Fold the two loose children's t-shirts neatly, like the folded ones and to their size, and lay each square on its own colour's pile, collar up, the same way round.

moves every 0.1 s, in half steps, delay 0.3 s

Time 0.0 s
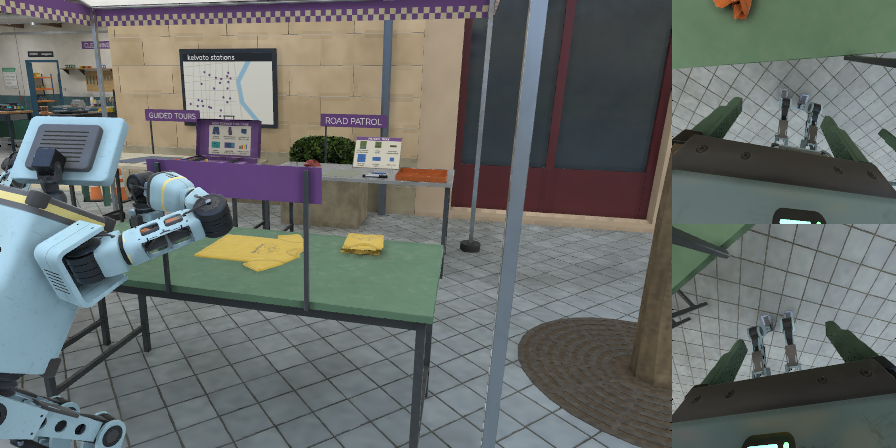C517 R353630615499600501585501447110e417590573 L288605670501600500585499448110e217576683

hold
B499499501
B497496502
B495491503
B492486505
B490482507
B488479509
B486476511
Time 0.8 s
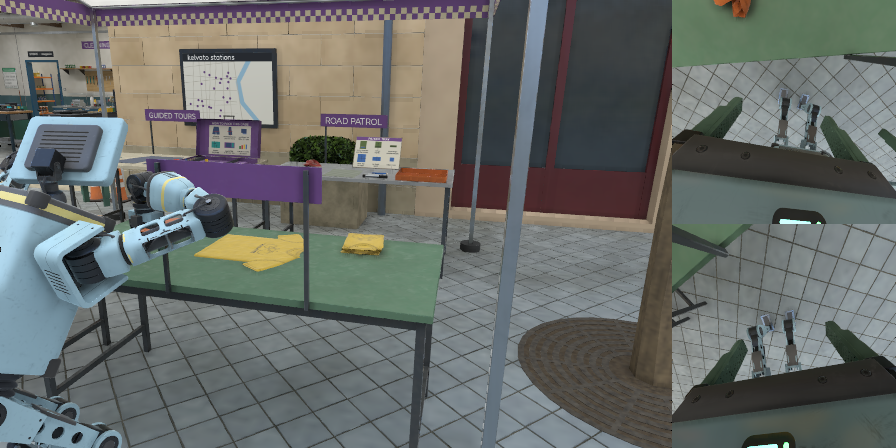C517 R354630613499600500585501448110e418590571 L289605667501600500586499448110e217576679

B483472512
B482469513
B481467514
B480465515
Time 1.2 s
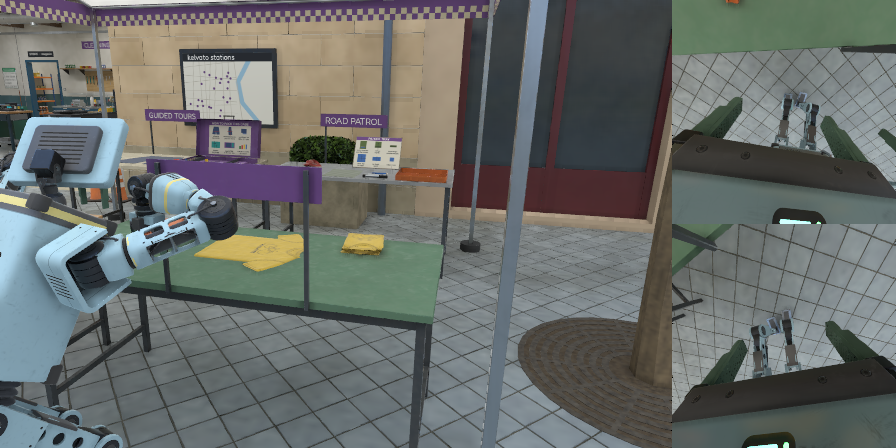C517 R358630605499600500587501451110e424590565 L291605658501600500587499451110e219576666

B478463515
B478462515
B478462516
B478463516
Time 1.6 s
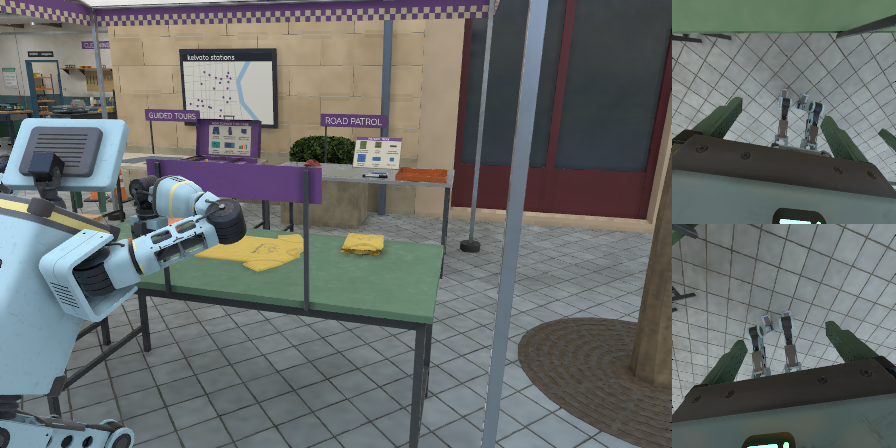C517 R364630594499600500589501454110e432590556 L295605643501600500589499455110e223576648

B478463516
B479464515
B480466514
B482468513
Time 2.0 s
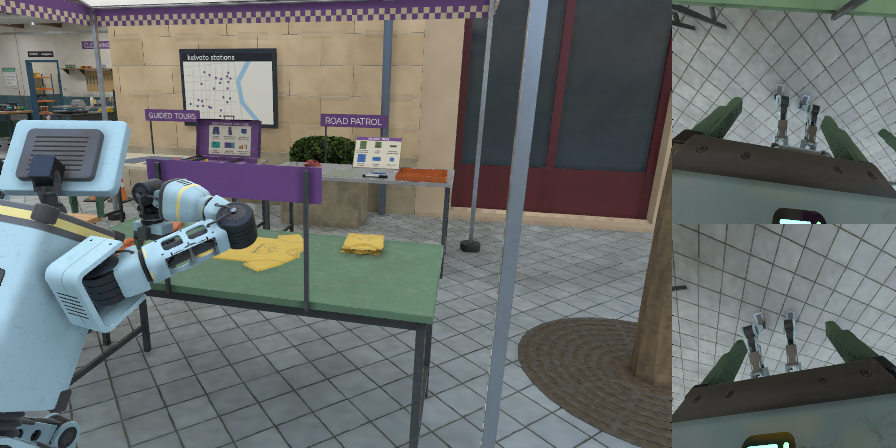C517 R371630582499600500591501458110e439590549 L300605628501600500591499459110e227576633

B483471512
B485474511
B487477510
B489480509
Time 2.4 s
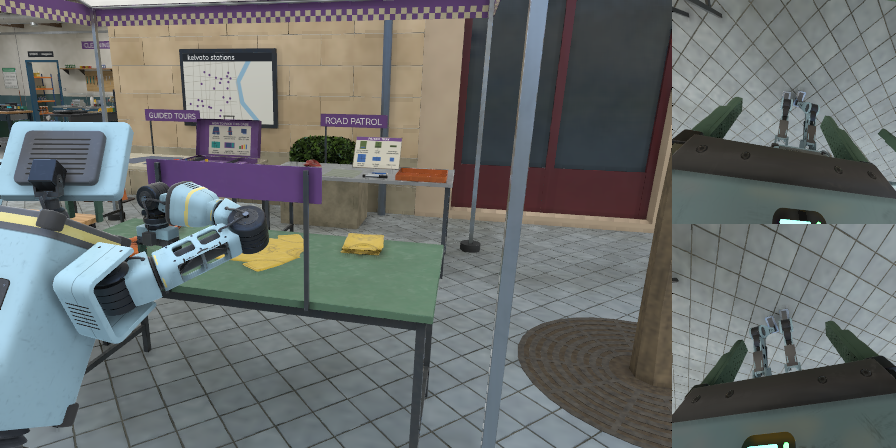C517 R379630569499600500593501463110e450590539 L306605612501600500593499463110e234576612

B491485507
B493489505
B495493503
hold
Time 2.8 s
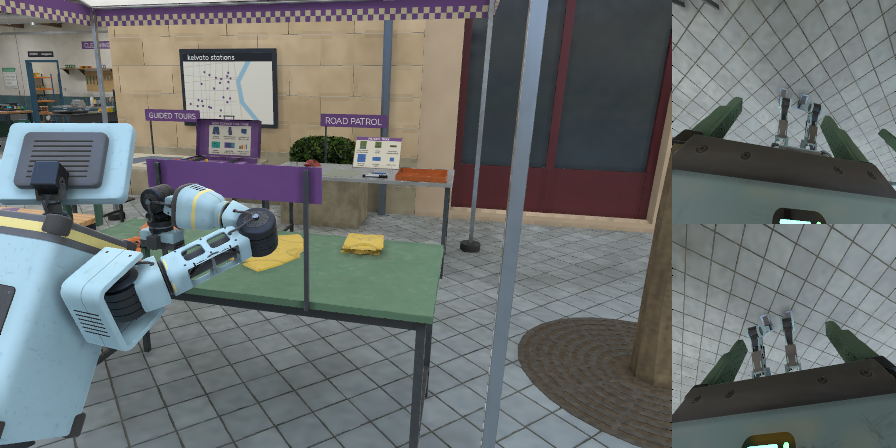C517 R384630563499600500594501465110e454590535 L310605604501600500594499466110e236576603

B500499500
B501498500
B500497500
B500495500
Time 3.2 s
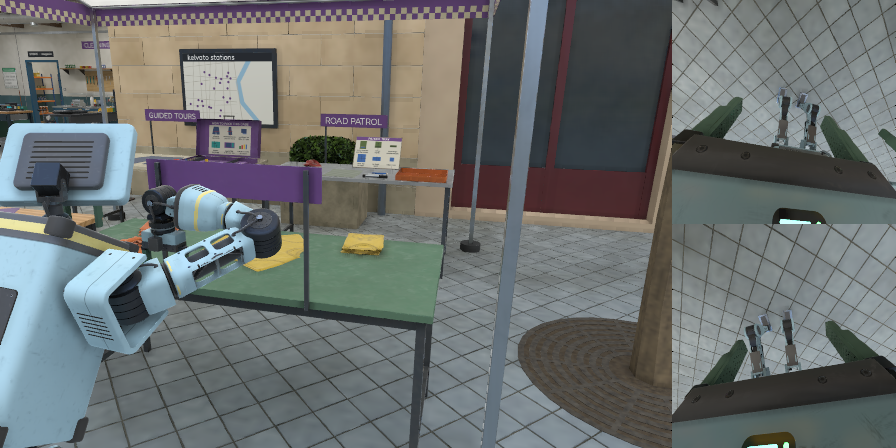C517 R385630560499600500594501466110e456590533 L311605600501600500594499466110e238576599

B500494500
B500492500
B500491501
B500489501
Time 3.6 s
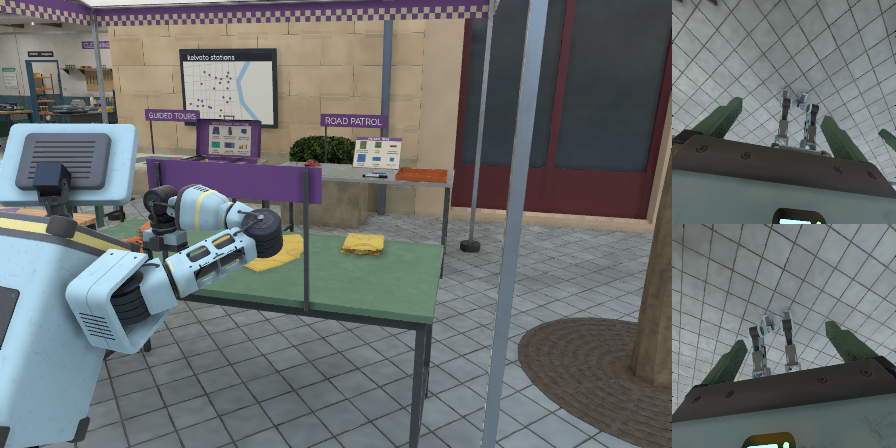C517 R387630560499600500594501466110e458590533 L312605600501600500594499466110e240576599

B500488501
B500487501
B501486501
B501485501
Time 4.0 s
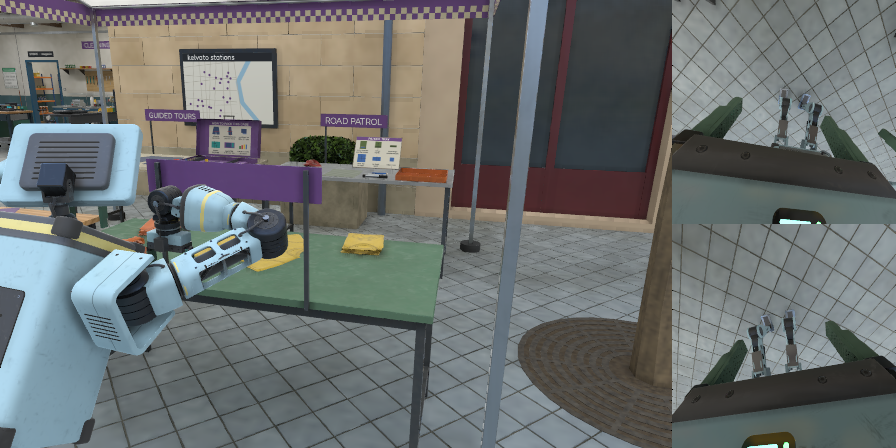C517 R390630559499600500594501466110e461590532 L315605599501600500594499467110e242576598

B500483501
B500482501
B500481501
B501479501
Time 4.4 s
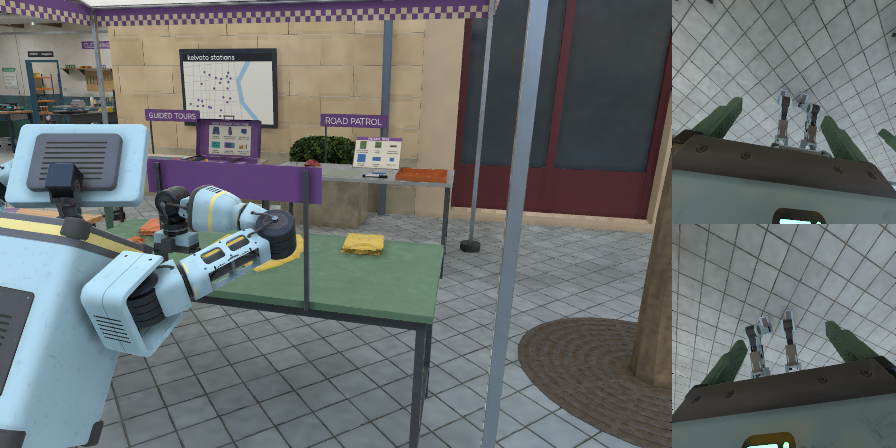C517 R396630558499600500594501467110e467590530 L321605597501600500594499467110e248576595

B501478501
B501477501
B500476501
B500475502
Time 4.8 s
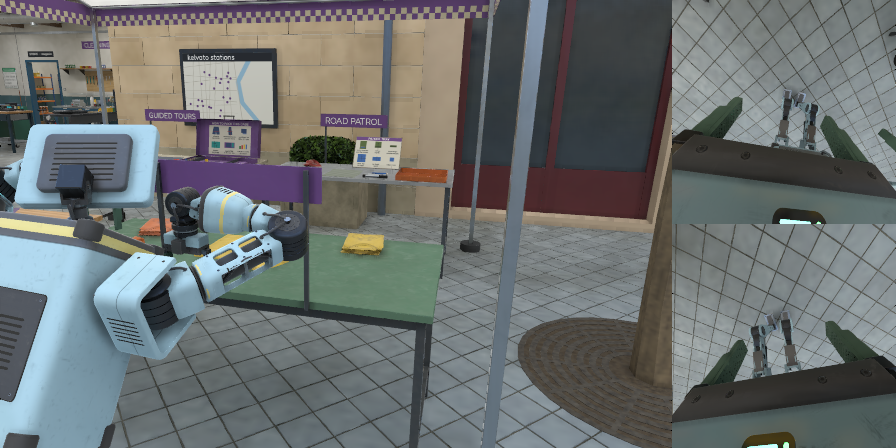C517 R405630555499600500594501467110e477590528 L330605594501600500594499467110e258576592

B501474502
B501472502
B501471502
B500470502
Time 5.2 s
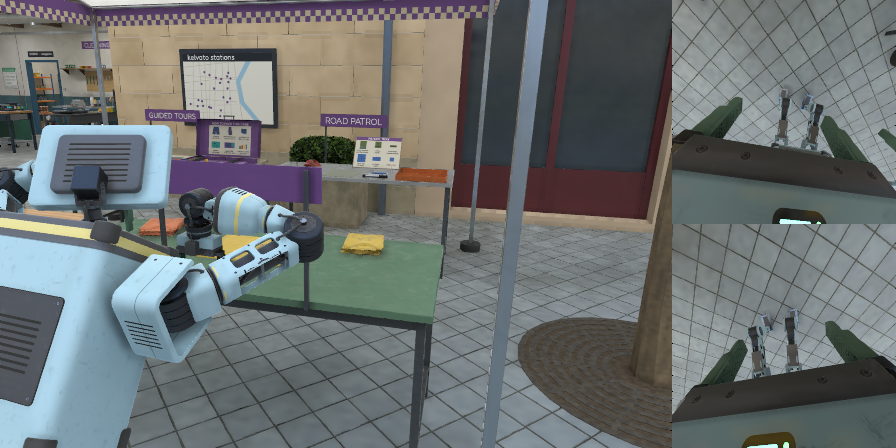C517 R415630552499600500595501467110e487590525 L339605591501600500595499468110e268576588

B500470501
B501469501
B501468502
B501467502
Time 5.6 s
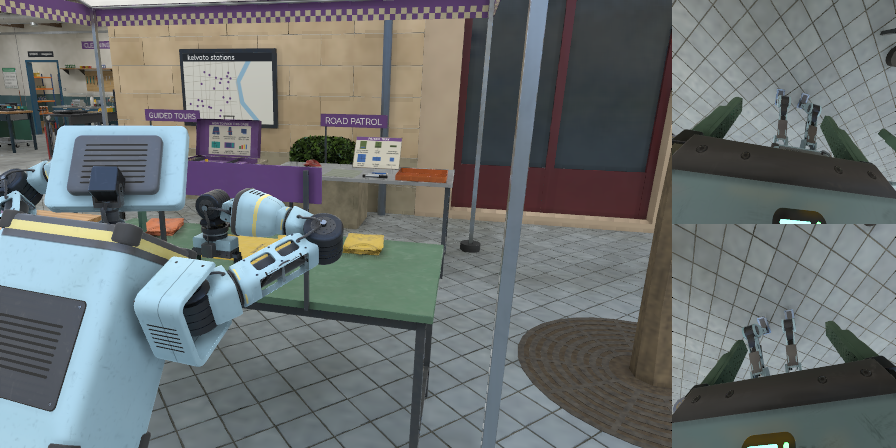C517 R425630549499600500595501468110e496590522 L350605587501600500595499468110e277576584

B501466502
B501465502
B501465502
B501464502
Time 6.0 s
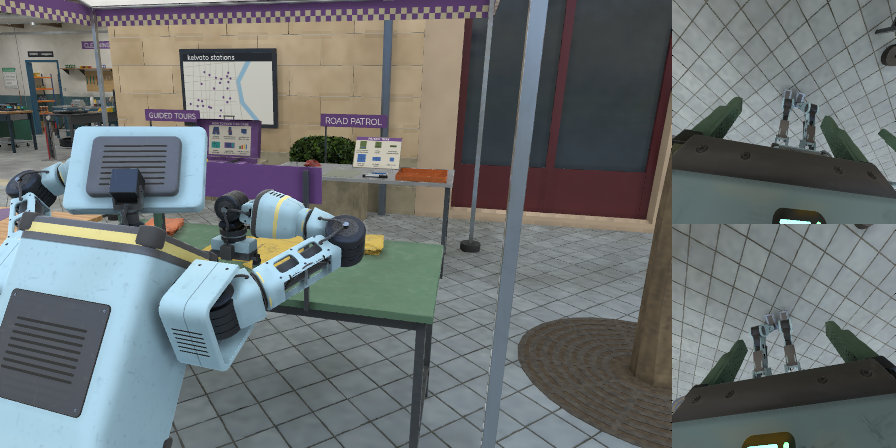C517 R440630544499600500595501468110e513590518 L364605583501600500595499469110e293576579

B501463503
B501463503
B500462502
B500462502
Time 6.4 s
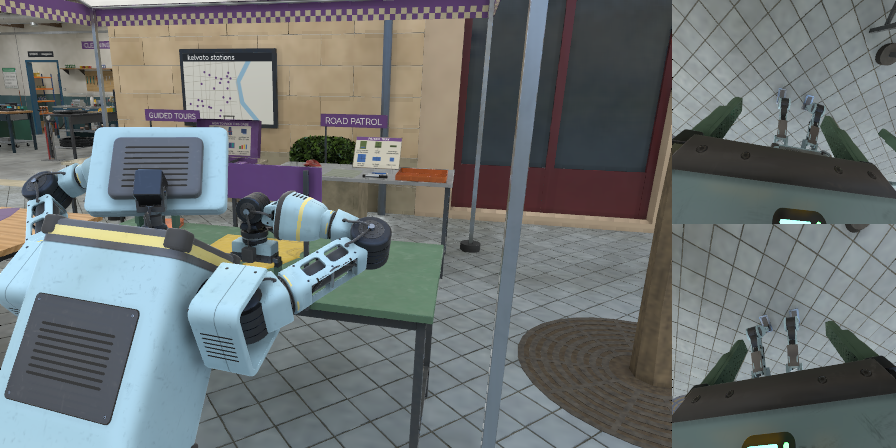C517 R454630540499600500595501469110e528590514 L379605578501600500595499469110e308576573

B501462502
B501461502
B501460503
B501460503
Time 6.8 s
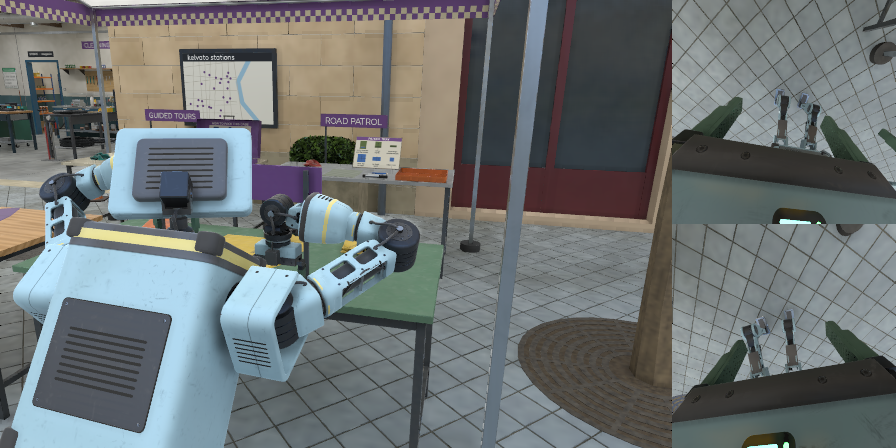C517 R470630535499600500595501470110e544590510 L394605573501600500595499470110e323576568

B501459502
B501459502
B501459503
B501459503
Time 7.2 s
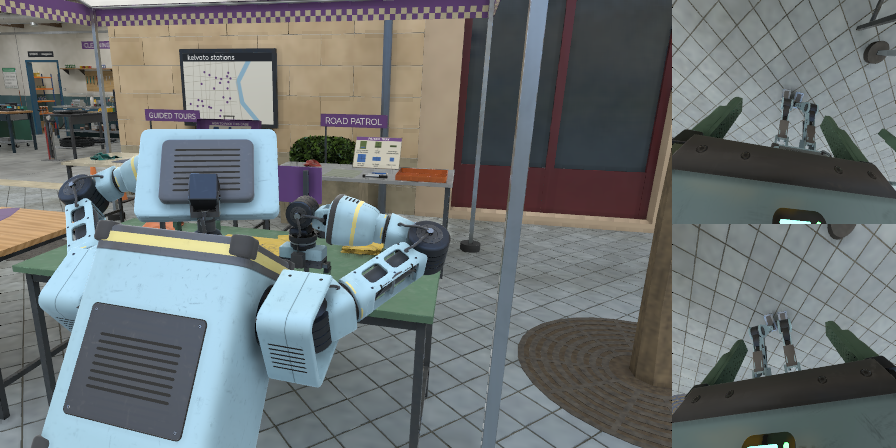C517 R484630532499600500596501470110e556590507 L408605568501600500596499471110e335576564

B501459502
B501460502
B501459502
B501459503
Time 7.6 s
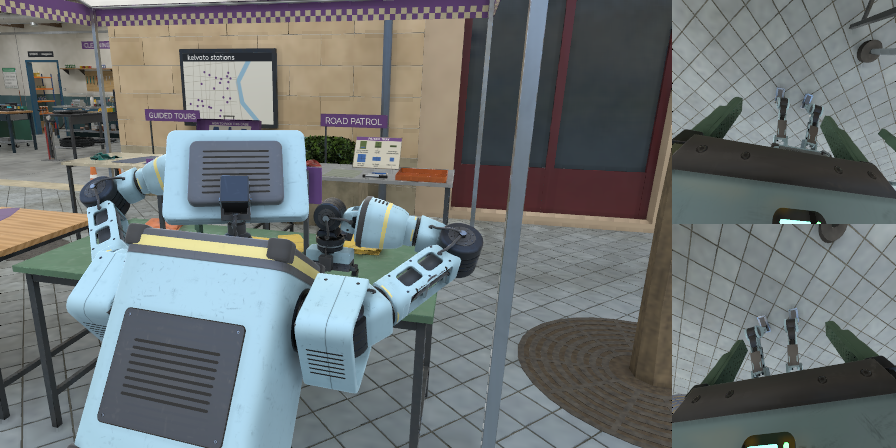C517 R501630527499600500596501471110e573590504 L424605563501600500596499471110e352576558

B501459503
B501459502
B501460502
B501460503
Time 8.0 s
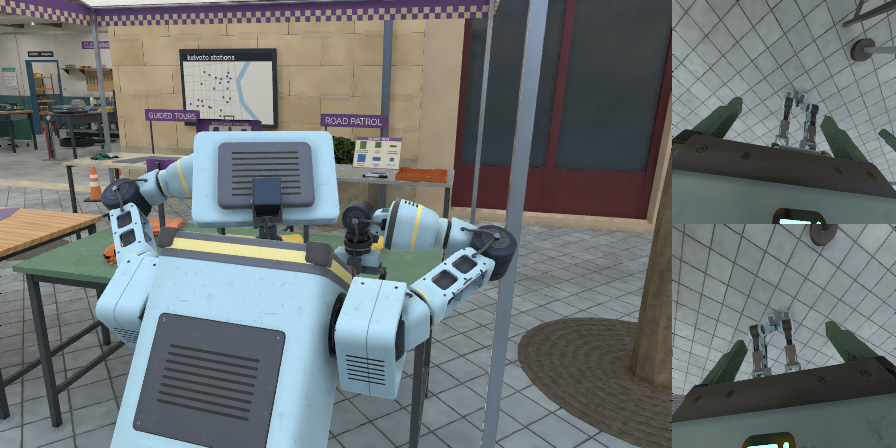C517 R520630522499600500596501472110e594590499 L443605558501600500596499472110e372576551

B501460503
B501460502
B501461502
B501461502
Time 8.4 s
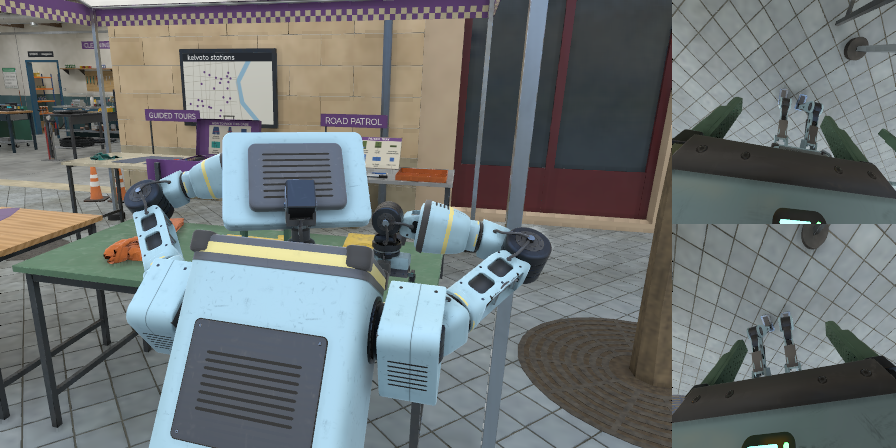C517 R536630518499600500596501473110e611590495 L459605553501600500596499473110e389576546

B501461502
B501462502
B501463503
B501464503
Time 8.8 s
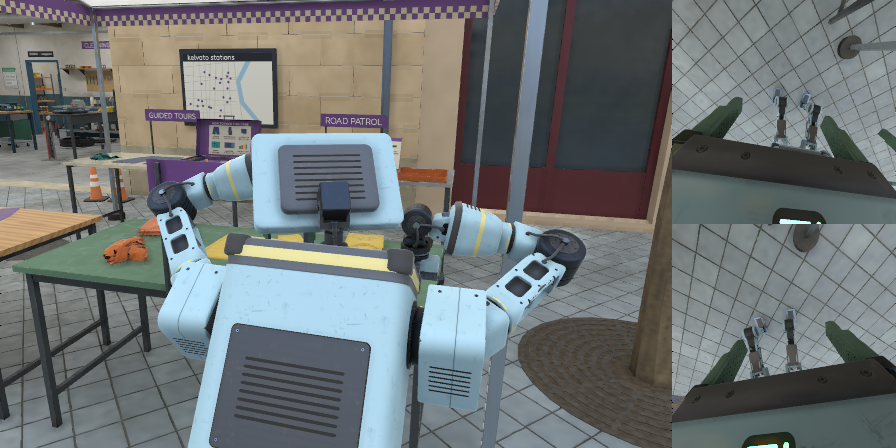C517 R553630514499600500596501473110e628590492 L476605549501600500596499474110e405576541

B501464502
B501465502
B501465502
B501466502
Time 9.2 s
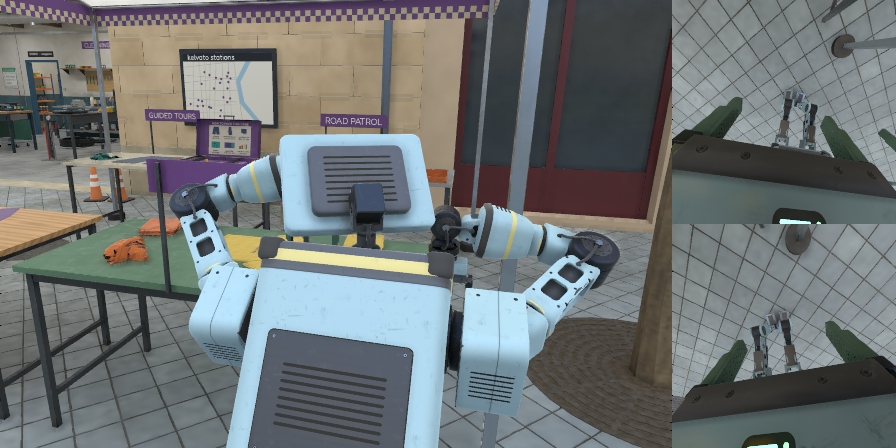C517 R568630511499600500597501474110e643590489 L491605545501600500597499474110e420576537

B500467502
B500468502
B501469502
B501470502
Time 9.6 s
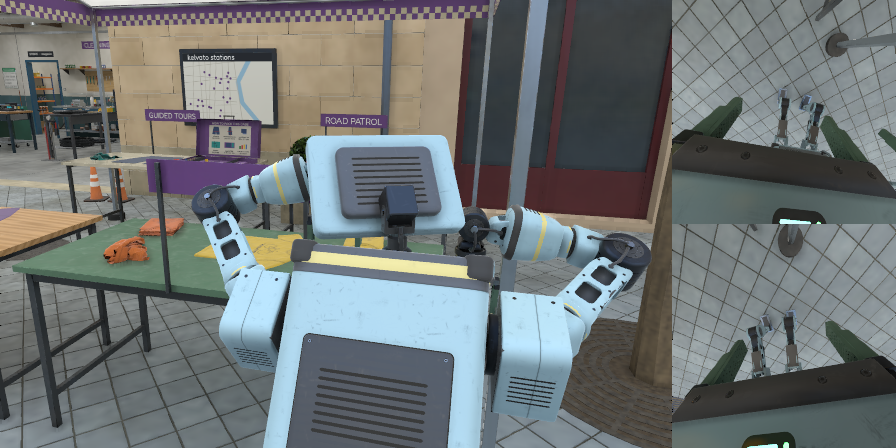C517 R583630508499600500597501475110e657590486 L505605541501600500597499475110e434576532

B501470502
B501471502
B500473501
B500474501
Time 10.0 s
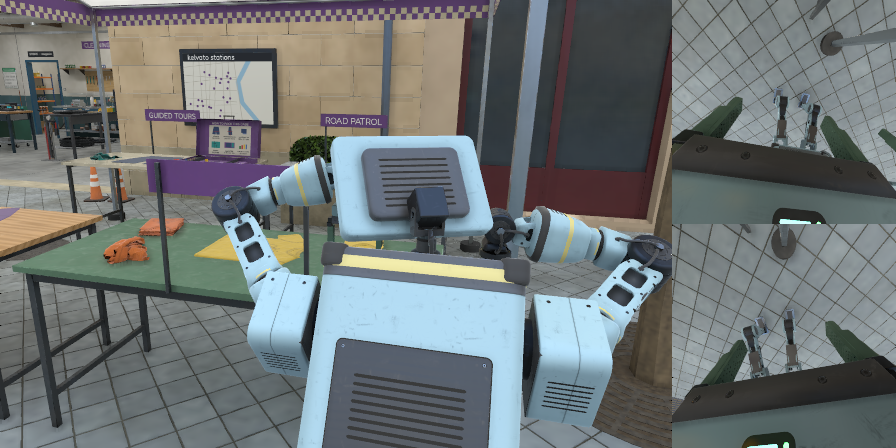C517 R594630505499600500597501475110e667590484 L516605538501600500597499475110e443576530

B501475501
B501476502
B500477502
B500478501
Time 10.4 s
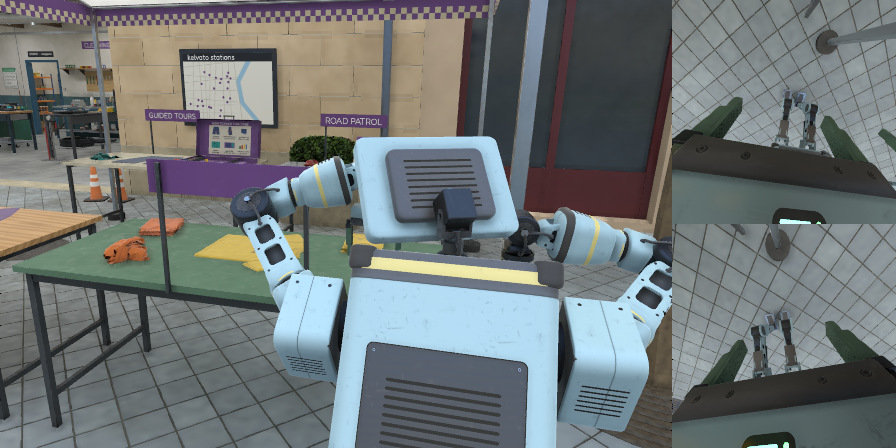C517 R607630502499600500597501476110e681590482 L529605535501600500597499476110e457576526

B501479501
B501481501
B500482501
B500483501
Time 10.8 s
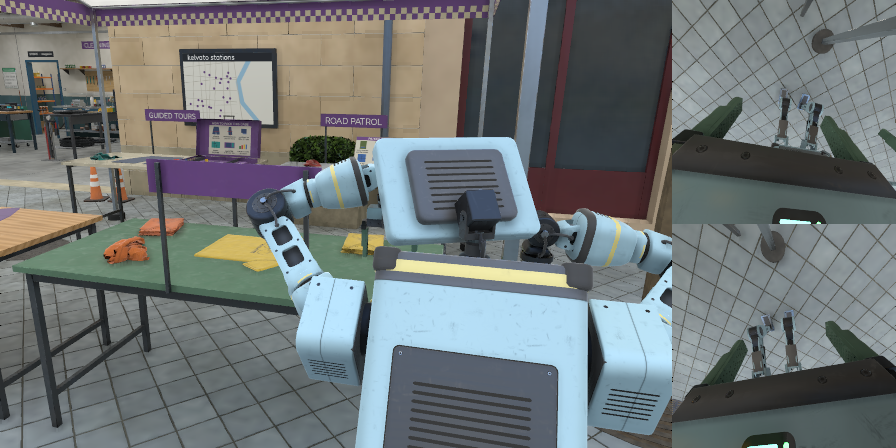C517 R615630500499600500597501476110e688590480 L537605533501600500597499476110e464576524

B500484501
B501486501
B501487501
B500489501
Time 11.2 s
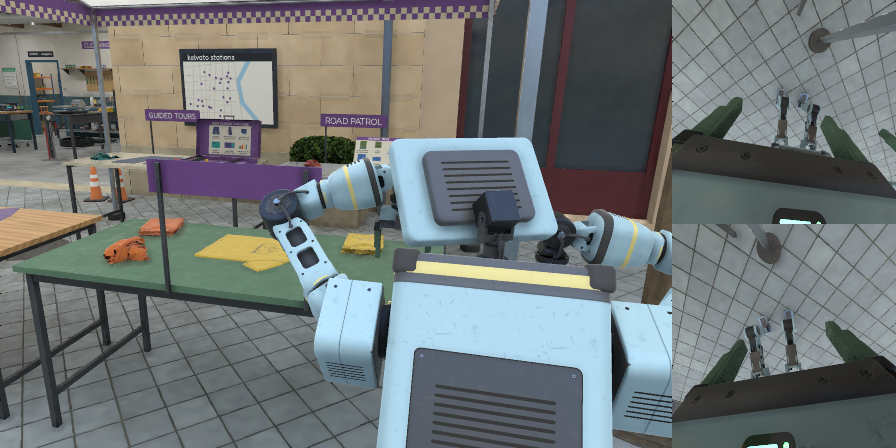C517 R624630499499600500597501476110e698590479 L545605531501600500597499477110e474576521

B500490501
B500491500
B500492500
B500494500
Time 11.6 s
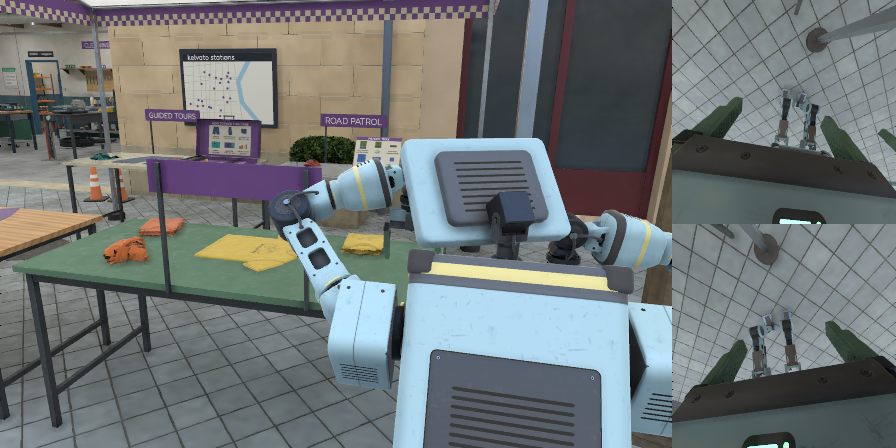C517 R629630498499600500597501477110e703590478 L550605530501600500597499477110e478576520

B500495501
hold
B500498500
hold
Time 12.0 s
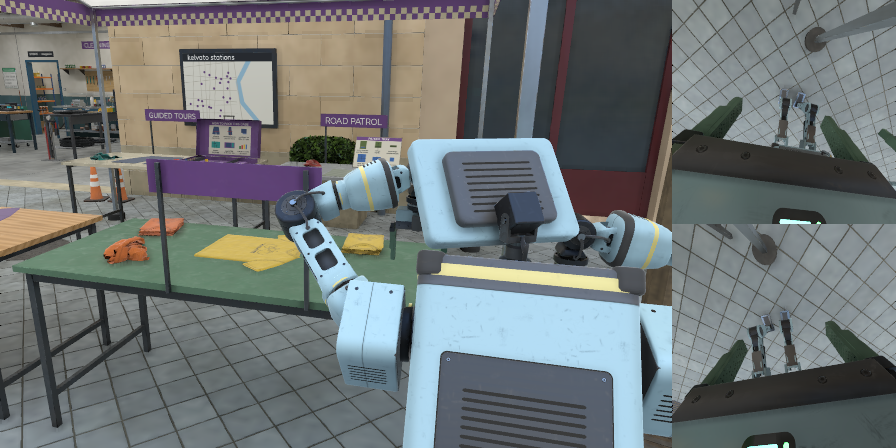C517 R632630497499600500597501477110e705590478 L553605529501600500597499477110e481576519

hold
hold
hold
hold
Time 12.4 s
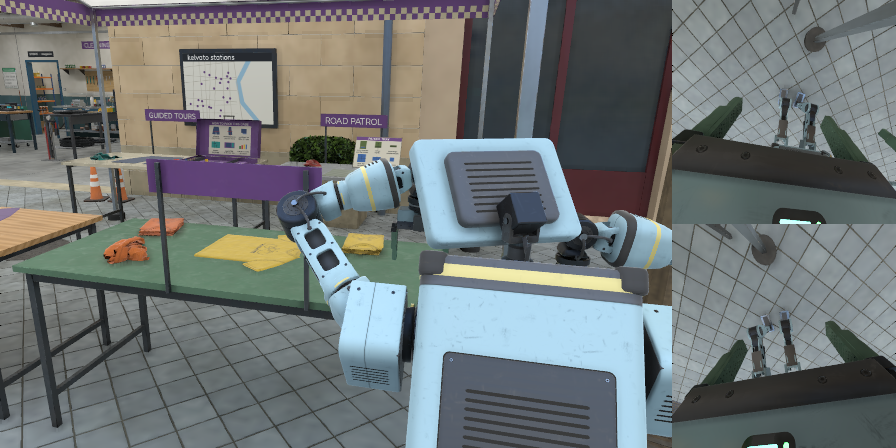C517 R633630497499600500597501477110e706590477 L554605529501600500597499477110e482576519

B500499501
B500498502
B500496503
B500494505
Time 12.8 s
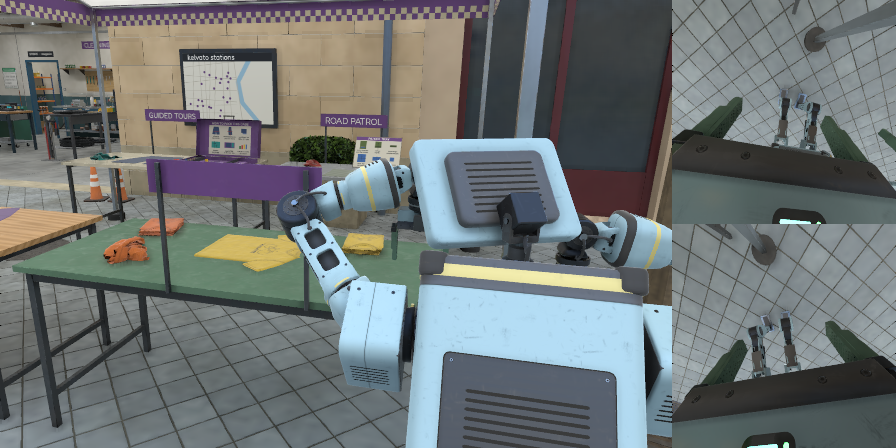C517 R632630497499600500597501477110e706590478 L554605529501600500597499477110e482576519

B500493507
B500492508
B499490508
B499489510
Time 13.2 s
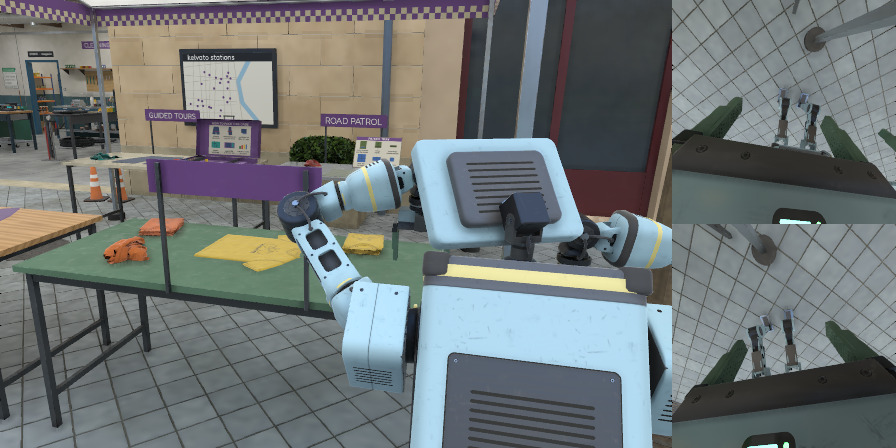C517 R633630497499600500598501478110e707590478 L555605528501600500598499478110e482576518

B500488511
B500486513
B500484514
B500483515
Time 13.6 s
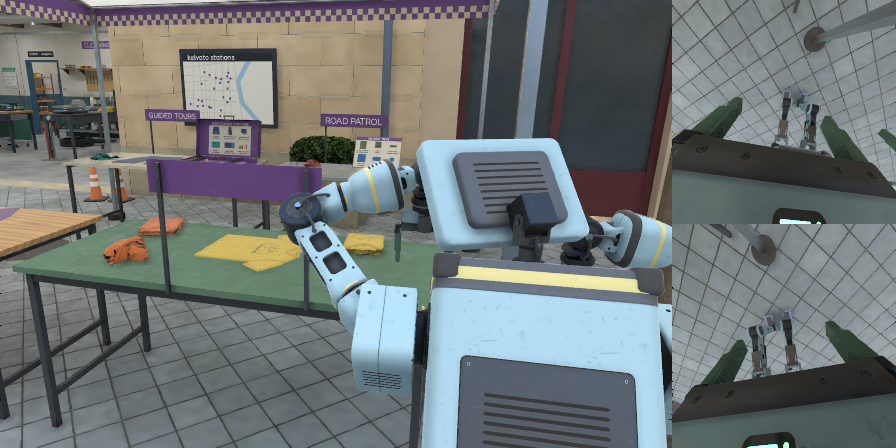C517 R636630497499600500598501481110e710590481 L556605525501600500598499481110e484576513

B500482516
B499481518
B499480519
B500478520
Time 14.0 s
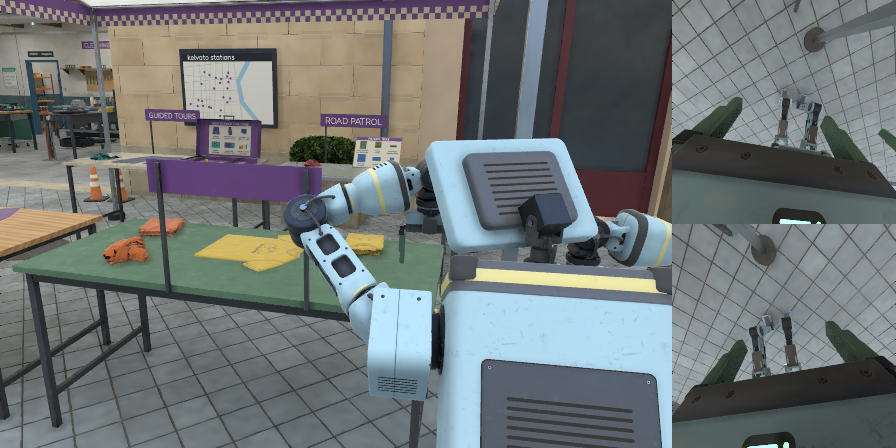C517 R640630498499600500599501486110e715590486 L559605523501600500599499486110e487576507

B500477521
B500476522
B500475523
B499473524
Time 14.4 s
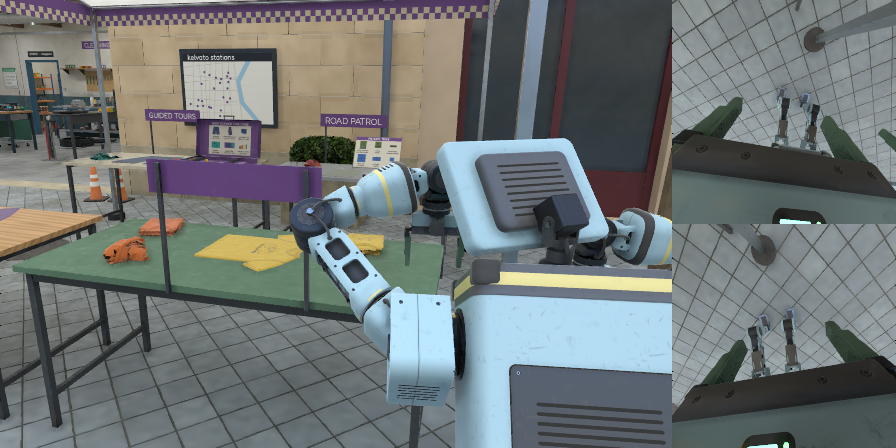C517 R644630500499600500600501492110e720590492 L562605519501600500600499492110e492576499

B499472525
B500471526
B500470528
B500469528
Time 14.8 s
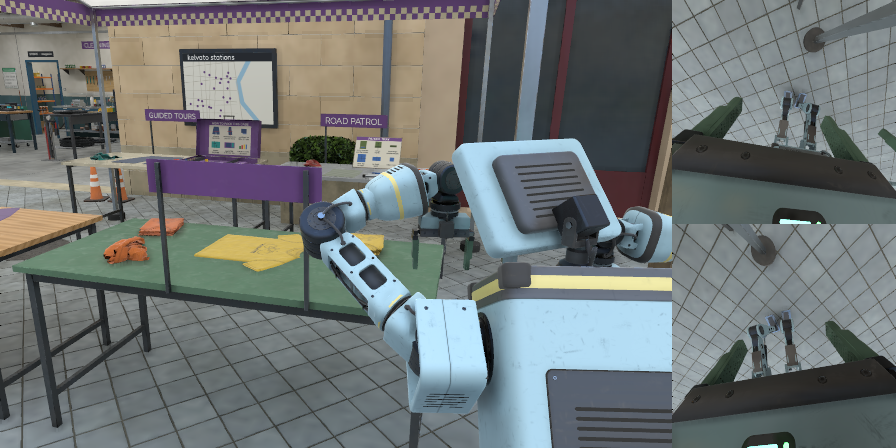C517 R650630502499600500600501499110e726590499 L566605515501600500600499499110e498576489

B500468529
B500468530
B500467531
B500466531
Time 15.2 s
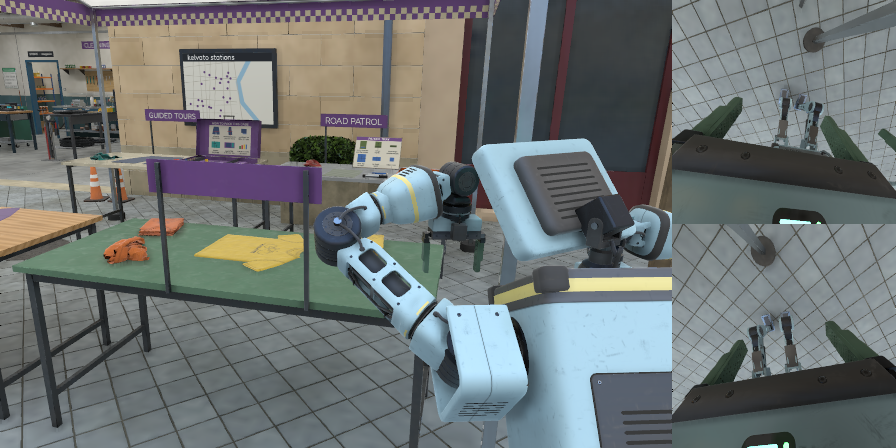C517 R656630505499600500600501508110e732590509 L571605511501600500600499508110e505576479

B499465531
B499464533
B500463533
B500463534
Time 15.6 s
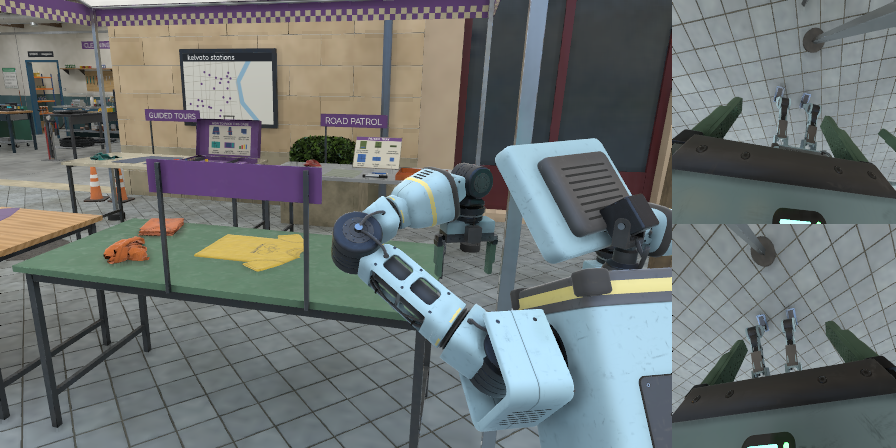C517 R662630508499600500599501517110e737590520 L578605506501600500598499518110e515576469

B500463534
B500462535
B500461535
B500460536
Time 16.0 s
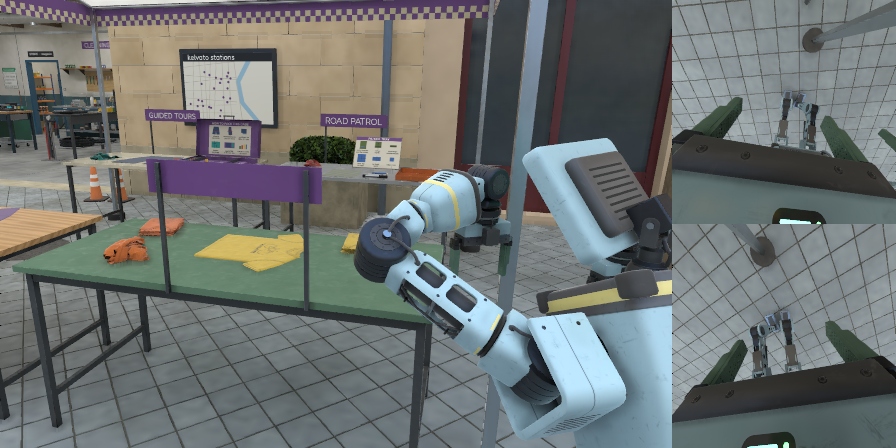C517 R669630513499600500596501527110e742590532 L585605502501600500596499528110e527576458

B500460536
B500460536
B500460537
B500460537
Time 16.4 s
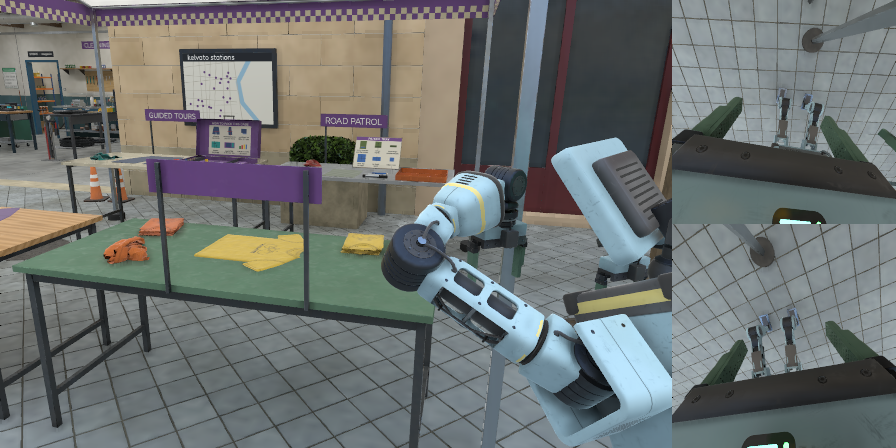C517 R676630519499600500593501538110e747590546 L593605499500600500592499538110e540576449

B500460537
B500459537
B500459538
B500459538
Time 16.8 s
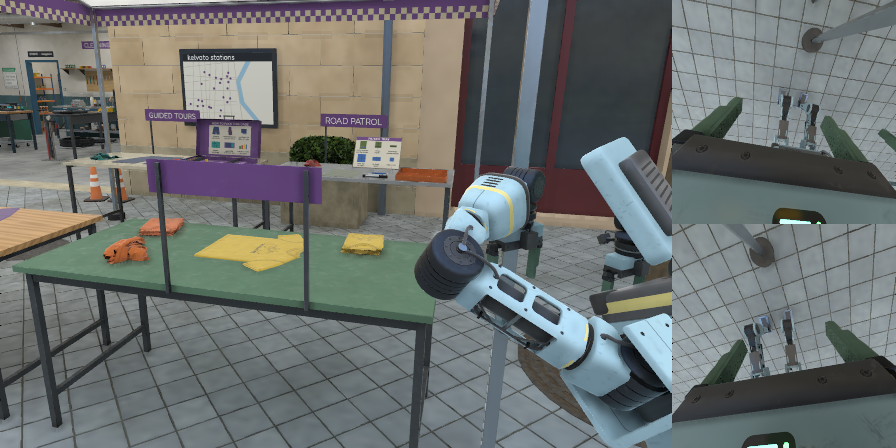C517 R681630524499600500588501547110e748590557 L601605496500600501588499547110e551576442

B500459537
B500459537
B500459537
B500460537
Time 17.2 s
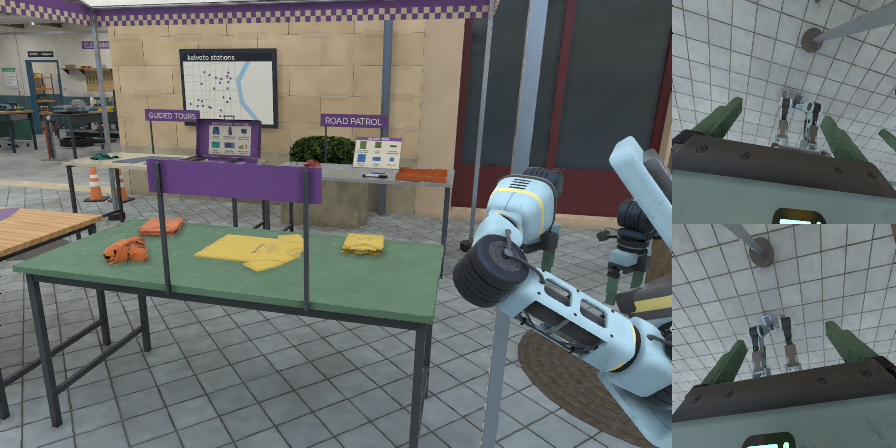C517 R687630533499600499582501558110e750590575 L611605494500600501581499558110e571576434

B500460536
B500460536
B500460536
B500461536
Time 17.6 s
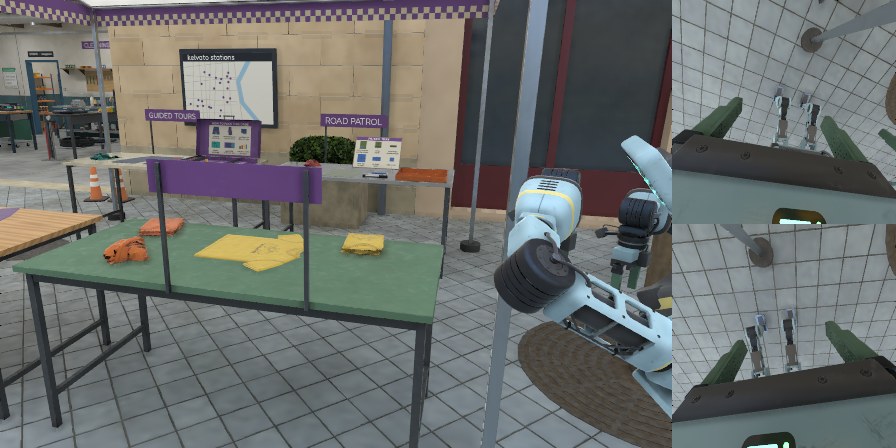C517 R691630540499600499575501567110e749590590 L620605494500600501574499567110e587576429

B500461535
B500462535
B500462535
B500463534
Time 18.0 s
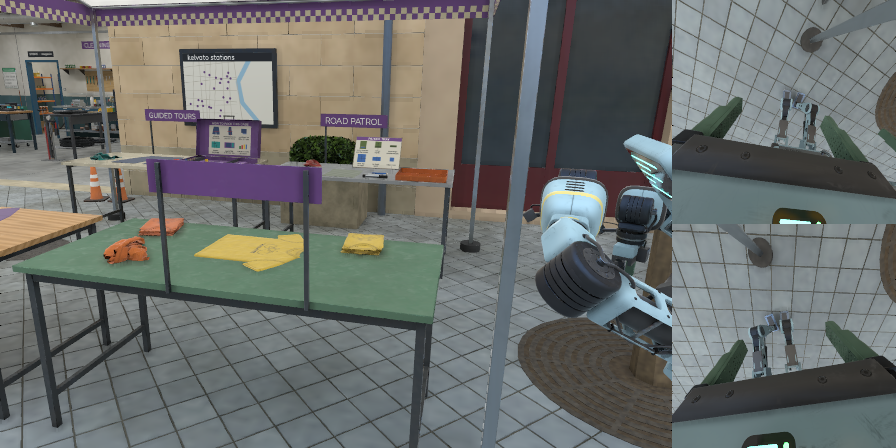C517 R694630549499600499567501574110e746590604 L629605495500600501567499575110e603576427

B500463533
B500464533
B500465532
B500466531
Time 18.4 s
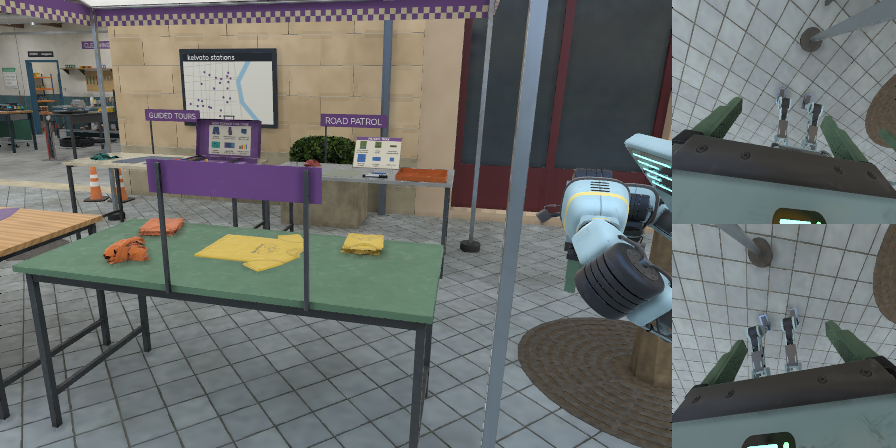C517 R697630557499600499559501581110e743590617 L637605496500600501558499581110e619576426

B500466531
B499467530
B499468529
B500470528
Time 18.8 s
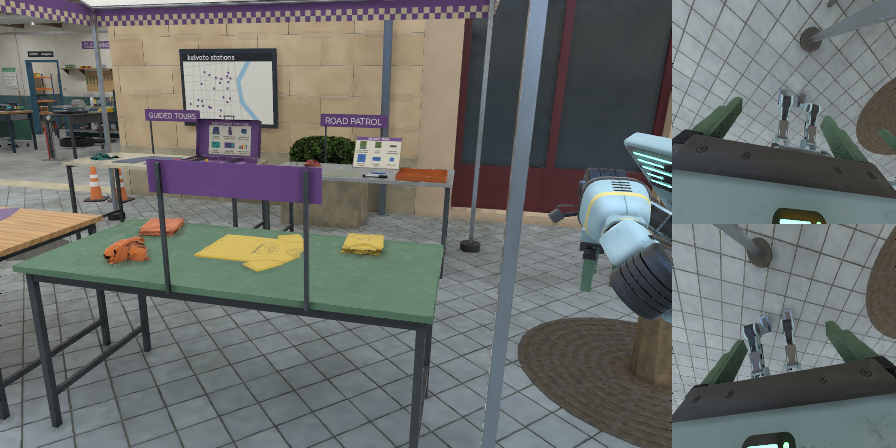C517 R698630564500600499551501586110e738590629 L645605498500600501550499586110e633576426

B500471527
B500471526
B500472525
B500473525
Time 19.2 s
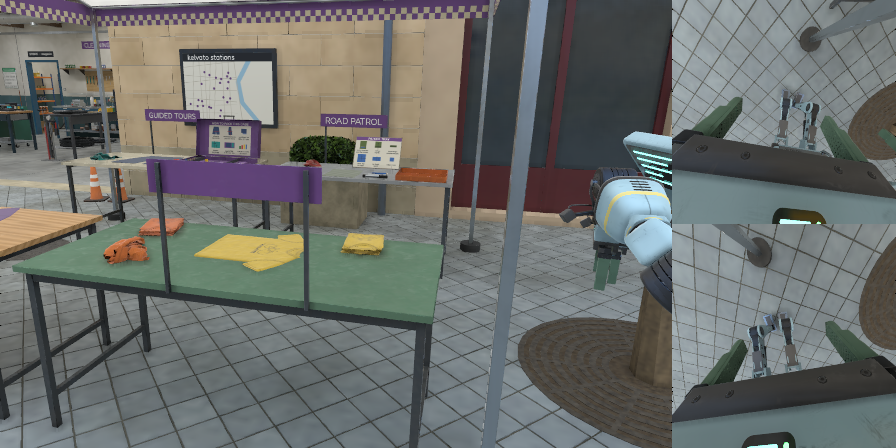C517 R699630571500600499543501590110e733590639 L651605500500600501543499591110e646576428

B499475523
B499476522
B500477521
B500478520
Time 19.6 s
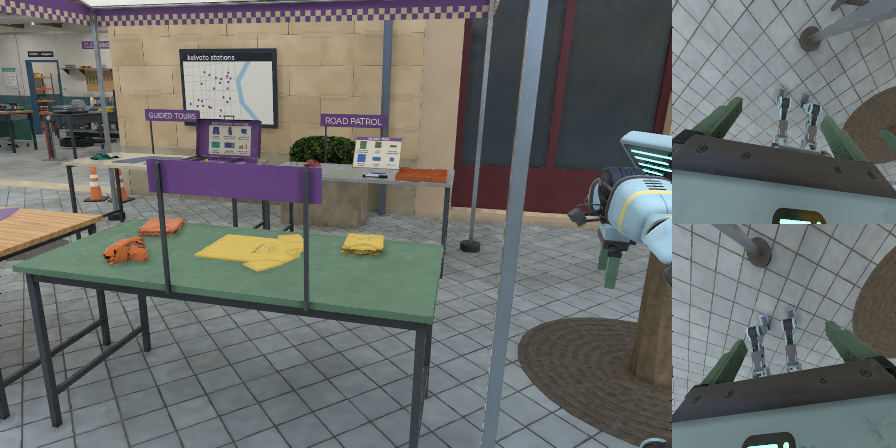C517 R699630577500600499536501593110e728590647 L657605503500600501536499593110e657576430

B500479519
B500481517
B499482516
B499484515
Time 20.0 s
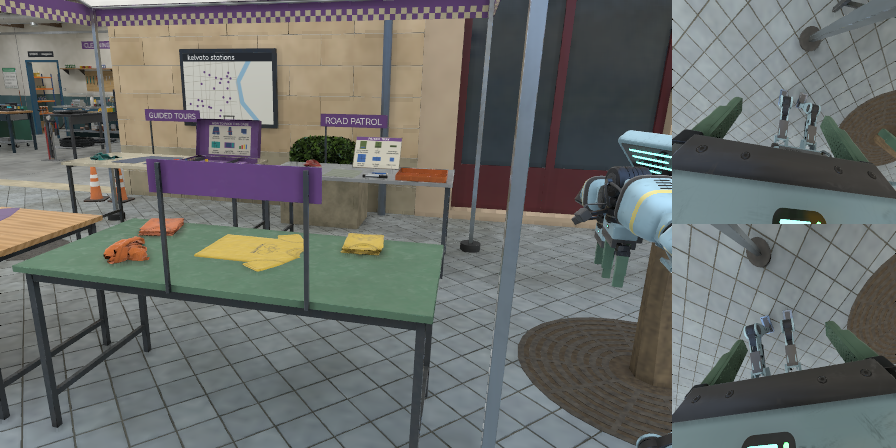C517 R698630582500600499530501595110e723590654 L661605506500600501530499595110e666576433

B500485514
B500486513
B500487512
B500489510
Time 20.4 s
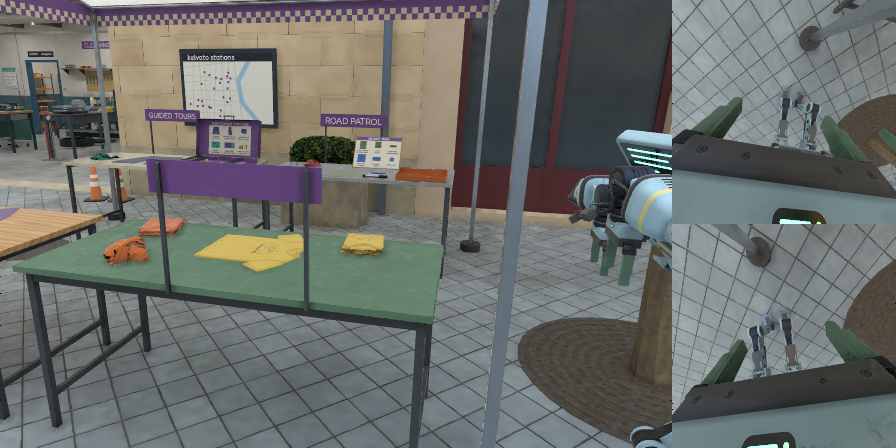C517 R698630585500600499526501597110e719590658 L665605508500600501525499597110e672576435

B500491508
B499492507
B499493506
B500495505
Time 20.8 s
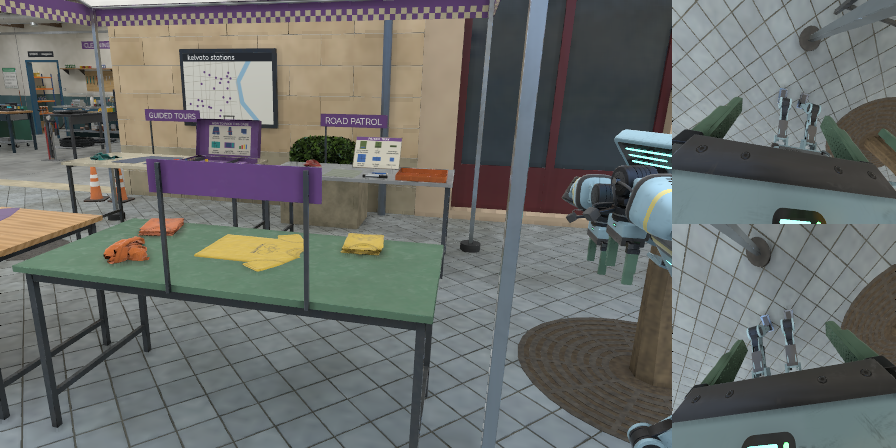C517 R698630588500600499522501597110e716590661 L667605509500600501522499598110e677576437

B500496504
hold
hold
B500499500
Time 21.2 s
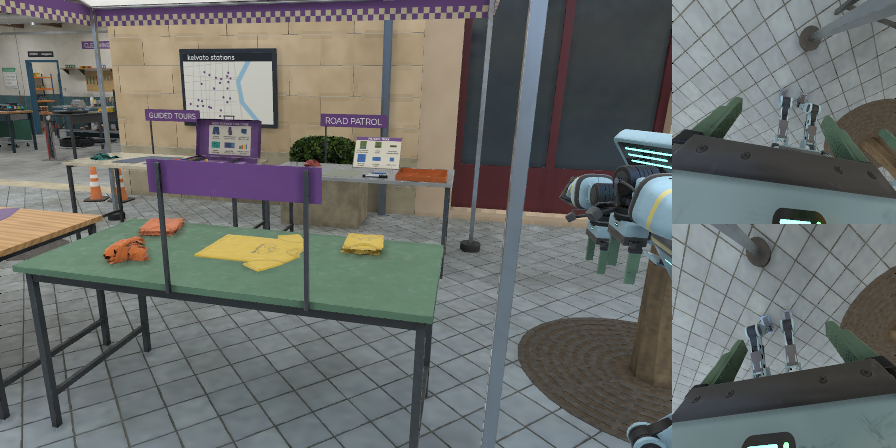C517 R697630589500600499521501598110e715590663 L668605510500600501521499598110e679576438

B500497501
B500494501
B500492500
B501490500
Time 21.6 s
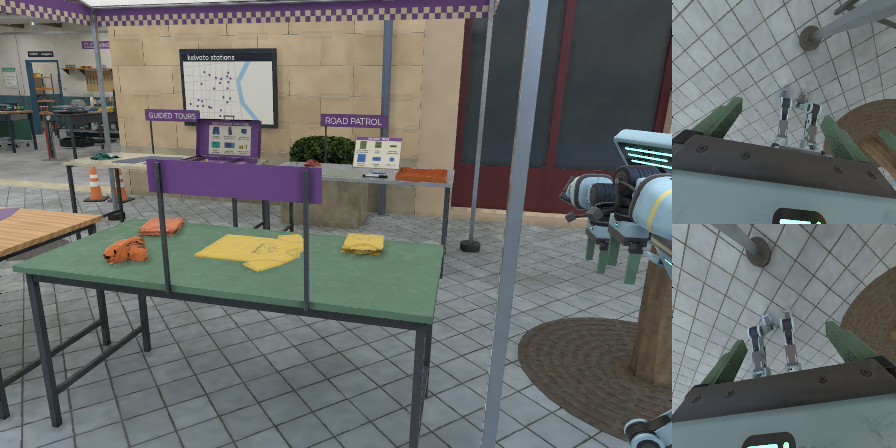C517 R697630589500600499521501598110e715590663 L668605510500600501520499598110e679576438

B501488501
B500486502
B500485502
B501483502
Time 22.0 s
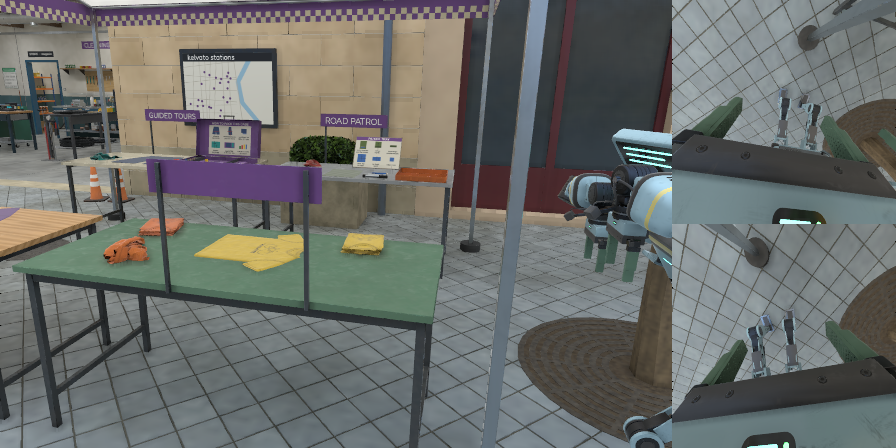C517 R698630593500600499521501598110e715590666 L668605513500600501520499598110e680576441

B501481502
B500478502
B500476502
B501475502
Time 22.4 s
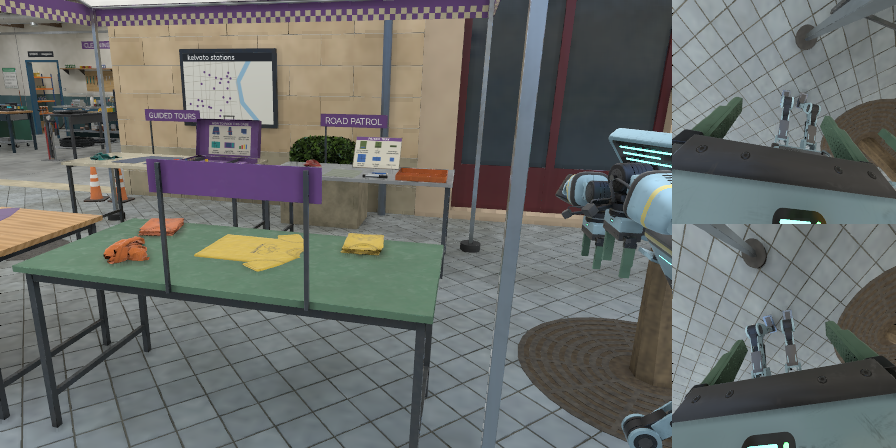C517 R699630599500600499520501598110e716590672 L670605520500600501520499598110e682576447

B501474502
B501472502
B501470503
B501469503
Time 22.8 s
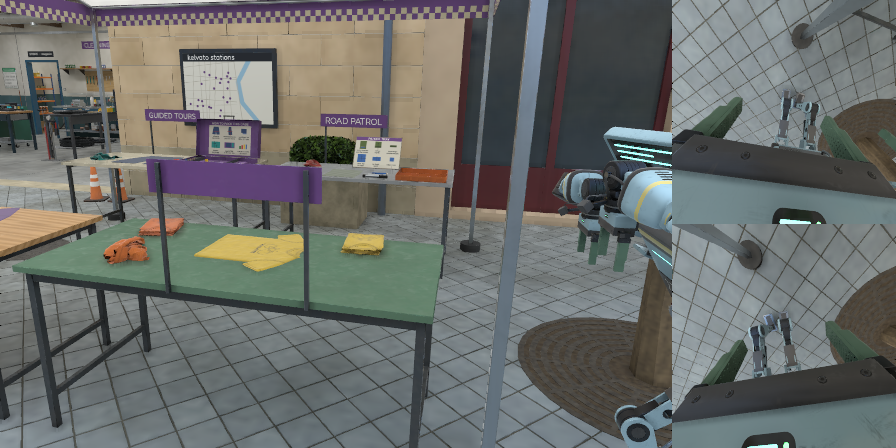C517 R701630611500600499519501598110e717590685 L672605531500600501519499598110e685576459

B501468503
B501466503
B501465503
B501464503
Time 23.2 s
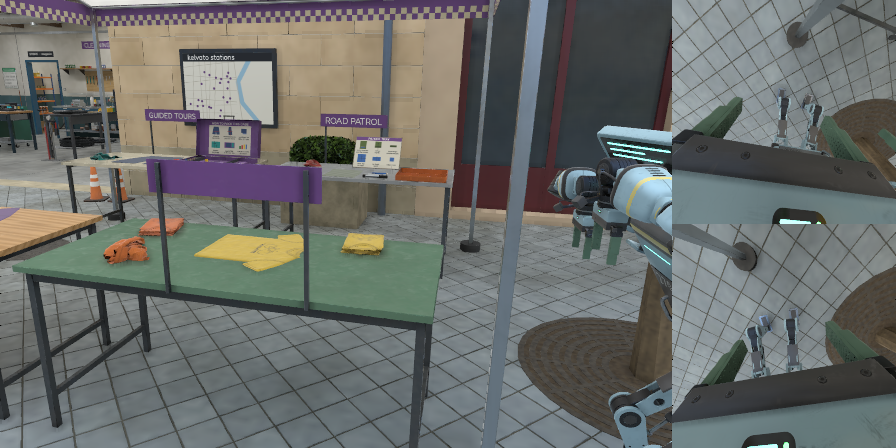C517 R702630623500600499519501598110e718590698 L675605543500600501518499598110e688576472

B501463503
B501463504
B501462504
B501461503
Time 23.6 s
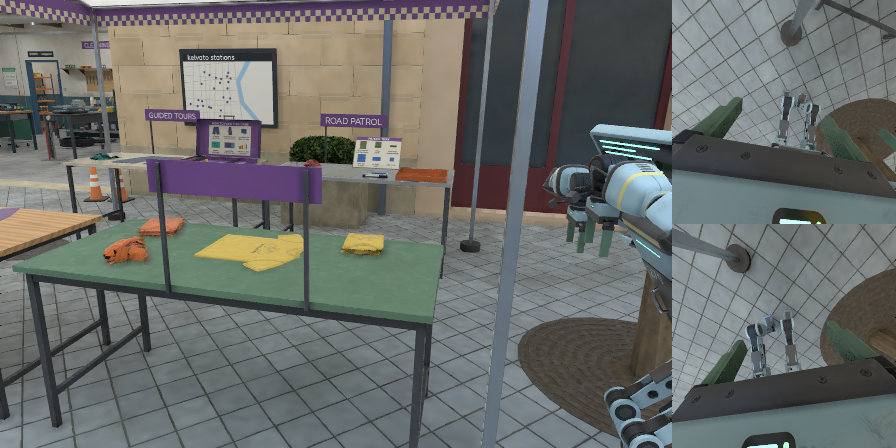C517 R704630638500600499518501598110e719590713 L677605558500600501517499599110e691576486

B501460503
B502460504
B502460504
B501460504
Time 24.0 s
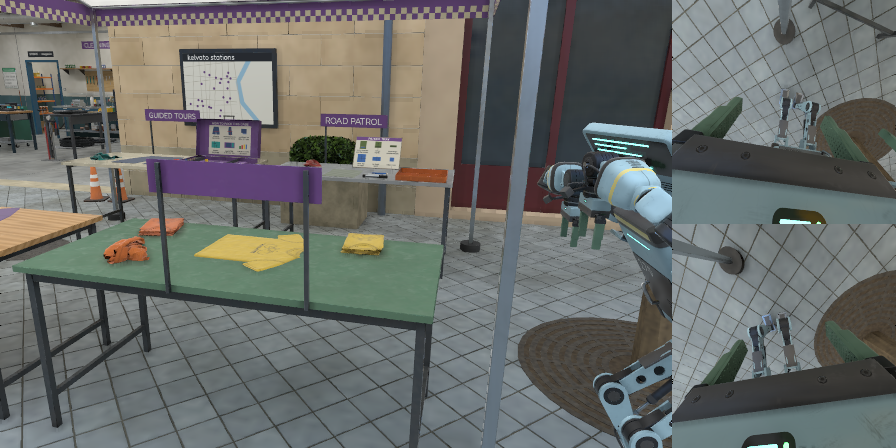C517 R706630654500600499517501599110e721590729 L680605574500600501516499599110e695576502

B501460503
B501460503
B501460504
B501461504
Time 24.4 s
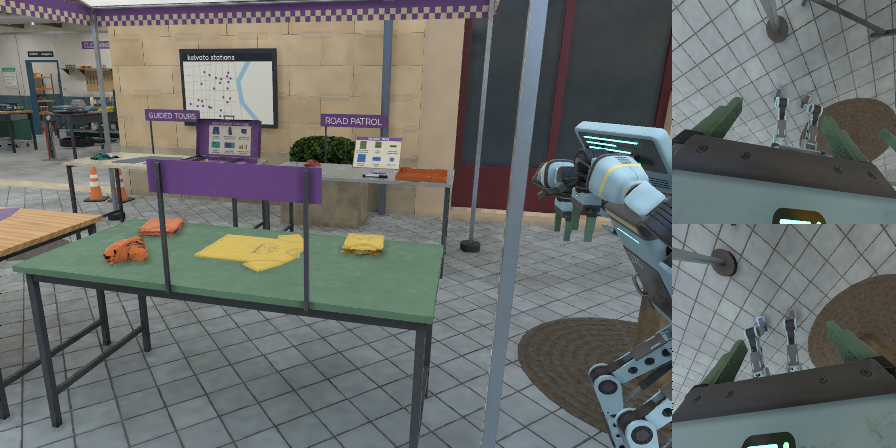C517 R708630669500600499515501599110e721590742 L682605588500600501515499599110e697576515

B501461504
B501462503
B501462503
B501463503
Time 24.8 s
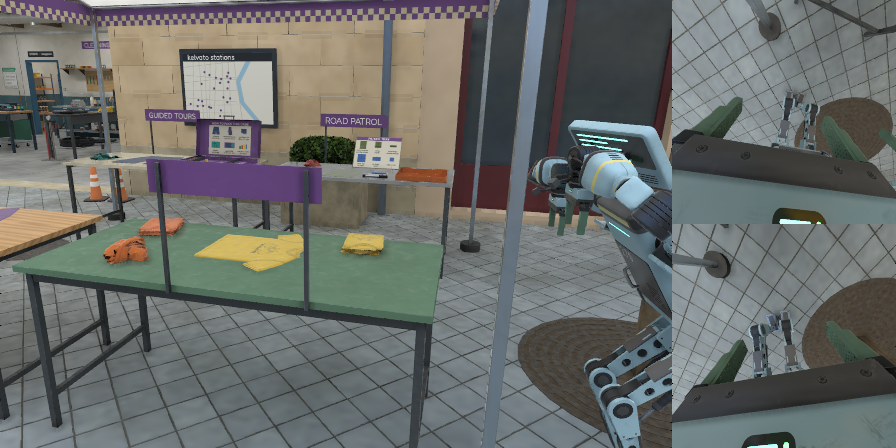C517 R710630687500600499514501599110e722590762 L685605606500600501514499599110e701576535

B502464504
B502465503
B501466503
B500467503
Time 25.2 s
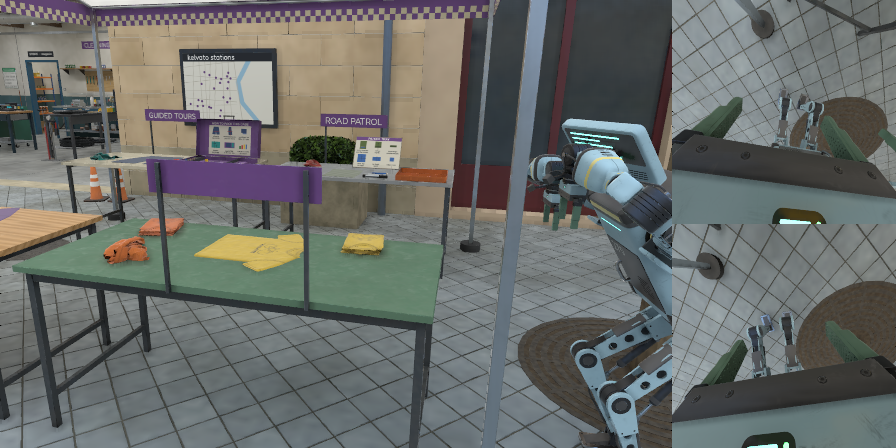C517 R711630703500600499513501599110e723590778 L688605622500600501513499599110e704576551

B501469503
B501470503
B501471503
B501473502
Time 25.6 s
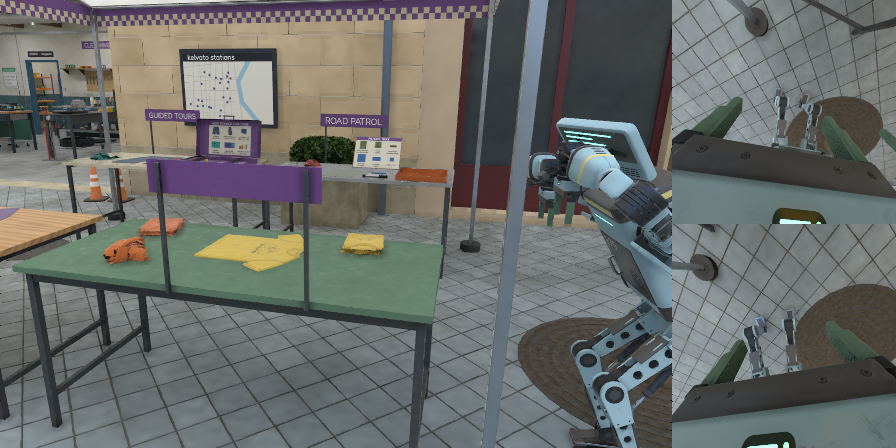C517 R712630717500600499512501599110e723590792 L689605635500600501512499599110e707576564

B501475502
B500477502
B500478502
B501480502
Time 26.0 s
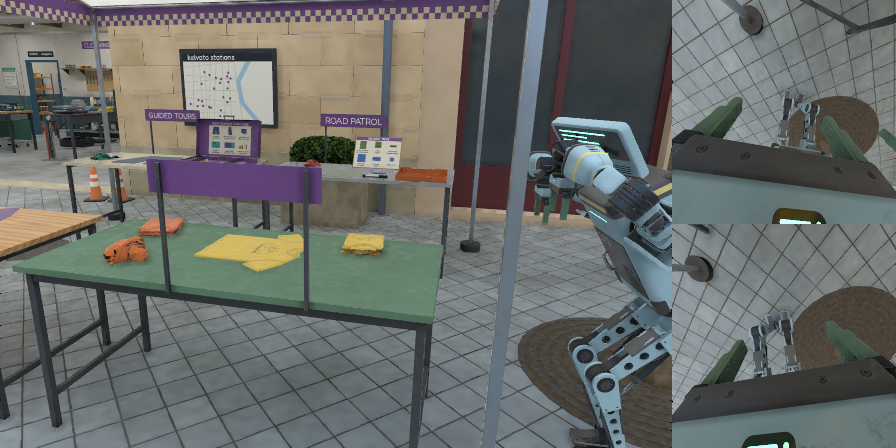C517 R713630728500600499512501599110e723590803 L691605647500600501511499599110e709576576

B501482502
B501484501
B500486501
B500488501
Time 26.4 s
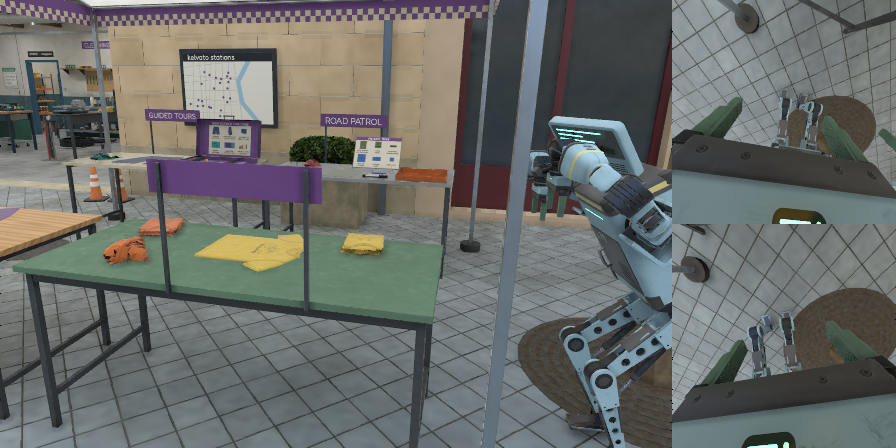C517 R713630737500600499511501599110e723590812 L692605655500600501511499599110e710576584

B500490501
B500492501
B500494501
B500496500
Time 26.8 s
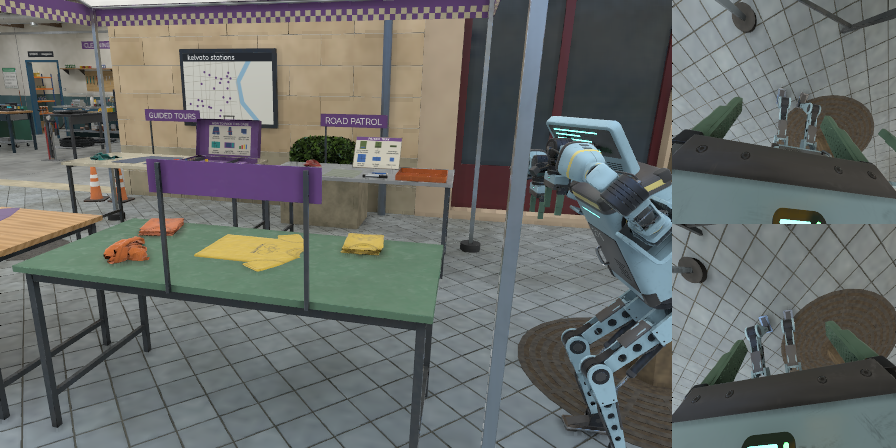C517 R714630741500600499511501599110e723590816 L692605660500600501510499599110e711576588

hold
hold
hold
hold
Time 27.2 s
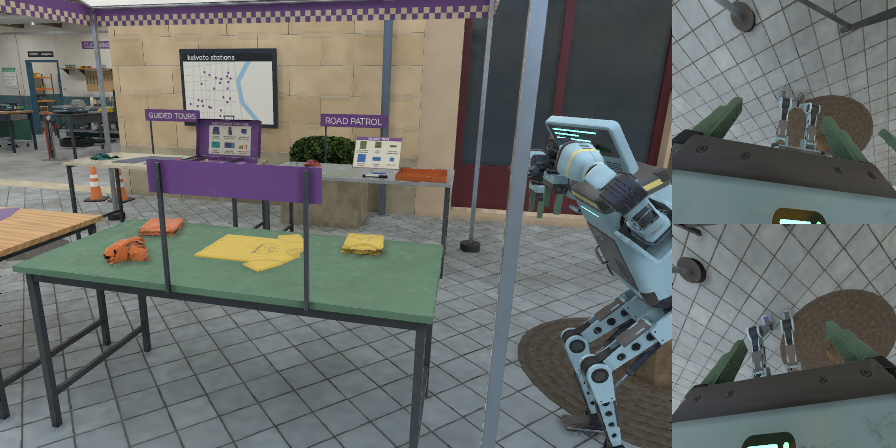C517 R714630744500600499511501599110e724590819 L692605662500600501510499599110e711576591

B501498501
B501495503
B502493504
B503491505
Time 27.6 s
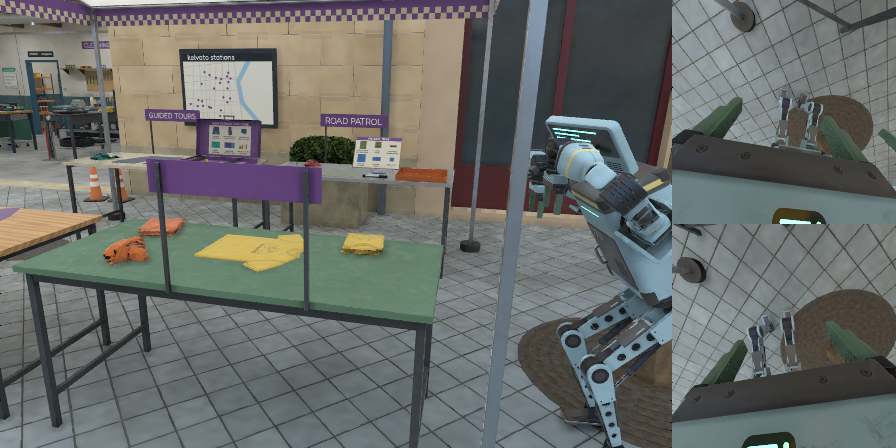C517 R714630743500600499511501599110e724590819 L692605662500600501510499599110e711576591

B504489507
B504487508
B505485509
B505483511
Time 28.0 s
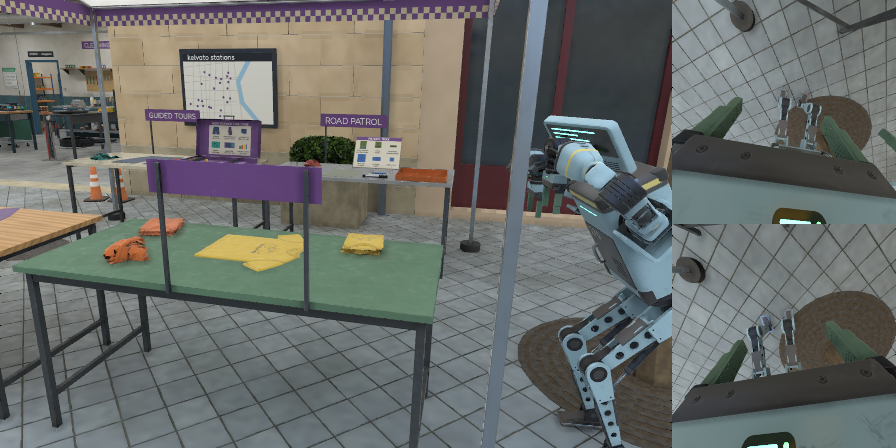C517 R712630746500600499509501600110e721590822 L692605664500600501509499600110e712576594

B506481512
B507479513
B508476515
B508475516
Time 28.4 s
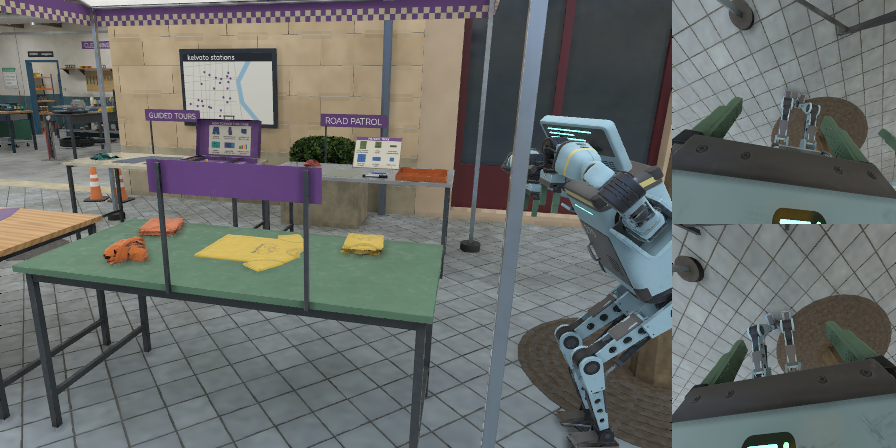C517 R709630750500600499506501600110e717590825 L692605668500600501506499600110e713576597

B509473516
B509472517
B510470519
B510469520
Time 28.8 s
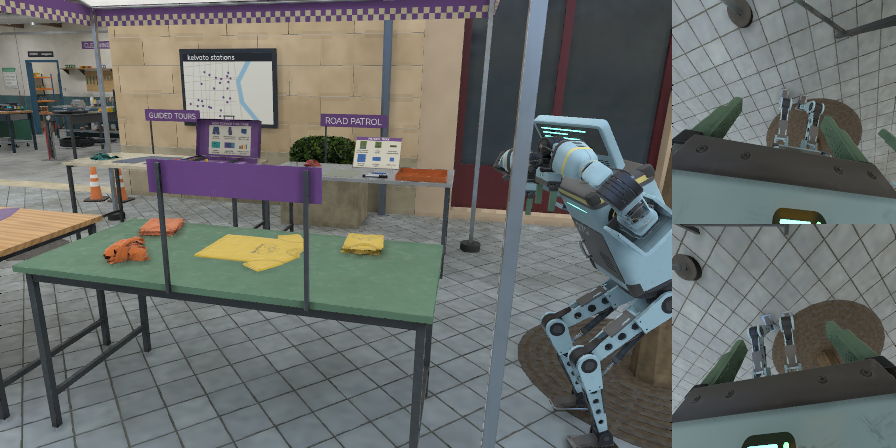C517 R704630758500600499501501600110e707590834 L691605675500600501501499600110e716576606

B511467521
B511466521
B512465522
B512464522
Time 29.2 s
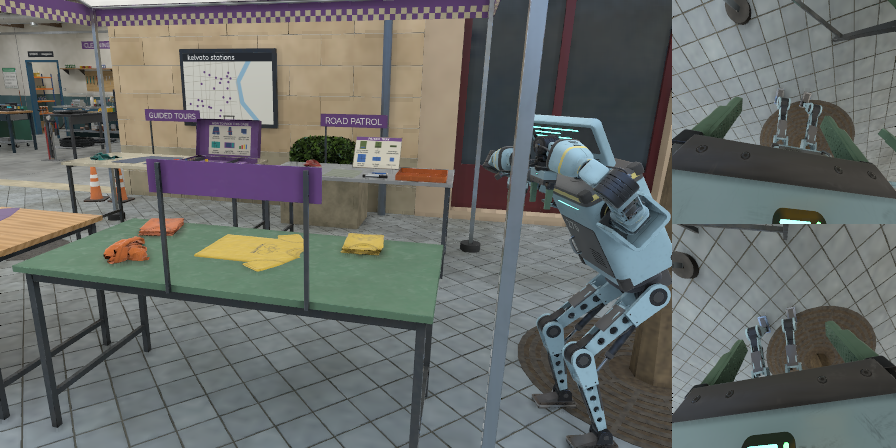C517 R698630767500600499495501600110e695590843 L689605683500600501495499600110e719576616

B512463523
B513462523
B513462524
B513461524
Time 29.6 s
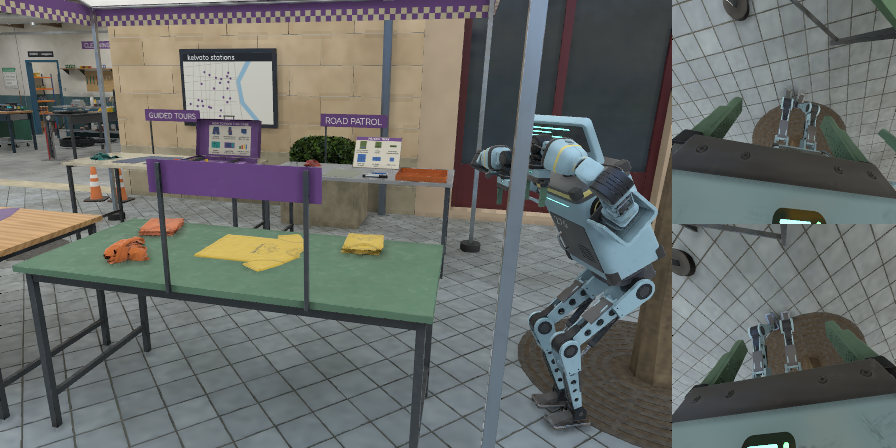C517 R689630776500600499488501599110e682590852 L687605692500600501488499599110e721576627

B513461525
B514460525
B514460525
B513461524
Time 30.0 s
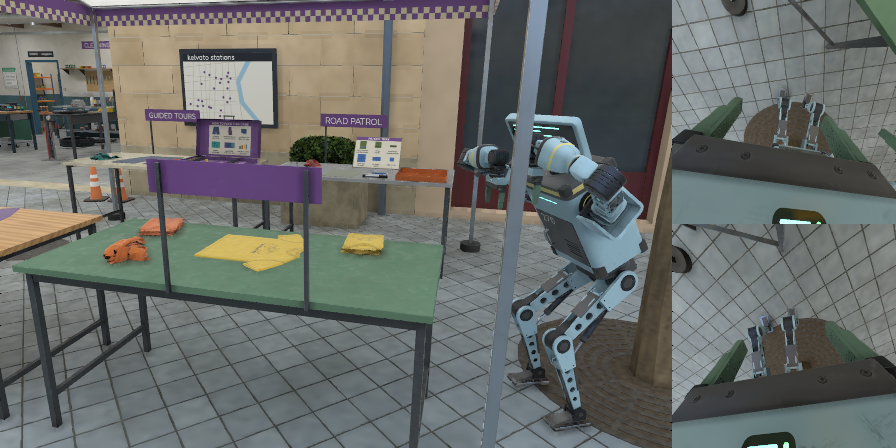C517 R680630786500600499481501598110e667590861 L684605701500600501480499598110e722576640

B513461525
B513461525
B513461524
B513462523
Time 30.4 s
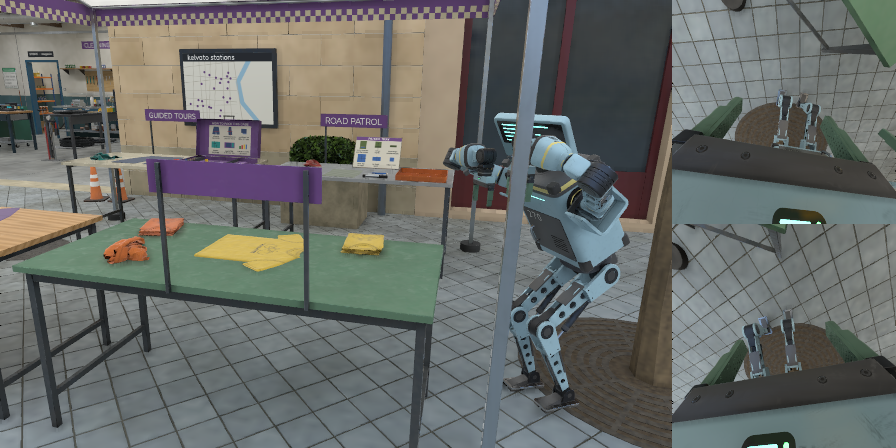C517 R669630795500600499473501596110e651590869 L679605711500600501473499596110e723576652

B513462523
B512463524
B512464523
B512465522
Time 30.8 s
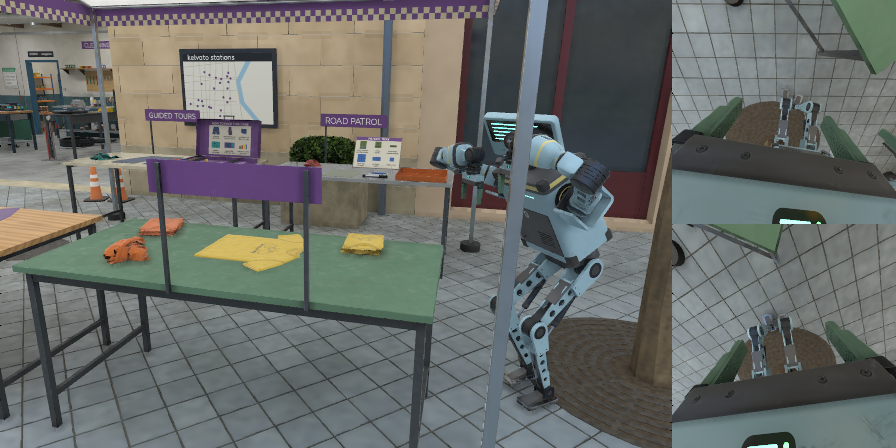C517 R658630803500600499466501594110e634590875 L675605720500600501466499594110e722576665

B511466521
B511467520
B510468520
B510470519
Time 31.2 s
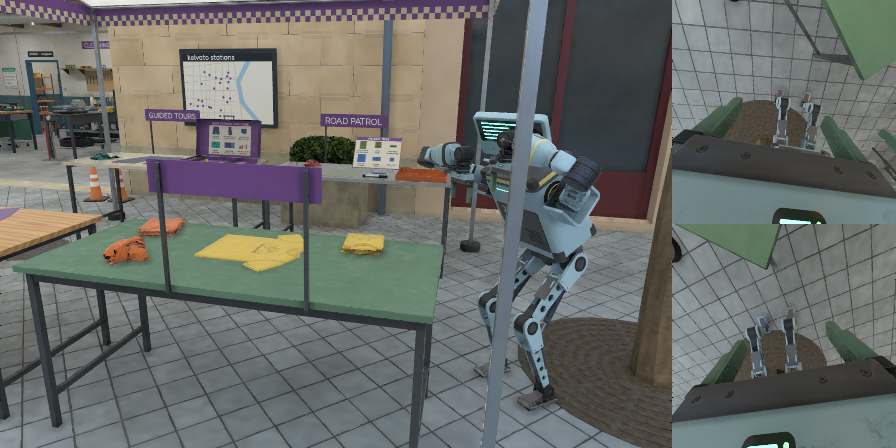C517 R648630809500600499460501592110e619590880 L670605728500600500460499591110e721576676

B510472518
B509473516
B508475515
B507477515
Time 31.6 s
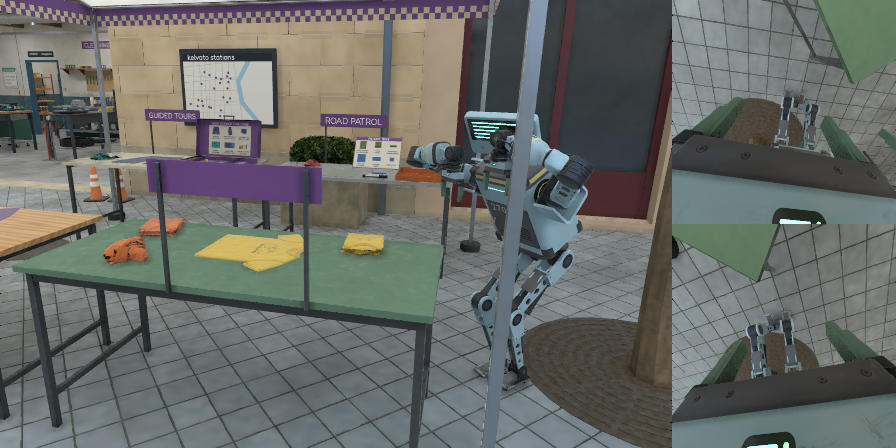C517 R638630815500600499455501589110e606590883 L665605734500600500454499589110e719576685

B507479514
B506481512
B506482510
B505484509
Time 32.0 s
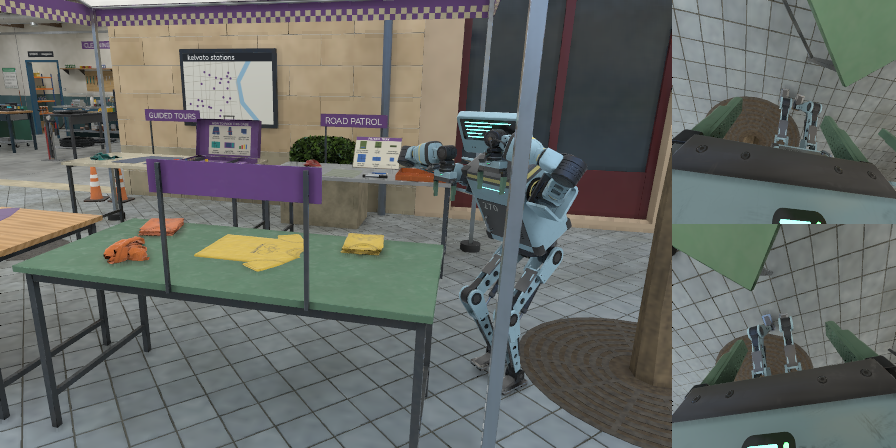C517 R631630818500600499451501587110e595590885 L662605739500600500450499587110e718576693

B504487508
B503489507
B503491506
B502494505
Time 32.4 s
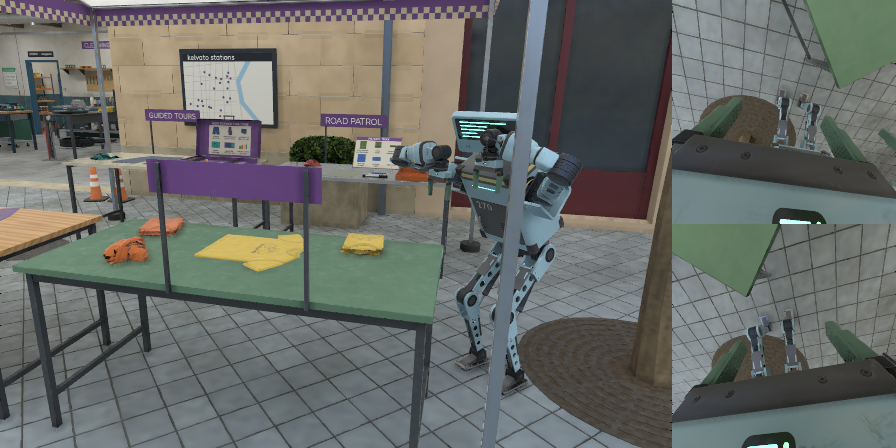C517 R626630821501600499448501586110e588590886 L658605743500600500448500585110e716576698

B502496503
hold
B500499501
B500497502
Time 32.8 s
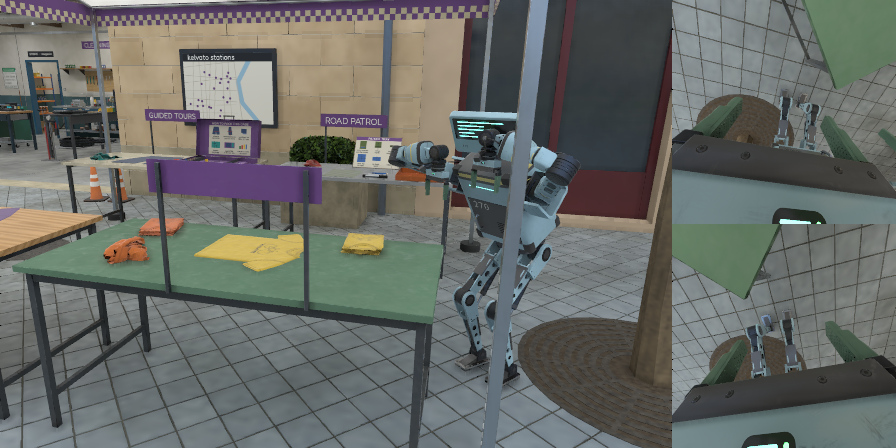C517 R624630821501600499447501585110e585590886 L657605744500600500447499585110e716576700

B502495504
B503492506
B504489508
B505487510
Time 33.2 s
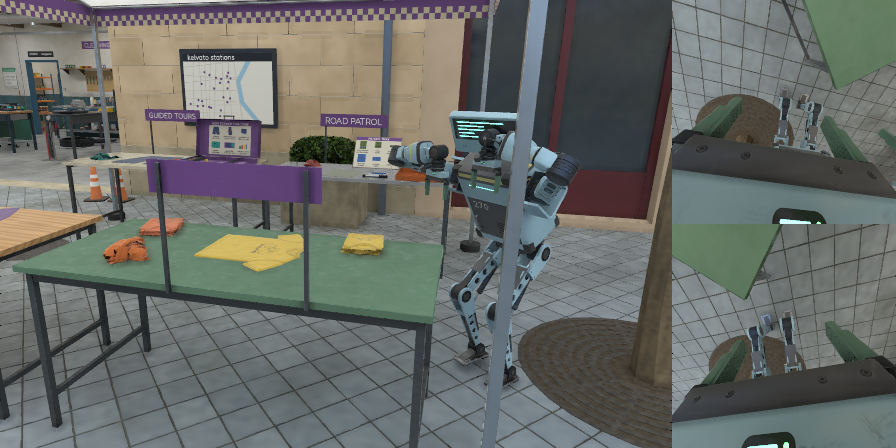C517 R623630821500600499446501584110e584590886 L658605744499600500446499584110e716576700

B506485512
B506483514
B507481516
B508479518
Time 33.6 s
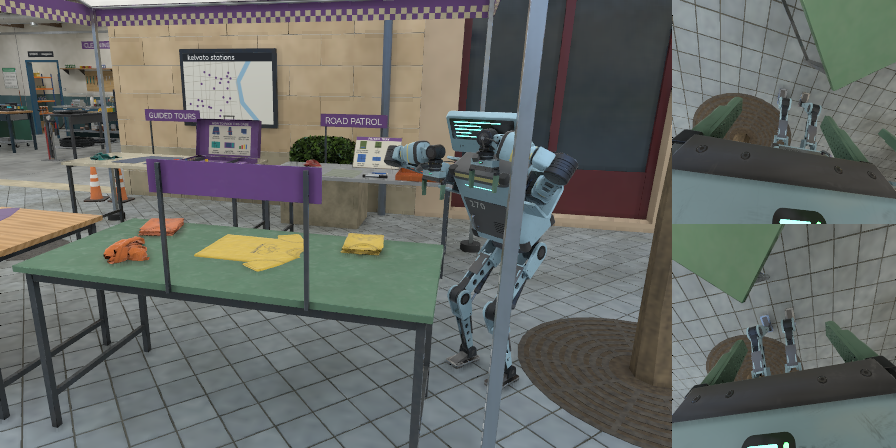C517 R619630822500600499444501583110e578590886 L655605746499600500444499583110e715576704

B509477519
B510475521
B510473523
B511471524
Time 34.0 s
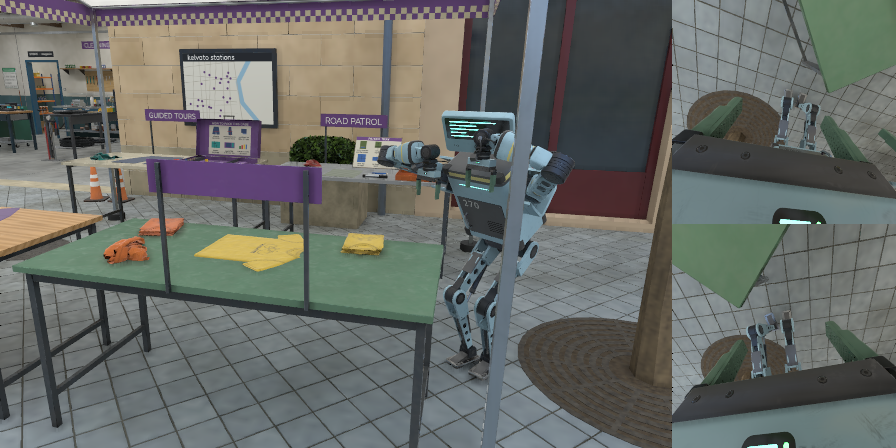C517 R612630823500600499440501580110e567590884 L652605749499600500439499579110e714576710

B512469525
B512468526
B513467527
B513466528
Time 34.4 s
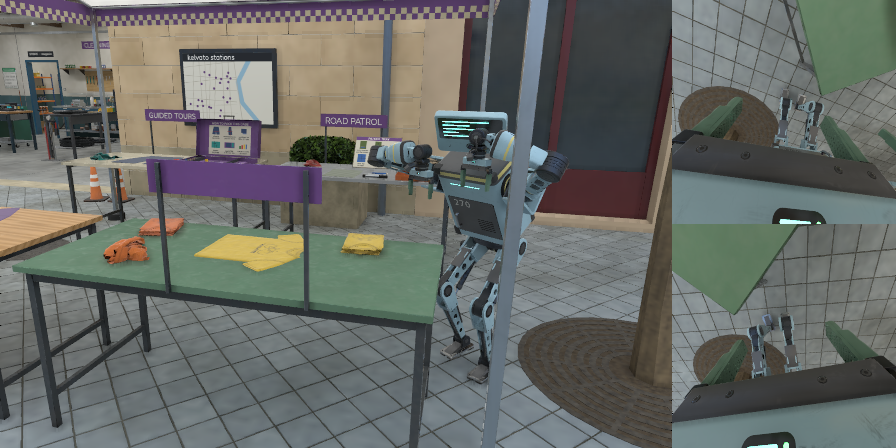C517 R602630823501600499434501575110e553590882 L648605752499600500434499575110e713576718

B514465530
B514463531
B515462531
B515462531
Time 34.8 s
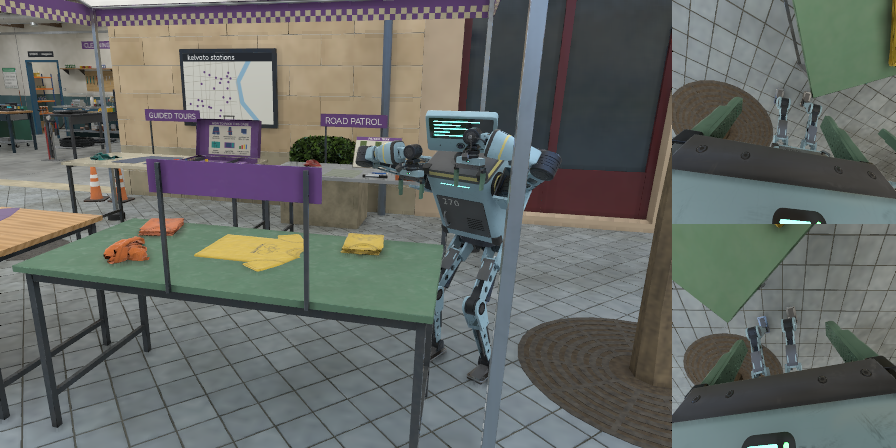C517 R591630823501600499428501569110e537590877 L643605756499600500427499569110e710576728

B515462532
B515461533
B515461532
B516460532
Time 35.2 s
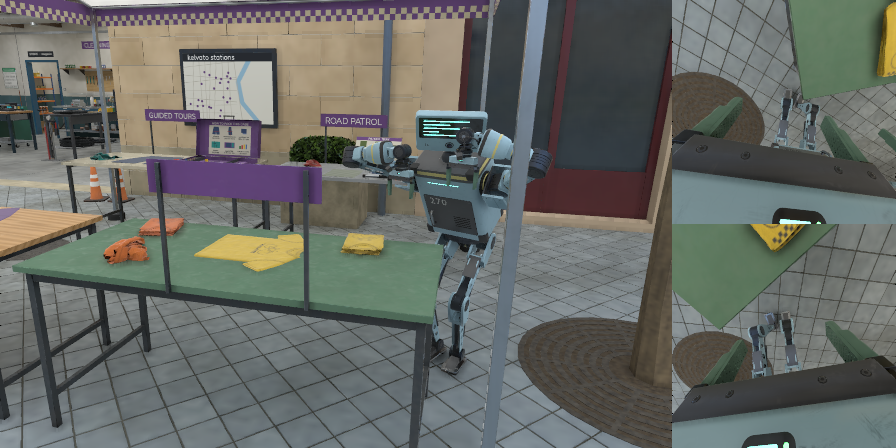C517 R578630822501600499421501562110e519590870 L636605760499600500421499561110e706576739

B516461532
B515461533
B515462532
B515462532
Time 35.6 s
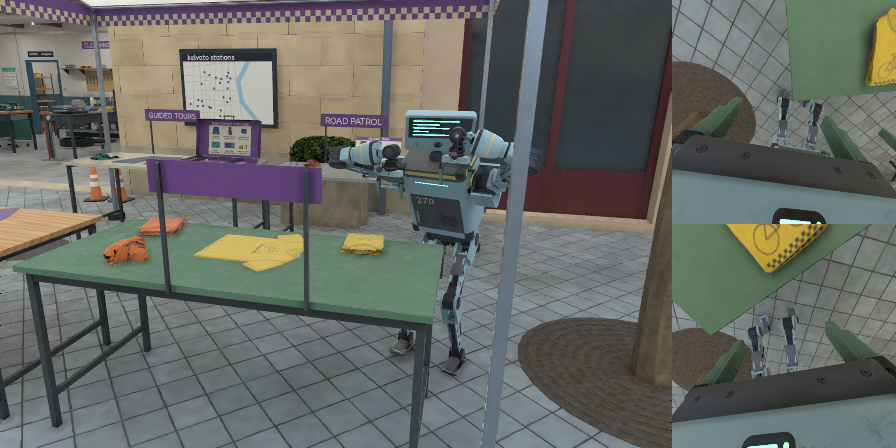C517 R564630819501600500416501554110e501590861 L628605764499600500415499553110e700576749

B515462531
B514463530
B514465529
B513466529
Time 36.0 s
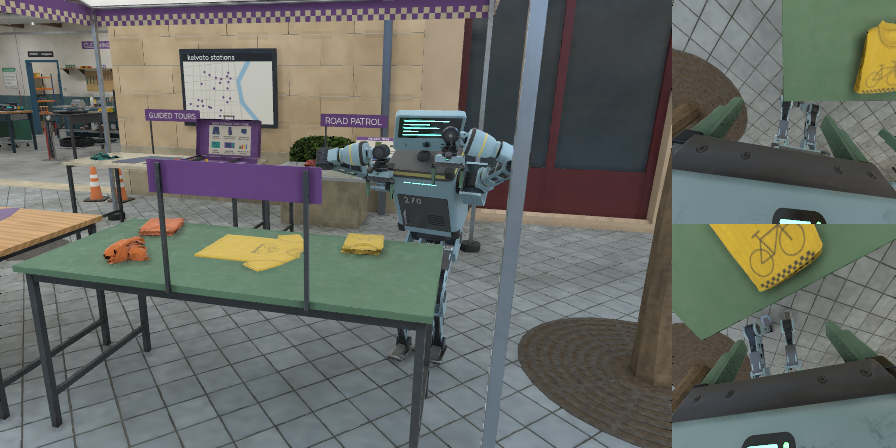C517 R552630815501600500411501545110e485590851 L621605766499600500411499545110e694576759

B513467528
B512468526
B512469525
B511471524
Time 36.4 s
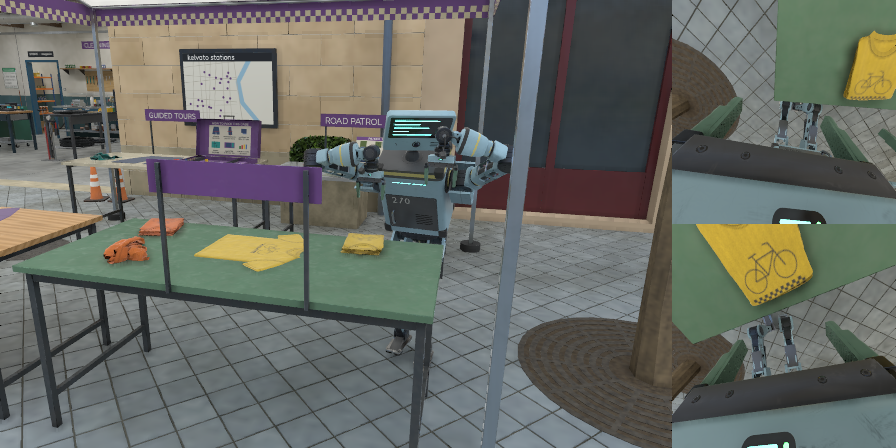C517 R541630810501600500407501537110e471590840 L615605768499600500407499537110e688576767

B510473523
B510475521
B509476519
B508478518
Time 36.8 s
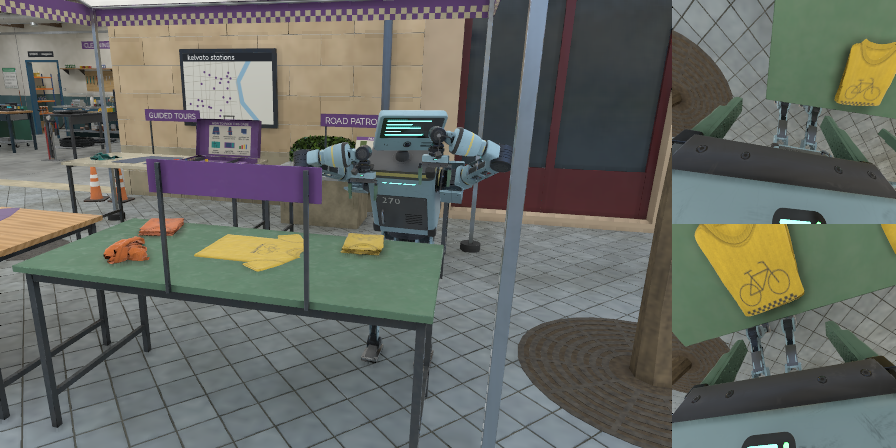C517 R532630806501600500405501530110e461590830 L608605769499600500404499530110e682576773

B507481516
B506483514
B506485512
B505487510
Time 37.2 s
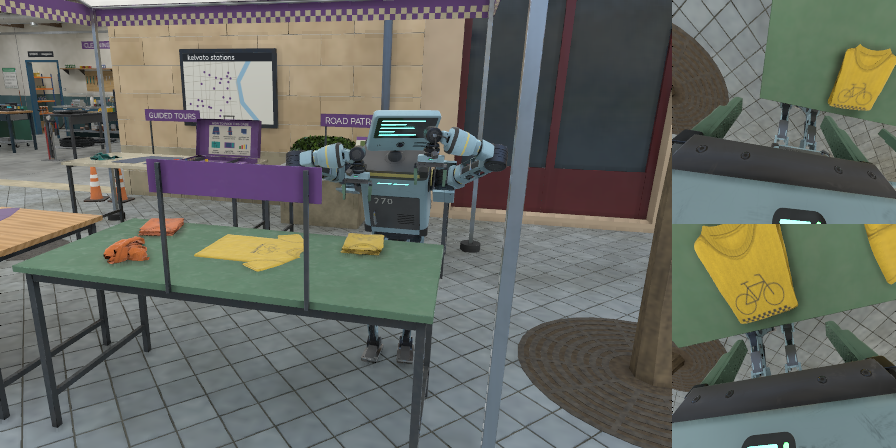C517 R527630802501600500403501525110e454590824 L604605769499600500403499525110e678576777

B504490508
B503493507
B502495505
B501497502
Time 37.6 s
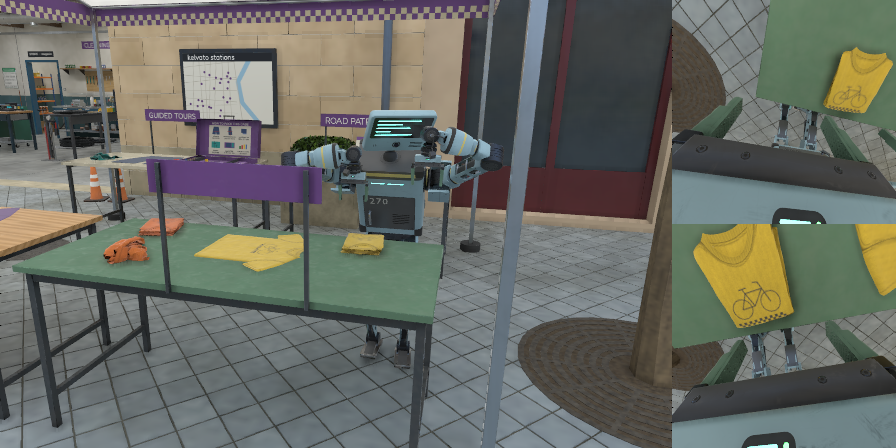C517 R522630799501600500402501521110e449590817 L601605769499600500402499521110e674576780

hold
hold
hold
hold
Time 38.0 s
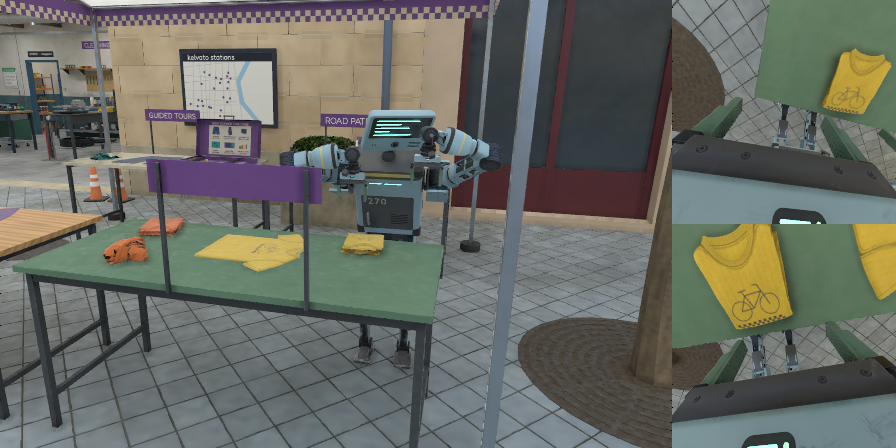C517 R521630798501600500402501521110e448590816 L601605769499600500402499520110e673576781

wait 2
B500499500
B500497500
B500494500
B500492500
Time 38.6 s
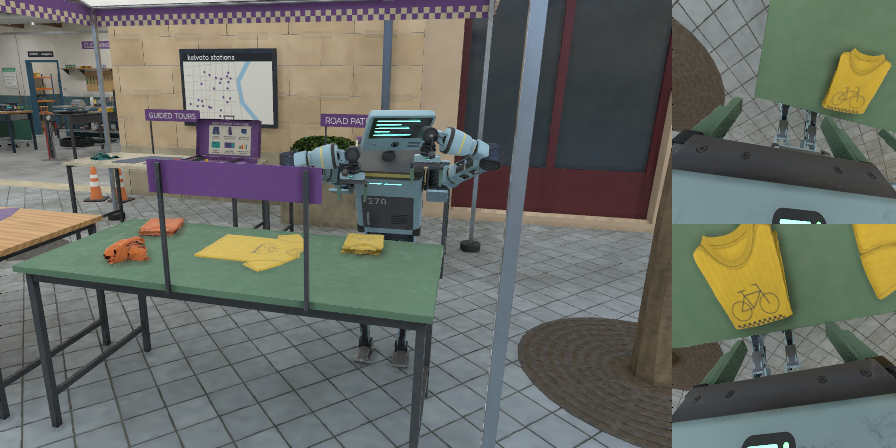C517 R522630798501600500402501521110e447590816 L601605769499600500402499520110e673576781

B500490500
B500487499
B499485499
B499483499
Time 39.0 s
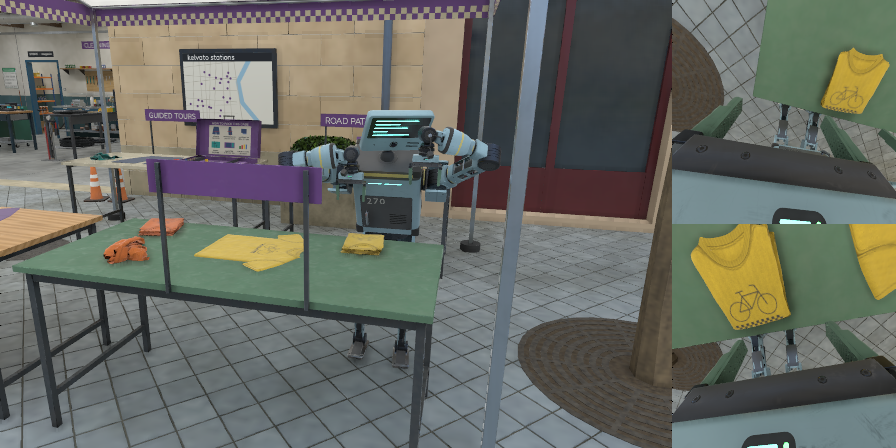C517 R519630799501600500402501521110e445590816 L599605769499600500402499520110e671576781

B500480500
B500478500
B500476499
B500475499
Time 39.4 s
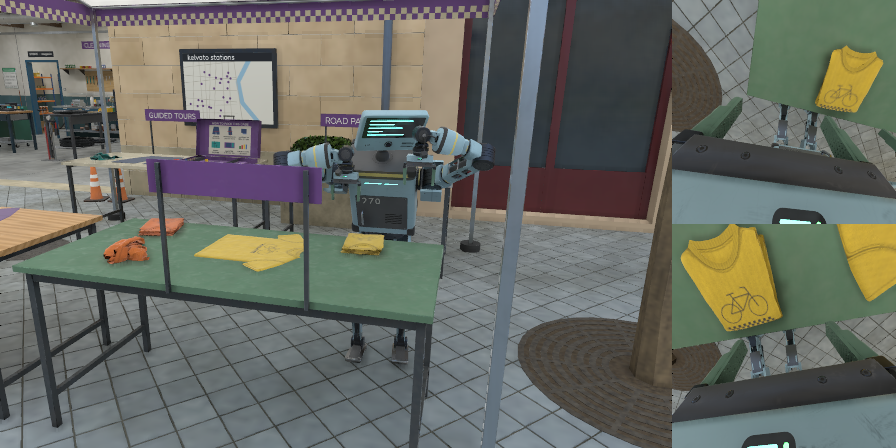C517 R512630801501600500402501521110e437590819 L591605771499600500402499520110e662576783

B499473499
B499471499
B499469499
B500468499
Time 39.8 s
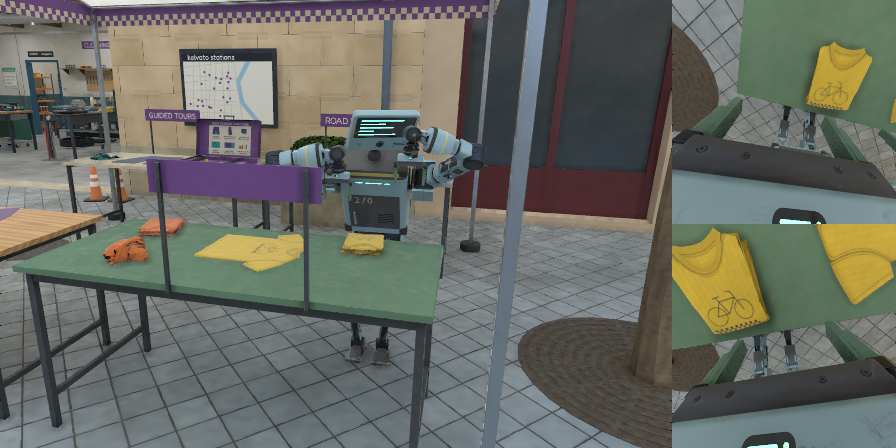C517 R501630803501600500402501521110e426590821 L580605773499600500402499521110e651576785

B500466499
B500465499
B499464499
B499463499
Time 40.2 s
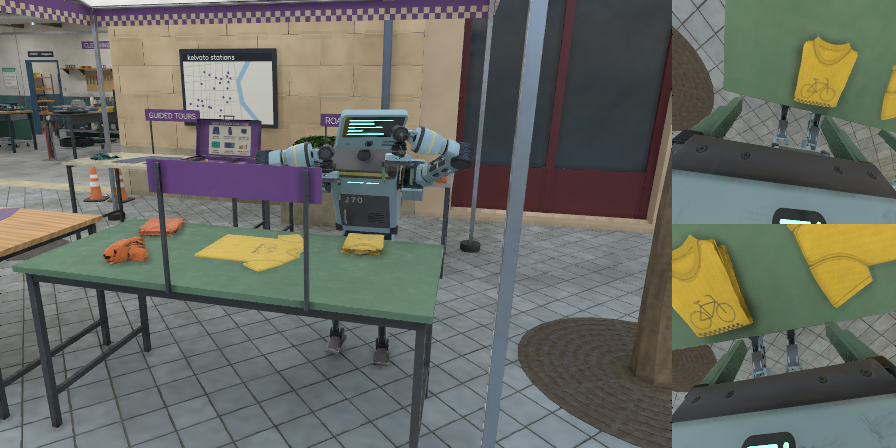C517 R488630807501600500402501521110e412590825 L567605777499600500402499521110e637576788

B499462499
B499462499
B499461499
B500461499
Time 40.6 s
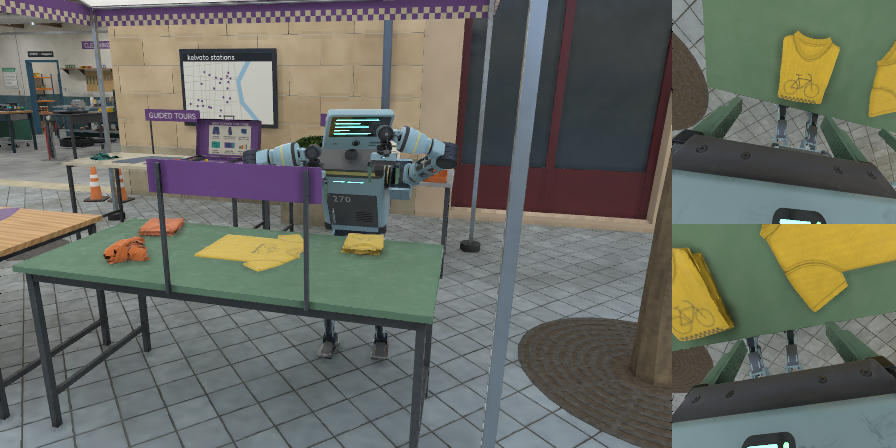C517 R472630810501600500402501522110e396590829 L551605780499600500402499521110e621576791

B500460499
B499460499
B499460499
B499460498
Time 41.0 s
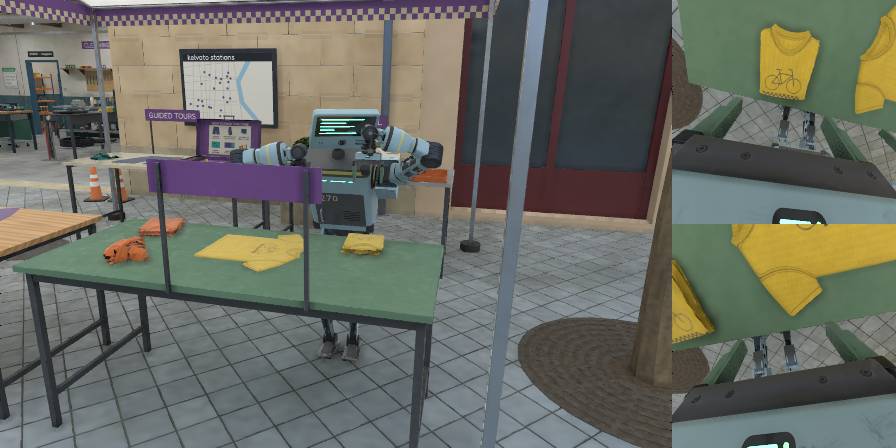C517 R455630815501600500402501522110e379590834 L534605784499600500402499522110e604576795

B499461498
B500462499
B500462499
B499462499
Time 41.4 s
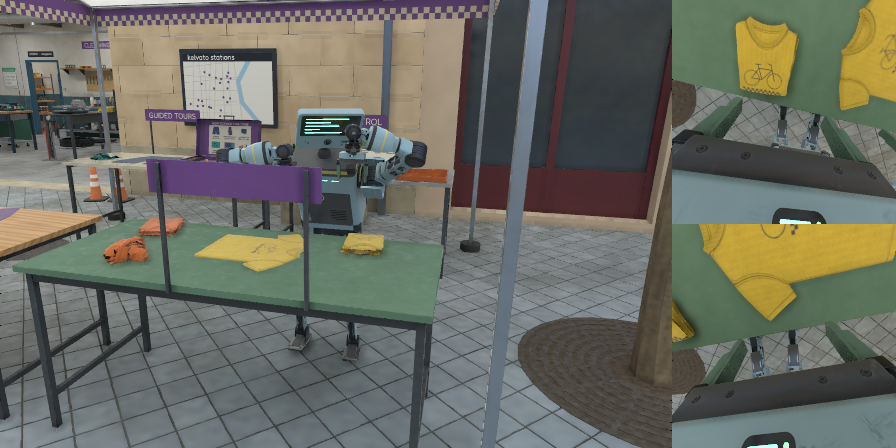C517 R440630819501600500403501522110e366590837 L518605788499600500402499522110e591576798

B499463499
B499465499
B500466499
B500467499
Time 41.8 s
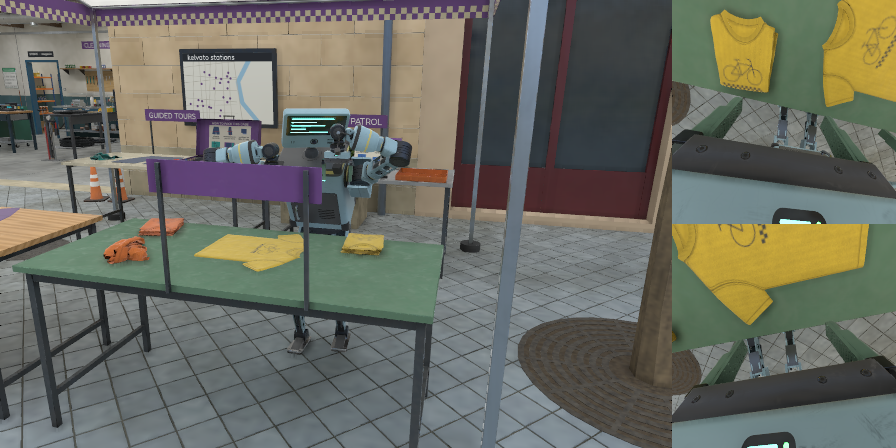C517 R423630823501600500403501523110e349590842 L502605791499600500403499522110e574576802

B499469499
B499471499
B500472499
B500473499
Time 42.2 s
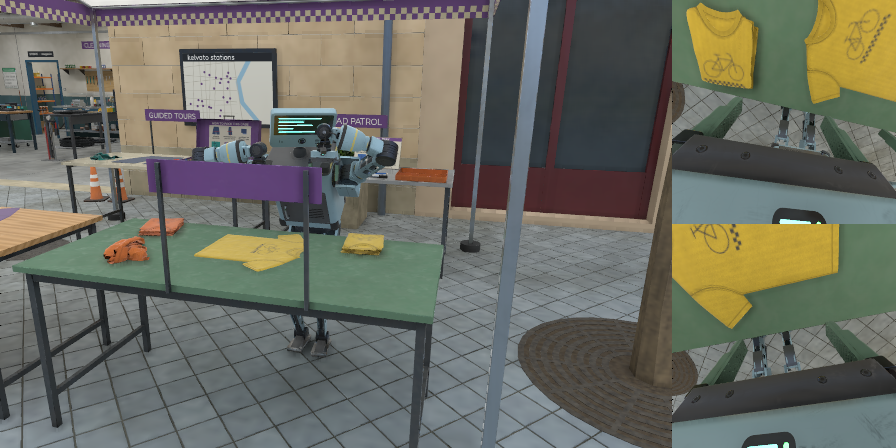C517 R406630827501600500403501523110e331590847 L485605795499600500403499523110e556576806

B500475499
B499478500
B499480500
B500482500
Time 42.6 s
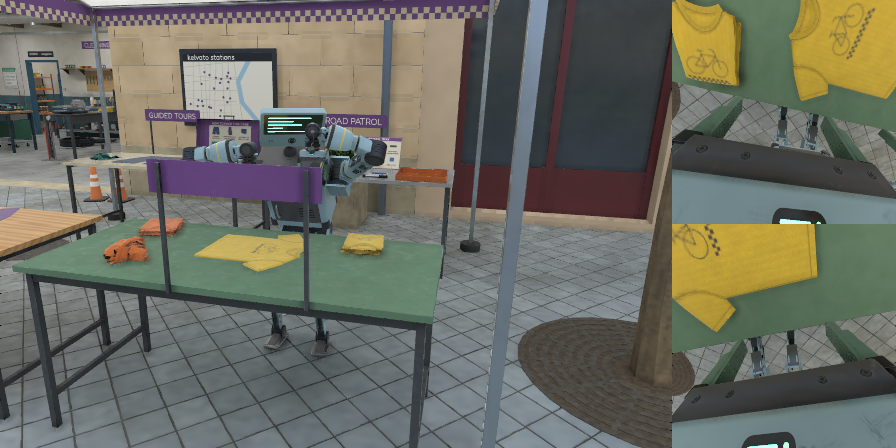C517 R394630830501600500403501523110e319590850 L473605798499600500403499523110e544576808

B500484499
B500486499
B500488500
B500491500
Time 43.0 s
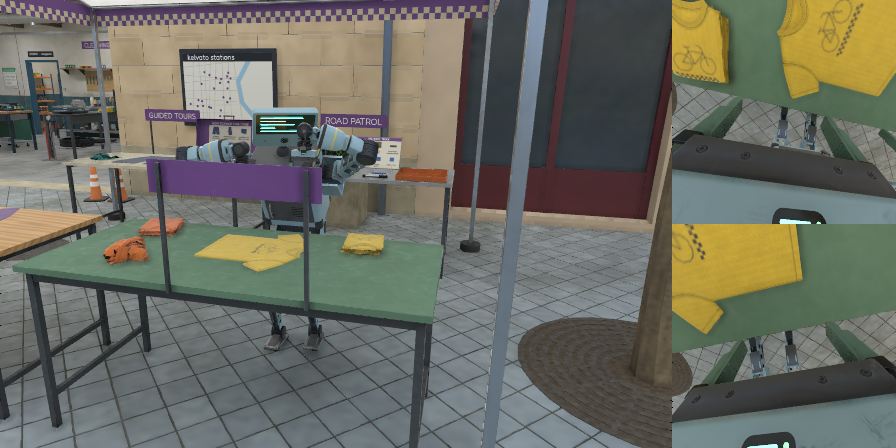C517 R387630832501600500403501523110e313590852 L465605801499600500403499523110e538576810

B500493500
B500496500
hold
hold
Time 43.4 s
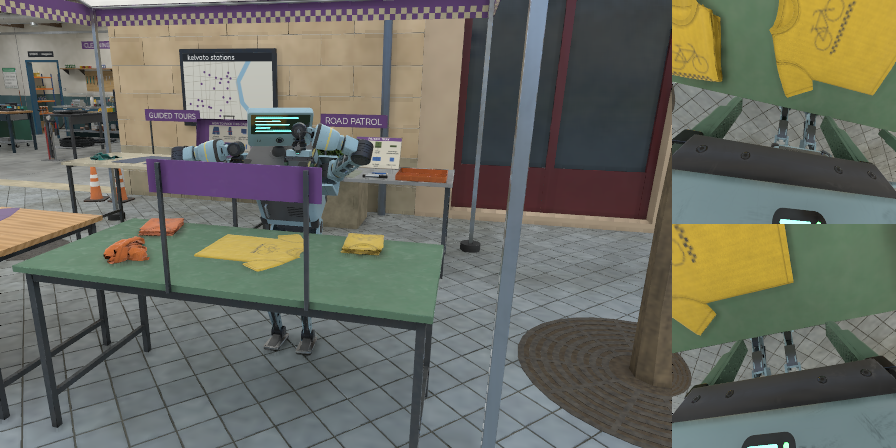C517 R381630834501600500403501523110e307590853 L459605802499600500403499523110e532576811

R500506497500506500497 L500510503500506500497
R496512495500514500492 L498520506500514500492
R494520491500524500500 L497532508500524500500
R496524489500530500495 L496540509500530500495
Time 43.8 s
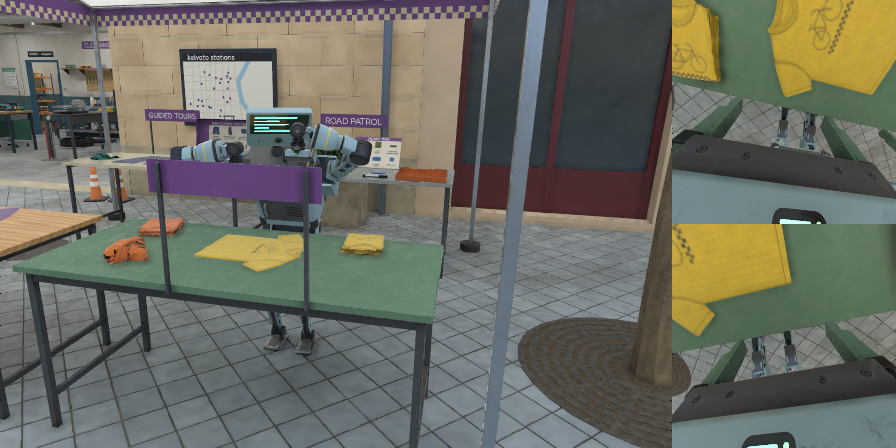C517 R381630834501600500403501524110e307590853 L459605802499600500403499524110e531576811

R496526489500530500500 L494546511500532500500
R494528488500530500495 L496546512500532500495
R494528488500532500500 L496544512500530500500
R495526486500532500494e496506502 L497544510500530500494
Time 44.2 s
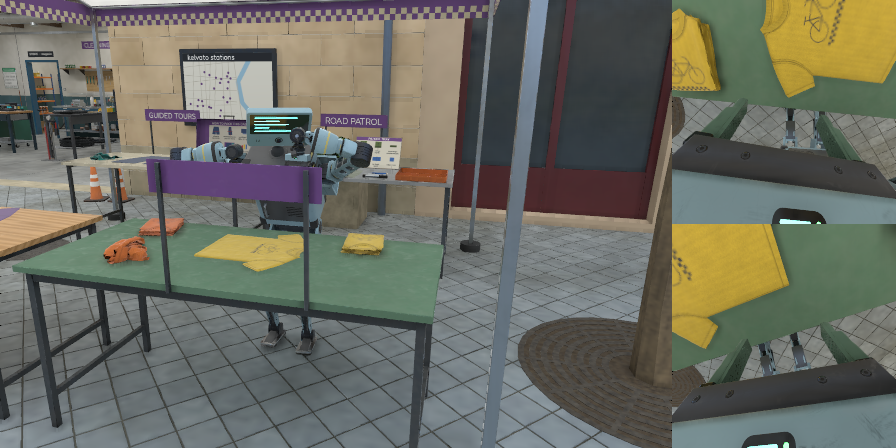C517 R379635832501600500409501542097e306592853 L458613804499600500409500541097e532581809

R495526486500532500500e498504503 L496544512502532501500e502518494
R494526488499532502495 L494544511500532500495
R494526488499532502500 L494544511500532500500
R494528488500530500495 L496544512500532500495
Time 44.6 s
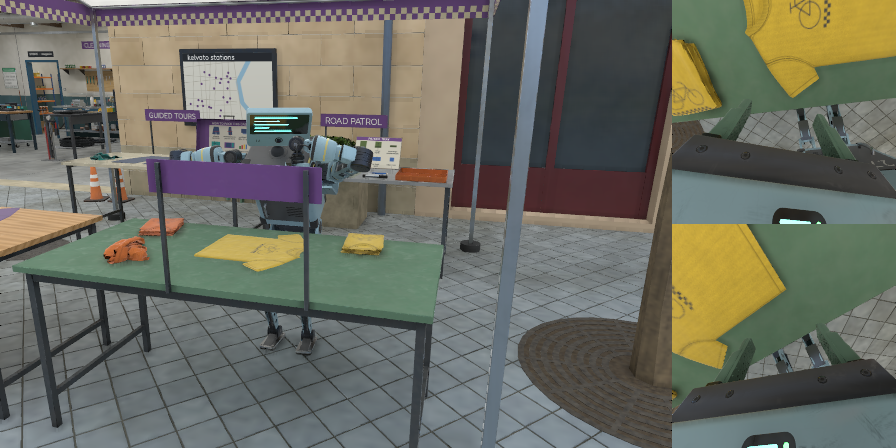C517 R378640829501600500420501560086e305594853 L457621806500600500420500559086e532585807

R494528488500530500500 L496544512500532500500
R494526488500532500495 L496544512500532500495
R494526488498532499500 L497544510500530500500
R494528488498532499495 L494544511500530500495
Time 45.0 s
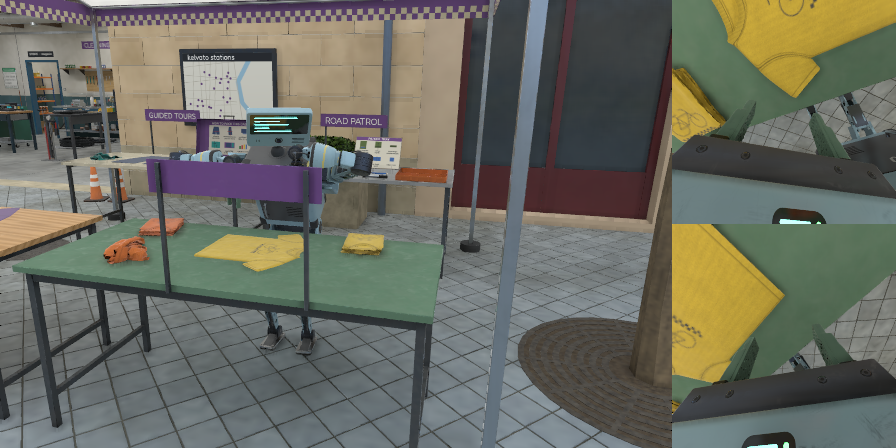C517 R377647826500600500439500579076e305597853 L456633809500600500439500579076e532591805

R494528488500530500500e501506498 L494544511500532500500
R495526486500530500494 L496544512500532500494
R495526486500532500500 L496544512502532501500
R494526488500532500495 L497544510500532500495e495520494
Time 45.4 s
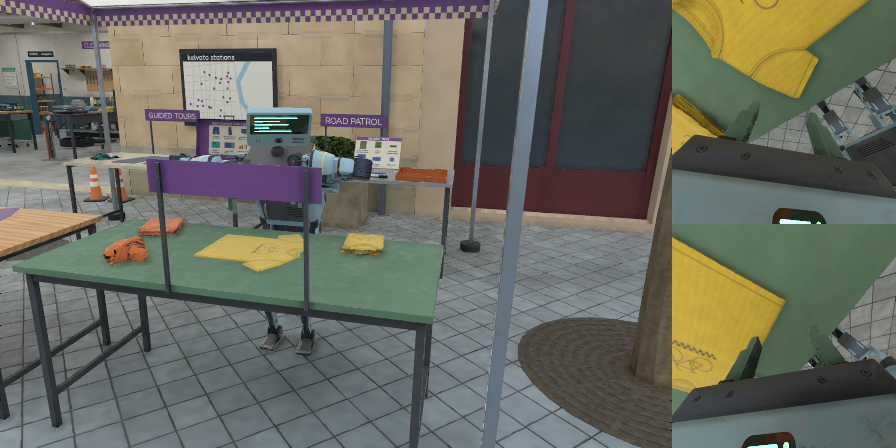C517 R376652824501600500457501590066e304599853 L455641811500600500457500590066e531595803

R494526488500530500500 L496544509500530500500e495518494
R494528488500532500495e498506499 L494544511500530500495e493522492
R496528489500532500500e501512496 L496546512500532500500e493526492
R494526488499530502495 L496544512500532500495
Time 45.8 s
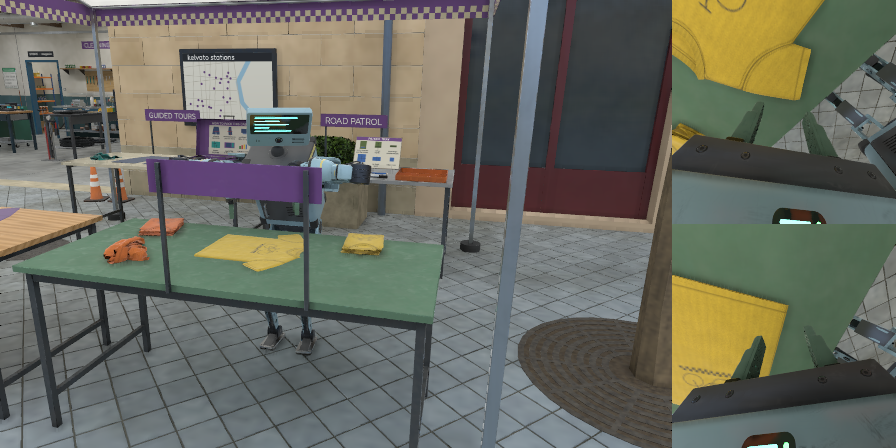C517 R374659820500600500483500599055e304602853 L454652813500600500483500599055e530601801

R494526488500530500500 L496544512500532500500
R495524486500530500497 L494542511499530502497
R496522489500526500500 L496534509500524500500
R498516493500518500500 L498524506500518500500
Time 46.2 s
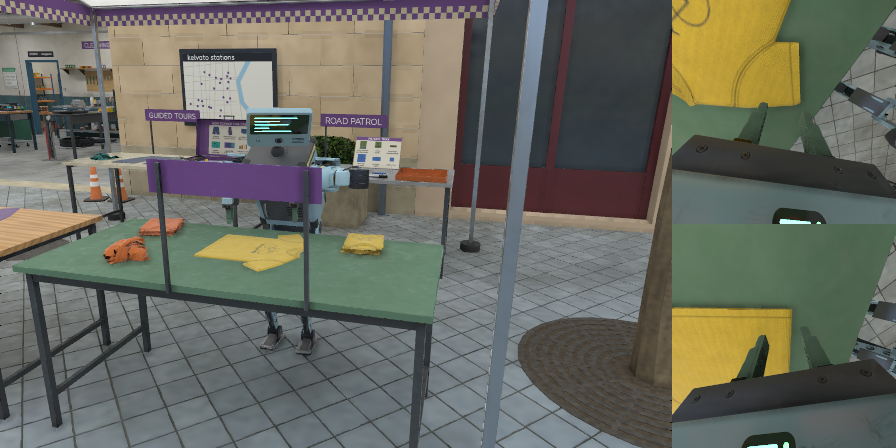C517 R373664818500600500504500600045e304604852 L453661816500600500504500600045e529605800

hold
R500502500499502502500 L500504500500502500500
hold
R500500500500500500500
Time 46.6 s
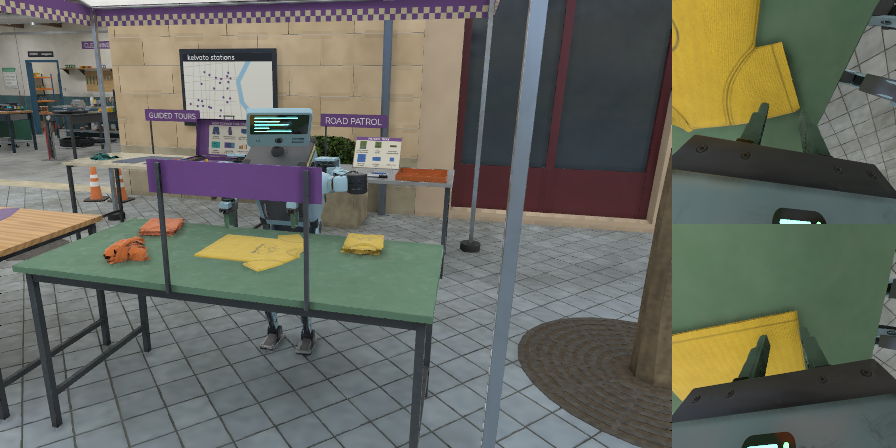C517 R372669816500600500523500597042e304606852 L452669818500600500523500597042e527610799

hold
R498506499 L500508500
R500516497 L500516497
R499524494 L500524493
R500530493 L500528493
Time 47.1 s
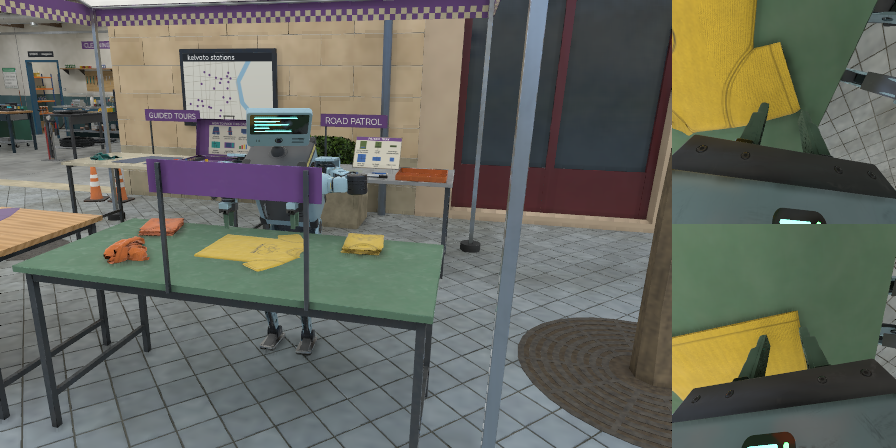C517 R372669816500600500524500597042e304607851 L452669818500600500524500597042e527611799

R499528494 L501528496
R500524497 L500524497
R501522498 L500520497
R500520500e501504498 L500520500
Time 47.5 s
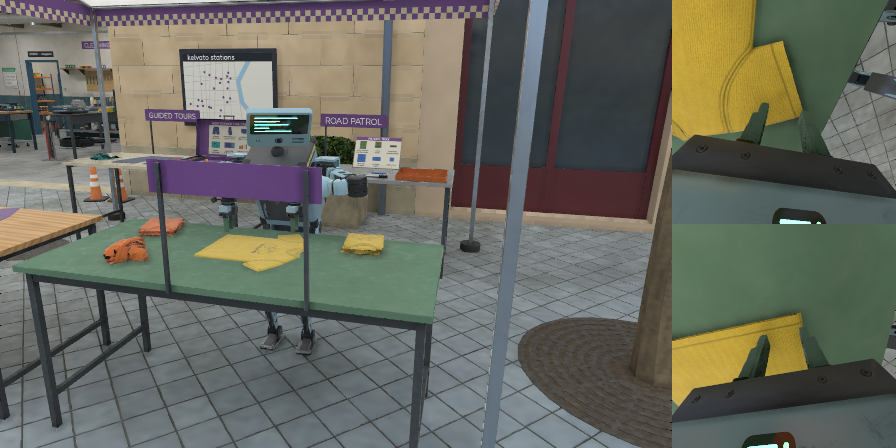C517 R372675815500600500524500597042e305610851 L452675816500600500524500597042e527614799

R500518500e501502498 L500518500
R500514500 L500514500
R502512501 L500510500
L500508500
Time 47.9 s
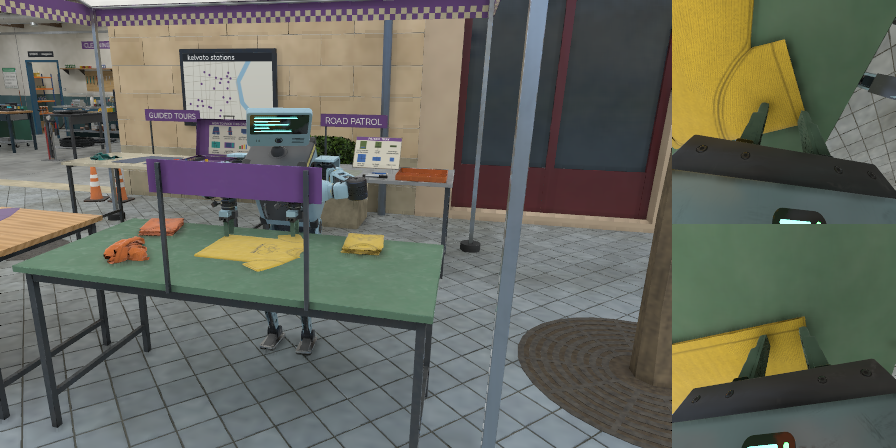C517 R372679814500600500524500597042e305611850 L452680816500600500524500597042e527617799

R500506500
R500506500
hold
hold
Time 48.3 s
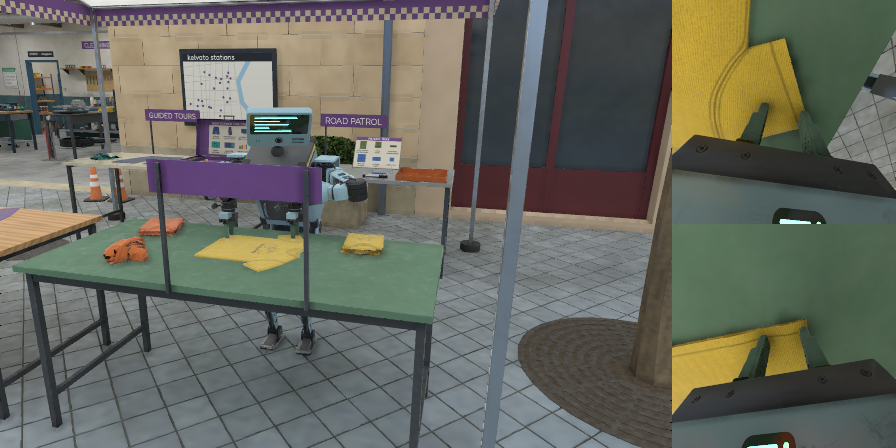C517 R372681814500600500524500597042e305612850 L452681816500600500524500597042e527618799

hold
R500506500501500498494 L500506500500500500494
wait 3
R499506502500500500494 L500506500500500500494
hold
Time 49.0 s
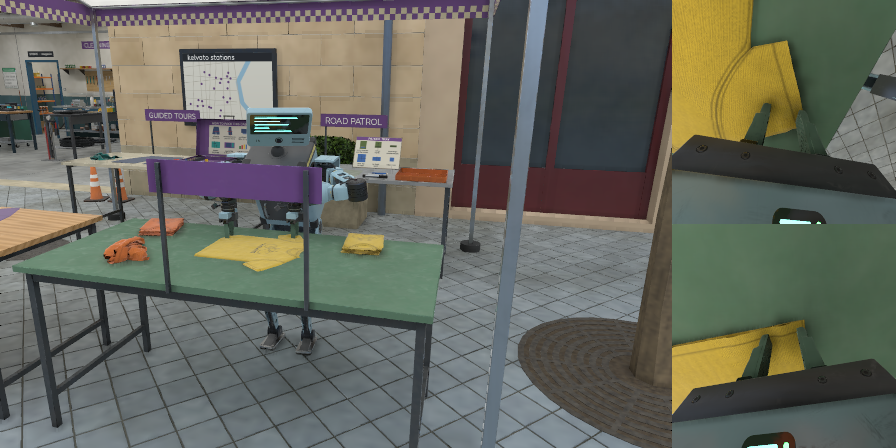C517 R372681814500600500524500597036e305612850 L452681816500600500524500597036e527618799

hold
hold
R500506500503500500495 L500506500500500500494
hold
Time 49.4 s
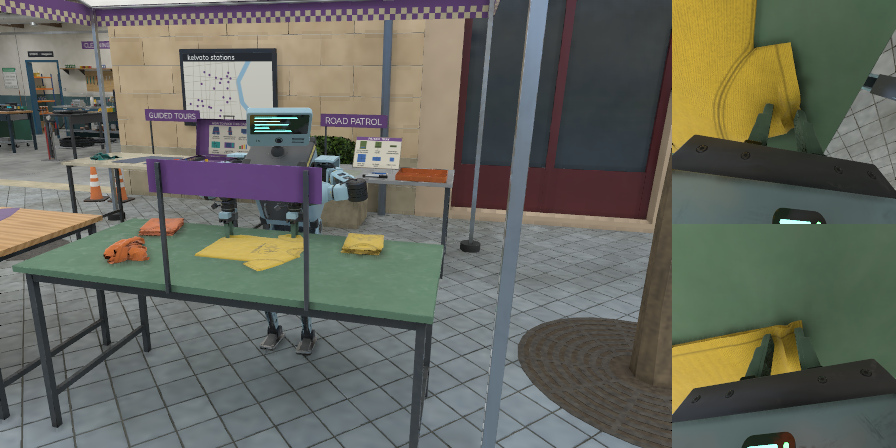C517 R372681814500600499524501597030e305612850 L452681816500600500524500597030e527618799

R500506503502500501497
hold
hold
hold
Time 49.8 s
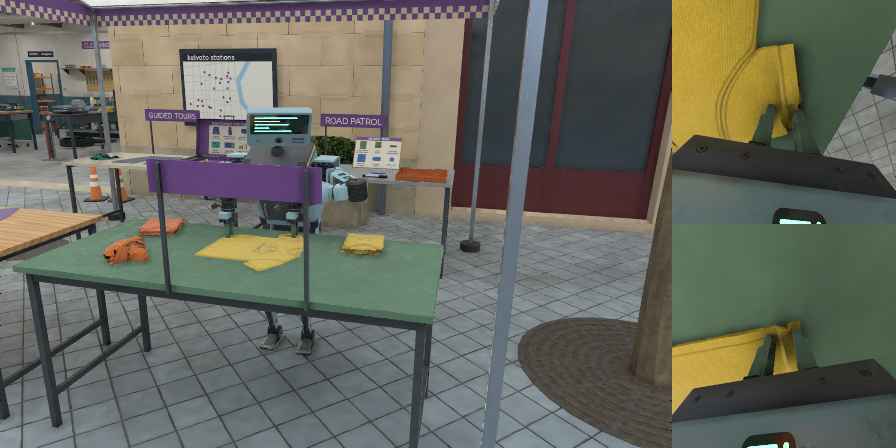C517 R372681814500600500524500597023e305612850 L452681816500600500524501597025e527618799

R500506500501500498497 L501506498500500500494
R500506500501500498497
R499506502500500500497
L500506500
R499506502503500500496 L500506500501500498494
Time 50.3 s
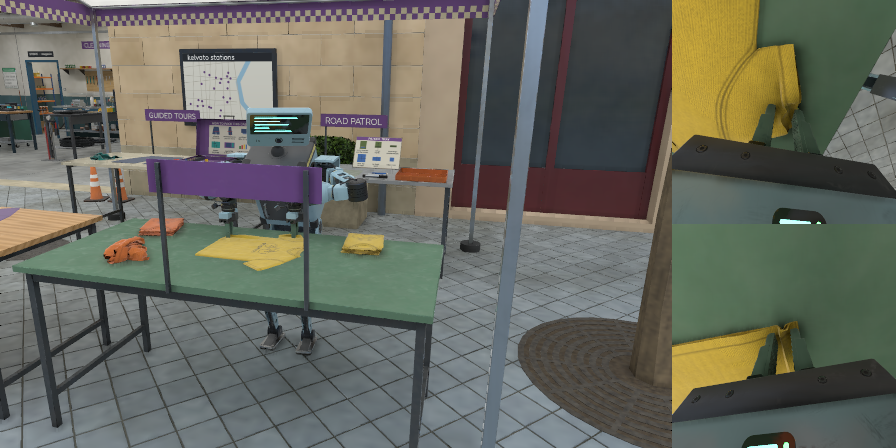C517 R372681814500600500524500597020e305612850 L452681816500600500524501597019e527618799

R500506500503500500500
R500506500 L501506498500500500500
hold
R500506500500500500493 L500506500500500500493
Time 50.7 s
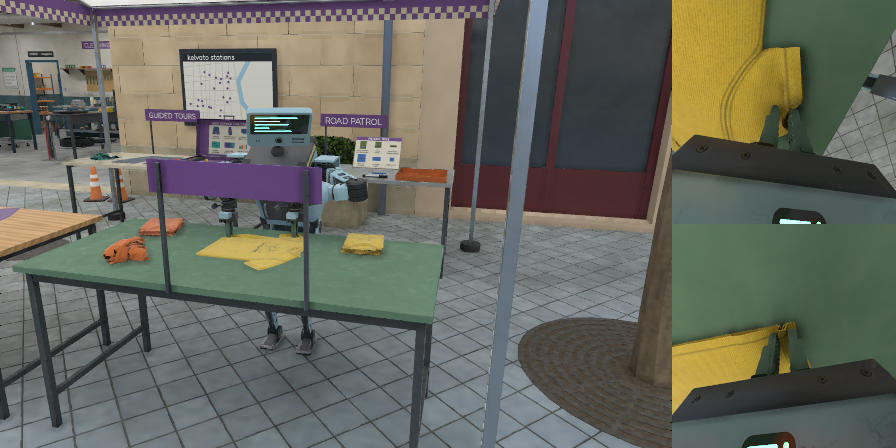C517 R372681814500600500524500597013e305612850 L452681816500600500524500597013e527618799

R499506502500500500493 L500506500500500500493
R499506502
hold
hold
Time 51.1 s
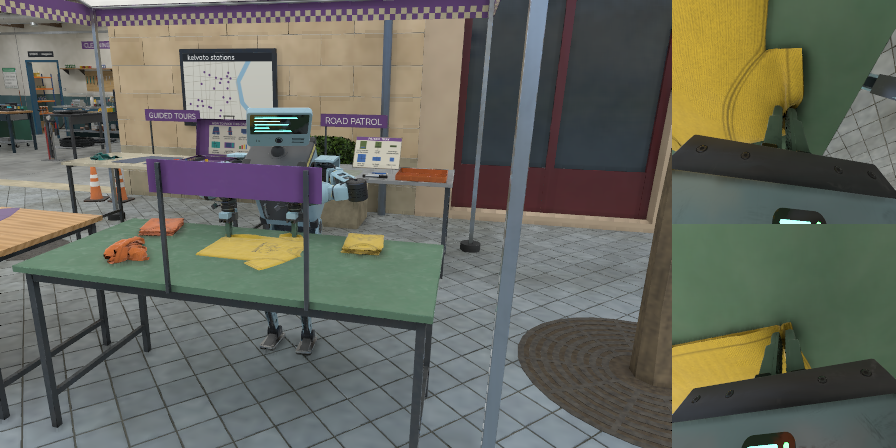C517 R372681814500600499524500597005e305612850 L452681816500600500524500597004e527618799

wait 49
R499504502 L500500500e498492499
R500500503 L500494500
R500496503 L501484498
R502490504 L501474498
R502484504 L500468497
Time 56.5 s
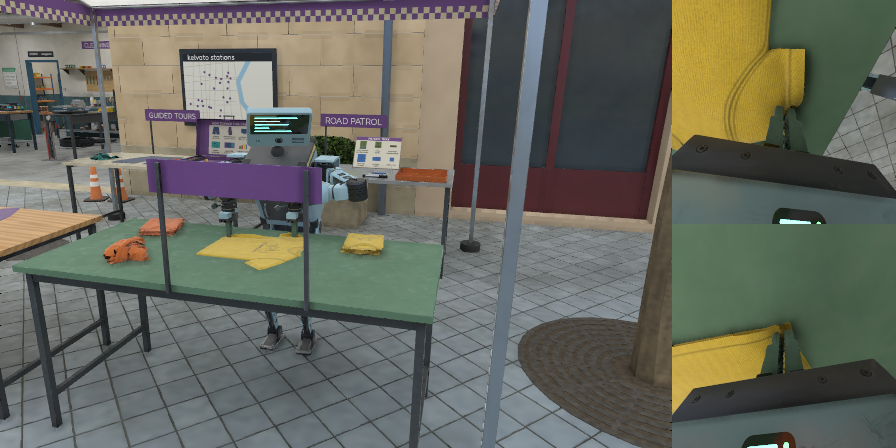C517 R372681814500600499524500597004e305612850 L452681816500600500524500597004e527617799

R500482503 L500466497
R500482503 L500464497
R500482503 L498464496
R500480503499500502500 L499462492498500499500
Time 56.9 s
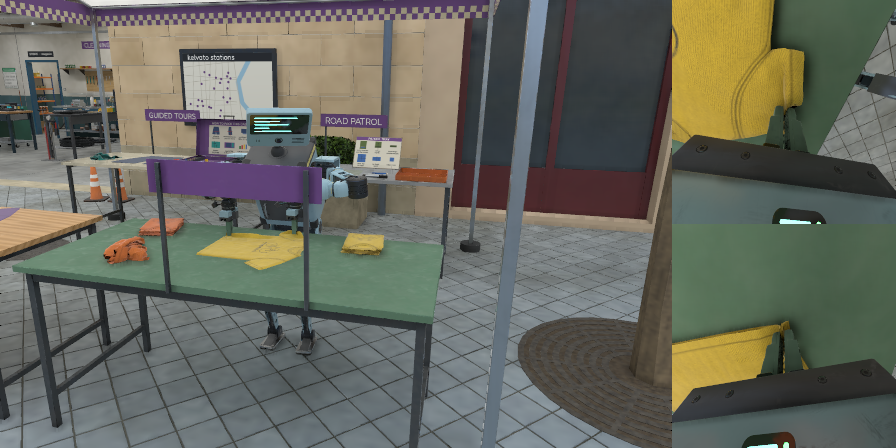C517 R372678815500600500524500597004e305611851 L452675816500600500524500597004e528613799

R500478503496500502500 L498460489496500499500
R500478503494500501500 L496458485494500501500
R500476503494500501500 L494456481493500502500
R500476503494500501500 L494454475e500470503
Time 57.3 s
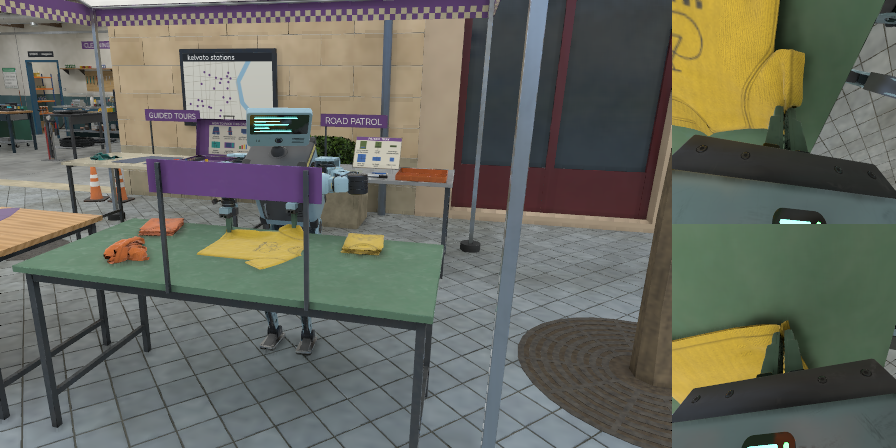C517 R372675816500600499524501597004e305609851 L452667815500600499524501597004e528610799

R500474503494500501500 L493452472494500501500e499468504
R500472500494500501500 L492450471494500501500e500470503
R502470501495500504500 L493448472494500501500
R502470501495500504500 L495448474494500501500
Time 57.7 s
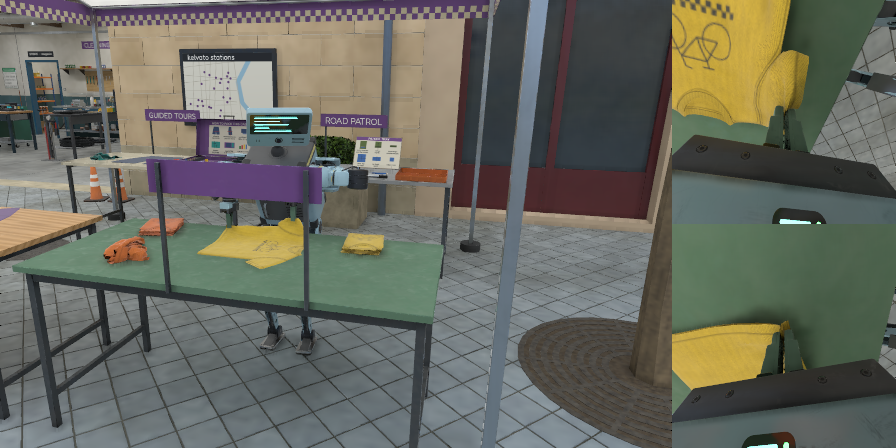C517 R373669816499600495524505597004e304607852 L451658810499600495524505597004e528604800

R500468500494500501500 L494448478493500502500
R499466502494500501500 L496446482493500502500
R499464502494500501500e498474509 L497444488494500501500
R500462500493500502500 L497444490492500501500e497468508
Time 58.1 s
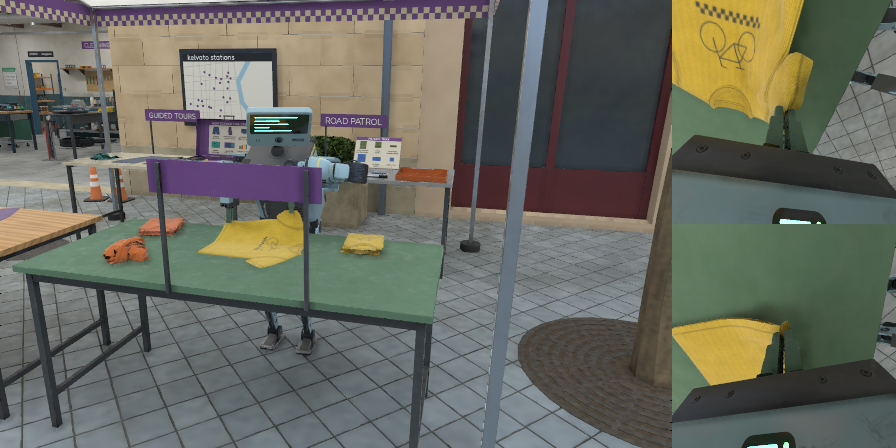C517 R373662816497599490524510597004e304602853 L450645804498600490524510597004e527597801

R500460500492500504500 L498444493490500503500e498468509
R500456500490500503500 L499444494490500503500e500468510
R500454500490500503500 L499444494492500501500
R500452500490500503500 L499442494492500501500
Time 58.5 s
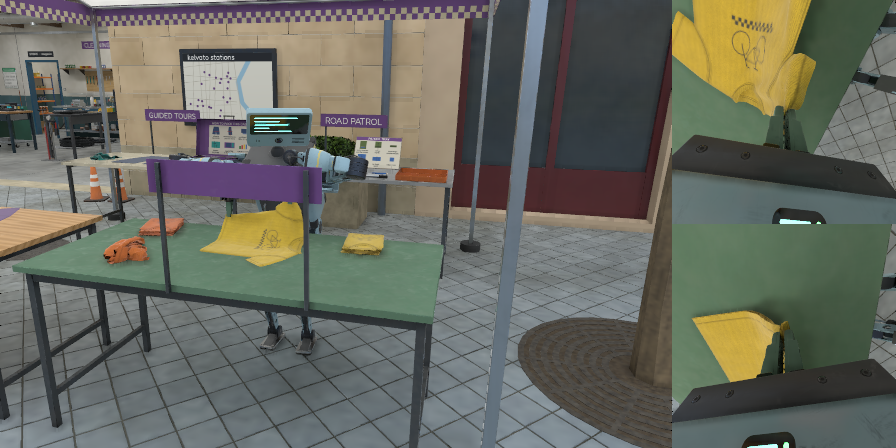C517 R373654817496599485524515596004e304596855 L449632801496599485524516596004e527590802

R500450500492500501500 L499440494490500503500
R500446500492500501500 L499440494490500503500
R498444499490500503500 L498440496489500502500
R498442499490500503500 L498438496489498502500e495466514
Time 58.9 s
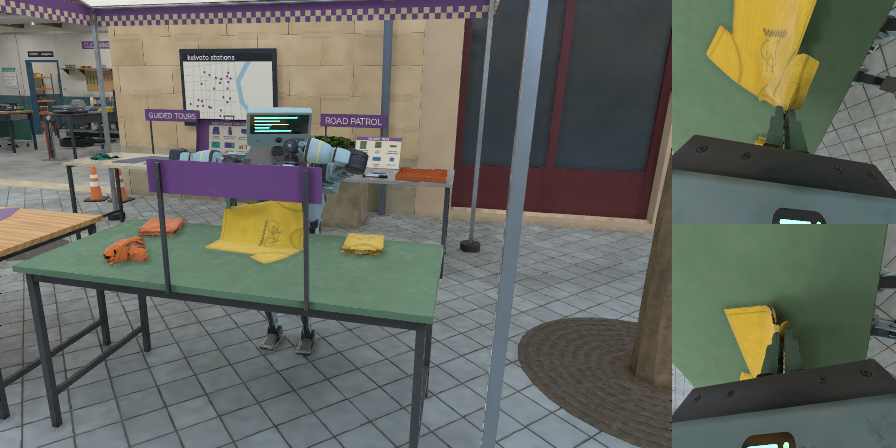C517 R373643817494597478523523595004e304591857 L449620800494597478524522595004e526584804

R500440500490500503500 L498436496490498503500e495464516
R500438500490500503500 L500434497490500503500
R500436500490500503500 L500436497492500501500
R501432498490500503500e509462514 L498436496492500501500
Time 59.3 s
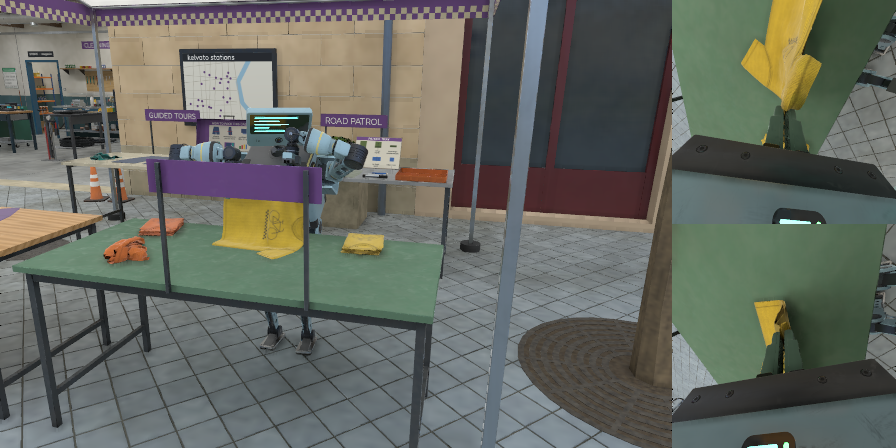C517 R373630817493595471523530593004e305585859 L448606799493595471522530593004e525577807

R500430497490500503500 L498434496490500503500
R500428500490500503500 L500432497489500502500
R500426500490500503500 L500432497489500502500
R498424499490502503500 L500430497490500503500e491468518
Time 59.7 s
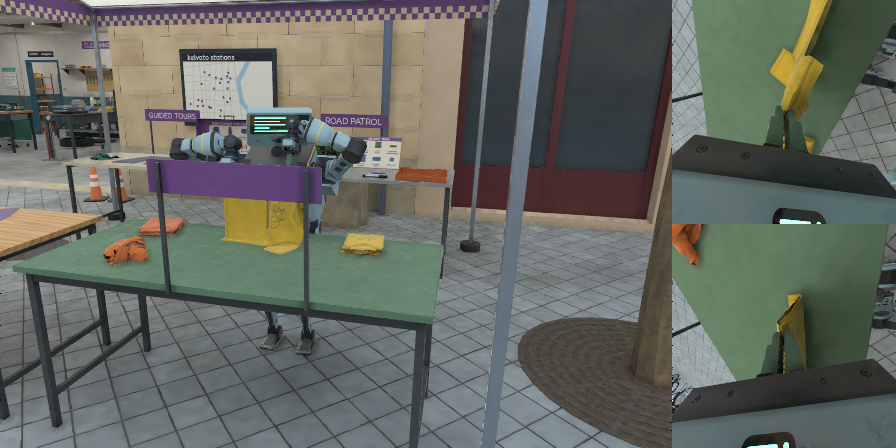C517 R373618817492593465522536591004e306580861 L448593799491593465522536591004e523572809

R498422499490500503500 L501430498490500503500e492468521
R500420500490500503500 L501428498489500502500e487468520
R500420500490500503500 L498430499490500503500e484470518
R500434500493500502500 L498442499493500502500e488476516
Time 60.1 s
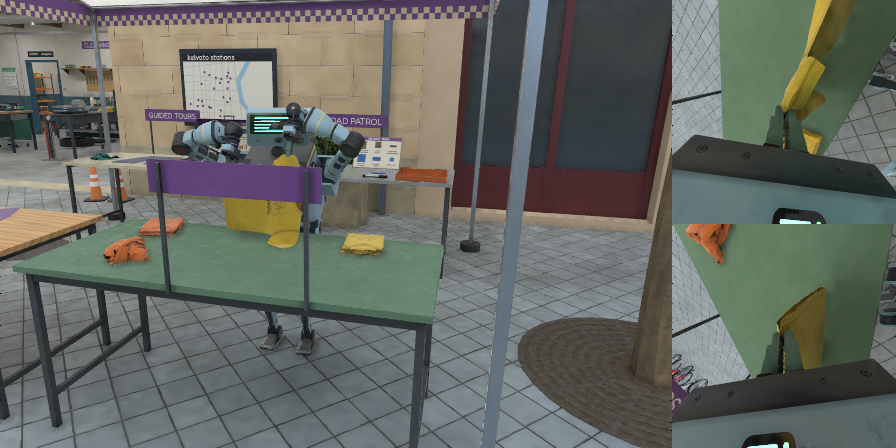C517 R373599817489590458522544587004e309571864 L448576798489590458521543587004e520564813

R501454498496500502500 L500460500494500501500
R501476498 L501480498
L500494500497500500500
hold
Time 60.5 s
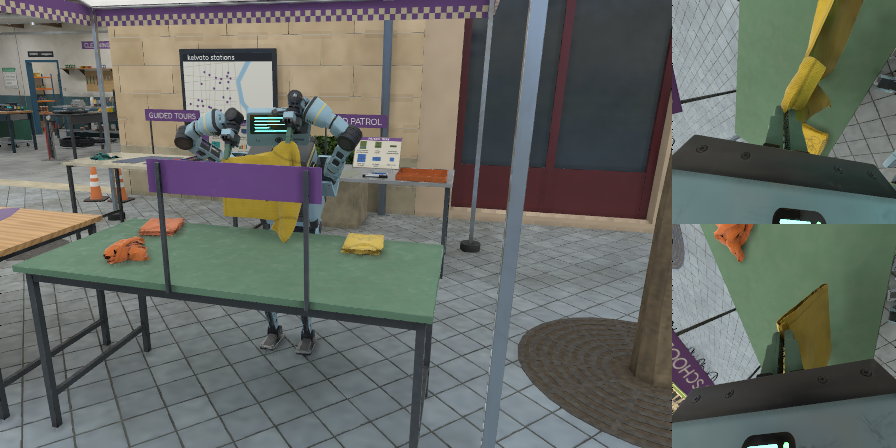C517 R373584817488587452521549585004e312565866 L448563798488587453521549585004e517559817

L500500500
hold
hold
R500500500498500499500
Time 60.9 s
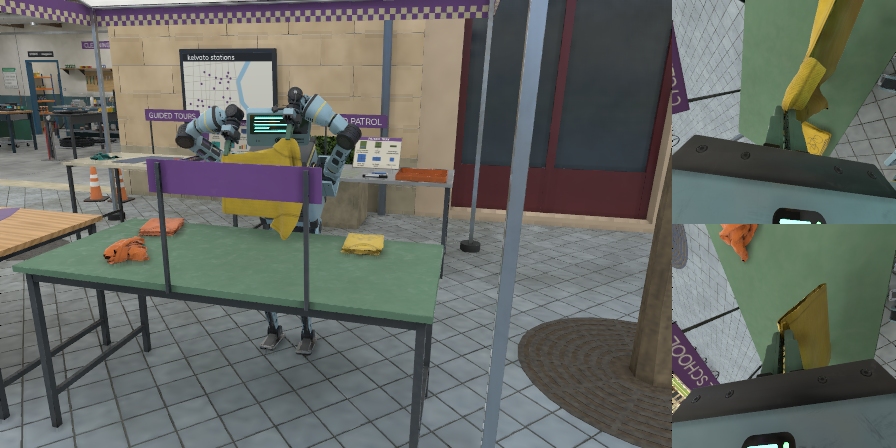C517 R373582817488587452521550584004e313565866 L448561798488586451521550584004e517558817

hold
hold
hold
hold
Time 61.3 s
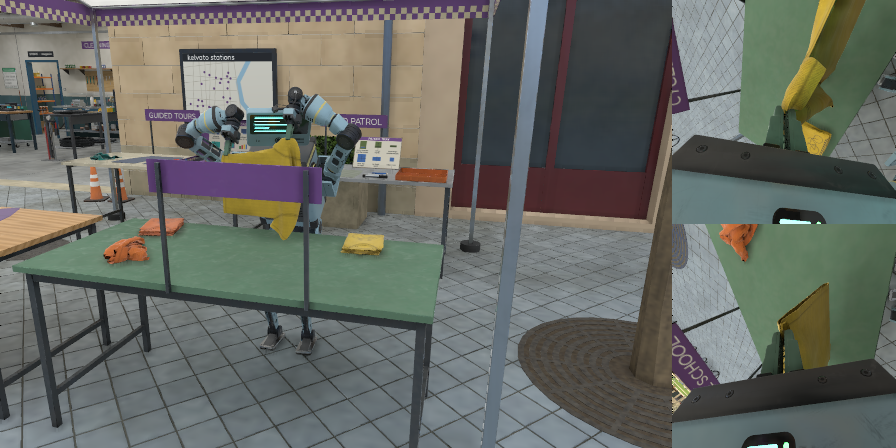C517 R373582817488587451521550584004e312565866 L448561798488586451521550584004e517558817

hold
hold
hold
hold
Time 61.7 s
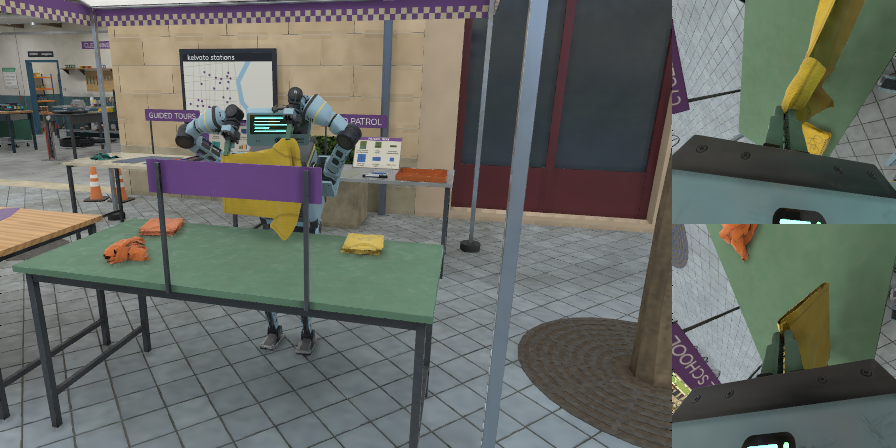C517 R373582817488587451521550584004e312565866 L448561798488586451521550584004e517558817

hold
hold
hold
hold
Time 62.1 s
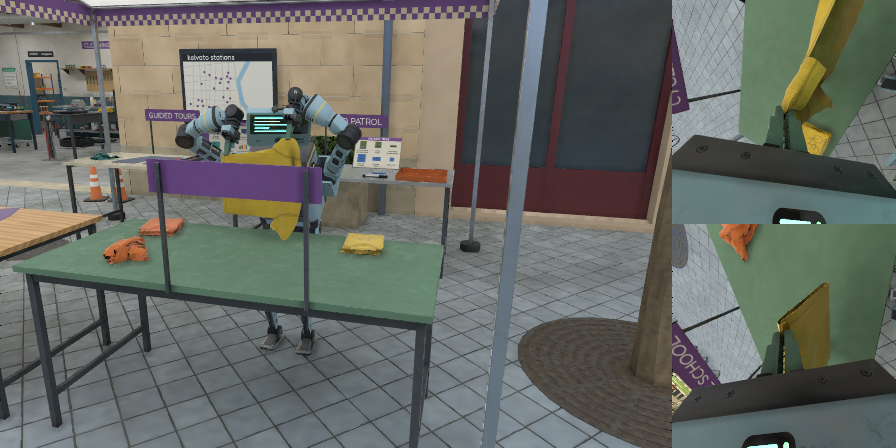C517 R373582817488587451521550584004e312565866 L448561798488586451521550584004e517558817

R497504490 L497504490
R494510481 L494510481
R493518470 L493516470
R490522463 L490520463
R490524460e497512490 L490526460
R490526460 L490526460
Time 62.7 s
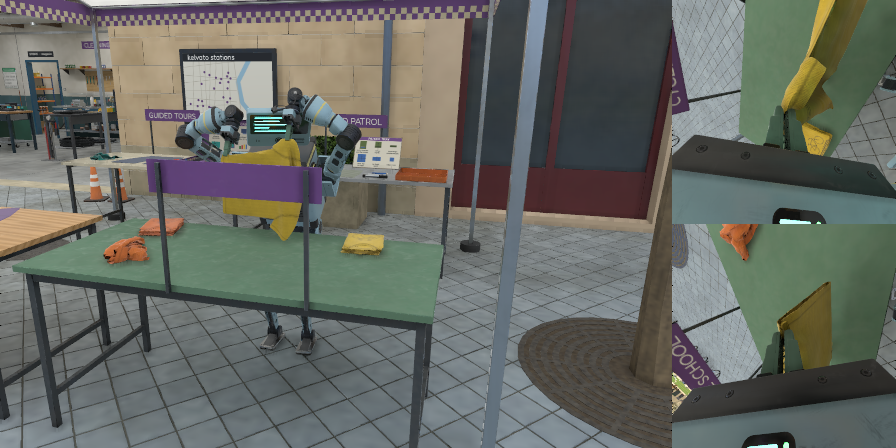C517 R372583815488587451521550584004e312566865 L448562796488586451521550584004e517559816

R490528460 L493528460
R490530460499500502500 L490528460499500502500
R491530458 L488530459e501516488
R490530460497500500500 L490532460497500500500e500514490
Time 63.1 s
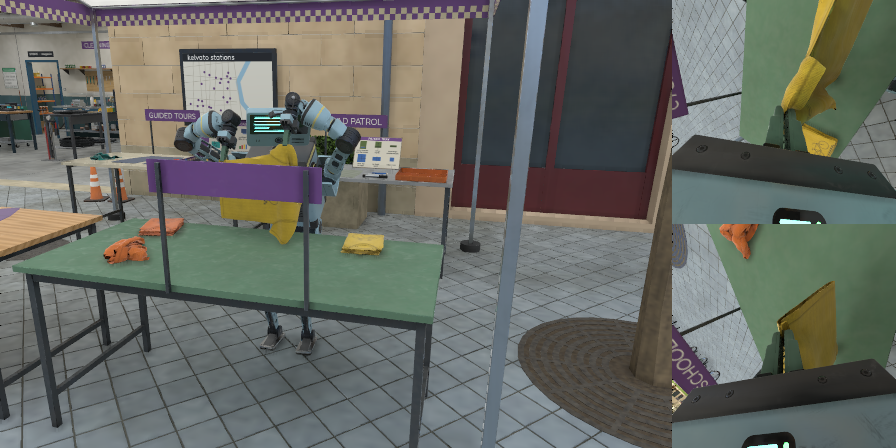C517 R370589805488587451521550584004e311570862 L445568787488587451521550584004e516564812

R490532460 L490532460
R490532460 L490532460
R491534458497500500500 L489534457
R491534458 L491534458497500500500
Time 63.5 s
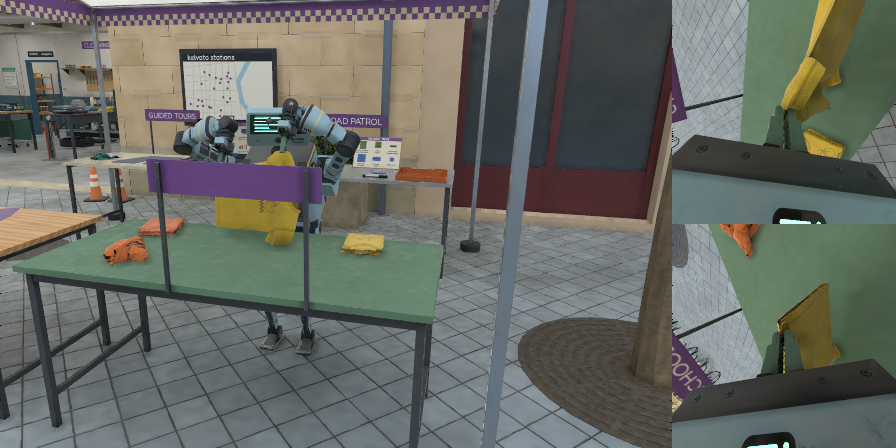C517 R368596796488586451521551584004e311574858 L443575778488586450520551583004e516568809

R490534460 L490534460
R490534460 L490534460
R490536460e501514488 L488536459499500502500
R490538460497500500500 L488538459
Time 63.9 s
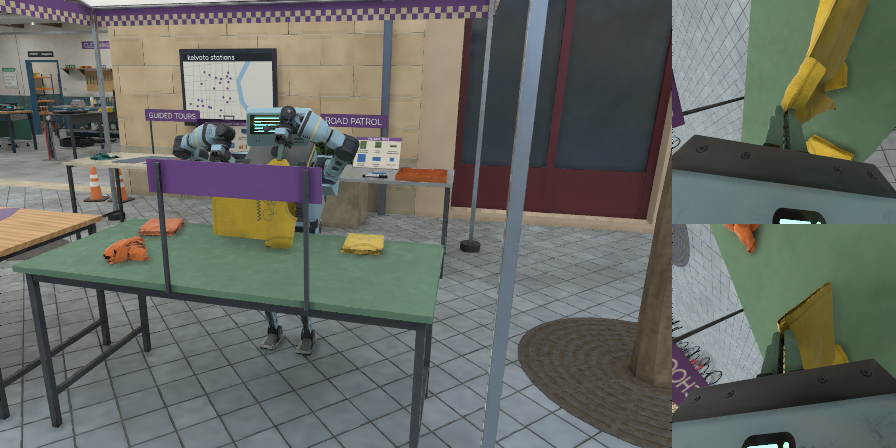C517 R365603787487585450521552583004e311579855 L441582768488585449521552583004e515572805

R491538458 L490538460497500500500
R491540458 L490538460e493516490
R488540459 L489540457e494516491
R488540459497500500500 L488540459499500502500
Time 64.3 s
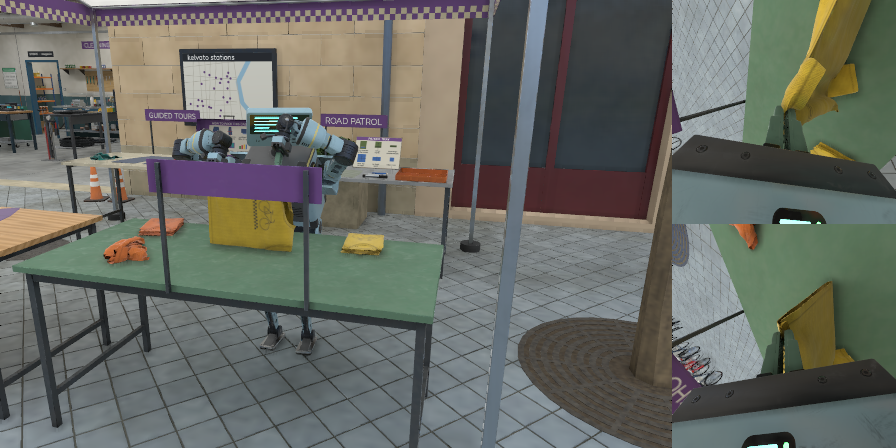C517 R363611778487585449521553582004e311583852 L439590759487585449520553583004e513577802

R491540458 L490542460
R491544458 L491542458497500500500
R491544458 L489544457
R488544459497498500500 L488544459
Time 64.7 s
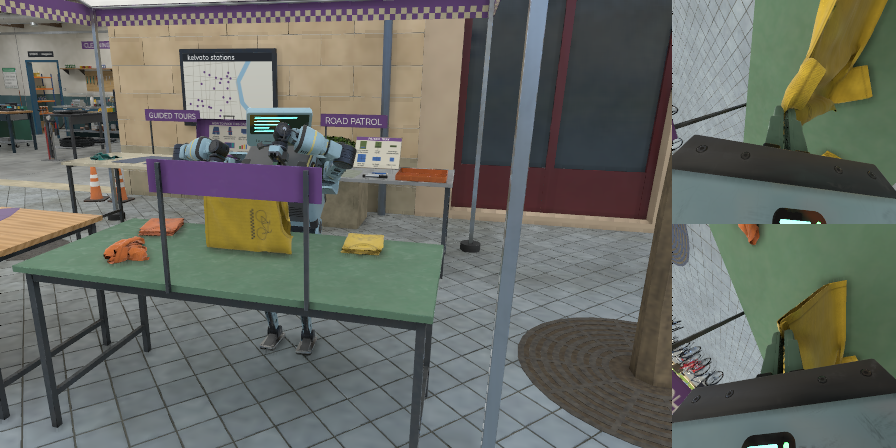C517 R361619770487585448521553582004e312586849 L436598751487585448520553582004e512580801

R488546459 L488546459499500502500
R491546458497500500500 L490546460
R491546458 L491546458497500500500
R491548458 L489548457e486520492
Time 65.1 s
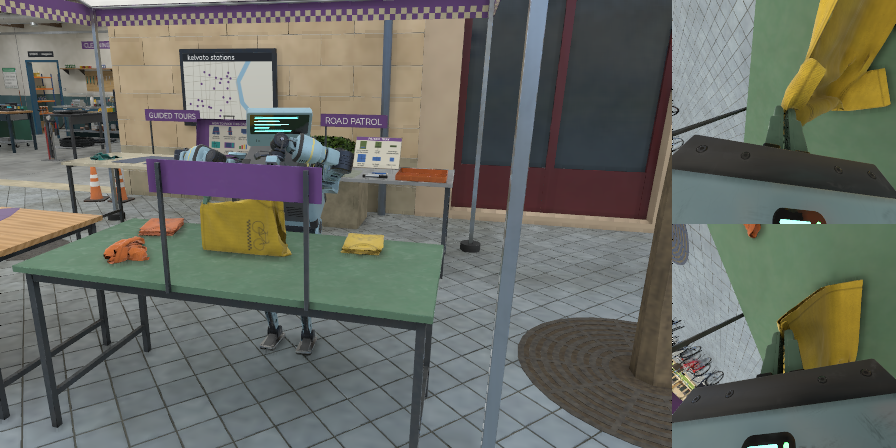C517 R358630759487584447520554582004e314594844 L434609741487584447520554582004e509587797

R489550457497500500500e517520480 L488550459497500500500
R488550459 L488550459
R488550459 L489550457
R489550457 L489550457497500500500
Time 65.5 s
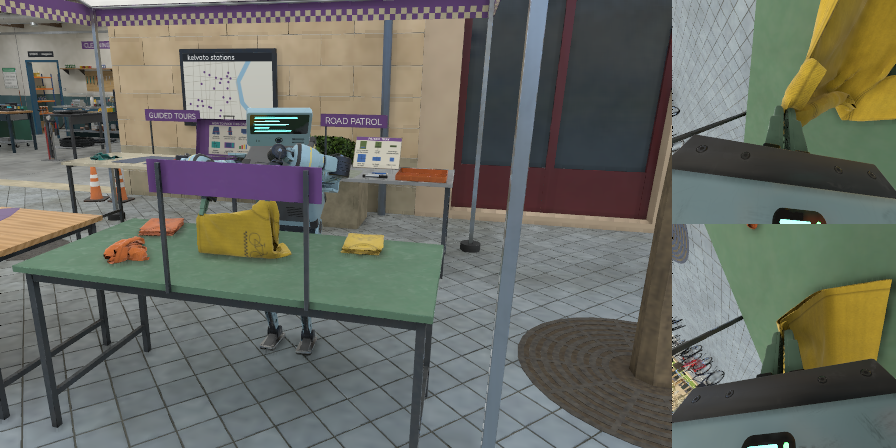C517 R356641750487583446520555581004e317599840 L432620731487583446520555581004e505593795

R489556457497500500500 L489556457e482524494
R489556457 L489554457
R491556458 L488554459499502502500
R491556461 L488558459
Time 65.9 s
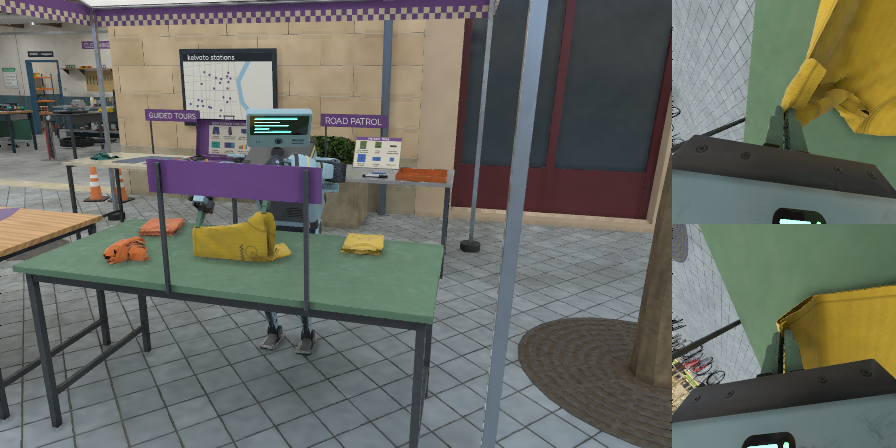C517 R354652741487583446520556580004e322605836 L429631722487583445520556580004e500599793

R491544466 L491544466497500500500
R494532475497500500500 L492530477
R498516489 L498516489
R500504497 L500504497
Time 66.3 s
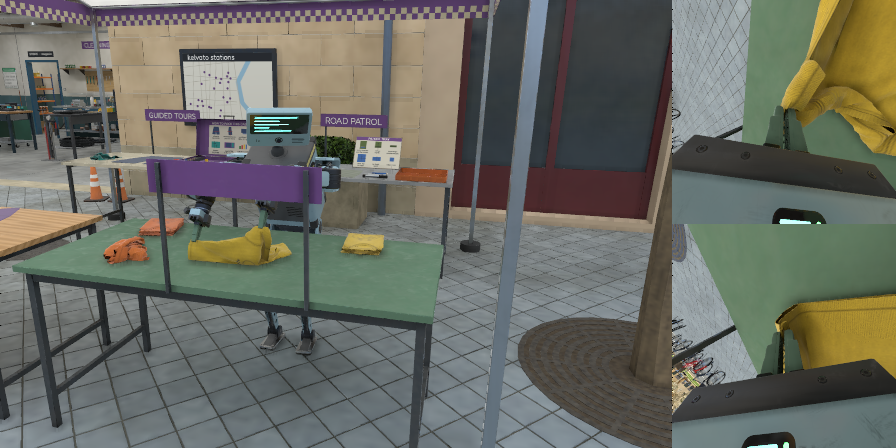C517 R352663733486582445520557580004e327611832 L427642714486583445520556580004e495604792

hold
hold
hold
hold
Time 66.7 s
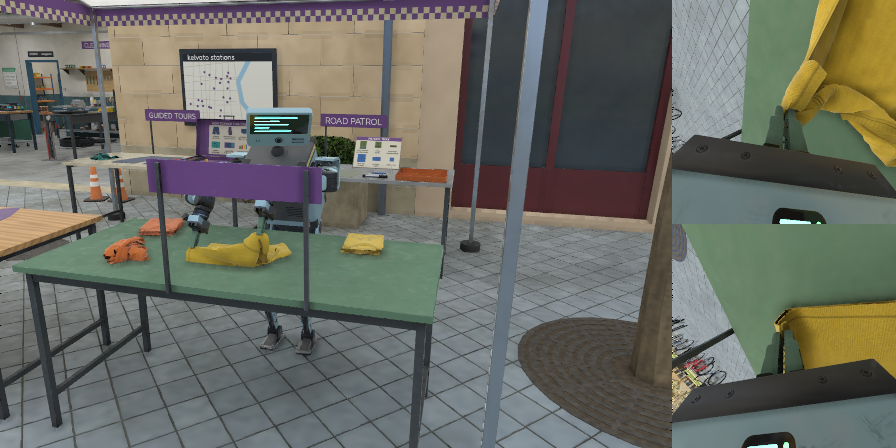C517 R351667729486582444520558579004e329614830 L426647711486582444520557579004e492606791

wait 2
L502500501
R502500504 L502500504 B502500500
R503500510 L502500507 B504500500
R502500511 L503500510 B506500500
R502502514 L504502515 B508500499
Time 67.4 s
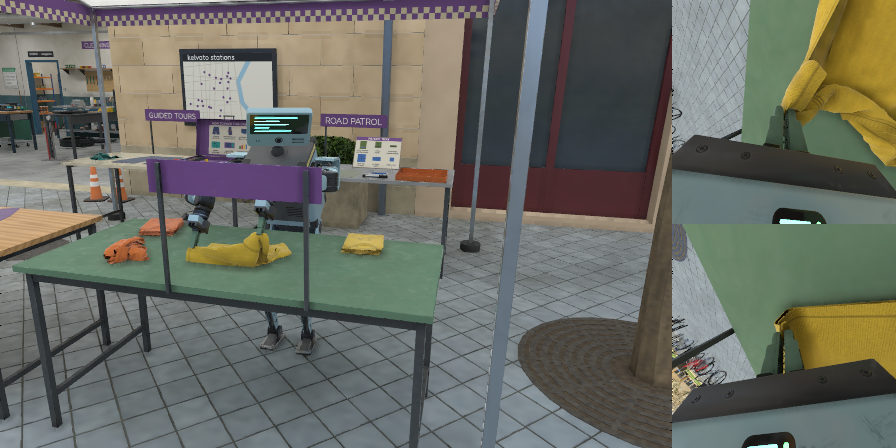C517 R351667729486582444520558579004e329613830 L427646711486582444520557579004e493606791

R507500518 L506500519 B509500499
R507500520 L507500520 B511500499
R508500523 L508500523 B513500500
R508502523 L509502524e523490502 B514500500
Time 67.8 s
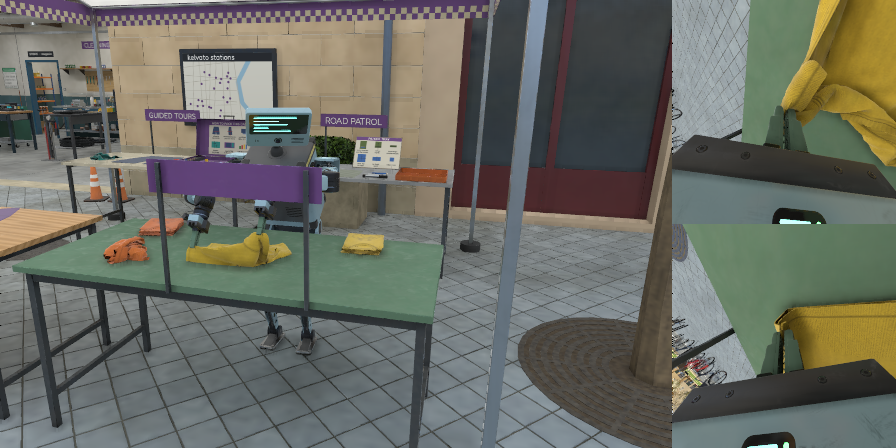C517 R351667730486582444520558579004e325613829 L426647711486582444520557579004e495606788

R508502526 L510502527 B514499499
R508500529 L510498530500498500500 B515499499
R508500529 L509500532 B515500499
R510500527500498500500 L510500530 B516500499
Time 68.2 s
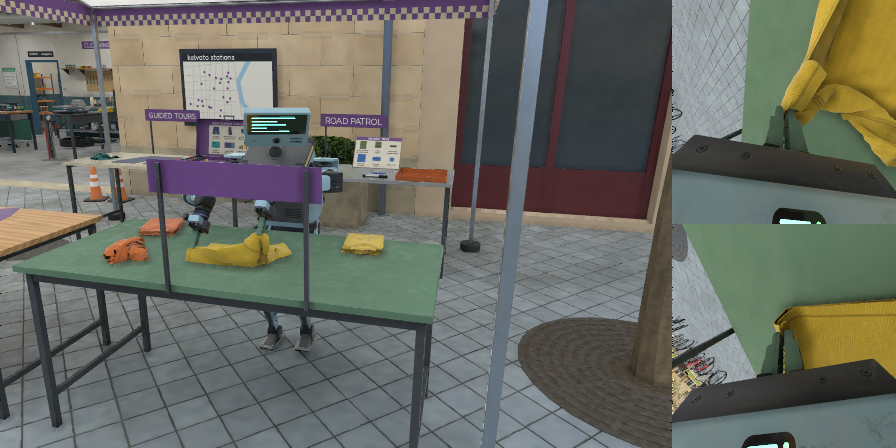C517 R351667729486582444520558579004e320612826 L427646710486582444520558579004e499605783

R511500528 L513502530 B516500499
R510500530 L510500530 B515500499
R508500529 L508500529 B515500499
R508498526 L510498527 B514500499
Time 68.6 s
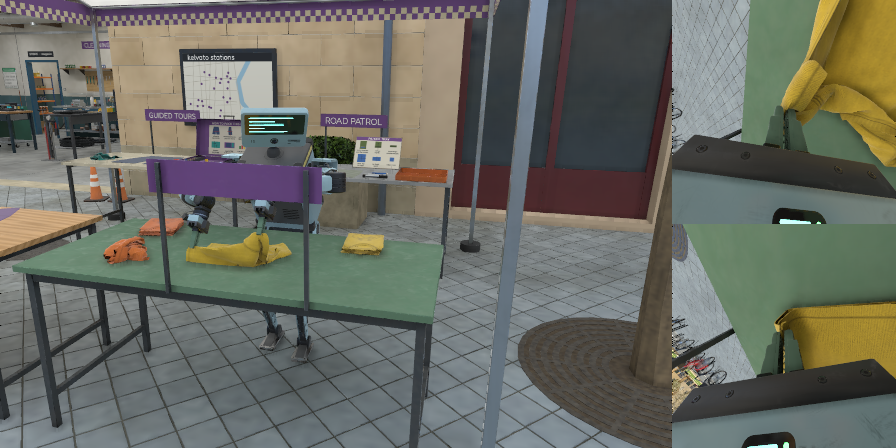C517 R351667729486582444519558579004e315611822 L427647711487582444520558579004e503605777

R508500523 L508500523 B513500500
R506502522 L508502523 B512500500
R507500520 L506500522 B511500499
R505500516 L505500516 B509500499
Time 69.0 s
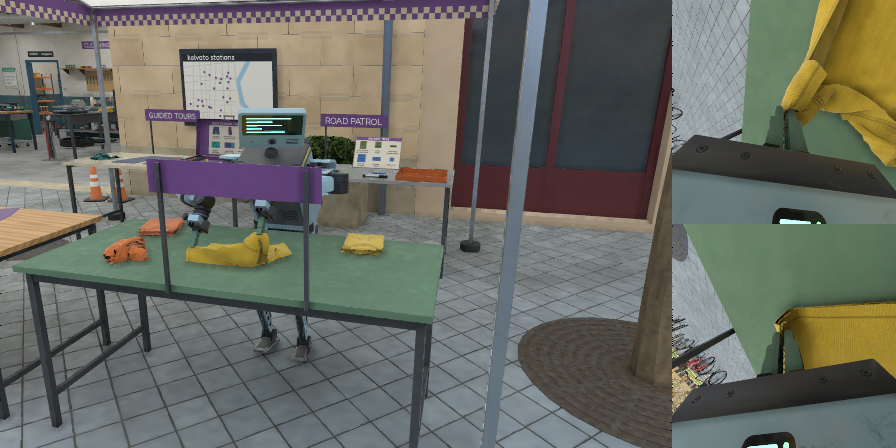C517 R351667729486582444520558579004e310611819 L426646710486582444520558579004e505605771

R503500512 L506500512 B507500500
R503500510 L504500511 B505500500
R502498507
hold
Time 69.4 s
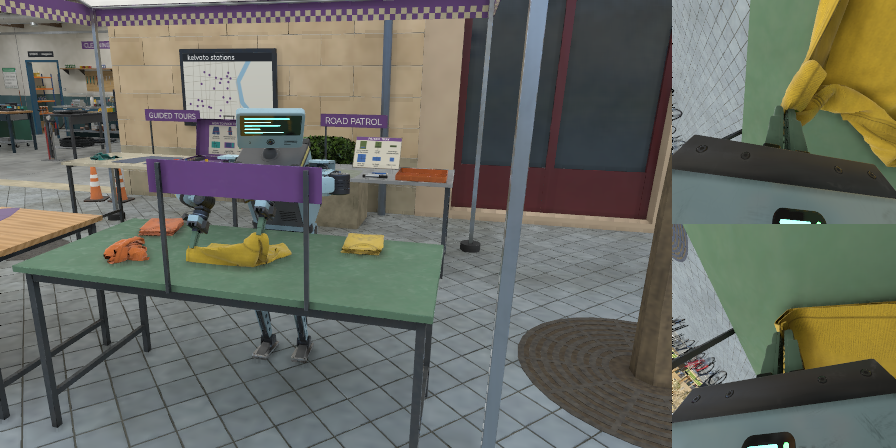C517 R351668729486582444520558579004e308611816 L427647710486582444520558579004e506605768

hold
hold
L500500500
hold
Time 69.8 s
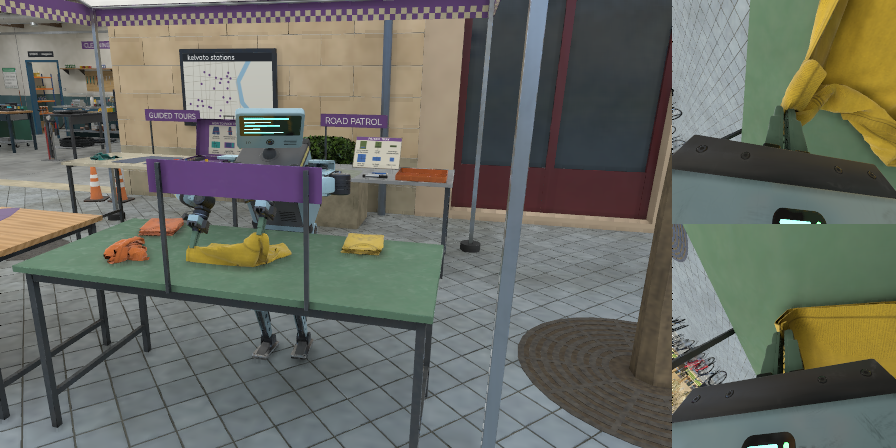C517 R351667729486582444520558579004e307611816 L426646711486582444520558579004e506605767

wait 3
R500502497 L499506492
R498506493 L495514484
R497510488503500500500 L492522474503500500500
R495512484 L492526467
R495512484 L492530464
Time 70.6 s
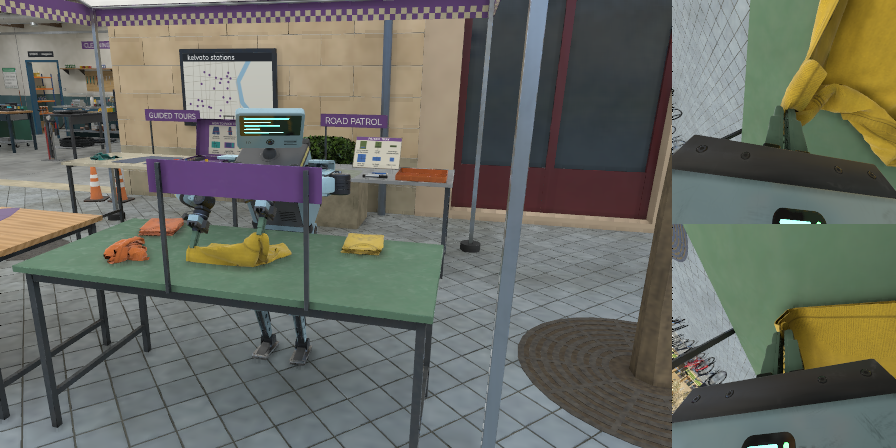C517 R351667729486582444520558579004e307611816 L426647710486582444520558579004e506605767

R495512486501500498500 L490530463503500500500
R496512485503500500500 L490528463
R496512485503500500500 L491530466
R496512485 L491530466500500500500
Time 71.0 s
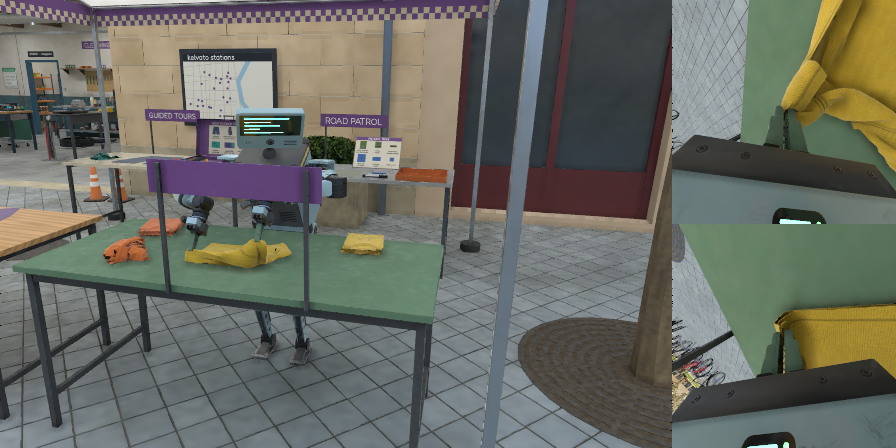C517 R350670726486583445520556580004e309612814 L425653702487583446520556580004e500609766

R496510485501500498500 L491530466
R496510485503498500500 L491530466500500500500
R496510485 L492530464
R496510485503500500500 L491530466
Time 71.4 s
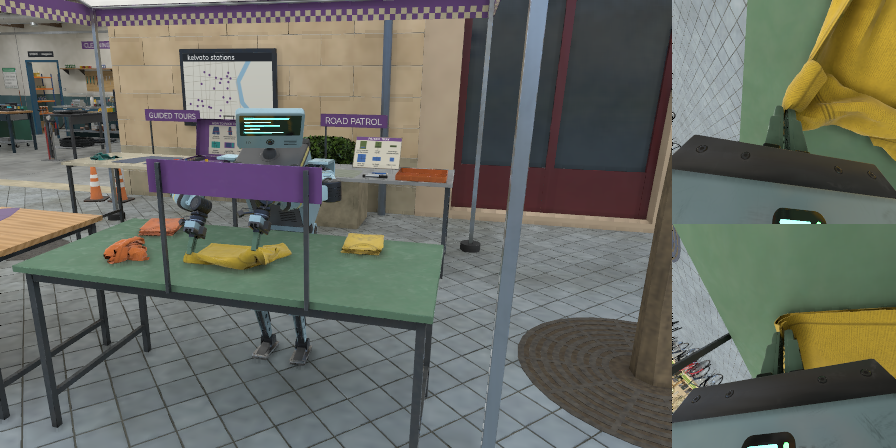C517 R349673723487584447520555581004e311614812 L423659695487584447520555581004e496612765

R495510486 L491530466
R497508488503500500500 L492532467
R497508488 L492532467
R498508486503500500500 L492530467
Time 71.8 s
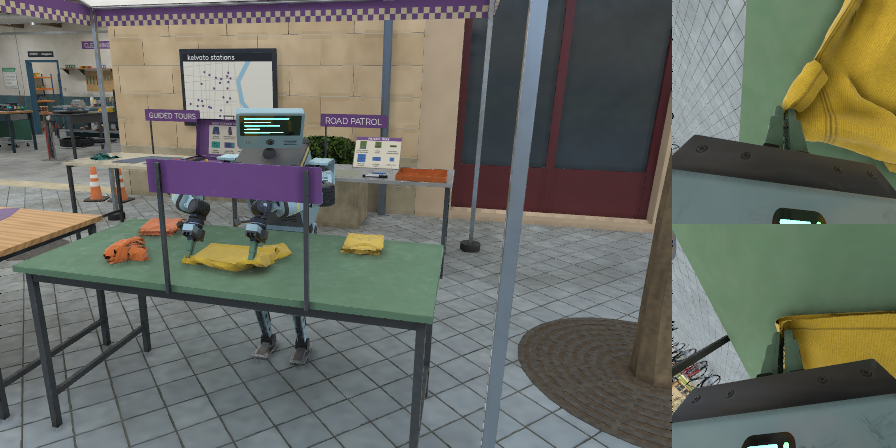C517 R348675719487585449520553582004e314615810 L421667687487584447520555581004e487617764

R497508488503500500500 L491530468
R498506489 L493524472
R496504492501500498500 L496518479
R498502496 L497510490
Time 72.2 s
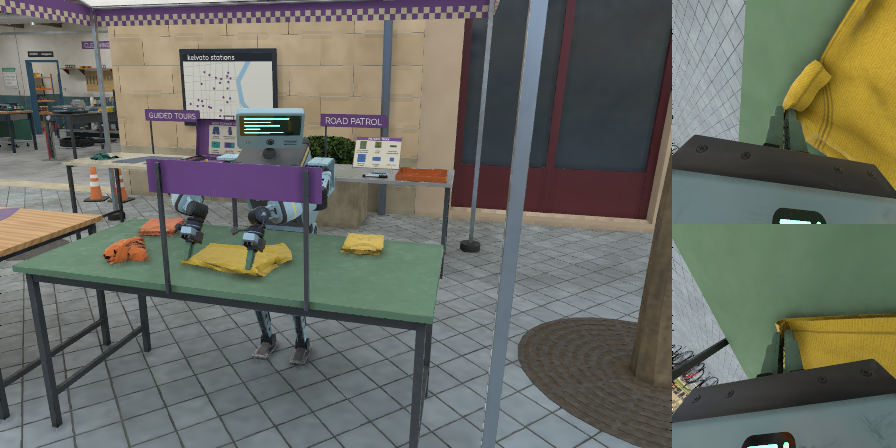C517 R348677716488586450520551583004e316616809 L419673680487584447520554581004e480620765

hold
hold
hold
hold
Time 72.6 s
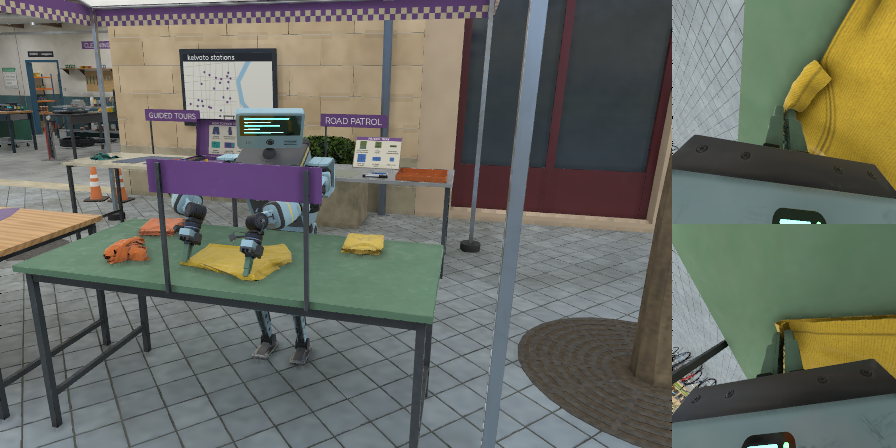C517 R347678715489587451521550584004e317617808 L418677676487584447520555581004e473623766

L499498494500500500504
L499498492500500500514
L497496490
L498492489500500500512
L499488492
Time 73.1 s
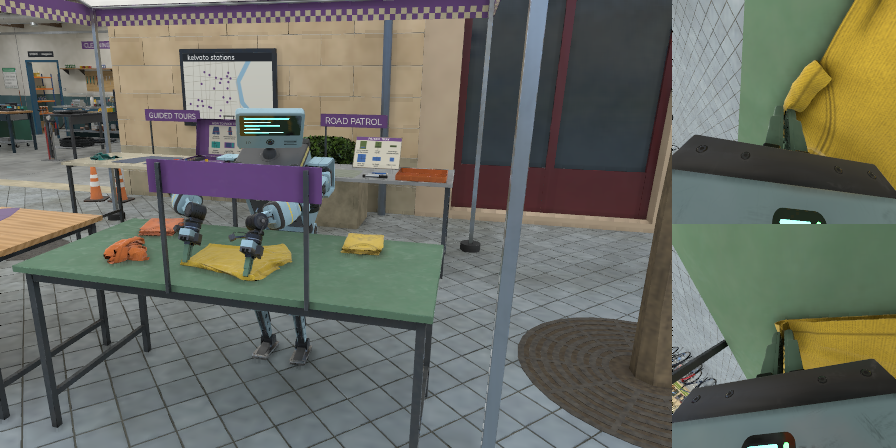C517 R347678715488586451521550584004e317617808 L418677675487584447520555581012e471623766

L502484497
L507476500503500500500
L509468504507500498500
L513462512510500497500
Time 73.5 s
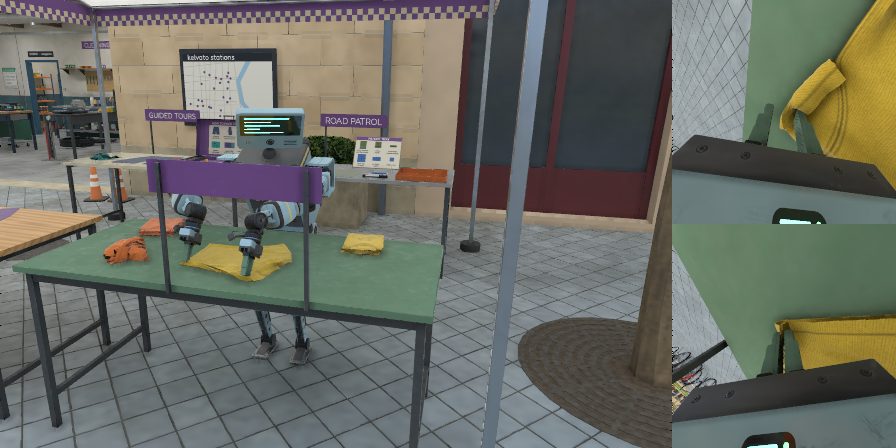C517 R347678715488587451521550584004e317617808 L418675674487584447520554581030e469622766

L517458520510500497500e530468493
L523468522510498497500
L526482525512500497493
L531494528515500496500
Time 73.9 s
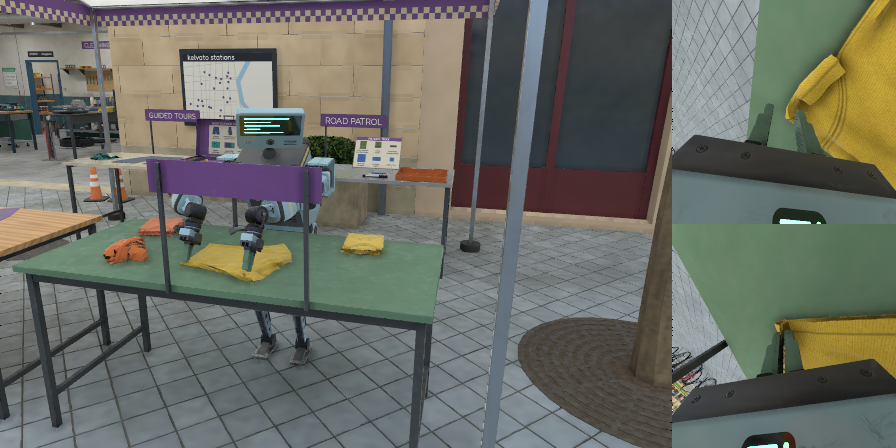C517 R347678715488586451521550584004e317617808 L420669675488586451521551584030e470619766

L535498531518500496493
L540502537519500494500
L545500541519500494493
L549500544518500496500
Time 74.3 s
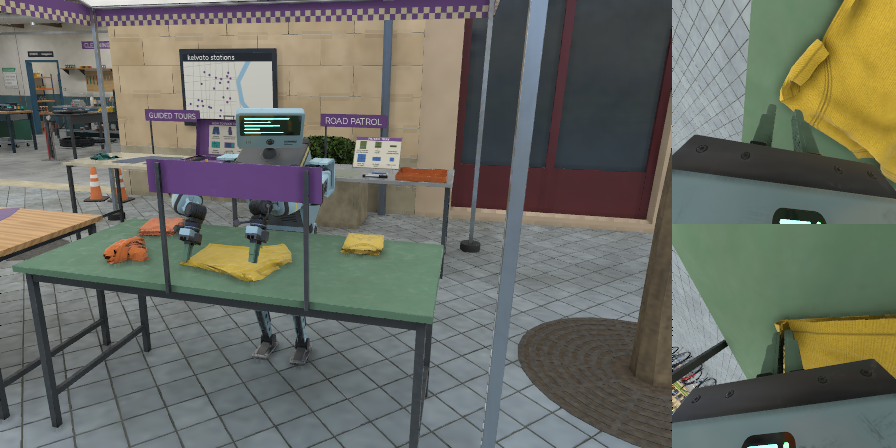C517 R347678715488587451521550584004e317617808 L426664681490591460522541589017e480614764

L554500548518500496500
L559502551519500494500e562492507
L559502554519500494491e561490508
L551500545515500496500
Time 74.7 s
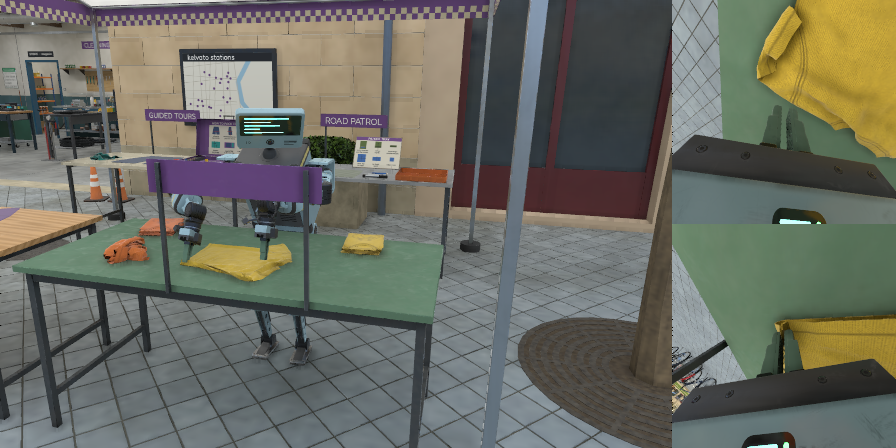C517 R347678715488586451521550584004e317617808 L435664689493596471523530593009e488614764

L539502534511500498500
L520502520
L505500506503500500500
hold
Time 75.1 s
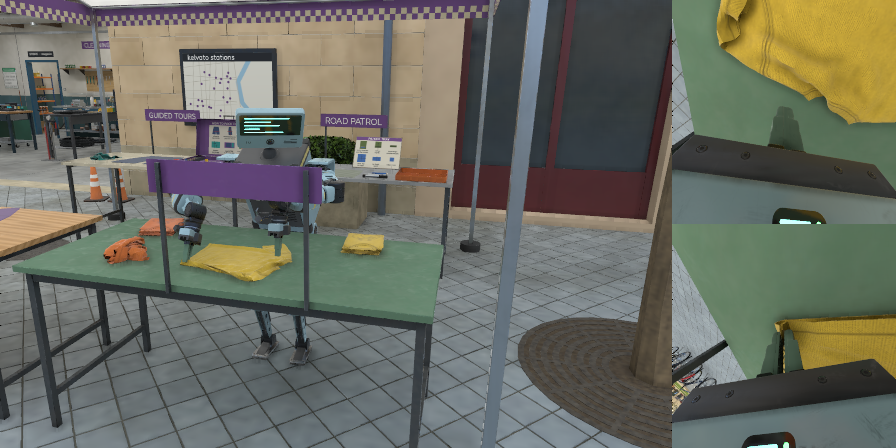C517 R347678715488586451521550584004e317617808 L448664701496599484524516596000e503613766

hold
L494510501501500498500
L486520505503500500500
L480530507503500500500
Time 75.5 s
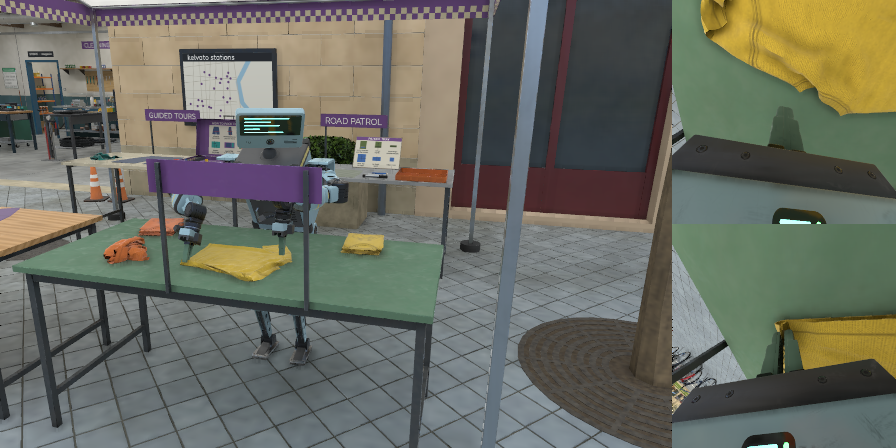C517 R347678715488587451521550584004e317617808 L449664703496599486524514596000e504613766

L478532509504500498500
L478534509504500498500
L481532508503500500500
L489528504503500500500
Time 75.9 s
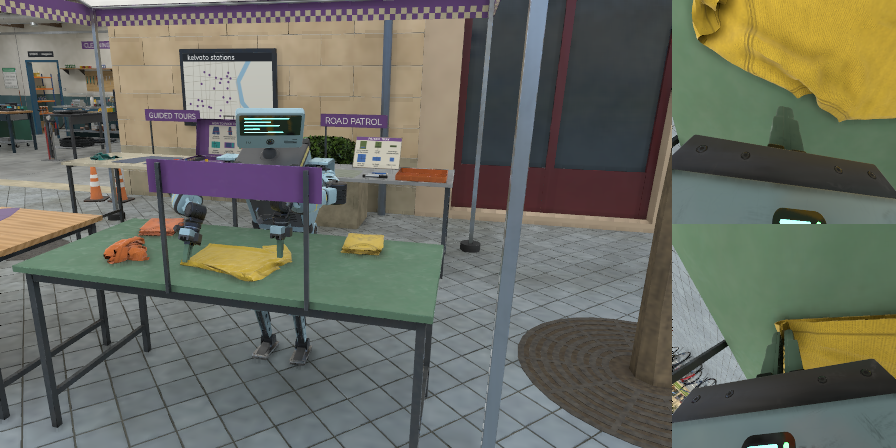C517 R347678715488587451521550584004e317617808 L446669704497599488524512596000e501615766

L496524502503500500500
L497524500
L497522500
L499518502
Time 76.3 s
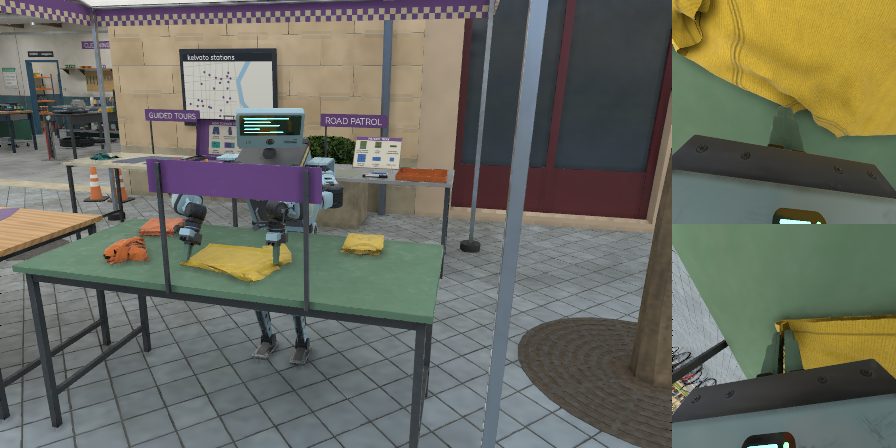C517 R347678715488586451521550584004e317617808 L443676705498600491524509597000e498619765

L500516500
L501512498
L500508500
hold
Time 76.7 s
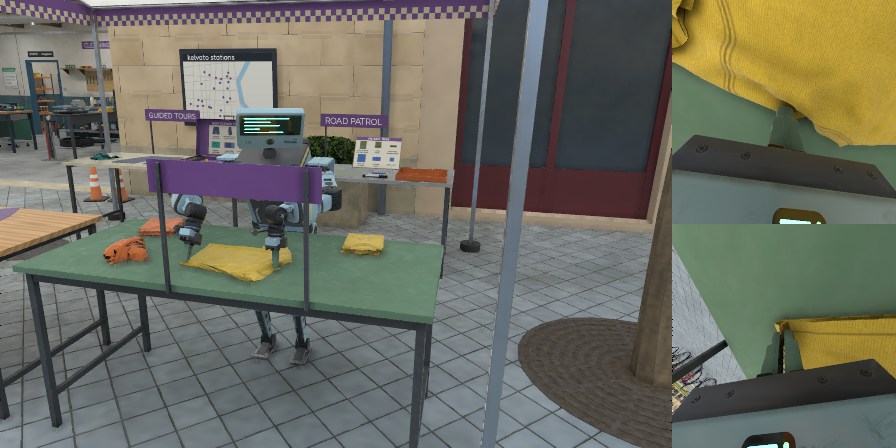C517 R347678715488586451521550584004e317617808 L443680705498600491524509597000e497621765

hold
hold
L505506496
L509506492
L512506487
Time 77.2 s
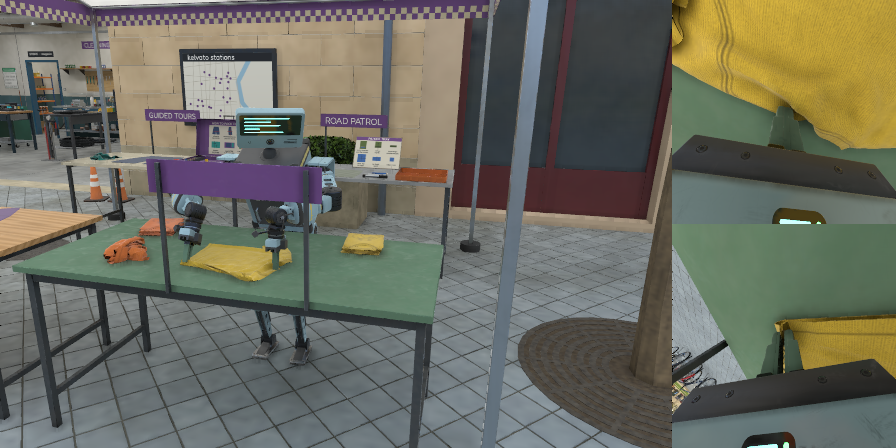C517 R347678715488586451521550584004e317617808 L443681705498600491524509597000e497621765

L515506484
L518506483
L515506484e497492498
L514506485e495494496
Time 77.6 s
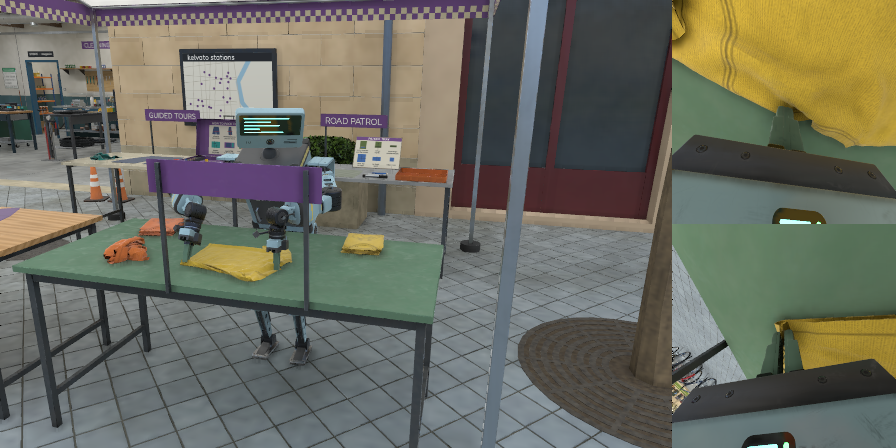C517 R347678715488586451521550584004e317617808 L444681703498600491524509597000e497621765

L514506485
L512506487
L510506487
L507506490
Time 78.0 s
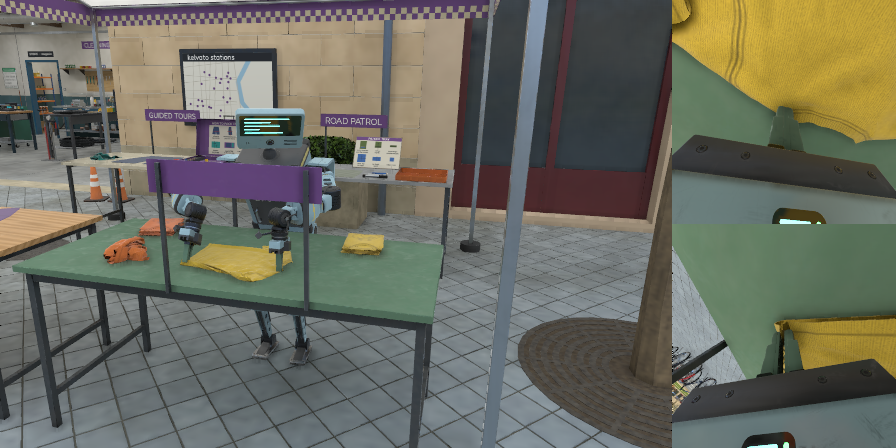C517 R347678715488586451521550584004e317617808 L447681700498600491524509597000e496620765

L506504492
L506492492
L505480494
L502468494
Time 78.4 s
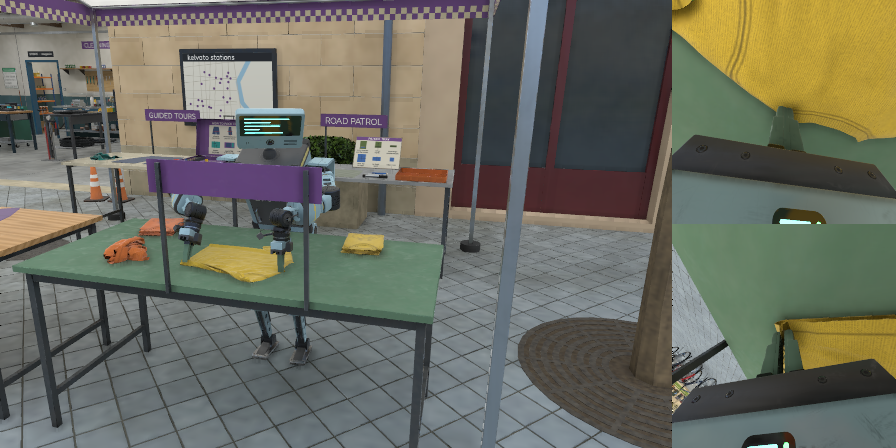C517 R347678715488586451521550584004e317617808 L449681698498600491524509597000e495620765

L500464493499496502510
L496466492496486505509
L494470491494476505516
L490472487492470507500
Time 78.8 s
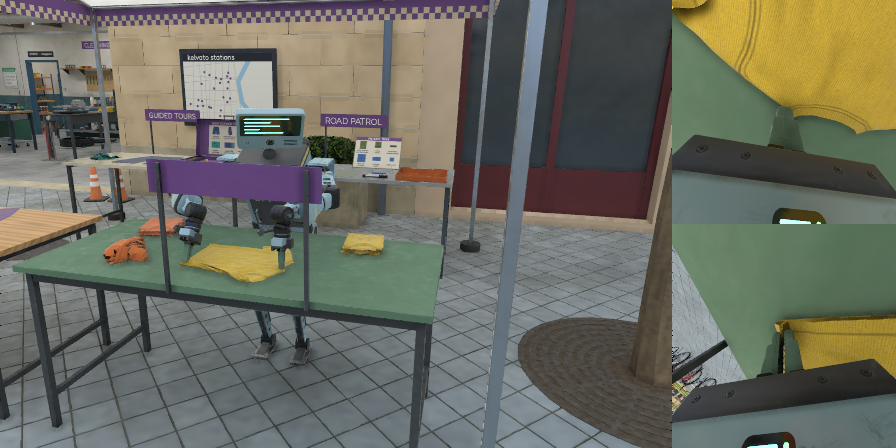C517 R347678715488586451521550584004e317617808 L449675697497600491523509597000e495618765

L482474484492470507509
L476476482492470507500
L474476481491470508507
L471476478491472508500
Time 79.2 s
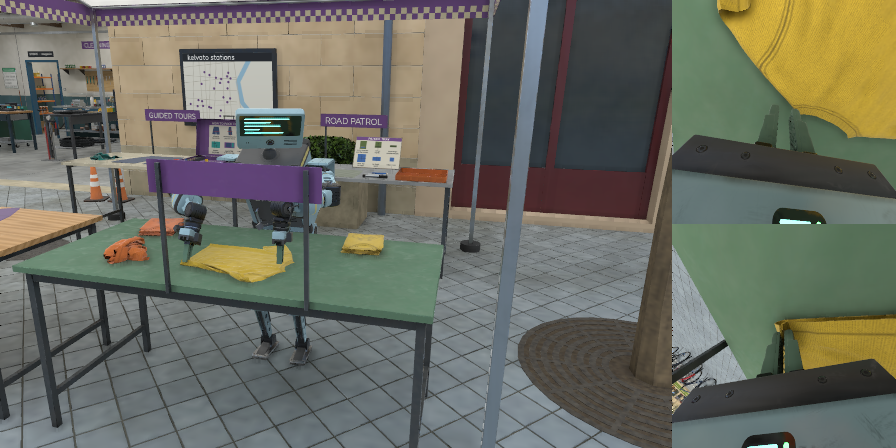C517 R347678715488586451521550584004e317617808 L447669694495599485502515599024e495615765

L468478479492472507504
L472482481494476505500
L478488486495484504500
L489494492496492502500
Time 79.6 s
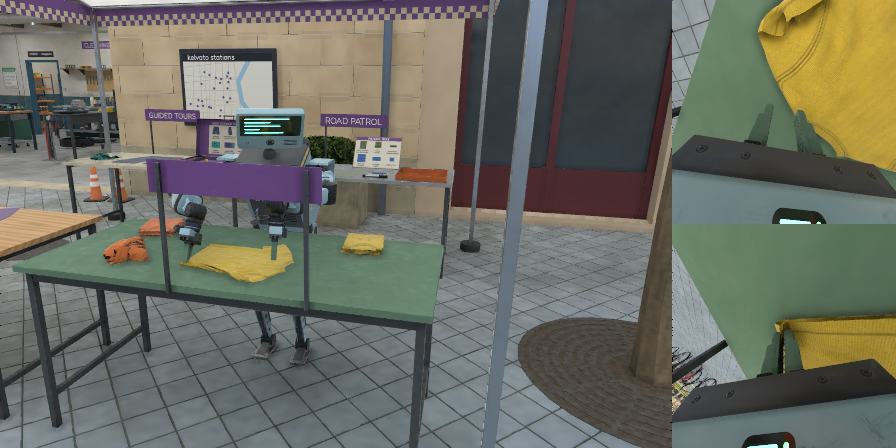C517 R347678715488586451521550584004e317617808 L441663689494597478479520596035e489613764

hold
hold
L489502494496504499500e493494500
L476504489491510498504
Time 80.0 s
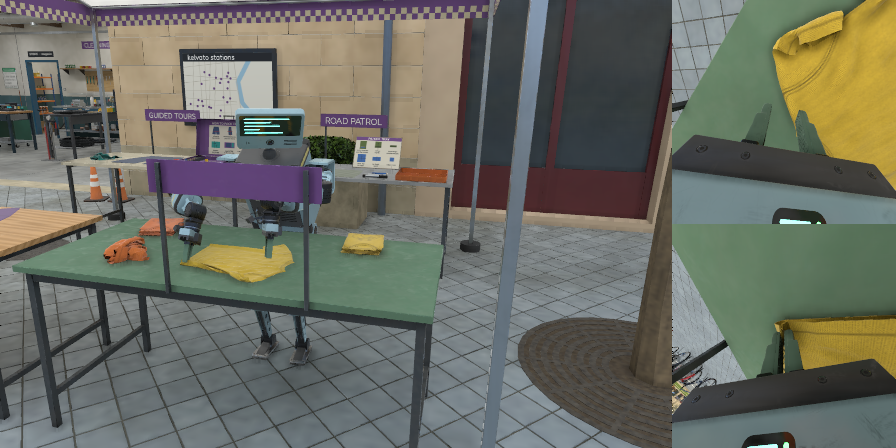C517 R347678715488587451521550584004e317617808 L438662687494597475471522593035e486613764

L465508484485516496500
L458512479481518496500
L458512479480520497500
L460514480480520497504
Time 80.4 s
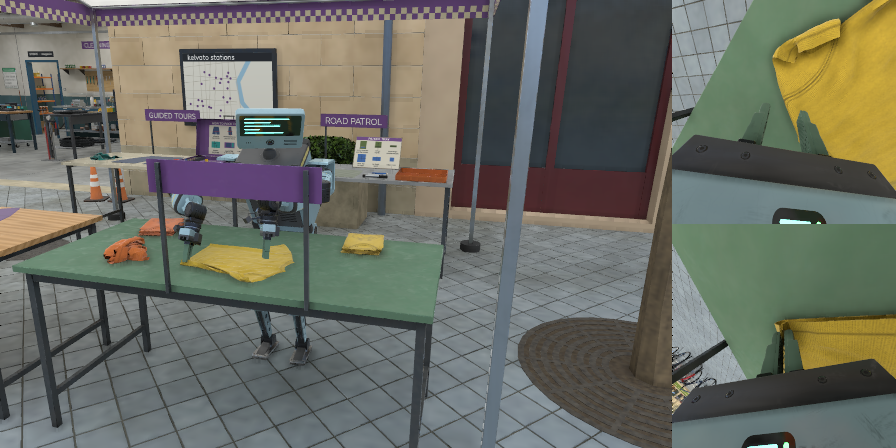C517 R347678715488586451521550584004e317617808 L433663685493595469478529593039e483613764

L468516483478520496500
L471516486478520496500
L480516487481518498500
L486518489486514499500
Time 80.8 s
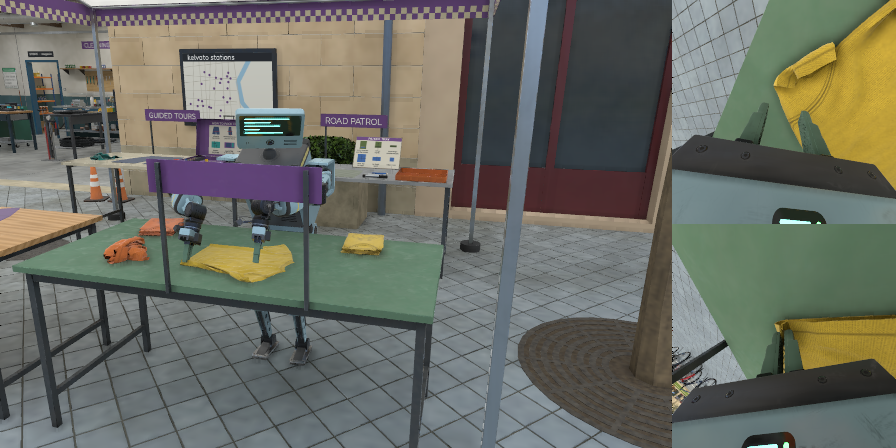C517 R347678715488587451521550584004e317617808 L425666681490589456493544590043e480615764

L492524491491508498500
L492526494496502499503
L492528494500500500500
L495526494
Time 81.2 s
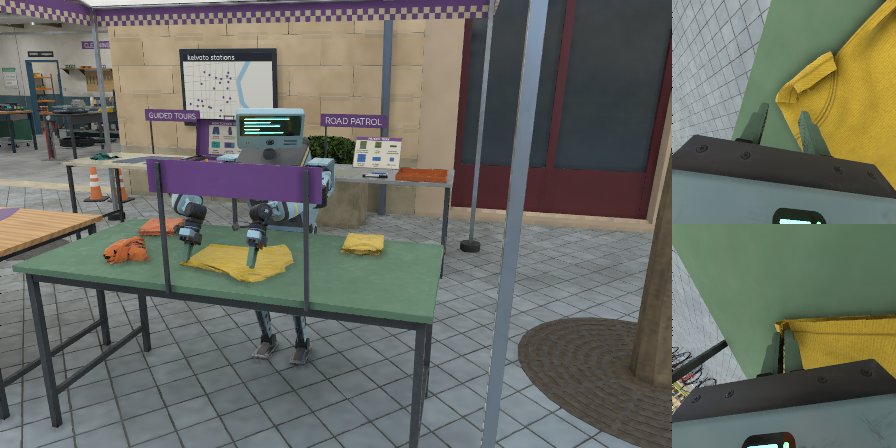C517 R347678715488586451521550584004e317617808 L422670678487584447503554584043e480619764

L496518492
L497508490
L497504488
L496502485
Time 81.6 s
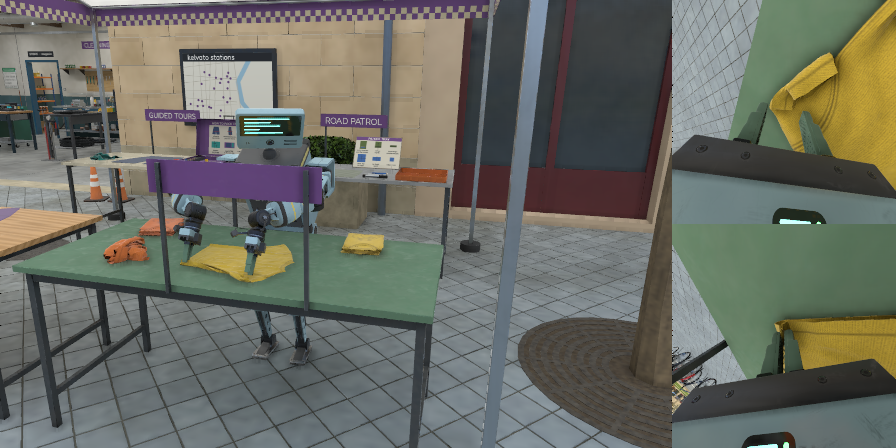C517 R347678715488587451521550584004e317617808 L420675677487584447503553584046e476622765

L496500482
L498500479
L499500482
L500500487
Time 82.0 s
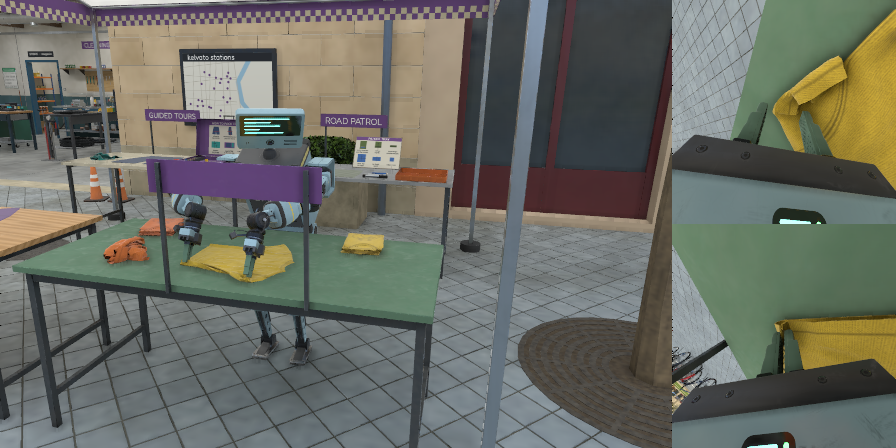C517 R347678715488587451521550584004e317617808 L420676674487584447503553585046e470622766

hold
L500500497
hold
hold
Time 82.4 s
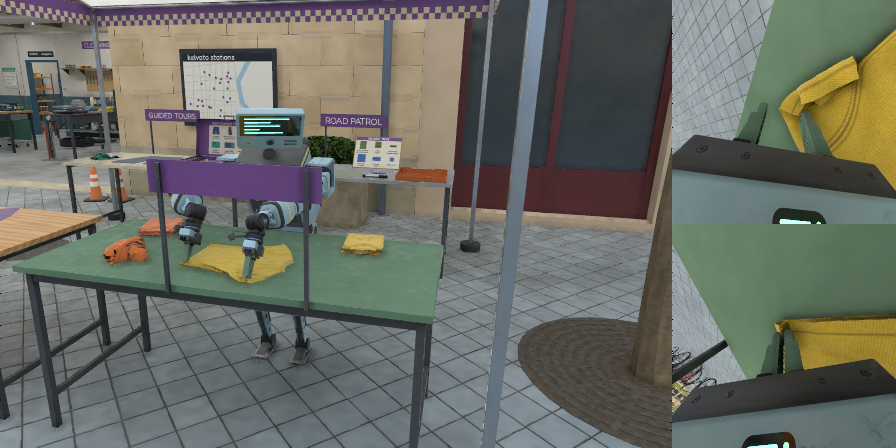C517 R347678715488587451521550584004e317617808 L419676671487584448503553585046e463622767

hold
L499500504500500500491
L500502507500500500483
L502504507
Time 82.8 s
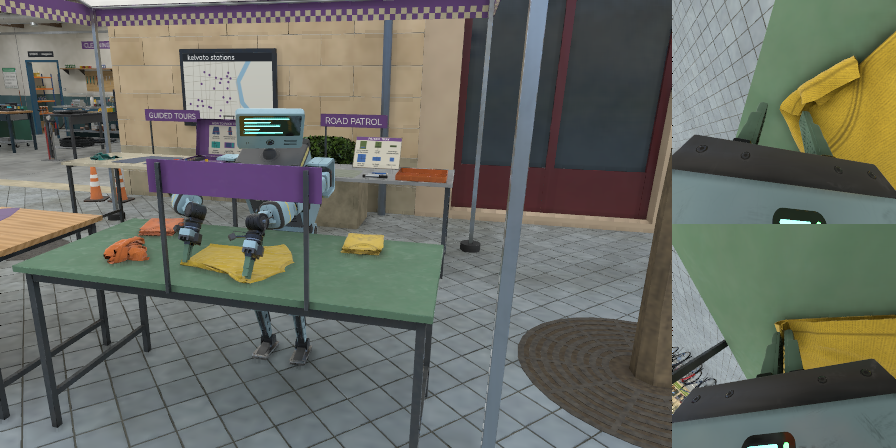C517 R347678715488586451521550584004e317617808 L420676671487584447503553585046e463622767

L502506507500500500492
L500506507
L500506507500500500492
L500506507
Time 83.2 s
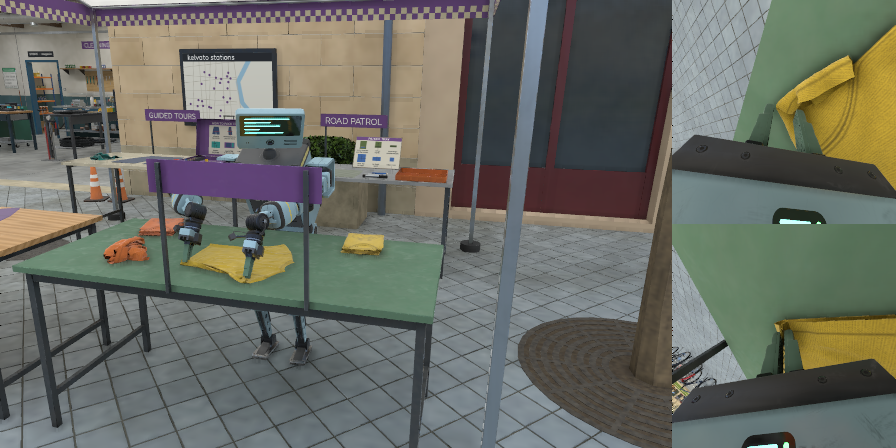C517 R347678715488586451521550584004e317617808 L420677672487584447503554584021e467623766

L501506508500500500487
L501506508
L500506510
L501504508e512494497
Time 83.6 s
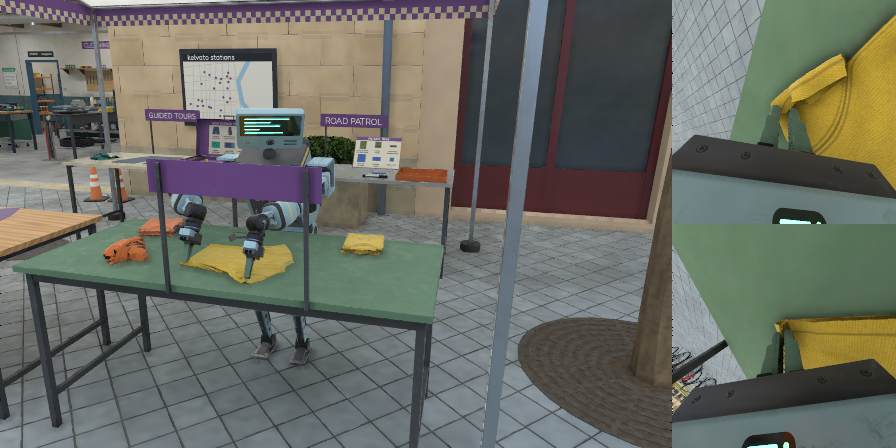C517 R347678715488587451521550584004e317617808 L420678674487584447503554584000e470623766

hold
hold
hold
hold
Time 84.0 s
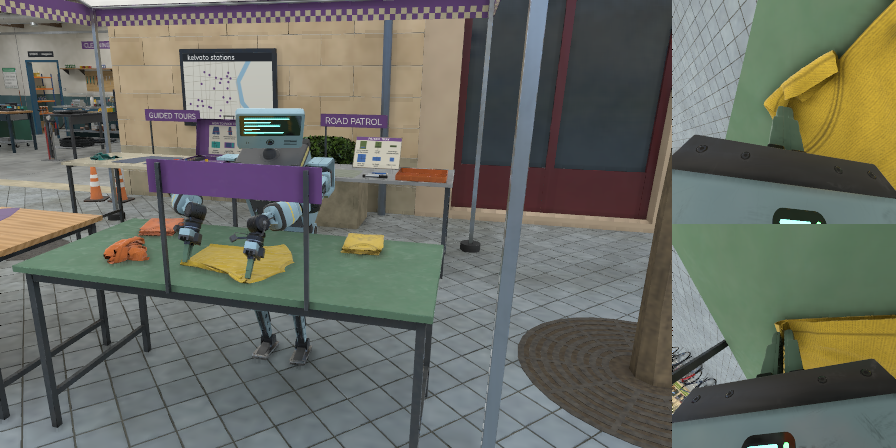C517 R347678715488586451521550584004e317617808 L420678675487584447503554584000e473623765

L499482504508506493519
L498464509514514488538
L497454510517516488500
L499460512517514488500
L497476508512510491500
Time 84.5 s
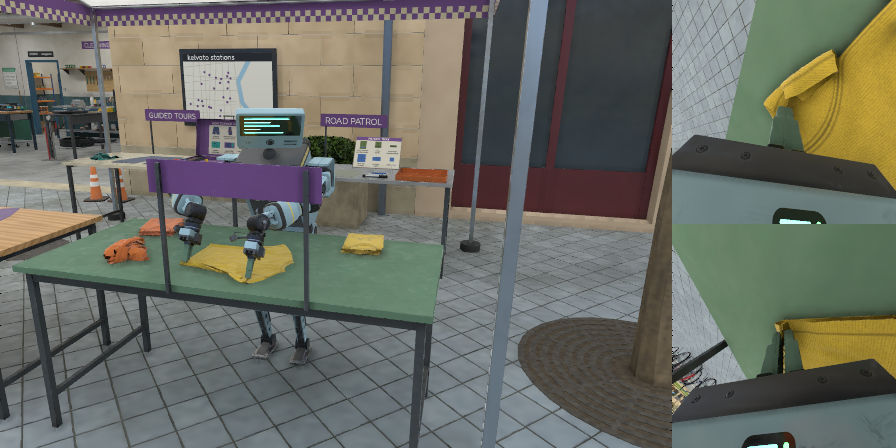C517 R347678715488587451521550584004e317617808 L420676676488586451508550586010e470620766

hold
L500500500
hold
L503500500
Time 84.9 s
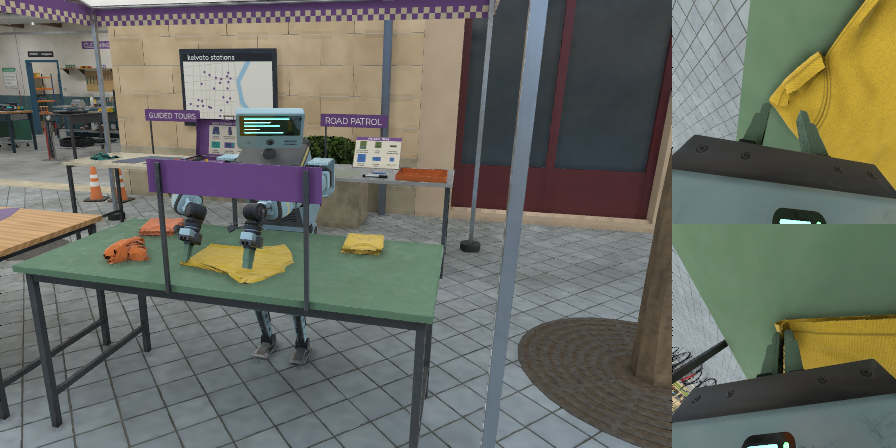C517 R347678715488586451521550584004e317617808 L419669678490592461519540590038e460617768

R504500498 L506500499500498500500 B500500499
R511500496 L513500500 B500500496
R519502494500498500500 L522500501500498500500 B501500493
R525500494500496500500 L530502503500496500500 B502499491
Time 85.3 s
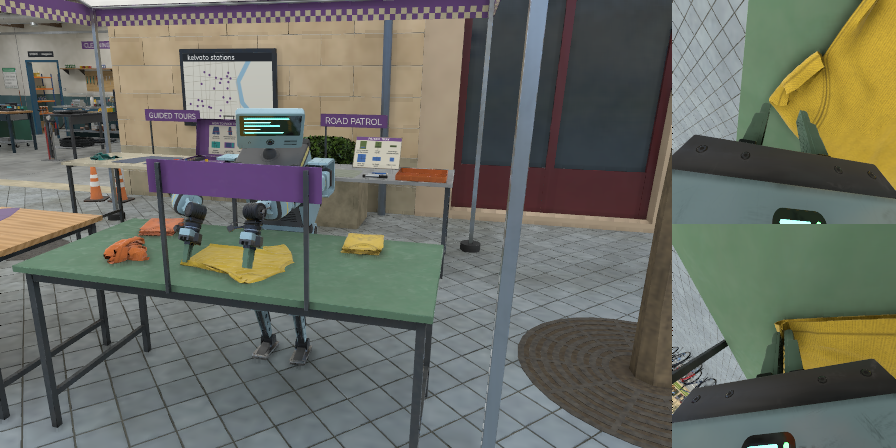C517 R347678715488586451521550584004e318617808 L419669678490591461519540590038e461617767

R530500490500494500500 L536502502500494500500 B502499489
R535500486500494500500 L542500501500494500500 B502499486
R541500485500494500500 L549500501500494500500 B502499484
R546500485500492500500 L555500503500492500500 B502499482
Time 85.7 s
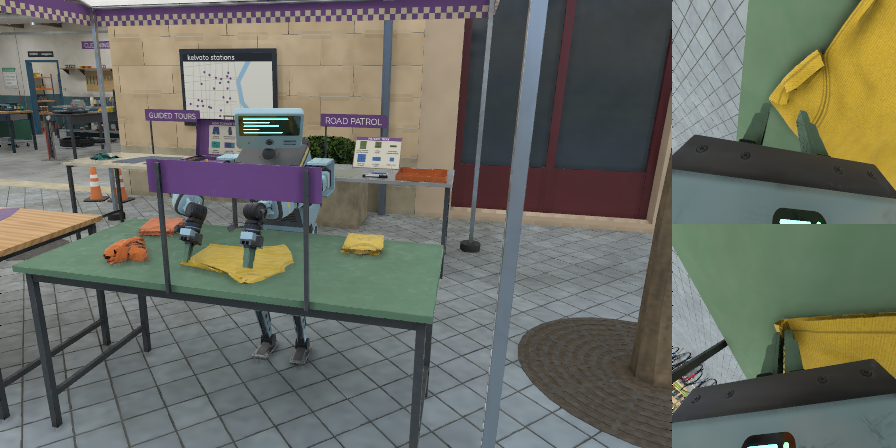C517 R348678715488587451521550584004e319617808 L420669678490591461518540590038e468617763

R549502484500492500500 L559502504500492500500e569492494 B503499480
R553500482500492500500 L564500505500492500500 B503499479
R556500482500490500500 L568500503502492501500 B503499478
R556498482500490500500 L569500504502492501500 B503498478
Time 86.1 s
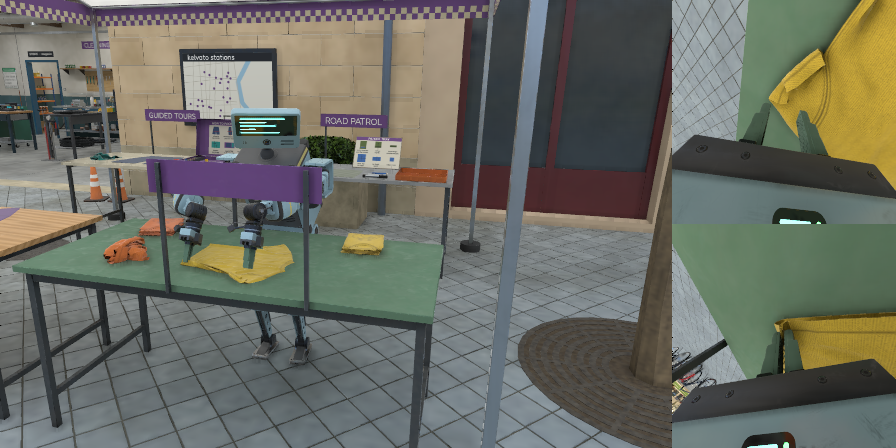C517 R348678715488587451520550584004e321618809 L420669678491591460518541589038e475616758

R557500480500492500500 L569500504500490500500 B503498477
R557500480500492500500 L568500503500490500500 B503499477
R557500480500490500500 L568500503500492500500 B503499477
R557500480499490502500 L569502504500492500500 B503499478
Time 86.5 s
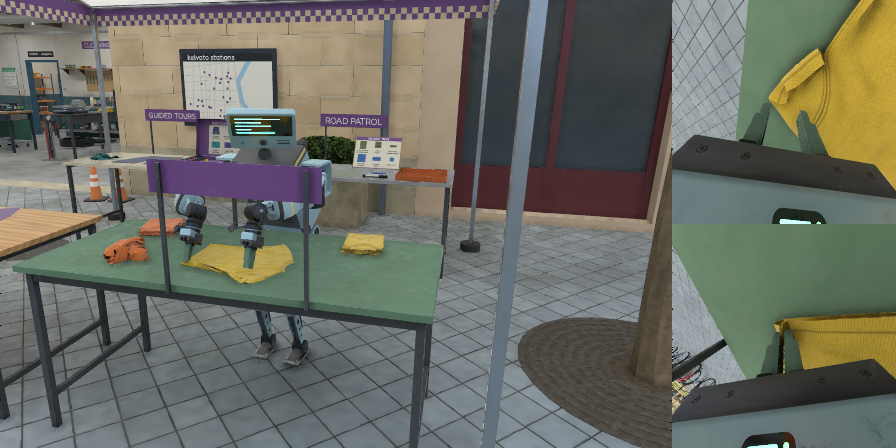C517 R348678715488587451520550584004e324619811 L420669678490591460518541590038e480616754

R553500482500492500500 L564502505500492500500e555494506 B503498479
R549500484500492500500 L559500504501492498500 B503498480
R546500485500492500500 L556498502501492498500 B503499482
R542500487500494500500 L549500501500492500500 B503499484
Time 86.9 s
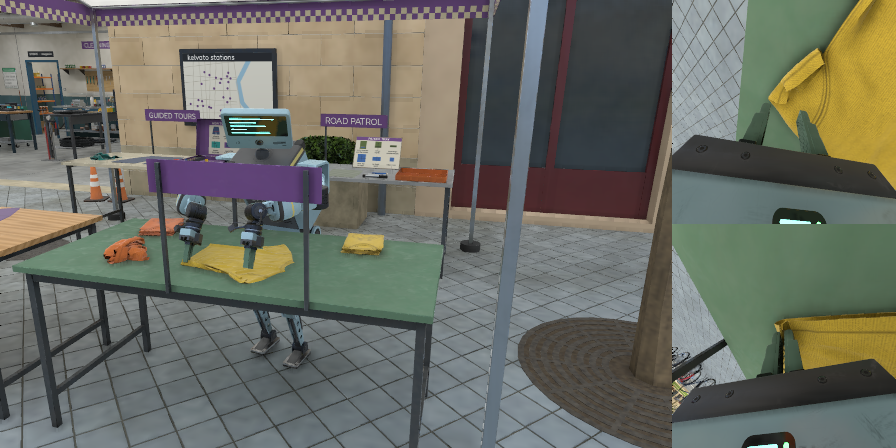C517 R348678714488587451520550584004e328620813 L420669678490591460518541589038e484615750

R538500489500494500500 L544502501 B502499485
R530500490 L536500502500496500500 B502499487
R524500491498496499500 L529498502500496500500 B501500490
R518500493 L522500501 B501500493
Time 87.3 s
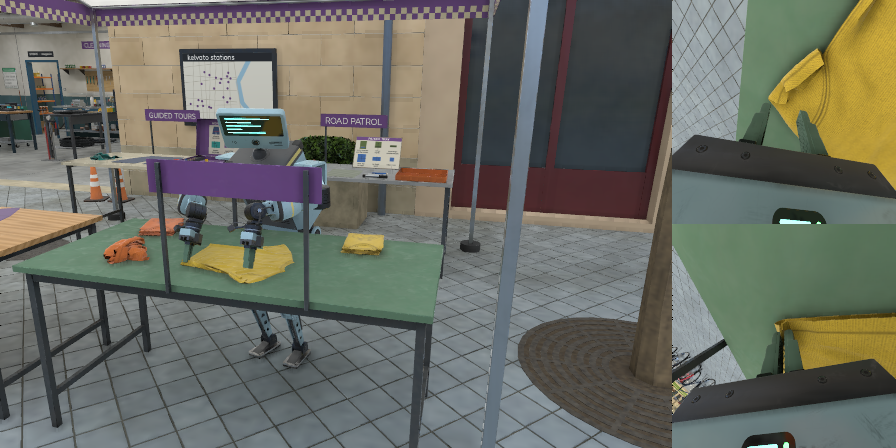C517 R348678714488587452520550584004e331620814 L420669678490591460518541589038e485615747

R512500497500498500500 L516502502502498501500 B501500495
L507500500
hold
R500500500
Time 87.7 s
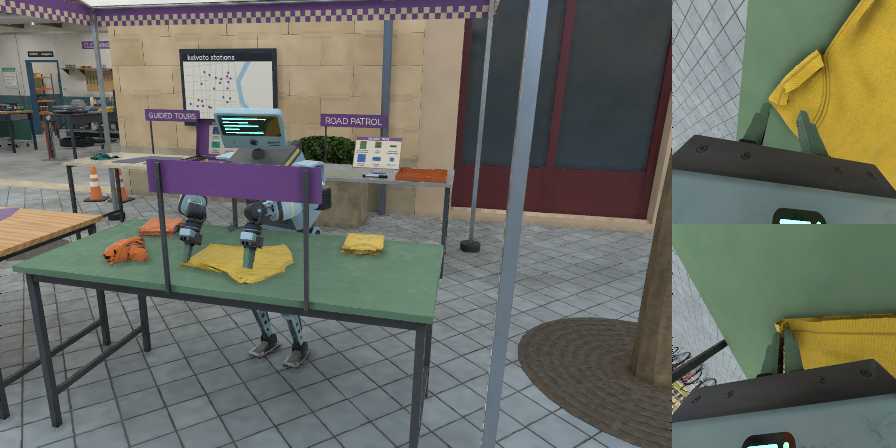C517 R348678715488587451521550584004e332621814 L420669678490591460519541589038e486615747

hold
hold
hold
L498502496507502498500
L494504491512504494500
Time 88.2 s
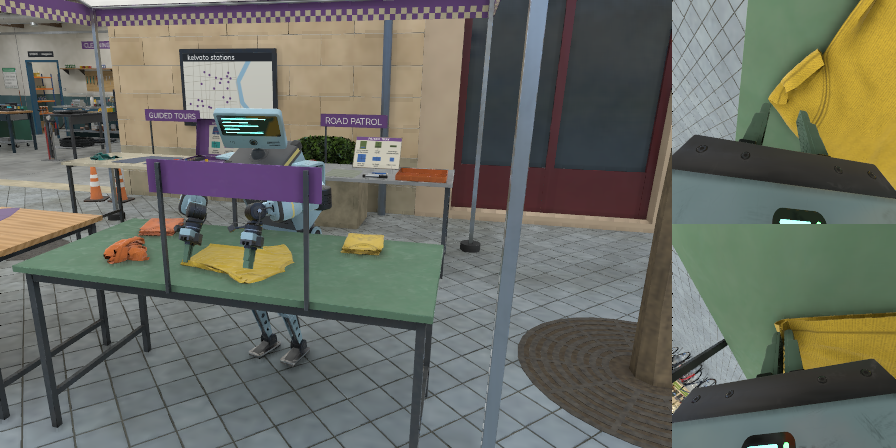C517 R348678714488587451521550584004e332621814 L420669678490591461518541590038e486615746

L491506486518506493500
L489508484523508492500
L489510484527510490500
L490512487526510489500
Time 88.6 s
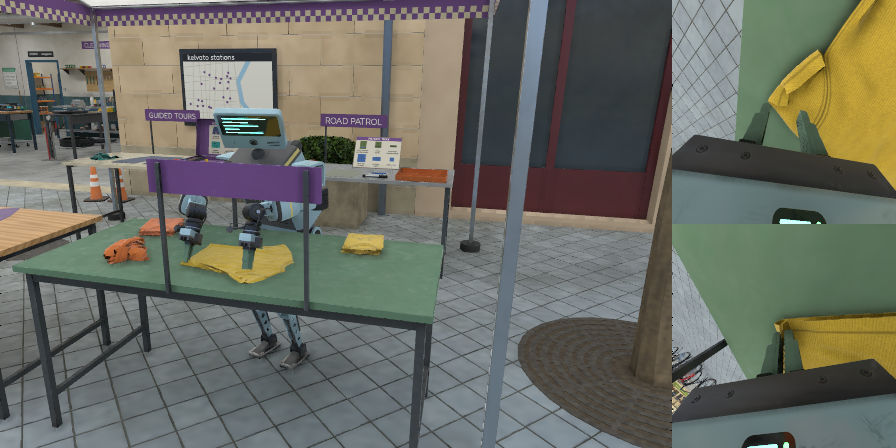C517 R348678715488587451521550584004e332621814 L418670676492595469522532592038e480615745

L493512492522508491500
L499512494518506493500
L501512496511504496500
L501516498
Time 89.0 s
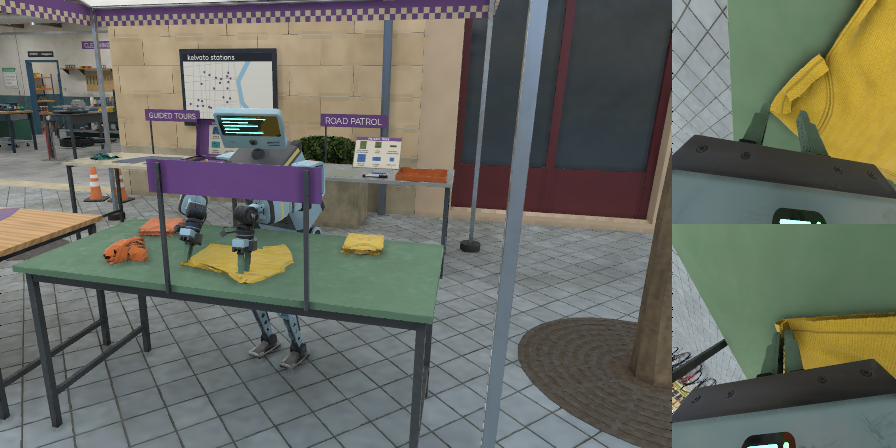C517 R348678714488587451521550584004e332621814 L416673674497599488530512594038e460616745

L502518497
L502520497
L500520500
L500522500
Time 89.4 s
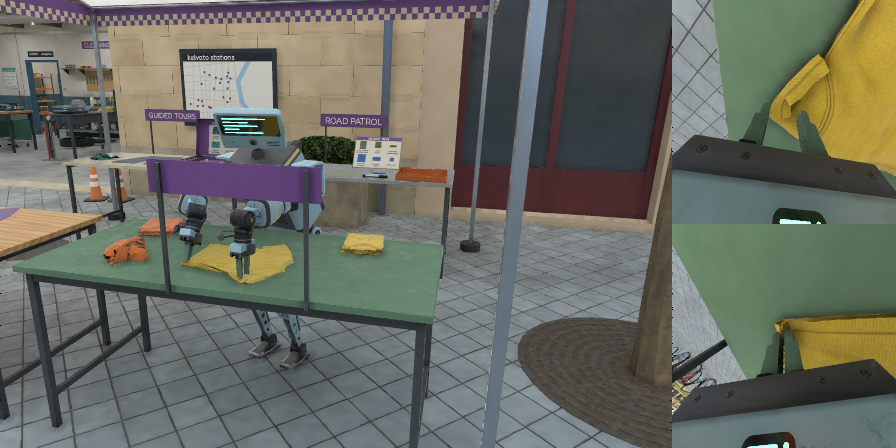C517 R348678715488587451521550584004e332621814 L416675673498600494533507594038e451617746

L501518498
L500514500
L498508499
hold
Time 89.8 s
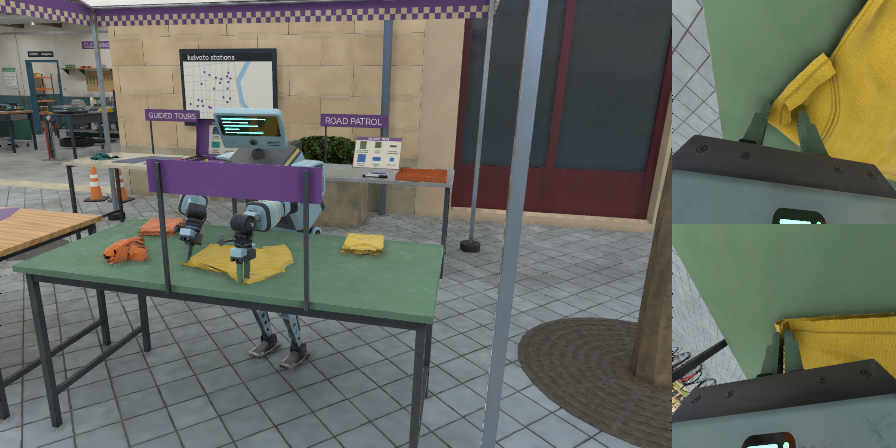C517 R348678714488587451521550584004e332621814 L416680673498600493532507594038e450620746

hold
L500508503500500500494
L502508504500500500490
L502508504500500500490
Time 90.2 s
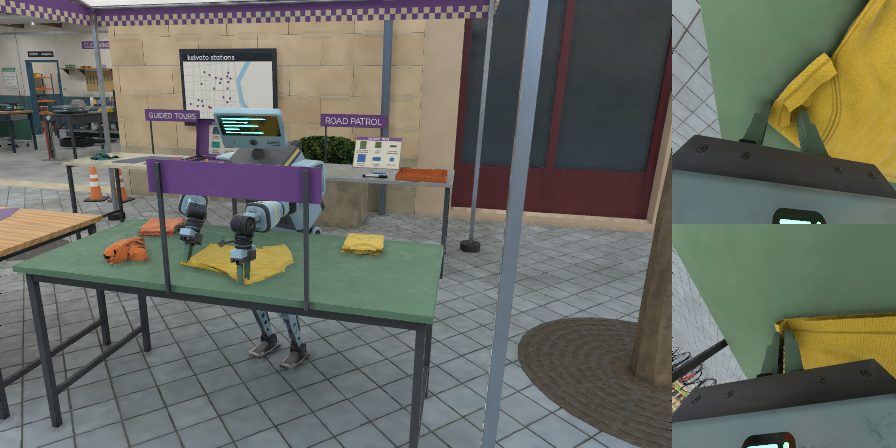C517 R348678715488587451521550584004e332621814 L416681673498600493532507594038e449620747

L502506504500500500491
L502506507
L502506507500500500494
L504506505
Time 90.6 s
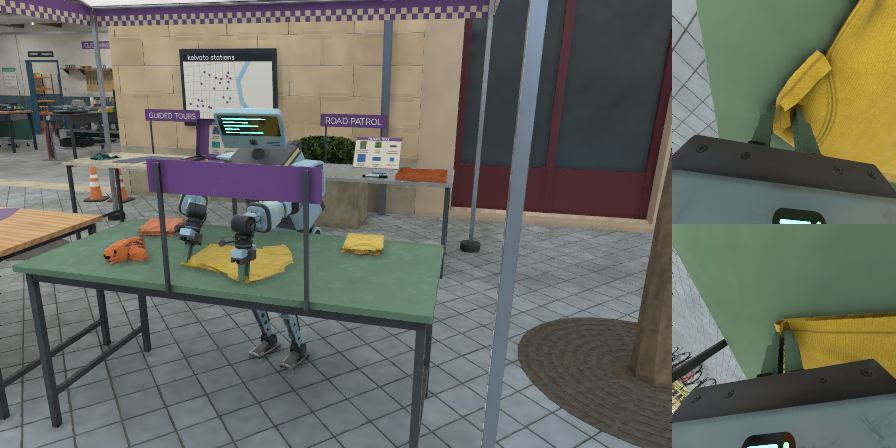C517 R348678715488587451521550584004e332621814 L417681674498600494532507594019e453620746

L504506505500500500494
L504506508500500500494
L504506511
hold
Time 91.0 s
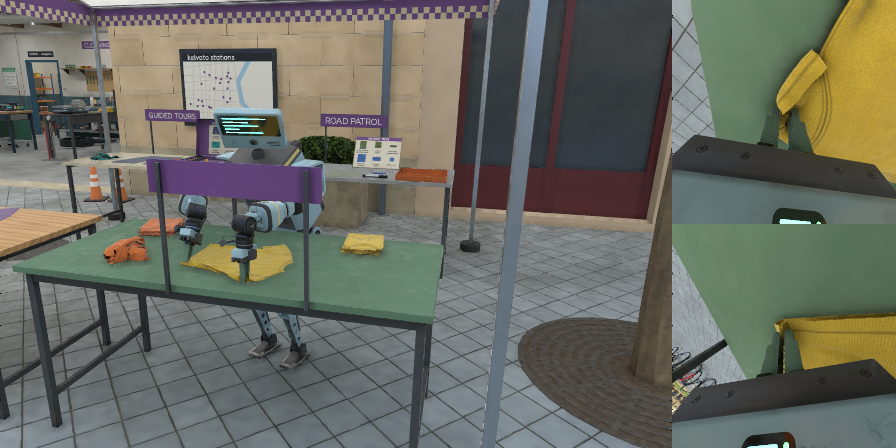C517 R348678715488587451521550584004e332621814 L417681675498600493532507594005e457620745

hold
hold
hold
R500498500 L502496504497498500500
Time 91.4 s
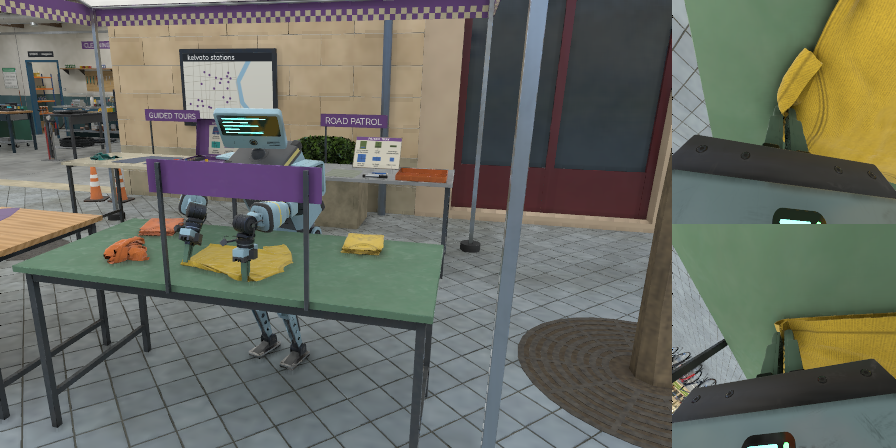C517 R348678715488587451521550584004e332621814 L417681676498600493532507594005e460620745

R500496500 L502486507493498502500
R500492500 L504474511490498503500e554480498
R500492500 L504464515488496503500
R499492502 L504464518486496505500
R499492502 L504468521486496505500
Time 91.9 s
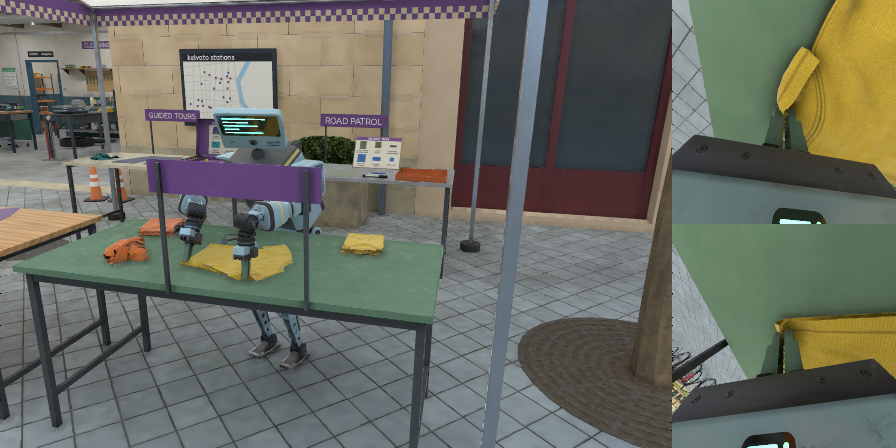C517 R348677714488587451521550584004e332620814 L418678678497599488531512594005e467618744

R499492502 L506472525486496505500
R500494503 L508472529486496505500
R499494504 L509474532488496506500
R501494506 L509476534489498504500
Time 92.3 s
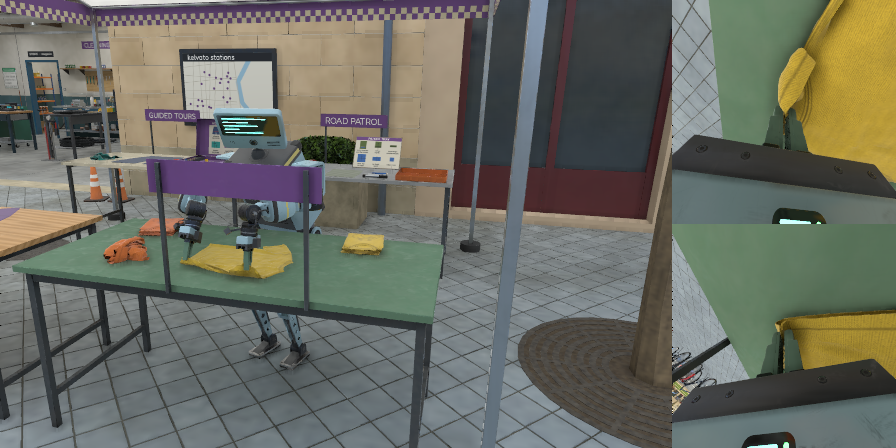C517 R348675715488587451521550584004e331619815 L419670682495597477528523593005e480615745

R501494506 L510482537488498503500
R500496507 L510488537488496503500
R500498507 L511494538489496504500
R501500508 L510500537489498504500e538496513
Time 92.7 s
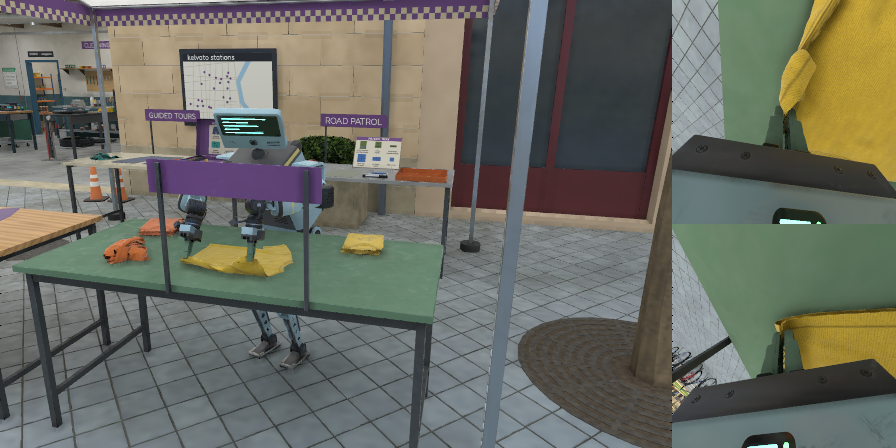C517 R348674716488587451521550584004e330619815 L421666689492595469525532591005e489614747

R504502508 L509504539490500503500
R503502510 L510506540490500503500
R503502510 L512510541490500503500
R501502508 L510510540490500503500
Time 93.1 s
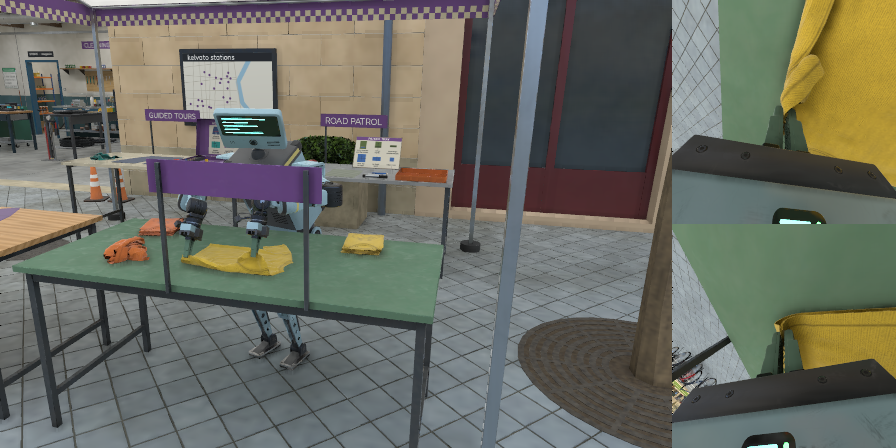C517 R348674718488587451521550584004e327618816 L423665698490591459522542588005e499613751

R501504508 L510510537492500501500
R503504510 L509514534493500502500
R503504510497500500500 L508518533496500502500
R503504510 L509520532497500500500
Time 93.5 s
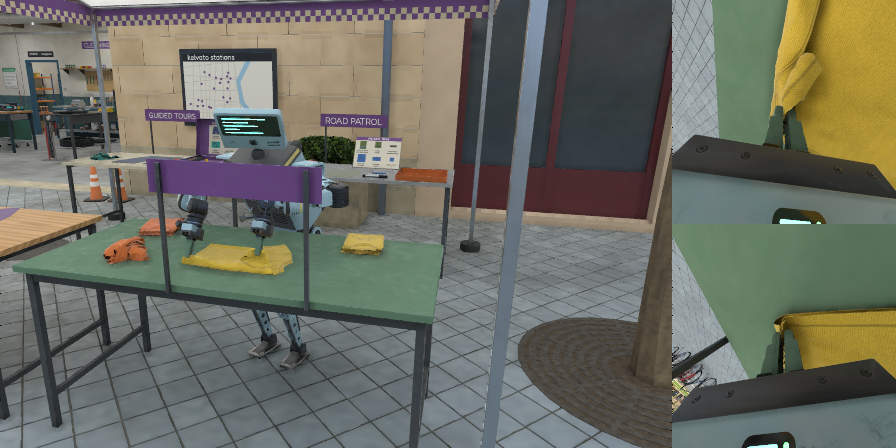C517 R348674720488587451521550584004e325618817 L425667707489587452521549585005e506615753

R502506511497500500500 L507526530497500500500
R503506510497500500500 L506528529497500500500
R502506507 L505524524
R501504506499500502500 L505518516499500502500
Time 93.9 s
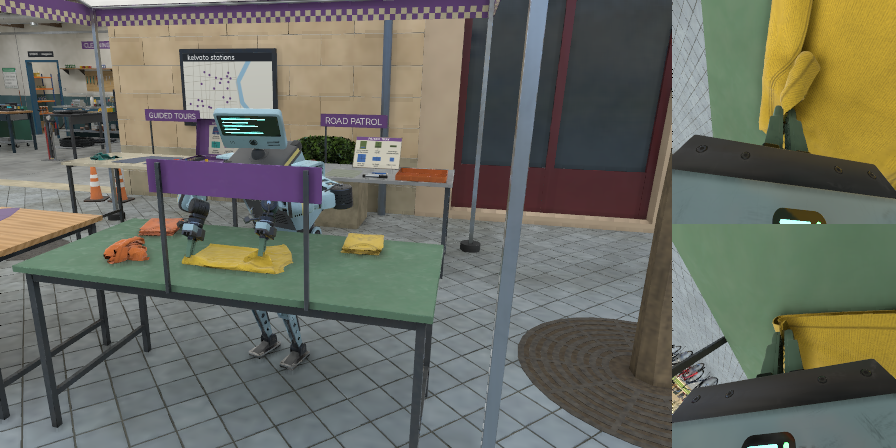C517 R349675722488586450520552583004e322618818 L427671714488586450520552583005e509617755

L502510507
hold
hold
hold
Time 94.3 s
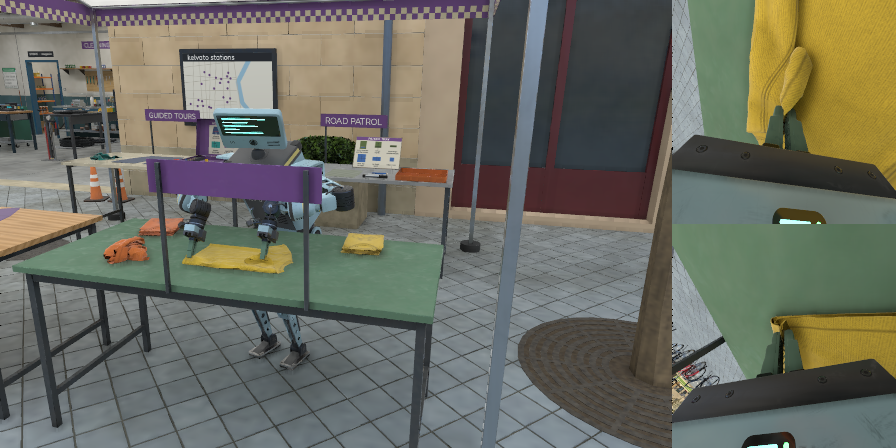C517 R349676723487585449520553582004e321618819 L428675718487585449520553582005e511618756

L500500500
hold
R500500500500500500504 L500500500498500499504
hold
R500498503500500500518 L500496503500500500514
R501494506 L501492506
R502490507500500500510 L502490507500500500509
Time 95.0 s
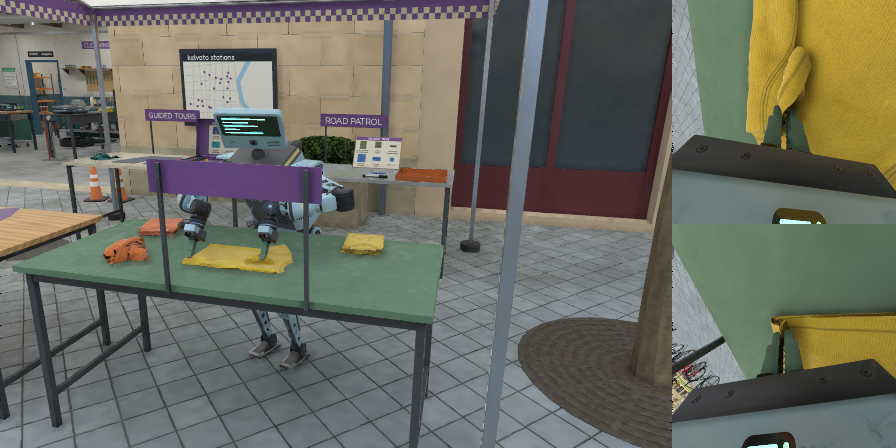C517 R349676723487585449520553583007e321618819 L428675717488585448520553582008e510618756

R503488510503500500500 L503488510503500500500
R502484514506500499500 L505484516506500499500
R504480521507500498500 L506480522507500498500e506482502
R507478528508500499503 L507476528510500497503
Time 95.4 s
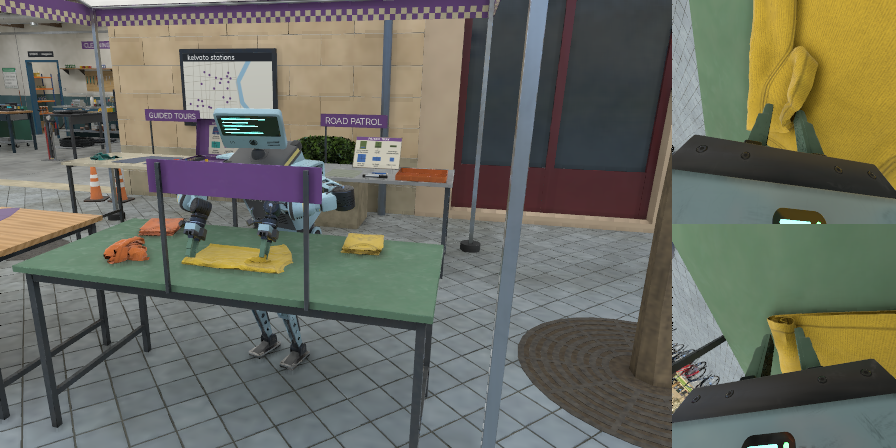C517 R350674724487585449520553583031e320618819 L428674719487585449520553582031e511618756

R507476535510500497500 L509474534510500497500
R508474536510500497500 L510474537510500497500
R509476539512500497500 L510476537512500497500
R511478543515500496500 L510478537515500496500
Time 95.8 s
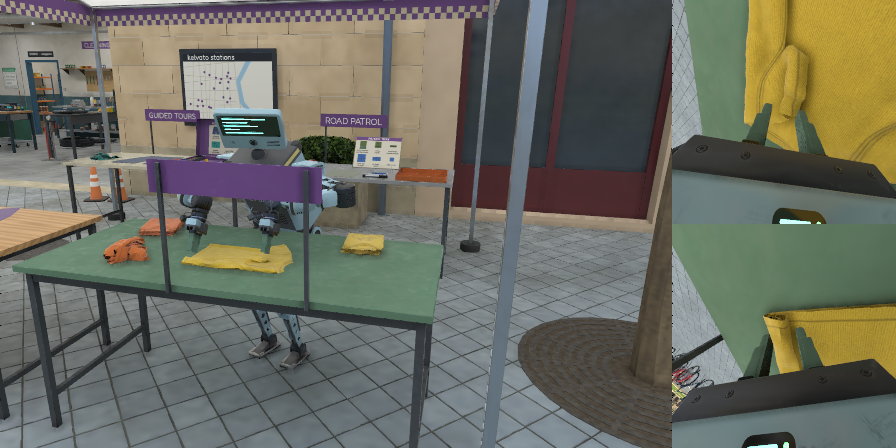C517 R351670729488588454521548585034e318615820 L429669724489588454521548585034e512615757

R513478547518500496500 L510478540516500495500
R512476551518500496500 L511480543516500495500
R511478558518500496500 L511480546518500496500
R515478564518502496503 L511480548518500496503
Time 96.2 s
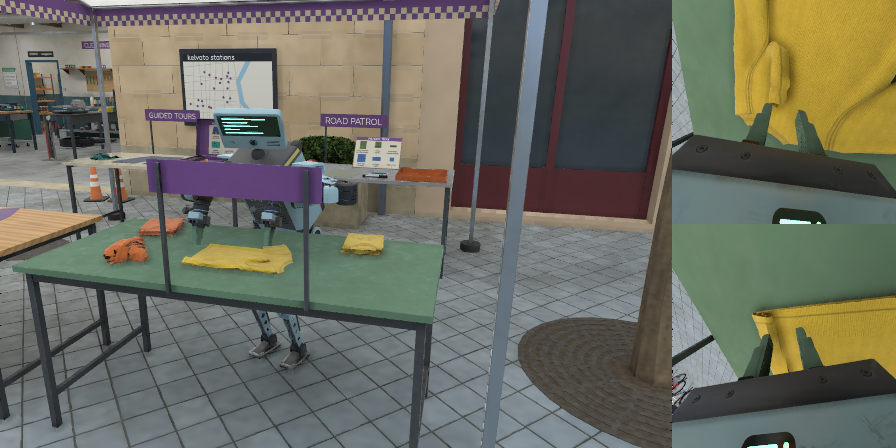C517 R353664740491593464522537590034e314610823 L432663734491593464522537590034e514612758

R514478568518502496500 L511482548519500494500
R513480562515500496500 L509484544516500495500
R510484550512500497500 L508488536512500497500
R507492530510500497500 L505494524507500498500
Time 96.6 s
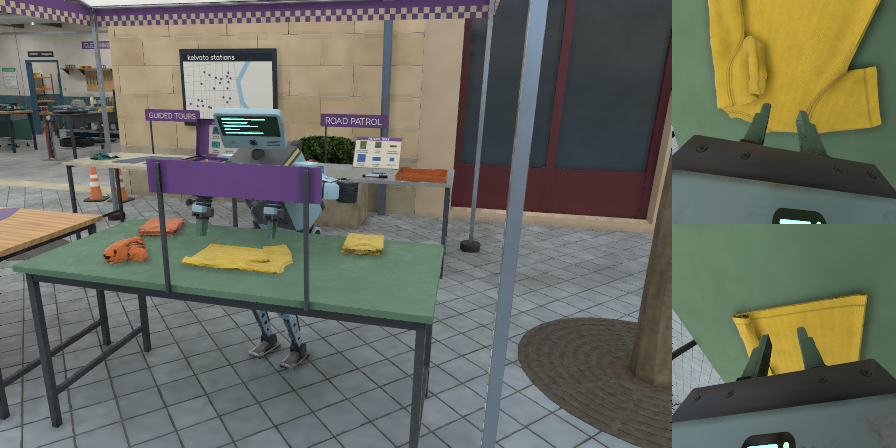C517 R357659754494597477524524594037e311606826 L434659744494597477523524594037e514611759

R503498512 L503498510
R500500503
hold
hold
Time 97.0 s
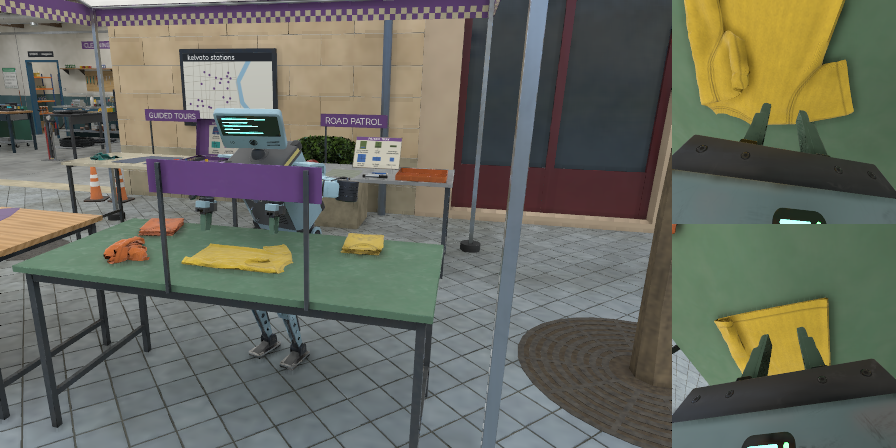C517 R358657761496598483524517596037e309605827 L435657750496598483524518596037e514610759

R497500500 L498500499
R494500501 L494500498 B499500502
R490500503500502500500 L488500496500502500500 B499500505
R486500505500504500500 L484500495500504500500 B498500508
R481500506500504500500 L478500493500504500500 B497500511
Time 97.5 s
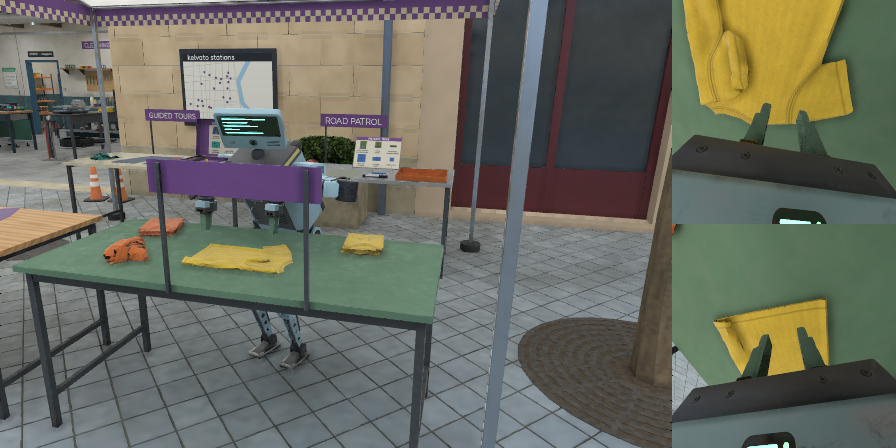C517 R358657761496599483524517596037e308605827 L435657750496598483524518596037e514610759

R475500506500506500500 L472500494500506500500e476492485 B497500513
R471500508500506500500 L469500495500506500500e472488484 B497500515
R467500511500506500500 L464500491500506500500e469494482 B496501517
R464502511500508500500 L462500491500508500500 B495501518
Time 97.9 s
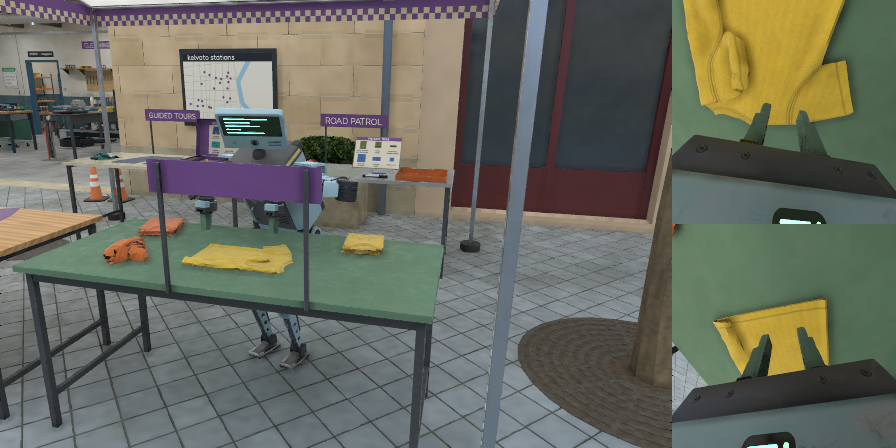C517 R358657761496598483524517595037e308605827 L435657750496598483524518595037e514609759

R463500513500508500500 L460500490500508500500 B495500520
R460498513500508500500 L456500489500508500500 B495500521
R456500512500510500500 L451500489500510500500 B495500522
R456500512502510501500 L451500489499510502500 B495500523
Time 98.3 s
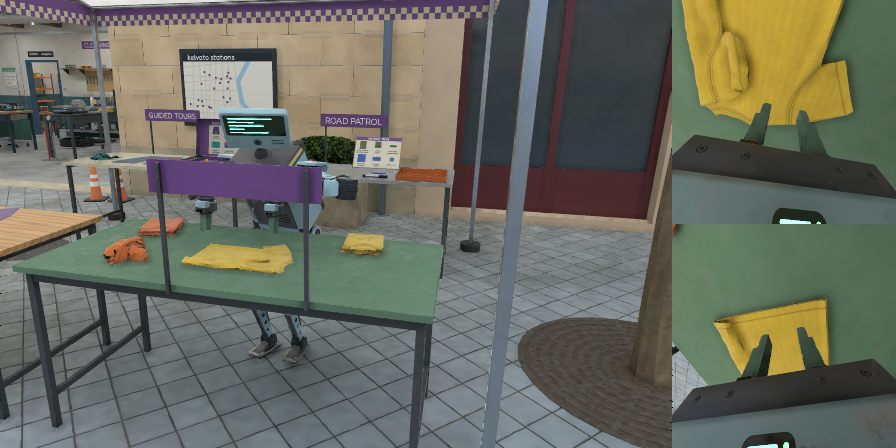C517 R358657761496598483524517596037e307605826 L435657750496598483524517596037e514608762

R458500513502508501500 L454500488499510502500 B495500523
R456500515500508500500e474492525 L454500488500510500500 B494501523
R456500515500510500500 L453500490500508500500 B494501523
R460500513500510500500 L454500491500508500500 B495500522
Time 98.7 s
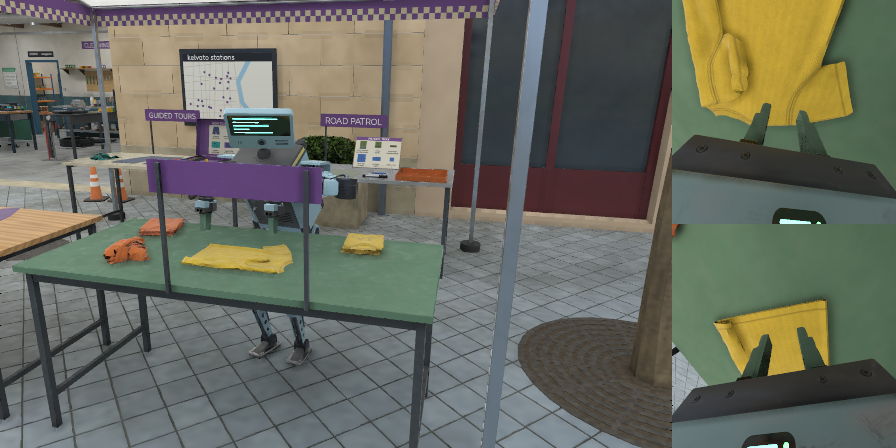C517 R358657761496599484524517596037e306605825 L434657750496598483524518595037e513608765

R462500511500508500500 L457500491500508500500e459492485 B495500521
R462502511500508500500 L458500489500508500500 B495500520
R467500511500508500500 L464498491499508502500 B496500518
R471498508500506500500 L469500492499506502500 B496500516
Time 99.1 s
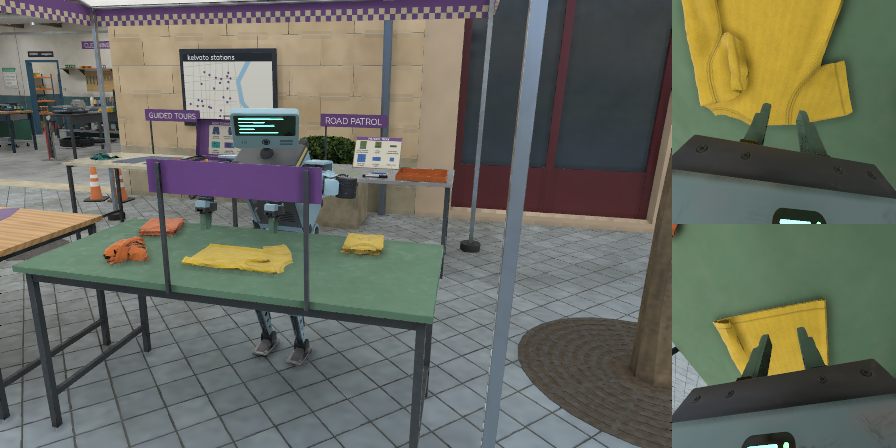C517 R358657761496599483524517596037e305605824 L435657750496599483524517596037e513608769

R472500507500506500500 L470502493500506500500 B497501514
R477500508 L475500494500504500500 B497501512
R484500505500504500500 L482500494500504500500 B498500509
R488500503 L488500496 B498500507
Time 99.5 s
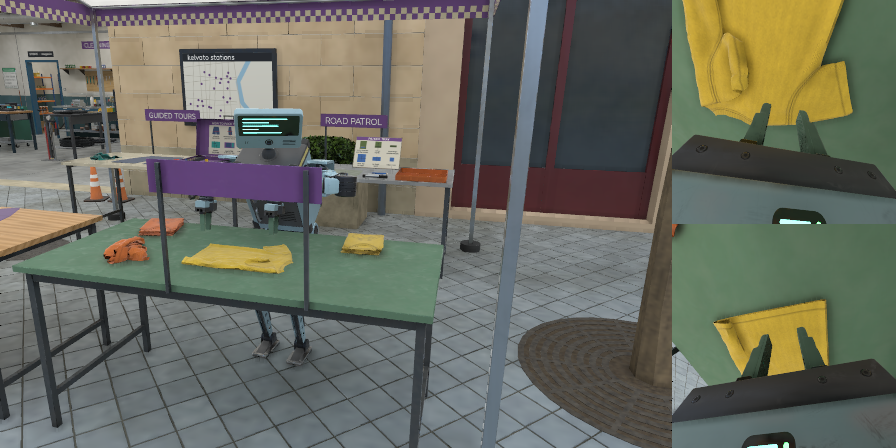C517 R358657761496599483524517595037e304605824 L435657750496598483524517595037e513608772

R492500501 L491500498500502500500 B499500504
R497500500 L496500499
R500500500
hold
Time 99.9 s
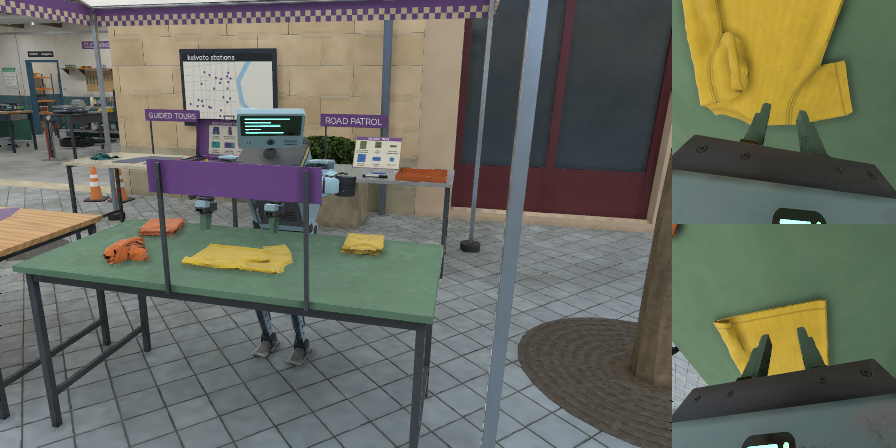C517 R358657761496599483524517596037e304605823 L435657750496598483524517595037e513608774

hold
hold
R503508510503500500500 L506508519503500500500
R506518519504500498500 L513518540506500499500
R508526529507500498500 L519526559507500498500
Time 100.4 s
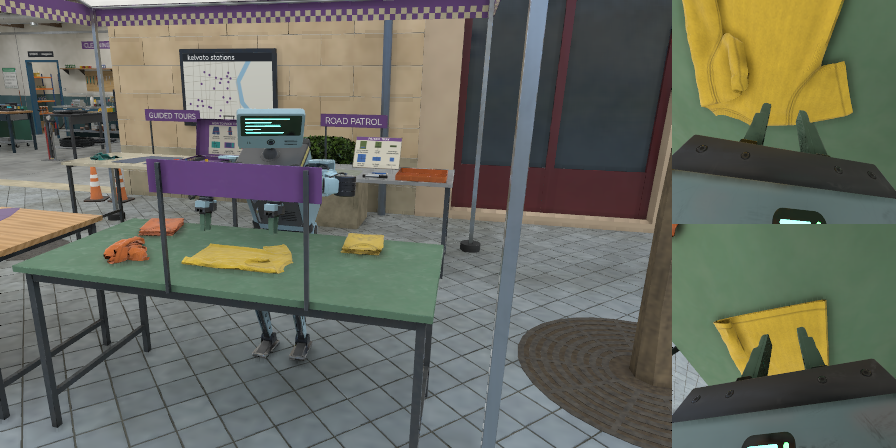C517 R358657761496599483524517596037e304605823 L435657750496598483524517595037e512608774

R511532536508500499500 L521532573508500499500
R510534537508500499500 L522534574510500497500
R508534533510500497500 L521532568510500497500e517510508
R507532528511500498500 L516532559511500498500
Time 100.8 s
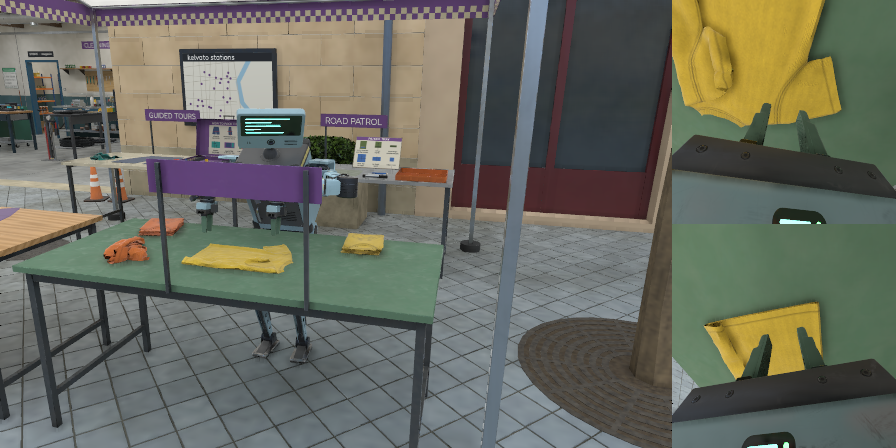C517 R359661766497599487524513596037e303608824 L437661760497599487524513596037e517611775

R508532523511500498497 L514530548511500498500
R507532518510500497500 L512530534511500496500
R503528512510500497500 L506528522510498497500
R501526506 L503526512
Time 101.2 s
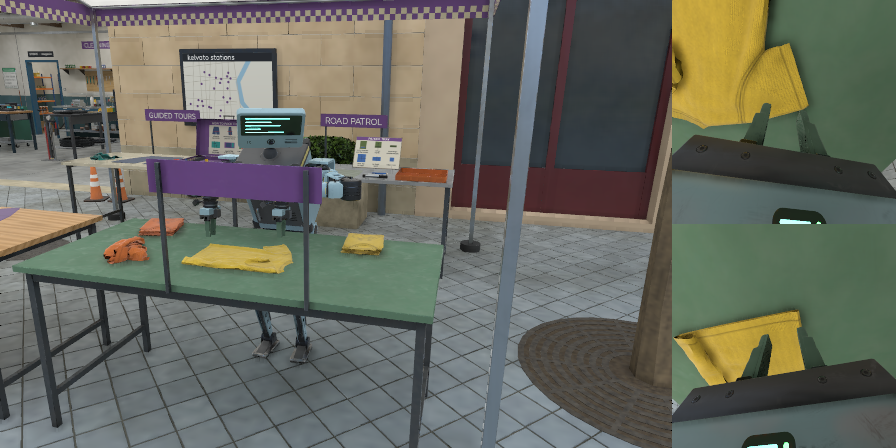C517 R361668773498600495524506597037e302611825 L441668774498600494524506597037e520614776

R500524503 L501526506503500500500
R500524500 L500524503
R499524502 L500522500
R500522500 L500522500
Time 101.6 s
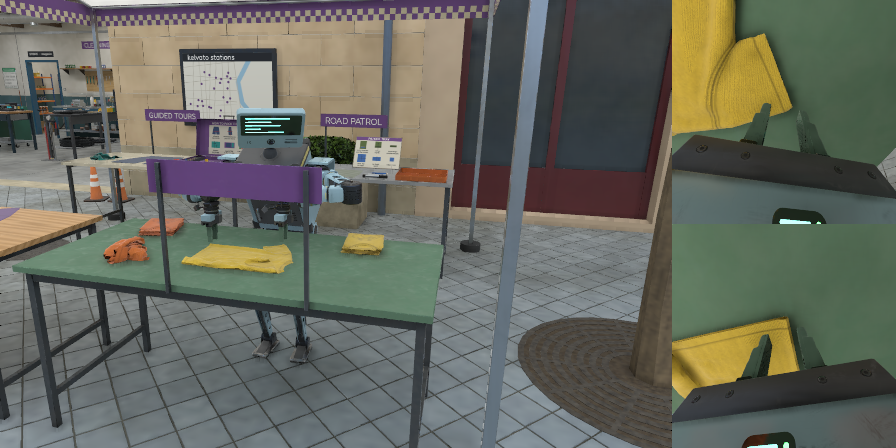C517 R362674775500600500524500597034e303615824 L443675778500600500524501597037e520617777

R500520500 L500520500
R500516500 L500516500
R500510500 L500510500
L500506500
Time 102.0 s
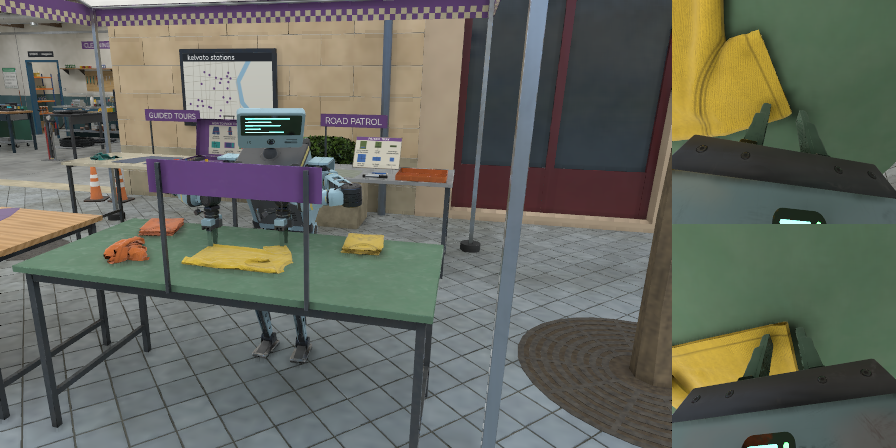C517 R362680775500600500524500597034e303617824 L443680778500600500524500597037e520620777

R500506500
hold
hold
R500506497501500498495 L498504499503500500494
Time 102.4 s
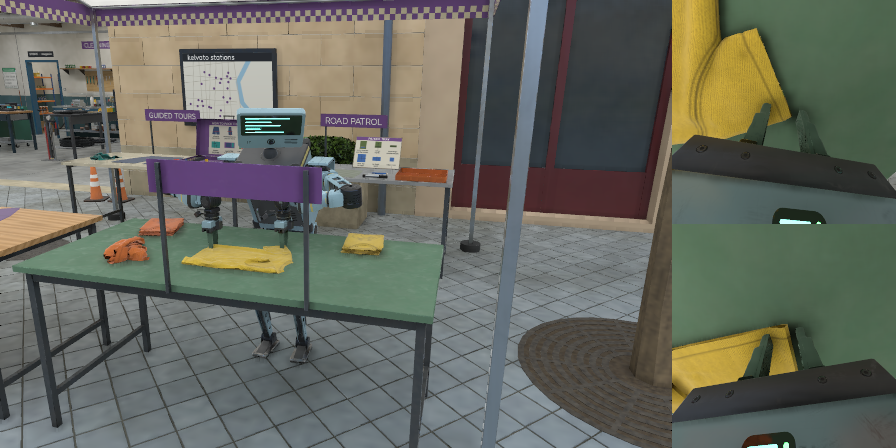C517 R362681775500600499524501597034e303618824 L443681778500600499524501597036e520620777

R498506496501500498490 L498504496503500500488
R498506496 L498506493
R500506497503500500495 L498506493500500500482
R499506494 L499506494
R499506494502500501495 L501506496501500498494
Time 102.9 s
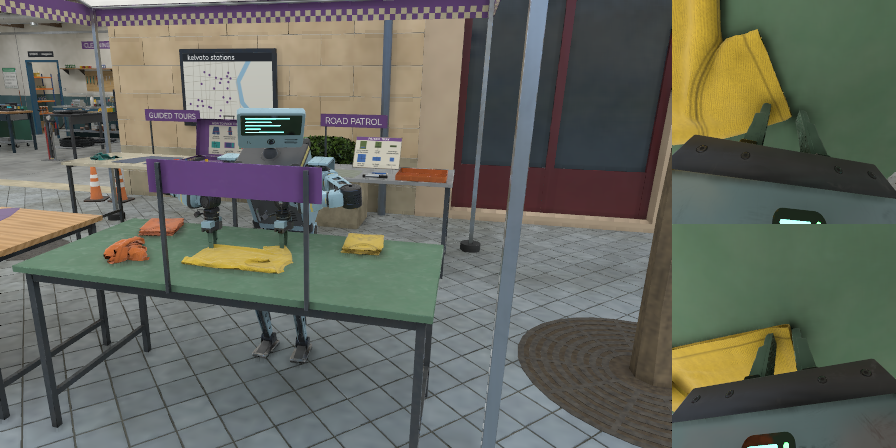C517 R361681775500600499524501597024e303618824 L443681777500600500524500597033e520620777

R498506493 L499506494
R498506493500500500493 L498506493500500500494
R497506490500500500493 L498506489502500501494
R497506490 L498506489503500500495
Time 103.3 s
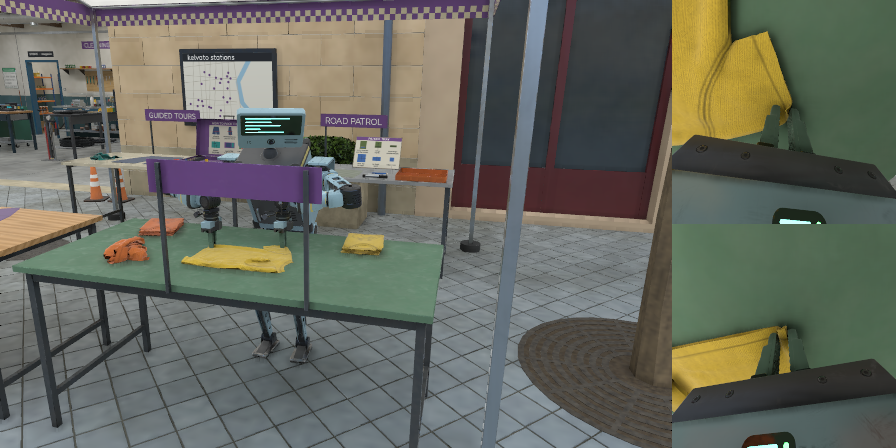C517 R361681774500600500524500597013e304618824 L442681776500600500524500597012e519620776

hold
L499506494
hold
hold
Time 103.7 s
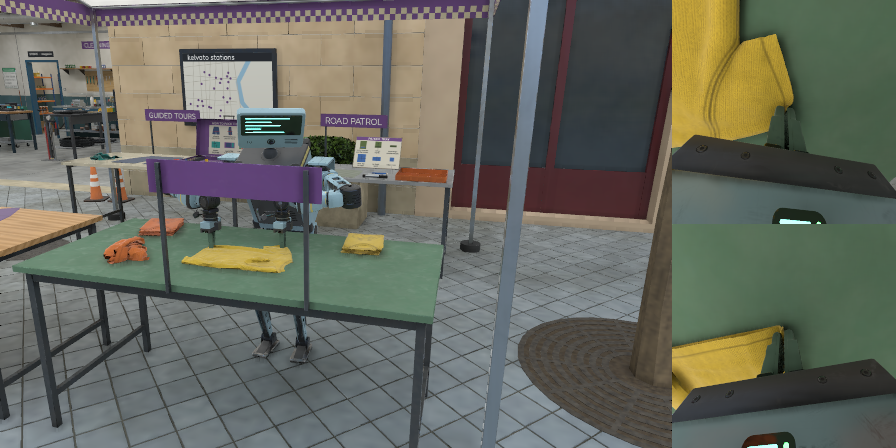C517 R361681772500600500524501597004e304618823 L442681775500600500524500597002e519621776

hold
R500502497 L500496497
R500496497 L498484496e500484497
R500490497e497490500 L498468493
R498484499e501488498 L499458492
R498482499e500488500 L498456489
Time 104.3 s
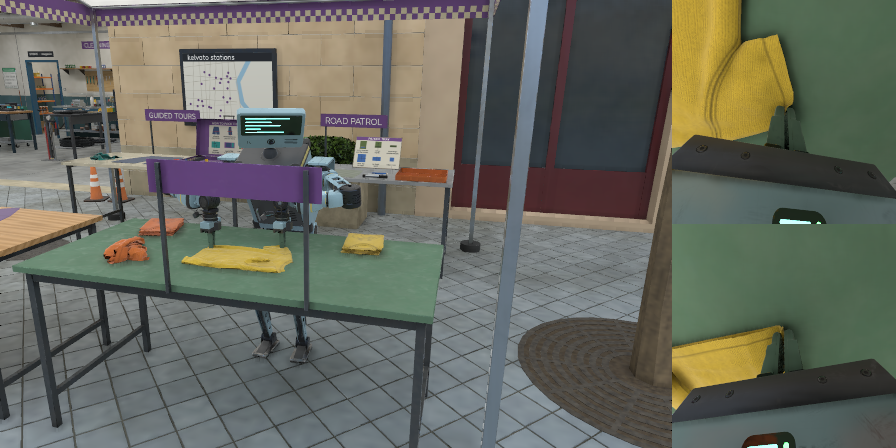C517 R361681772500600500524500597004e304618823 L442680774500600500524500597002e519619776

R500484497 L498458486
R498486496 L495464484
R499484494 L494462478
R499486494 L494464475
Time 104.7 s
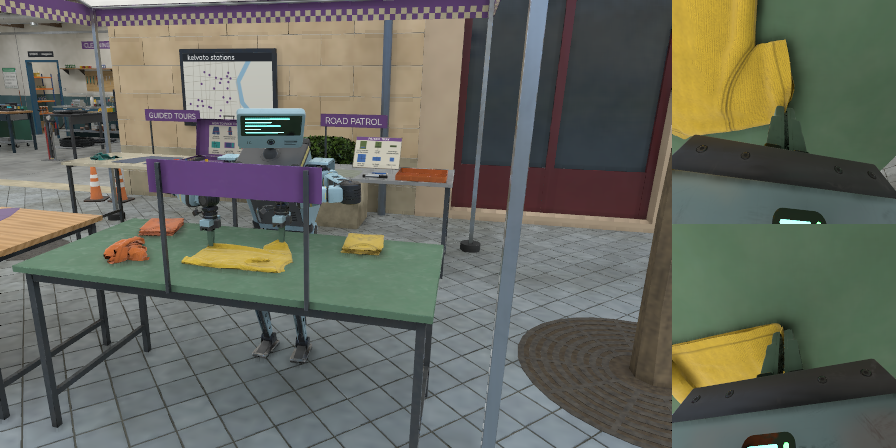C517 R361678772500600500524500597004e304615823 L441671772500600500524500597002e518614776

R499486492 L493464470
R497486490 L491468468
R497488488 L491472466
R497490488 L492476464
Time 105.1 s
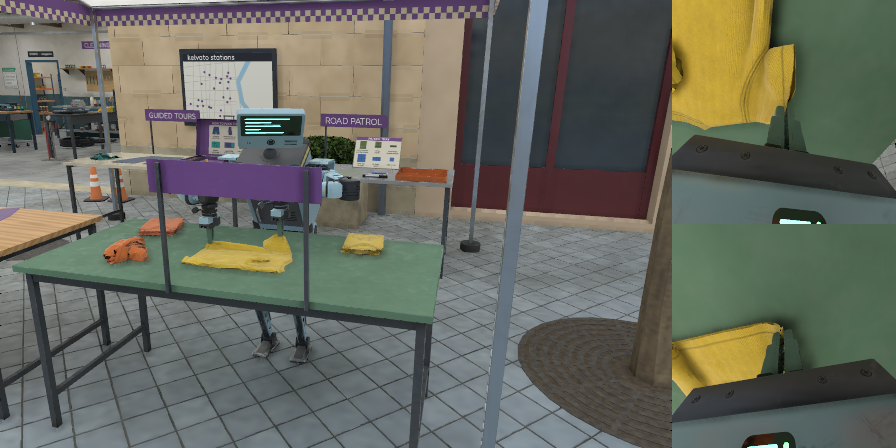C517 R360674770500600500524500597004e304614823 L440663767500600501524499597002e517611775

R497492488 L490480463497500500500
R497494488 L490482463
R496494485 L490484460e484486495
R498494483 L489486457
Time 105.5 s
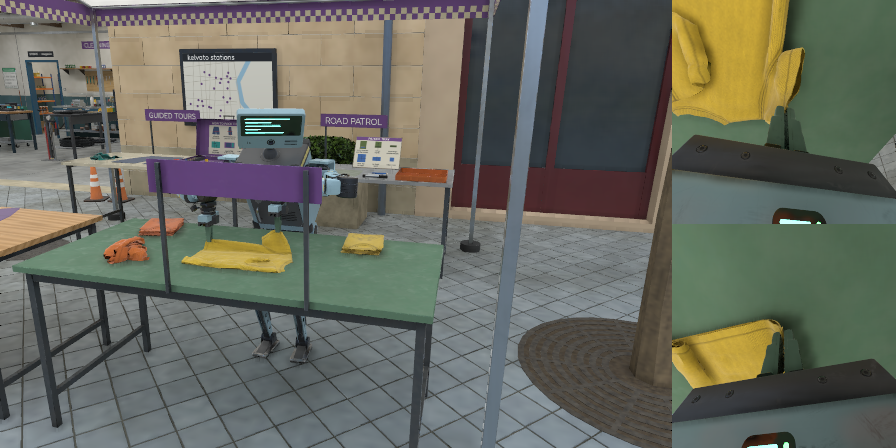C517 R360672768500600500524500597004e305613822 L439658761500600501524499597002e514609774

R496496482 L489488457
R496496482 L489488457
R496496482 L488490456
R495498484 L488494456
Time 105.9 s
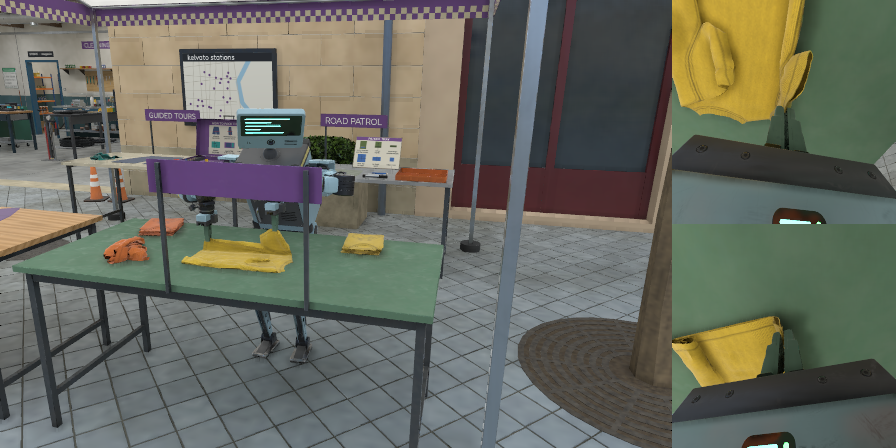C517 R359670764500600500524500597004e307612820 L436654751500600500524500597002e509606773

R495500484 L489498457
R495500484 L489502457
R496502485 L488508459
R496504485 L490512460
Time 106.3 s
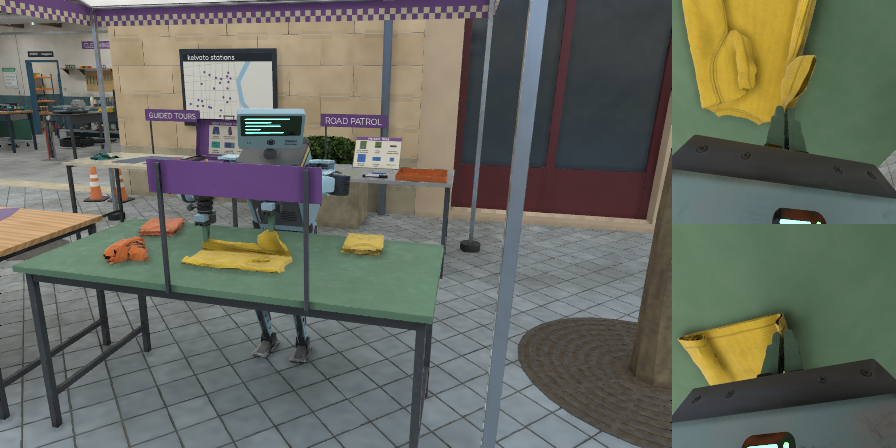C517 R358670761500600500524500597004e308612819 L434652741500600500524500597002e504606771

R498504486 L491516458e474500495
R498506486 L489520457
R497506488 L488522459
R495506486 L490524463
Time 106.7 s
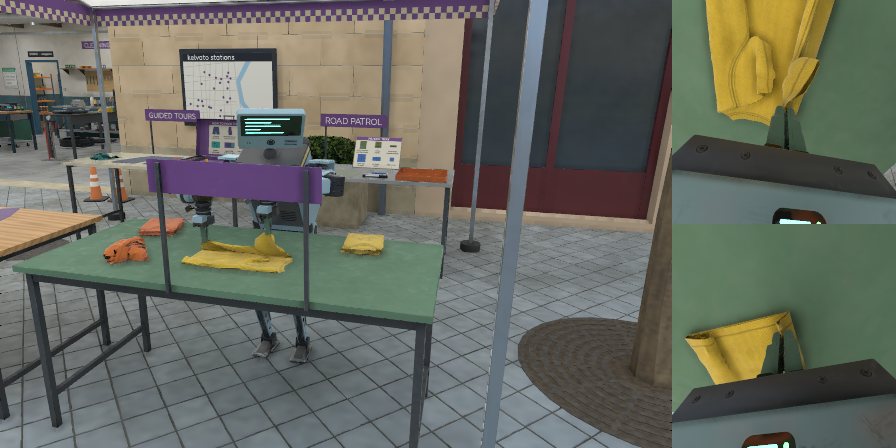C517 R357670757500600500524500597004e310613818 L432654732500600500524500597002e497607770

R495508486 L490524463
R497508488507500498500 L492524464500500500500
R497508488512500497500 L491526466503500500500
R498510486518500496500 L491528468504500498500
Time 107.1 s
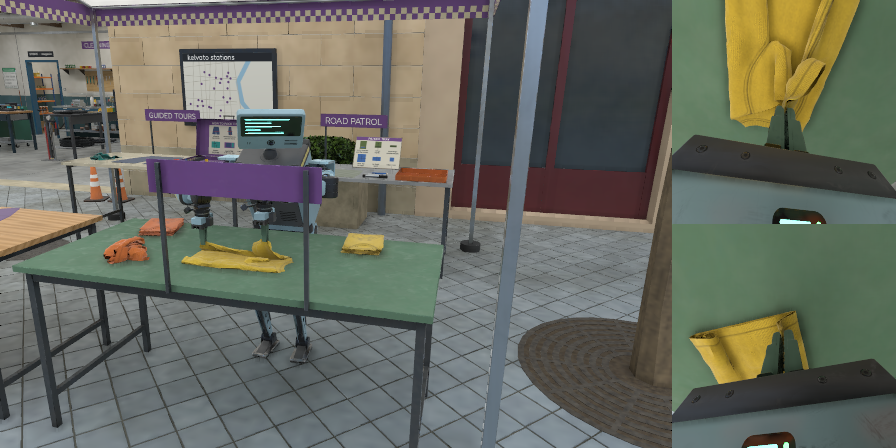C517 R356671755500600500524500597004e311614817 L430658724500600500524500597002e492609769

R500512487519500494500 L493530470
R498512489519500494500 L494534471503500500500
R496514489520500497500 L493536472503500500500
R497512490517500498500 L491528478503500500500
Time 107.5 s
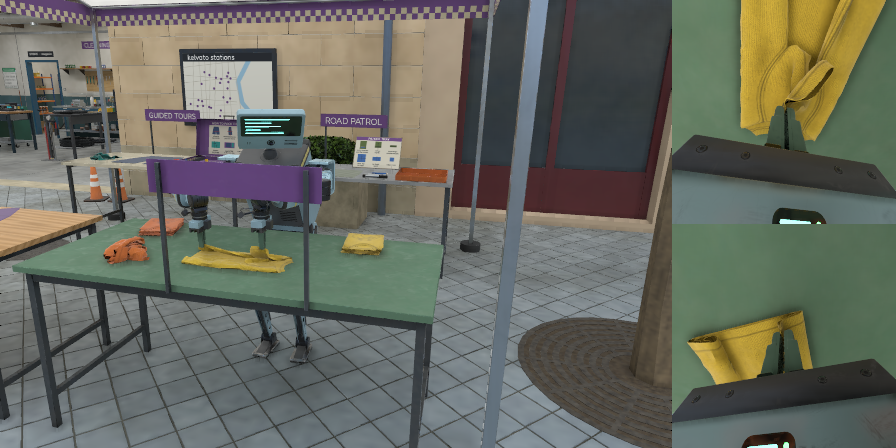C517 R356674751503599510524489596004e317616812 L427664716501600503524497597002e481613769

R499508494512500497500 L495520486
R500504497 L498510493
R500502500
hold
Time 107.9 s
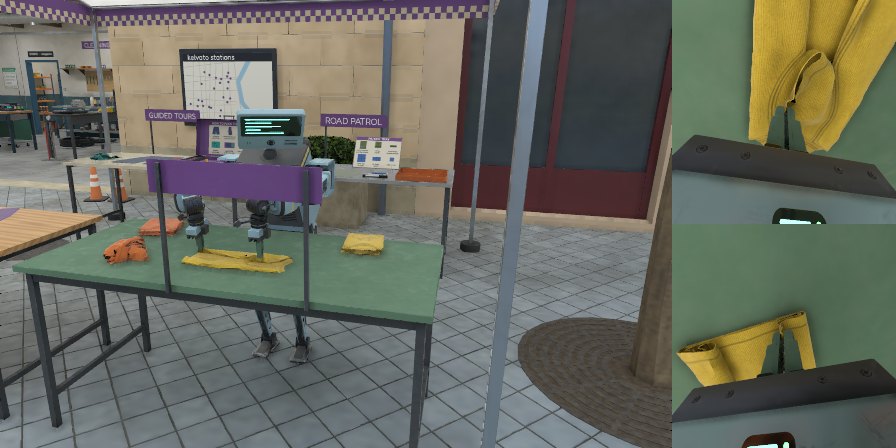C517 R355676749506597523524477594004e324618808 L426671711501600505524495597002e473615769

hold
L501500498501500498500
R500500500500500500504 L501500498501500498510
L500502500500500500505
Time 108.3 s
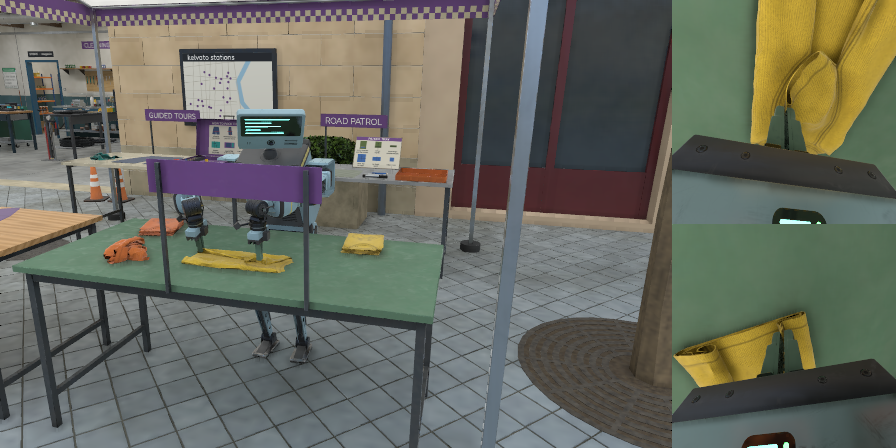C517 R355677749506597525523474594004e326618808 L426672710501600505524495597002e471616770

R500500497497500500509 L498504499497500500510
R499500494496500502500 L499506494494500501500
R497500490494500501509 L499506492494500501514
R498500489494500501500 L497504490494500501500
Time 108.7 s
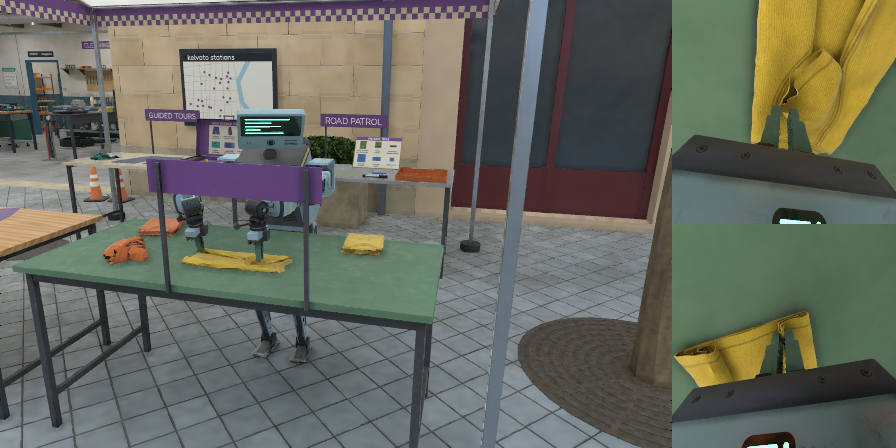C517 R355677749506597525523475594013e325618808 L426672710501600505524495597004e471616770

R497500488493500502500 L497504488493500502500
R496500482490498503500 L496502485493500502500
R496500479489500502500 L497502480493500502500
R495500476489500502500 L493502480490500503500
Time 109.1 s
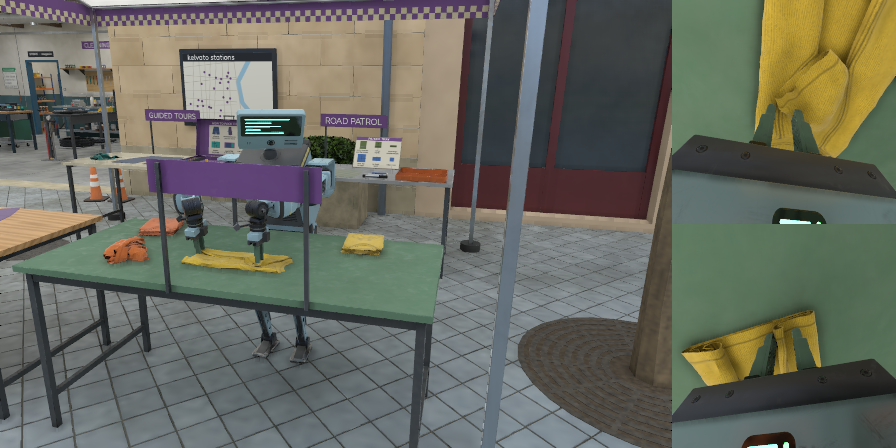C517 R355677747505598521524479595024e325618808 L425673708500600500524500597024e472617770

R492498477488500503503 L494500481490500503503
R496494479488500503500 L498494483492500501500
R496488485489500504500 L501486488492500501500
R497468488490500503500 L513468490490500503500e536476495
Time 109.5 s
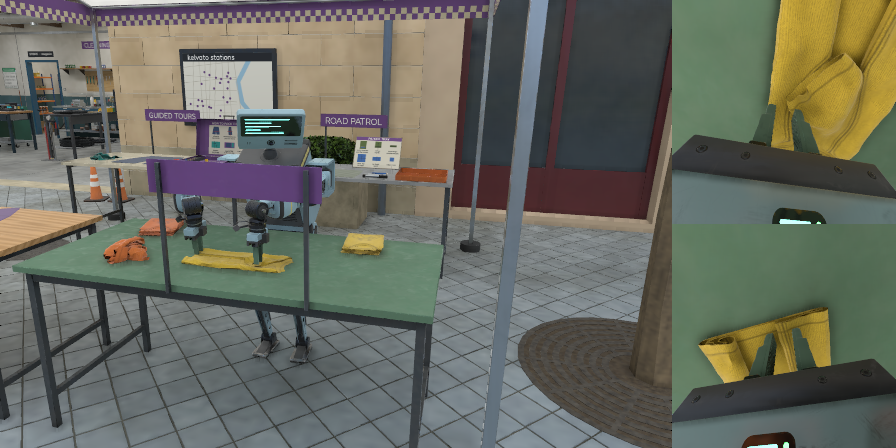C517 R353677742504599513524487596024e325617808 L425674704499600494524506597024e470617770

R498450489490500503503 L526450489490500503503
R498444493490500503500 L533446489492498504500
R498448499492500501500 L537452490493494502500
R501456506 L542460491496486502500
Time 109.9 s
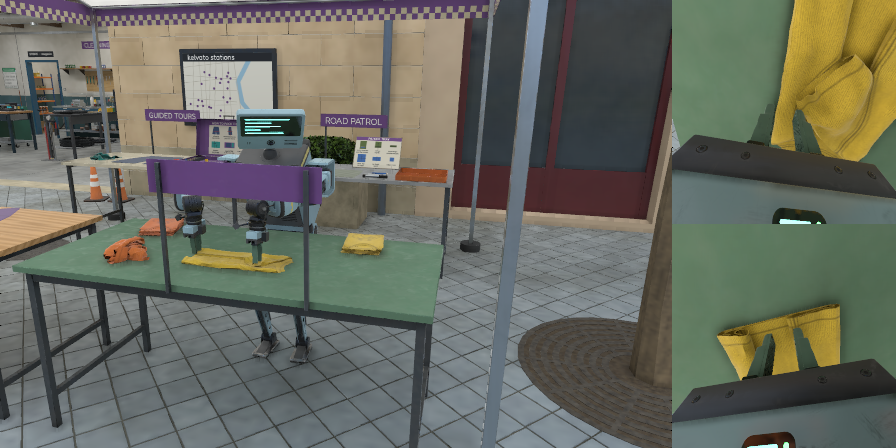C517 R352672739501600504524495597030e324613808 L426669701497599487523513596030e477613769

R504460515500500500503 L545466496499480504503
R507466528e481472516 L553472499501478506500
R509468534e476474519 L562474501502476504500
R512470544 L568476503502476504500
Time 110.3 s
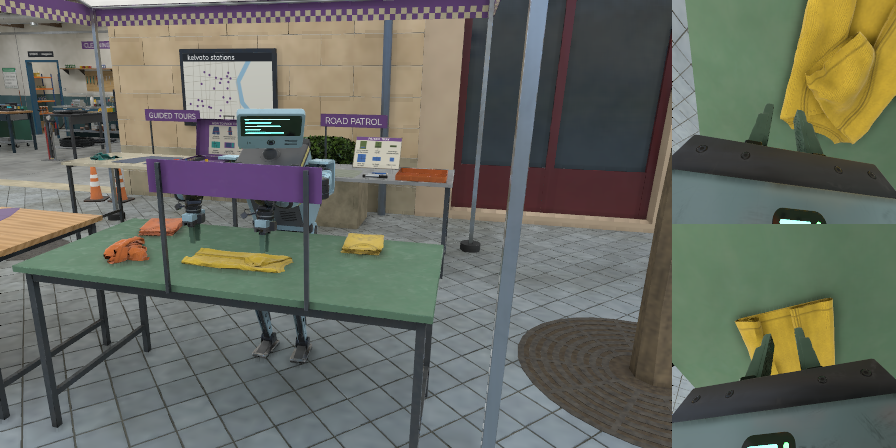C517 R353661739500600500524500597033e321608810 L435659699496598483516518597033e487609769

R512478551 L571484505502476504500
R511482546 L561488505502480504500
R509486534500500500503 L544490505500488503503
R506494519 L523496502500494500500
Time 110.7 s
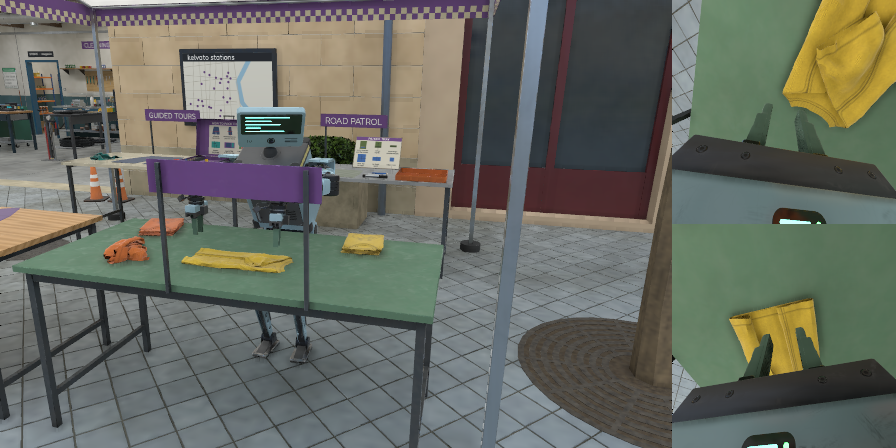C517 R355655746500600500524500597033e317604813 L447654700496598483500517599033e496606770

hold
hold
hold
hold
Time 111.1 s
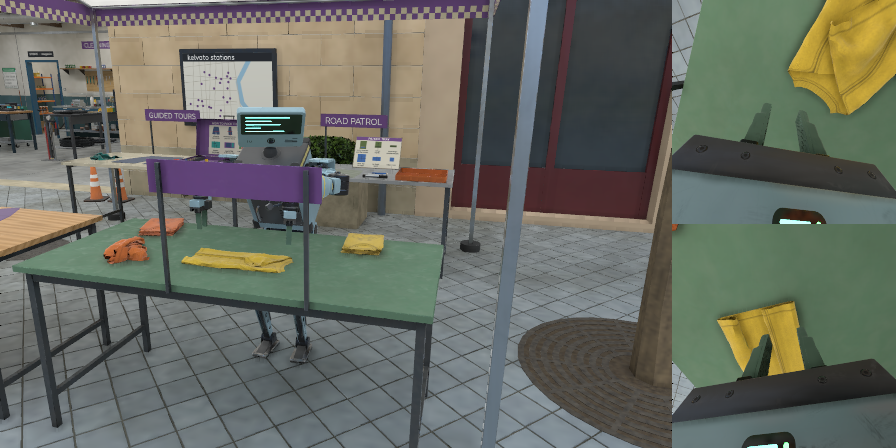C517 R357652754500600500524501597036e312603817 L457652701496598483489517598036e505606772

hold
R501504496500500500503 L484502511503504500496
R502508491500500500512 L468506523504508498489
R503514490 L451512536507512498500
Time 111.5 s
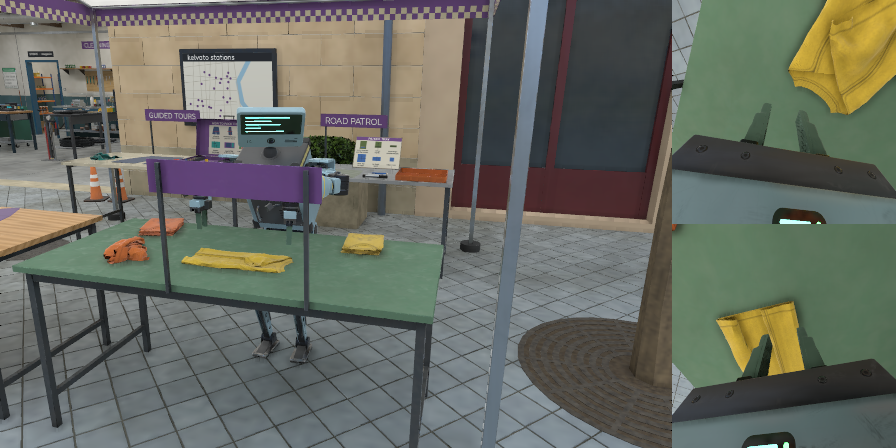C517 R357652754500600500524500597036e312603817 L457652701496598483489517598036e505606772

R504518485500500500510 L441516543508516496493
R504520481 L439520545508518496500
R507522480500500500508 L443522543508520496493
R507524480 L450524537510518497500e471504496
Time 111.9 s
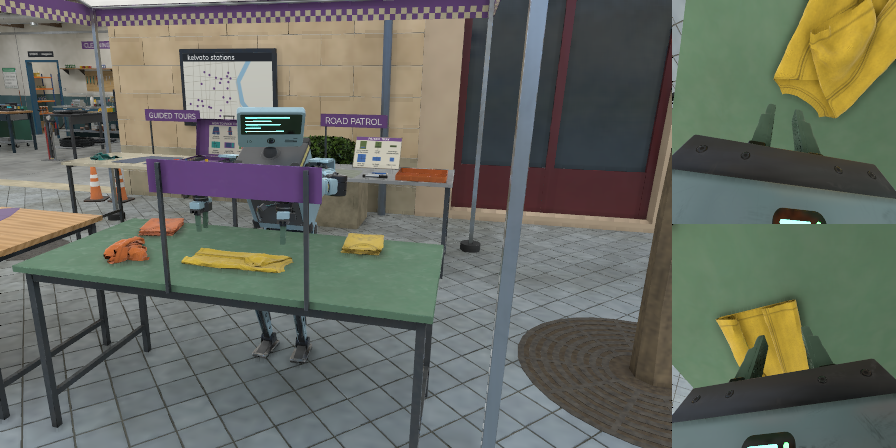C517 R357654752500600500524500597058e314604815 L447654708497599488498512599018e501607771

R508524479500500500509 L451524533510518497496
R508524476 L456524529508518496500
R508524476500500500512 L460528527508518496495
R509526474 L465530524507514498500
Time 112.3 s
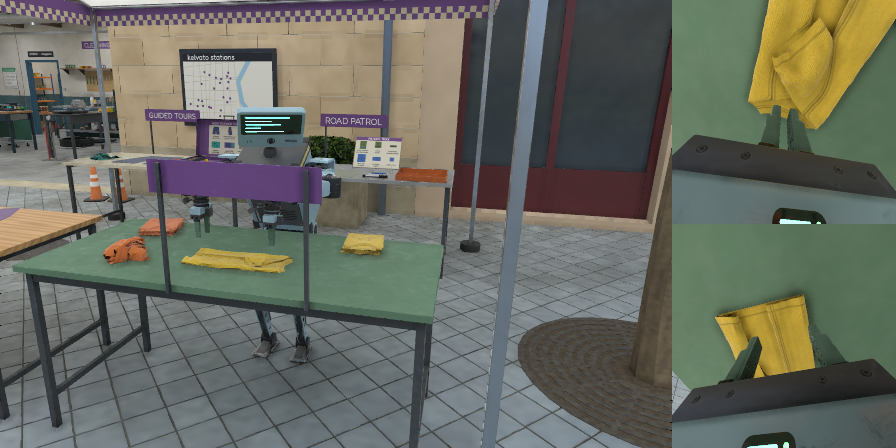C517 R359660747500600500524500597075e318607812 L435659716498600495512506599004e494609769

R512528471498500499514 L470532520506510499500
R513530470 L474534515
R513532470499500502506 L476538515500502500500
R508528479 L486536509
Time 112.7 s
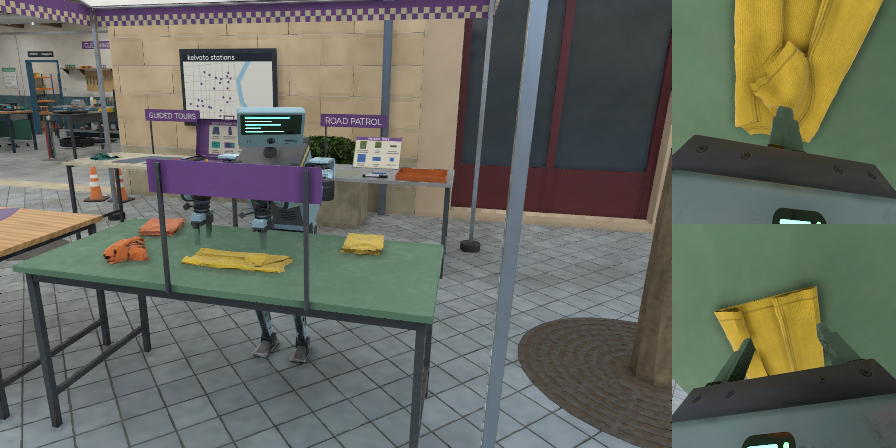C517 R360665742500600501524499597094e322609810 L428665721500600499522501597000e489611769

R504520491 L493530502
R500516497 L499526502
R500514500 L499524502
R500512500 L500522500
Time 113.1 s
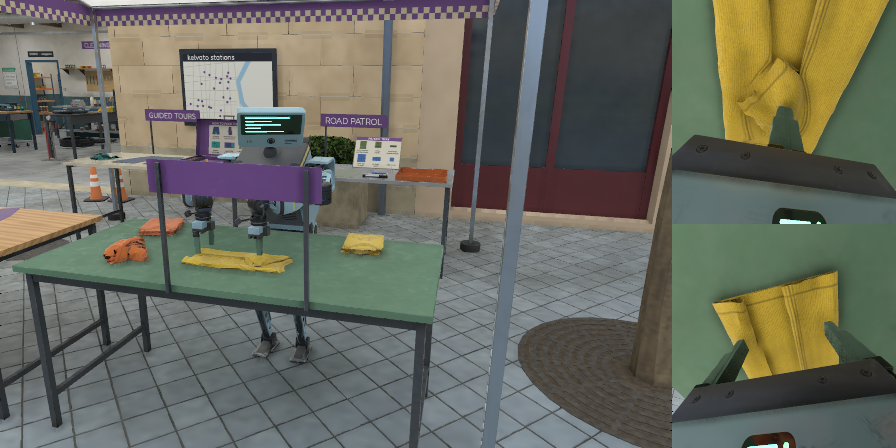C517 R363671737500600500524500597107e329613806 L424673723500600500524500597000e486616769

R500508500500500500503 L500520500
R500504500 L500516500
L500510500
Le498494499
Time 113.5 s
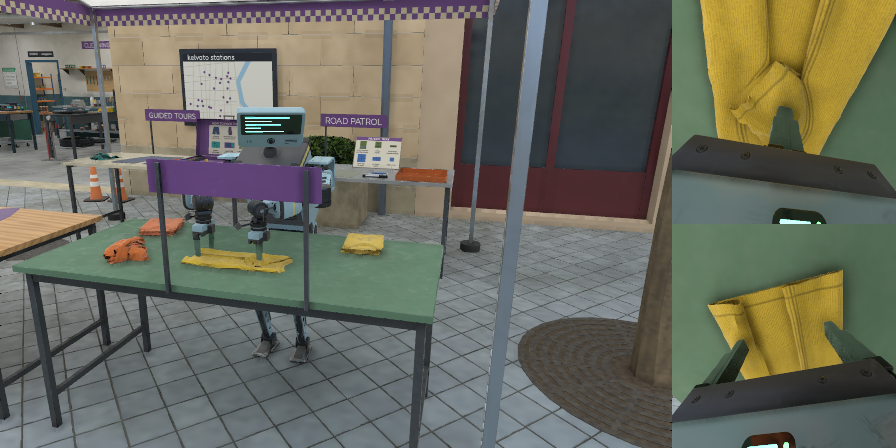C517 R362674737500600500524500597108e329615806 L424678723500600500524500597000e486619769

hold
hold
hold
hold
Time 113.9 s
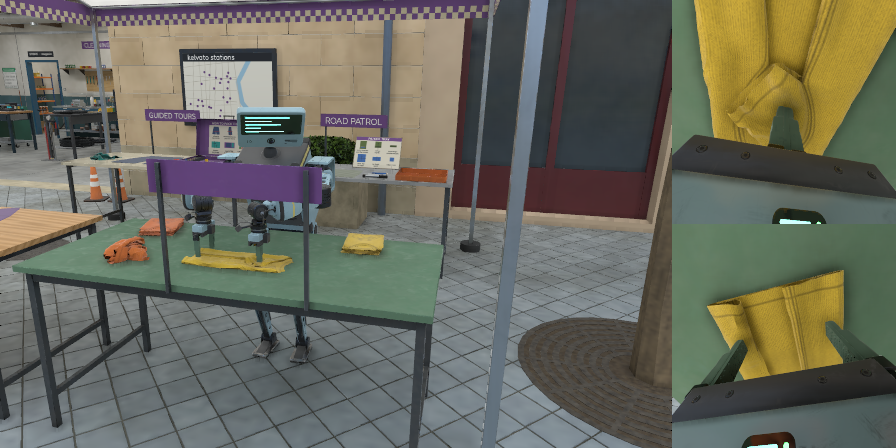C517 R363674737500600500524500597110e330615806 L424679723500600500524500597000e485618769

hold
L501490498
L501476498
L504462498
R500500500 L505458496500500500512
L508470496
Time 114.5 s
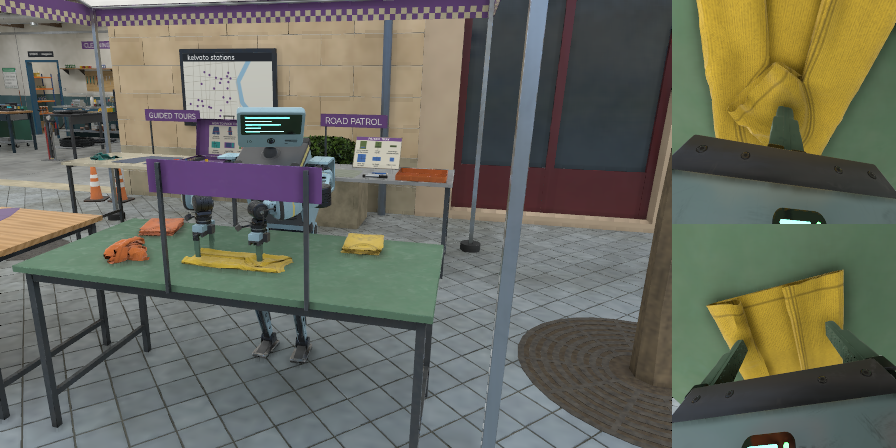C517 R363674737500600500524500597110e330615806 L424677723500600500524500597000e486617769

L511488496500500500529
R500502500 L518498493
L524500491500500500527
R500502500 L528502489
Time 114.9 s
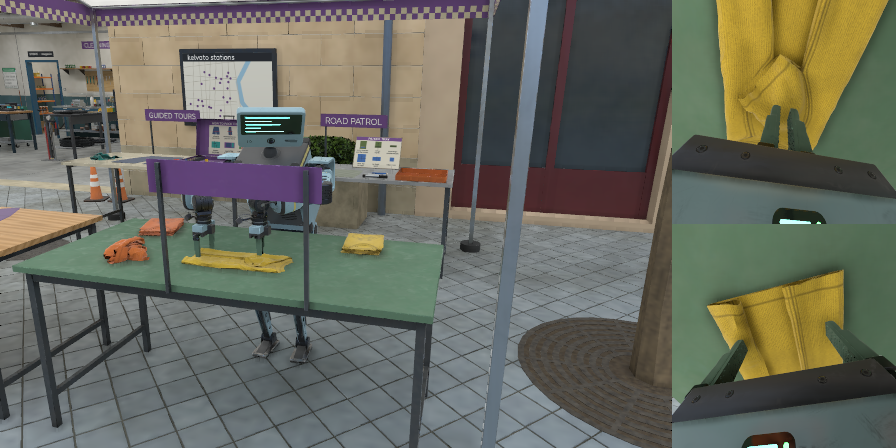C517 R363674737500600500524500597110e330615806 L425671722500600500524500597019e487615769

R500502500 L528504489500500500528
R500504500 L528504489
R500504500 L524504491500500500523
R500504500 L518504493
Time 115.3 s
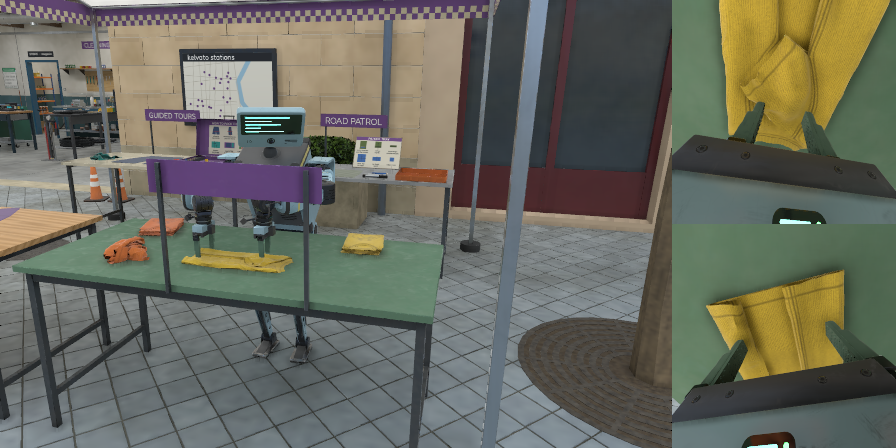C517 R363675737500600500524500597110e330615806 L431671720500600500524500597067e491615769

R500504500 L511504496
R500506500 L504508498
R500508500 L500512500
R500512500 L498516499
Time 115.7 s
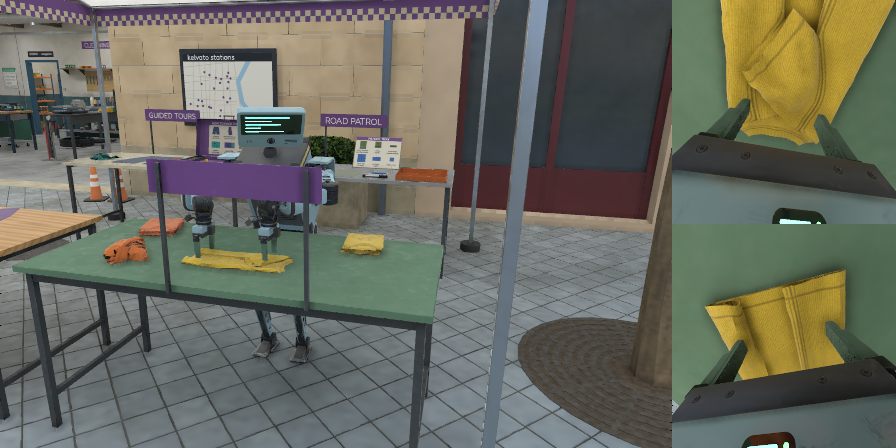C517 R363675737500600500524500597110e330615806 L435672719500600500524500597090e494616769

R500512500 L498520499e497502500
R500514500 L500526500
R500514500 L502526501
R500512500 L499524502
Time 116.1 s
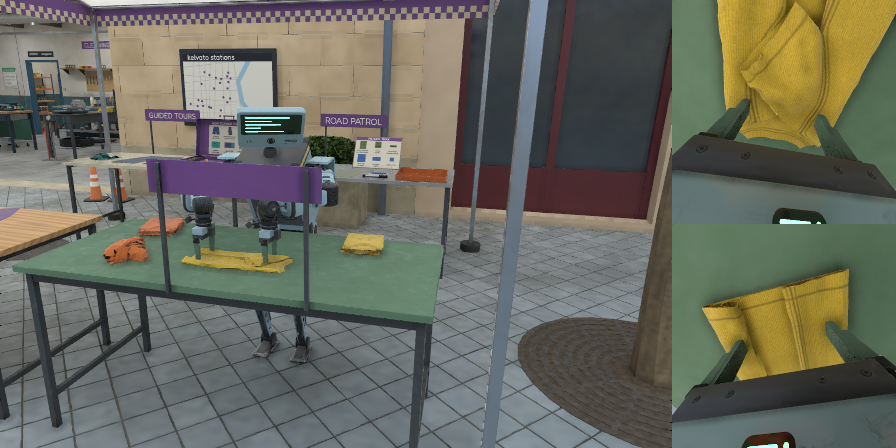C517 R363677737500600500524500597110e330616806 L435675718500600500524500597090e493617769

R500510500 L500516500
L500508500
hold
hold
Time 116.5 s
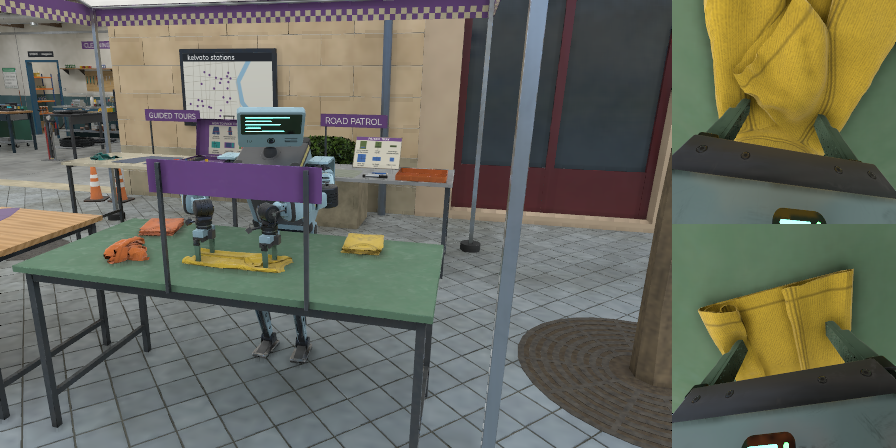C517 R363680737500600500524500597110e330617806 L435680719500600500524500597090e493618770

R498504499501496498500 L501502506500496500500
R497504498501494498500 L502504514500494500500
R498504496500490500500 L502504521500490500500
R498504493500488500500 L502504527502488501500
R496504492500486500500 L503504530503486500500
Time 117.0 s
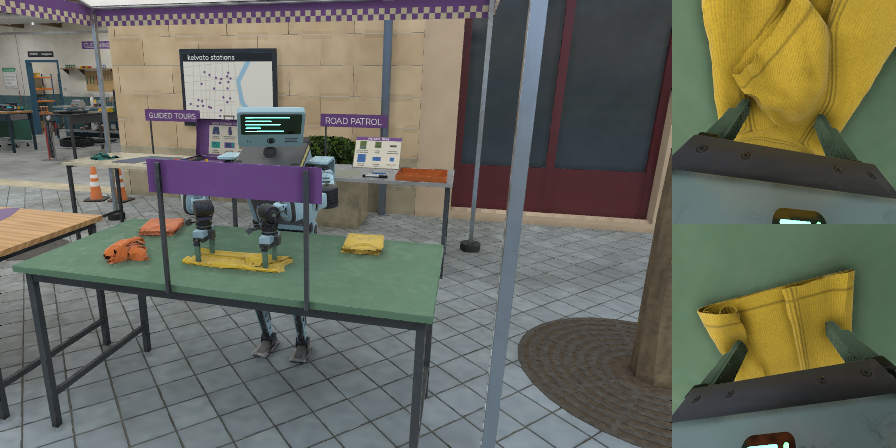C517 R362680736500600500522500597110e330618806 L436680719500600499522501598090e494619770

R496504495502486501500 L505504531501486498500
R496504495502486501500 L502504531500486500500
R498504493501486498500 L502504531500486500500
R498504493501486498500 L502504531501486498500
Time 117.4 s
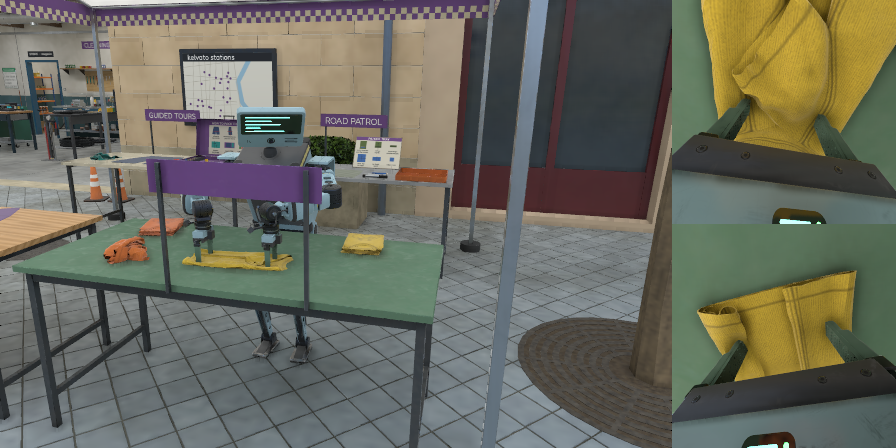C517 R362680735500600499513501599110e331618805 L436680725500600500513500599090e499619770

R498504493500486500500 L503504530503486500500e518494503
R500504493500486500500 L500504530502486501500e518494503
R500504493502486501500 L500504530500486500500
R501504496502488501500 L499504524500488500500
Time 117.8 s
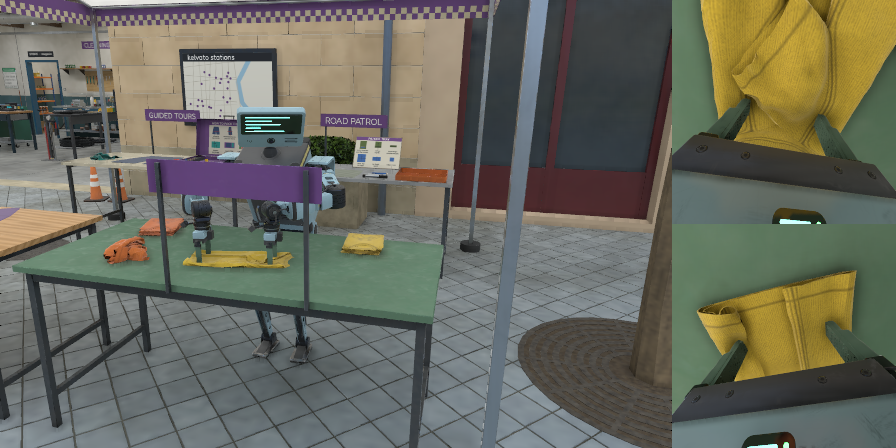C517 R361680734500600500503500600110e333618805 L436680731500600500503500600090e503619771

R500504497500492500500 L500504517501492498500
R500504497 L500504510
R500504500501498498500
R500504500
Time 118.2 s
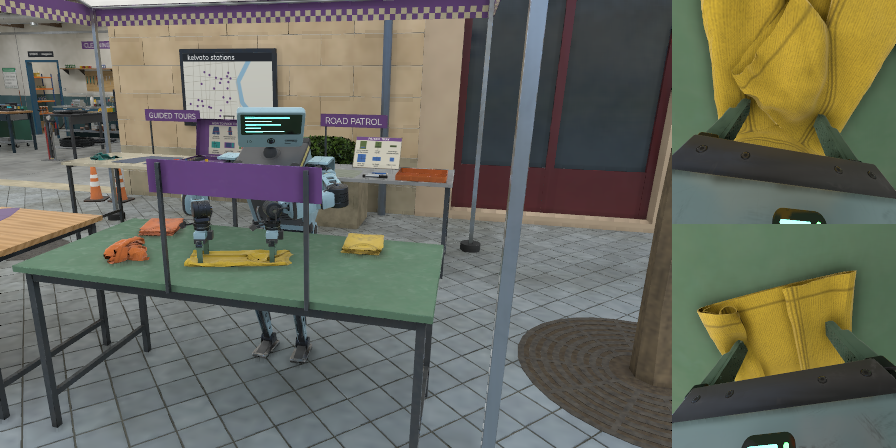C517 R361680733500600500495500600110e334618804 L436680736500600499494501600090e505619772

hold
R500504500502498501500 L500504503
R501504498502494501500 L500504510500496500500
R501504496500490500500 L500504520500490500500
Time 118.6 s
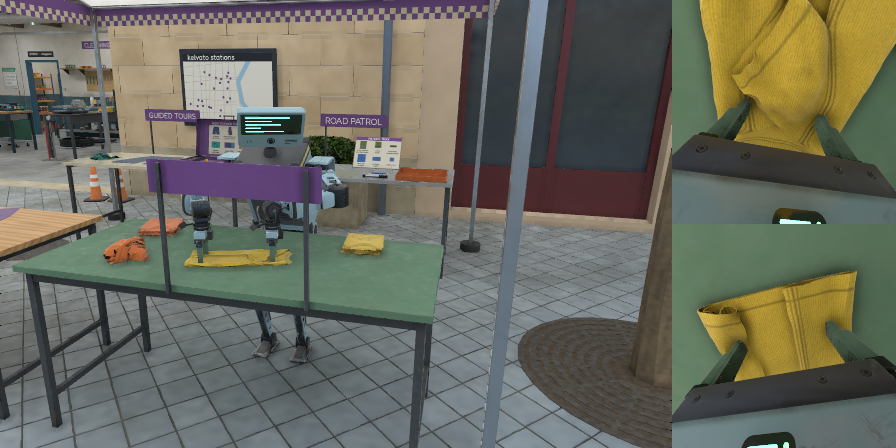C517 R361680732500600500493501600110e334618804 L436680738500600500493500600090e505619772

R503504492500486500500 L499504532502484501500
R504504491501482498500 L497504540502482501500
R504504491503480500500 L495504544500480500500
R504504491502478501500 L494504545501478498500
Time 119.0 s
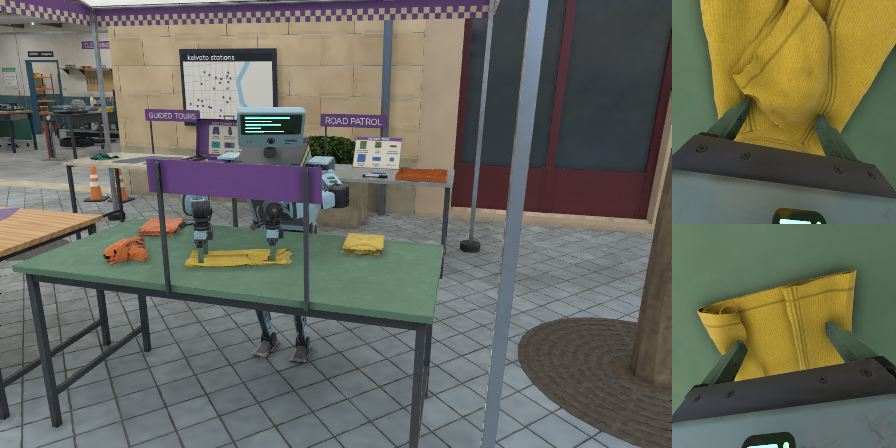C517 R361680732500600499488501599110e335618804 L436680741500600500488500599090e507619772

R509504492500478500500 L494504545501478498500
R509504492500478500500 L494504545501480498500
R509504492501478498500 L491502546502480501500
R510504493501478498500 L489502544502478501500
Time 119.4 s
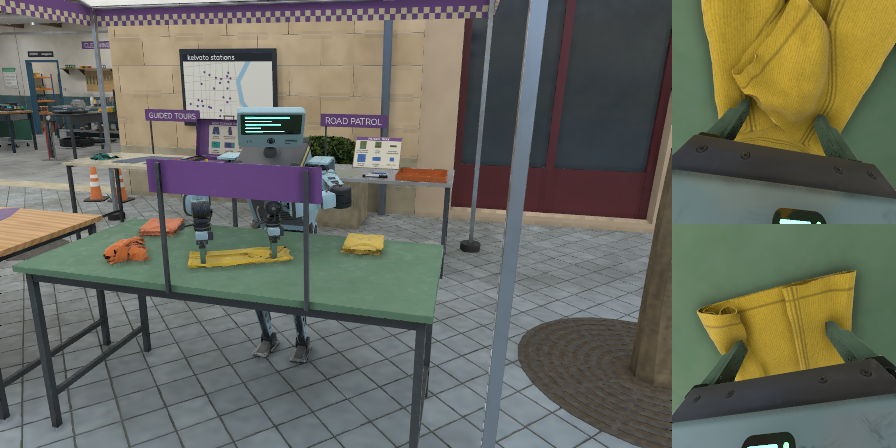C517 R362680730500600500475500597110e339618803 L435680749500600499475500597090e508620772

R510504493502478501500 L489504542500478500500e496498499
R513504492502478501500 L488504543500480500500
R515504494500478500500 L488502543503480500500
R515504496500478500500 L485502544503478500500
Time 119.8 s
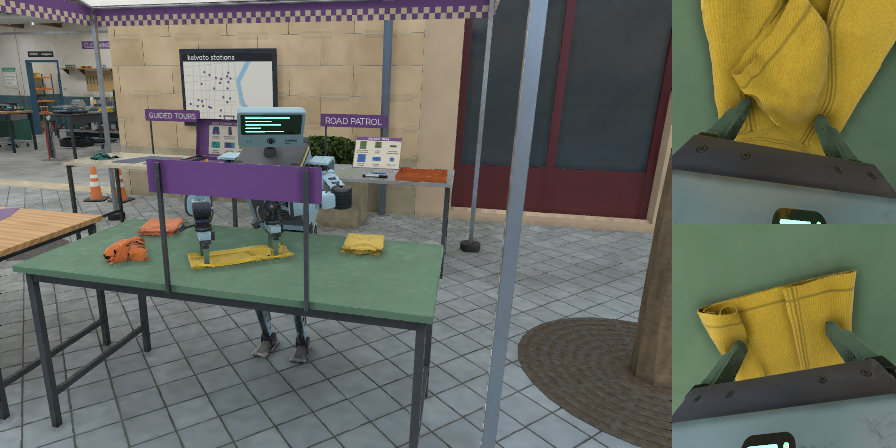C517 R364680728500600500458500591110e343618802 L433680759500600500458500591090e508620773

R515504496501478498500 L483504542500478500500
R516504495503478500500 L483504542500478500500
R518504496502478501500 L483502542501478498500
R520504497500478500500 L482502541501478498500
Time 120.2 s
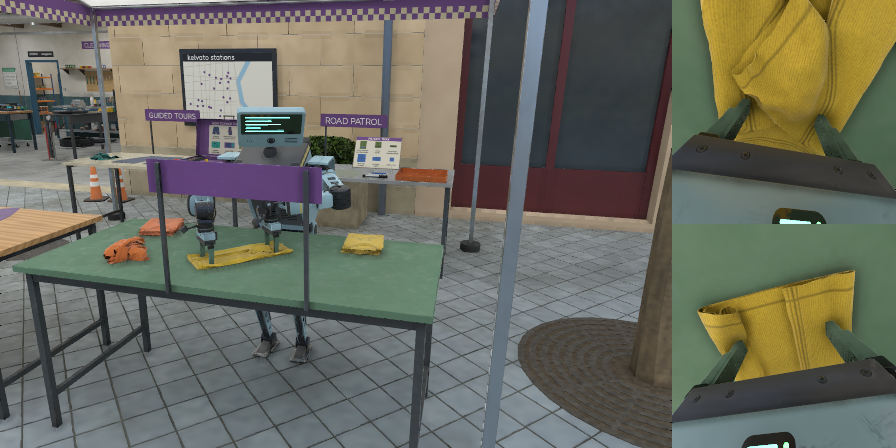C517 R367680727500600499444501583110e347618801 L429680768500600500444500583090e506621772

R520504497500478500500 L479502542502478501500
R521504498502478501500 L479502542502478501500
R523502500502476501500 L479502539500478500500e472500494
R524504501501476498500 L477502538500478500500
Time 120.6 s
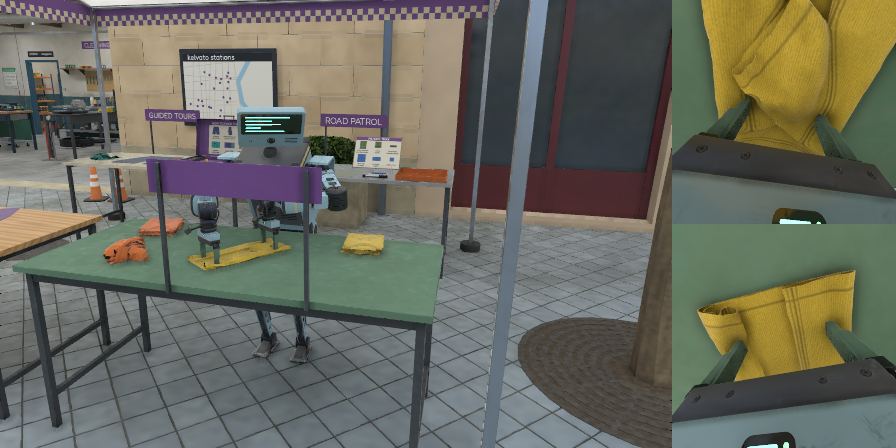C517 R371680726500600499432501573110e352619800 L426680777500600500431500573090e502623771

R523504502501478498500 L476502539500478500500
R525504504500478500500 L476502539503476500500
R526504505502476501500 L475502536503476500500
R528502506502474501500 L474502535500476500500
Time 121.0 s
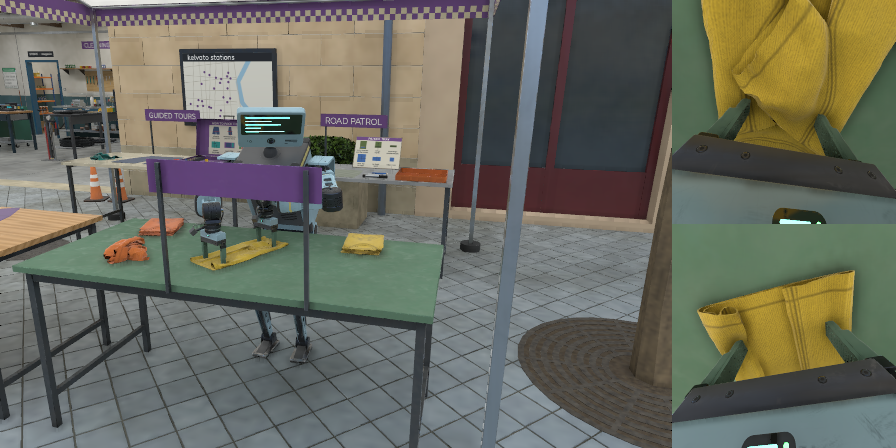C517 R376680726500600500420501560110e355619800 L421680785500600499420500560090e495623770

R528504506500474500500 L471502536500476500500
R530504507500476500500 L469502535500476500500
R530504510502476501500 L469502535500476500500
R530504510502476501500 L472502531500476500500
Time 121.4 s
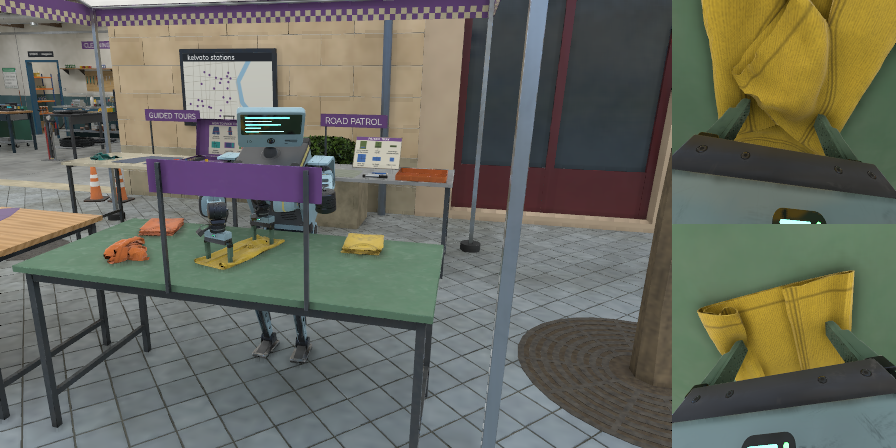C517 R381680727500600500411500545110e357619800 L415680793500600500411500545090e487625770

R526504509500480500500 L475502524502480501500
R518504509500484500500 L480502517502486501500
R509504504 L490502510
L496502505500498500500
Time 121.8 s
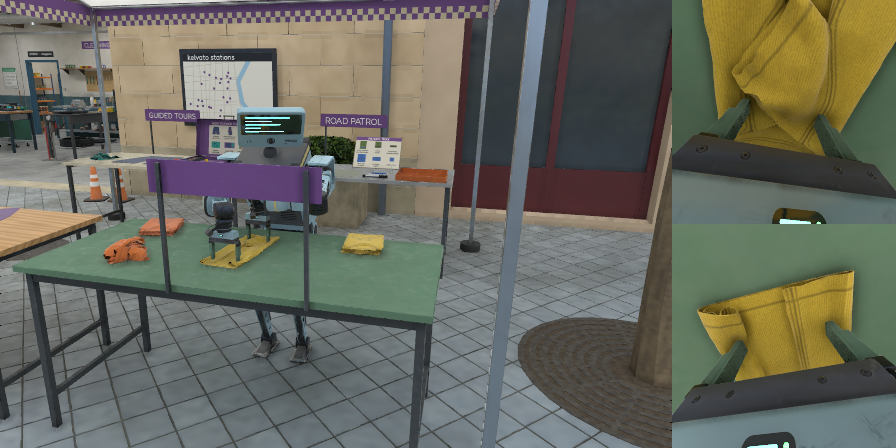C517 R387680728500600500404500529110e358619800 L409680800500600500404500528090e479627770

hold
hold
hold
hold
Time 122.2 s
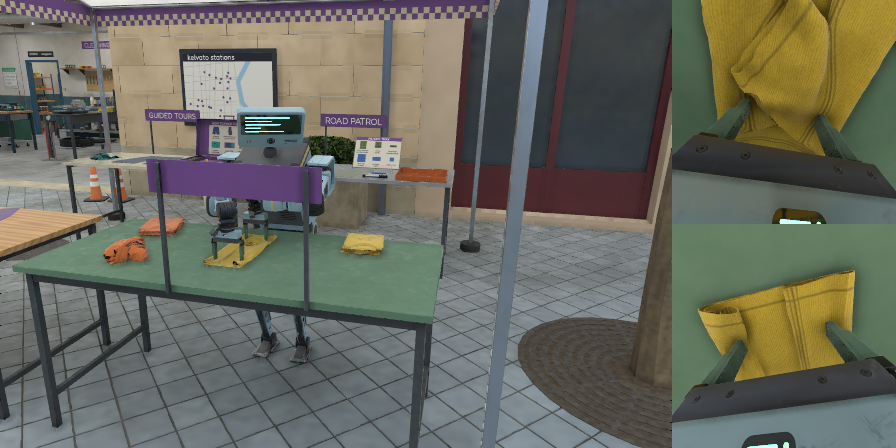C517 R389680729500600499403500524110e358619800 L407680802500600500403500524090e478627771

R502492501 L500492500
R502480501 L500480500
R500468500 L498466499
R499460502500500500496 L500460497500500500497e498470496
R496462502500508500500 L503464500500508500500
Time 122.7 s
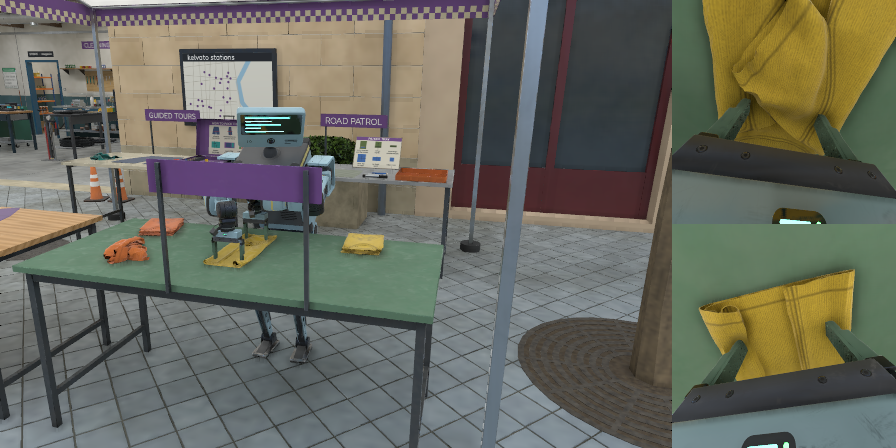C517 R389678729500600500403500524110e358618799 L407678802500600500403500524090e477626770

R491470508500516500493 L506474502500516500494
R480476523502524501500 L513480502500524500500
R469476535500530500493 L523482502500530500495
R457478548500532500500 L532482504500532500500
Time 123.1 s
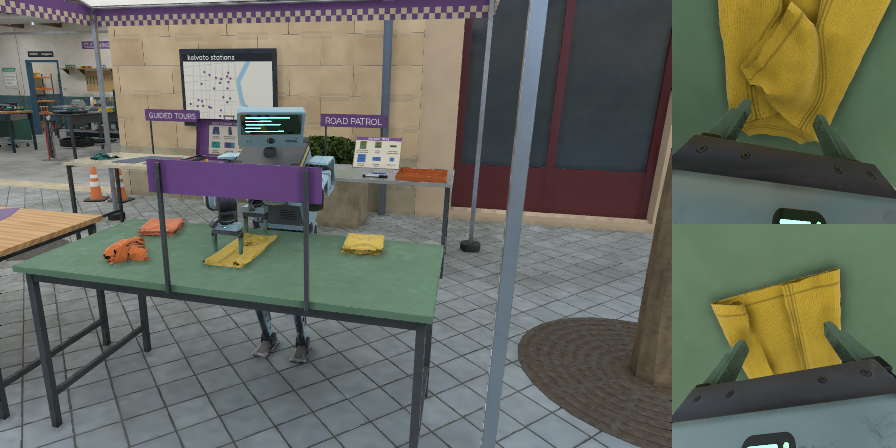C517 R388671730500600499405500530099e355614800 L408671802500600500405500530081e478621770

R449480562501532498493 L538484506500532500495
R447482571501532498500 L542486507500532500500
R447484575500532500493 L542488507500532500495
R451486579502532501500e414486545 L541492508501532498500
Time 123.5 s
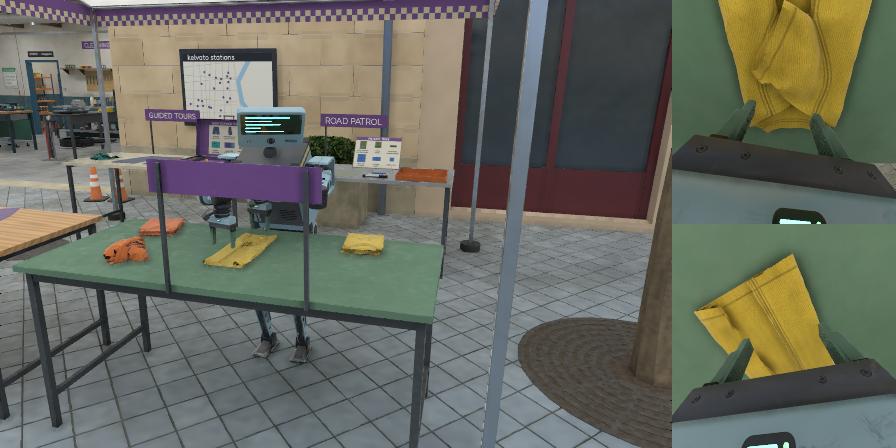C517 R380666740500600500414500551085e336611804 L414667803499600500414500551071e483619769

R459488579503532500493e428486543 L537494510501532498494
R474492575501532498500e440490540 L530494510500532500500
R487496570500532500495 L523496510500532500497
R499500564502532501500 L513498510500530500500
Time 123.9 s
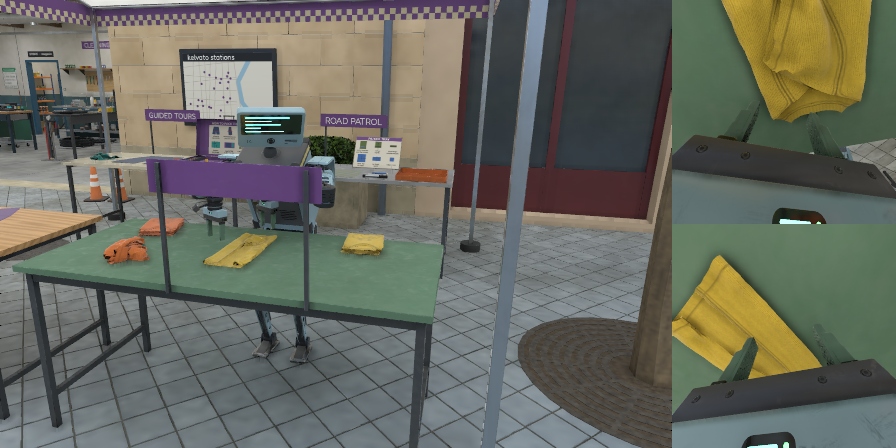C517 R370663755500600499427500568072e321609811 L422665804500600500427500568060e490618769

R509498559503532500496 L507498508498530499497
R515500561501530498500 L506500509498530499500
R516500562500530500495 L504502511500530500497
R519502564500532500500 L504502511501532498500
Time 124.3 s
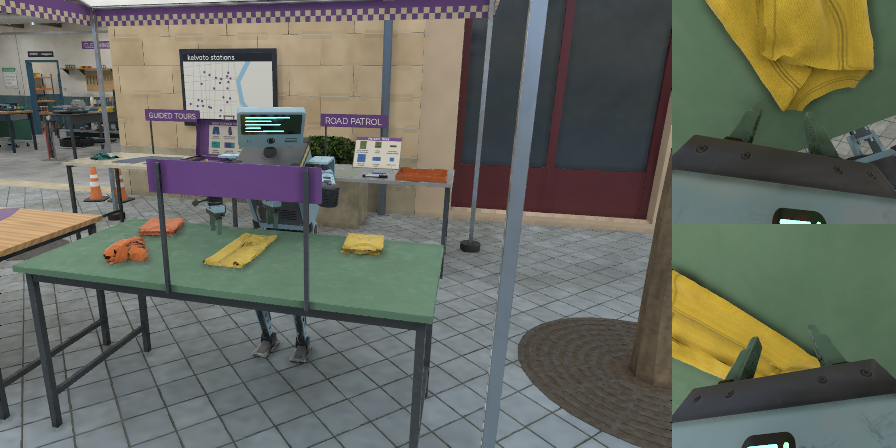C517 R369662771500600500448500586062e308607819 L426664807500600500448500585054e494618770

R519502564500532500496 L504500508501532498497
R523502567500530500500 L504502508500530500500
R525504566501530498496e496490505 L504502508500530500497
R529506569501532498500e503494500 L504502508500530500500
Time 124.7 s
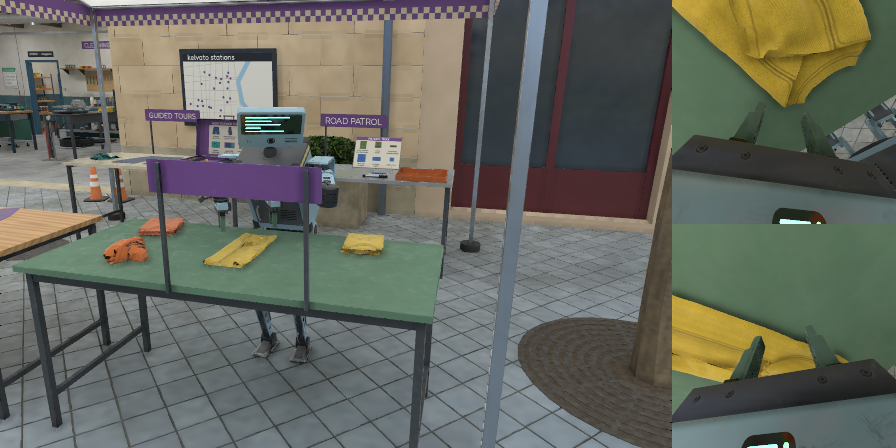C517 R373662785500600499470501595053e305607822 L427664809500600500470500595048e493618769

R531506568502532501495e505498494 L504502508500530500497
R536508569502530501500e516502485 L502504507500530500500
R540510570500530500496e523502480 L502506507500530500497
R545512573501532498500e529502474 L502506507500532500500e501498498
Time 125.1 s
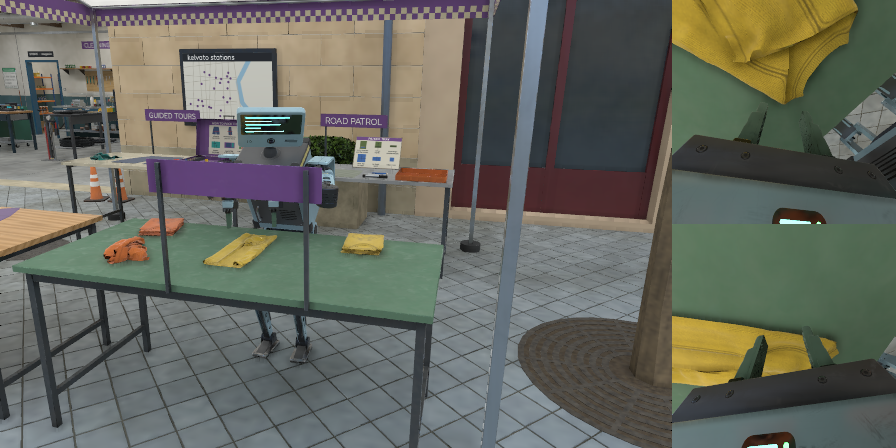C517 R379663800500600500493500600044e305606822 L428665811500600500493500600042e493618770

R547512570501530498500e538502469 L502506507500530500500
R543510557500524500500 L501506506500524500500
R532510541500518500500 L500506503500516500500
R516504522500510500500 L500502500500508500500
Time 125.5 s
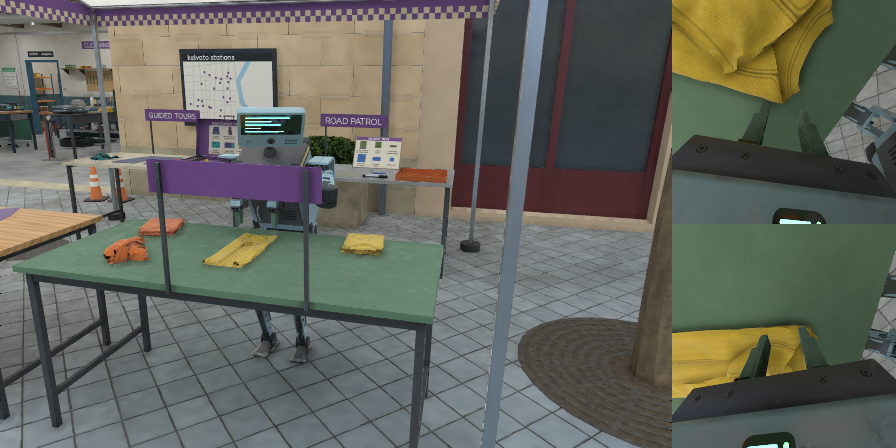C517 R387665814500600500513500599040e309606819 L429666812500600500514500599039e492619769

R505502506501504498497
R500500500
R498500499500500500500
hold
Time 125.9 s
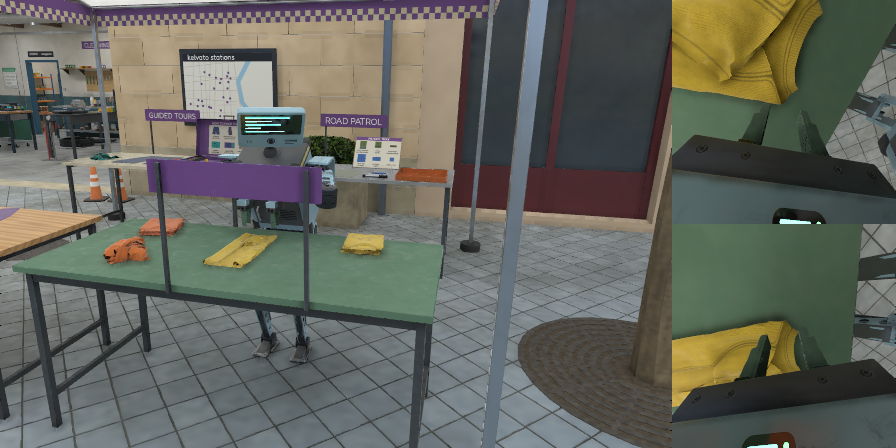C517 R393667822500600500524500597037e316607813 L429667812500600500524500597039e492619769

hold
R501508498 L500508500
R501516496500500500503 L500518497
R502526494 L499526494
R502532494 L498530493
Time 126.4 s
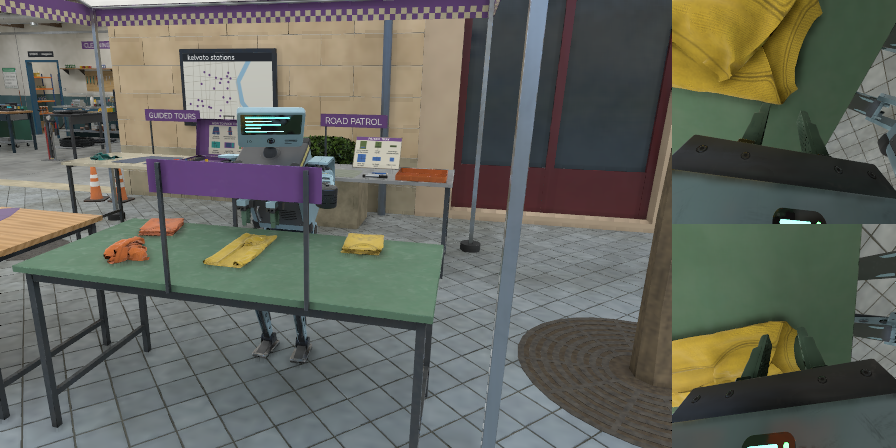C517 R393667822500600500524500597037e316607813 L429667812500600500524500597039e492619769

R502532494 L498530496
R501528496 L500528497
R501526498 L500526497
R500524500 L500524500
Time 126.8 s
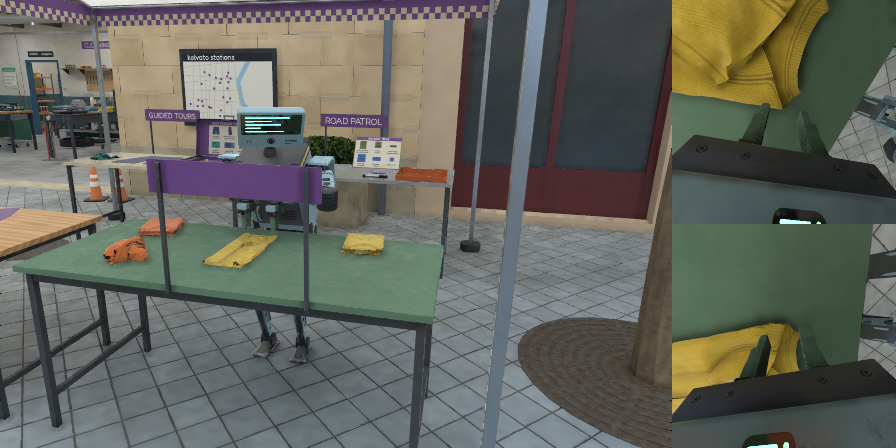C517 R393672820500600500524500597040e317611813 L428672811500600500524500597039e493623770

R500522500 L500522503
R500520500 L500520500
R500514500 L500516500
R500510500 L500510500
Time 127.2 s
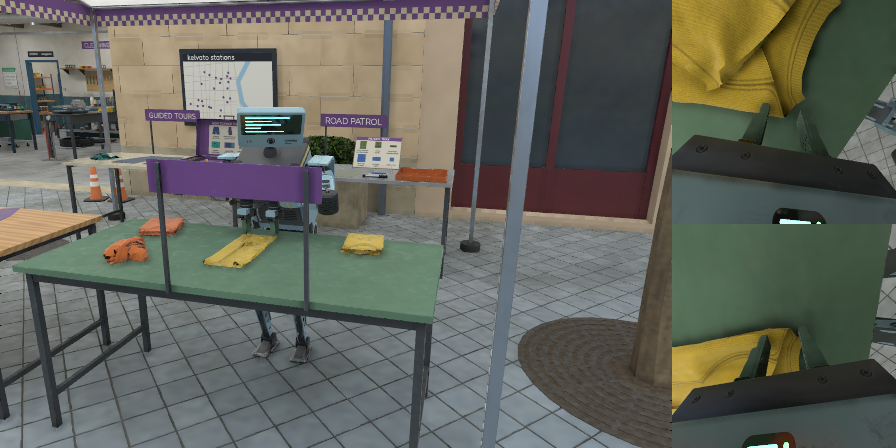C517 R393678820500600500524500597040e317616813 L428678811500600500524500597039e494627771

L500506500
hold
hold
R498506499503500500495 L500506497503500500496
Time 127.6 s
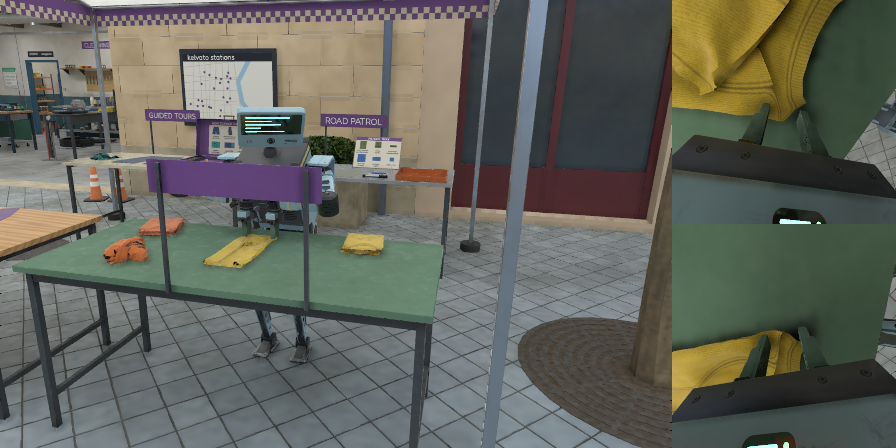C517 R393681820500600499524501597040e317617813 L428681811500600499524501597039e494628771

R498506496503500500489 L499506494503500500490
R498506496e499496502 L499506494
R498506496501500498495 L500506497500500500495
R499506494 L499506494
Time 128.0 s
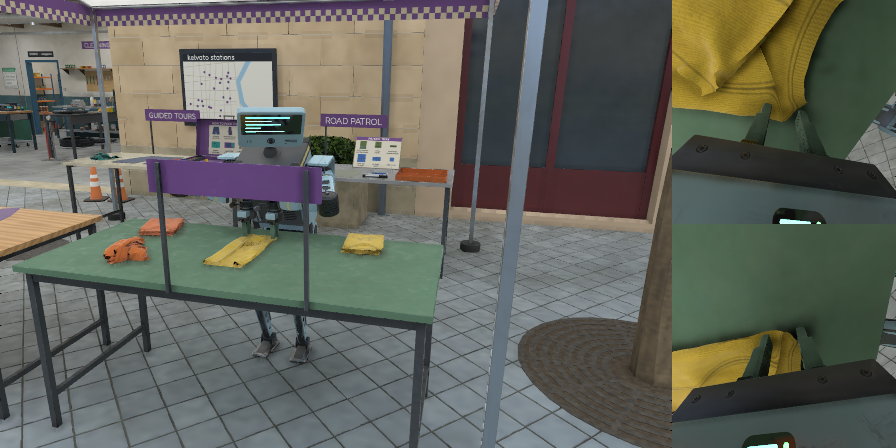C517 R393681819500600499524501597030e317617813 L428681810500600499524501597029e494628771

R499506494502500501494 L499506494503500500494
R498506493502500501500 L498506493
R498506493503500500495 L499506494501500498495
R498506493 L499506492
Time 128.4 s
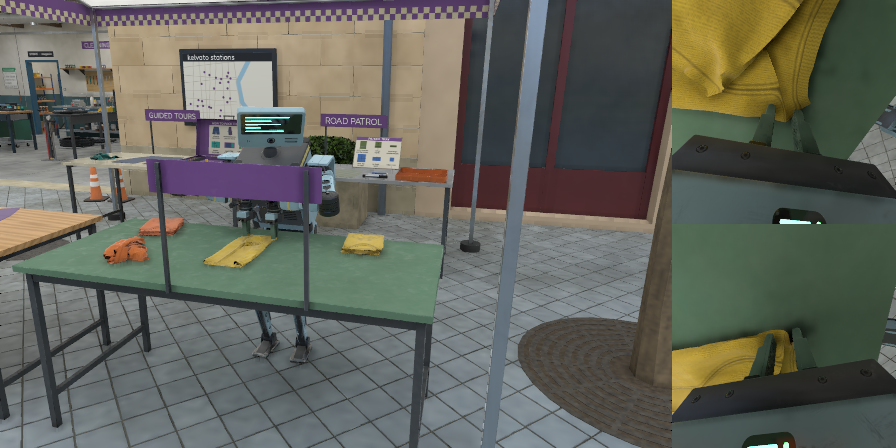C517 R393681818500600499524501597019e316616813 L428681809500600499524501597018e495628771

R498506493500500500493 L499506492501500498493
R497506488500500500493 L498506489502500501493
R497506488 L498506489
R497506490 L499506492501500498495
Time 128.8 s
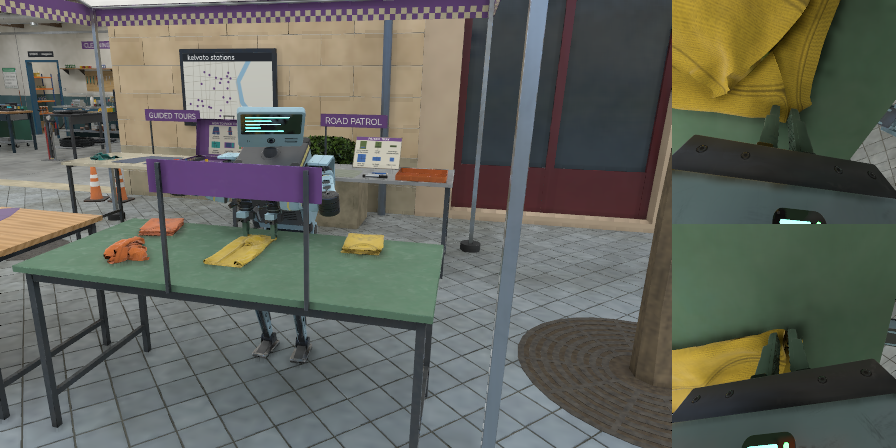C517 R393681817500600500524500597005e316616813 L427681808500600499524501597004e495628771

hold
hold
hold
R498500499 L500500497
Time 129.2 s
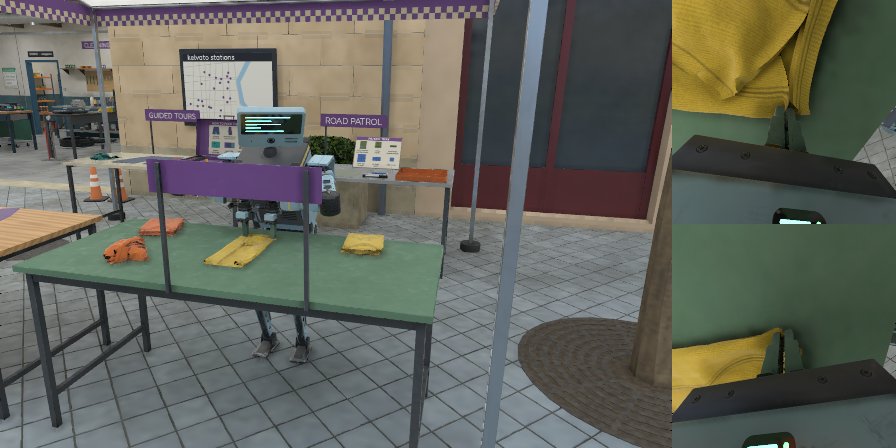C517 R392681816500600500524500597004e316616814 L427681807500600500524500597002e496627771

R497492498 L501494496
R498484496 L499484494
R499474494 L498474496
R499472494 L498470496
R498472493 L499472494
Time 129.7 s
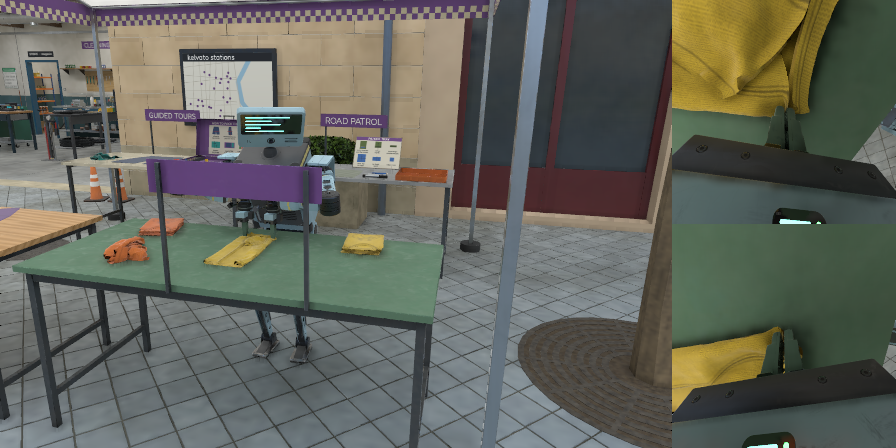C517 R392679815500600500524500597004e315615814 L427679806500600500524500597002e496626771

R497474490 L499474492
R497474488 L497474488
R497474488 L496474485
R496476485 L498476483
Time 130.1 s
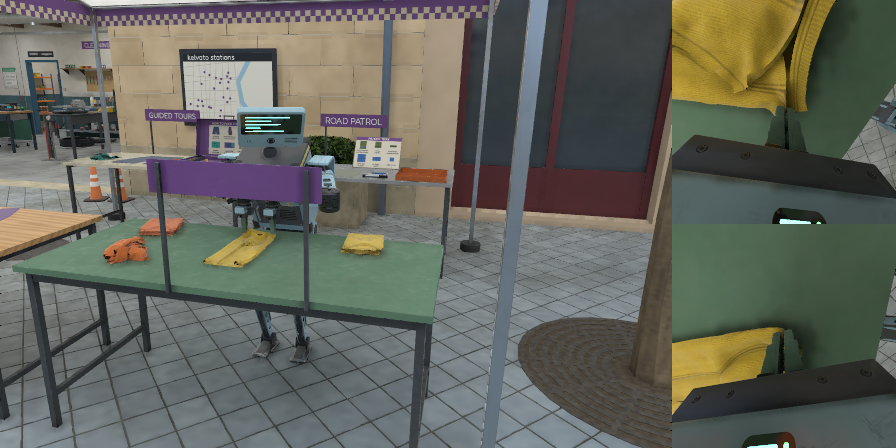C517 R392673814500600500524500597004e315612814 L427673805500600500524500597002e495624770

R496482485 L496482485
R498488489 L496488489
R499494494 L499494494
hold
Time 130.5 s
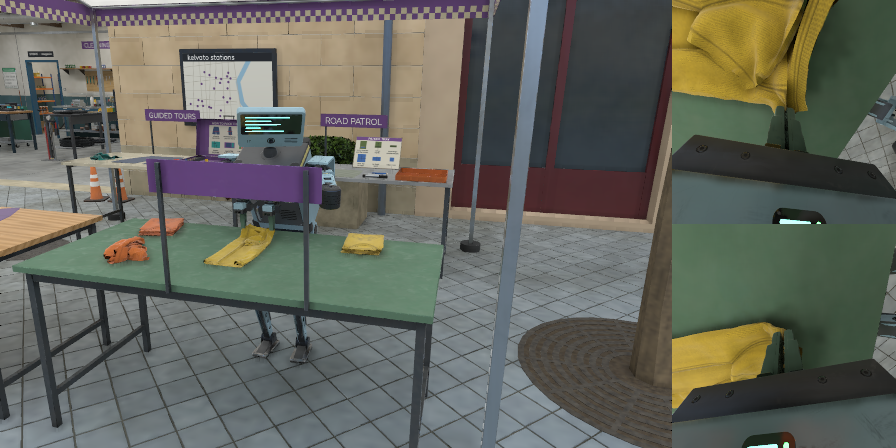C517 R391667810500600500524500597004e314608815 L426667802500600500524500597002e496619770

R500500500 L500500500
hold
R498498499 L498498499
R498488493 L498490493
R498478486503500500500 L497478488503500500500
R495464476506500499500 L495464476
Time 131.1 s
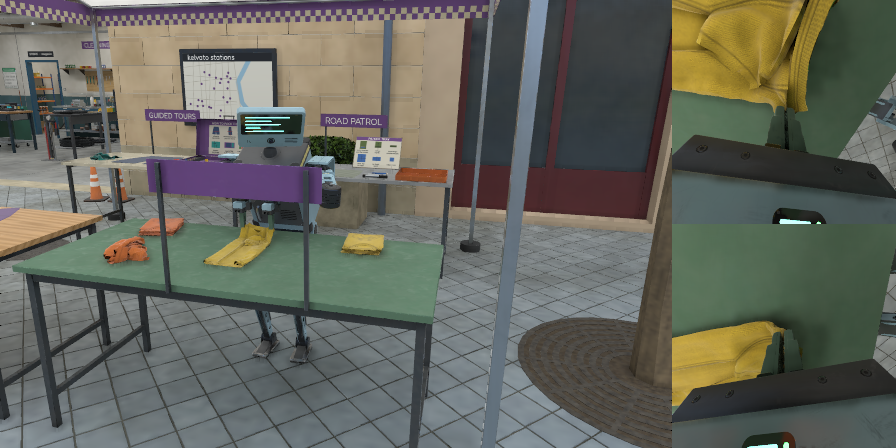C517 R391667810500600500524500597004e314608815 L426667801500600500524500597002e496619770

R491456468506500499500 L492454467504500498500
R490454463506500499500 L490454463507500498500
R490458460506500499500 L489458462507500498500
R489460457506500499500 L489460457506500499500
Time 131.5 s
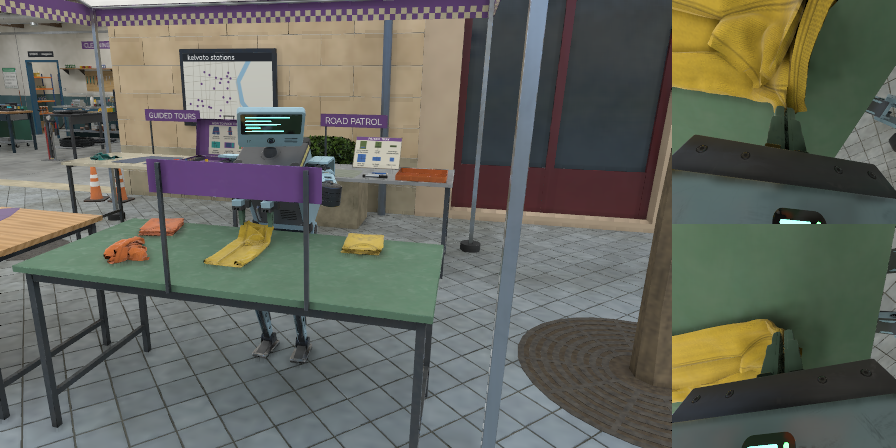C517 R390660806501600502524497597004e313604816 L425660797500600502524498597002e497615770

R489464454508500499500 L489464454507500498500e497476498
R489466452508500499500 L487466450507500498500e496462499
R487464448508500499500 L485464446510500497500e490468500
R486464442508500499500 L486464442508500499500e489470502
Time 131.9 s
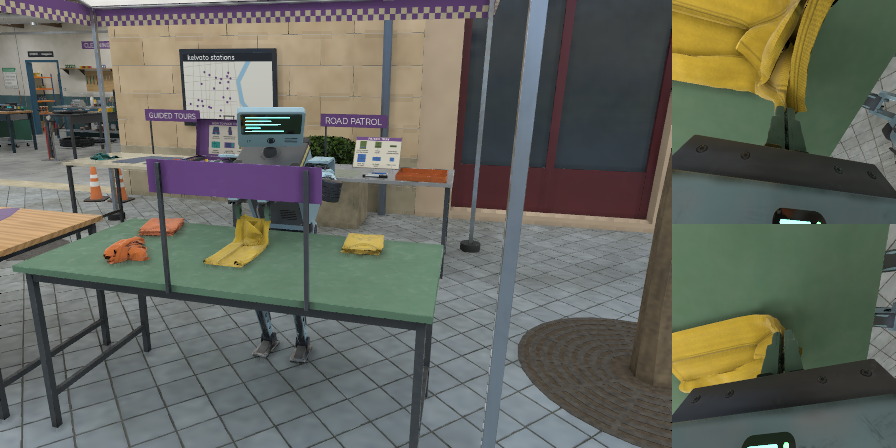C517 R387651797502600507524493597004e313602816 L423651788502600507524492597002e496610769

R484474441510500497500 L486474442508500499500e486466502
R485478439510500497500 L484478441508500499500e477470500
R485484439508500499500 L484484438508500496500e471486498
R487490440506500499500e528490486 L485490439507500498500e470482500
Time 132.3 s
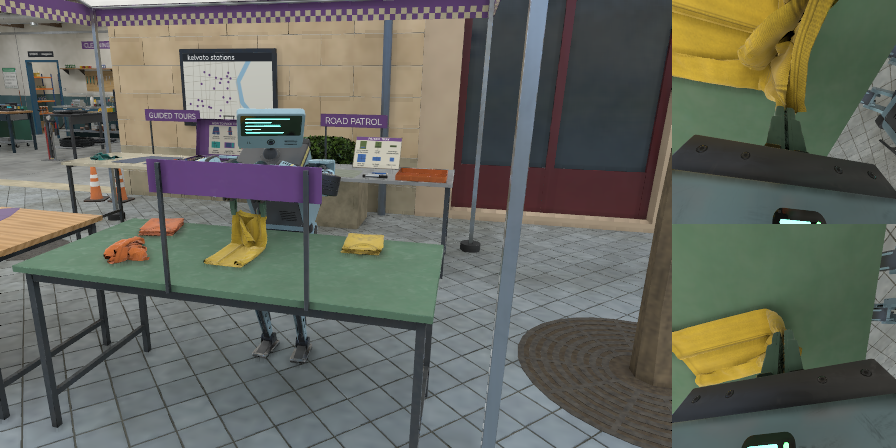C517 R385644787503599513523486596004e316600815 L420644778503599514524486596002e494605770

R486500442506500499500e528482486 L485500439506498499500e468482503
R485510439e530488487 L485510439503498500500e468496499
R485516436503502500500e533502482 L484516438503500500500e463508500
R484522438503502500500 L484522438e458510499
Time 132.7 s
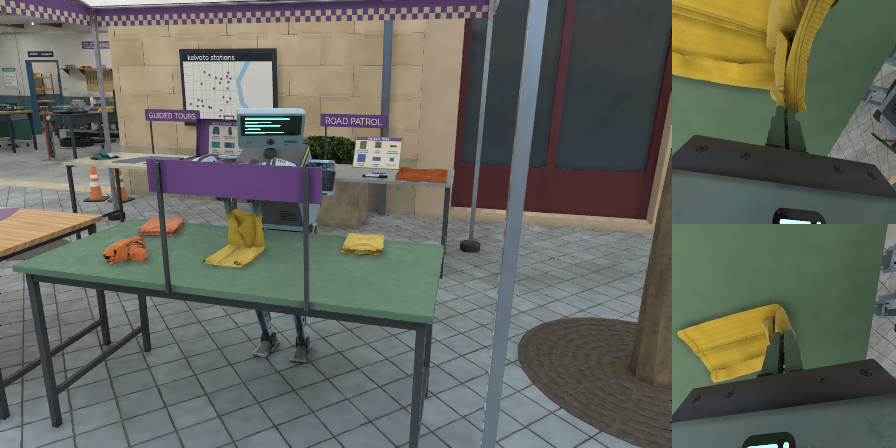C517 R382641773505598520523480595004e321599811 L417641764505598520524479595002e488600770

R484526438503500500500 L484526438501500498500
R486530442503500500500 L486528442502500497500
R488530446 L487530448503500500500
R489532452497500500500 L486532452499500502500
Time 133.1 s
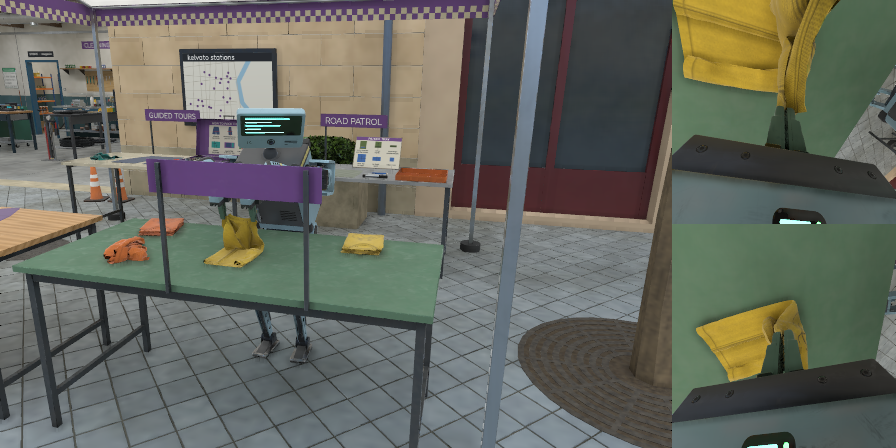C517 R378643760506597523524476594004e328599808 L414644751505597523523476594002e480600770

R489534457494498501500 L488534456493500502500
R490536460492498501500 L490536460492500501500
R491540461490500503500 L491540461492500501500
R492542464490500503500 L490544463490500503500
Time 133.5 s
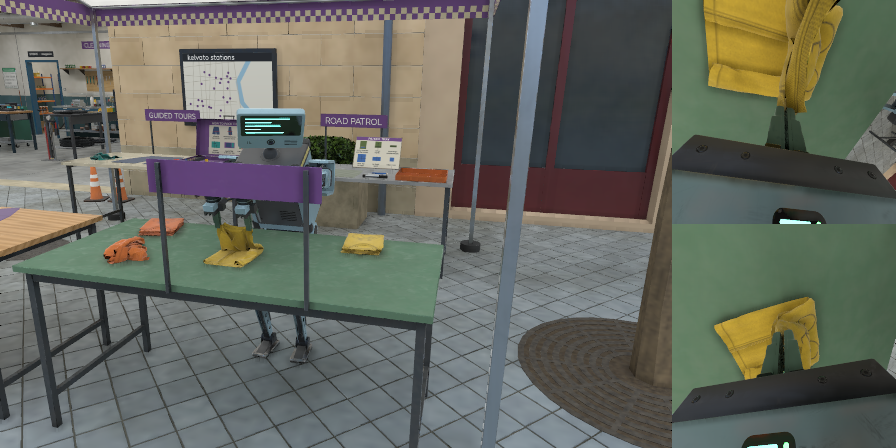C517 R375651747506597524523476594004e340604803 L410651738505597524523475594002e468605771

R493542465490500503500 L491542466490500503500
R493540470492500501500 L492538471490500503500
R495536474492500501500 L491538476492500501500
R494532478490500503500 L495532476492500501500
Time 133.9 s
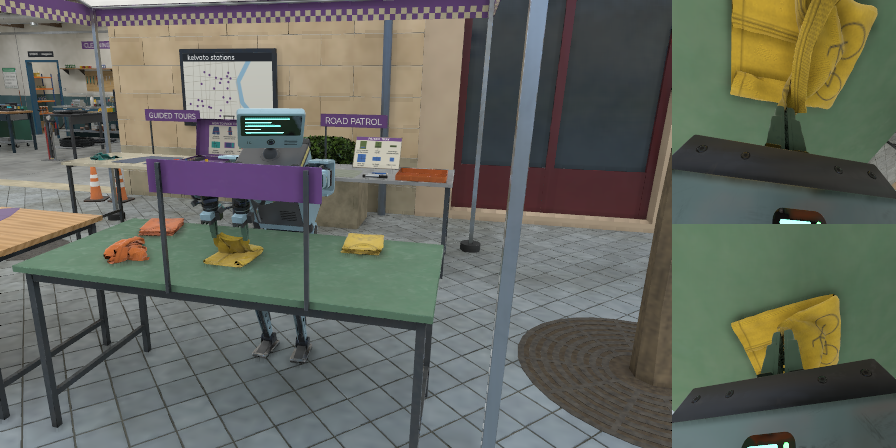C517 R373660738504598517523482596004e345608801 L408660729504598518523482596002e462609772

R496532479490500503500 L496530479490500503500
R496528482492500501500 L496528482490500503500
R496526485492500501500 L496526485492500501500
R497520488493500502500 L496520489493500502500
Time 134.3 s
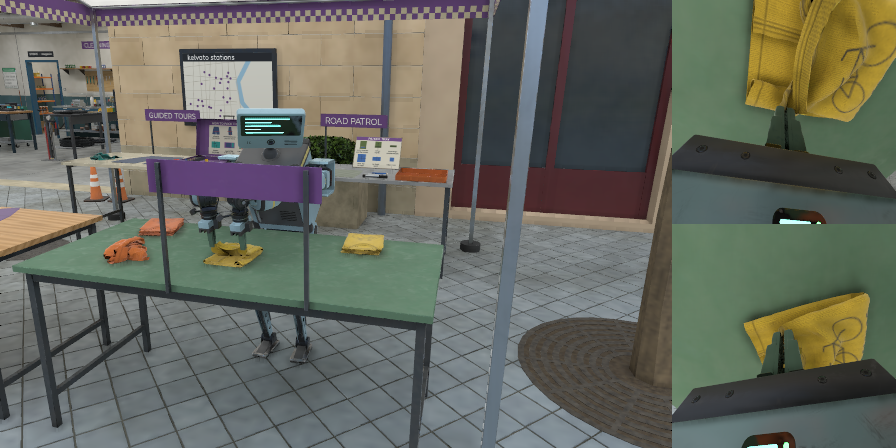C517 R371668733503599511523489597004e348612800 L407668724503599511524488596002e460613772

R498514493494500501500 L496514495496500502500
L500506497497500500500
hold
hold
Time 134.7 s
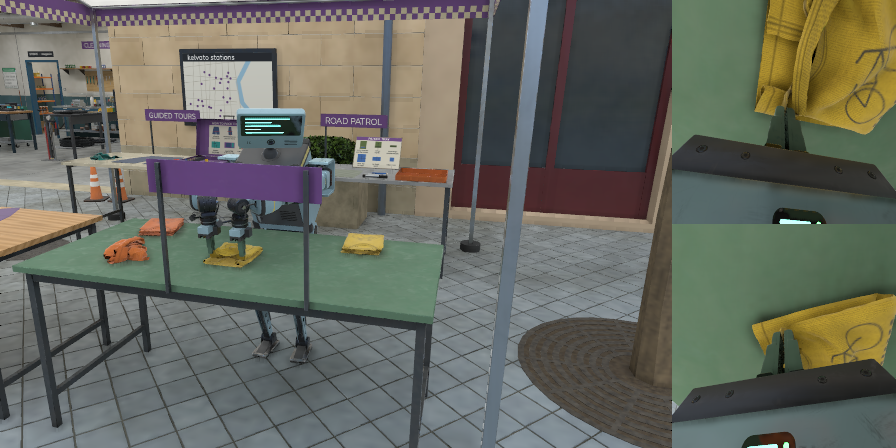C517 R371673730502600506524493597004e348614800 L406673721501600506524494597002e460615773

R501500498
hold
hold
hold
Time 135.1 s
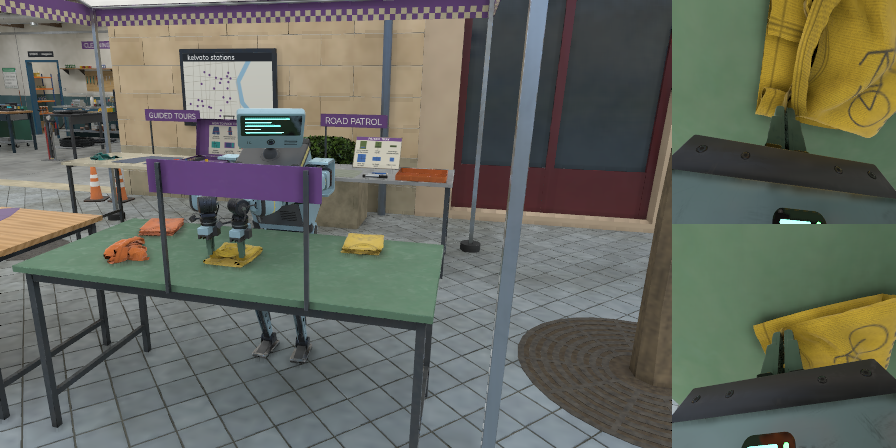C517 R371673730502600505524495597004e347614800 L406673721501600505524495597002e460615772

R498502499499500502503 L500502497499500502510
R500504497499500502509 L500504497497500500511
R499504494497500500500 L499506494497500500500
R498506493494500501509 L498506493496500502509
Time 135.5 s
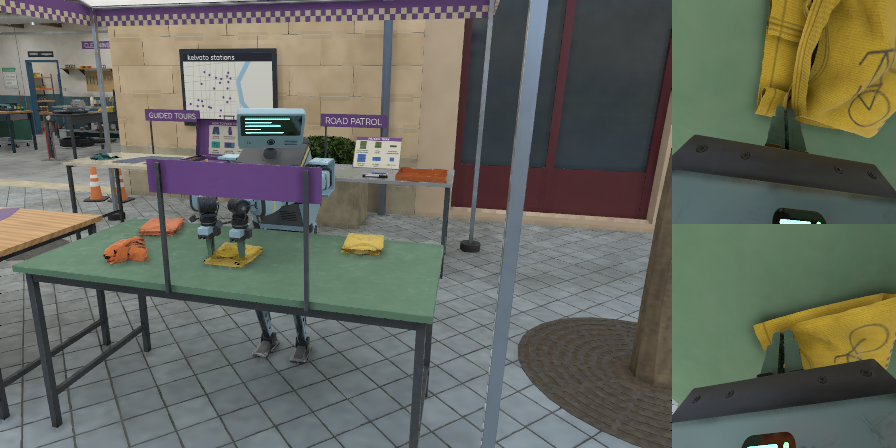C517 R371674730501600505524495597005e347614800 L406673721501600505524495597006e460615772

R496506492494500501500 L496506492496500502500
R498506489494500501503 L497504490494500501500
R498504486493500502500 L498504486492500501500
R498502483490500503500 L496502482490500503503
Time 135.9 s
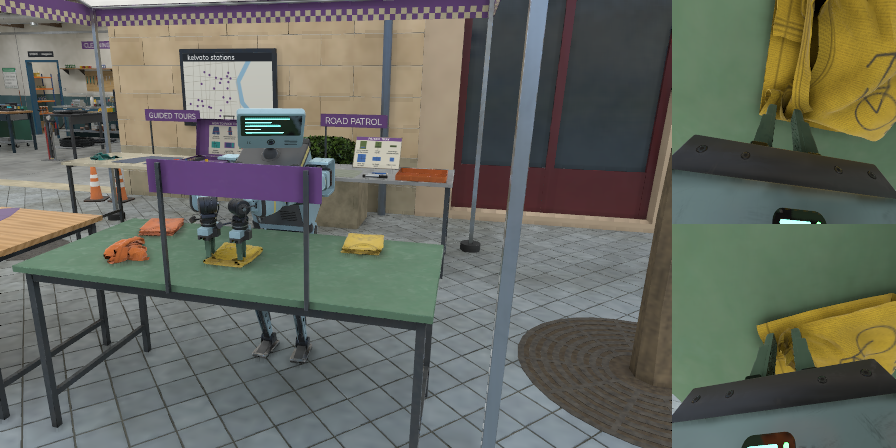C517 R370675728501600501524498597022e347615800 L406675719500600502524498597022e460616772

R496502479489500502500 L494502478490500503500
R492502477489500502500 L492502477489500502500
R494502475488500503500 L492502477488500503500
R496500479489500504503 L496500479488500503503
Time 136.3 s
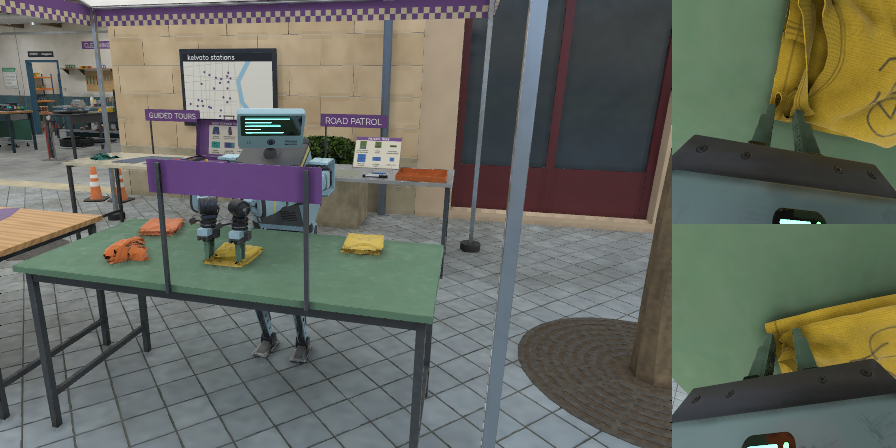C517 R370675725499600496524504597025e347615800 L405675716499600496524504597025e461616772

R495488486490500503500 L499488484488500503500
R496474492489500502504 L502474491490500503500
R492456497488500503500 L505456494490500503500e530470493
R487444500490500503500 L509444494490498503504e535462493
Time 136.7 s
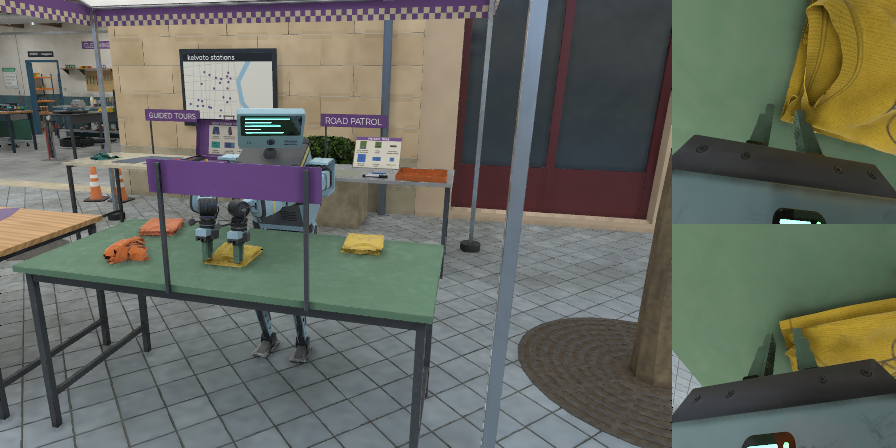C517 R368675720497599487523514596028e347614800 L404675711497599486523514596028e461616772

R485448506 L516450499496488502500
R482462511501500498505 L518462503502476504500
R474470521504500498500 L524470508506470505500
R467470531506500499500 L532470514506470505505
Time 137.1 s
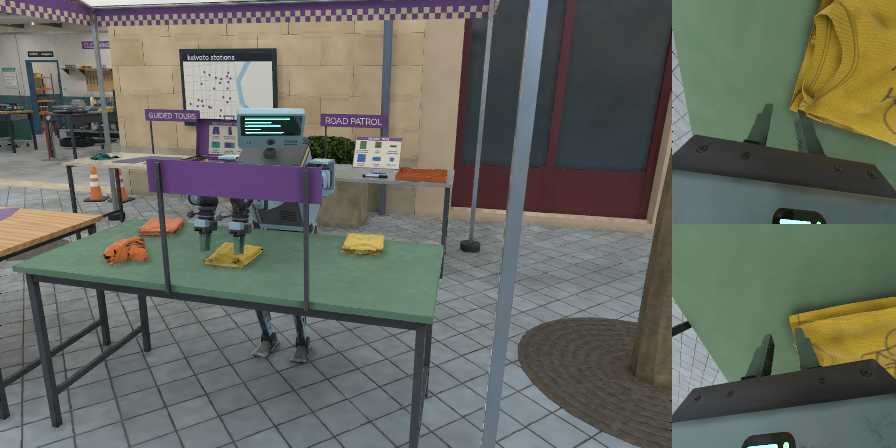C517 R366664720495598480523521595030e340608802 L406664710495598480520520596032e467609771

R460472540 L540472520505470504500
R455476547504500498504 L545476526505470504500
R447482555506500499500e430478537 L550482530506470505500
R444486558506500499500 L553486532506472505503e566482499
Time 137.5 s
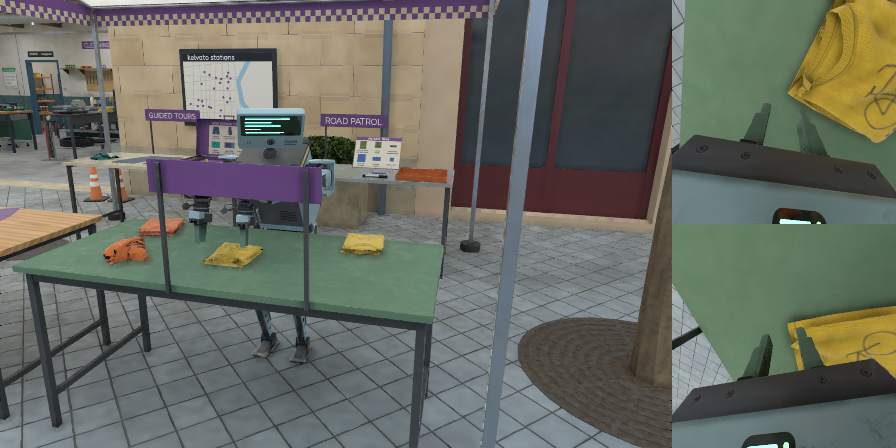C517 R359657726496598483523518596035e330604806 L413657713496598483496517598037e476606769

R453492553 L548492529506476502500e558488503
R465494541 L536496522503484502500e542498501
R480502523503500500500 L518502513503492500500e523504502
L506496502e504496501
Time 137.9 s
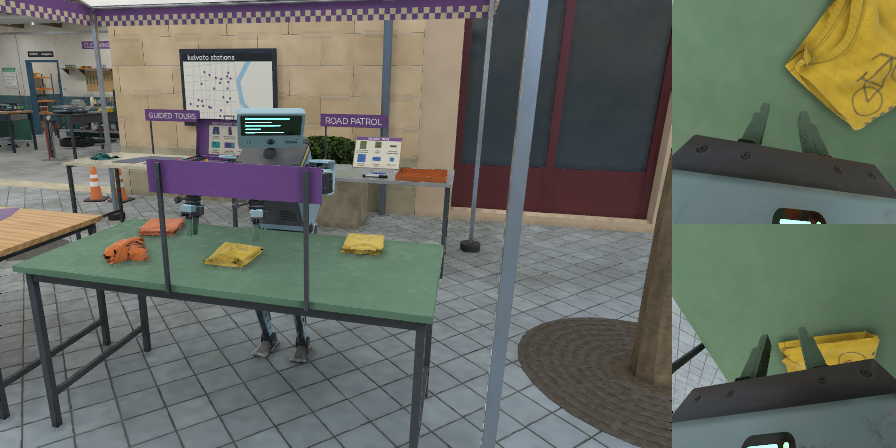C517 R348654738496599485523515596039e315600815 L423654719496599485475513596040e490603769

Le502500501
hold
hold
hold
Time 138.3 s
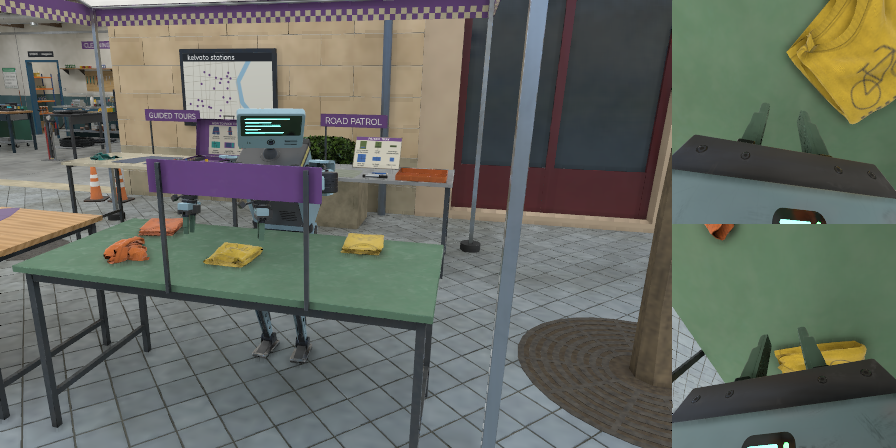C517 R346654741497599486523514596039e312600817 L426654721497599486472512595040e493603770

hold
R503504500500494500500 L497504500502496501500
R508506499500486500500 L493506502503490502500
R512508497500478500500 L490508503503484502500
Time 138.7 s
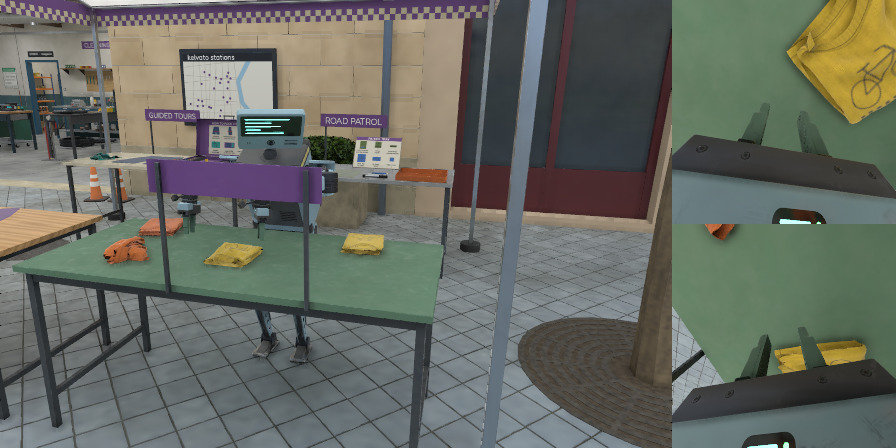C517 R346654741497599486523514596039e312600817 L426654721497599486472512595040e493603770

R515508496500472500503 L490508503505482504500
R517510498500468500500 L490510503505480504500
R517512498500468497500 L488510503505480504500
R518512496500468497500 L488512503505480504500
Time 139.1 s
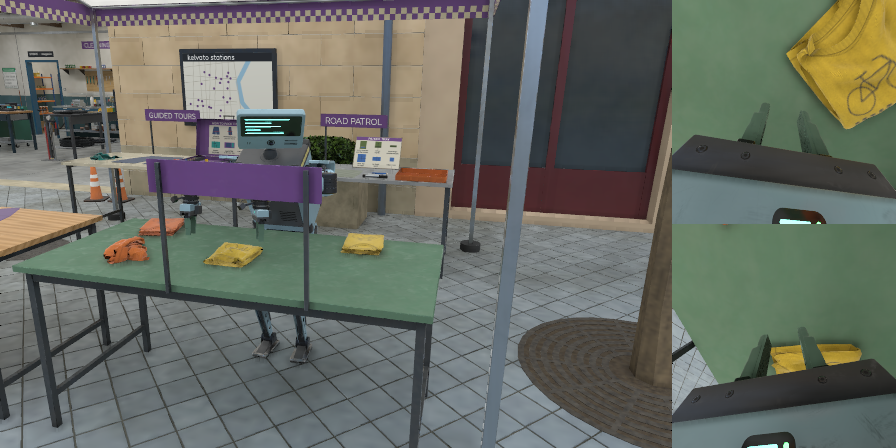C517 R348655740499599486508514599040e313602816 L424656722496599489462509592040e491605769

R517510498500468500500 L489510504505478504500
R518510496500468500500 L489510504506478505500
R518510496498470499500 L489510504506480505500e488498499
R518510496498470499500 L489512504506480502500e492502501
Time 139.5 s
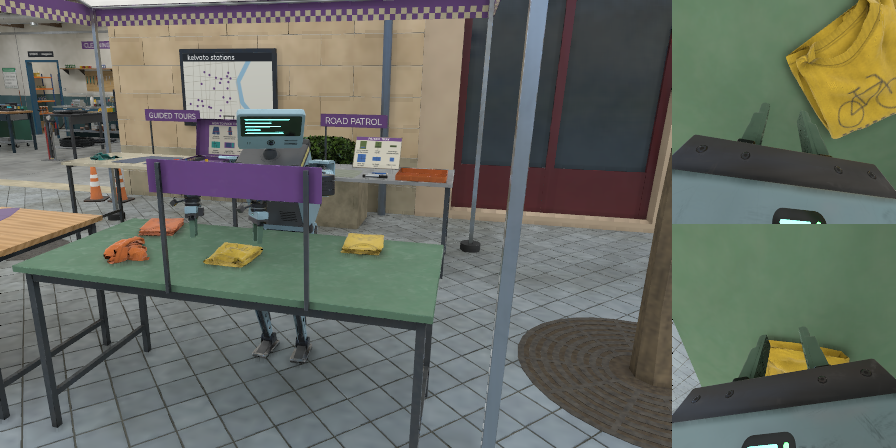C517 R352658740503599486484515598042e314604815 L422658722495600492447504585040e489606769

R517510498500468500500 L488510503505480504503e488502499
R517514498500468500500 L489512504505480504500e490510497
R516508495498468499500 L489508502505480504500e494506501
R517512498500468500500 L489512504506480502500
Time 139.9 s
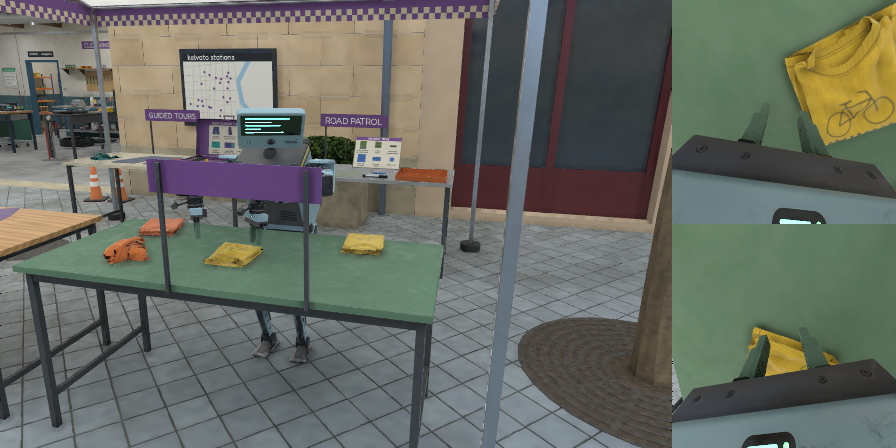C517 R356660739507599486461515591042e315605814 L419660723493600496435499576042e487607769

R518508496500470500500 L488508503505478504500
R517510498500470500500 L489510504505478504500
R517510498498468499500 L490510503505480504500
R518510496498468499500 L490510503505480504500
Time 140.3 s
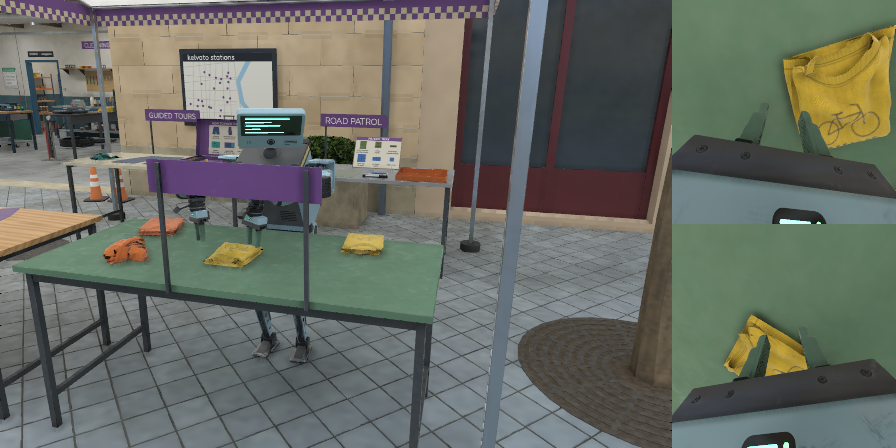C517 R360662738510599488441516579042e317607812 L417662724491600498424494564043e485609769

R518510496500470500500 L489510504506480505500
R518510496500470500500 L489510504506480505500
R517510498500468500500 L488510503505480504500
R517510498500468500500 L488510503505480504500
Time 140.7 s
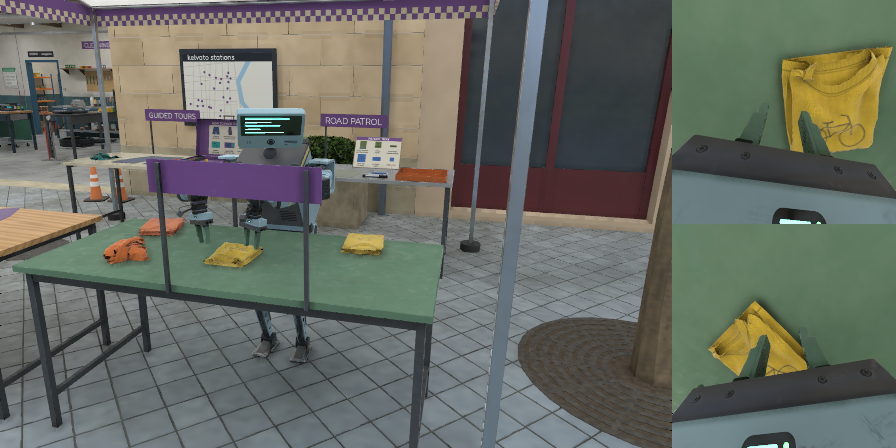C517 R363664738513599489425517564042e319609811 L415664725489599500416491553043e484610769

R517510498498468499503 L489510504505478504500
R518510496498470499500 L490510503505478504500
R517510498500470500500 L490510503505480504500
R514508498500476500500 L490508503505484504500
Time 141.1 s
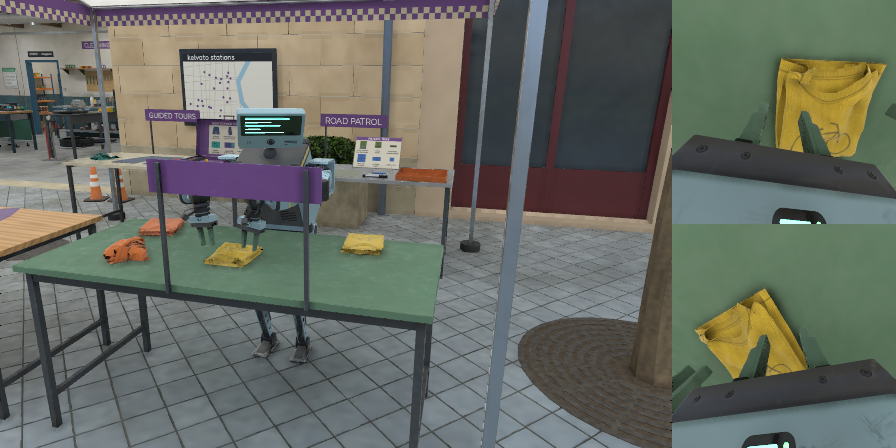C517 R367667737515599493411517542042e323611809 L412667726485599503408485536043e483613769

R510506497500482500500 L493506502503490502500
L496504502502494501500
L500502500
R500500500
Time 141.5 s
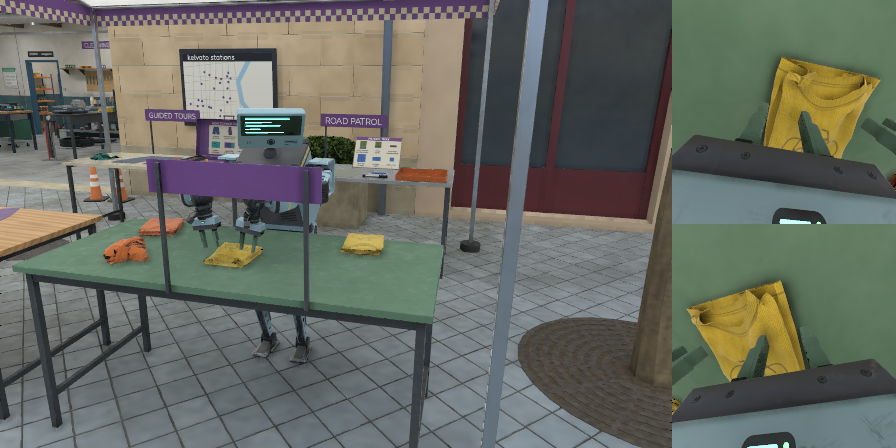C517 R370669736516599495405517526045e326613808 L410668726483598504405482525043e482614769

hold
R500502500
R500506500 L500506500
R498514499 L501514498
R498522499 L503522500500500497500e496502499
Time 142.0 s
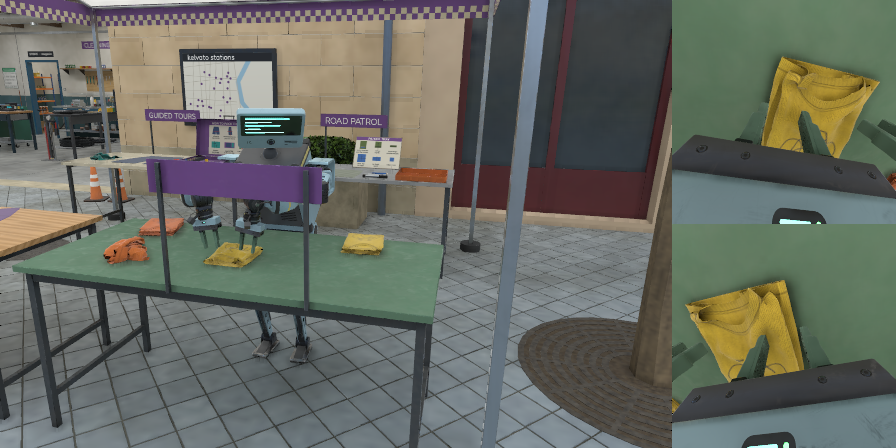C517 R370669736516599496404517524045e326613807 L410669726482598504404482523043e482614769

R500526500 L501526498
R500526500 L500524500
R501524498 L502524501
R501522498 L501522498
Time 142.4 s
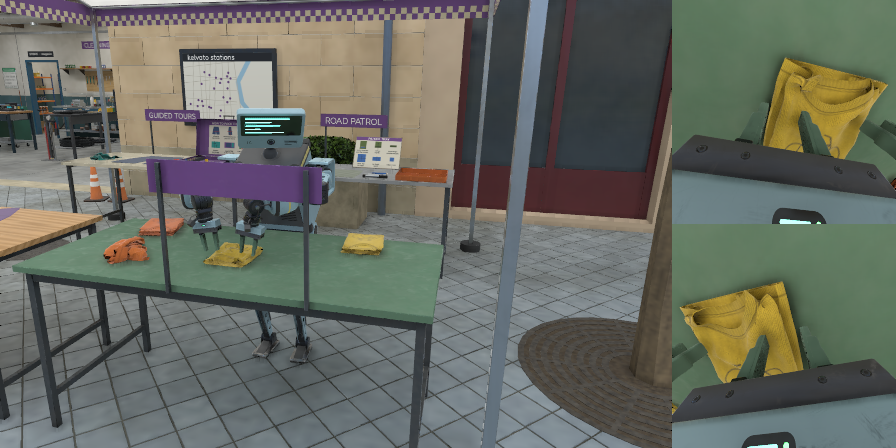C517 R370673736516599496404517524045e327615807 L410673726484599504404483523043e482615769

R500520500 L501520498
R499518502 L500518500
R500514500502498501500 L500514500
R500510500 L500510500
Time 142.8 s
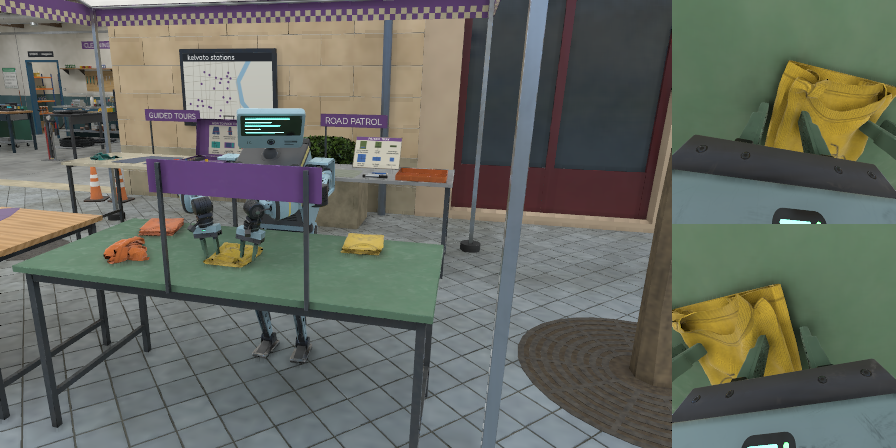C517 R370678736516599496404517524045e327618807 L410678726484599504404483523043e482618769

R500508500 L500508500
hold
R500506500
hold
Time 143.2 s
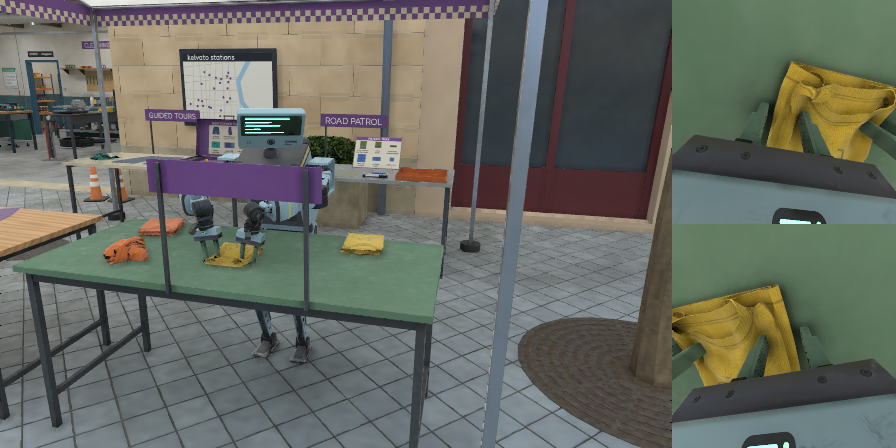C517 R370680736516599496404516523045e328619807 L411680726483599504404483523043e482619769

hold
R503506500500500500500 L497504500
R503506500498500499495 L494504501502500501497
R506506499500500497500 L493504502500500503500
R506506499501500496495 L493504502502500504495
R506506499499500494500 L494504501501500506500
R504506498499500494496 L494504501501500506496
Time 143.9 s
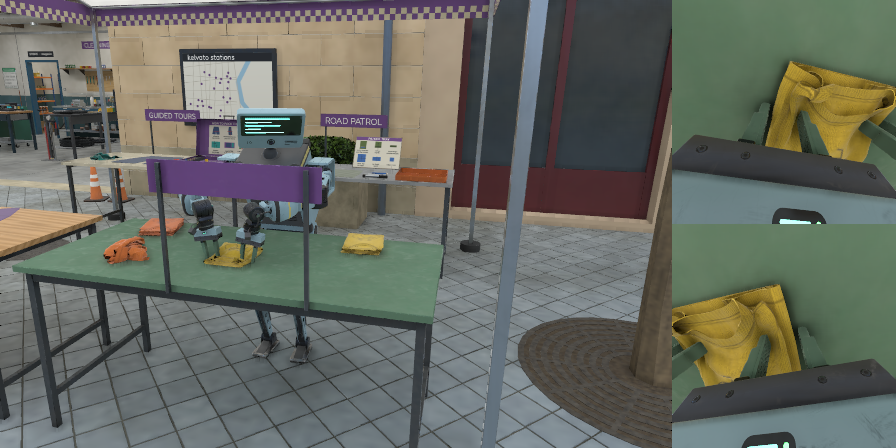C517 R371680736517598496404518523040e327619807 L410680726483598504404482523040e482620769

R506506499499500494500 L494504501502500507500
R506506499499500494495 L494504501502500507495
R506506499499500492500 L492504501503500510500
R506504499497500490496 L493504502503500510496
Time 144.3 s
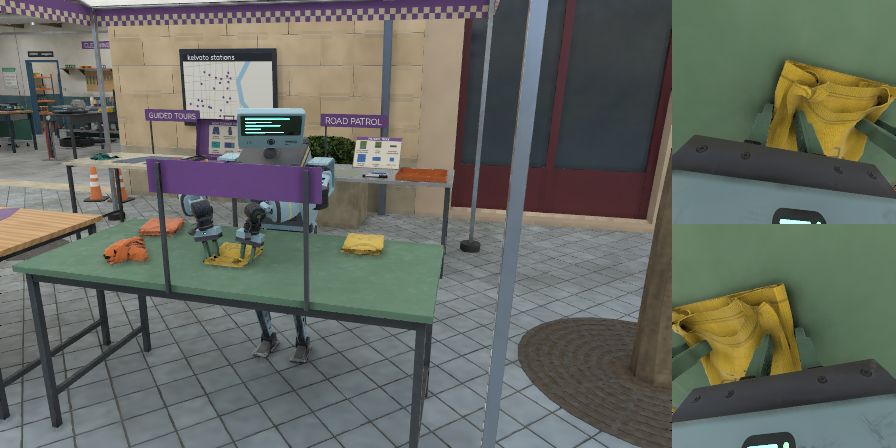C517 R372680736521598495405522523031e327620807 L409680726478598505405478523031e483621769

R507506498497500488500 L493504502503500510500
R506506499498500486495 L494504501503500512495
R507506498498500483500 L492504501504502518500
R507506498496500482495 L494504501506500519495
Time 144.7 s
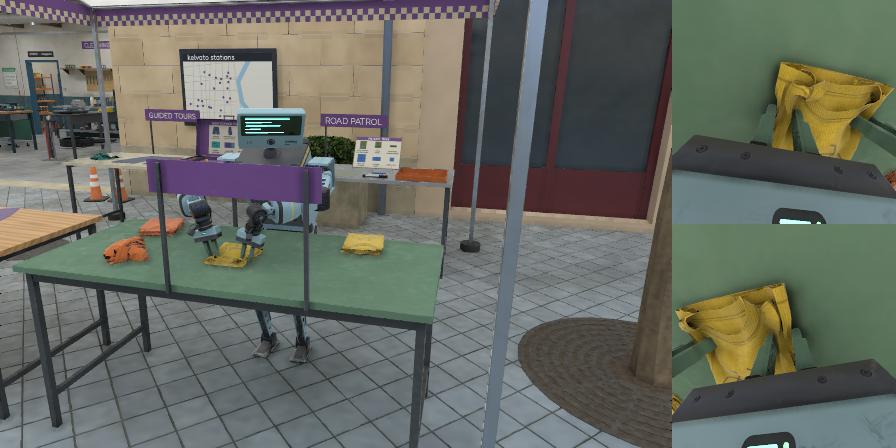C517 R373680735528596493407529523023e325622809 L408680727472596506407471523022e485622769

R508506499497500488500 L493504502503500512500
R508506499499500494500 L494504501501500506500
hold
L497504500502500501500
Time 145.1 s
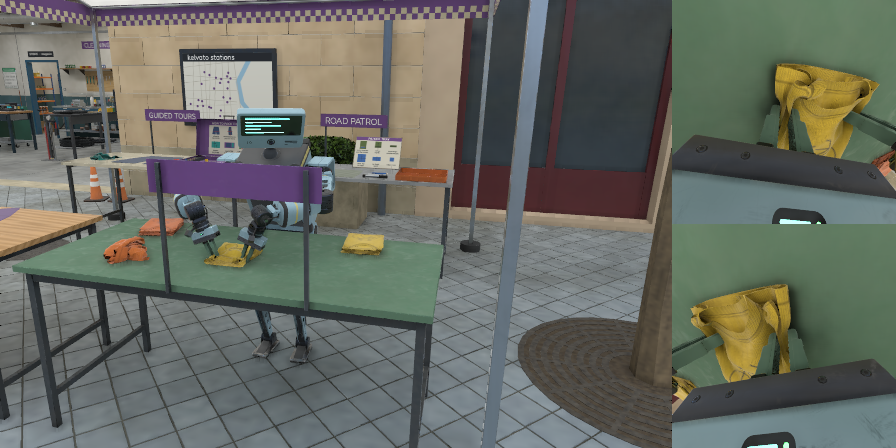C517 R374680735538592490411540522013e322624811 L407680727461592509411460522013e488625770

R503506500501500498493 L497504500502500501493
R503506500501500498493 L497504500500500500493
R500508500500500500500
hold
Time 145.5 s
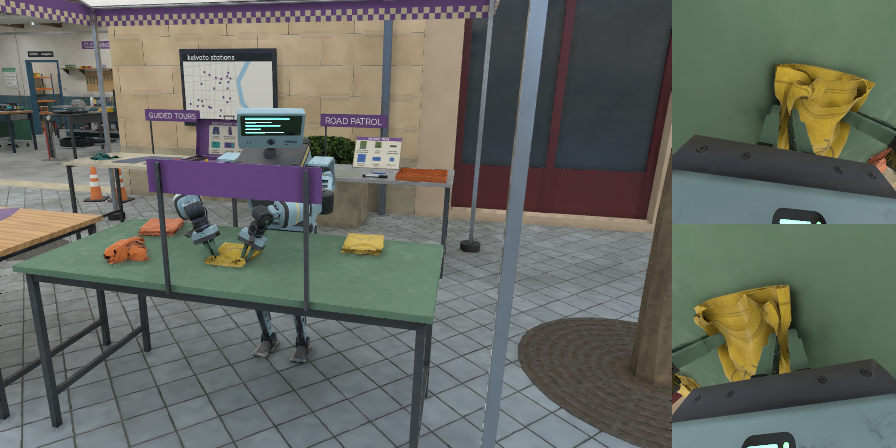C517 R375679735539591490411541522007e322625810 L406680727460591510411459522008e488626770

hold
hold
hold
hold
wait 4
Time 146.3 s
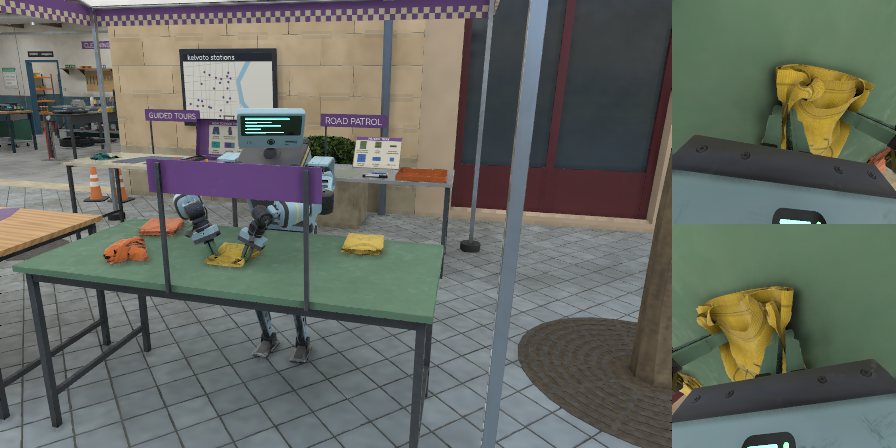C517 R375679735540591490412541522007e322625811 L406680727460591509411459522008e488625770

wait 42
R499504502500500500500 L500500500499502502500
R499498502497500498500 L500494500499502504500e508492499
R499488502495500496500 L499486502498500506500
R499480502494500495500 L500478503497500508500
R500472503492500494500e479486512 L502474504496500509500
R502470504490500493500 L500470503494500511500
R502468507489498494500 L501466506493500510500
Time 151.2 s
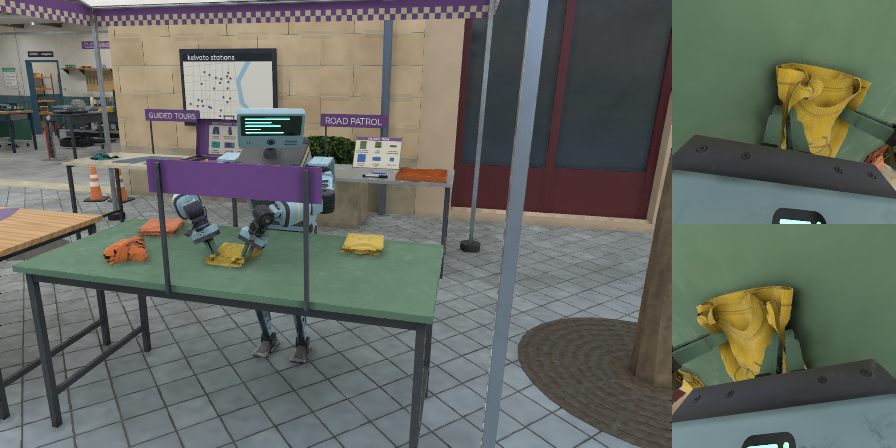C517 R374677735542590487412543521007e319624812 L406677727457590508413456523007e492624770

R501466508490498497500 L503464510492500507500
R503462512488498499500 L505462514492502507500
R502460517488500496500 L505462516491502508500
R503460520488500496500 L506460519491500508500
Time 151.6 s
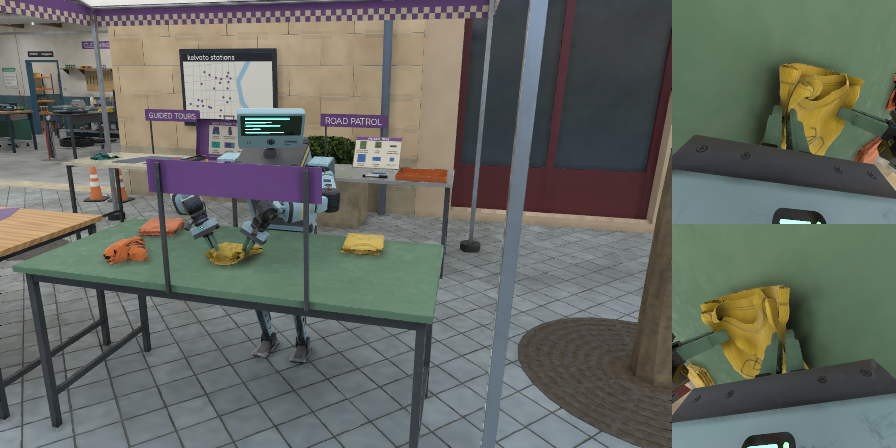C517 R375671736545587481414548516007e314622815 L406671728451587504416452525007e498622770

R504458521490498497500 L504458521491500508500
R506456522490498497500 L506458522491502508500
R505458524490500497500 L508458523493502510500e534482508
R505462526490500497500 L506460525494502508500
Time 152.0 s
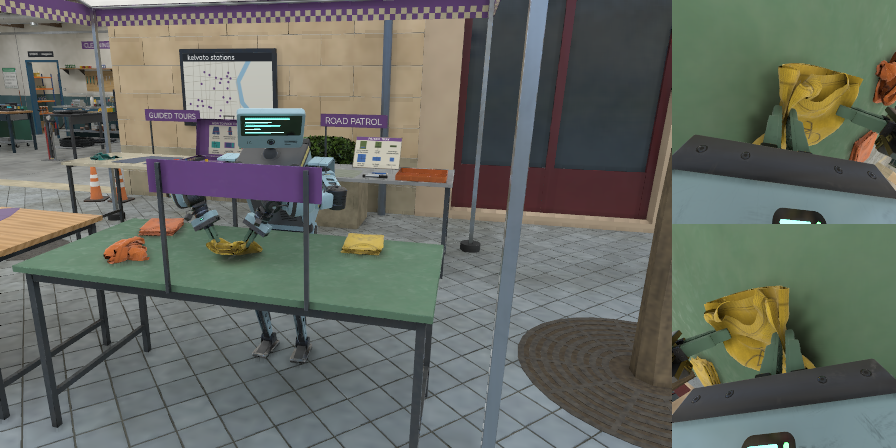C517 R376662740547584474415551512007e308619820 L407662732446584498419449529007e505620771

R507462528490498497500 L507460528492502507500
R507460528491498498500 L507462528494500505500
R507458530494500498500 L508460529495500504500
R508458533496500499500e485476516 L509458534496502502500
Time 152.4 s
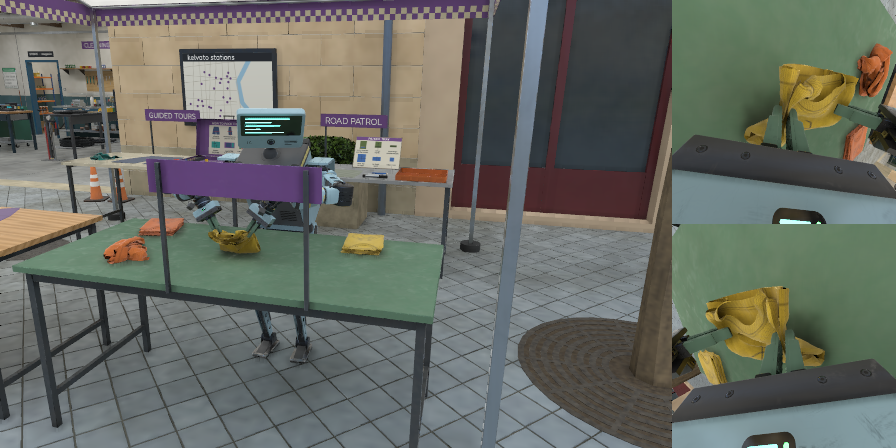C517 R377653745549581467416554507007e302616825 L409653737441581494423446533007e512616773

R508460536496498499500e484476518 L510458537498502503500
R510460540496498499500 L510458540498500503500
R509460542496500499500 L512460541496500502500
R511462543496500499500 L511462543495502504500
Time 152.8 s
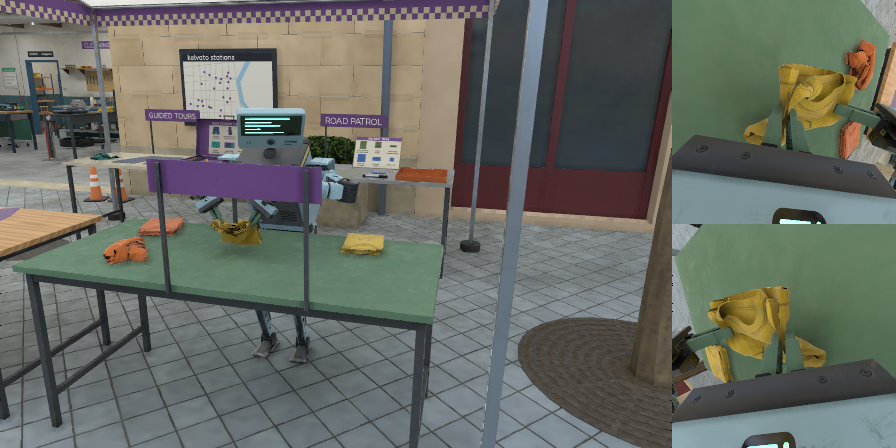C517 R378645751549579463416554504007e300613828 L411645743439579491424446535007e515614775

R509466544496498499500 L512468544e522482511
R511472546496498499500 L512474544498500503500e523484512
R511478546 L511478546498500503500e523486512
R513482547498500499500 L513482547499502502500
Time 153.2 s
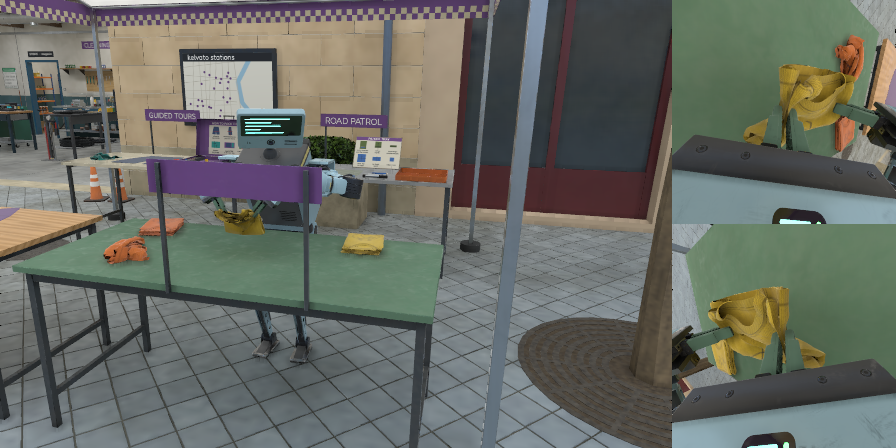C517 R381635762550577461416555502007e295608833 L413635753437577488426445538007e522609777

R513486547 L513484547
R513484547 L511486548
R511488548 L513488550
R512490551e492486517 L513488552
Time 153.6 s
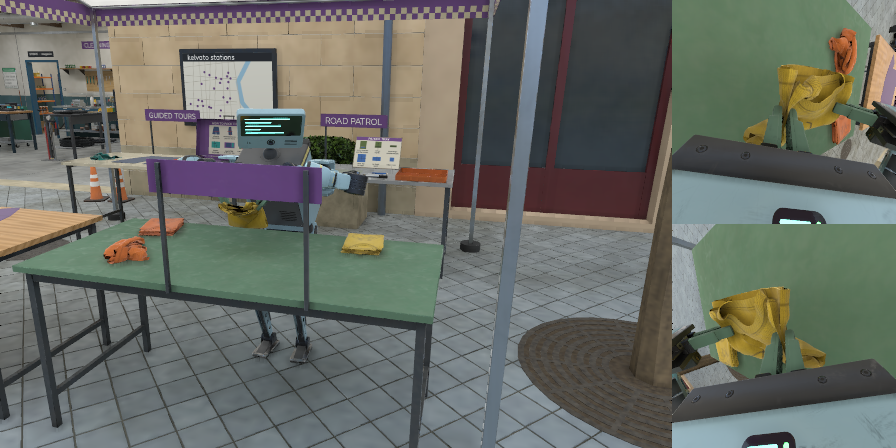C517 R383631771550576459417555500007e293606836 L415631762436576487426444539007e525607779

R512490554e491482518 L513490552
R514492555 L514494555
R513494552 L512494554
R511498543 L511496543
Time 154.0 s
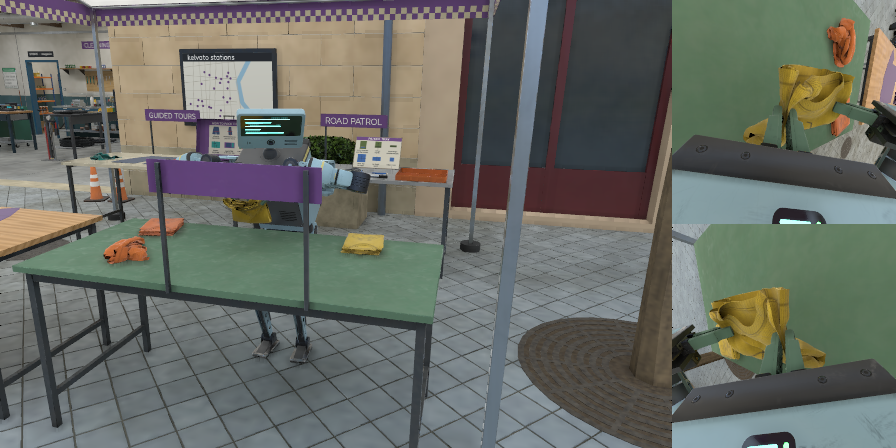C517 R385628781551576459417555500007e292604839 L418628773436576487426445539007e528605781

R508498533 L509498532
R504500518 L505500516
hold
hold
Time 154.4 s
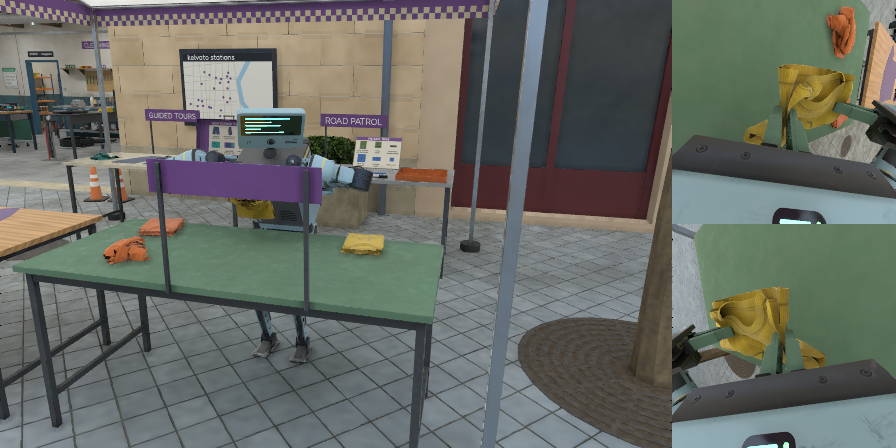C517 R388627793551576459417555500007e290601842 L421626785436576487426444539007e531603783

hold
hold
hold
hold
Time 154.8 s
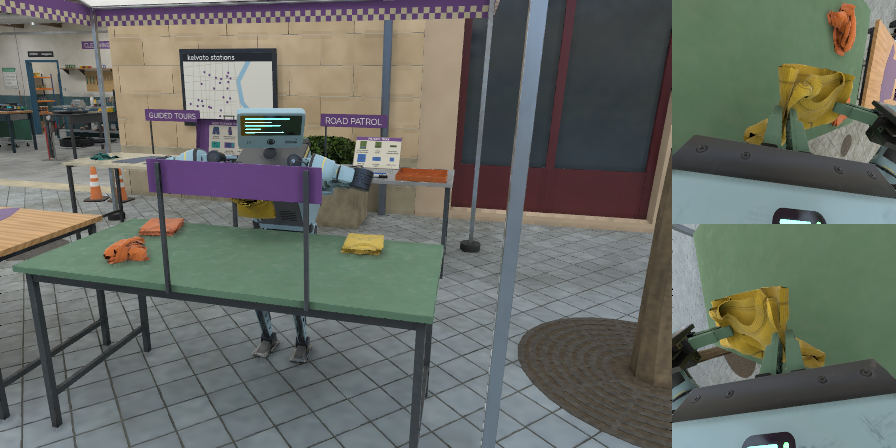C517 R389627795551576459417555500007e290601843 L421626786436576487426444539007e531603783

hold
hold
hold
hold
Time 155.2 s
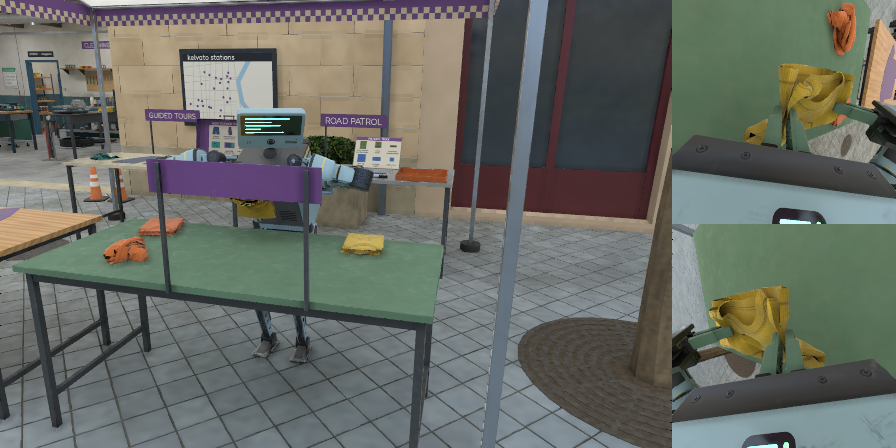C517 R389627795551576459417555500007e290601843 L421627786436576488426444539007e531603783

hold
hold
hold
hold
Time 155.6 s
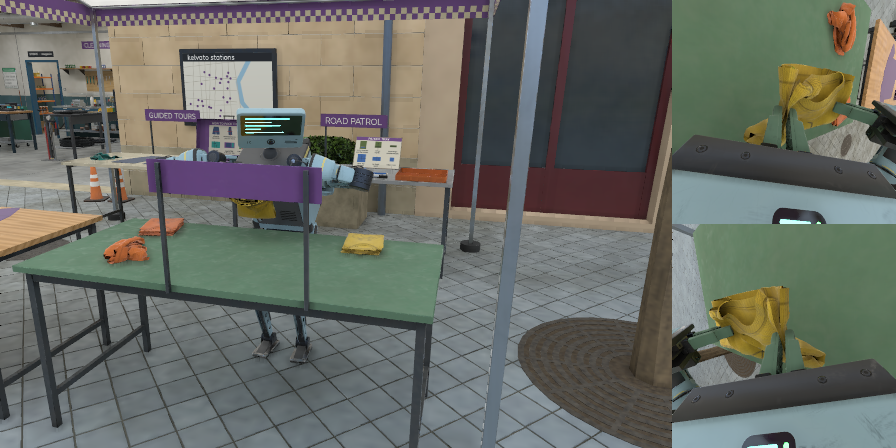C517 R389627795551576459417555500007e290601843 L421627786436576488426444539007e531603783

B500502500
B500505501
L502500501 B500508501
B499511501
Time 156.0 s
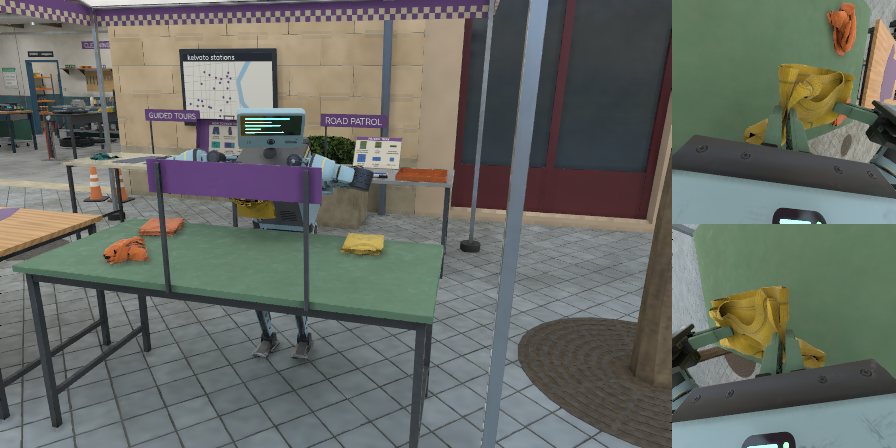C517 R389627795551576459417555500007e290601843 L421627786436576488426444539007e531603783

B499514501
B499516502
B499518502
B499520502
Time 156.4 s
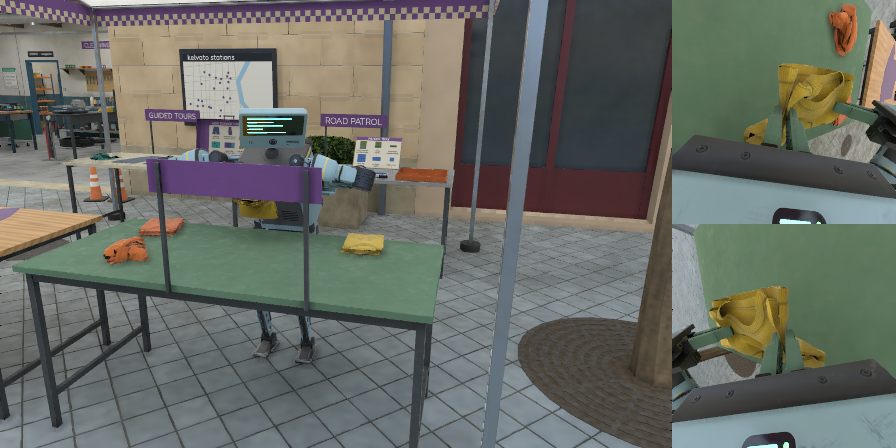C517 R393627794551576459417556500007e295601841 L425627786436576487426445539007e536603783

B499523502
B498526503
B498527503
R502500501499500502500 B498529503
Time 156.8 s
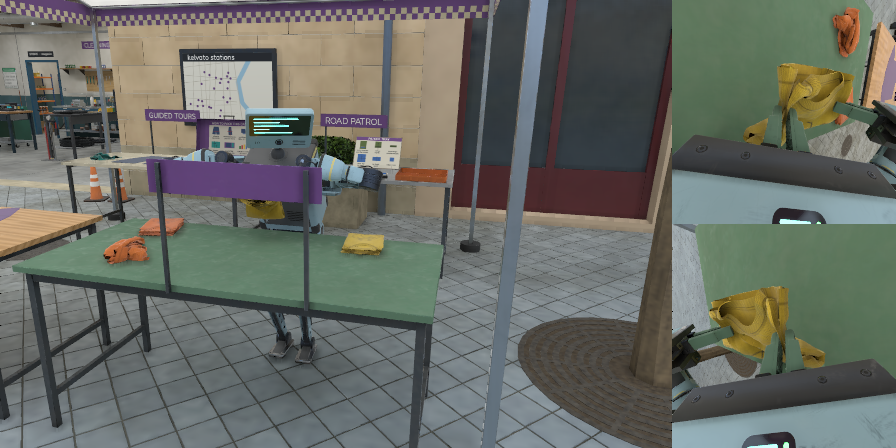C517 R401627792551576460417556499007e304601839 L434627784436576487426445538007e545603782

B498531503
B498533504
B498534504
B498536504
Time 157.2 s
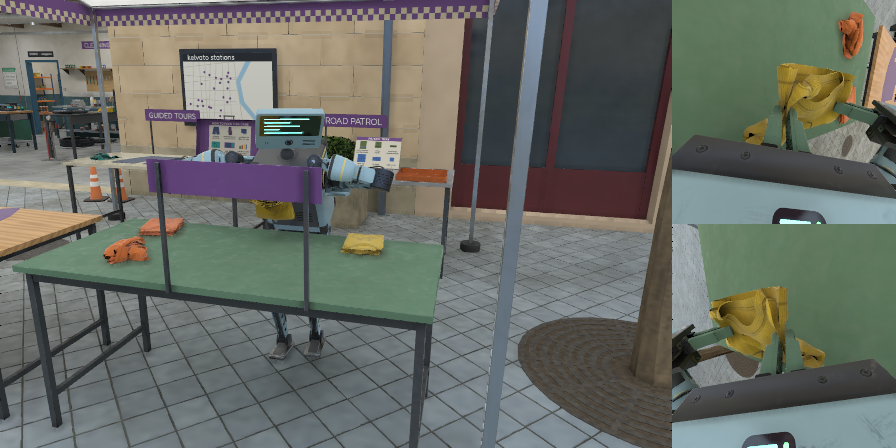C517 R413627790551576460417555499007e314601836 L446627782436576486426445538007e555603781

B498536503
B498537504
B498538504
B498539504
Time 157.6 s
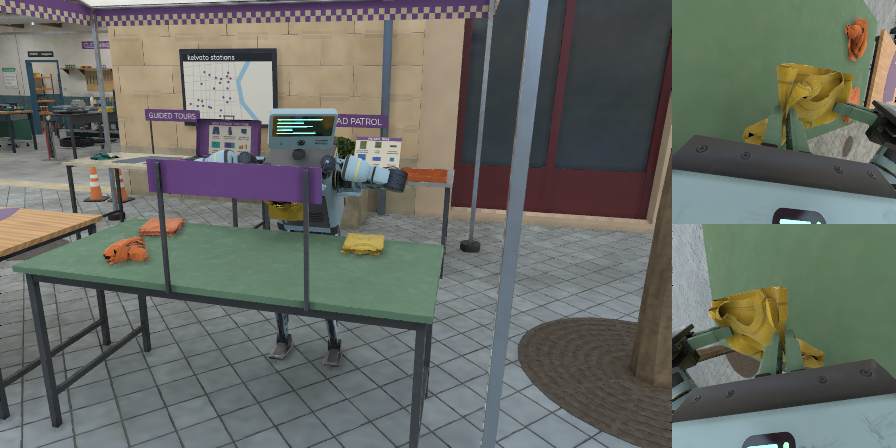C517 R431627787551576460416555497007e333601831 L464627780437576486425444537007e575603779

B497540504
B497540504
R500498500 B498539504
B498539504
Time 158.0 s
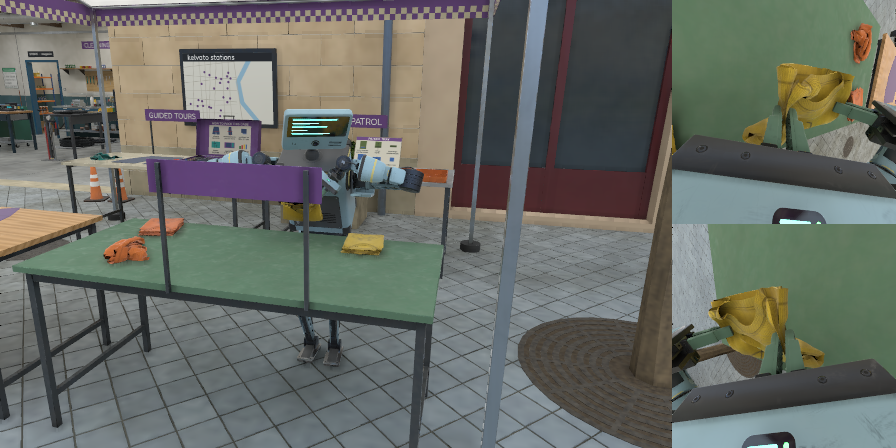C517 R449627784552576461417555496007e351601827 L482627777437576485425444536007e594603778

R498500499 B498539504
B497538504
L500500500 B497537504
B498536504
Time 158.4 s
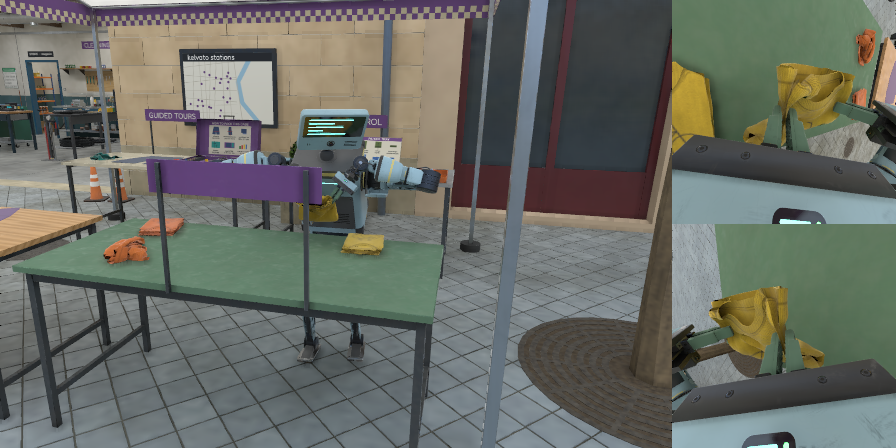C517 R467627781552576462417555495007e368601823 L500627774437576484424444535007e612603777

B498535504
B498534504
B498532504
B498531503
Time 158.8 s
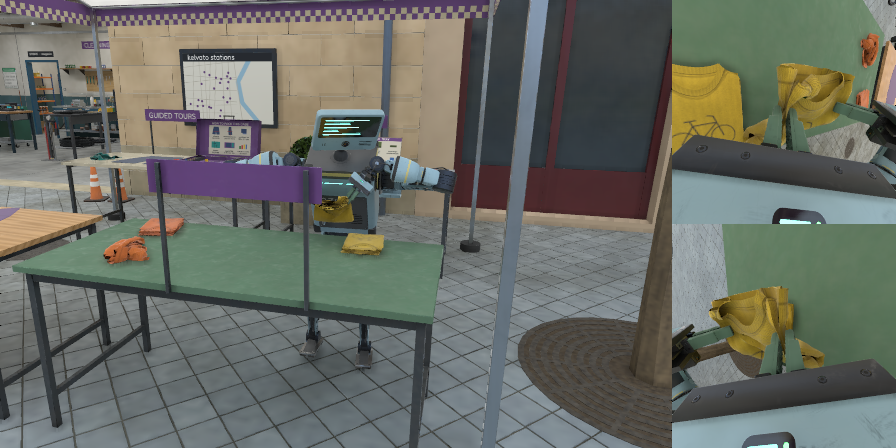C517 R483627779553576462417555494007e381601820 L516627773437576483424444534007e625603777

B498529503
B499527503
B499524503
B499522502
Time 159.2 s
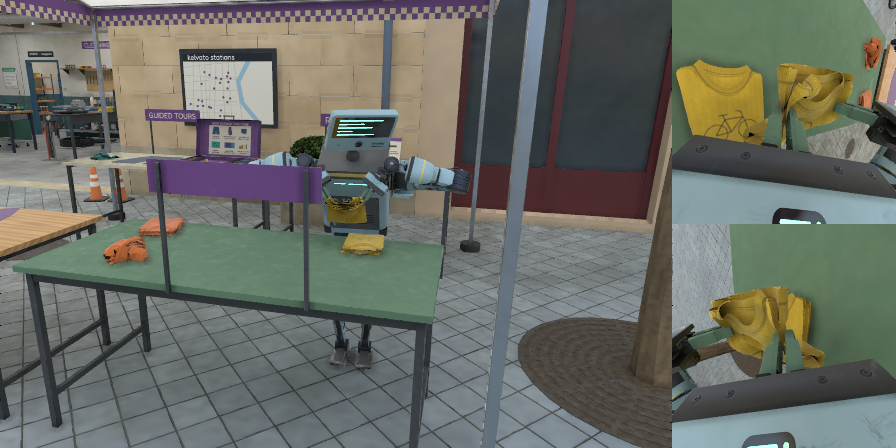C517 R498627777553576463417555493007e396601817 L531627771437576483424444533007e640603776

B499520502
B499518502
B499516502
B499513501
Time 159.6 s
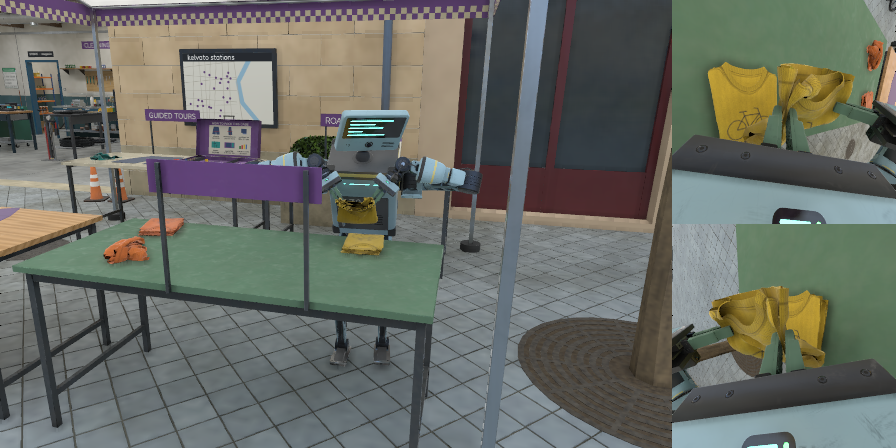C517 R511627775553576463417555493007e410601814 L544627770437576482423444532007e654603776

B499510501
B499507501
B500504500
hold
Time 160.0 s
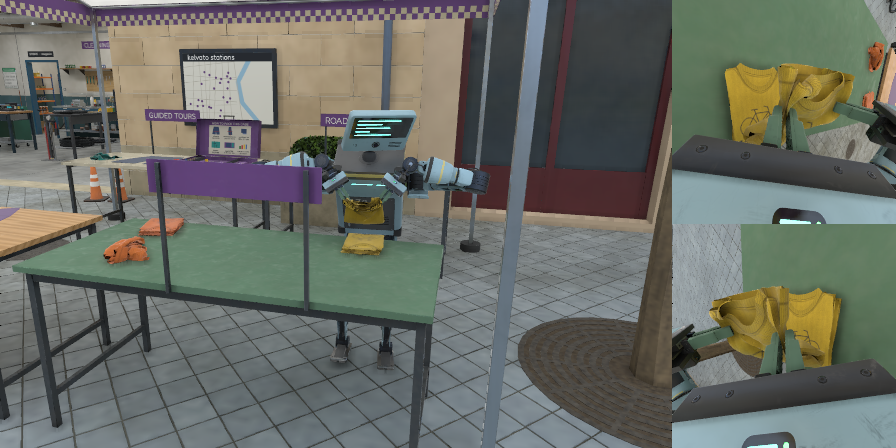C517 R518627774554576464417555492007e416601813 L551627769437576482423444532007e661603776

hold
hold
hold
hold
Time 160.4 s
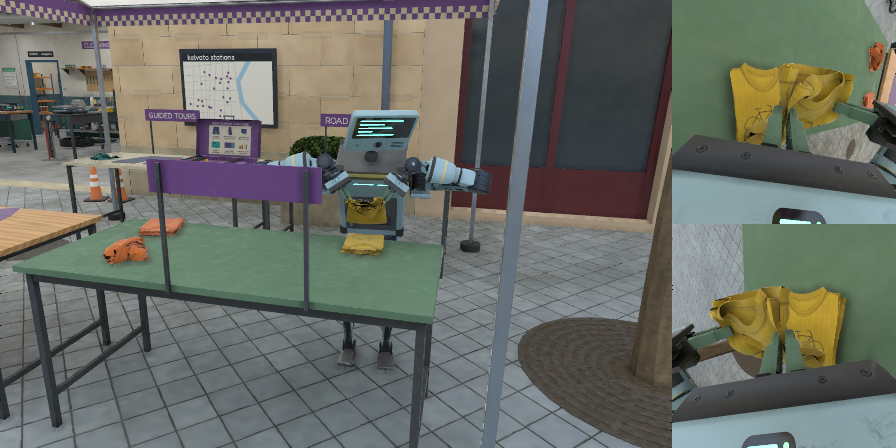C517 R519627774554576464417555492007e417601813 L552627769437576482423444532007e662603776

hold
hold
hold
hold
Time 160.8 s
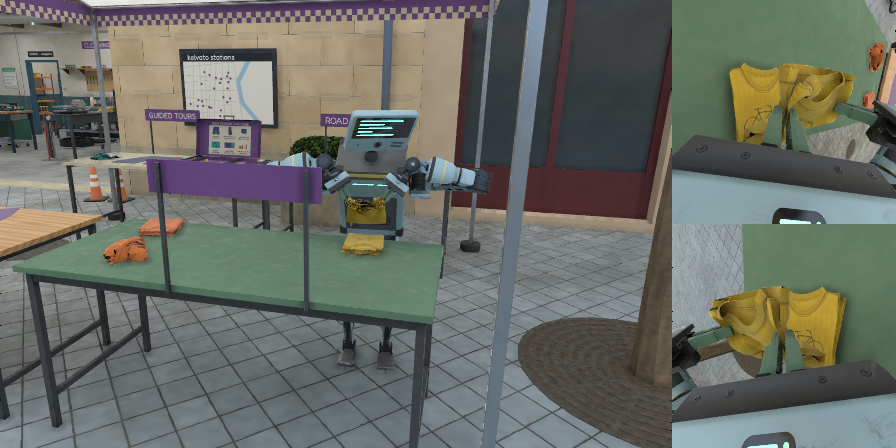C517 R519627774554576464417555492007e417601813 L552627769437576482423444532007e662603776

hold
hold
hold
hold
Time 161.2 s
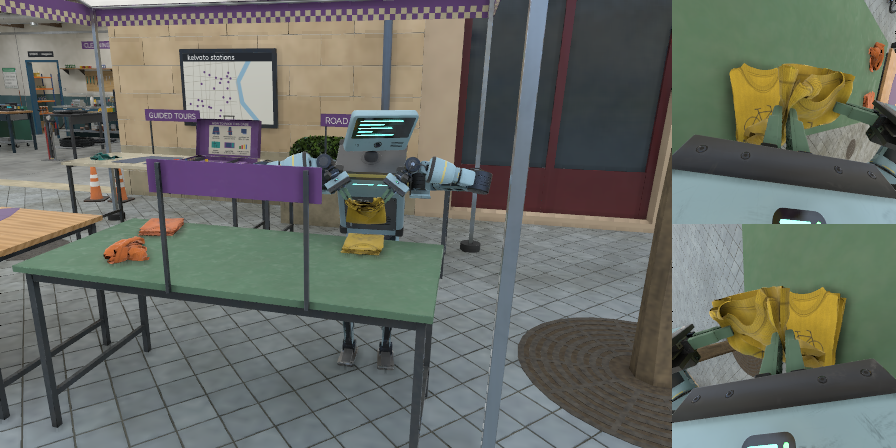C517 R519627774554576464417555492007e417601813 L552627769437576482423444532007e662603776

hold
hold
hold
hold
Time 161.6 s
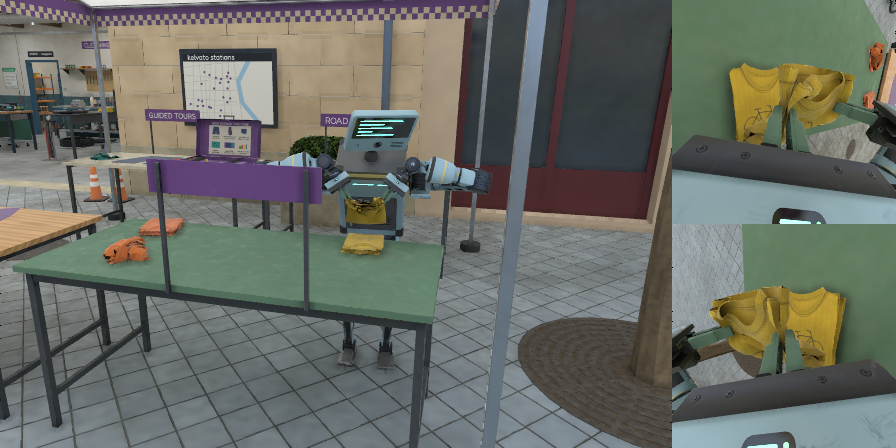C517 R519627774554576464417555492007e417601813 L552627769437576482423444532007e662603776

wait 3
B496500500
B484500499
B471500498
B466500498
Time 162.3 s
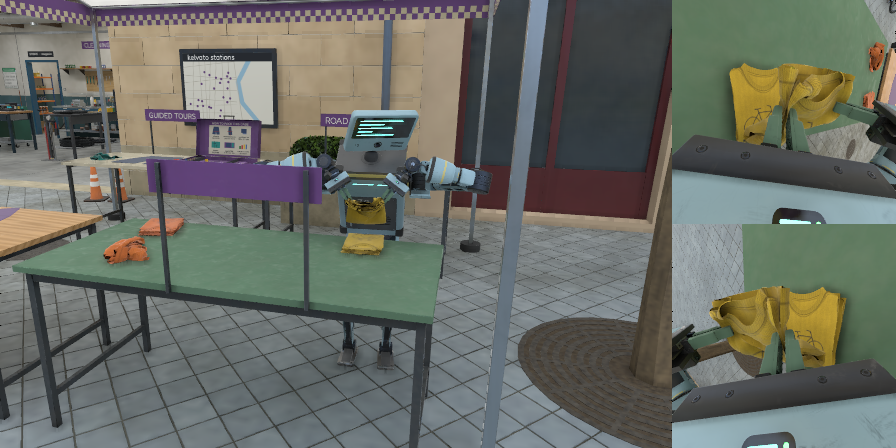C517 R519627774554576464417555492007e417601813 L552627769437576482423444532007e662603776

B473500499
hold
hold
hold
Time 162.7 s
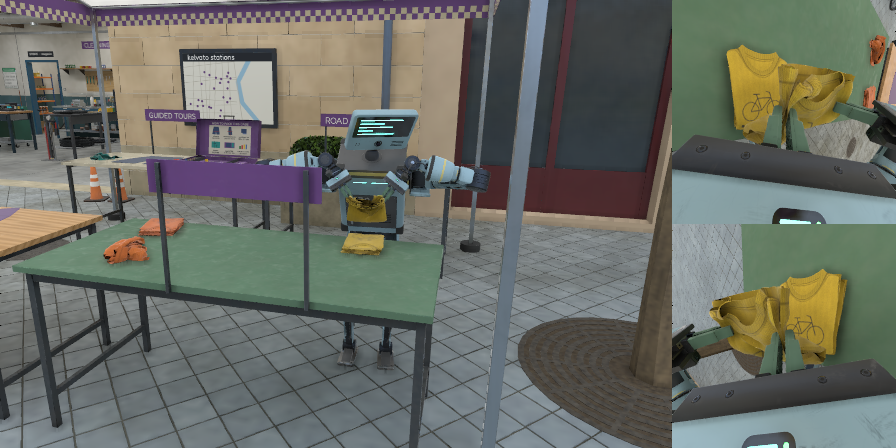C517 R521626789553576463417555492007e418601826 L554626783437576482423445533007e663603788

hold
hold
hold
hold
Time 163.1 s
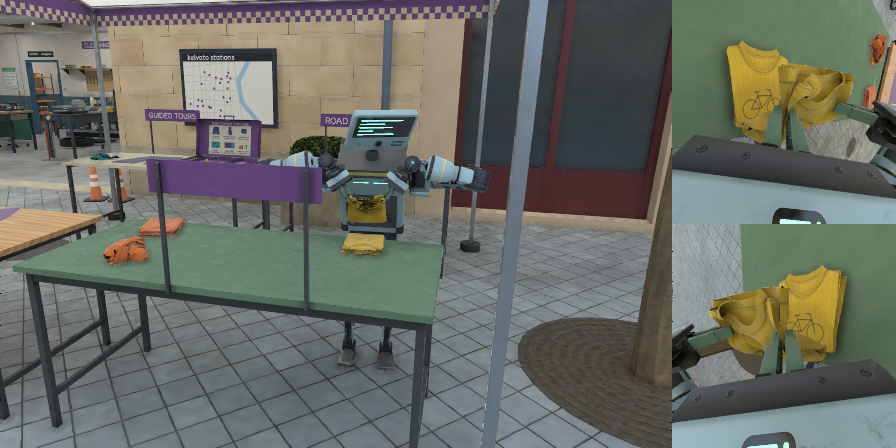C517 R521627787553576463417555493007e419601826 L554627781437576482423444532007e663603788

hold
hold
hold
hold
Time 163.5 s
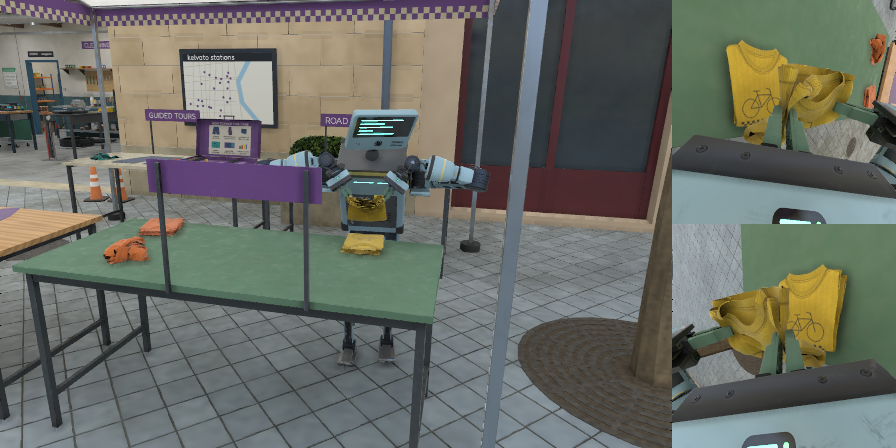C517 R521627787553576463417555493007e419601826 L554627782437576482423444532007e663603788

hold
R500510500 L502510501
R500522503503500500500 L500522503503500500500
R502534504506500499500 L501534506506500499500
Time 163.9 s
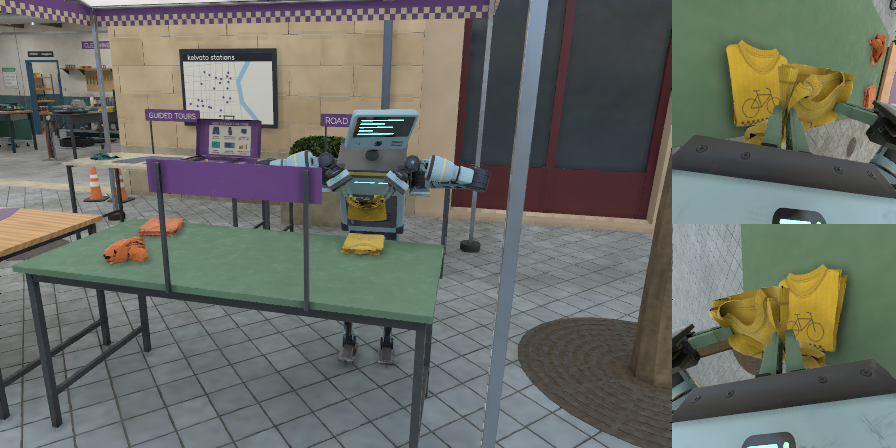C517 R521627787553576463417555493007e419601826 L554627782437576482423444532007e663603788

R502540501506500499500 L502540504506500499500
R502542501506500499500 L502542504506500499500
R502540501504500498500 L502540501
R500538503504500498500 L502538501506500499500
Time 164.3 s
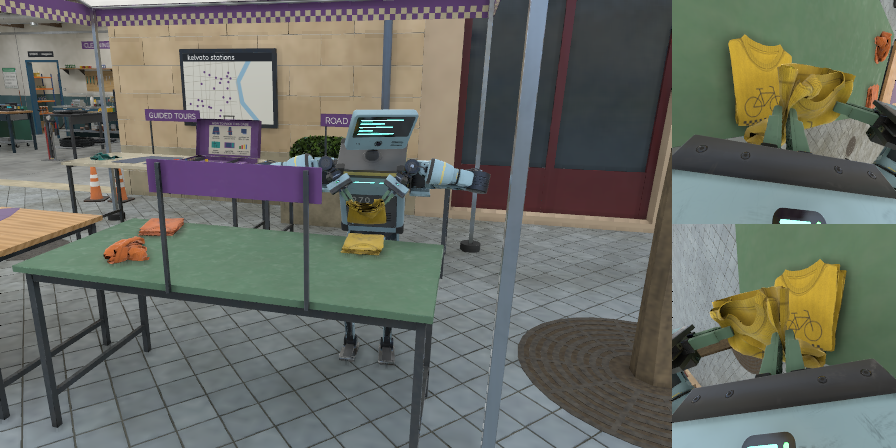C517 R521633788554577466417555495007e418605826 L554633783438577484423444531007e664606788

R500536503506498499500 L502536501506500499500
R501532498506498499500 L501532498506500499500
R502530497506500499500e498510499 L501530498506500499500
R500528493505500496500 L500528493506500502500
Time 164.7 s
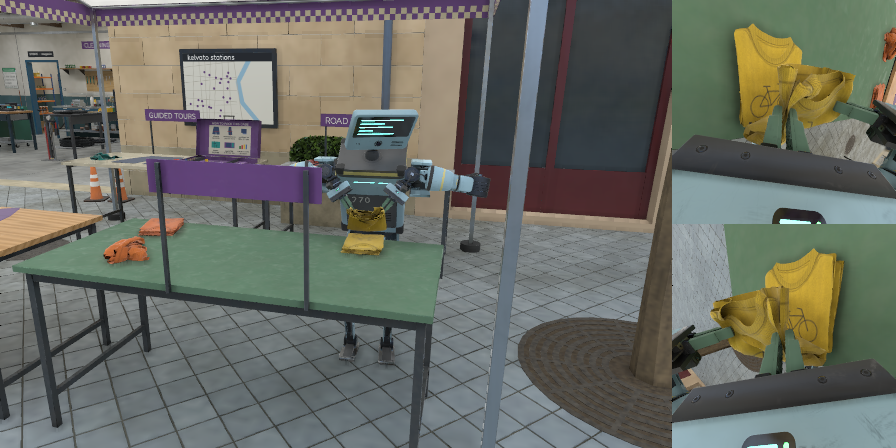C517 R521642788555578469418556496007e418610826 L554642783439578487423444529007e664611788

R497524488505500496500 L498524486506500502500
R496522482505500496500 L496522482506500502500e500508500
R496520479504500498500 L496520479504500501500
R497520478504500498500 L495520476504500501500
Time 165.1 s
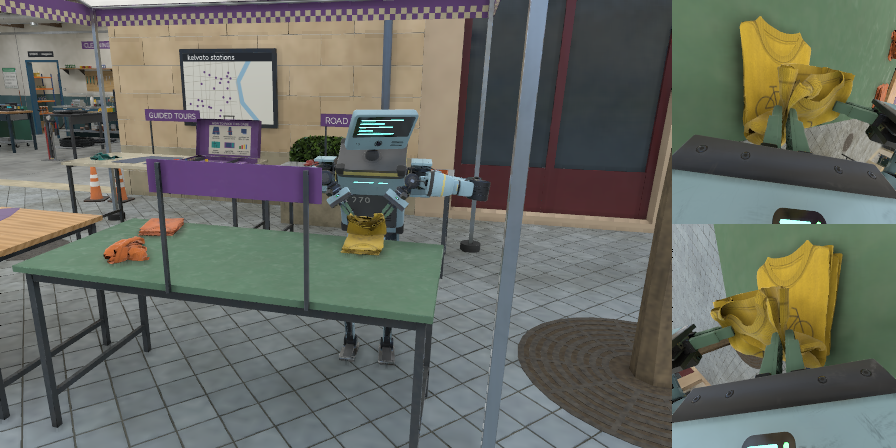C517 R521648786556578472419558499007e418613826 L554648781438578491423442526007e665615789

R498520476505500496500 L497520478506500502500
R497520478505498496500 L497520478506500502500
R497520480505498496500 L497520480506500502500
R498522483505500496500 L498520483506500502500
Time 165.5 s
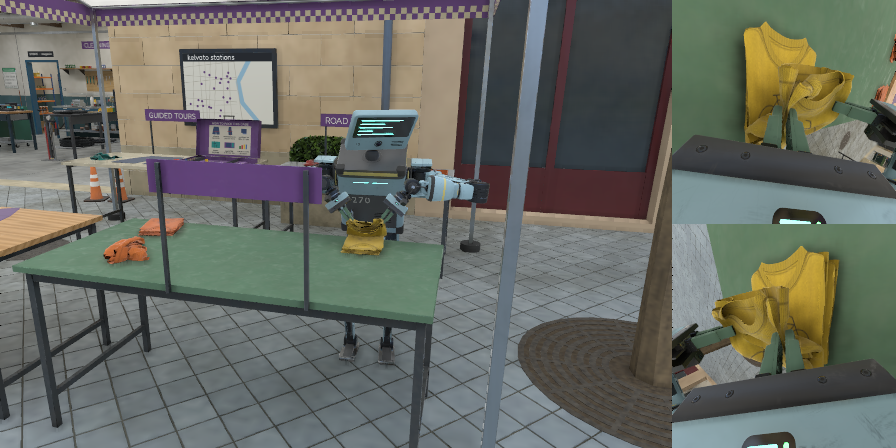C517 R521652782557578475420559500007e418615825 L553652777438578493423441524007e664616788

R496522485506500495500 L498522486509500502500
R498520486508500496500 L498522486509500502500
R497520488508500496500 L497522488508500503500
R497520488506500495500 L497520488508500503500
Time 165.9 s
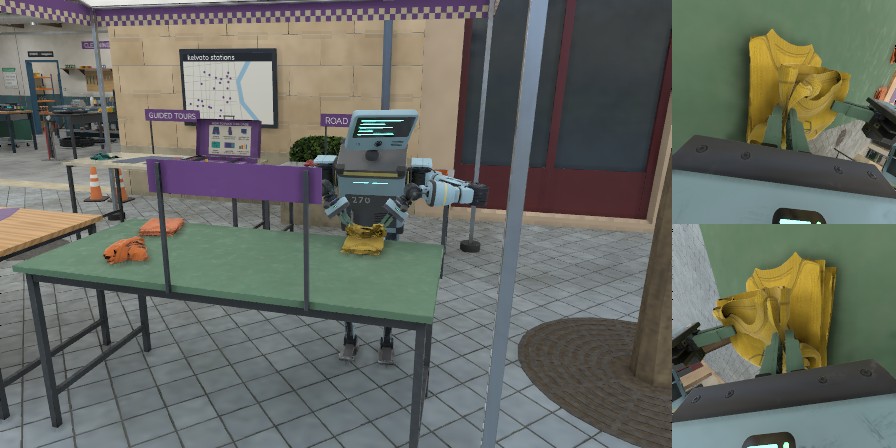C517 R520658777560577479422562503007e419619825 L553658772437577498424438521007e663620788

R498522489506500495500 L498520486509500502500
R500522487508500496500e504506495 L498520489509500502500
R498522489508500496500 L498522489509500502500
R498520489508500496500 L498522489509500502500
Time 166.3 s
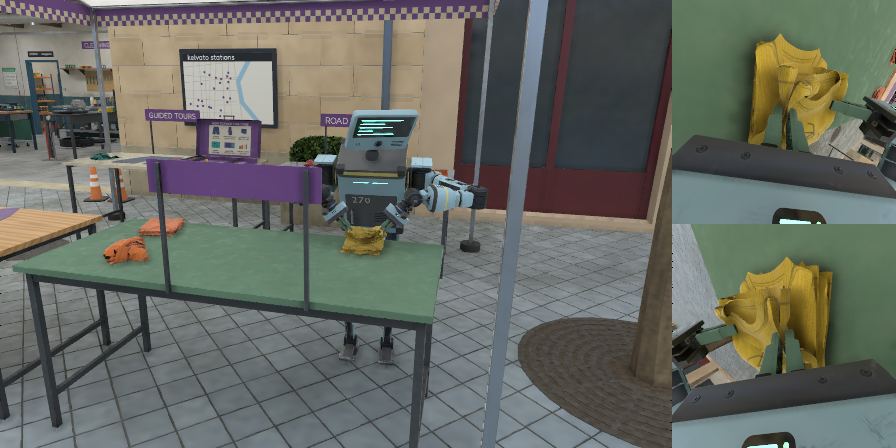C517 R519662775563576483424564506007e419622824 L552662770435576503425436517007e663622787

R499520492508500496500 L497520490508500503500
R499516492505500496500 L498516493506500502500
R499512494502500497500 L501512496506500502500
hold
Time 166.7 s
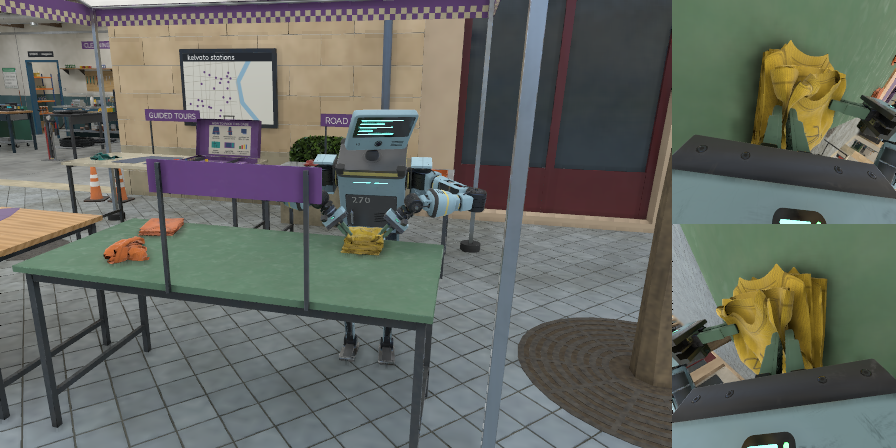C517 R519667772565575488426566511007e421624823 L552667767434575508426434513007e661626787

hold
hold
R497504500500500497500 L497502500500500503500
R497504500499500494500 L496504499501500506500
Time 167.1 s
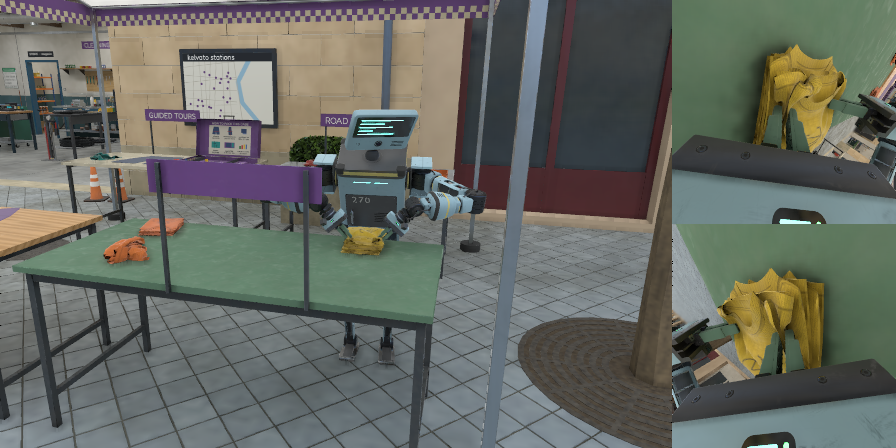C517 R519668772566574489427567511007e421626823 L552668767434574510427433511007e661627787

R496504499500500493500 L496506499501500506500
R494506501499500494500 L494504501501500506500
L494504501e500498500
hold
hold
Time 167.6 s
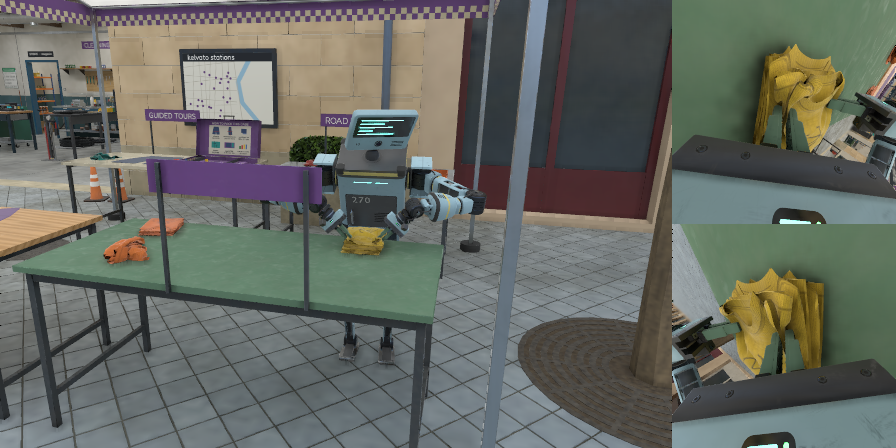C517 R518669772569571489429570511007e419627825 L552669767431572510429430511007e662629788

L498502499502500501500
hold
hold
hold
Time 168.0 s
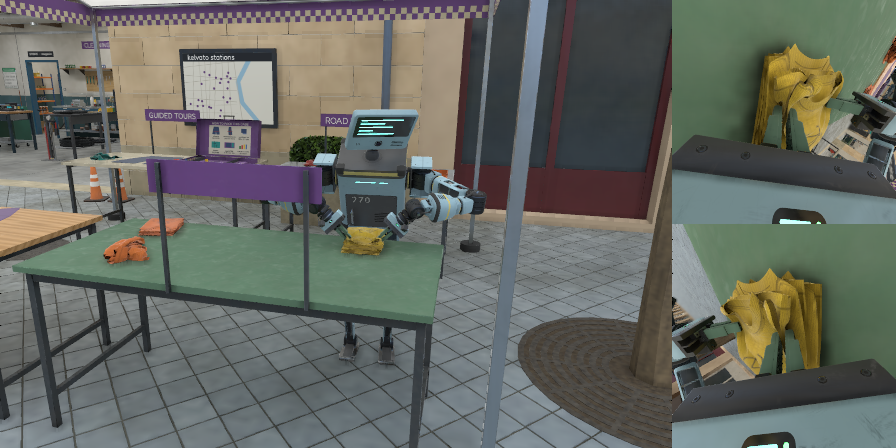C517 R518669772570571489430571510007e419627826 L551669767430571511430429511007e662628788

R503500500501500498507 L494500501500500500506
R506498499503500500513 L492498501500500500512
R507498498502500501500 L490496503
R507498498500500500506 L493498502500500500506
R508496499 L494494501500500500500
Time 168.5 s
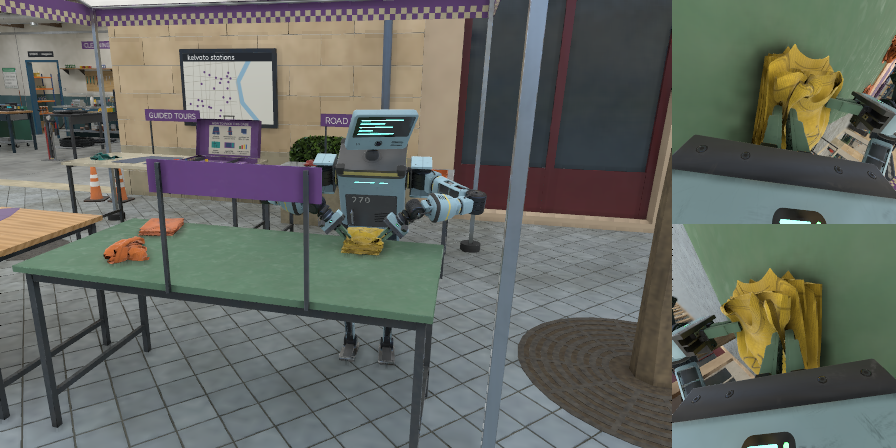C517 R518669772570570489430571511011e419627826 L551669767430571511430429511007e662628788

R506496499500500500503 L496496499
R500498500 L500496497
R496498502 L506498499
R489498502 L511498498
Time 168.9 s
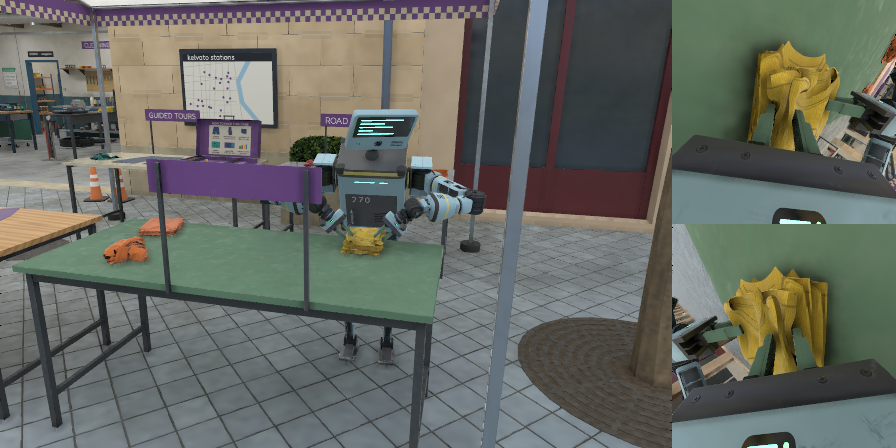C517 R519667771570570489430571511028e420627824 L549668767430571511430429511025e660628787

R480500503 L518500496500500500503
R473500502 L526500495
R469500505 L529500494
R468500503 L531498495
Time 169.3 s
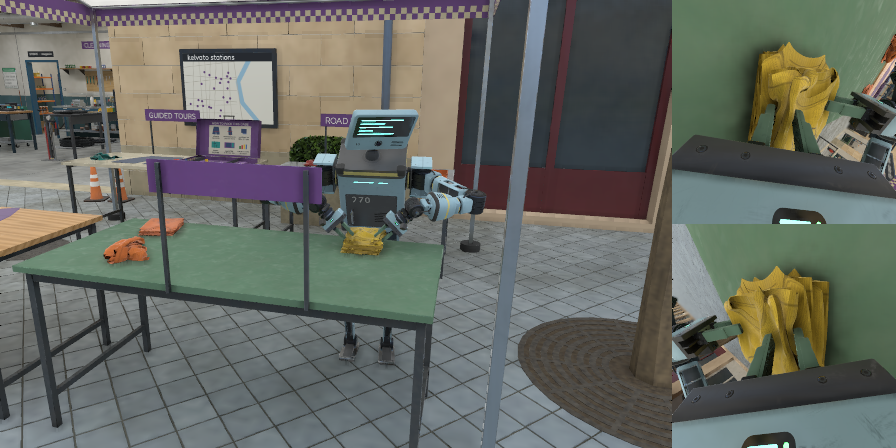C517 R518667772570571489430571511028e419627826 L551667767430571511430429511025e662628788

R468500506502500501503 L531498495
R470496507501500506500 L531496495499500494500
R470490507502500511506 L531488498498500489508
R470472510501500516500 L532472501496500485500
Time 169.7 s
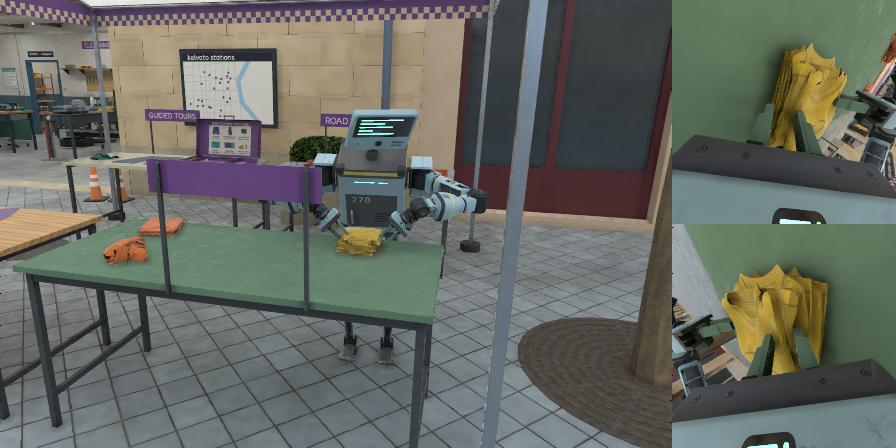C517 R511667773570571489430571511029e416626831 L557667766430571511430429511028e667627792

R472456514503500520505e494458501 L532458504497500480514
R482450514505500524500 L526450509497500478500e494454491
R492450514504500525505 L516450512496500475505
R501454516504498528500 L508452516496500472500
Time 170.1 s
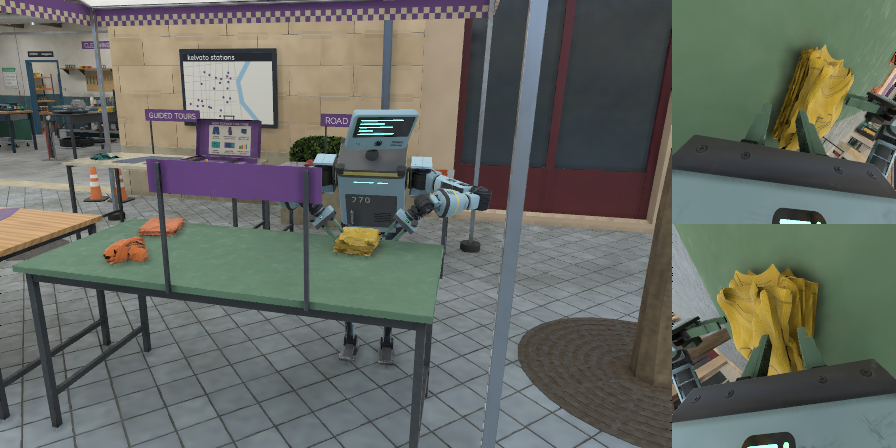C517 R505663775563577490424564512042e414621833 L565663765437577510424436512042e669622793

R502456517505500531505 L504456518495500469505
R504454518506500532500 L504456521494502468500
R504454521506500532506 L506454522494500468505
R505454524505500531500 L508454523495500469500
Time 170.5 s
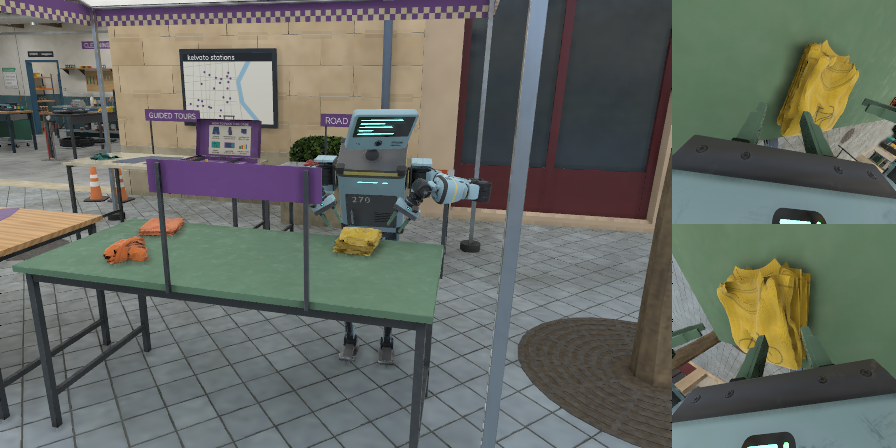C517 R503652778547588493413547513052e417611827 L568652769453588507413452513052e665612788

R506454525505500531500 L508456523495500469500
R506462522504500525500 L504464521496500475500
R505474516502500517500 L502474514498500483500e472462491
R501488508501500508500e512478494 L502486507500500490500
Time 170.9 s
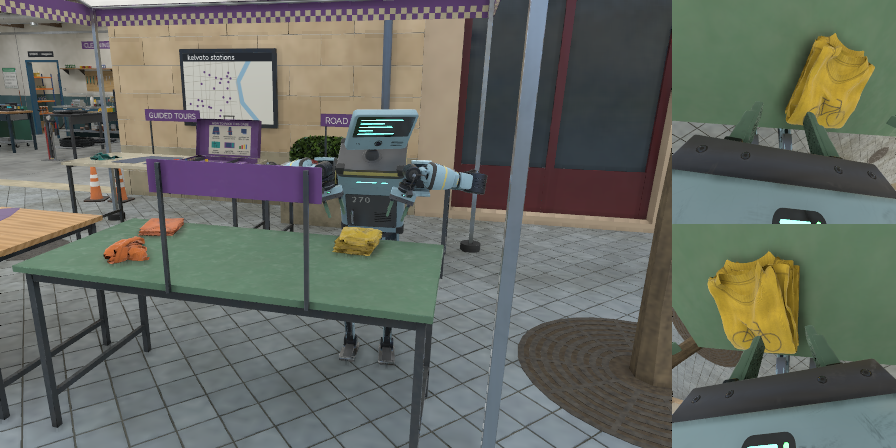C517 R504643782527596496405528515058e422603821 L569643773472596504405472515057e659604784

R500496503500500503503 L500494503500500497503
R500500500
hold
hold
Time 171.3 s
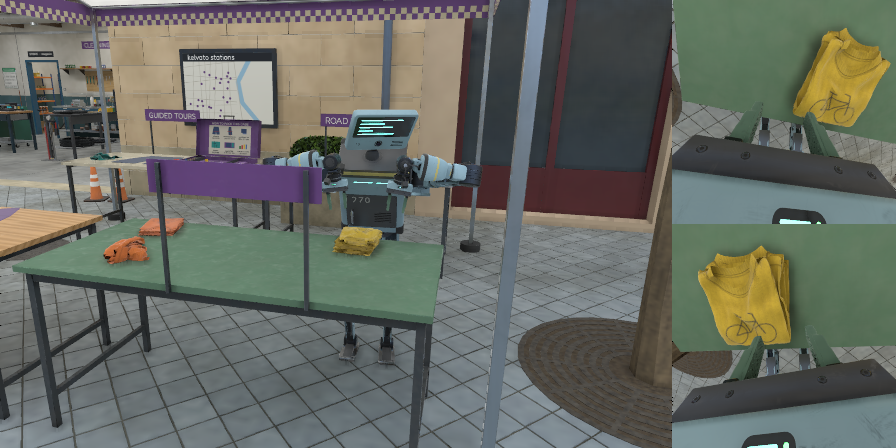C517 R505637786514599497402514516059e428595817 L570637776487599502402486515057e653596782

hold
R491512496501500498492
R480526493500502497478
R471542488499504494500
R468552486499504492483
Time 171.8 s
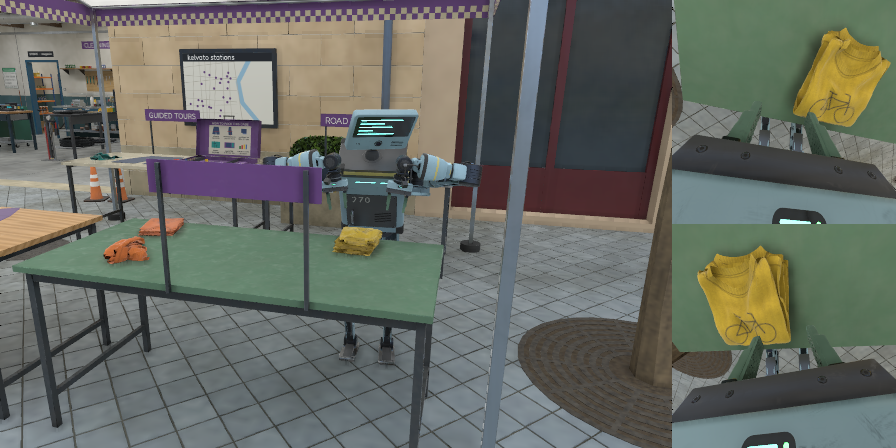C517 R505637786514599498402514515061e428595817 L570637776486599502402486515060e653596782

R466556485499506492500
R470554487498506493486
R476552489498504493500
R482550491498504493488e483522522
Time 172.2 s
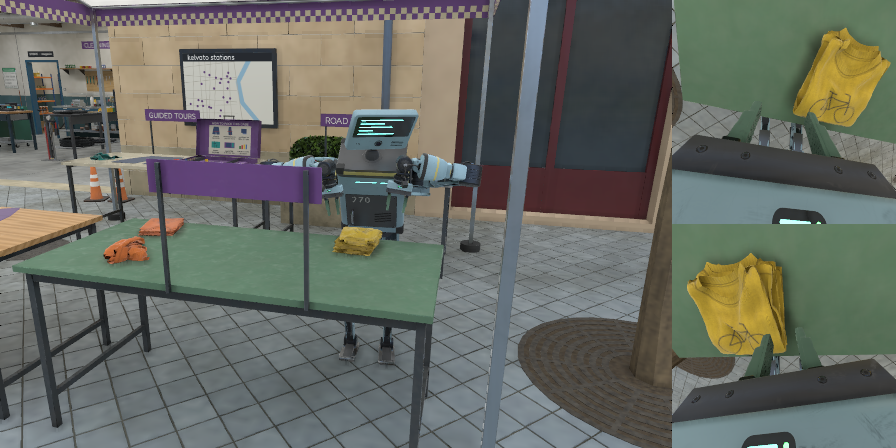C517 R499647783518598497403519518026e421604822 L569637776486599502402486515060e653596782

R488548493499506494500
R495544496499504494500
R498544499 L500500500
R501544498
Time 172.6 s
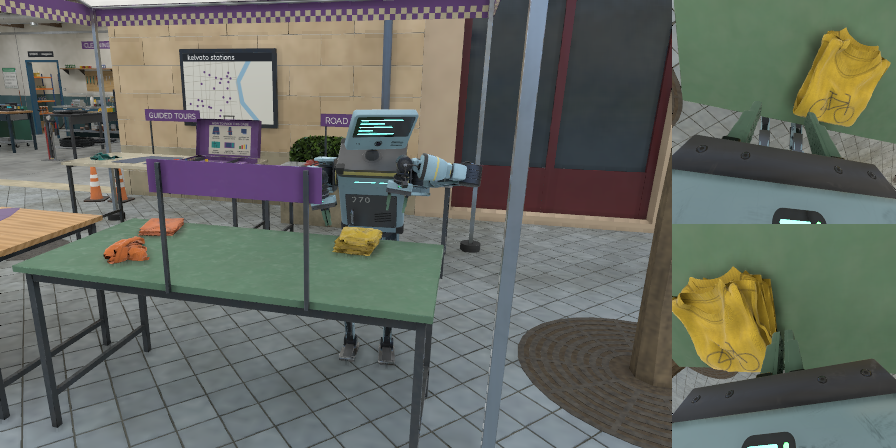C517 R494658781523597495405524522000e417610827 L570637776486599502402486515060e653597782

R503540500
R506538499
R508538499500502500500
R512536497
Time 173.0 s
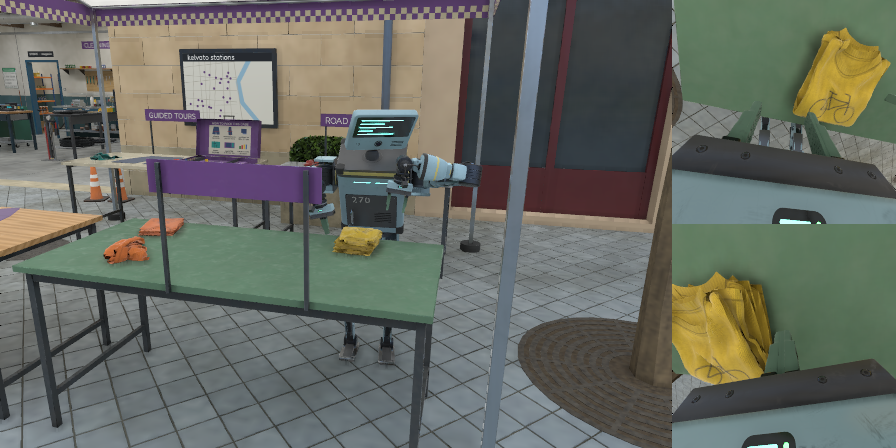C517 R493668780525597494406526523000e417615828 L569637776486599502402486515060e653597782

R512528497
R510520497
hold
hold
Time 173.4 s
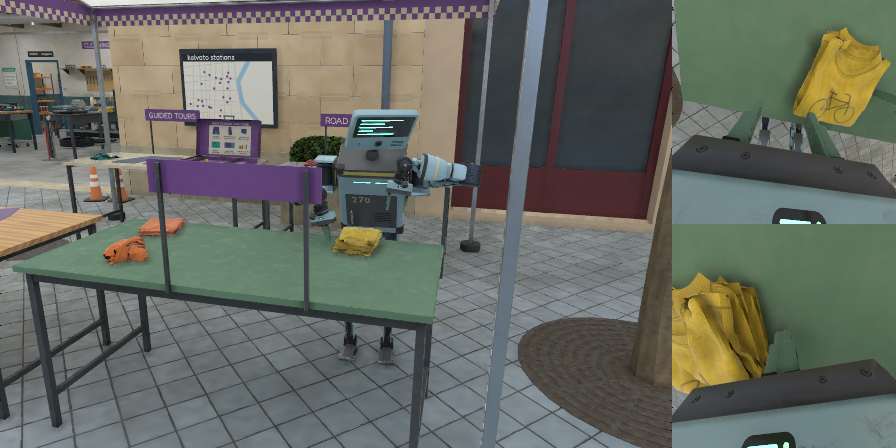C517 R495676780525597494406526523000e418618826 L569637776486599502402486515060e653597782

R500500500
hold
hold
R503500500
R506500499
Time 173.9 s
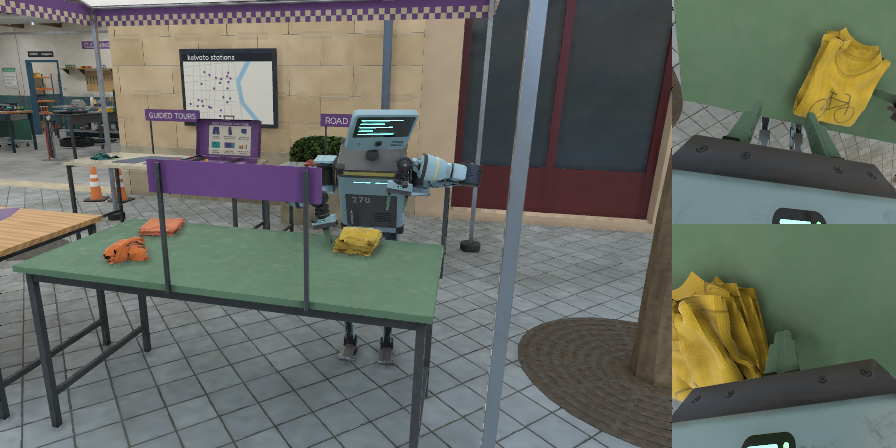C517 R496678780525597494406526524000e418619825 L569637776486599502402486515060e653597782

R510500497
R514500495
R515500496e511494486
R515500496
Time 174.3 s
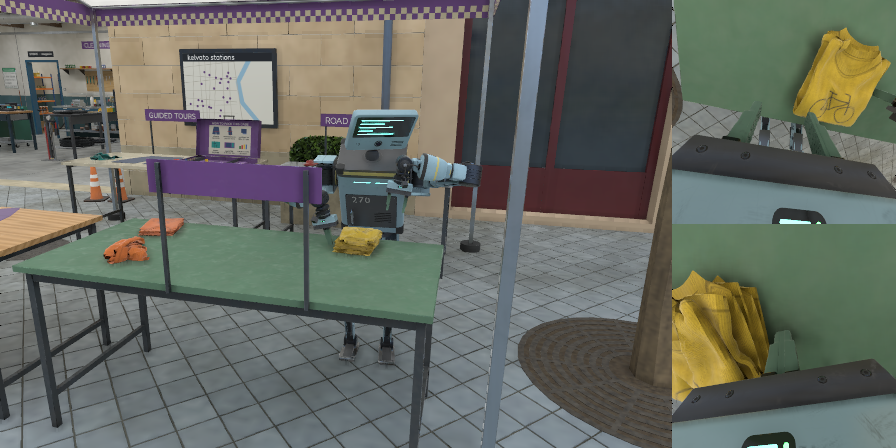C517 R497678780525597494406526523000e419619825 L569637776486599502402486515060e653597782

R514498495
R514500498
R514500498
R515500496
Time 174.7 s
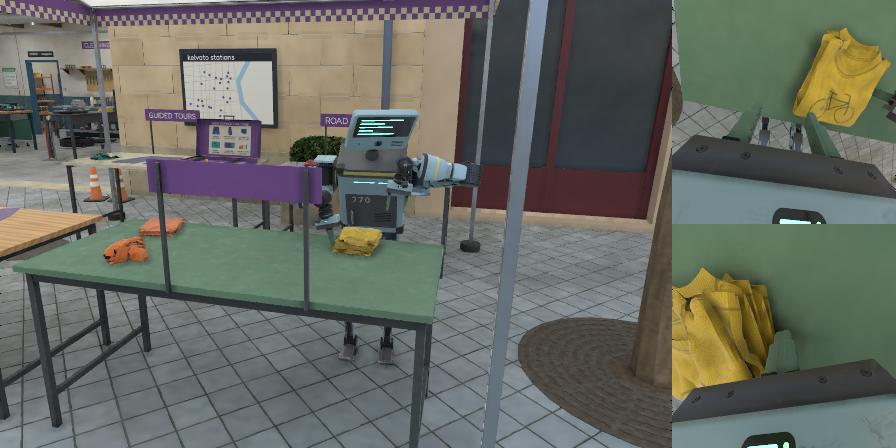C517 R501678779525597494406526523000e421618821 L570637776486599502402486515060e653596782

R515500496
R515500496
R515500496
R515500496
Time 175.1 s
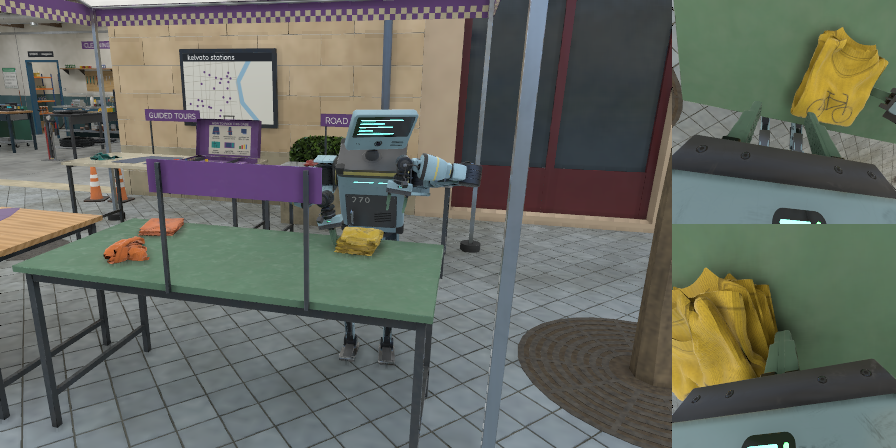C517 R503678778525597494406525524000e423619819 L569637776486599502402486515060e653596782

R515500496
R515500496
R511500498
R507500498
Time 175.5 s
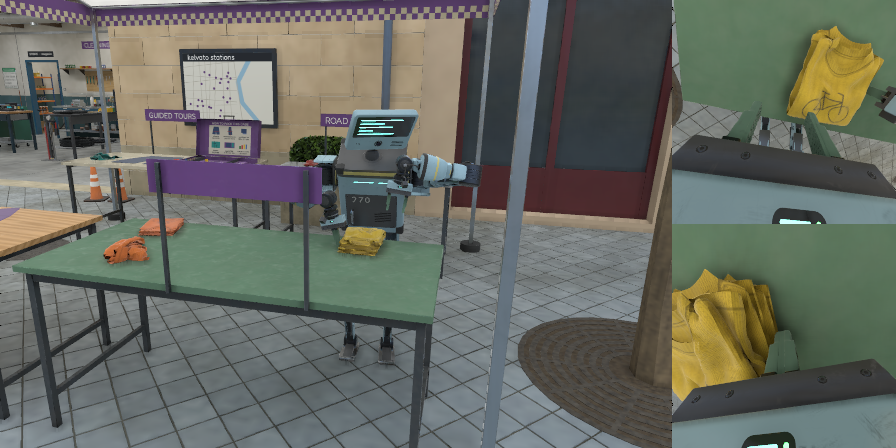C517 R507678777525597494406525524000e426619816 L569637776486599502402486515060e653596782

R504500498
hold
hold
hold
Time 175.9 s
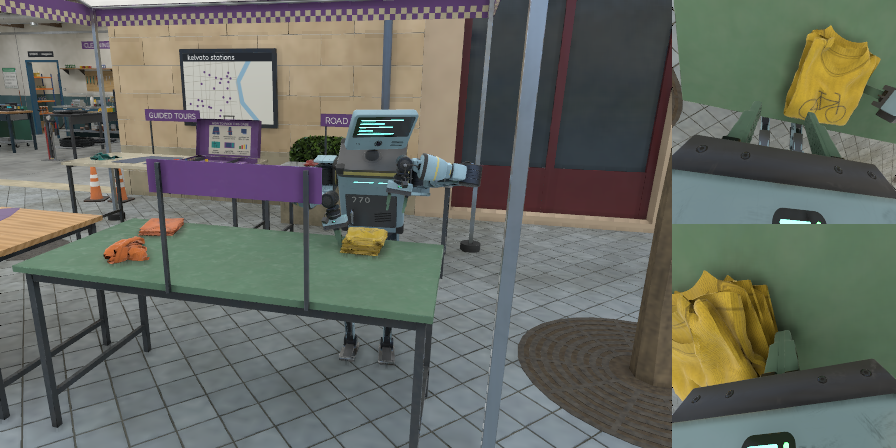C517 R509678777525597494406526523000e427619815 L569637776486599502402486515060e653596782

R494500501
R488498503
R481492506
R475486506
R472480507
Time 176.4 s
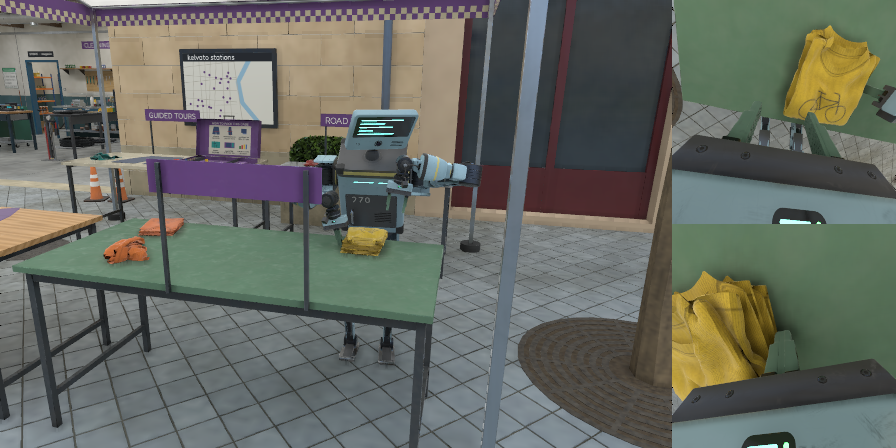C517 R508677777525597494406526524000e426619816 L570637776486599502402486515060e653596782

R473474510
R473464512500500503500
R475454516501500506500e483468520
R476444522
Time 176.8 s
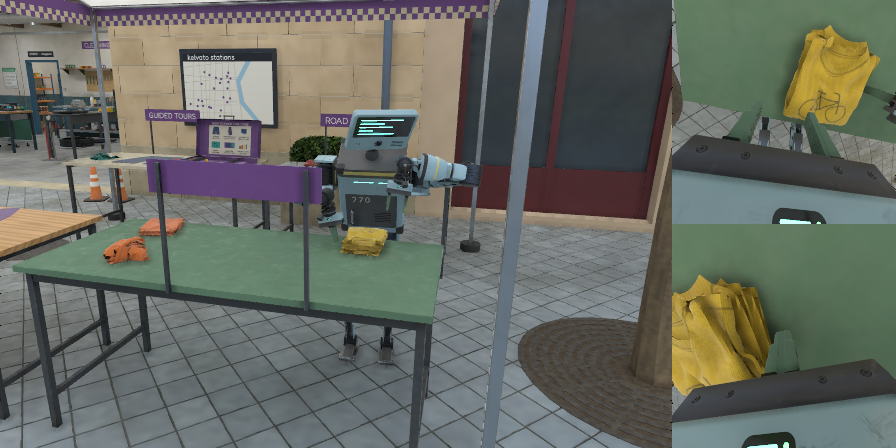C517 R503674778525597494406526524000e423618819 L570637776486599502402486515060e653596782

R475440526502500504500
R474442528502498504500
R474444528502500504500
R475448531502500504500
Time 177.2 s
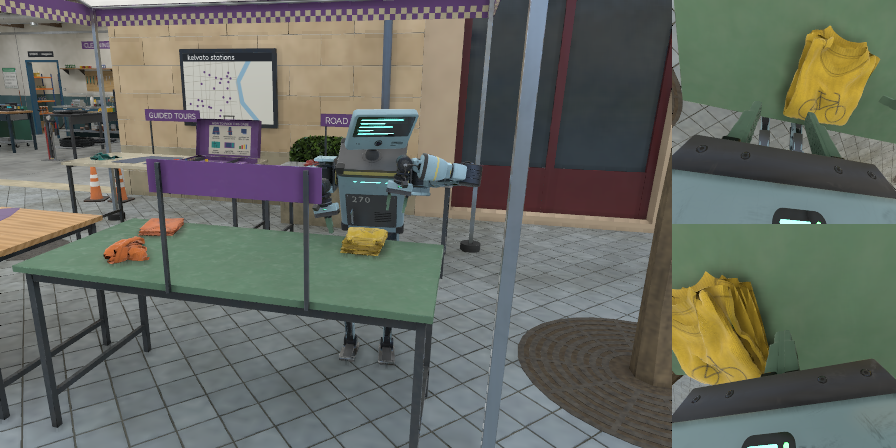C517 R496661783522597494406523524000e418610826 L570637776486599502402486515060e653596782

R475452531502500504500
R472454531502500504500
R472458534502500504500
R478466529500500503500e488482529
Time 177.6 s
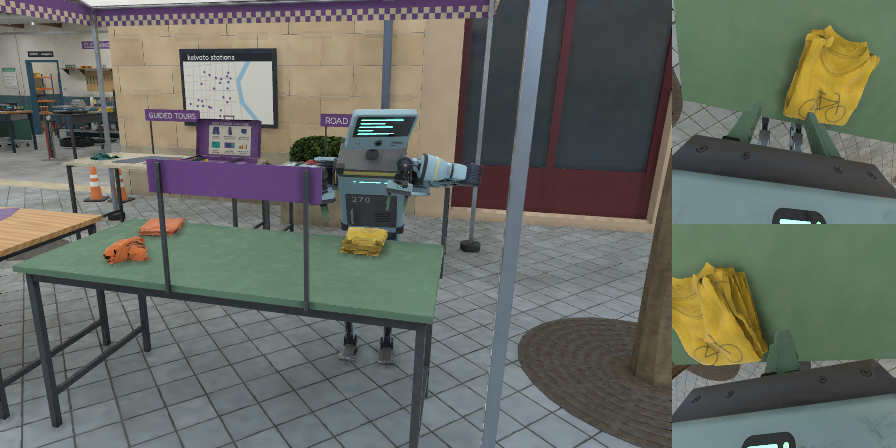C517 R491650790519598495405520524000e415606832 L570637776486599502402486515060e653596782

R484478521500500503500e492486521
R492488511e496490512
Re498500503
hold
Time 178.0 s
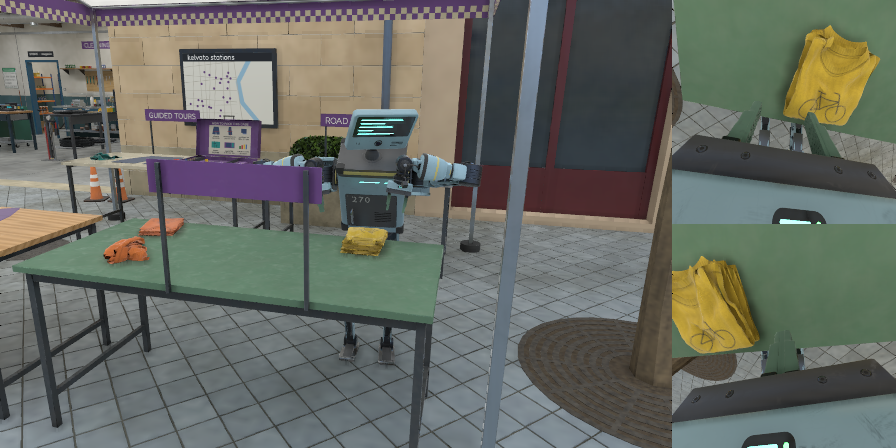C517 R486642796517598495404518524000e412602838 L570637776486599502402486515060e653596782

hold
hold
hold
L484508511501500498500
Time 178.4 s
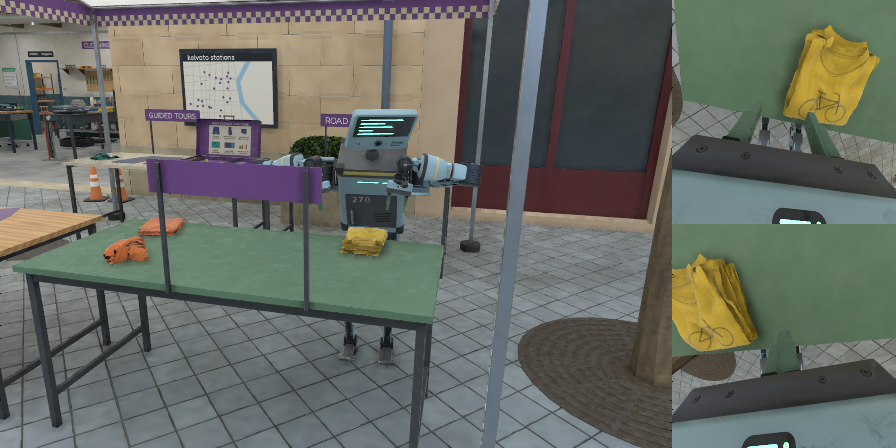C517 R486642797517598496404517524000e412602838 L569637776486599502402486515060e653596782

L468516523500502497503
L451524536499502494500
L441530543499500494506
L438534546499500494500
L441532543499500494503
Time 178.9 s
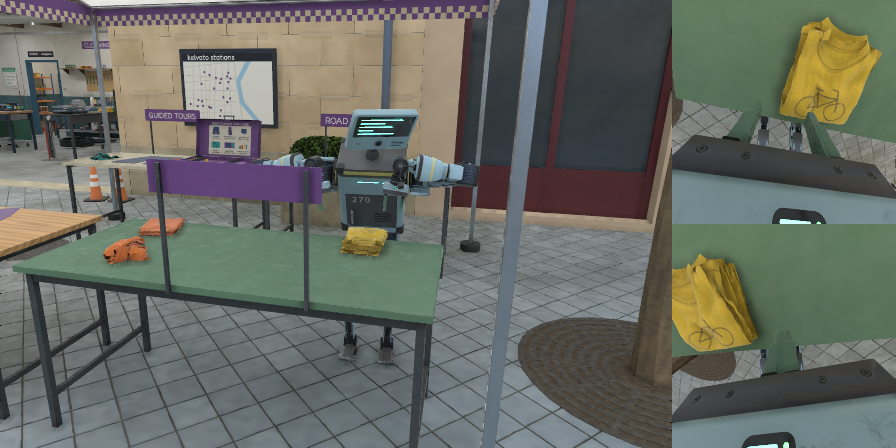C517 R486642797517598496404517524000e412602838 L563640781489599502402488516063e646596778

L446532539499500494500
L452532534499502494500
L460532530499502494500
L466530525499500494505e445500494
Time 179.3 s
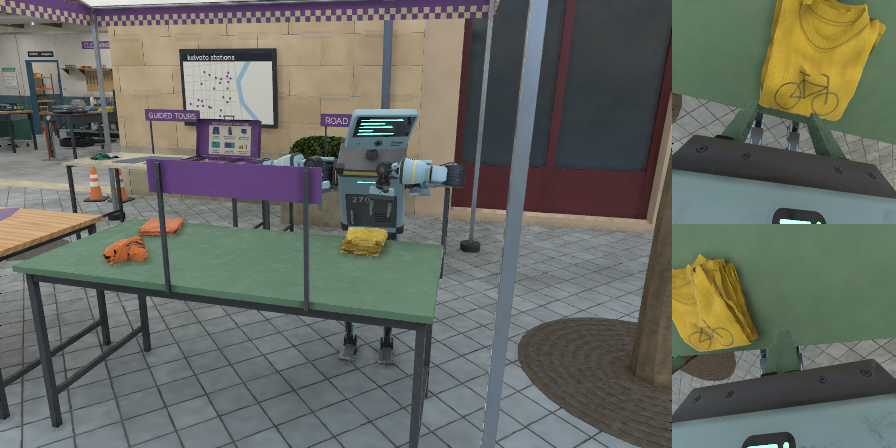C517 R486642797517598496404517524000e412602838 L551646789493600501402493516069e633596774

L475530516499500494500e455500497
L484530511499502494500
L492532507
L499532502
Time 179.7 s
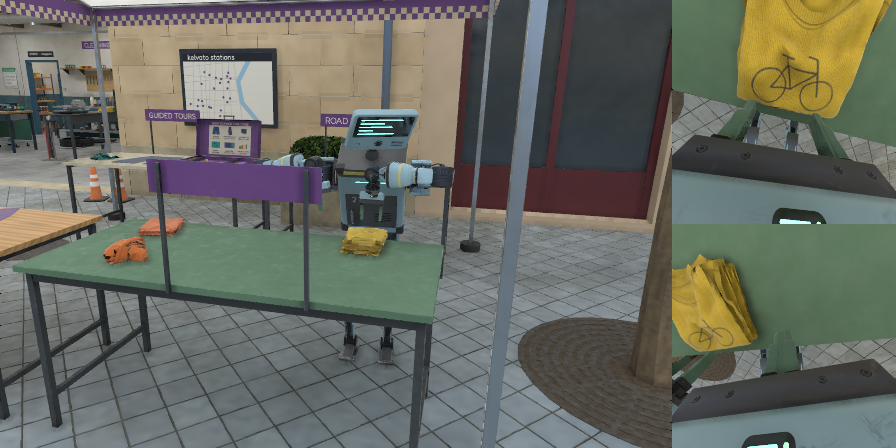C517 R486642797517598496404517524000e412602838 L543653795498600500401498517074e619597771

L500534500500500500500
L500536500
L500534500
L500532500
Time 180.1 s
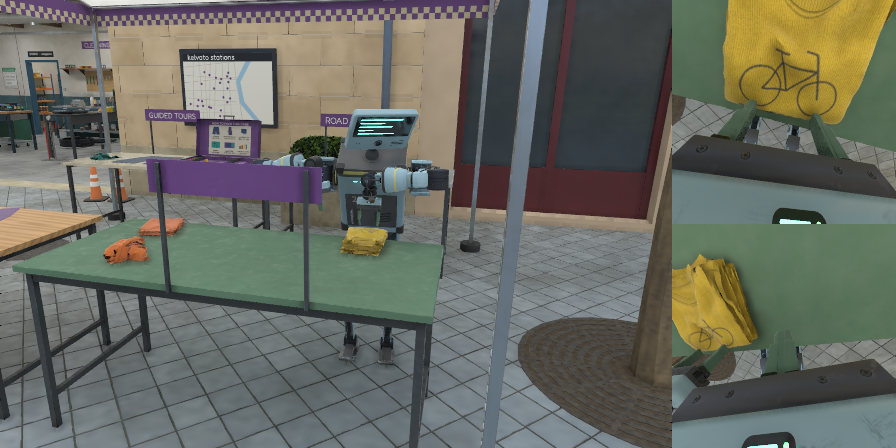C517 R486642797517598496404517524000e412602838 L541661796500600500402500517074e614600770

L500526500
L502520501
L502512501
L502510501
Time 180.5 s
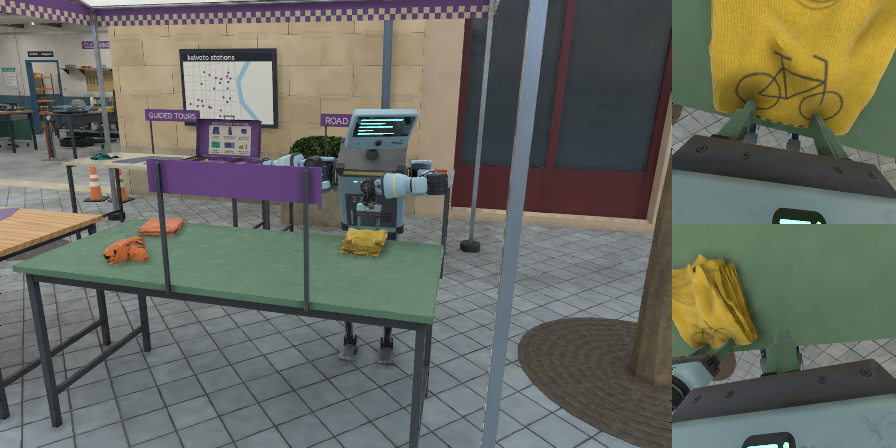C517 R486642797517598496404517524000e412602838 L541668796500600500402500517074e613605770

hold
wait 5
L500498500
L501482498
L501466496
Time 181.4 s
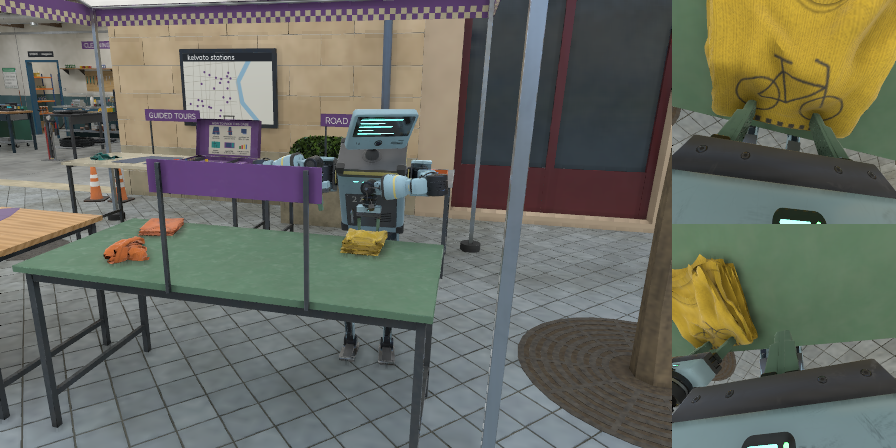C517 R486642797517598496404517524000e412602838 L541669796499600500402500517074e613605770

L500456493
R500500500e499500502 L497460490e502470504
L496470485500500500485
L495482476
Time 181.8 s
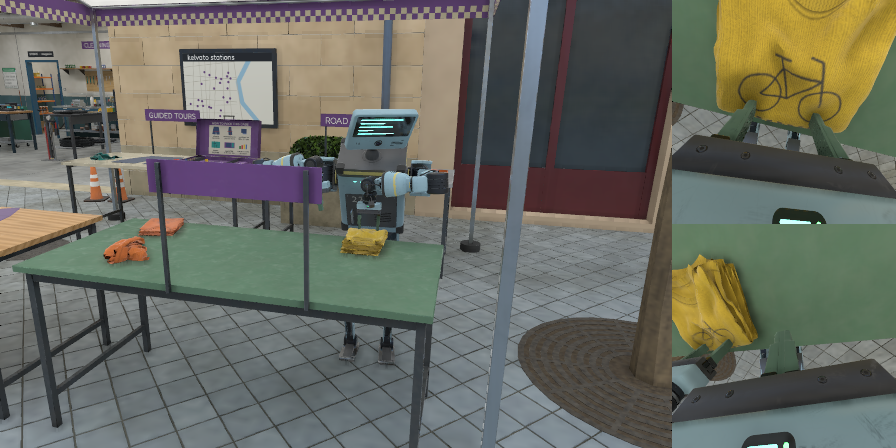C517 R486642797517598496404517524000e412602838 L541662795500600500402500517074e614602770

L495494466500500500469
L495500456
L494502451500500500485
L493502460
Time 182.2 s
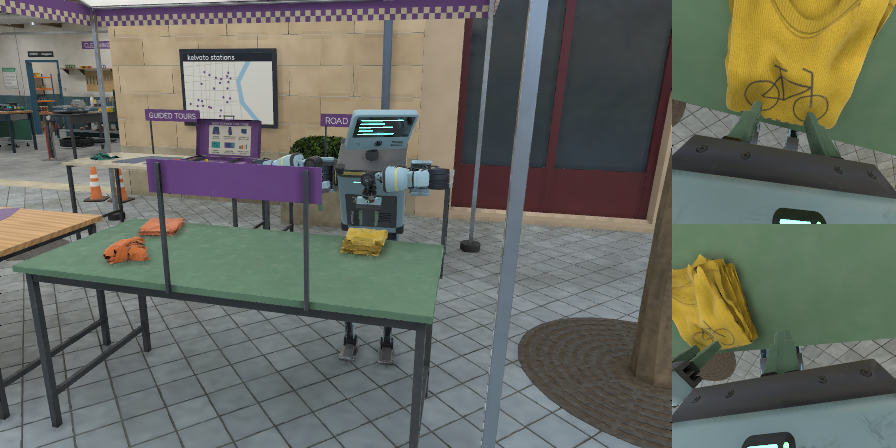C517 R486642797517598496404517524000e412602838 L540658790500600500402500517045e615599770

L495506474
L496514485
L497524490
L498534493
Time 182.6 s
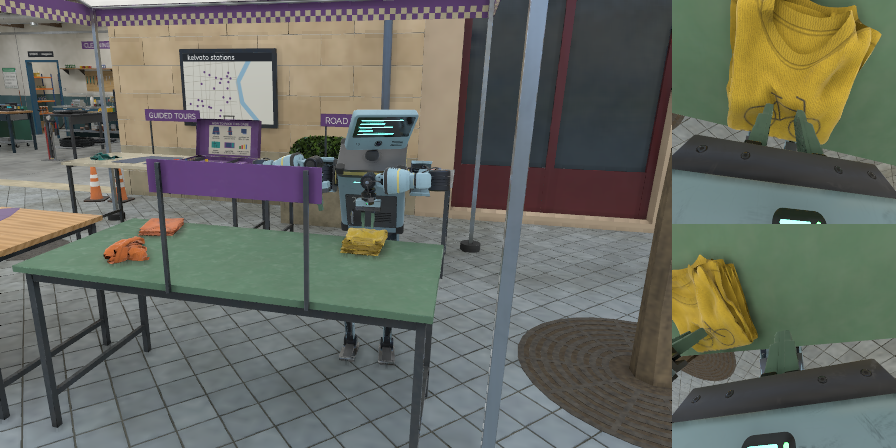C517 R486642797517598496404517524000e412602838 L539659782500600500402500517030e616601770

L498538496
L500532497
L500526497
L500518497
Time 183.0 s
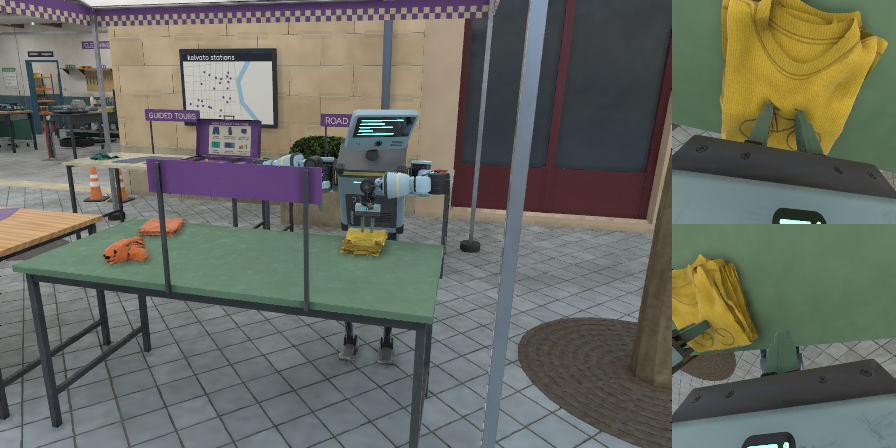C517 R486642797517598496404517524000e412602838 L539665780500600500402500517030e615605770

hold
hold
hold
hold
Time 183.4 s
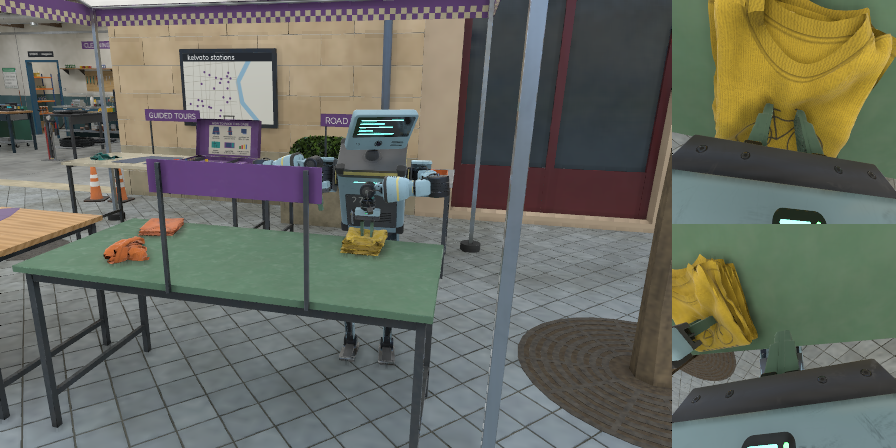C517 R486642797517598496404517524000e412602838 L539668780499600500402499517030e615606770

hold
L503498500
L503488500e499484502
L503474500
L504464498
L507460498
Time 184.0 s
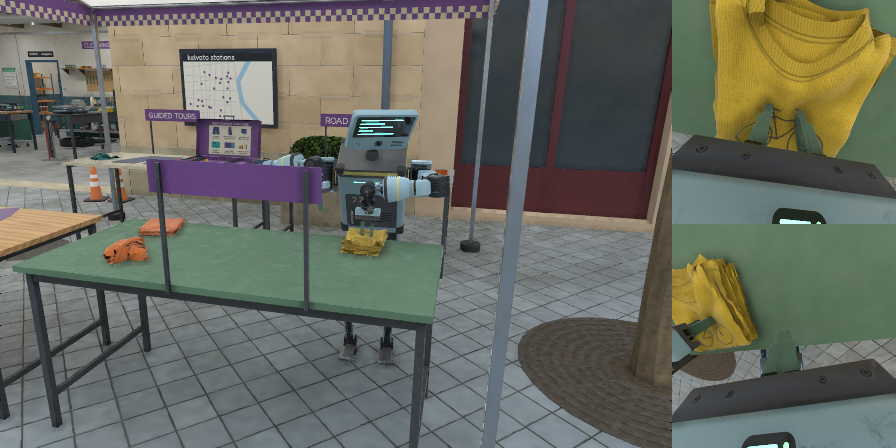C517 R486642797517598496404517524000e412602838 L539667780499600500402499517030e615605770

L507458498500500500504
L511460498
L514462498500500503505
L522464497501498506500
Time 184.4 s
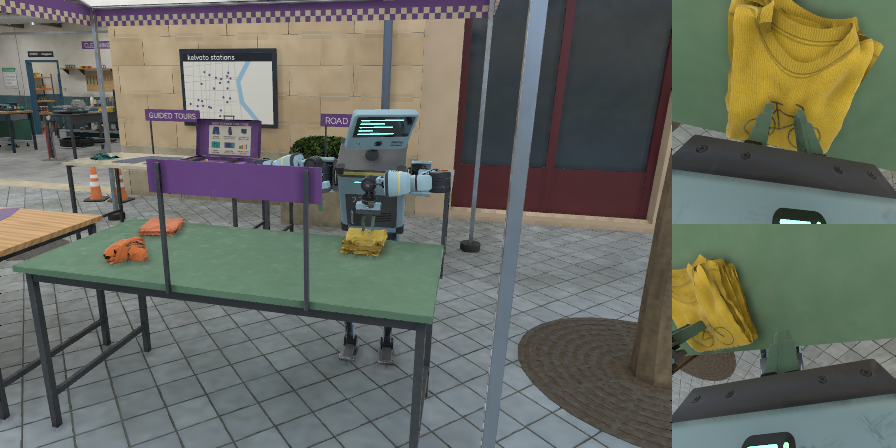C517 R486642797517598496404517524000e412602838 L540659779500600500401500517034e617601770

L531464495502498507506
L538464496502500507500
L545464496502500507506
L554466495502498507500e566486519
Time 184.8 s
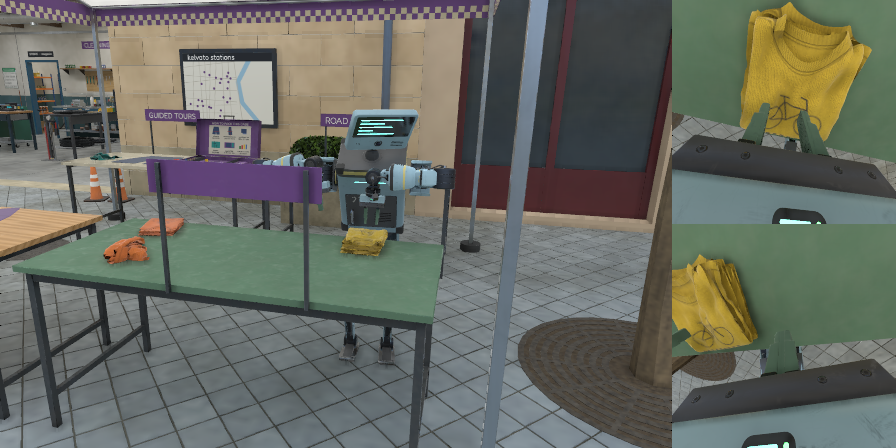C517 R486642797517598496404517524000e412602838 L545650779496600501401496516045e624598772

L559466494502498507506
L565466493502500507500
L568470493501500506500
L559476494502500504500
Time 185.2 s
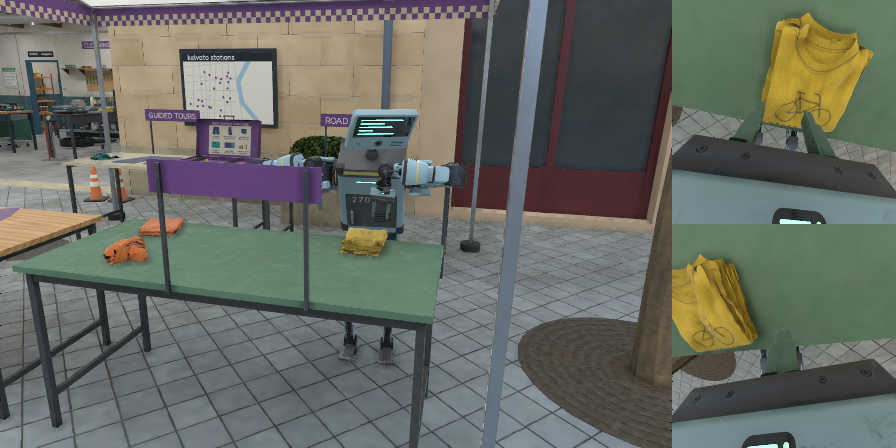C517 R486642797517598496404518524000e412602838 L556643778490600502402490516057e638596776

L542482497
L521490498502498501500
L506498499500498500503
hold
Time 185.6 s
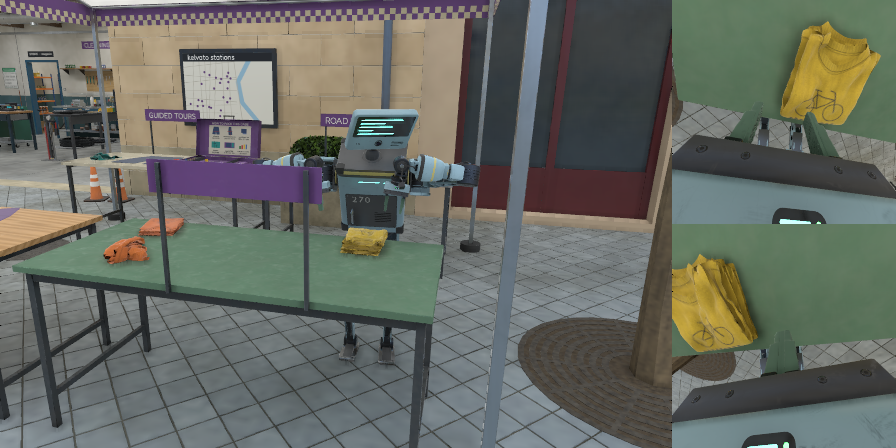C517 R486642797517598496404517524000e412602838 L569637777487599503402486516057e652596781

hold
hold
hold
hold
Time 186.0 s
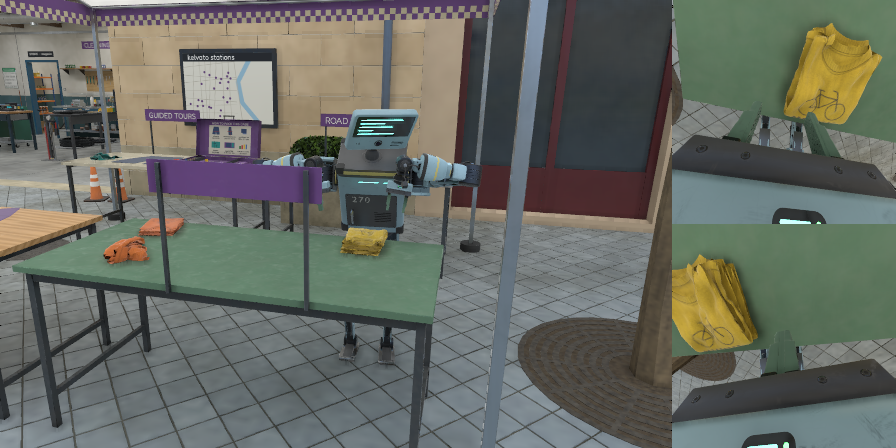C517 R486642797517598496404517524000e412602838 L570637777487599503402486515060e653596782

B500498500
B501496500
B501493499
B501491499
B501489499
L500500500 B502487499
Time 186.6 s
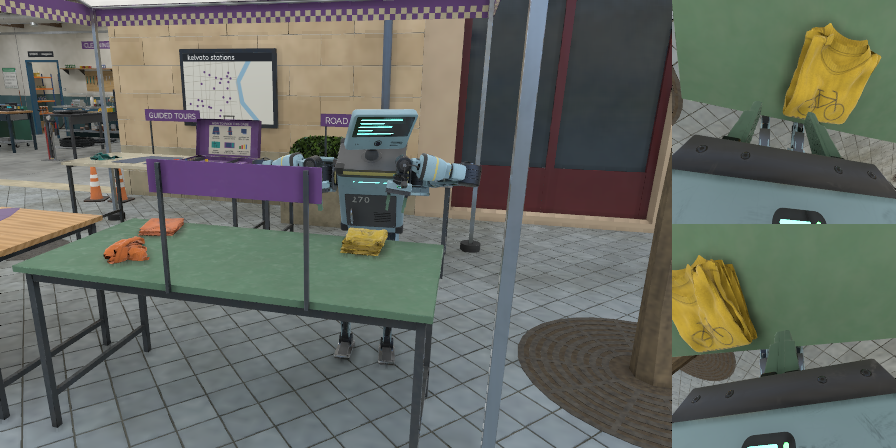C517 R484642797517598496404517524000e410602838 L568637777487599503402486515060e651596782

B502485499
B502483499
B502481499
B503479499
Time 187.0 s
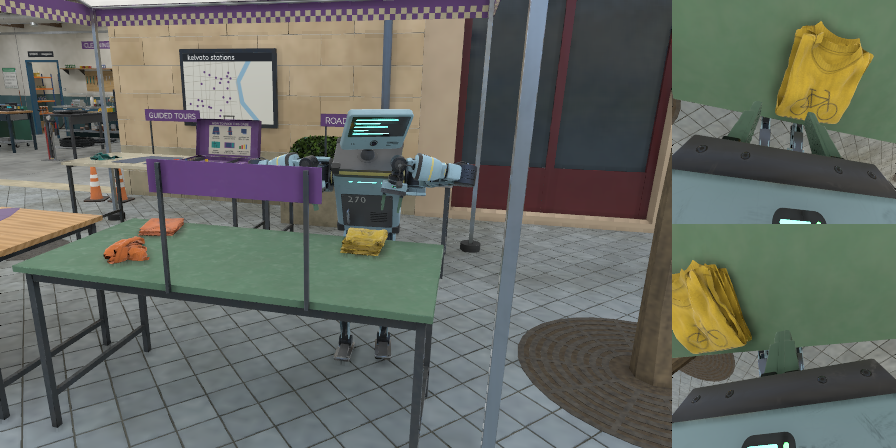C517 R478642797517598496404517524000e404602839 L562637777487599503402486515060e645596782

B503477498
B503475498
B503474498
B503472498
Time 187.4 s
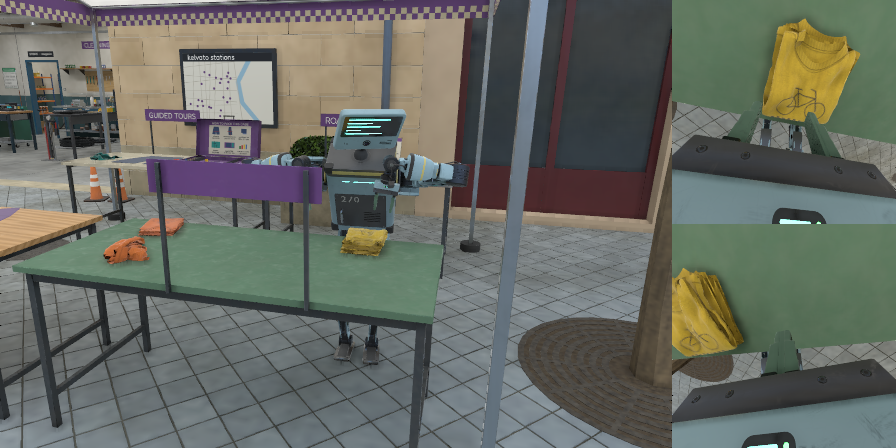C517 R468642798517598496405517524000e395602840 L552637777487599503402486516060e635596782

B503471498
B504469498
B504468498
B504466498
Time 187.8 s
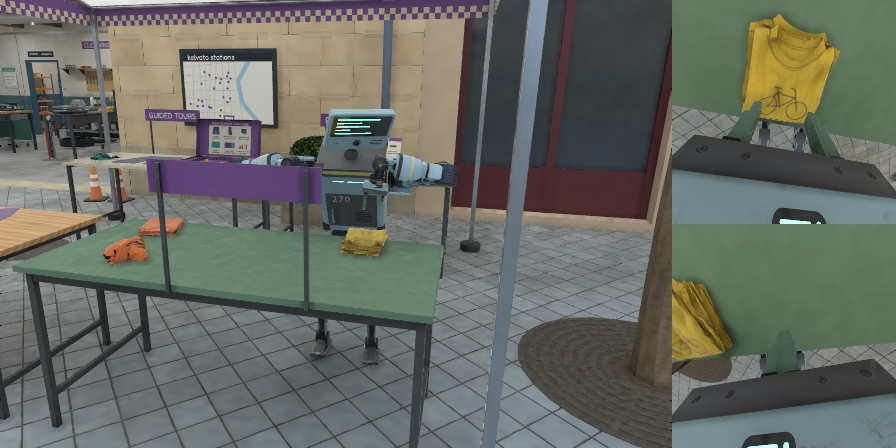C517 R457642799517598496405517525000e386602841 L541637777487599503402486516060e626596782

B504465497
B504464497
B504463497
B505462498
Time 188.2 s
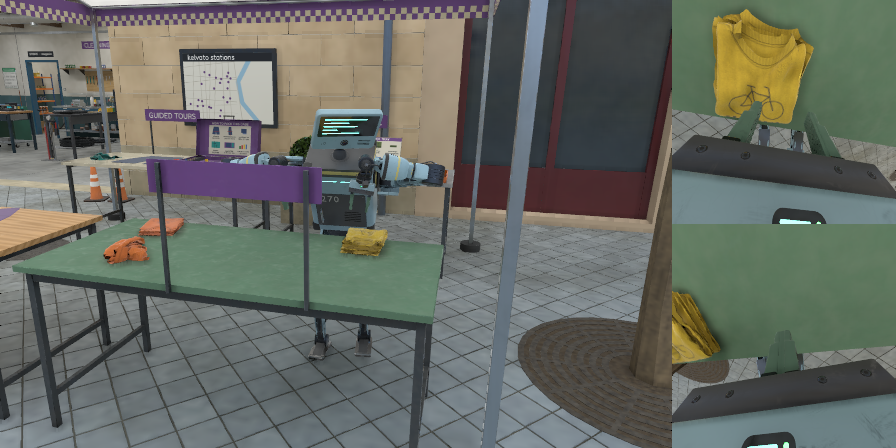C517 R440642800517598495405517526000e367602843 L524637778487599503402486517060e607596782

B505462497
B505461497
B504461497
B504461497
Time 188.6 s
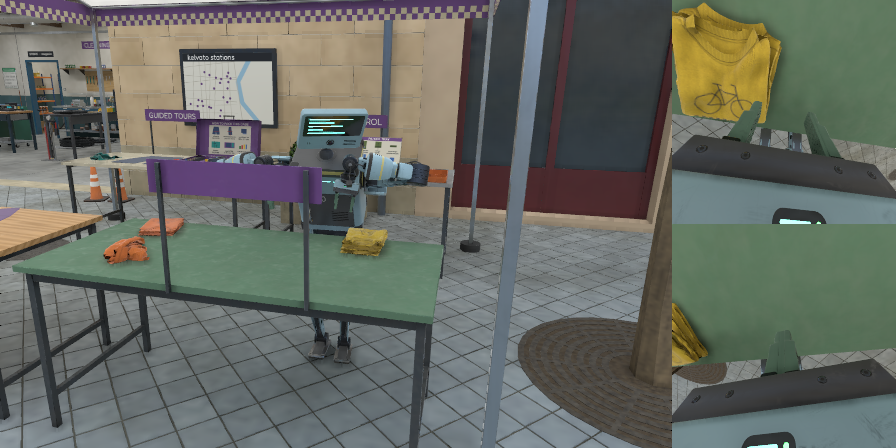C517 R425642802517598495405517526000e355602845 L509637779487599503403486518060e594596782

B505460497
B505460497
B505460498
B505460497
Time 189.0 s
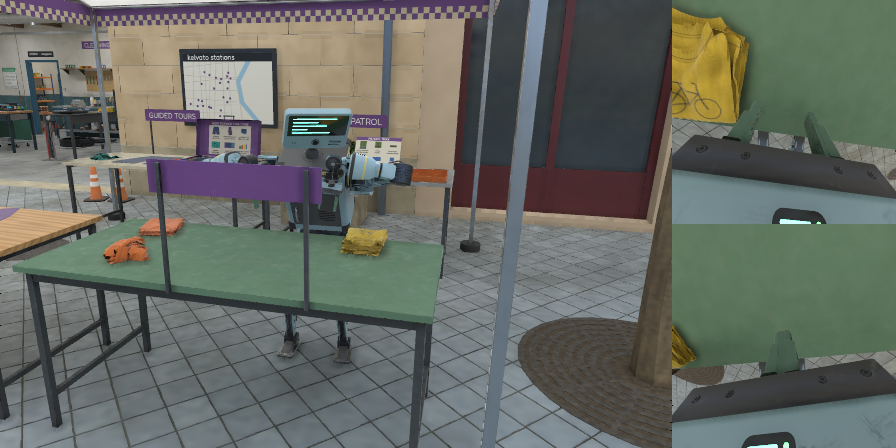C517 R407642804517598495405517527000e337602848 L490637780487599504403486519060e575596782

B505460497
B504461497
B504462498
B505462497
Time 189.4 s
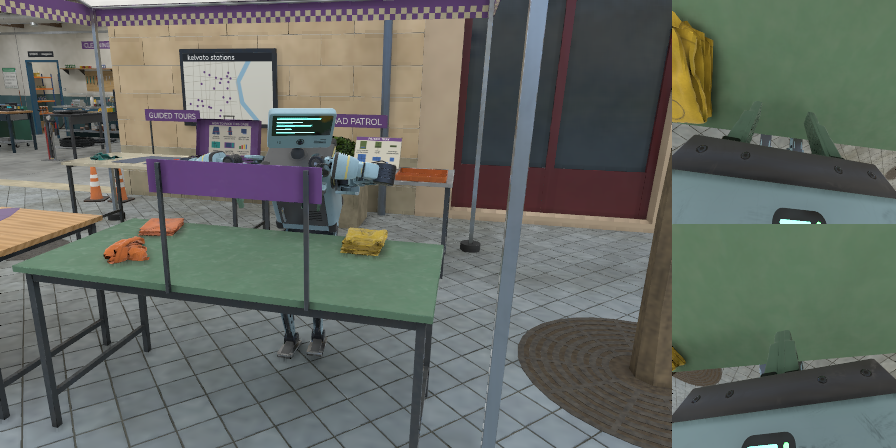C517 R386642806517598495406517528000e314602851 L469637782487599504403486519060e552596783

B505462497
B504463497
B504464498
B504466498
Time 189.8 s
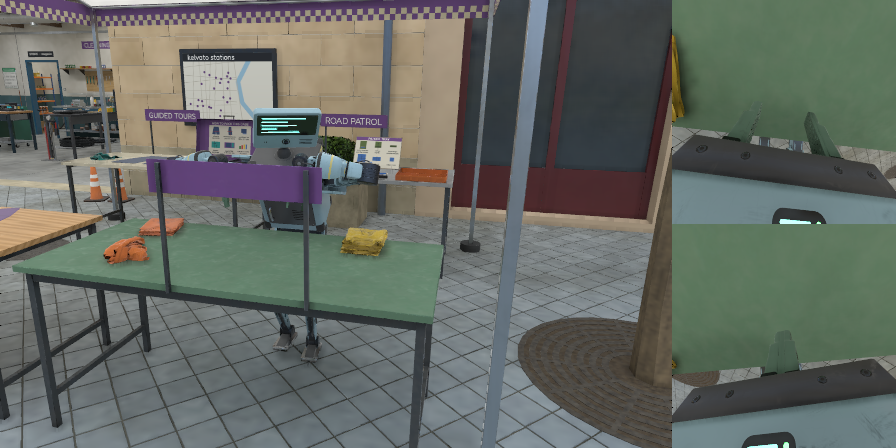C517 R369642808517598495406517529000e297602854 L451637783487599504403486520060e534596784

B504467498
B504468497
B504469497
B503471498
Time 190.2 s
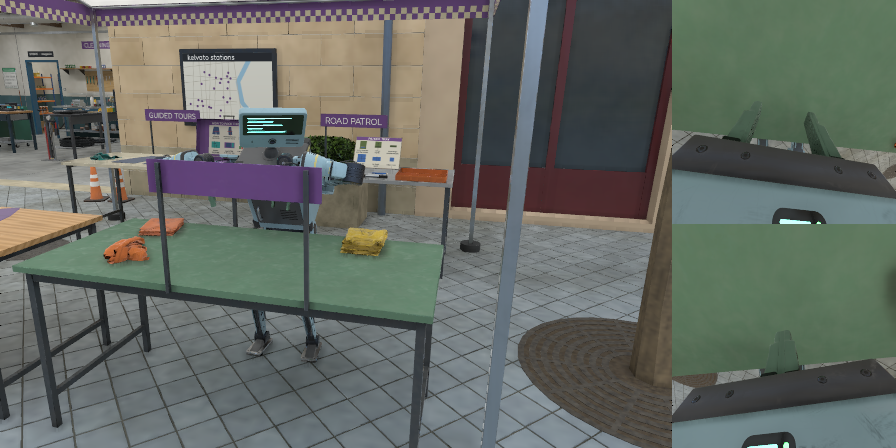C517 R354642810517598495406517529000e285602855 L437637784487599504403486521060e522596784

B503472499
B503474498
B503476498
B503478498
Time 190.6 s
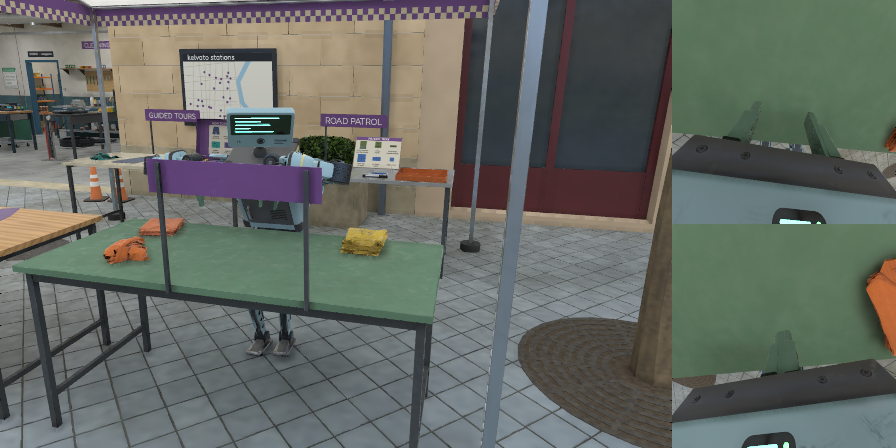C517 R339642812517598495406517530000e268602858 L421637786487599504403486522060e504596785

B503480499
B502481499
B502483499
B502485499
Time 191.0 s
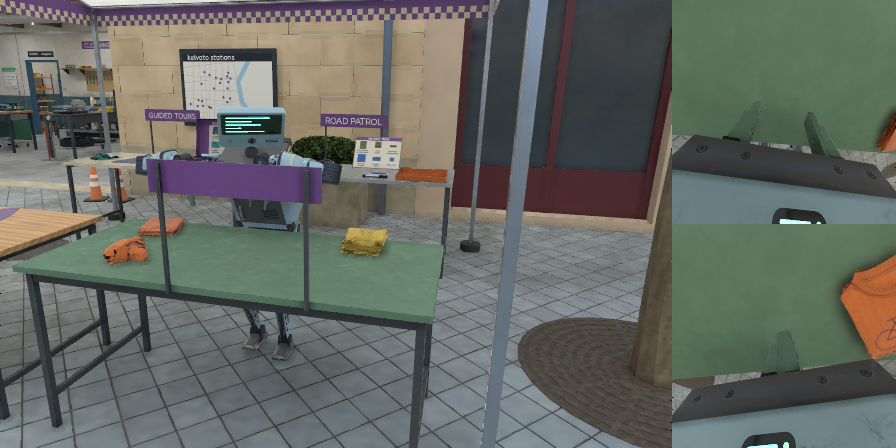C517 R330642813517598495406517531000e260602860 L412637787487599504403486522060e496596786

B501488499
B501490499
B501492499
B501494500
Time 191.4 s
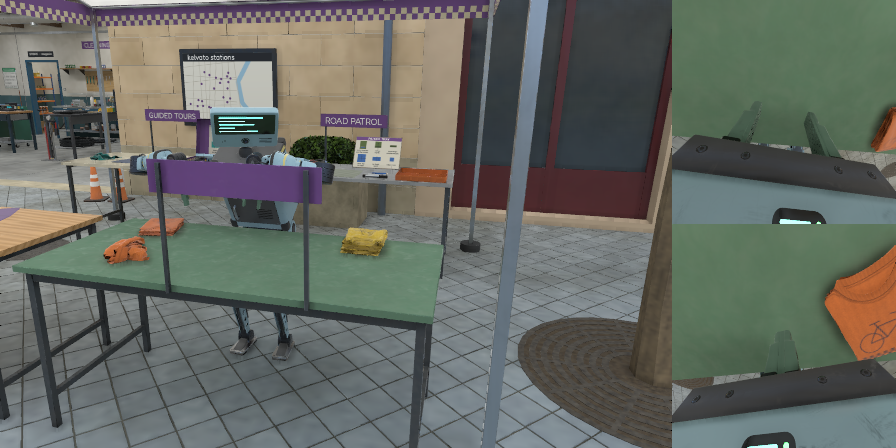C517 R321642814517598495407518531000e251602861 L404637787487599504403486522060e487596786

B500496500
hold
hold
hold
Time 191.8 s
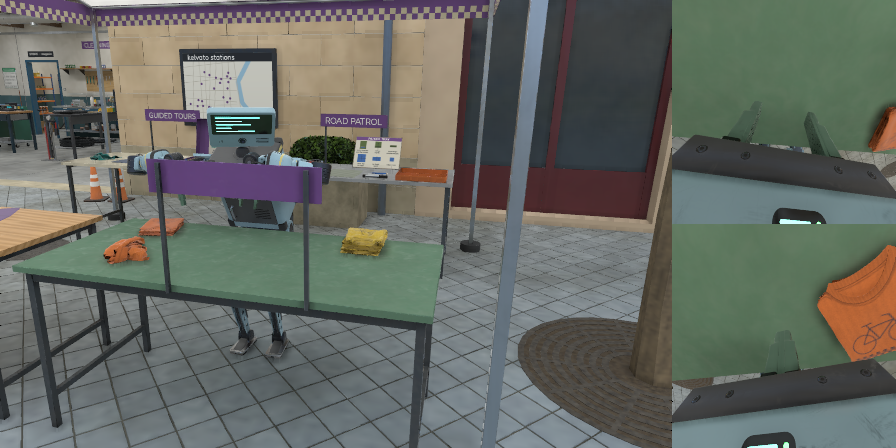C517 R319642815517598494407517531000e249602862 L401637788487599504404486522060e484596786

hold
hold
hold
R494500485499500502510 L500500497500504500500
R485500469498500503509 L498498493498508499497
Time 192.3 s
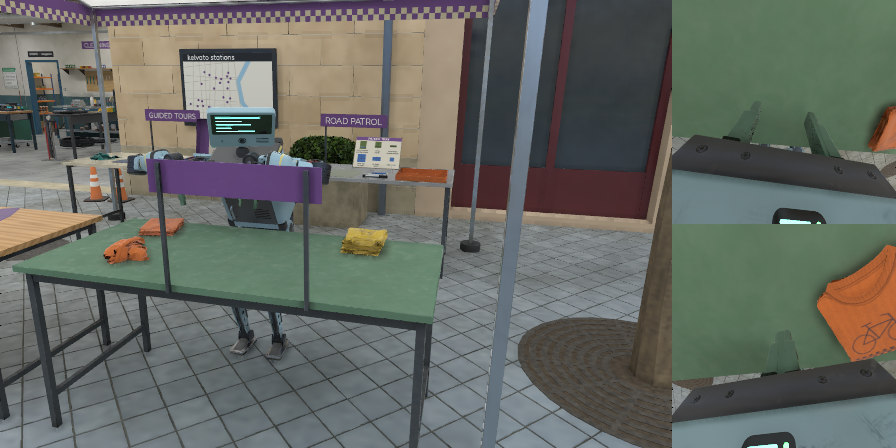C517 R319642815517598494407517531000e248602862 L401637788487599504404486523060e484596787

R477500453499498504500 L497498488498510496500
R471500441498498506505 L496498485498514496500
R471502436495498506500 L495498484498516496500
R471500436495498506507e511498476 L496498482497516498500
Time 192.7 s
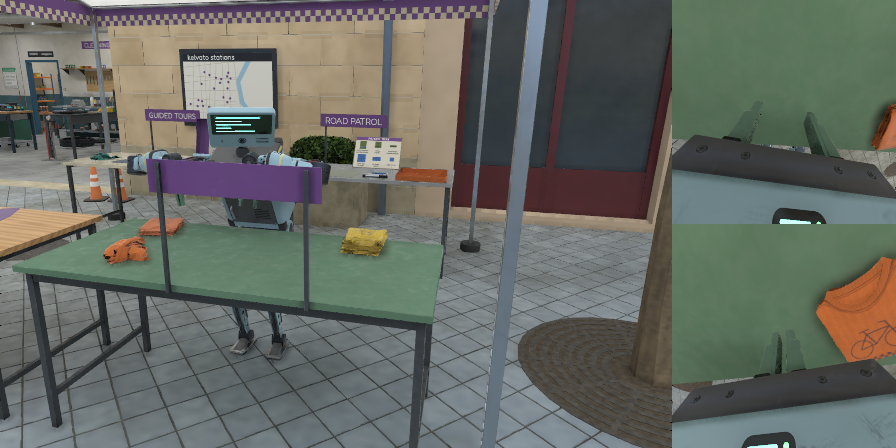C517 R316642809515599494406516530008e249602860 L401636787488599504405488527057e483596786

R470500433495498506500e514490475 L495498484497514498500
R470500433495498506505e513496472 L496498485498514496500
R469498435497498508500e515500469 L496496485498516496497
R469498435495498506505e516496472 L495496484497516498500
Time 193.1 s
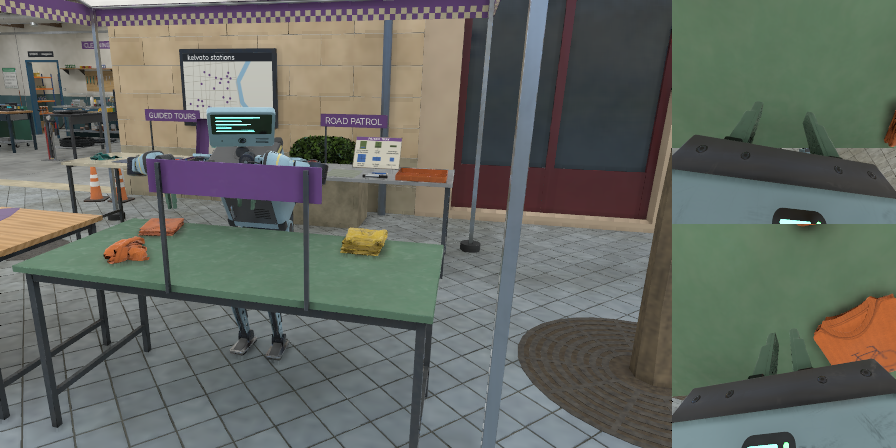C517 R309642794510599491405512529018e252602854 L400636783491600503408491539057e480597785

R469504437497498508500e517500470 L496502485500516497500
R471498436495498506505e519498467 L498494483498514496500
R470500433495498506500e520498470 L498496483497514498500
R469502435495500506505e522498467 L495500484497516498497
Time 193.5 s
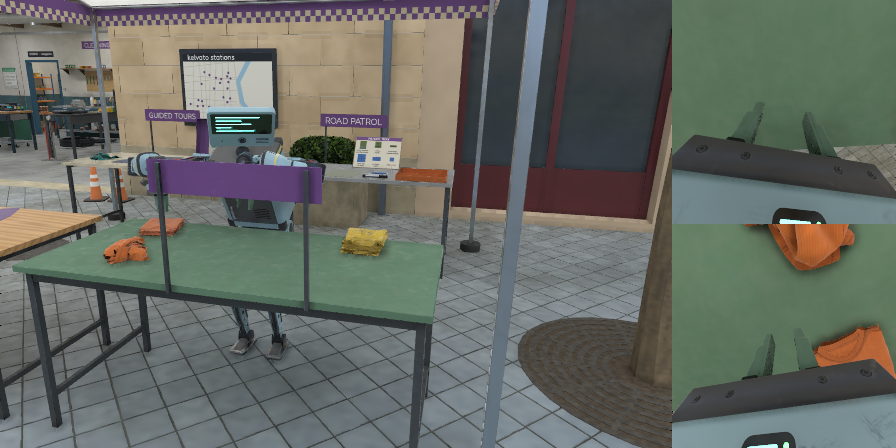C517 R302642780505599489404508527028e255602847 L399636779494600503413493550054e477596784

R471502436495500506500e523496470 L495500484498516496500
R470496433495498506505 L495494484498516496500
R469500435497498508500 L496498485498516496500
R471500436495498506500 L496498485497514498500
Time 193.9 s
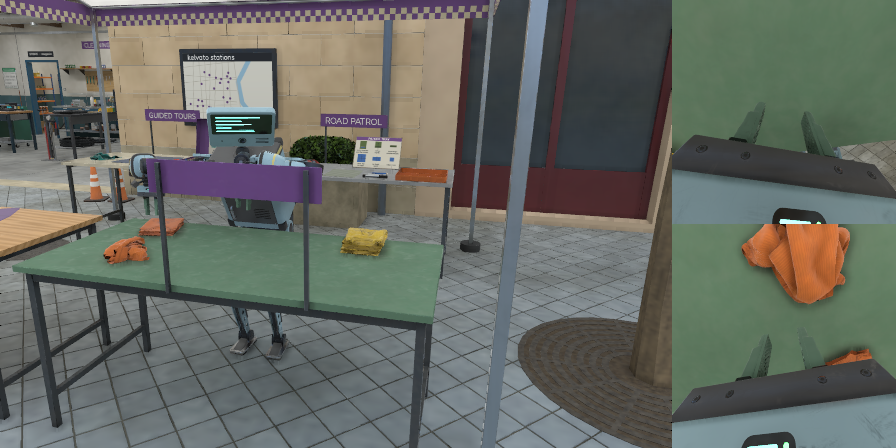C517 R297642767501599487404505526038e259601842 L398635776497600502419496558051e475596783

R477502448496498505500 L497498488497512498500
R483500465 L499498492498508499500
R492500481498500503500 L498498496500504500500
R496500495499500502503
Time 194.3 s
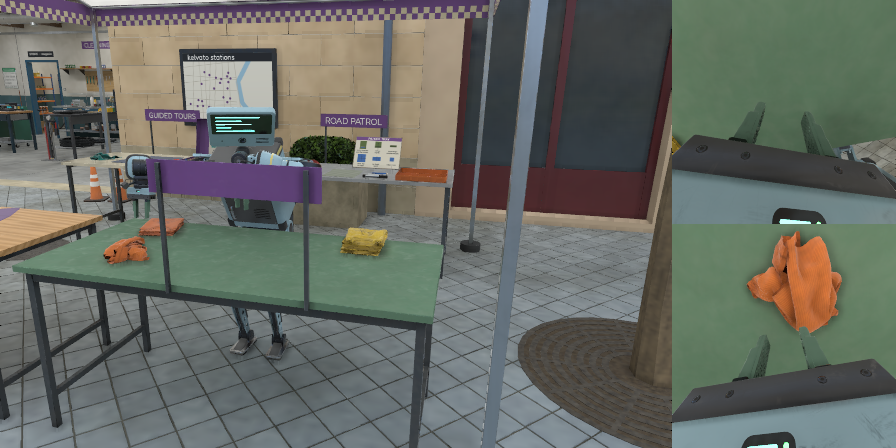C517 R290642752497599484403501524043e267600833 L397634773500600500427500568051e472595782

L500500500
hold
hold
hold
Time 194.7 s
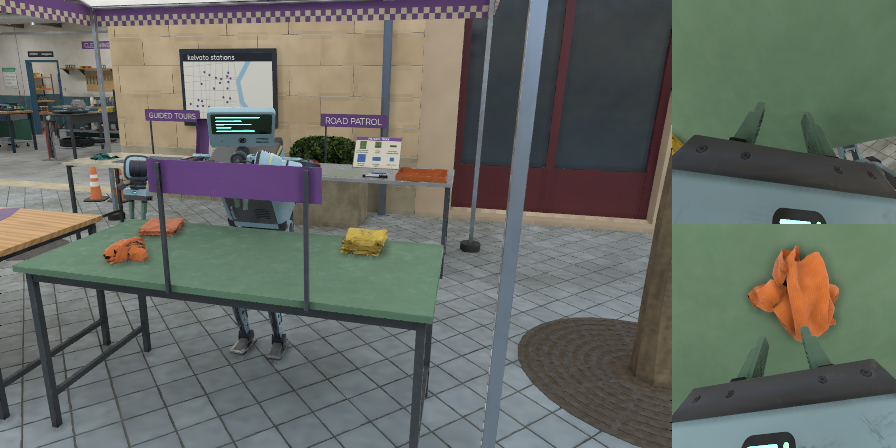C517 R288642750496599484403500524046e268600831 L397634772500600500428500569051e472595782

R495502514
R487506528500500500497
R478514543
R474520555503500500497
R472522554
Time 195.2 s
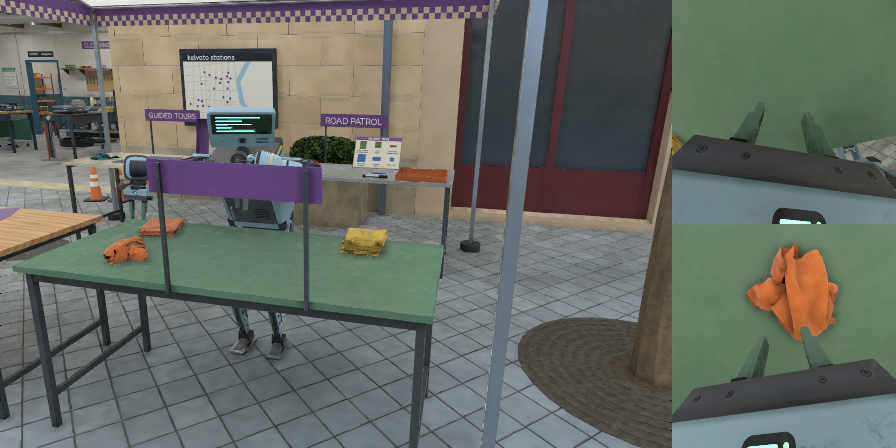C517 R287642753496599483403500524045e266601834 L397634772500600500428499569051e472595782

R474524548504500498500
R476528542
R478530536503500500500
R478532529503500500497
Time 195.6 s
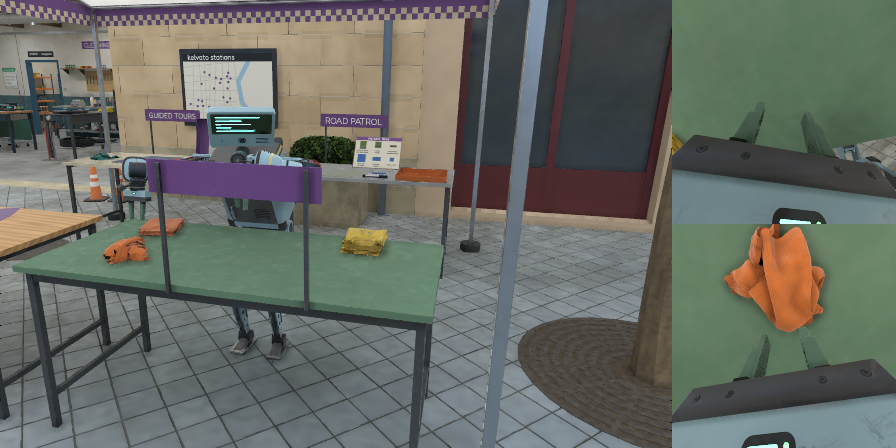C517 R282646763496599485403500524042e259603842 L397634772500600500428499569051e472595782

R479534522
R480540517
R482542514
R485546514
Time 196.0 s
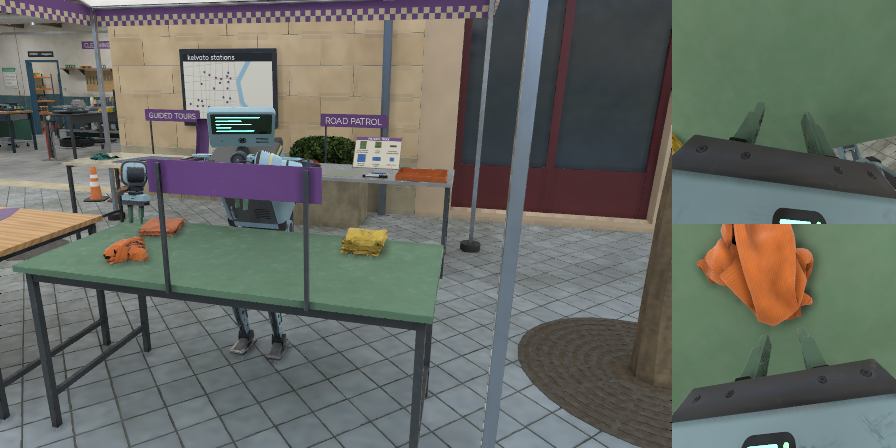C517 R276654771497599487403500524039e253607850 L397634772500600500428499569051e472595782

R486546512
R488540509e494508511
R493528502
R497514500
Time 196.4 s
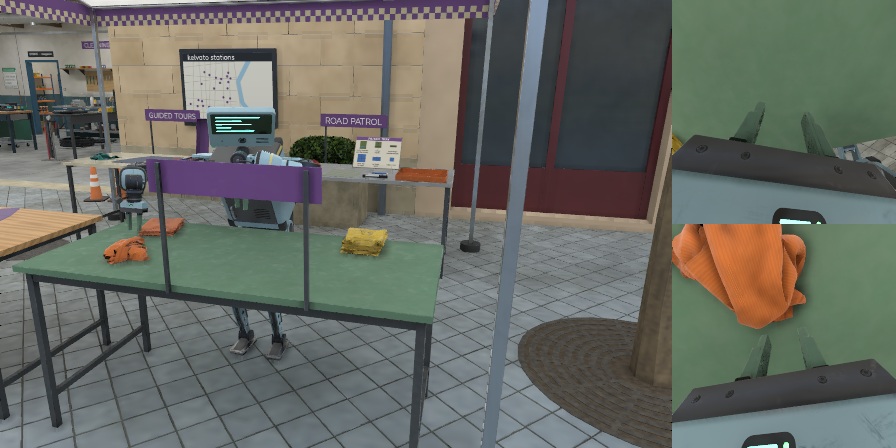C517 R273664774496599487403500524039e251611854 L397634772500600500428500569051e472595782

hold
hold
hold
R500506497497500500500
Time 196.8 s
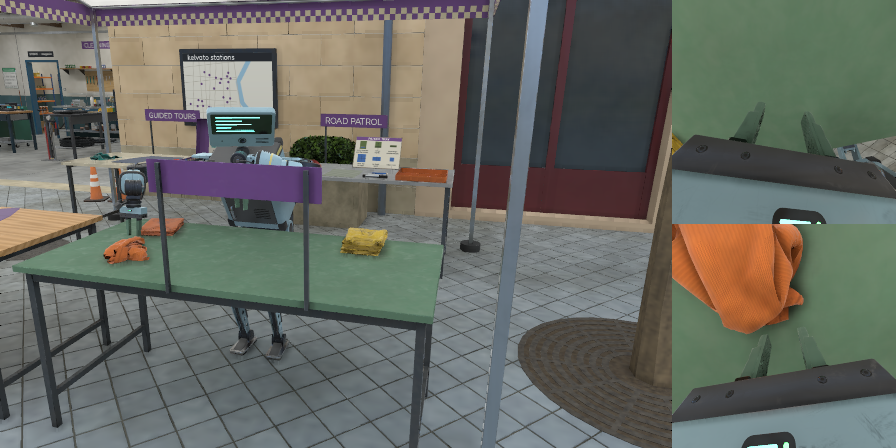C517 R272668774496599487403500524039e251612855 L397634772500600500428500569051e472595782

R500514493493500502500
R500524490489500502500
R500528490486500502500
R498526489488500503500
R500524490490500503500
R499524492494500501500
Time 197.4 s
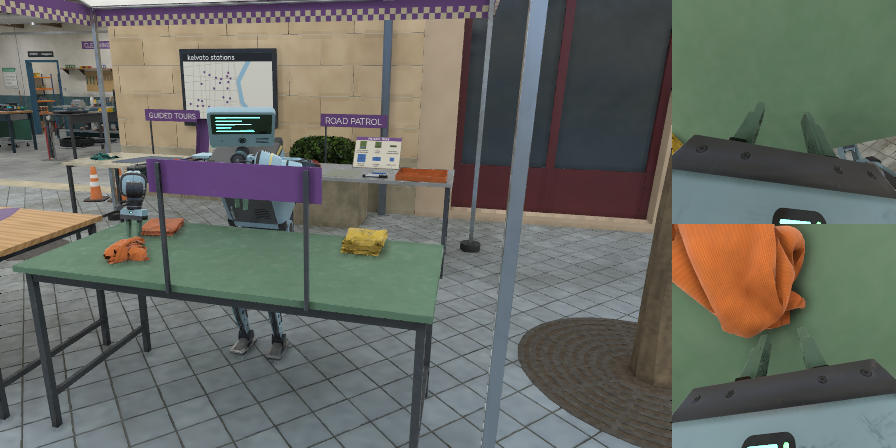C517 R272672772495598481403500524039e250614856 L397634772500600500428500569051e472595782

R499524492
R497520490
R499518492
R498514496
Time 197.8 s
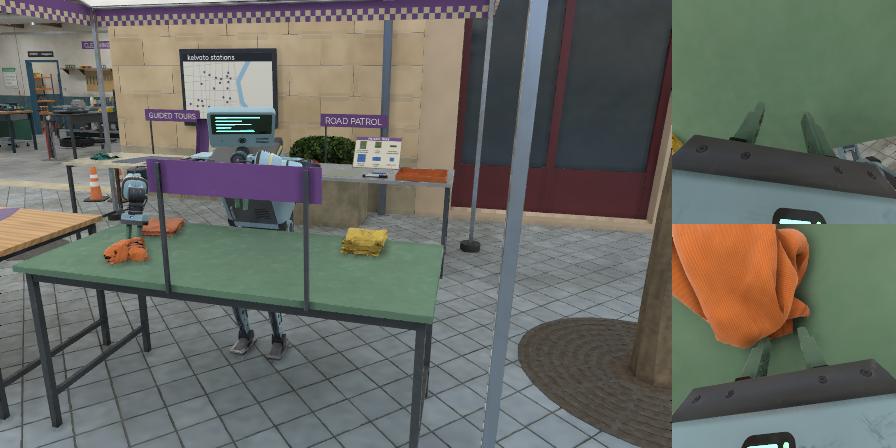C517 R271677771494597475403500524039e250616856 L397634772500600500428500569051e472595782

R498508499
R498504499
hold
hold
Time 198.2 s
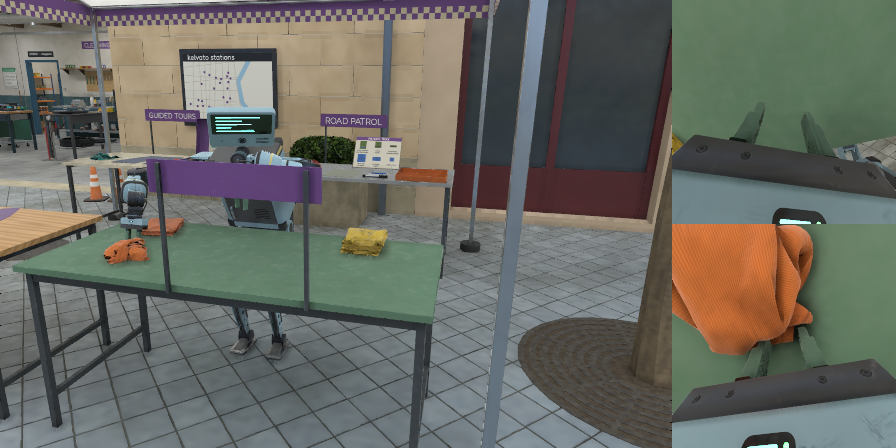C517 R271680769494597475403500524039e251617855 L397634772500600500428500569051e472595782

hold
R503504500
R504504498500500500494
R506504499
R506504499502500501490
R506504499
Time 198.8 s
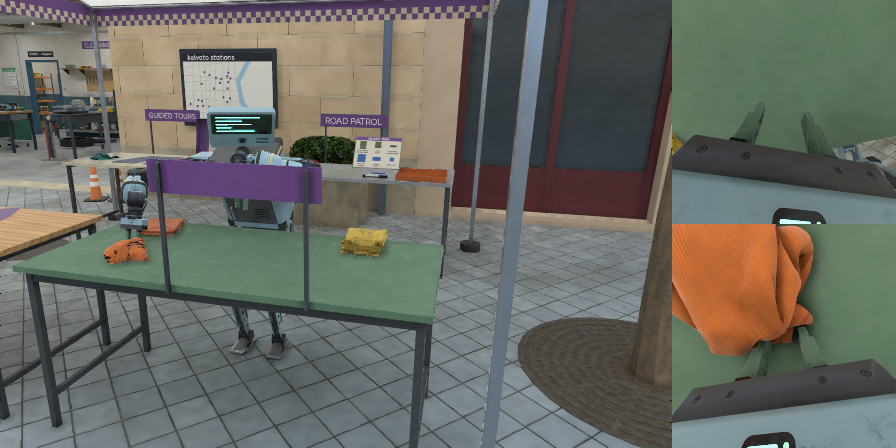C517 R271680769494597475403500524039e251617855 L397634772500600500428500569051e472595782

R506504499500500500495
R507504500
R506504499500500500495
R507504498
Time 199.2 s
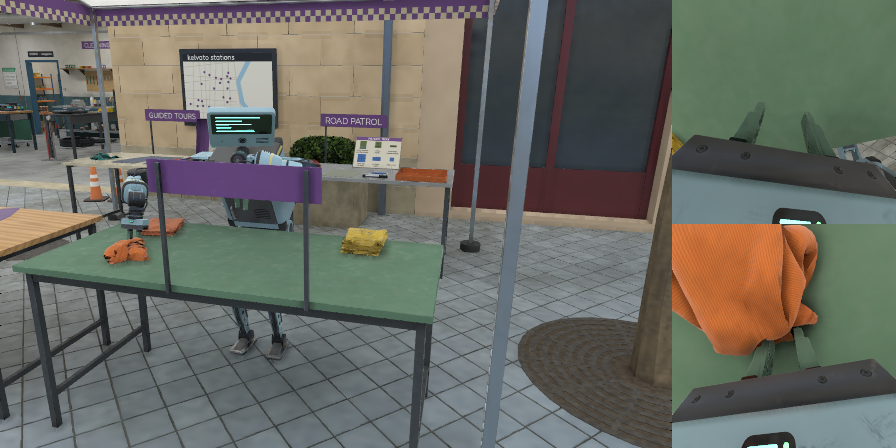C517 R273680768494597475403500524023e251618854 L397634772500600500428500569051e472595782

R506504499502500501495
R508504499
R508504499
hold
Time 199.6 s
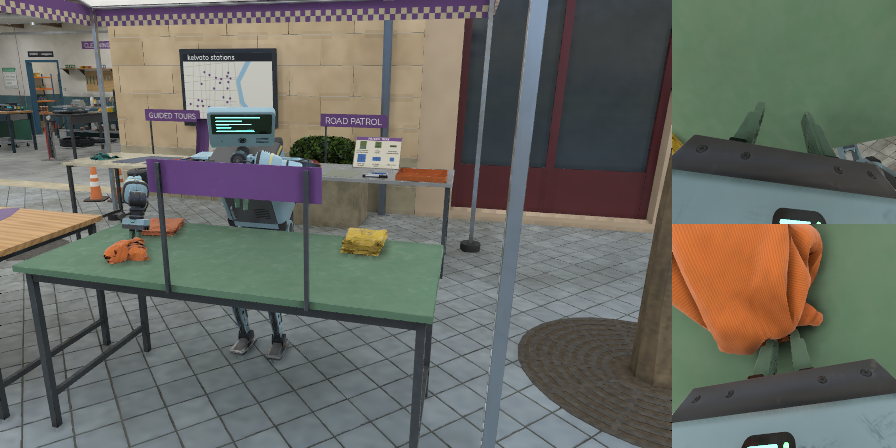C517 R274680768494597475403500524013e251618854 L397634772500600500428500569051e472595782

R503504500
R502504501500500500493
R502504501500500500493
hold
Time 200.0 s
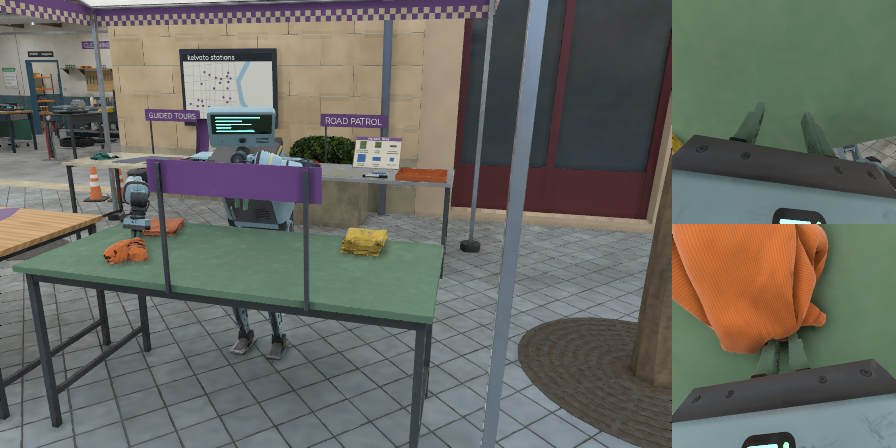C517 R275680768494597475403500524013e252618853 L397634772500600500428500569051e472595782

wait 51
R499496502 L509500502
R499488504 L519500504
R502472507 L530500507
R505460506 L537500507
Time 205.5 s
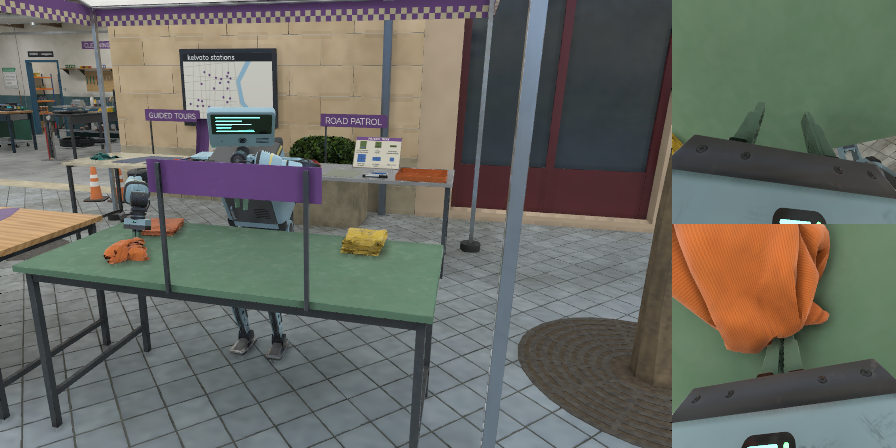C517 R275680768494597475403500524004e252618853 L397634772500600500428500569051e472595782

R508454506 L540500510
R508452503 L540500510
R509448502497500498500e498476503 L541500508
R513442500494500495500e496474509 L542500507e538500519
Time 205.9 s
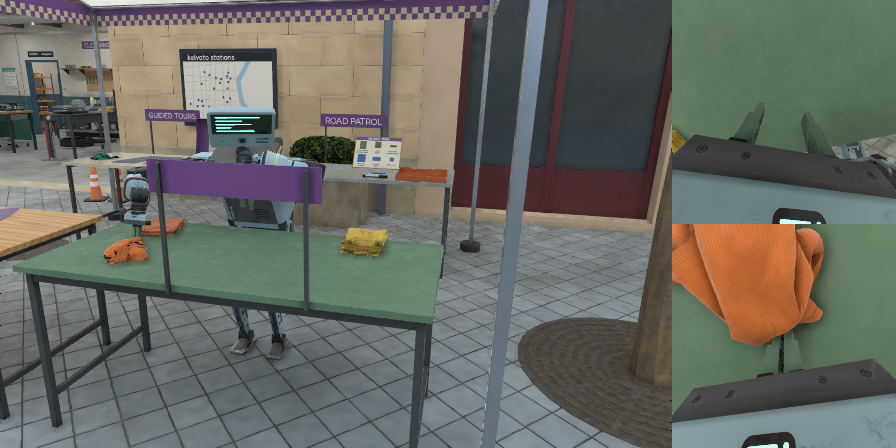C517 R276672769494597475403500524003e251615854 L405634774499600500428500569051e480597785

R517436500494500495500 L543498509
R522430497494500495500 L543494509
R526430495494502495500 L546496509
R530428493492502494500 L545496506
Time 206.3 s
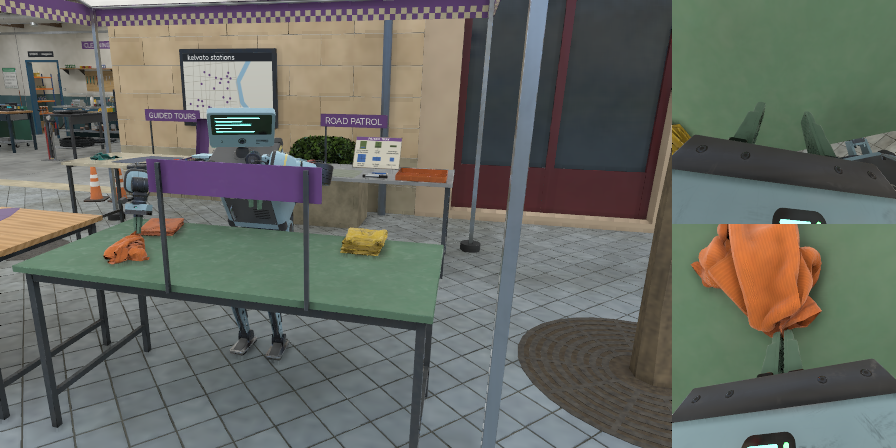C517 R279660769497596471403504524003e250610856 L414634776499600500428500569051e488597789

R533426492492500494500 L542496507
R536424492494500495500 L541494508
R536422492494500495500 L540494510
R537422490493500492500e512464487 L538496509
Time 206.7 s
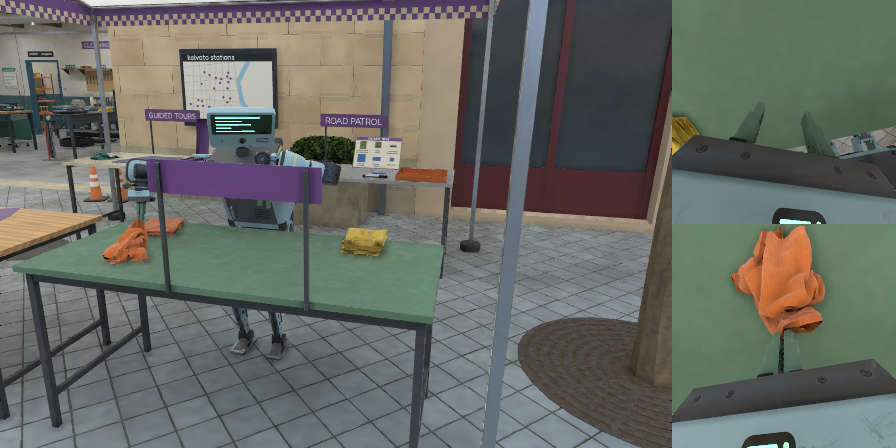C517 R286644768500594466403509524003e251605855 L424633778499600500428500569051e497599794

R536424492492500494500 L534498508
R538426493492500494500 L528498509
R535432493494502495500 L526498509501504498500
R535432493494502495500 L523498510501508498500
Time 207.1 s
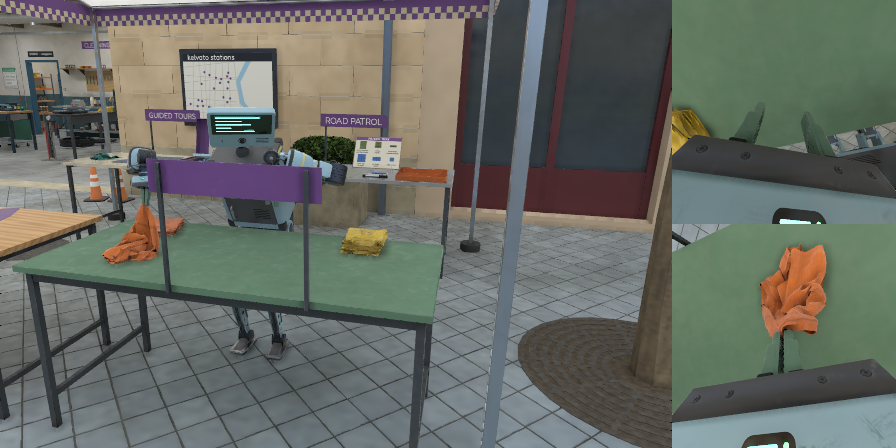C517 R294627766504592461404515524003e254598851 L432632780499600500428500569051e504600799

R536432495494502495500 L523500510500510500500
R535432496494502495500 L522500511500512500500
R537432497494500495500 L520500510500512500500
R536434499494500495500 L520500507500512500500
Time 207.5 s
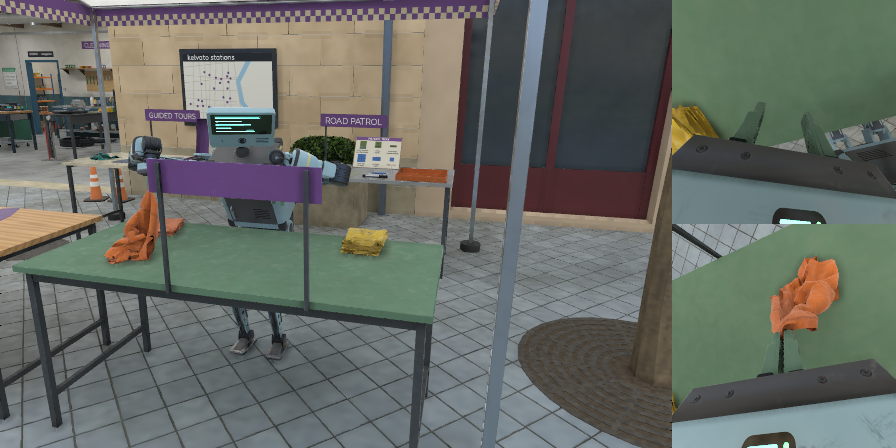C517 R301611765507590456405520524003e257592848 L438632782500600500431500573051e508601803

R537434500494502495500 L521500508500512500500
R540434500494502495500e524464488 L520500510500512500500
R542434501494502495500e526462489 L518500509500512500500
R540434503494502495500e527462490 L518500509500512500500
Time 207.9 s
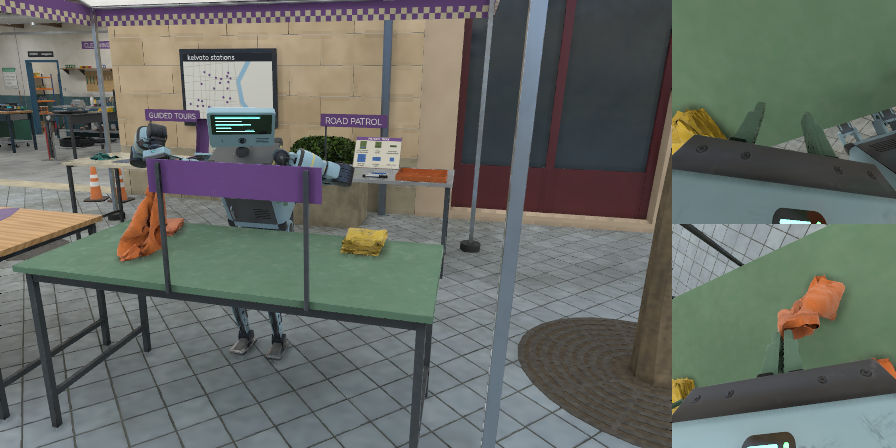C517 R308598765510587452406524524003e261588845 L442632783500600500438500578051e511602805

R540434503494502495500 L518500509500512500500
R542436504494500495500 L516500509500512500500
R542436504494500495500 L516500509500512500500
R542434504494502495500 L516500509500512500500
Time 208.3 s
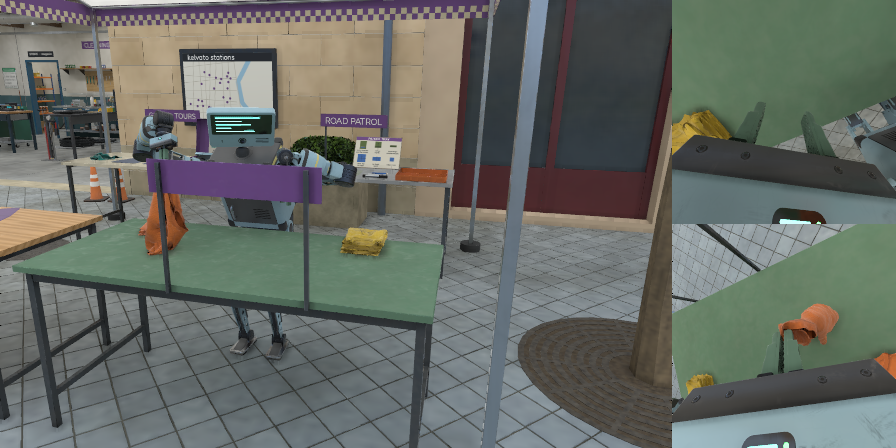C517 R319582766513584448407529524003e268578842 L446632786500600500446500584051e515603810

R545436506494502495500 L514500508500512500500
R547438507494502495500 L511500508500512500500
R545438506494502495500 L511500508500512500500
R545436506494502495500 L511500508500512500500
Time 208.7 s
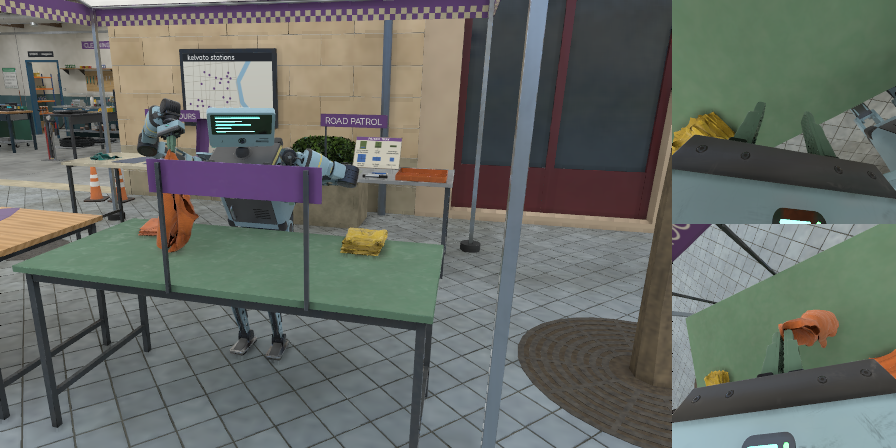C517 R328568767515581444409533523003e276570839 L450632788500600500454500589051e517604813

R547436507494502495500 L511500508501512498500
R548438509494502495500 L508500509501512498500
R548438509494500495500 L507500508500512500500
R548442509494500495500e547462507 L506500509500512500500
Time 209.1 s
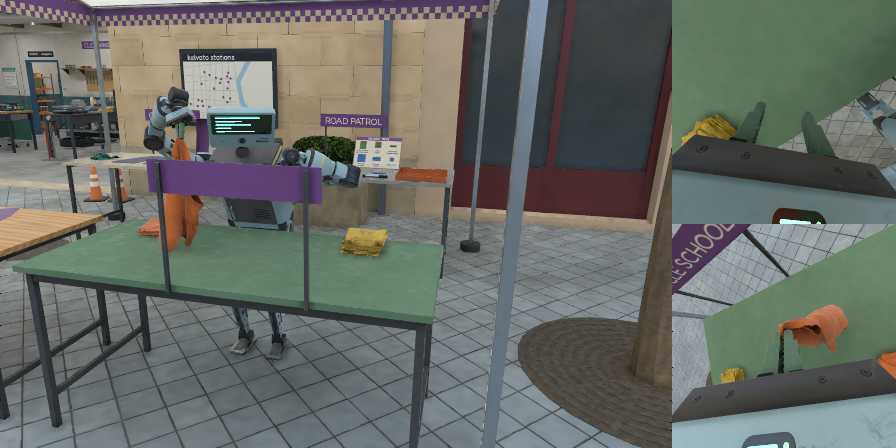C517 R337556768517579441410537523003e282564838 L452632789500600500462500592051e519605815

R540452507495502496500 L504500508500510500500
R528466506495502496500 L502500504500506500500
R513482502 L499500502500504500500
R503494500
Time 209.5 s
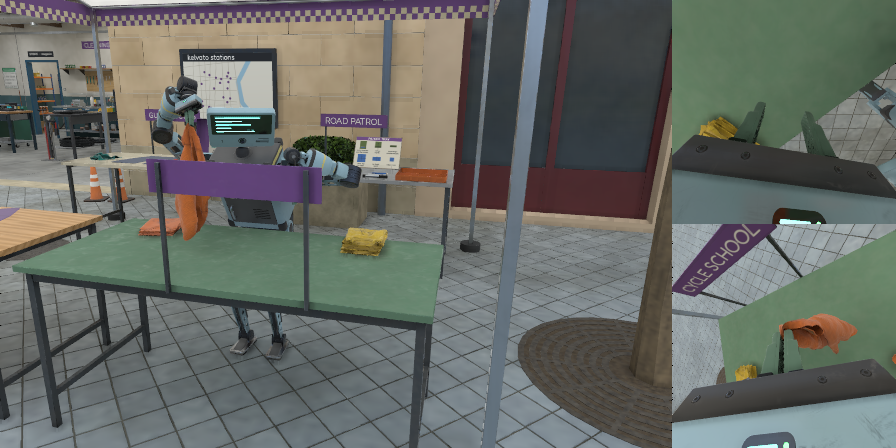C517 R348541770519575437412541522003e295554839 L453632791500600500471500596051e520605817

hold
hold
hold
hold
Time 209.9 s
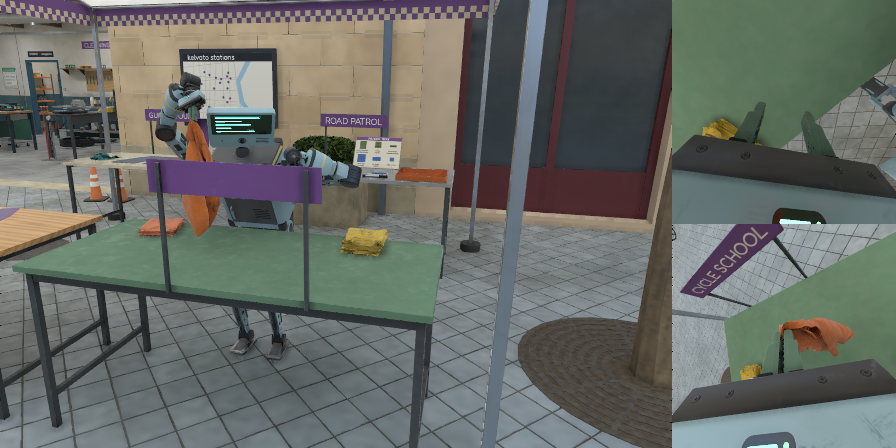C517 R350539771520574436412543522003e297553840 L453632792500600500473500596051e520605817

hold
hold
hold
hold
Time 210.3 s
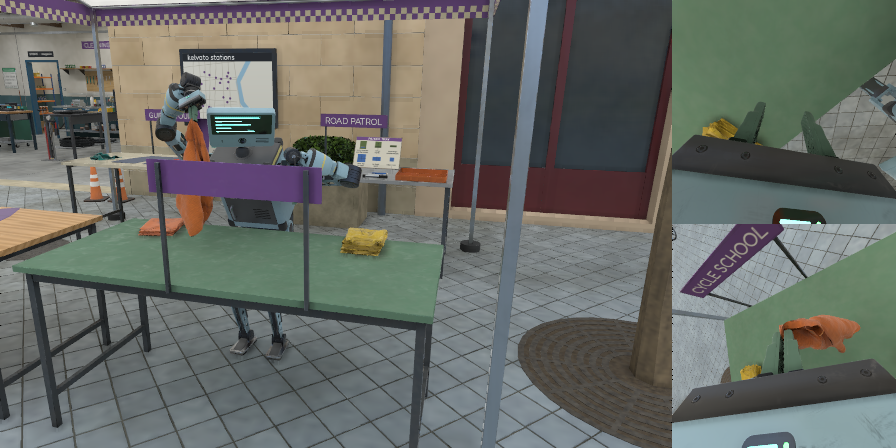C517 R350539771520574436412543522003e297553840 L453632792500600500473500596051e520605817

hold
hold
hold
hold
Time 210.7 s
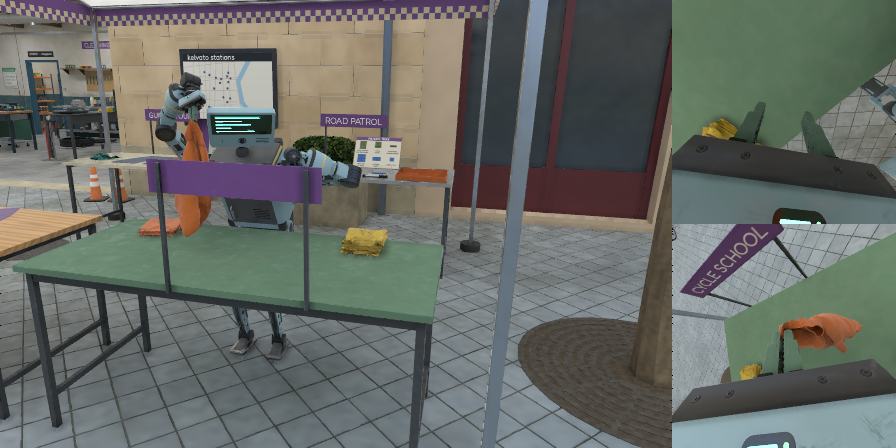C517 R350539771520574436412543522003e297553840 L453632792500600500473500596051e520605817

hold
hold
hold
hold
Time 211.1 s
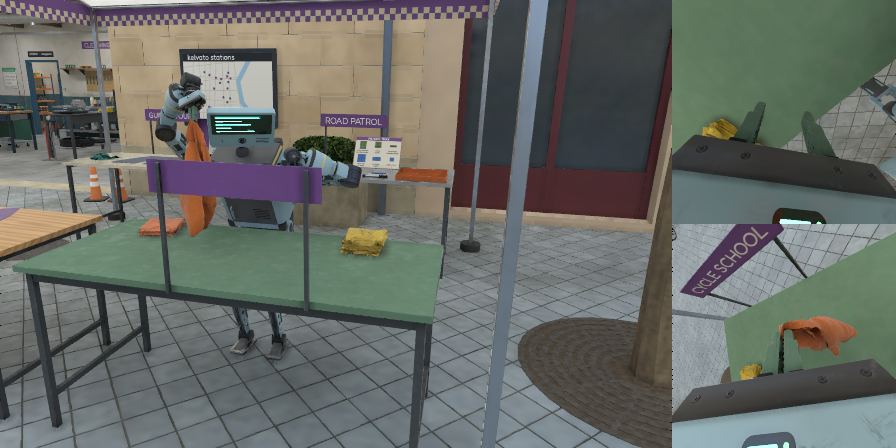C517 R350539771520574436412543522003e297553840 L453632792500600500473500596051e520605817

hold
hold
hold
hold
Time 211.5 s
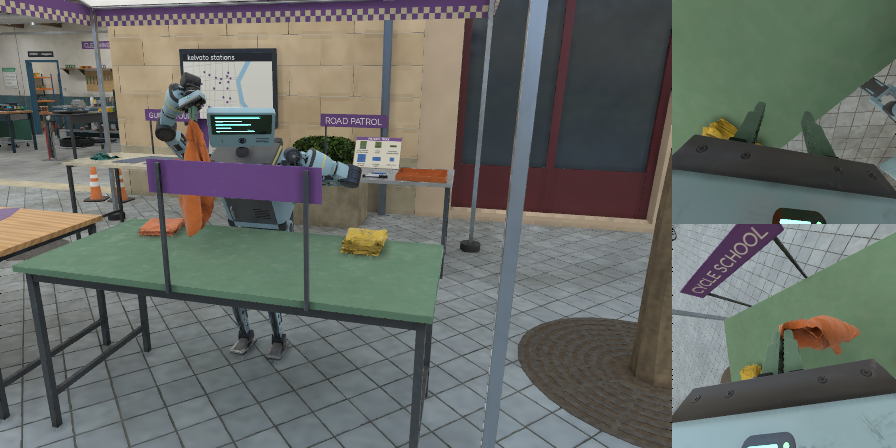C517 R350539771520574436412543522003e297553840 L453632792500600500473500596051e520605817

hold
hold
hold
hold
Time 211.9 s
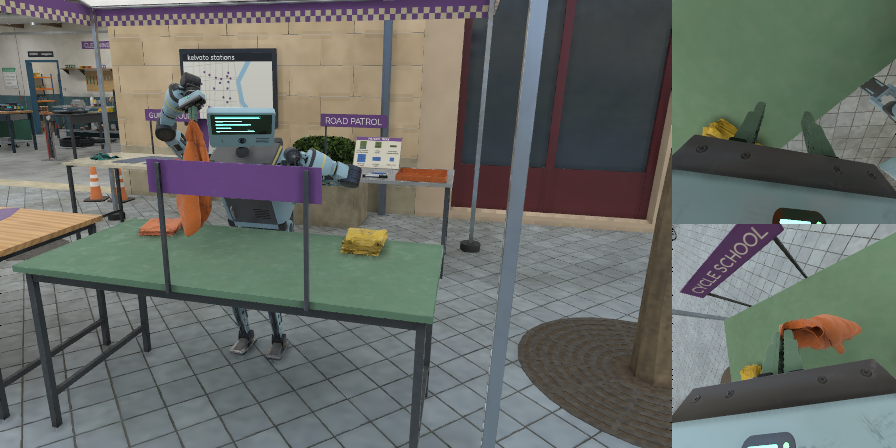C517 R350539771520574436412543522003e297553840 L453632792500600500473500596051e520605817

hold
hold
hold
hold
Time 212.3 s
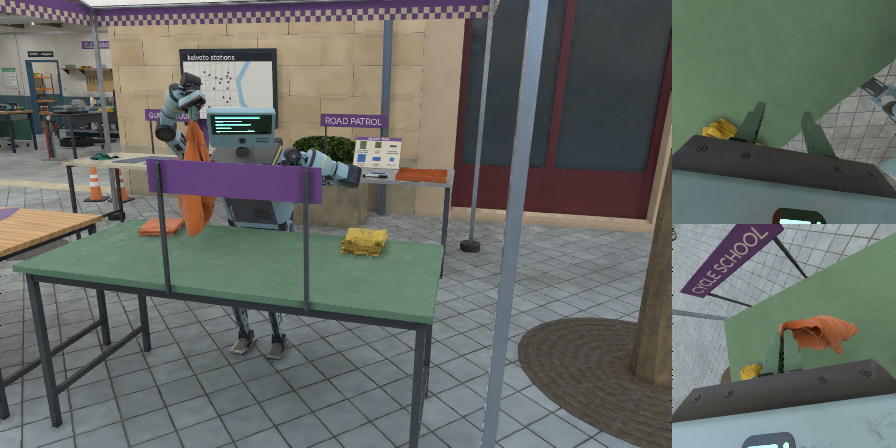C517 R350539771520574436412543522003e297553840 L453632792500600500473500596051e520605817

hold
hold
hold
hold
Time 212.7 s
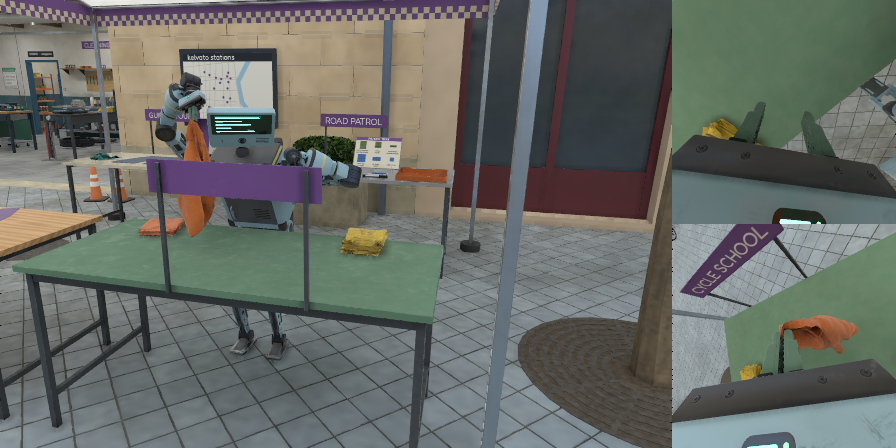C517 R350539771520574436412543522003e297553840 L453632792500600500473500596051e520605817

hold
hold
hold
L492500491500502507500
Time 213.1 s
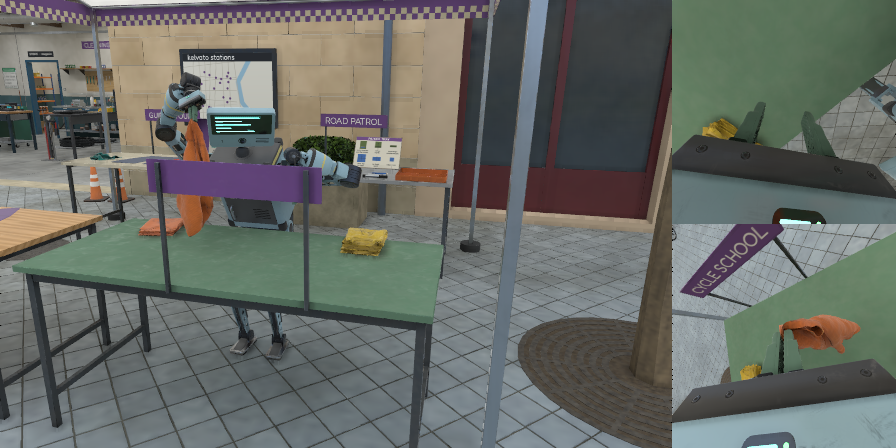C517 R350539771520574436412543522003e297553840 L453632792500600500473500596051e520605817

L482500481500506513500
L469502472502512521500e498498499
L458502466502516527503
L453502465503516530500
L451504466502516531500
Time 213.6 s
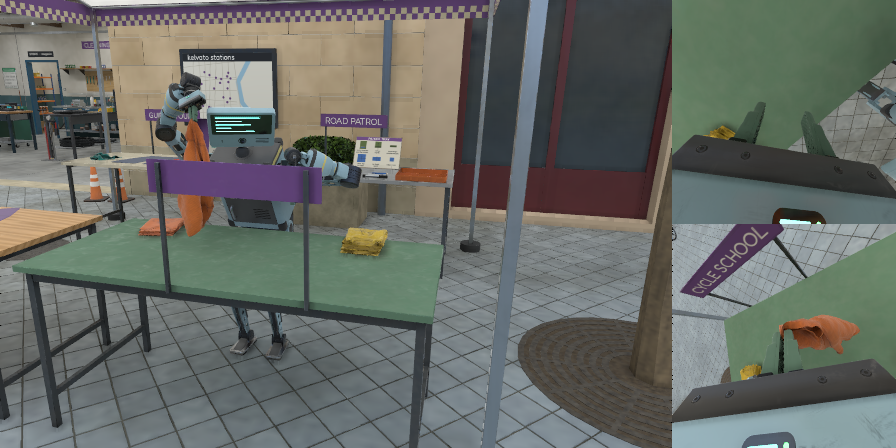C517 R350539771520574436412543522003e297553840 L450632789493600501476498597051e520605817

L449504467502516531500
L449504472501516528504
L448506473501514528500
L446506475502516531500
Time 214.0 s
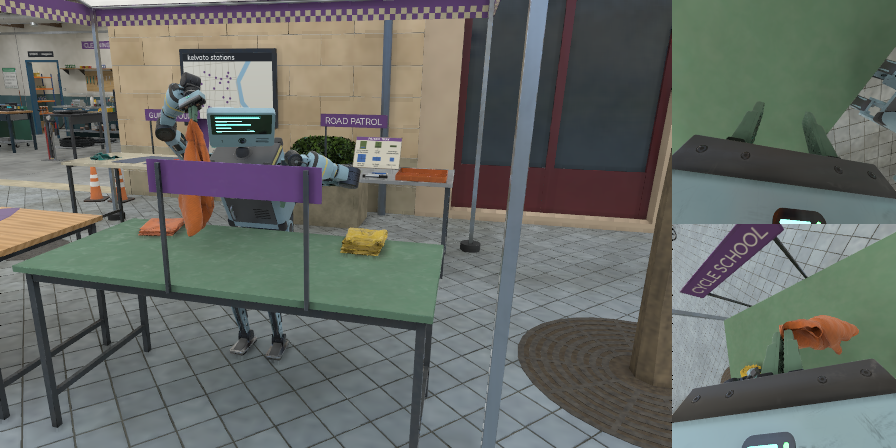C517 R350539771520574436412543522003e297553840 L439633780469595505491491599054e518607814

L444506478502516531500
L443506480501514528500
L442508481501510526500
L440508483499508524500e484508481
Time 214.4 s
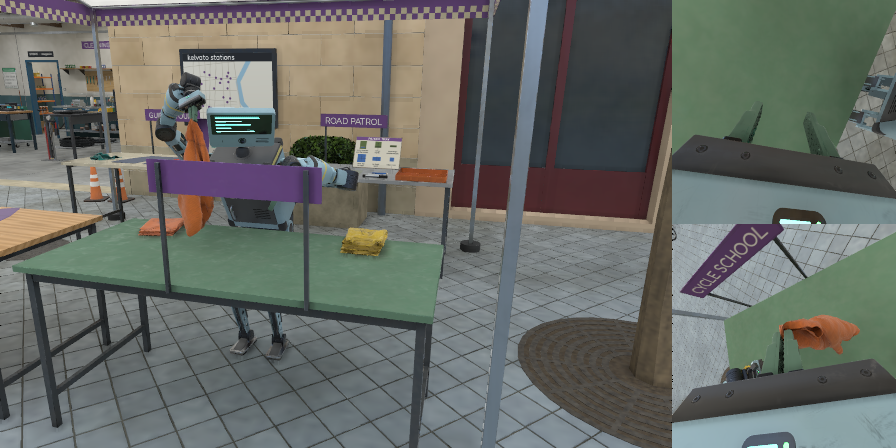C517 R350539771520574436412543522003e297553840 L427634775450586512506490599058e515609810

L439510485499506524500
L437512488500504523500
L434516488500504523500
L431516489499504524500
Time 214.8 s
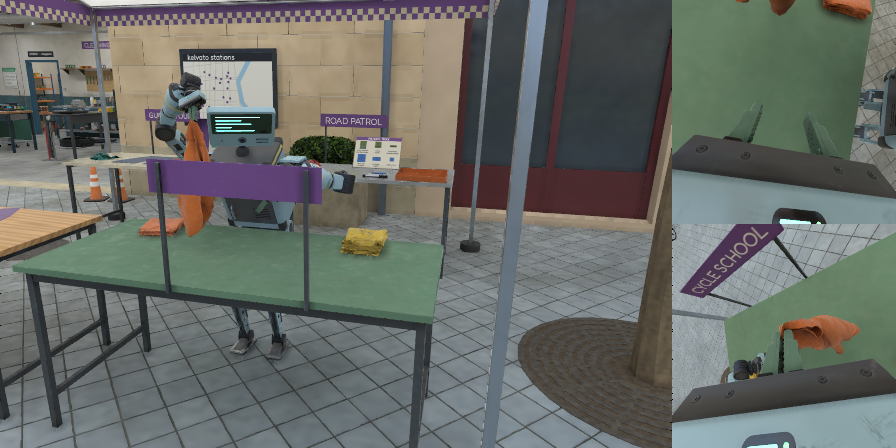C517 R350539771520574436412543522003e296552840 L414636771435575515514492599058e511612805

L430518493499504524500
L429518495498506523500e470522473
L426518495498506523500
L427518498499504522500
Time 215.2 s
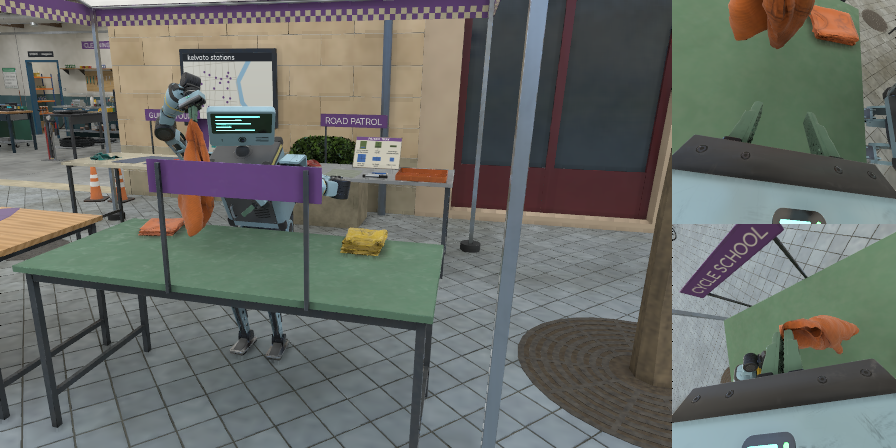C517 R350539771520574436412543522003e296553840 L398640768424562518519495598058e505618799

L440514500500504517500
L457512501500502513500
L477506500500500507500
hold
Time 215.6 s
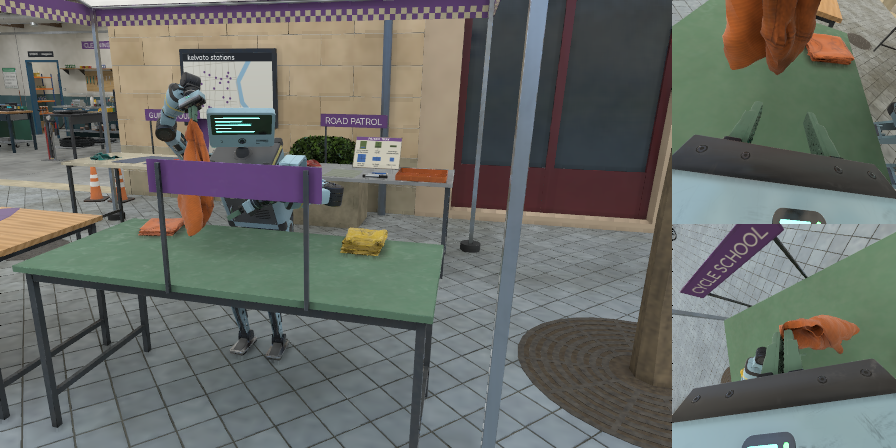C517 R350539771520574436412543522003e297553840 L383643768416550521524499597058e497624793

hold
hold
hold
hold
hold
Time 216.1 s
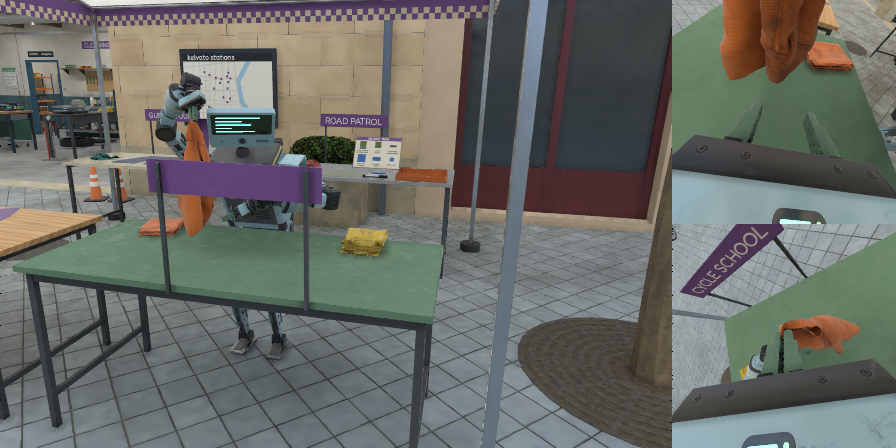C517 R350539771520574436412543522003e297553840 L380644768414547521524500597058e495626792

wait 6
L496502502500494503500
L490502503500486503500
L485504506500478503500
L482502507499470504500
L483504510499468504500
L483502510498468506500e506468502
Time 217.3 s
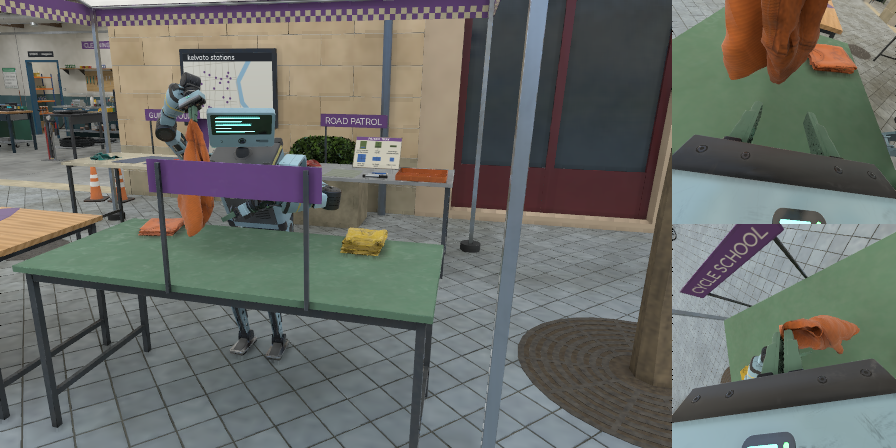C517 R350539771520574436412543522003e297553840 L379645768412546515516500599058e497626793

L484502508501472506500e501470498
L487502508501476506500
L486504509500478503500
L484504508500476503500
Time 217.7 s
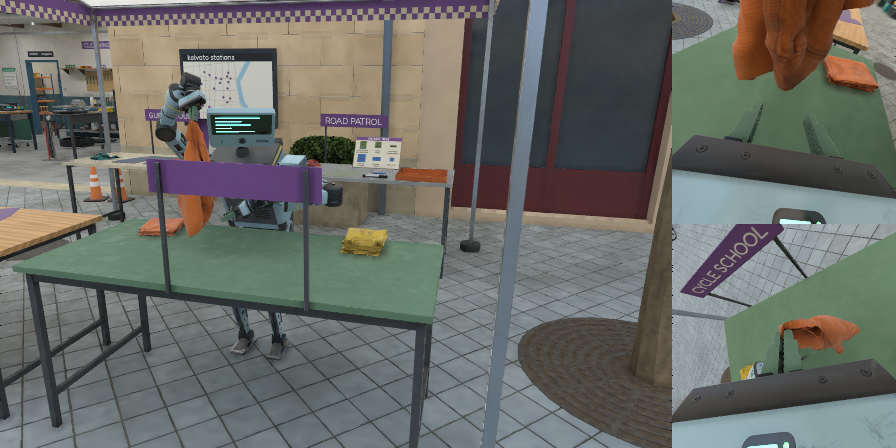C517 R350539771520574436412543522003e297553840 L375645770410543493493501600058e499620794

L484502505501474506500
L485500504499476504500
R500500500 L489498502499480504500
L494498501499488504500
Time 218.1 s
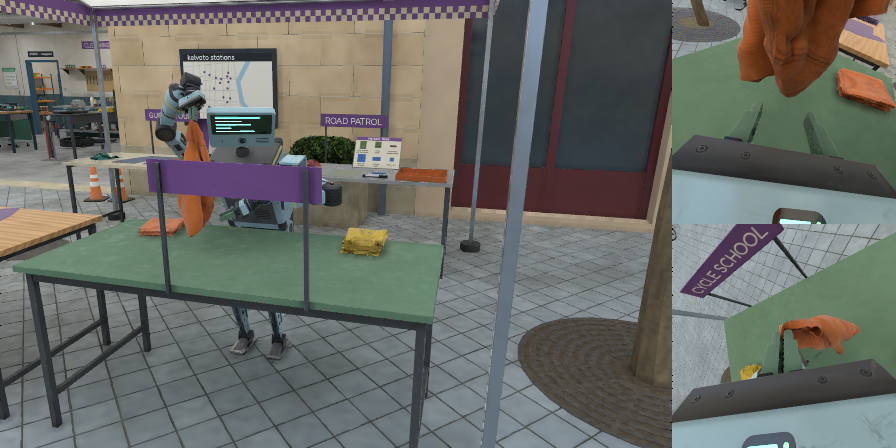C517 R350539771520574436412543522003e297553840 L372646772411540477476500597058e497627793

L498500499
hold
hold
hold
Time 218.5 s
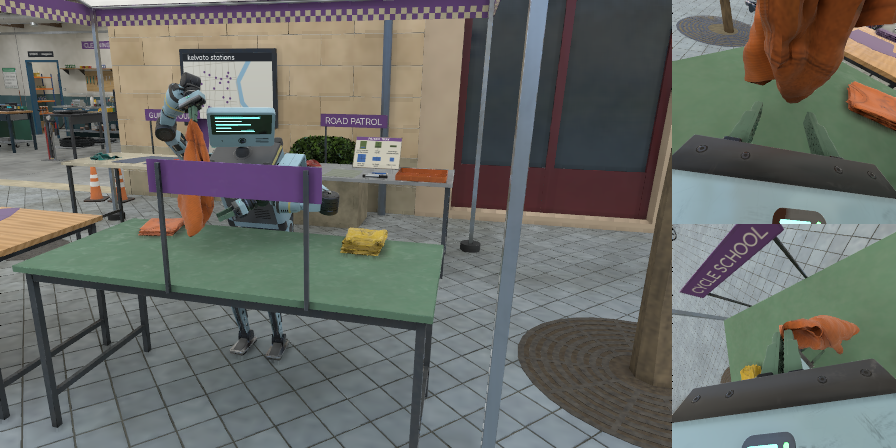C517 R350539771520574436412543522003e297553840 L370646772413537467464500593058e494633793

L494502501500500500503
L488504503500500500506
L479508504
L473510502
L470510503
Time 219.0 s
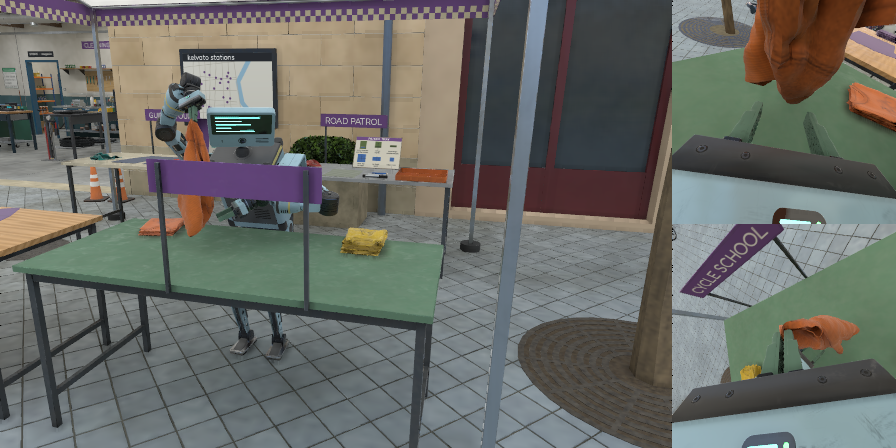C517 R350539771520574436412543522003e297553840 L369646772413537467464500593064e493633793

L472510501500500500505
L472510501
L473510500
L474510498
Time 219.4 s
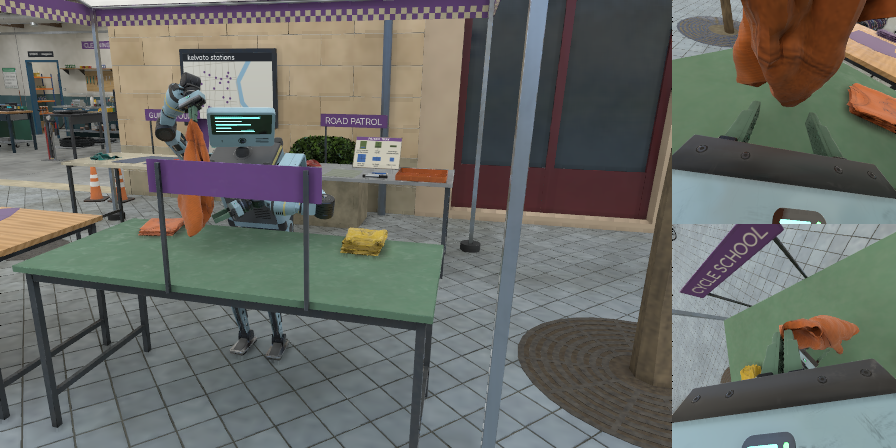C517 R350539771520574436412543522003e297553840 L363648773413537467464500593069e486637790

L475512496
L474512495
L473510492
L476510489
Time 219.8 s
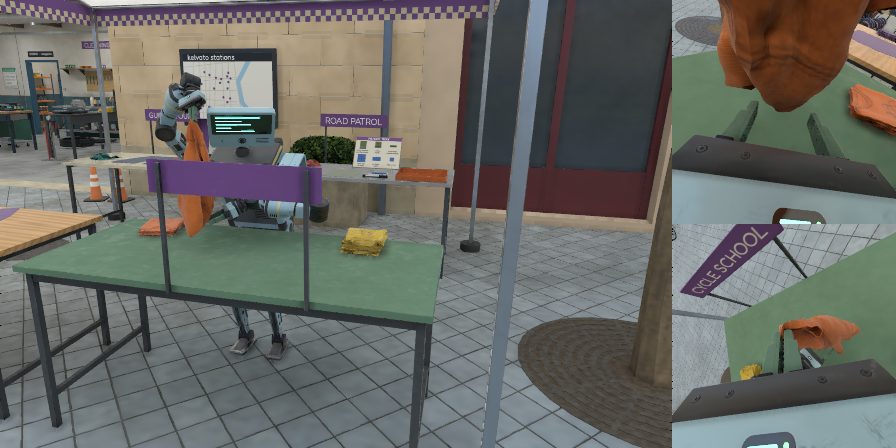C517 R350539771520574436412543522003e297553840 L357651773413537467464500593069e480640788

L477512488
L480510490
L485506494
L494504495
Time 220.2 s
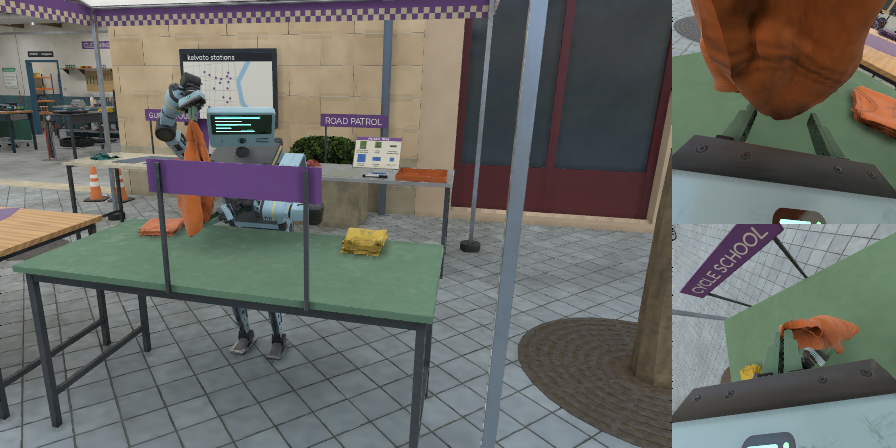C517 R350539771520574436412543522003e297553840 L351653771413537467464500593069e475642787

hold
L500500500
hold
L500500500500500500489
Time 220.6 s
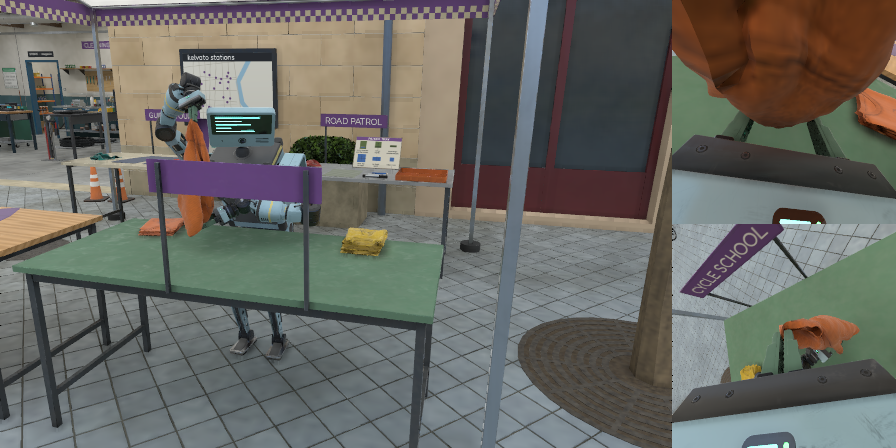C517 R350539771520574436412543522003e297553840 L349654769413537467464500593069e473643786

hold
hold
hold
L500500500500500500490
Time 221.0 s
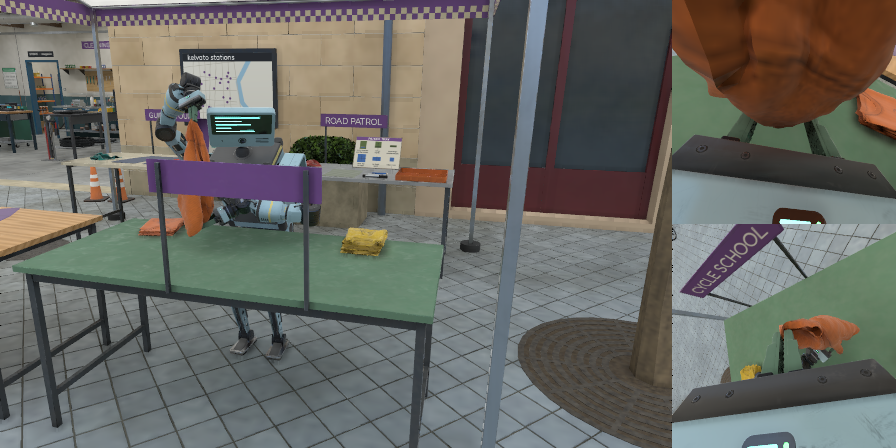C517 R350539771520574436412543522003e297553840 L349654769413537467464500593058e473643786

hold
L500500500500500500497
hold
L500498500500500500490
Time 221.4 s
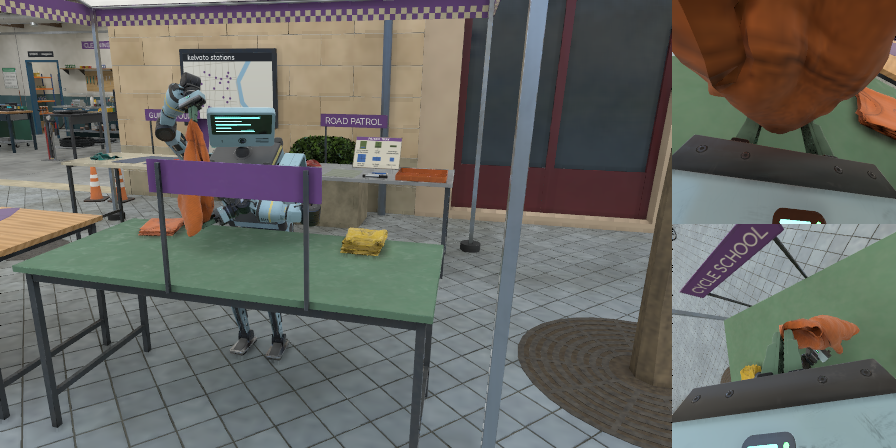C517 R350539771520574436412543522003e297553840 L349654769413537467464500593048e473643786

hold
hold
hold
L500500500500500500490
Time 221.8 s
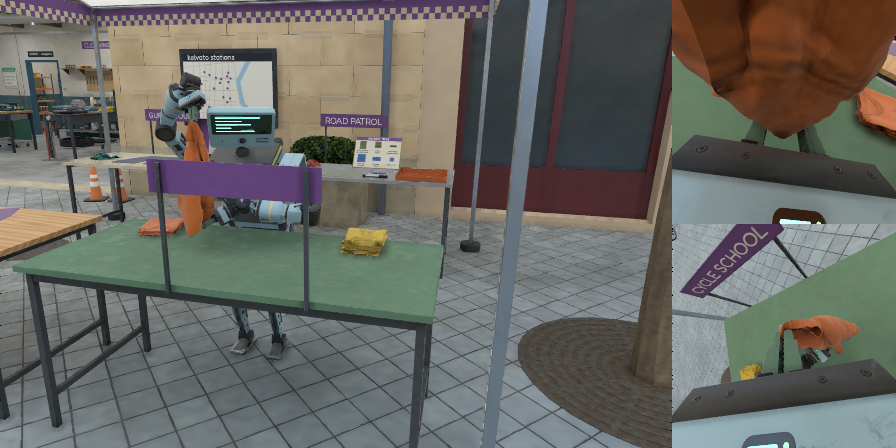C517 R350539771520574436412543522003e297553840 L349654769413537467464500593035e473643786

hold
L500502500500500500497
hold
hold
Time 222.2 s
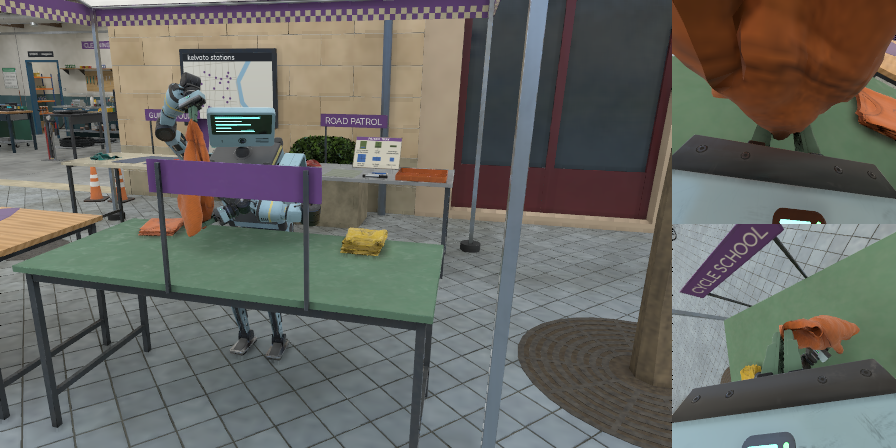C517 R350539771520574436412543522003e297553840 L349654769413537467464500593025e473643786

L500500500500500500490
hold
hold
hold
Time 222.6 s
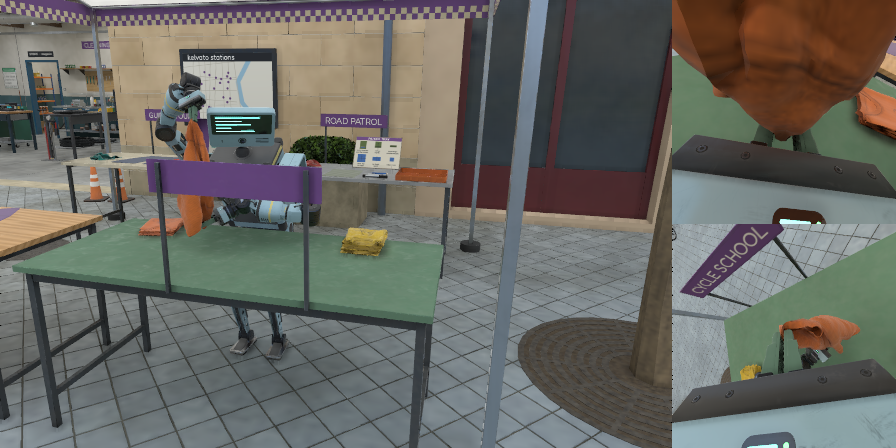C517 R350539771520574436412543522003e297553840 L349654769413537467464500593012e473643786

L499498502500500500494
L499498502500500500494
L500500500
hold
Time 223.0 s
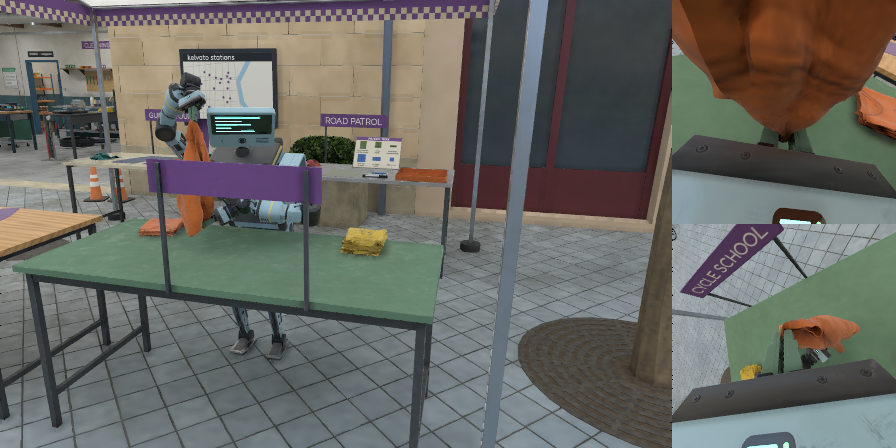C517 R350539771520574436412543522003e297553840 L349654769413537467464500593004e473643786

hold
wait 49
R489500502502504497500 L514496498498500496500
R476500505507508490500 L529490494497502490500
R464500508510512483500 L543484492495502484500
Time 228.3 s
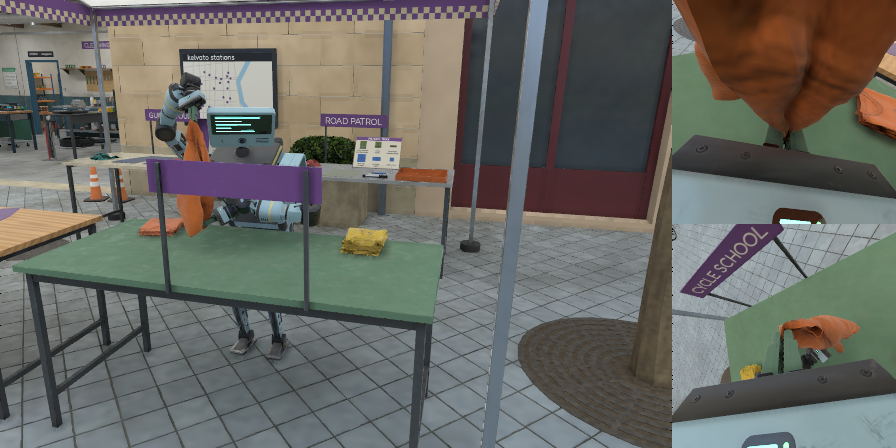C517 R350539771520574436412543522003e297553840 L349654769413537467464500593004e473643786

R457502508513516480500 L553480489494504481500e541432495
R454504508516518479500 L558476489493504480500e547428500
R454504511516518479500 L560474487493504480500
R457506511514518478500 L557474487494504478500
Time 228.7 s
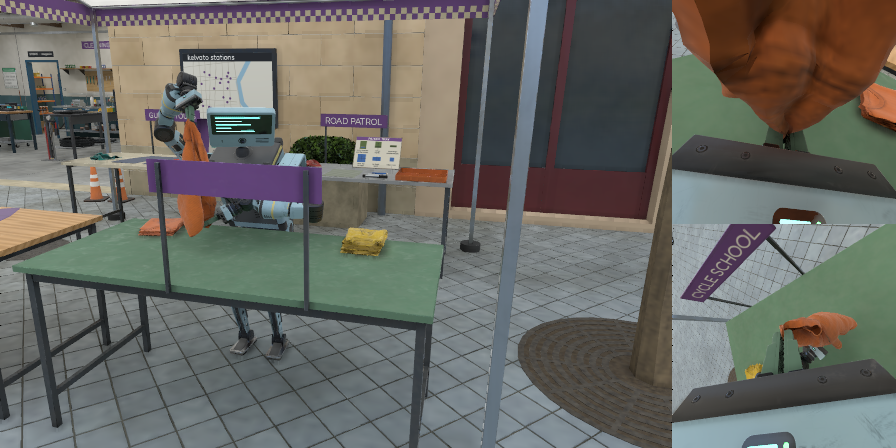C517 R344539772523576439418549530003e293555841 L356652768417544467465505594004e480633786

R457506511514518478500 L554472488494504478500
R457508511514518478500 L554470488493504480500
R460510510514518478500 L554468488493504480500
R460512510516516479500 L552466487494504478500
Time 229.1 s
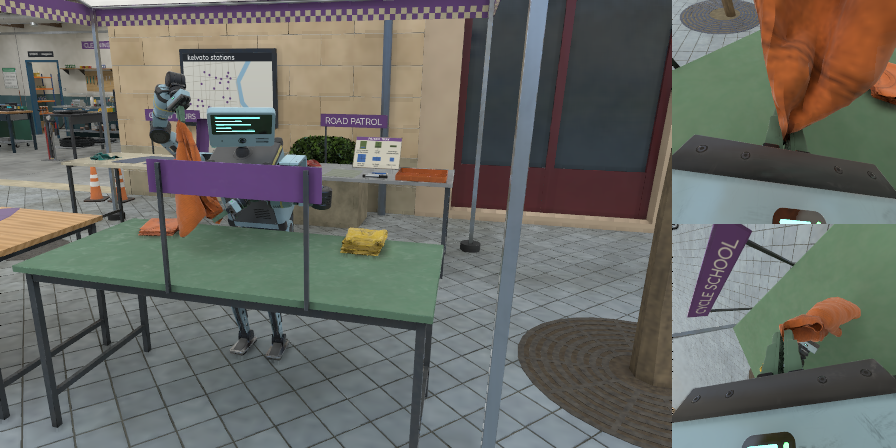C517 R335541774527579445432557547003e287557842 L369646765423555466470515594004e489620787

R460514510516516479500 L551464485494504478500
R461518509514518478500 L551460485493504480500
R463522510514518478500 L550458487493504480500e516460515
R467522511514518478500 L546456489493504480500e512458514
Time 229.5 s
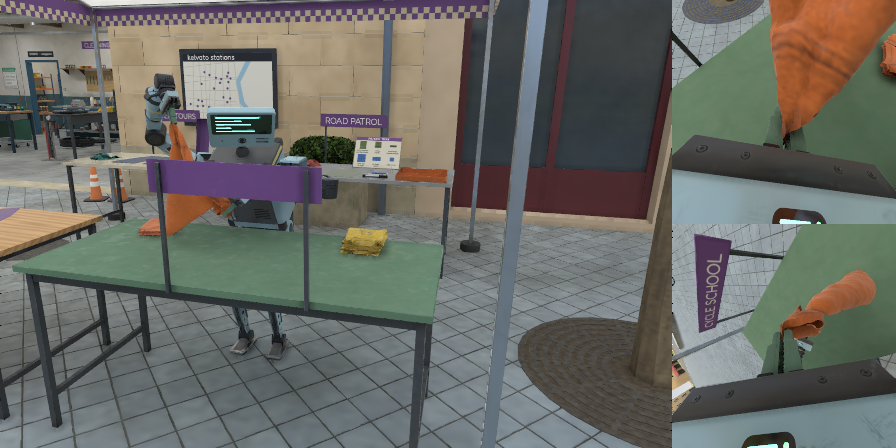C517 R326543776534580450449560561003e281561844 L380639763432565466476524594004e495610791

R470522510516518479500 L543456489494504478500
R472526507516518479500 L541454488494504478500
R472528507514518478500 L538452489493504480500
R472530507515516476500 L538450489491502478500
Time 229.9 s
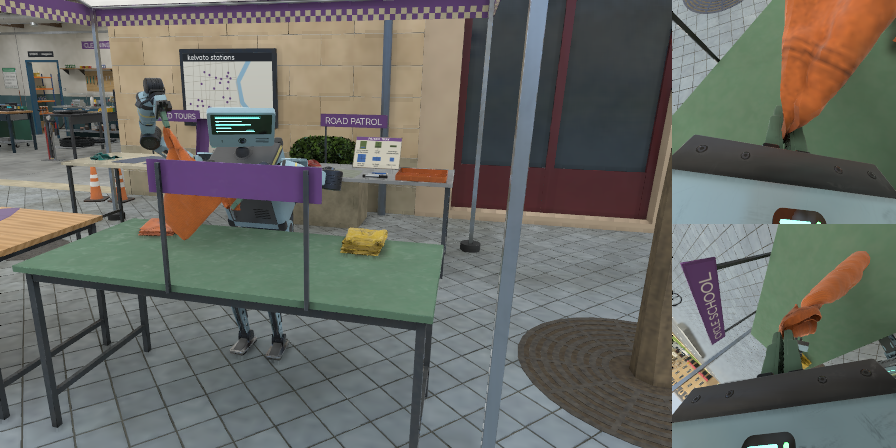C517 R318548778540579453469560574003e273566846 L391629760441573464483533593004e498602794

R474530508514516478500 L537448490493502480500
R478534506516518479500 L534444491493504480500
R481534506516518479500 L532444491493504480500
R484536505514516478500 L529444492493504480500e488462503
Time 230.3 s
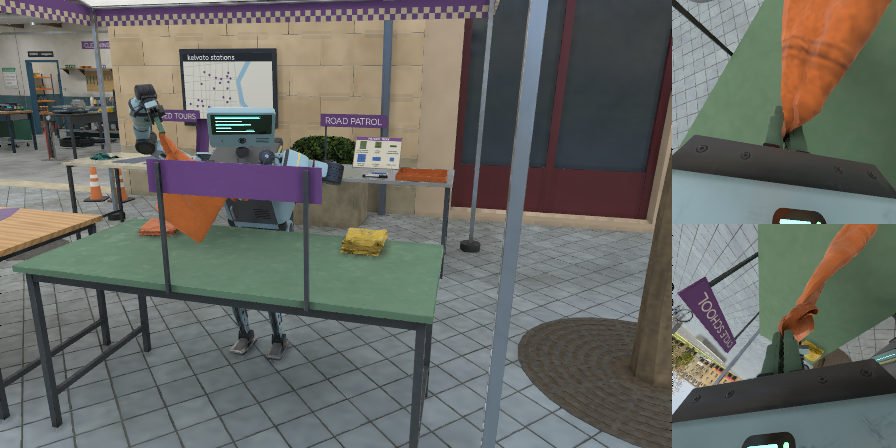C517 R312554780548576456489554583003e266573848 L400618758453579461492540591004e498596795

R486536505514516478500 L526444492494504478500e485458504
R489536504514518478500e473528522 L524442495494504478500
R490538503514518478500e474528525 L521440496493502480500
R493540502516518479500 L519438494493502480500
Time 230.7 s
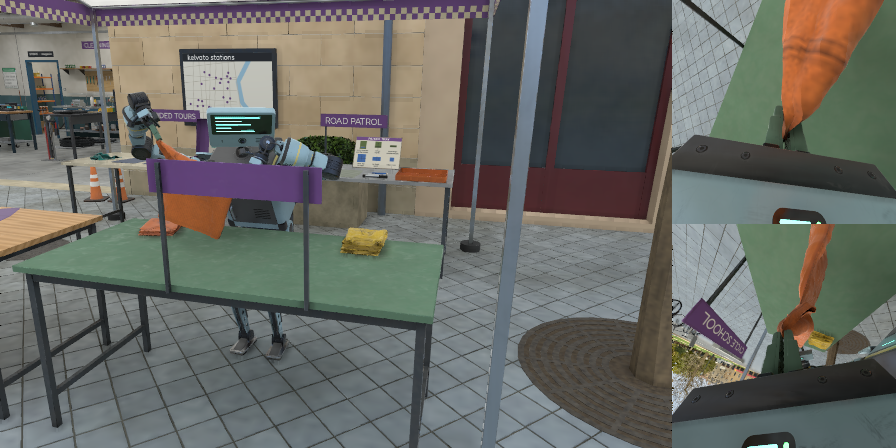C517 R308562781554573458508545589003e259580852 L407606756464584459501545590004e496588796

R493540502516516479500 L519438494493504480500
R494542501514516478500 L518438496493504480500
R496540502514516478500 L515440496493504480500
R498532503510514483500 L511450496493502482500
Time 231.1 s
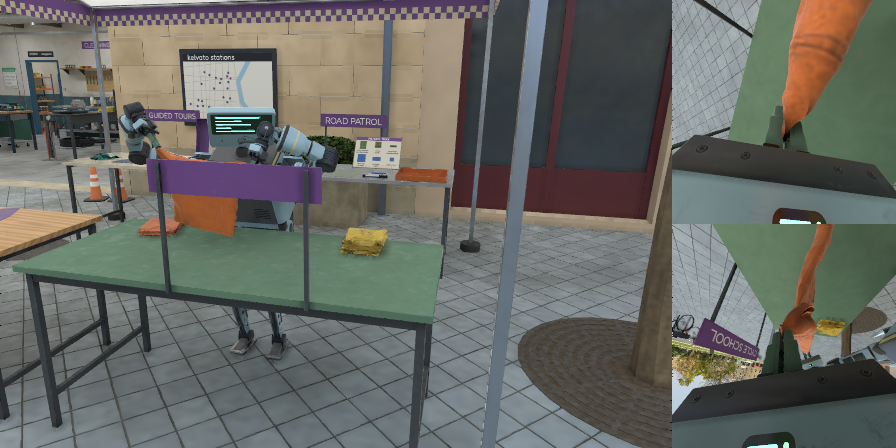C517 R306570782560568458527532591003e254587857 L411592756476586456511548587004e490579796

R499524502508510489500 L507464498496502489500
R500514500505506494500 L504482498498502493500
L503494500
hold
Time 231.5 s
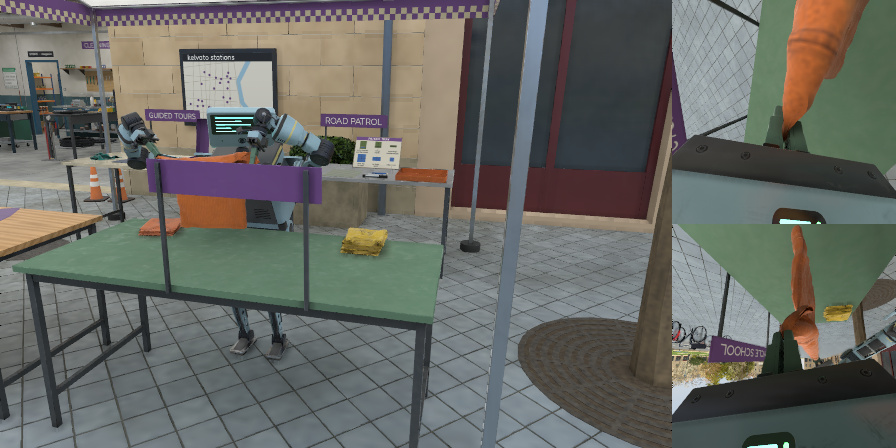C517 R305578782565563457540520590003e251592861 L414582755486587452519549585004e486574797

hold
hold
hold
hold
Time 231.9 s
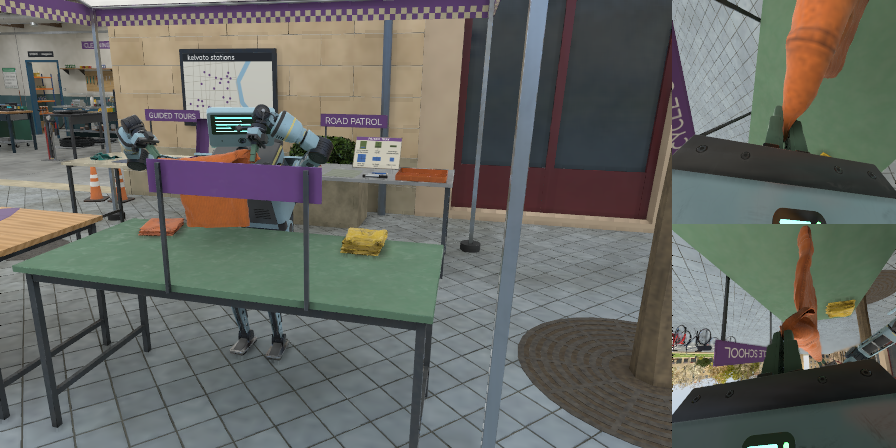C517 R305579782566562457543517589003e250594862 L415579755488587452521550584004e485572797

hold
hold
hold
hold
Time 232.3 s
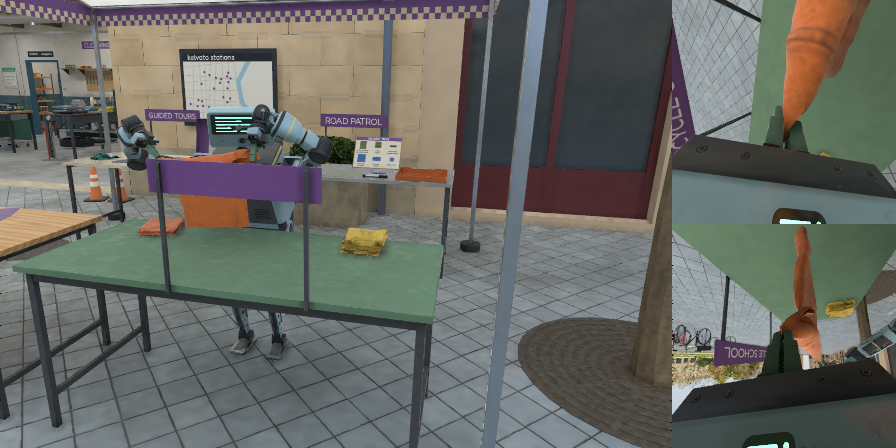C517 R305579782566562457543517589003e250594862 L415579755488587452521550584004e485572797

hold
hold
hold
hold
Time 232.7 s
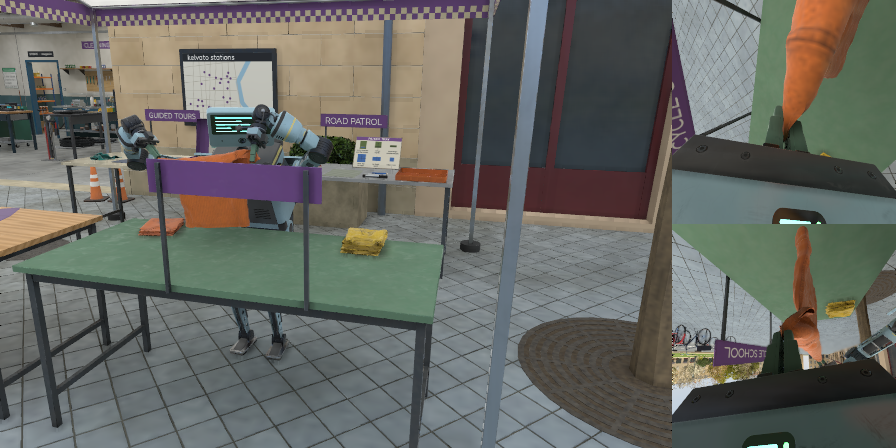C517 R305579782566562457543517589003e250594862 L415579755488587452521550584004e485572797

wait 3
B498504500
B495509500
R504498501 B491516500
B488522500
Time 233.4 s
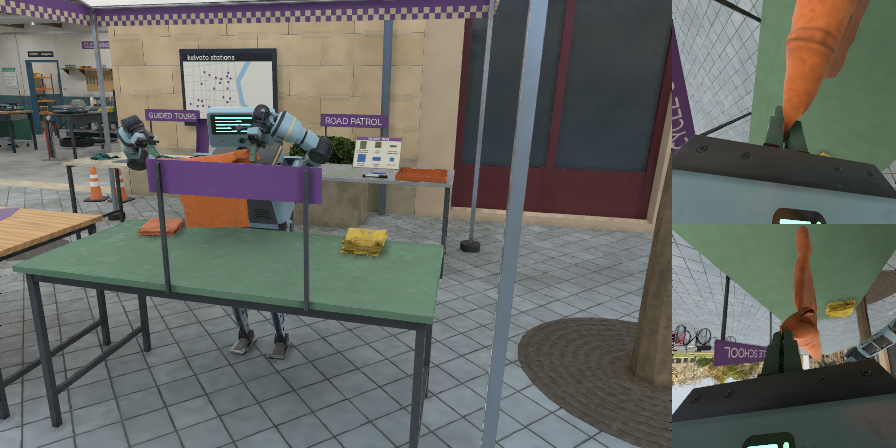C517 R305579782566562457543517589003e251594862 L415579755488587452521550584004e485572797

L504500501 B485527499
B483530499
B482533500
B481534500
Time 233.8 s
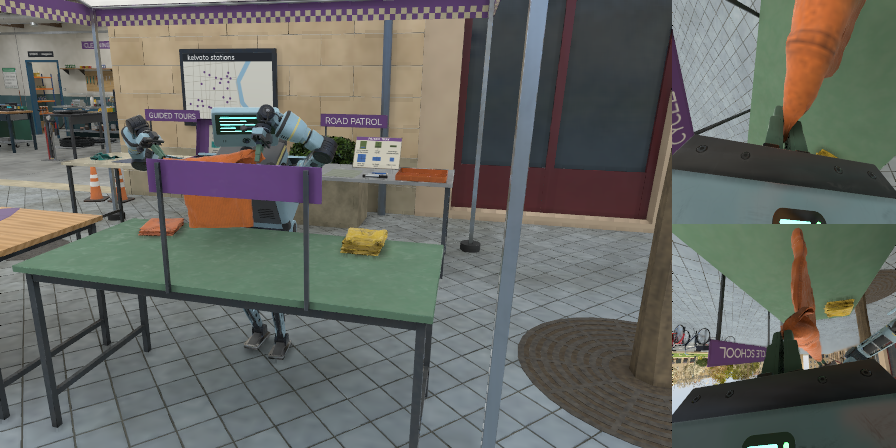C517 R314579784566562457543517589003e260594865 L423579757488587452521550584004e495572800

B481534500
B482533499
B484530499
B486526500
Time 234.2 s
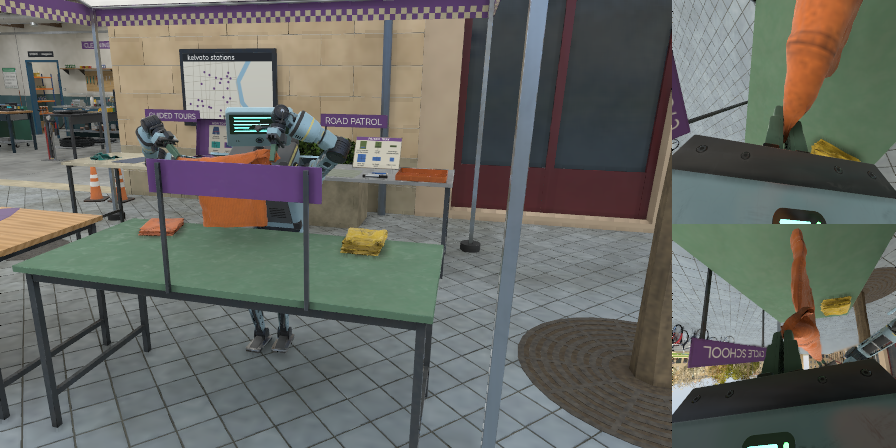C517 R328579788566562457543517589003e273594868 L437579761488587452521550584004e507572803

B489520500
B492514500
B495508500
hold
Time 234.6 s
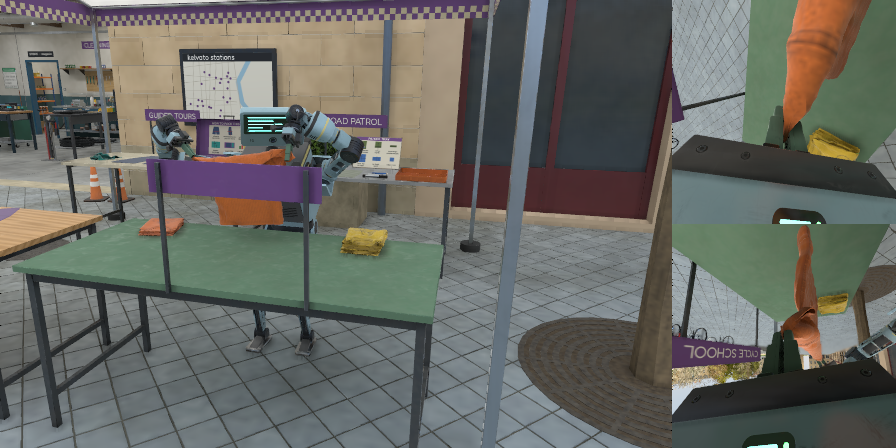C517 R344579792565562457543517589003e290594873 L453579765488587452521550584004e524572807

hold
hold
hold
hold
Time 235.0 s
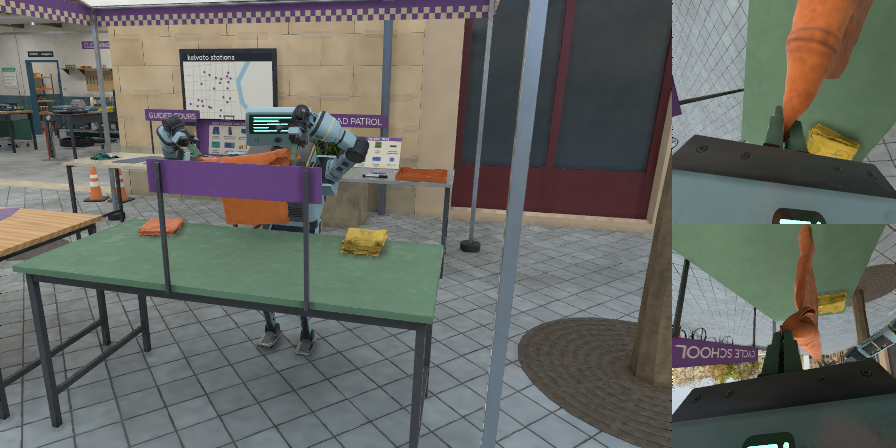C517 R347579794565562457543517589003e292594874 L456579766488587452521550584004e526572808

hold
hold
hold
hold
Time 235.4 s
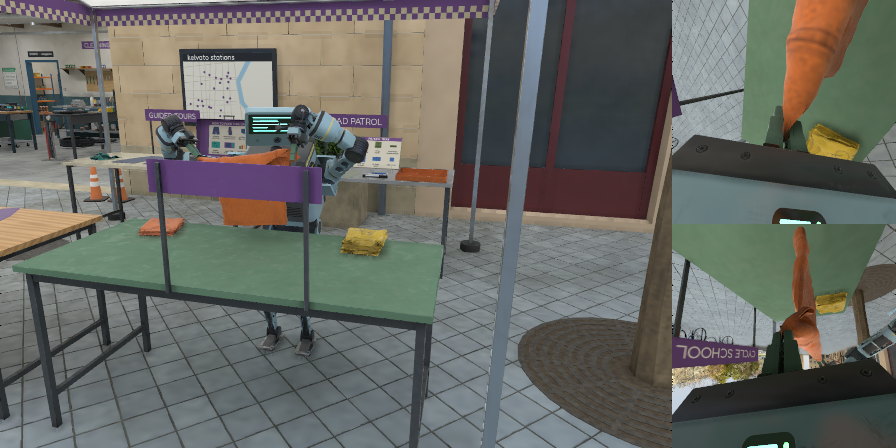C517 R347579793565562457543517589003e292594874 L456579766488587452522550584004e526572808

hold
hold
hold
hold
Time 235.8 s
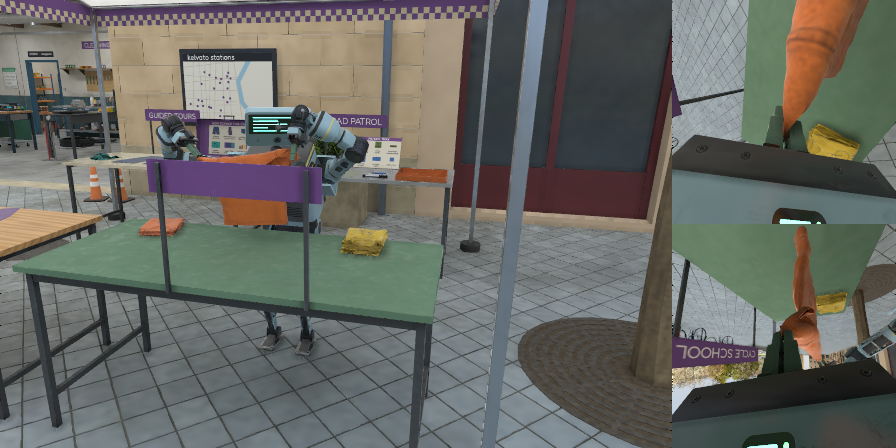C517 R347579793565562457543517589003e292594874 L456579766488587452522550584004e526572808

hold
hold
hold
hold
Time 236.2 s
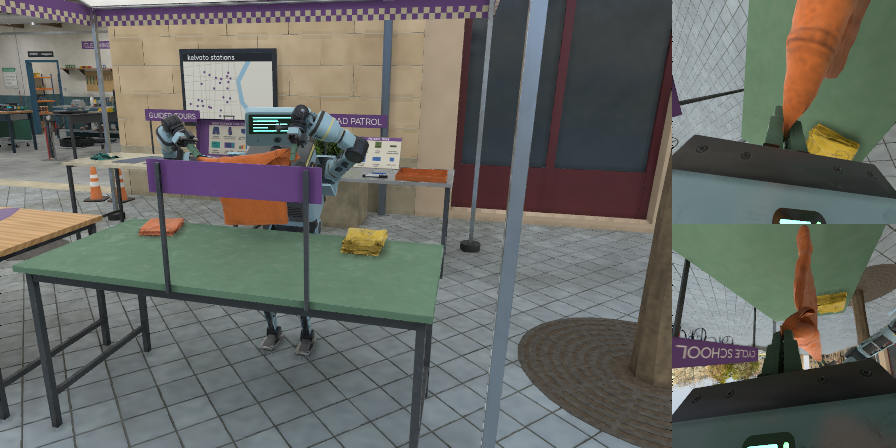C517 R347579793565562457543517589003e292594874 L456579766488587452522550584004e526572808

hold
hold
hold
hold
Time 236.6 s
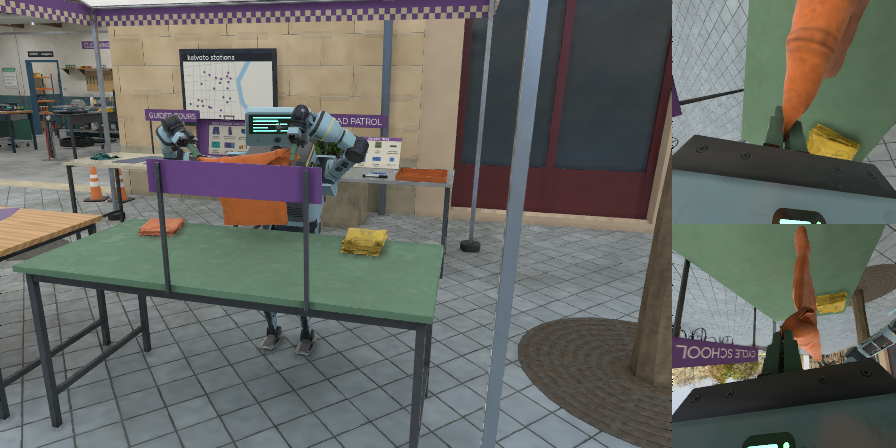C517 R347579793565562457543517589003e292594874 L456579766488587452522550584004e526572808

R504504521 L504504521503500500500
R511508546502498501500 L512508544504500498500
R515510566503496502500 L520510567506500499500
R519514579504496501500 L523514580508500499500
R520518580504496501500 L521518578510500497500e526498519
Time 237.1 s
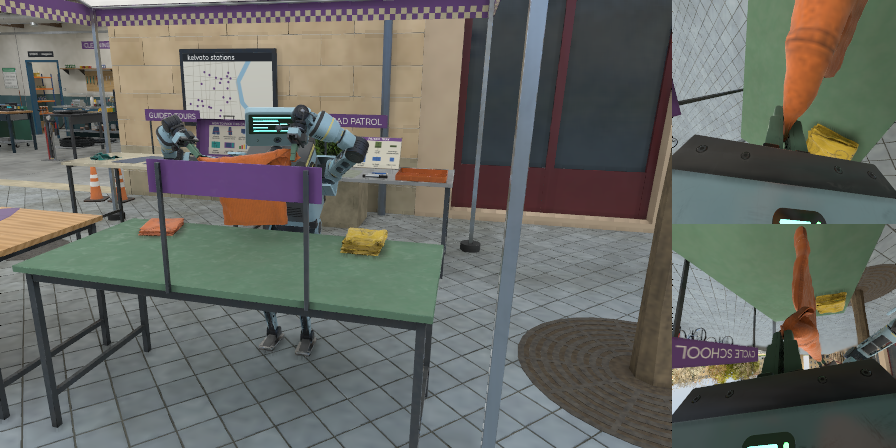C517 R348580796565562457543517589003e290595877 L456580769488587453522548585004e528572809

R518520573506496502500 L521518573512500497500e524498518
R515518564506496502500 L518520566512500497500e519500514
R514518555506494502500 L515520556511500498500
R513520550 L514520548510498497500
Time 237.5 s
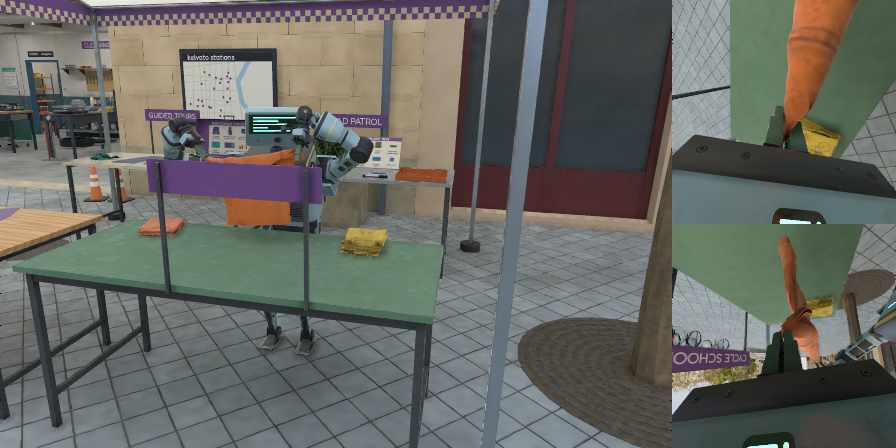C517 R352583813566564461540515590003e287598887 L461583785490590458522544587004e534573813

R511522543504496501500 L512520544510498497500
R509522539506494502500 L509522539511500498500
R506522532505494504500 L509522532511500498500
R506522525503496502500 L509522524510500497500
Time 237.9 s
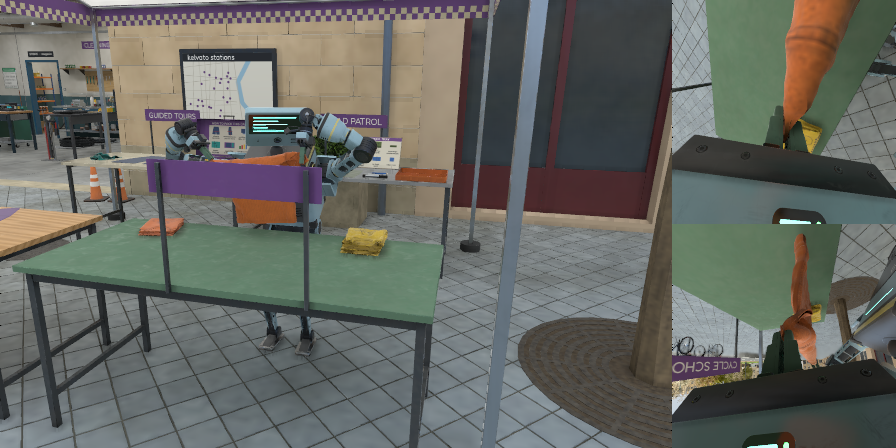C517 R355588825566566465537512592003e286600895 L464588797492593464522537590004e537573815

R504522521504496501500 L506522522510500497500
R502522517506496502500 L502524517511500498500
R503524512506496502500 L502524511511500498500
R502524507504496501500 L504524505510500497500
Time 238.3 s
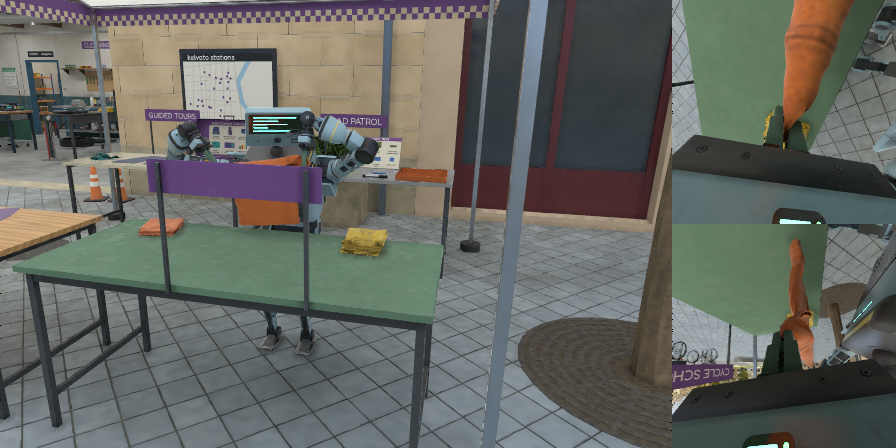C517 R356592831566568469534510594003e285602898 L466592804493595470523530593004e538575815

R500524500504498501500 L502524501507500498500
R497524490503502500500 L499524492e506508499
R494526478503506500500 L496524479497500500500
R491526468503508500500e500500500 L491526468496500502500
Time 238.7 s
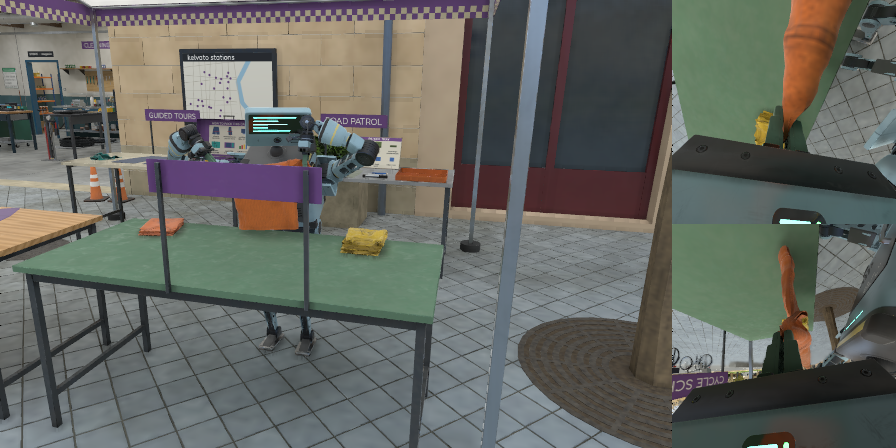C517 R357598833566570474531507595003e285604900 L466598806495597478523522595004e539577814

R490528460501510498500 L490528460496500502500
R489528457503512500500 L489530457494500501500
R489532457504512498500 L489530457493500502500
R490534460508514496500 L490532460493502502500
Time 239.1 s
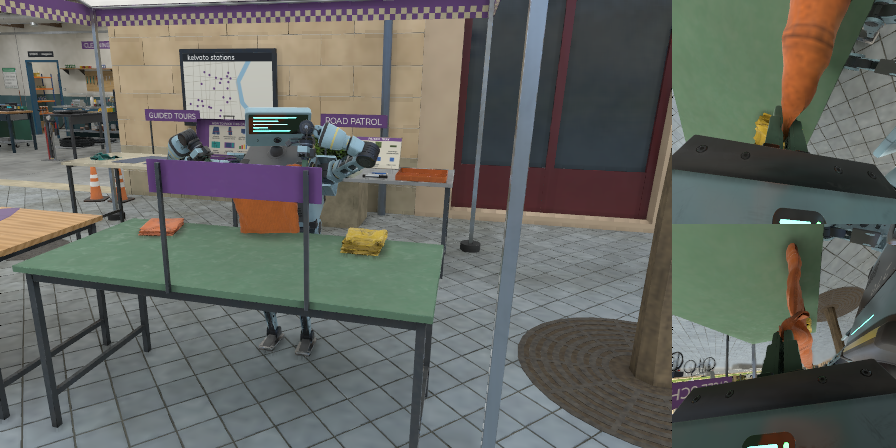C517 R356604828566570472535504593003e285604900 L465604801494597477523523594004e539580812

R489534462511518496500 L490534460492500501500
R490538460512520494500 L490538460490500503500e502516494
R490540460512520494500 L489540462490500503500e504516495
R490542460512520494500 L490542460490500503500e503522492
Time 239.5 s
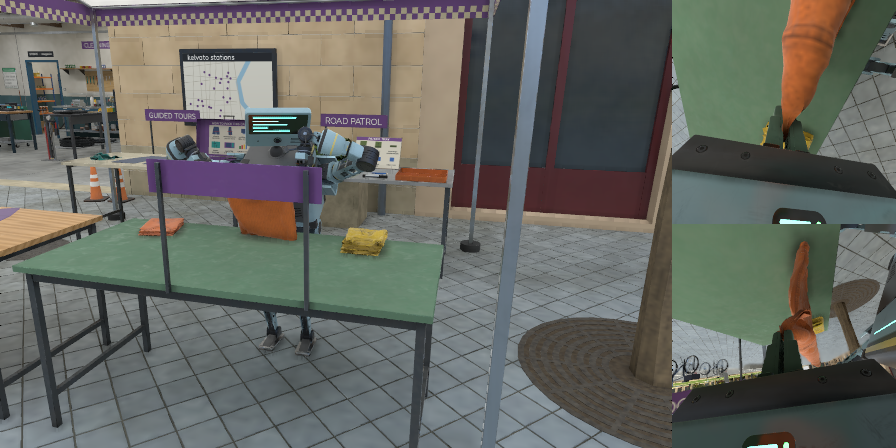C517 R353611819564570469544499590003e285606897 L463611792493596473523528593004e539585810

R488544459512520494500 L489544457492500504500e503524492
R489546457514520495500 L489546457493500502500
R489546457514520495500 L489546457492500501500
R489546457511518496500 L489546457490500503500
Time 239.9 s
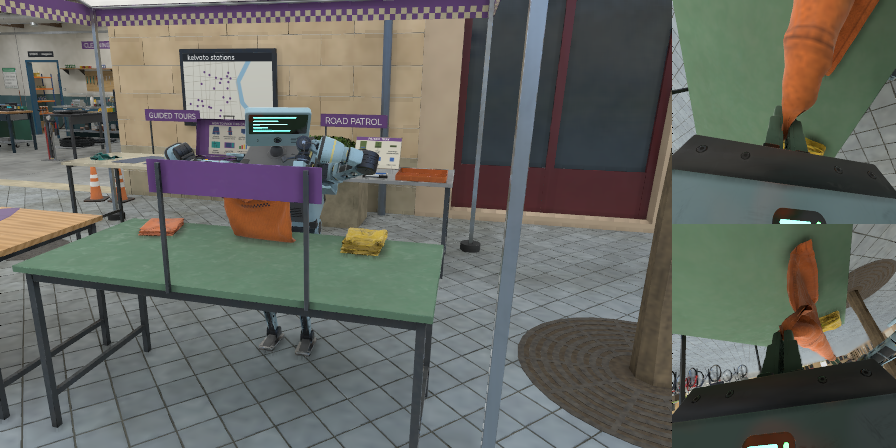C517 R351620810563570466557488581003e285607893 L461620783492594466522535591004e539589808

R489546457511518496500 L488544459490500503500
R489544457512520494500 L489546457490500503500
R488544456512520494500 L488546456490502503500
R488544456512520494500 L489544457492500501500
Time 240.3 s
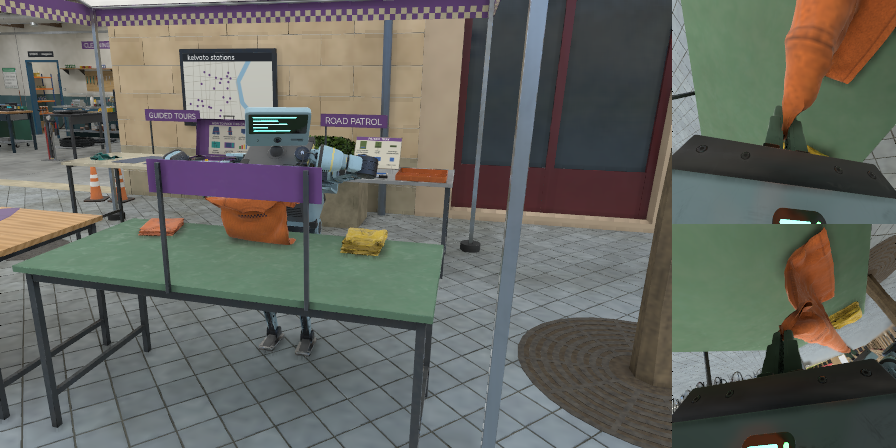C517 R349629802561571465566479572003e286609889 L459629774491592461522540589004e539593806

R491542456512520494500 L489542457493500502500
R488540456512520494500 L488538456492500504500
R488538456512518494500 L488538456490500503500e492516491
R489536457512518497500 L489536457490500503500e489512492
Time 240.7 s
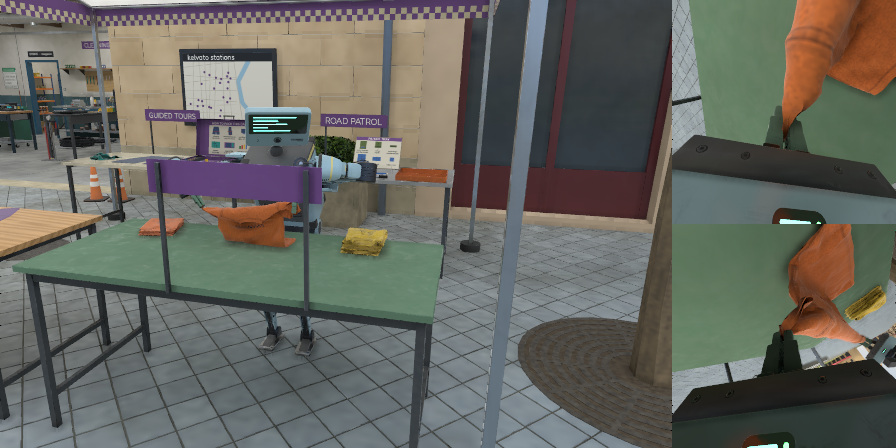C517 R346640791559572462576468557003e287612882 L456640764489588455521547586004e537600803

R489532457512520497500e511500466 L489532457490500503500
R489528457512520494500e511496468 L489528457490500503500
R489524457512520494500e513502465 L489524457492500501500
R489522457509518494500e513506470 L489520457493500502500
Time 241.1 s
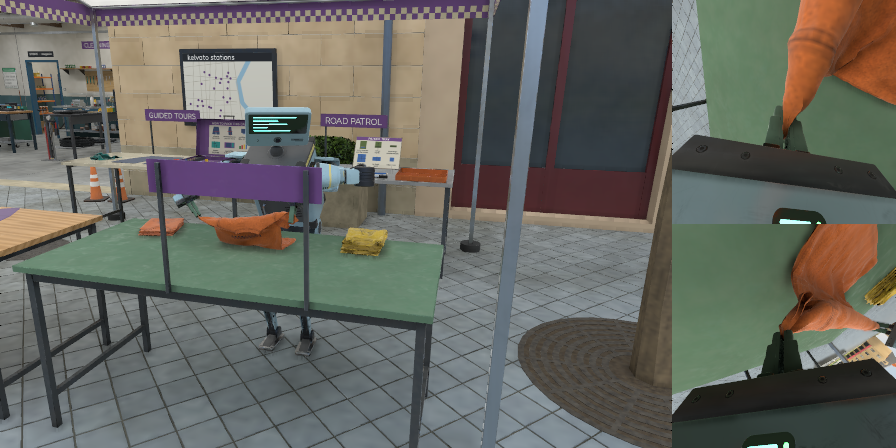C517 R344648781556573461581460543003e289613874 L454648754488585449520553583004e535604801

R489520457505514496500 L488520459496500502500
R489518457504514498500 L488518459496500502500
R489516457504514498500 L488516459
R488516459504512498500 L489516457497500500500
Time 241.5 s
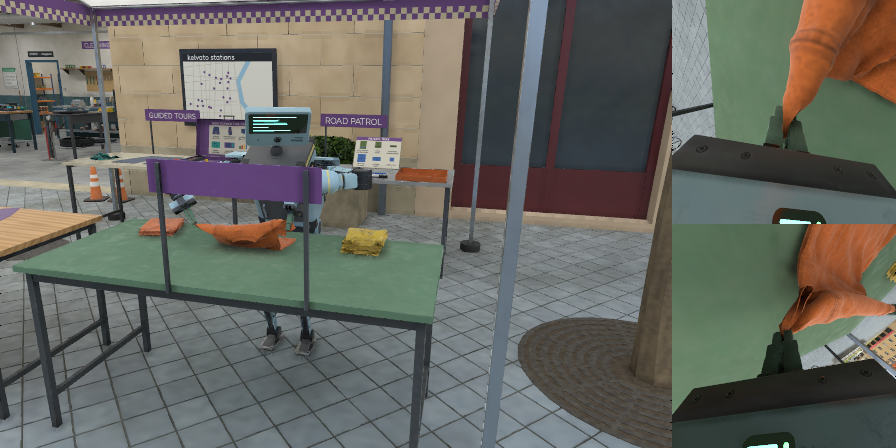C517 R341654771554574460584454528003e292614867 L451654744486582444519557580004e531607799

R488514459504512498500 L489514457496502499500
R489514457502512497500 L491512458
R491512458502514497500 L490510460496500502500
R491510458504514498500 L488510459
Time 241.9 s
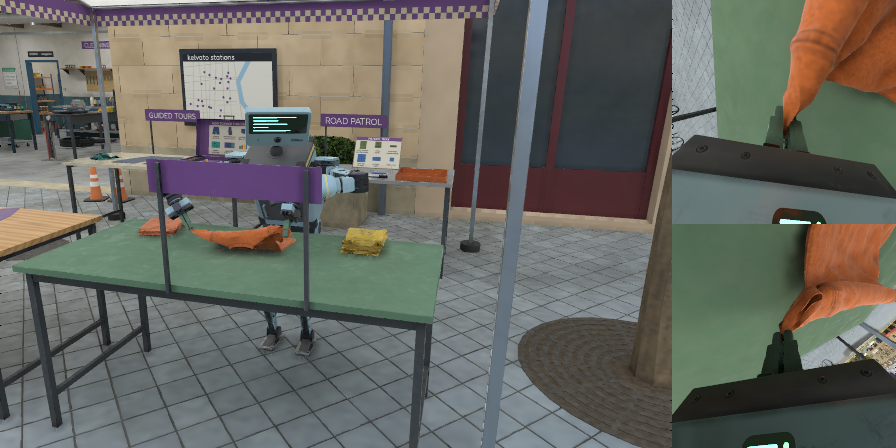C517 R339657763552574457585452519003e295615862 L449657736486581443519559579004e528608797

R490508460504512498500 L490510460497500500500
R491506466502510497500 L492506467497500500500
R492504477501508498500 L495502476
R496500489 L497500488
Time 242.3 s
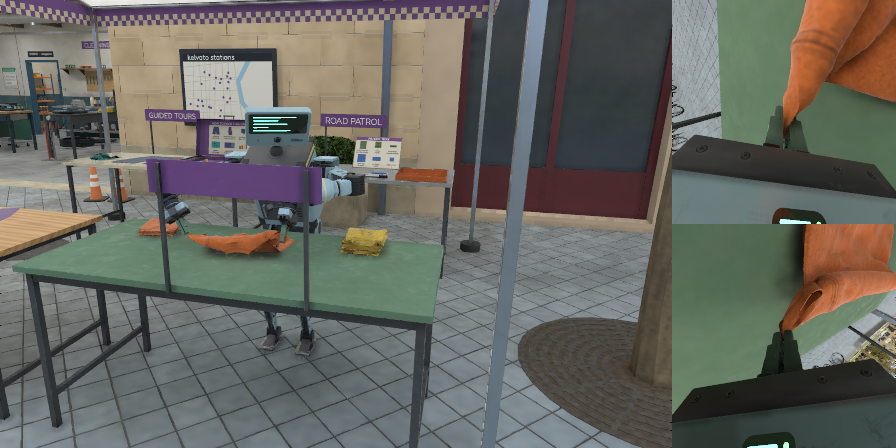C517 R337660753549574454586449508003e300617853 L447660726485580441519561577004e522611794

hold
R500500500
hold
R500500500
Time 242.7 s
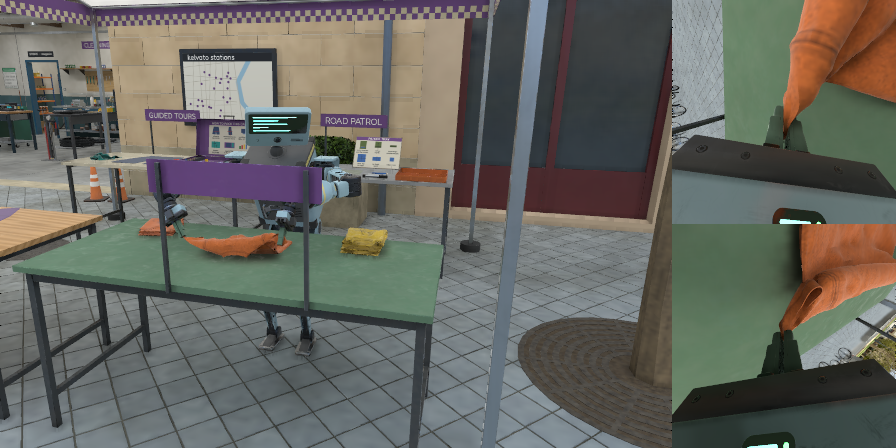C517 R336660749548574453585448504003e302617851 L446661722485579441519561577004e520612794

hold
hold
R498500499
hold
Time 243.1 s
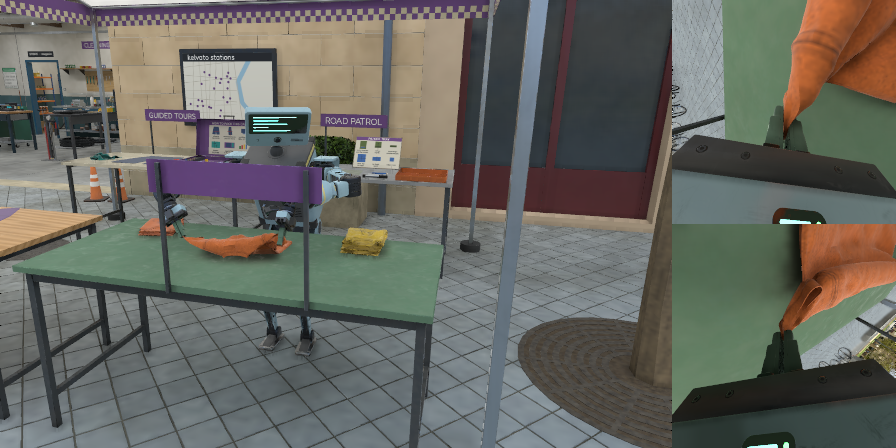C517 R336660749548574453585448504003e302617851 L445661722485579440519561577004e520612794

hold
hold
hold
hold
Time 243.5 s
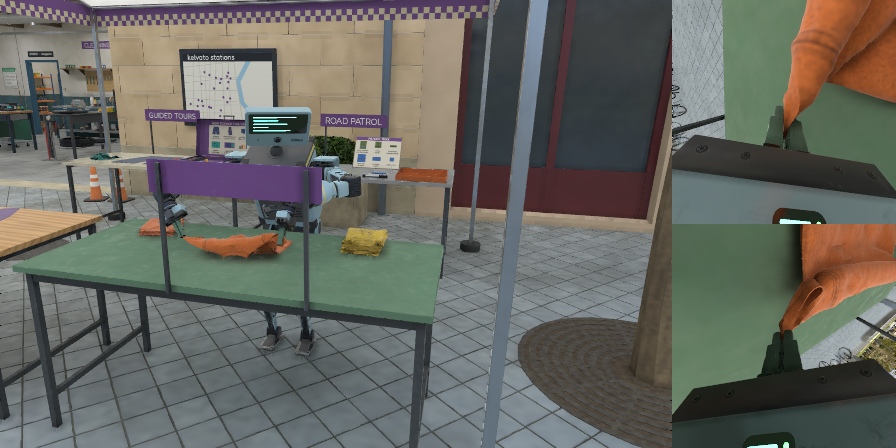C517 R336660748548574453585448504003e302617851 L446661722485579440519561577004e520612794

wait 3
R500506500 L500506500
R500514500 L500514500
R499520502 L500522503e498502499
R500524503 L500524503
R501524506 L500522503
R501522506 L502524507
R501522508501502498500 L503520510
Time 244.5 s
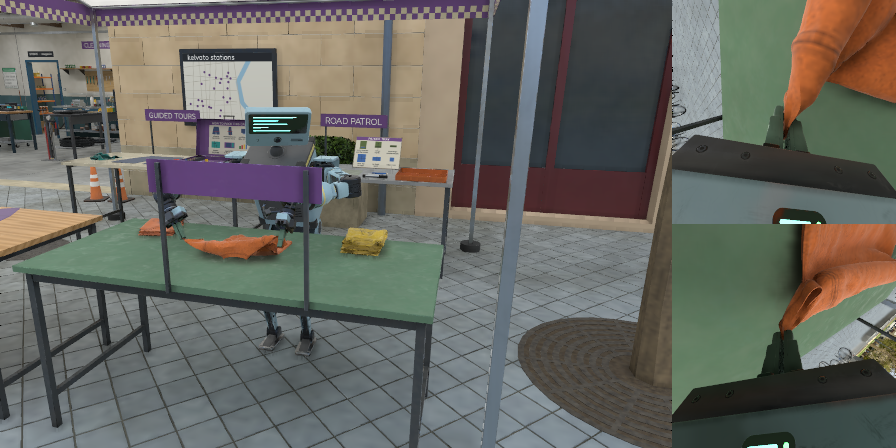C517 R336663749548574453585448504003e302618851 L446663722485579440519561577004e520612794

R503518512502504497500 L503518512
R504514518504506495500 L504516518
R506514522504506495500e488498516 L506514522
R506514525504504498500e488494516 L506512525
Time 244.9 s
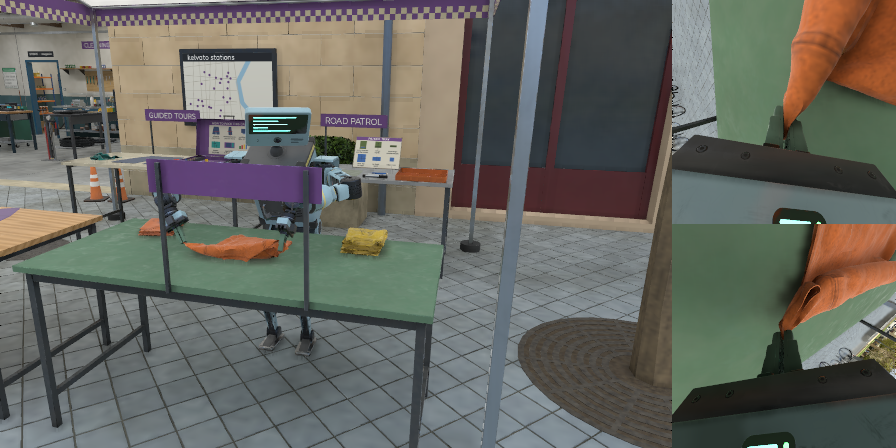C517 R336669750548574453585447503003e301621853 L446669723485579440519561577004e521615794

R506512525504504498500 L506512525
R506512525504506498500 L505512524
R505510526504506498500 L505510524
R506508525504506498500 L508510523
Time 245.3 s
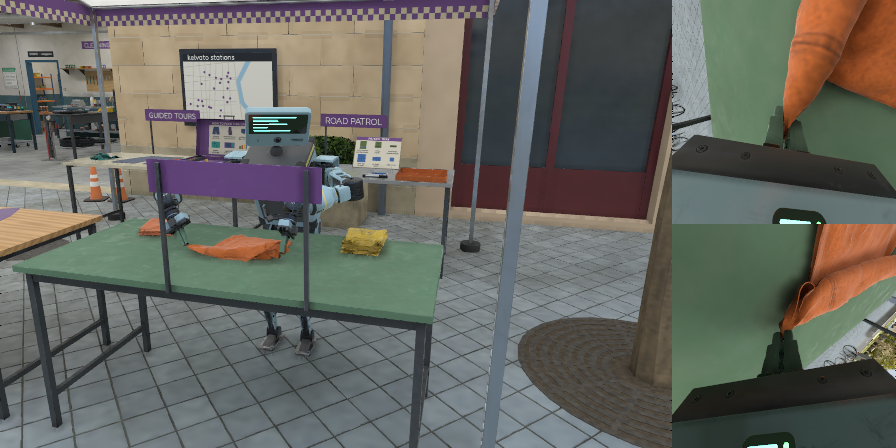C517 R337672755548574453584445498003e298621857 L447672728485579440519562577004e524616795

R505508524504506498500 L508510523
R506508522504504498500 L506508525
R505508524504504501500 L505506524
R506506519504504501500 L504506518
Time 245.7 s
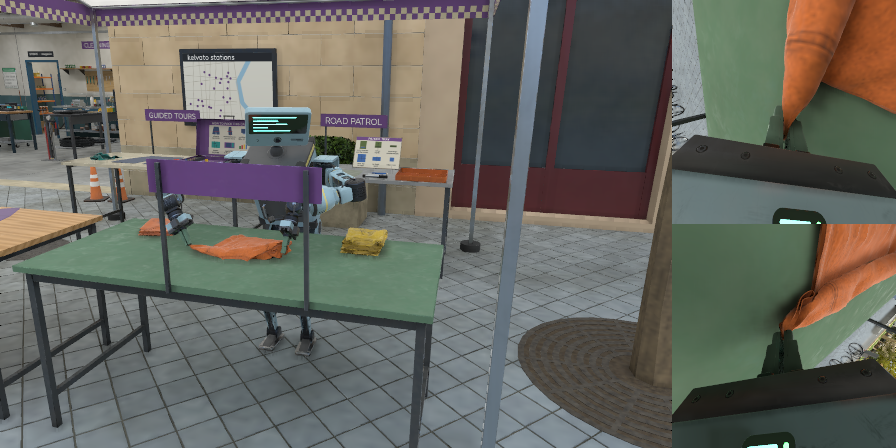C517 R339674760547575453582444493003e296620861 L449674733485579440519561577004e527617797

R502504514 L505504514
R501502508 L502502507
L500502503
hold
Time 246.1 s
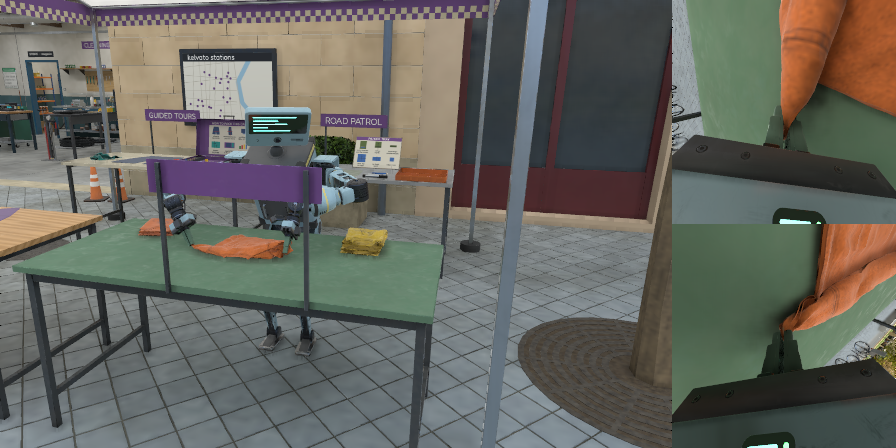C517 R340675765545576454582444489003e294620863 L450675738485579440519562577004e529618798

hold
hold
hold
hold
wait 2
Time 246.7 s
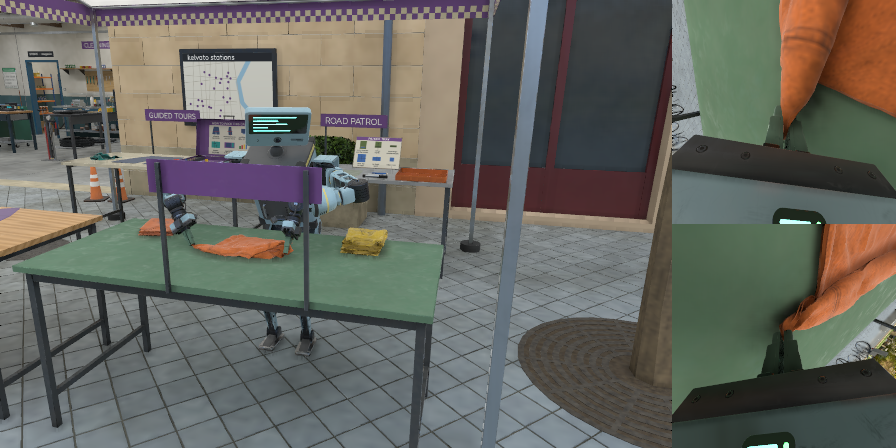C517 R340675766545576454582444489003e294620864 L450676739485579440519561577004e529618798

R500500500500502500500
hold
R500500500500500500505 L500500500500500500504
R501500498 L500498500
R501498498500500500515 L500496500500500500514
R503494500 L502494501
R502490501500500500511 L505492504500500500510
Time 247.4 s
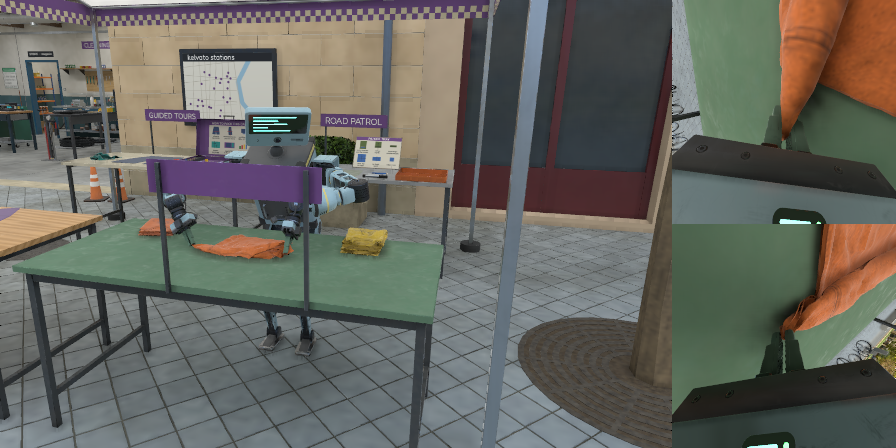C517 R340675765545576454582444488007e294619864 L450676739486579440519561577007e529618798

R500488500502500501500 L505490504503500500500
R493482502505500504500 L509484504506500499500
R485474506508500506500 L518478503508500499500e509478504
R478466509510500507505 L525474504510500497503
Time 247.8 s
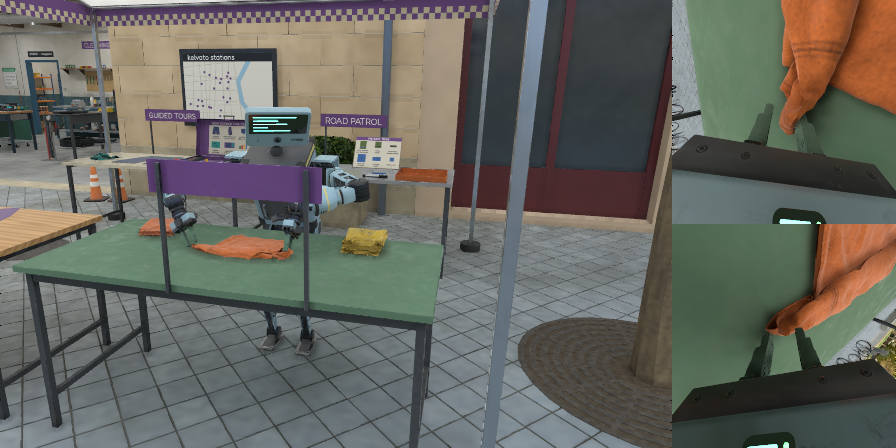C517 R340674765545576454582444488032e294619864 L451674739486579441519561577031e530617798

R474464511510500507500 L529472504510500497500
R476468509511500508503 L528472506510500497500
R480474507511498508500 L524472508510500497500
R489480504508498509505 L518476509511498498500
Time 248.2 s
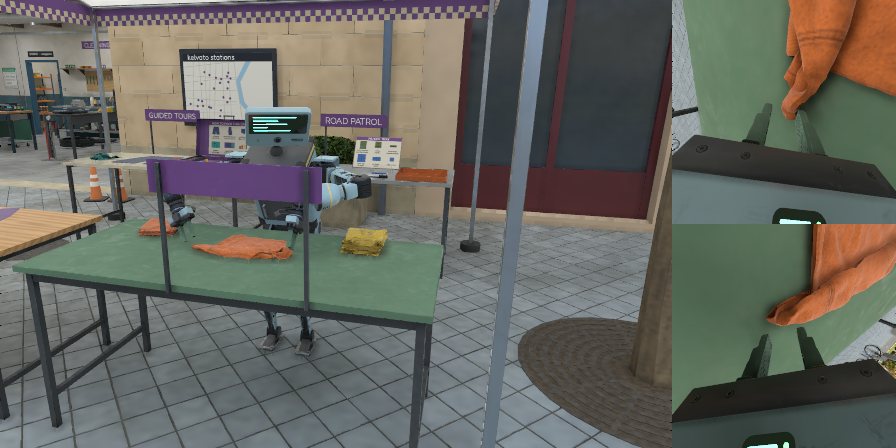C517 R336667767541581459585449484037e294614864 L456669740487583446520555581034e533613800

R497488500506500509500 L510478510510494500500
R504494498504502511505 L507480510509490502503
R508496496504502511500 L507482510509488502500
R513494492506500509504 L508482509509488502500
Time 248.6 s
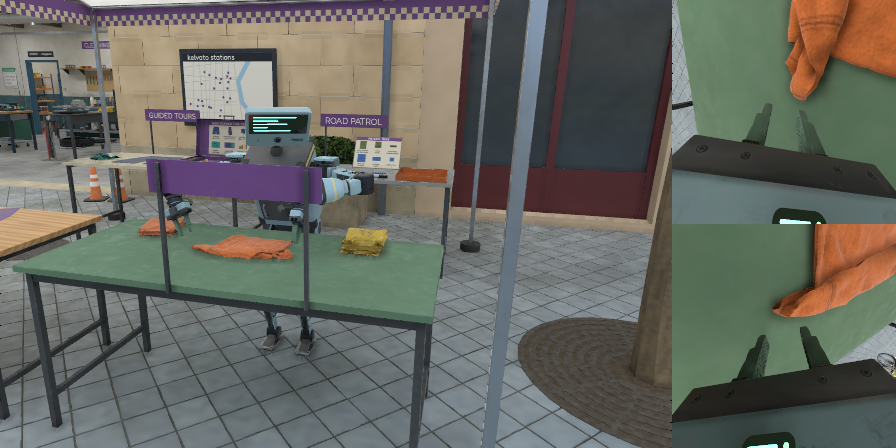C517 R333662768537586464588455482045e294611863 L459664742488587452520549585034e535611801

R519494492506500509500e515480476 L506482509509488502500
R523496490504500511505 L506482509509488502500
R527496488504500511500 L506482509509488502500
R531496485504500511505 L506482509509488502500
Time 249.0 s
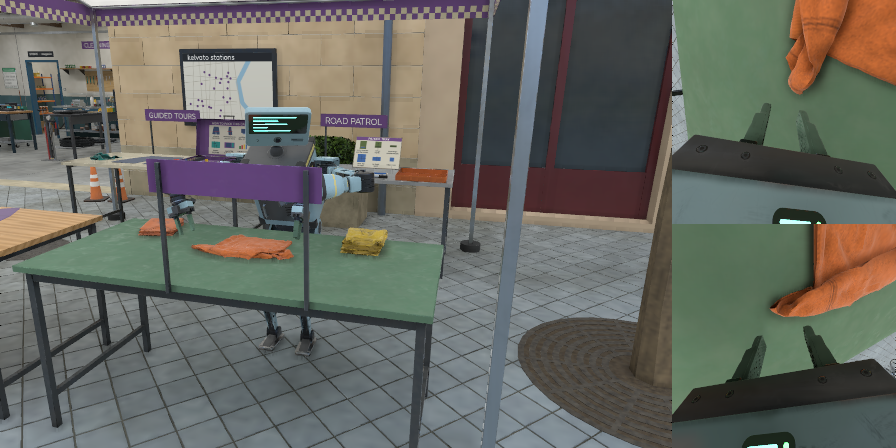C517 R336661767529590468591463479054e297608858 L461659744491590458510543590037e535608801

R535496483504500511500 L504484511509490502500
R540496483504500511505 L506486512509490502500
R544498481504500511500 L506486512509488502500e502486501
R550498477506500509504 L504484511509488502500
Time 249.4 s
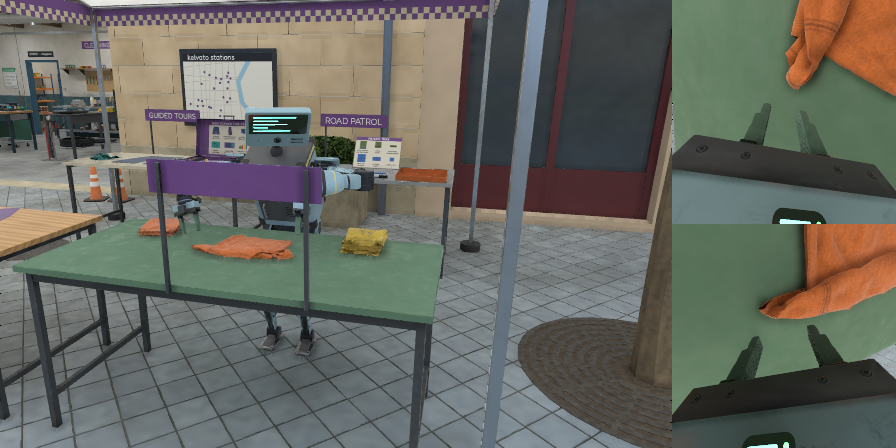C517 R343660764522593471593472478064e302604851 L462655747493593463502537593037e535606801

R555498476506500509500 L503484510509490502500
R560496473504500511505 L504486511508490503500
R563498472504500511500 L504488511508488503500
R567498470503500510505e567488450 L504488511509488502500
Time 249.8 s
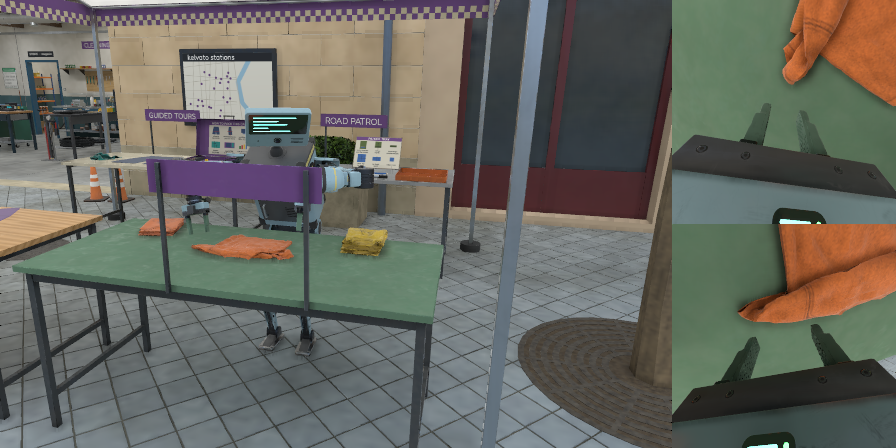C517 R354660759515596475595480477073e311602841 L463652749495595469493531595037e534604801

R572498467503500510500e577488450 L504490511509488502500
R577500463504500511504e589494451 L504490511509488502503
R582502464504502511500e596502452 L504492511509490502500
R589498461504502511505e611502455 L502492511509490502500
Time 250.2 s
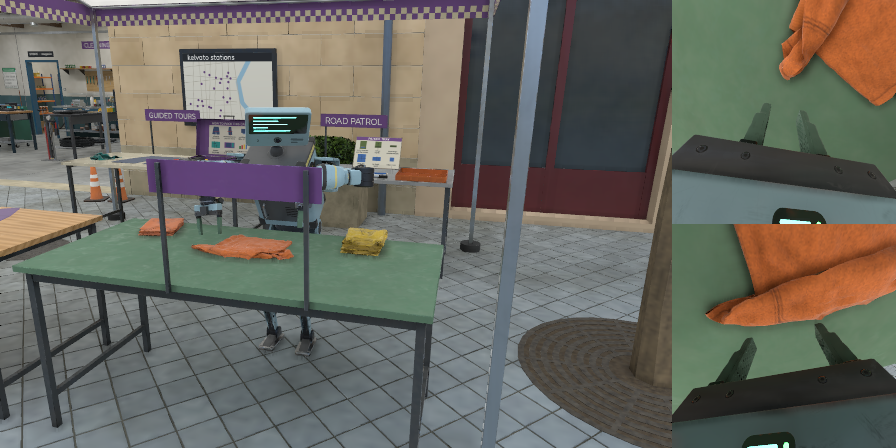C517 R369659752507597478597488477083e326600831 L464649752495596474484525596037e535602802

R591498458504500511500 L503494512509488502500
R586498462503500510500 L504492511508490503500
R570500470502500507500 L504494508506492502500
R543500479
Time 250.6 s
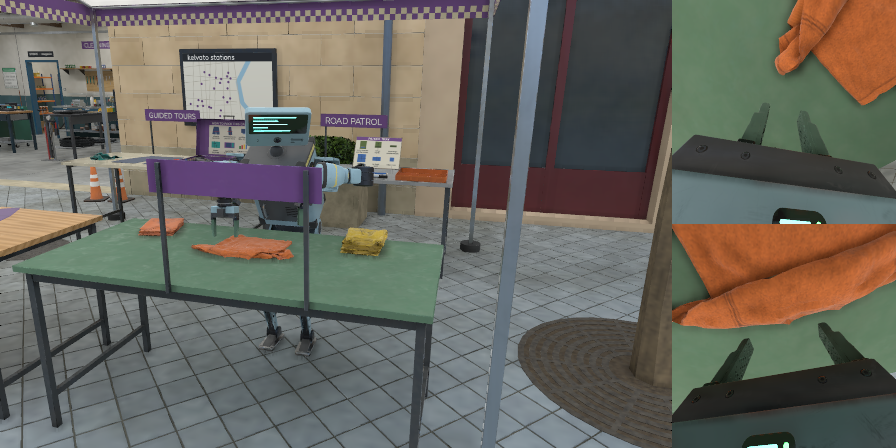C517 R388659744499598482597497476092e351601821 L465647754496598480476518595040e534602802

R517500490
R500500497499500502503 L499500502
hold
hold
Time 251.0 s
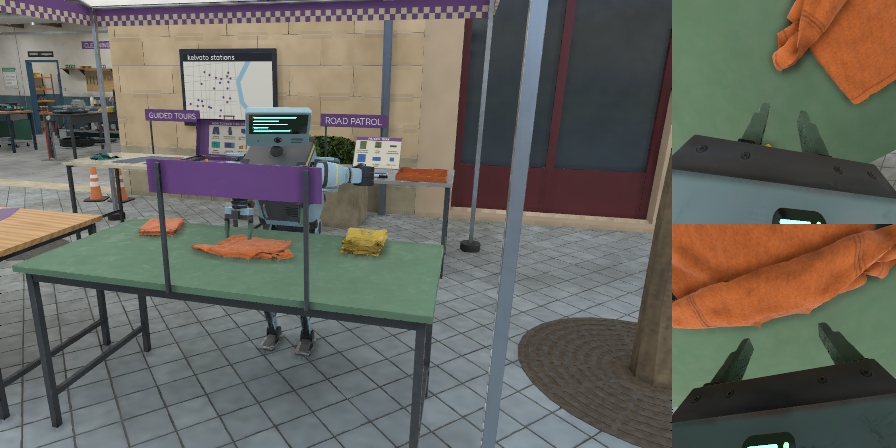C517 R398659740496599484597500476092e368604819 L465647755496598483472515595040e534602802

hold
hold
hold
R500498503
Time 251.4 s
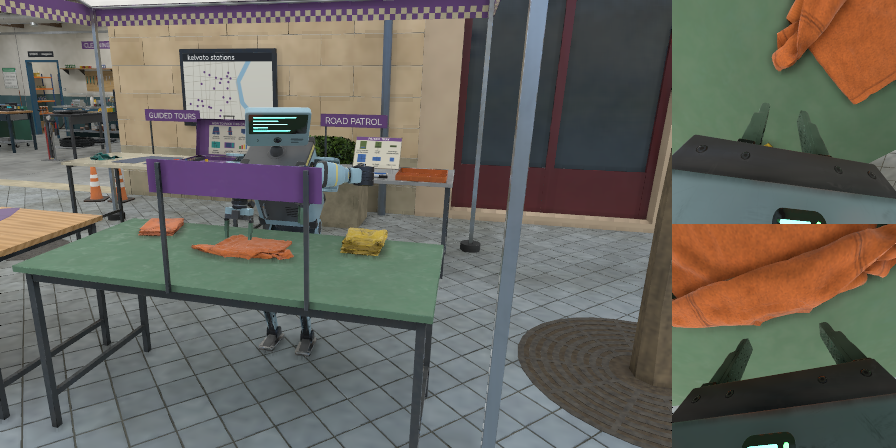C517 R398659739495598483597501476095e368604819 L465647755496598483472515595040e535602802

R499500504 L499500504 B502500500
R498500506 L497500508 B504501500
R496502509 L496500509 B505503500
R495502514 L498500513 B506504500
R497500518 L498500519 B508504500
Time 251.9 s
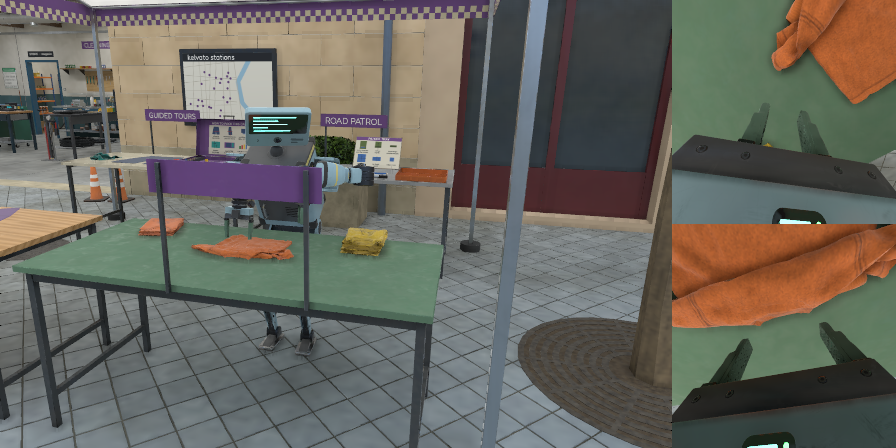C517 R398659740495598483597500476095e367603818 L465647756496598483472515595040e535602801

R494498521 L494500521 B509505500
R493500522 L492502521 B510506500
R494502525 L495500524 B511506500
R495500526 L497500528 B512507500
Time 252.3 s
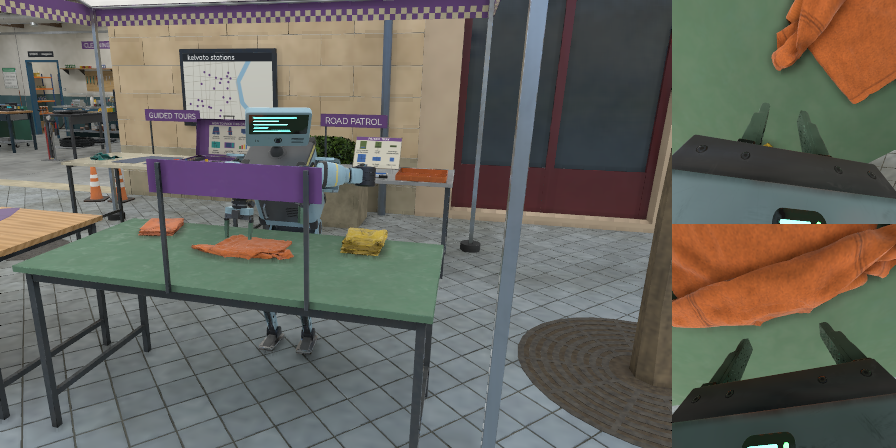C517 R398659740495598483597500476095e361601815 L465647756496598483472516595040e536602798

R491500528 L493500530 B513507500
R493500530 L493500530 B514508500
R493502530 L493500530 B514508500
R492500531 L492500531 B514508499
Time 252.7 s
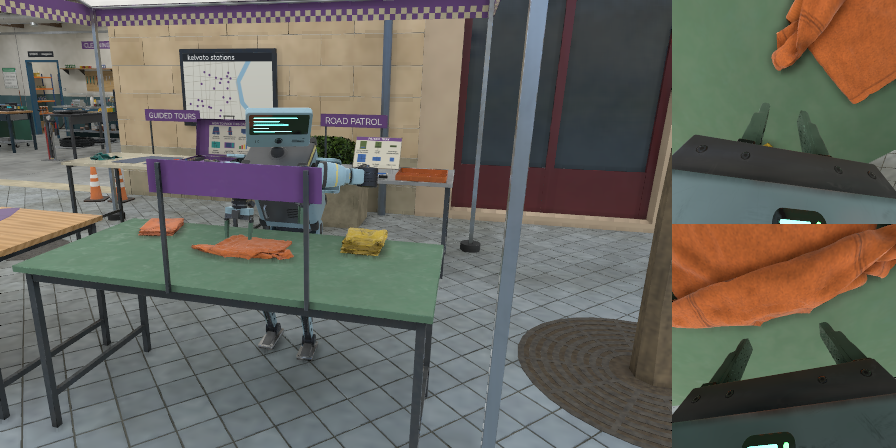C517 R398659740495598483597500476095e355599811 L465647756496598483472516595040e539602793

R492500531 L492500531 B514507499
R492500531 L492500531e499490502 B514507500
R493500530 L493500530 B513507500
R492500527 L494502528502498501500 B512507500
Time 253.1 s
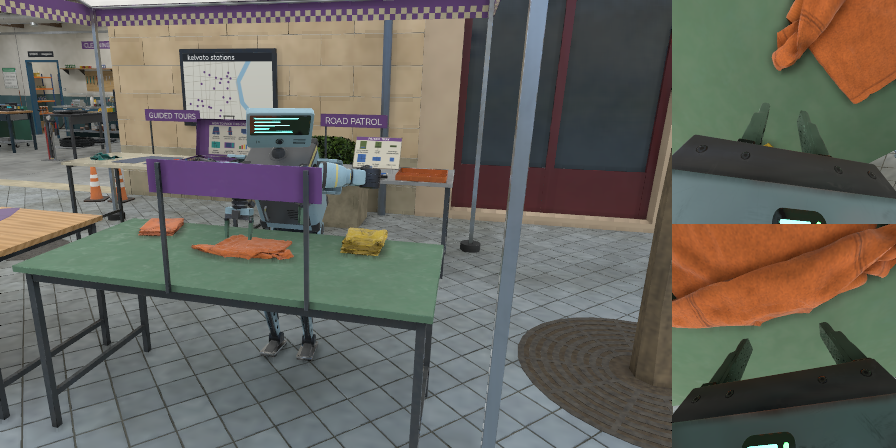C517 R398659740495598483597500476095e350597806 L465647756496598483472516595040e541602786

R494500525 L495502526 B512507500
R494500525 L495500524 B511506500
R494500521 L494500521 B510505500
R494500518 L496500519 B508505500
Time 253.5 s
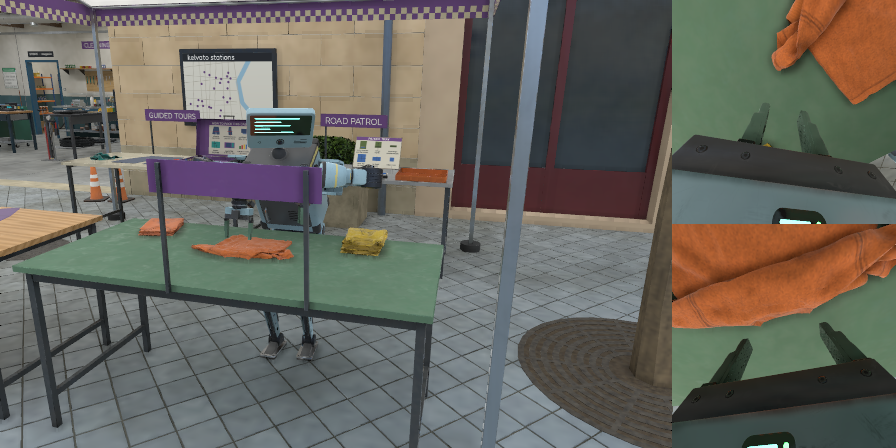C517 R398659740495598483597500476095e346595802 L465647756496598483471515595040e543600780

R498500516 L495498516 B507504500
R498500513 L498498513 B505503500
R496498509 L498500509 B504502500
hold
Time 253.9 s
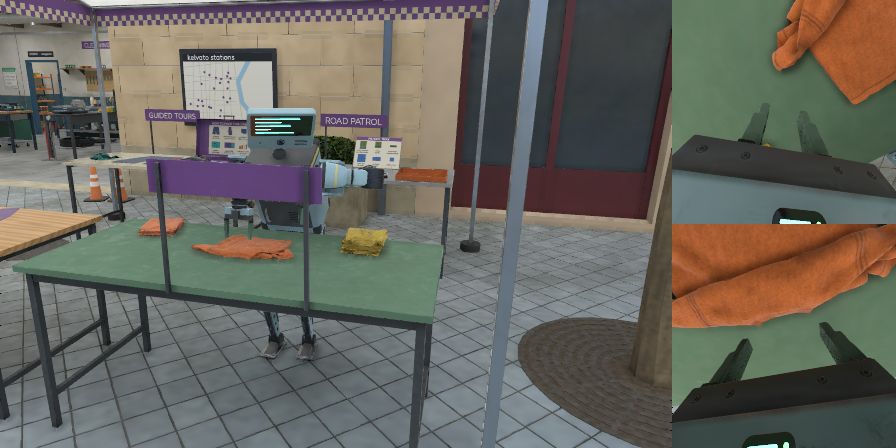C517 R398659739495598483597500476095e344594799 L465647756496598483471515595040e544600776

R500500503 L499500502
hold
R502500501
hold
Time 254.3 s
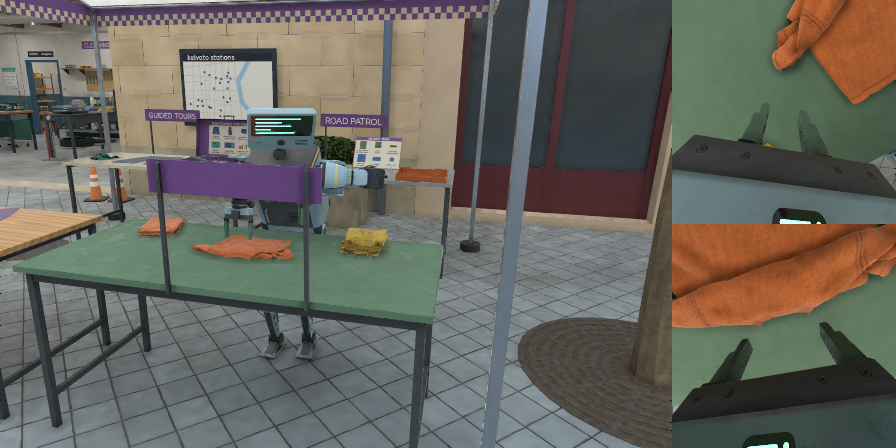C517 R398659740495598483597500476095e343594799 L465647755496598483471515595040e544600775

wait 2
R500510497497500500500
R498524493492502501497
R496538489489502502500
R494544488486502502500
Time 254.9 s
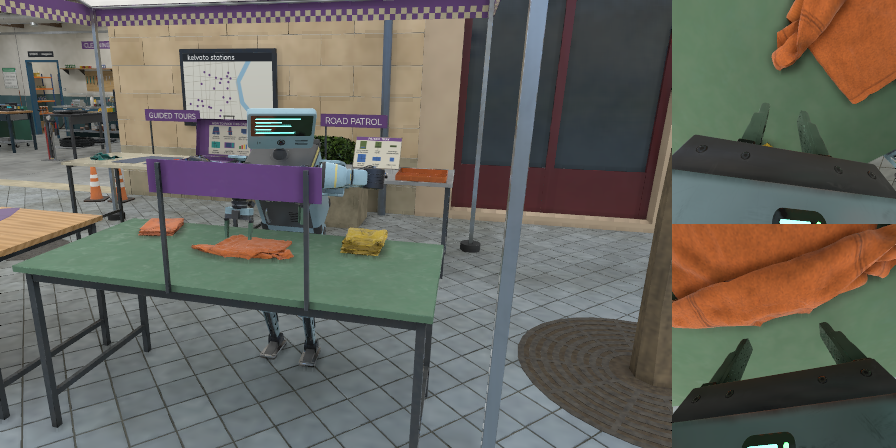C517 R398659740495598483597500476095e343594799 L465647756496598483471515595040e544600775

R496544489486502502500
R497538490486502502500
R499536494489502502500
R498532499492502501500
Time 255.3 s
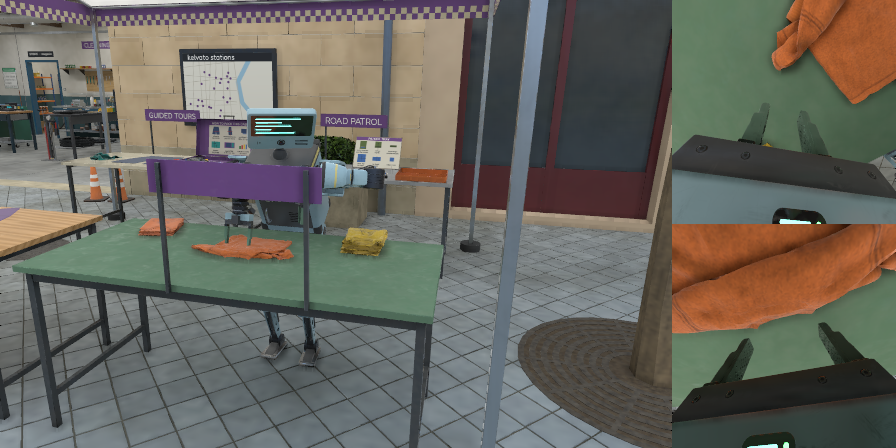C517 R397668737494596474597500474092e342598798 L465647756496598483471515595040e544600775

R498528499
R500524500
R502524501
R500520500
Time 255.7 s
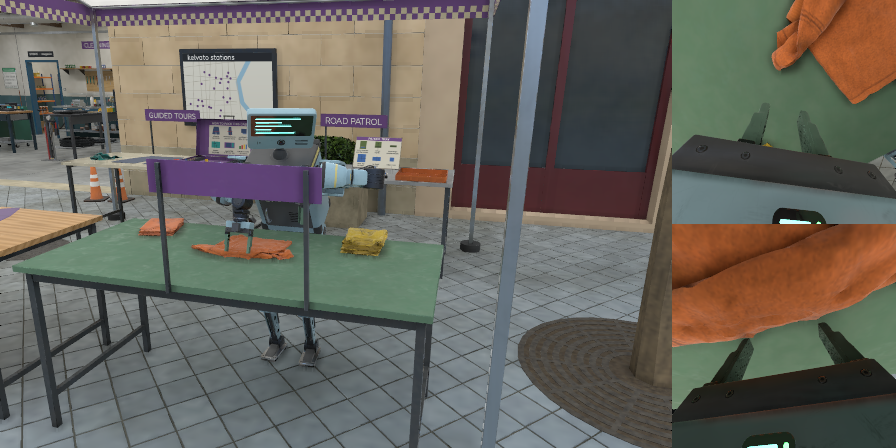C517 R397675736492594468596499473092e342600798 L465647756496598483471515595040e544600775

R500514500500500500497
R500510500500500500508
hold
hold
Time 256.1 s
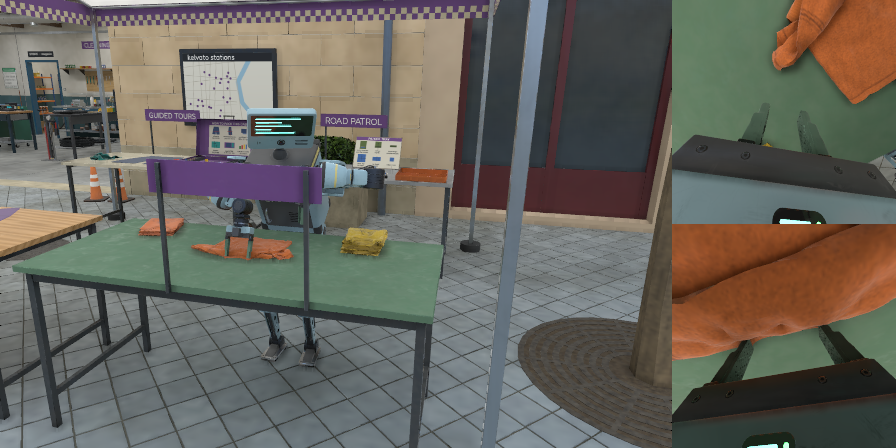C517 R397680736492594467596499473090e343603797 L465647756496598483471515595040e544600775

hold
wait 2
R499508494
R497508488
R494508481
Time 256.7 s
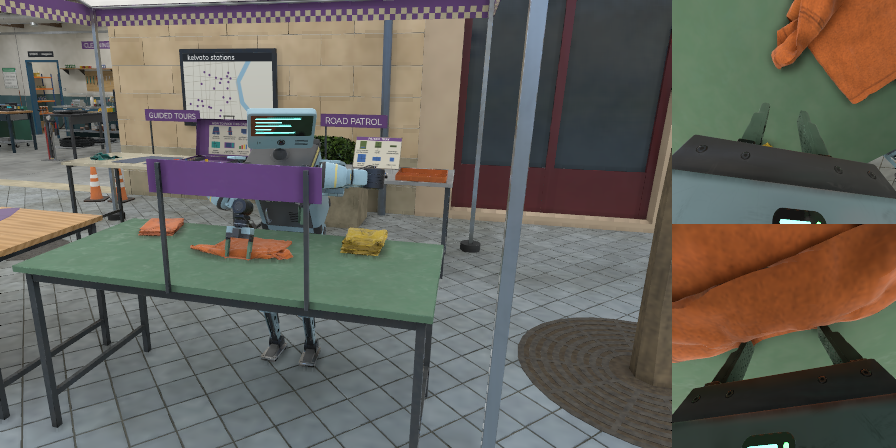C517 R397680736491594467596499473090e343603797 L465647756496598483471515595040e544600775

R494508475e507502498
R492508471
R492508471
R493506472
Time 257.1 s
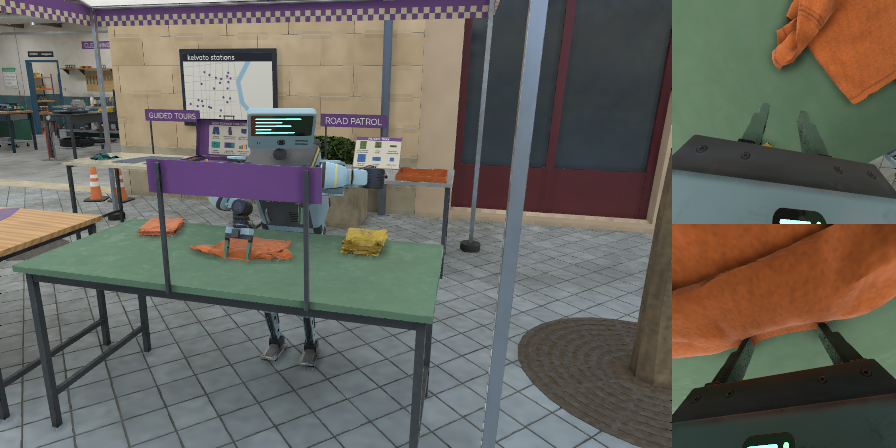C517 R396680733492594467596499473090e344604797 L465647756496598483471515595040e544600775

R493506470
R493508470
R493508472
R494508478
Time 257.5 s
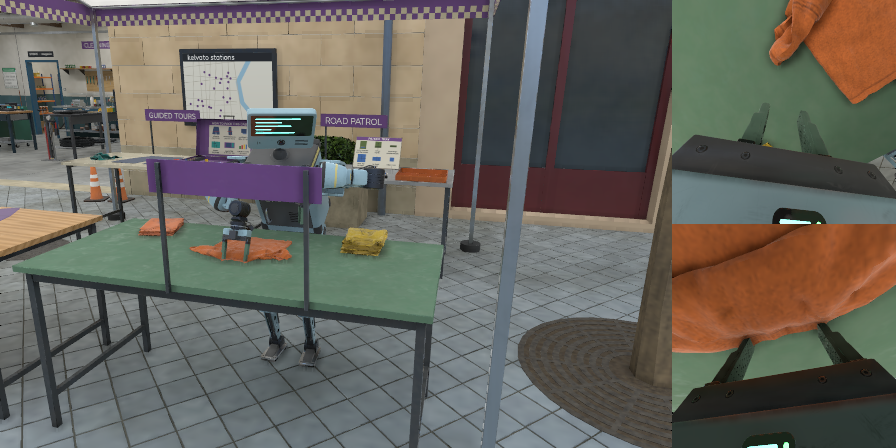C517 R395680727492594467596499473090e347605795 L465647756496598483471515595040e544600775

R495508484
R497508490
hold
hold
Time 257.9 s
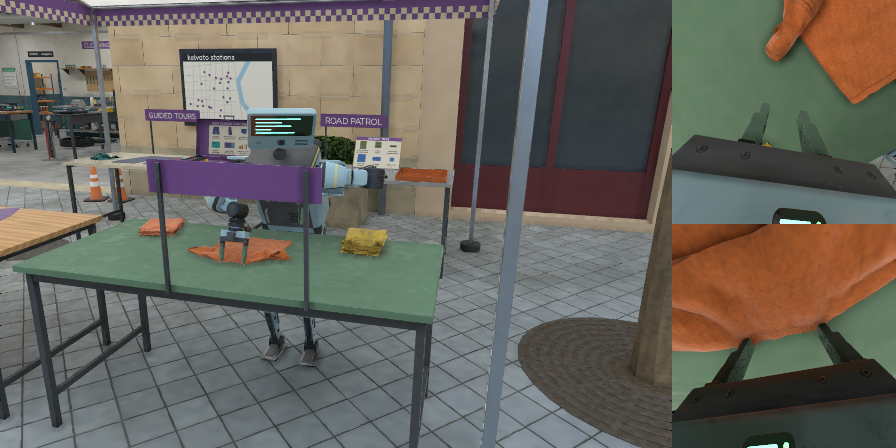C517 R394680722491594467596499473090e349607795 L465647756496598483471515595040e544600775

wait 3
R496508492
R495508484
R494508478
R493508472
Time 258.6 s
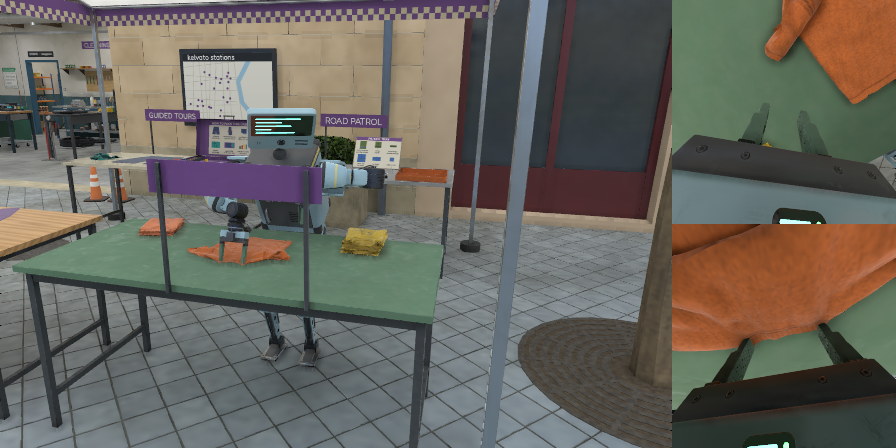C517 R393680721491594467596499473090e349607794 L465647756496598483471515595040e544600775

R493508470
R493508470
R492508471
R493508470
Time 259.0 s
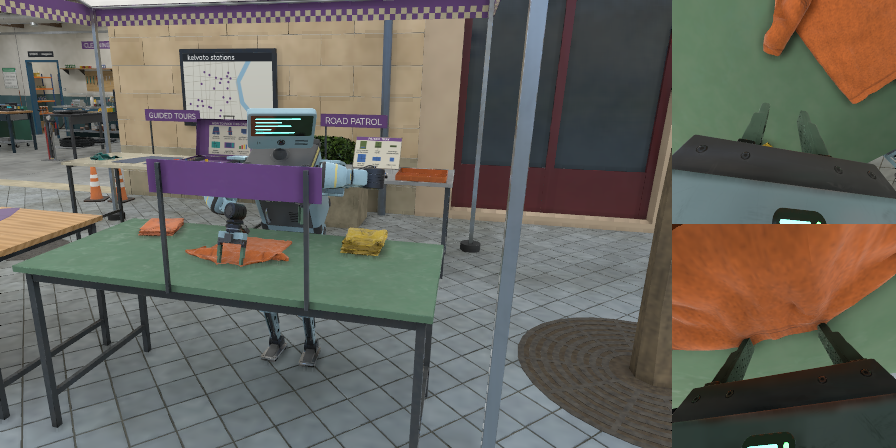C517 R392680716492594467596499473090e352609793 L465647756496598483471515595040e544600775

R493508470
R493508470
R493506470
R493506470
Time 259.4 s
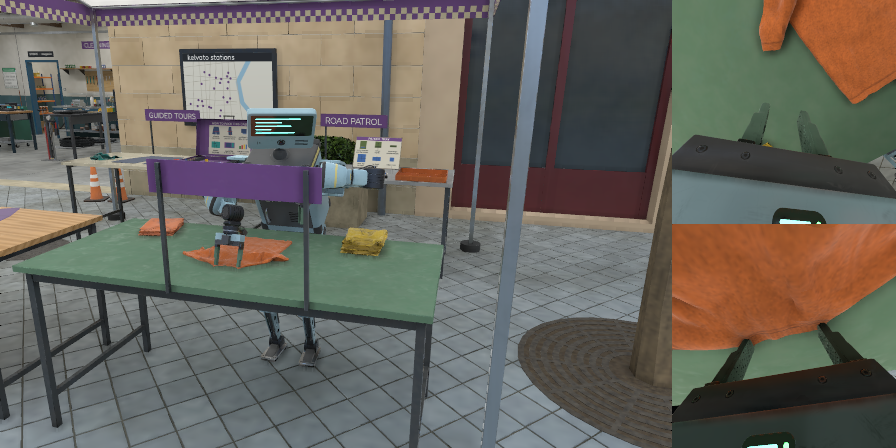C517 R391680710491594467596499473090e357611792 L465647756496598483471515595040e544600775

R493508470
R493506470
R494506475
R496506482
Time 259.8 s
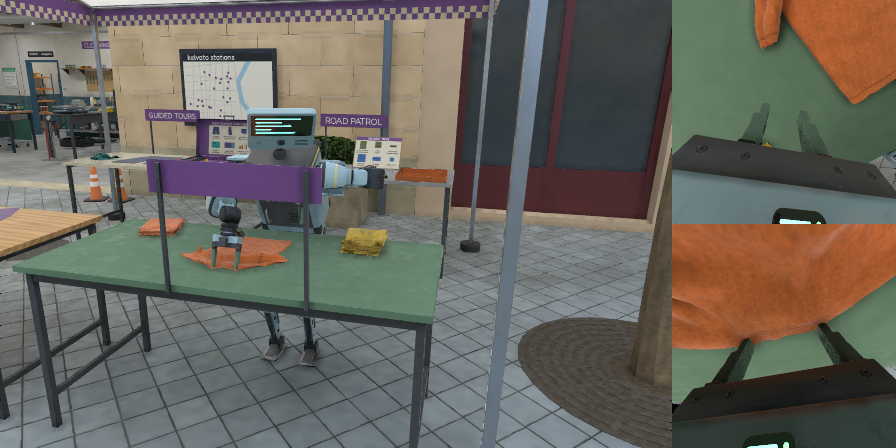C517 R389680703491594467596499473090e364615791 L465647756496598483471515595040e544600775

R497506490
hold
hold
hold
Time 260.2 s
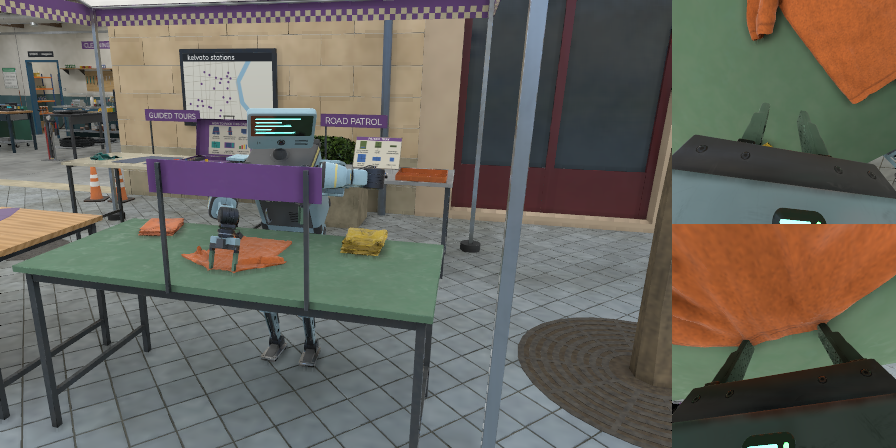C517 R388680700491594467596499473090e370617790 L465647756496598483471515595040e544600775

R498496499
R498486499
R500470497
R500460500500500500497
R498458503
R491460506501498498494
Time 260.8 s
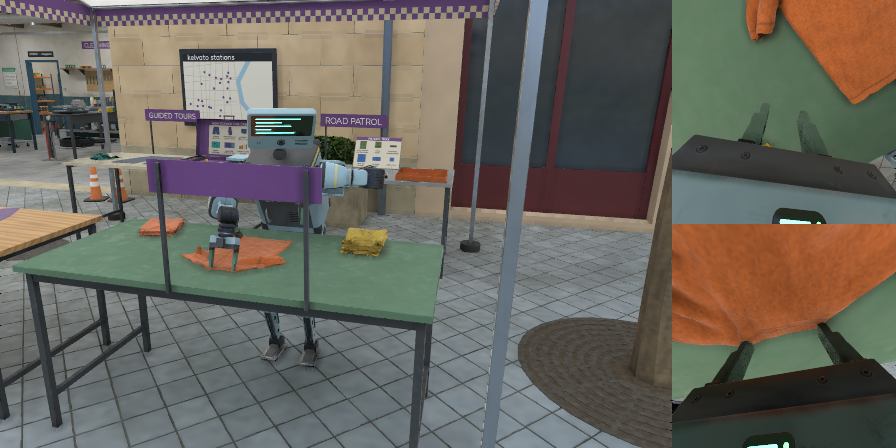C517 R388678700492594467596499473090e369615790 L465647756496598483471515595040e544600775

R478462516504498498500
R462462527506498499494
R450464537
R441466543506498499495
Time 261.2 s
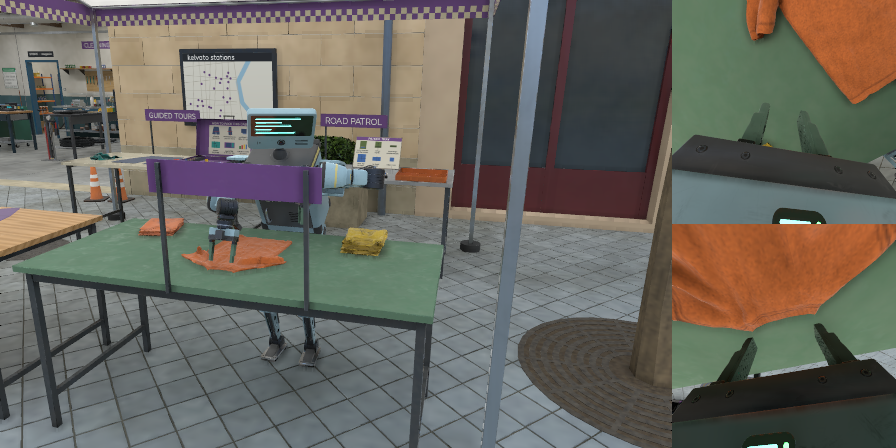C517 R387669701492594468596499474080e364609791 L465647756495598483471515595040e544600775

R431468549
R429470552506498499494e417466538
R428472553506498499500
R428476553506500499495
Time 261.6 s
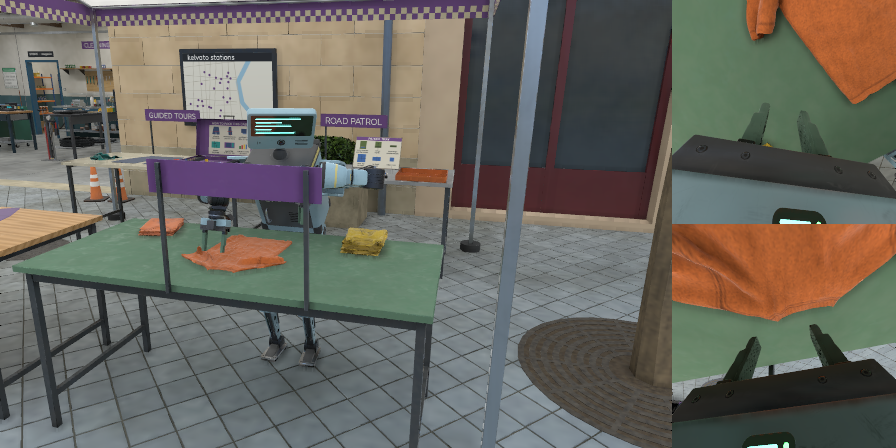C517 R375661709493595471597499475069e345602796 L465647756495598483471515595040e544600775

R432484551506500499500
R438482546506498499497
R442484544506498499500
R444484545506500499496
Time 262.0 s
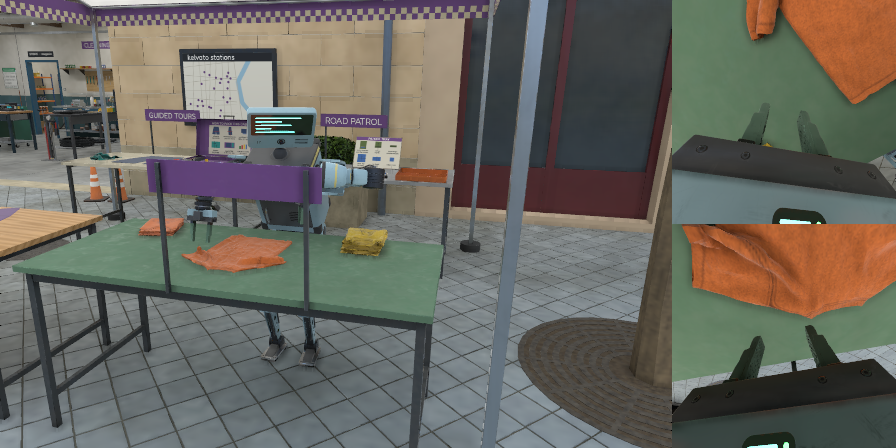C517 R359655721494596474597500475058e329597806 L465647756495598483471515595040e544600775

R443486547506500499500
R443488547506500499497
R441488546506500499500
R441488546506502499496
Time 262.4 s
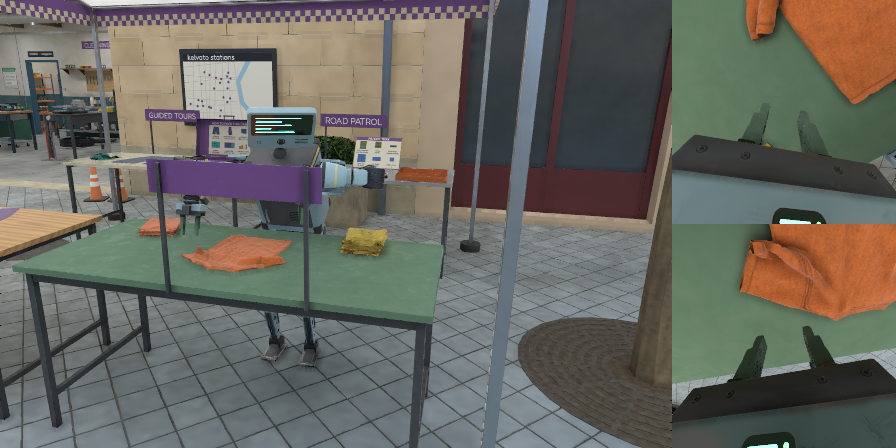C517 R347651731494597477597500476051e318595815 L465647756495598483471515595040e544600775

R443488547506500499500e466492549
R443490547504500498497
R441492549506500499500
R441492549506500499496
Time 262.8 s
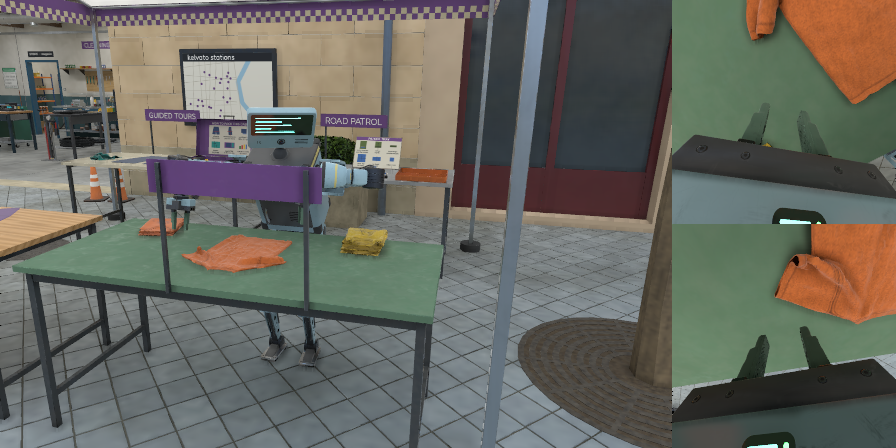C517 R334649741495598481597500476044e310595825 L465647756495598483471515595040e544600775

R440496550506500499500
R444496548504500498500
R453496540504500498500
R467498528
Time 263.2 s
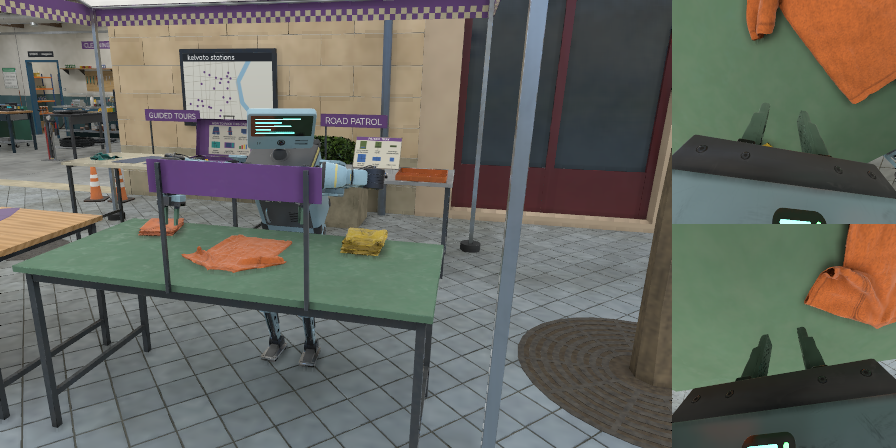C517 R321647752496599484597500476037e303596836 L465647756495598483471515595040e544600775

R485500514
hold
R500500500
hold
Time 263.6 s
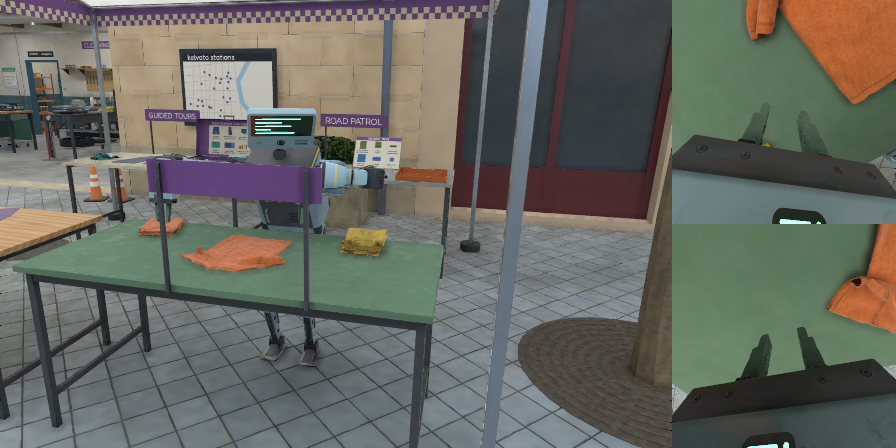C517 R312647759497599486597500476037e300597843 L465647756496598483471515595040e544600775

R501500498502500501495 L498500499500498500497
R509502494 L488506486502494501500
R517506490500500500494 L477512470502486501492
R528512483501500498500 L465518454503478502500
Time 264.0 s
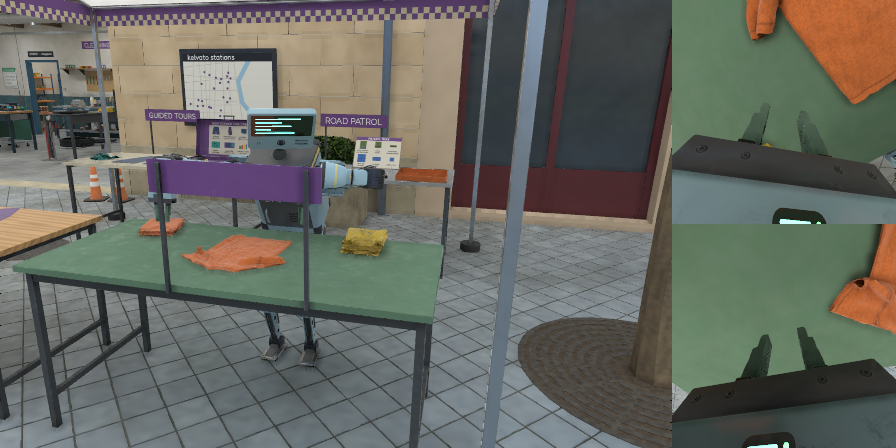C517 R312647760497599486597500476037e300597843 L465647756496598483471515595039e544600775

R536516479503500500494e515492469 L457522443503472502493
R540520477 L457526441505468504500
R538522479503500500493 L457528443505466504493
R536524479 L459528447503468502500e447506478
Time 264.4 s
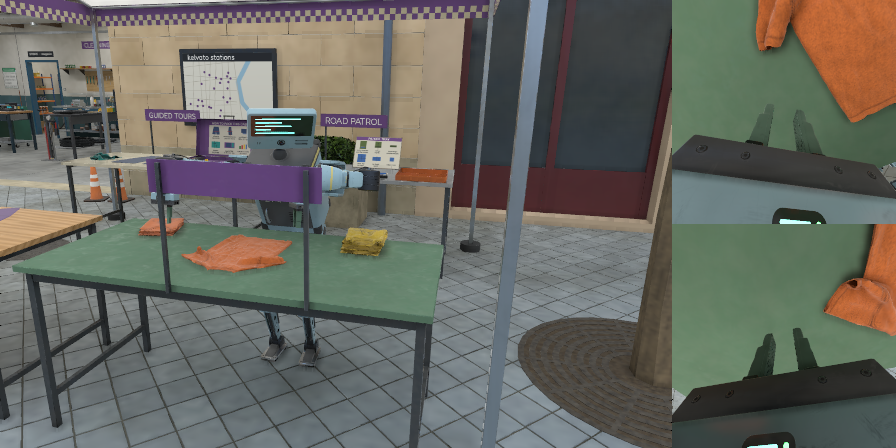C517 R317649756497599488597500476020e302596838 L458650746497599485457512589022e535602769

R536526479501500498495 L463528450503468502494
R536528479 L469528455505468504500
R536528479503500500494 L472530457505468504492
R533530479 L474532461503468502500
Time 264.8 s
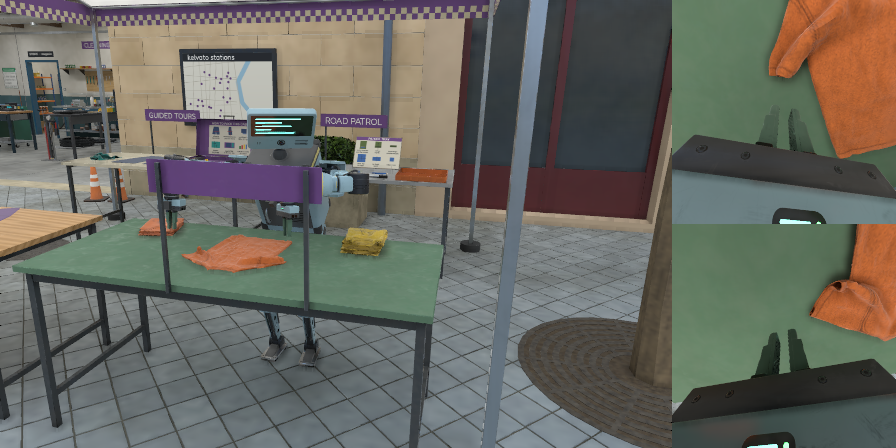C517 R325654751497599490597500476006e305597831 L449656734498599488435508576008e524604764

R533532479503500500500 L477532463503470502500
R533536479 L481534466503474502500
R536540479503500500500 L484534468503478502500
R534546478504500498500 L486536472502482501500
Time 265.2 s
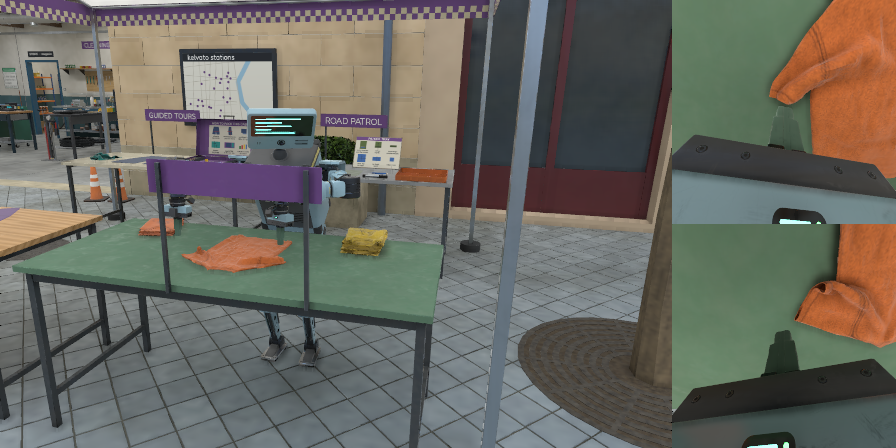C517 R333661747498600492597500476000e310599824 L444663726499600492419504558000e515608762

R531548478 L488536473502482501500
R522544484501500498500 L492534481503484500500
R513538492503500500500e514512485 L496532492502488501500e487510498
R504532498e508508493 L498528499
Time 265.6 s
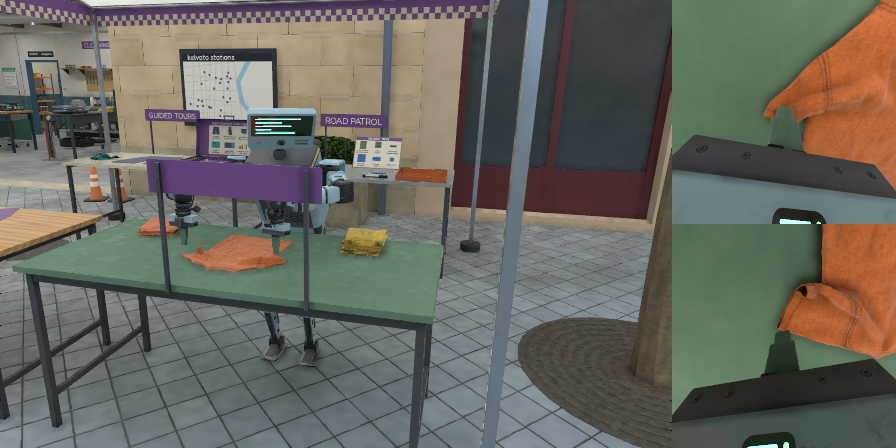C517 R340671742498600494597500476000e315604817 L441671719499600494411502545000e508613760

R501526498 L500524500500498500500
R500524500 L500524500
R499522502 L500522500
R500512500 L500514500
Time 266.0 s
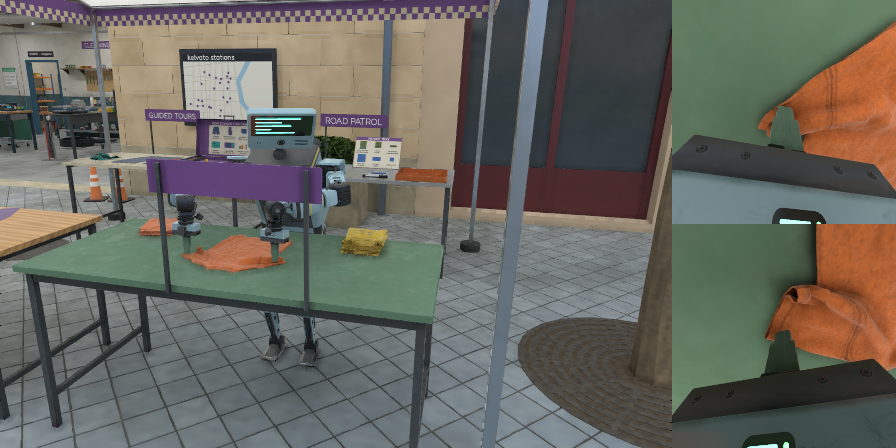C517 R342678741499600495597500476000e317607814 L440678718499600495408501540000e507615760

R500508500 L500510500
L500506500
hold
hold
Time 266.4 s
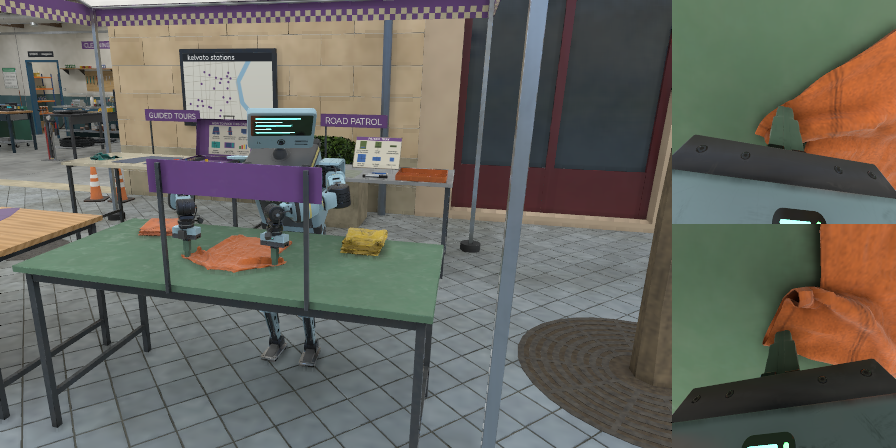C517 R342681741499600495597500476000e317608814 L440681718499600495408501540000e506617760

hold
R498506499 L502506497
R497506498 L506506492
R494506495 L508506486
R490506493 L512506481
R489506492 L510506480
R489506492 L511506478
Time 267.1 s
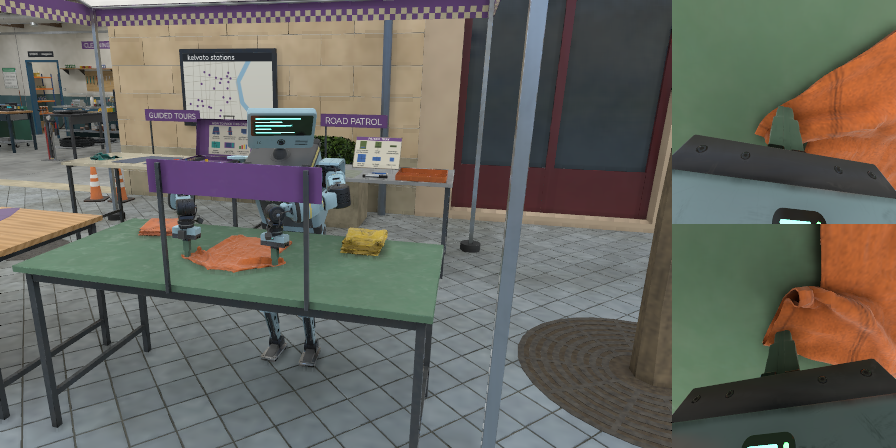C517 R342681741499600495597500476000e317608814 L441681717499600495408501540000e506617760

R489506492 L510506480
R490506493 L510506480
R489506492 L510506477500492500500
R488506489 L509506474500482500500
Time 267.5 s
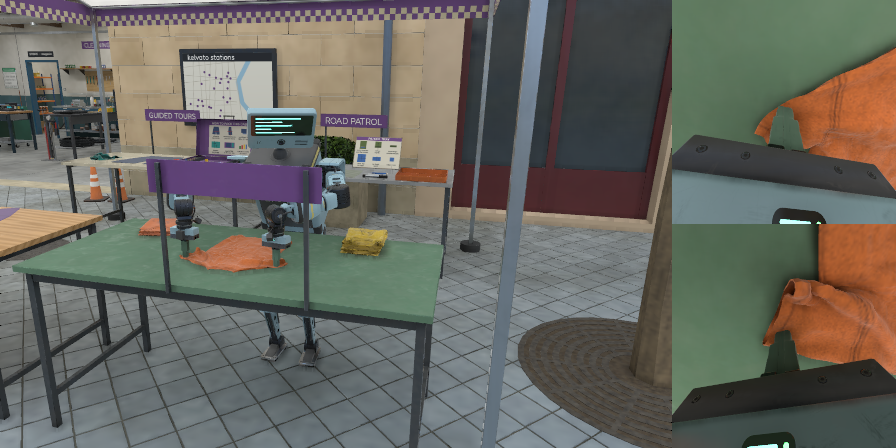C517 R340681739499600495597500476000e318609813 L443681713499600495408501540000e506617760

R488506489 L508506476500476500500
R488506489 L507506478499476502500
R490506490 L506506479499476502500
R490504493 L506504482500478500500
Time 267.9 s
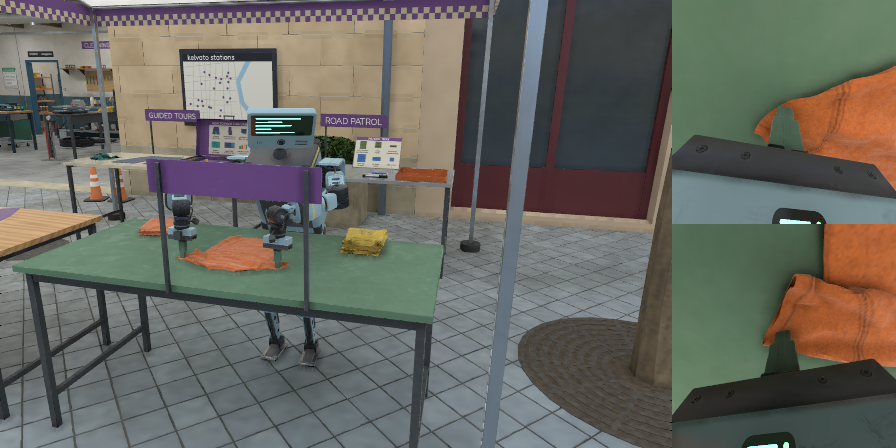C517 R338681737499600495597500476000e319609812 L444681709499600495405500532000e504618760

R494494495 L507492488500486500500
R495480496 L505480494
R497466498 L504466495
R494460501500500500510 L504460498500502500510e501474498
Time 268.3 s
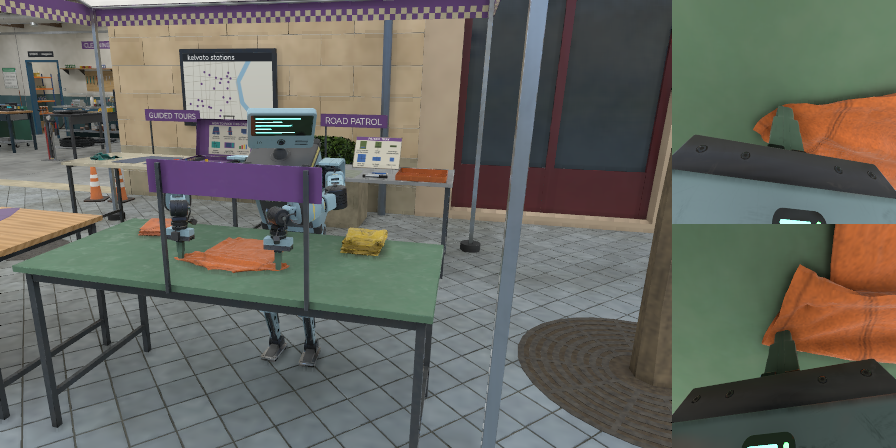C517 R336681736499600495597500476000e320610811 L446681705499600495401500516000e503618760

R492460507 L507464500
R488462513500500500512 L512468504500504500514
R480464523 L516470509500506500500
R475462534500500500508 L520470513500506500507
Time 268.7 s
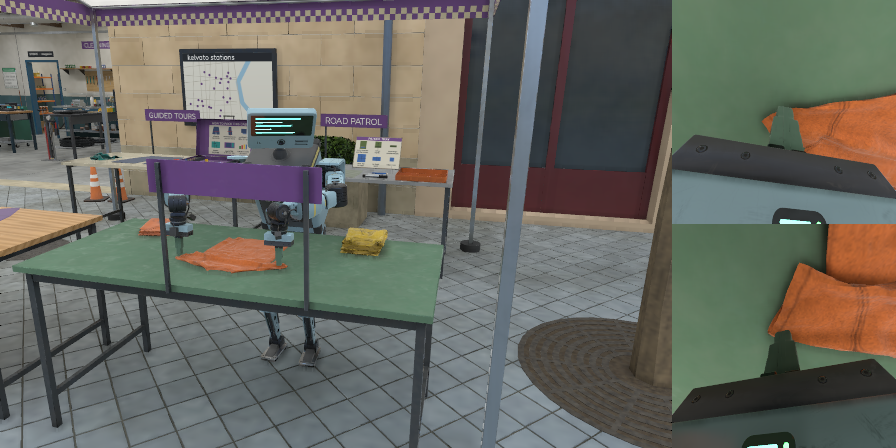C517 R335673736499600495597500476010e319606813 L447673704498600495401499516009e504613760

R469462542 L525470516501504498500
R465462551500500500508 L528470519501504498508
R459460559 L532472521500504500500
R457460561500500500503 L535474523500504500504
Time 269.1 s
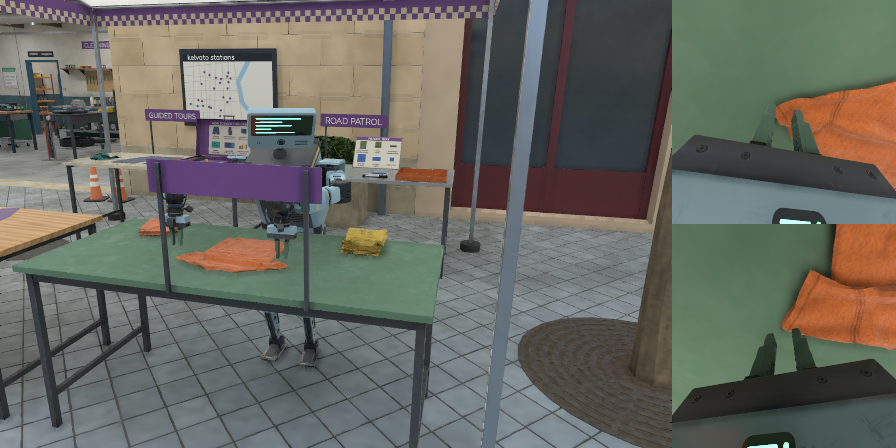C517 R330665741499600495597500476025e312602820 L451667706499600495402500520024e510610761

R463468553e471484553 L530480523500504500500
R473478540 L522486517e525486506
R484488521 L512494507501502498500e514490505
L503496500
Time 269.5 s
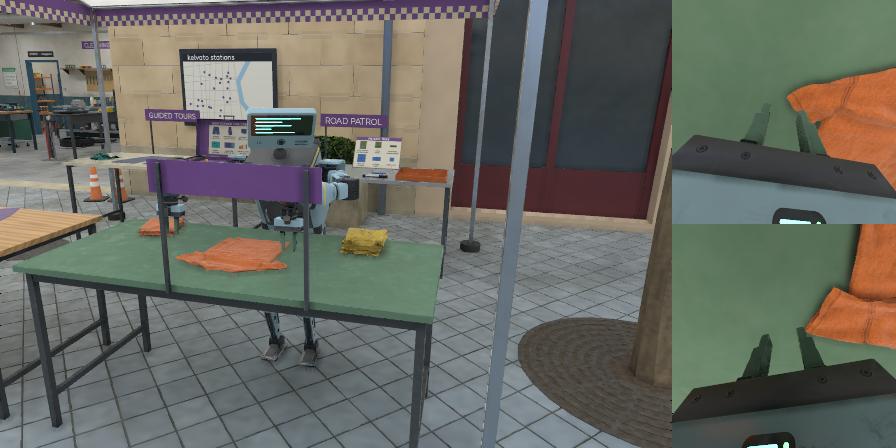C517 R322656754499600494597500476036e304598833 L458661711499600495403500523036e519608763

hold
R501498498
R503500500 L497502500
R514500488 L483504500499500502500
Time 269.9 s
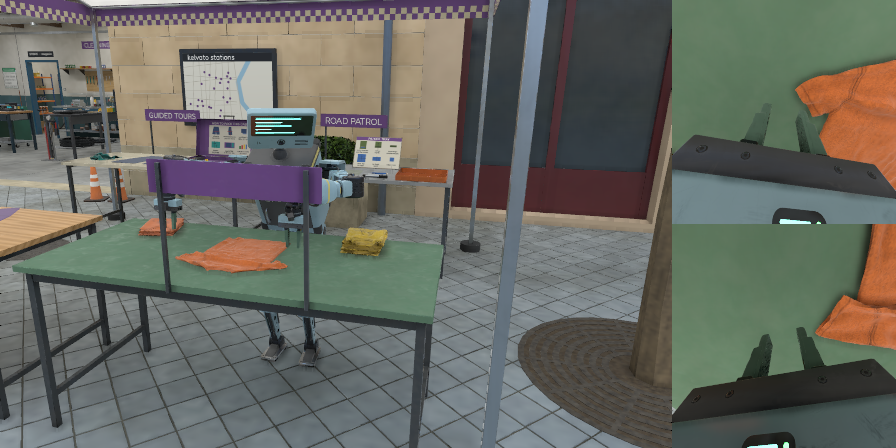C517 R319654758499600495597500476036e303598836 L460659713499600495403500524036e521607763

R526502475497500500504 L465504497496500502504
R543504459494500501500 L444506491494500501500
R553506449493500502504 L431510489494500501505
R555510446493500502500 L428512489493500502500
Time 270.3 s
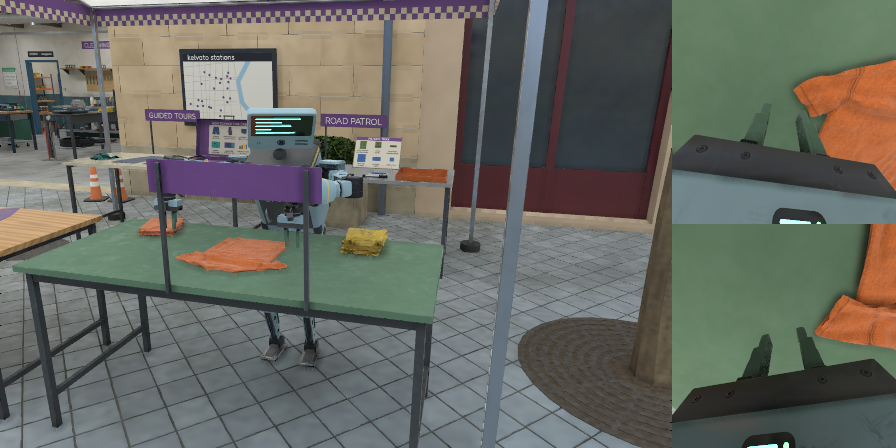C517 R321654756499600495597500476036e304597833 L457660713498600494403500524036e518607762

R554512448492500501503 L433512490493500502503
R553512452492500501500 L437512491492500501500e448500496
R552512454492500501500 L442512491490500503500e451500496
R549514457492500501500 L449512492492500504500e461504499
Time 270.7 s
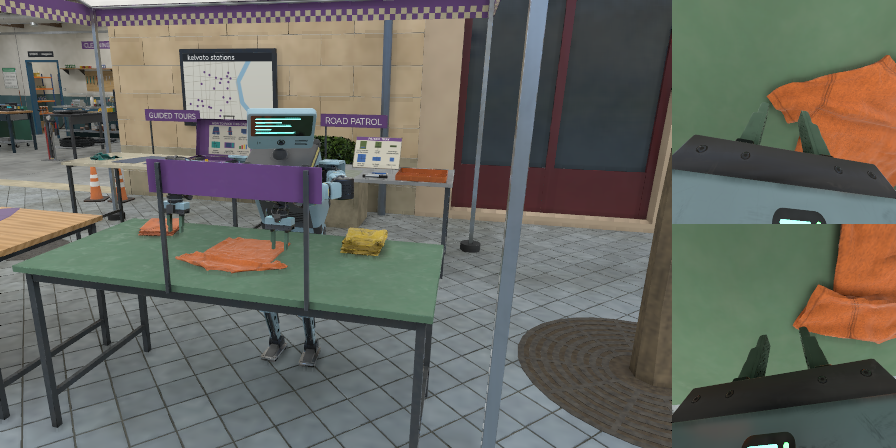C517 R332656745497599490597500476045e311598823 L443662710498599490403500524045e506609760

R548516459493500502505e533502465 L456514492493500502505
R546518462493500502500e534498468 L460514493492500501500
R545518463492500501500e531506468 L466514495492500501500
R542522467494500501500e530512473 L474518495494500501500
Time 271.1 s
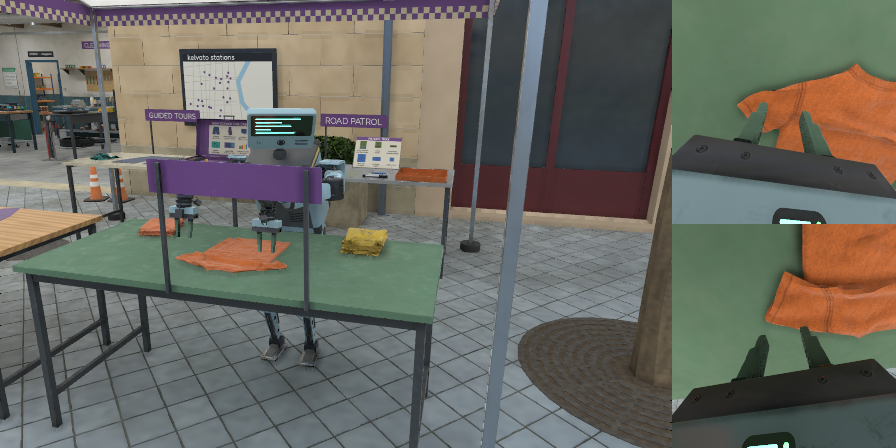C517 R343659736496599484597500476050e318599814 L431665708496599484403500524050e496609760

R543522465494500501500 L475514494496500502500
R542530467496500502500 L479518494496500502500
R542532467494500501497 L482516494496500502497
R539536471 L485520496496500502500
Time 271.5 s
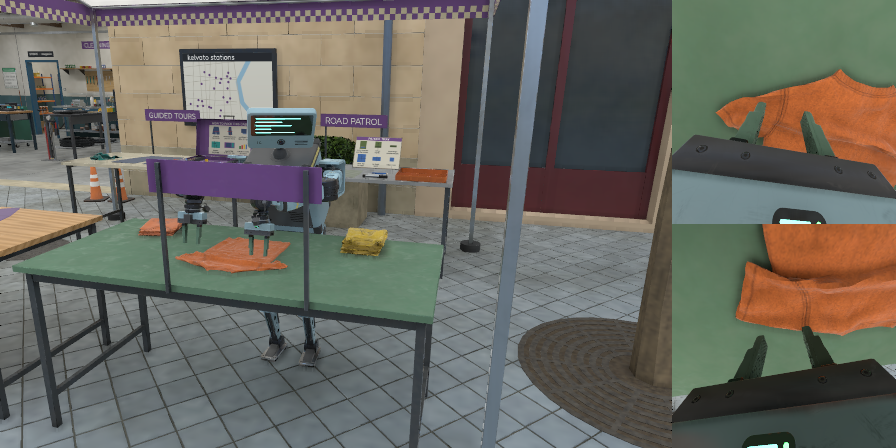C517 R352662728495598480597500476050e324600809 L424667707495598479403500524050e491610760

R532534477496500502497 L487520498496500502497
R522532484 L491520498497500500500
R512528491497500500500 L496520499497500500500
R504526498 L498520499
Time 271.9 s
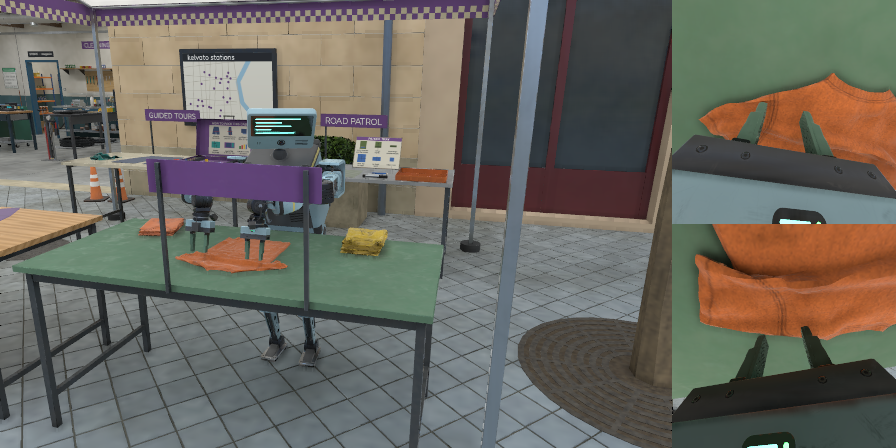C517 R361669721494597477597500476047e332604803 L420671706494597477403500524047e488613760

R500524500 L500520500
R500522500 L500522500
R500520500 L500522500
R500516500 L500518500
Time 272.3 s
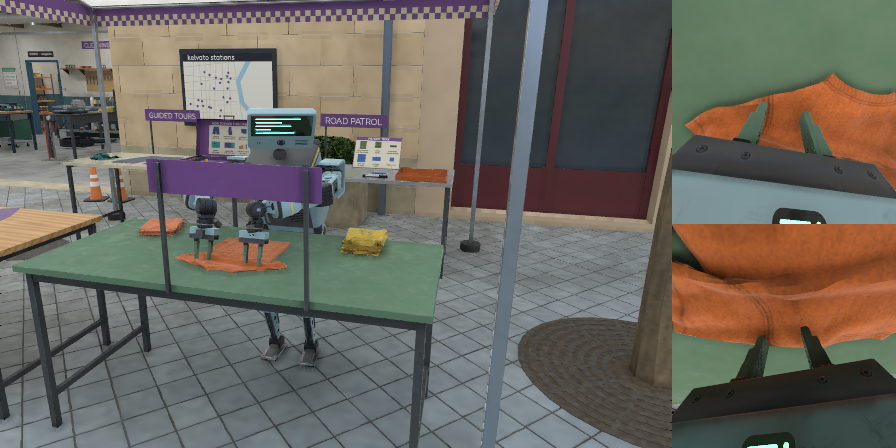C517 R364677719494597475597500476046e335608801 L419676706494597475403500524046e487616760

R500510500 L500512500
hold
R500506500500500500500
hold
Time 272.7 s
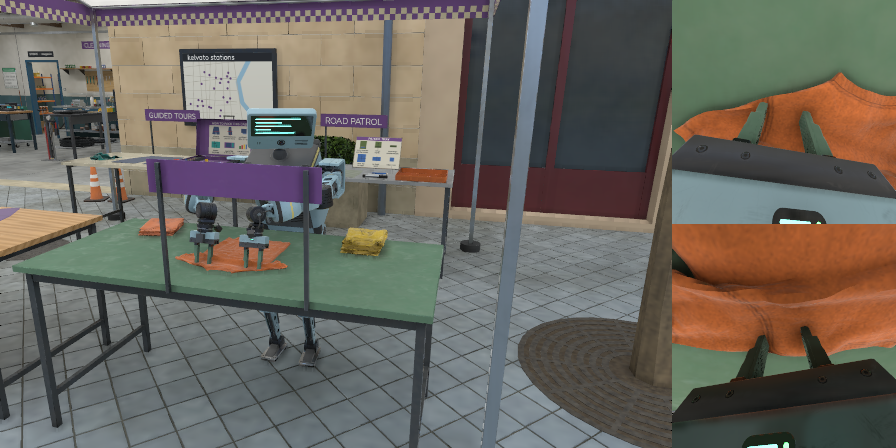C517 R364680719494597475597500476046e335610800 L419680706494597475403500524046e487618761

hold
R498506496 L498506496
R497506490 L497506490
R496506485 L496506485
R496506479 L496506479
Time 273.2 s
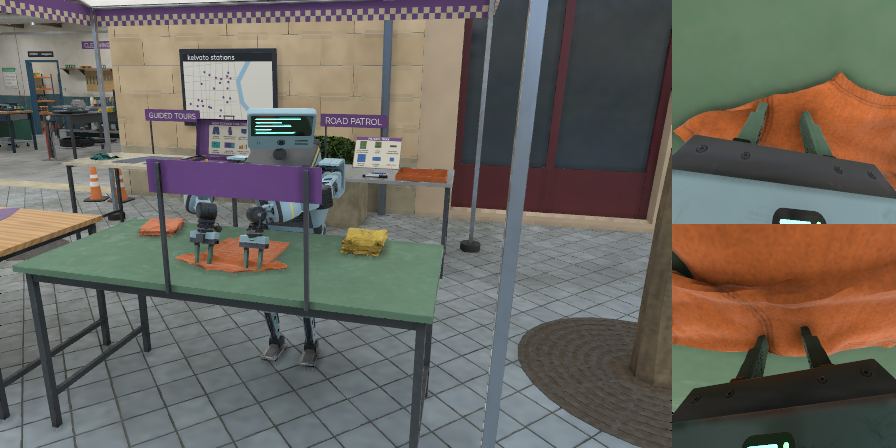C517 R364680719494597475597500476046e335610800 L419680705494597475403500524046e486618761

R494506478 L494506475
R494506478 L494506475
R495506476 L492506477
R495506476 L494506478
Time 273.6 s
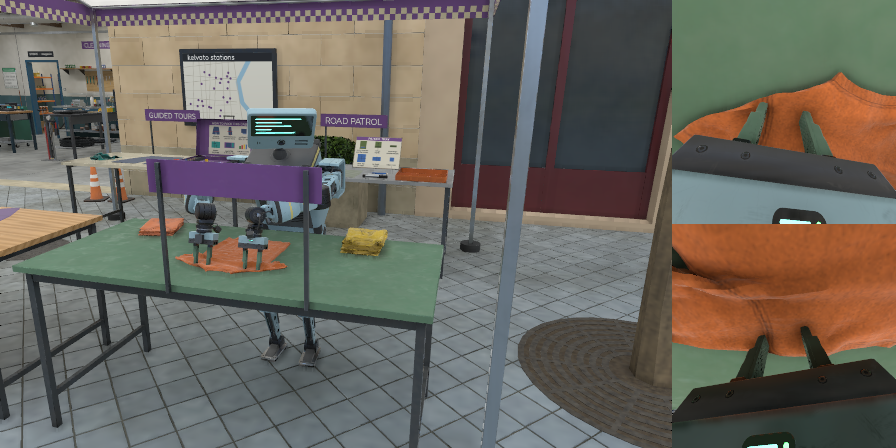C517 R363680716494597475597500476046e338611799 L418680702494597475403500524046e482619761

R495506476 L495506476
R494506478 L495506476
R494506481 L494506481
R495506486 L496506485
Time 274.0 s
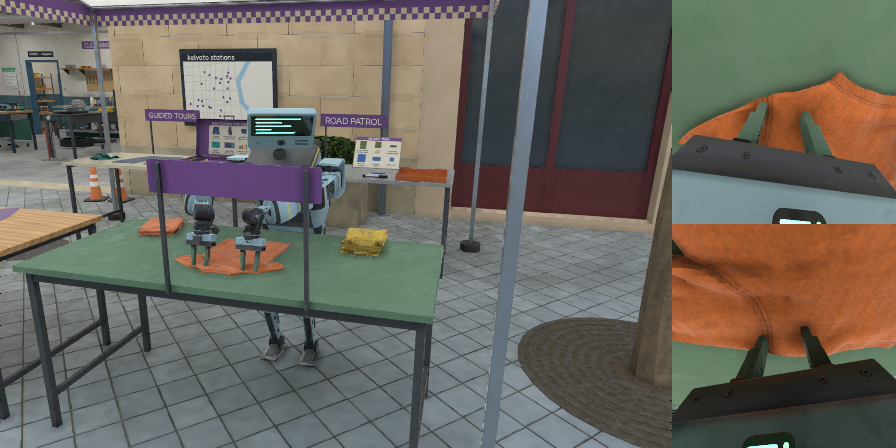C517 R363680712494597475597500476046e342613797 L417680698494597475403500524046e478619762

R499506492
hold
hold
hold
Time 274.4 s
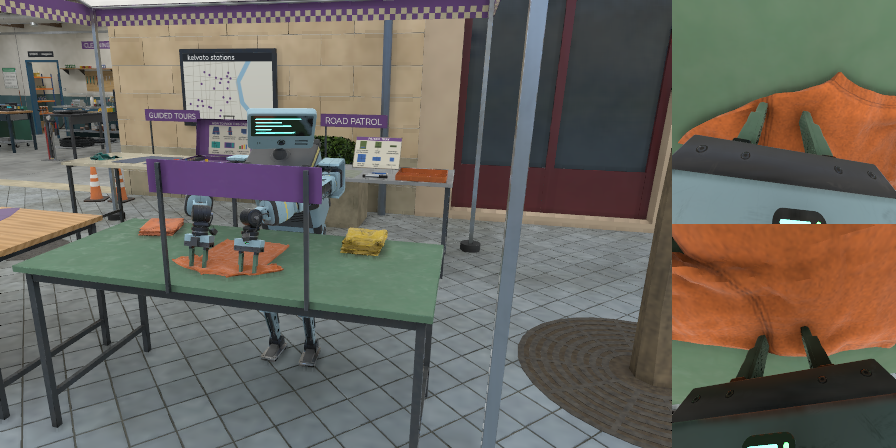C517 R362680708494597475597500476046e347614795 L416680695494597475403500524046e471620764

R498496499 L500496497
R498486499 L500484497
R498472499 L501470498
R498460503 L503460502
R495460506 L506462502
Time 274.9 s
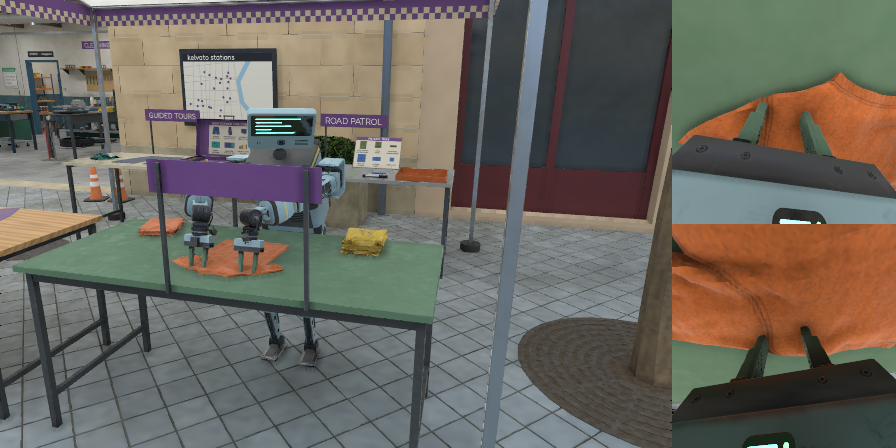C517 R361680708494597475597500476046e347614795 L416680694494597475403500524046e471620765

R491466506503500500497 L509468502501500498497
R484470511 L516472502504500498500e517476498
R478470516503500500500 L522472504
R471470526503500500500 L529472504503500500500
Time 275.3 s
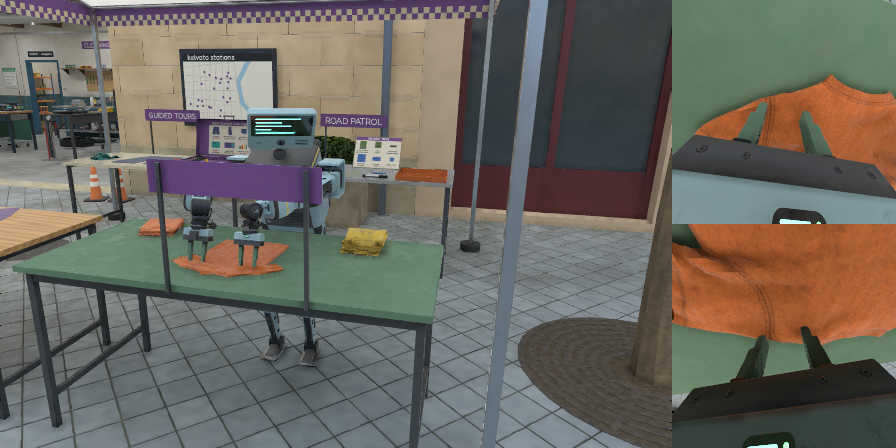C517 R361672708494597475597500476046e345610796 L416673694494597475403500524046e473616764

R465472531504500498500 L534474508
R457472535504500498500 L541476505503500500500
R450474540504500498496 L547478507506500499496
R444476545503500500500 L551478508
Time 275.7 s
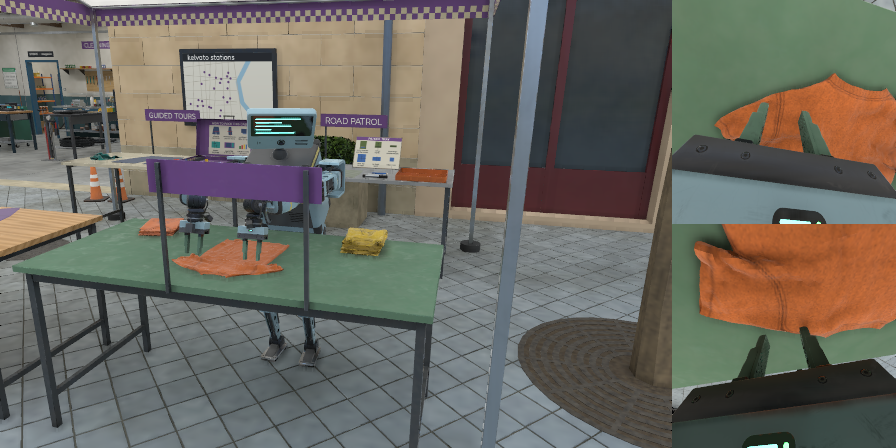C517 R355665713494597477597500476043e337605800 L422666695494597477403500524043e482611761

R437478551503500500500 L558480509504500498495
R431480556503500500500 L564482511504500498500
R426480559504500498500e441478559 L569486511e572486501
R419484565506500499500e443484563 L574488511503500500500
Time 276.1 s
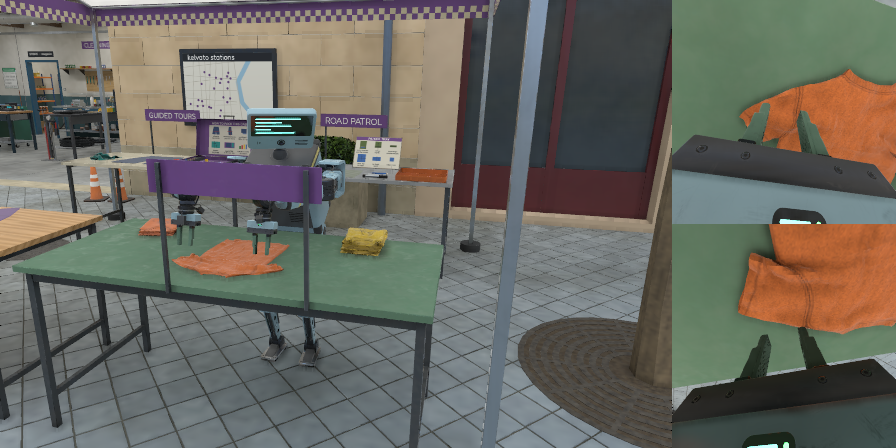C517 R344659722495598479597500476039e324601809 L433661697495598479403500524038e494608760

R418486566506500499497e446496562 L576490512506500499500
R431492556e457500555 L564494511506500499497
R450494540 L547496507
R472496521 L525500504
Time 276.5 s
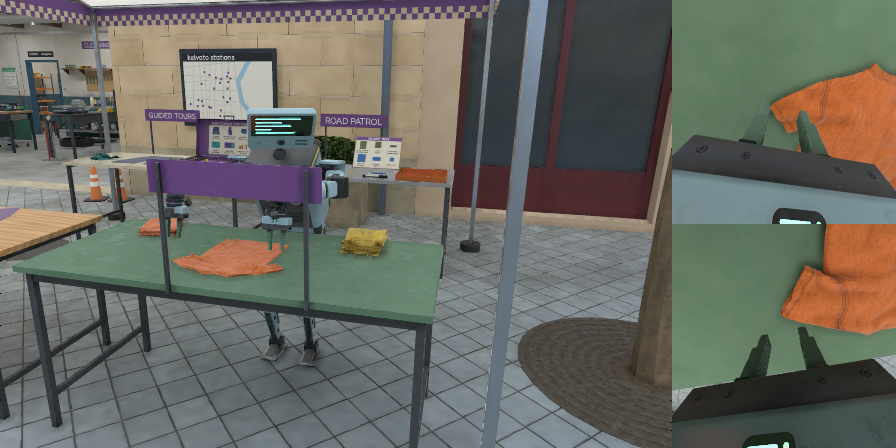C517 R327655735496598482597500476039e311599822 L448657699496598482403500524038e510606761

hold
hold
hold
L500500500
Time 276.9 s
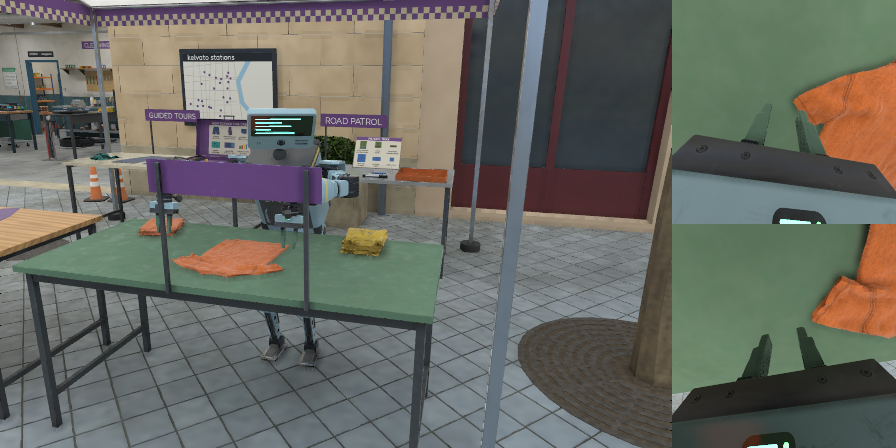C517 R318654743496598483597500476036e307599828 L457657701496598483403500524035e516606762

hold
R502502501
L500500500
hold
hold
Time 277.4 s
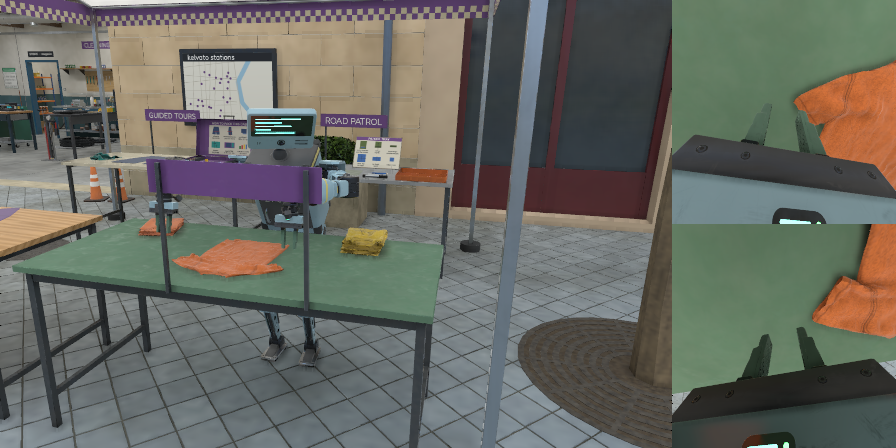C517 R318654743496598483597500476036e307599828 L457657701496599483403500524035e516606762

R524500505
R550500513503500500500
R577498517
R596500522 L501500498497500500500
R601502525503500500500
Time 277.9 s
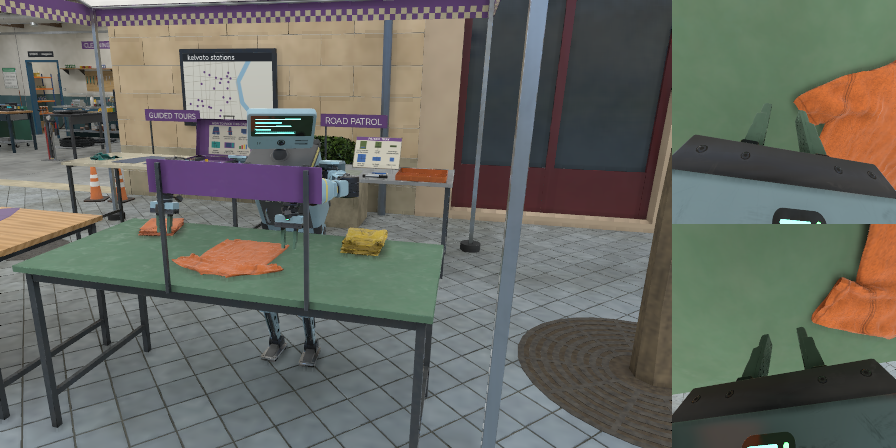C517 R321654744496599483597500476036e307598828 L457657701496599483403500524035e516606762

R600502527e517486480 L498502499
R596502524504500498500e521480478
R595502523e525484474 L498502499
R593504522 L498502499
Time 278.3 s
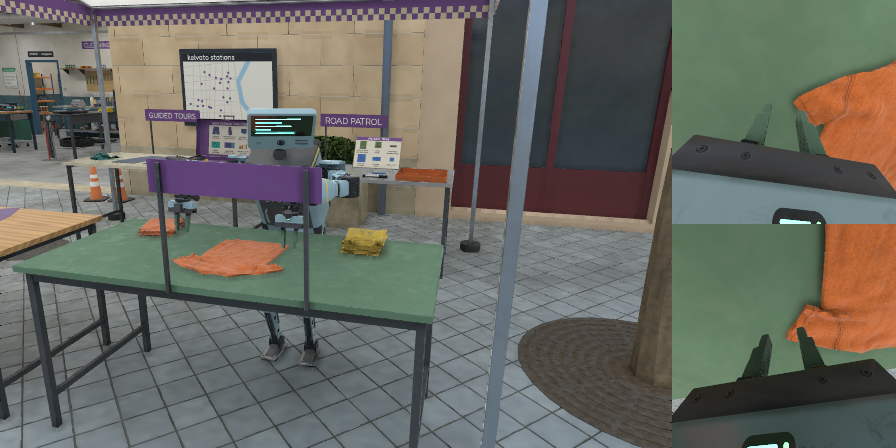C517 R342654748496599485597500476036e310596825 L457657701496598482403500524035e516606762

R590504522503500500500 L498502499499500502500
R586504522504500498500 L498502499
R586504522504500498500 L498502499
R582504521 L496504499498500499500
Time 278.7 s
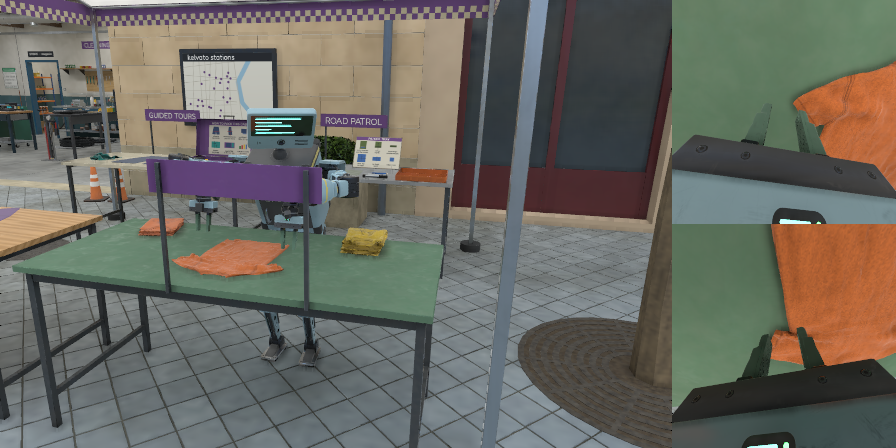C517 R362655754496599487597500476036e316593818 L456657700496598482403500524035e516606762

R578504519503500500500
R576504519e544488468 L497504500
R576506519503500500500 L497504498499500502500
R573504519504500498500 L496504499
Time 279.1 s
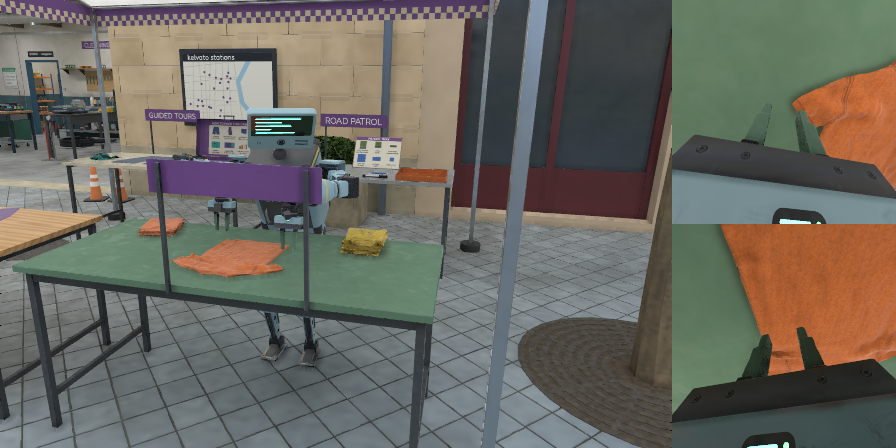C517 R379656758497599489597500476036e322593813 L456658700495598481403500524035e516607762

R571506518 L496502499
R567506517 L496502499
R564508518503500500500 L497504498497500500500
R561506515 L497506498
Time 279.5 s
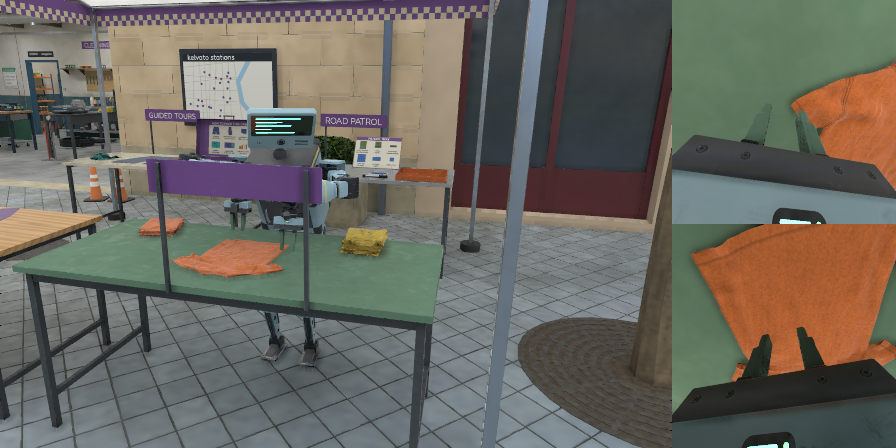C517 R398657763498600492597500476036e334591804 L455659700495598481403500524035e515607762

R561506515504500498500 L497506500
R558508516 L496504499
R554510515501498498497e545498483 L496504499
R552508514501500498497 L496506499
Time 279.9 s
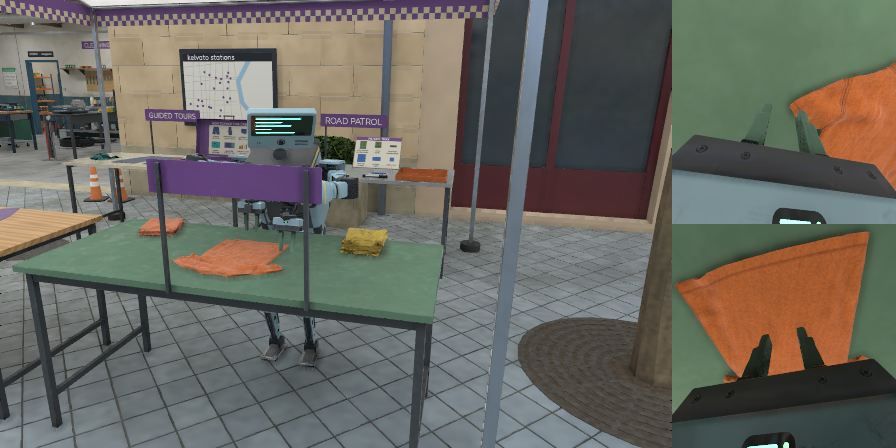C517 R412658766498600493597501476036e344592799 L454660699495598479403500524035e515608762

R549508514503500500500 L496508499497500500500
R548510513503500500500 L496508499
R545510513503500500500 L496508499
R542512514 L494510498
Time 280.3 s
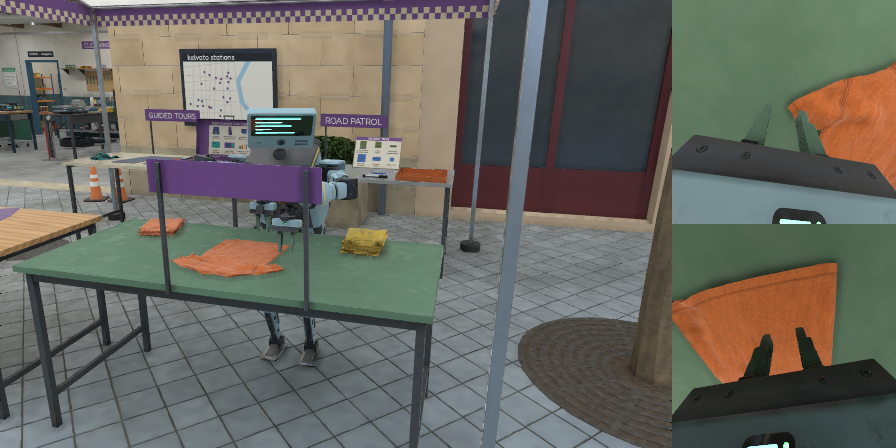C517 R424660770499600495597500476033e354592796 L453661699495598479403500524035e514608761

R539516511501500498500 L494514498499500502500
R537520510501500498500 L493520500497500500500
R534526511503500500500 L490524500497500500500
R533530509503500500500 L490528500
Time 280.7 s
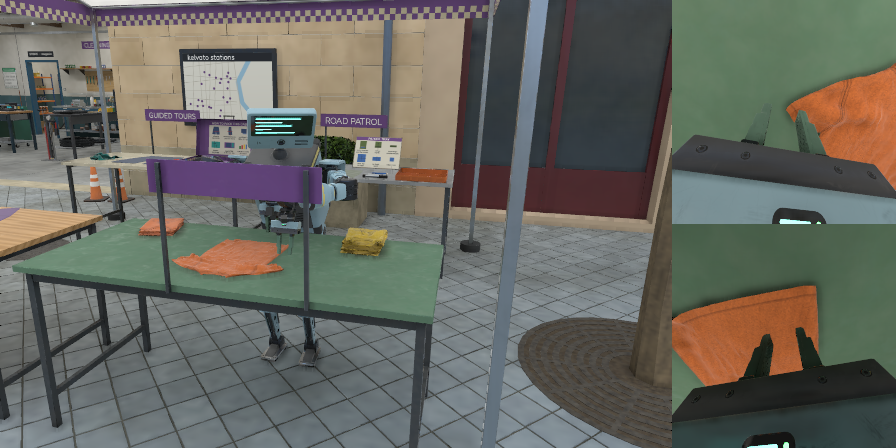C517 R432662772499600497597500476033e360593794 L452662699495597478403500524035e514609761

R531532508 L490532500499500502500
R530532510501500498500 L488534499497500500500
R526532509 L487534500
R517528508501500498500 L490530500
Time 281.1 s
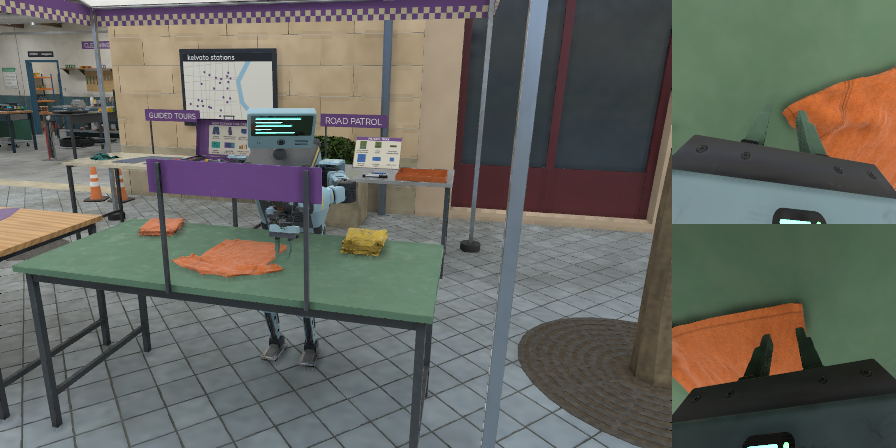C517 R441669775499600499597500476033e369598791 L450669699494597477403500524035e513613761

R511520506 L494520498499500502500
R506510502 L497510500
hold
hold
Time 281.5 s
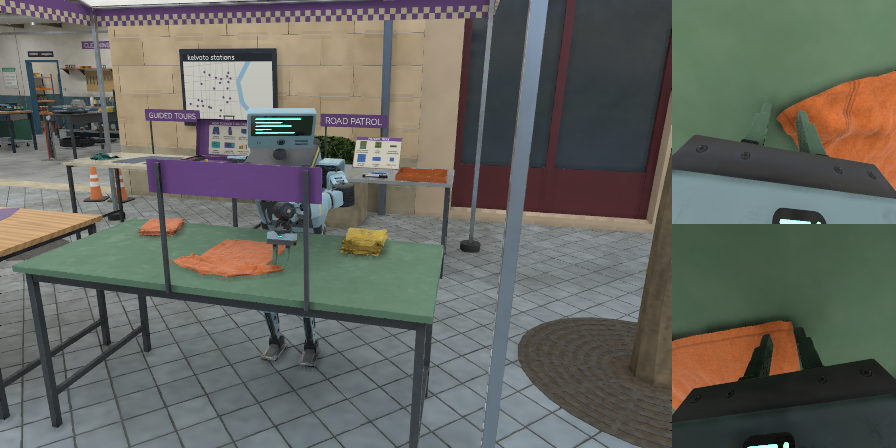C517 R446675777500600500597500476033e372601791 L448675699494597476403500524035e511616761

hold
R500502500 L500504500
R500506500 L502506501e498496499
R500512500 L500510503
R500516500 L499512504
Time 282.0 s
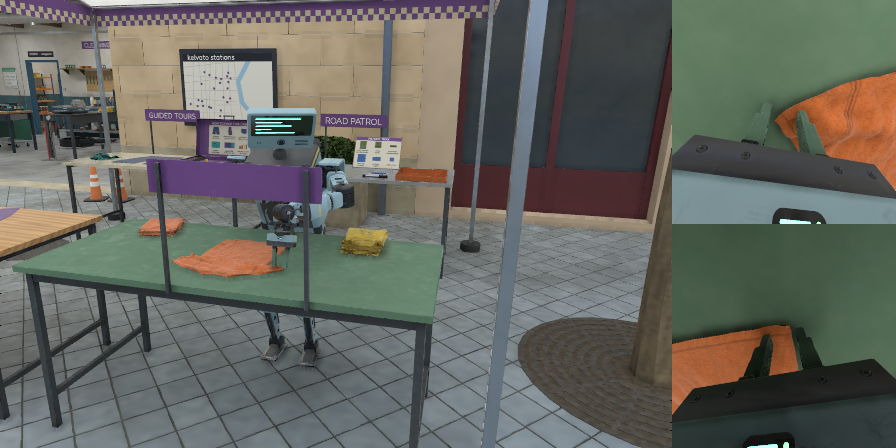C517 R446676777500600500597500476033e373602791 L448676699494597475403500524035e511616761

R500518500 L502518504
R500516500 L503516502
R500512500 L500512503
R500508500 L500508503
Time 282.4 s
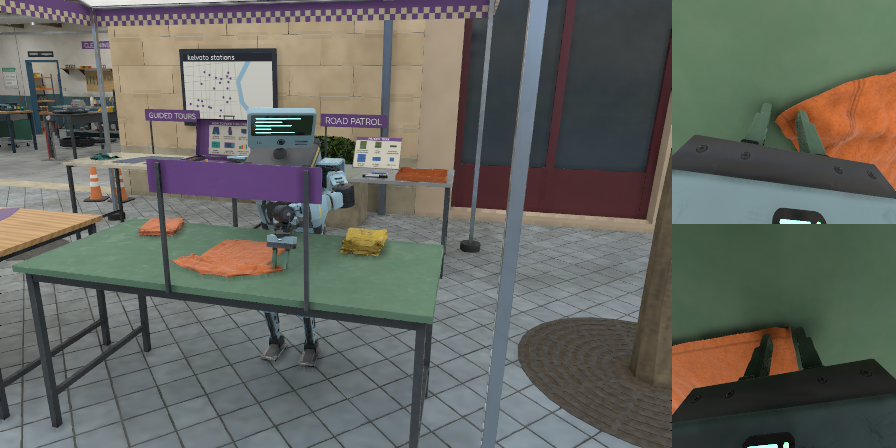C517 R446679777500600500597500476033e373604790 L448679700494597475403500524035e511617761

R500506500
hold
hold
R497506500 L497508500
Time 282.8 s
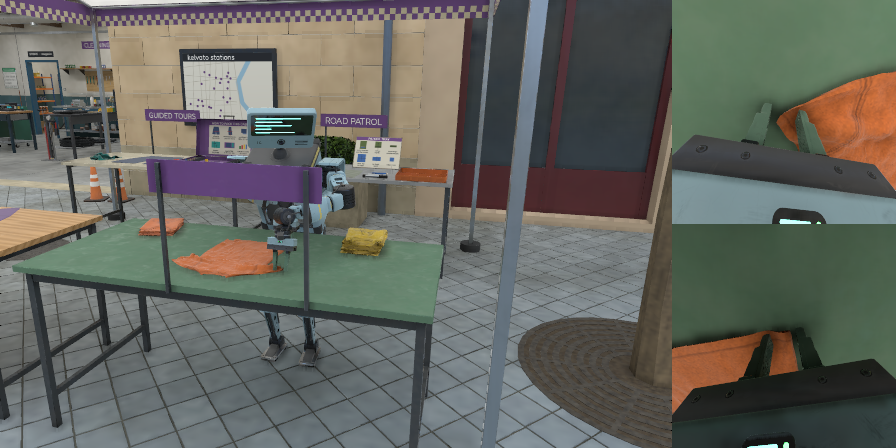C517 R446681777500600500597500476033e374605790 L448680700493597475403499524035e512618761

R494506501500500500496 L496508502501500498495
R494506501 L493506502
R492506501503500500491 L493506502500500497494
R493506502 L493506502
R493506502500500500495 L493508502500500500495
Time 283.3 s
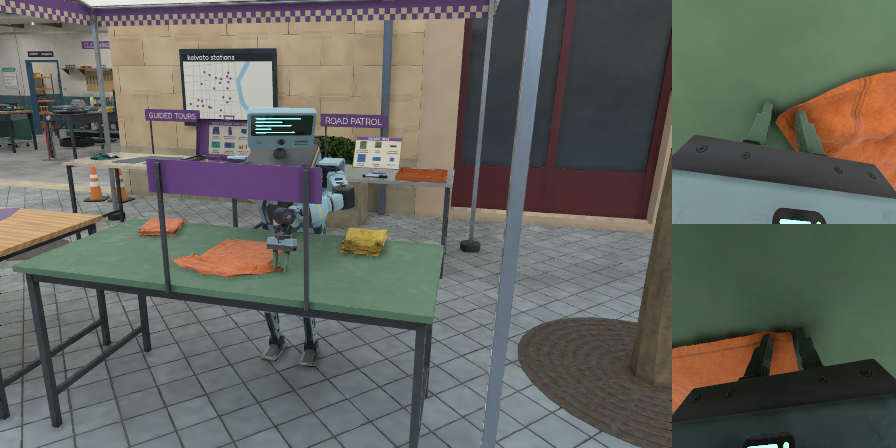C517 R446681777500600500597500476029e373604790 L447680700493597475403499524030e511618761

R492506501 L492508501
R493506500500500500494 L493506502501500498494
R490506500 L490508503
R489506502 L490508503
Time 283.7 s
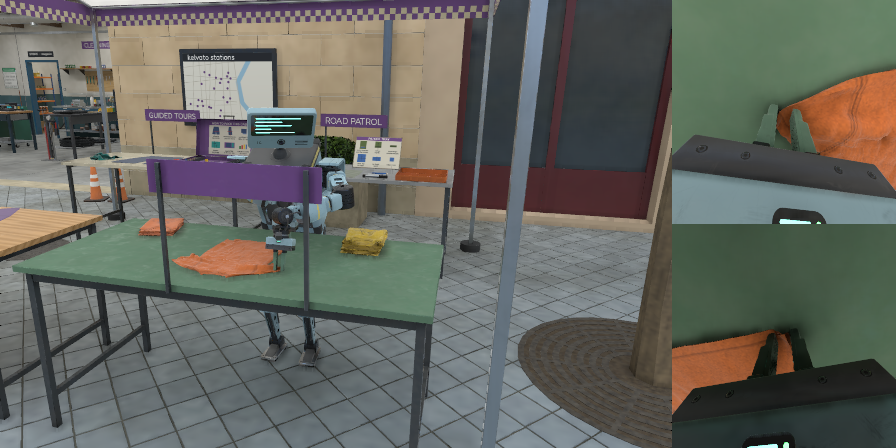C517 R445681777500600500597500476019e372604790 L446680701493596474403500523019e510618761

hold
hold
L497508500
R497506500500500500494 L497508500500500500494
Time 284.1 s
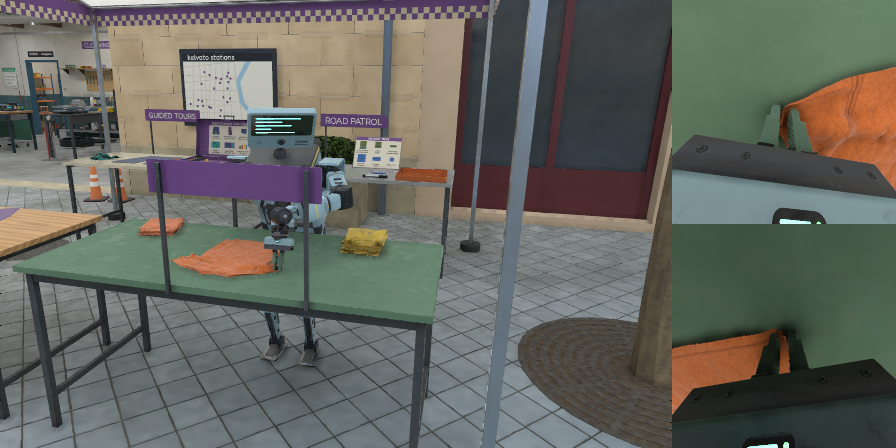C517 R443681778500600500597500476013e371604790 L445680701494597475403500523012e509618761

R497506500500500500494 L499508502500500500494
R497506500500500500494 L500508500
L501508498503500500495
hold
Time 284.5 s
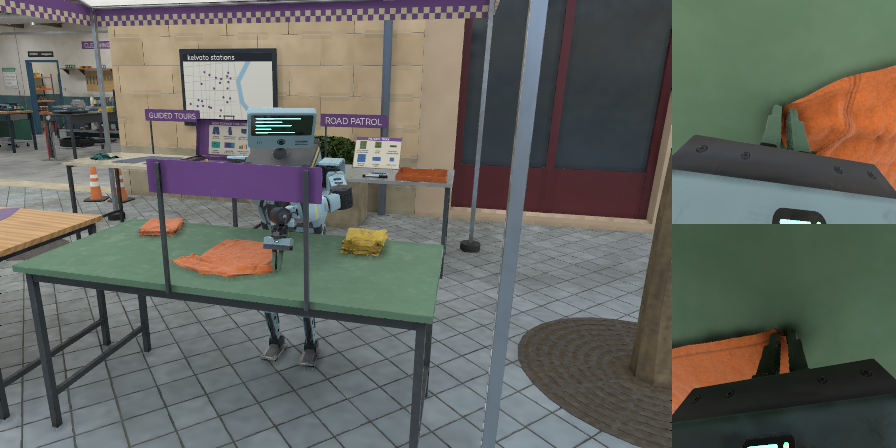C517 R443681778500600500597500476004e370604791 L444680701494596474403500524004e509618761

hold
hold
hold
hold
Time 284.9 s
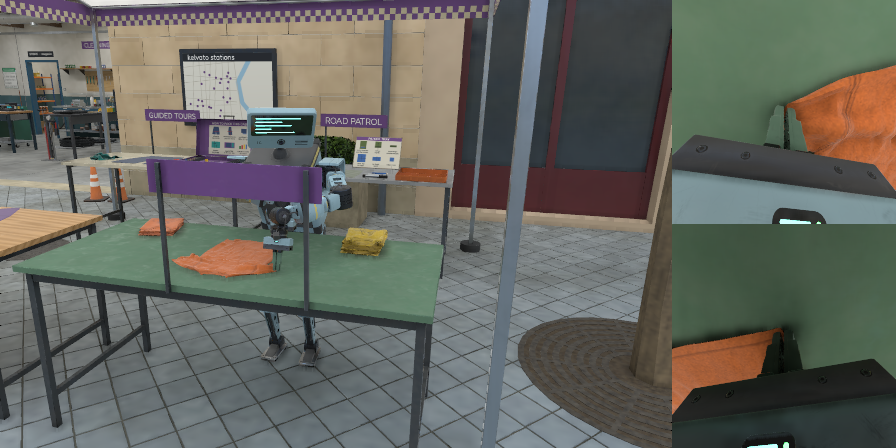C517 R443681778500600500597500476004e370604791 L444680701494597475403500523002e508618761

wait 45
R500500500 L500494500498500499500
R499494502 L497480500
R496486502 L490462503497500500500
R496478502 L484450505e500470500
R493476502e493482502 L481448506497500500500
R490480503e490478503 L477452508
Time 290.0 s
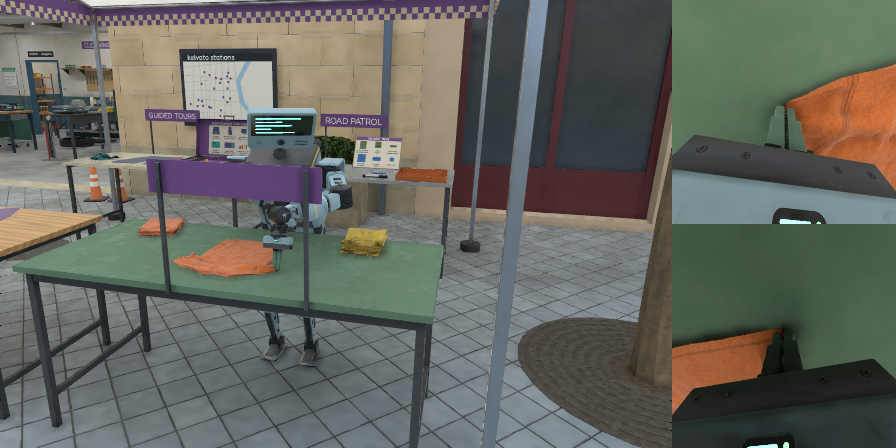C517 R443680778500600500597500476004e370603791 L443678701494596474403500523002e509616761

R489482502e489484502 L470454507499500502500
R488486503 L463460510497500500500
R485486504 L460462510497500500500
R484486505 L457468511497500500500
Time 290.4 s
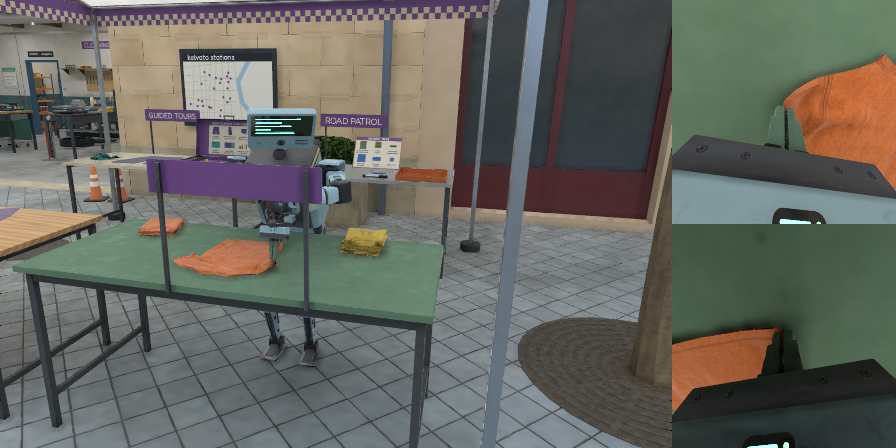C517 R441675778500600500597500476004e368599791 L439666703494596473403500524002e506610760

R484488505 L454470511497500500500
R482490504 L450472513
R479490504 L449478512496500502500
R481492506 L448484513
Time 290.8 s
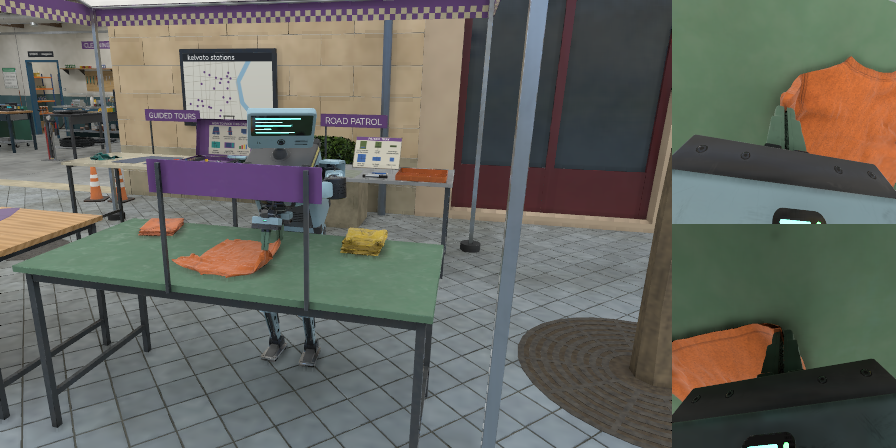C517 R438672779500600500597500476004e365598792 L431659704493595471403500523002e501607760

R481496506 L448488513
R481498506 L448492513497500500500
R479498504 L446496515e457494508
R479498504 L445496514497500500500e454490511
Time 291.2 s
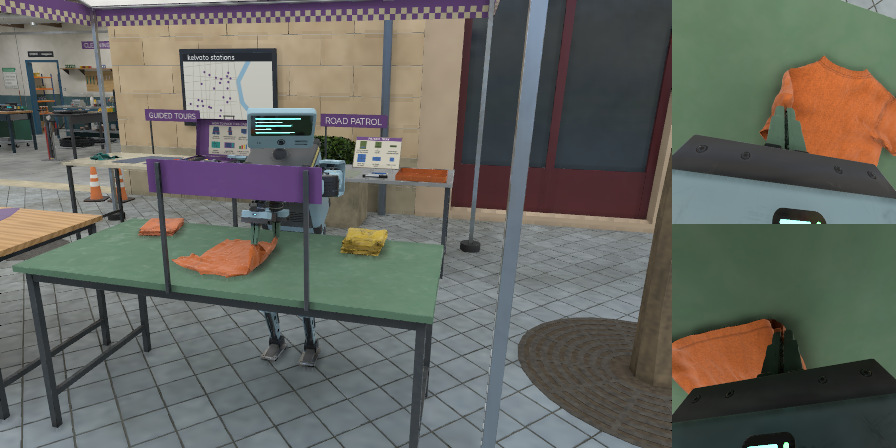C517 R434670780500600500597500476004e359596793 L418654708492595469403500524002e489605761

R480498507 L445498514497500500500
R481500506 L445502514496500502500
R481502506 L448510513
R479504504 L448514513
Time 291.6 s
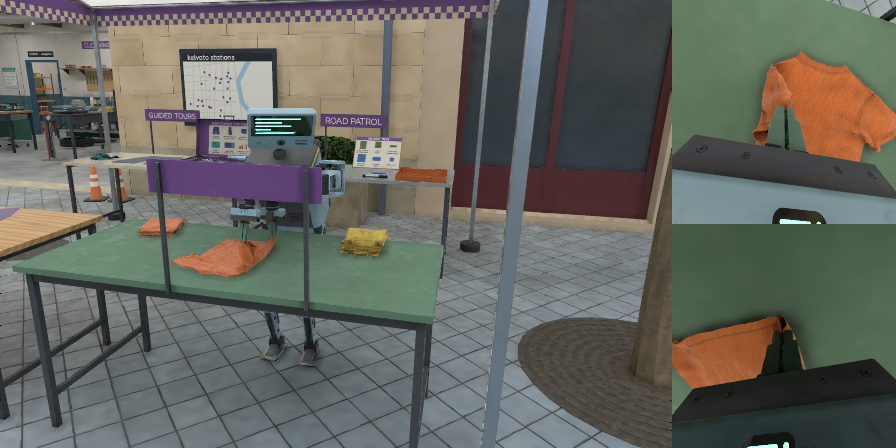C517 R430670781500600500597500476004e356596794 L408653710492594467403500524002e481604762

R479506504 L448518513497500500500
R482508504 L450520513
R484508505 L453526513496500502500
R484510505 L456530512
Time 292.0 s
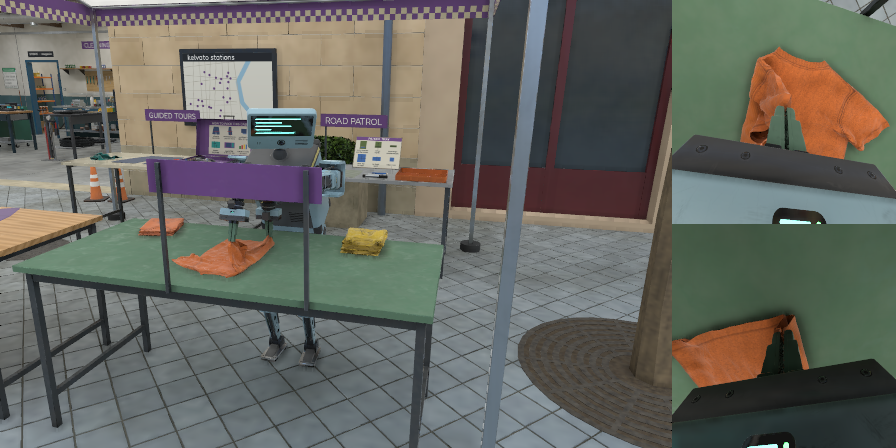C517 R425670783500600500597500476004e351596795 L395655714492594466403500523002e468606766

R488510503 L467528508497500500500
R492508501 L476522505
L488512503
R499502502
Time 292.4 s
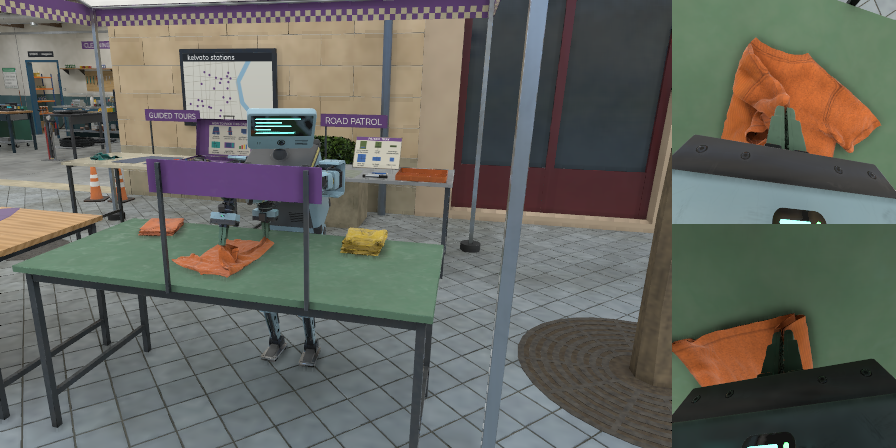C517 R421672784500600500597500476004e348597796 L385661716491593464403500523002e458610770

hold
R500500500
hold
hold
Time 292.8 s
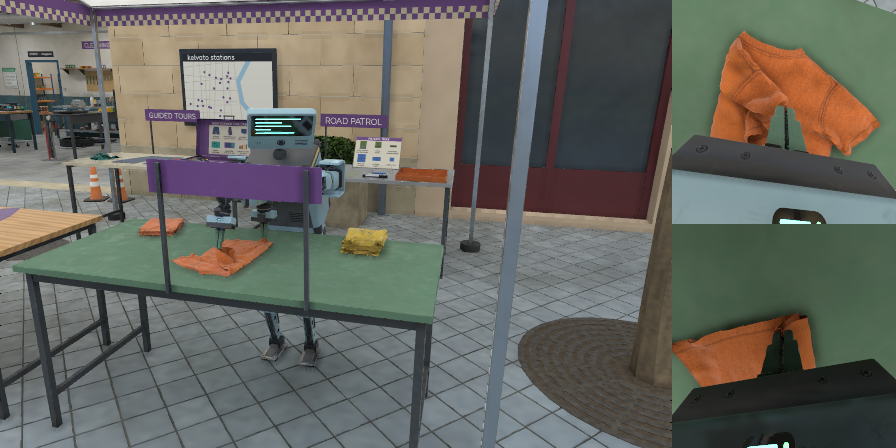C517 R420673784500600500597500476004e347597796 L382663717491593463403500523002e457611771

hold
R500502500 L497508500
R500504500 L493516502
R499510502 L490528503499502502500
R499512502 L490534503e490512503
R499514502 L493538502497500500500
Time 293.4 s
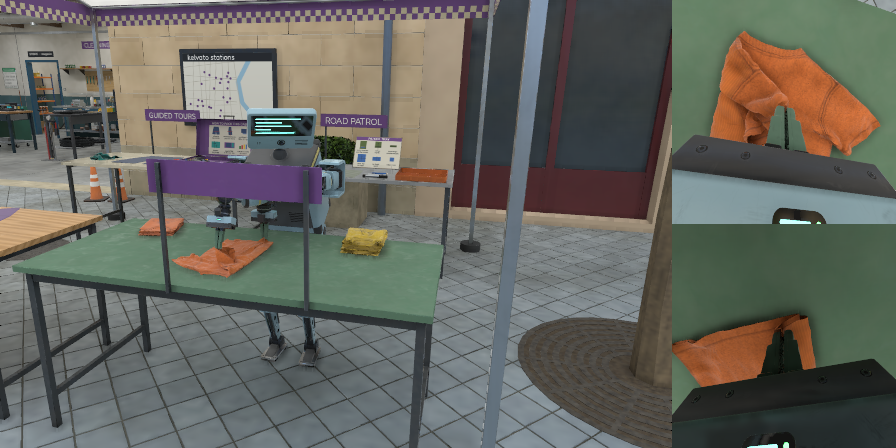C517 R420673784500600500597500476004e347598796 L382664717491593463403500523002e456612771

R498514499 L493536502
R498514499 L496532502497500500500
R500510500 L497522500
hold
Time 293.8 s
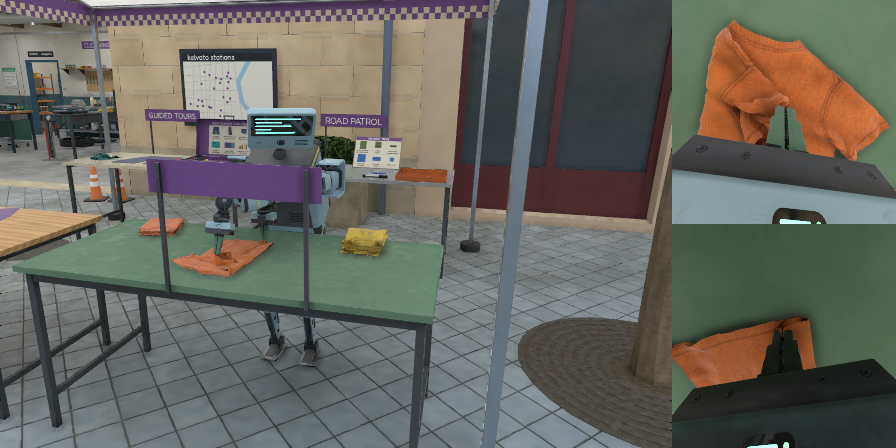C517 R420676784500600500597500476004e347599796 L380672717491592462403500524002e454615772

hold
R499500502 L500500500
hold
hold
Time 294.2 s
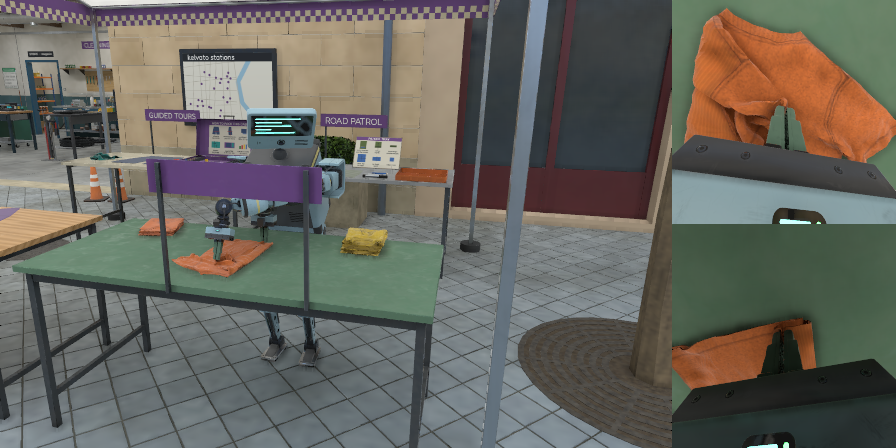C517 R420677784500600500597500476004e347600796 L380676718491591461403500524002e454617772

hold
R497500500500500500505 L496500502500500500510
R494500501500500500520 L493500502500500500521
R489500502 L488500503
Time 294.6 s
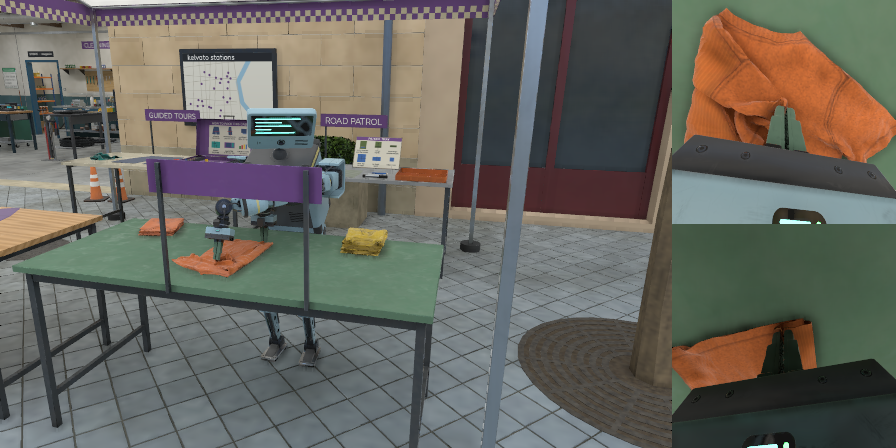C517 R420678784500600500597500476004e347600796 L380676717491591461403500524002e454617772

R486500502e488490506 L486500502
R490500503e492494504 L490500503
Re497498500 Le499510502
hold
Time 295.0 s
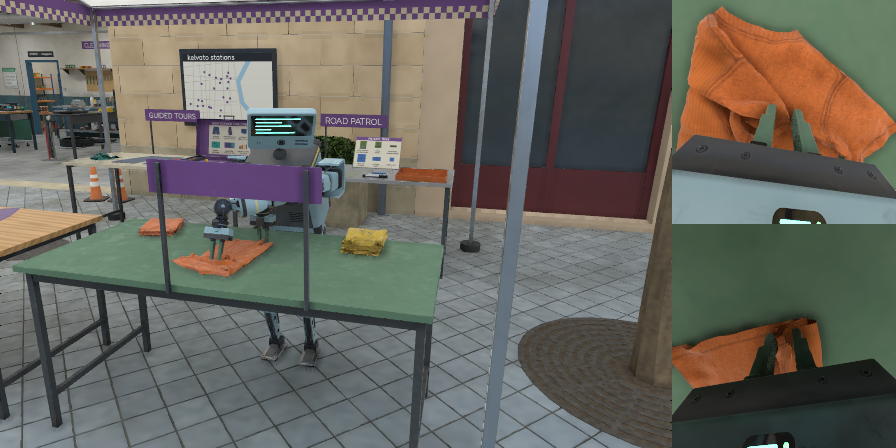C517 R418678784500600500597500476024e345599797 L377676718491592461403500524023e451618774

R494500501 L497498500499500502503e498514499
R482498504 L488496506496500502500e498516503
R472496507500500500503 L486496509e495506506
R468496506 L489492512497500500500
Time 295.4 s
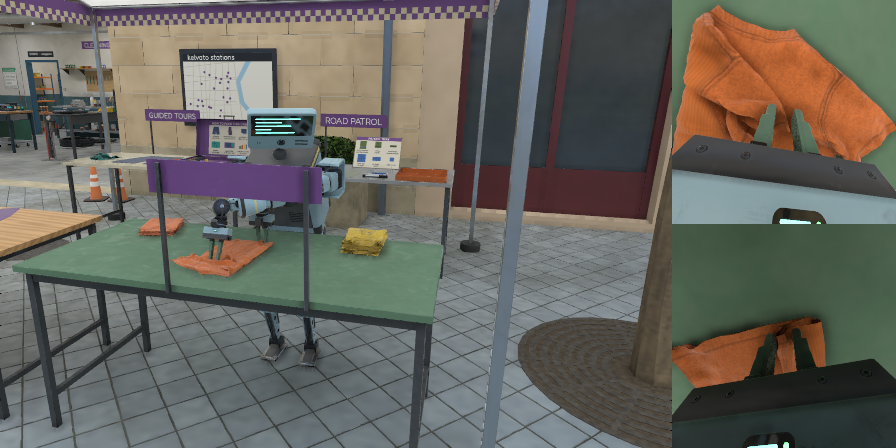C517 R417678785500600500597500476024e345599797 L377675718490591461403500524024e451620774

R467486508 L498478516500500500500
R466466509 L508462523507500498500
R463454510502500501503 L514450528510500497504
R460450510 L517446530511500496500
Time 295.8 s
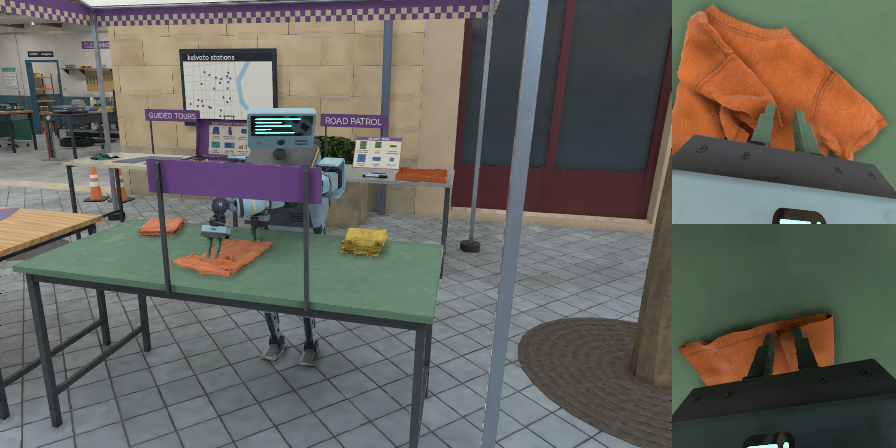C517 R410676786500600500597500476027e338598800 L375673721490591459403500524026e451619774

R450458510500500500500 L522454531512500497500
R441470509497500500500 L524466528511500498500
R428480503496500502500e441484553 L526478525510500497500
R415484497496500502500 L532480524510500497500
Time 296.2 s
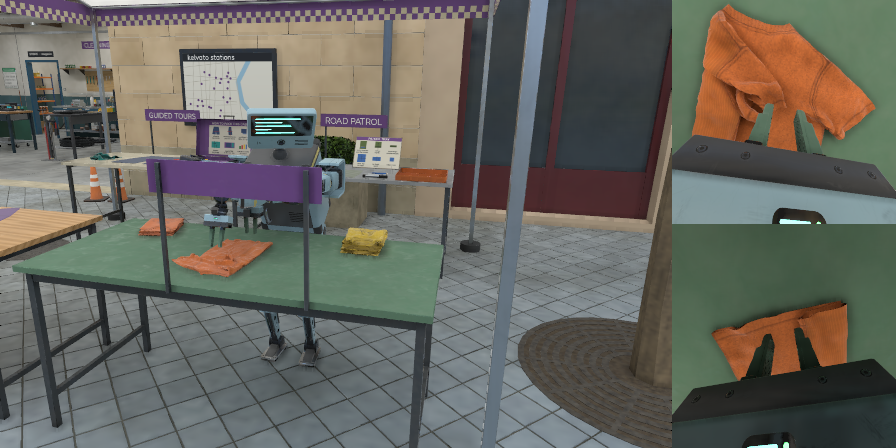C517 R401666788500600500597500476030e329592807 L379662728492594467403500524030e456614771

R404486491494500501503 L536482522510500497500
R398486486494500501500 L539484521510500497500
R396488480496500502500 L539488521510500497500e535488483
R399490472495500504500 L538490519510500497500e538490486
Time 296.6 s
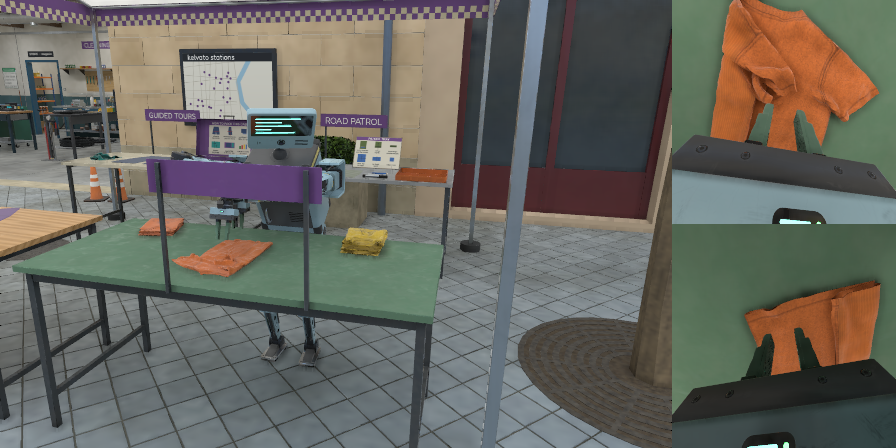C517 R383662788500600496597499476033e314591821 L385657733493596473403500524030e463613767

R407494468495500504500 L536492515510498497503
R419496465496500502500 L532494514510498497500
R431498459494500501503e485508526 L525496514507500498500
R440500453493500502500e493504512 L520498510506500499500
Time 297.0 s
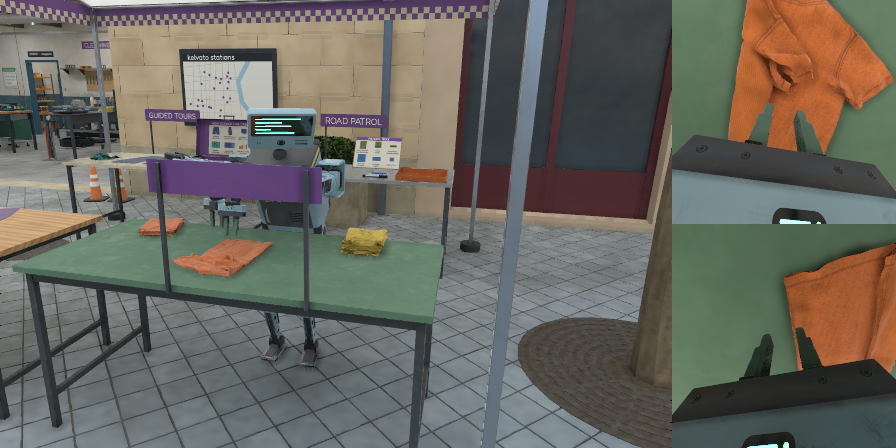C517 R361660782498600492597500476033e303595836 L394655737495598480403500524031e471611764

R446500445493500502500e500500500 L519500512504500498500
R449500437493500502500 L517502510504500498500
R451500429492500501500 L514502508
R451500421492500501500 L514502508
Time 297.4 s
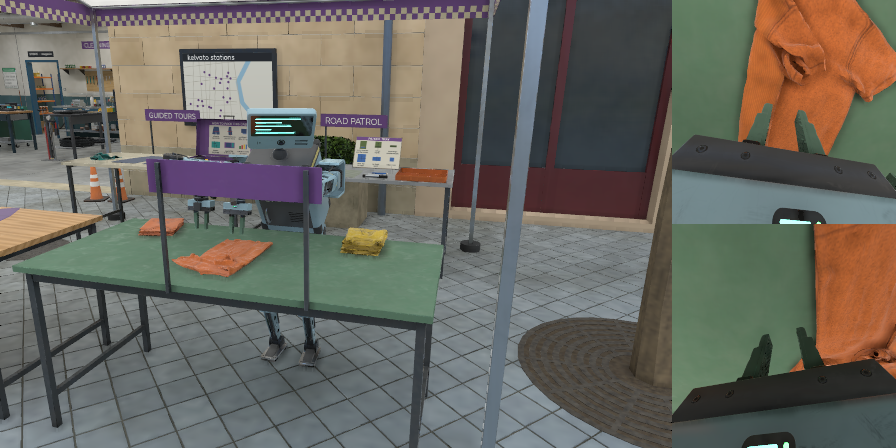C517 R347659772497599488597500476036e301596839 L399654740496599484403500524033e476611763

R453500415492500504500 L512500507503500500500
R456500408492500504500 L511500506
R467500413493500502500e530502450 L506500505
R479500432494500501500e527496460 L503500502501500498500
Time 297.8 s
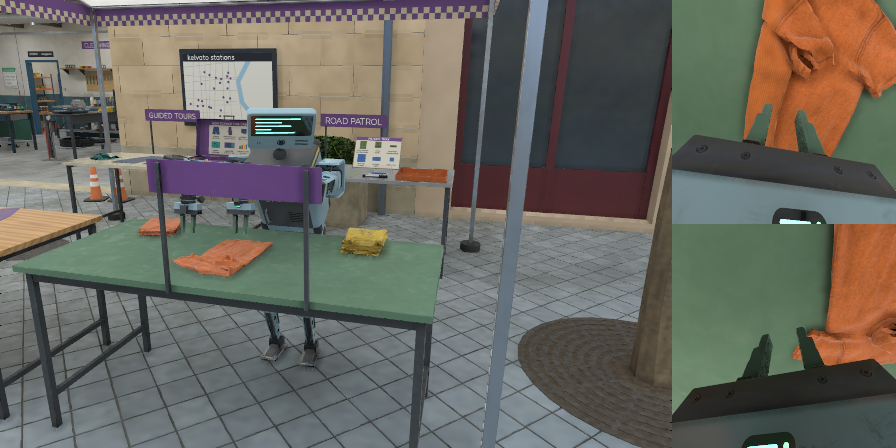C517 R337659758496599483597500476036e303597836 L401654741496599485403500524033e478612762

R488500456e519502472
R494500481e507502490
hold
hold
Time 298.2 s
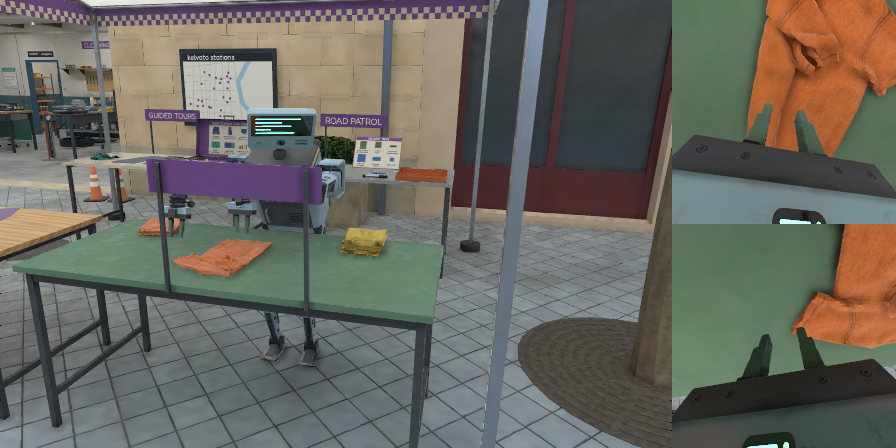C517 R330659740495598479597500477036e309598825 L403654742497599486403500524033e479612762

hold
hold
Le499520502
Le496532502
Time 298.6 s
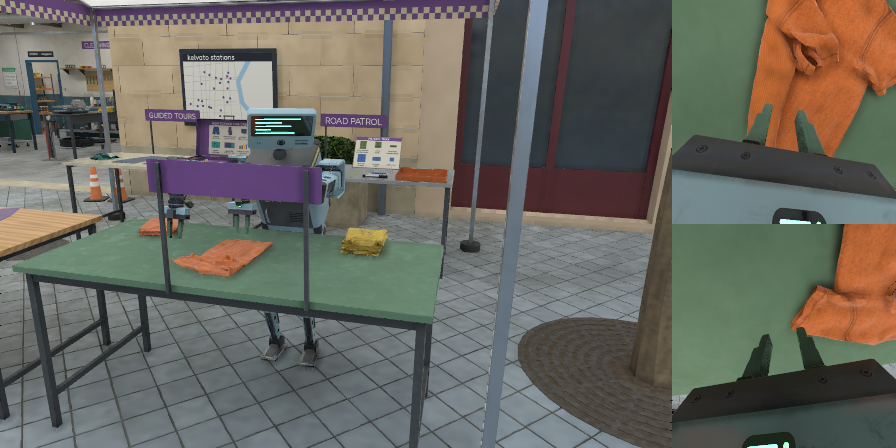C517 R330660740495598479597500477036e310598824 L402654742497599486403500524033e479612762

R501500498 L498502506
R502500494499500502500 L489502524502500501500
R503500490 L475504546503500500500
R504506485498500499500 L463512570504500498500
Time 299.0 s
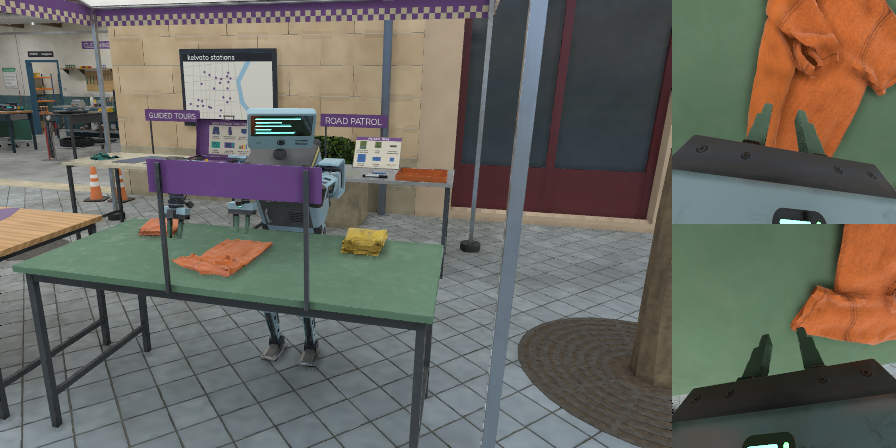C517 R330660740495598479597500476036e310598824 L403655742497599486403500524033e479616762

R502510481498500499500 L455516587504500498500
R502512481 L454516588506500499500
R503512482497500500500 L458518583506500499500e458494516
R503514482 L460520577506500499500e461484516
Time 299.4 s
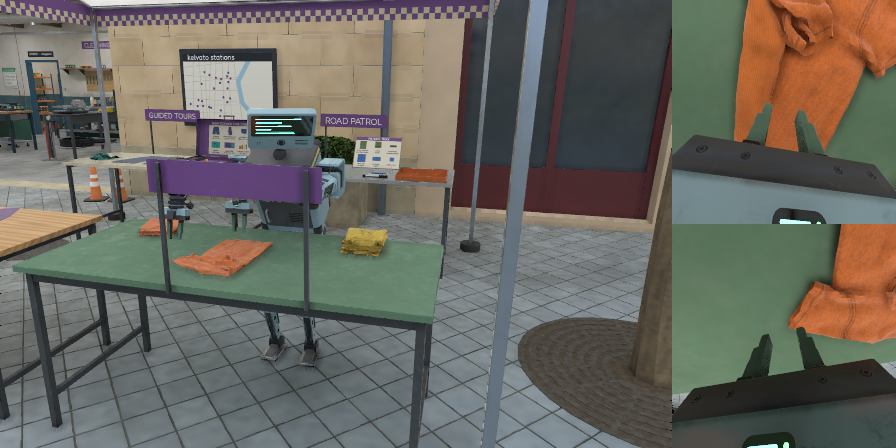C517 R330661737495597478597500476036e311599822 L395657757498599489403500524033e471619764

R503516482 L462522571504500498500e458498519
R504518485499500502500 L467524565506500499500e460514520
R504518485497500500500 L469524559506500499500e466512519
R502518487497500500500 L471524553506500499500e464514521
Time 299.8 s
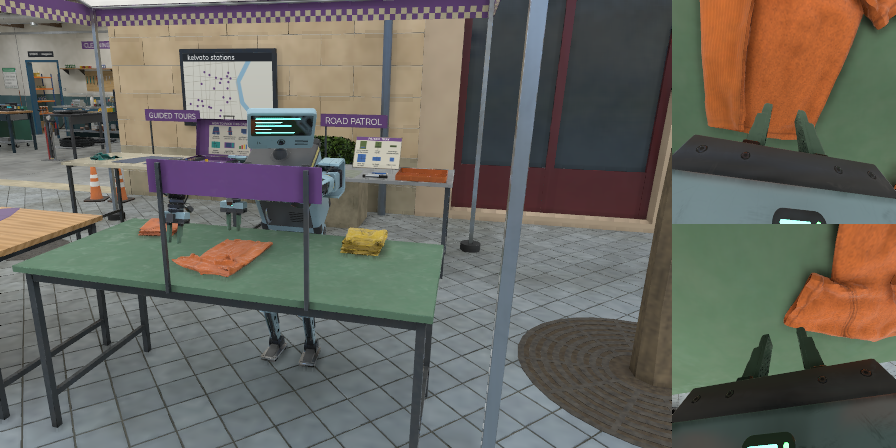C517 R331664733495597477597500476036e313601819 L386661774499600492403500524033e462618768

R504520488 L474526548e471516518
R503522490 L477526540504500501500
R503526490 L481530536506500499500
R503528490 L483534530
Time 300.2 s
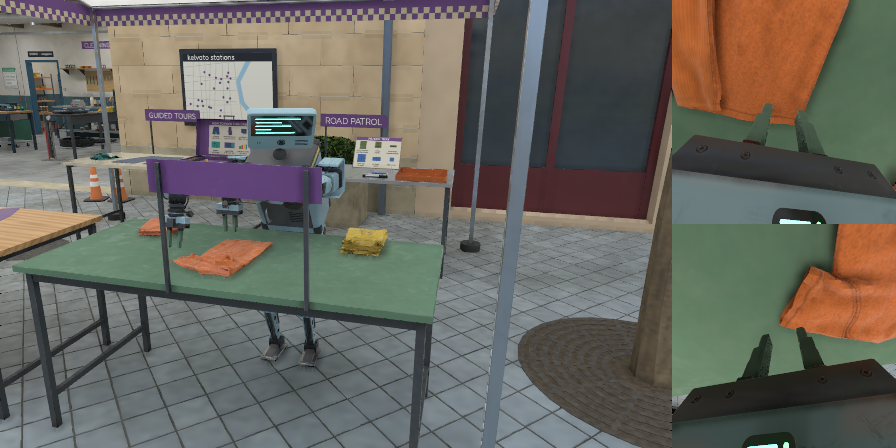C517 R332668730494597475597500476036e315603817 L379666786499600496403500524033e454621772

R503528492 L485532526503500500500e485530516
R502524497 L488526519503500500500e488534516
R502518497 L493520512e493528512
hold
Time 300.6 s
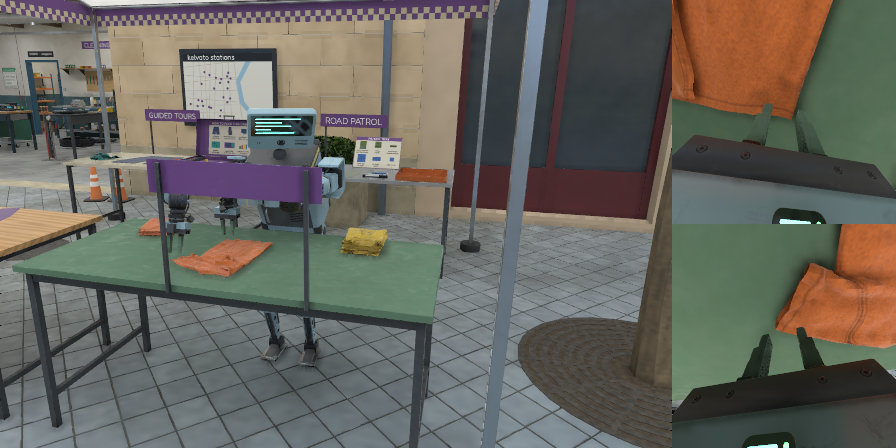C517 R332673728494597475597500476036e317605815 L376673792500600499403500524033e451624775

L500504500
hold
hold
R498504499 L500502500
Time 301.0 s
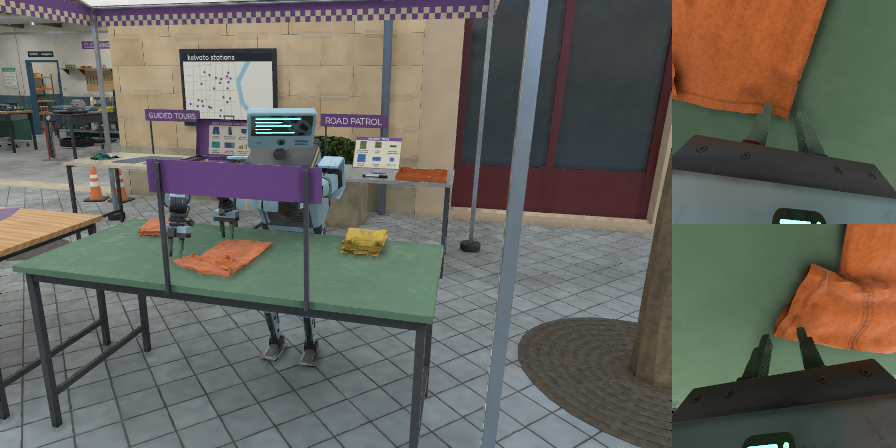C517 R333676727494597475597500476036e317607814 L374676794500600500403500524033e449630778

R498508499 L500506500
R500512500 L500512500
R497514500 L502516501
R497514500 L502518501
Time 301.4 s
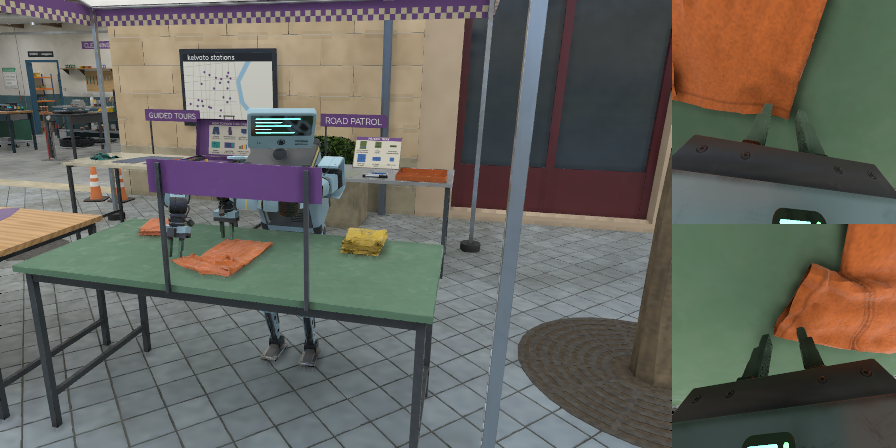C517 R333677727494597475597500476036e318607814 L374677794500600500403500524033e449630778

R497514500 L502516501
R498512499 L500514500
R500510500 L500510500
hold
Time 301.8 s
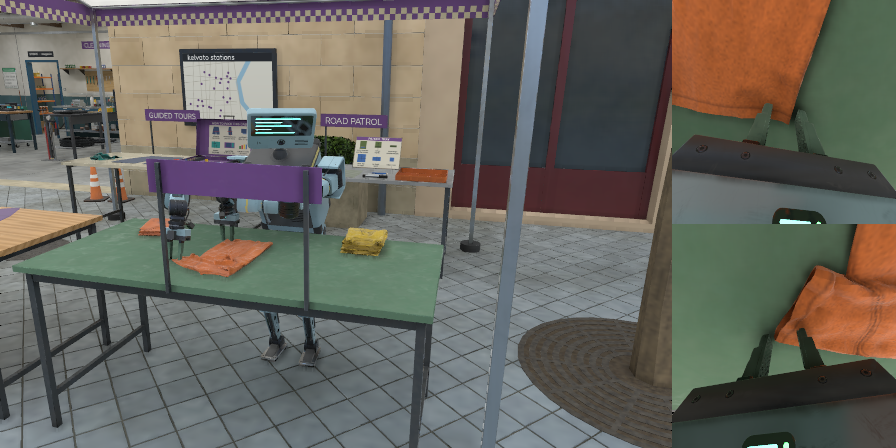C517 R332680727494597475597500476036e318609814 L375680794500600500403500524033e450632778

hold
R503510500 L504506498
R504510498500500500495 L505506496502500501496
R506510499 L507506498
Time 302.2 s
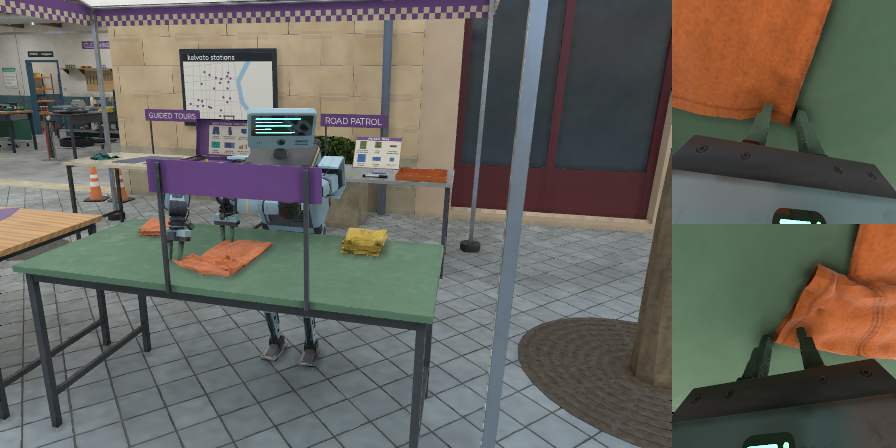C517 R332680727494597475597500476036e317609814 L375681795500600499403500524033e450633778

R508510499502500501492 L507506498500500500492
R508510499 L507506498
R506510499502500501494 L505506496500500500495
R507510500 L507506498
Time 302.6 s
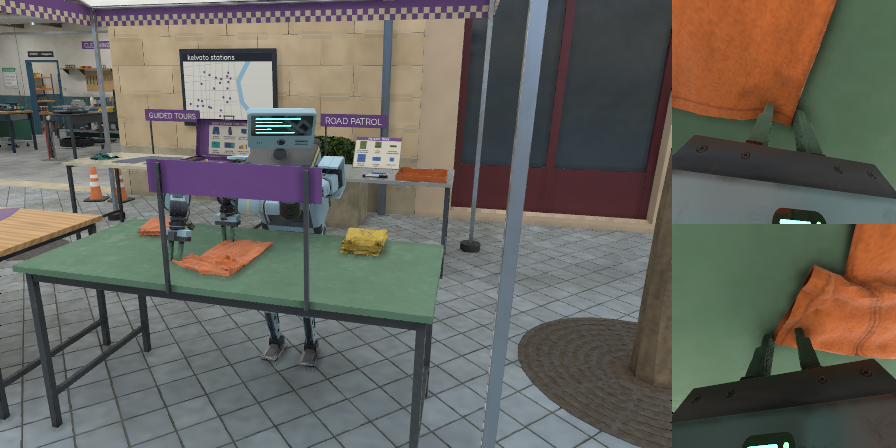C517 R333680727494597474597499476025e318609813 L376681794500600500403500524024e451633777

R507510500502500501495 L507506498500500500494
R510510497 L508506496
R510510497 L509506494
R508510499 L508506496
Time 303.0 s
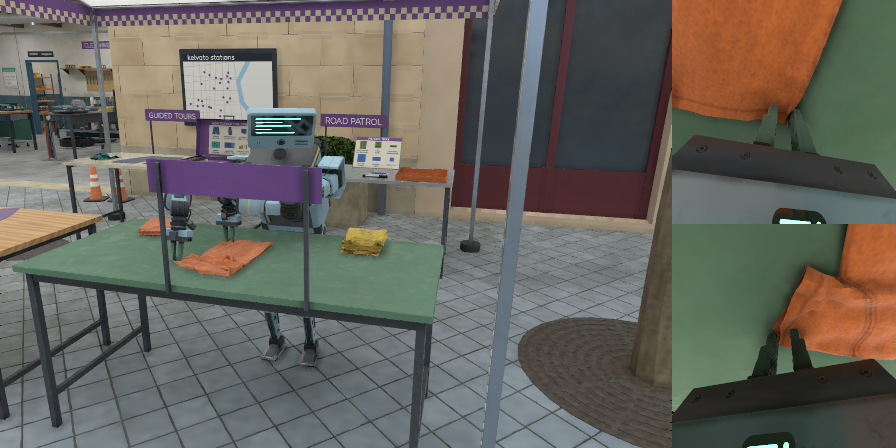C517 R335680727494597475597500476014e319609813 L377681794500600500403500524013e452633777

hold
hold
R502510501501500498493 L501506498501500498494
R503510500501500498493 L501506498501500498494
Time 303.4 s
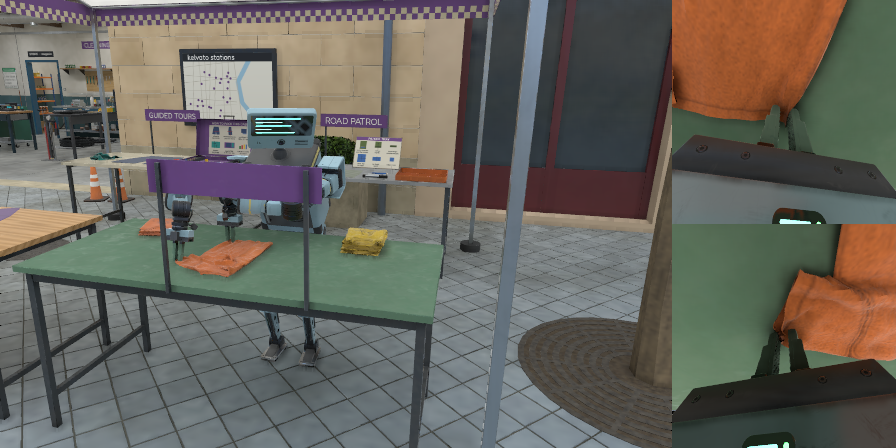C517 R336680726494597475597500476014e319609812 L378681794499600500403500524013e453633776

R502510501500500500494
L500506500500500500495
hold
hold
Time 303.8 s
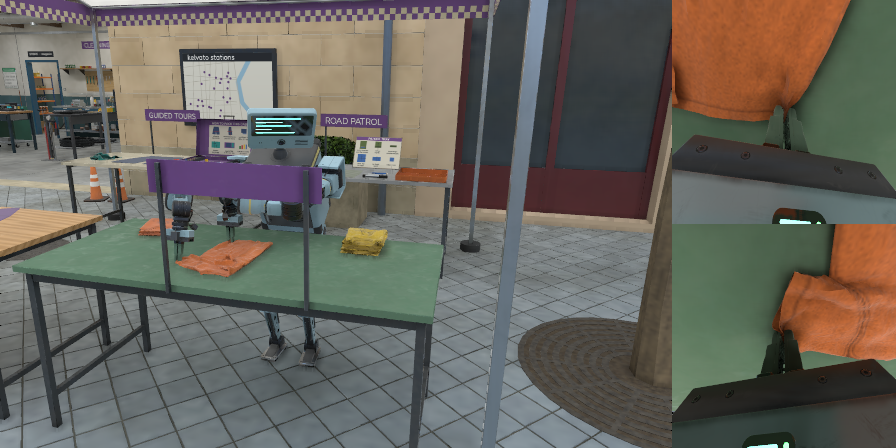C517 R336680726494596474597500476003e319609812 L378681794500600500403500524005e453633776

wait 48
R500498500 L498500499
R503484500 L500496500
R508464496 L502490501
R515452496 L503484500
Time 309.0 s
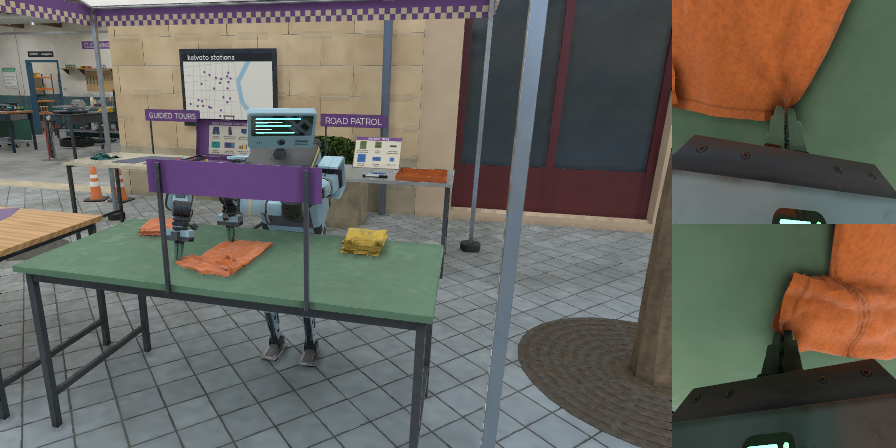C517 R336680726494596474597499476003e319609812 L379681794500600500403500524002e453633776

R519450494 L506482499
R522454494499500502500 L507484498
R528456493 L507486498
R534460491 L510488497
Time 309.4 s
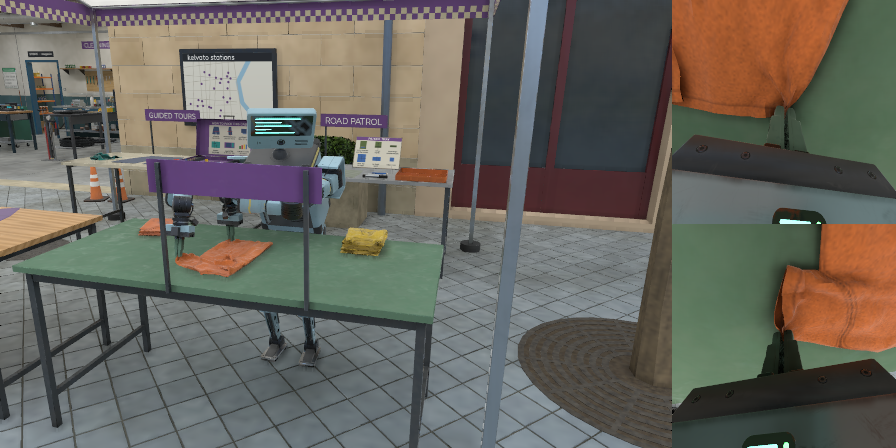C517 R338672726494597474597500476003e320605812 L379678793500600500403500524002e454632775

R540464487 L512490497
R541468488 L512490497
R544472488 L511492498
R546476489e528478486 L512492497
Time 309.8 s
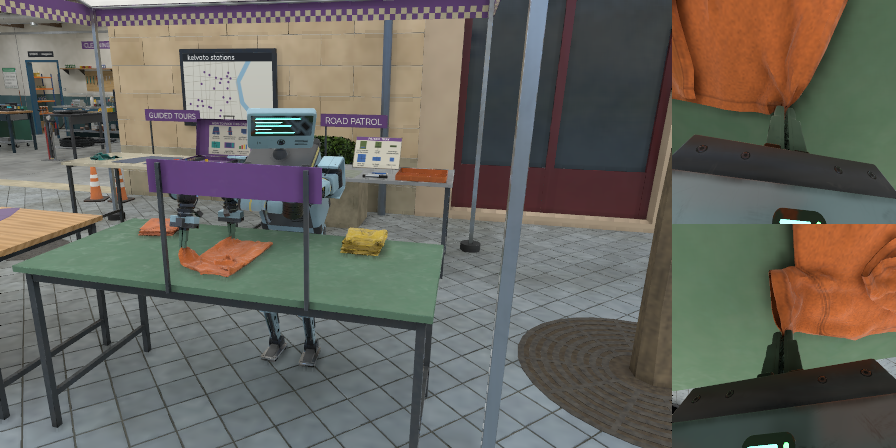C517 R345663724493596474597500476003e323601809 L381675793500600500403500524002e455631774

R547480487497500500500e528482483 L514494498e514486488
R550482487 L514494498e514480488
R550488487 L512496497e513482490
R551492485 L515498496e513486490
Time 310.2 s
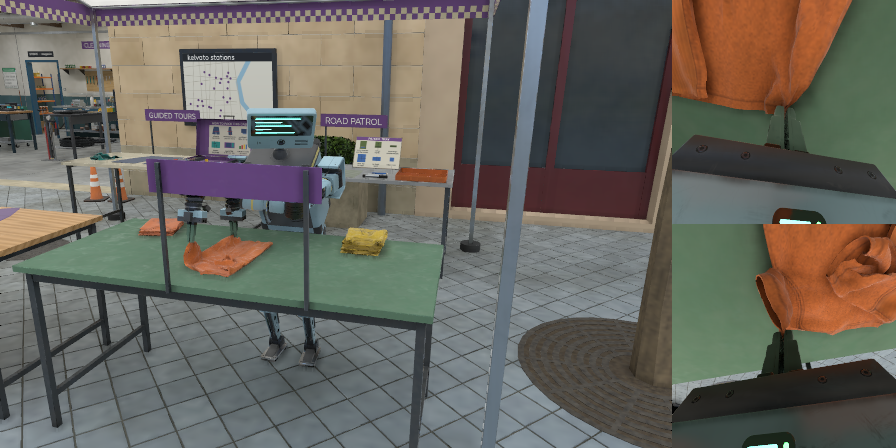C517 R355657721493596474597500476003e329597806 L384674792500600500403500524002e458630772

R552494487 L515498496e514492491
R552494487 L515498496
R552500487497500500500 L515500496
R550504487 L514500498
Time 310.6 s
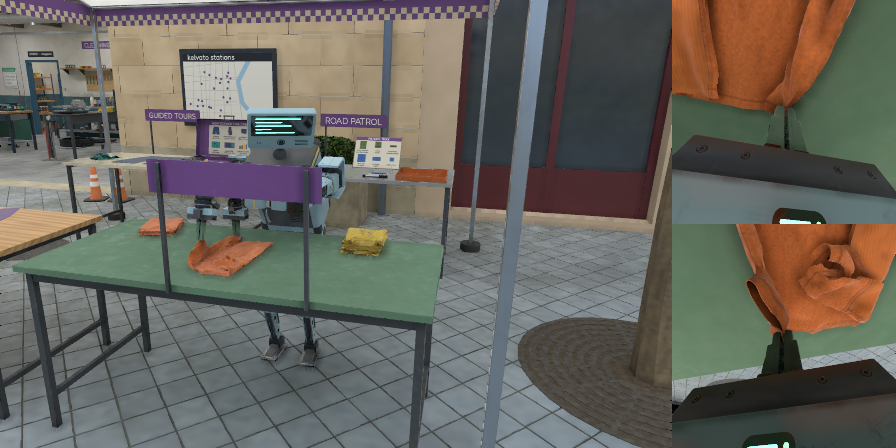C517 R366654718493596473597500476003e337596801 L387673792500600500403500524002e461627770

R550506487 L512502497
R552510487 L515502496
R552516487 L515504496
R547518487499500502500 L512504497
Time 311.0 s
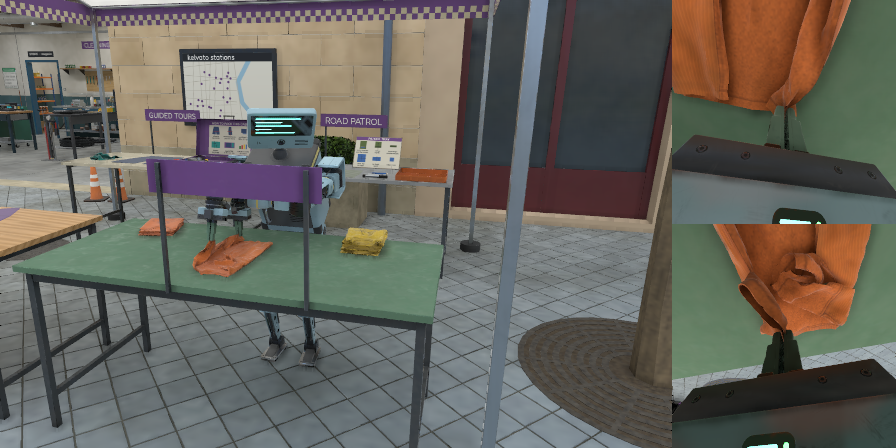C517 R377654715493596472597500476003e345596797 L390672791500600500403500524002e463627769

R544524488 L512506497
R541526488 L512508497
R534526491498500499500 L510508497
R524520495 L506504499
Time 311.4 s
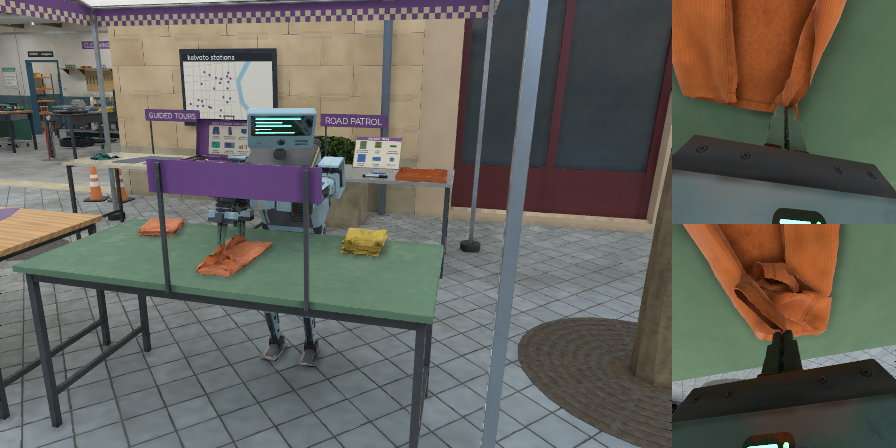C517 R387657713493596472597500476003e352598795 L392673790500600500403500524002e466628768

R510510497 L503502500
hold
R500500500
hold
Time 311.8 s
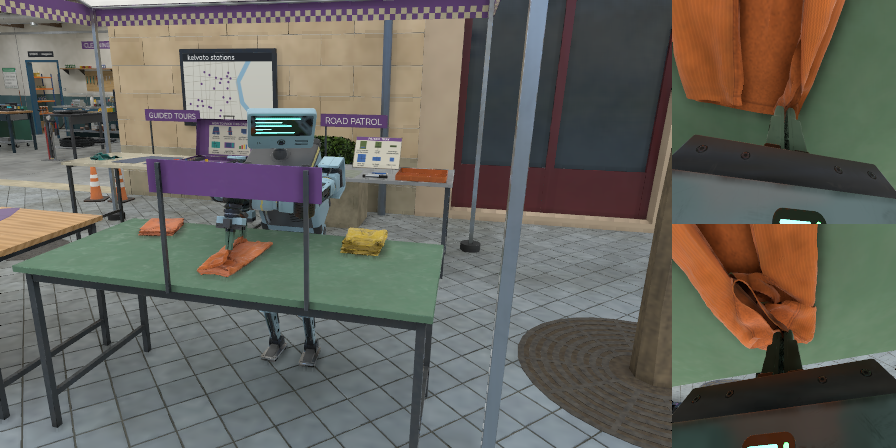C517 R395663711493595471597500476003e359602792 L395675790500600500403500524002e468629767

hold
R500500500
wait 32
R507504498 L503500500
R514508495 L508500499
R519512494499500502500 L512502497
R523516492 L514502498
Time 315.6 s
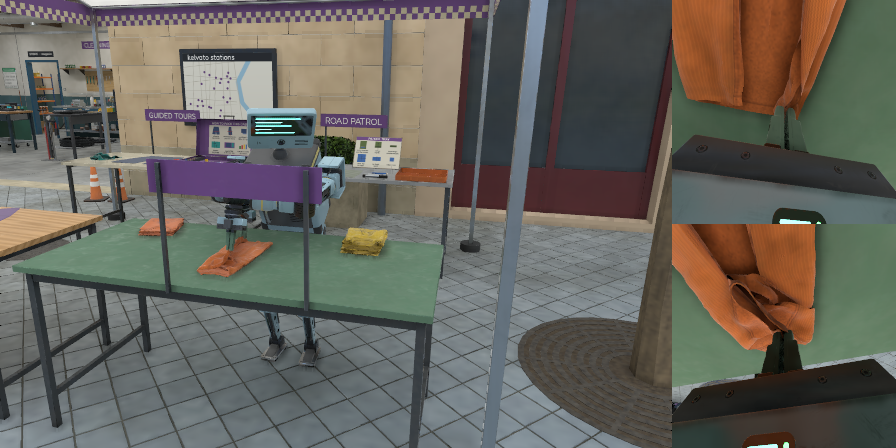C517 R395663711493595471597500476003e359602792 L395675790500600500403500524002e468629767

R520520493 L514504498
R518522493 L512504497
R515526494 L510506497
R514526495 L508508499
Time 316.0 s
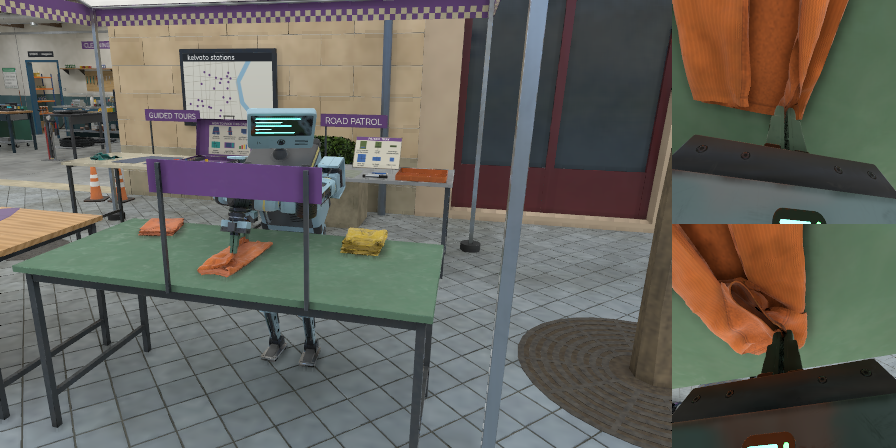C517 R400666709492595471597500476003e365605791 L398675789500600500403500524002e471630766

R508522496 L508510499
R506518499 L506508499
hold
R500502500
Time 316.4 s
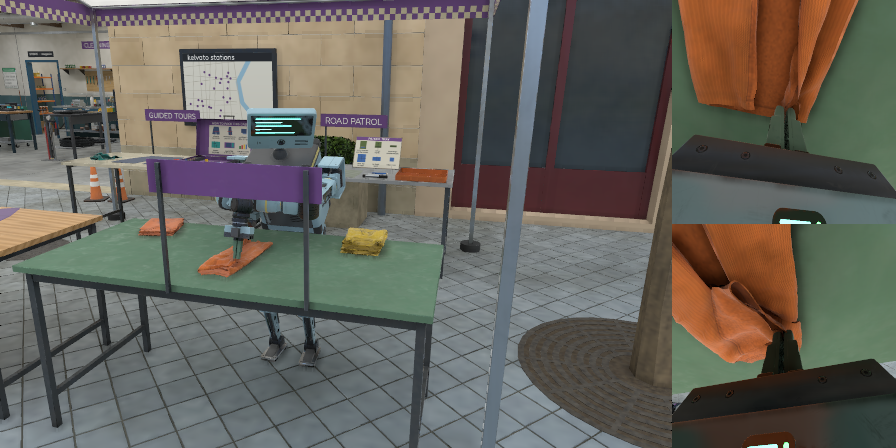C517 R402671708492595471597500476003e368608790 L400677789500600500403500524002e472630766

hold
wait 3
R500500500498500499506 L501500498500500500510
R503502500500500500519 L504500498500500500520
R504502498 L510500497
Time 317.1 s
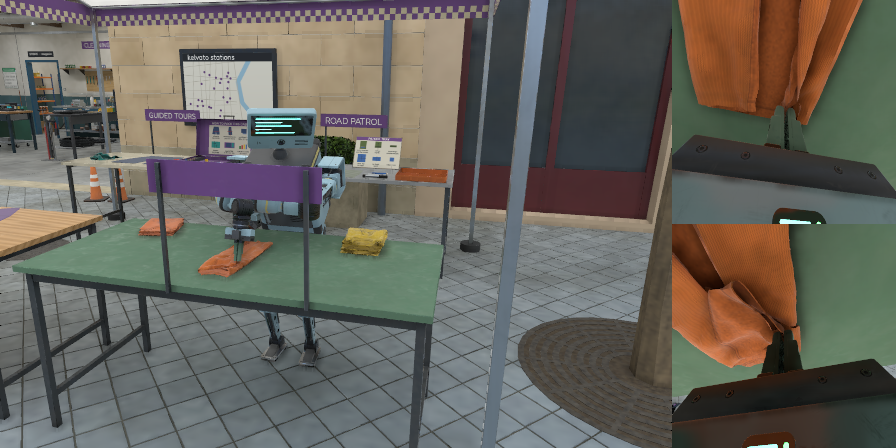C517 R403673708492595471597500476003e369609790 L400677789500600500403500524002e473631766

R508502499500498500506 L517500498500500500507
R516502495 L524500495
R526502492 L529500492
R526500492500498500500 L530498493e529494492
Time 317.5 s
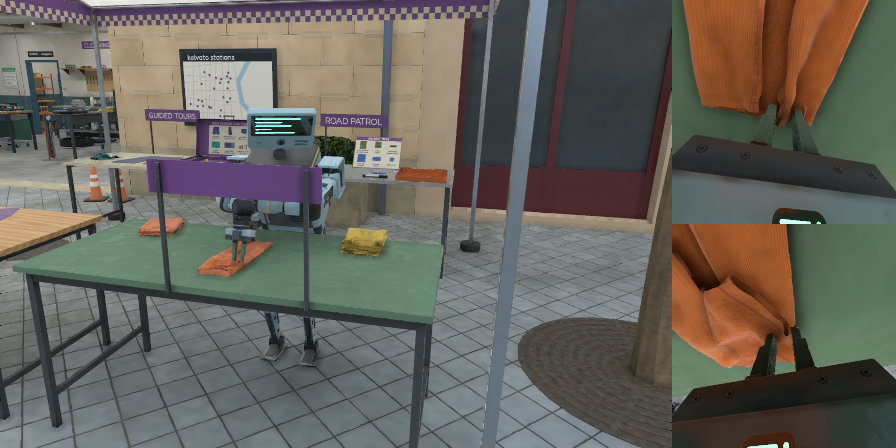C517 R403673708493595470597500476025e370610790 L402677788500600500403500524024e475631765

R519498494500492503506 L526494492500500500506
R510490497501482506500 L518488493
R501482498501472508503 L512484494500500500503
R497472500503470510500 L508478493
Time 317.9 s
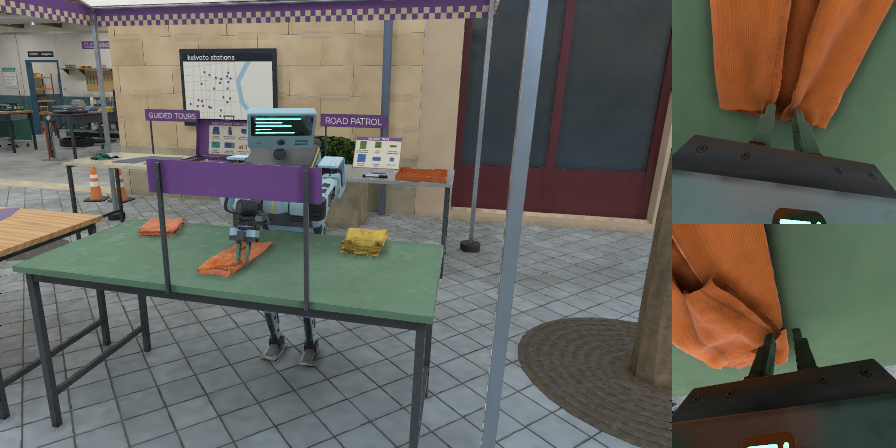C517 R408673706493595470598501479031e376611790 L408677786500600500403500524030e481630763

R497468500503470510500 L504474491
R497468500501476508500 L503474492
R497474500501482506500 L501480496
R499486502 L500490497
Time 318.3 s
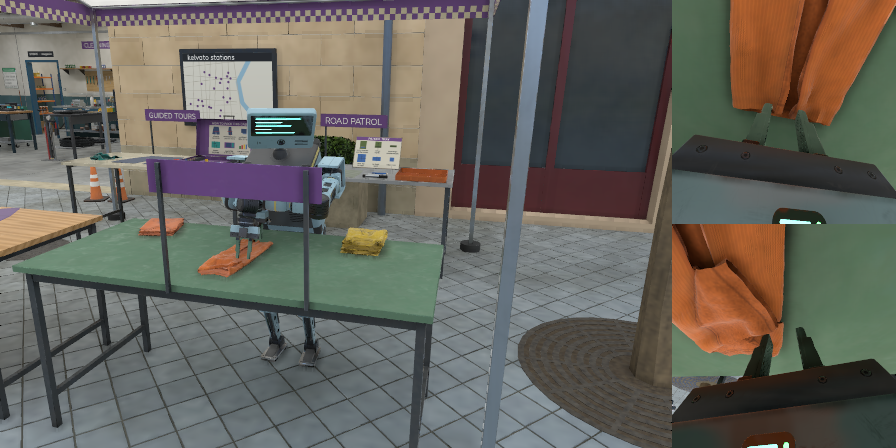C517 R409669706493595470600507498034e376609790 L410673785500600500403500524033e483629763

R499496502502498501500
R500500500 L500500500
R501502498500500500500
R500500500500498500503 L500500500500500500503
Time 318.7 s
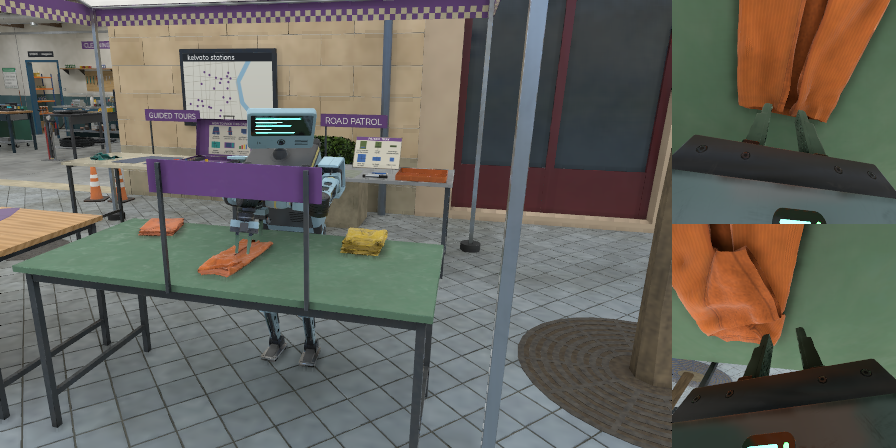C517 R408664706493595470599510509034e375606790 L410669784500600500403500524033e483627762

R498498503500492503500
R496496505501486506504 L498498499500500500504
R495494506502476507500 L500498497
R492490507504468508504 L498498496500500500504
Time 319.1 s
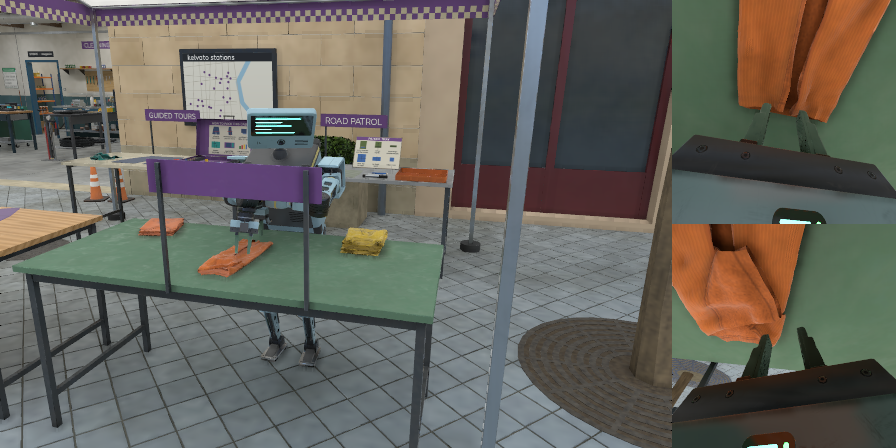C517 R408664707493595470599511512037e375606790 L410669784500600500403500524036e483627762

R491490508503466510500 L498498496
R491492508503466510504 L500498497500500500504
R492494507504466511500 L501498496
R494494508504464511504 L499498494500500500504
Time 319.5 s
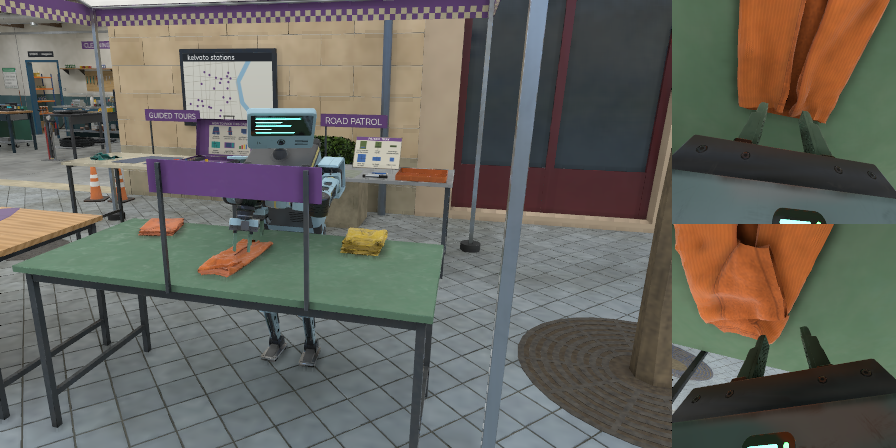C517 R407662708493595470593517533045e371604790 L410669783500600500403500524044e483626762

R492494507503464510500
R491494506503466510504 L500498497500500500504
R492494507503466510500 L498498496
R492496507503466510504 L498498496500500500504
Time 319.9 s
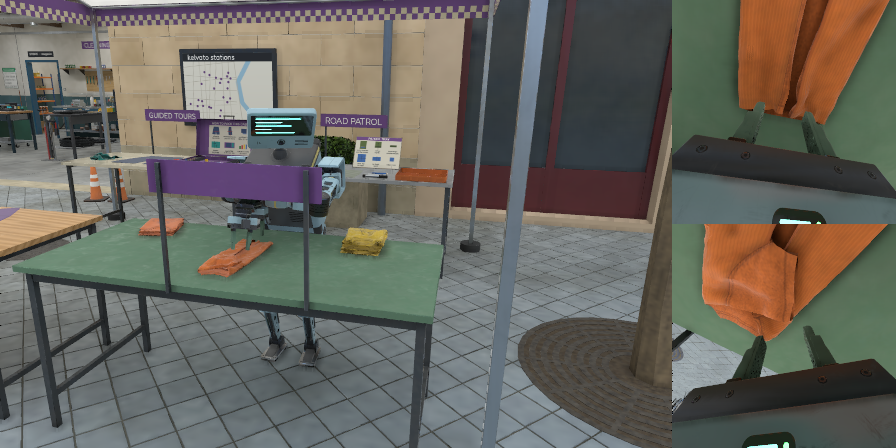C517 R405661710493595471579523557053e368603791 L410669783500600500403500524052e483626762

R491496506504466511500 L500500497
R492498504504466511504 L500500497500500500504
R493498502503466510500 L501500496
R492498504503466510504 L498500496500500500504
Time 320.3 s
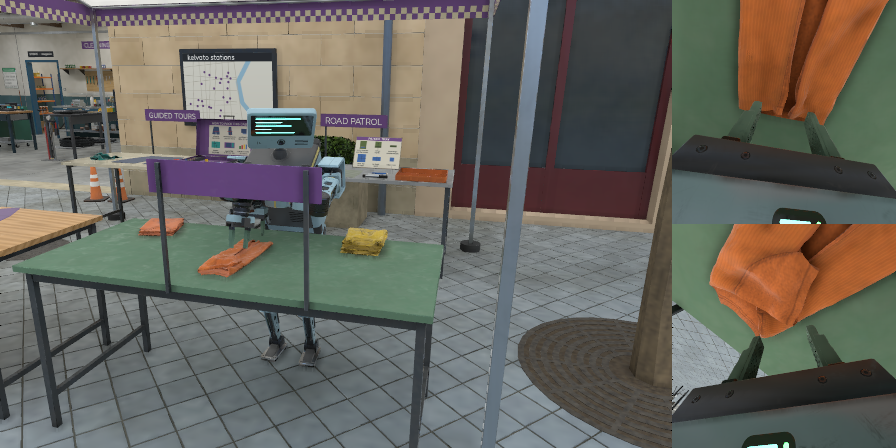C517 R403660711493596471559527576061e365602791 L410668782500600500403500524060e483626762

R490498503503466510500 L498500496
R492498504503464510503 L498500496500500500503
R493500502504464511500
R492500501503466512503 L500500497500500500503
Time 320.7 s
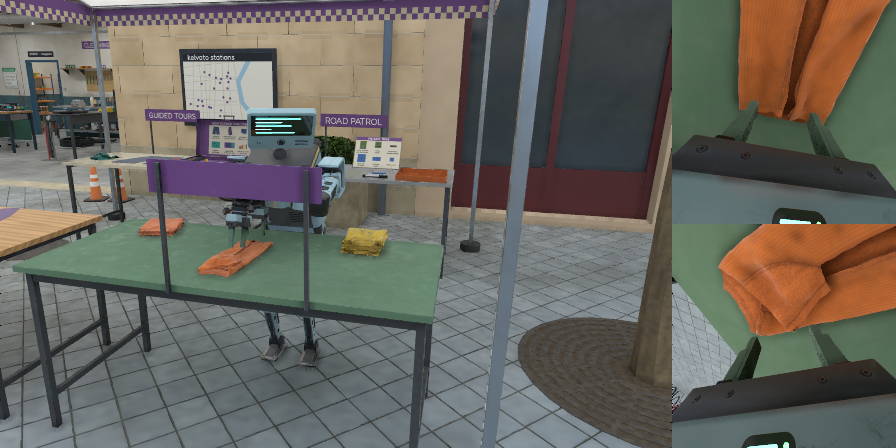C517 R402660712493596472539529588069e363602792 L410668781500600500403500524068e483626762

R492502501503466510500 L499500494
R490502500503466510503 L499500494500500500503
R492502501503466510500 L498500496
R493502502503466510500 L500502497
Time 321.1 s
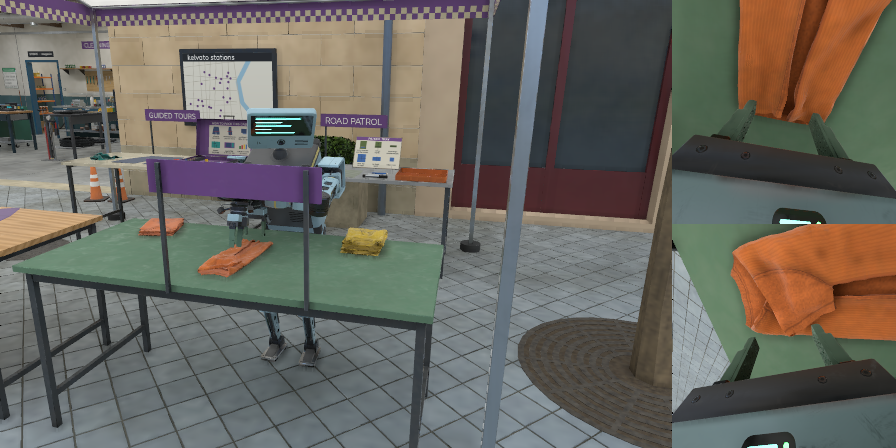C517 R400660712493596472508529596075e361601792 L409668780500600500403500524074e483626762

R492504501503464510500 L500502497
R490504500503464510505e496496499 L498502496500500500505
R491504498503466510500 L498502496
R491504498503466510503 L498502496500500500503
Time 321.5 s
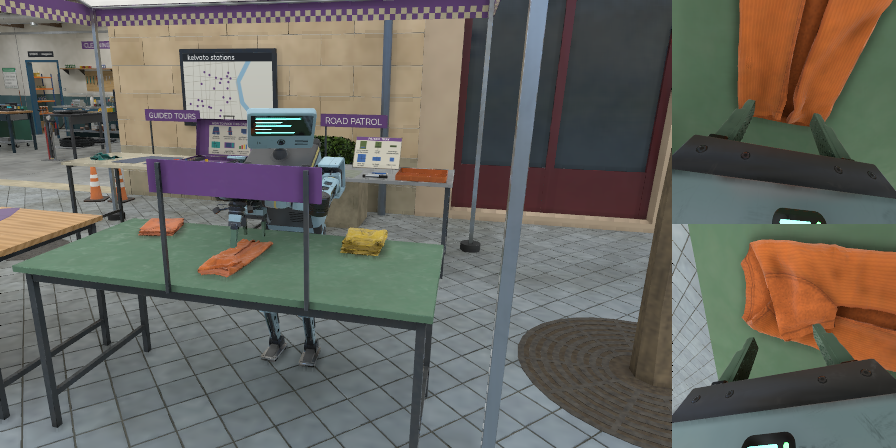C517 R398660713493596472480526594078e359602792 L409668779500600500403500524077e483626762

R491506498503466510500 L498502496
R491508498503466510500 L498504496
R491508498503466510500 L500504497
R491508498503466510505 L500504497500500500505
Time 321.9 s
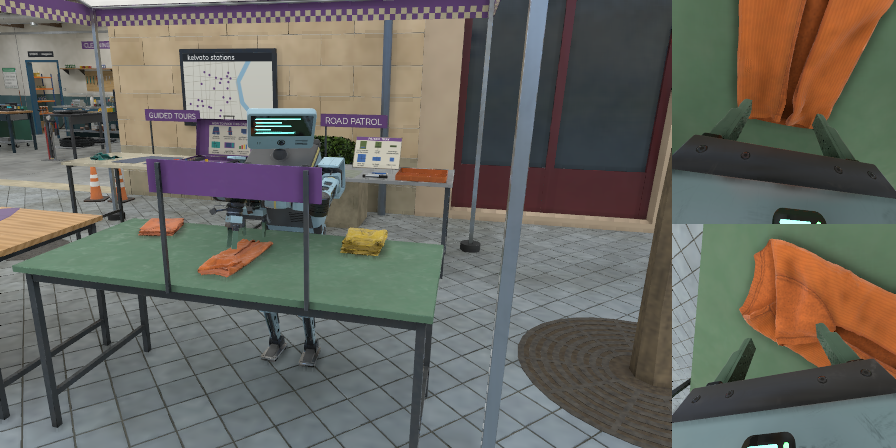C517 R396661712494596472454522586086e358602792 L409669778500600500403500524085e483626762

R491508498503464510500 L498504496
R492508497504464511503 L498504496500500500503
R491510496504466511500 L498504496
R492510497503466510500 L499504494
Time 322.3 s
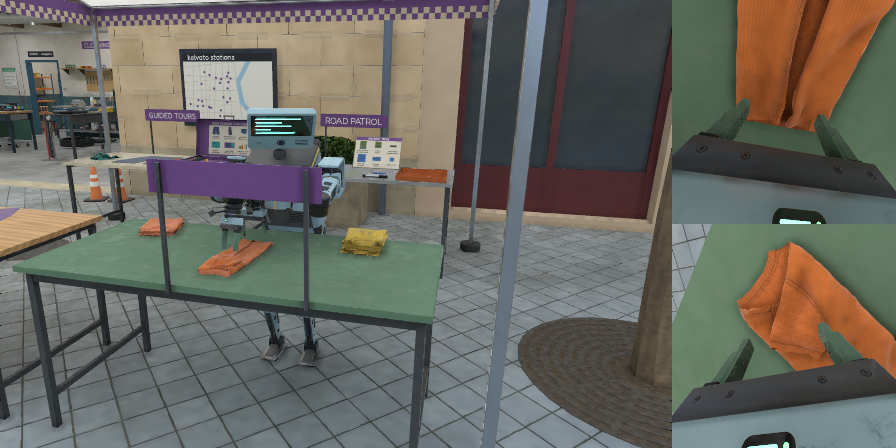C517 R394663712494596472431516571091e357603792 L408670778500600500403500524090e483626762

R491510496503466510500 L498504496
R491512496503466510505 L498504496500500500505
R491512496503464510500 L500504497
R489512494503466510500 L500506497
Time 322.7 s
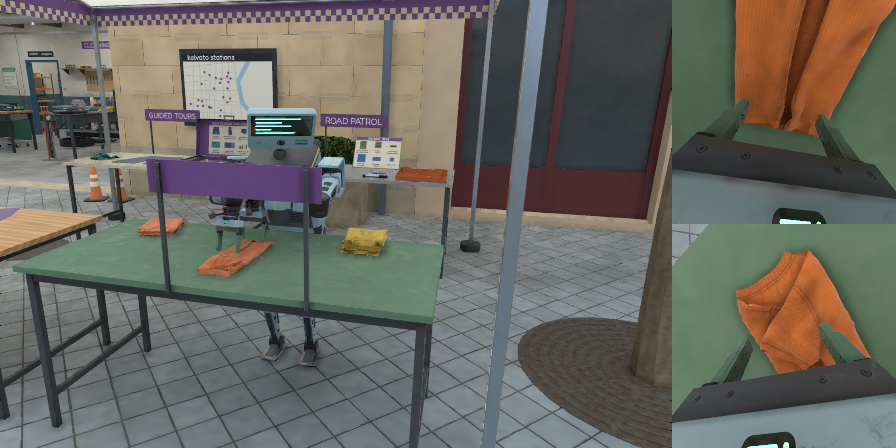C517 R392665711493596473414508551094e357605792 L408671777500600500403500524093e483627762

R492510494502474507500
R495508496502480504500 L498502499
R498504499500490503500 L498502499
hold
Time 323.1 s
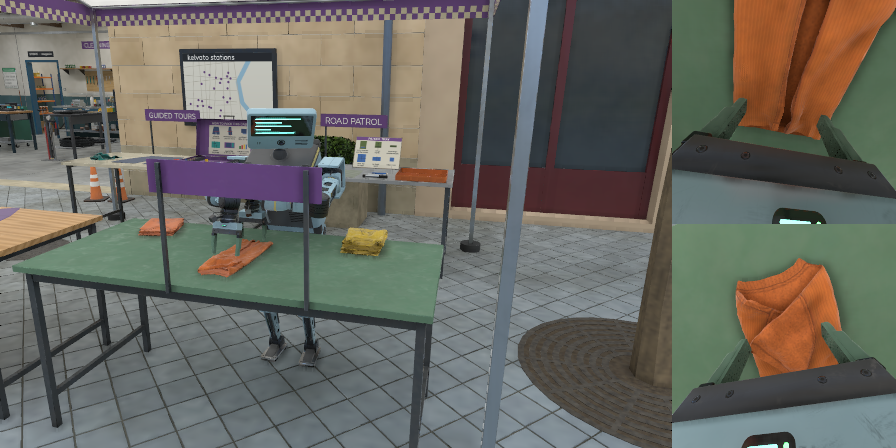C517 R390668710494596473404501528099e358606792 L408672776500600500403500524098e483627762

hold
hold
R500504497 L500504500
R498512496 L500508500
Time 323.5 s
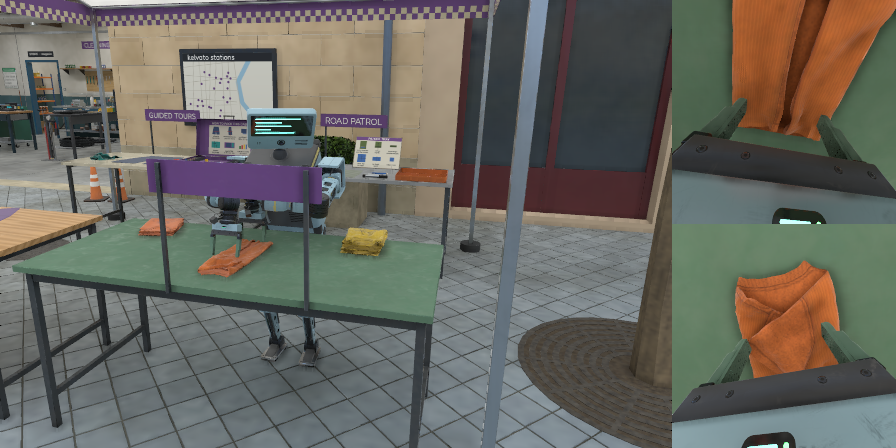C517 R390668710494596473403500524099e357607792 L408672776500600500403500524098e483627762

R498520496 L500514497500502500500
R498526493500502500500 L500520497
R497528490 L498522499500502500500
R497526490500502500500 L500522500e500502500
R496526492500502500500 L500520500500502500500e500502500
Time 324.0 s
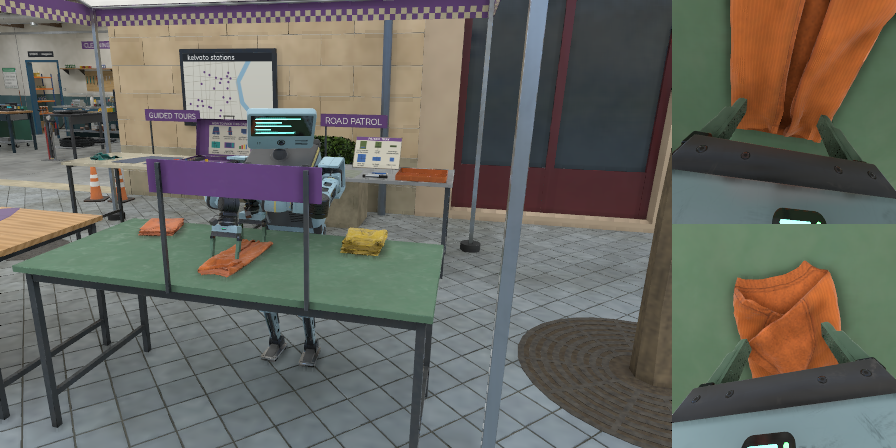C517 R389671709493596473403500524099e359609792 L408674776500600500403500525098e483629763

R498526493500502500500 L498518499
R499522494500502500500 L498516499500502500500
R498516496 L500512500
L500508500
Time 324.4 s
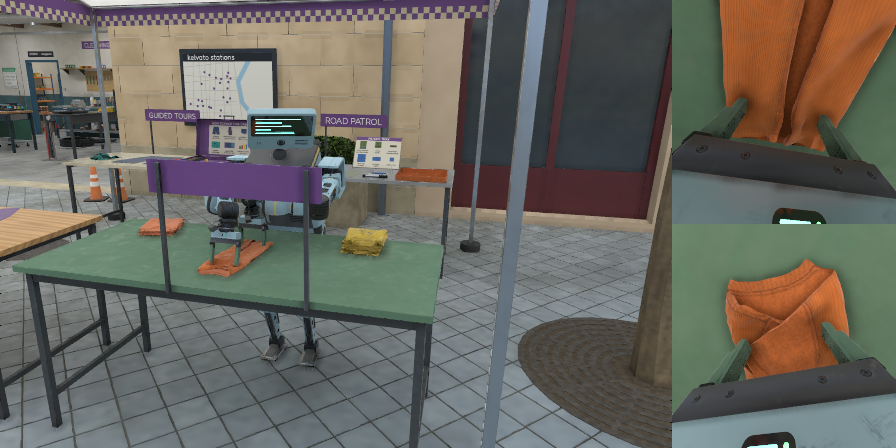C517 R388677707493596474403500526099e362613791 L408679776500600500403500526098e483630763

R498508499
hold
hold
hold
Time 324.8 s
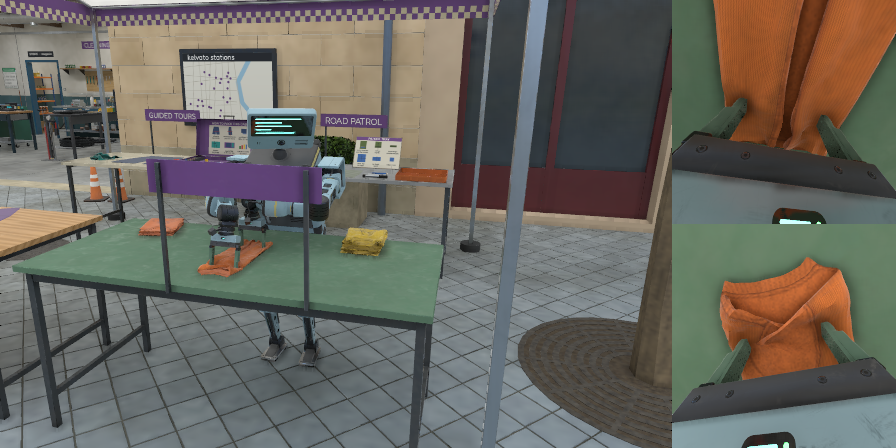C517 R388679706493596473404501527099e363615791 L407680775500600500404500527098e483631763

R492506501502508501500 L508506499500508500500
R485508506504514501500 L520506497500514500500
R476508512507522500500 L532506494500522500500
R470508517508530499500 L540506490501528498500
R466508522510532497500 L542506487501530498500
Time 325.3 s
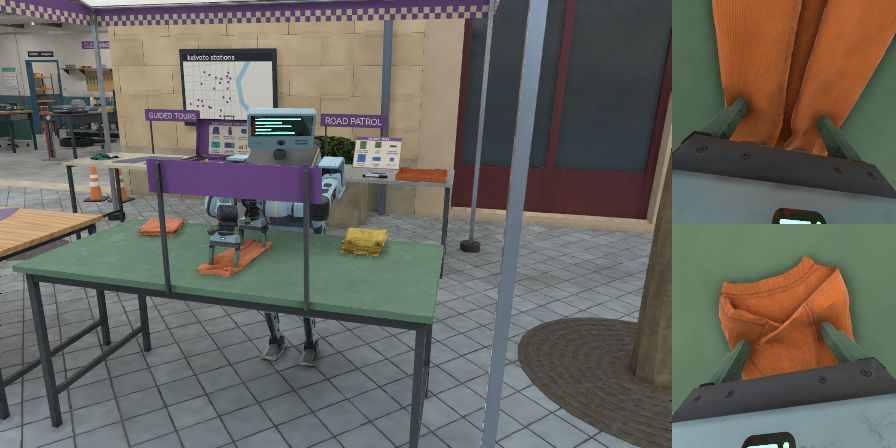C517 R387679707493596475405501531099e362615791 L409680775500600500405500531098e485631763

R466508525510532497500 L544506485501532498500
R468508526510532497500 L542506484501532498500
R471508528510530497500 L540506483500530500500
R473508530510530497500 L538506479500530500500
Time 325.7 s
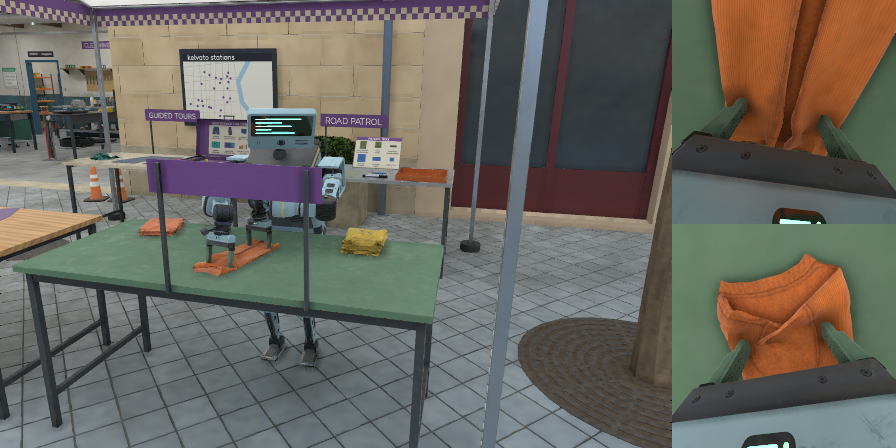C517 R381680711491598482414502551099e358614792 L417680773500600500414500552098e494630762

R473508532510532497500 L537506477501532498500
R475508534509532494500 L536506475501532498500
R475508536509532494500 L535506473500530500500e536490502
R479508539509532494500 L530506473500530500500e532486501
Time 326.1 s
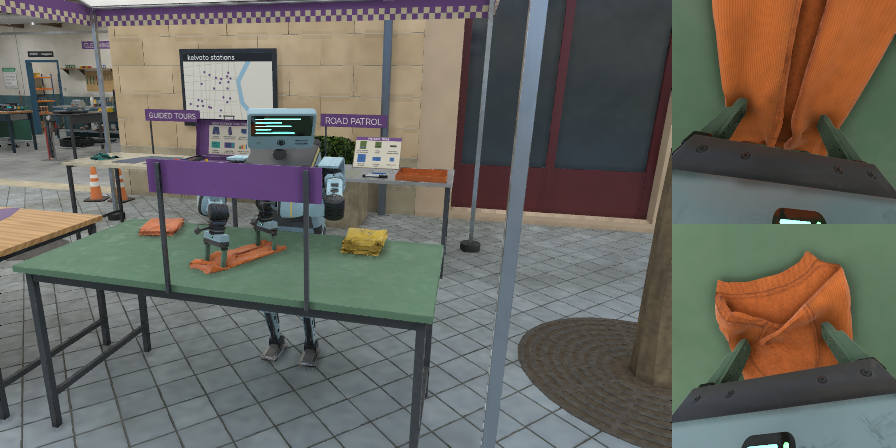C517 R376680717491599490428501570099e352613793 L425680769500600500428500570098e502629761

R481508538508532493500 L529506472501532498500
R483508540508532493500e462488517 L527506470501532498500
R483508542506532495500e460492517 L527506468500532500500
R486508542506532495500e459494522 L525506466500532500500
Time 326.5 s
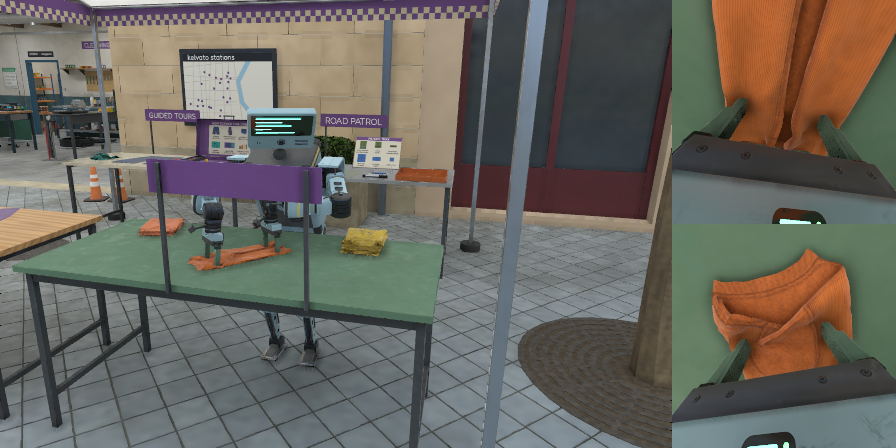C517 R372680725496600496446501584099e344612796 L432680763500600500446500584098e509627762

R489508544505532496500e462494521 L522504467501530498500
R491508546504532498500 L519506464501532498500
R493508547503532500500 L517506463500532500500
R494508548504532501500 L515506464500532500500
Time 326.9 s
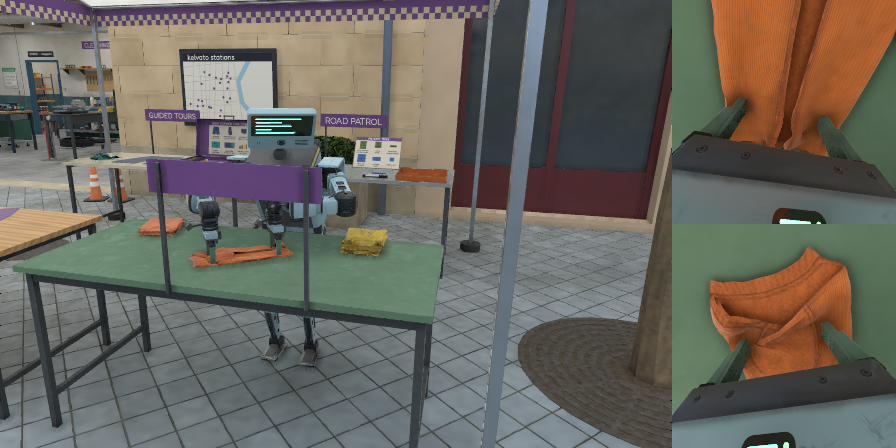C517 R370680733500600499468501595099e335609801 L437680757500600500468500595098e514625762

R498506546504532501500 L512506464500532500500
R499508539502526501500 L508506469500526500500
R498508529502518501500 L505506476500518500500
R500506517504510501500 L502506487500510500500
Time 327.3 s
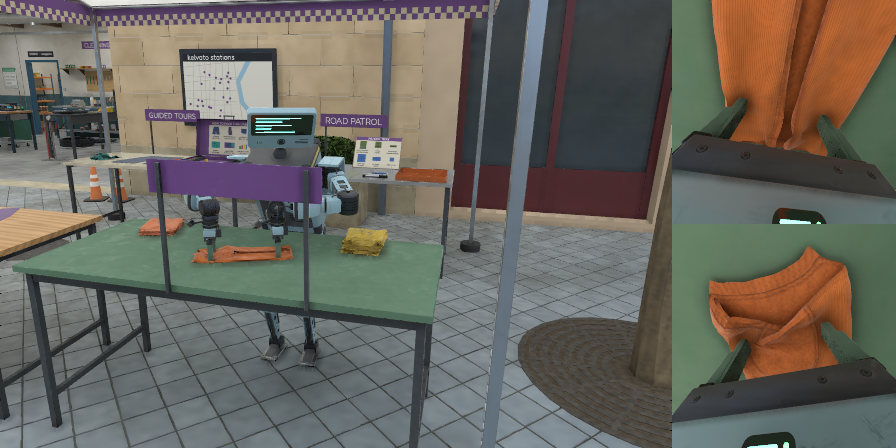C517 R369680741500600499488501599099e329608804 L440680750500600500488500599098e516624763

hold
hold
hold
hold
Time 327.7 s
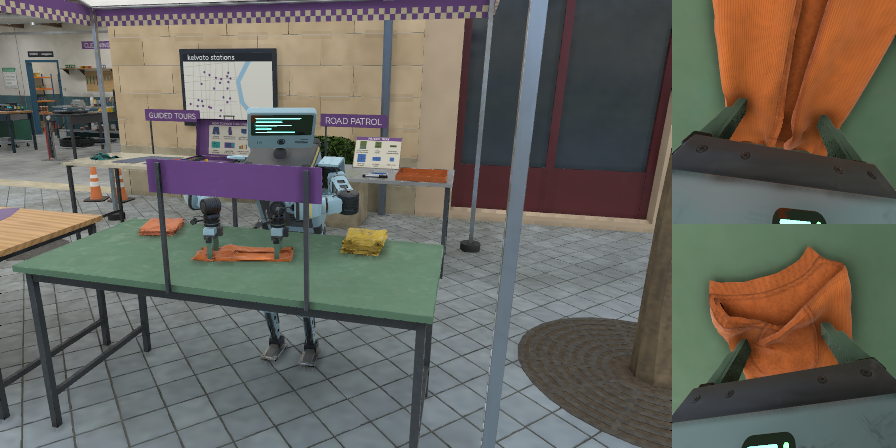C517 R369680746500600499500501600099e325607807 L440680747499600500500500600098e516624763

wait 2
R500508513502506501500 L502506491501508498500
R502508524502516501500 L502506481501516498500
R504506538503524500500 L502506471500524500500
R508506546503530500500 L500506463500530500500
R510506550503534500500 L497506460500534500500
R513506550503536500500 L493506462500534500500
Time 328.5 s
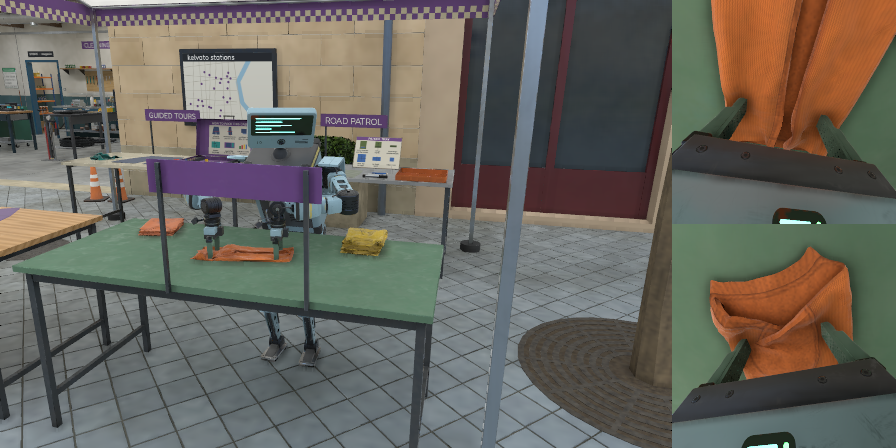C517 R369680749500600499508501600099e323606809 L441680744500600500508500600098e515624762

R516506549503536500500e490488510 L493506462500534500500
R521506548504534501500e496486505 L490506463500536500500
R523506547504534501500e498496503 L486506465500536500500
R524506545502534501500 L483506465498534499500
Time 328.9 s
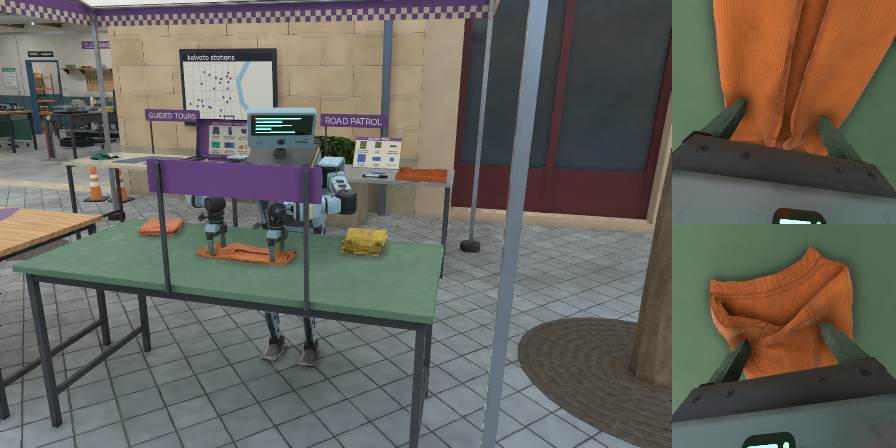C517 R372680759501600499532501595099e319604812 L440680736500600500532500595098e512623762

R527506545503536500500 L479506467498534499500
R529506544503536500500 L478506469500534500500
R532506541503534500500 L476506472500534500500
R534506538503534500500 L473506472500536500500
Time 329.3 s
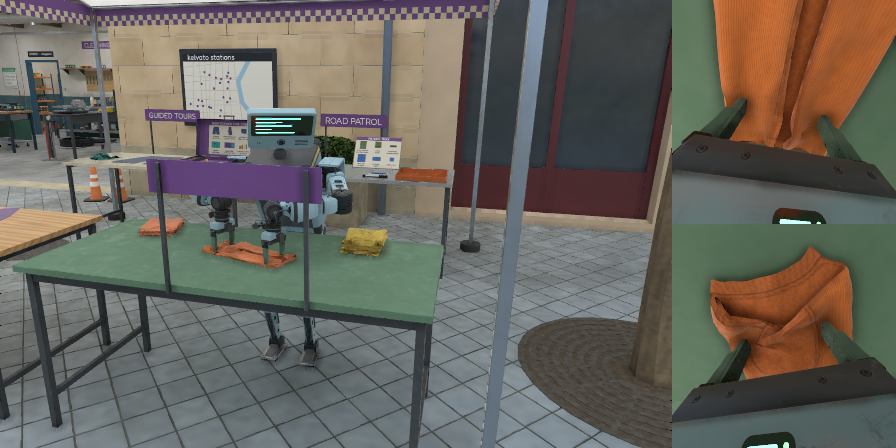C517 R376680767500600499552501585099e319603813 L437680730500600500553500585098e508623761

R537506537501534498500 L472506474500536500500
R538506536501534498500 L470506477500534500500e458494499
R539506534503534500500e520496483 L467506481500534500500e453494500
R542506531503534500500e524494481 L466506482500536500500e453498503
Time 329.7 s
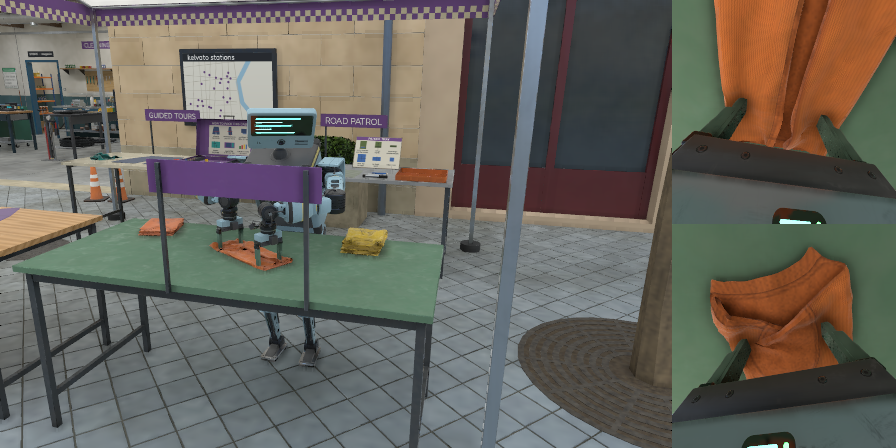C517 R384680776500600499575501566099e320603812 L432680723500600500575500566098e498622760

R543506529503536500500 L464506485500536500500
R542504527501536498500 L461506489500534500500
R545506523501534498500 L462506491500534500500
R544506521501534498500 L462506494500534500500
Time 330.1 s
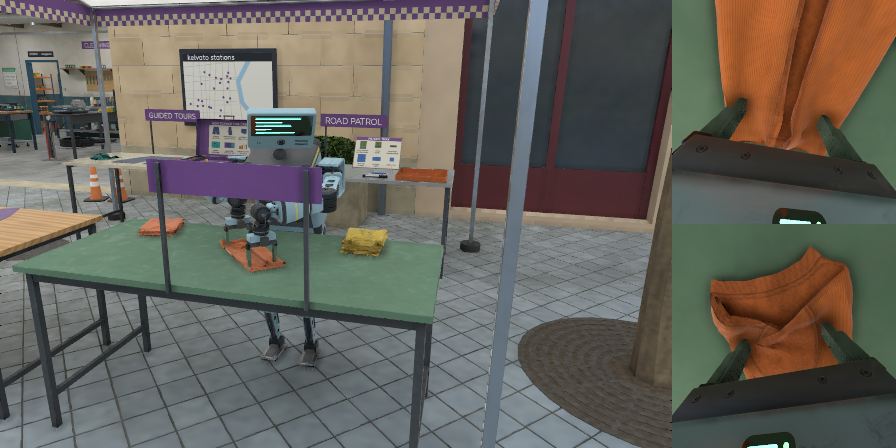C517 R393680783500600499589501545099e325602808 L425680719500600500589500545098e488621761

R547506517501534498500 L460506497500536500500
R548506516501534498500 L458506499500536500500
R548504513501536498500e542498477 L459506502500534500500
R547506510501536498500 L458506506500534500500
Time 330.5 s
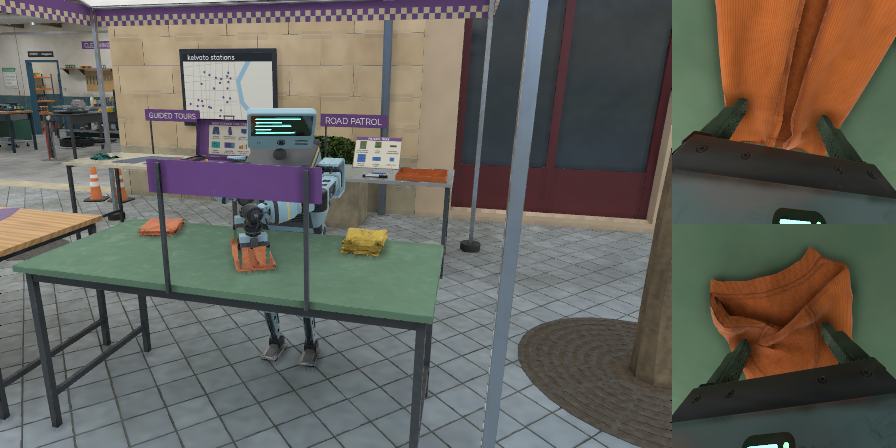C517 R402680787500600499598500521099e332602803 L417680717500600500598500521098e478621763

R548506506501534498500 L458506509500536500500
R546504505501532498500 L462506511500534500500
R539506501500528500500 L467506511500528500500
R527506500500520500500 L476506509500520500500
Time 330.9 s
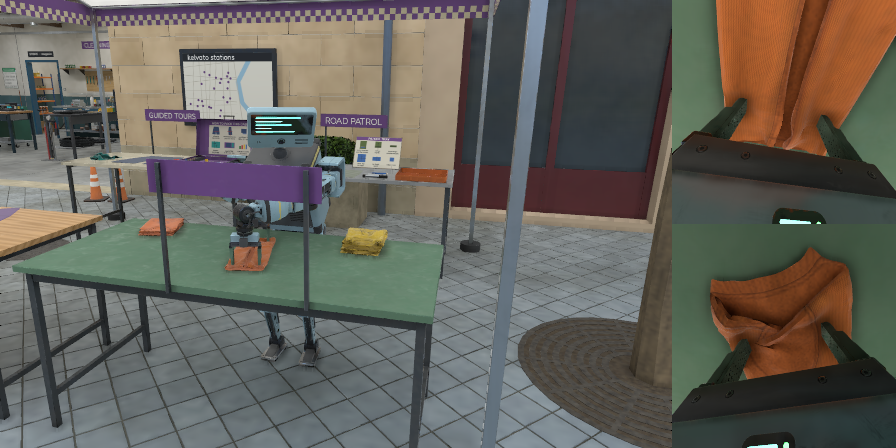C517 R412680789500600499600500495099e341602798 L408680717500600500600500495098e467620767

R514504501501510498500 L486506505500510500500
R506504499501504498500 L493506502500504500500
hold
hold
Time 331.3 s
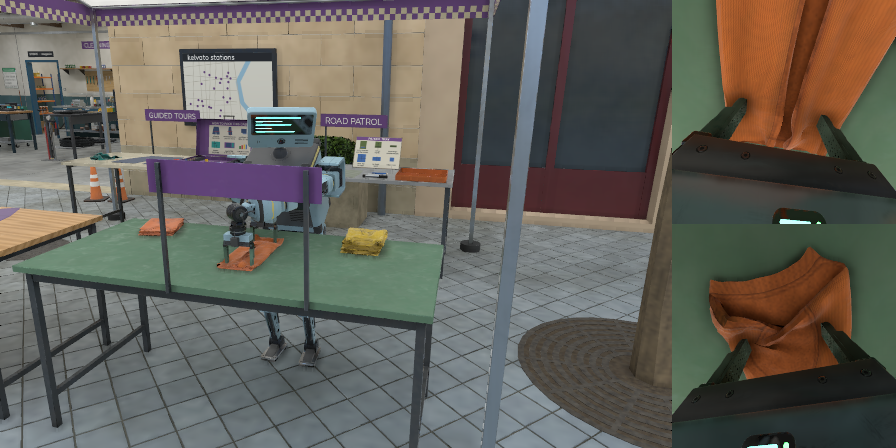C517 R419680790499600500597501477099e346603796 L403680719500600500597500477098e461620769

R499494502 L500494500
R499482502 L502482501
R499468502 L503466502
R498460503500498500497 L506458505500498500500
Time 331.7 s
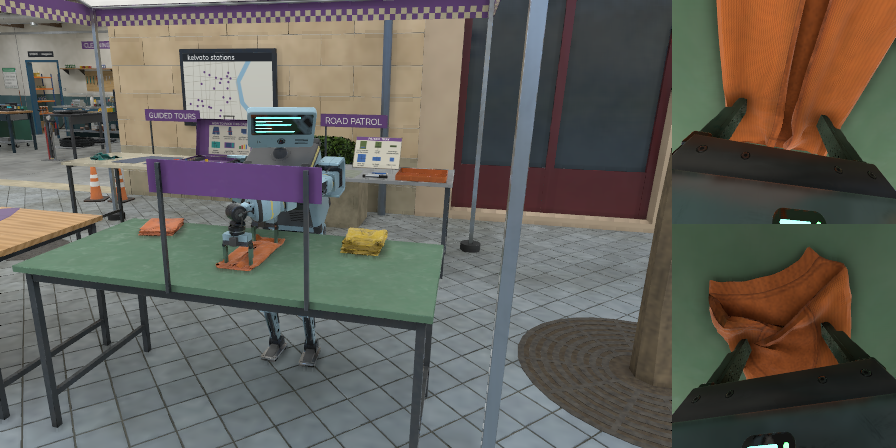C517 R420680790500600500597500476099e346603796 L402680720500600500597500476098e461620769

R498466506500492500500 L512462507500490500500
R494476508500482500494 L517472510500482500493
R488482509500474500500 L524480518500474500500
R484484511500470500495 L533484529500468500495
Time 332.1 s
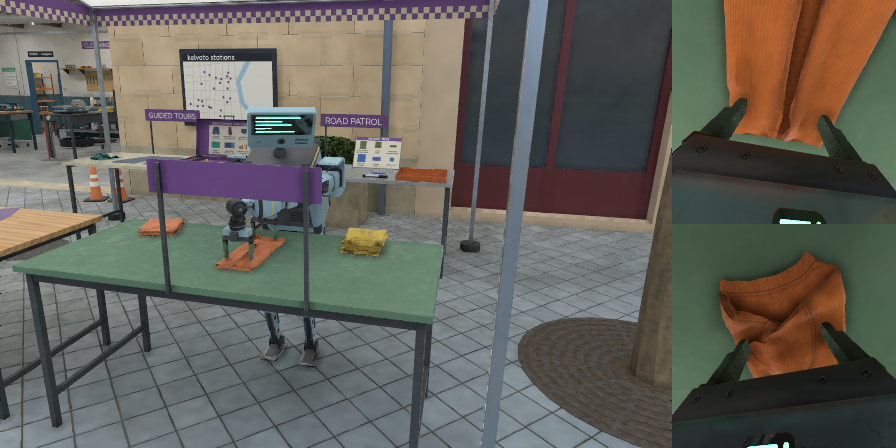C517 R419673790500600500598500478096e345599797 L403673720500600500597500478098e466616767

R482486514500466500500 L543484542502466501500
R478488516500466500495 L552486551502466501495e583494479
R475490516502466501500 L554488558501466498500
R474490518502466501495 L555490563501466498495
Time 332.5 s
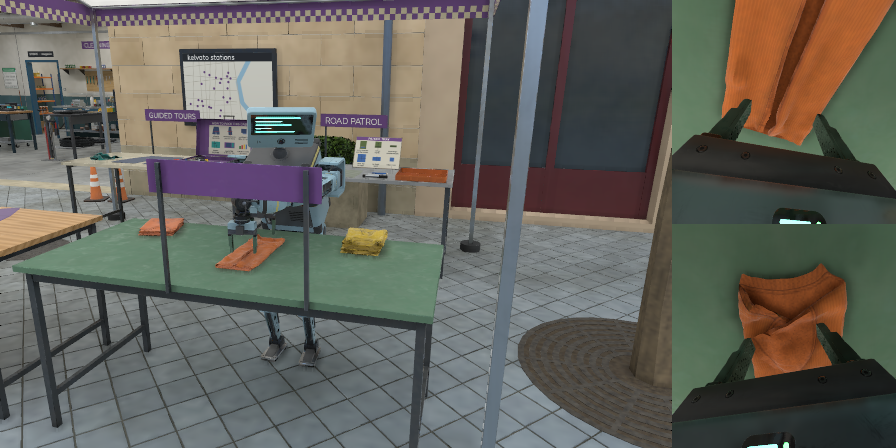C517 R417669793500600500600500498087e341597799 L409668725500600499600500498087e479616762

R476492519501466498500e472490517 L555490566503466500500
R476494519501466498495 L553492569503466500495
R480496517500468500500 L547494570503466500500
R484496515500468500495 L540496570501466498495
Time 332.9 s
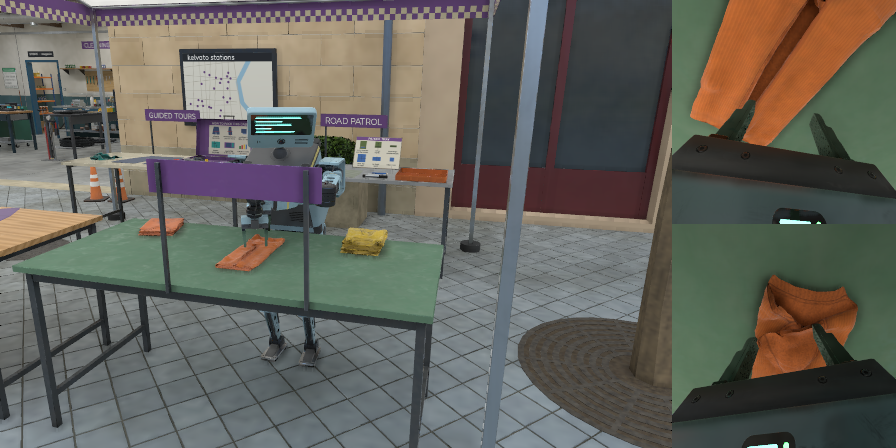C517 R411667796500600500597500524077e335595802 L421666738500600499597500524077e497616760

R489498514502466501500 L530500567500466500500e535500503
R492500514502466501495 L523500567502466501495e528498503
R496500512500466500500 L519500564503468500500
R499500512500466500496 L518502563501466498495
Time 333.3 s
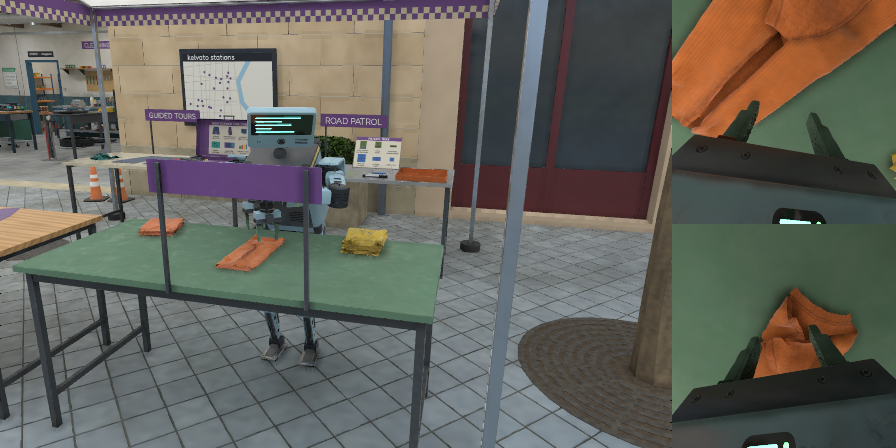C517 R407666800500600500588500548067e332595805 L431664753500600499588500548067e508616761

R498502513500466500500 L518502563501466498500
R498502513500468500495 L518504563502466501496
R497502510500468500500 L517504565502466501500
R499504512500466500495 L518504566501466498495
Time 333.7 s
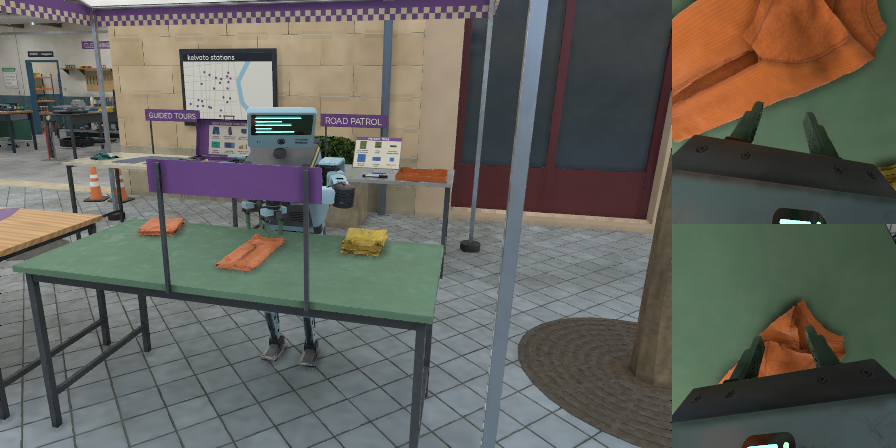C517 R406666803500600500572500569058e331596805 L435664767500600499573500569057e511617761

R499504512500466500500e500500500 L518506566501466498500
R499504512500466500495e503500500 L518508566501466498495
R502506511500466500500e501500498 L518510566500466500500
R502508511501468498497 L517510565500468500497
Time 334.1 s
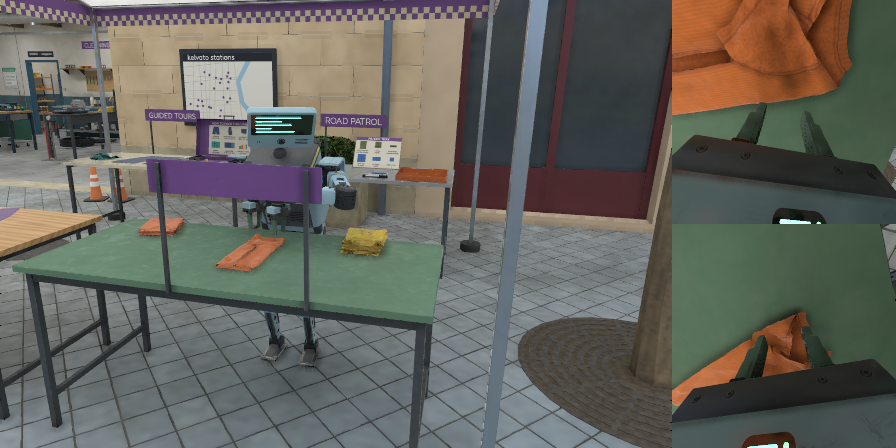C517 R406666806500600500552500585048e330597805 L439665782500600500553500585048e512619761

R501506508500474500500 L513508552502472501500
R501504506500482500500 L510506537503480500500e493502500
R500504503500490500500 L506504519501490498500
L501502506
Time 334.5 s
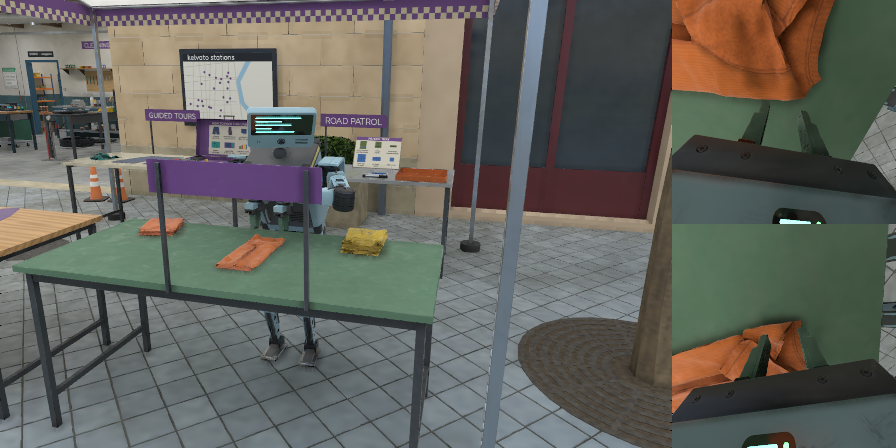C517 R406668808500600500530500595040e331597805 L442667796500600499530501595040e510621761

hold
hold
R502510504500500500503 L498510503e495514496
R505522506500500500508 L494522505
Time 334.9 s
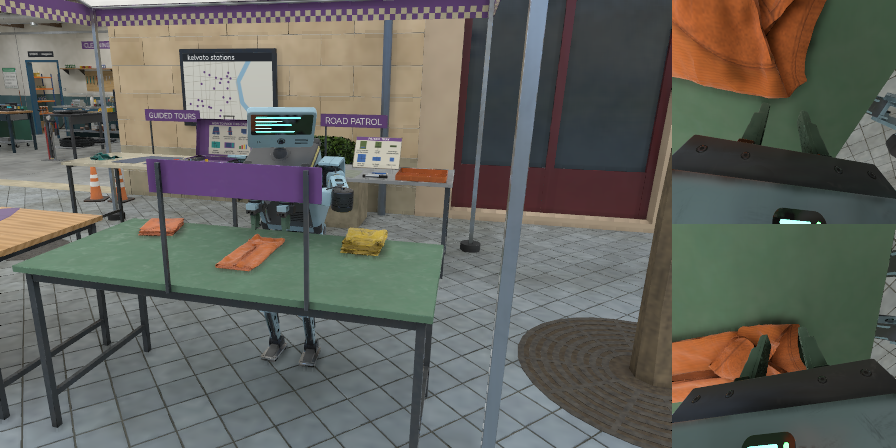C517 R406668808500600500523500597040e331598805 L443668799500600500524500597040e509621761

R506530509 L492530507
R504534508 L491534506
R504536505 L494536505
R502530501 L496530502
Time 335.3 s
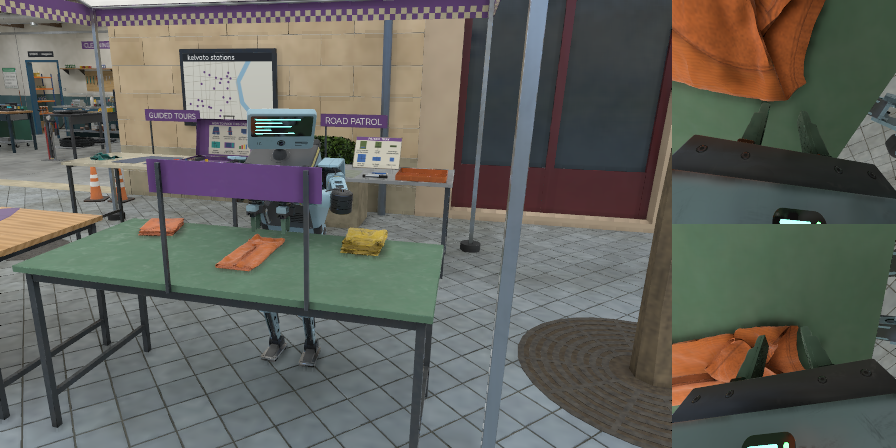C517 R407671809500600500524500597048e332601803 L442671800500600500524500597040e508624761

R500524500 L500526500
R500522500 L500522500
R500516500 L500516500
R500508500 L500508500
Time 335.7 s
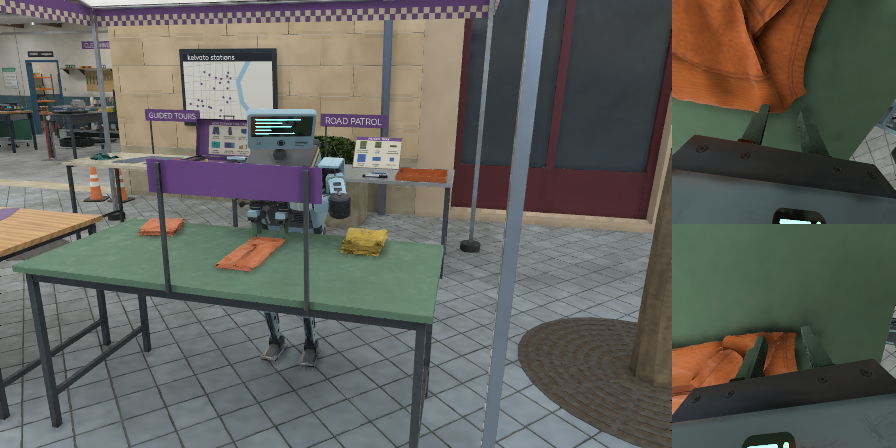C517 R407679810500600500523500597048e333606802 L441678801500600500524500597040e507629762

L500506500
hold
R500506500 L500506500
hold
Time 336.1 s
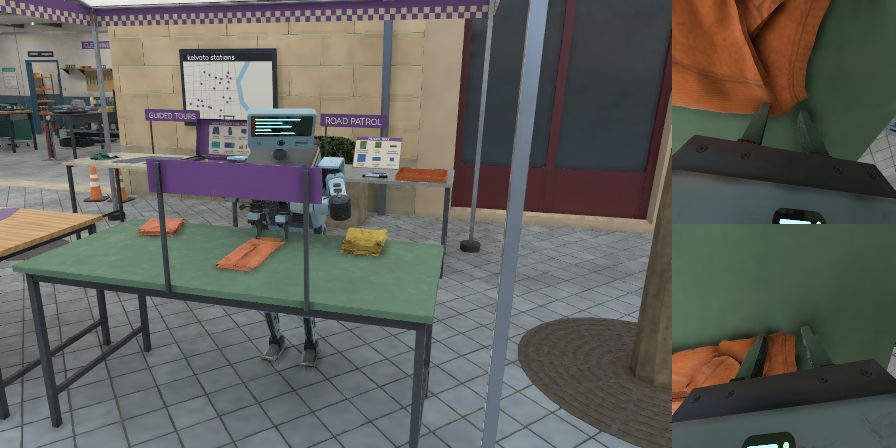C517 R407681810500600499524501597048e333607802 L441681801500600499524501597040e507630762

hold
R498506499 L500506497
R498506496503500500494 L498506496503500500496
R498506493 L499506494
R497506490503500500491 L499506494503500500495
R498506493 L499506494
R498506493502500501495 L499506494500500500496
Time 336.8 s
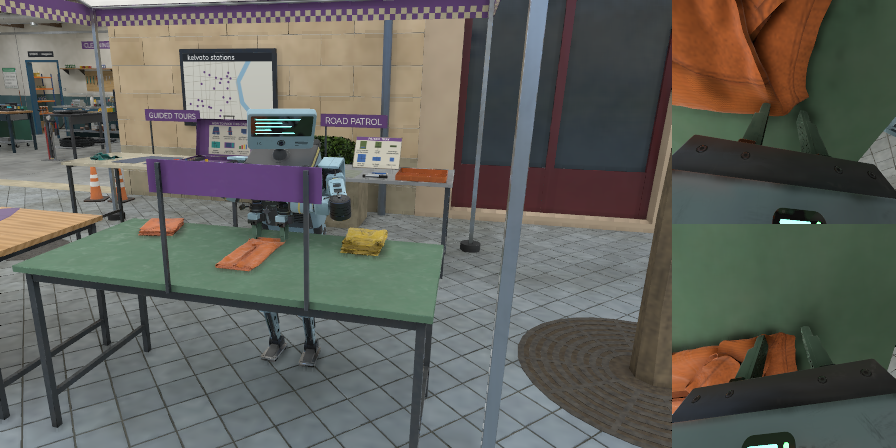C517 R407681810500600499523501597045e333607802 L441681801500600499524501597036e507630762

R496506492 L498506493
R498506493502500501494 L499506494501500498496
R497506490 L499506494
R498506493503500500494 L499506494501500498495
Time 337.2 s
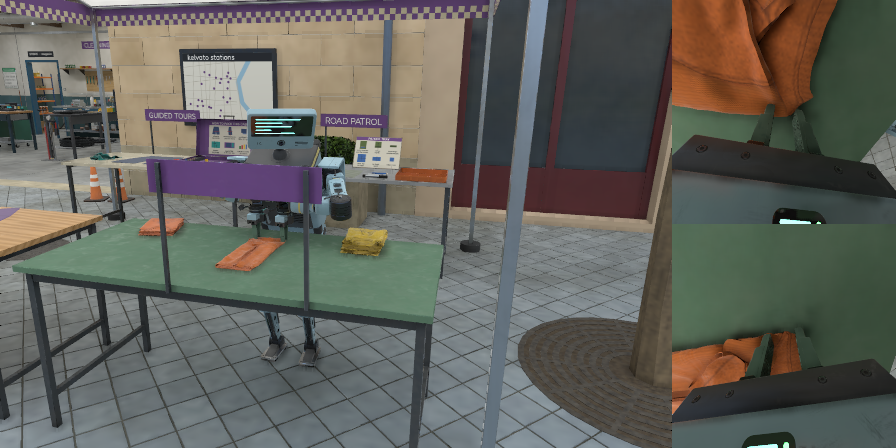C517 R407681808500600499523501597031e332607802 L441681799500600499524501597026e508630762

R496506492 L499506492
R498506493502502501494 L499506492502500501496
R497508490e498496499 L498506489
R497506490 L500506490
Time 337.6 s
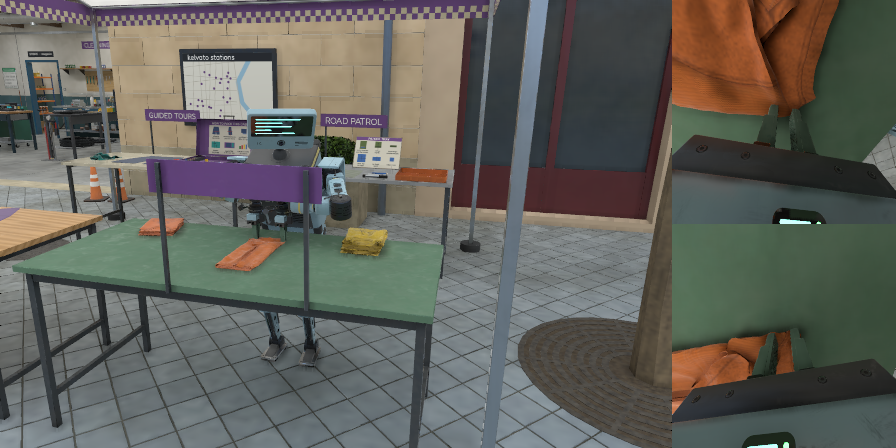C517 R407681807500600500523500597019e332607802 L440681799500600500524500597017e508630762

R496506492500500500494 L499506492501500498493
R498508496500500500494 L499506494500500497493
R500508500502500501495 L500506500501500498495
L500506500500500500500
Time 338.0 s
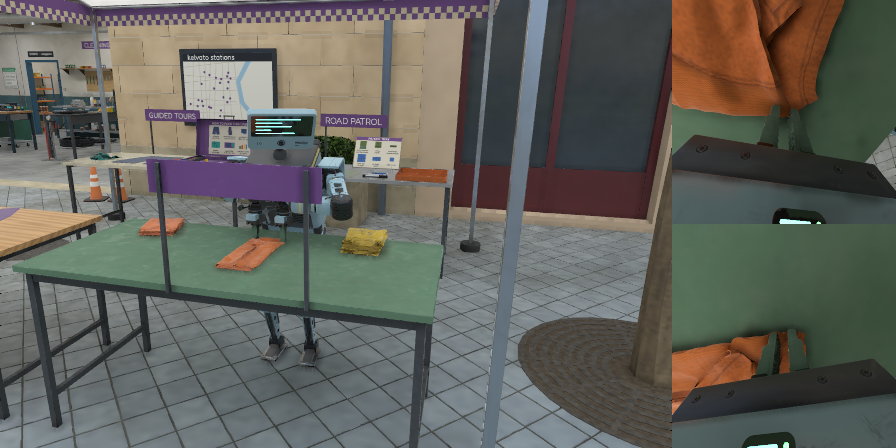C517 R406681805500600500524500597006e332606803 L440681797499600500524500597007e509630762

hold
R499506502
hold
hold
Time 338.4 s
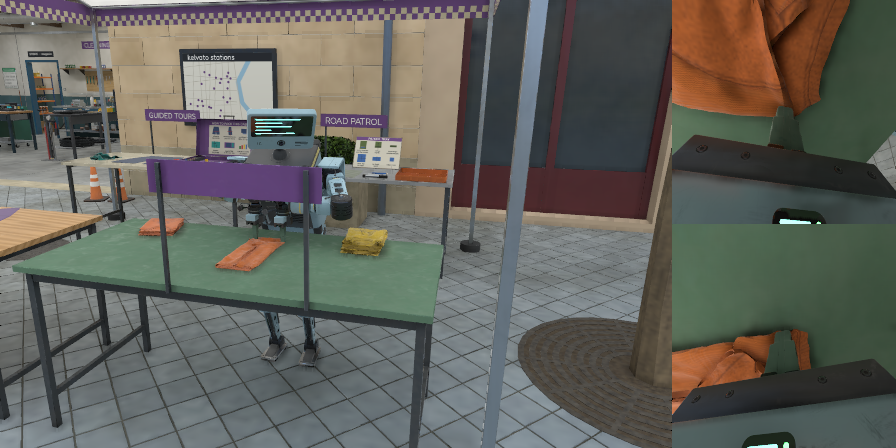C517 R406681805500600500524500597000e332606803 L440681796500600500524500597000e509629762

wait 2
R499500502 L502500501
R499492502 L502492501
R499484502 L500484503
R500480503500500500516 L502478504500500500514
R502482507497500500500 L502482507497500500500
R502490511494500501536 L502490507494500501532
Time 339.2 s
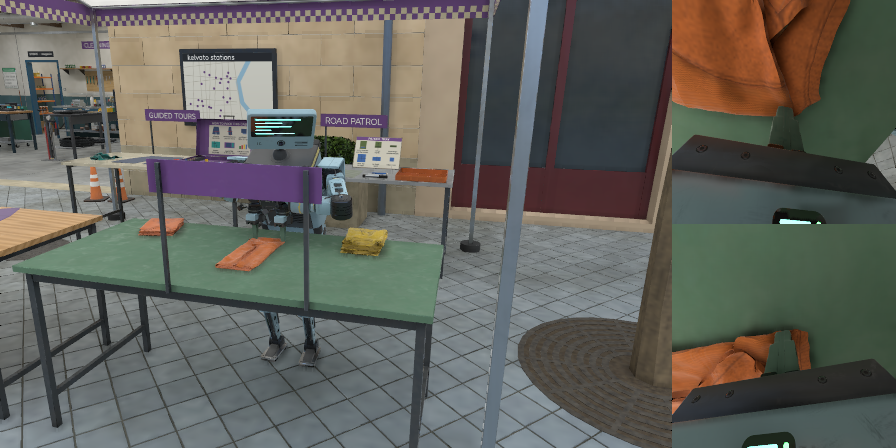C517 R406679805500600500524500597000e331605803 L440679796500600500524500597000e509628762

R502494517494500501500 L502494511493500502500
R504496521494500501521 L504496515492500501515
R504498515493500502500 L503498512492500501500
R503500510494500501500 L502500507494500501500
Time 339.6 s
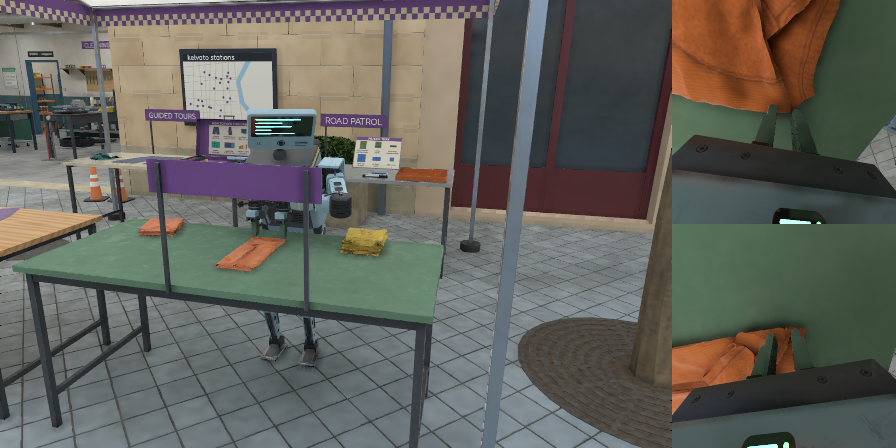C517 R406676807499600497524503597035e332603803 L440676798499600497524503597032e507627761

R502506504497500500500 L500506503
R500512503 L500512503
R499520502 L500518503
R500522500e502510497 L500522500
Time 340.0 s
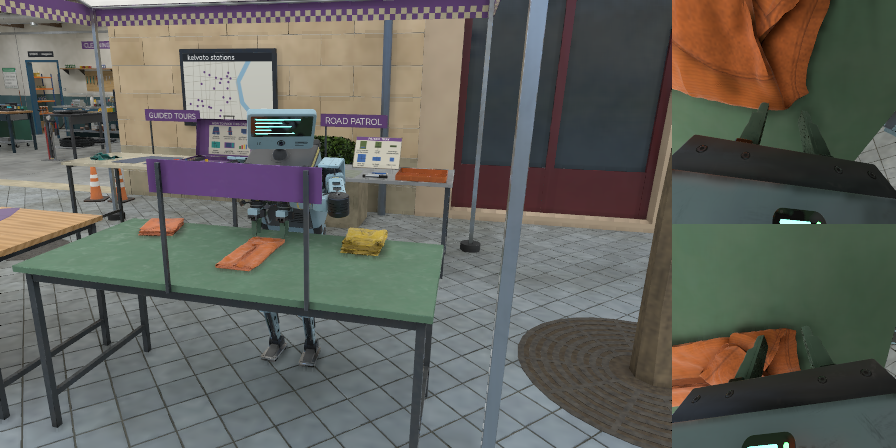C517 R407676810499600493524507597049e334603802 L441676800498600492524508597042e505626761

R500520500e502506497 L500522500
R500516500 L500516500e502504501
L500508500
hold
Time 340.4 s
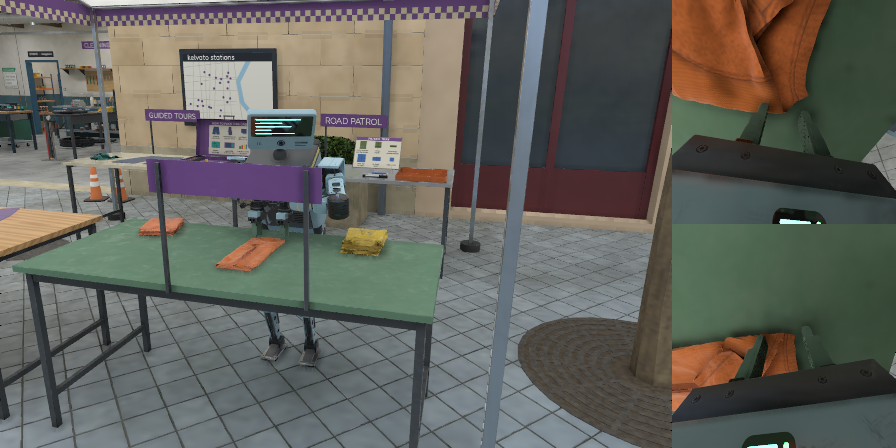C517 R407680810498600493524507597049e335605801 L441680801499600492524508597042e505630762

R500506500
hold
hold
L500506497499500502500
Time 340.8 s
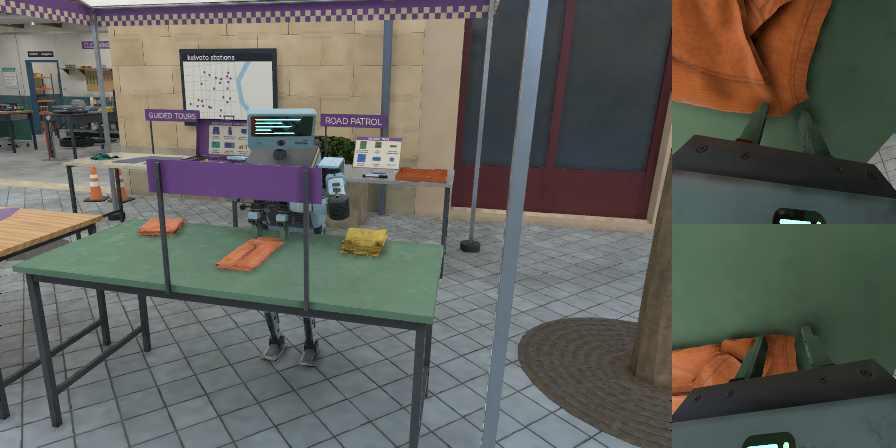C517 R407681810498600493524507597049e335605801 L441681801498600492524508597043e506629762

R500506497499500502497 L500506497499500502497
R499506494497500500500 L499506494
R499506492497500500495 L498506493497500500497
R497506490 L499504492
R497506490496500502496 L499504492497500500496
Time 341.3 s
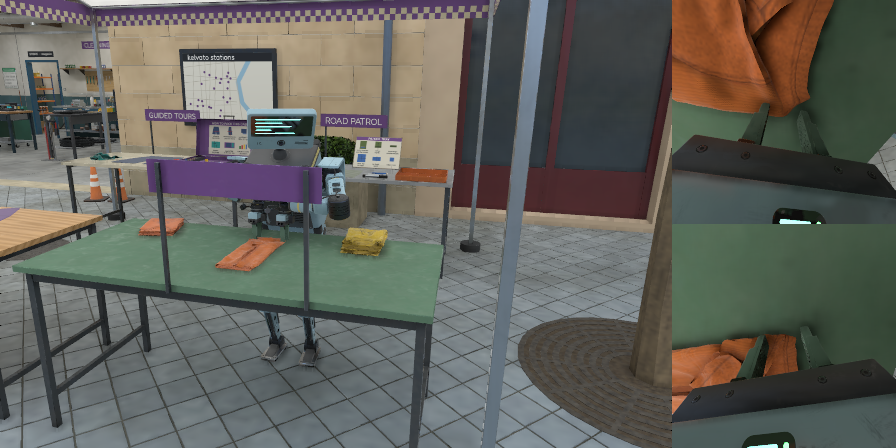C517 R407681810498600493524508597046e335605801 L441681801498600492524508597040e506629762

R497506488 L497506490
R497506490496500502495 L498504493496500502497
R497506488 L497504490
R497506490496500502496 L499506492496500499496
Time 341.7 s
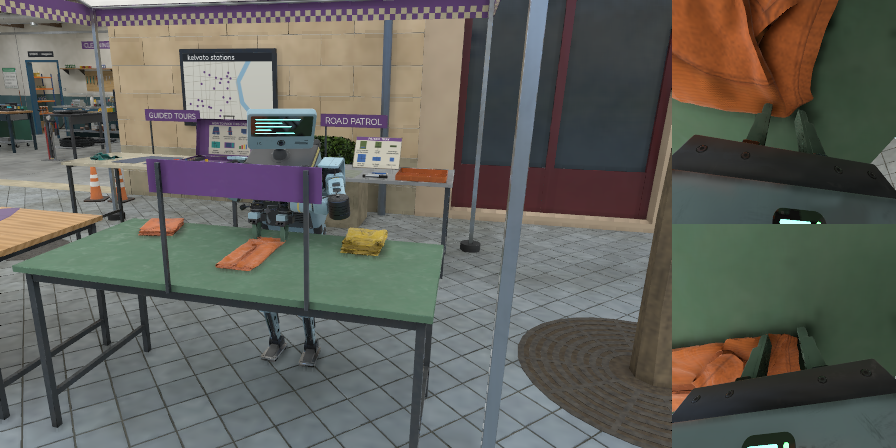C517 R407681810498600491523509597038e335605801 L441681800498600490524510597033e506629762

R497506488494502501500 L497506490494500501500
R497506490494502501496 L499506492496500502497
R497506488493500502500 L499506492494498501500
R497506490493500502495 L499506492494500501496
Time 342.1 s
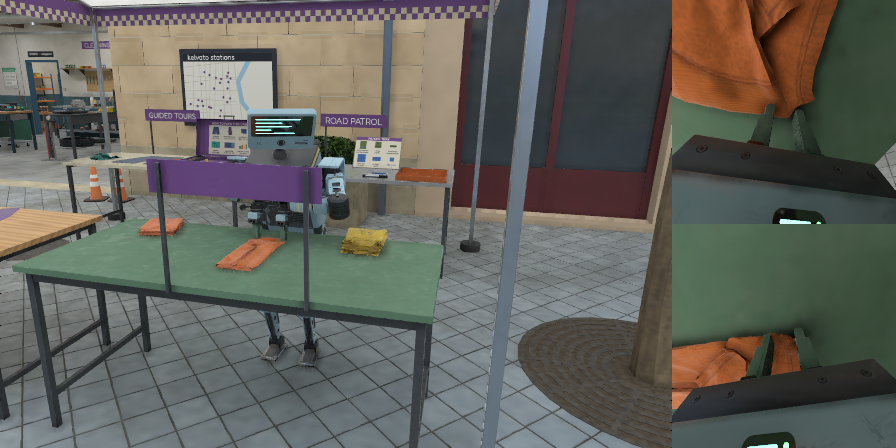C517 R407681808498599489523511597030e335605801 L441681799497599488524512596027e505629761

R497506488493500502500 L498506489493500502500
R497506490493500502496 L498506489493500502496
R497506488490502503500 L498506489492500501500
R497506490490502503495 L497506490492500501496
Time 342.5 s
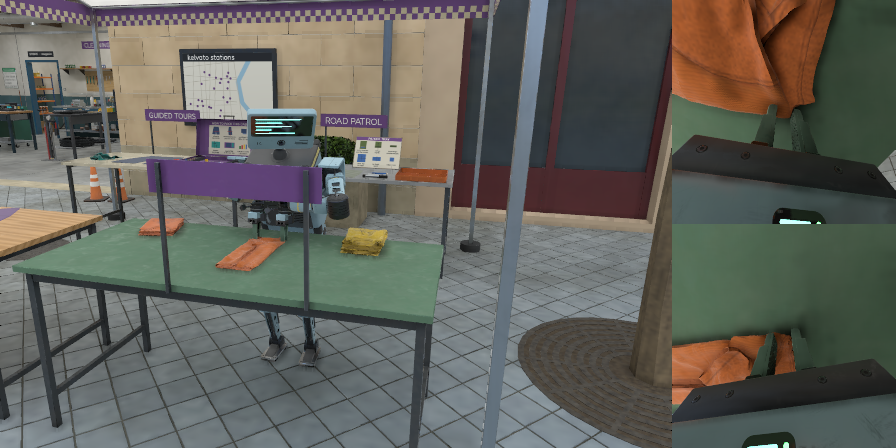C517 R407681808497599486523514596022e336605800 L440681799496599485524515596021e505629761

R497506488492500501500 L497506488
R497506488496500502493 L497504488496500502493
R497506488499500502493 L498504486497498500493
L499506494
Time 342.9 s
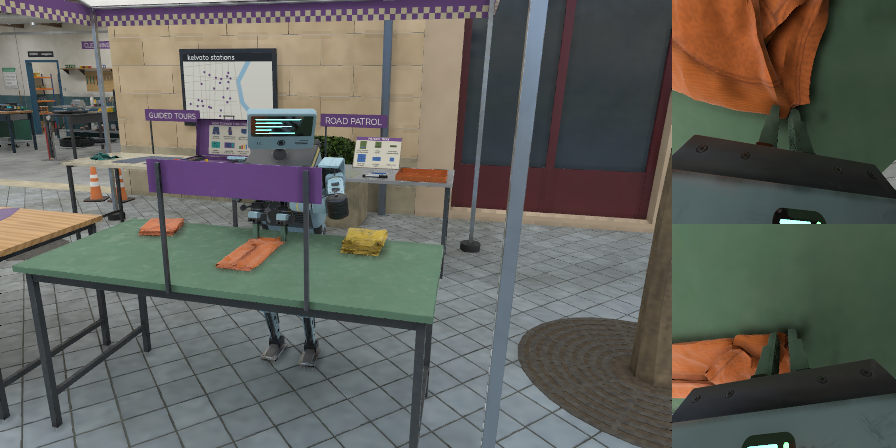C517 R406681807496598481523520595014e337604800 L440681798495598481524519595014e504628761

hold
hold
hold
hold
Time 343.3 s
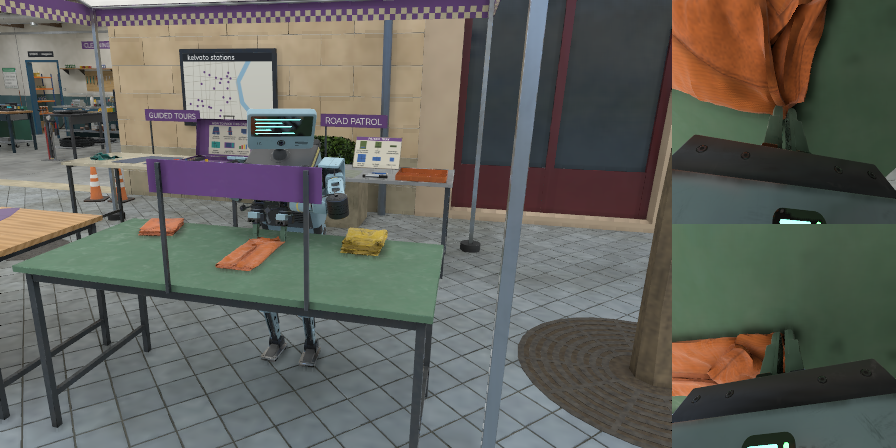C517 R406681805495598480523521595005e337604800 L440681796495598480523521595006e504628761

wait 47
R498492499 L501494498
R498478496 L500478497503500500500
R498462493503500500500 L499462494503500500495
R497448490506500499500 L500450493504500498500
R498444489506500499500 L500444490504500498500
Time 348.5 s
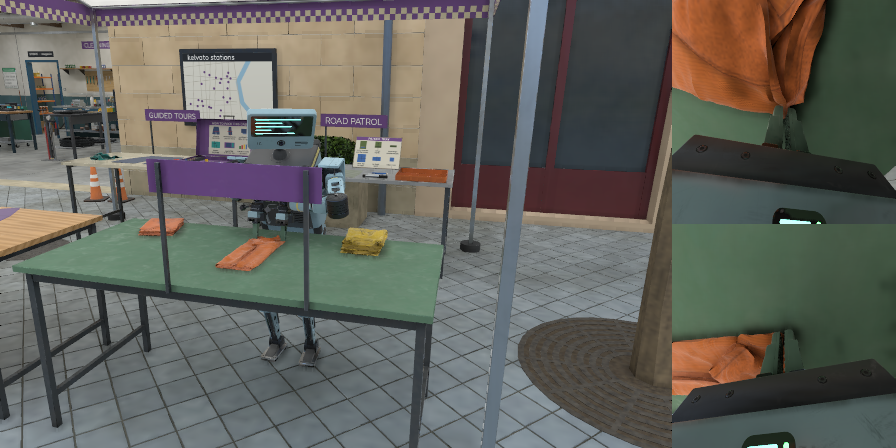C517 R406679805495598480523521595005e336603800 L440678796495598480523520595005e505627761

R496446485504500498500e486462519 L498446486504500498500
R494450478504500498500 L494450481504500498500
R493452472504502501500 L492450474504500498500
R493454470504500501500 L492452467503500500500
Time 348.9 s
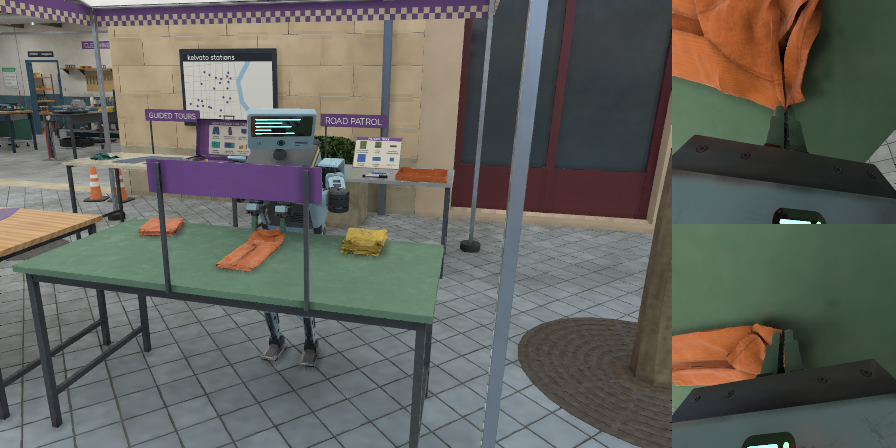C517 R405667802496599483523517596005e333595804 L440667794496599483523517596003e506620760

R492456464504500498500 L492456464504500501500
R491460461504500498500 L490460463e512474501
R490462460504500501500 L488462459504500498500e512460501
R489464457503500500500 L488466456e510454503
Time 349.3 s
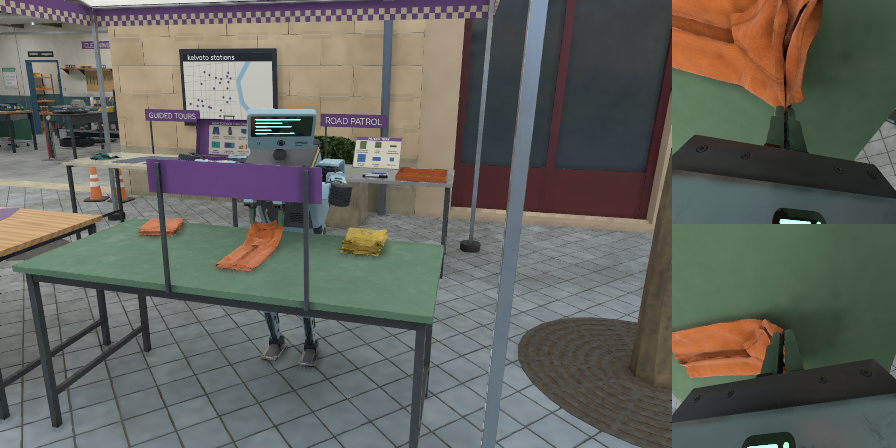C517 R404657796497599487523514596005e329591808 L438656787496599487523514596003e508614760

R489468454503500500500 L489468454503500500500e506462505
R489472452503500500500 L487472453503500500500
R488474449503500500500 L487474450503500500500
R488478449506500499500 L487478448504500498500
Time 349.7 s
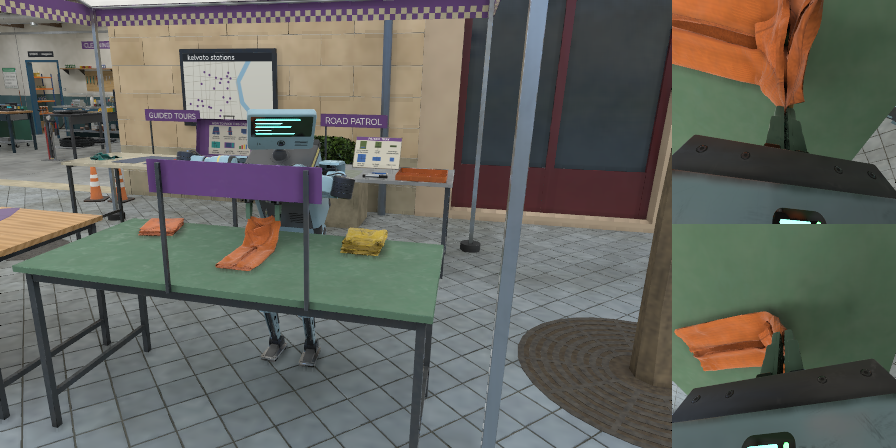C517 R401649786497599489523511597005e328588809 L436648778497599489524511597003e510605761

R488480449 L487480448
R487486448503500500500e509498494 L487484448503500500500
R487490448503500500500e509498494 L488488446503500500500
R486494445503500500500 L486494445503500500500
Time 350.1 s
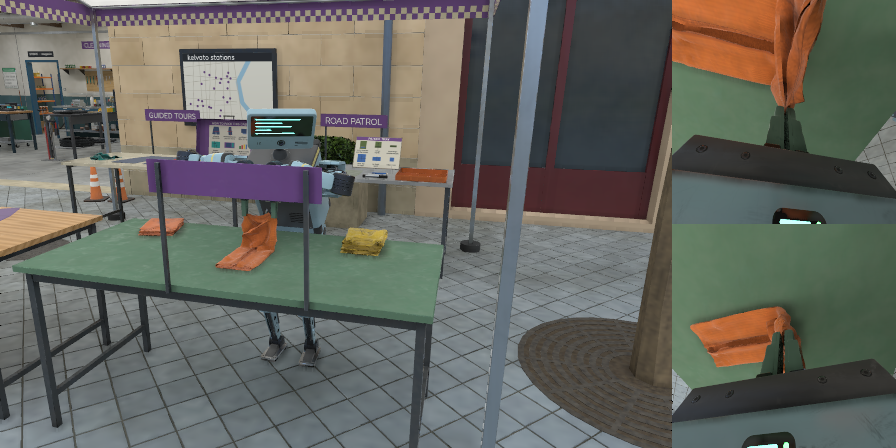C517 R399643775498600493523508597005e329589809 L433643767498600492524508597003e509603761

R487496443503502500500 L485496444503500500500
R486498445503500500500 L486498445503500500500
R486498445503500500500 L486500445503498500500
R488502446504500498500 L485502446503500500500
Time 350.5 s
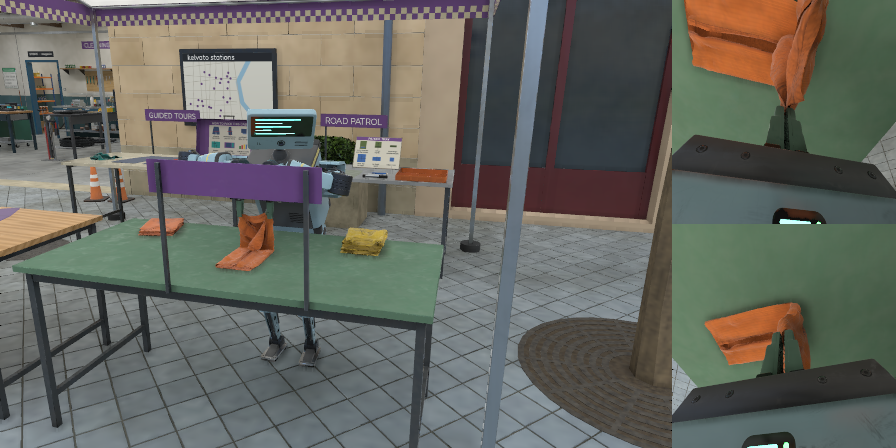C517 R396642763499600495524505597005e331589807 L430641754499600495524505597003e506604761

R486508445 L486506445503500500500e476494499
R486512445503500500500 L486512445503500500500
R488514446503500500500 L485514446503500500500
R488520449 L487520448
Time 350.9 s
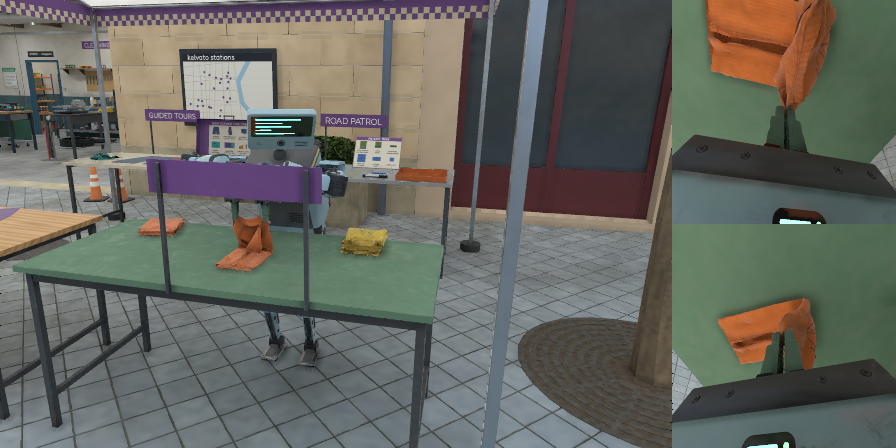C517 R393642751500600498523502597005e336592803 L427642742499600498524502597003e501604760

R488522449500500500500 L488522449
R487526450 L487526450500500500500
R489528452 L487530453
R489532454 L488532456
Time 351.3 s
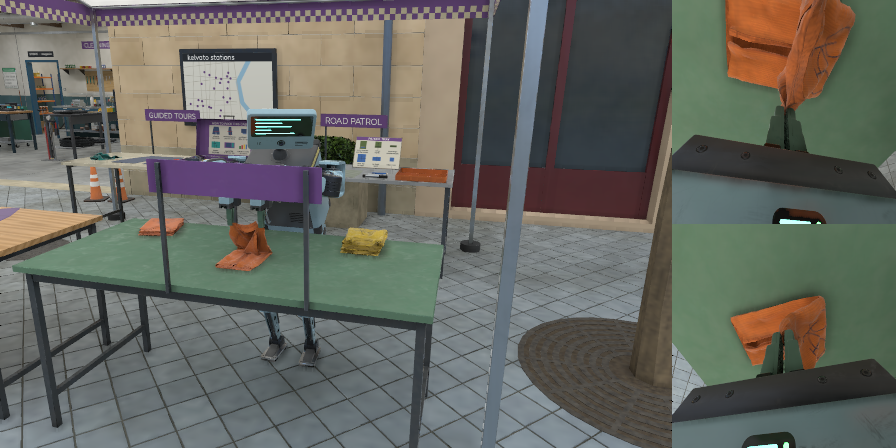C517 R390646739500600500524500597005e342595799 L424646731500600500524500597003e494605760

R491538458500500500500 L490536460
R492542464 L490540463
R492542467 L492542467
R495536474 L492536474
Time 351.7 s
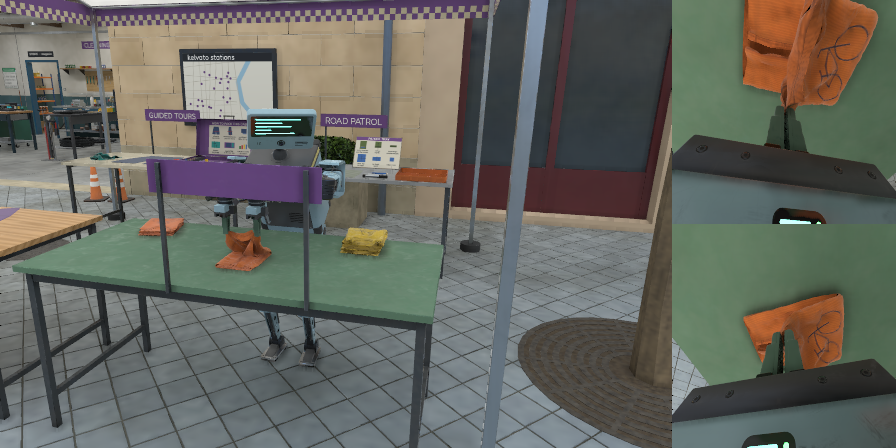C517 R387653729500600501524499597005e348601795 L422653721500600500524500597003e487609760

R498526483 L496528482
R498514493 L499514492
hold
R500500500 L500500500
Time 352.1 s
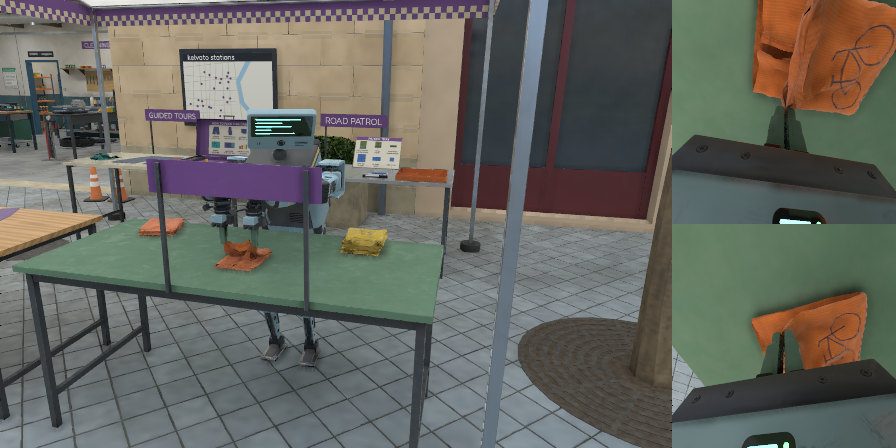C517 R386661724500600501524499597005e353605793 L420660715500600500524500597003e483612761

hold
hold
hold
hold
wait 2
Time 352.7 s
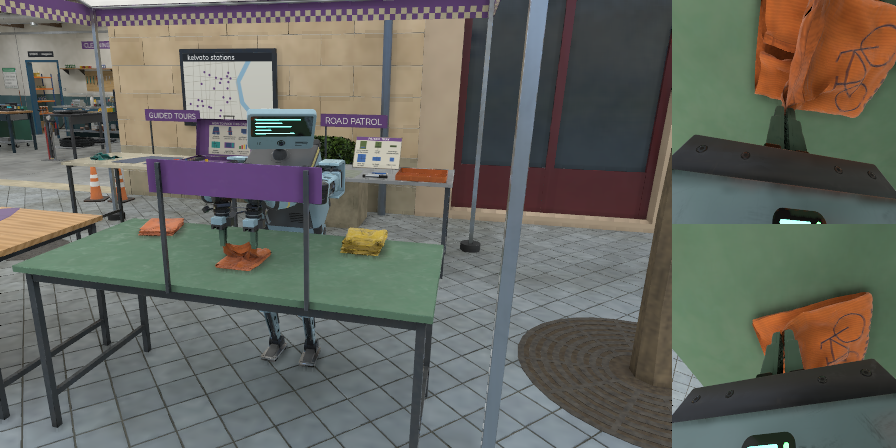C517 R386662724500600500524500597005e353606793 L420662715500600500524500597003e482613761

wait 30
R498506496 L500506497
R496512492 L498512493
R497520488 L497520488
R495526486 L496526485
R497530488 L498528486
R497528488 L498528489
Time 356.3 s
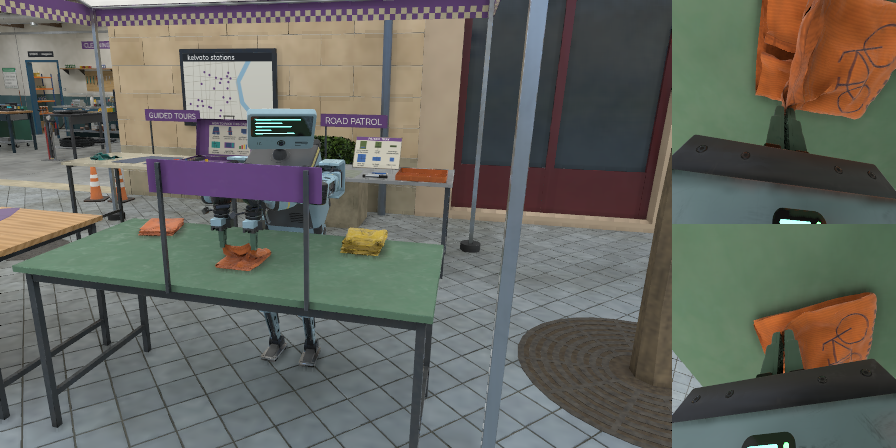C517 R385664722500600500524500597005e355607793 L420664713500600500524500597003e480614762

R498528489 L497530490
R499530492 L499530492
R499524494 L500524493
R498516496 L501516496
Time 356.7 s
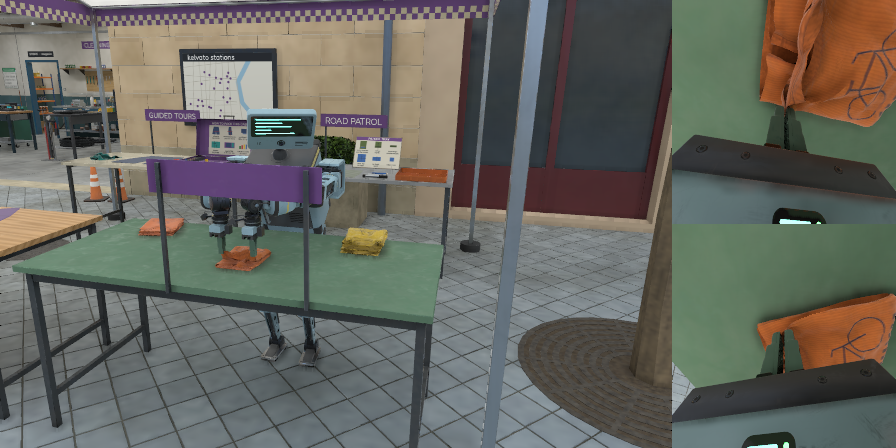C517 R385671719500600500524500597005e359611792 L420670711500600500524500597003e477617762

R500508497 L500508497
R500504500
hold
R500500500
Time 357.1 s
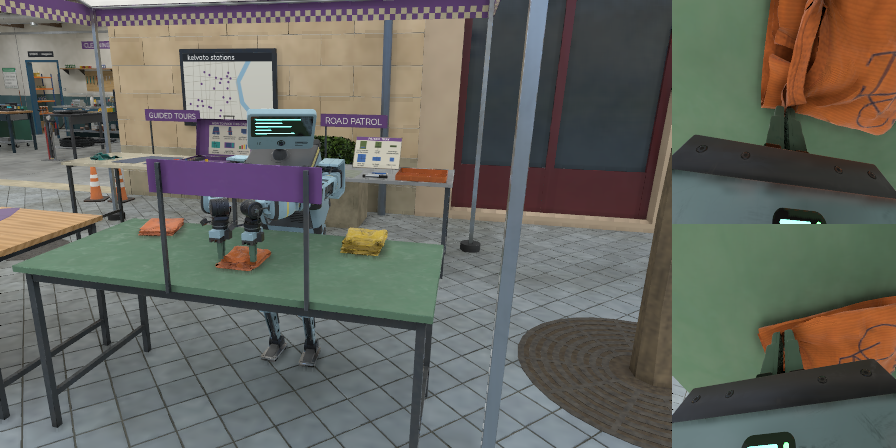C517 R384674718500600500524500597005e361614791 L420674710500600500524500597003e476619763

hold
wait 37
R500502497497500500500 L498504499497500500500
R500504493494500501505 L496506495494500501510e504494498
R498502489493500502500 L496504489493500502507
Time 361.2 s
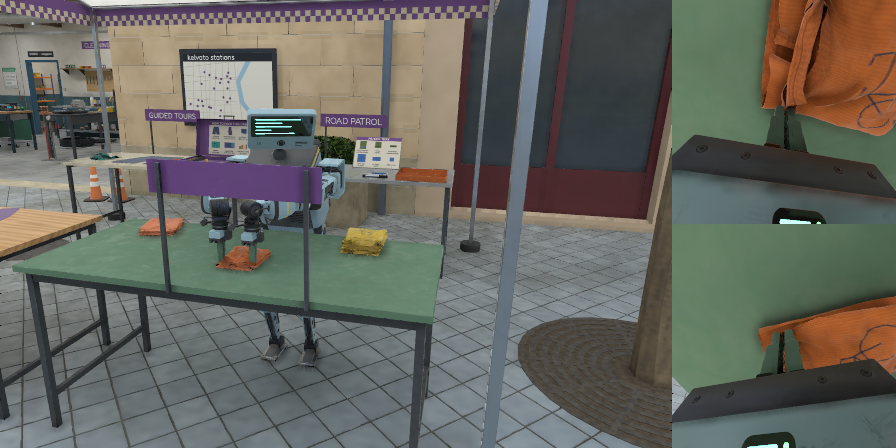C517 R384675718500600500524500597005e360614791 L420674710500600500524500597003e475619763

R498500486492500501513 L495500486492500501511
R498500486492500501500 L495500486492500501500
R495502486490500503504 L494500485490500503507
R494500481488500503500 L494500481488500503500
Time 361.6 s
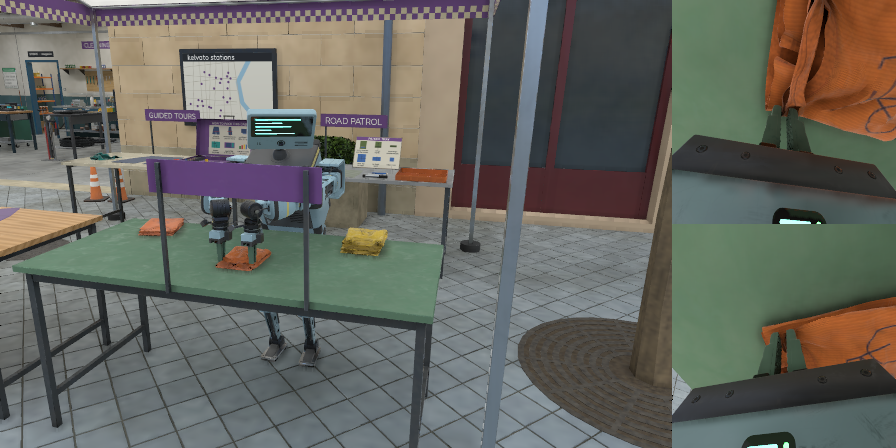C517 R384675717499600496524504597016e360614791 L419675708499600496524504597011e476618763

R494500478486500502500 L496502479486500505500
R495502476485500504500 L494502478485500504500
R495502474484500505500 L492500474485500504500
R494500471482500504500 L490500470484500505500
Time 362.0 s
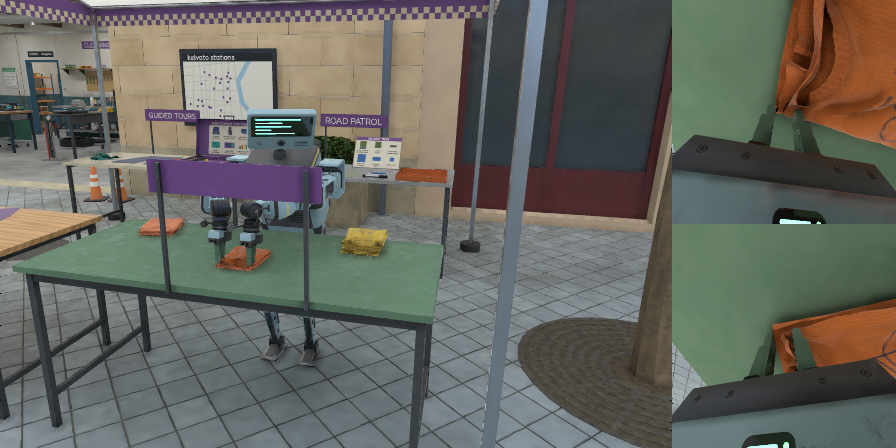C517 R383675713497599488523513596025e359614792 L418675704497599487524513596025e477618763

R493500470483500502500 L493500470484500505500
R492500471485500504500 L493500472485500504500
R492498477485500504503 L495496476485500504503
R488482489488500503500 L506484485488500503500
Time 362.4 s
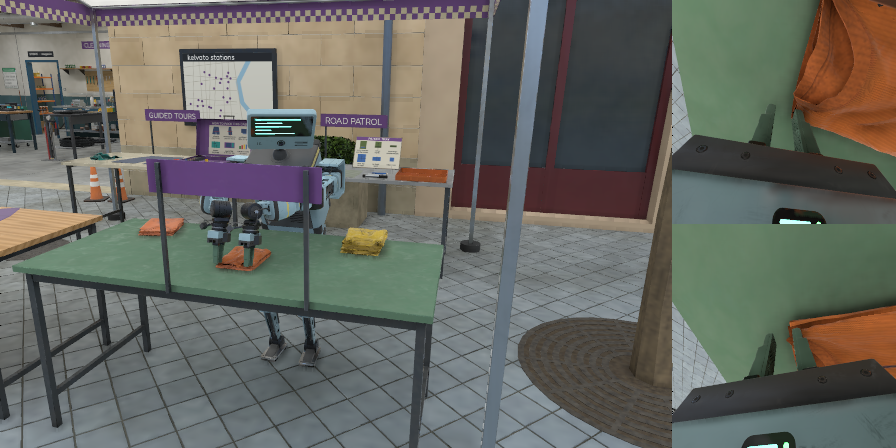C517 R382675706494596474523527594025e358614792 L416675698493596474523527594025e477619762

R480466500492500501504e468468509 L519468492492500501503
R471458508e463468510 L528456493
R465456514500500500500e460474513 L535454496
R464462528506500499500e457472518 L543462509506500499500
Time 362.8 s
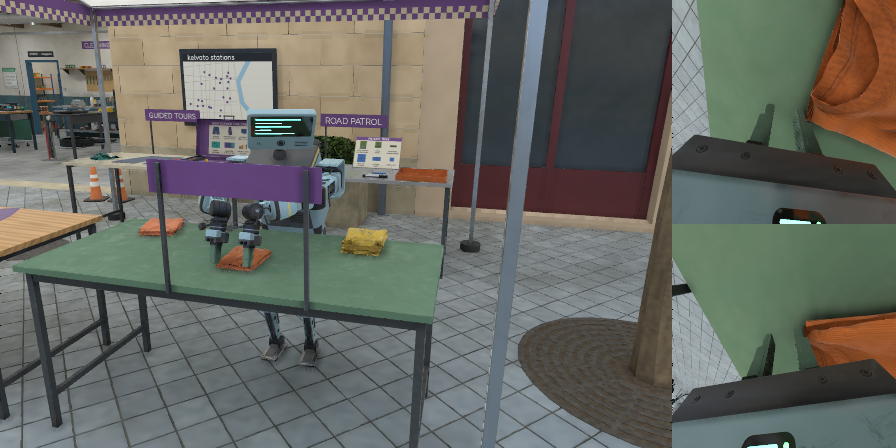C517 R379671703492593465522535591029e354611793 L417672694492594466522535591029e481618761

R468466546511500498504 L548468526511500498504
R471472566512500497500 L557474545512500497500
R474482578512500497500 L560482557512500497500
R479484572511500498500 L552484554510500497500
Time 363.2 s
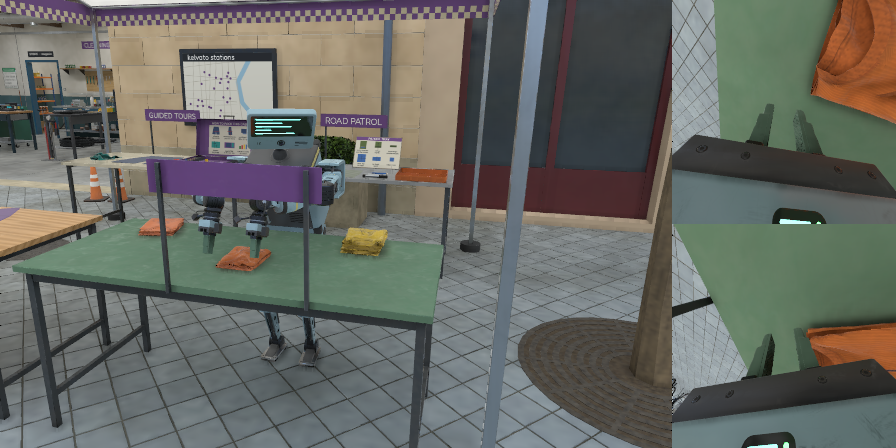C517 R372663708492594467522534591033e347606795 L425663695492594468522533592033e489614760

R485492556508500499500 L541492543508500499500e549488501
R492496531506500499500 L522496524506500499500e524490501
R497500510
hold
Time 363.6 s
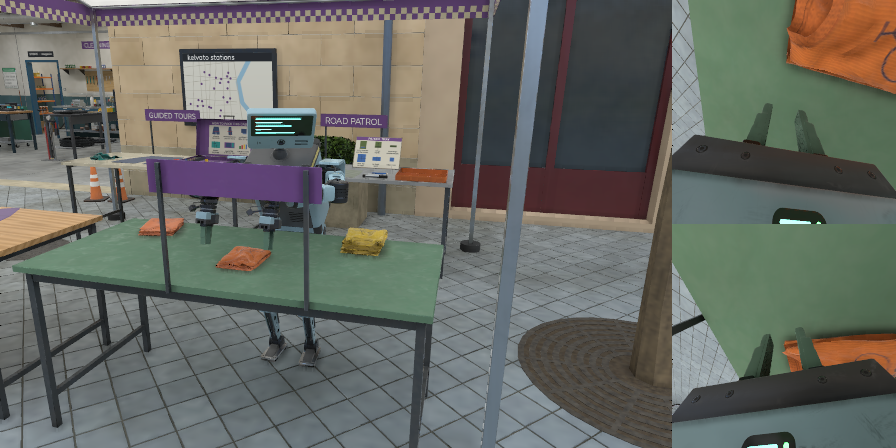C517 R367659724494597475523525594033e331600804 L437660707494597475523525594033e507611760

hold
R502500501500494500503 L499502502503494500500
R504500501500486500500 L496500502506486502503
R506502502503478500500 L494500505509478502500
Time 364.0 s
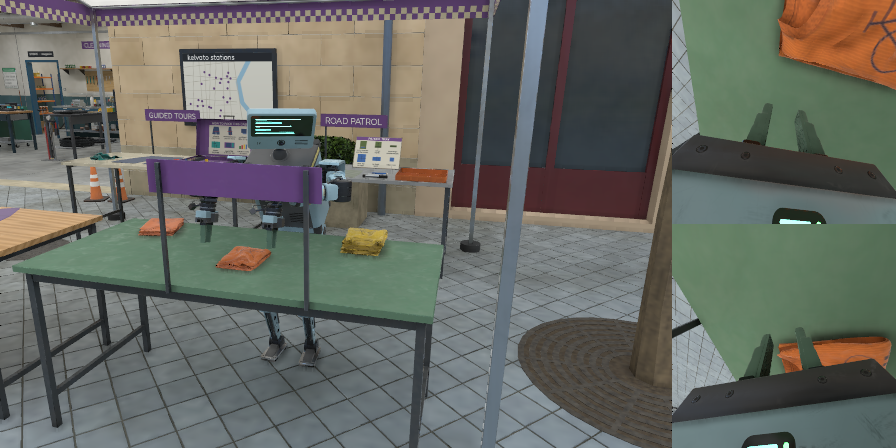C517 R367659725494597477523524594033e331600804 L438659708494597476523524594033e508610760

R509502502503472500500 L494502505510472503500
R509502502503470500500 L492502507512468504500
R509502502503470500500 L491502506512470504500
R510502503503468502503 L491502506512470504500
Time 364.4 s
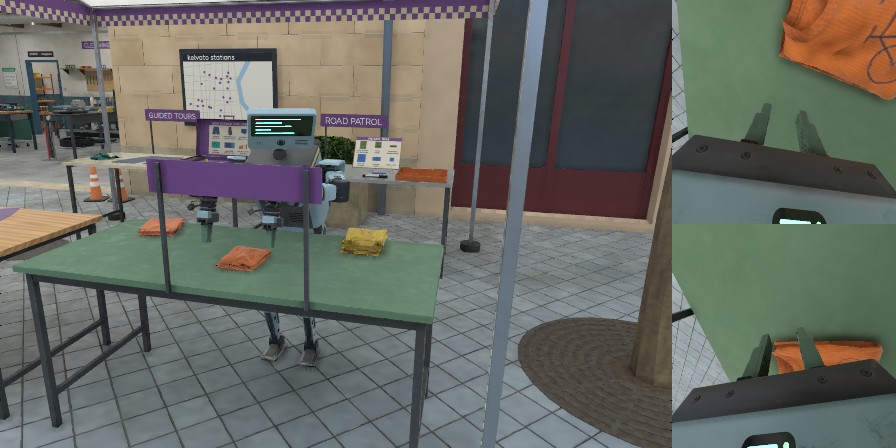C517 R368660726498597477508523597036e330601804 L437660709496598482508519598036e504611760

R512504501502468501500 L491504506512470504503
R513504500503470500500 L492504507512470501500
R510504500503470500500 L491504506512470501500
R512504501503470500500 L490504507512470504500
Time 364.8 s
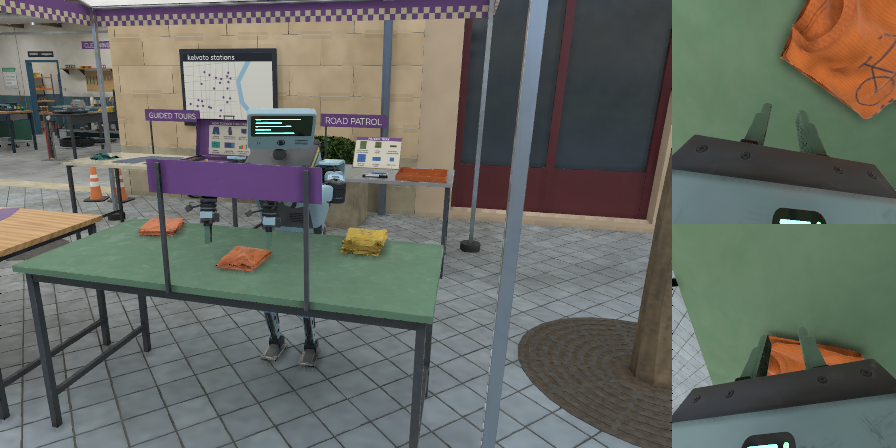C517 R370660726502598479484521596039e330602804 L435660710496599490484509598039e500612760

R512506501503470502503 L491506506512470504500e487500500
R514506501503468502500 L490506507512470504500
R514506501503468500500 L488504506510470503504
R512504501503470500500 L488504506510468503500
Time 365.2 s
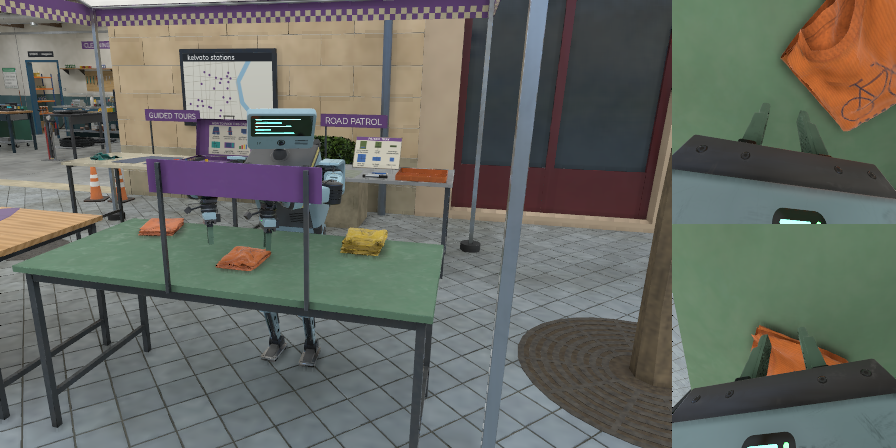C517 R373661726506598482463519591042e331604803 L433661712495600498462500592039e496612760

R512506501503470500500e508502496 L490506507512468504500
R513508500502470501500e512498494 L490508507512470504500
R513508500502470501503e512506491 L489508504512470504500
R514508501503468500500e512510491 L488506506508470503500
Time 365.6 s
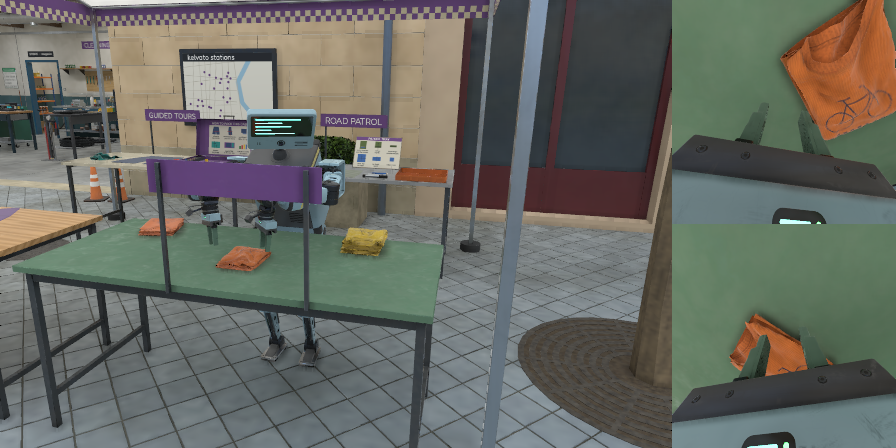C517 R375662727509599486444517581042e333605802 L431662713493600505444492582043e494613760

R512510501503468500500 L490510507504468501500
R514502498500468500500 L486502505502468501500e502494501
R516514502500468500500 L488512506502468501500
R516514499500468500500 L485512506500468500500
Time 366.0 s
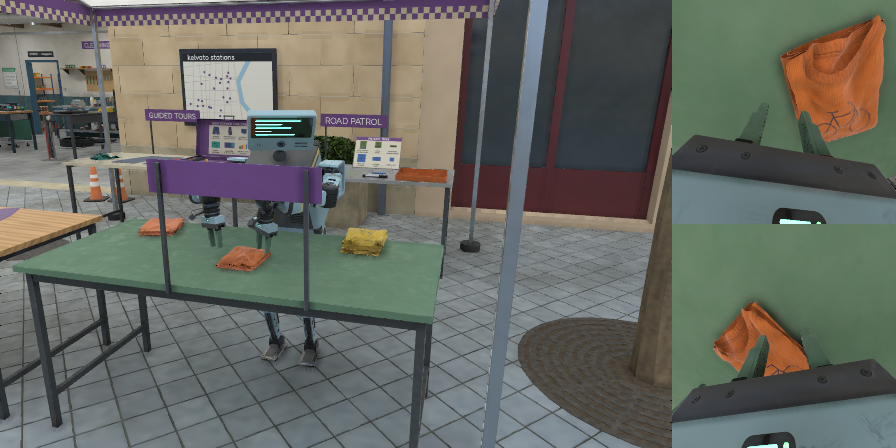C517 R378664727512599490426516566045e335607800 L428664714489599510426485566043e492616760

R516516499500468500500 L485516506500468500500
R517514498500466500500 L485516506500468500500
R516514499500468500500 L488516506500468500500
R513512500500474500500 L488512506500474500500
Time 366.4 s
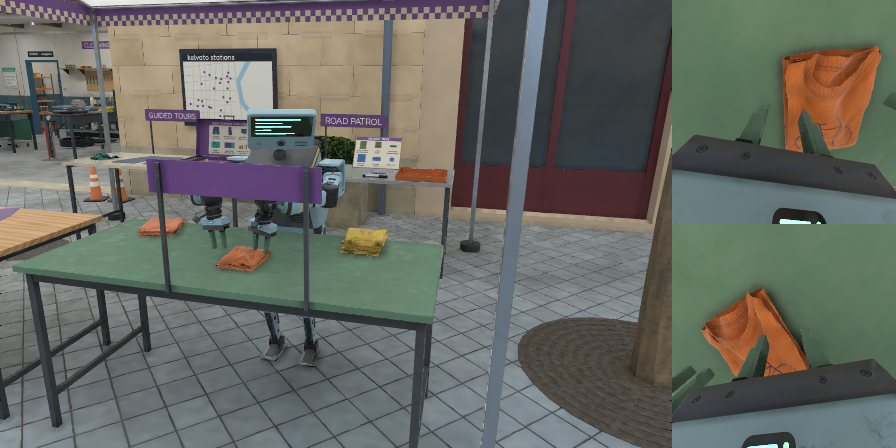C517 R382667726514599493411516543045e339609799 L425667716486599507411484543043e493616760

R510508500500482500500 L490508503500482500500
R506504499500490500500 L494504501500490500500
L499502502
hold
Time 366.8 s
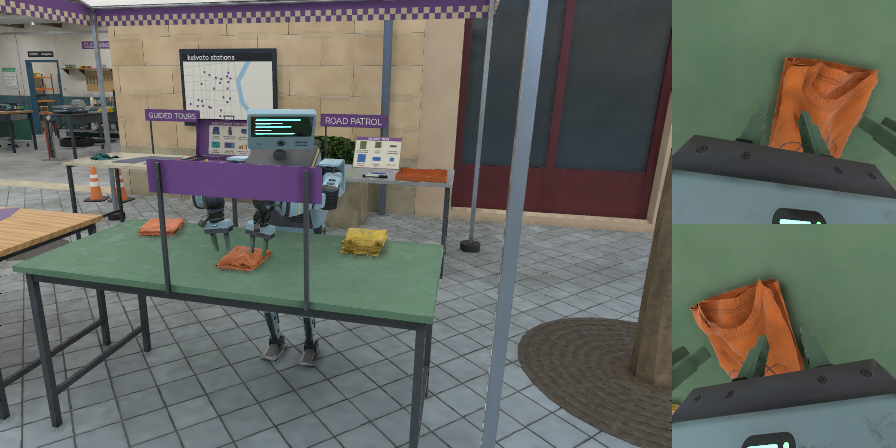C517 R384669726515599496405516526045e341611797 L423669717485599504405485526043e493618760

L500500500
R500502500
R501510498 L498510499
R502520497 L496520499
R502528497 L496530499
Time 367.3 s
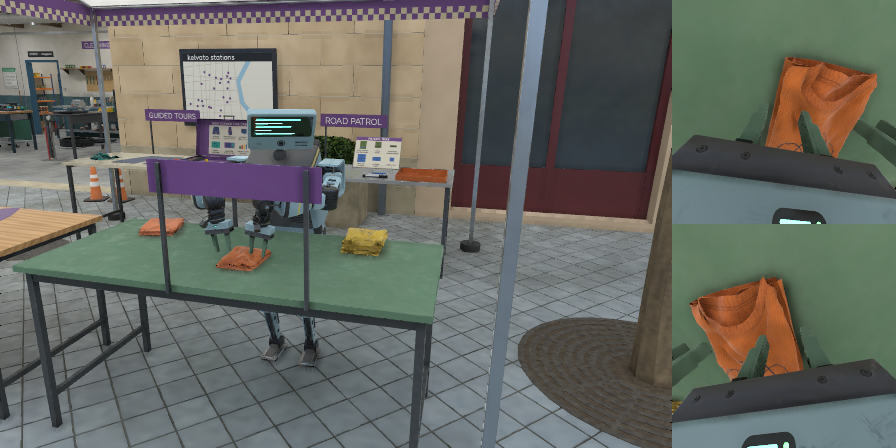C517 R385670726515599496404516523045e342611797 L422670717485599504404485523043e493618760

R504532498 L496532499
R504532498 L496530499
R504526498 L497526500
R501520498 L499522502
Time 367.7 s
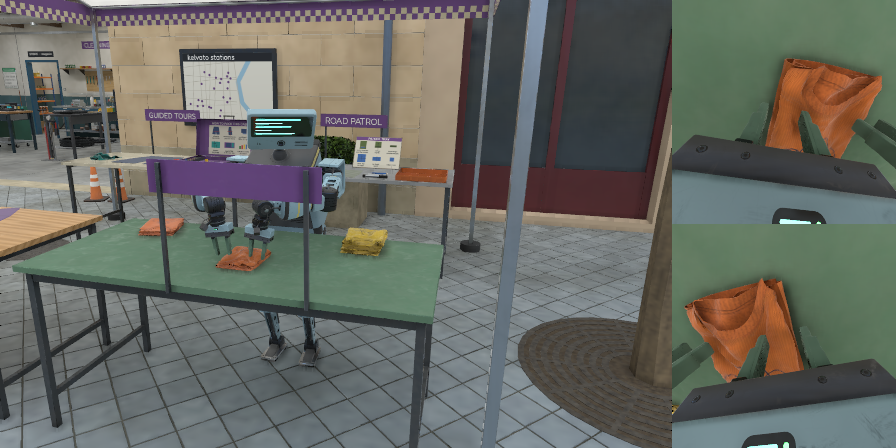C517 R385674726515599496404516523045e343614796 L421674717485599504404485523043e492621760

R500516500 L500516500
R500512500 L500512500
R500508500 L500508500
hold
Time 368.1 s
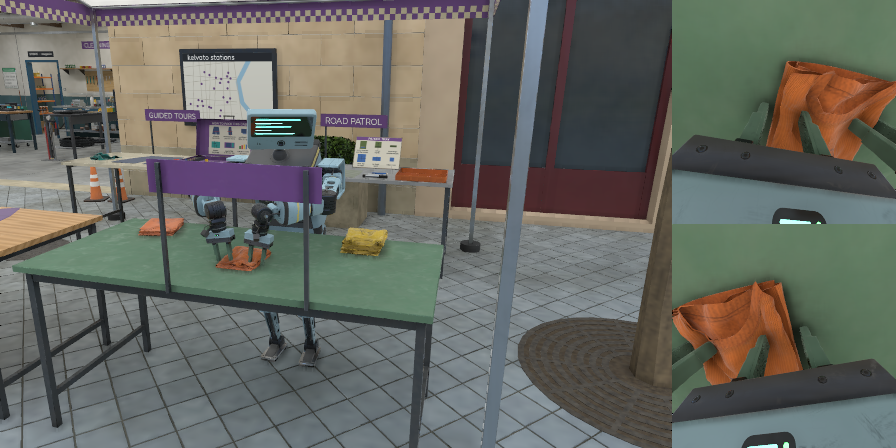C517 R386680725515599496404516523045e344617796 L421680717485599504404485523043e491624761

hold
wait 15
R503508500501500498500 L498506499502500501500
R506508499500500497495 L496506499500500503497
R506508499499500494500 L494506501499500504500e506498499
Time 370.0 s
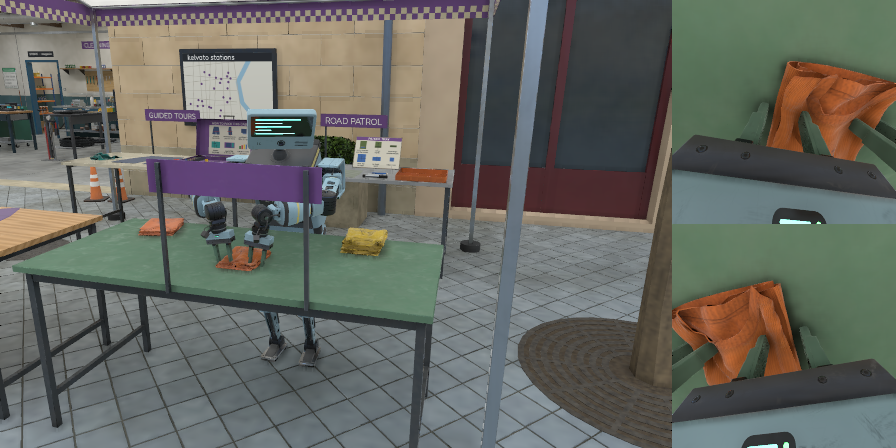C517 R386680725515599496404516523045e344617796 L421680717485599504404484523043e491624761

R506508499499500494495 L494506501502500504495
R508508499499500494500 L492506501504500505500
R508508499500500493495 L494506501502500507496
R510508497499500492500 L493506502501502508500
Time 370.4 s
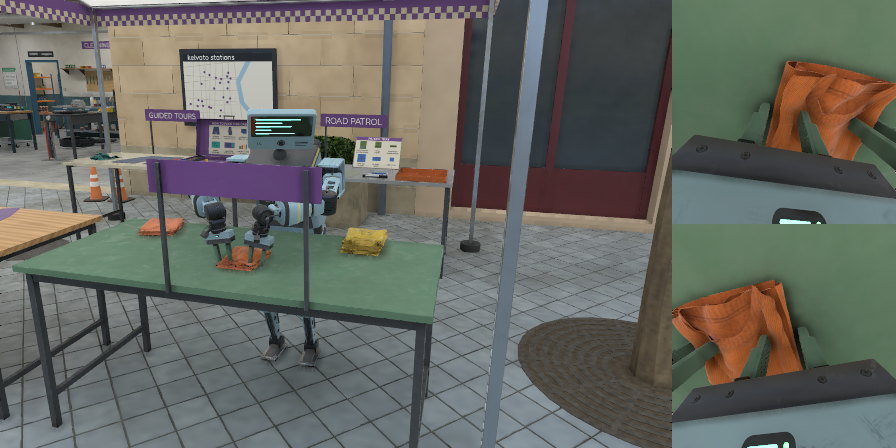C517 R387680725518598495404518523035e344617796 L420680717482598504404482523035e492624761

R507508498499500492496 L493506502502500507495
R508508499499500492500 L492506501504500508500
R508508499497500490495 L493506500503500510496
R510508497497500488500 L492506501503500512500
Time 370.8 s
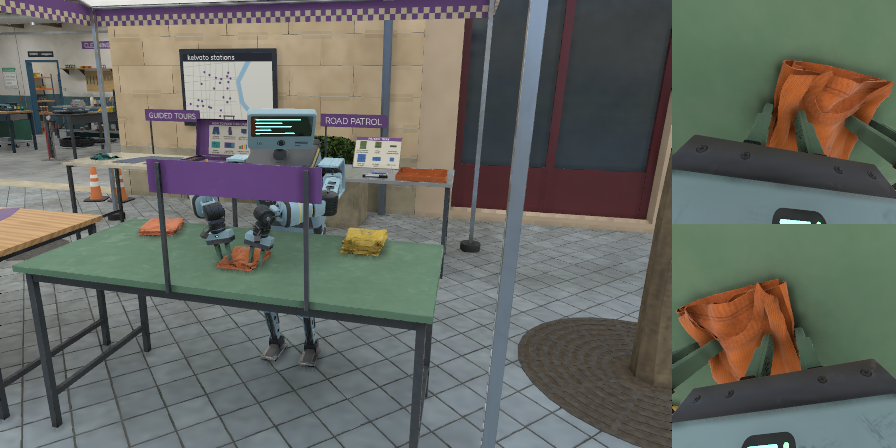C517 R388680725522597494405523523027e342618797 L419680717478597505405477523026e493625761

R510508497496498485495 L494506501504500515495
R511508498497498480500 L492506501504500518500
R508508499497500480495 L492506501504500518495
R510510497498500486500 L492506501503500512500
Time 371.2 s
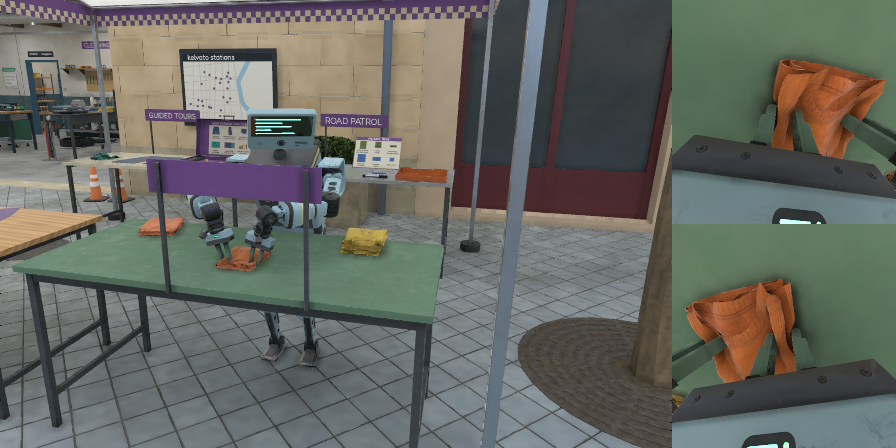C517 R389680725530595492408531522018e340620798 L418680718469595508408468522018e496627761

R507508498499500494493 L494506501502500507493
R507508498500500497493 L493506500502500504493
hold
hold
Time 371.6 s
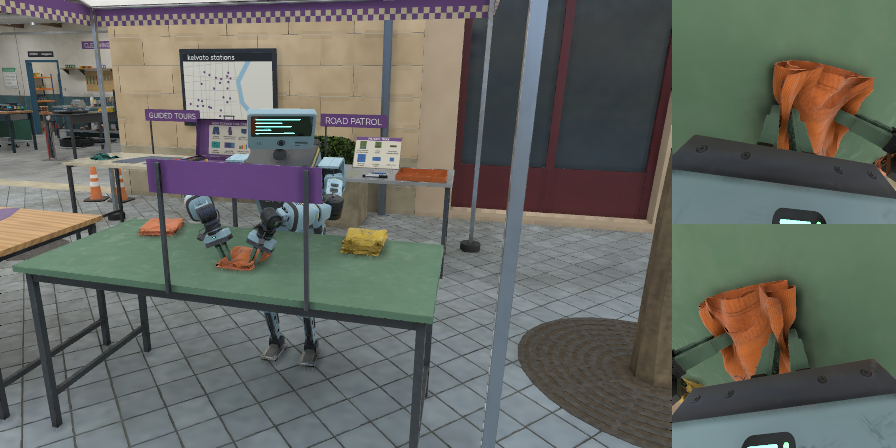C517 R390680724540591490411541522007e337623800 L417680718461591509411459522007e498630761

hold
L502508501
hold
hold
hold
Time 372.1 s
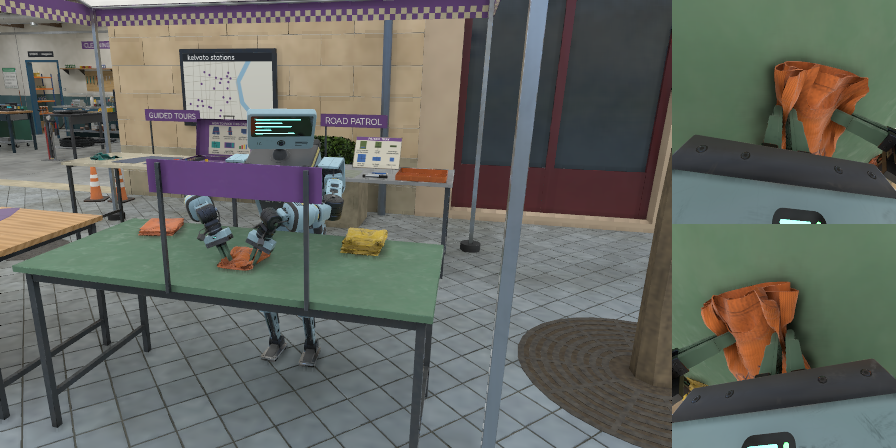C517 R390679724540591490412541522007e337623800 L416680718460591509411459521007e498630761

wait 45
R499504502 L502502501500502500500
R499498502497498500500 L502496501497502500500
R500488503494498498500 L502486501495500504500
R500480503492500497500 L502478501495500506500
R500472503492500497500 L502470501494500508500
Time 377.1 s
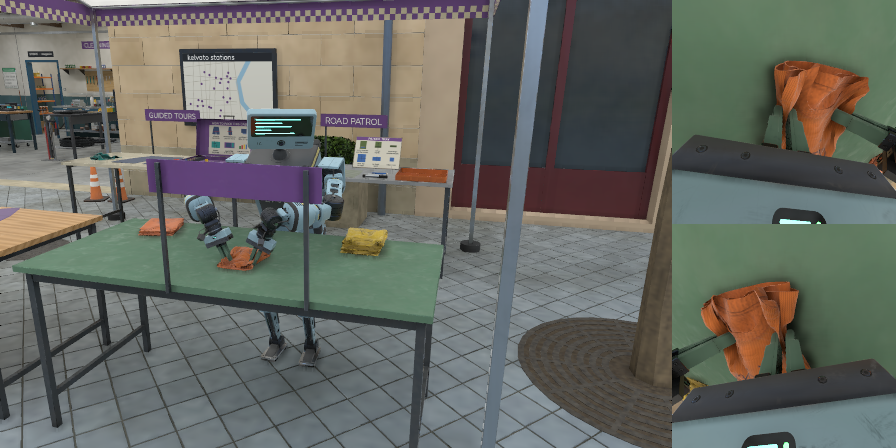C517 R390679724540591490412541522007e336622800 L417679718459591509412458522007e499630761

R500470503491500496500 L503468502494500508500
R501468506489500494500 L504466505493500510500e530486500
R500466510486500495500 L504466508493500510500
R502462511486498495500 L503464512492502511500
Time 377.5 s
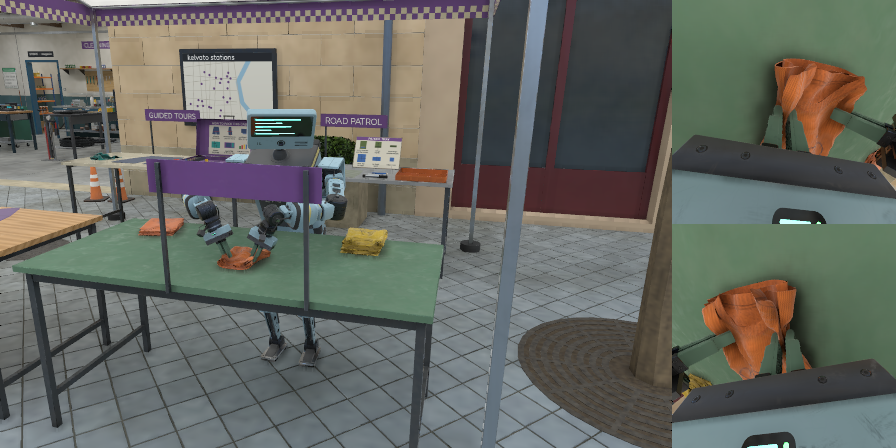C517 R390674725542589484412544519007e332621802 L417674718455589505414455524007e504629761

R502462514488498493500 L504464515492502511500
R502462517488498493500 L505462516492502511500
R503462520488498496500 L506462519492502511500
R504462521488498496500e473482522 L506462522490502510500
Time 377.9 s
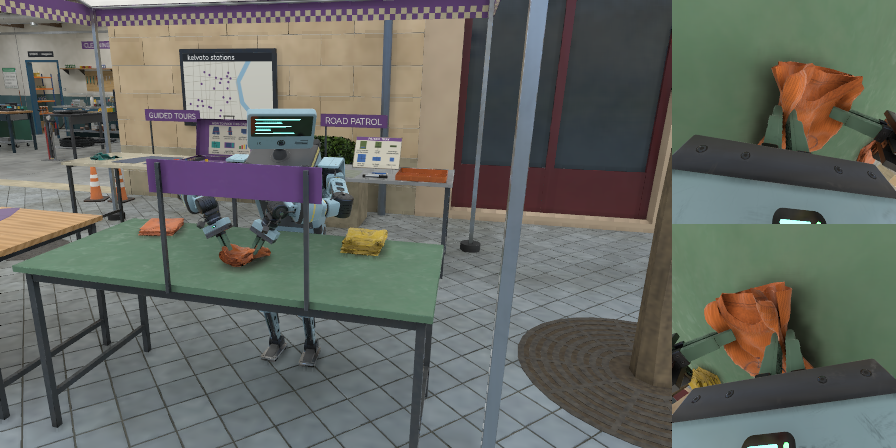C517 R390668727545586477414549514007e327619806 L417667720449586501417451527006e510627762

R508462523488498496500 L506462522491502508500
R505460526488498496500 L506460525491502508500
R506462529488498496500 L507460528491502508500
R507460528490498497500 L507458528492500507500
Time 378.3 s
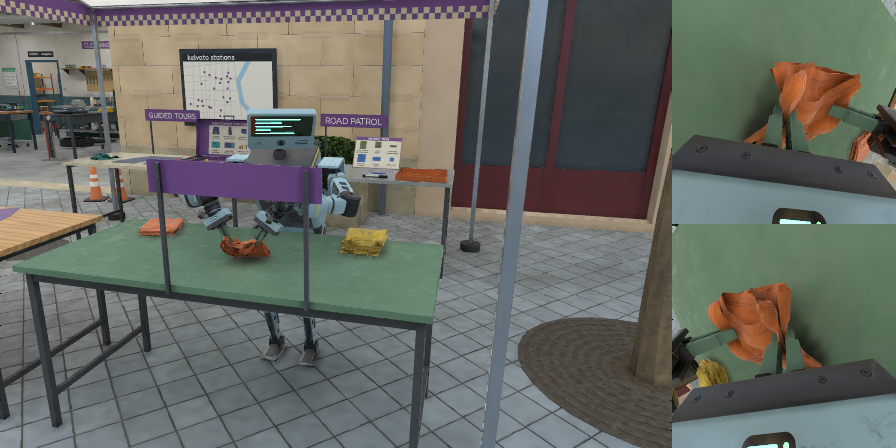C517 R391658731549581469416553507007e319615812 L419658725442581494422447532006e519625763

R507456528492498497500 L508458529494500505500
R504454528494498498500 L507456530496498505500
R504454528497496500500 L505452531498498503500e516472502
R503454530497496500500 L502454534497498500500
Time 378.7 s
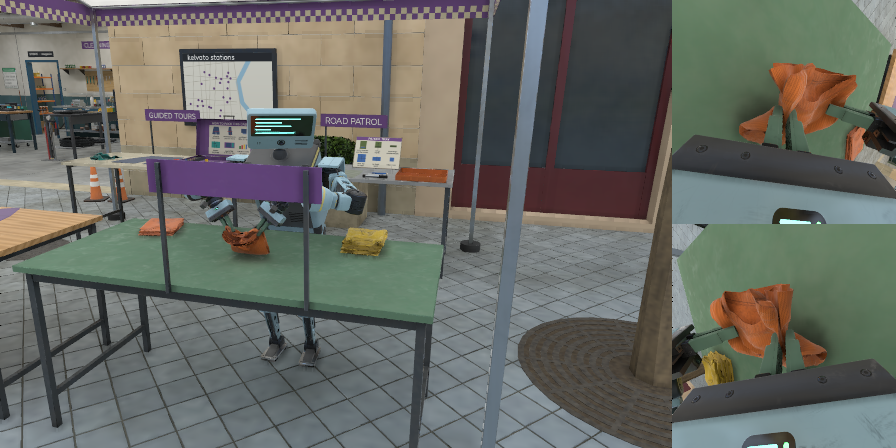C517 R393649737551577462417556502007e314612817 L420649730438578489425445536006e525623765

R502458531497496500500e488474516 L504458535497496500500
R501464533497496500500 L503464537497496500500
R501472533500494500500 L501472538500494500500
R495476536500492500500 L496474542500492500500
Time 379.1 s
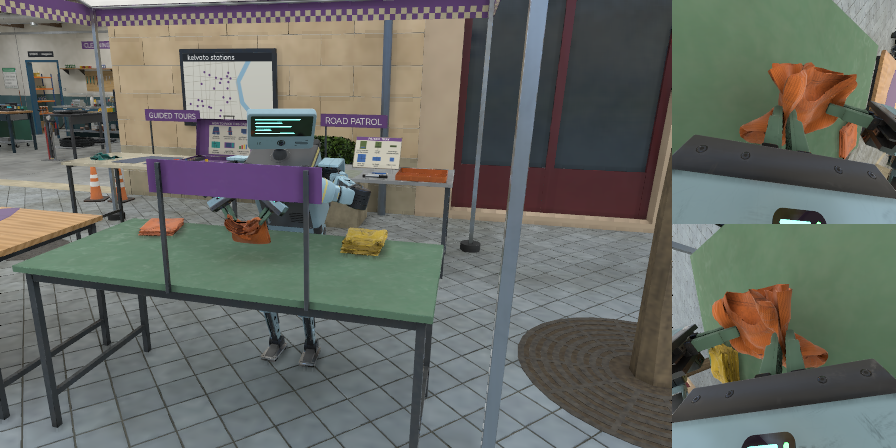C517 R393639744552576461417556498007e311608820 L421639738437576486425445536006e528617765

R491478538500490500500 L493478547500492500500
R487478540500490500500 L489480552500492500500
R486480542500490500500 L485482554500492500500
R483486542500490500500 L485486554500490500500
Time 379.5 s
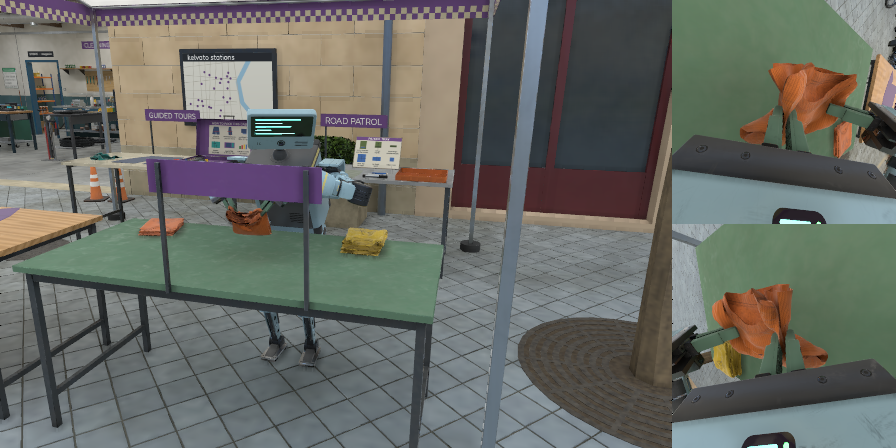C517 R393633752553576463417555494007e308606825 L421632747438576482423445533006e528614765

R483490542500490500500 L485488554500490500500
R483494542501490498500 L485492554500492500500e475478494
R483494542500490500500 L485494551500492500500e475476494
R485494541500490500500 L486496549500492500500
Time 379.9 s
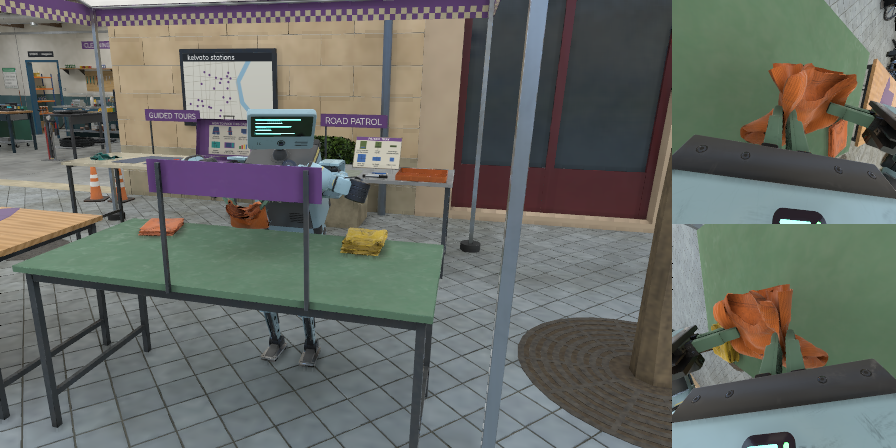C517 R390629761556576467418555487007e304606831 L418629758439576477421445527006e524610764

R485496541500490500500 L485496551500490500500
R483498542502490501500 L485498551503490500500
R481498543502490501500 L482498551502492501500
R483498542501490498500 L482498551500492500500
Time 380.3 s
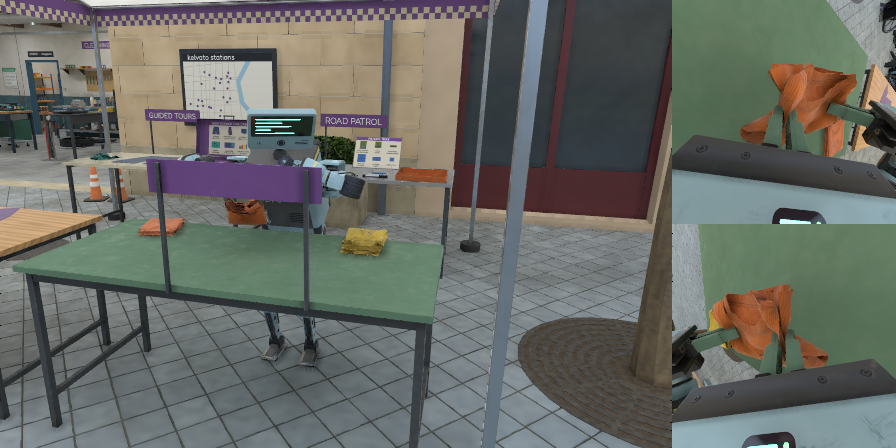C517 R386628770558576471419555481007e300606838 L415627770441576473420445522006e517605762

R482498541501490498500 L482498551500492500500
R485500534500492500500 L485498541500492500500
R489500524 L488500529
R496498512500498500500 L495500514500498500500
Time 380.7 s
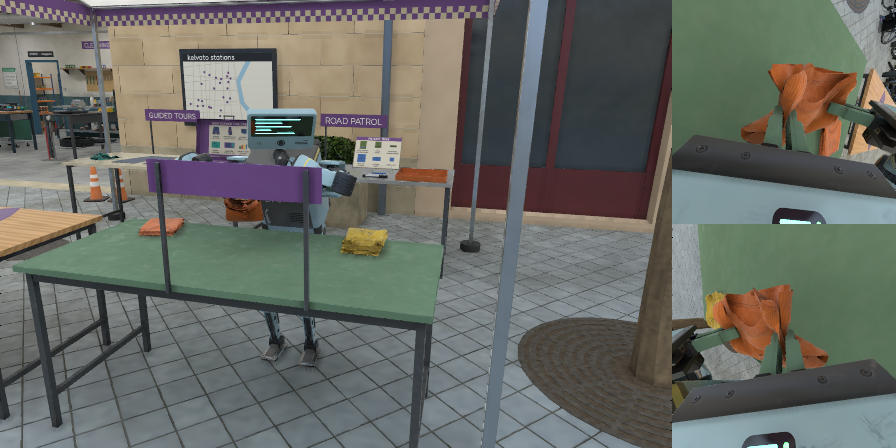C517 R382627780560576476420556476007e297608846 L411627781443576470418445516006e506601761

L499500504
R500500500 Le504492501
Re499490502
hold
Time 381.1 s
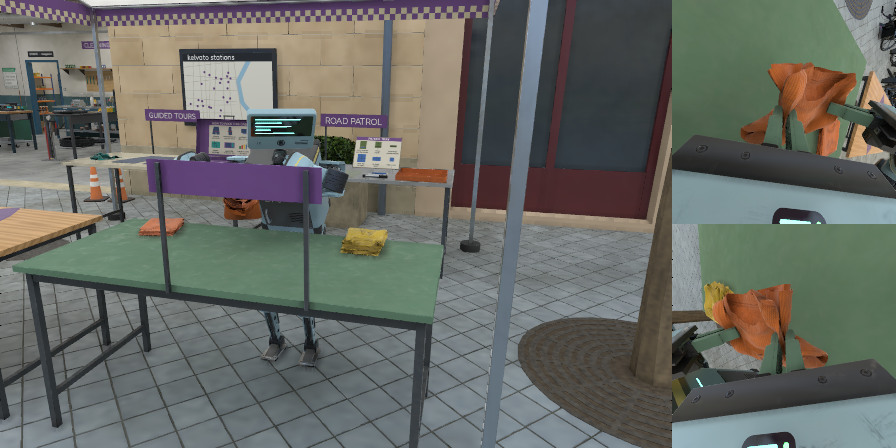C517 R380627784561576477421555474007e296608849 L408627786444576468418445513006e502600761

hold
hold
hold
hold
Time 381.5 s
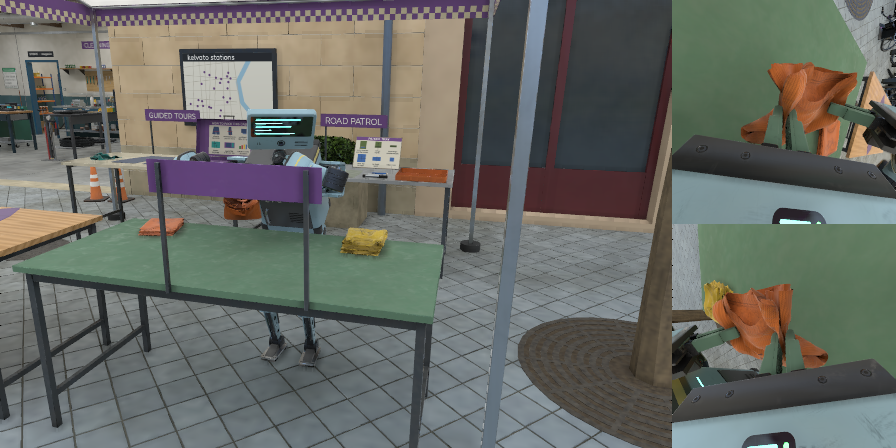C517 R380627784561576477421555473007e296607850 L408627786444576468418445513006e502599761

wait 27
B499497500
B499494500
B498492500
B497490500
R500500500 B496487500
B496484500
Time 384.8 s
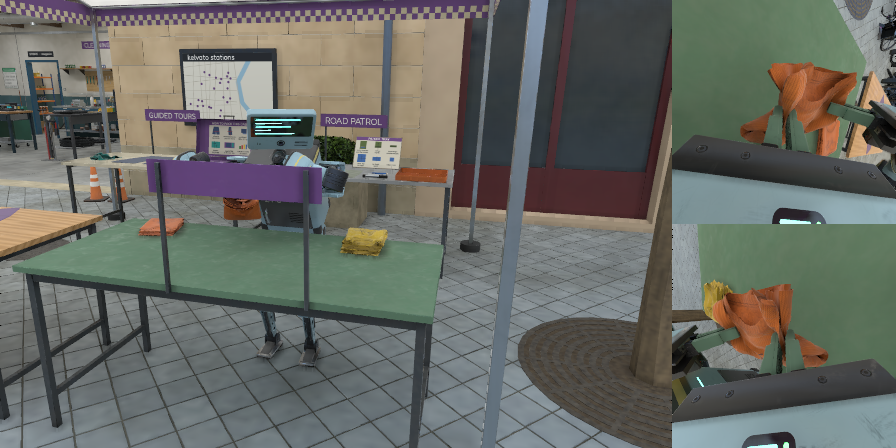C517 R379627785561576477421555474007e294607851 L407627787443576468418445513006e500599762

B496481500
B495479499
B494477499
B494475500
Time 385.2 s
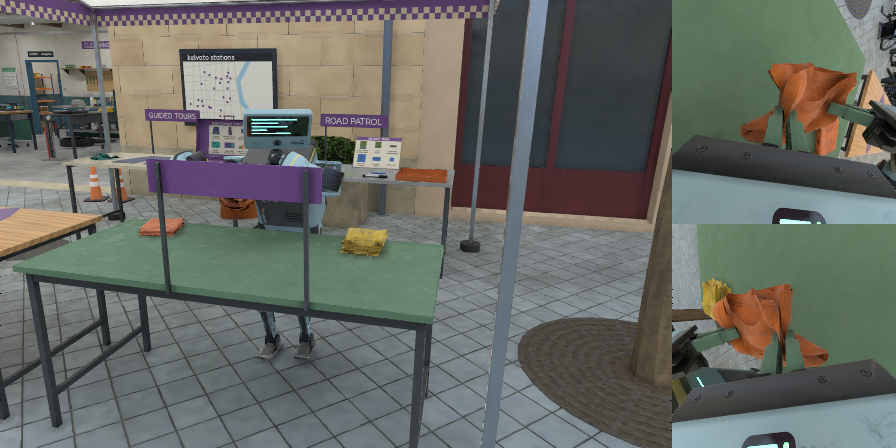C517 R373627788561576477421555474007e288607854 L402627790443576468418445513006e494599765

B493473500
B493471500
B492469500
B492467500
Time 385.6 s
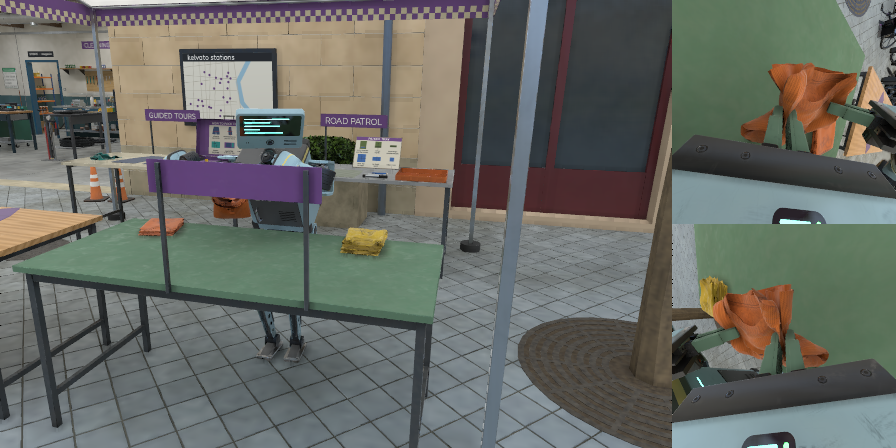C517 R364627793561576477421555474007e278607860 L392627795443576468418445514006e484599771

B491465499
B491464499
B491464500
B491463500
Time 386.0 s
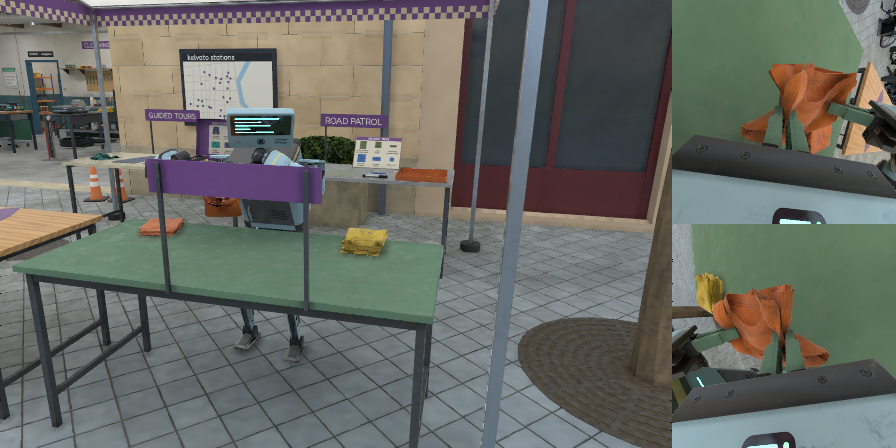C517 R351627800561576477421555474007e264607867 L379627802443576468418445514006e471599777

B490462499
B490461499
B490460500
B490460500
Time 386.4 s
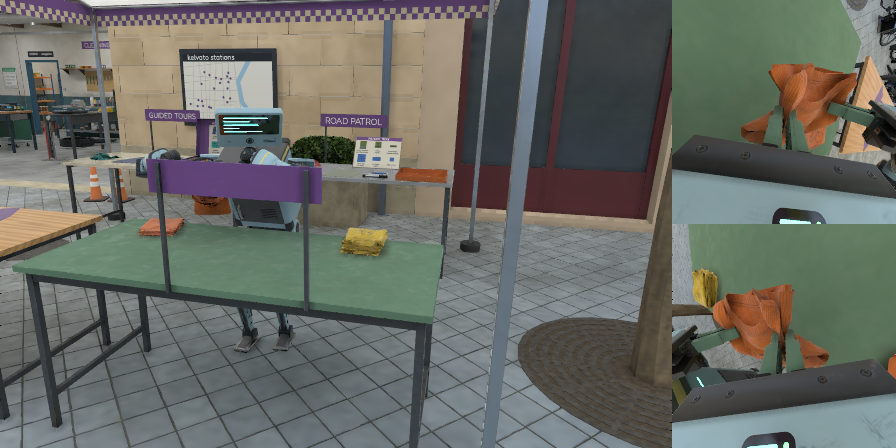C517 R336627807561576477421555474007e250607875 L364627810443576468418445514006e456599785

B490461499
B491461499
B491461500
B490462500
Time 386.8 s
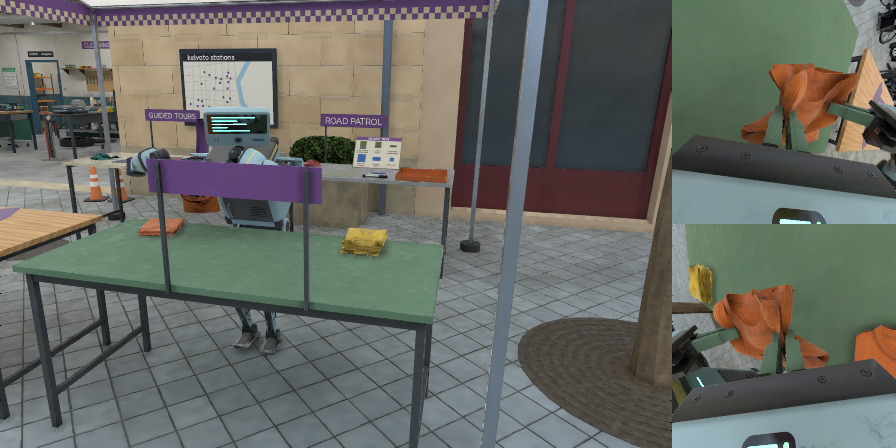C517 R320627816561576477421555474007e234607884 L348627818443576468418445514006e439599794

B490462500
B491463499
B491464499
B492466500
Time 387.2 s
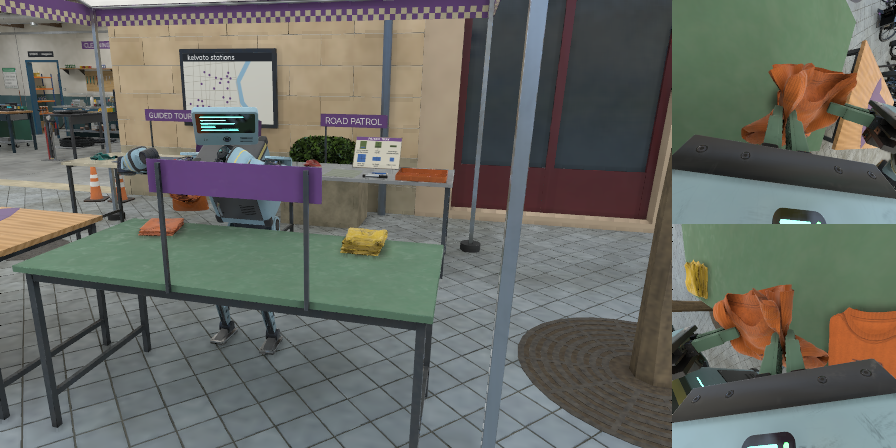C517 R304627824561576477421555474007e218607892 L332627827443576468418445514006e424599802

B492467500
B492469500
B492471500
B493473500
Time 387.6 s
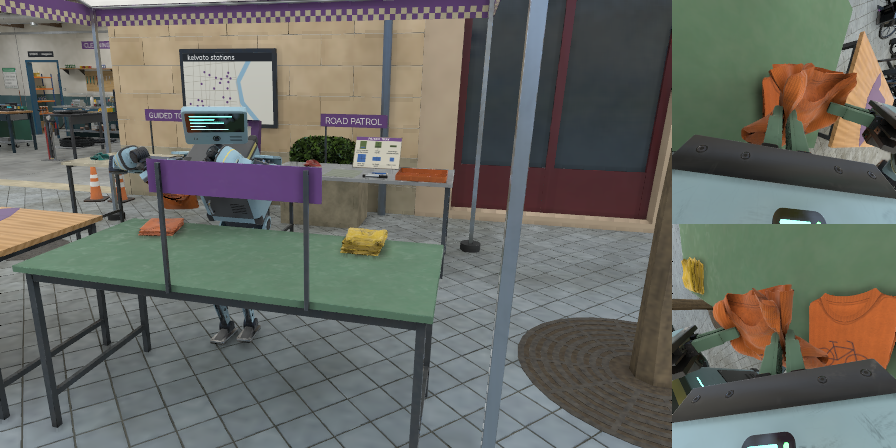C517 R290627832561576477421555474007e204607899 L318627834443576468418445514006e410599809

B494475499
B495477499
B495479500
B495481500
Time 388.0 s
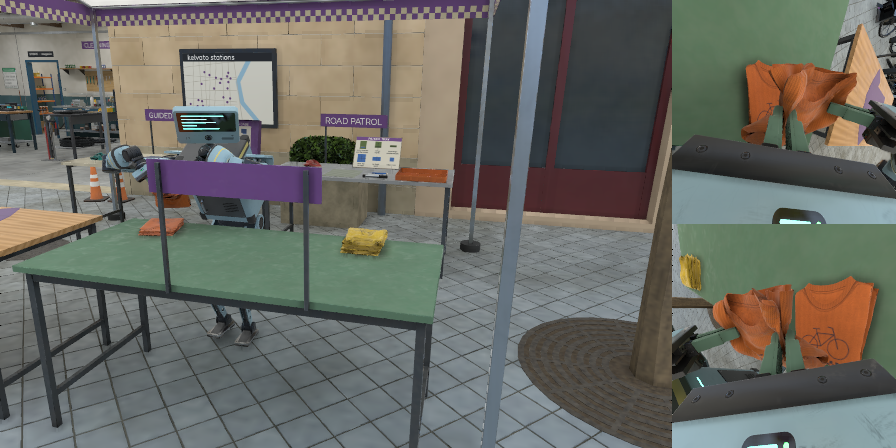C517 R280627838561576477421555474007e196607904 L308627840443576468418445514006e401599814

B496484500
B497486500
B497489500
B498492500
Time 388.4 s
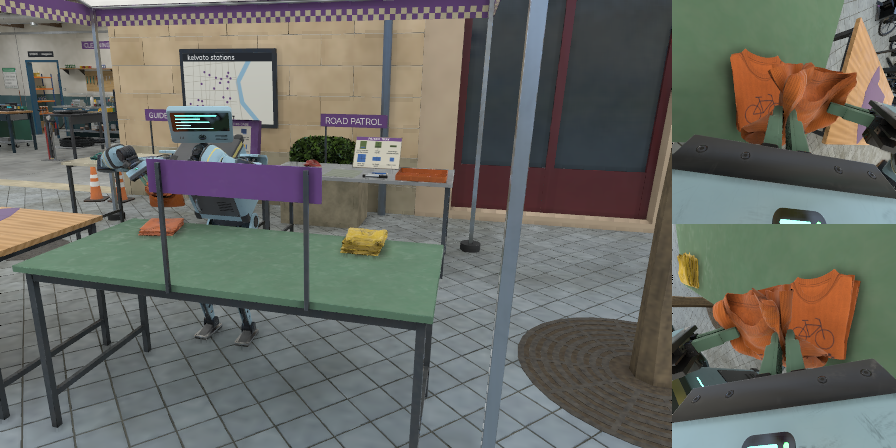C517 R270627843561576477421555474007e186607910 L298627845443576468418445514006e391599819

B498495500
hold
hold
hold
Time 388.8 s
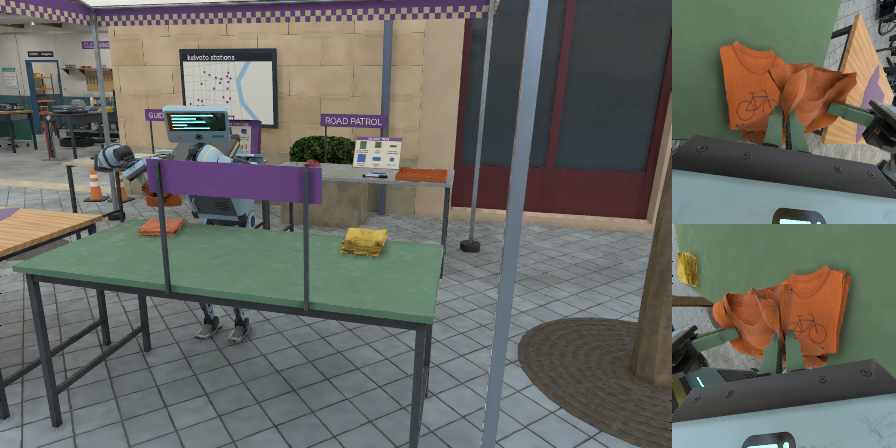C517 R266627845561576477421555474007e182607912 L294627847443576468418445514006e388599821

hold
hold
hold
hold
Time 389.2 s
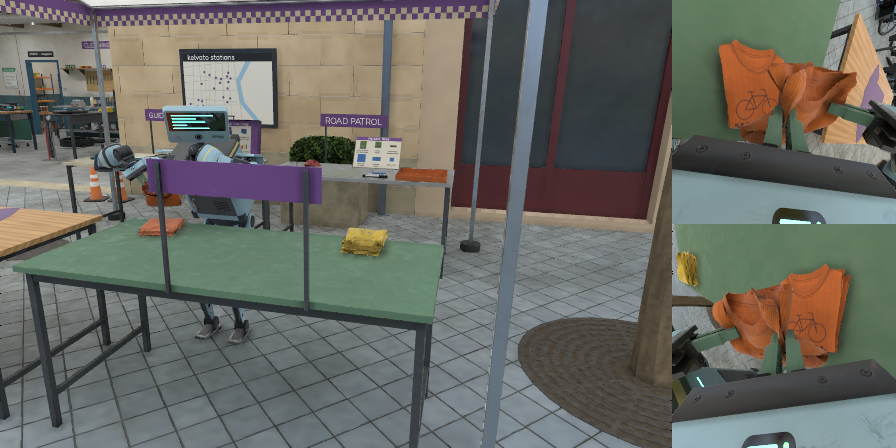C517 R266627845561576477421555474007e182607912 L294627847443576468418445514006e388599821

hold
hold
hold
hold
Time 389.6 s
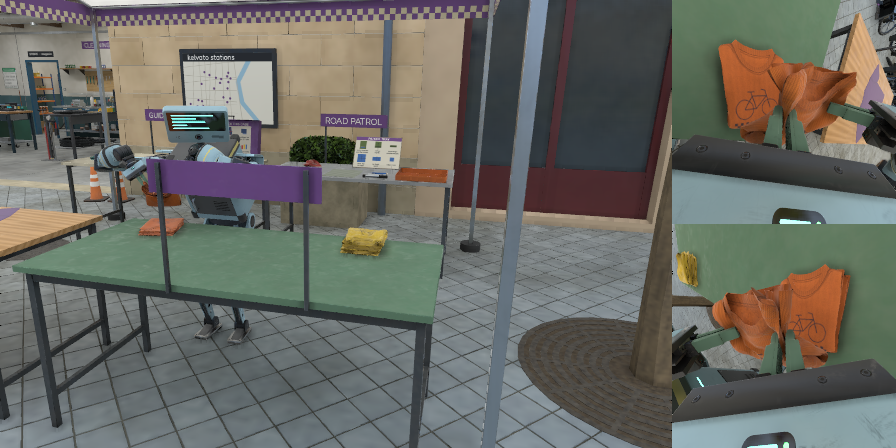C517 R266627845561576477421555474007e182607912 L294627847443576468418445514006e388599821

hold
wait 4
R502510501 L502510501
R500522503 L502522504
R502532504 L504534505
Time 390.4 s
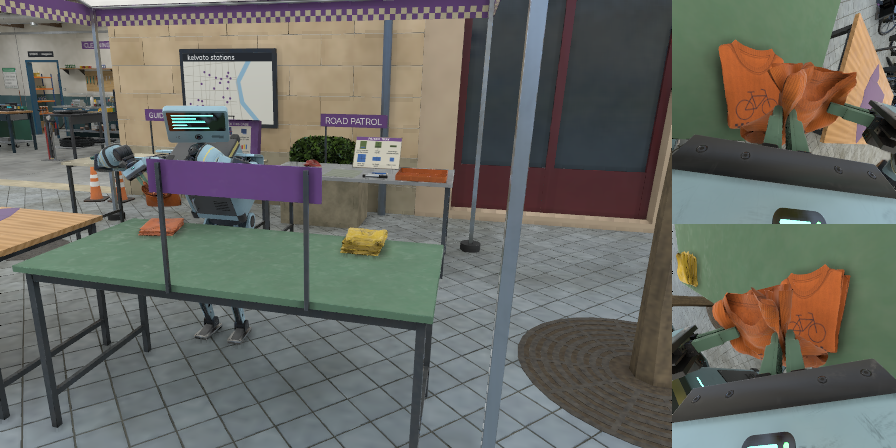C517 R266627845561576477421555474007e182607912 L294627847443576468418445514006e388599821

R502538504 L505540506
R500540503 L505540504
R500538503 L503538502
R500532500 L502534501
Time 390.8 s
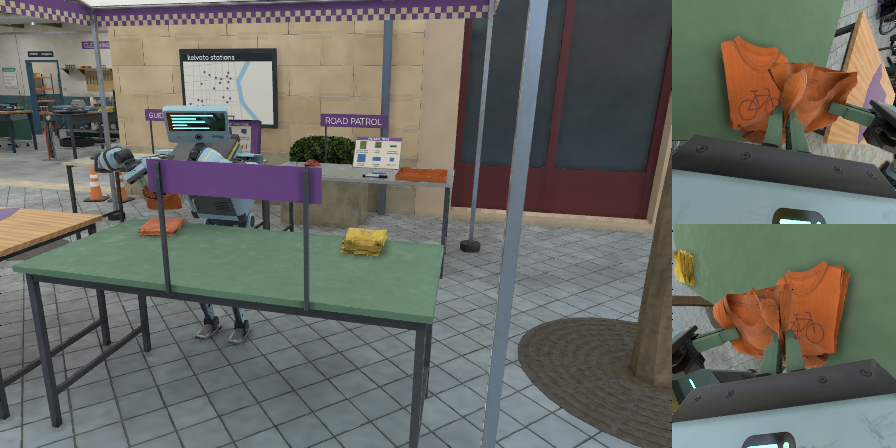C517 R266633846561576477421555474007e182610913 L295633848443576468418445514006e388603821

R500530500 L503532500
R500528500 L501528498e503514500
R498526499500498500500 L501526498e502508501
R499524494503498500500 L501522496503500500500e508518499
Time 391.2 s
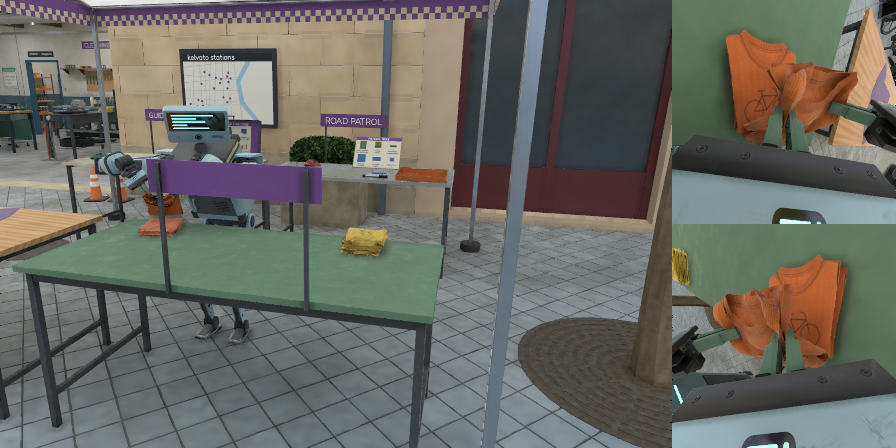C517 R266641846561576477421555474007e181612914 L295641848443576468418445514006e388608820

R500522490506500499500 L502522491506500502500e517522500
R502522484506500499500 L502522484508500503500
R502520481506500499500 L503520480506500502500
R503522480506500499500 L503522480506500502500
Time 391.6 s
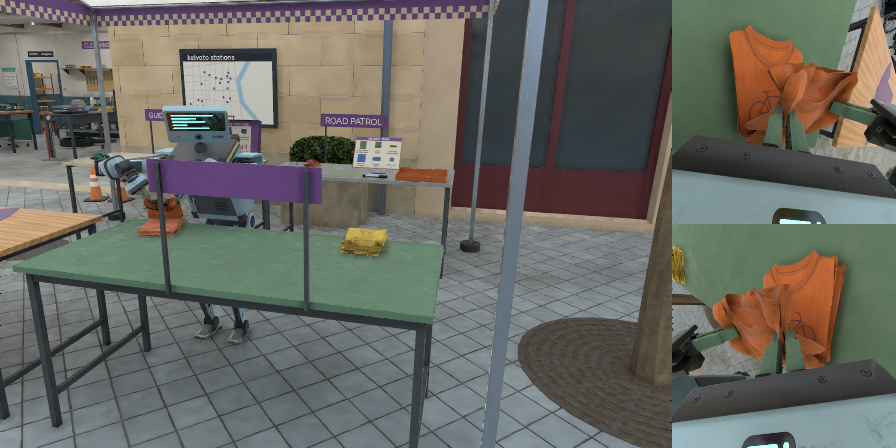C517 R266646845561576478421556475007e181614914 L295646848443576469418444514006e389611820

R501522478508498499500e508502476 L500520480508500503500
R500520480508498499500 L500520480509500502500
R502520481507500500500 L502520481509500502500
R503522482508500499500 L503522482509500502500
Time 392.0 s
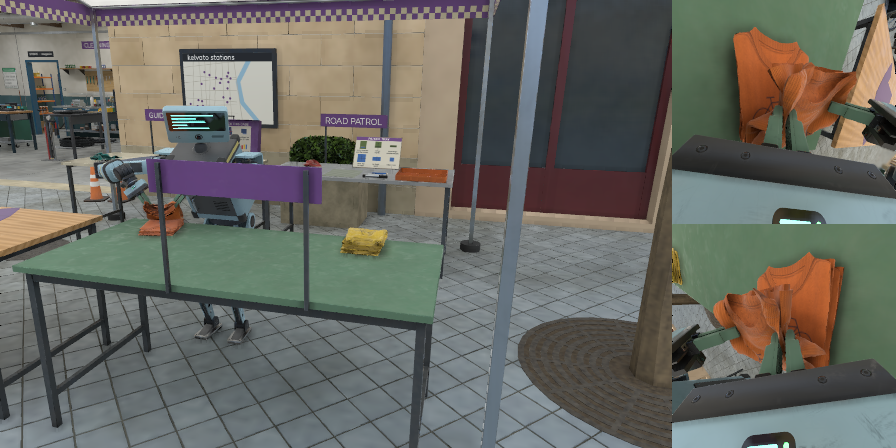C517 R267651841562577483422558478007e183616908 L296651843441577474419442510006e396617821

R502518481508500499500 L502518481508500503500
R501514486506500499500 L501516486506500502500
R500510490503500500500 L500510490504500501500
R499506494 L501506496
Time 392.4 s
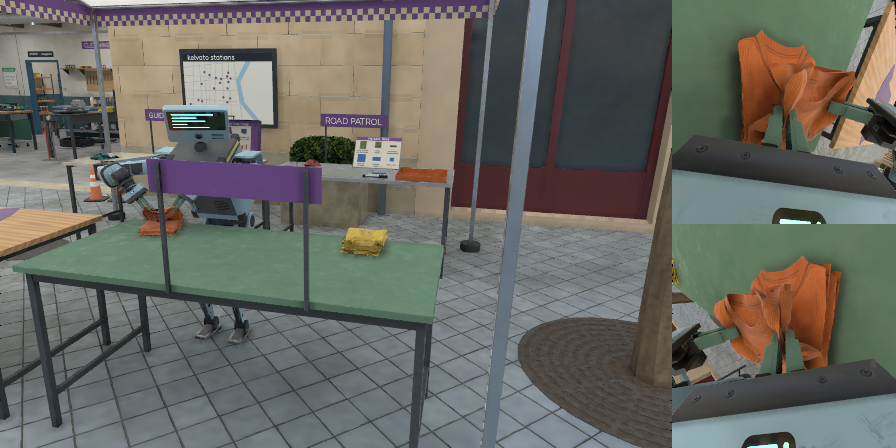C517 R267656836562577488422560481007e185618903 L296656839440577479420440507006e400621822

L501502498502500501500
hold
hold
hold
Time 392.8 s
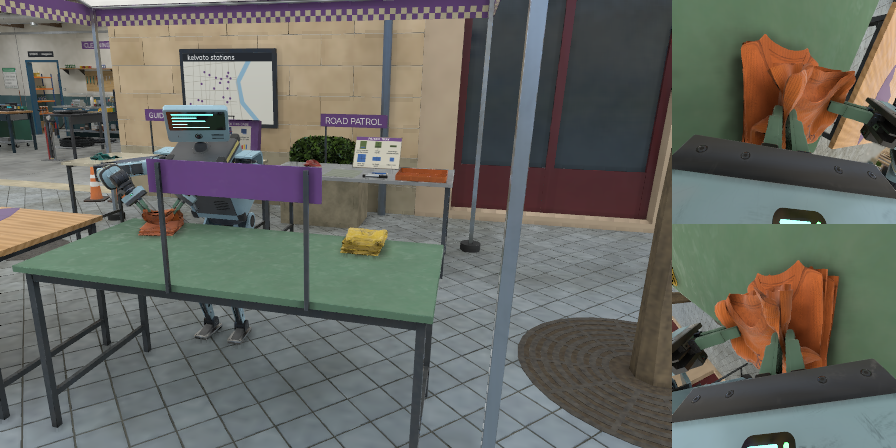C517 R267657835563577489422560482007e186618902 L296657837440577480420440506006e402622822

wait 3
R501502496503500500500 L501502496502500501500
R500506493506500499500 L500506493503500502500
R501510488507500498500 L501510488506500502500
R501512486510500497500 L501512486508500503500
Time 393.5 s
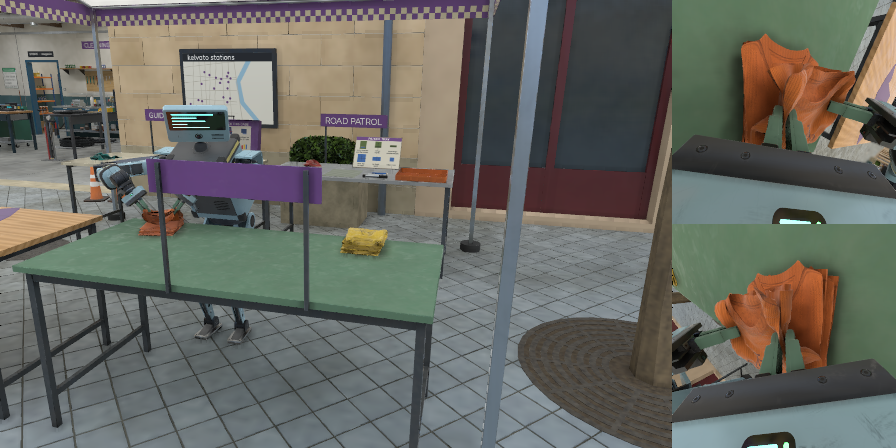C517 R267657835563577490422560482007e186618901 L296657837439577481421439505006e402622823

R501514486510498497500 L501512486509500504500
R501516486510498497500 L504514485511500506500
R502516487510500497500 L502516487511500506500
R501516488510500497500 L501516488509500504500
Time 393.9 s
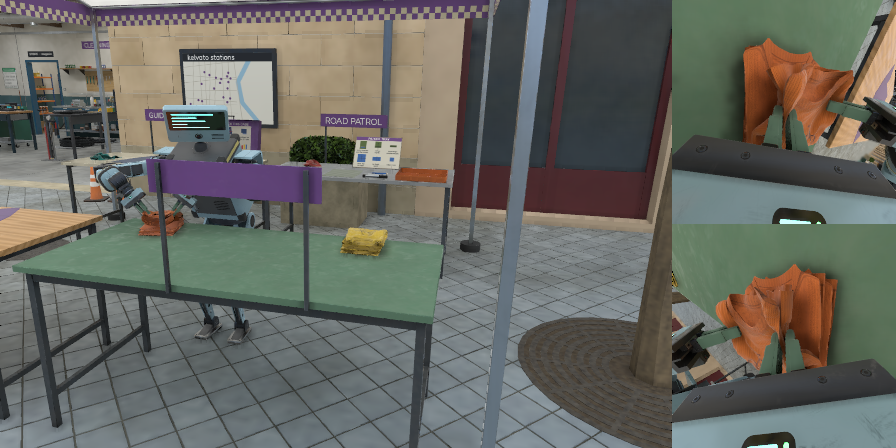C517 R267660832564577495423563486007e188620897 L297660834438577485422437502006e406625824

R500516490510500497500 L500516490509500504500
R500516490510500497500 L500516490511500506500
R500514493510500497500 L500514493509500504500
R501512496507500498500 L501510496506500502500
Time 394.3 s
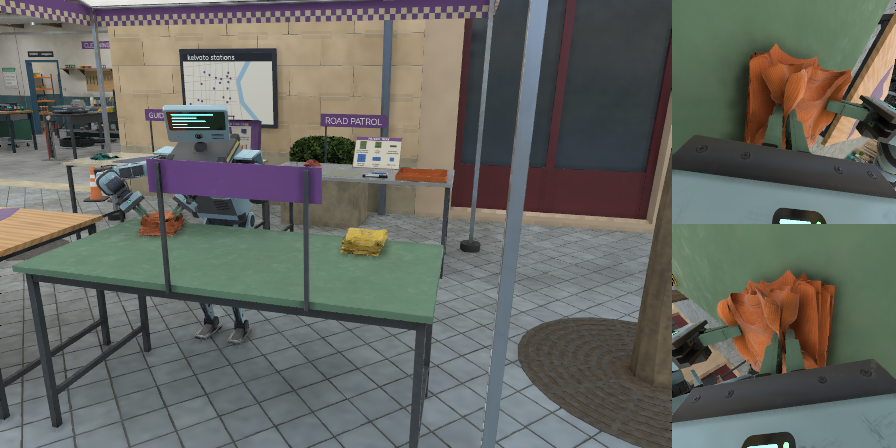C517 R268664829566575501425565491007e190622893 L297664831435575491425434497006e409628825

L500506497
hold
hold
hold
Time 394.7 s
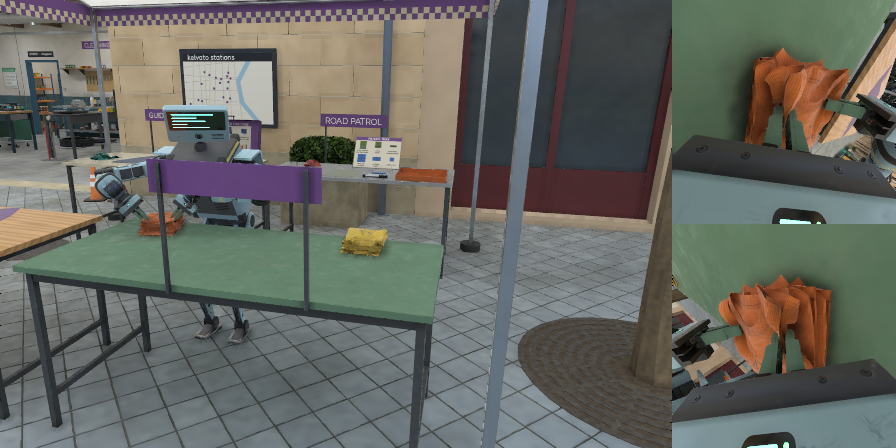C517 R268666828567574505426567494007e192624891 L297666830433574495426433494006e410630826

R500504500 L500504500
R501506498 L500506500
hold
R503500500502500501507 L498500499500500500508
R504498501 L496498499
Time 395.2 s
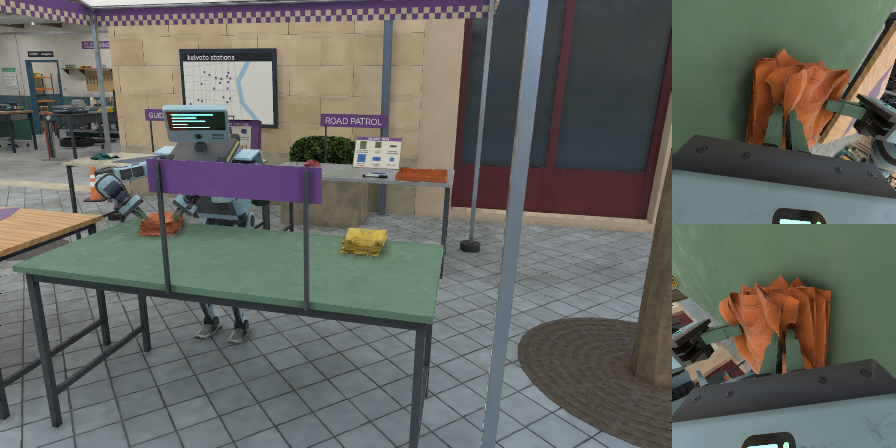C517 R268667828567574505426567494007e192624891 L297667830433574495426433494006e410630826

R506494499500500500508 L493494500500500500508
R504494501 L494494501
R504494501500500500504 L496494499500500500503
Re497494500 L497496500
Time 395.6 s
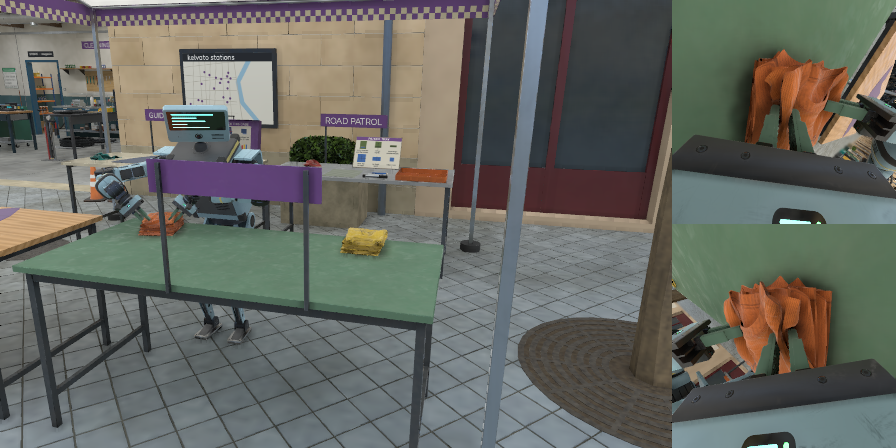C517 R269666828566575505426567494022e192624891 L296666830433574495426433494023e409630826

R498498499 L502498501e502494497
R490498500 L509500502
R486498499 L514498501
R480500497 L522500501
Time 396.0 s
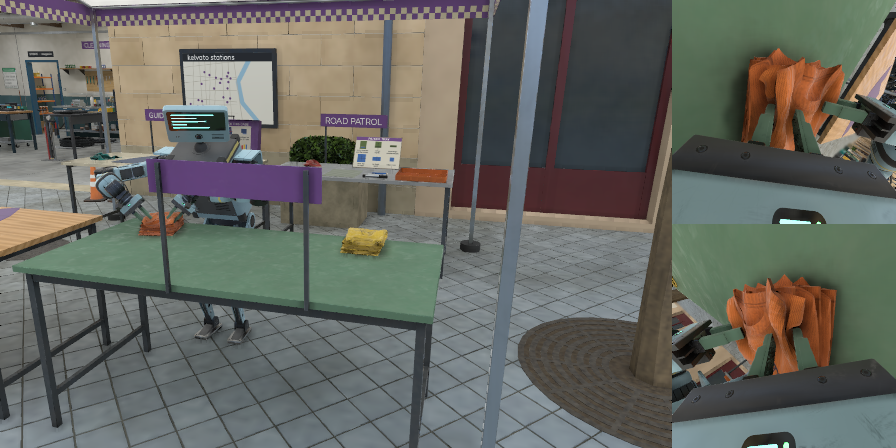C517 R269666828566575505426567494026e192623890 L296666830433574495426433494026e409630825

R477500498 L524500501
R476500499 L523500502
R476500499 L523498502
R477498498 L523498502
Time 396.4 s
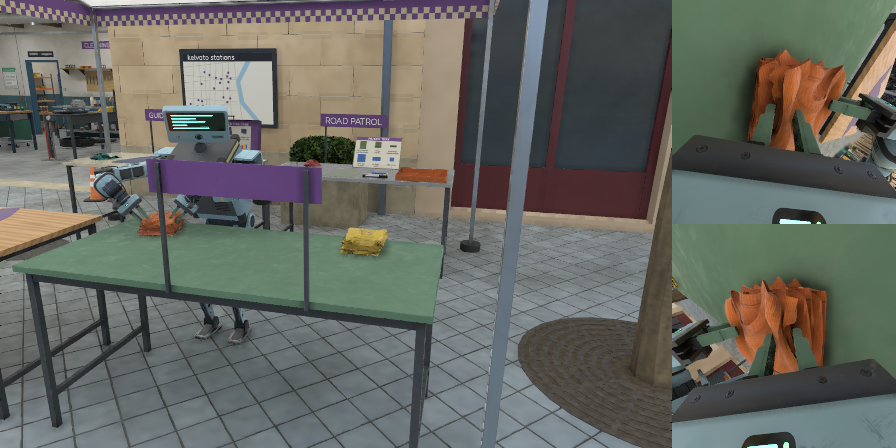C517 R265665828566575505426567494026e191623892 L300665830433574495426433494026e413629827

R478498499 L523498502
R478496499 L523496502
R477494498500500500503 L523494502500500500503
R474492498 L524494501501500498500
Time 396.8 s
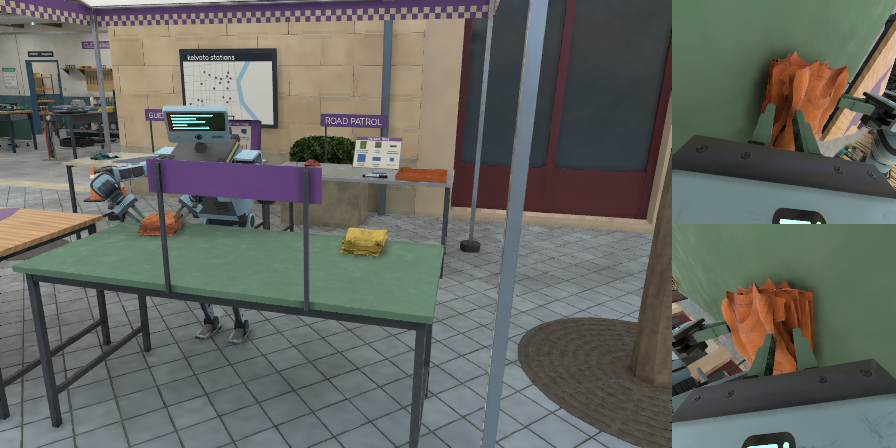C517 R260665827566575505426567494026e190623894 L305665831433574494426433494026e419628829

R472488497499500502505e494486508 L526490499501500498504
R472480494499500504500 L530480497501500496500
R470470493500500507503 L531468495500500493503
R472460491501500508500 L529460494502500491500
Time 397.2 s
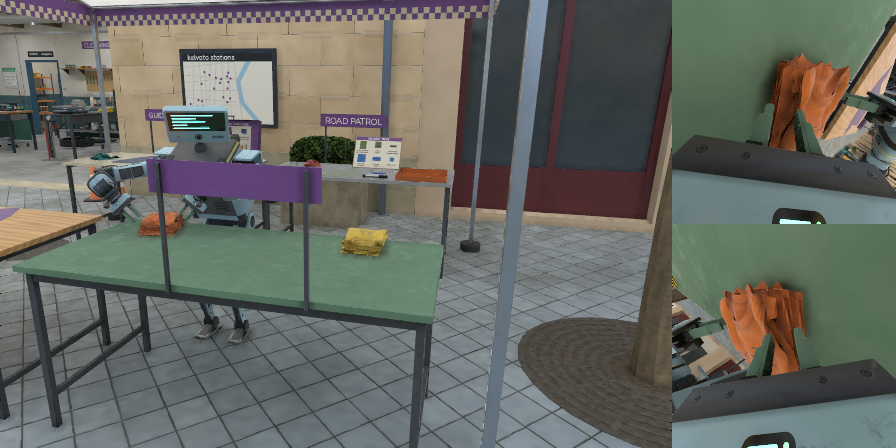C517 R255664827566575505426567494032e189623895 L310664831434575495426434494032e423628831

R476456489500500510500 L526456495500500490500e509460502
R481452488498500513500 L520452493500500487500e501454496
R487446490498500516504 L515448494502500484504
R490440490500500517500 L510442493502502481500
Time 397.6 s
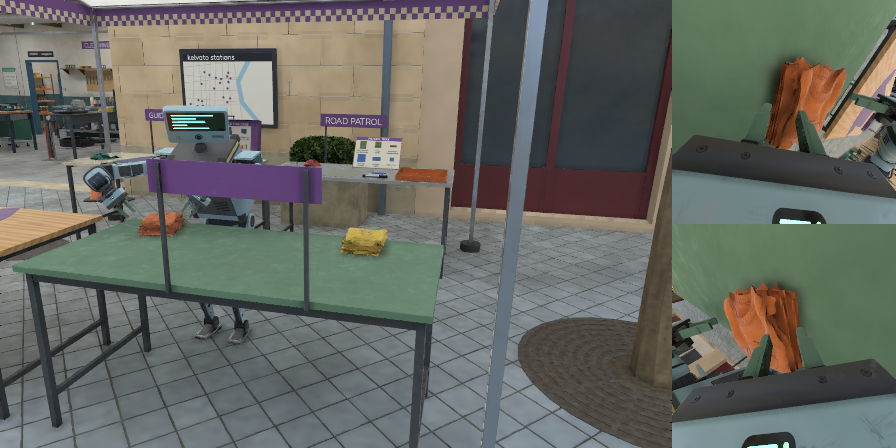C517 R249656825562578505422563494035e189618895 L316656830438578495422438494035e427622832

R493438490500500517500 L509438492502502481500
R494446491498500516500 L506446492501500486500
R496460495499500512500 L502462494500500490500
R500480497e506480492 L500480497
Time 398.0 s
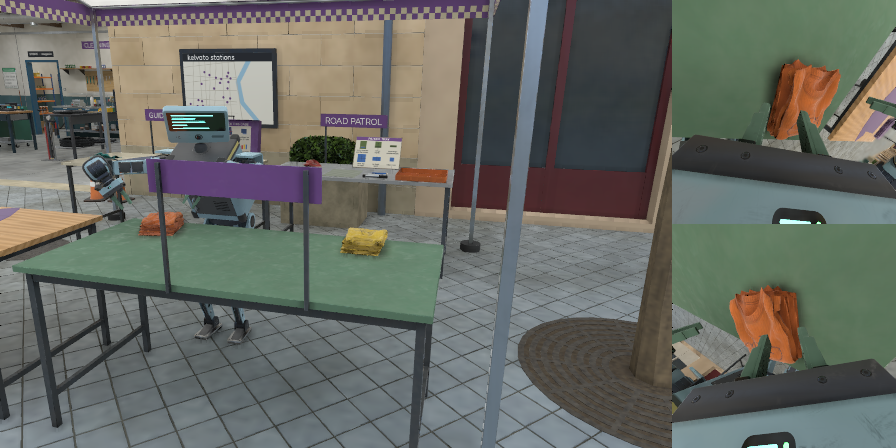C517 R246644823553585504415553494039e190611893 L320644829448585496415447494039e425613830

R501494498
R500500500
hold
R499500502500500500504 L497500500501498498508
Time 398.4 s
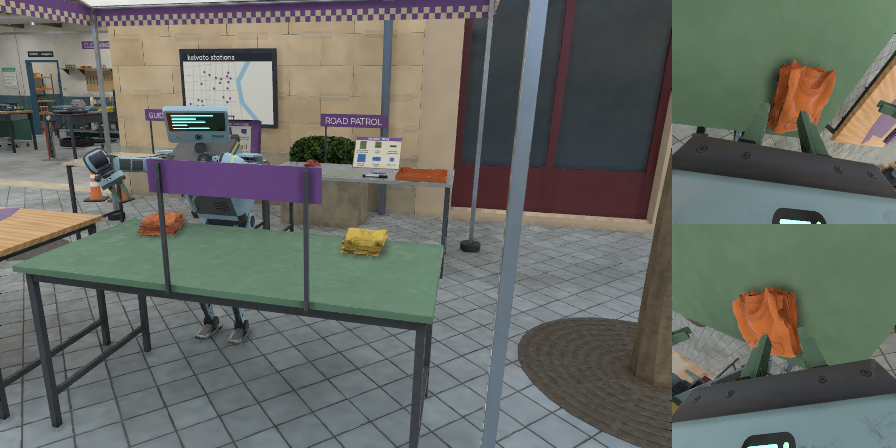C517 R245637822547588504412547493039e192605890 L320637828453588497412453494039e421607829

R495498506498500503500 L482504504500498493500
R489494512495500506508 L463510510500500487519
R481490518494502511500 L442518514502500481500e414476471
R478486526493502512506 L428524519502500477516
R477486528492502514500 L426526519502500474500
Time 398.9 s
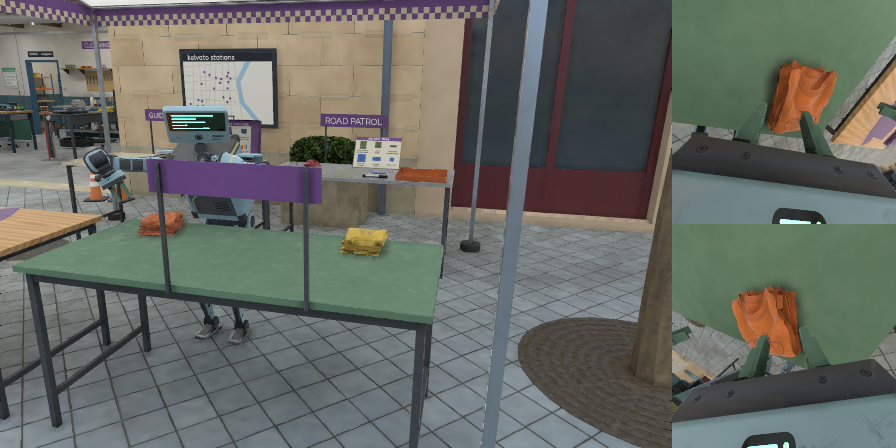C517 R245636823545589502411545493049e191605892 L318637829456590496411456493054e415605826

R477488528492502514506 L430528517500500473515
R477488528492502514500 L436526515500500473500
R477488528495502514513 L441528516501500476508
R474488528500506517500 L443530513502500481500
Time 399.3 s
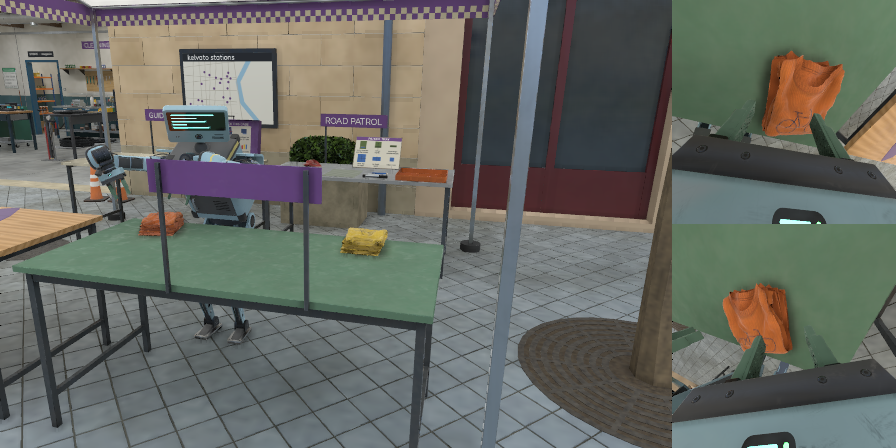C517 R240633828537593497407536492061e188602898 L302643832473596498404473492084e389600821

R471488528504510518512e497494510 L446534509502500484509e416500512
R474488528507512518500e498484513 L451534506501500486500
R478490523508510516503 L459532505500500487500
R486494515506508512500 L476530502500500490500
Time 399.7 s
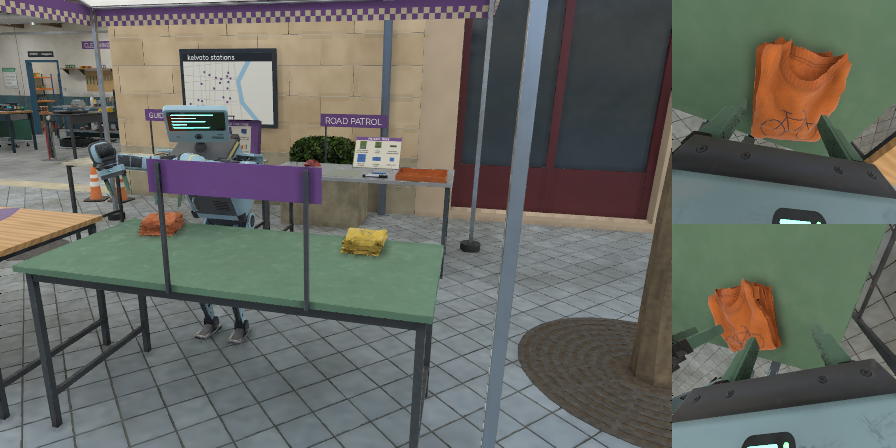C517 R234631835525597493403524495081e186601903 L289649835490600500401490492106e368600823

R495500506504504508500 L492532501499500494500
L498530499
L500528500
L500528500
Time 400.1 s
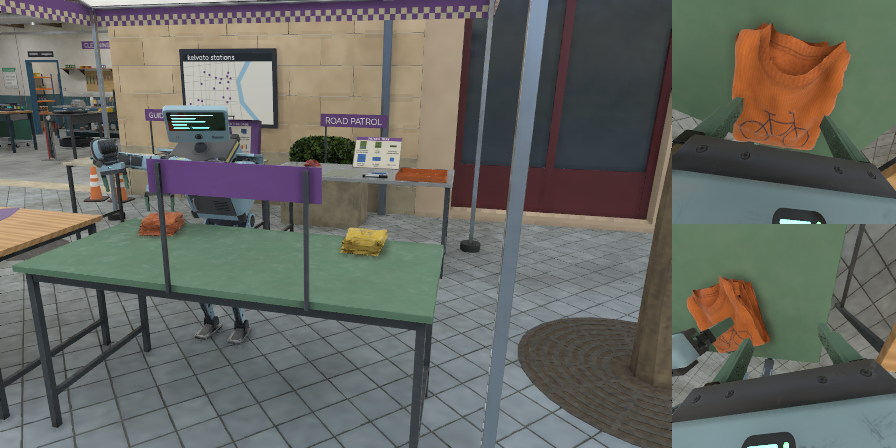C517 R230629839515599496401515502090e186598905 L282656836499600500400499492108e359601825

L500528500
L500526500
L500522500
L500518500
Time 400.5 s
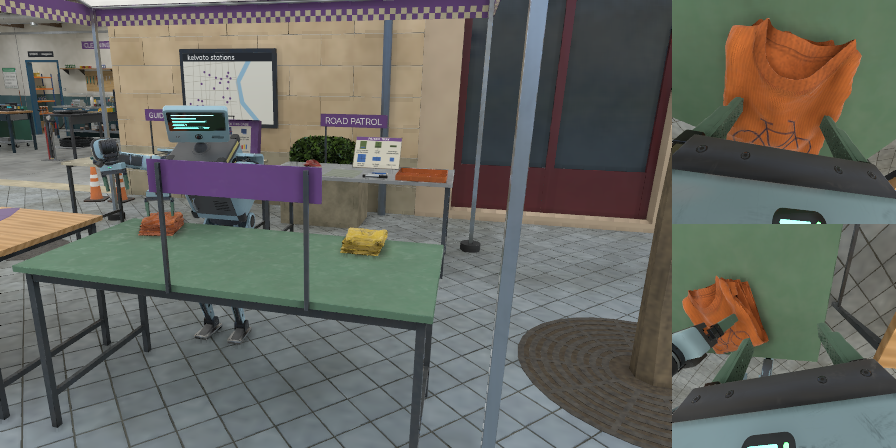C517 R230629839514599497401514503090e186598904 L282663836500600500400500492108e358606825

L500514500
hold
hold
hold
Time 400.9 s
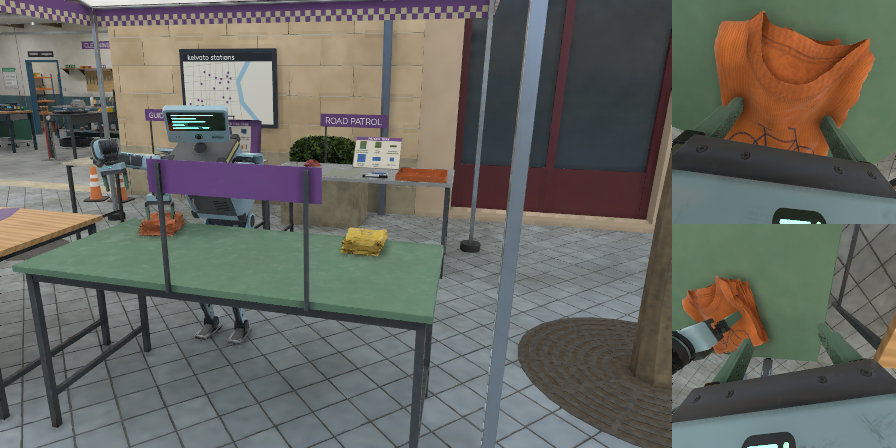C517 R230629839514599497401514503090e186598904 L282667836500600500400500492108e358608824

hold
L500492500
L500480500
L500468500
L500460500500500500494
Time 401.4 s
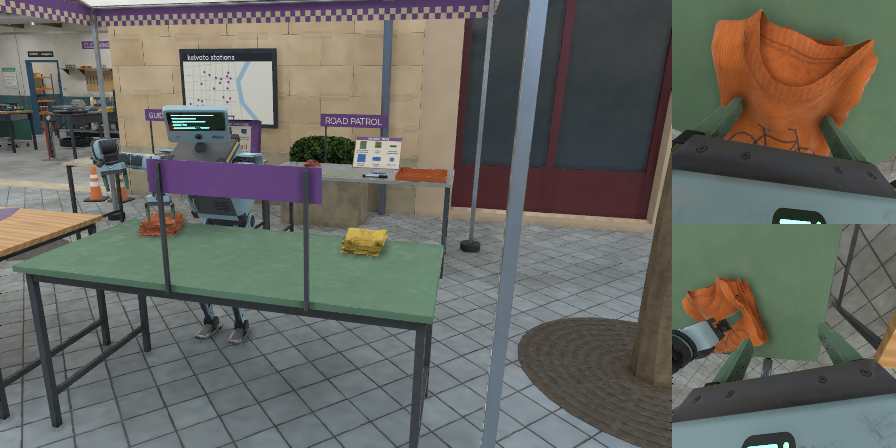C517 R230629839514599497401514503090e186598904 L282668836500600500400500492108e358608824

L500456503e498474503
L498458509500500500475e496468505
L494460528
L489464544500500500478
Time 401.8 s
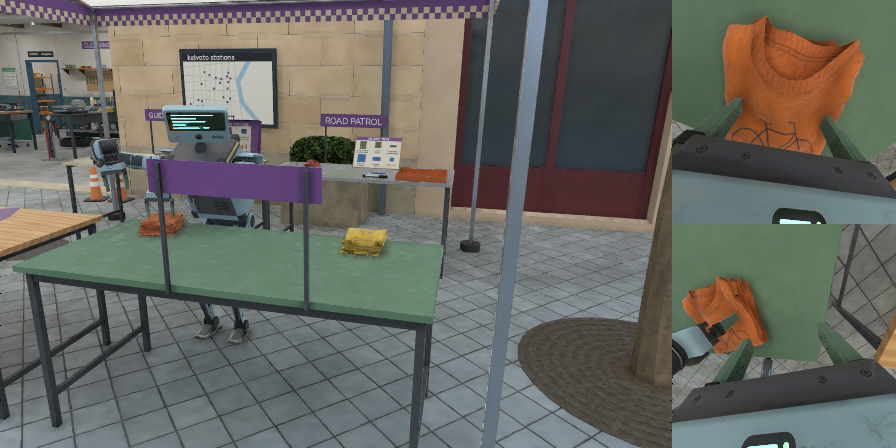C517 R230629839514599497401514503090e186598904 L282660836500600500400500492102e358603825

L489482552
L489500552501500498481
L490510547
L491516538
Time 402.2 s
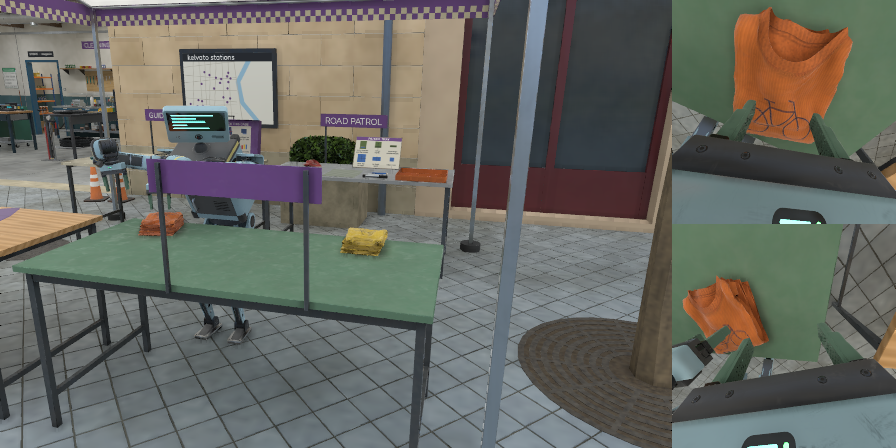C517 R230629839514599497401514503090e186598904 L280652843500600500400500492066e355599827

L494518521
L498520509
L500520503
L500522500
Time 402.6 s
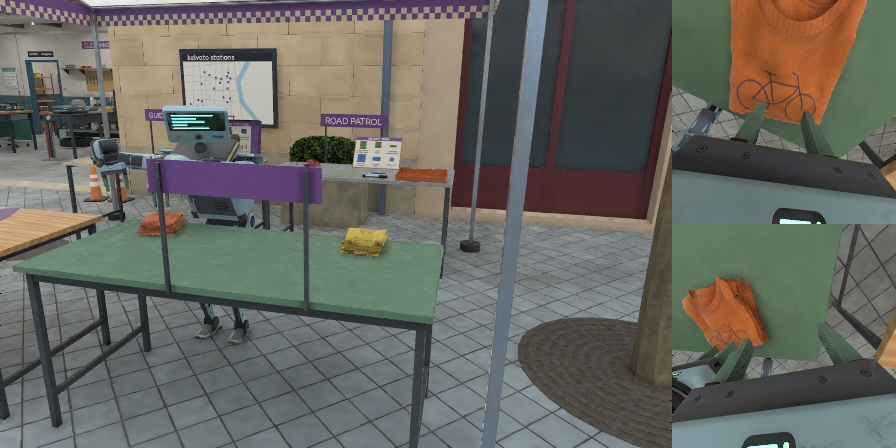C517 R230629839514599497401514503090e186598904 L278654853500600500400500492050e351600828

L500526500
L500528500
L500530500
L500530500
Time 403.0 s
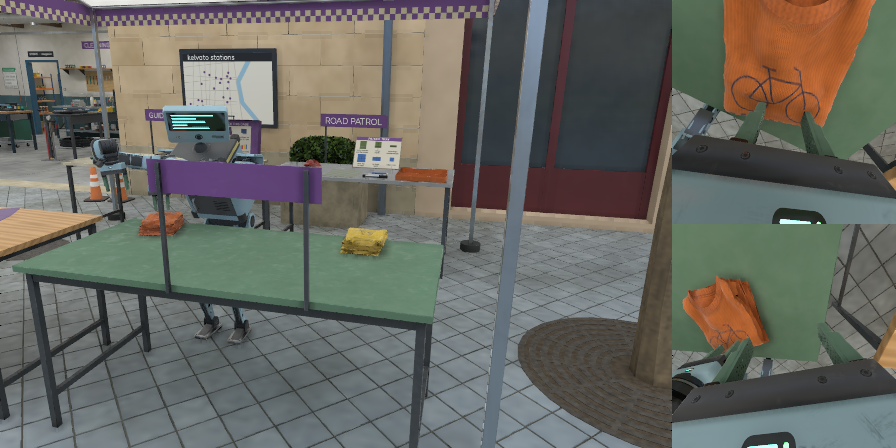C517 R230629839514599497401514503090e186598904 L278659853501600500400501492050e351603828

L499526502
L499518502e500502500
L500510500
hold
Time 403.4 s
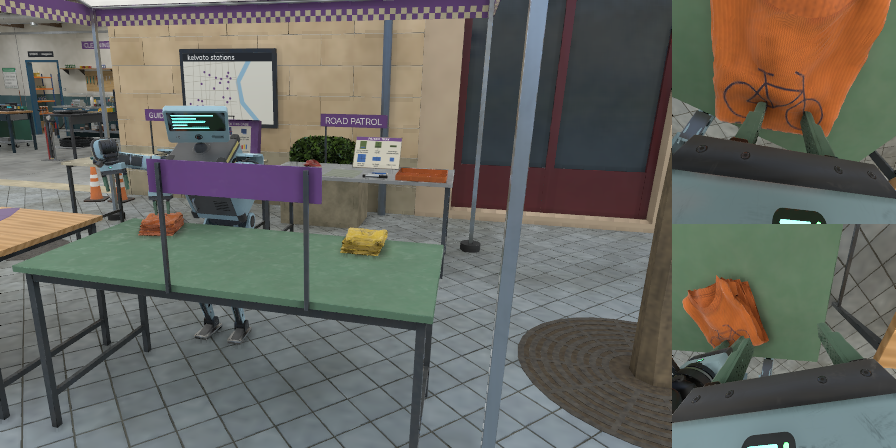C517 R230629839514599497401514503090e186598904 L278665853501600500400501492050e350606827

L500502500
hold
hold
L500494500
L500486500
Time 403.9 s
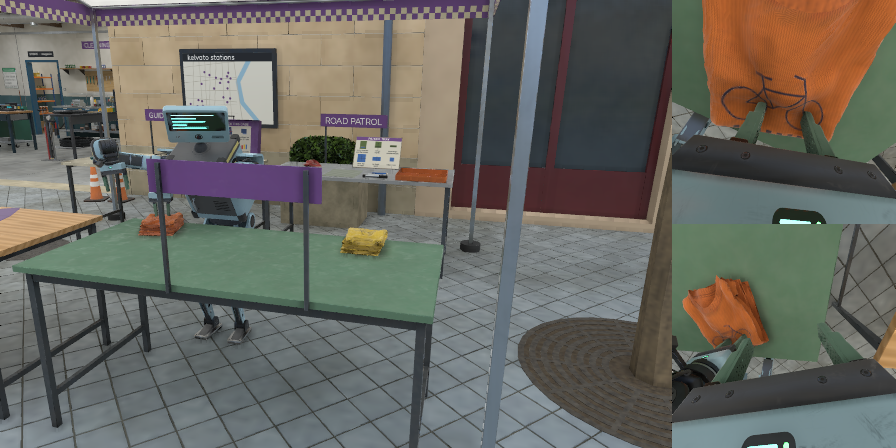C517 R230629839514599497401514503090e186598904 L278667853501600500400501492050e350606828

L500474500
L501464498
L501460498
L500458500500500500515
L504452501
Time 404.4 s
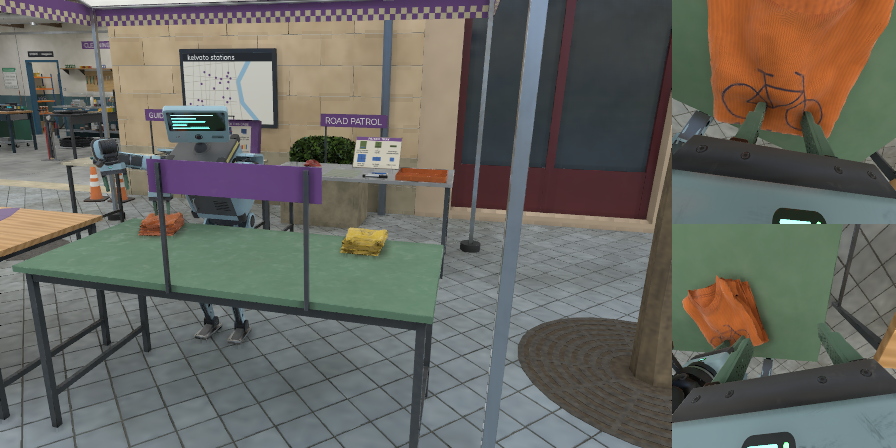C517 R230629839514599497401514503090e186598904 L278663853500600500400500492050e350603828

L510448500500500500528
L519446502
L523444502500500500514e520464500
L525442504
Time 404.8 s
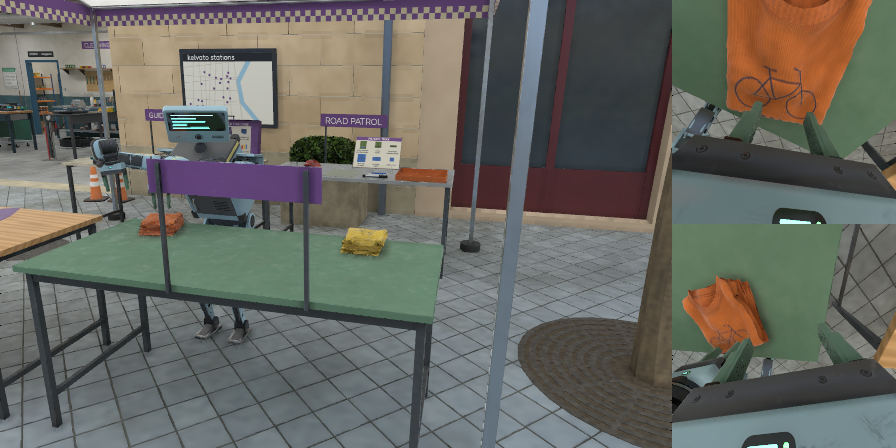C517 R230629839514599497401514503090e186598904 L279653853500600500400500492072e352598828

L525444504500500500512
L525446504
L526448502500500500505
L522458501
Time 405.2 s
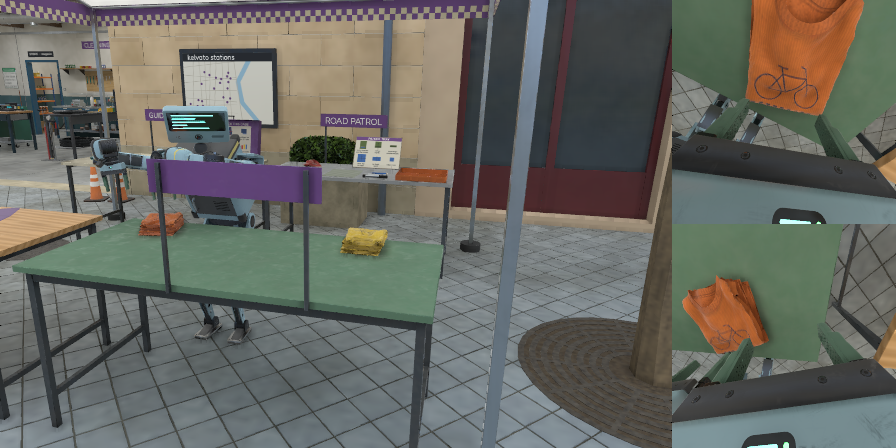C517 R230629839514599497401514503090e186598904 L283642854500600500400500492093e355593828

L514472501
L507486500
hold
L500500500
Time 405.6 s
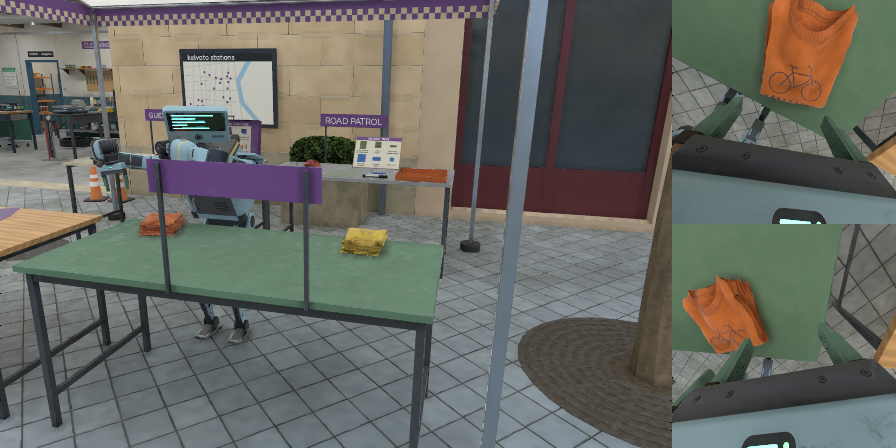C517 R231629839514599497401514503090e186598904 L289630854500600500400500492110e361587828

hold
R500500500500502500503 L503500500
R499498504 L519498494500502500500
R497494510499502502500 L537496487500504500500
R496490515500502503500 L560492480500504500500
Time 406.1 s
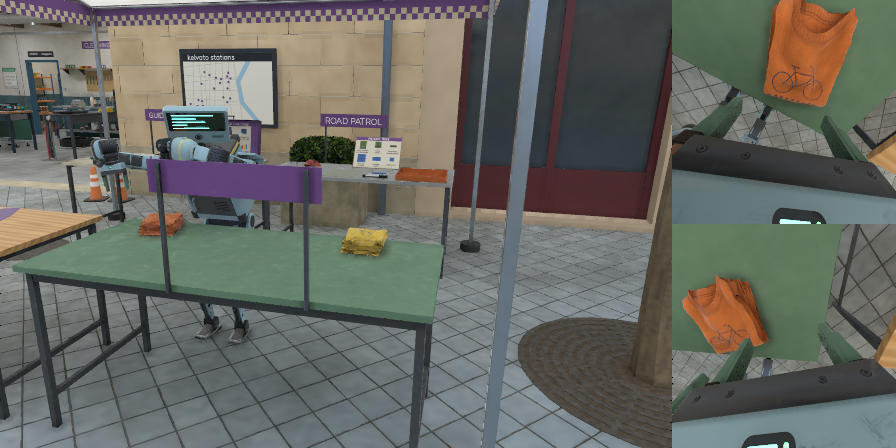C517 R230629839514599497401514503090e186598904 L289629854500600500400500492110e361587828

R494490518502504504506 L579490474500506500500e578498486
R494490521502506504500 L586488472500506500500
R494488521500506503503 L586488472500506500500
R493488522502504501500 L585490473501506498500
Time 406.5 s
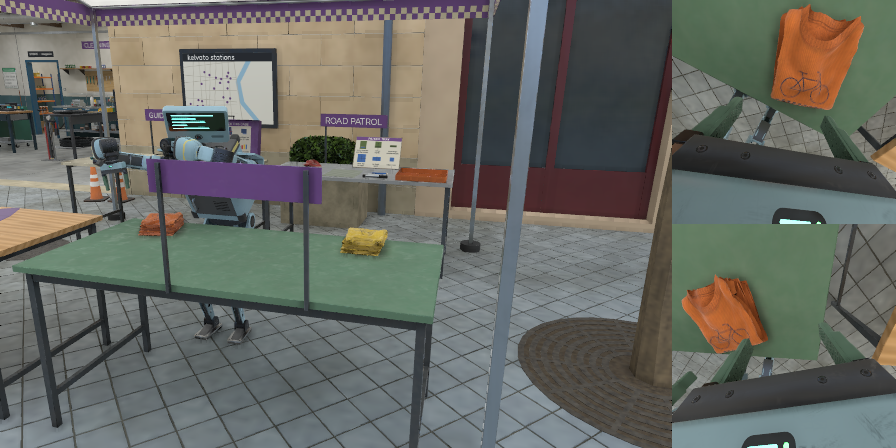C517 R230628841513599497401513504093e186598905 L297628852500600500400500494110e368587826

R492488521502504501503 L585488473501506498500e589502504
R493488520502504504500 L586488472501506498500e593496512
R494488521502504504504 L585488473500506500500e593494519
R494488521500504503500 L583488472500506500500e588500523
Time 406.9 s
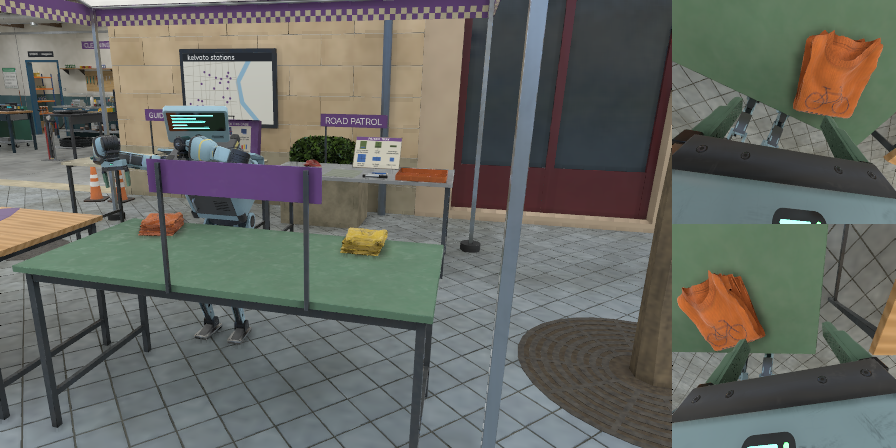C517 R228625846510599497401511509105e184597910 L318626845500600500400500500110e393588824

R494490521500504503500 L580488473500506497500e582500527
R494492518502504501500 L567492477500506497500e566502525
R496494512502502501500 L548494486
R496496505 L524496491
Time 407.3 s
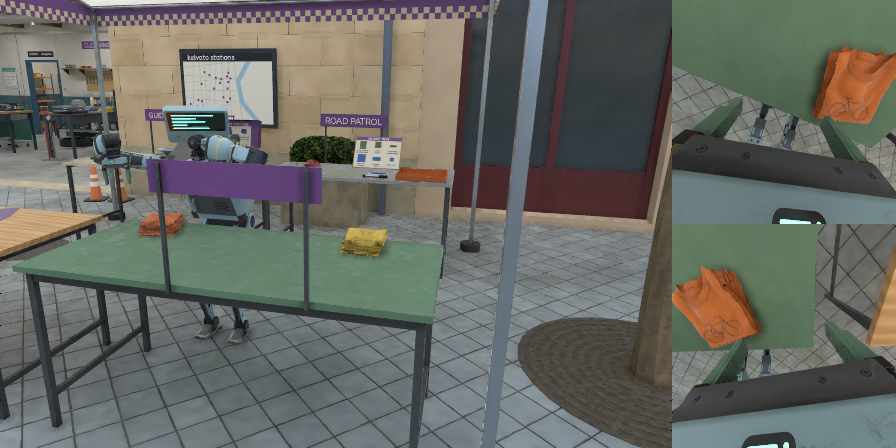C517 R227623851508600497401508512109e184596912 L337623839499600500400499504110e413588829

hold
L500500500500500500500
hold
hold
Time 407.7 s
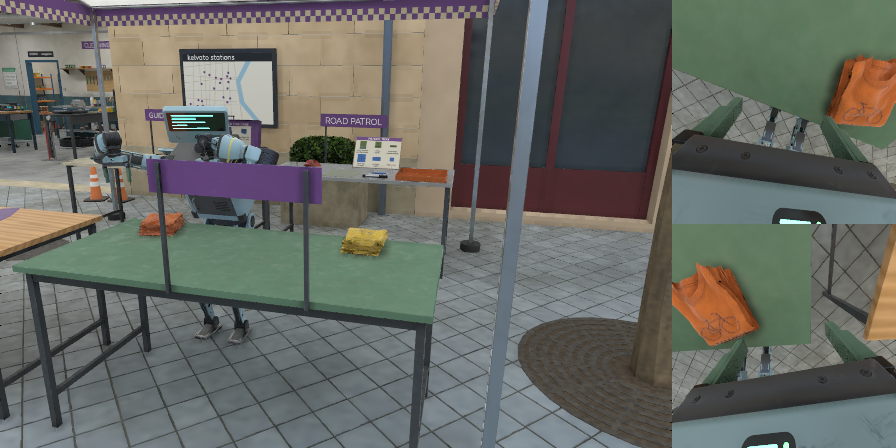C517 R226622853507600498401507513109e183596913 L346622836500600500400500507110e420589832

hold
hold
hold
hold
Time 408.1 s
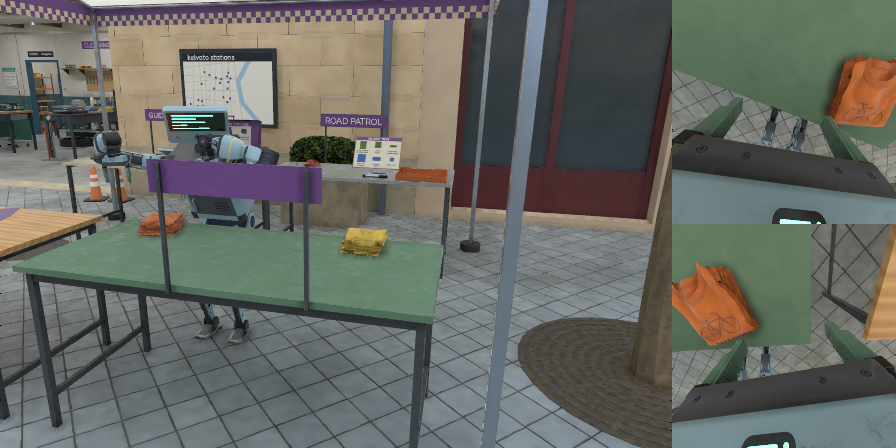C517 R226622853507600498401507513109e183596913 L346622836500600500400500507110e420589832

hold
hold
hold
hold
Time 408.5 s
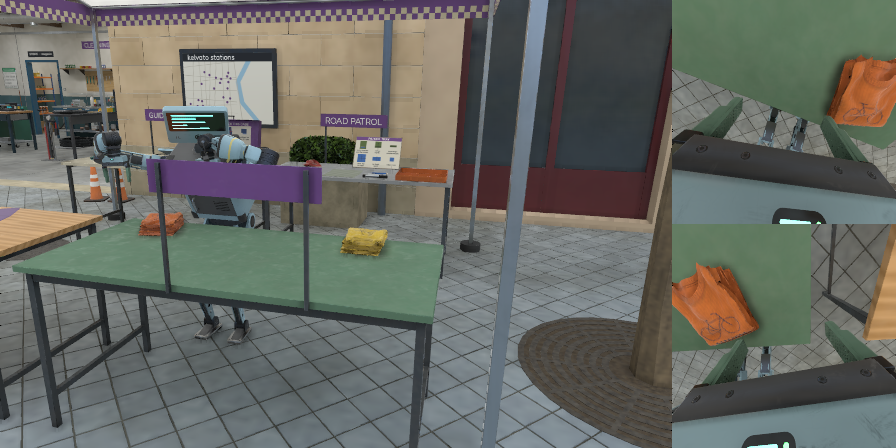C517 R226622853507600498401507513109e183596913 L346622836500600500400500507110e420589832

hold
hold
hold
hold
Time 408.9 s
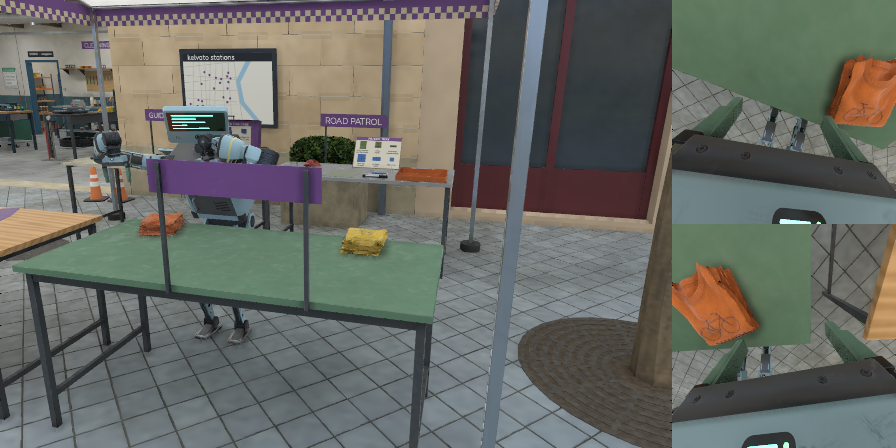C517 R226622853507600498401507513109e183596913 L346622836500600500400500507110e420589832

done
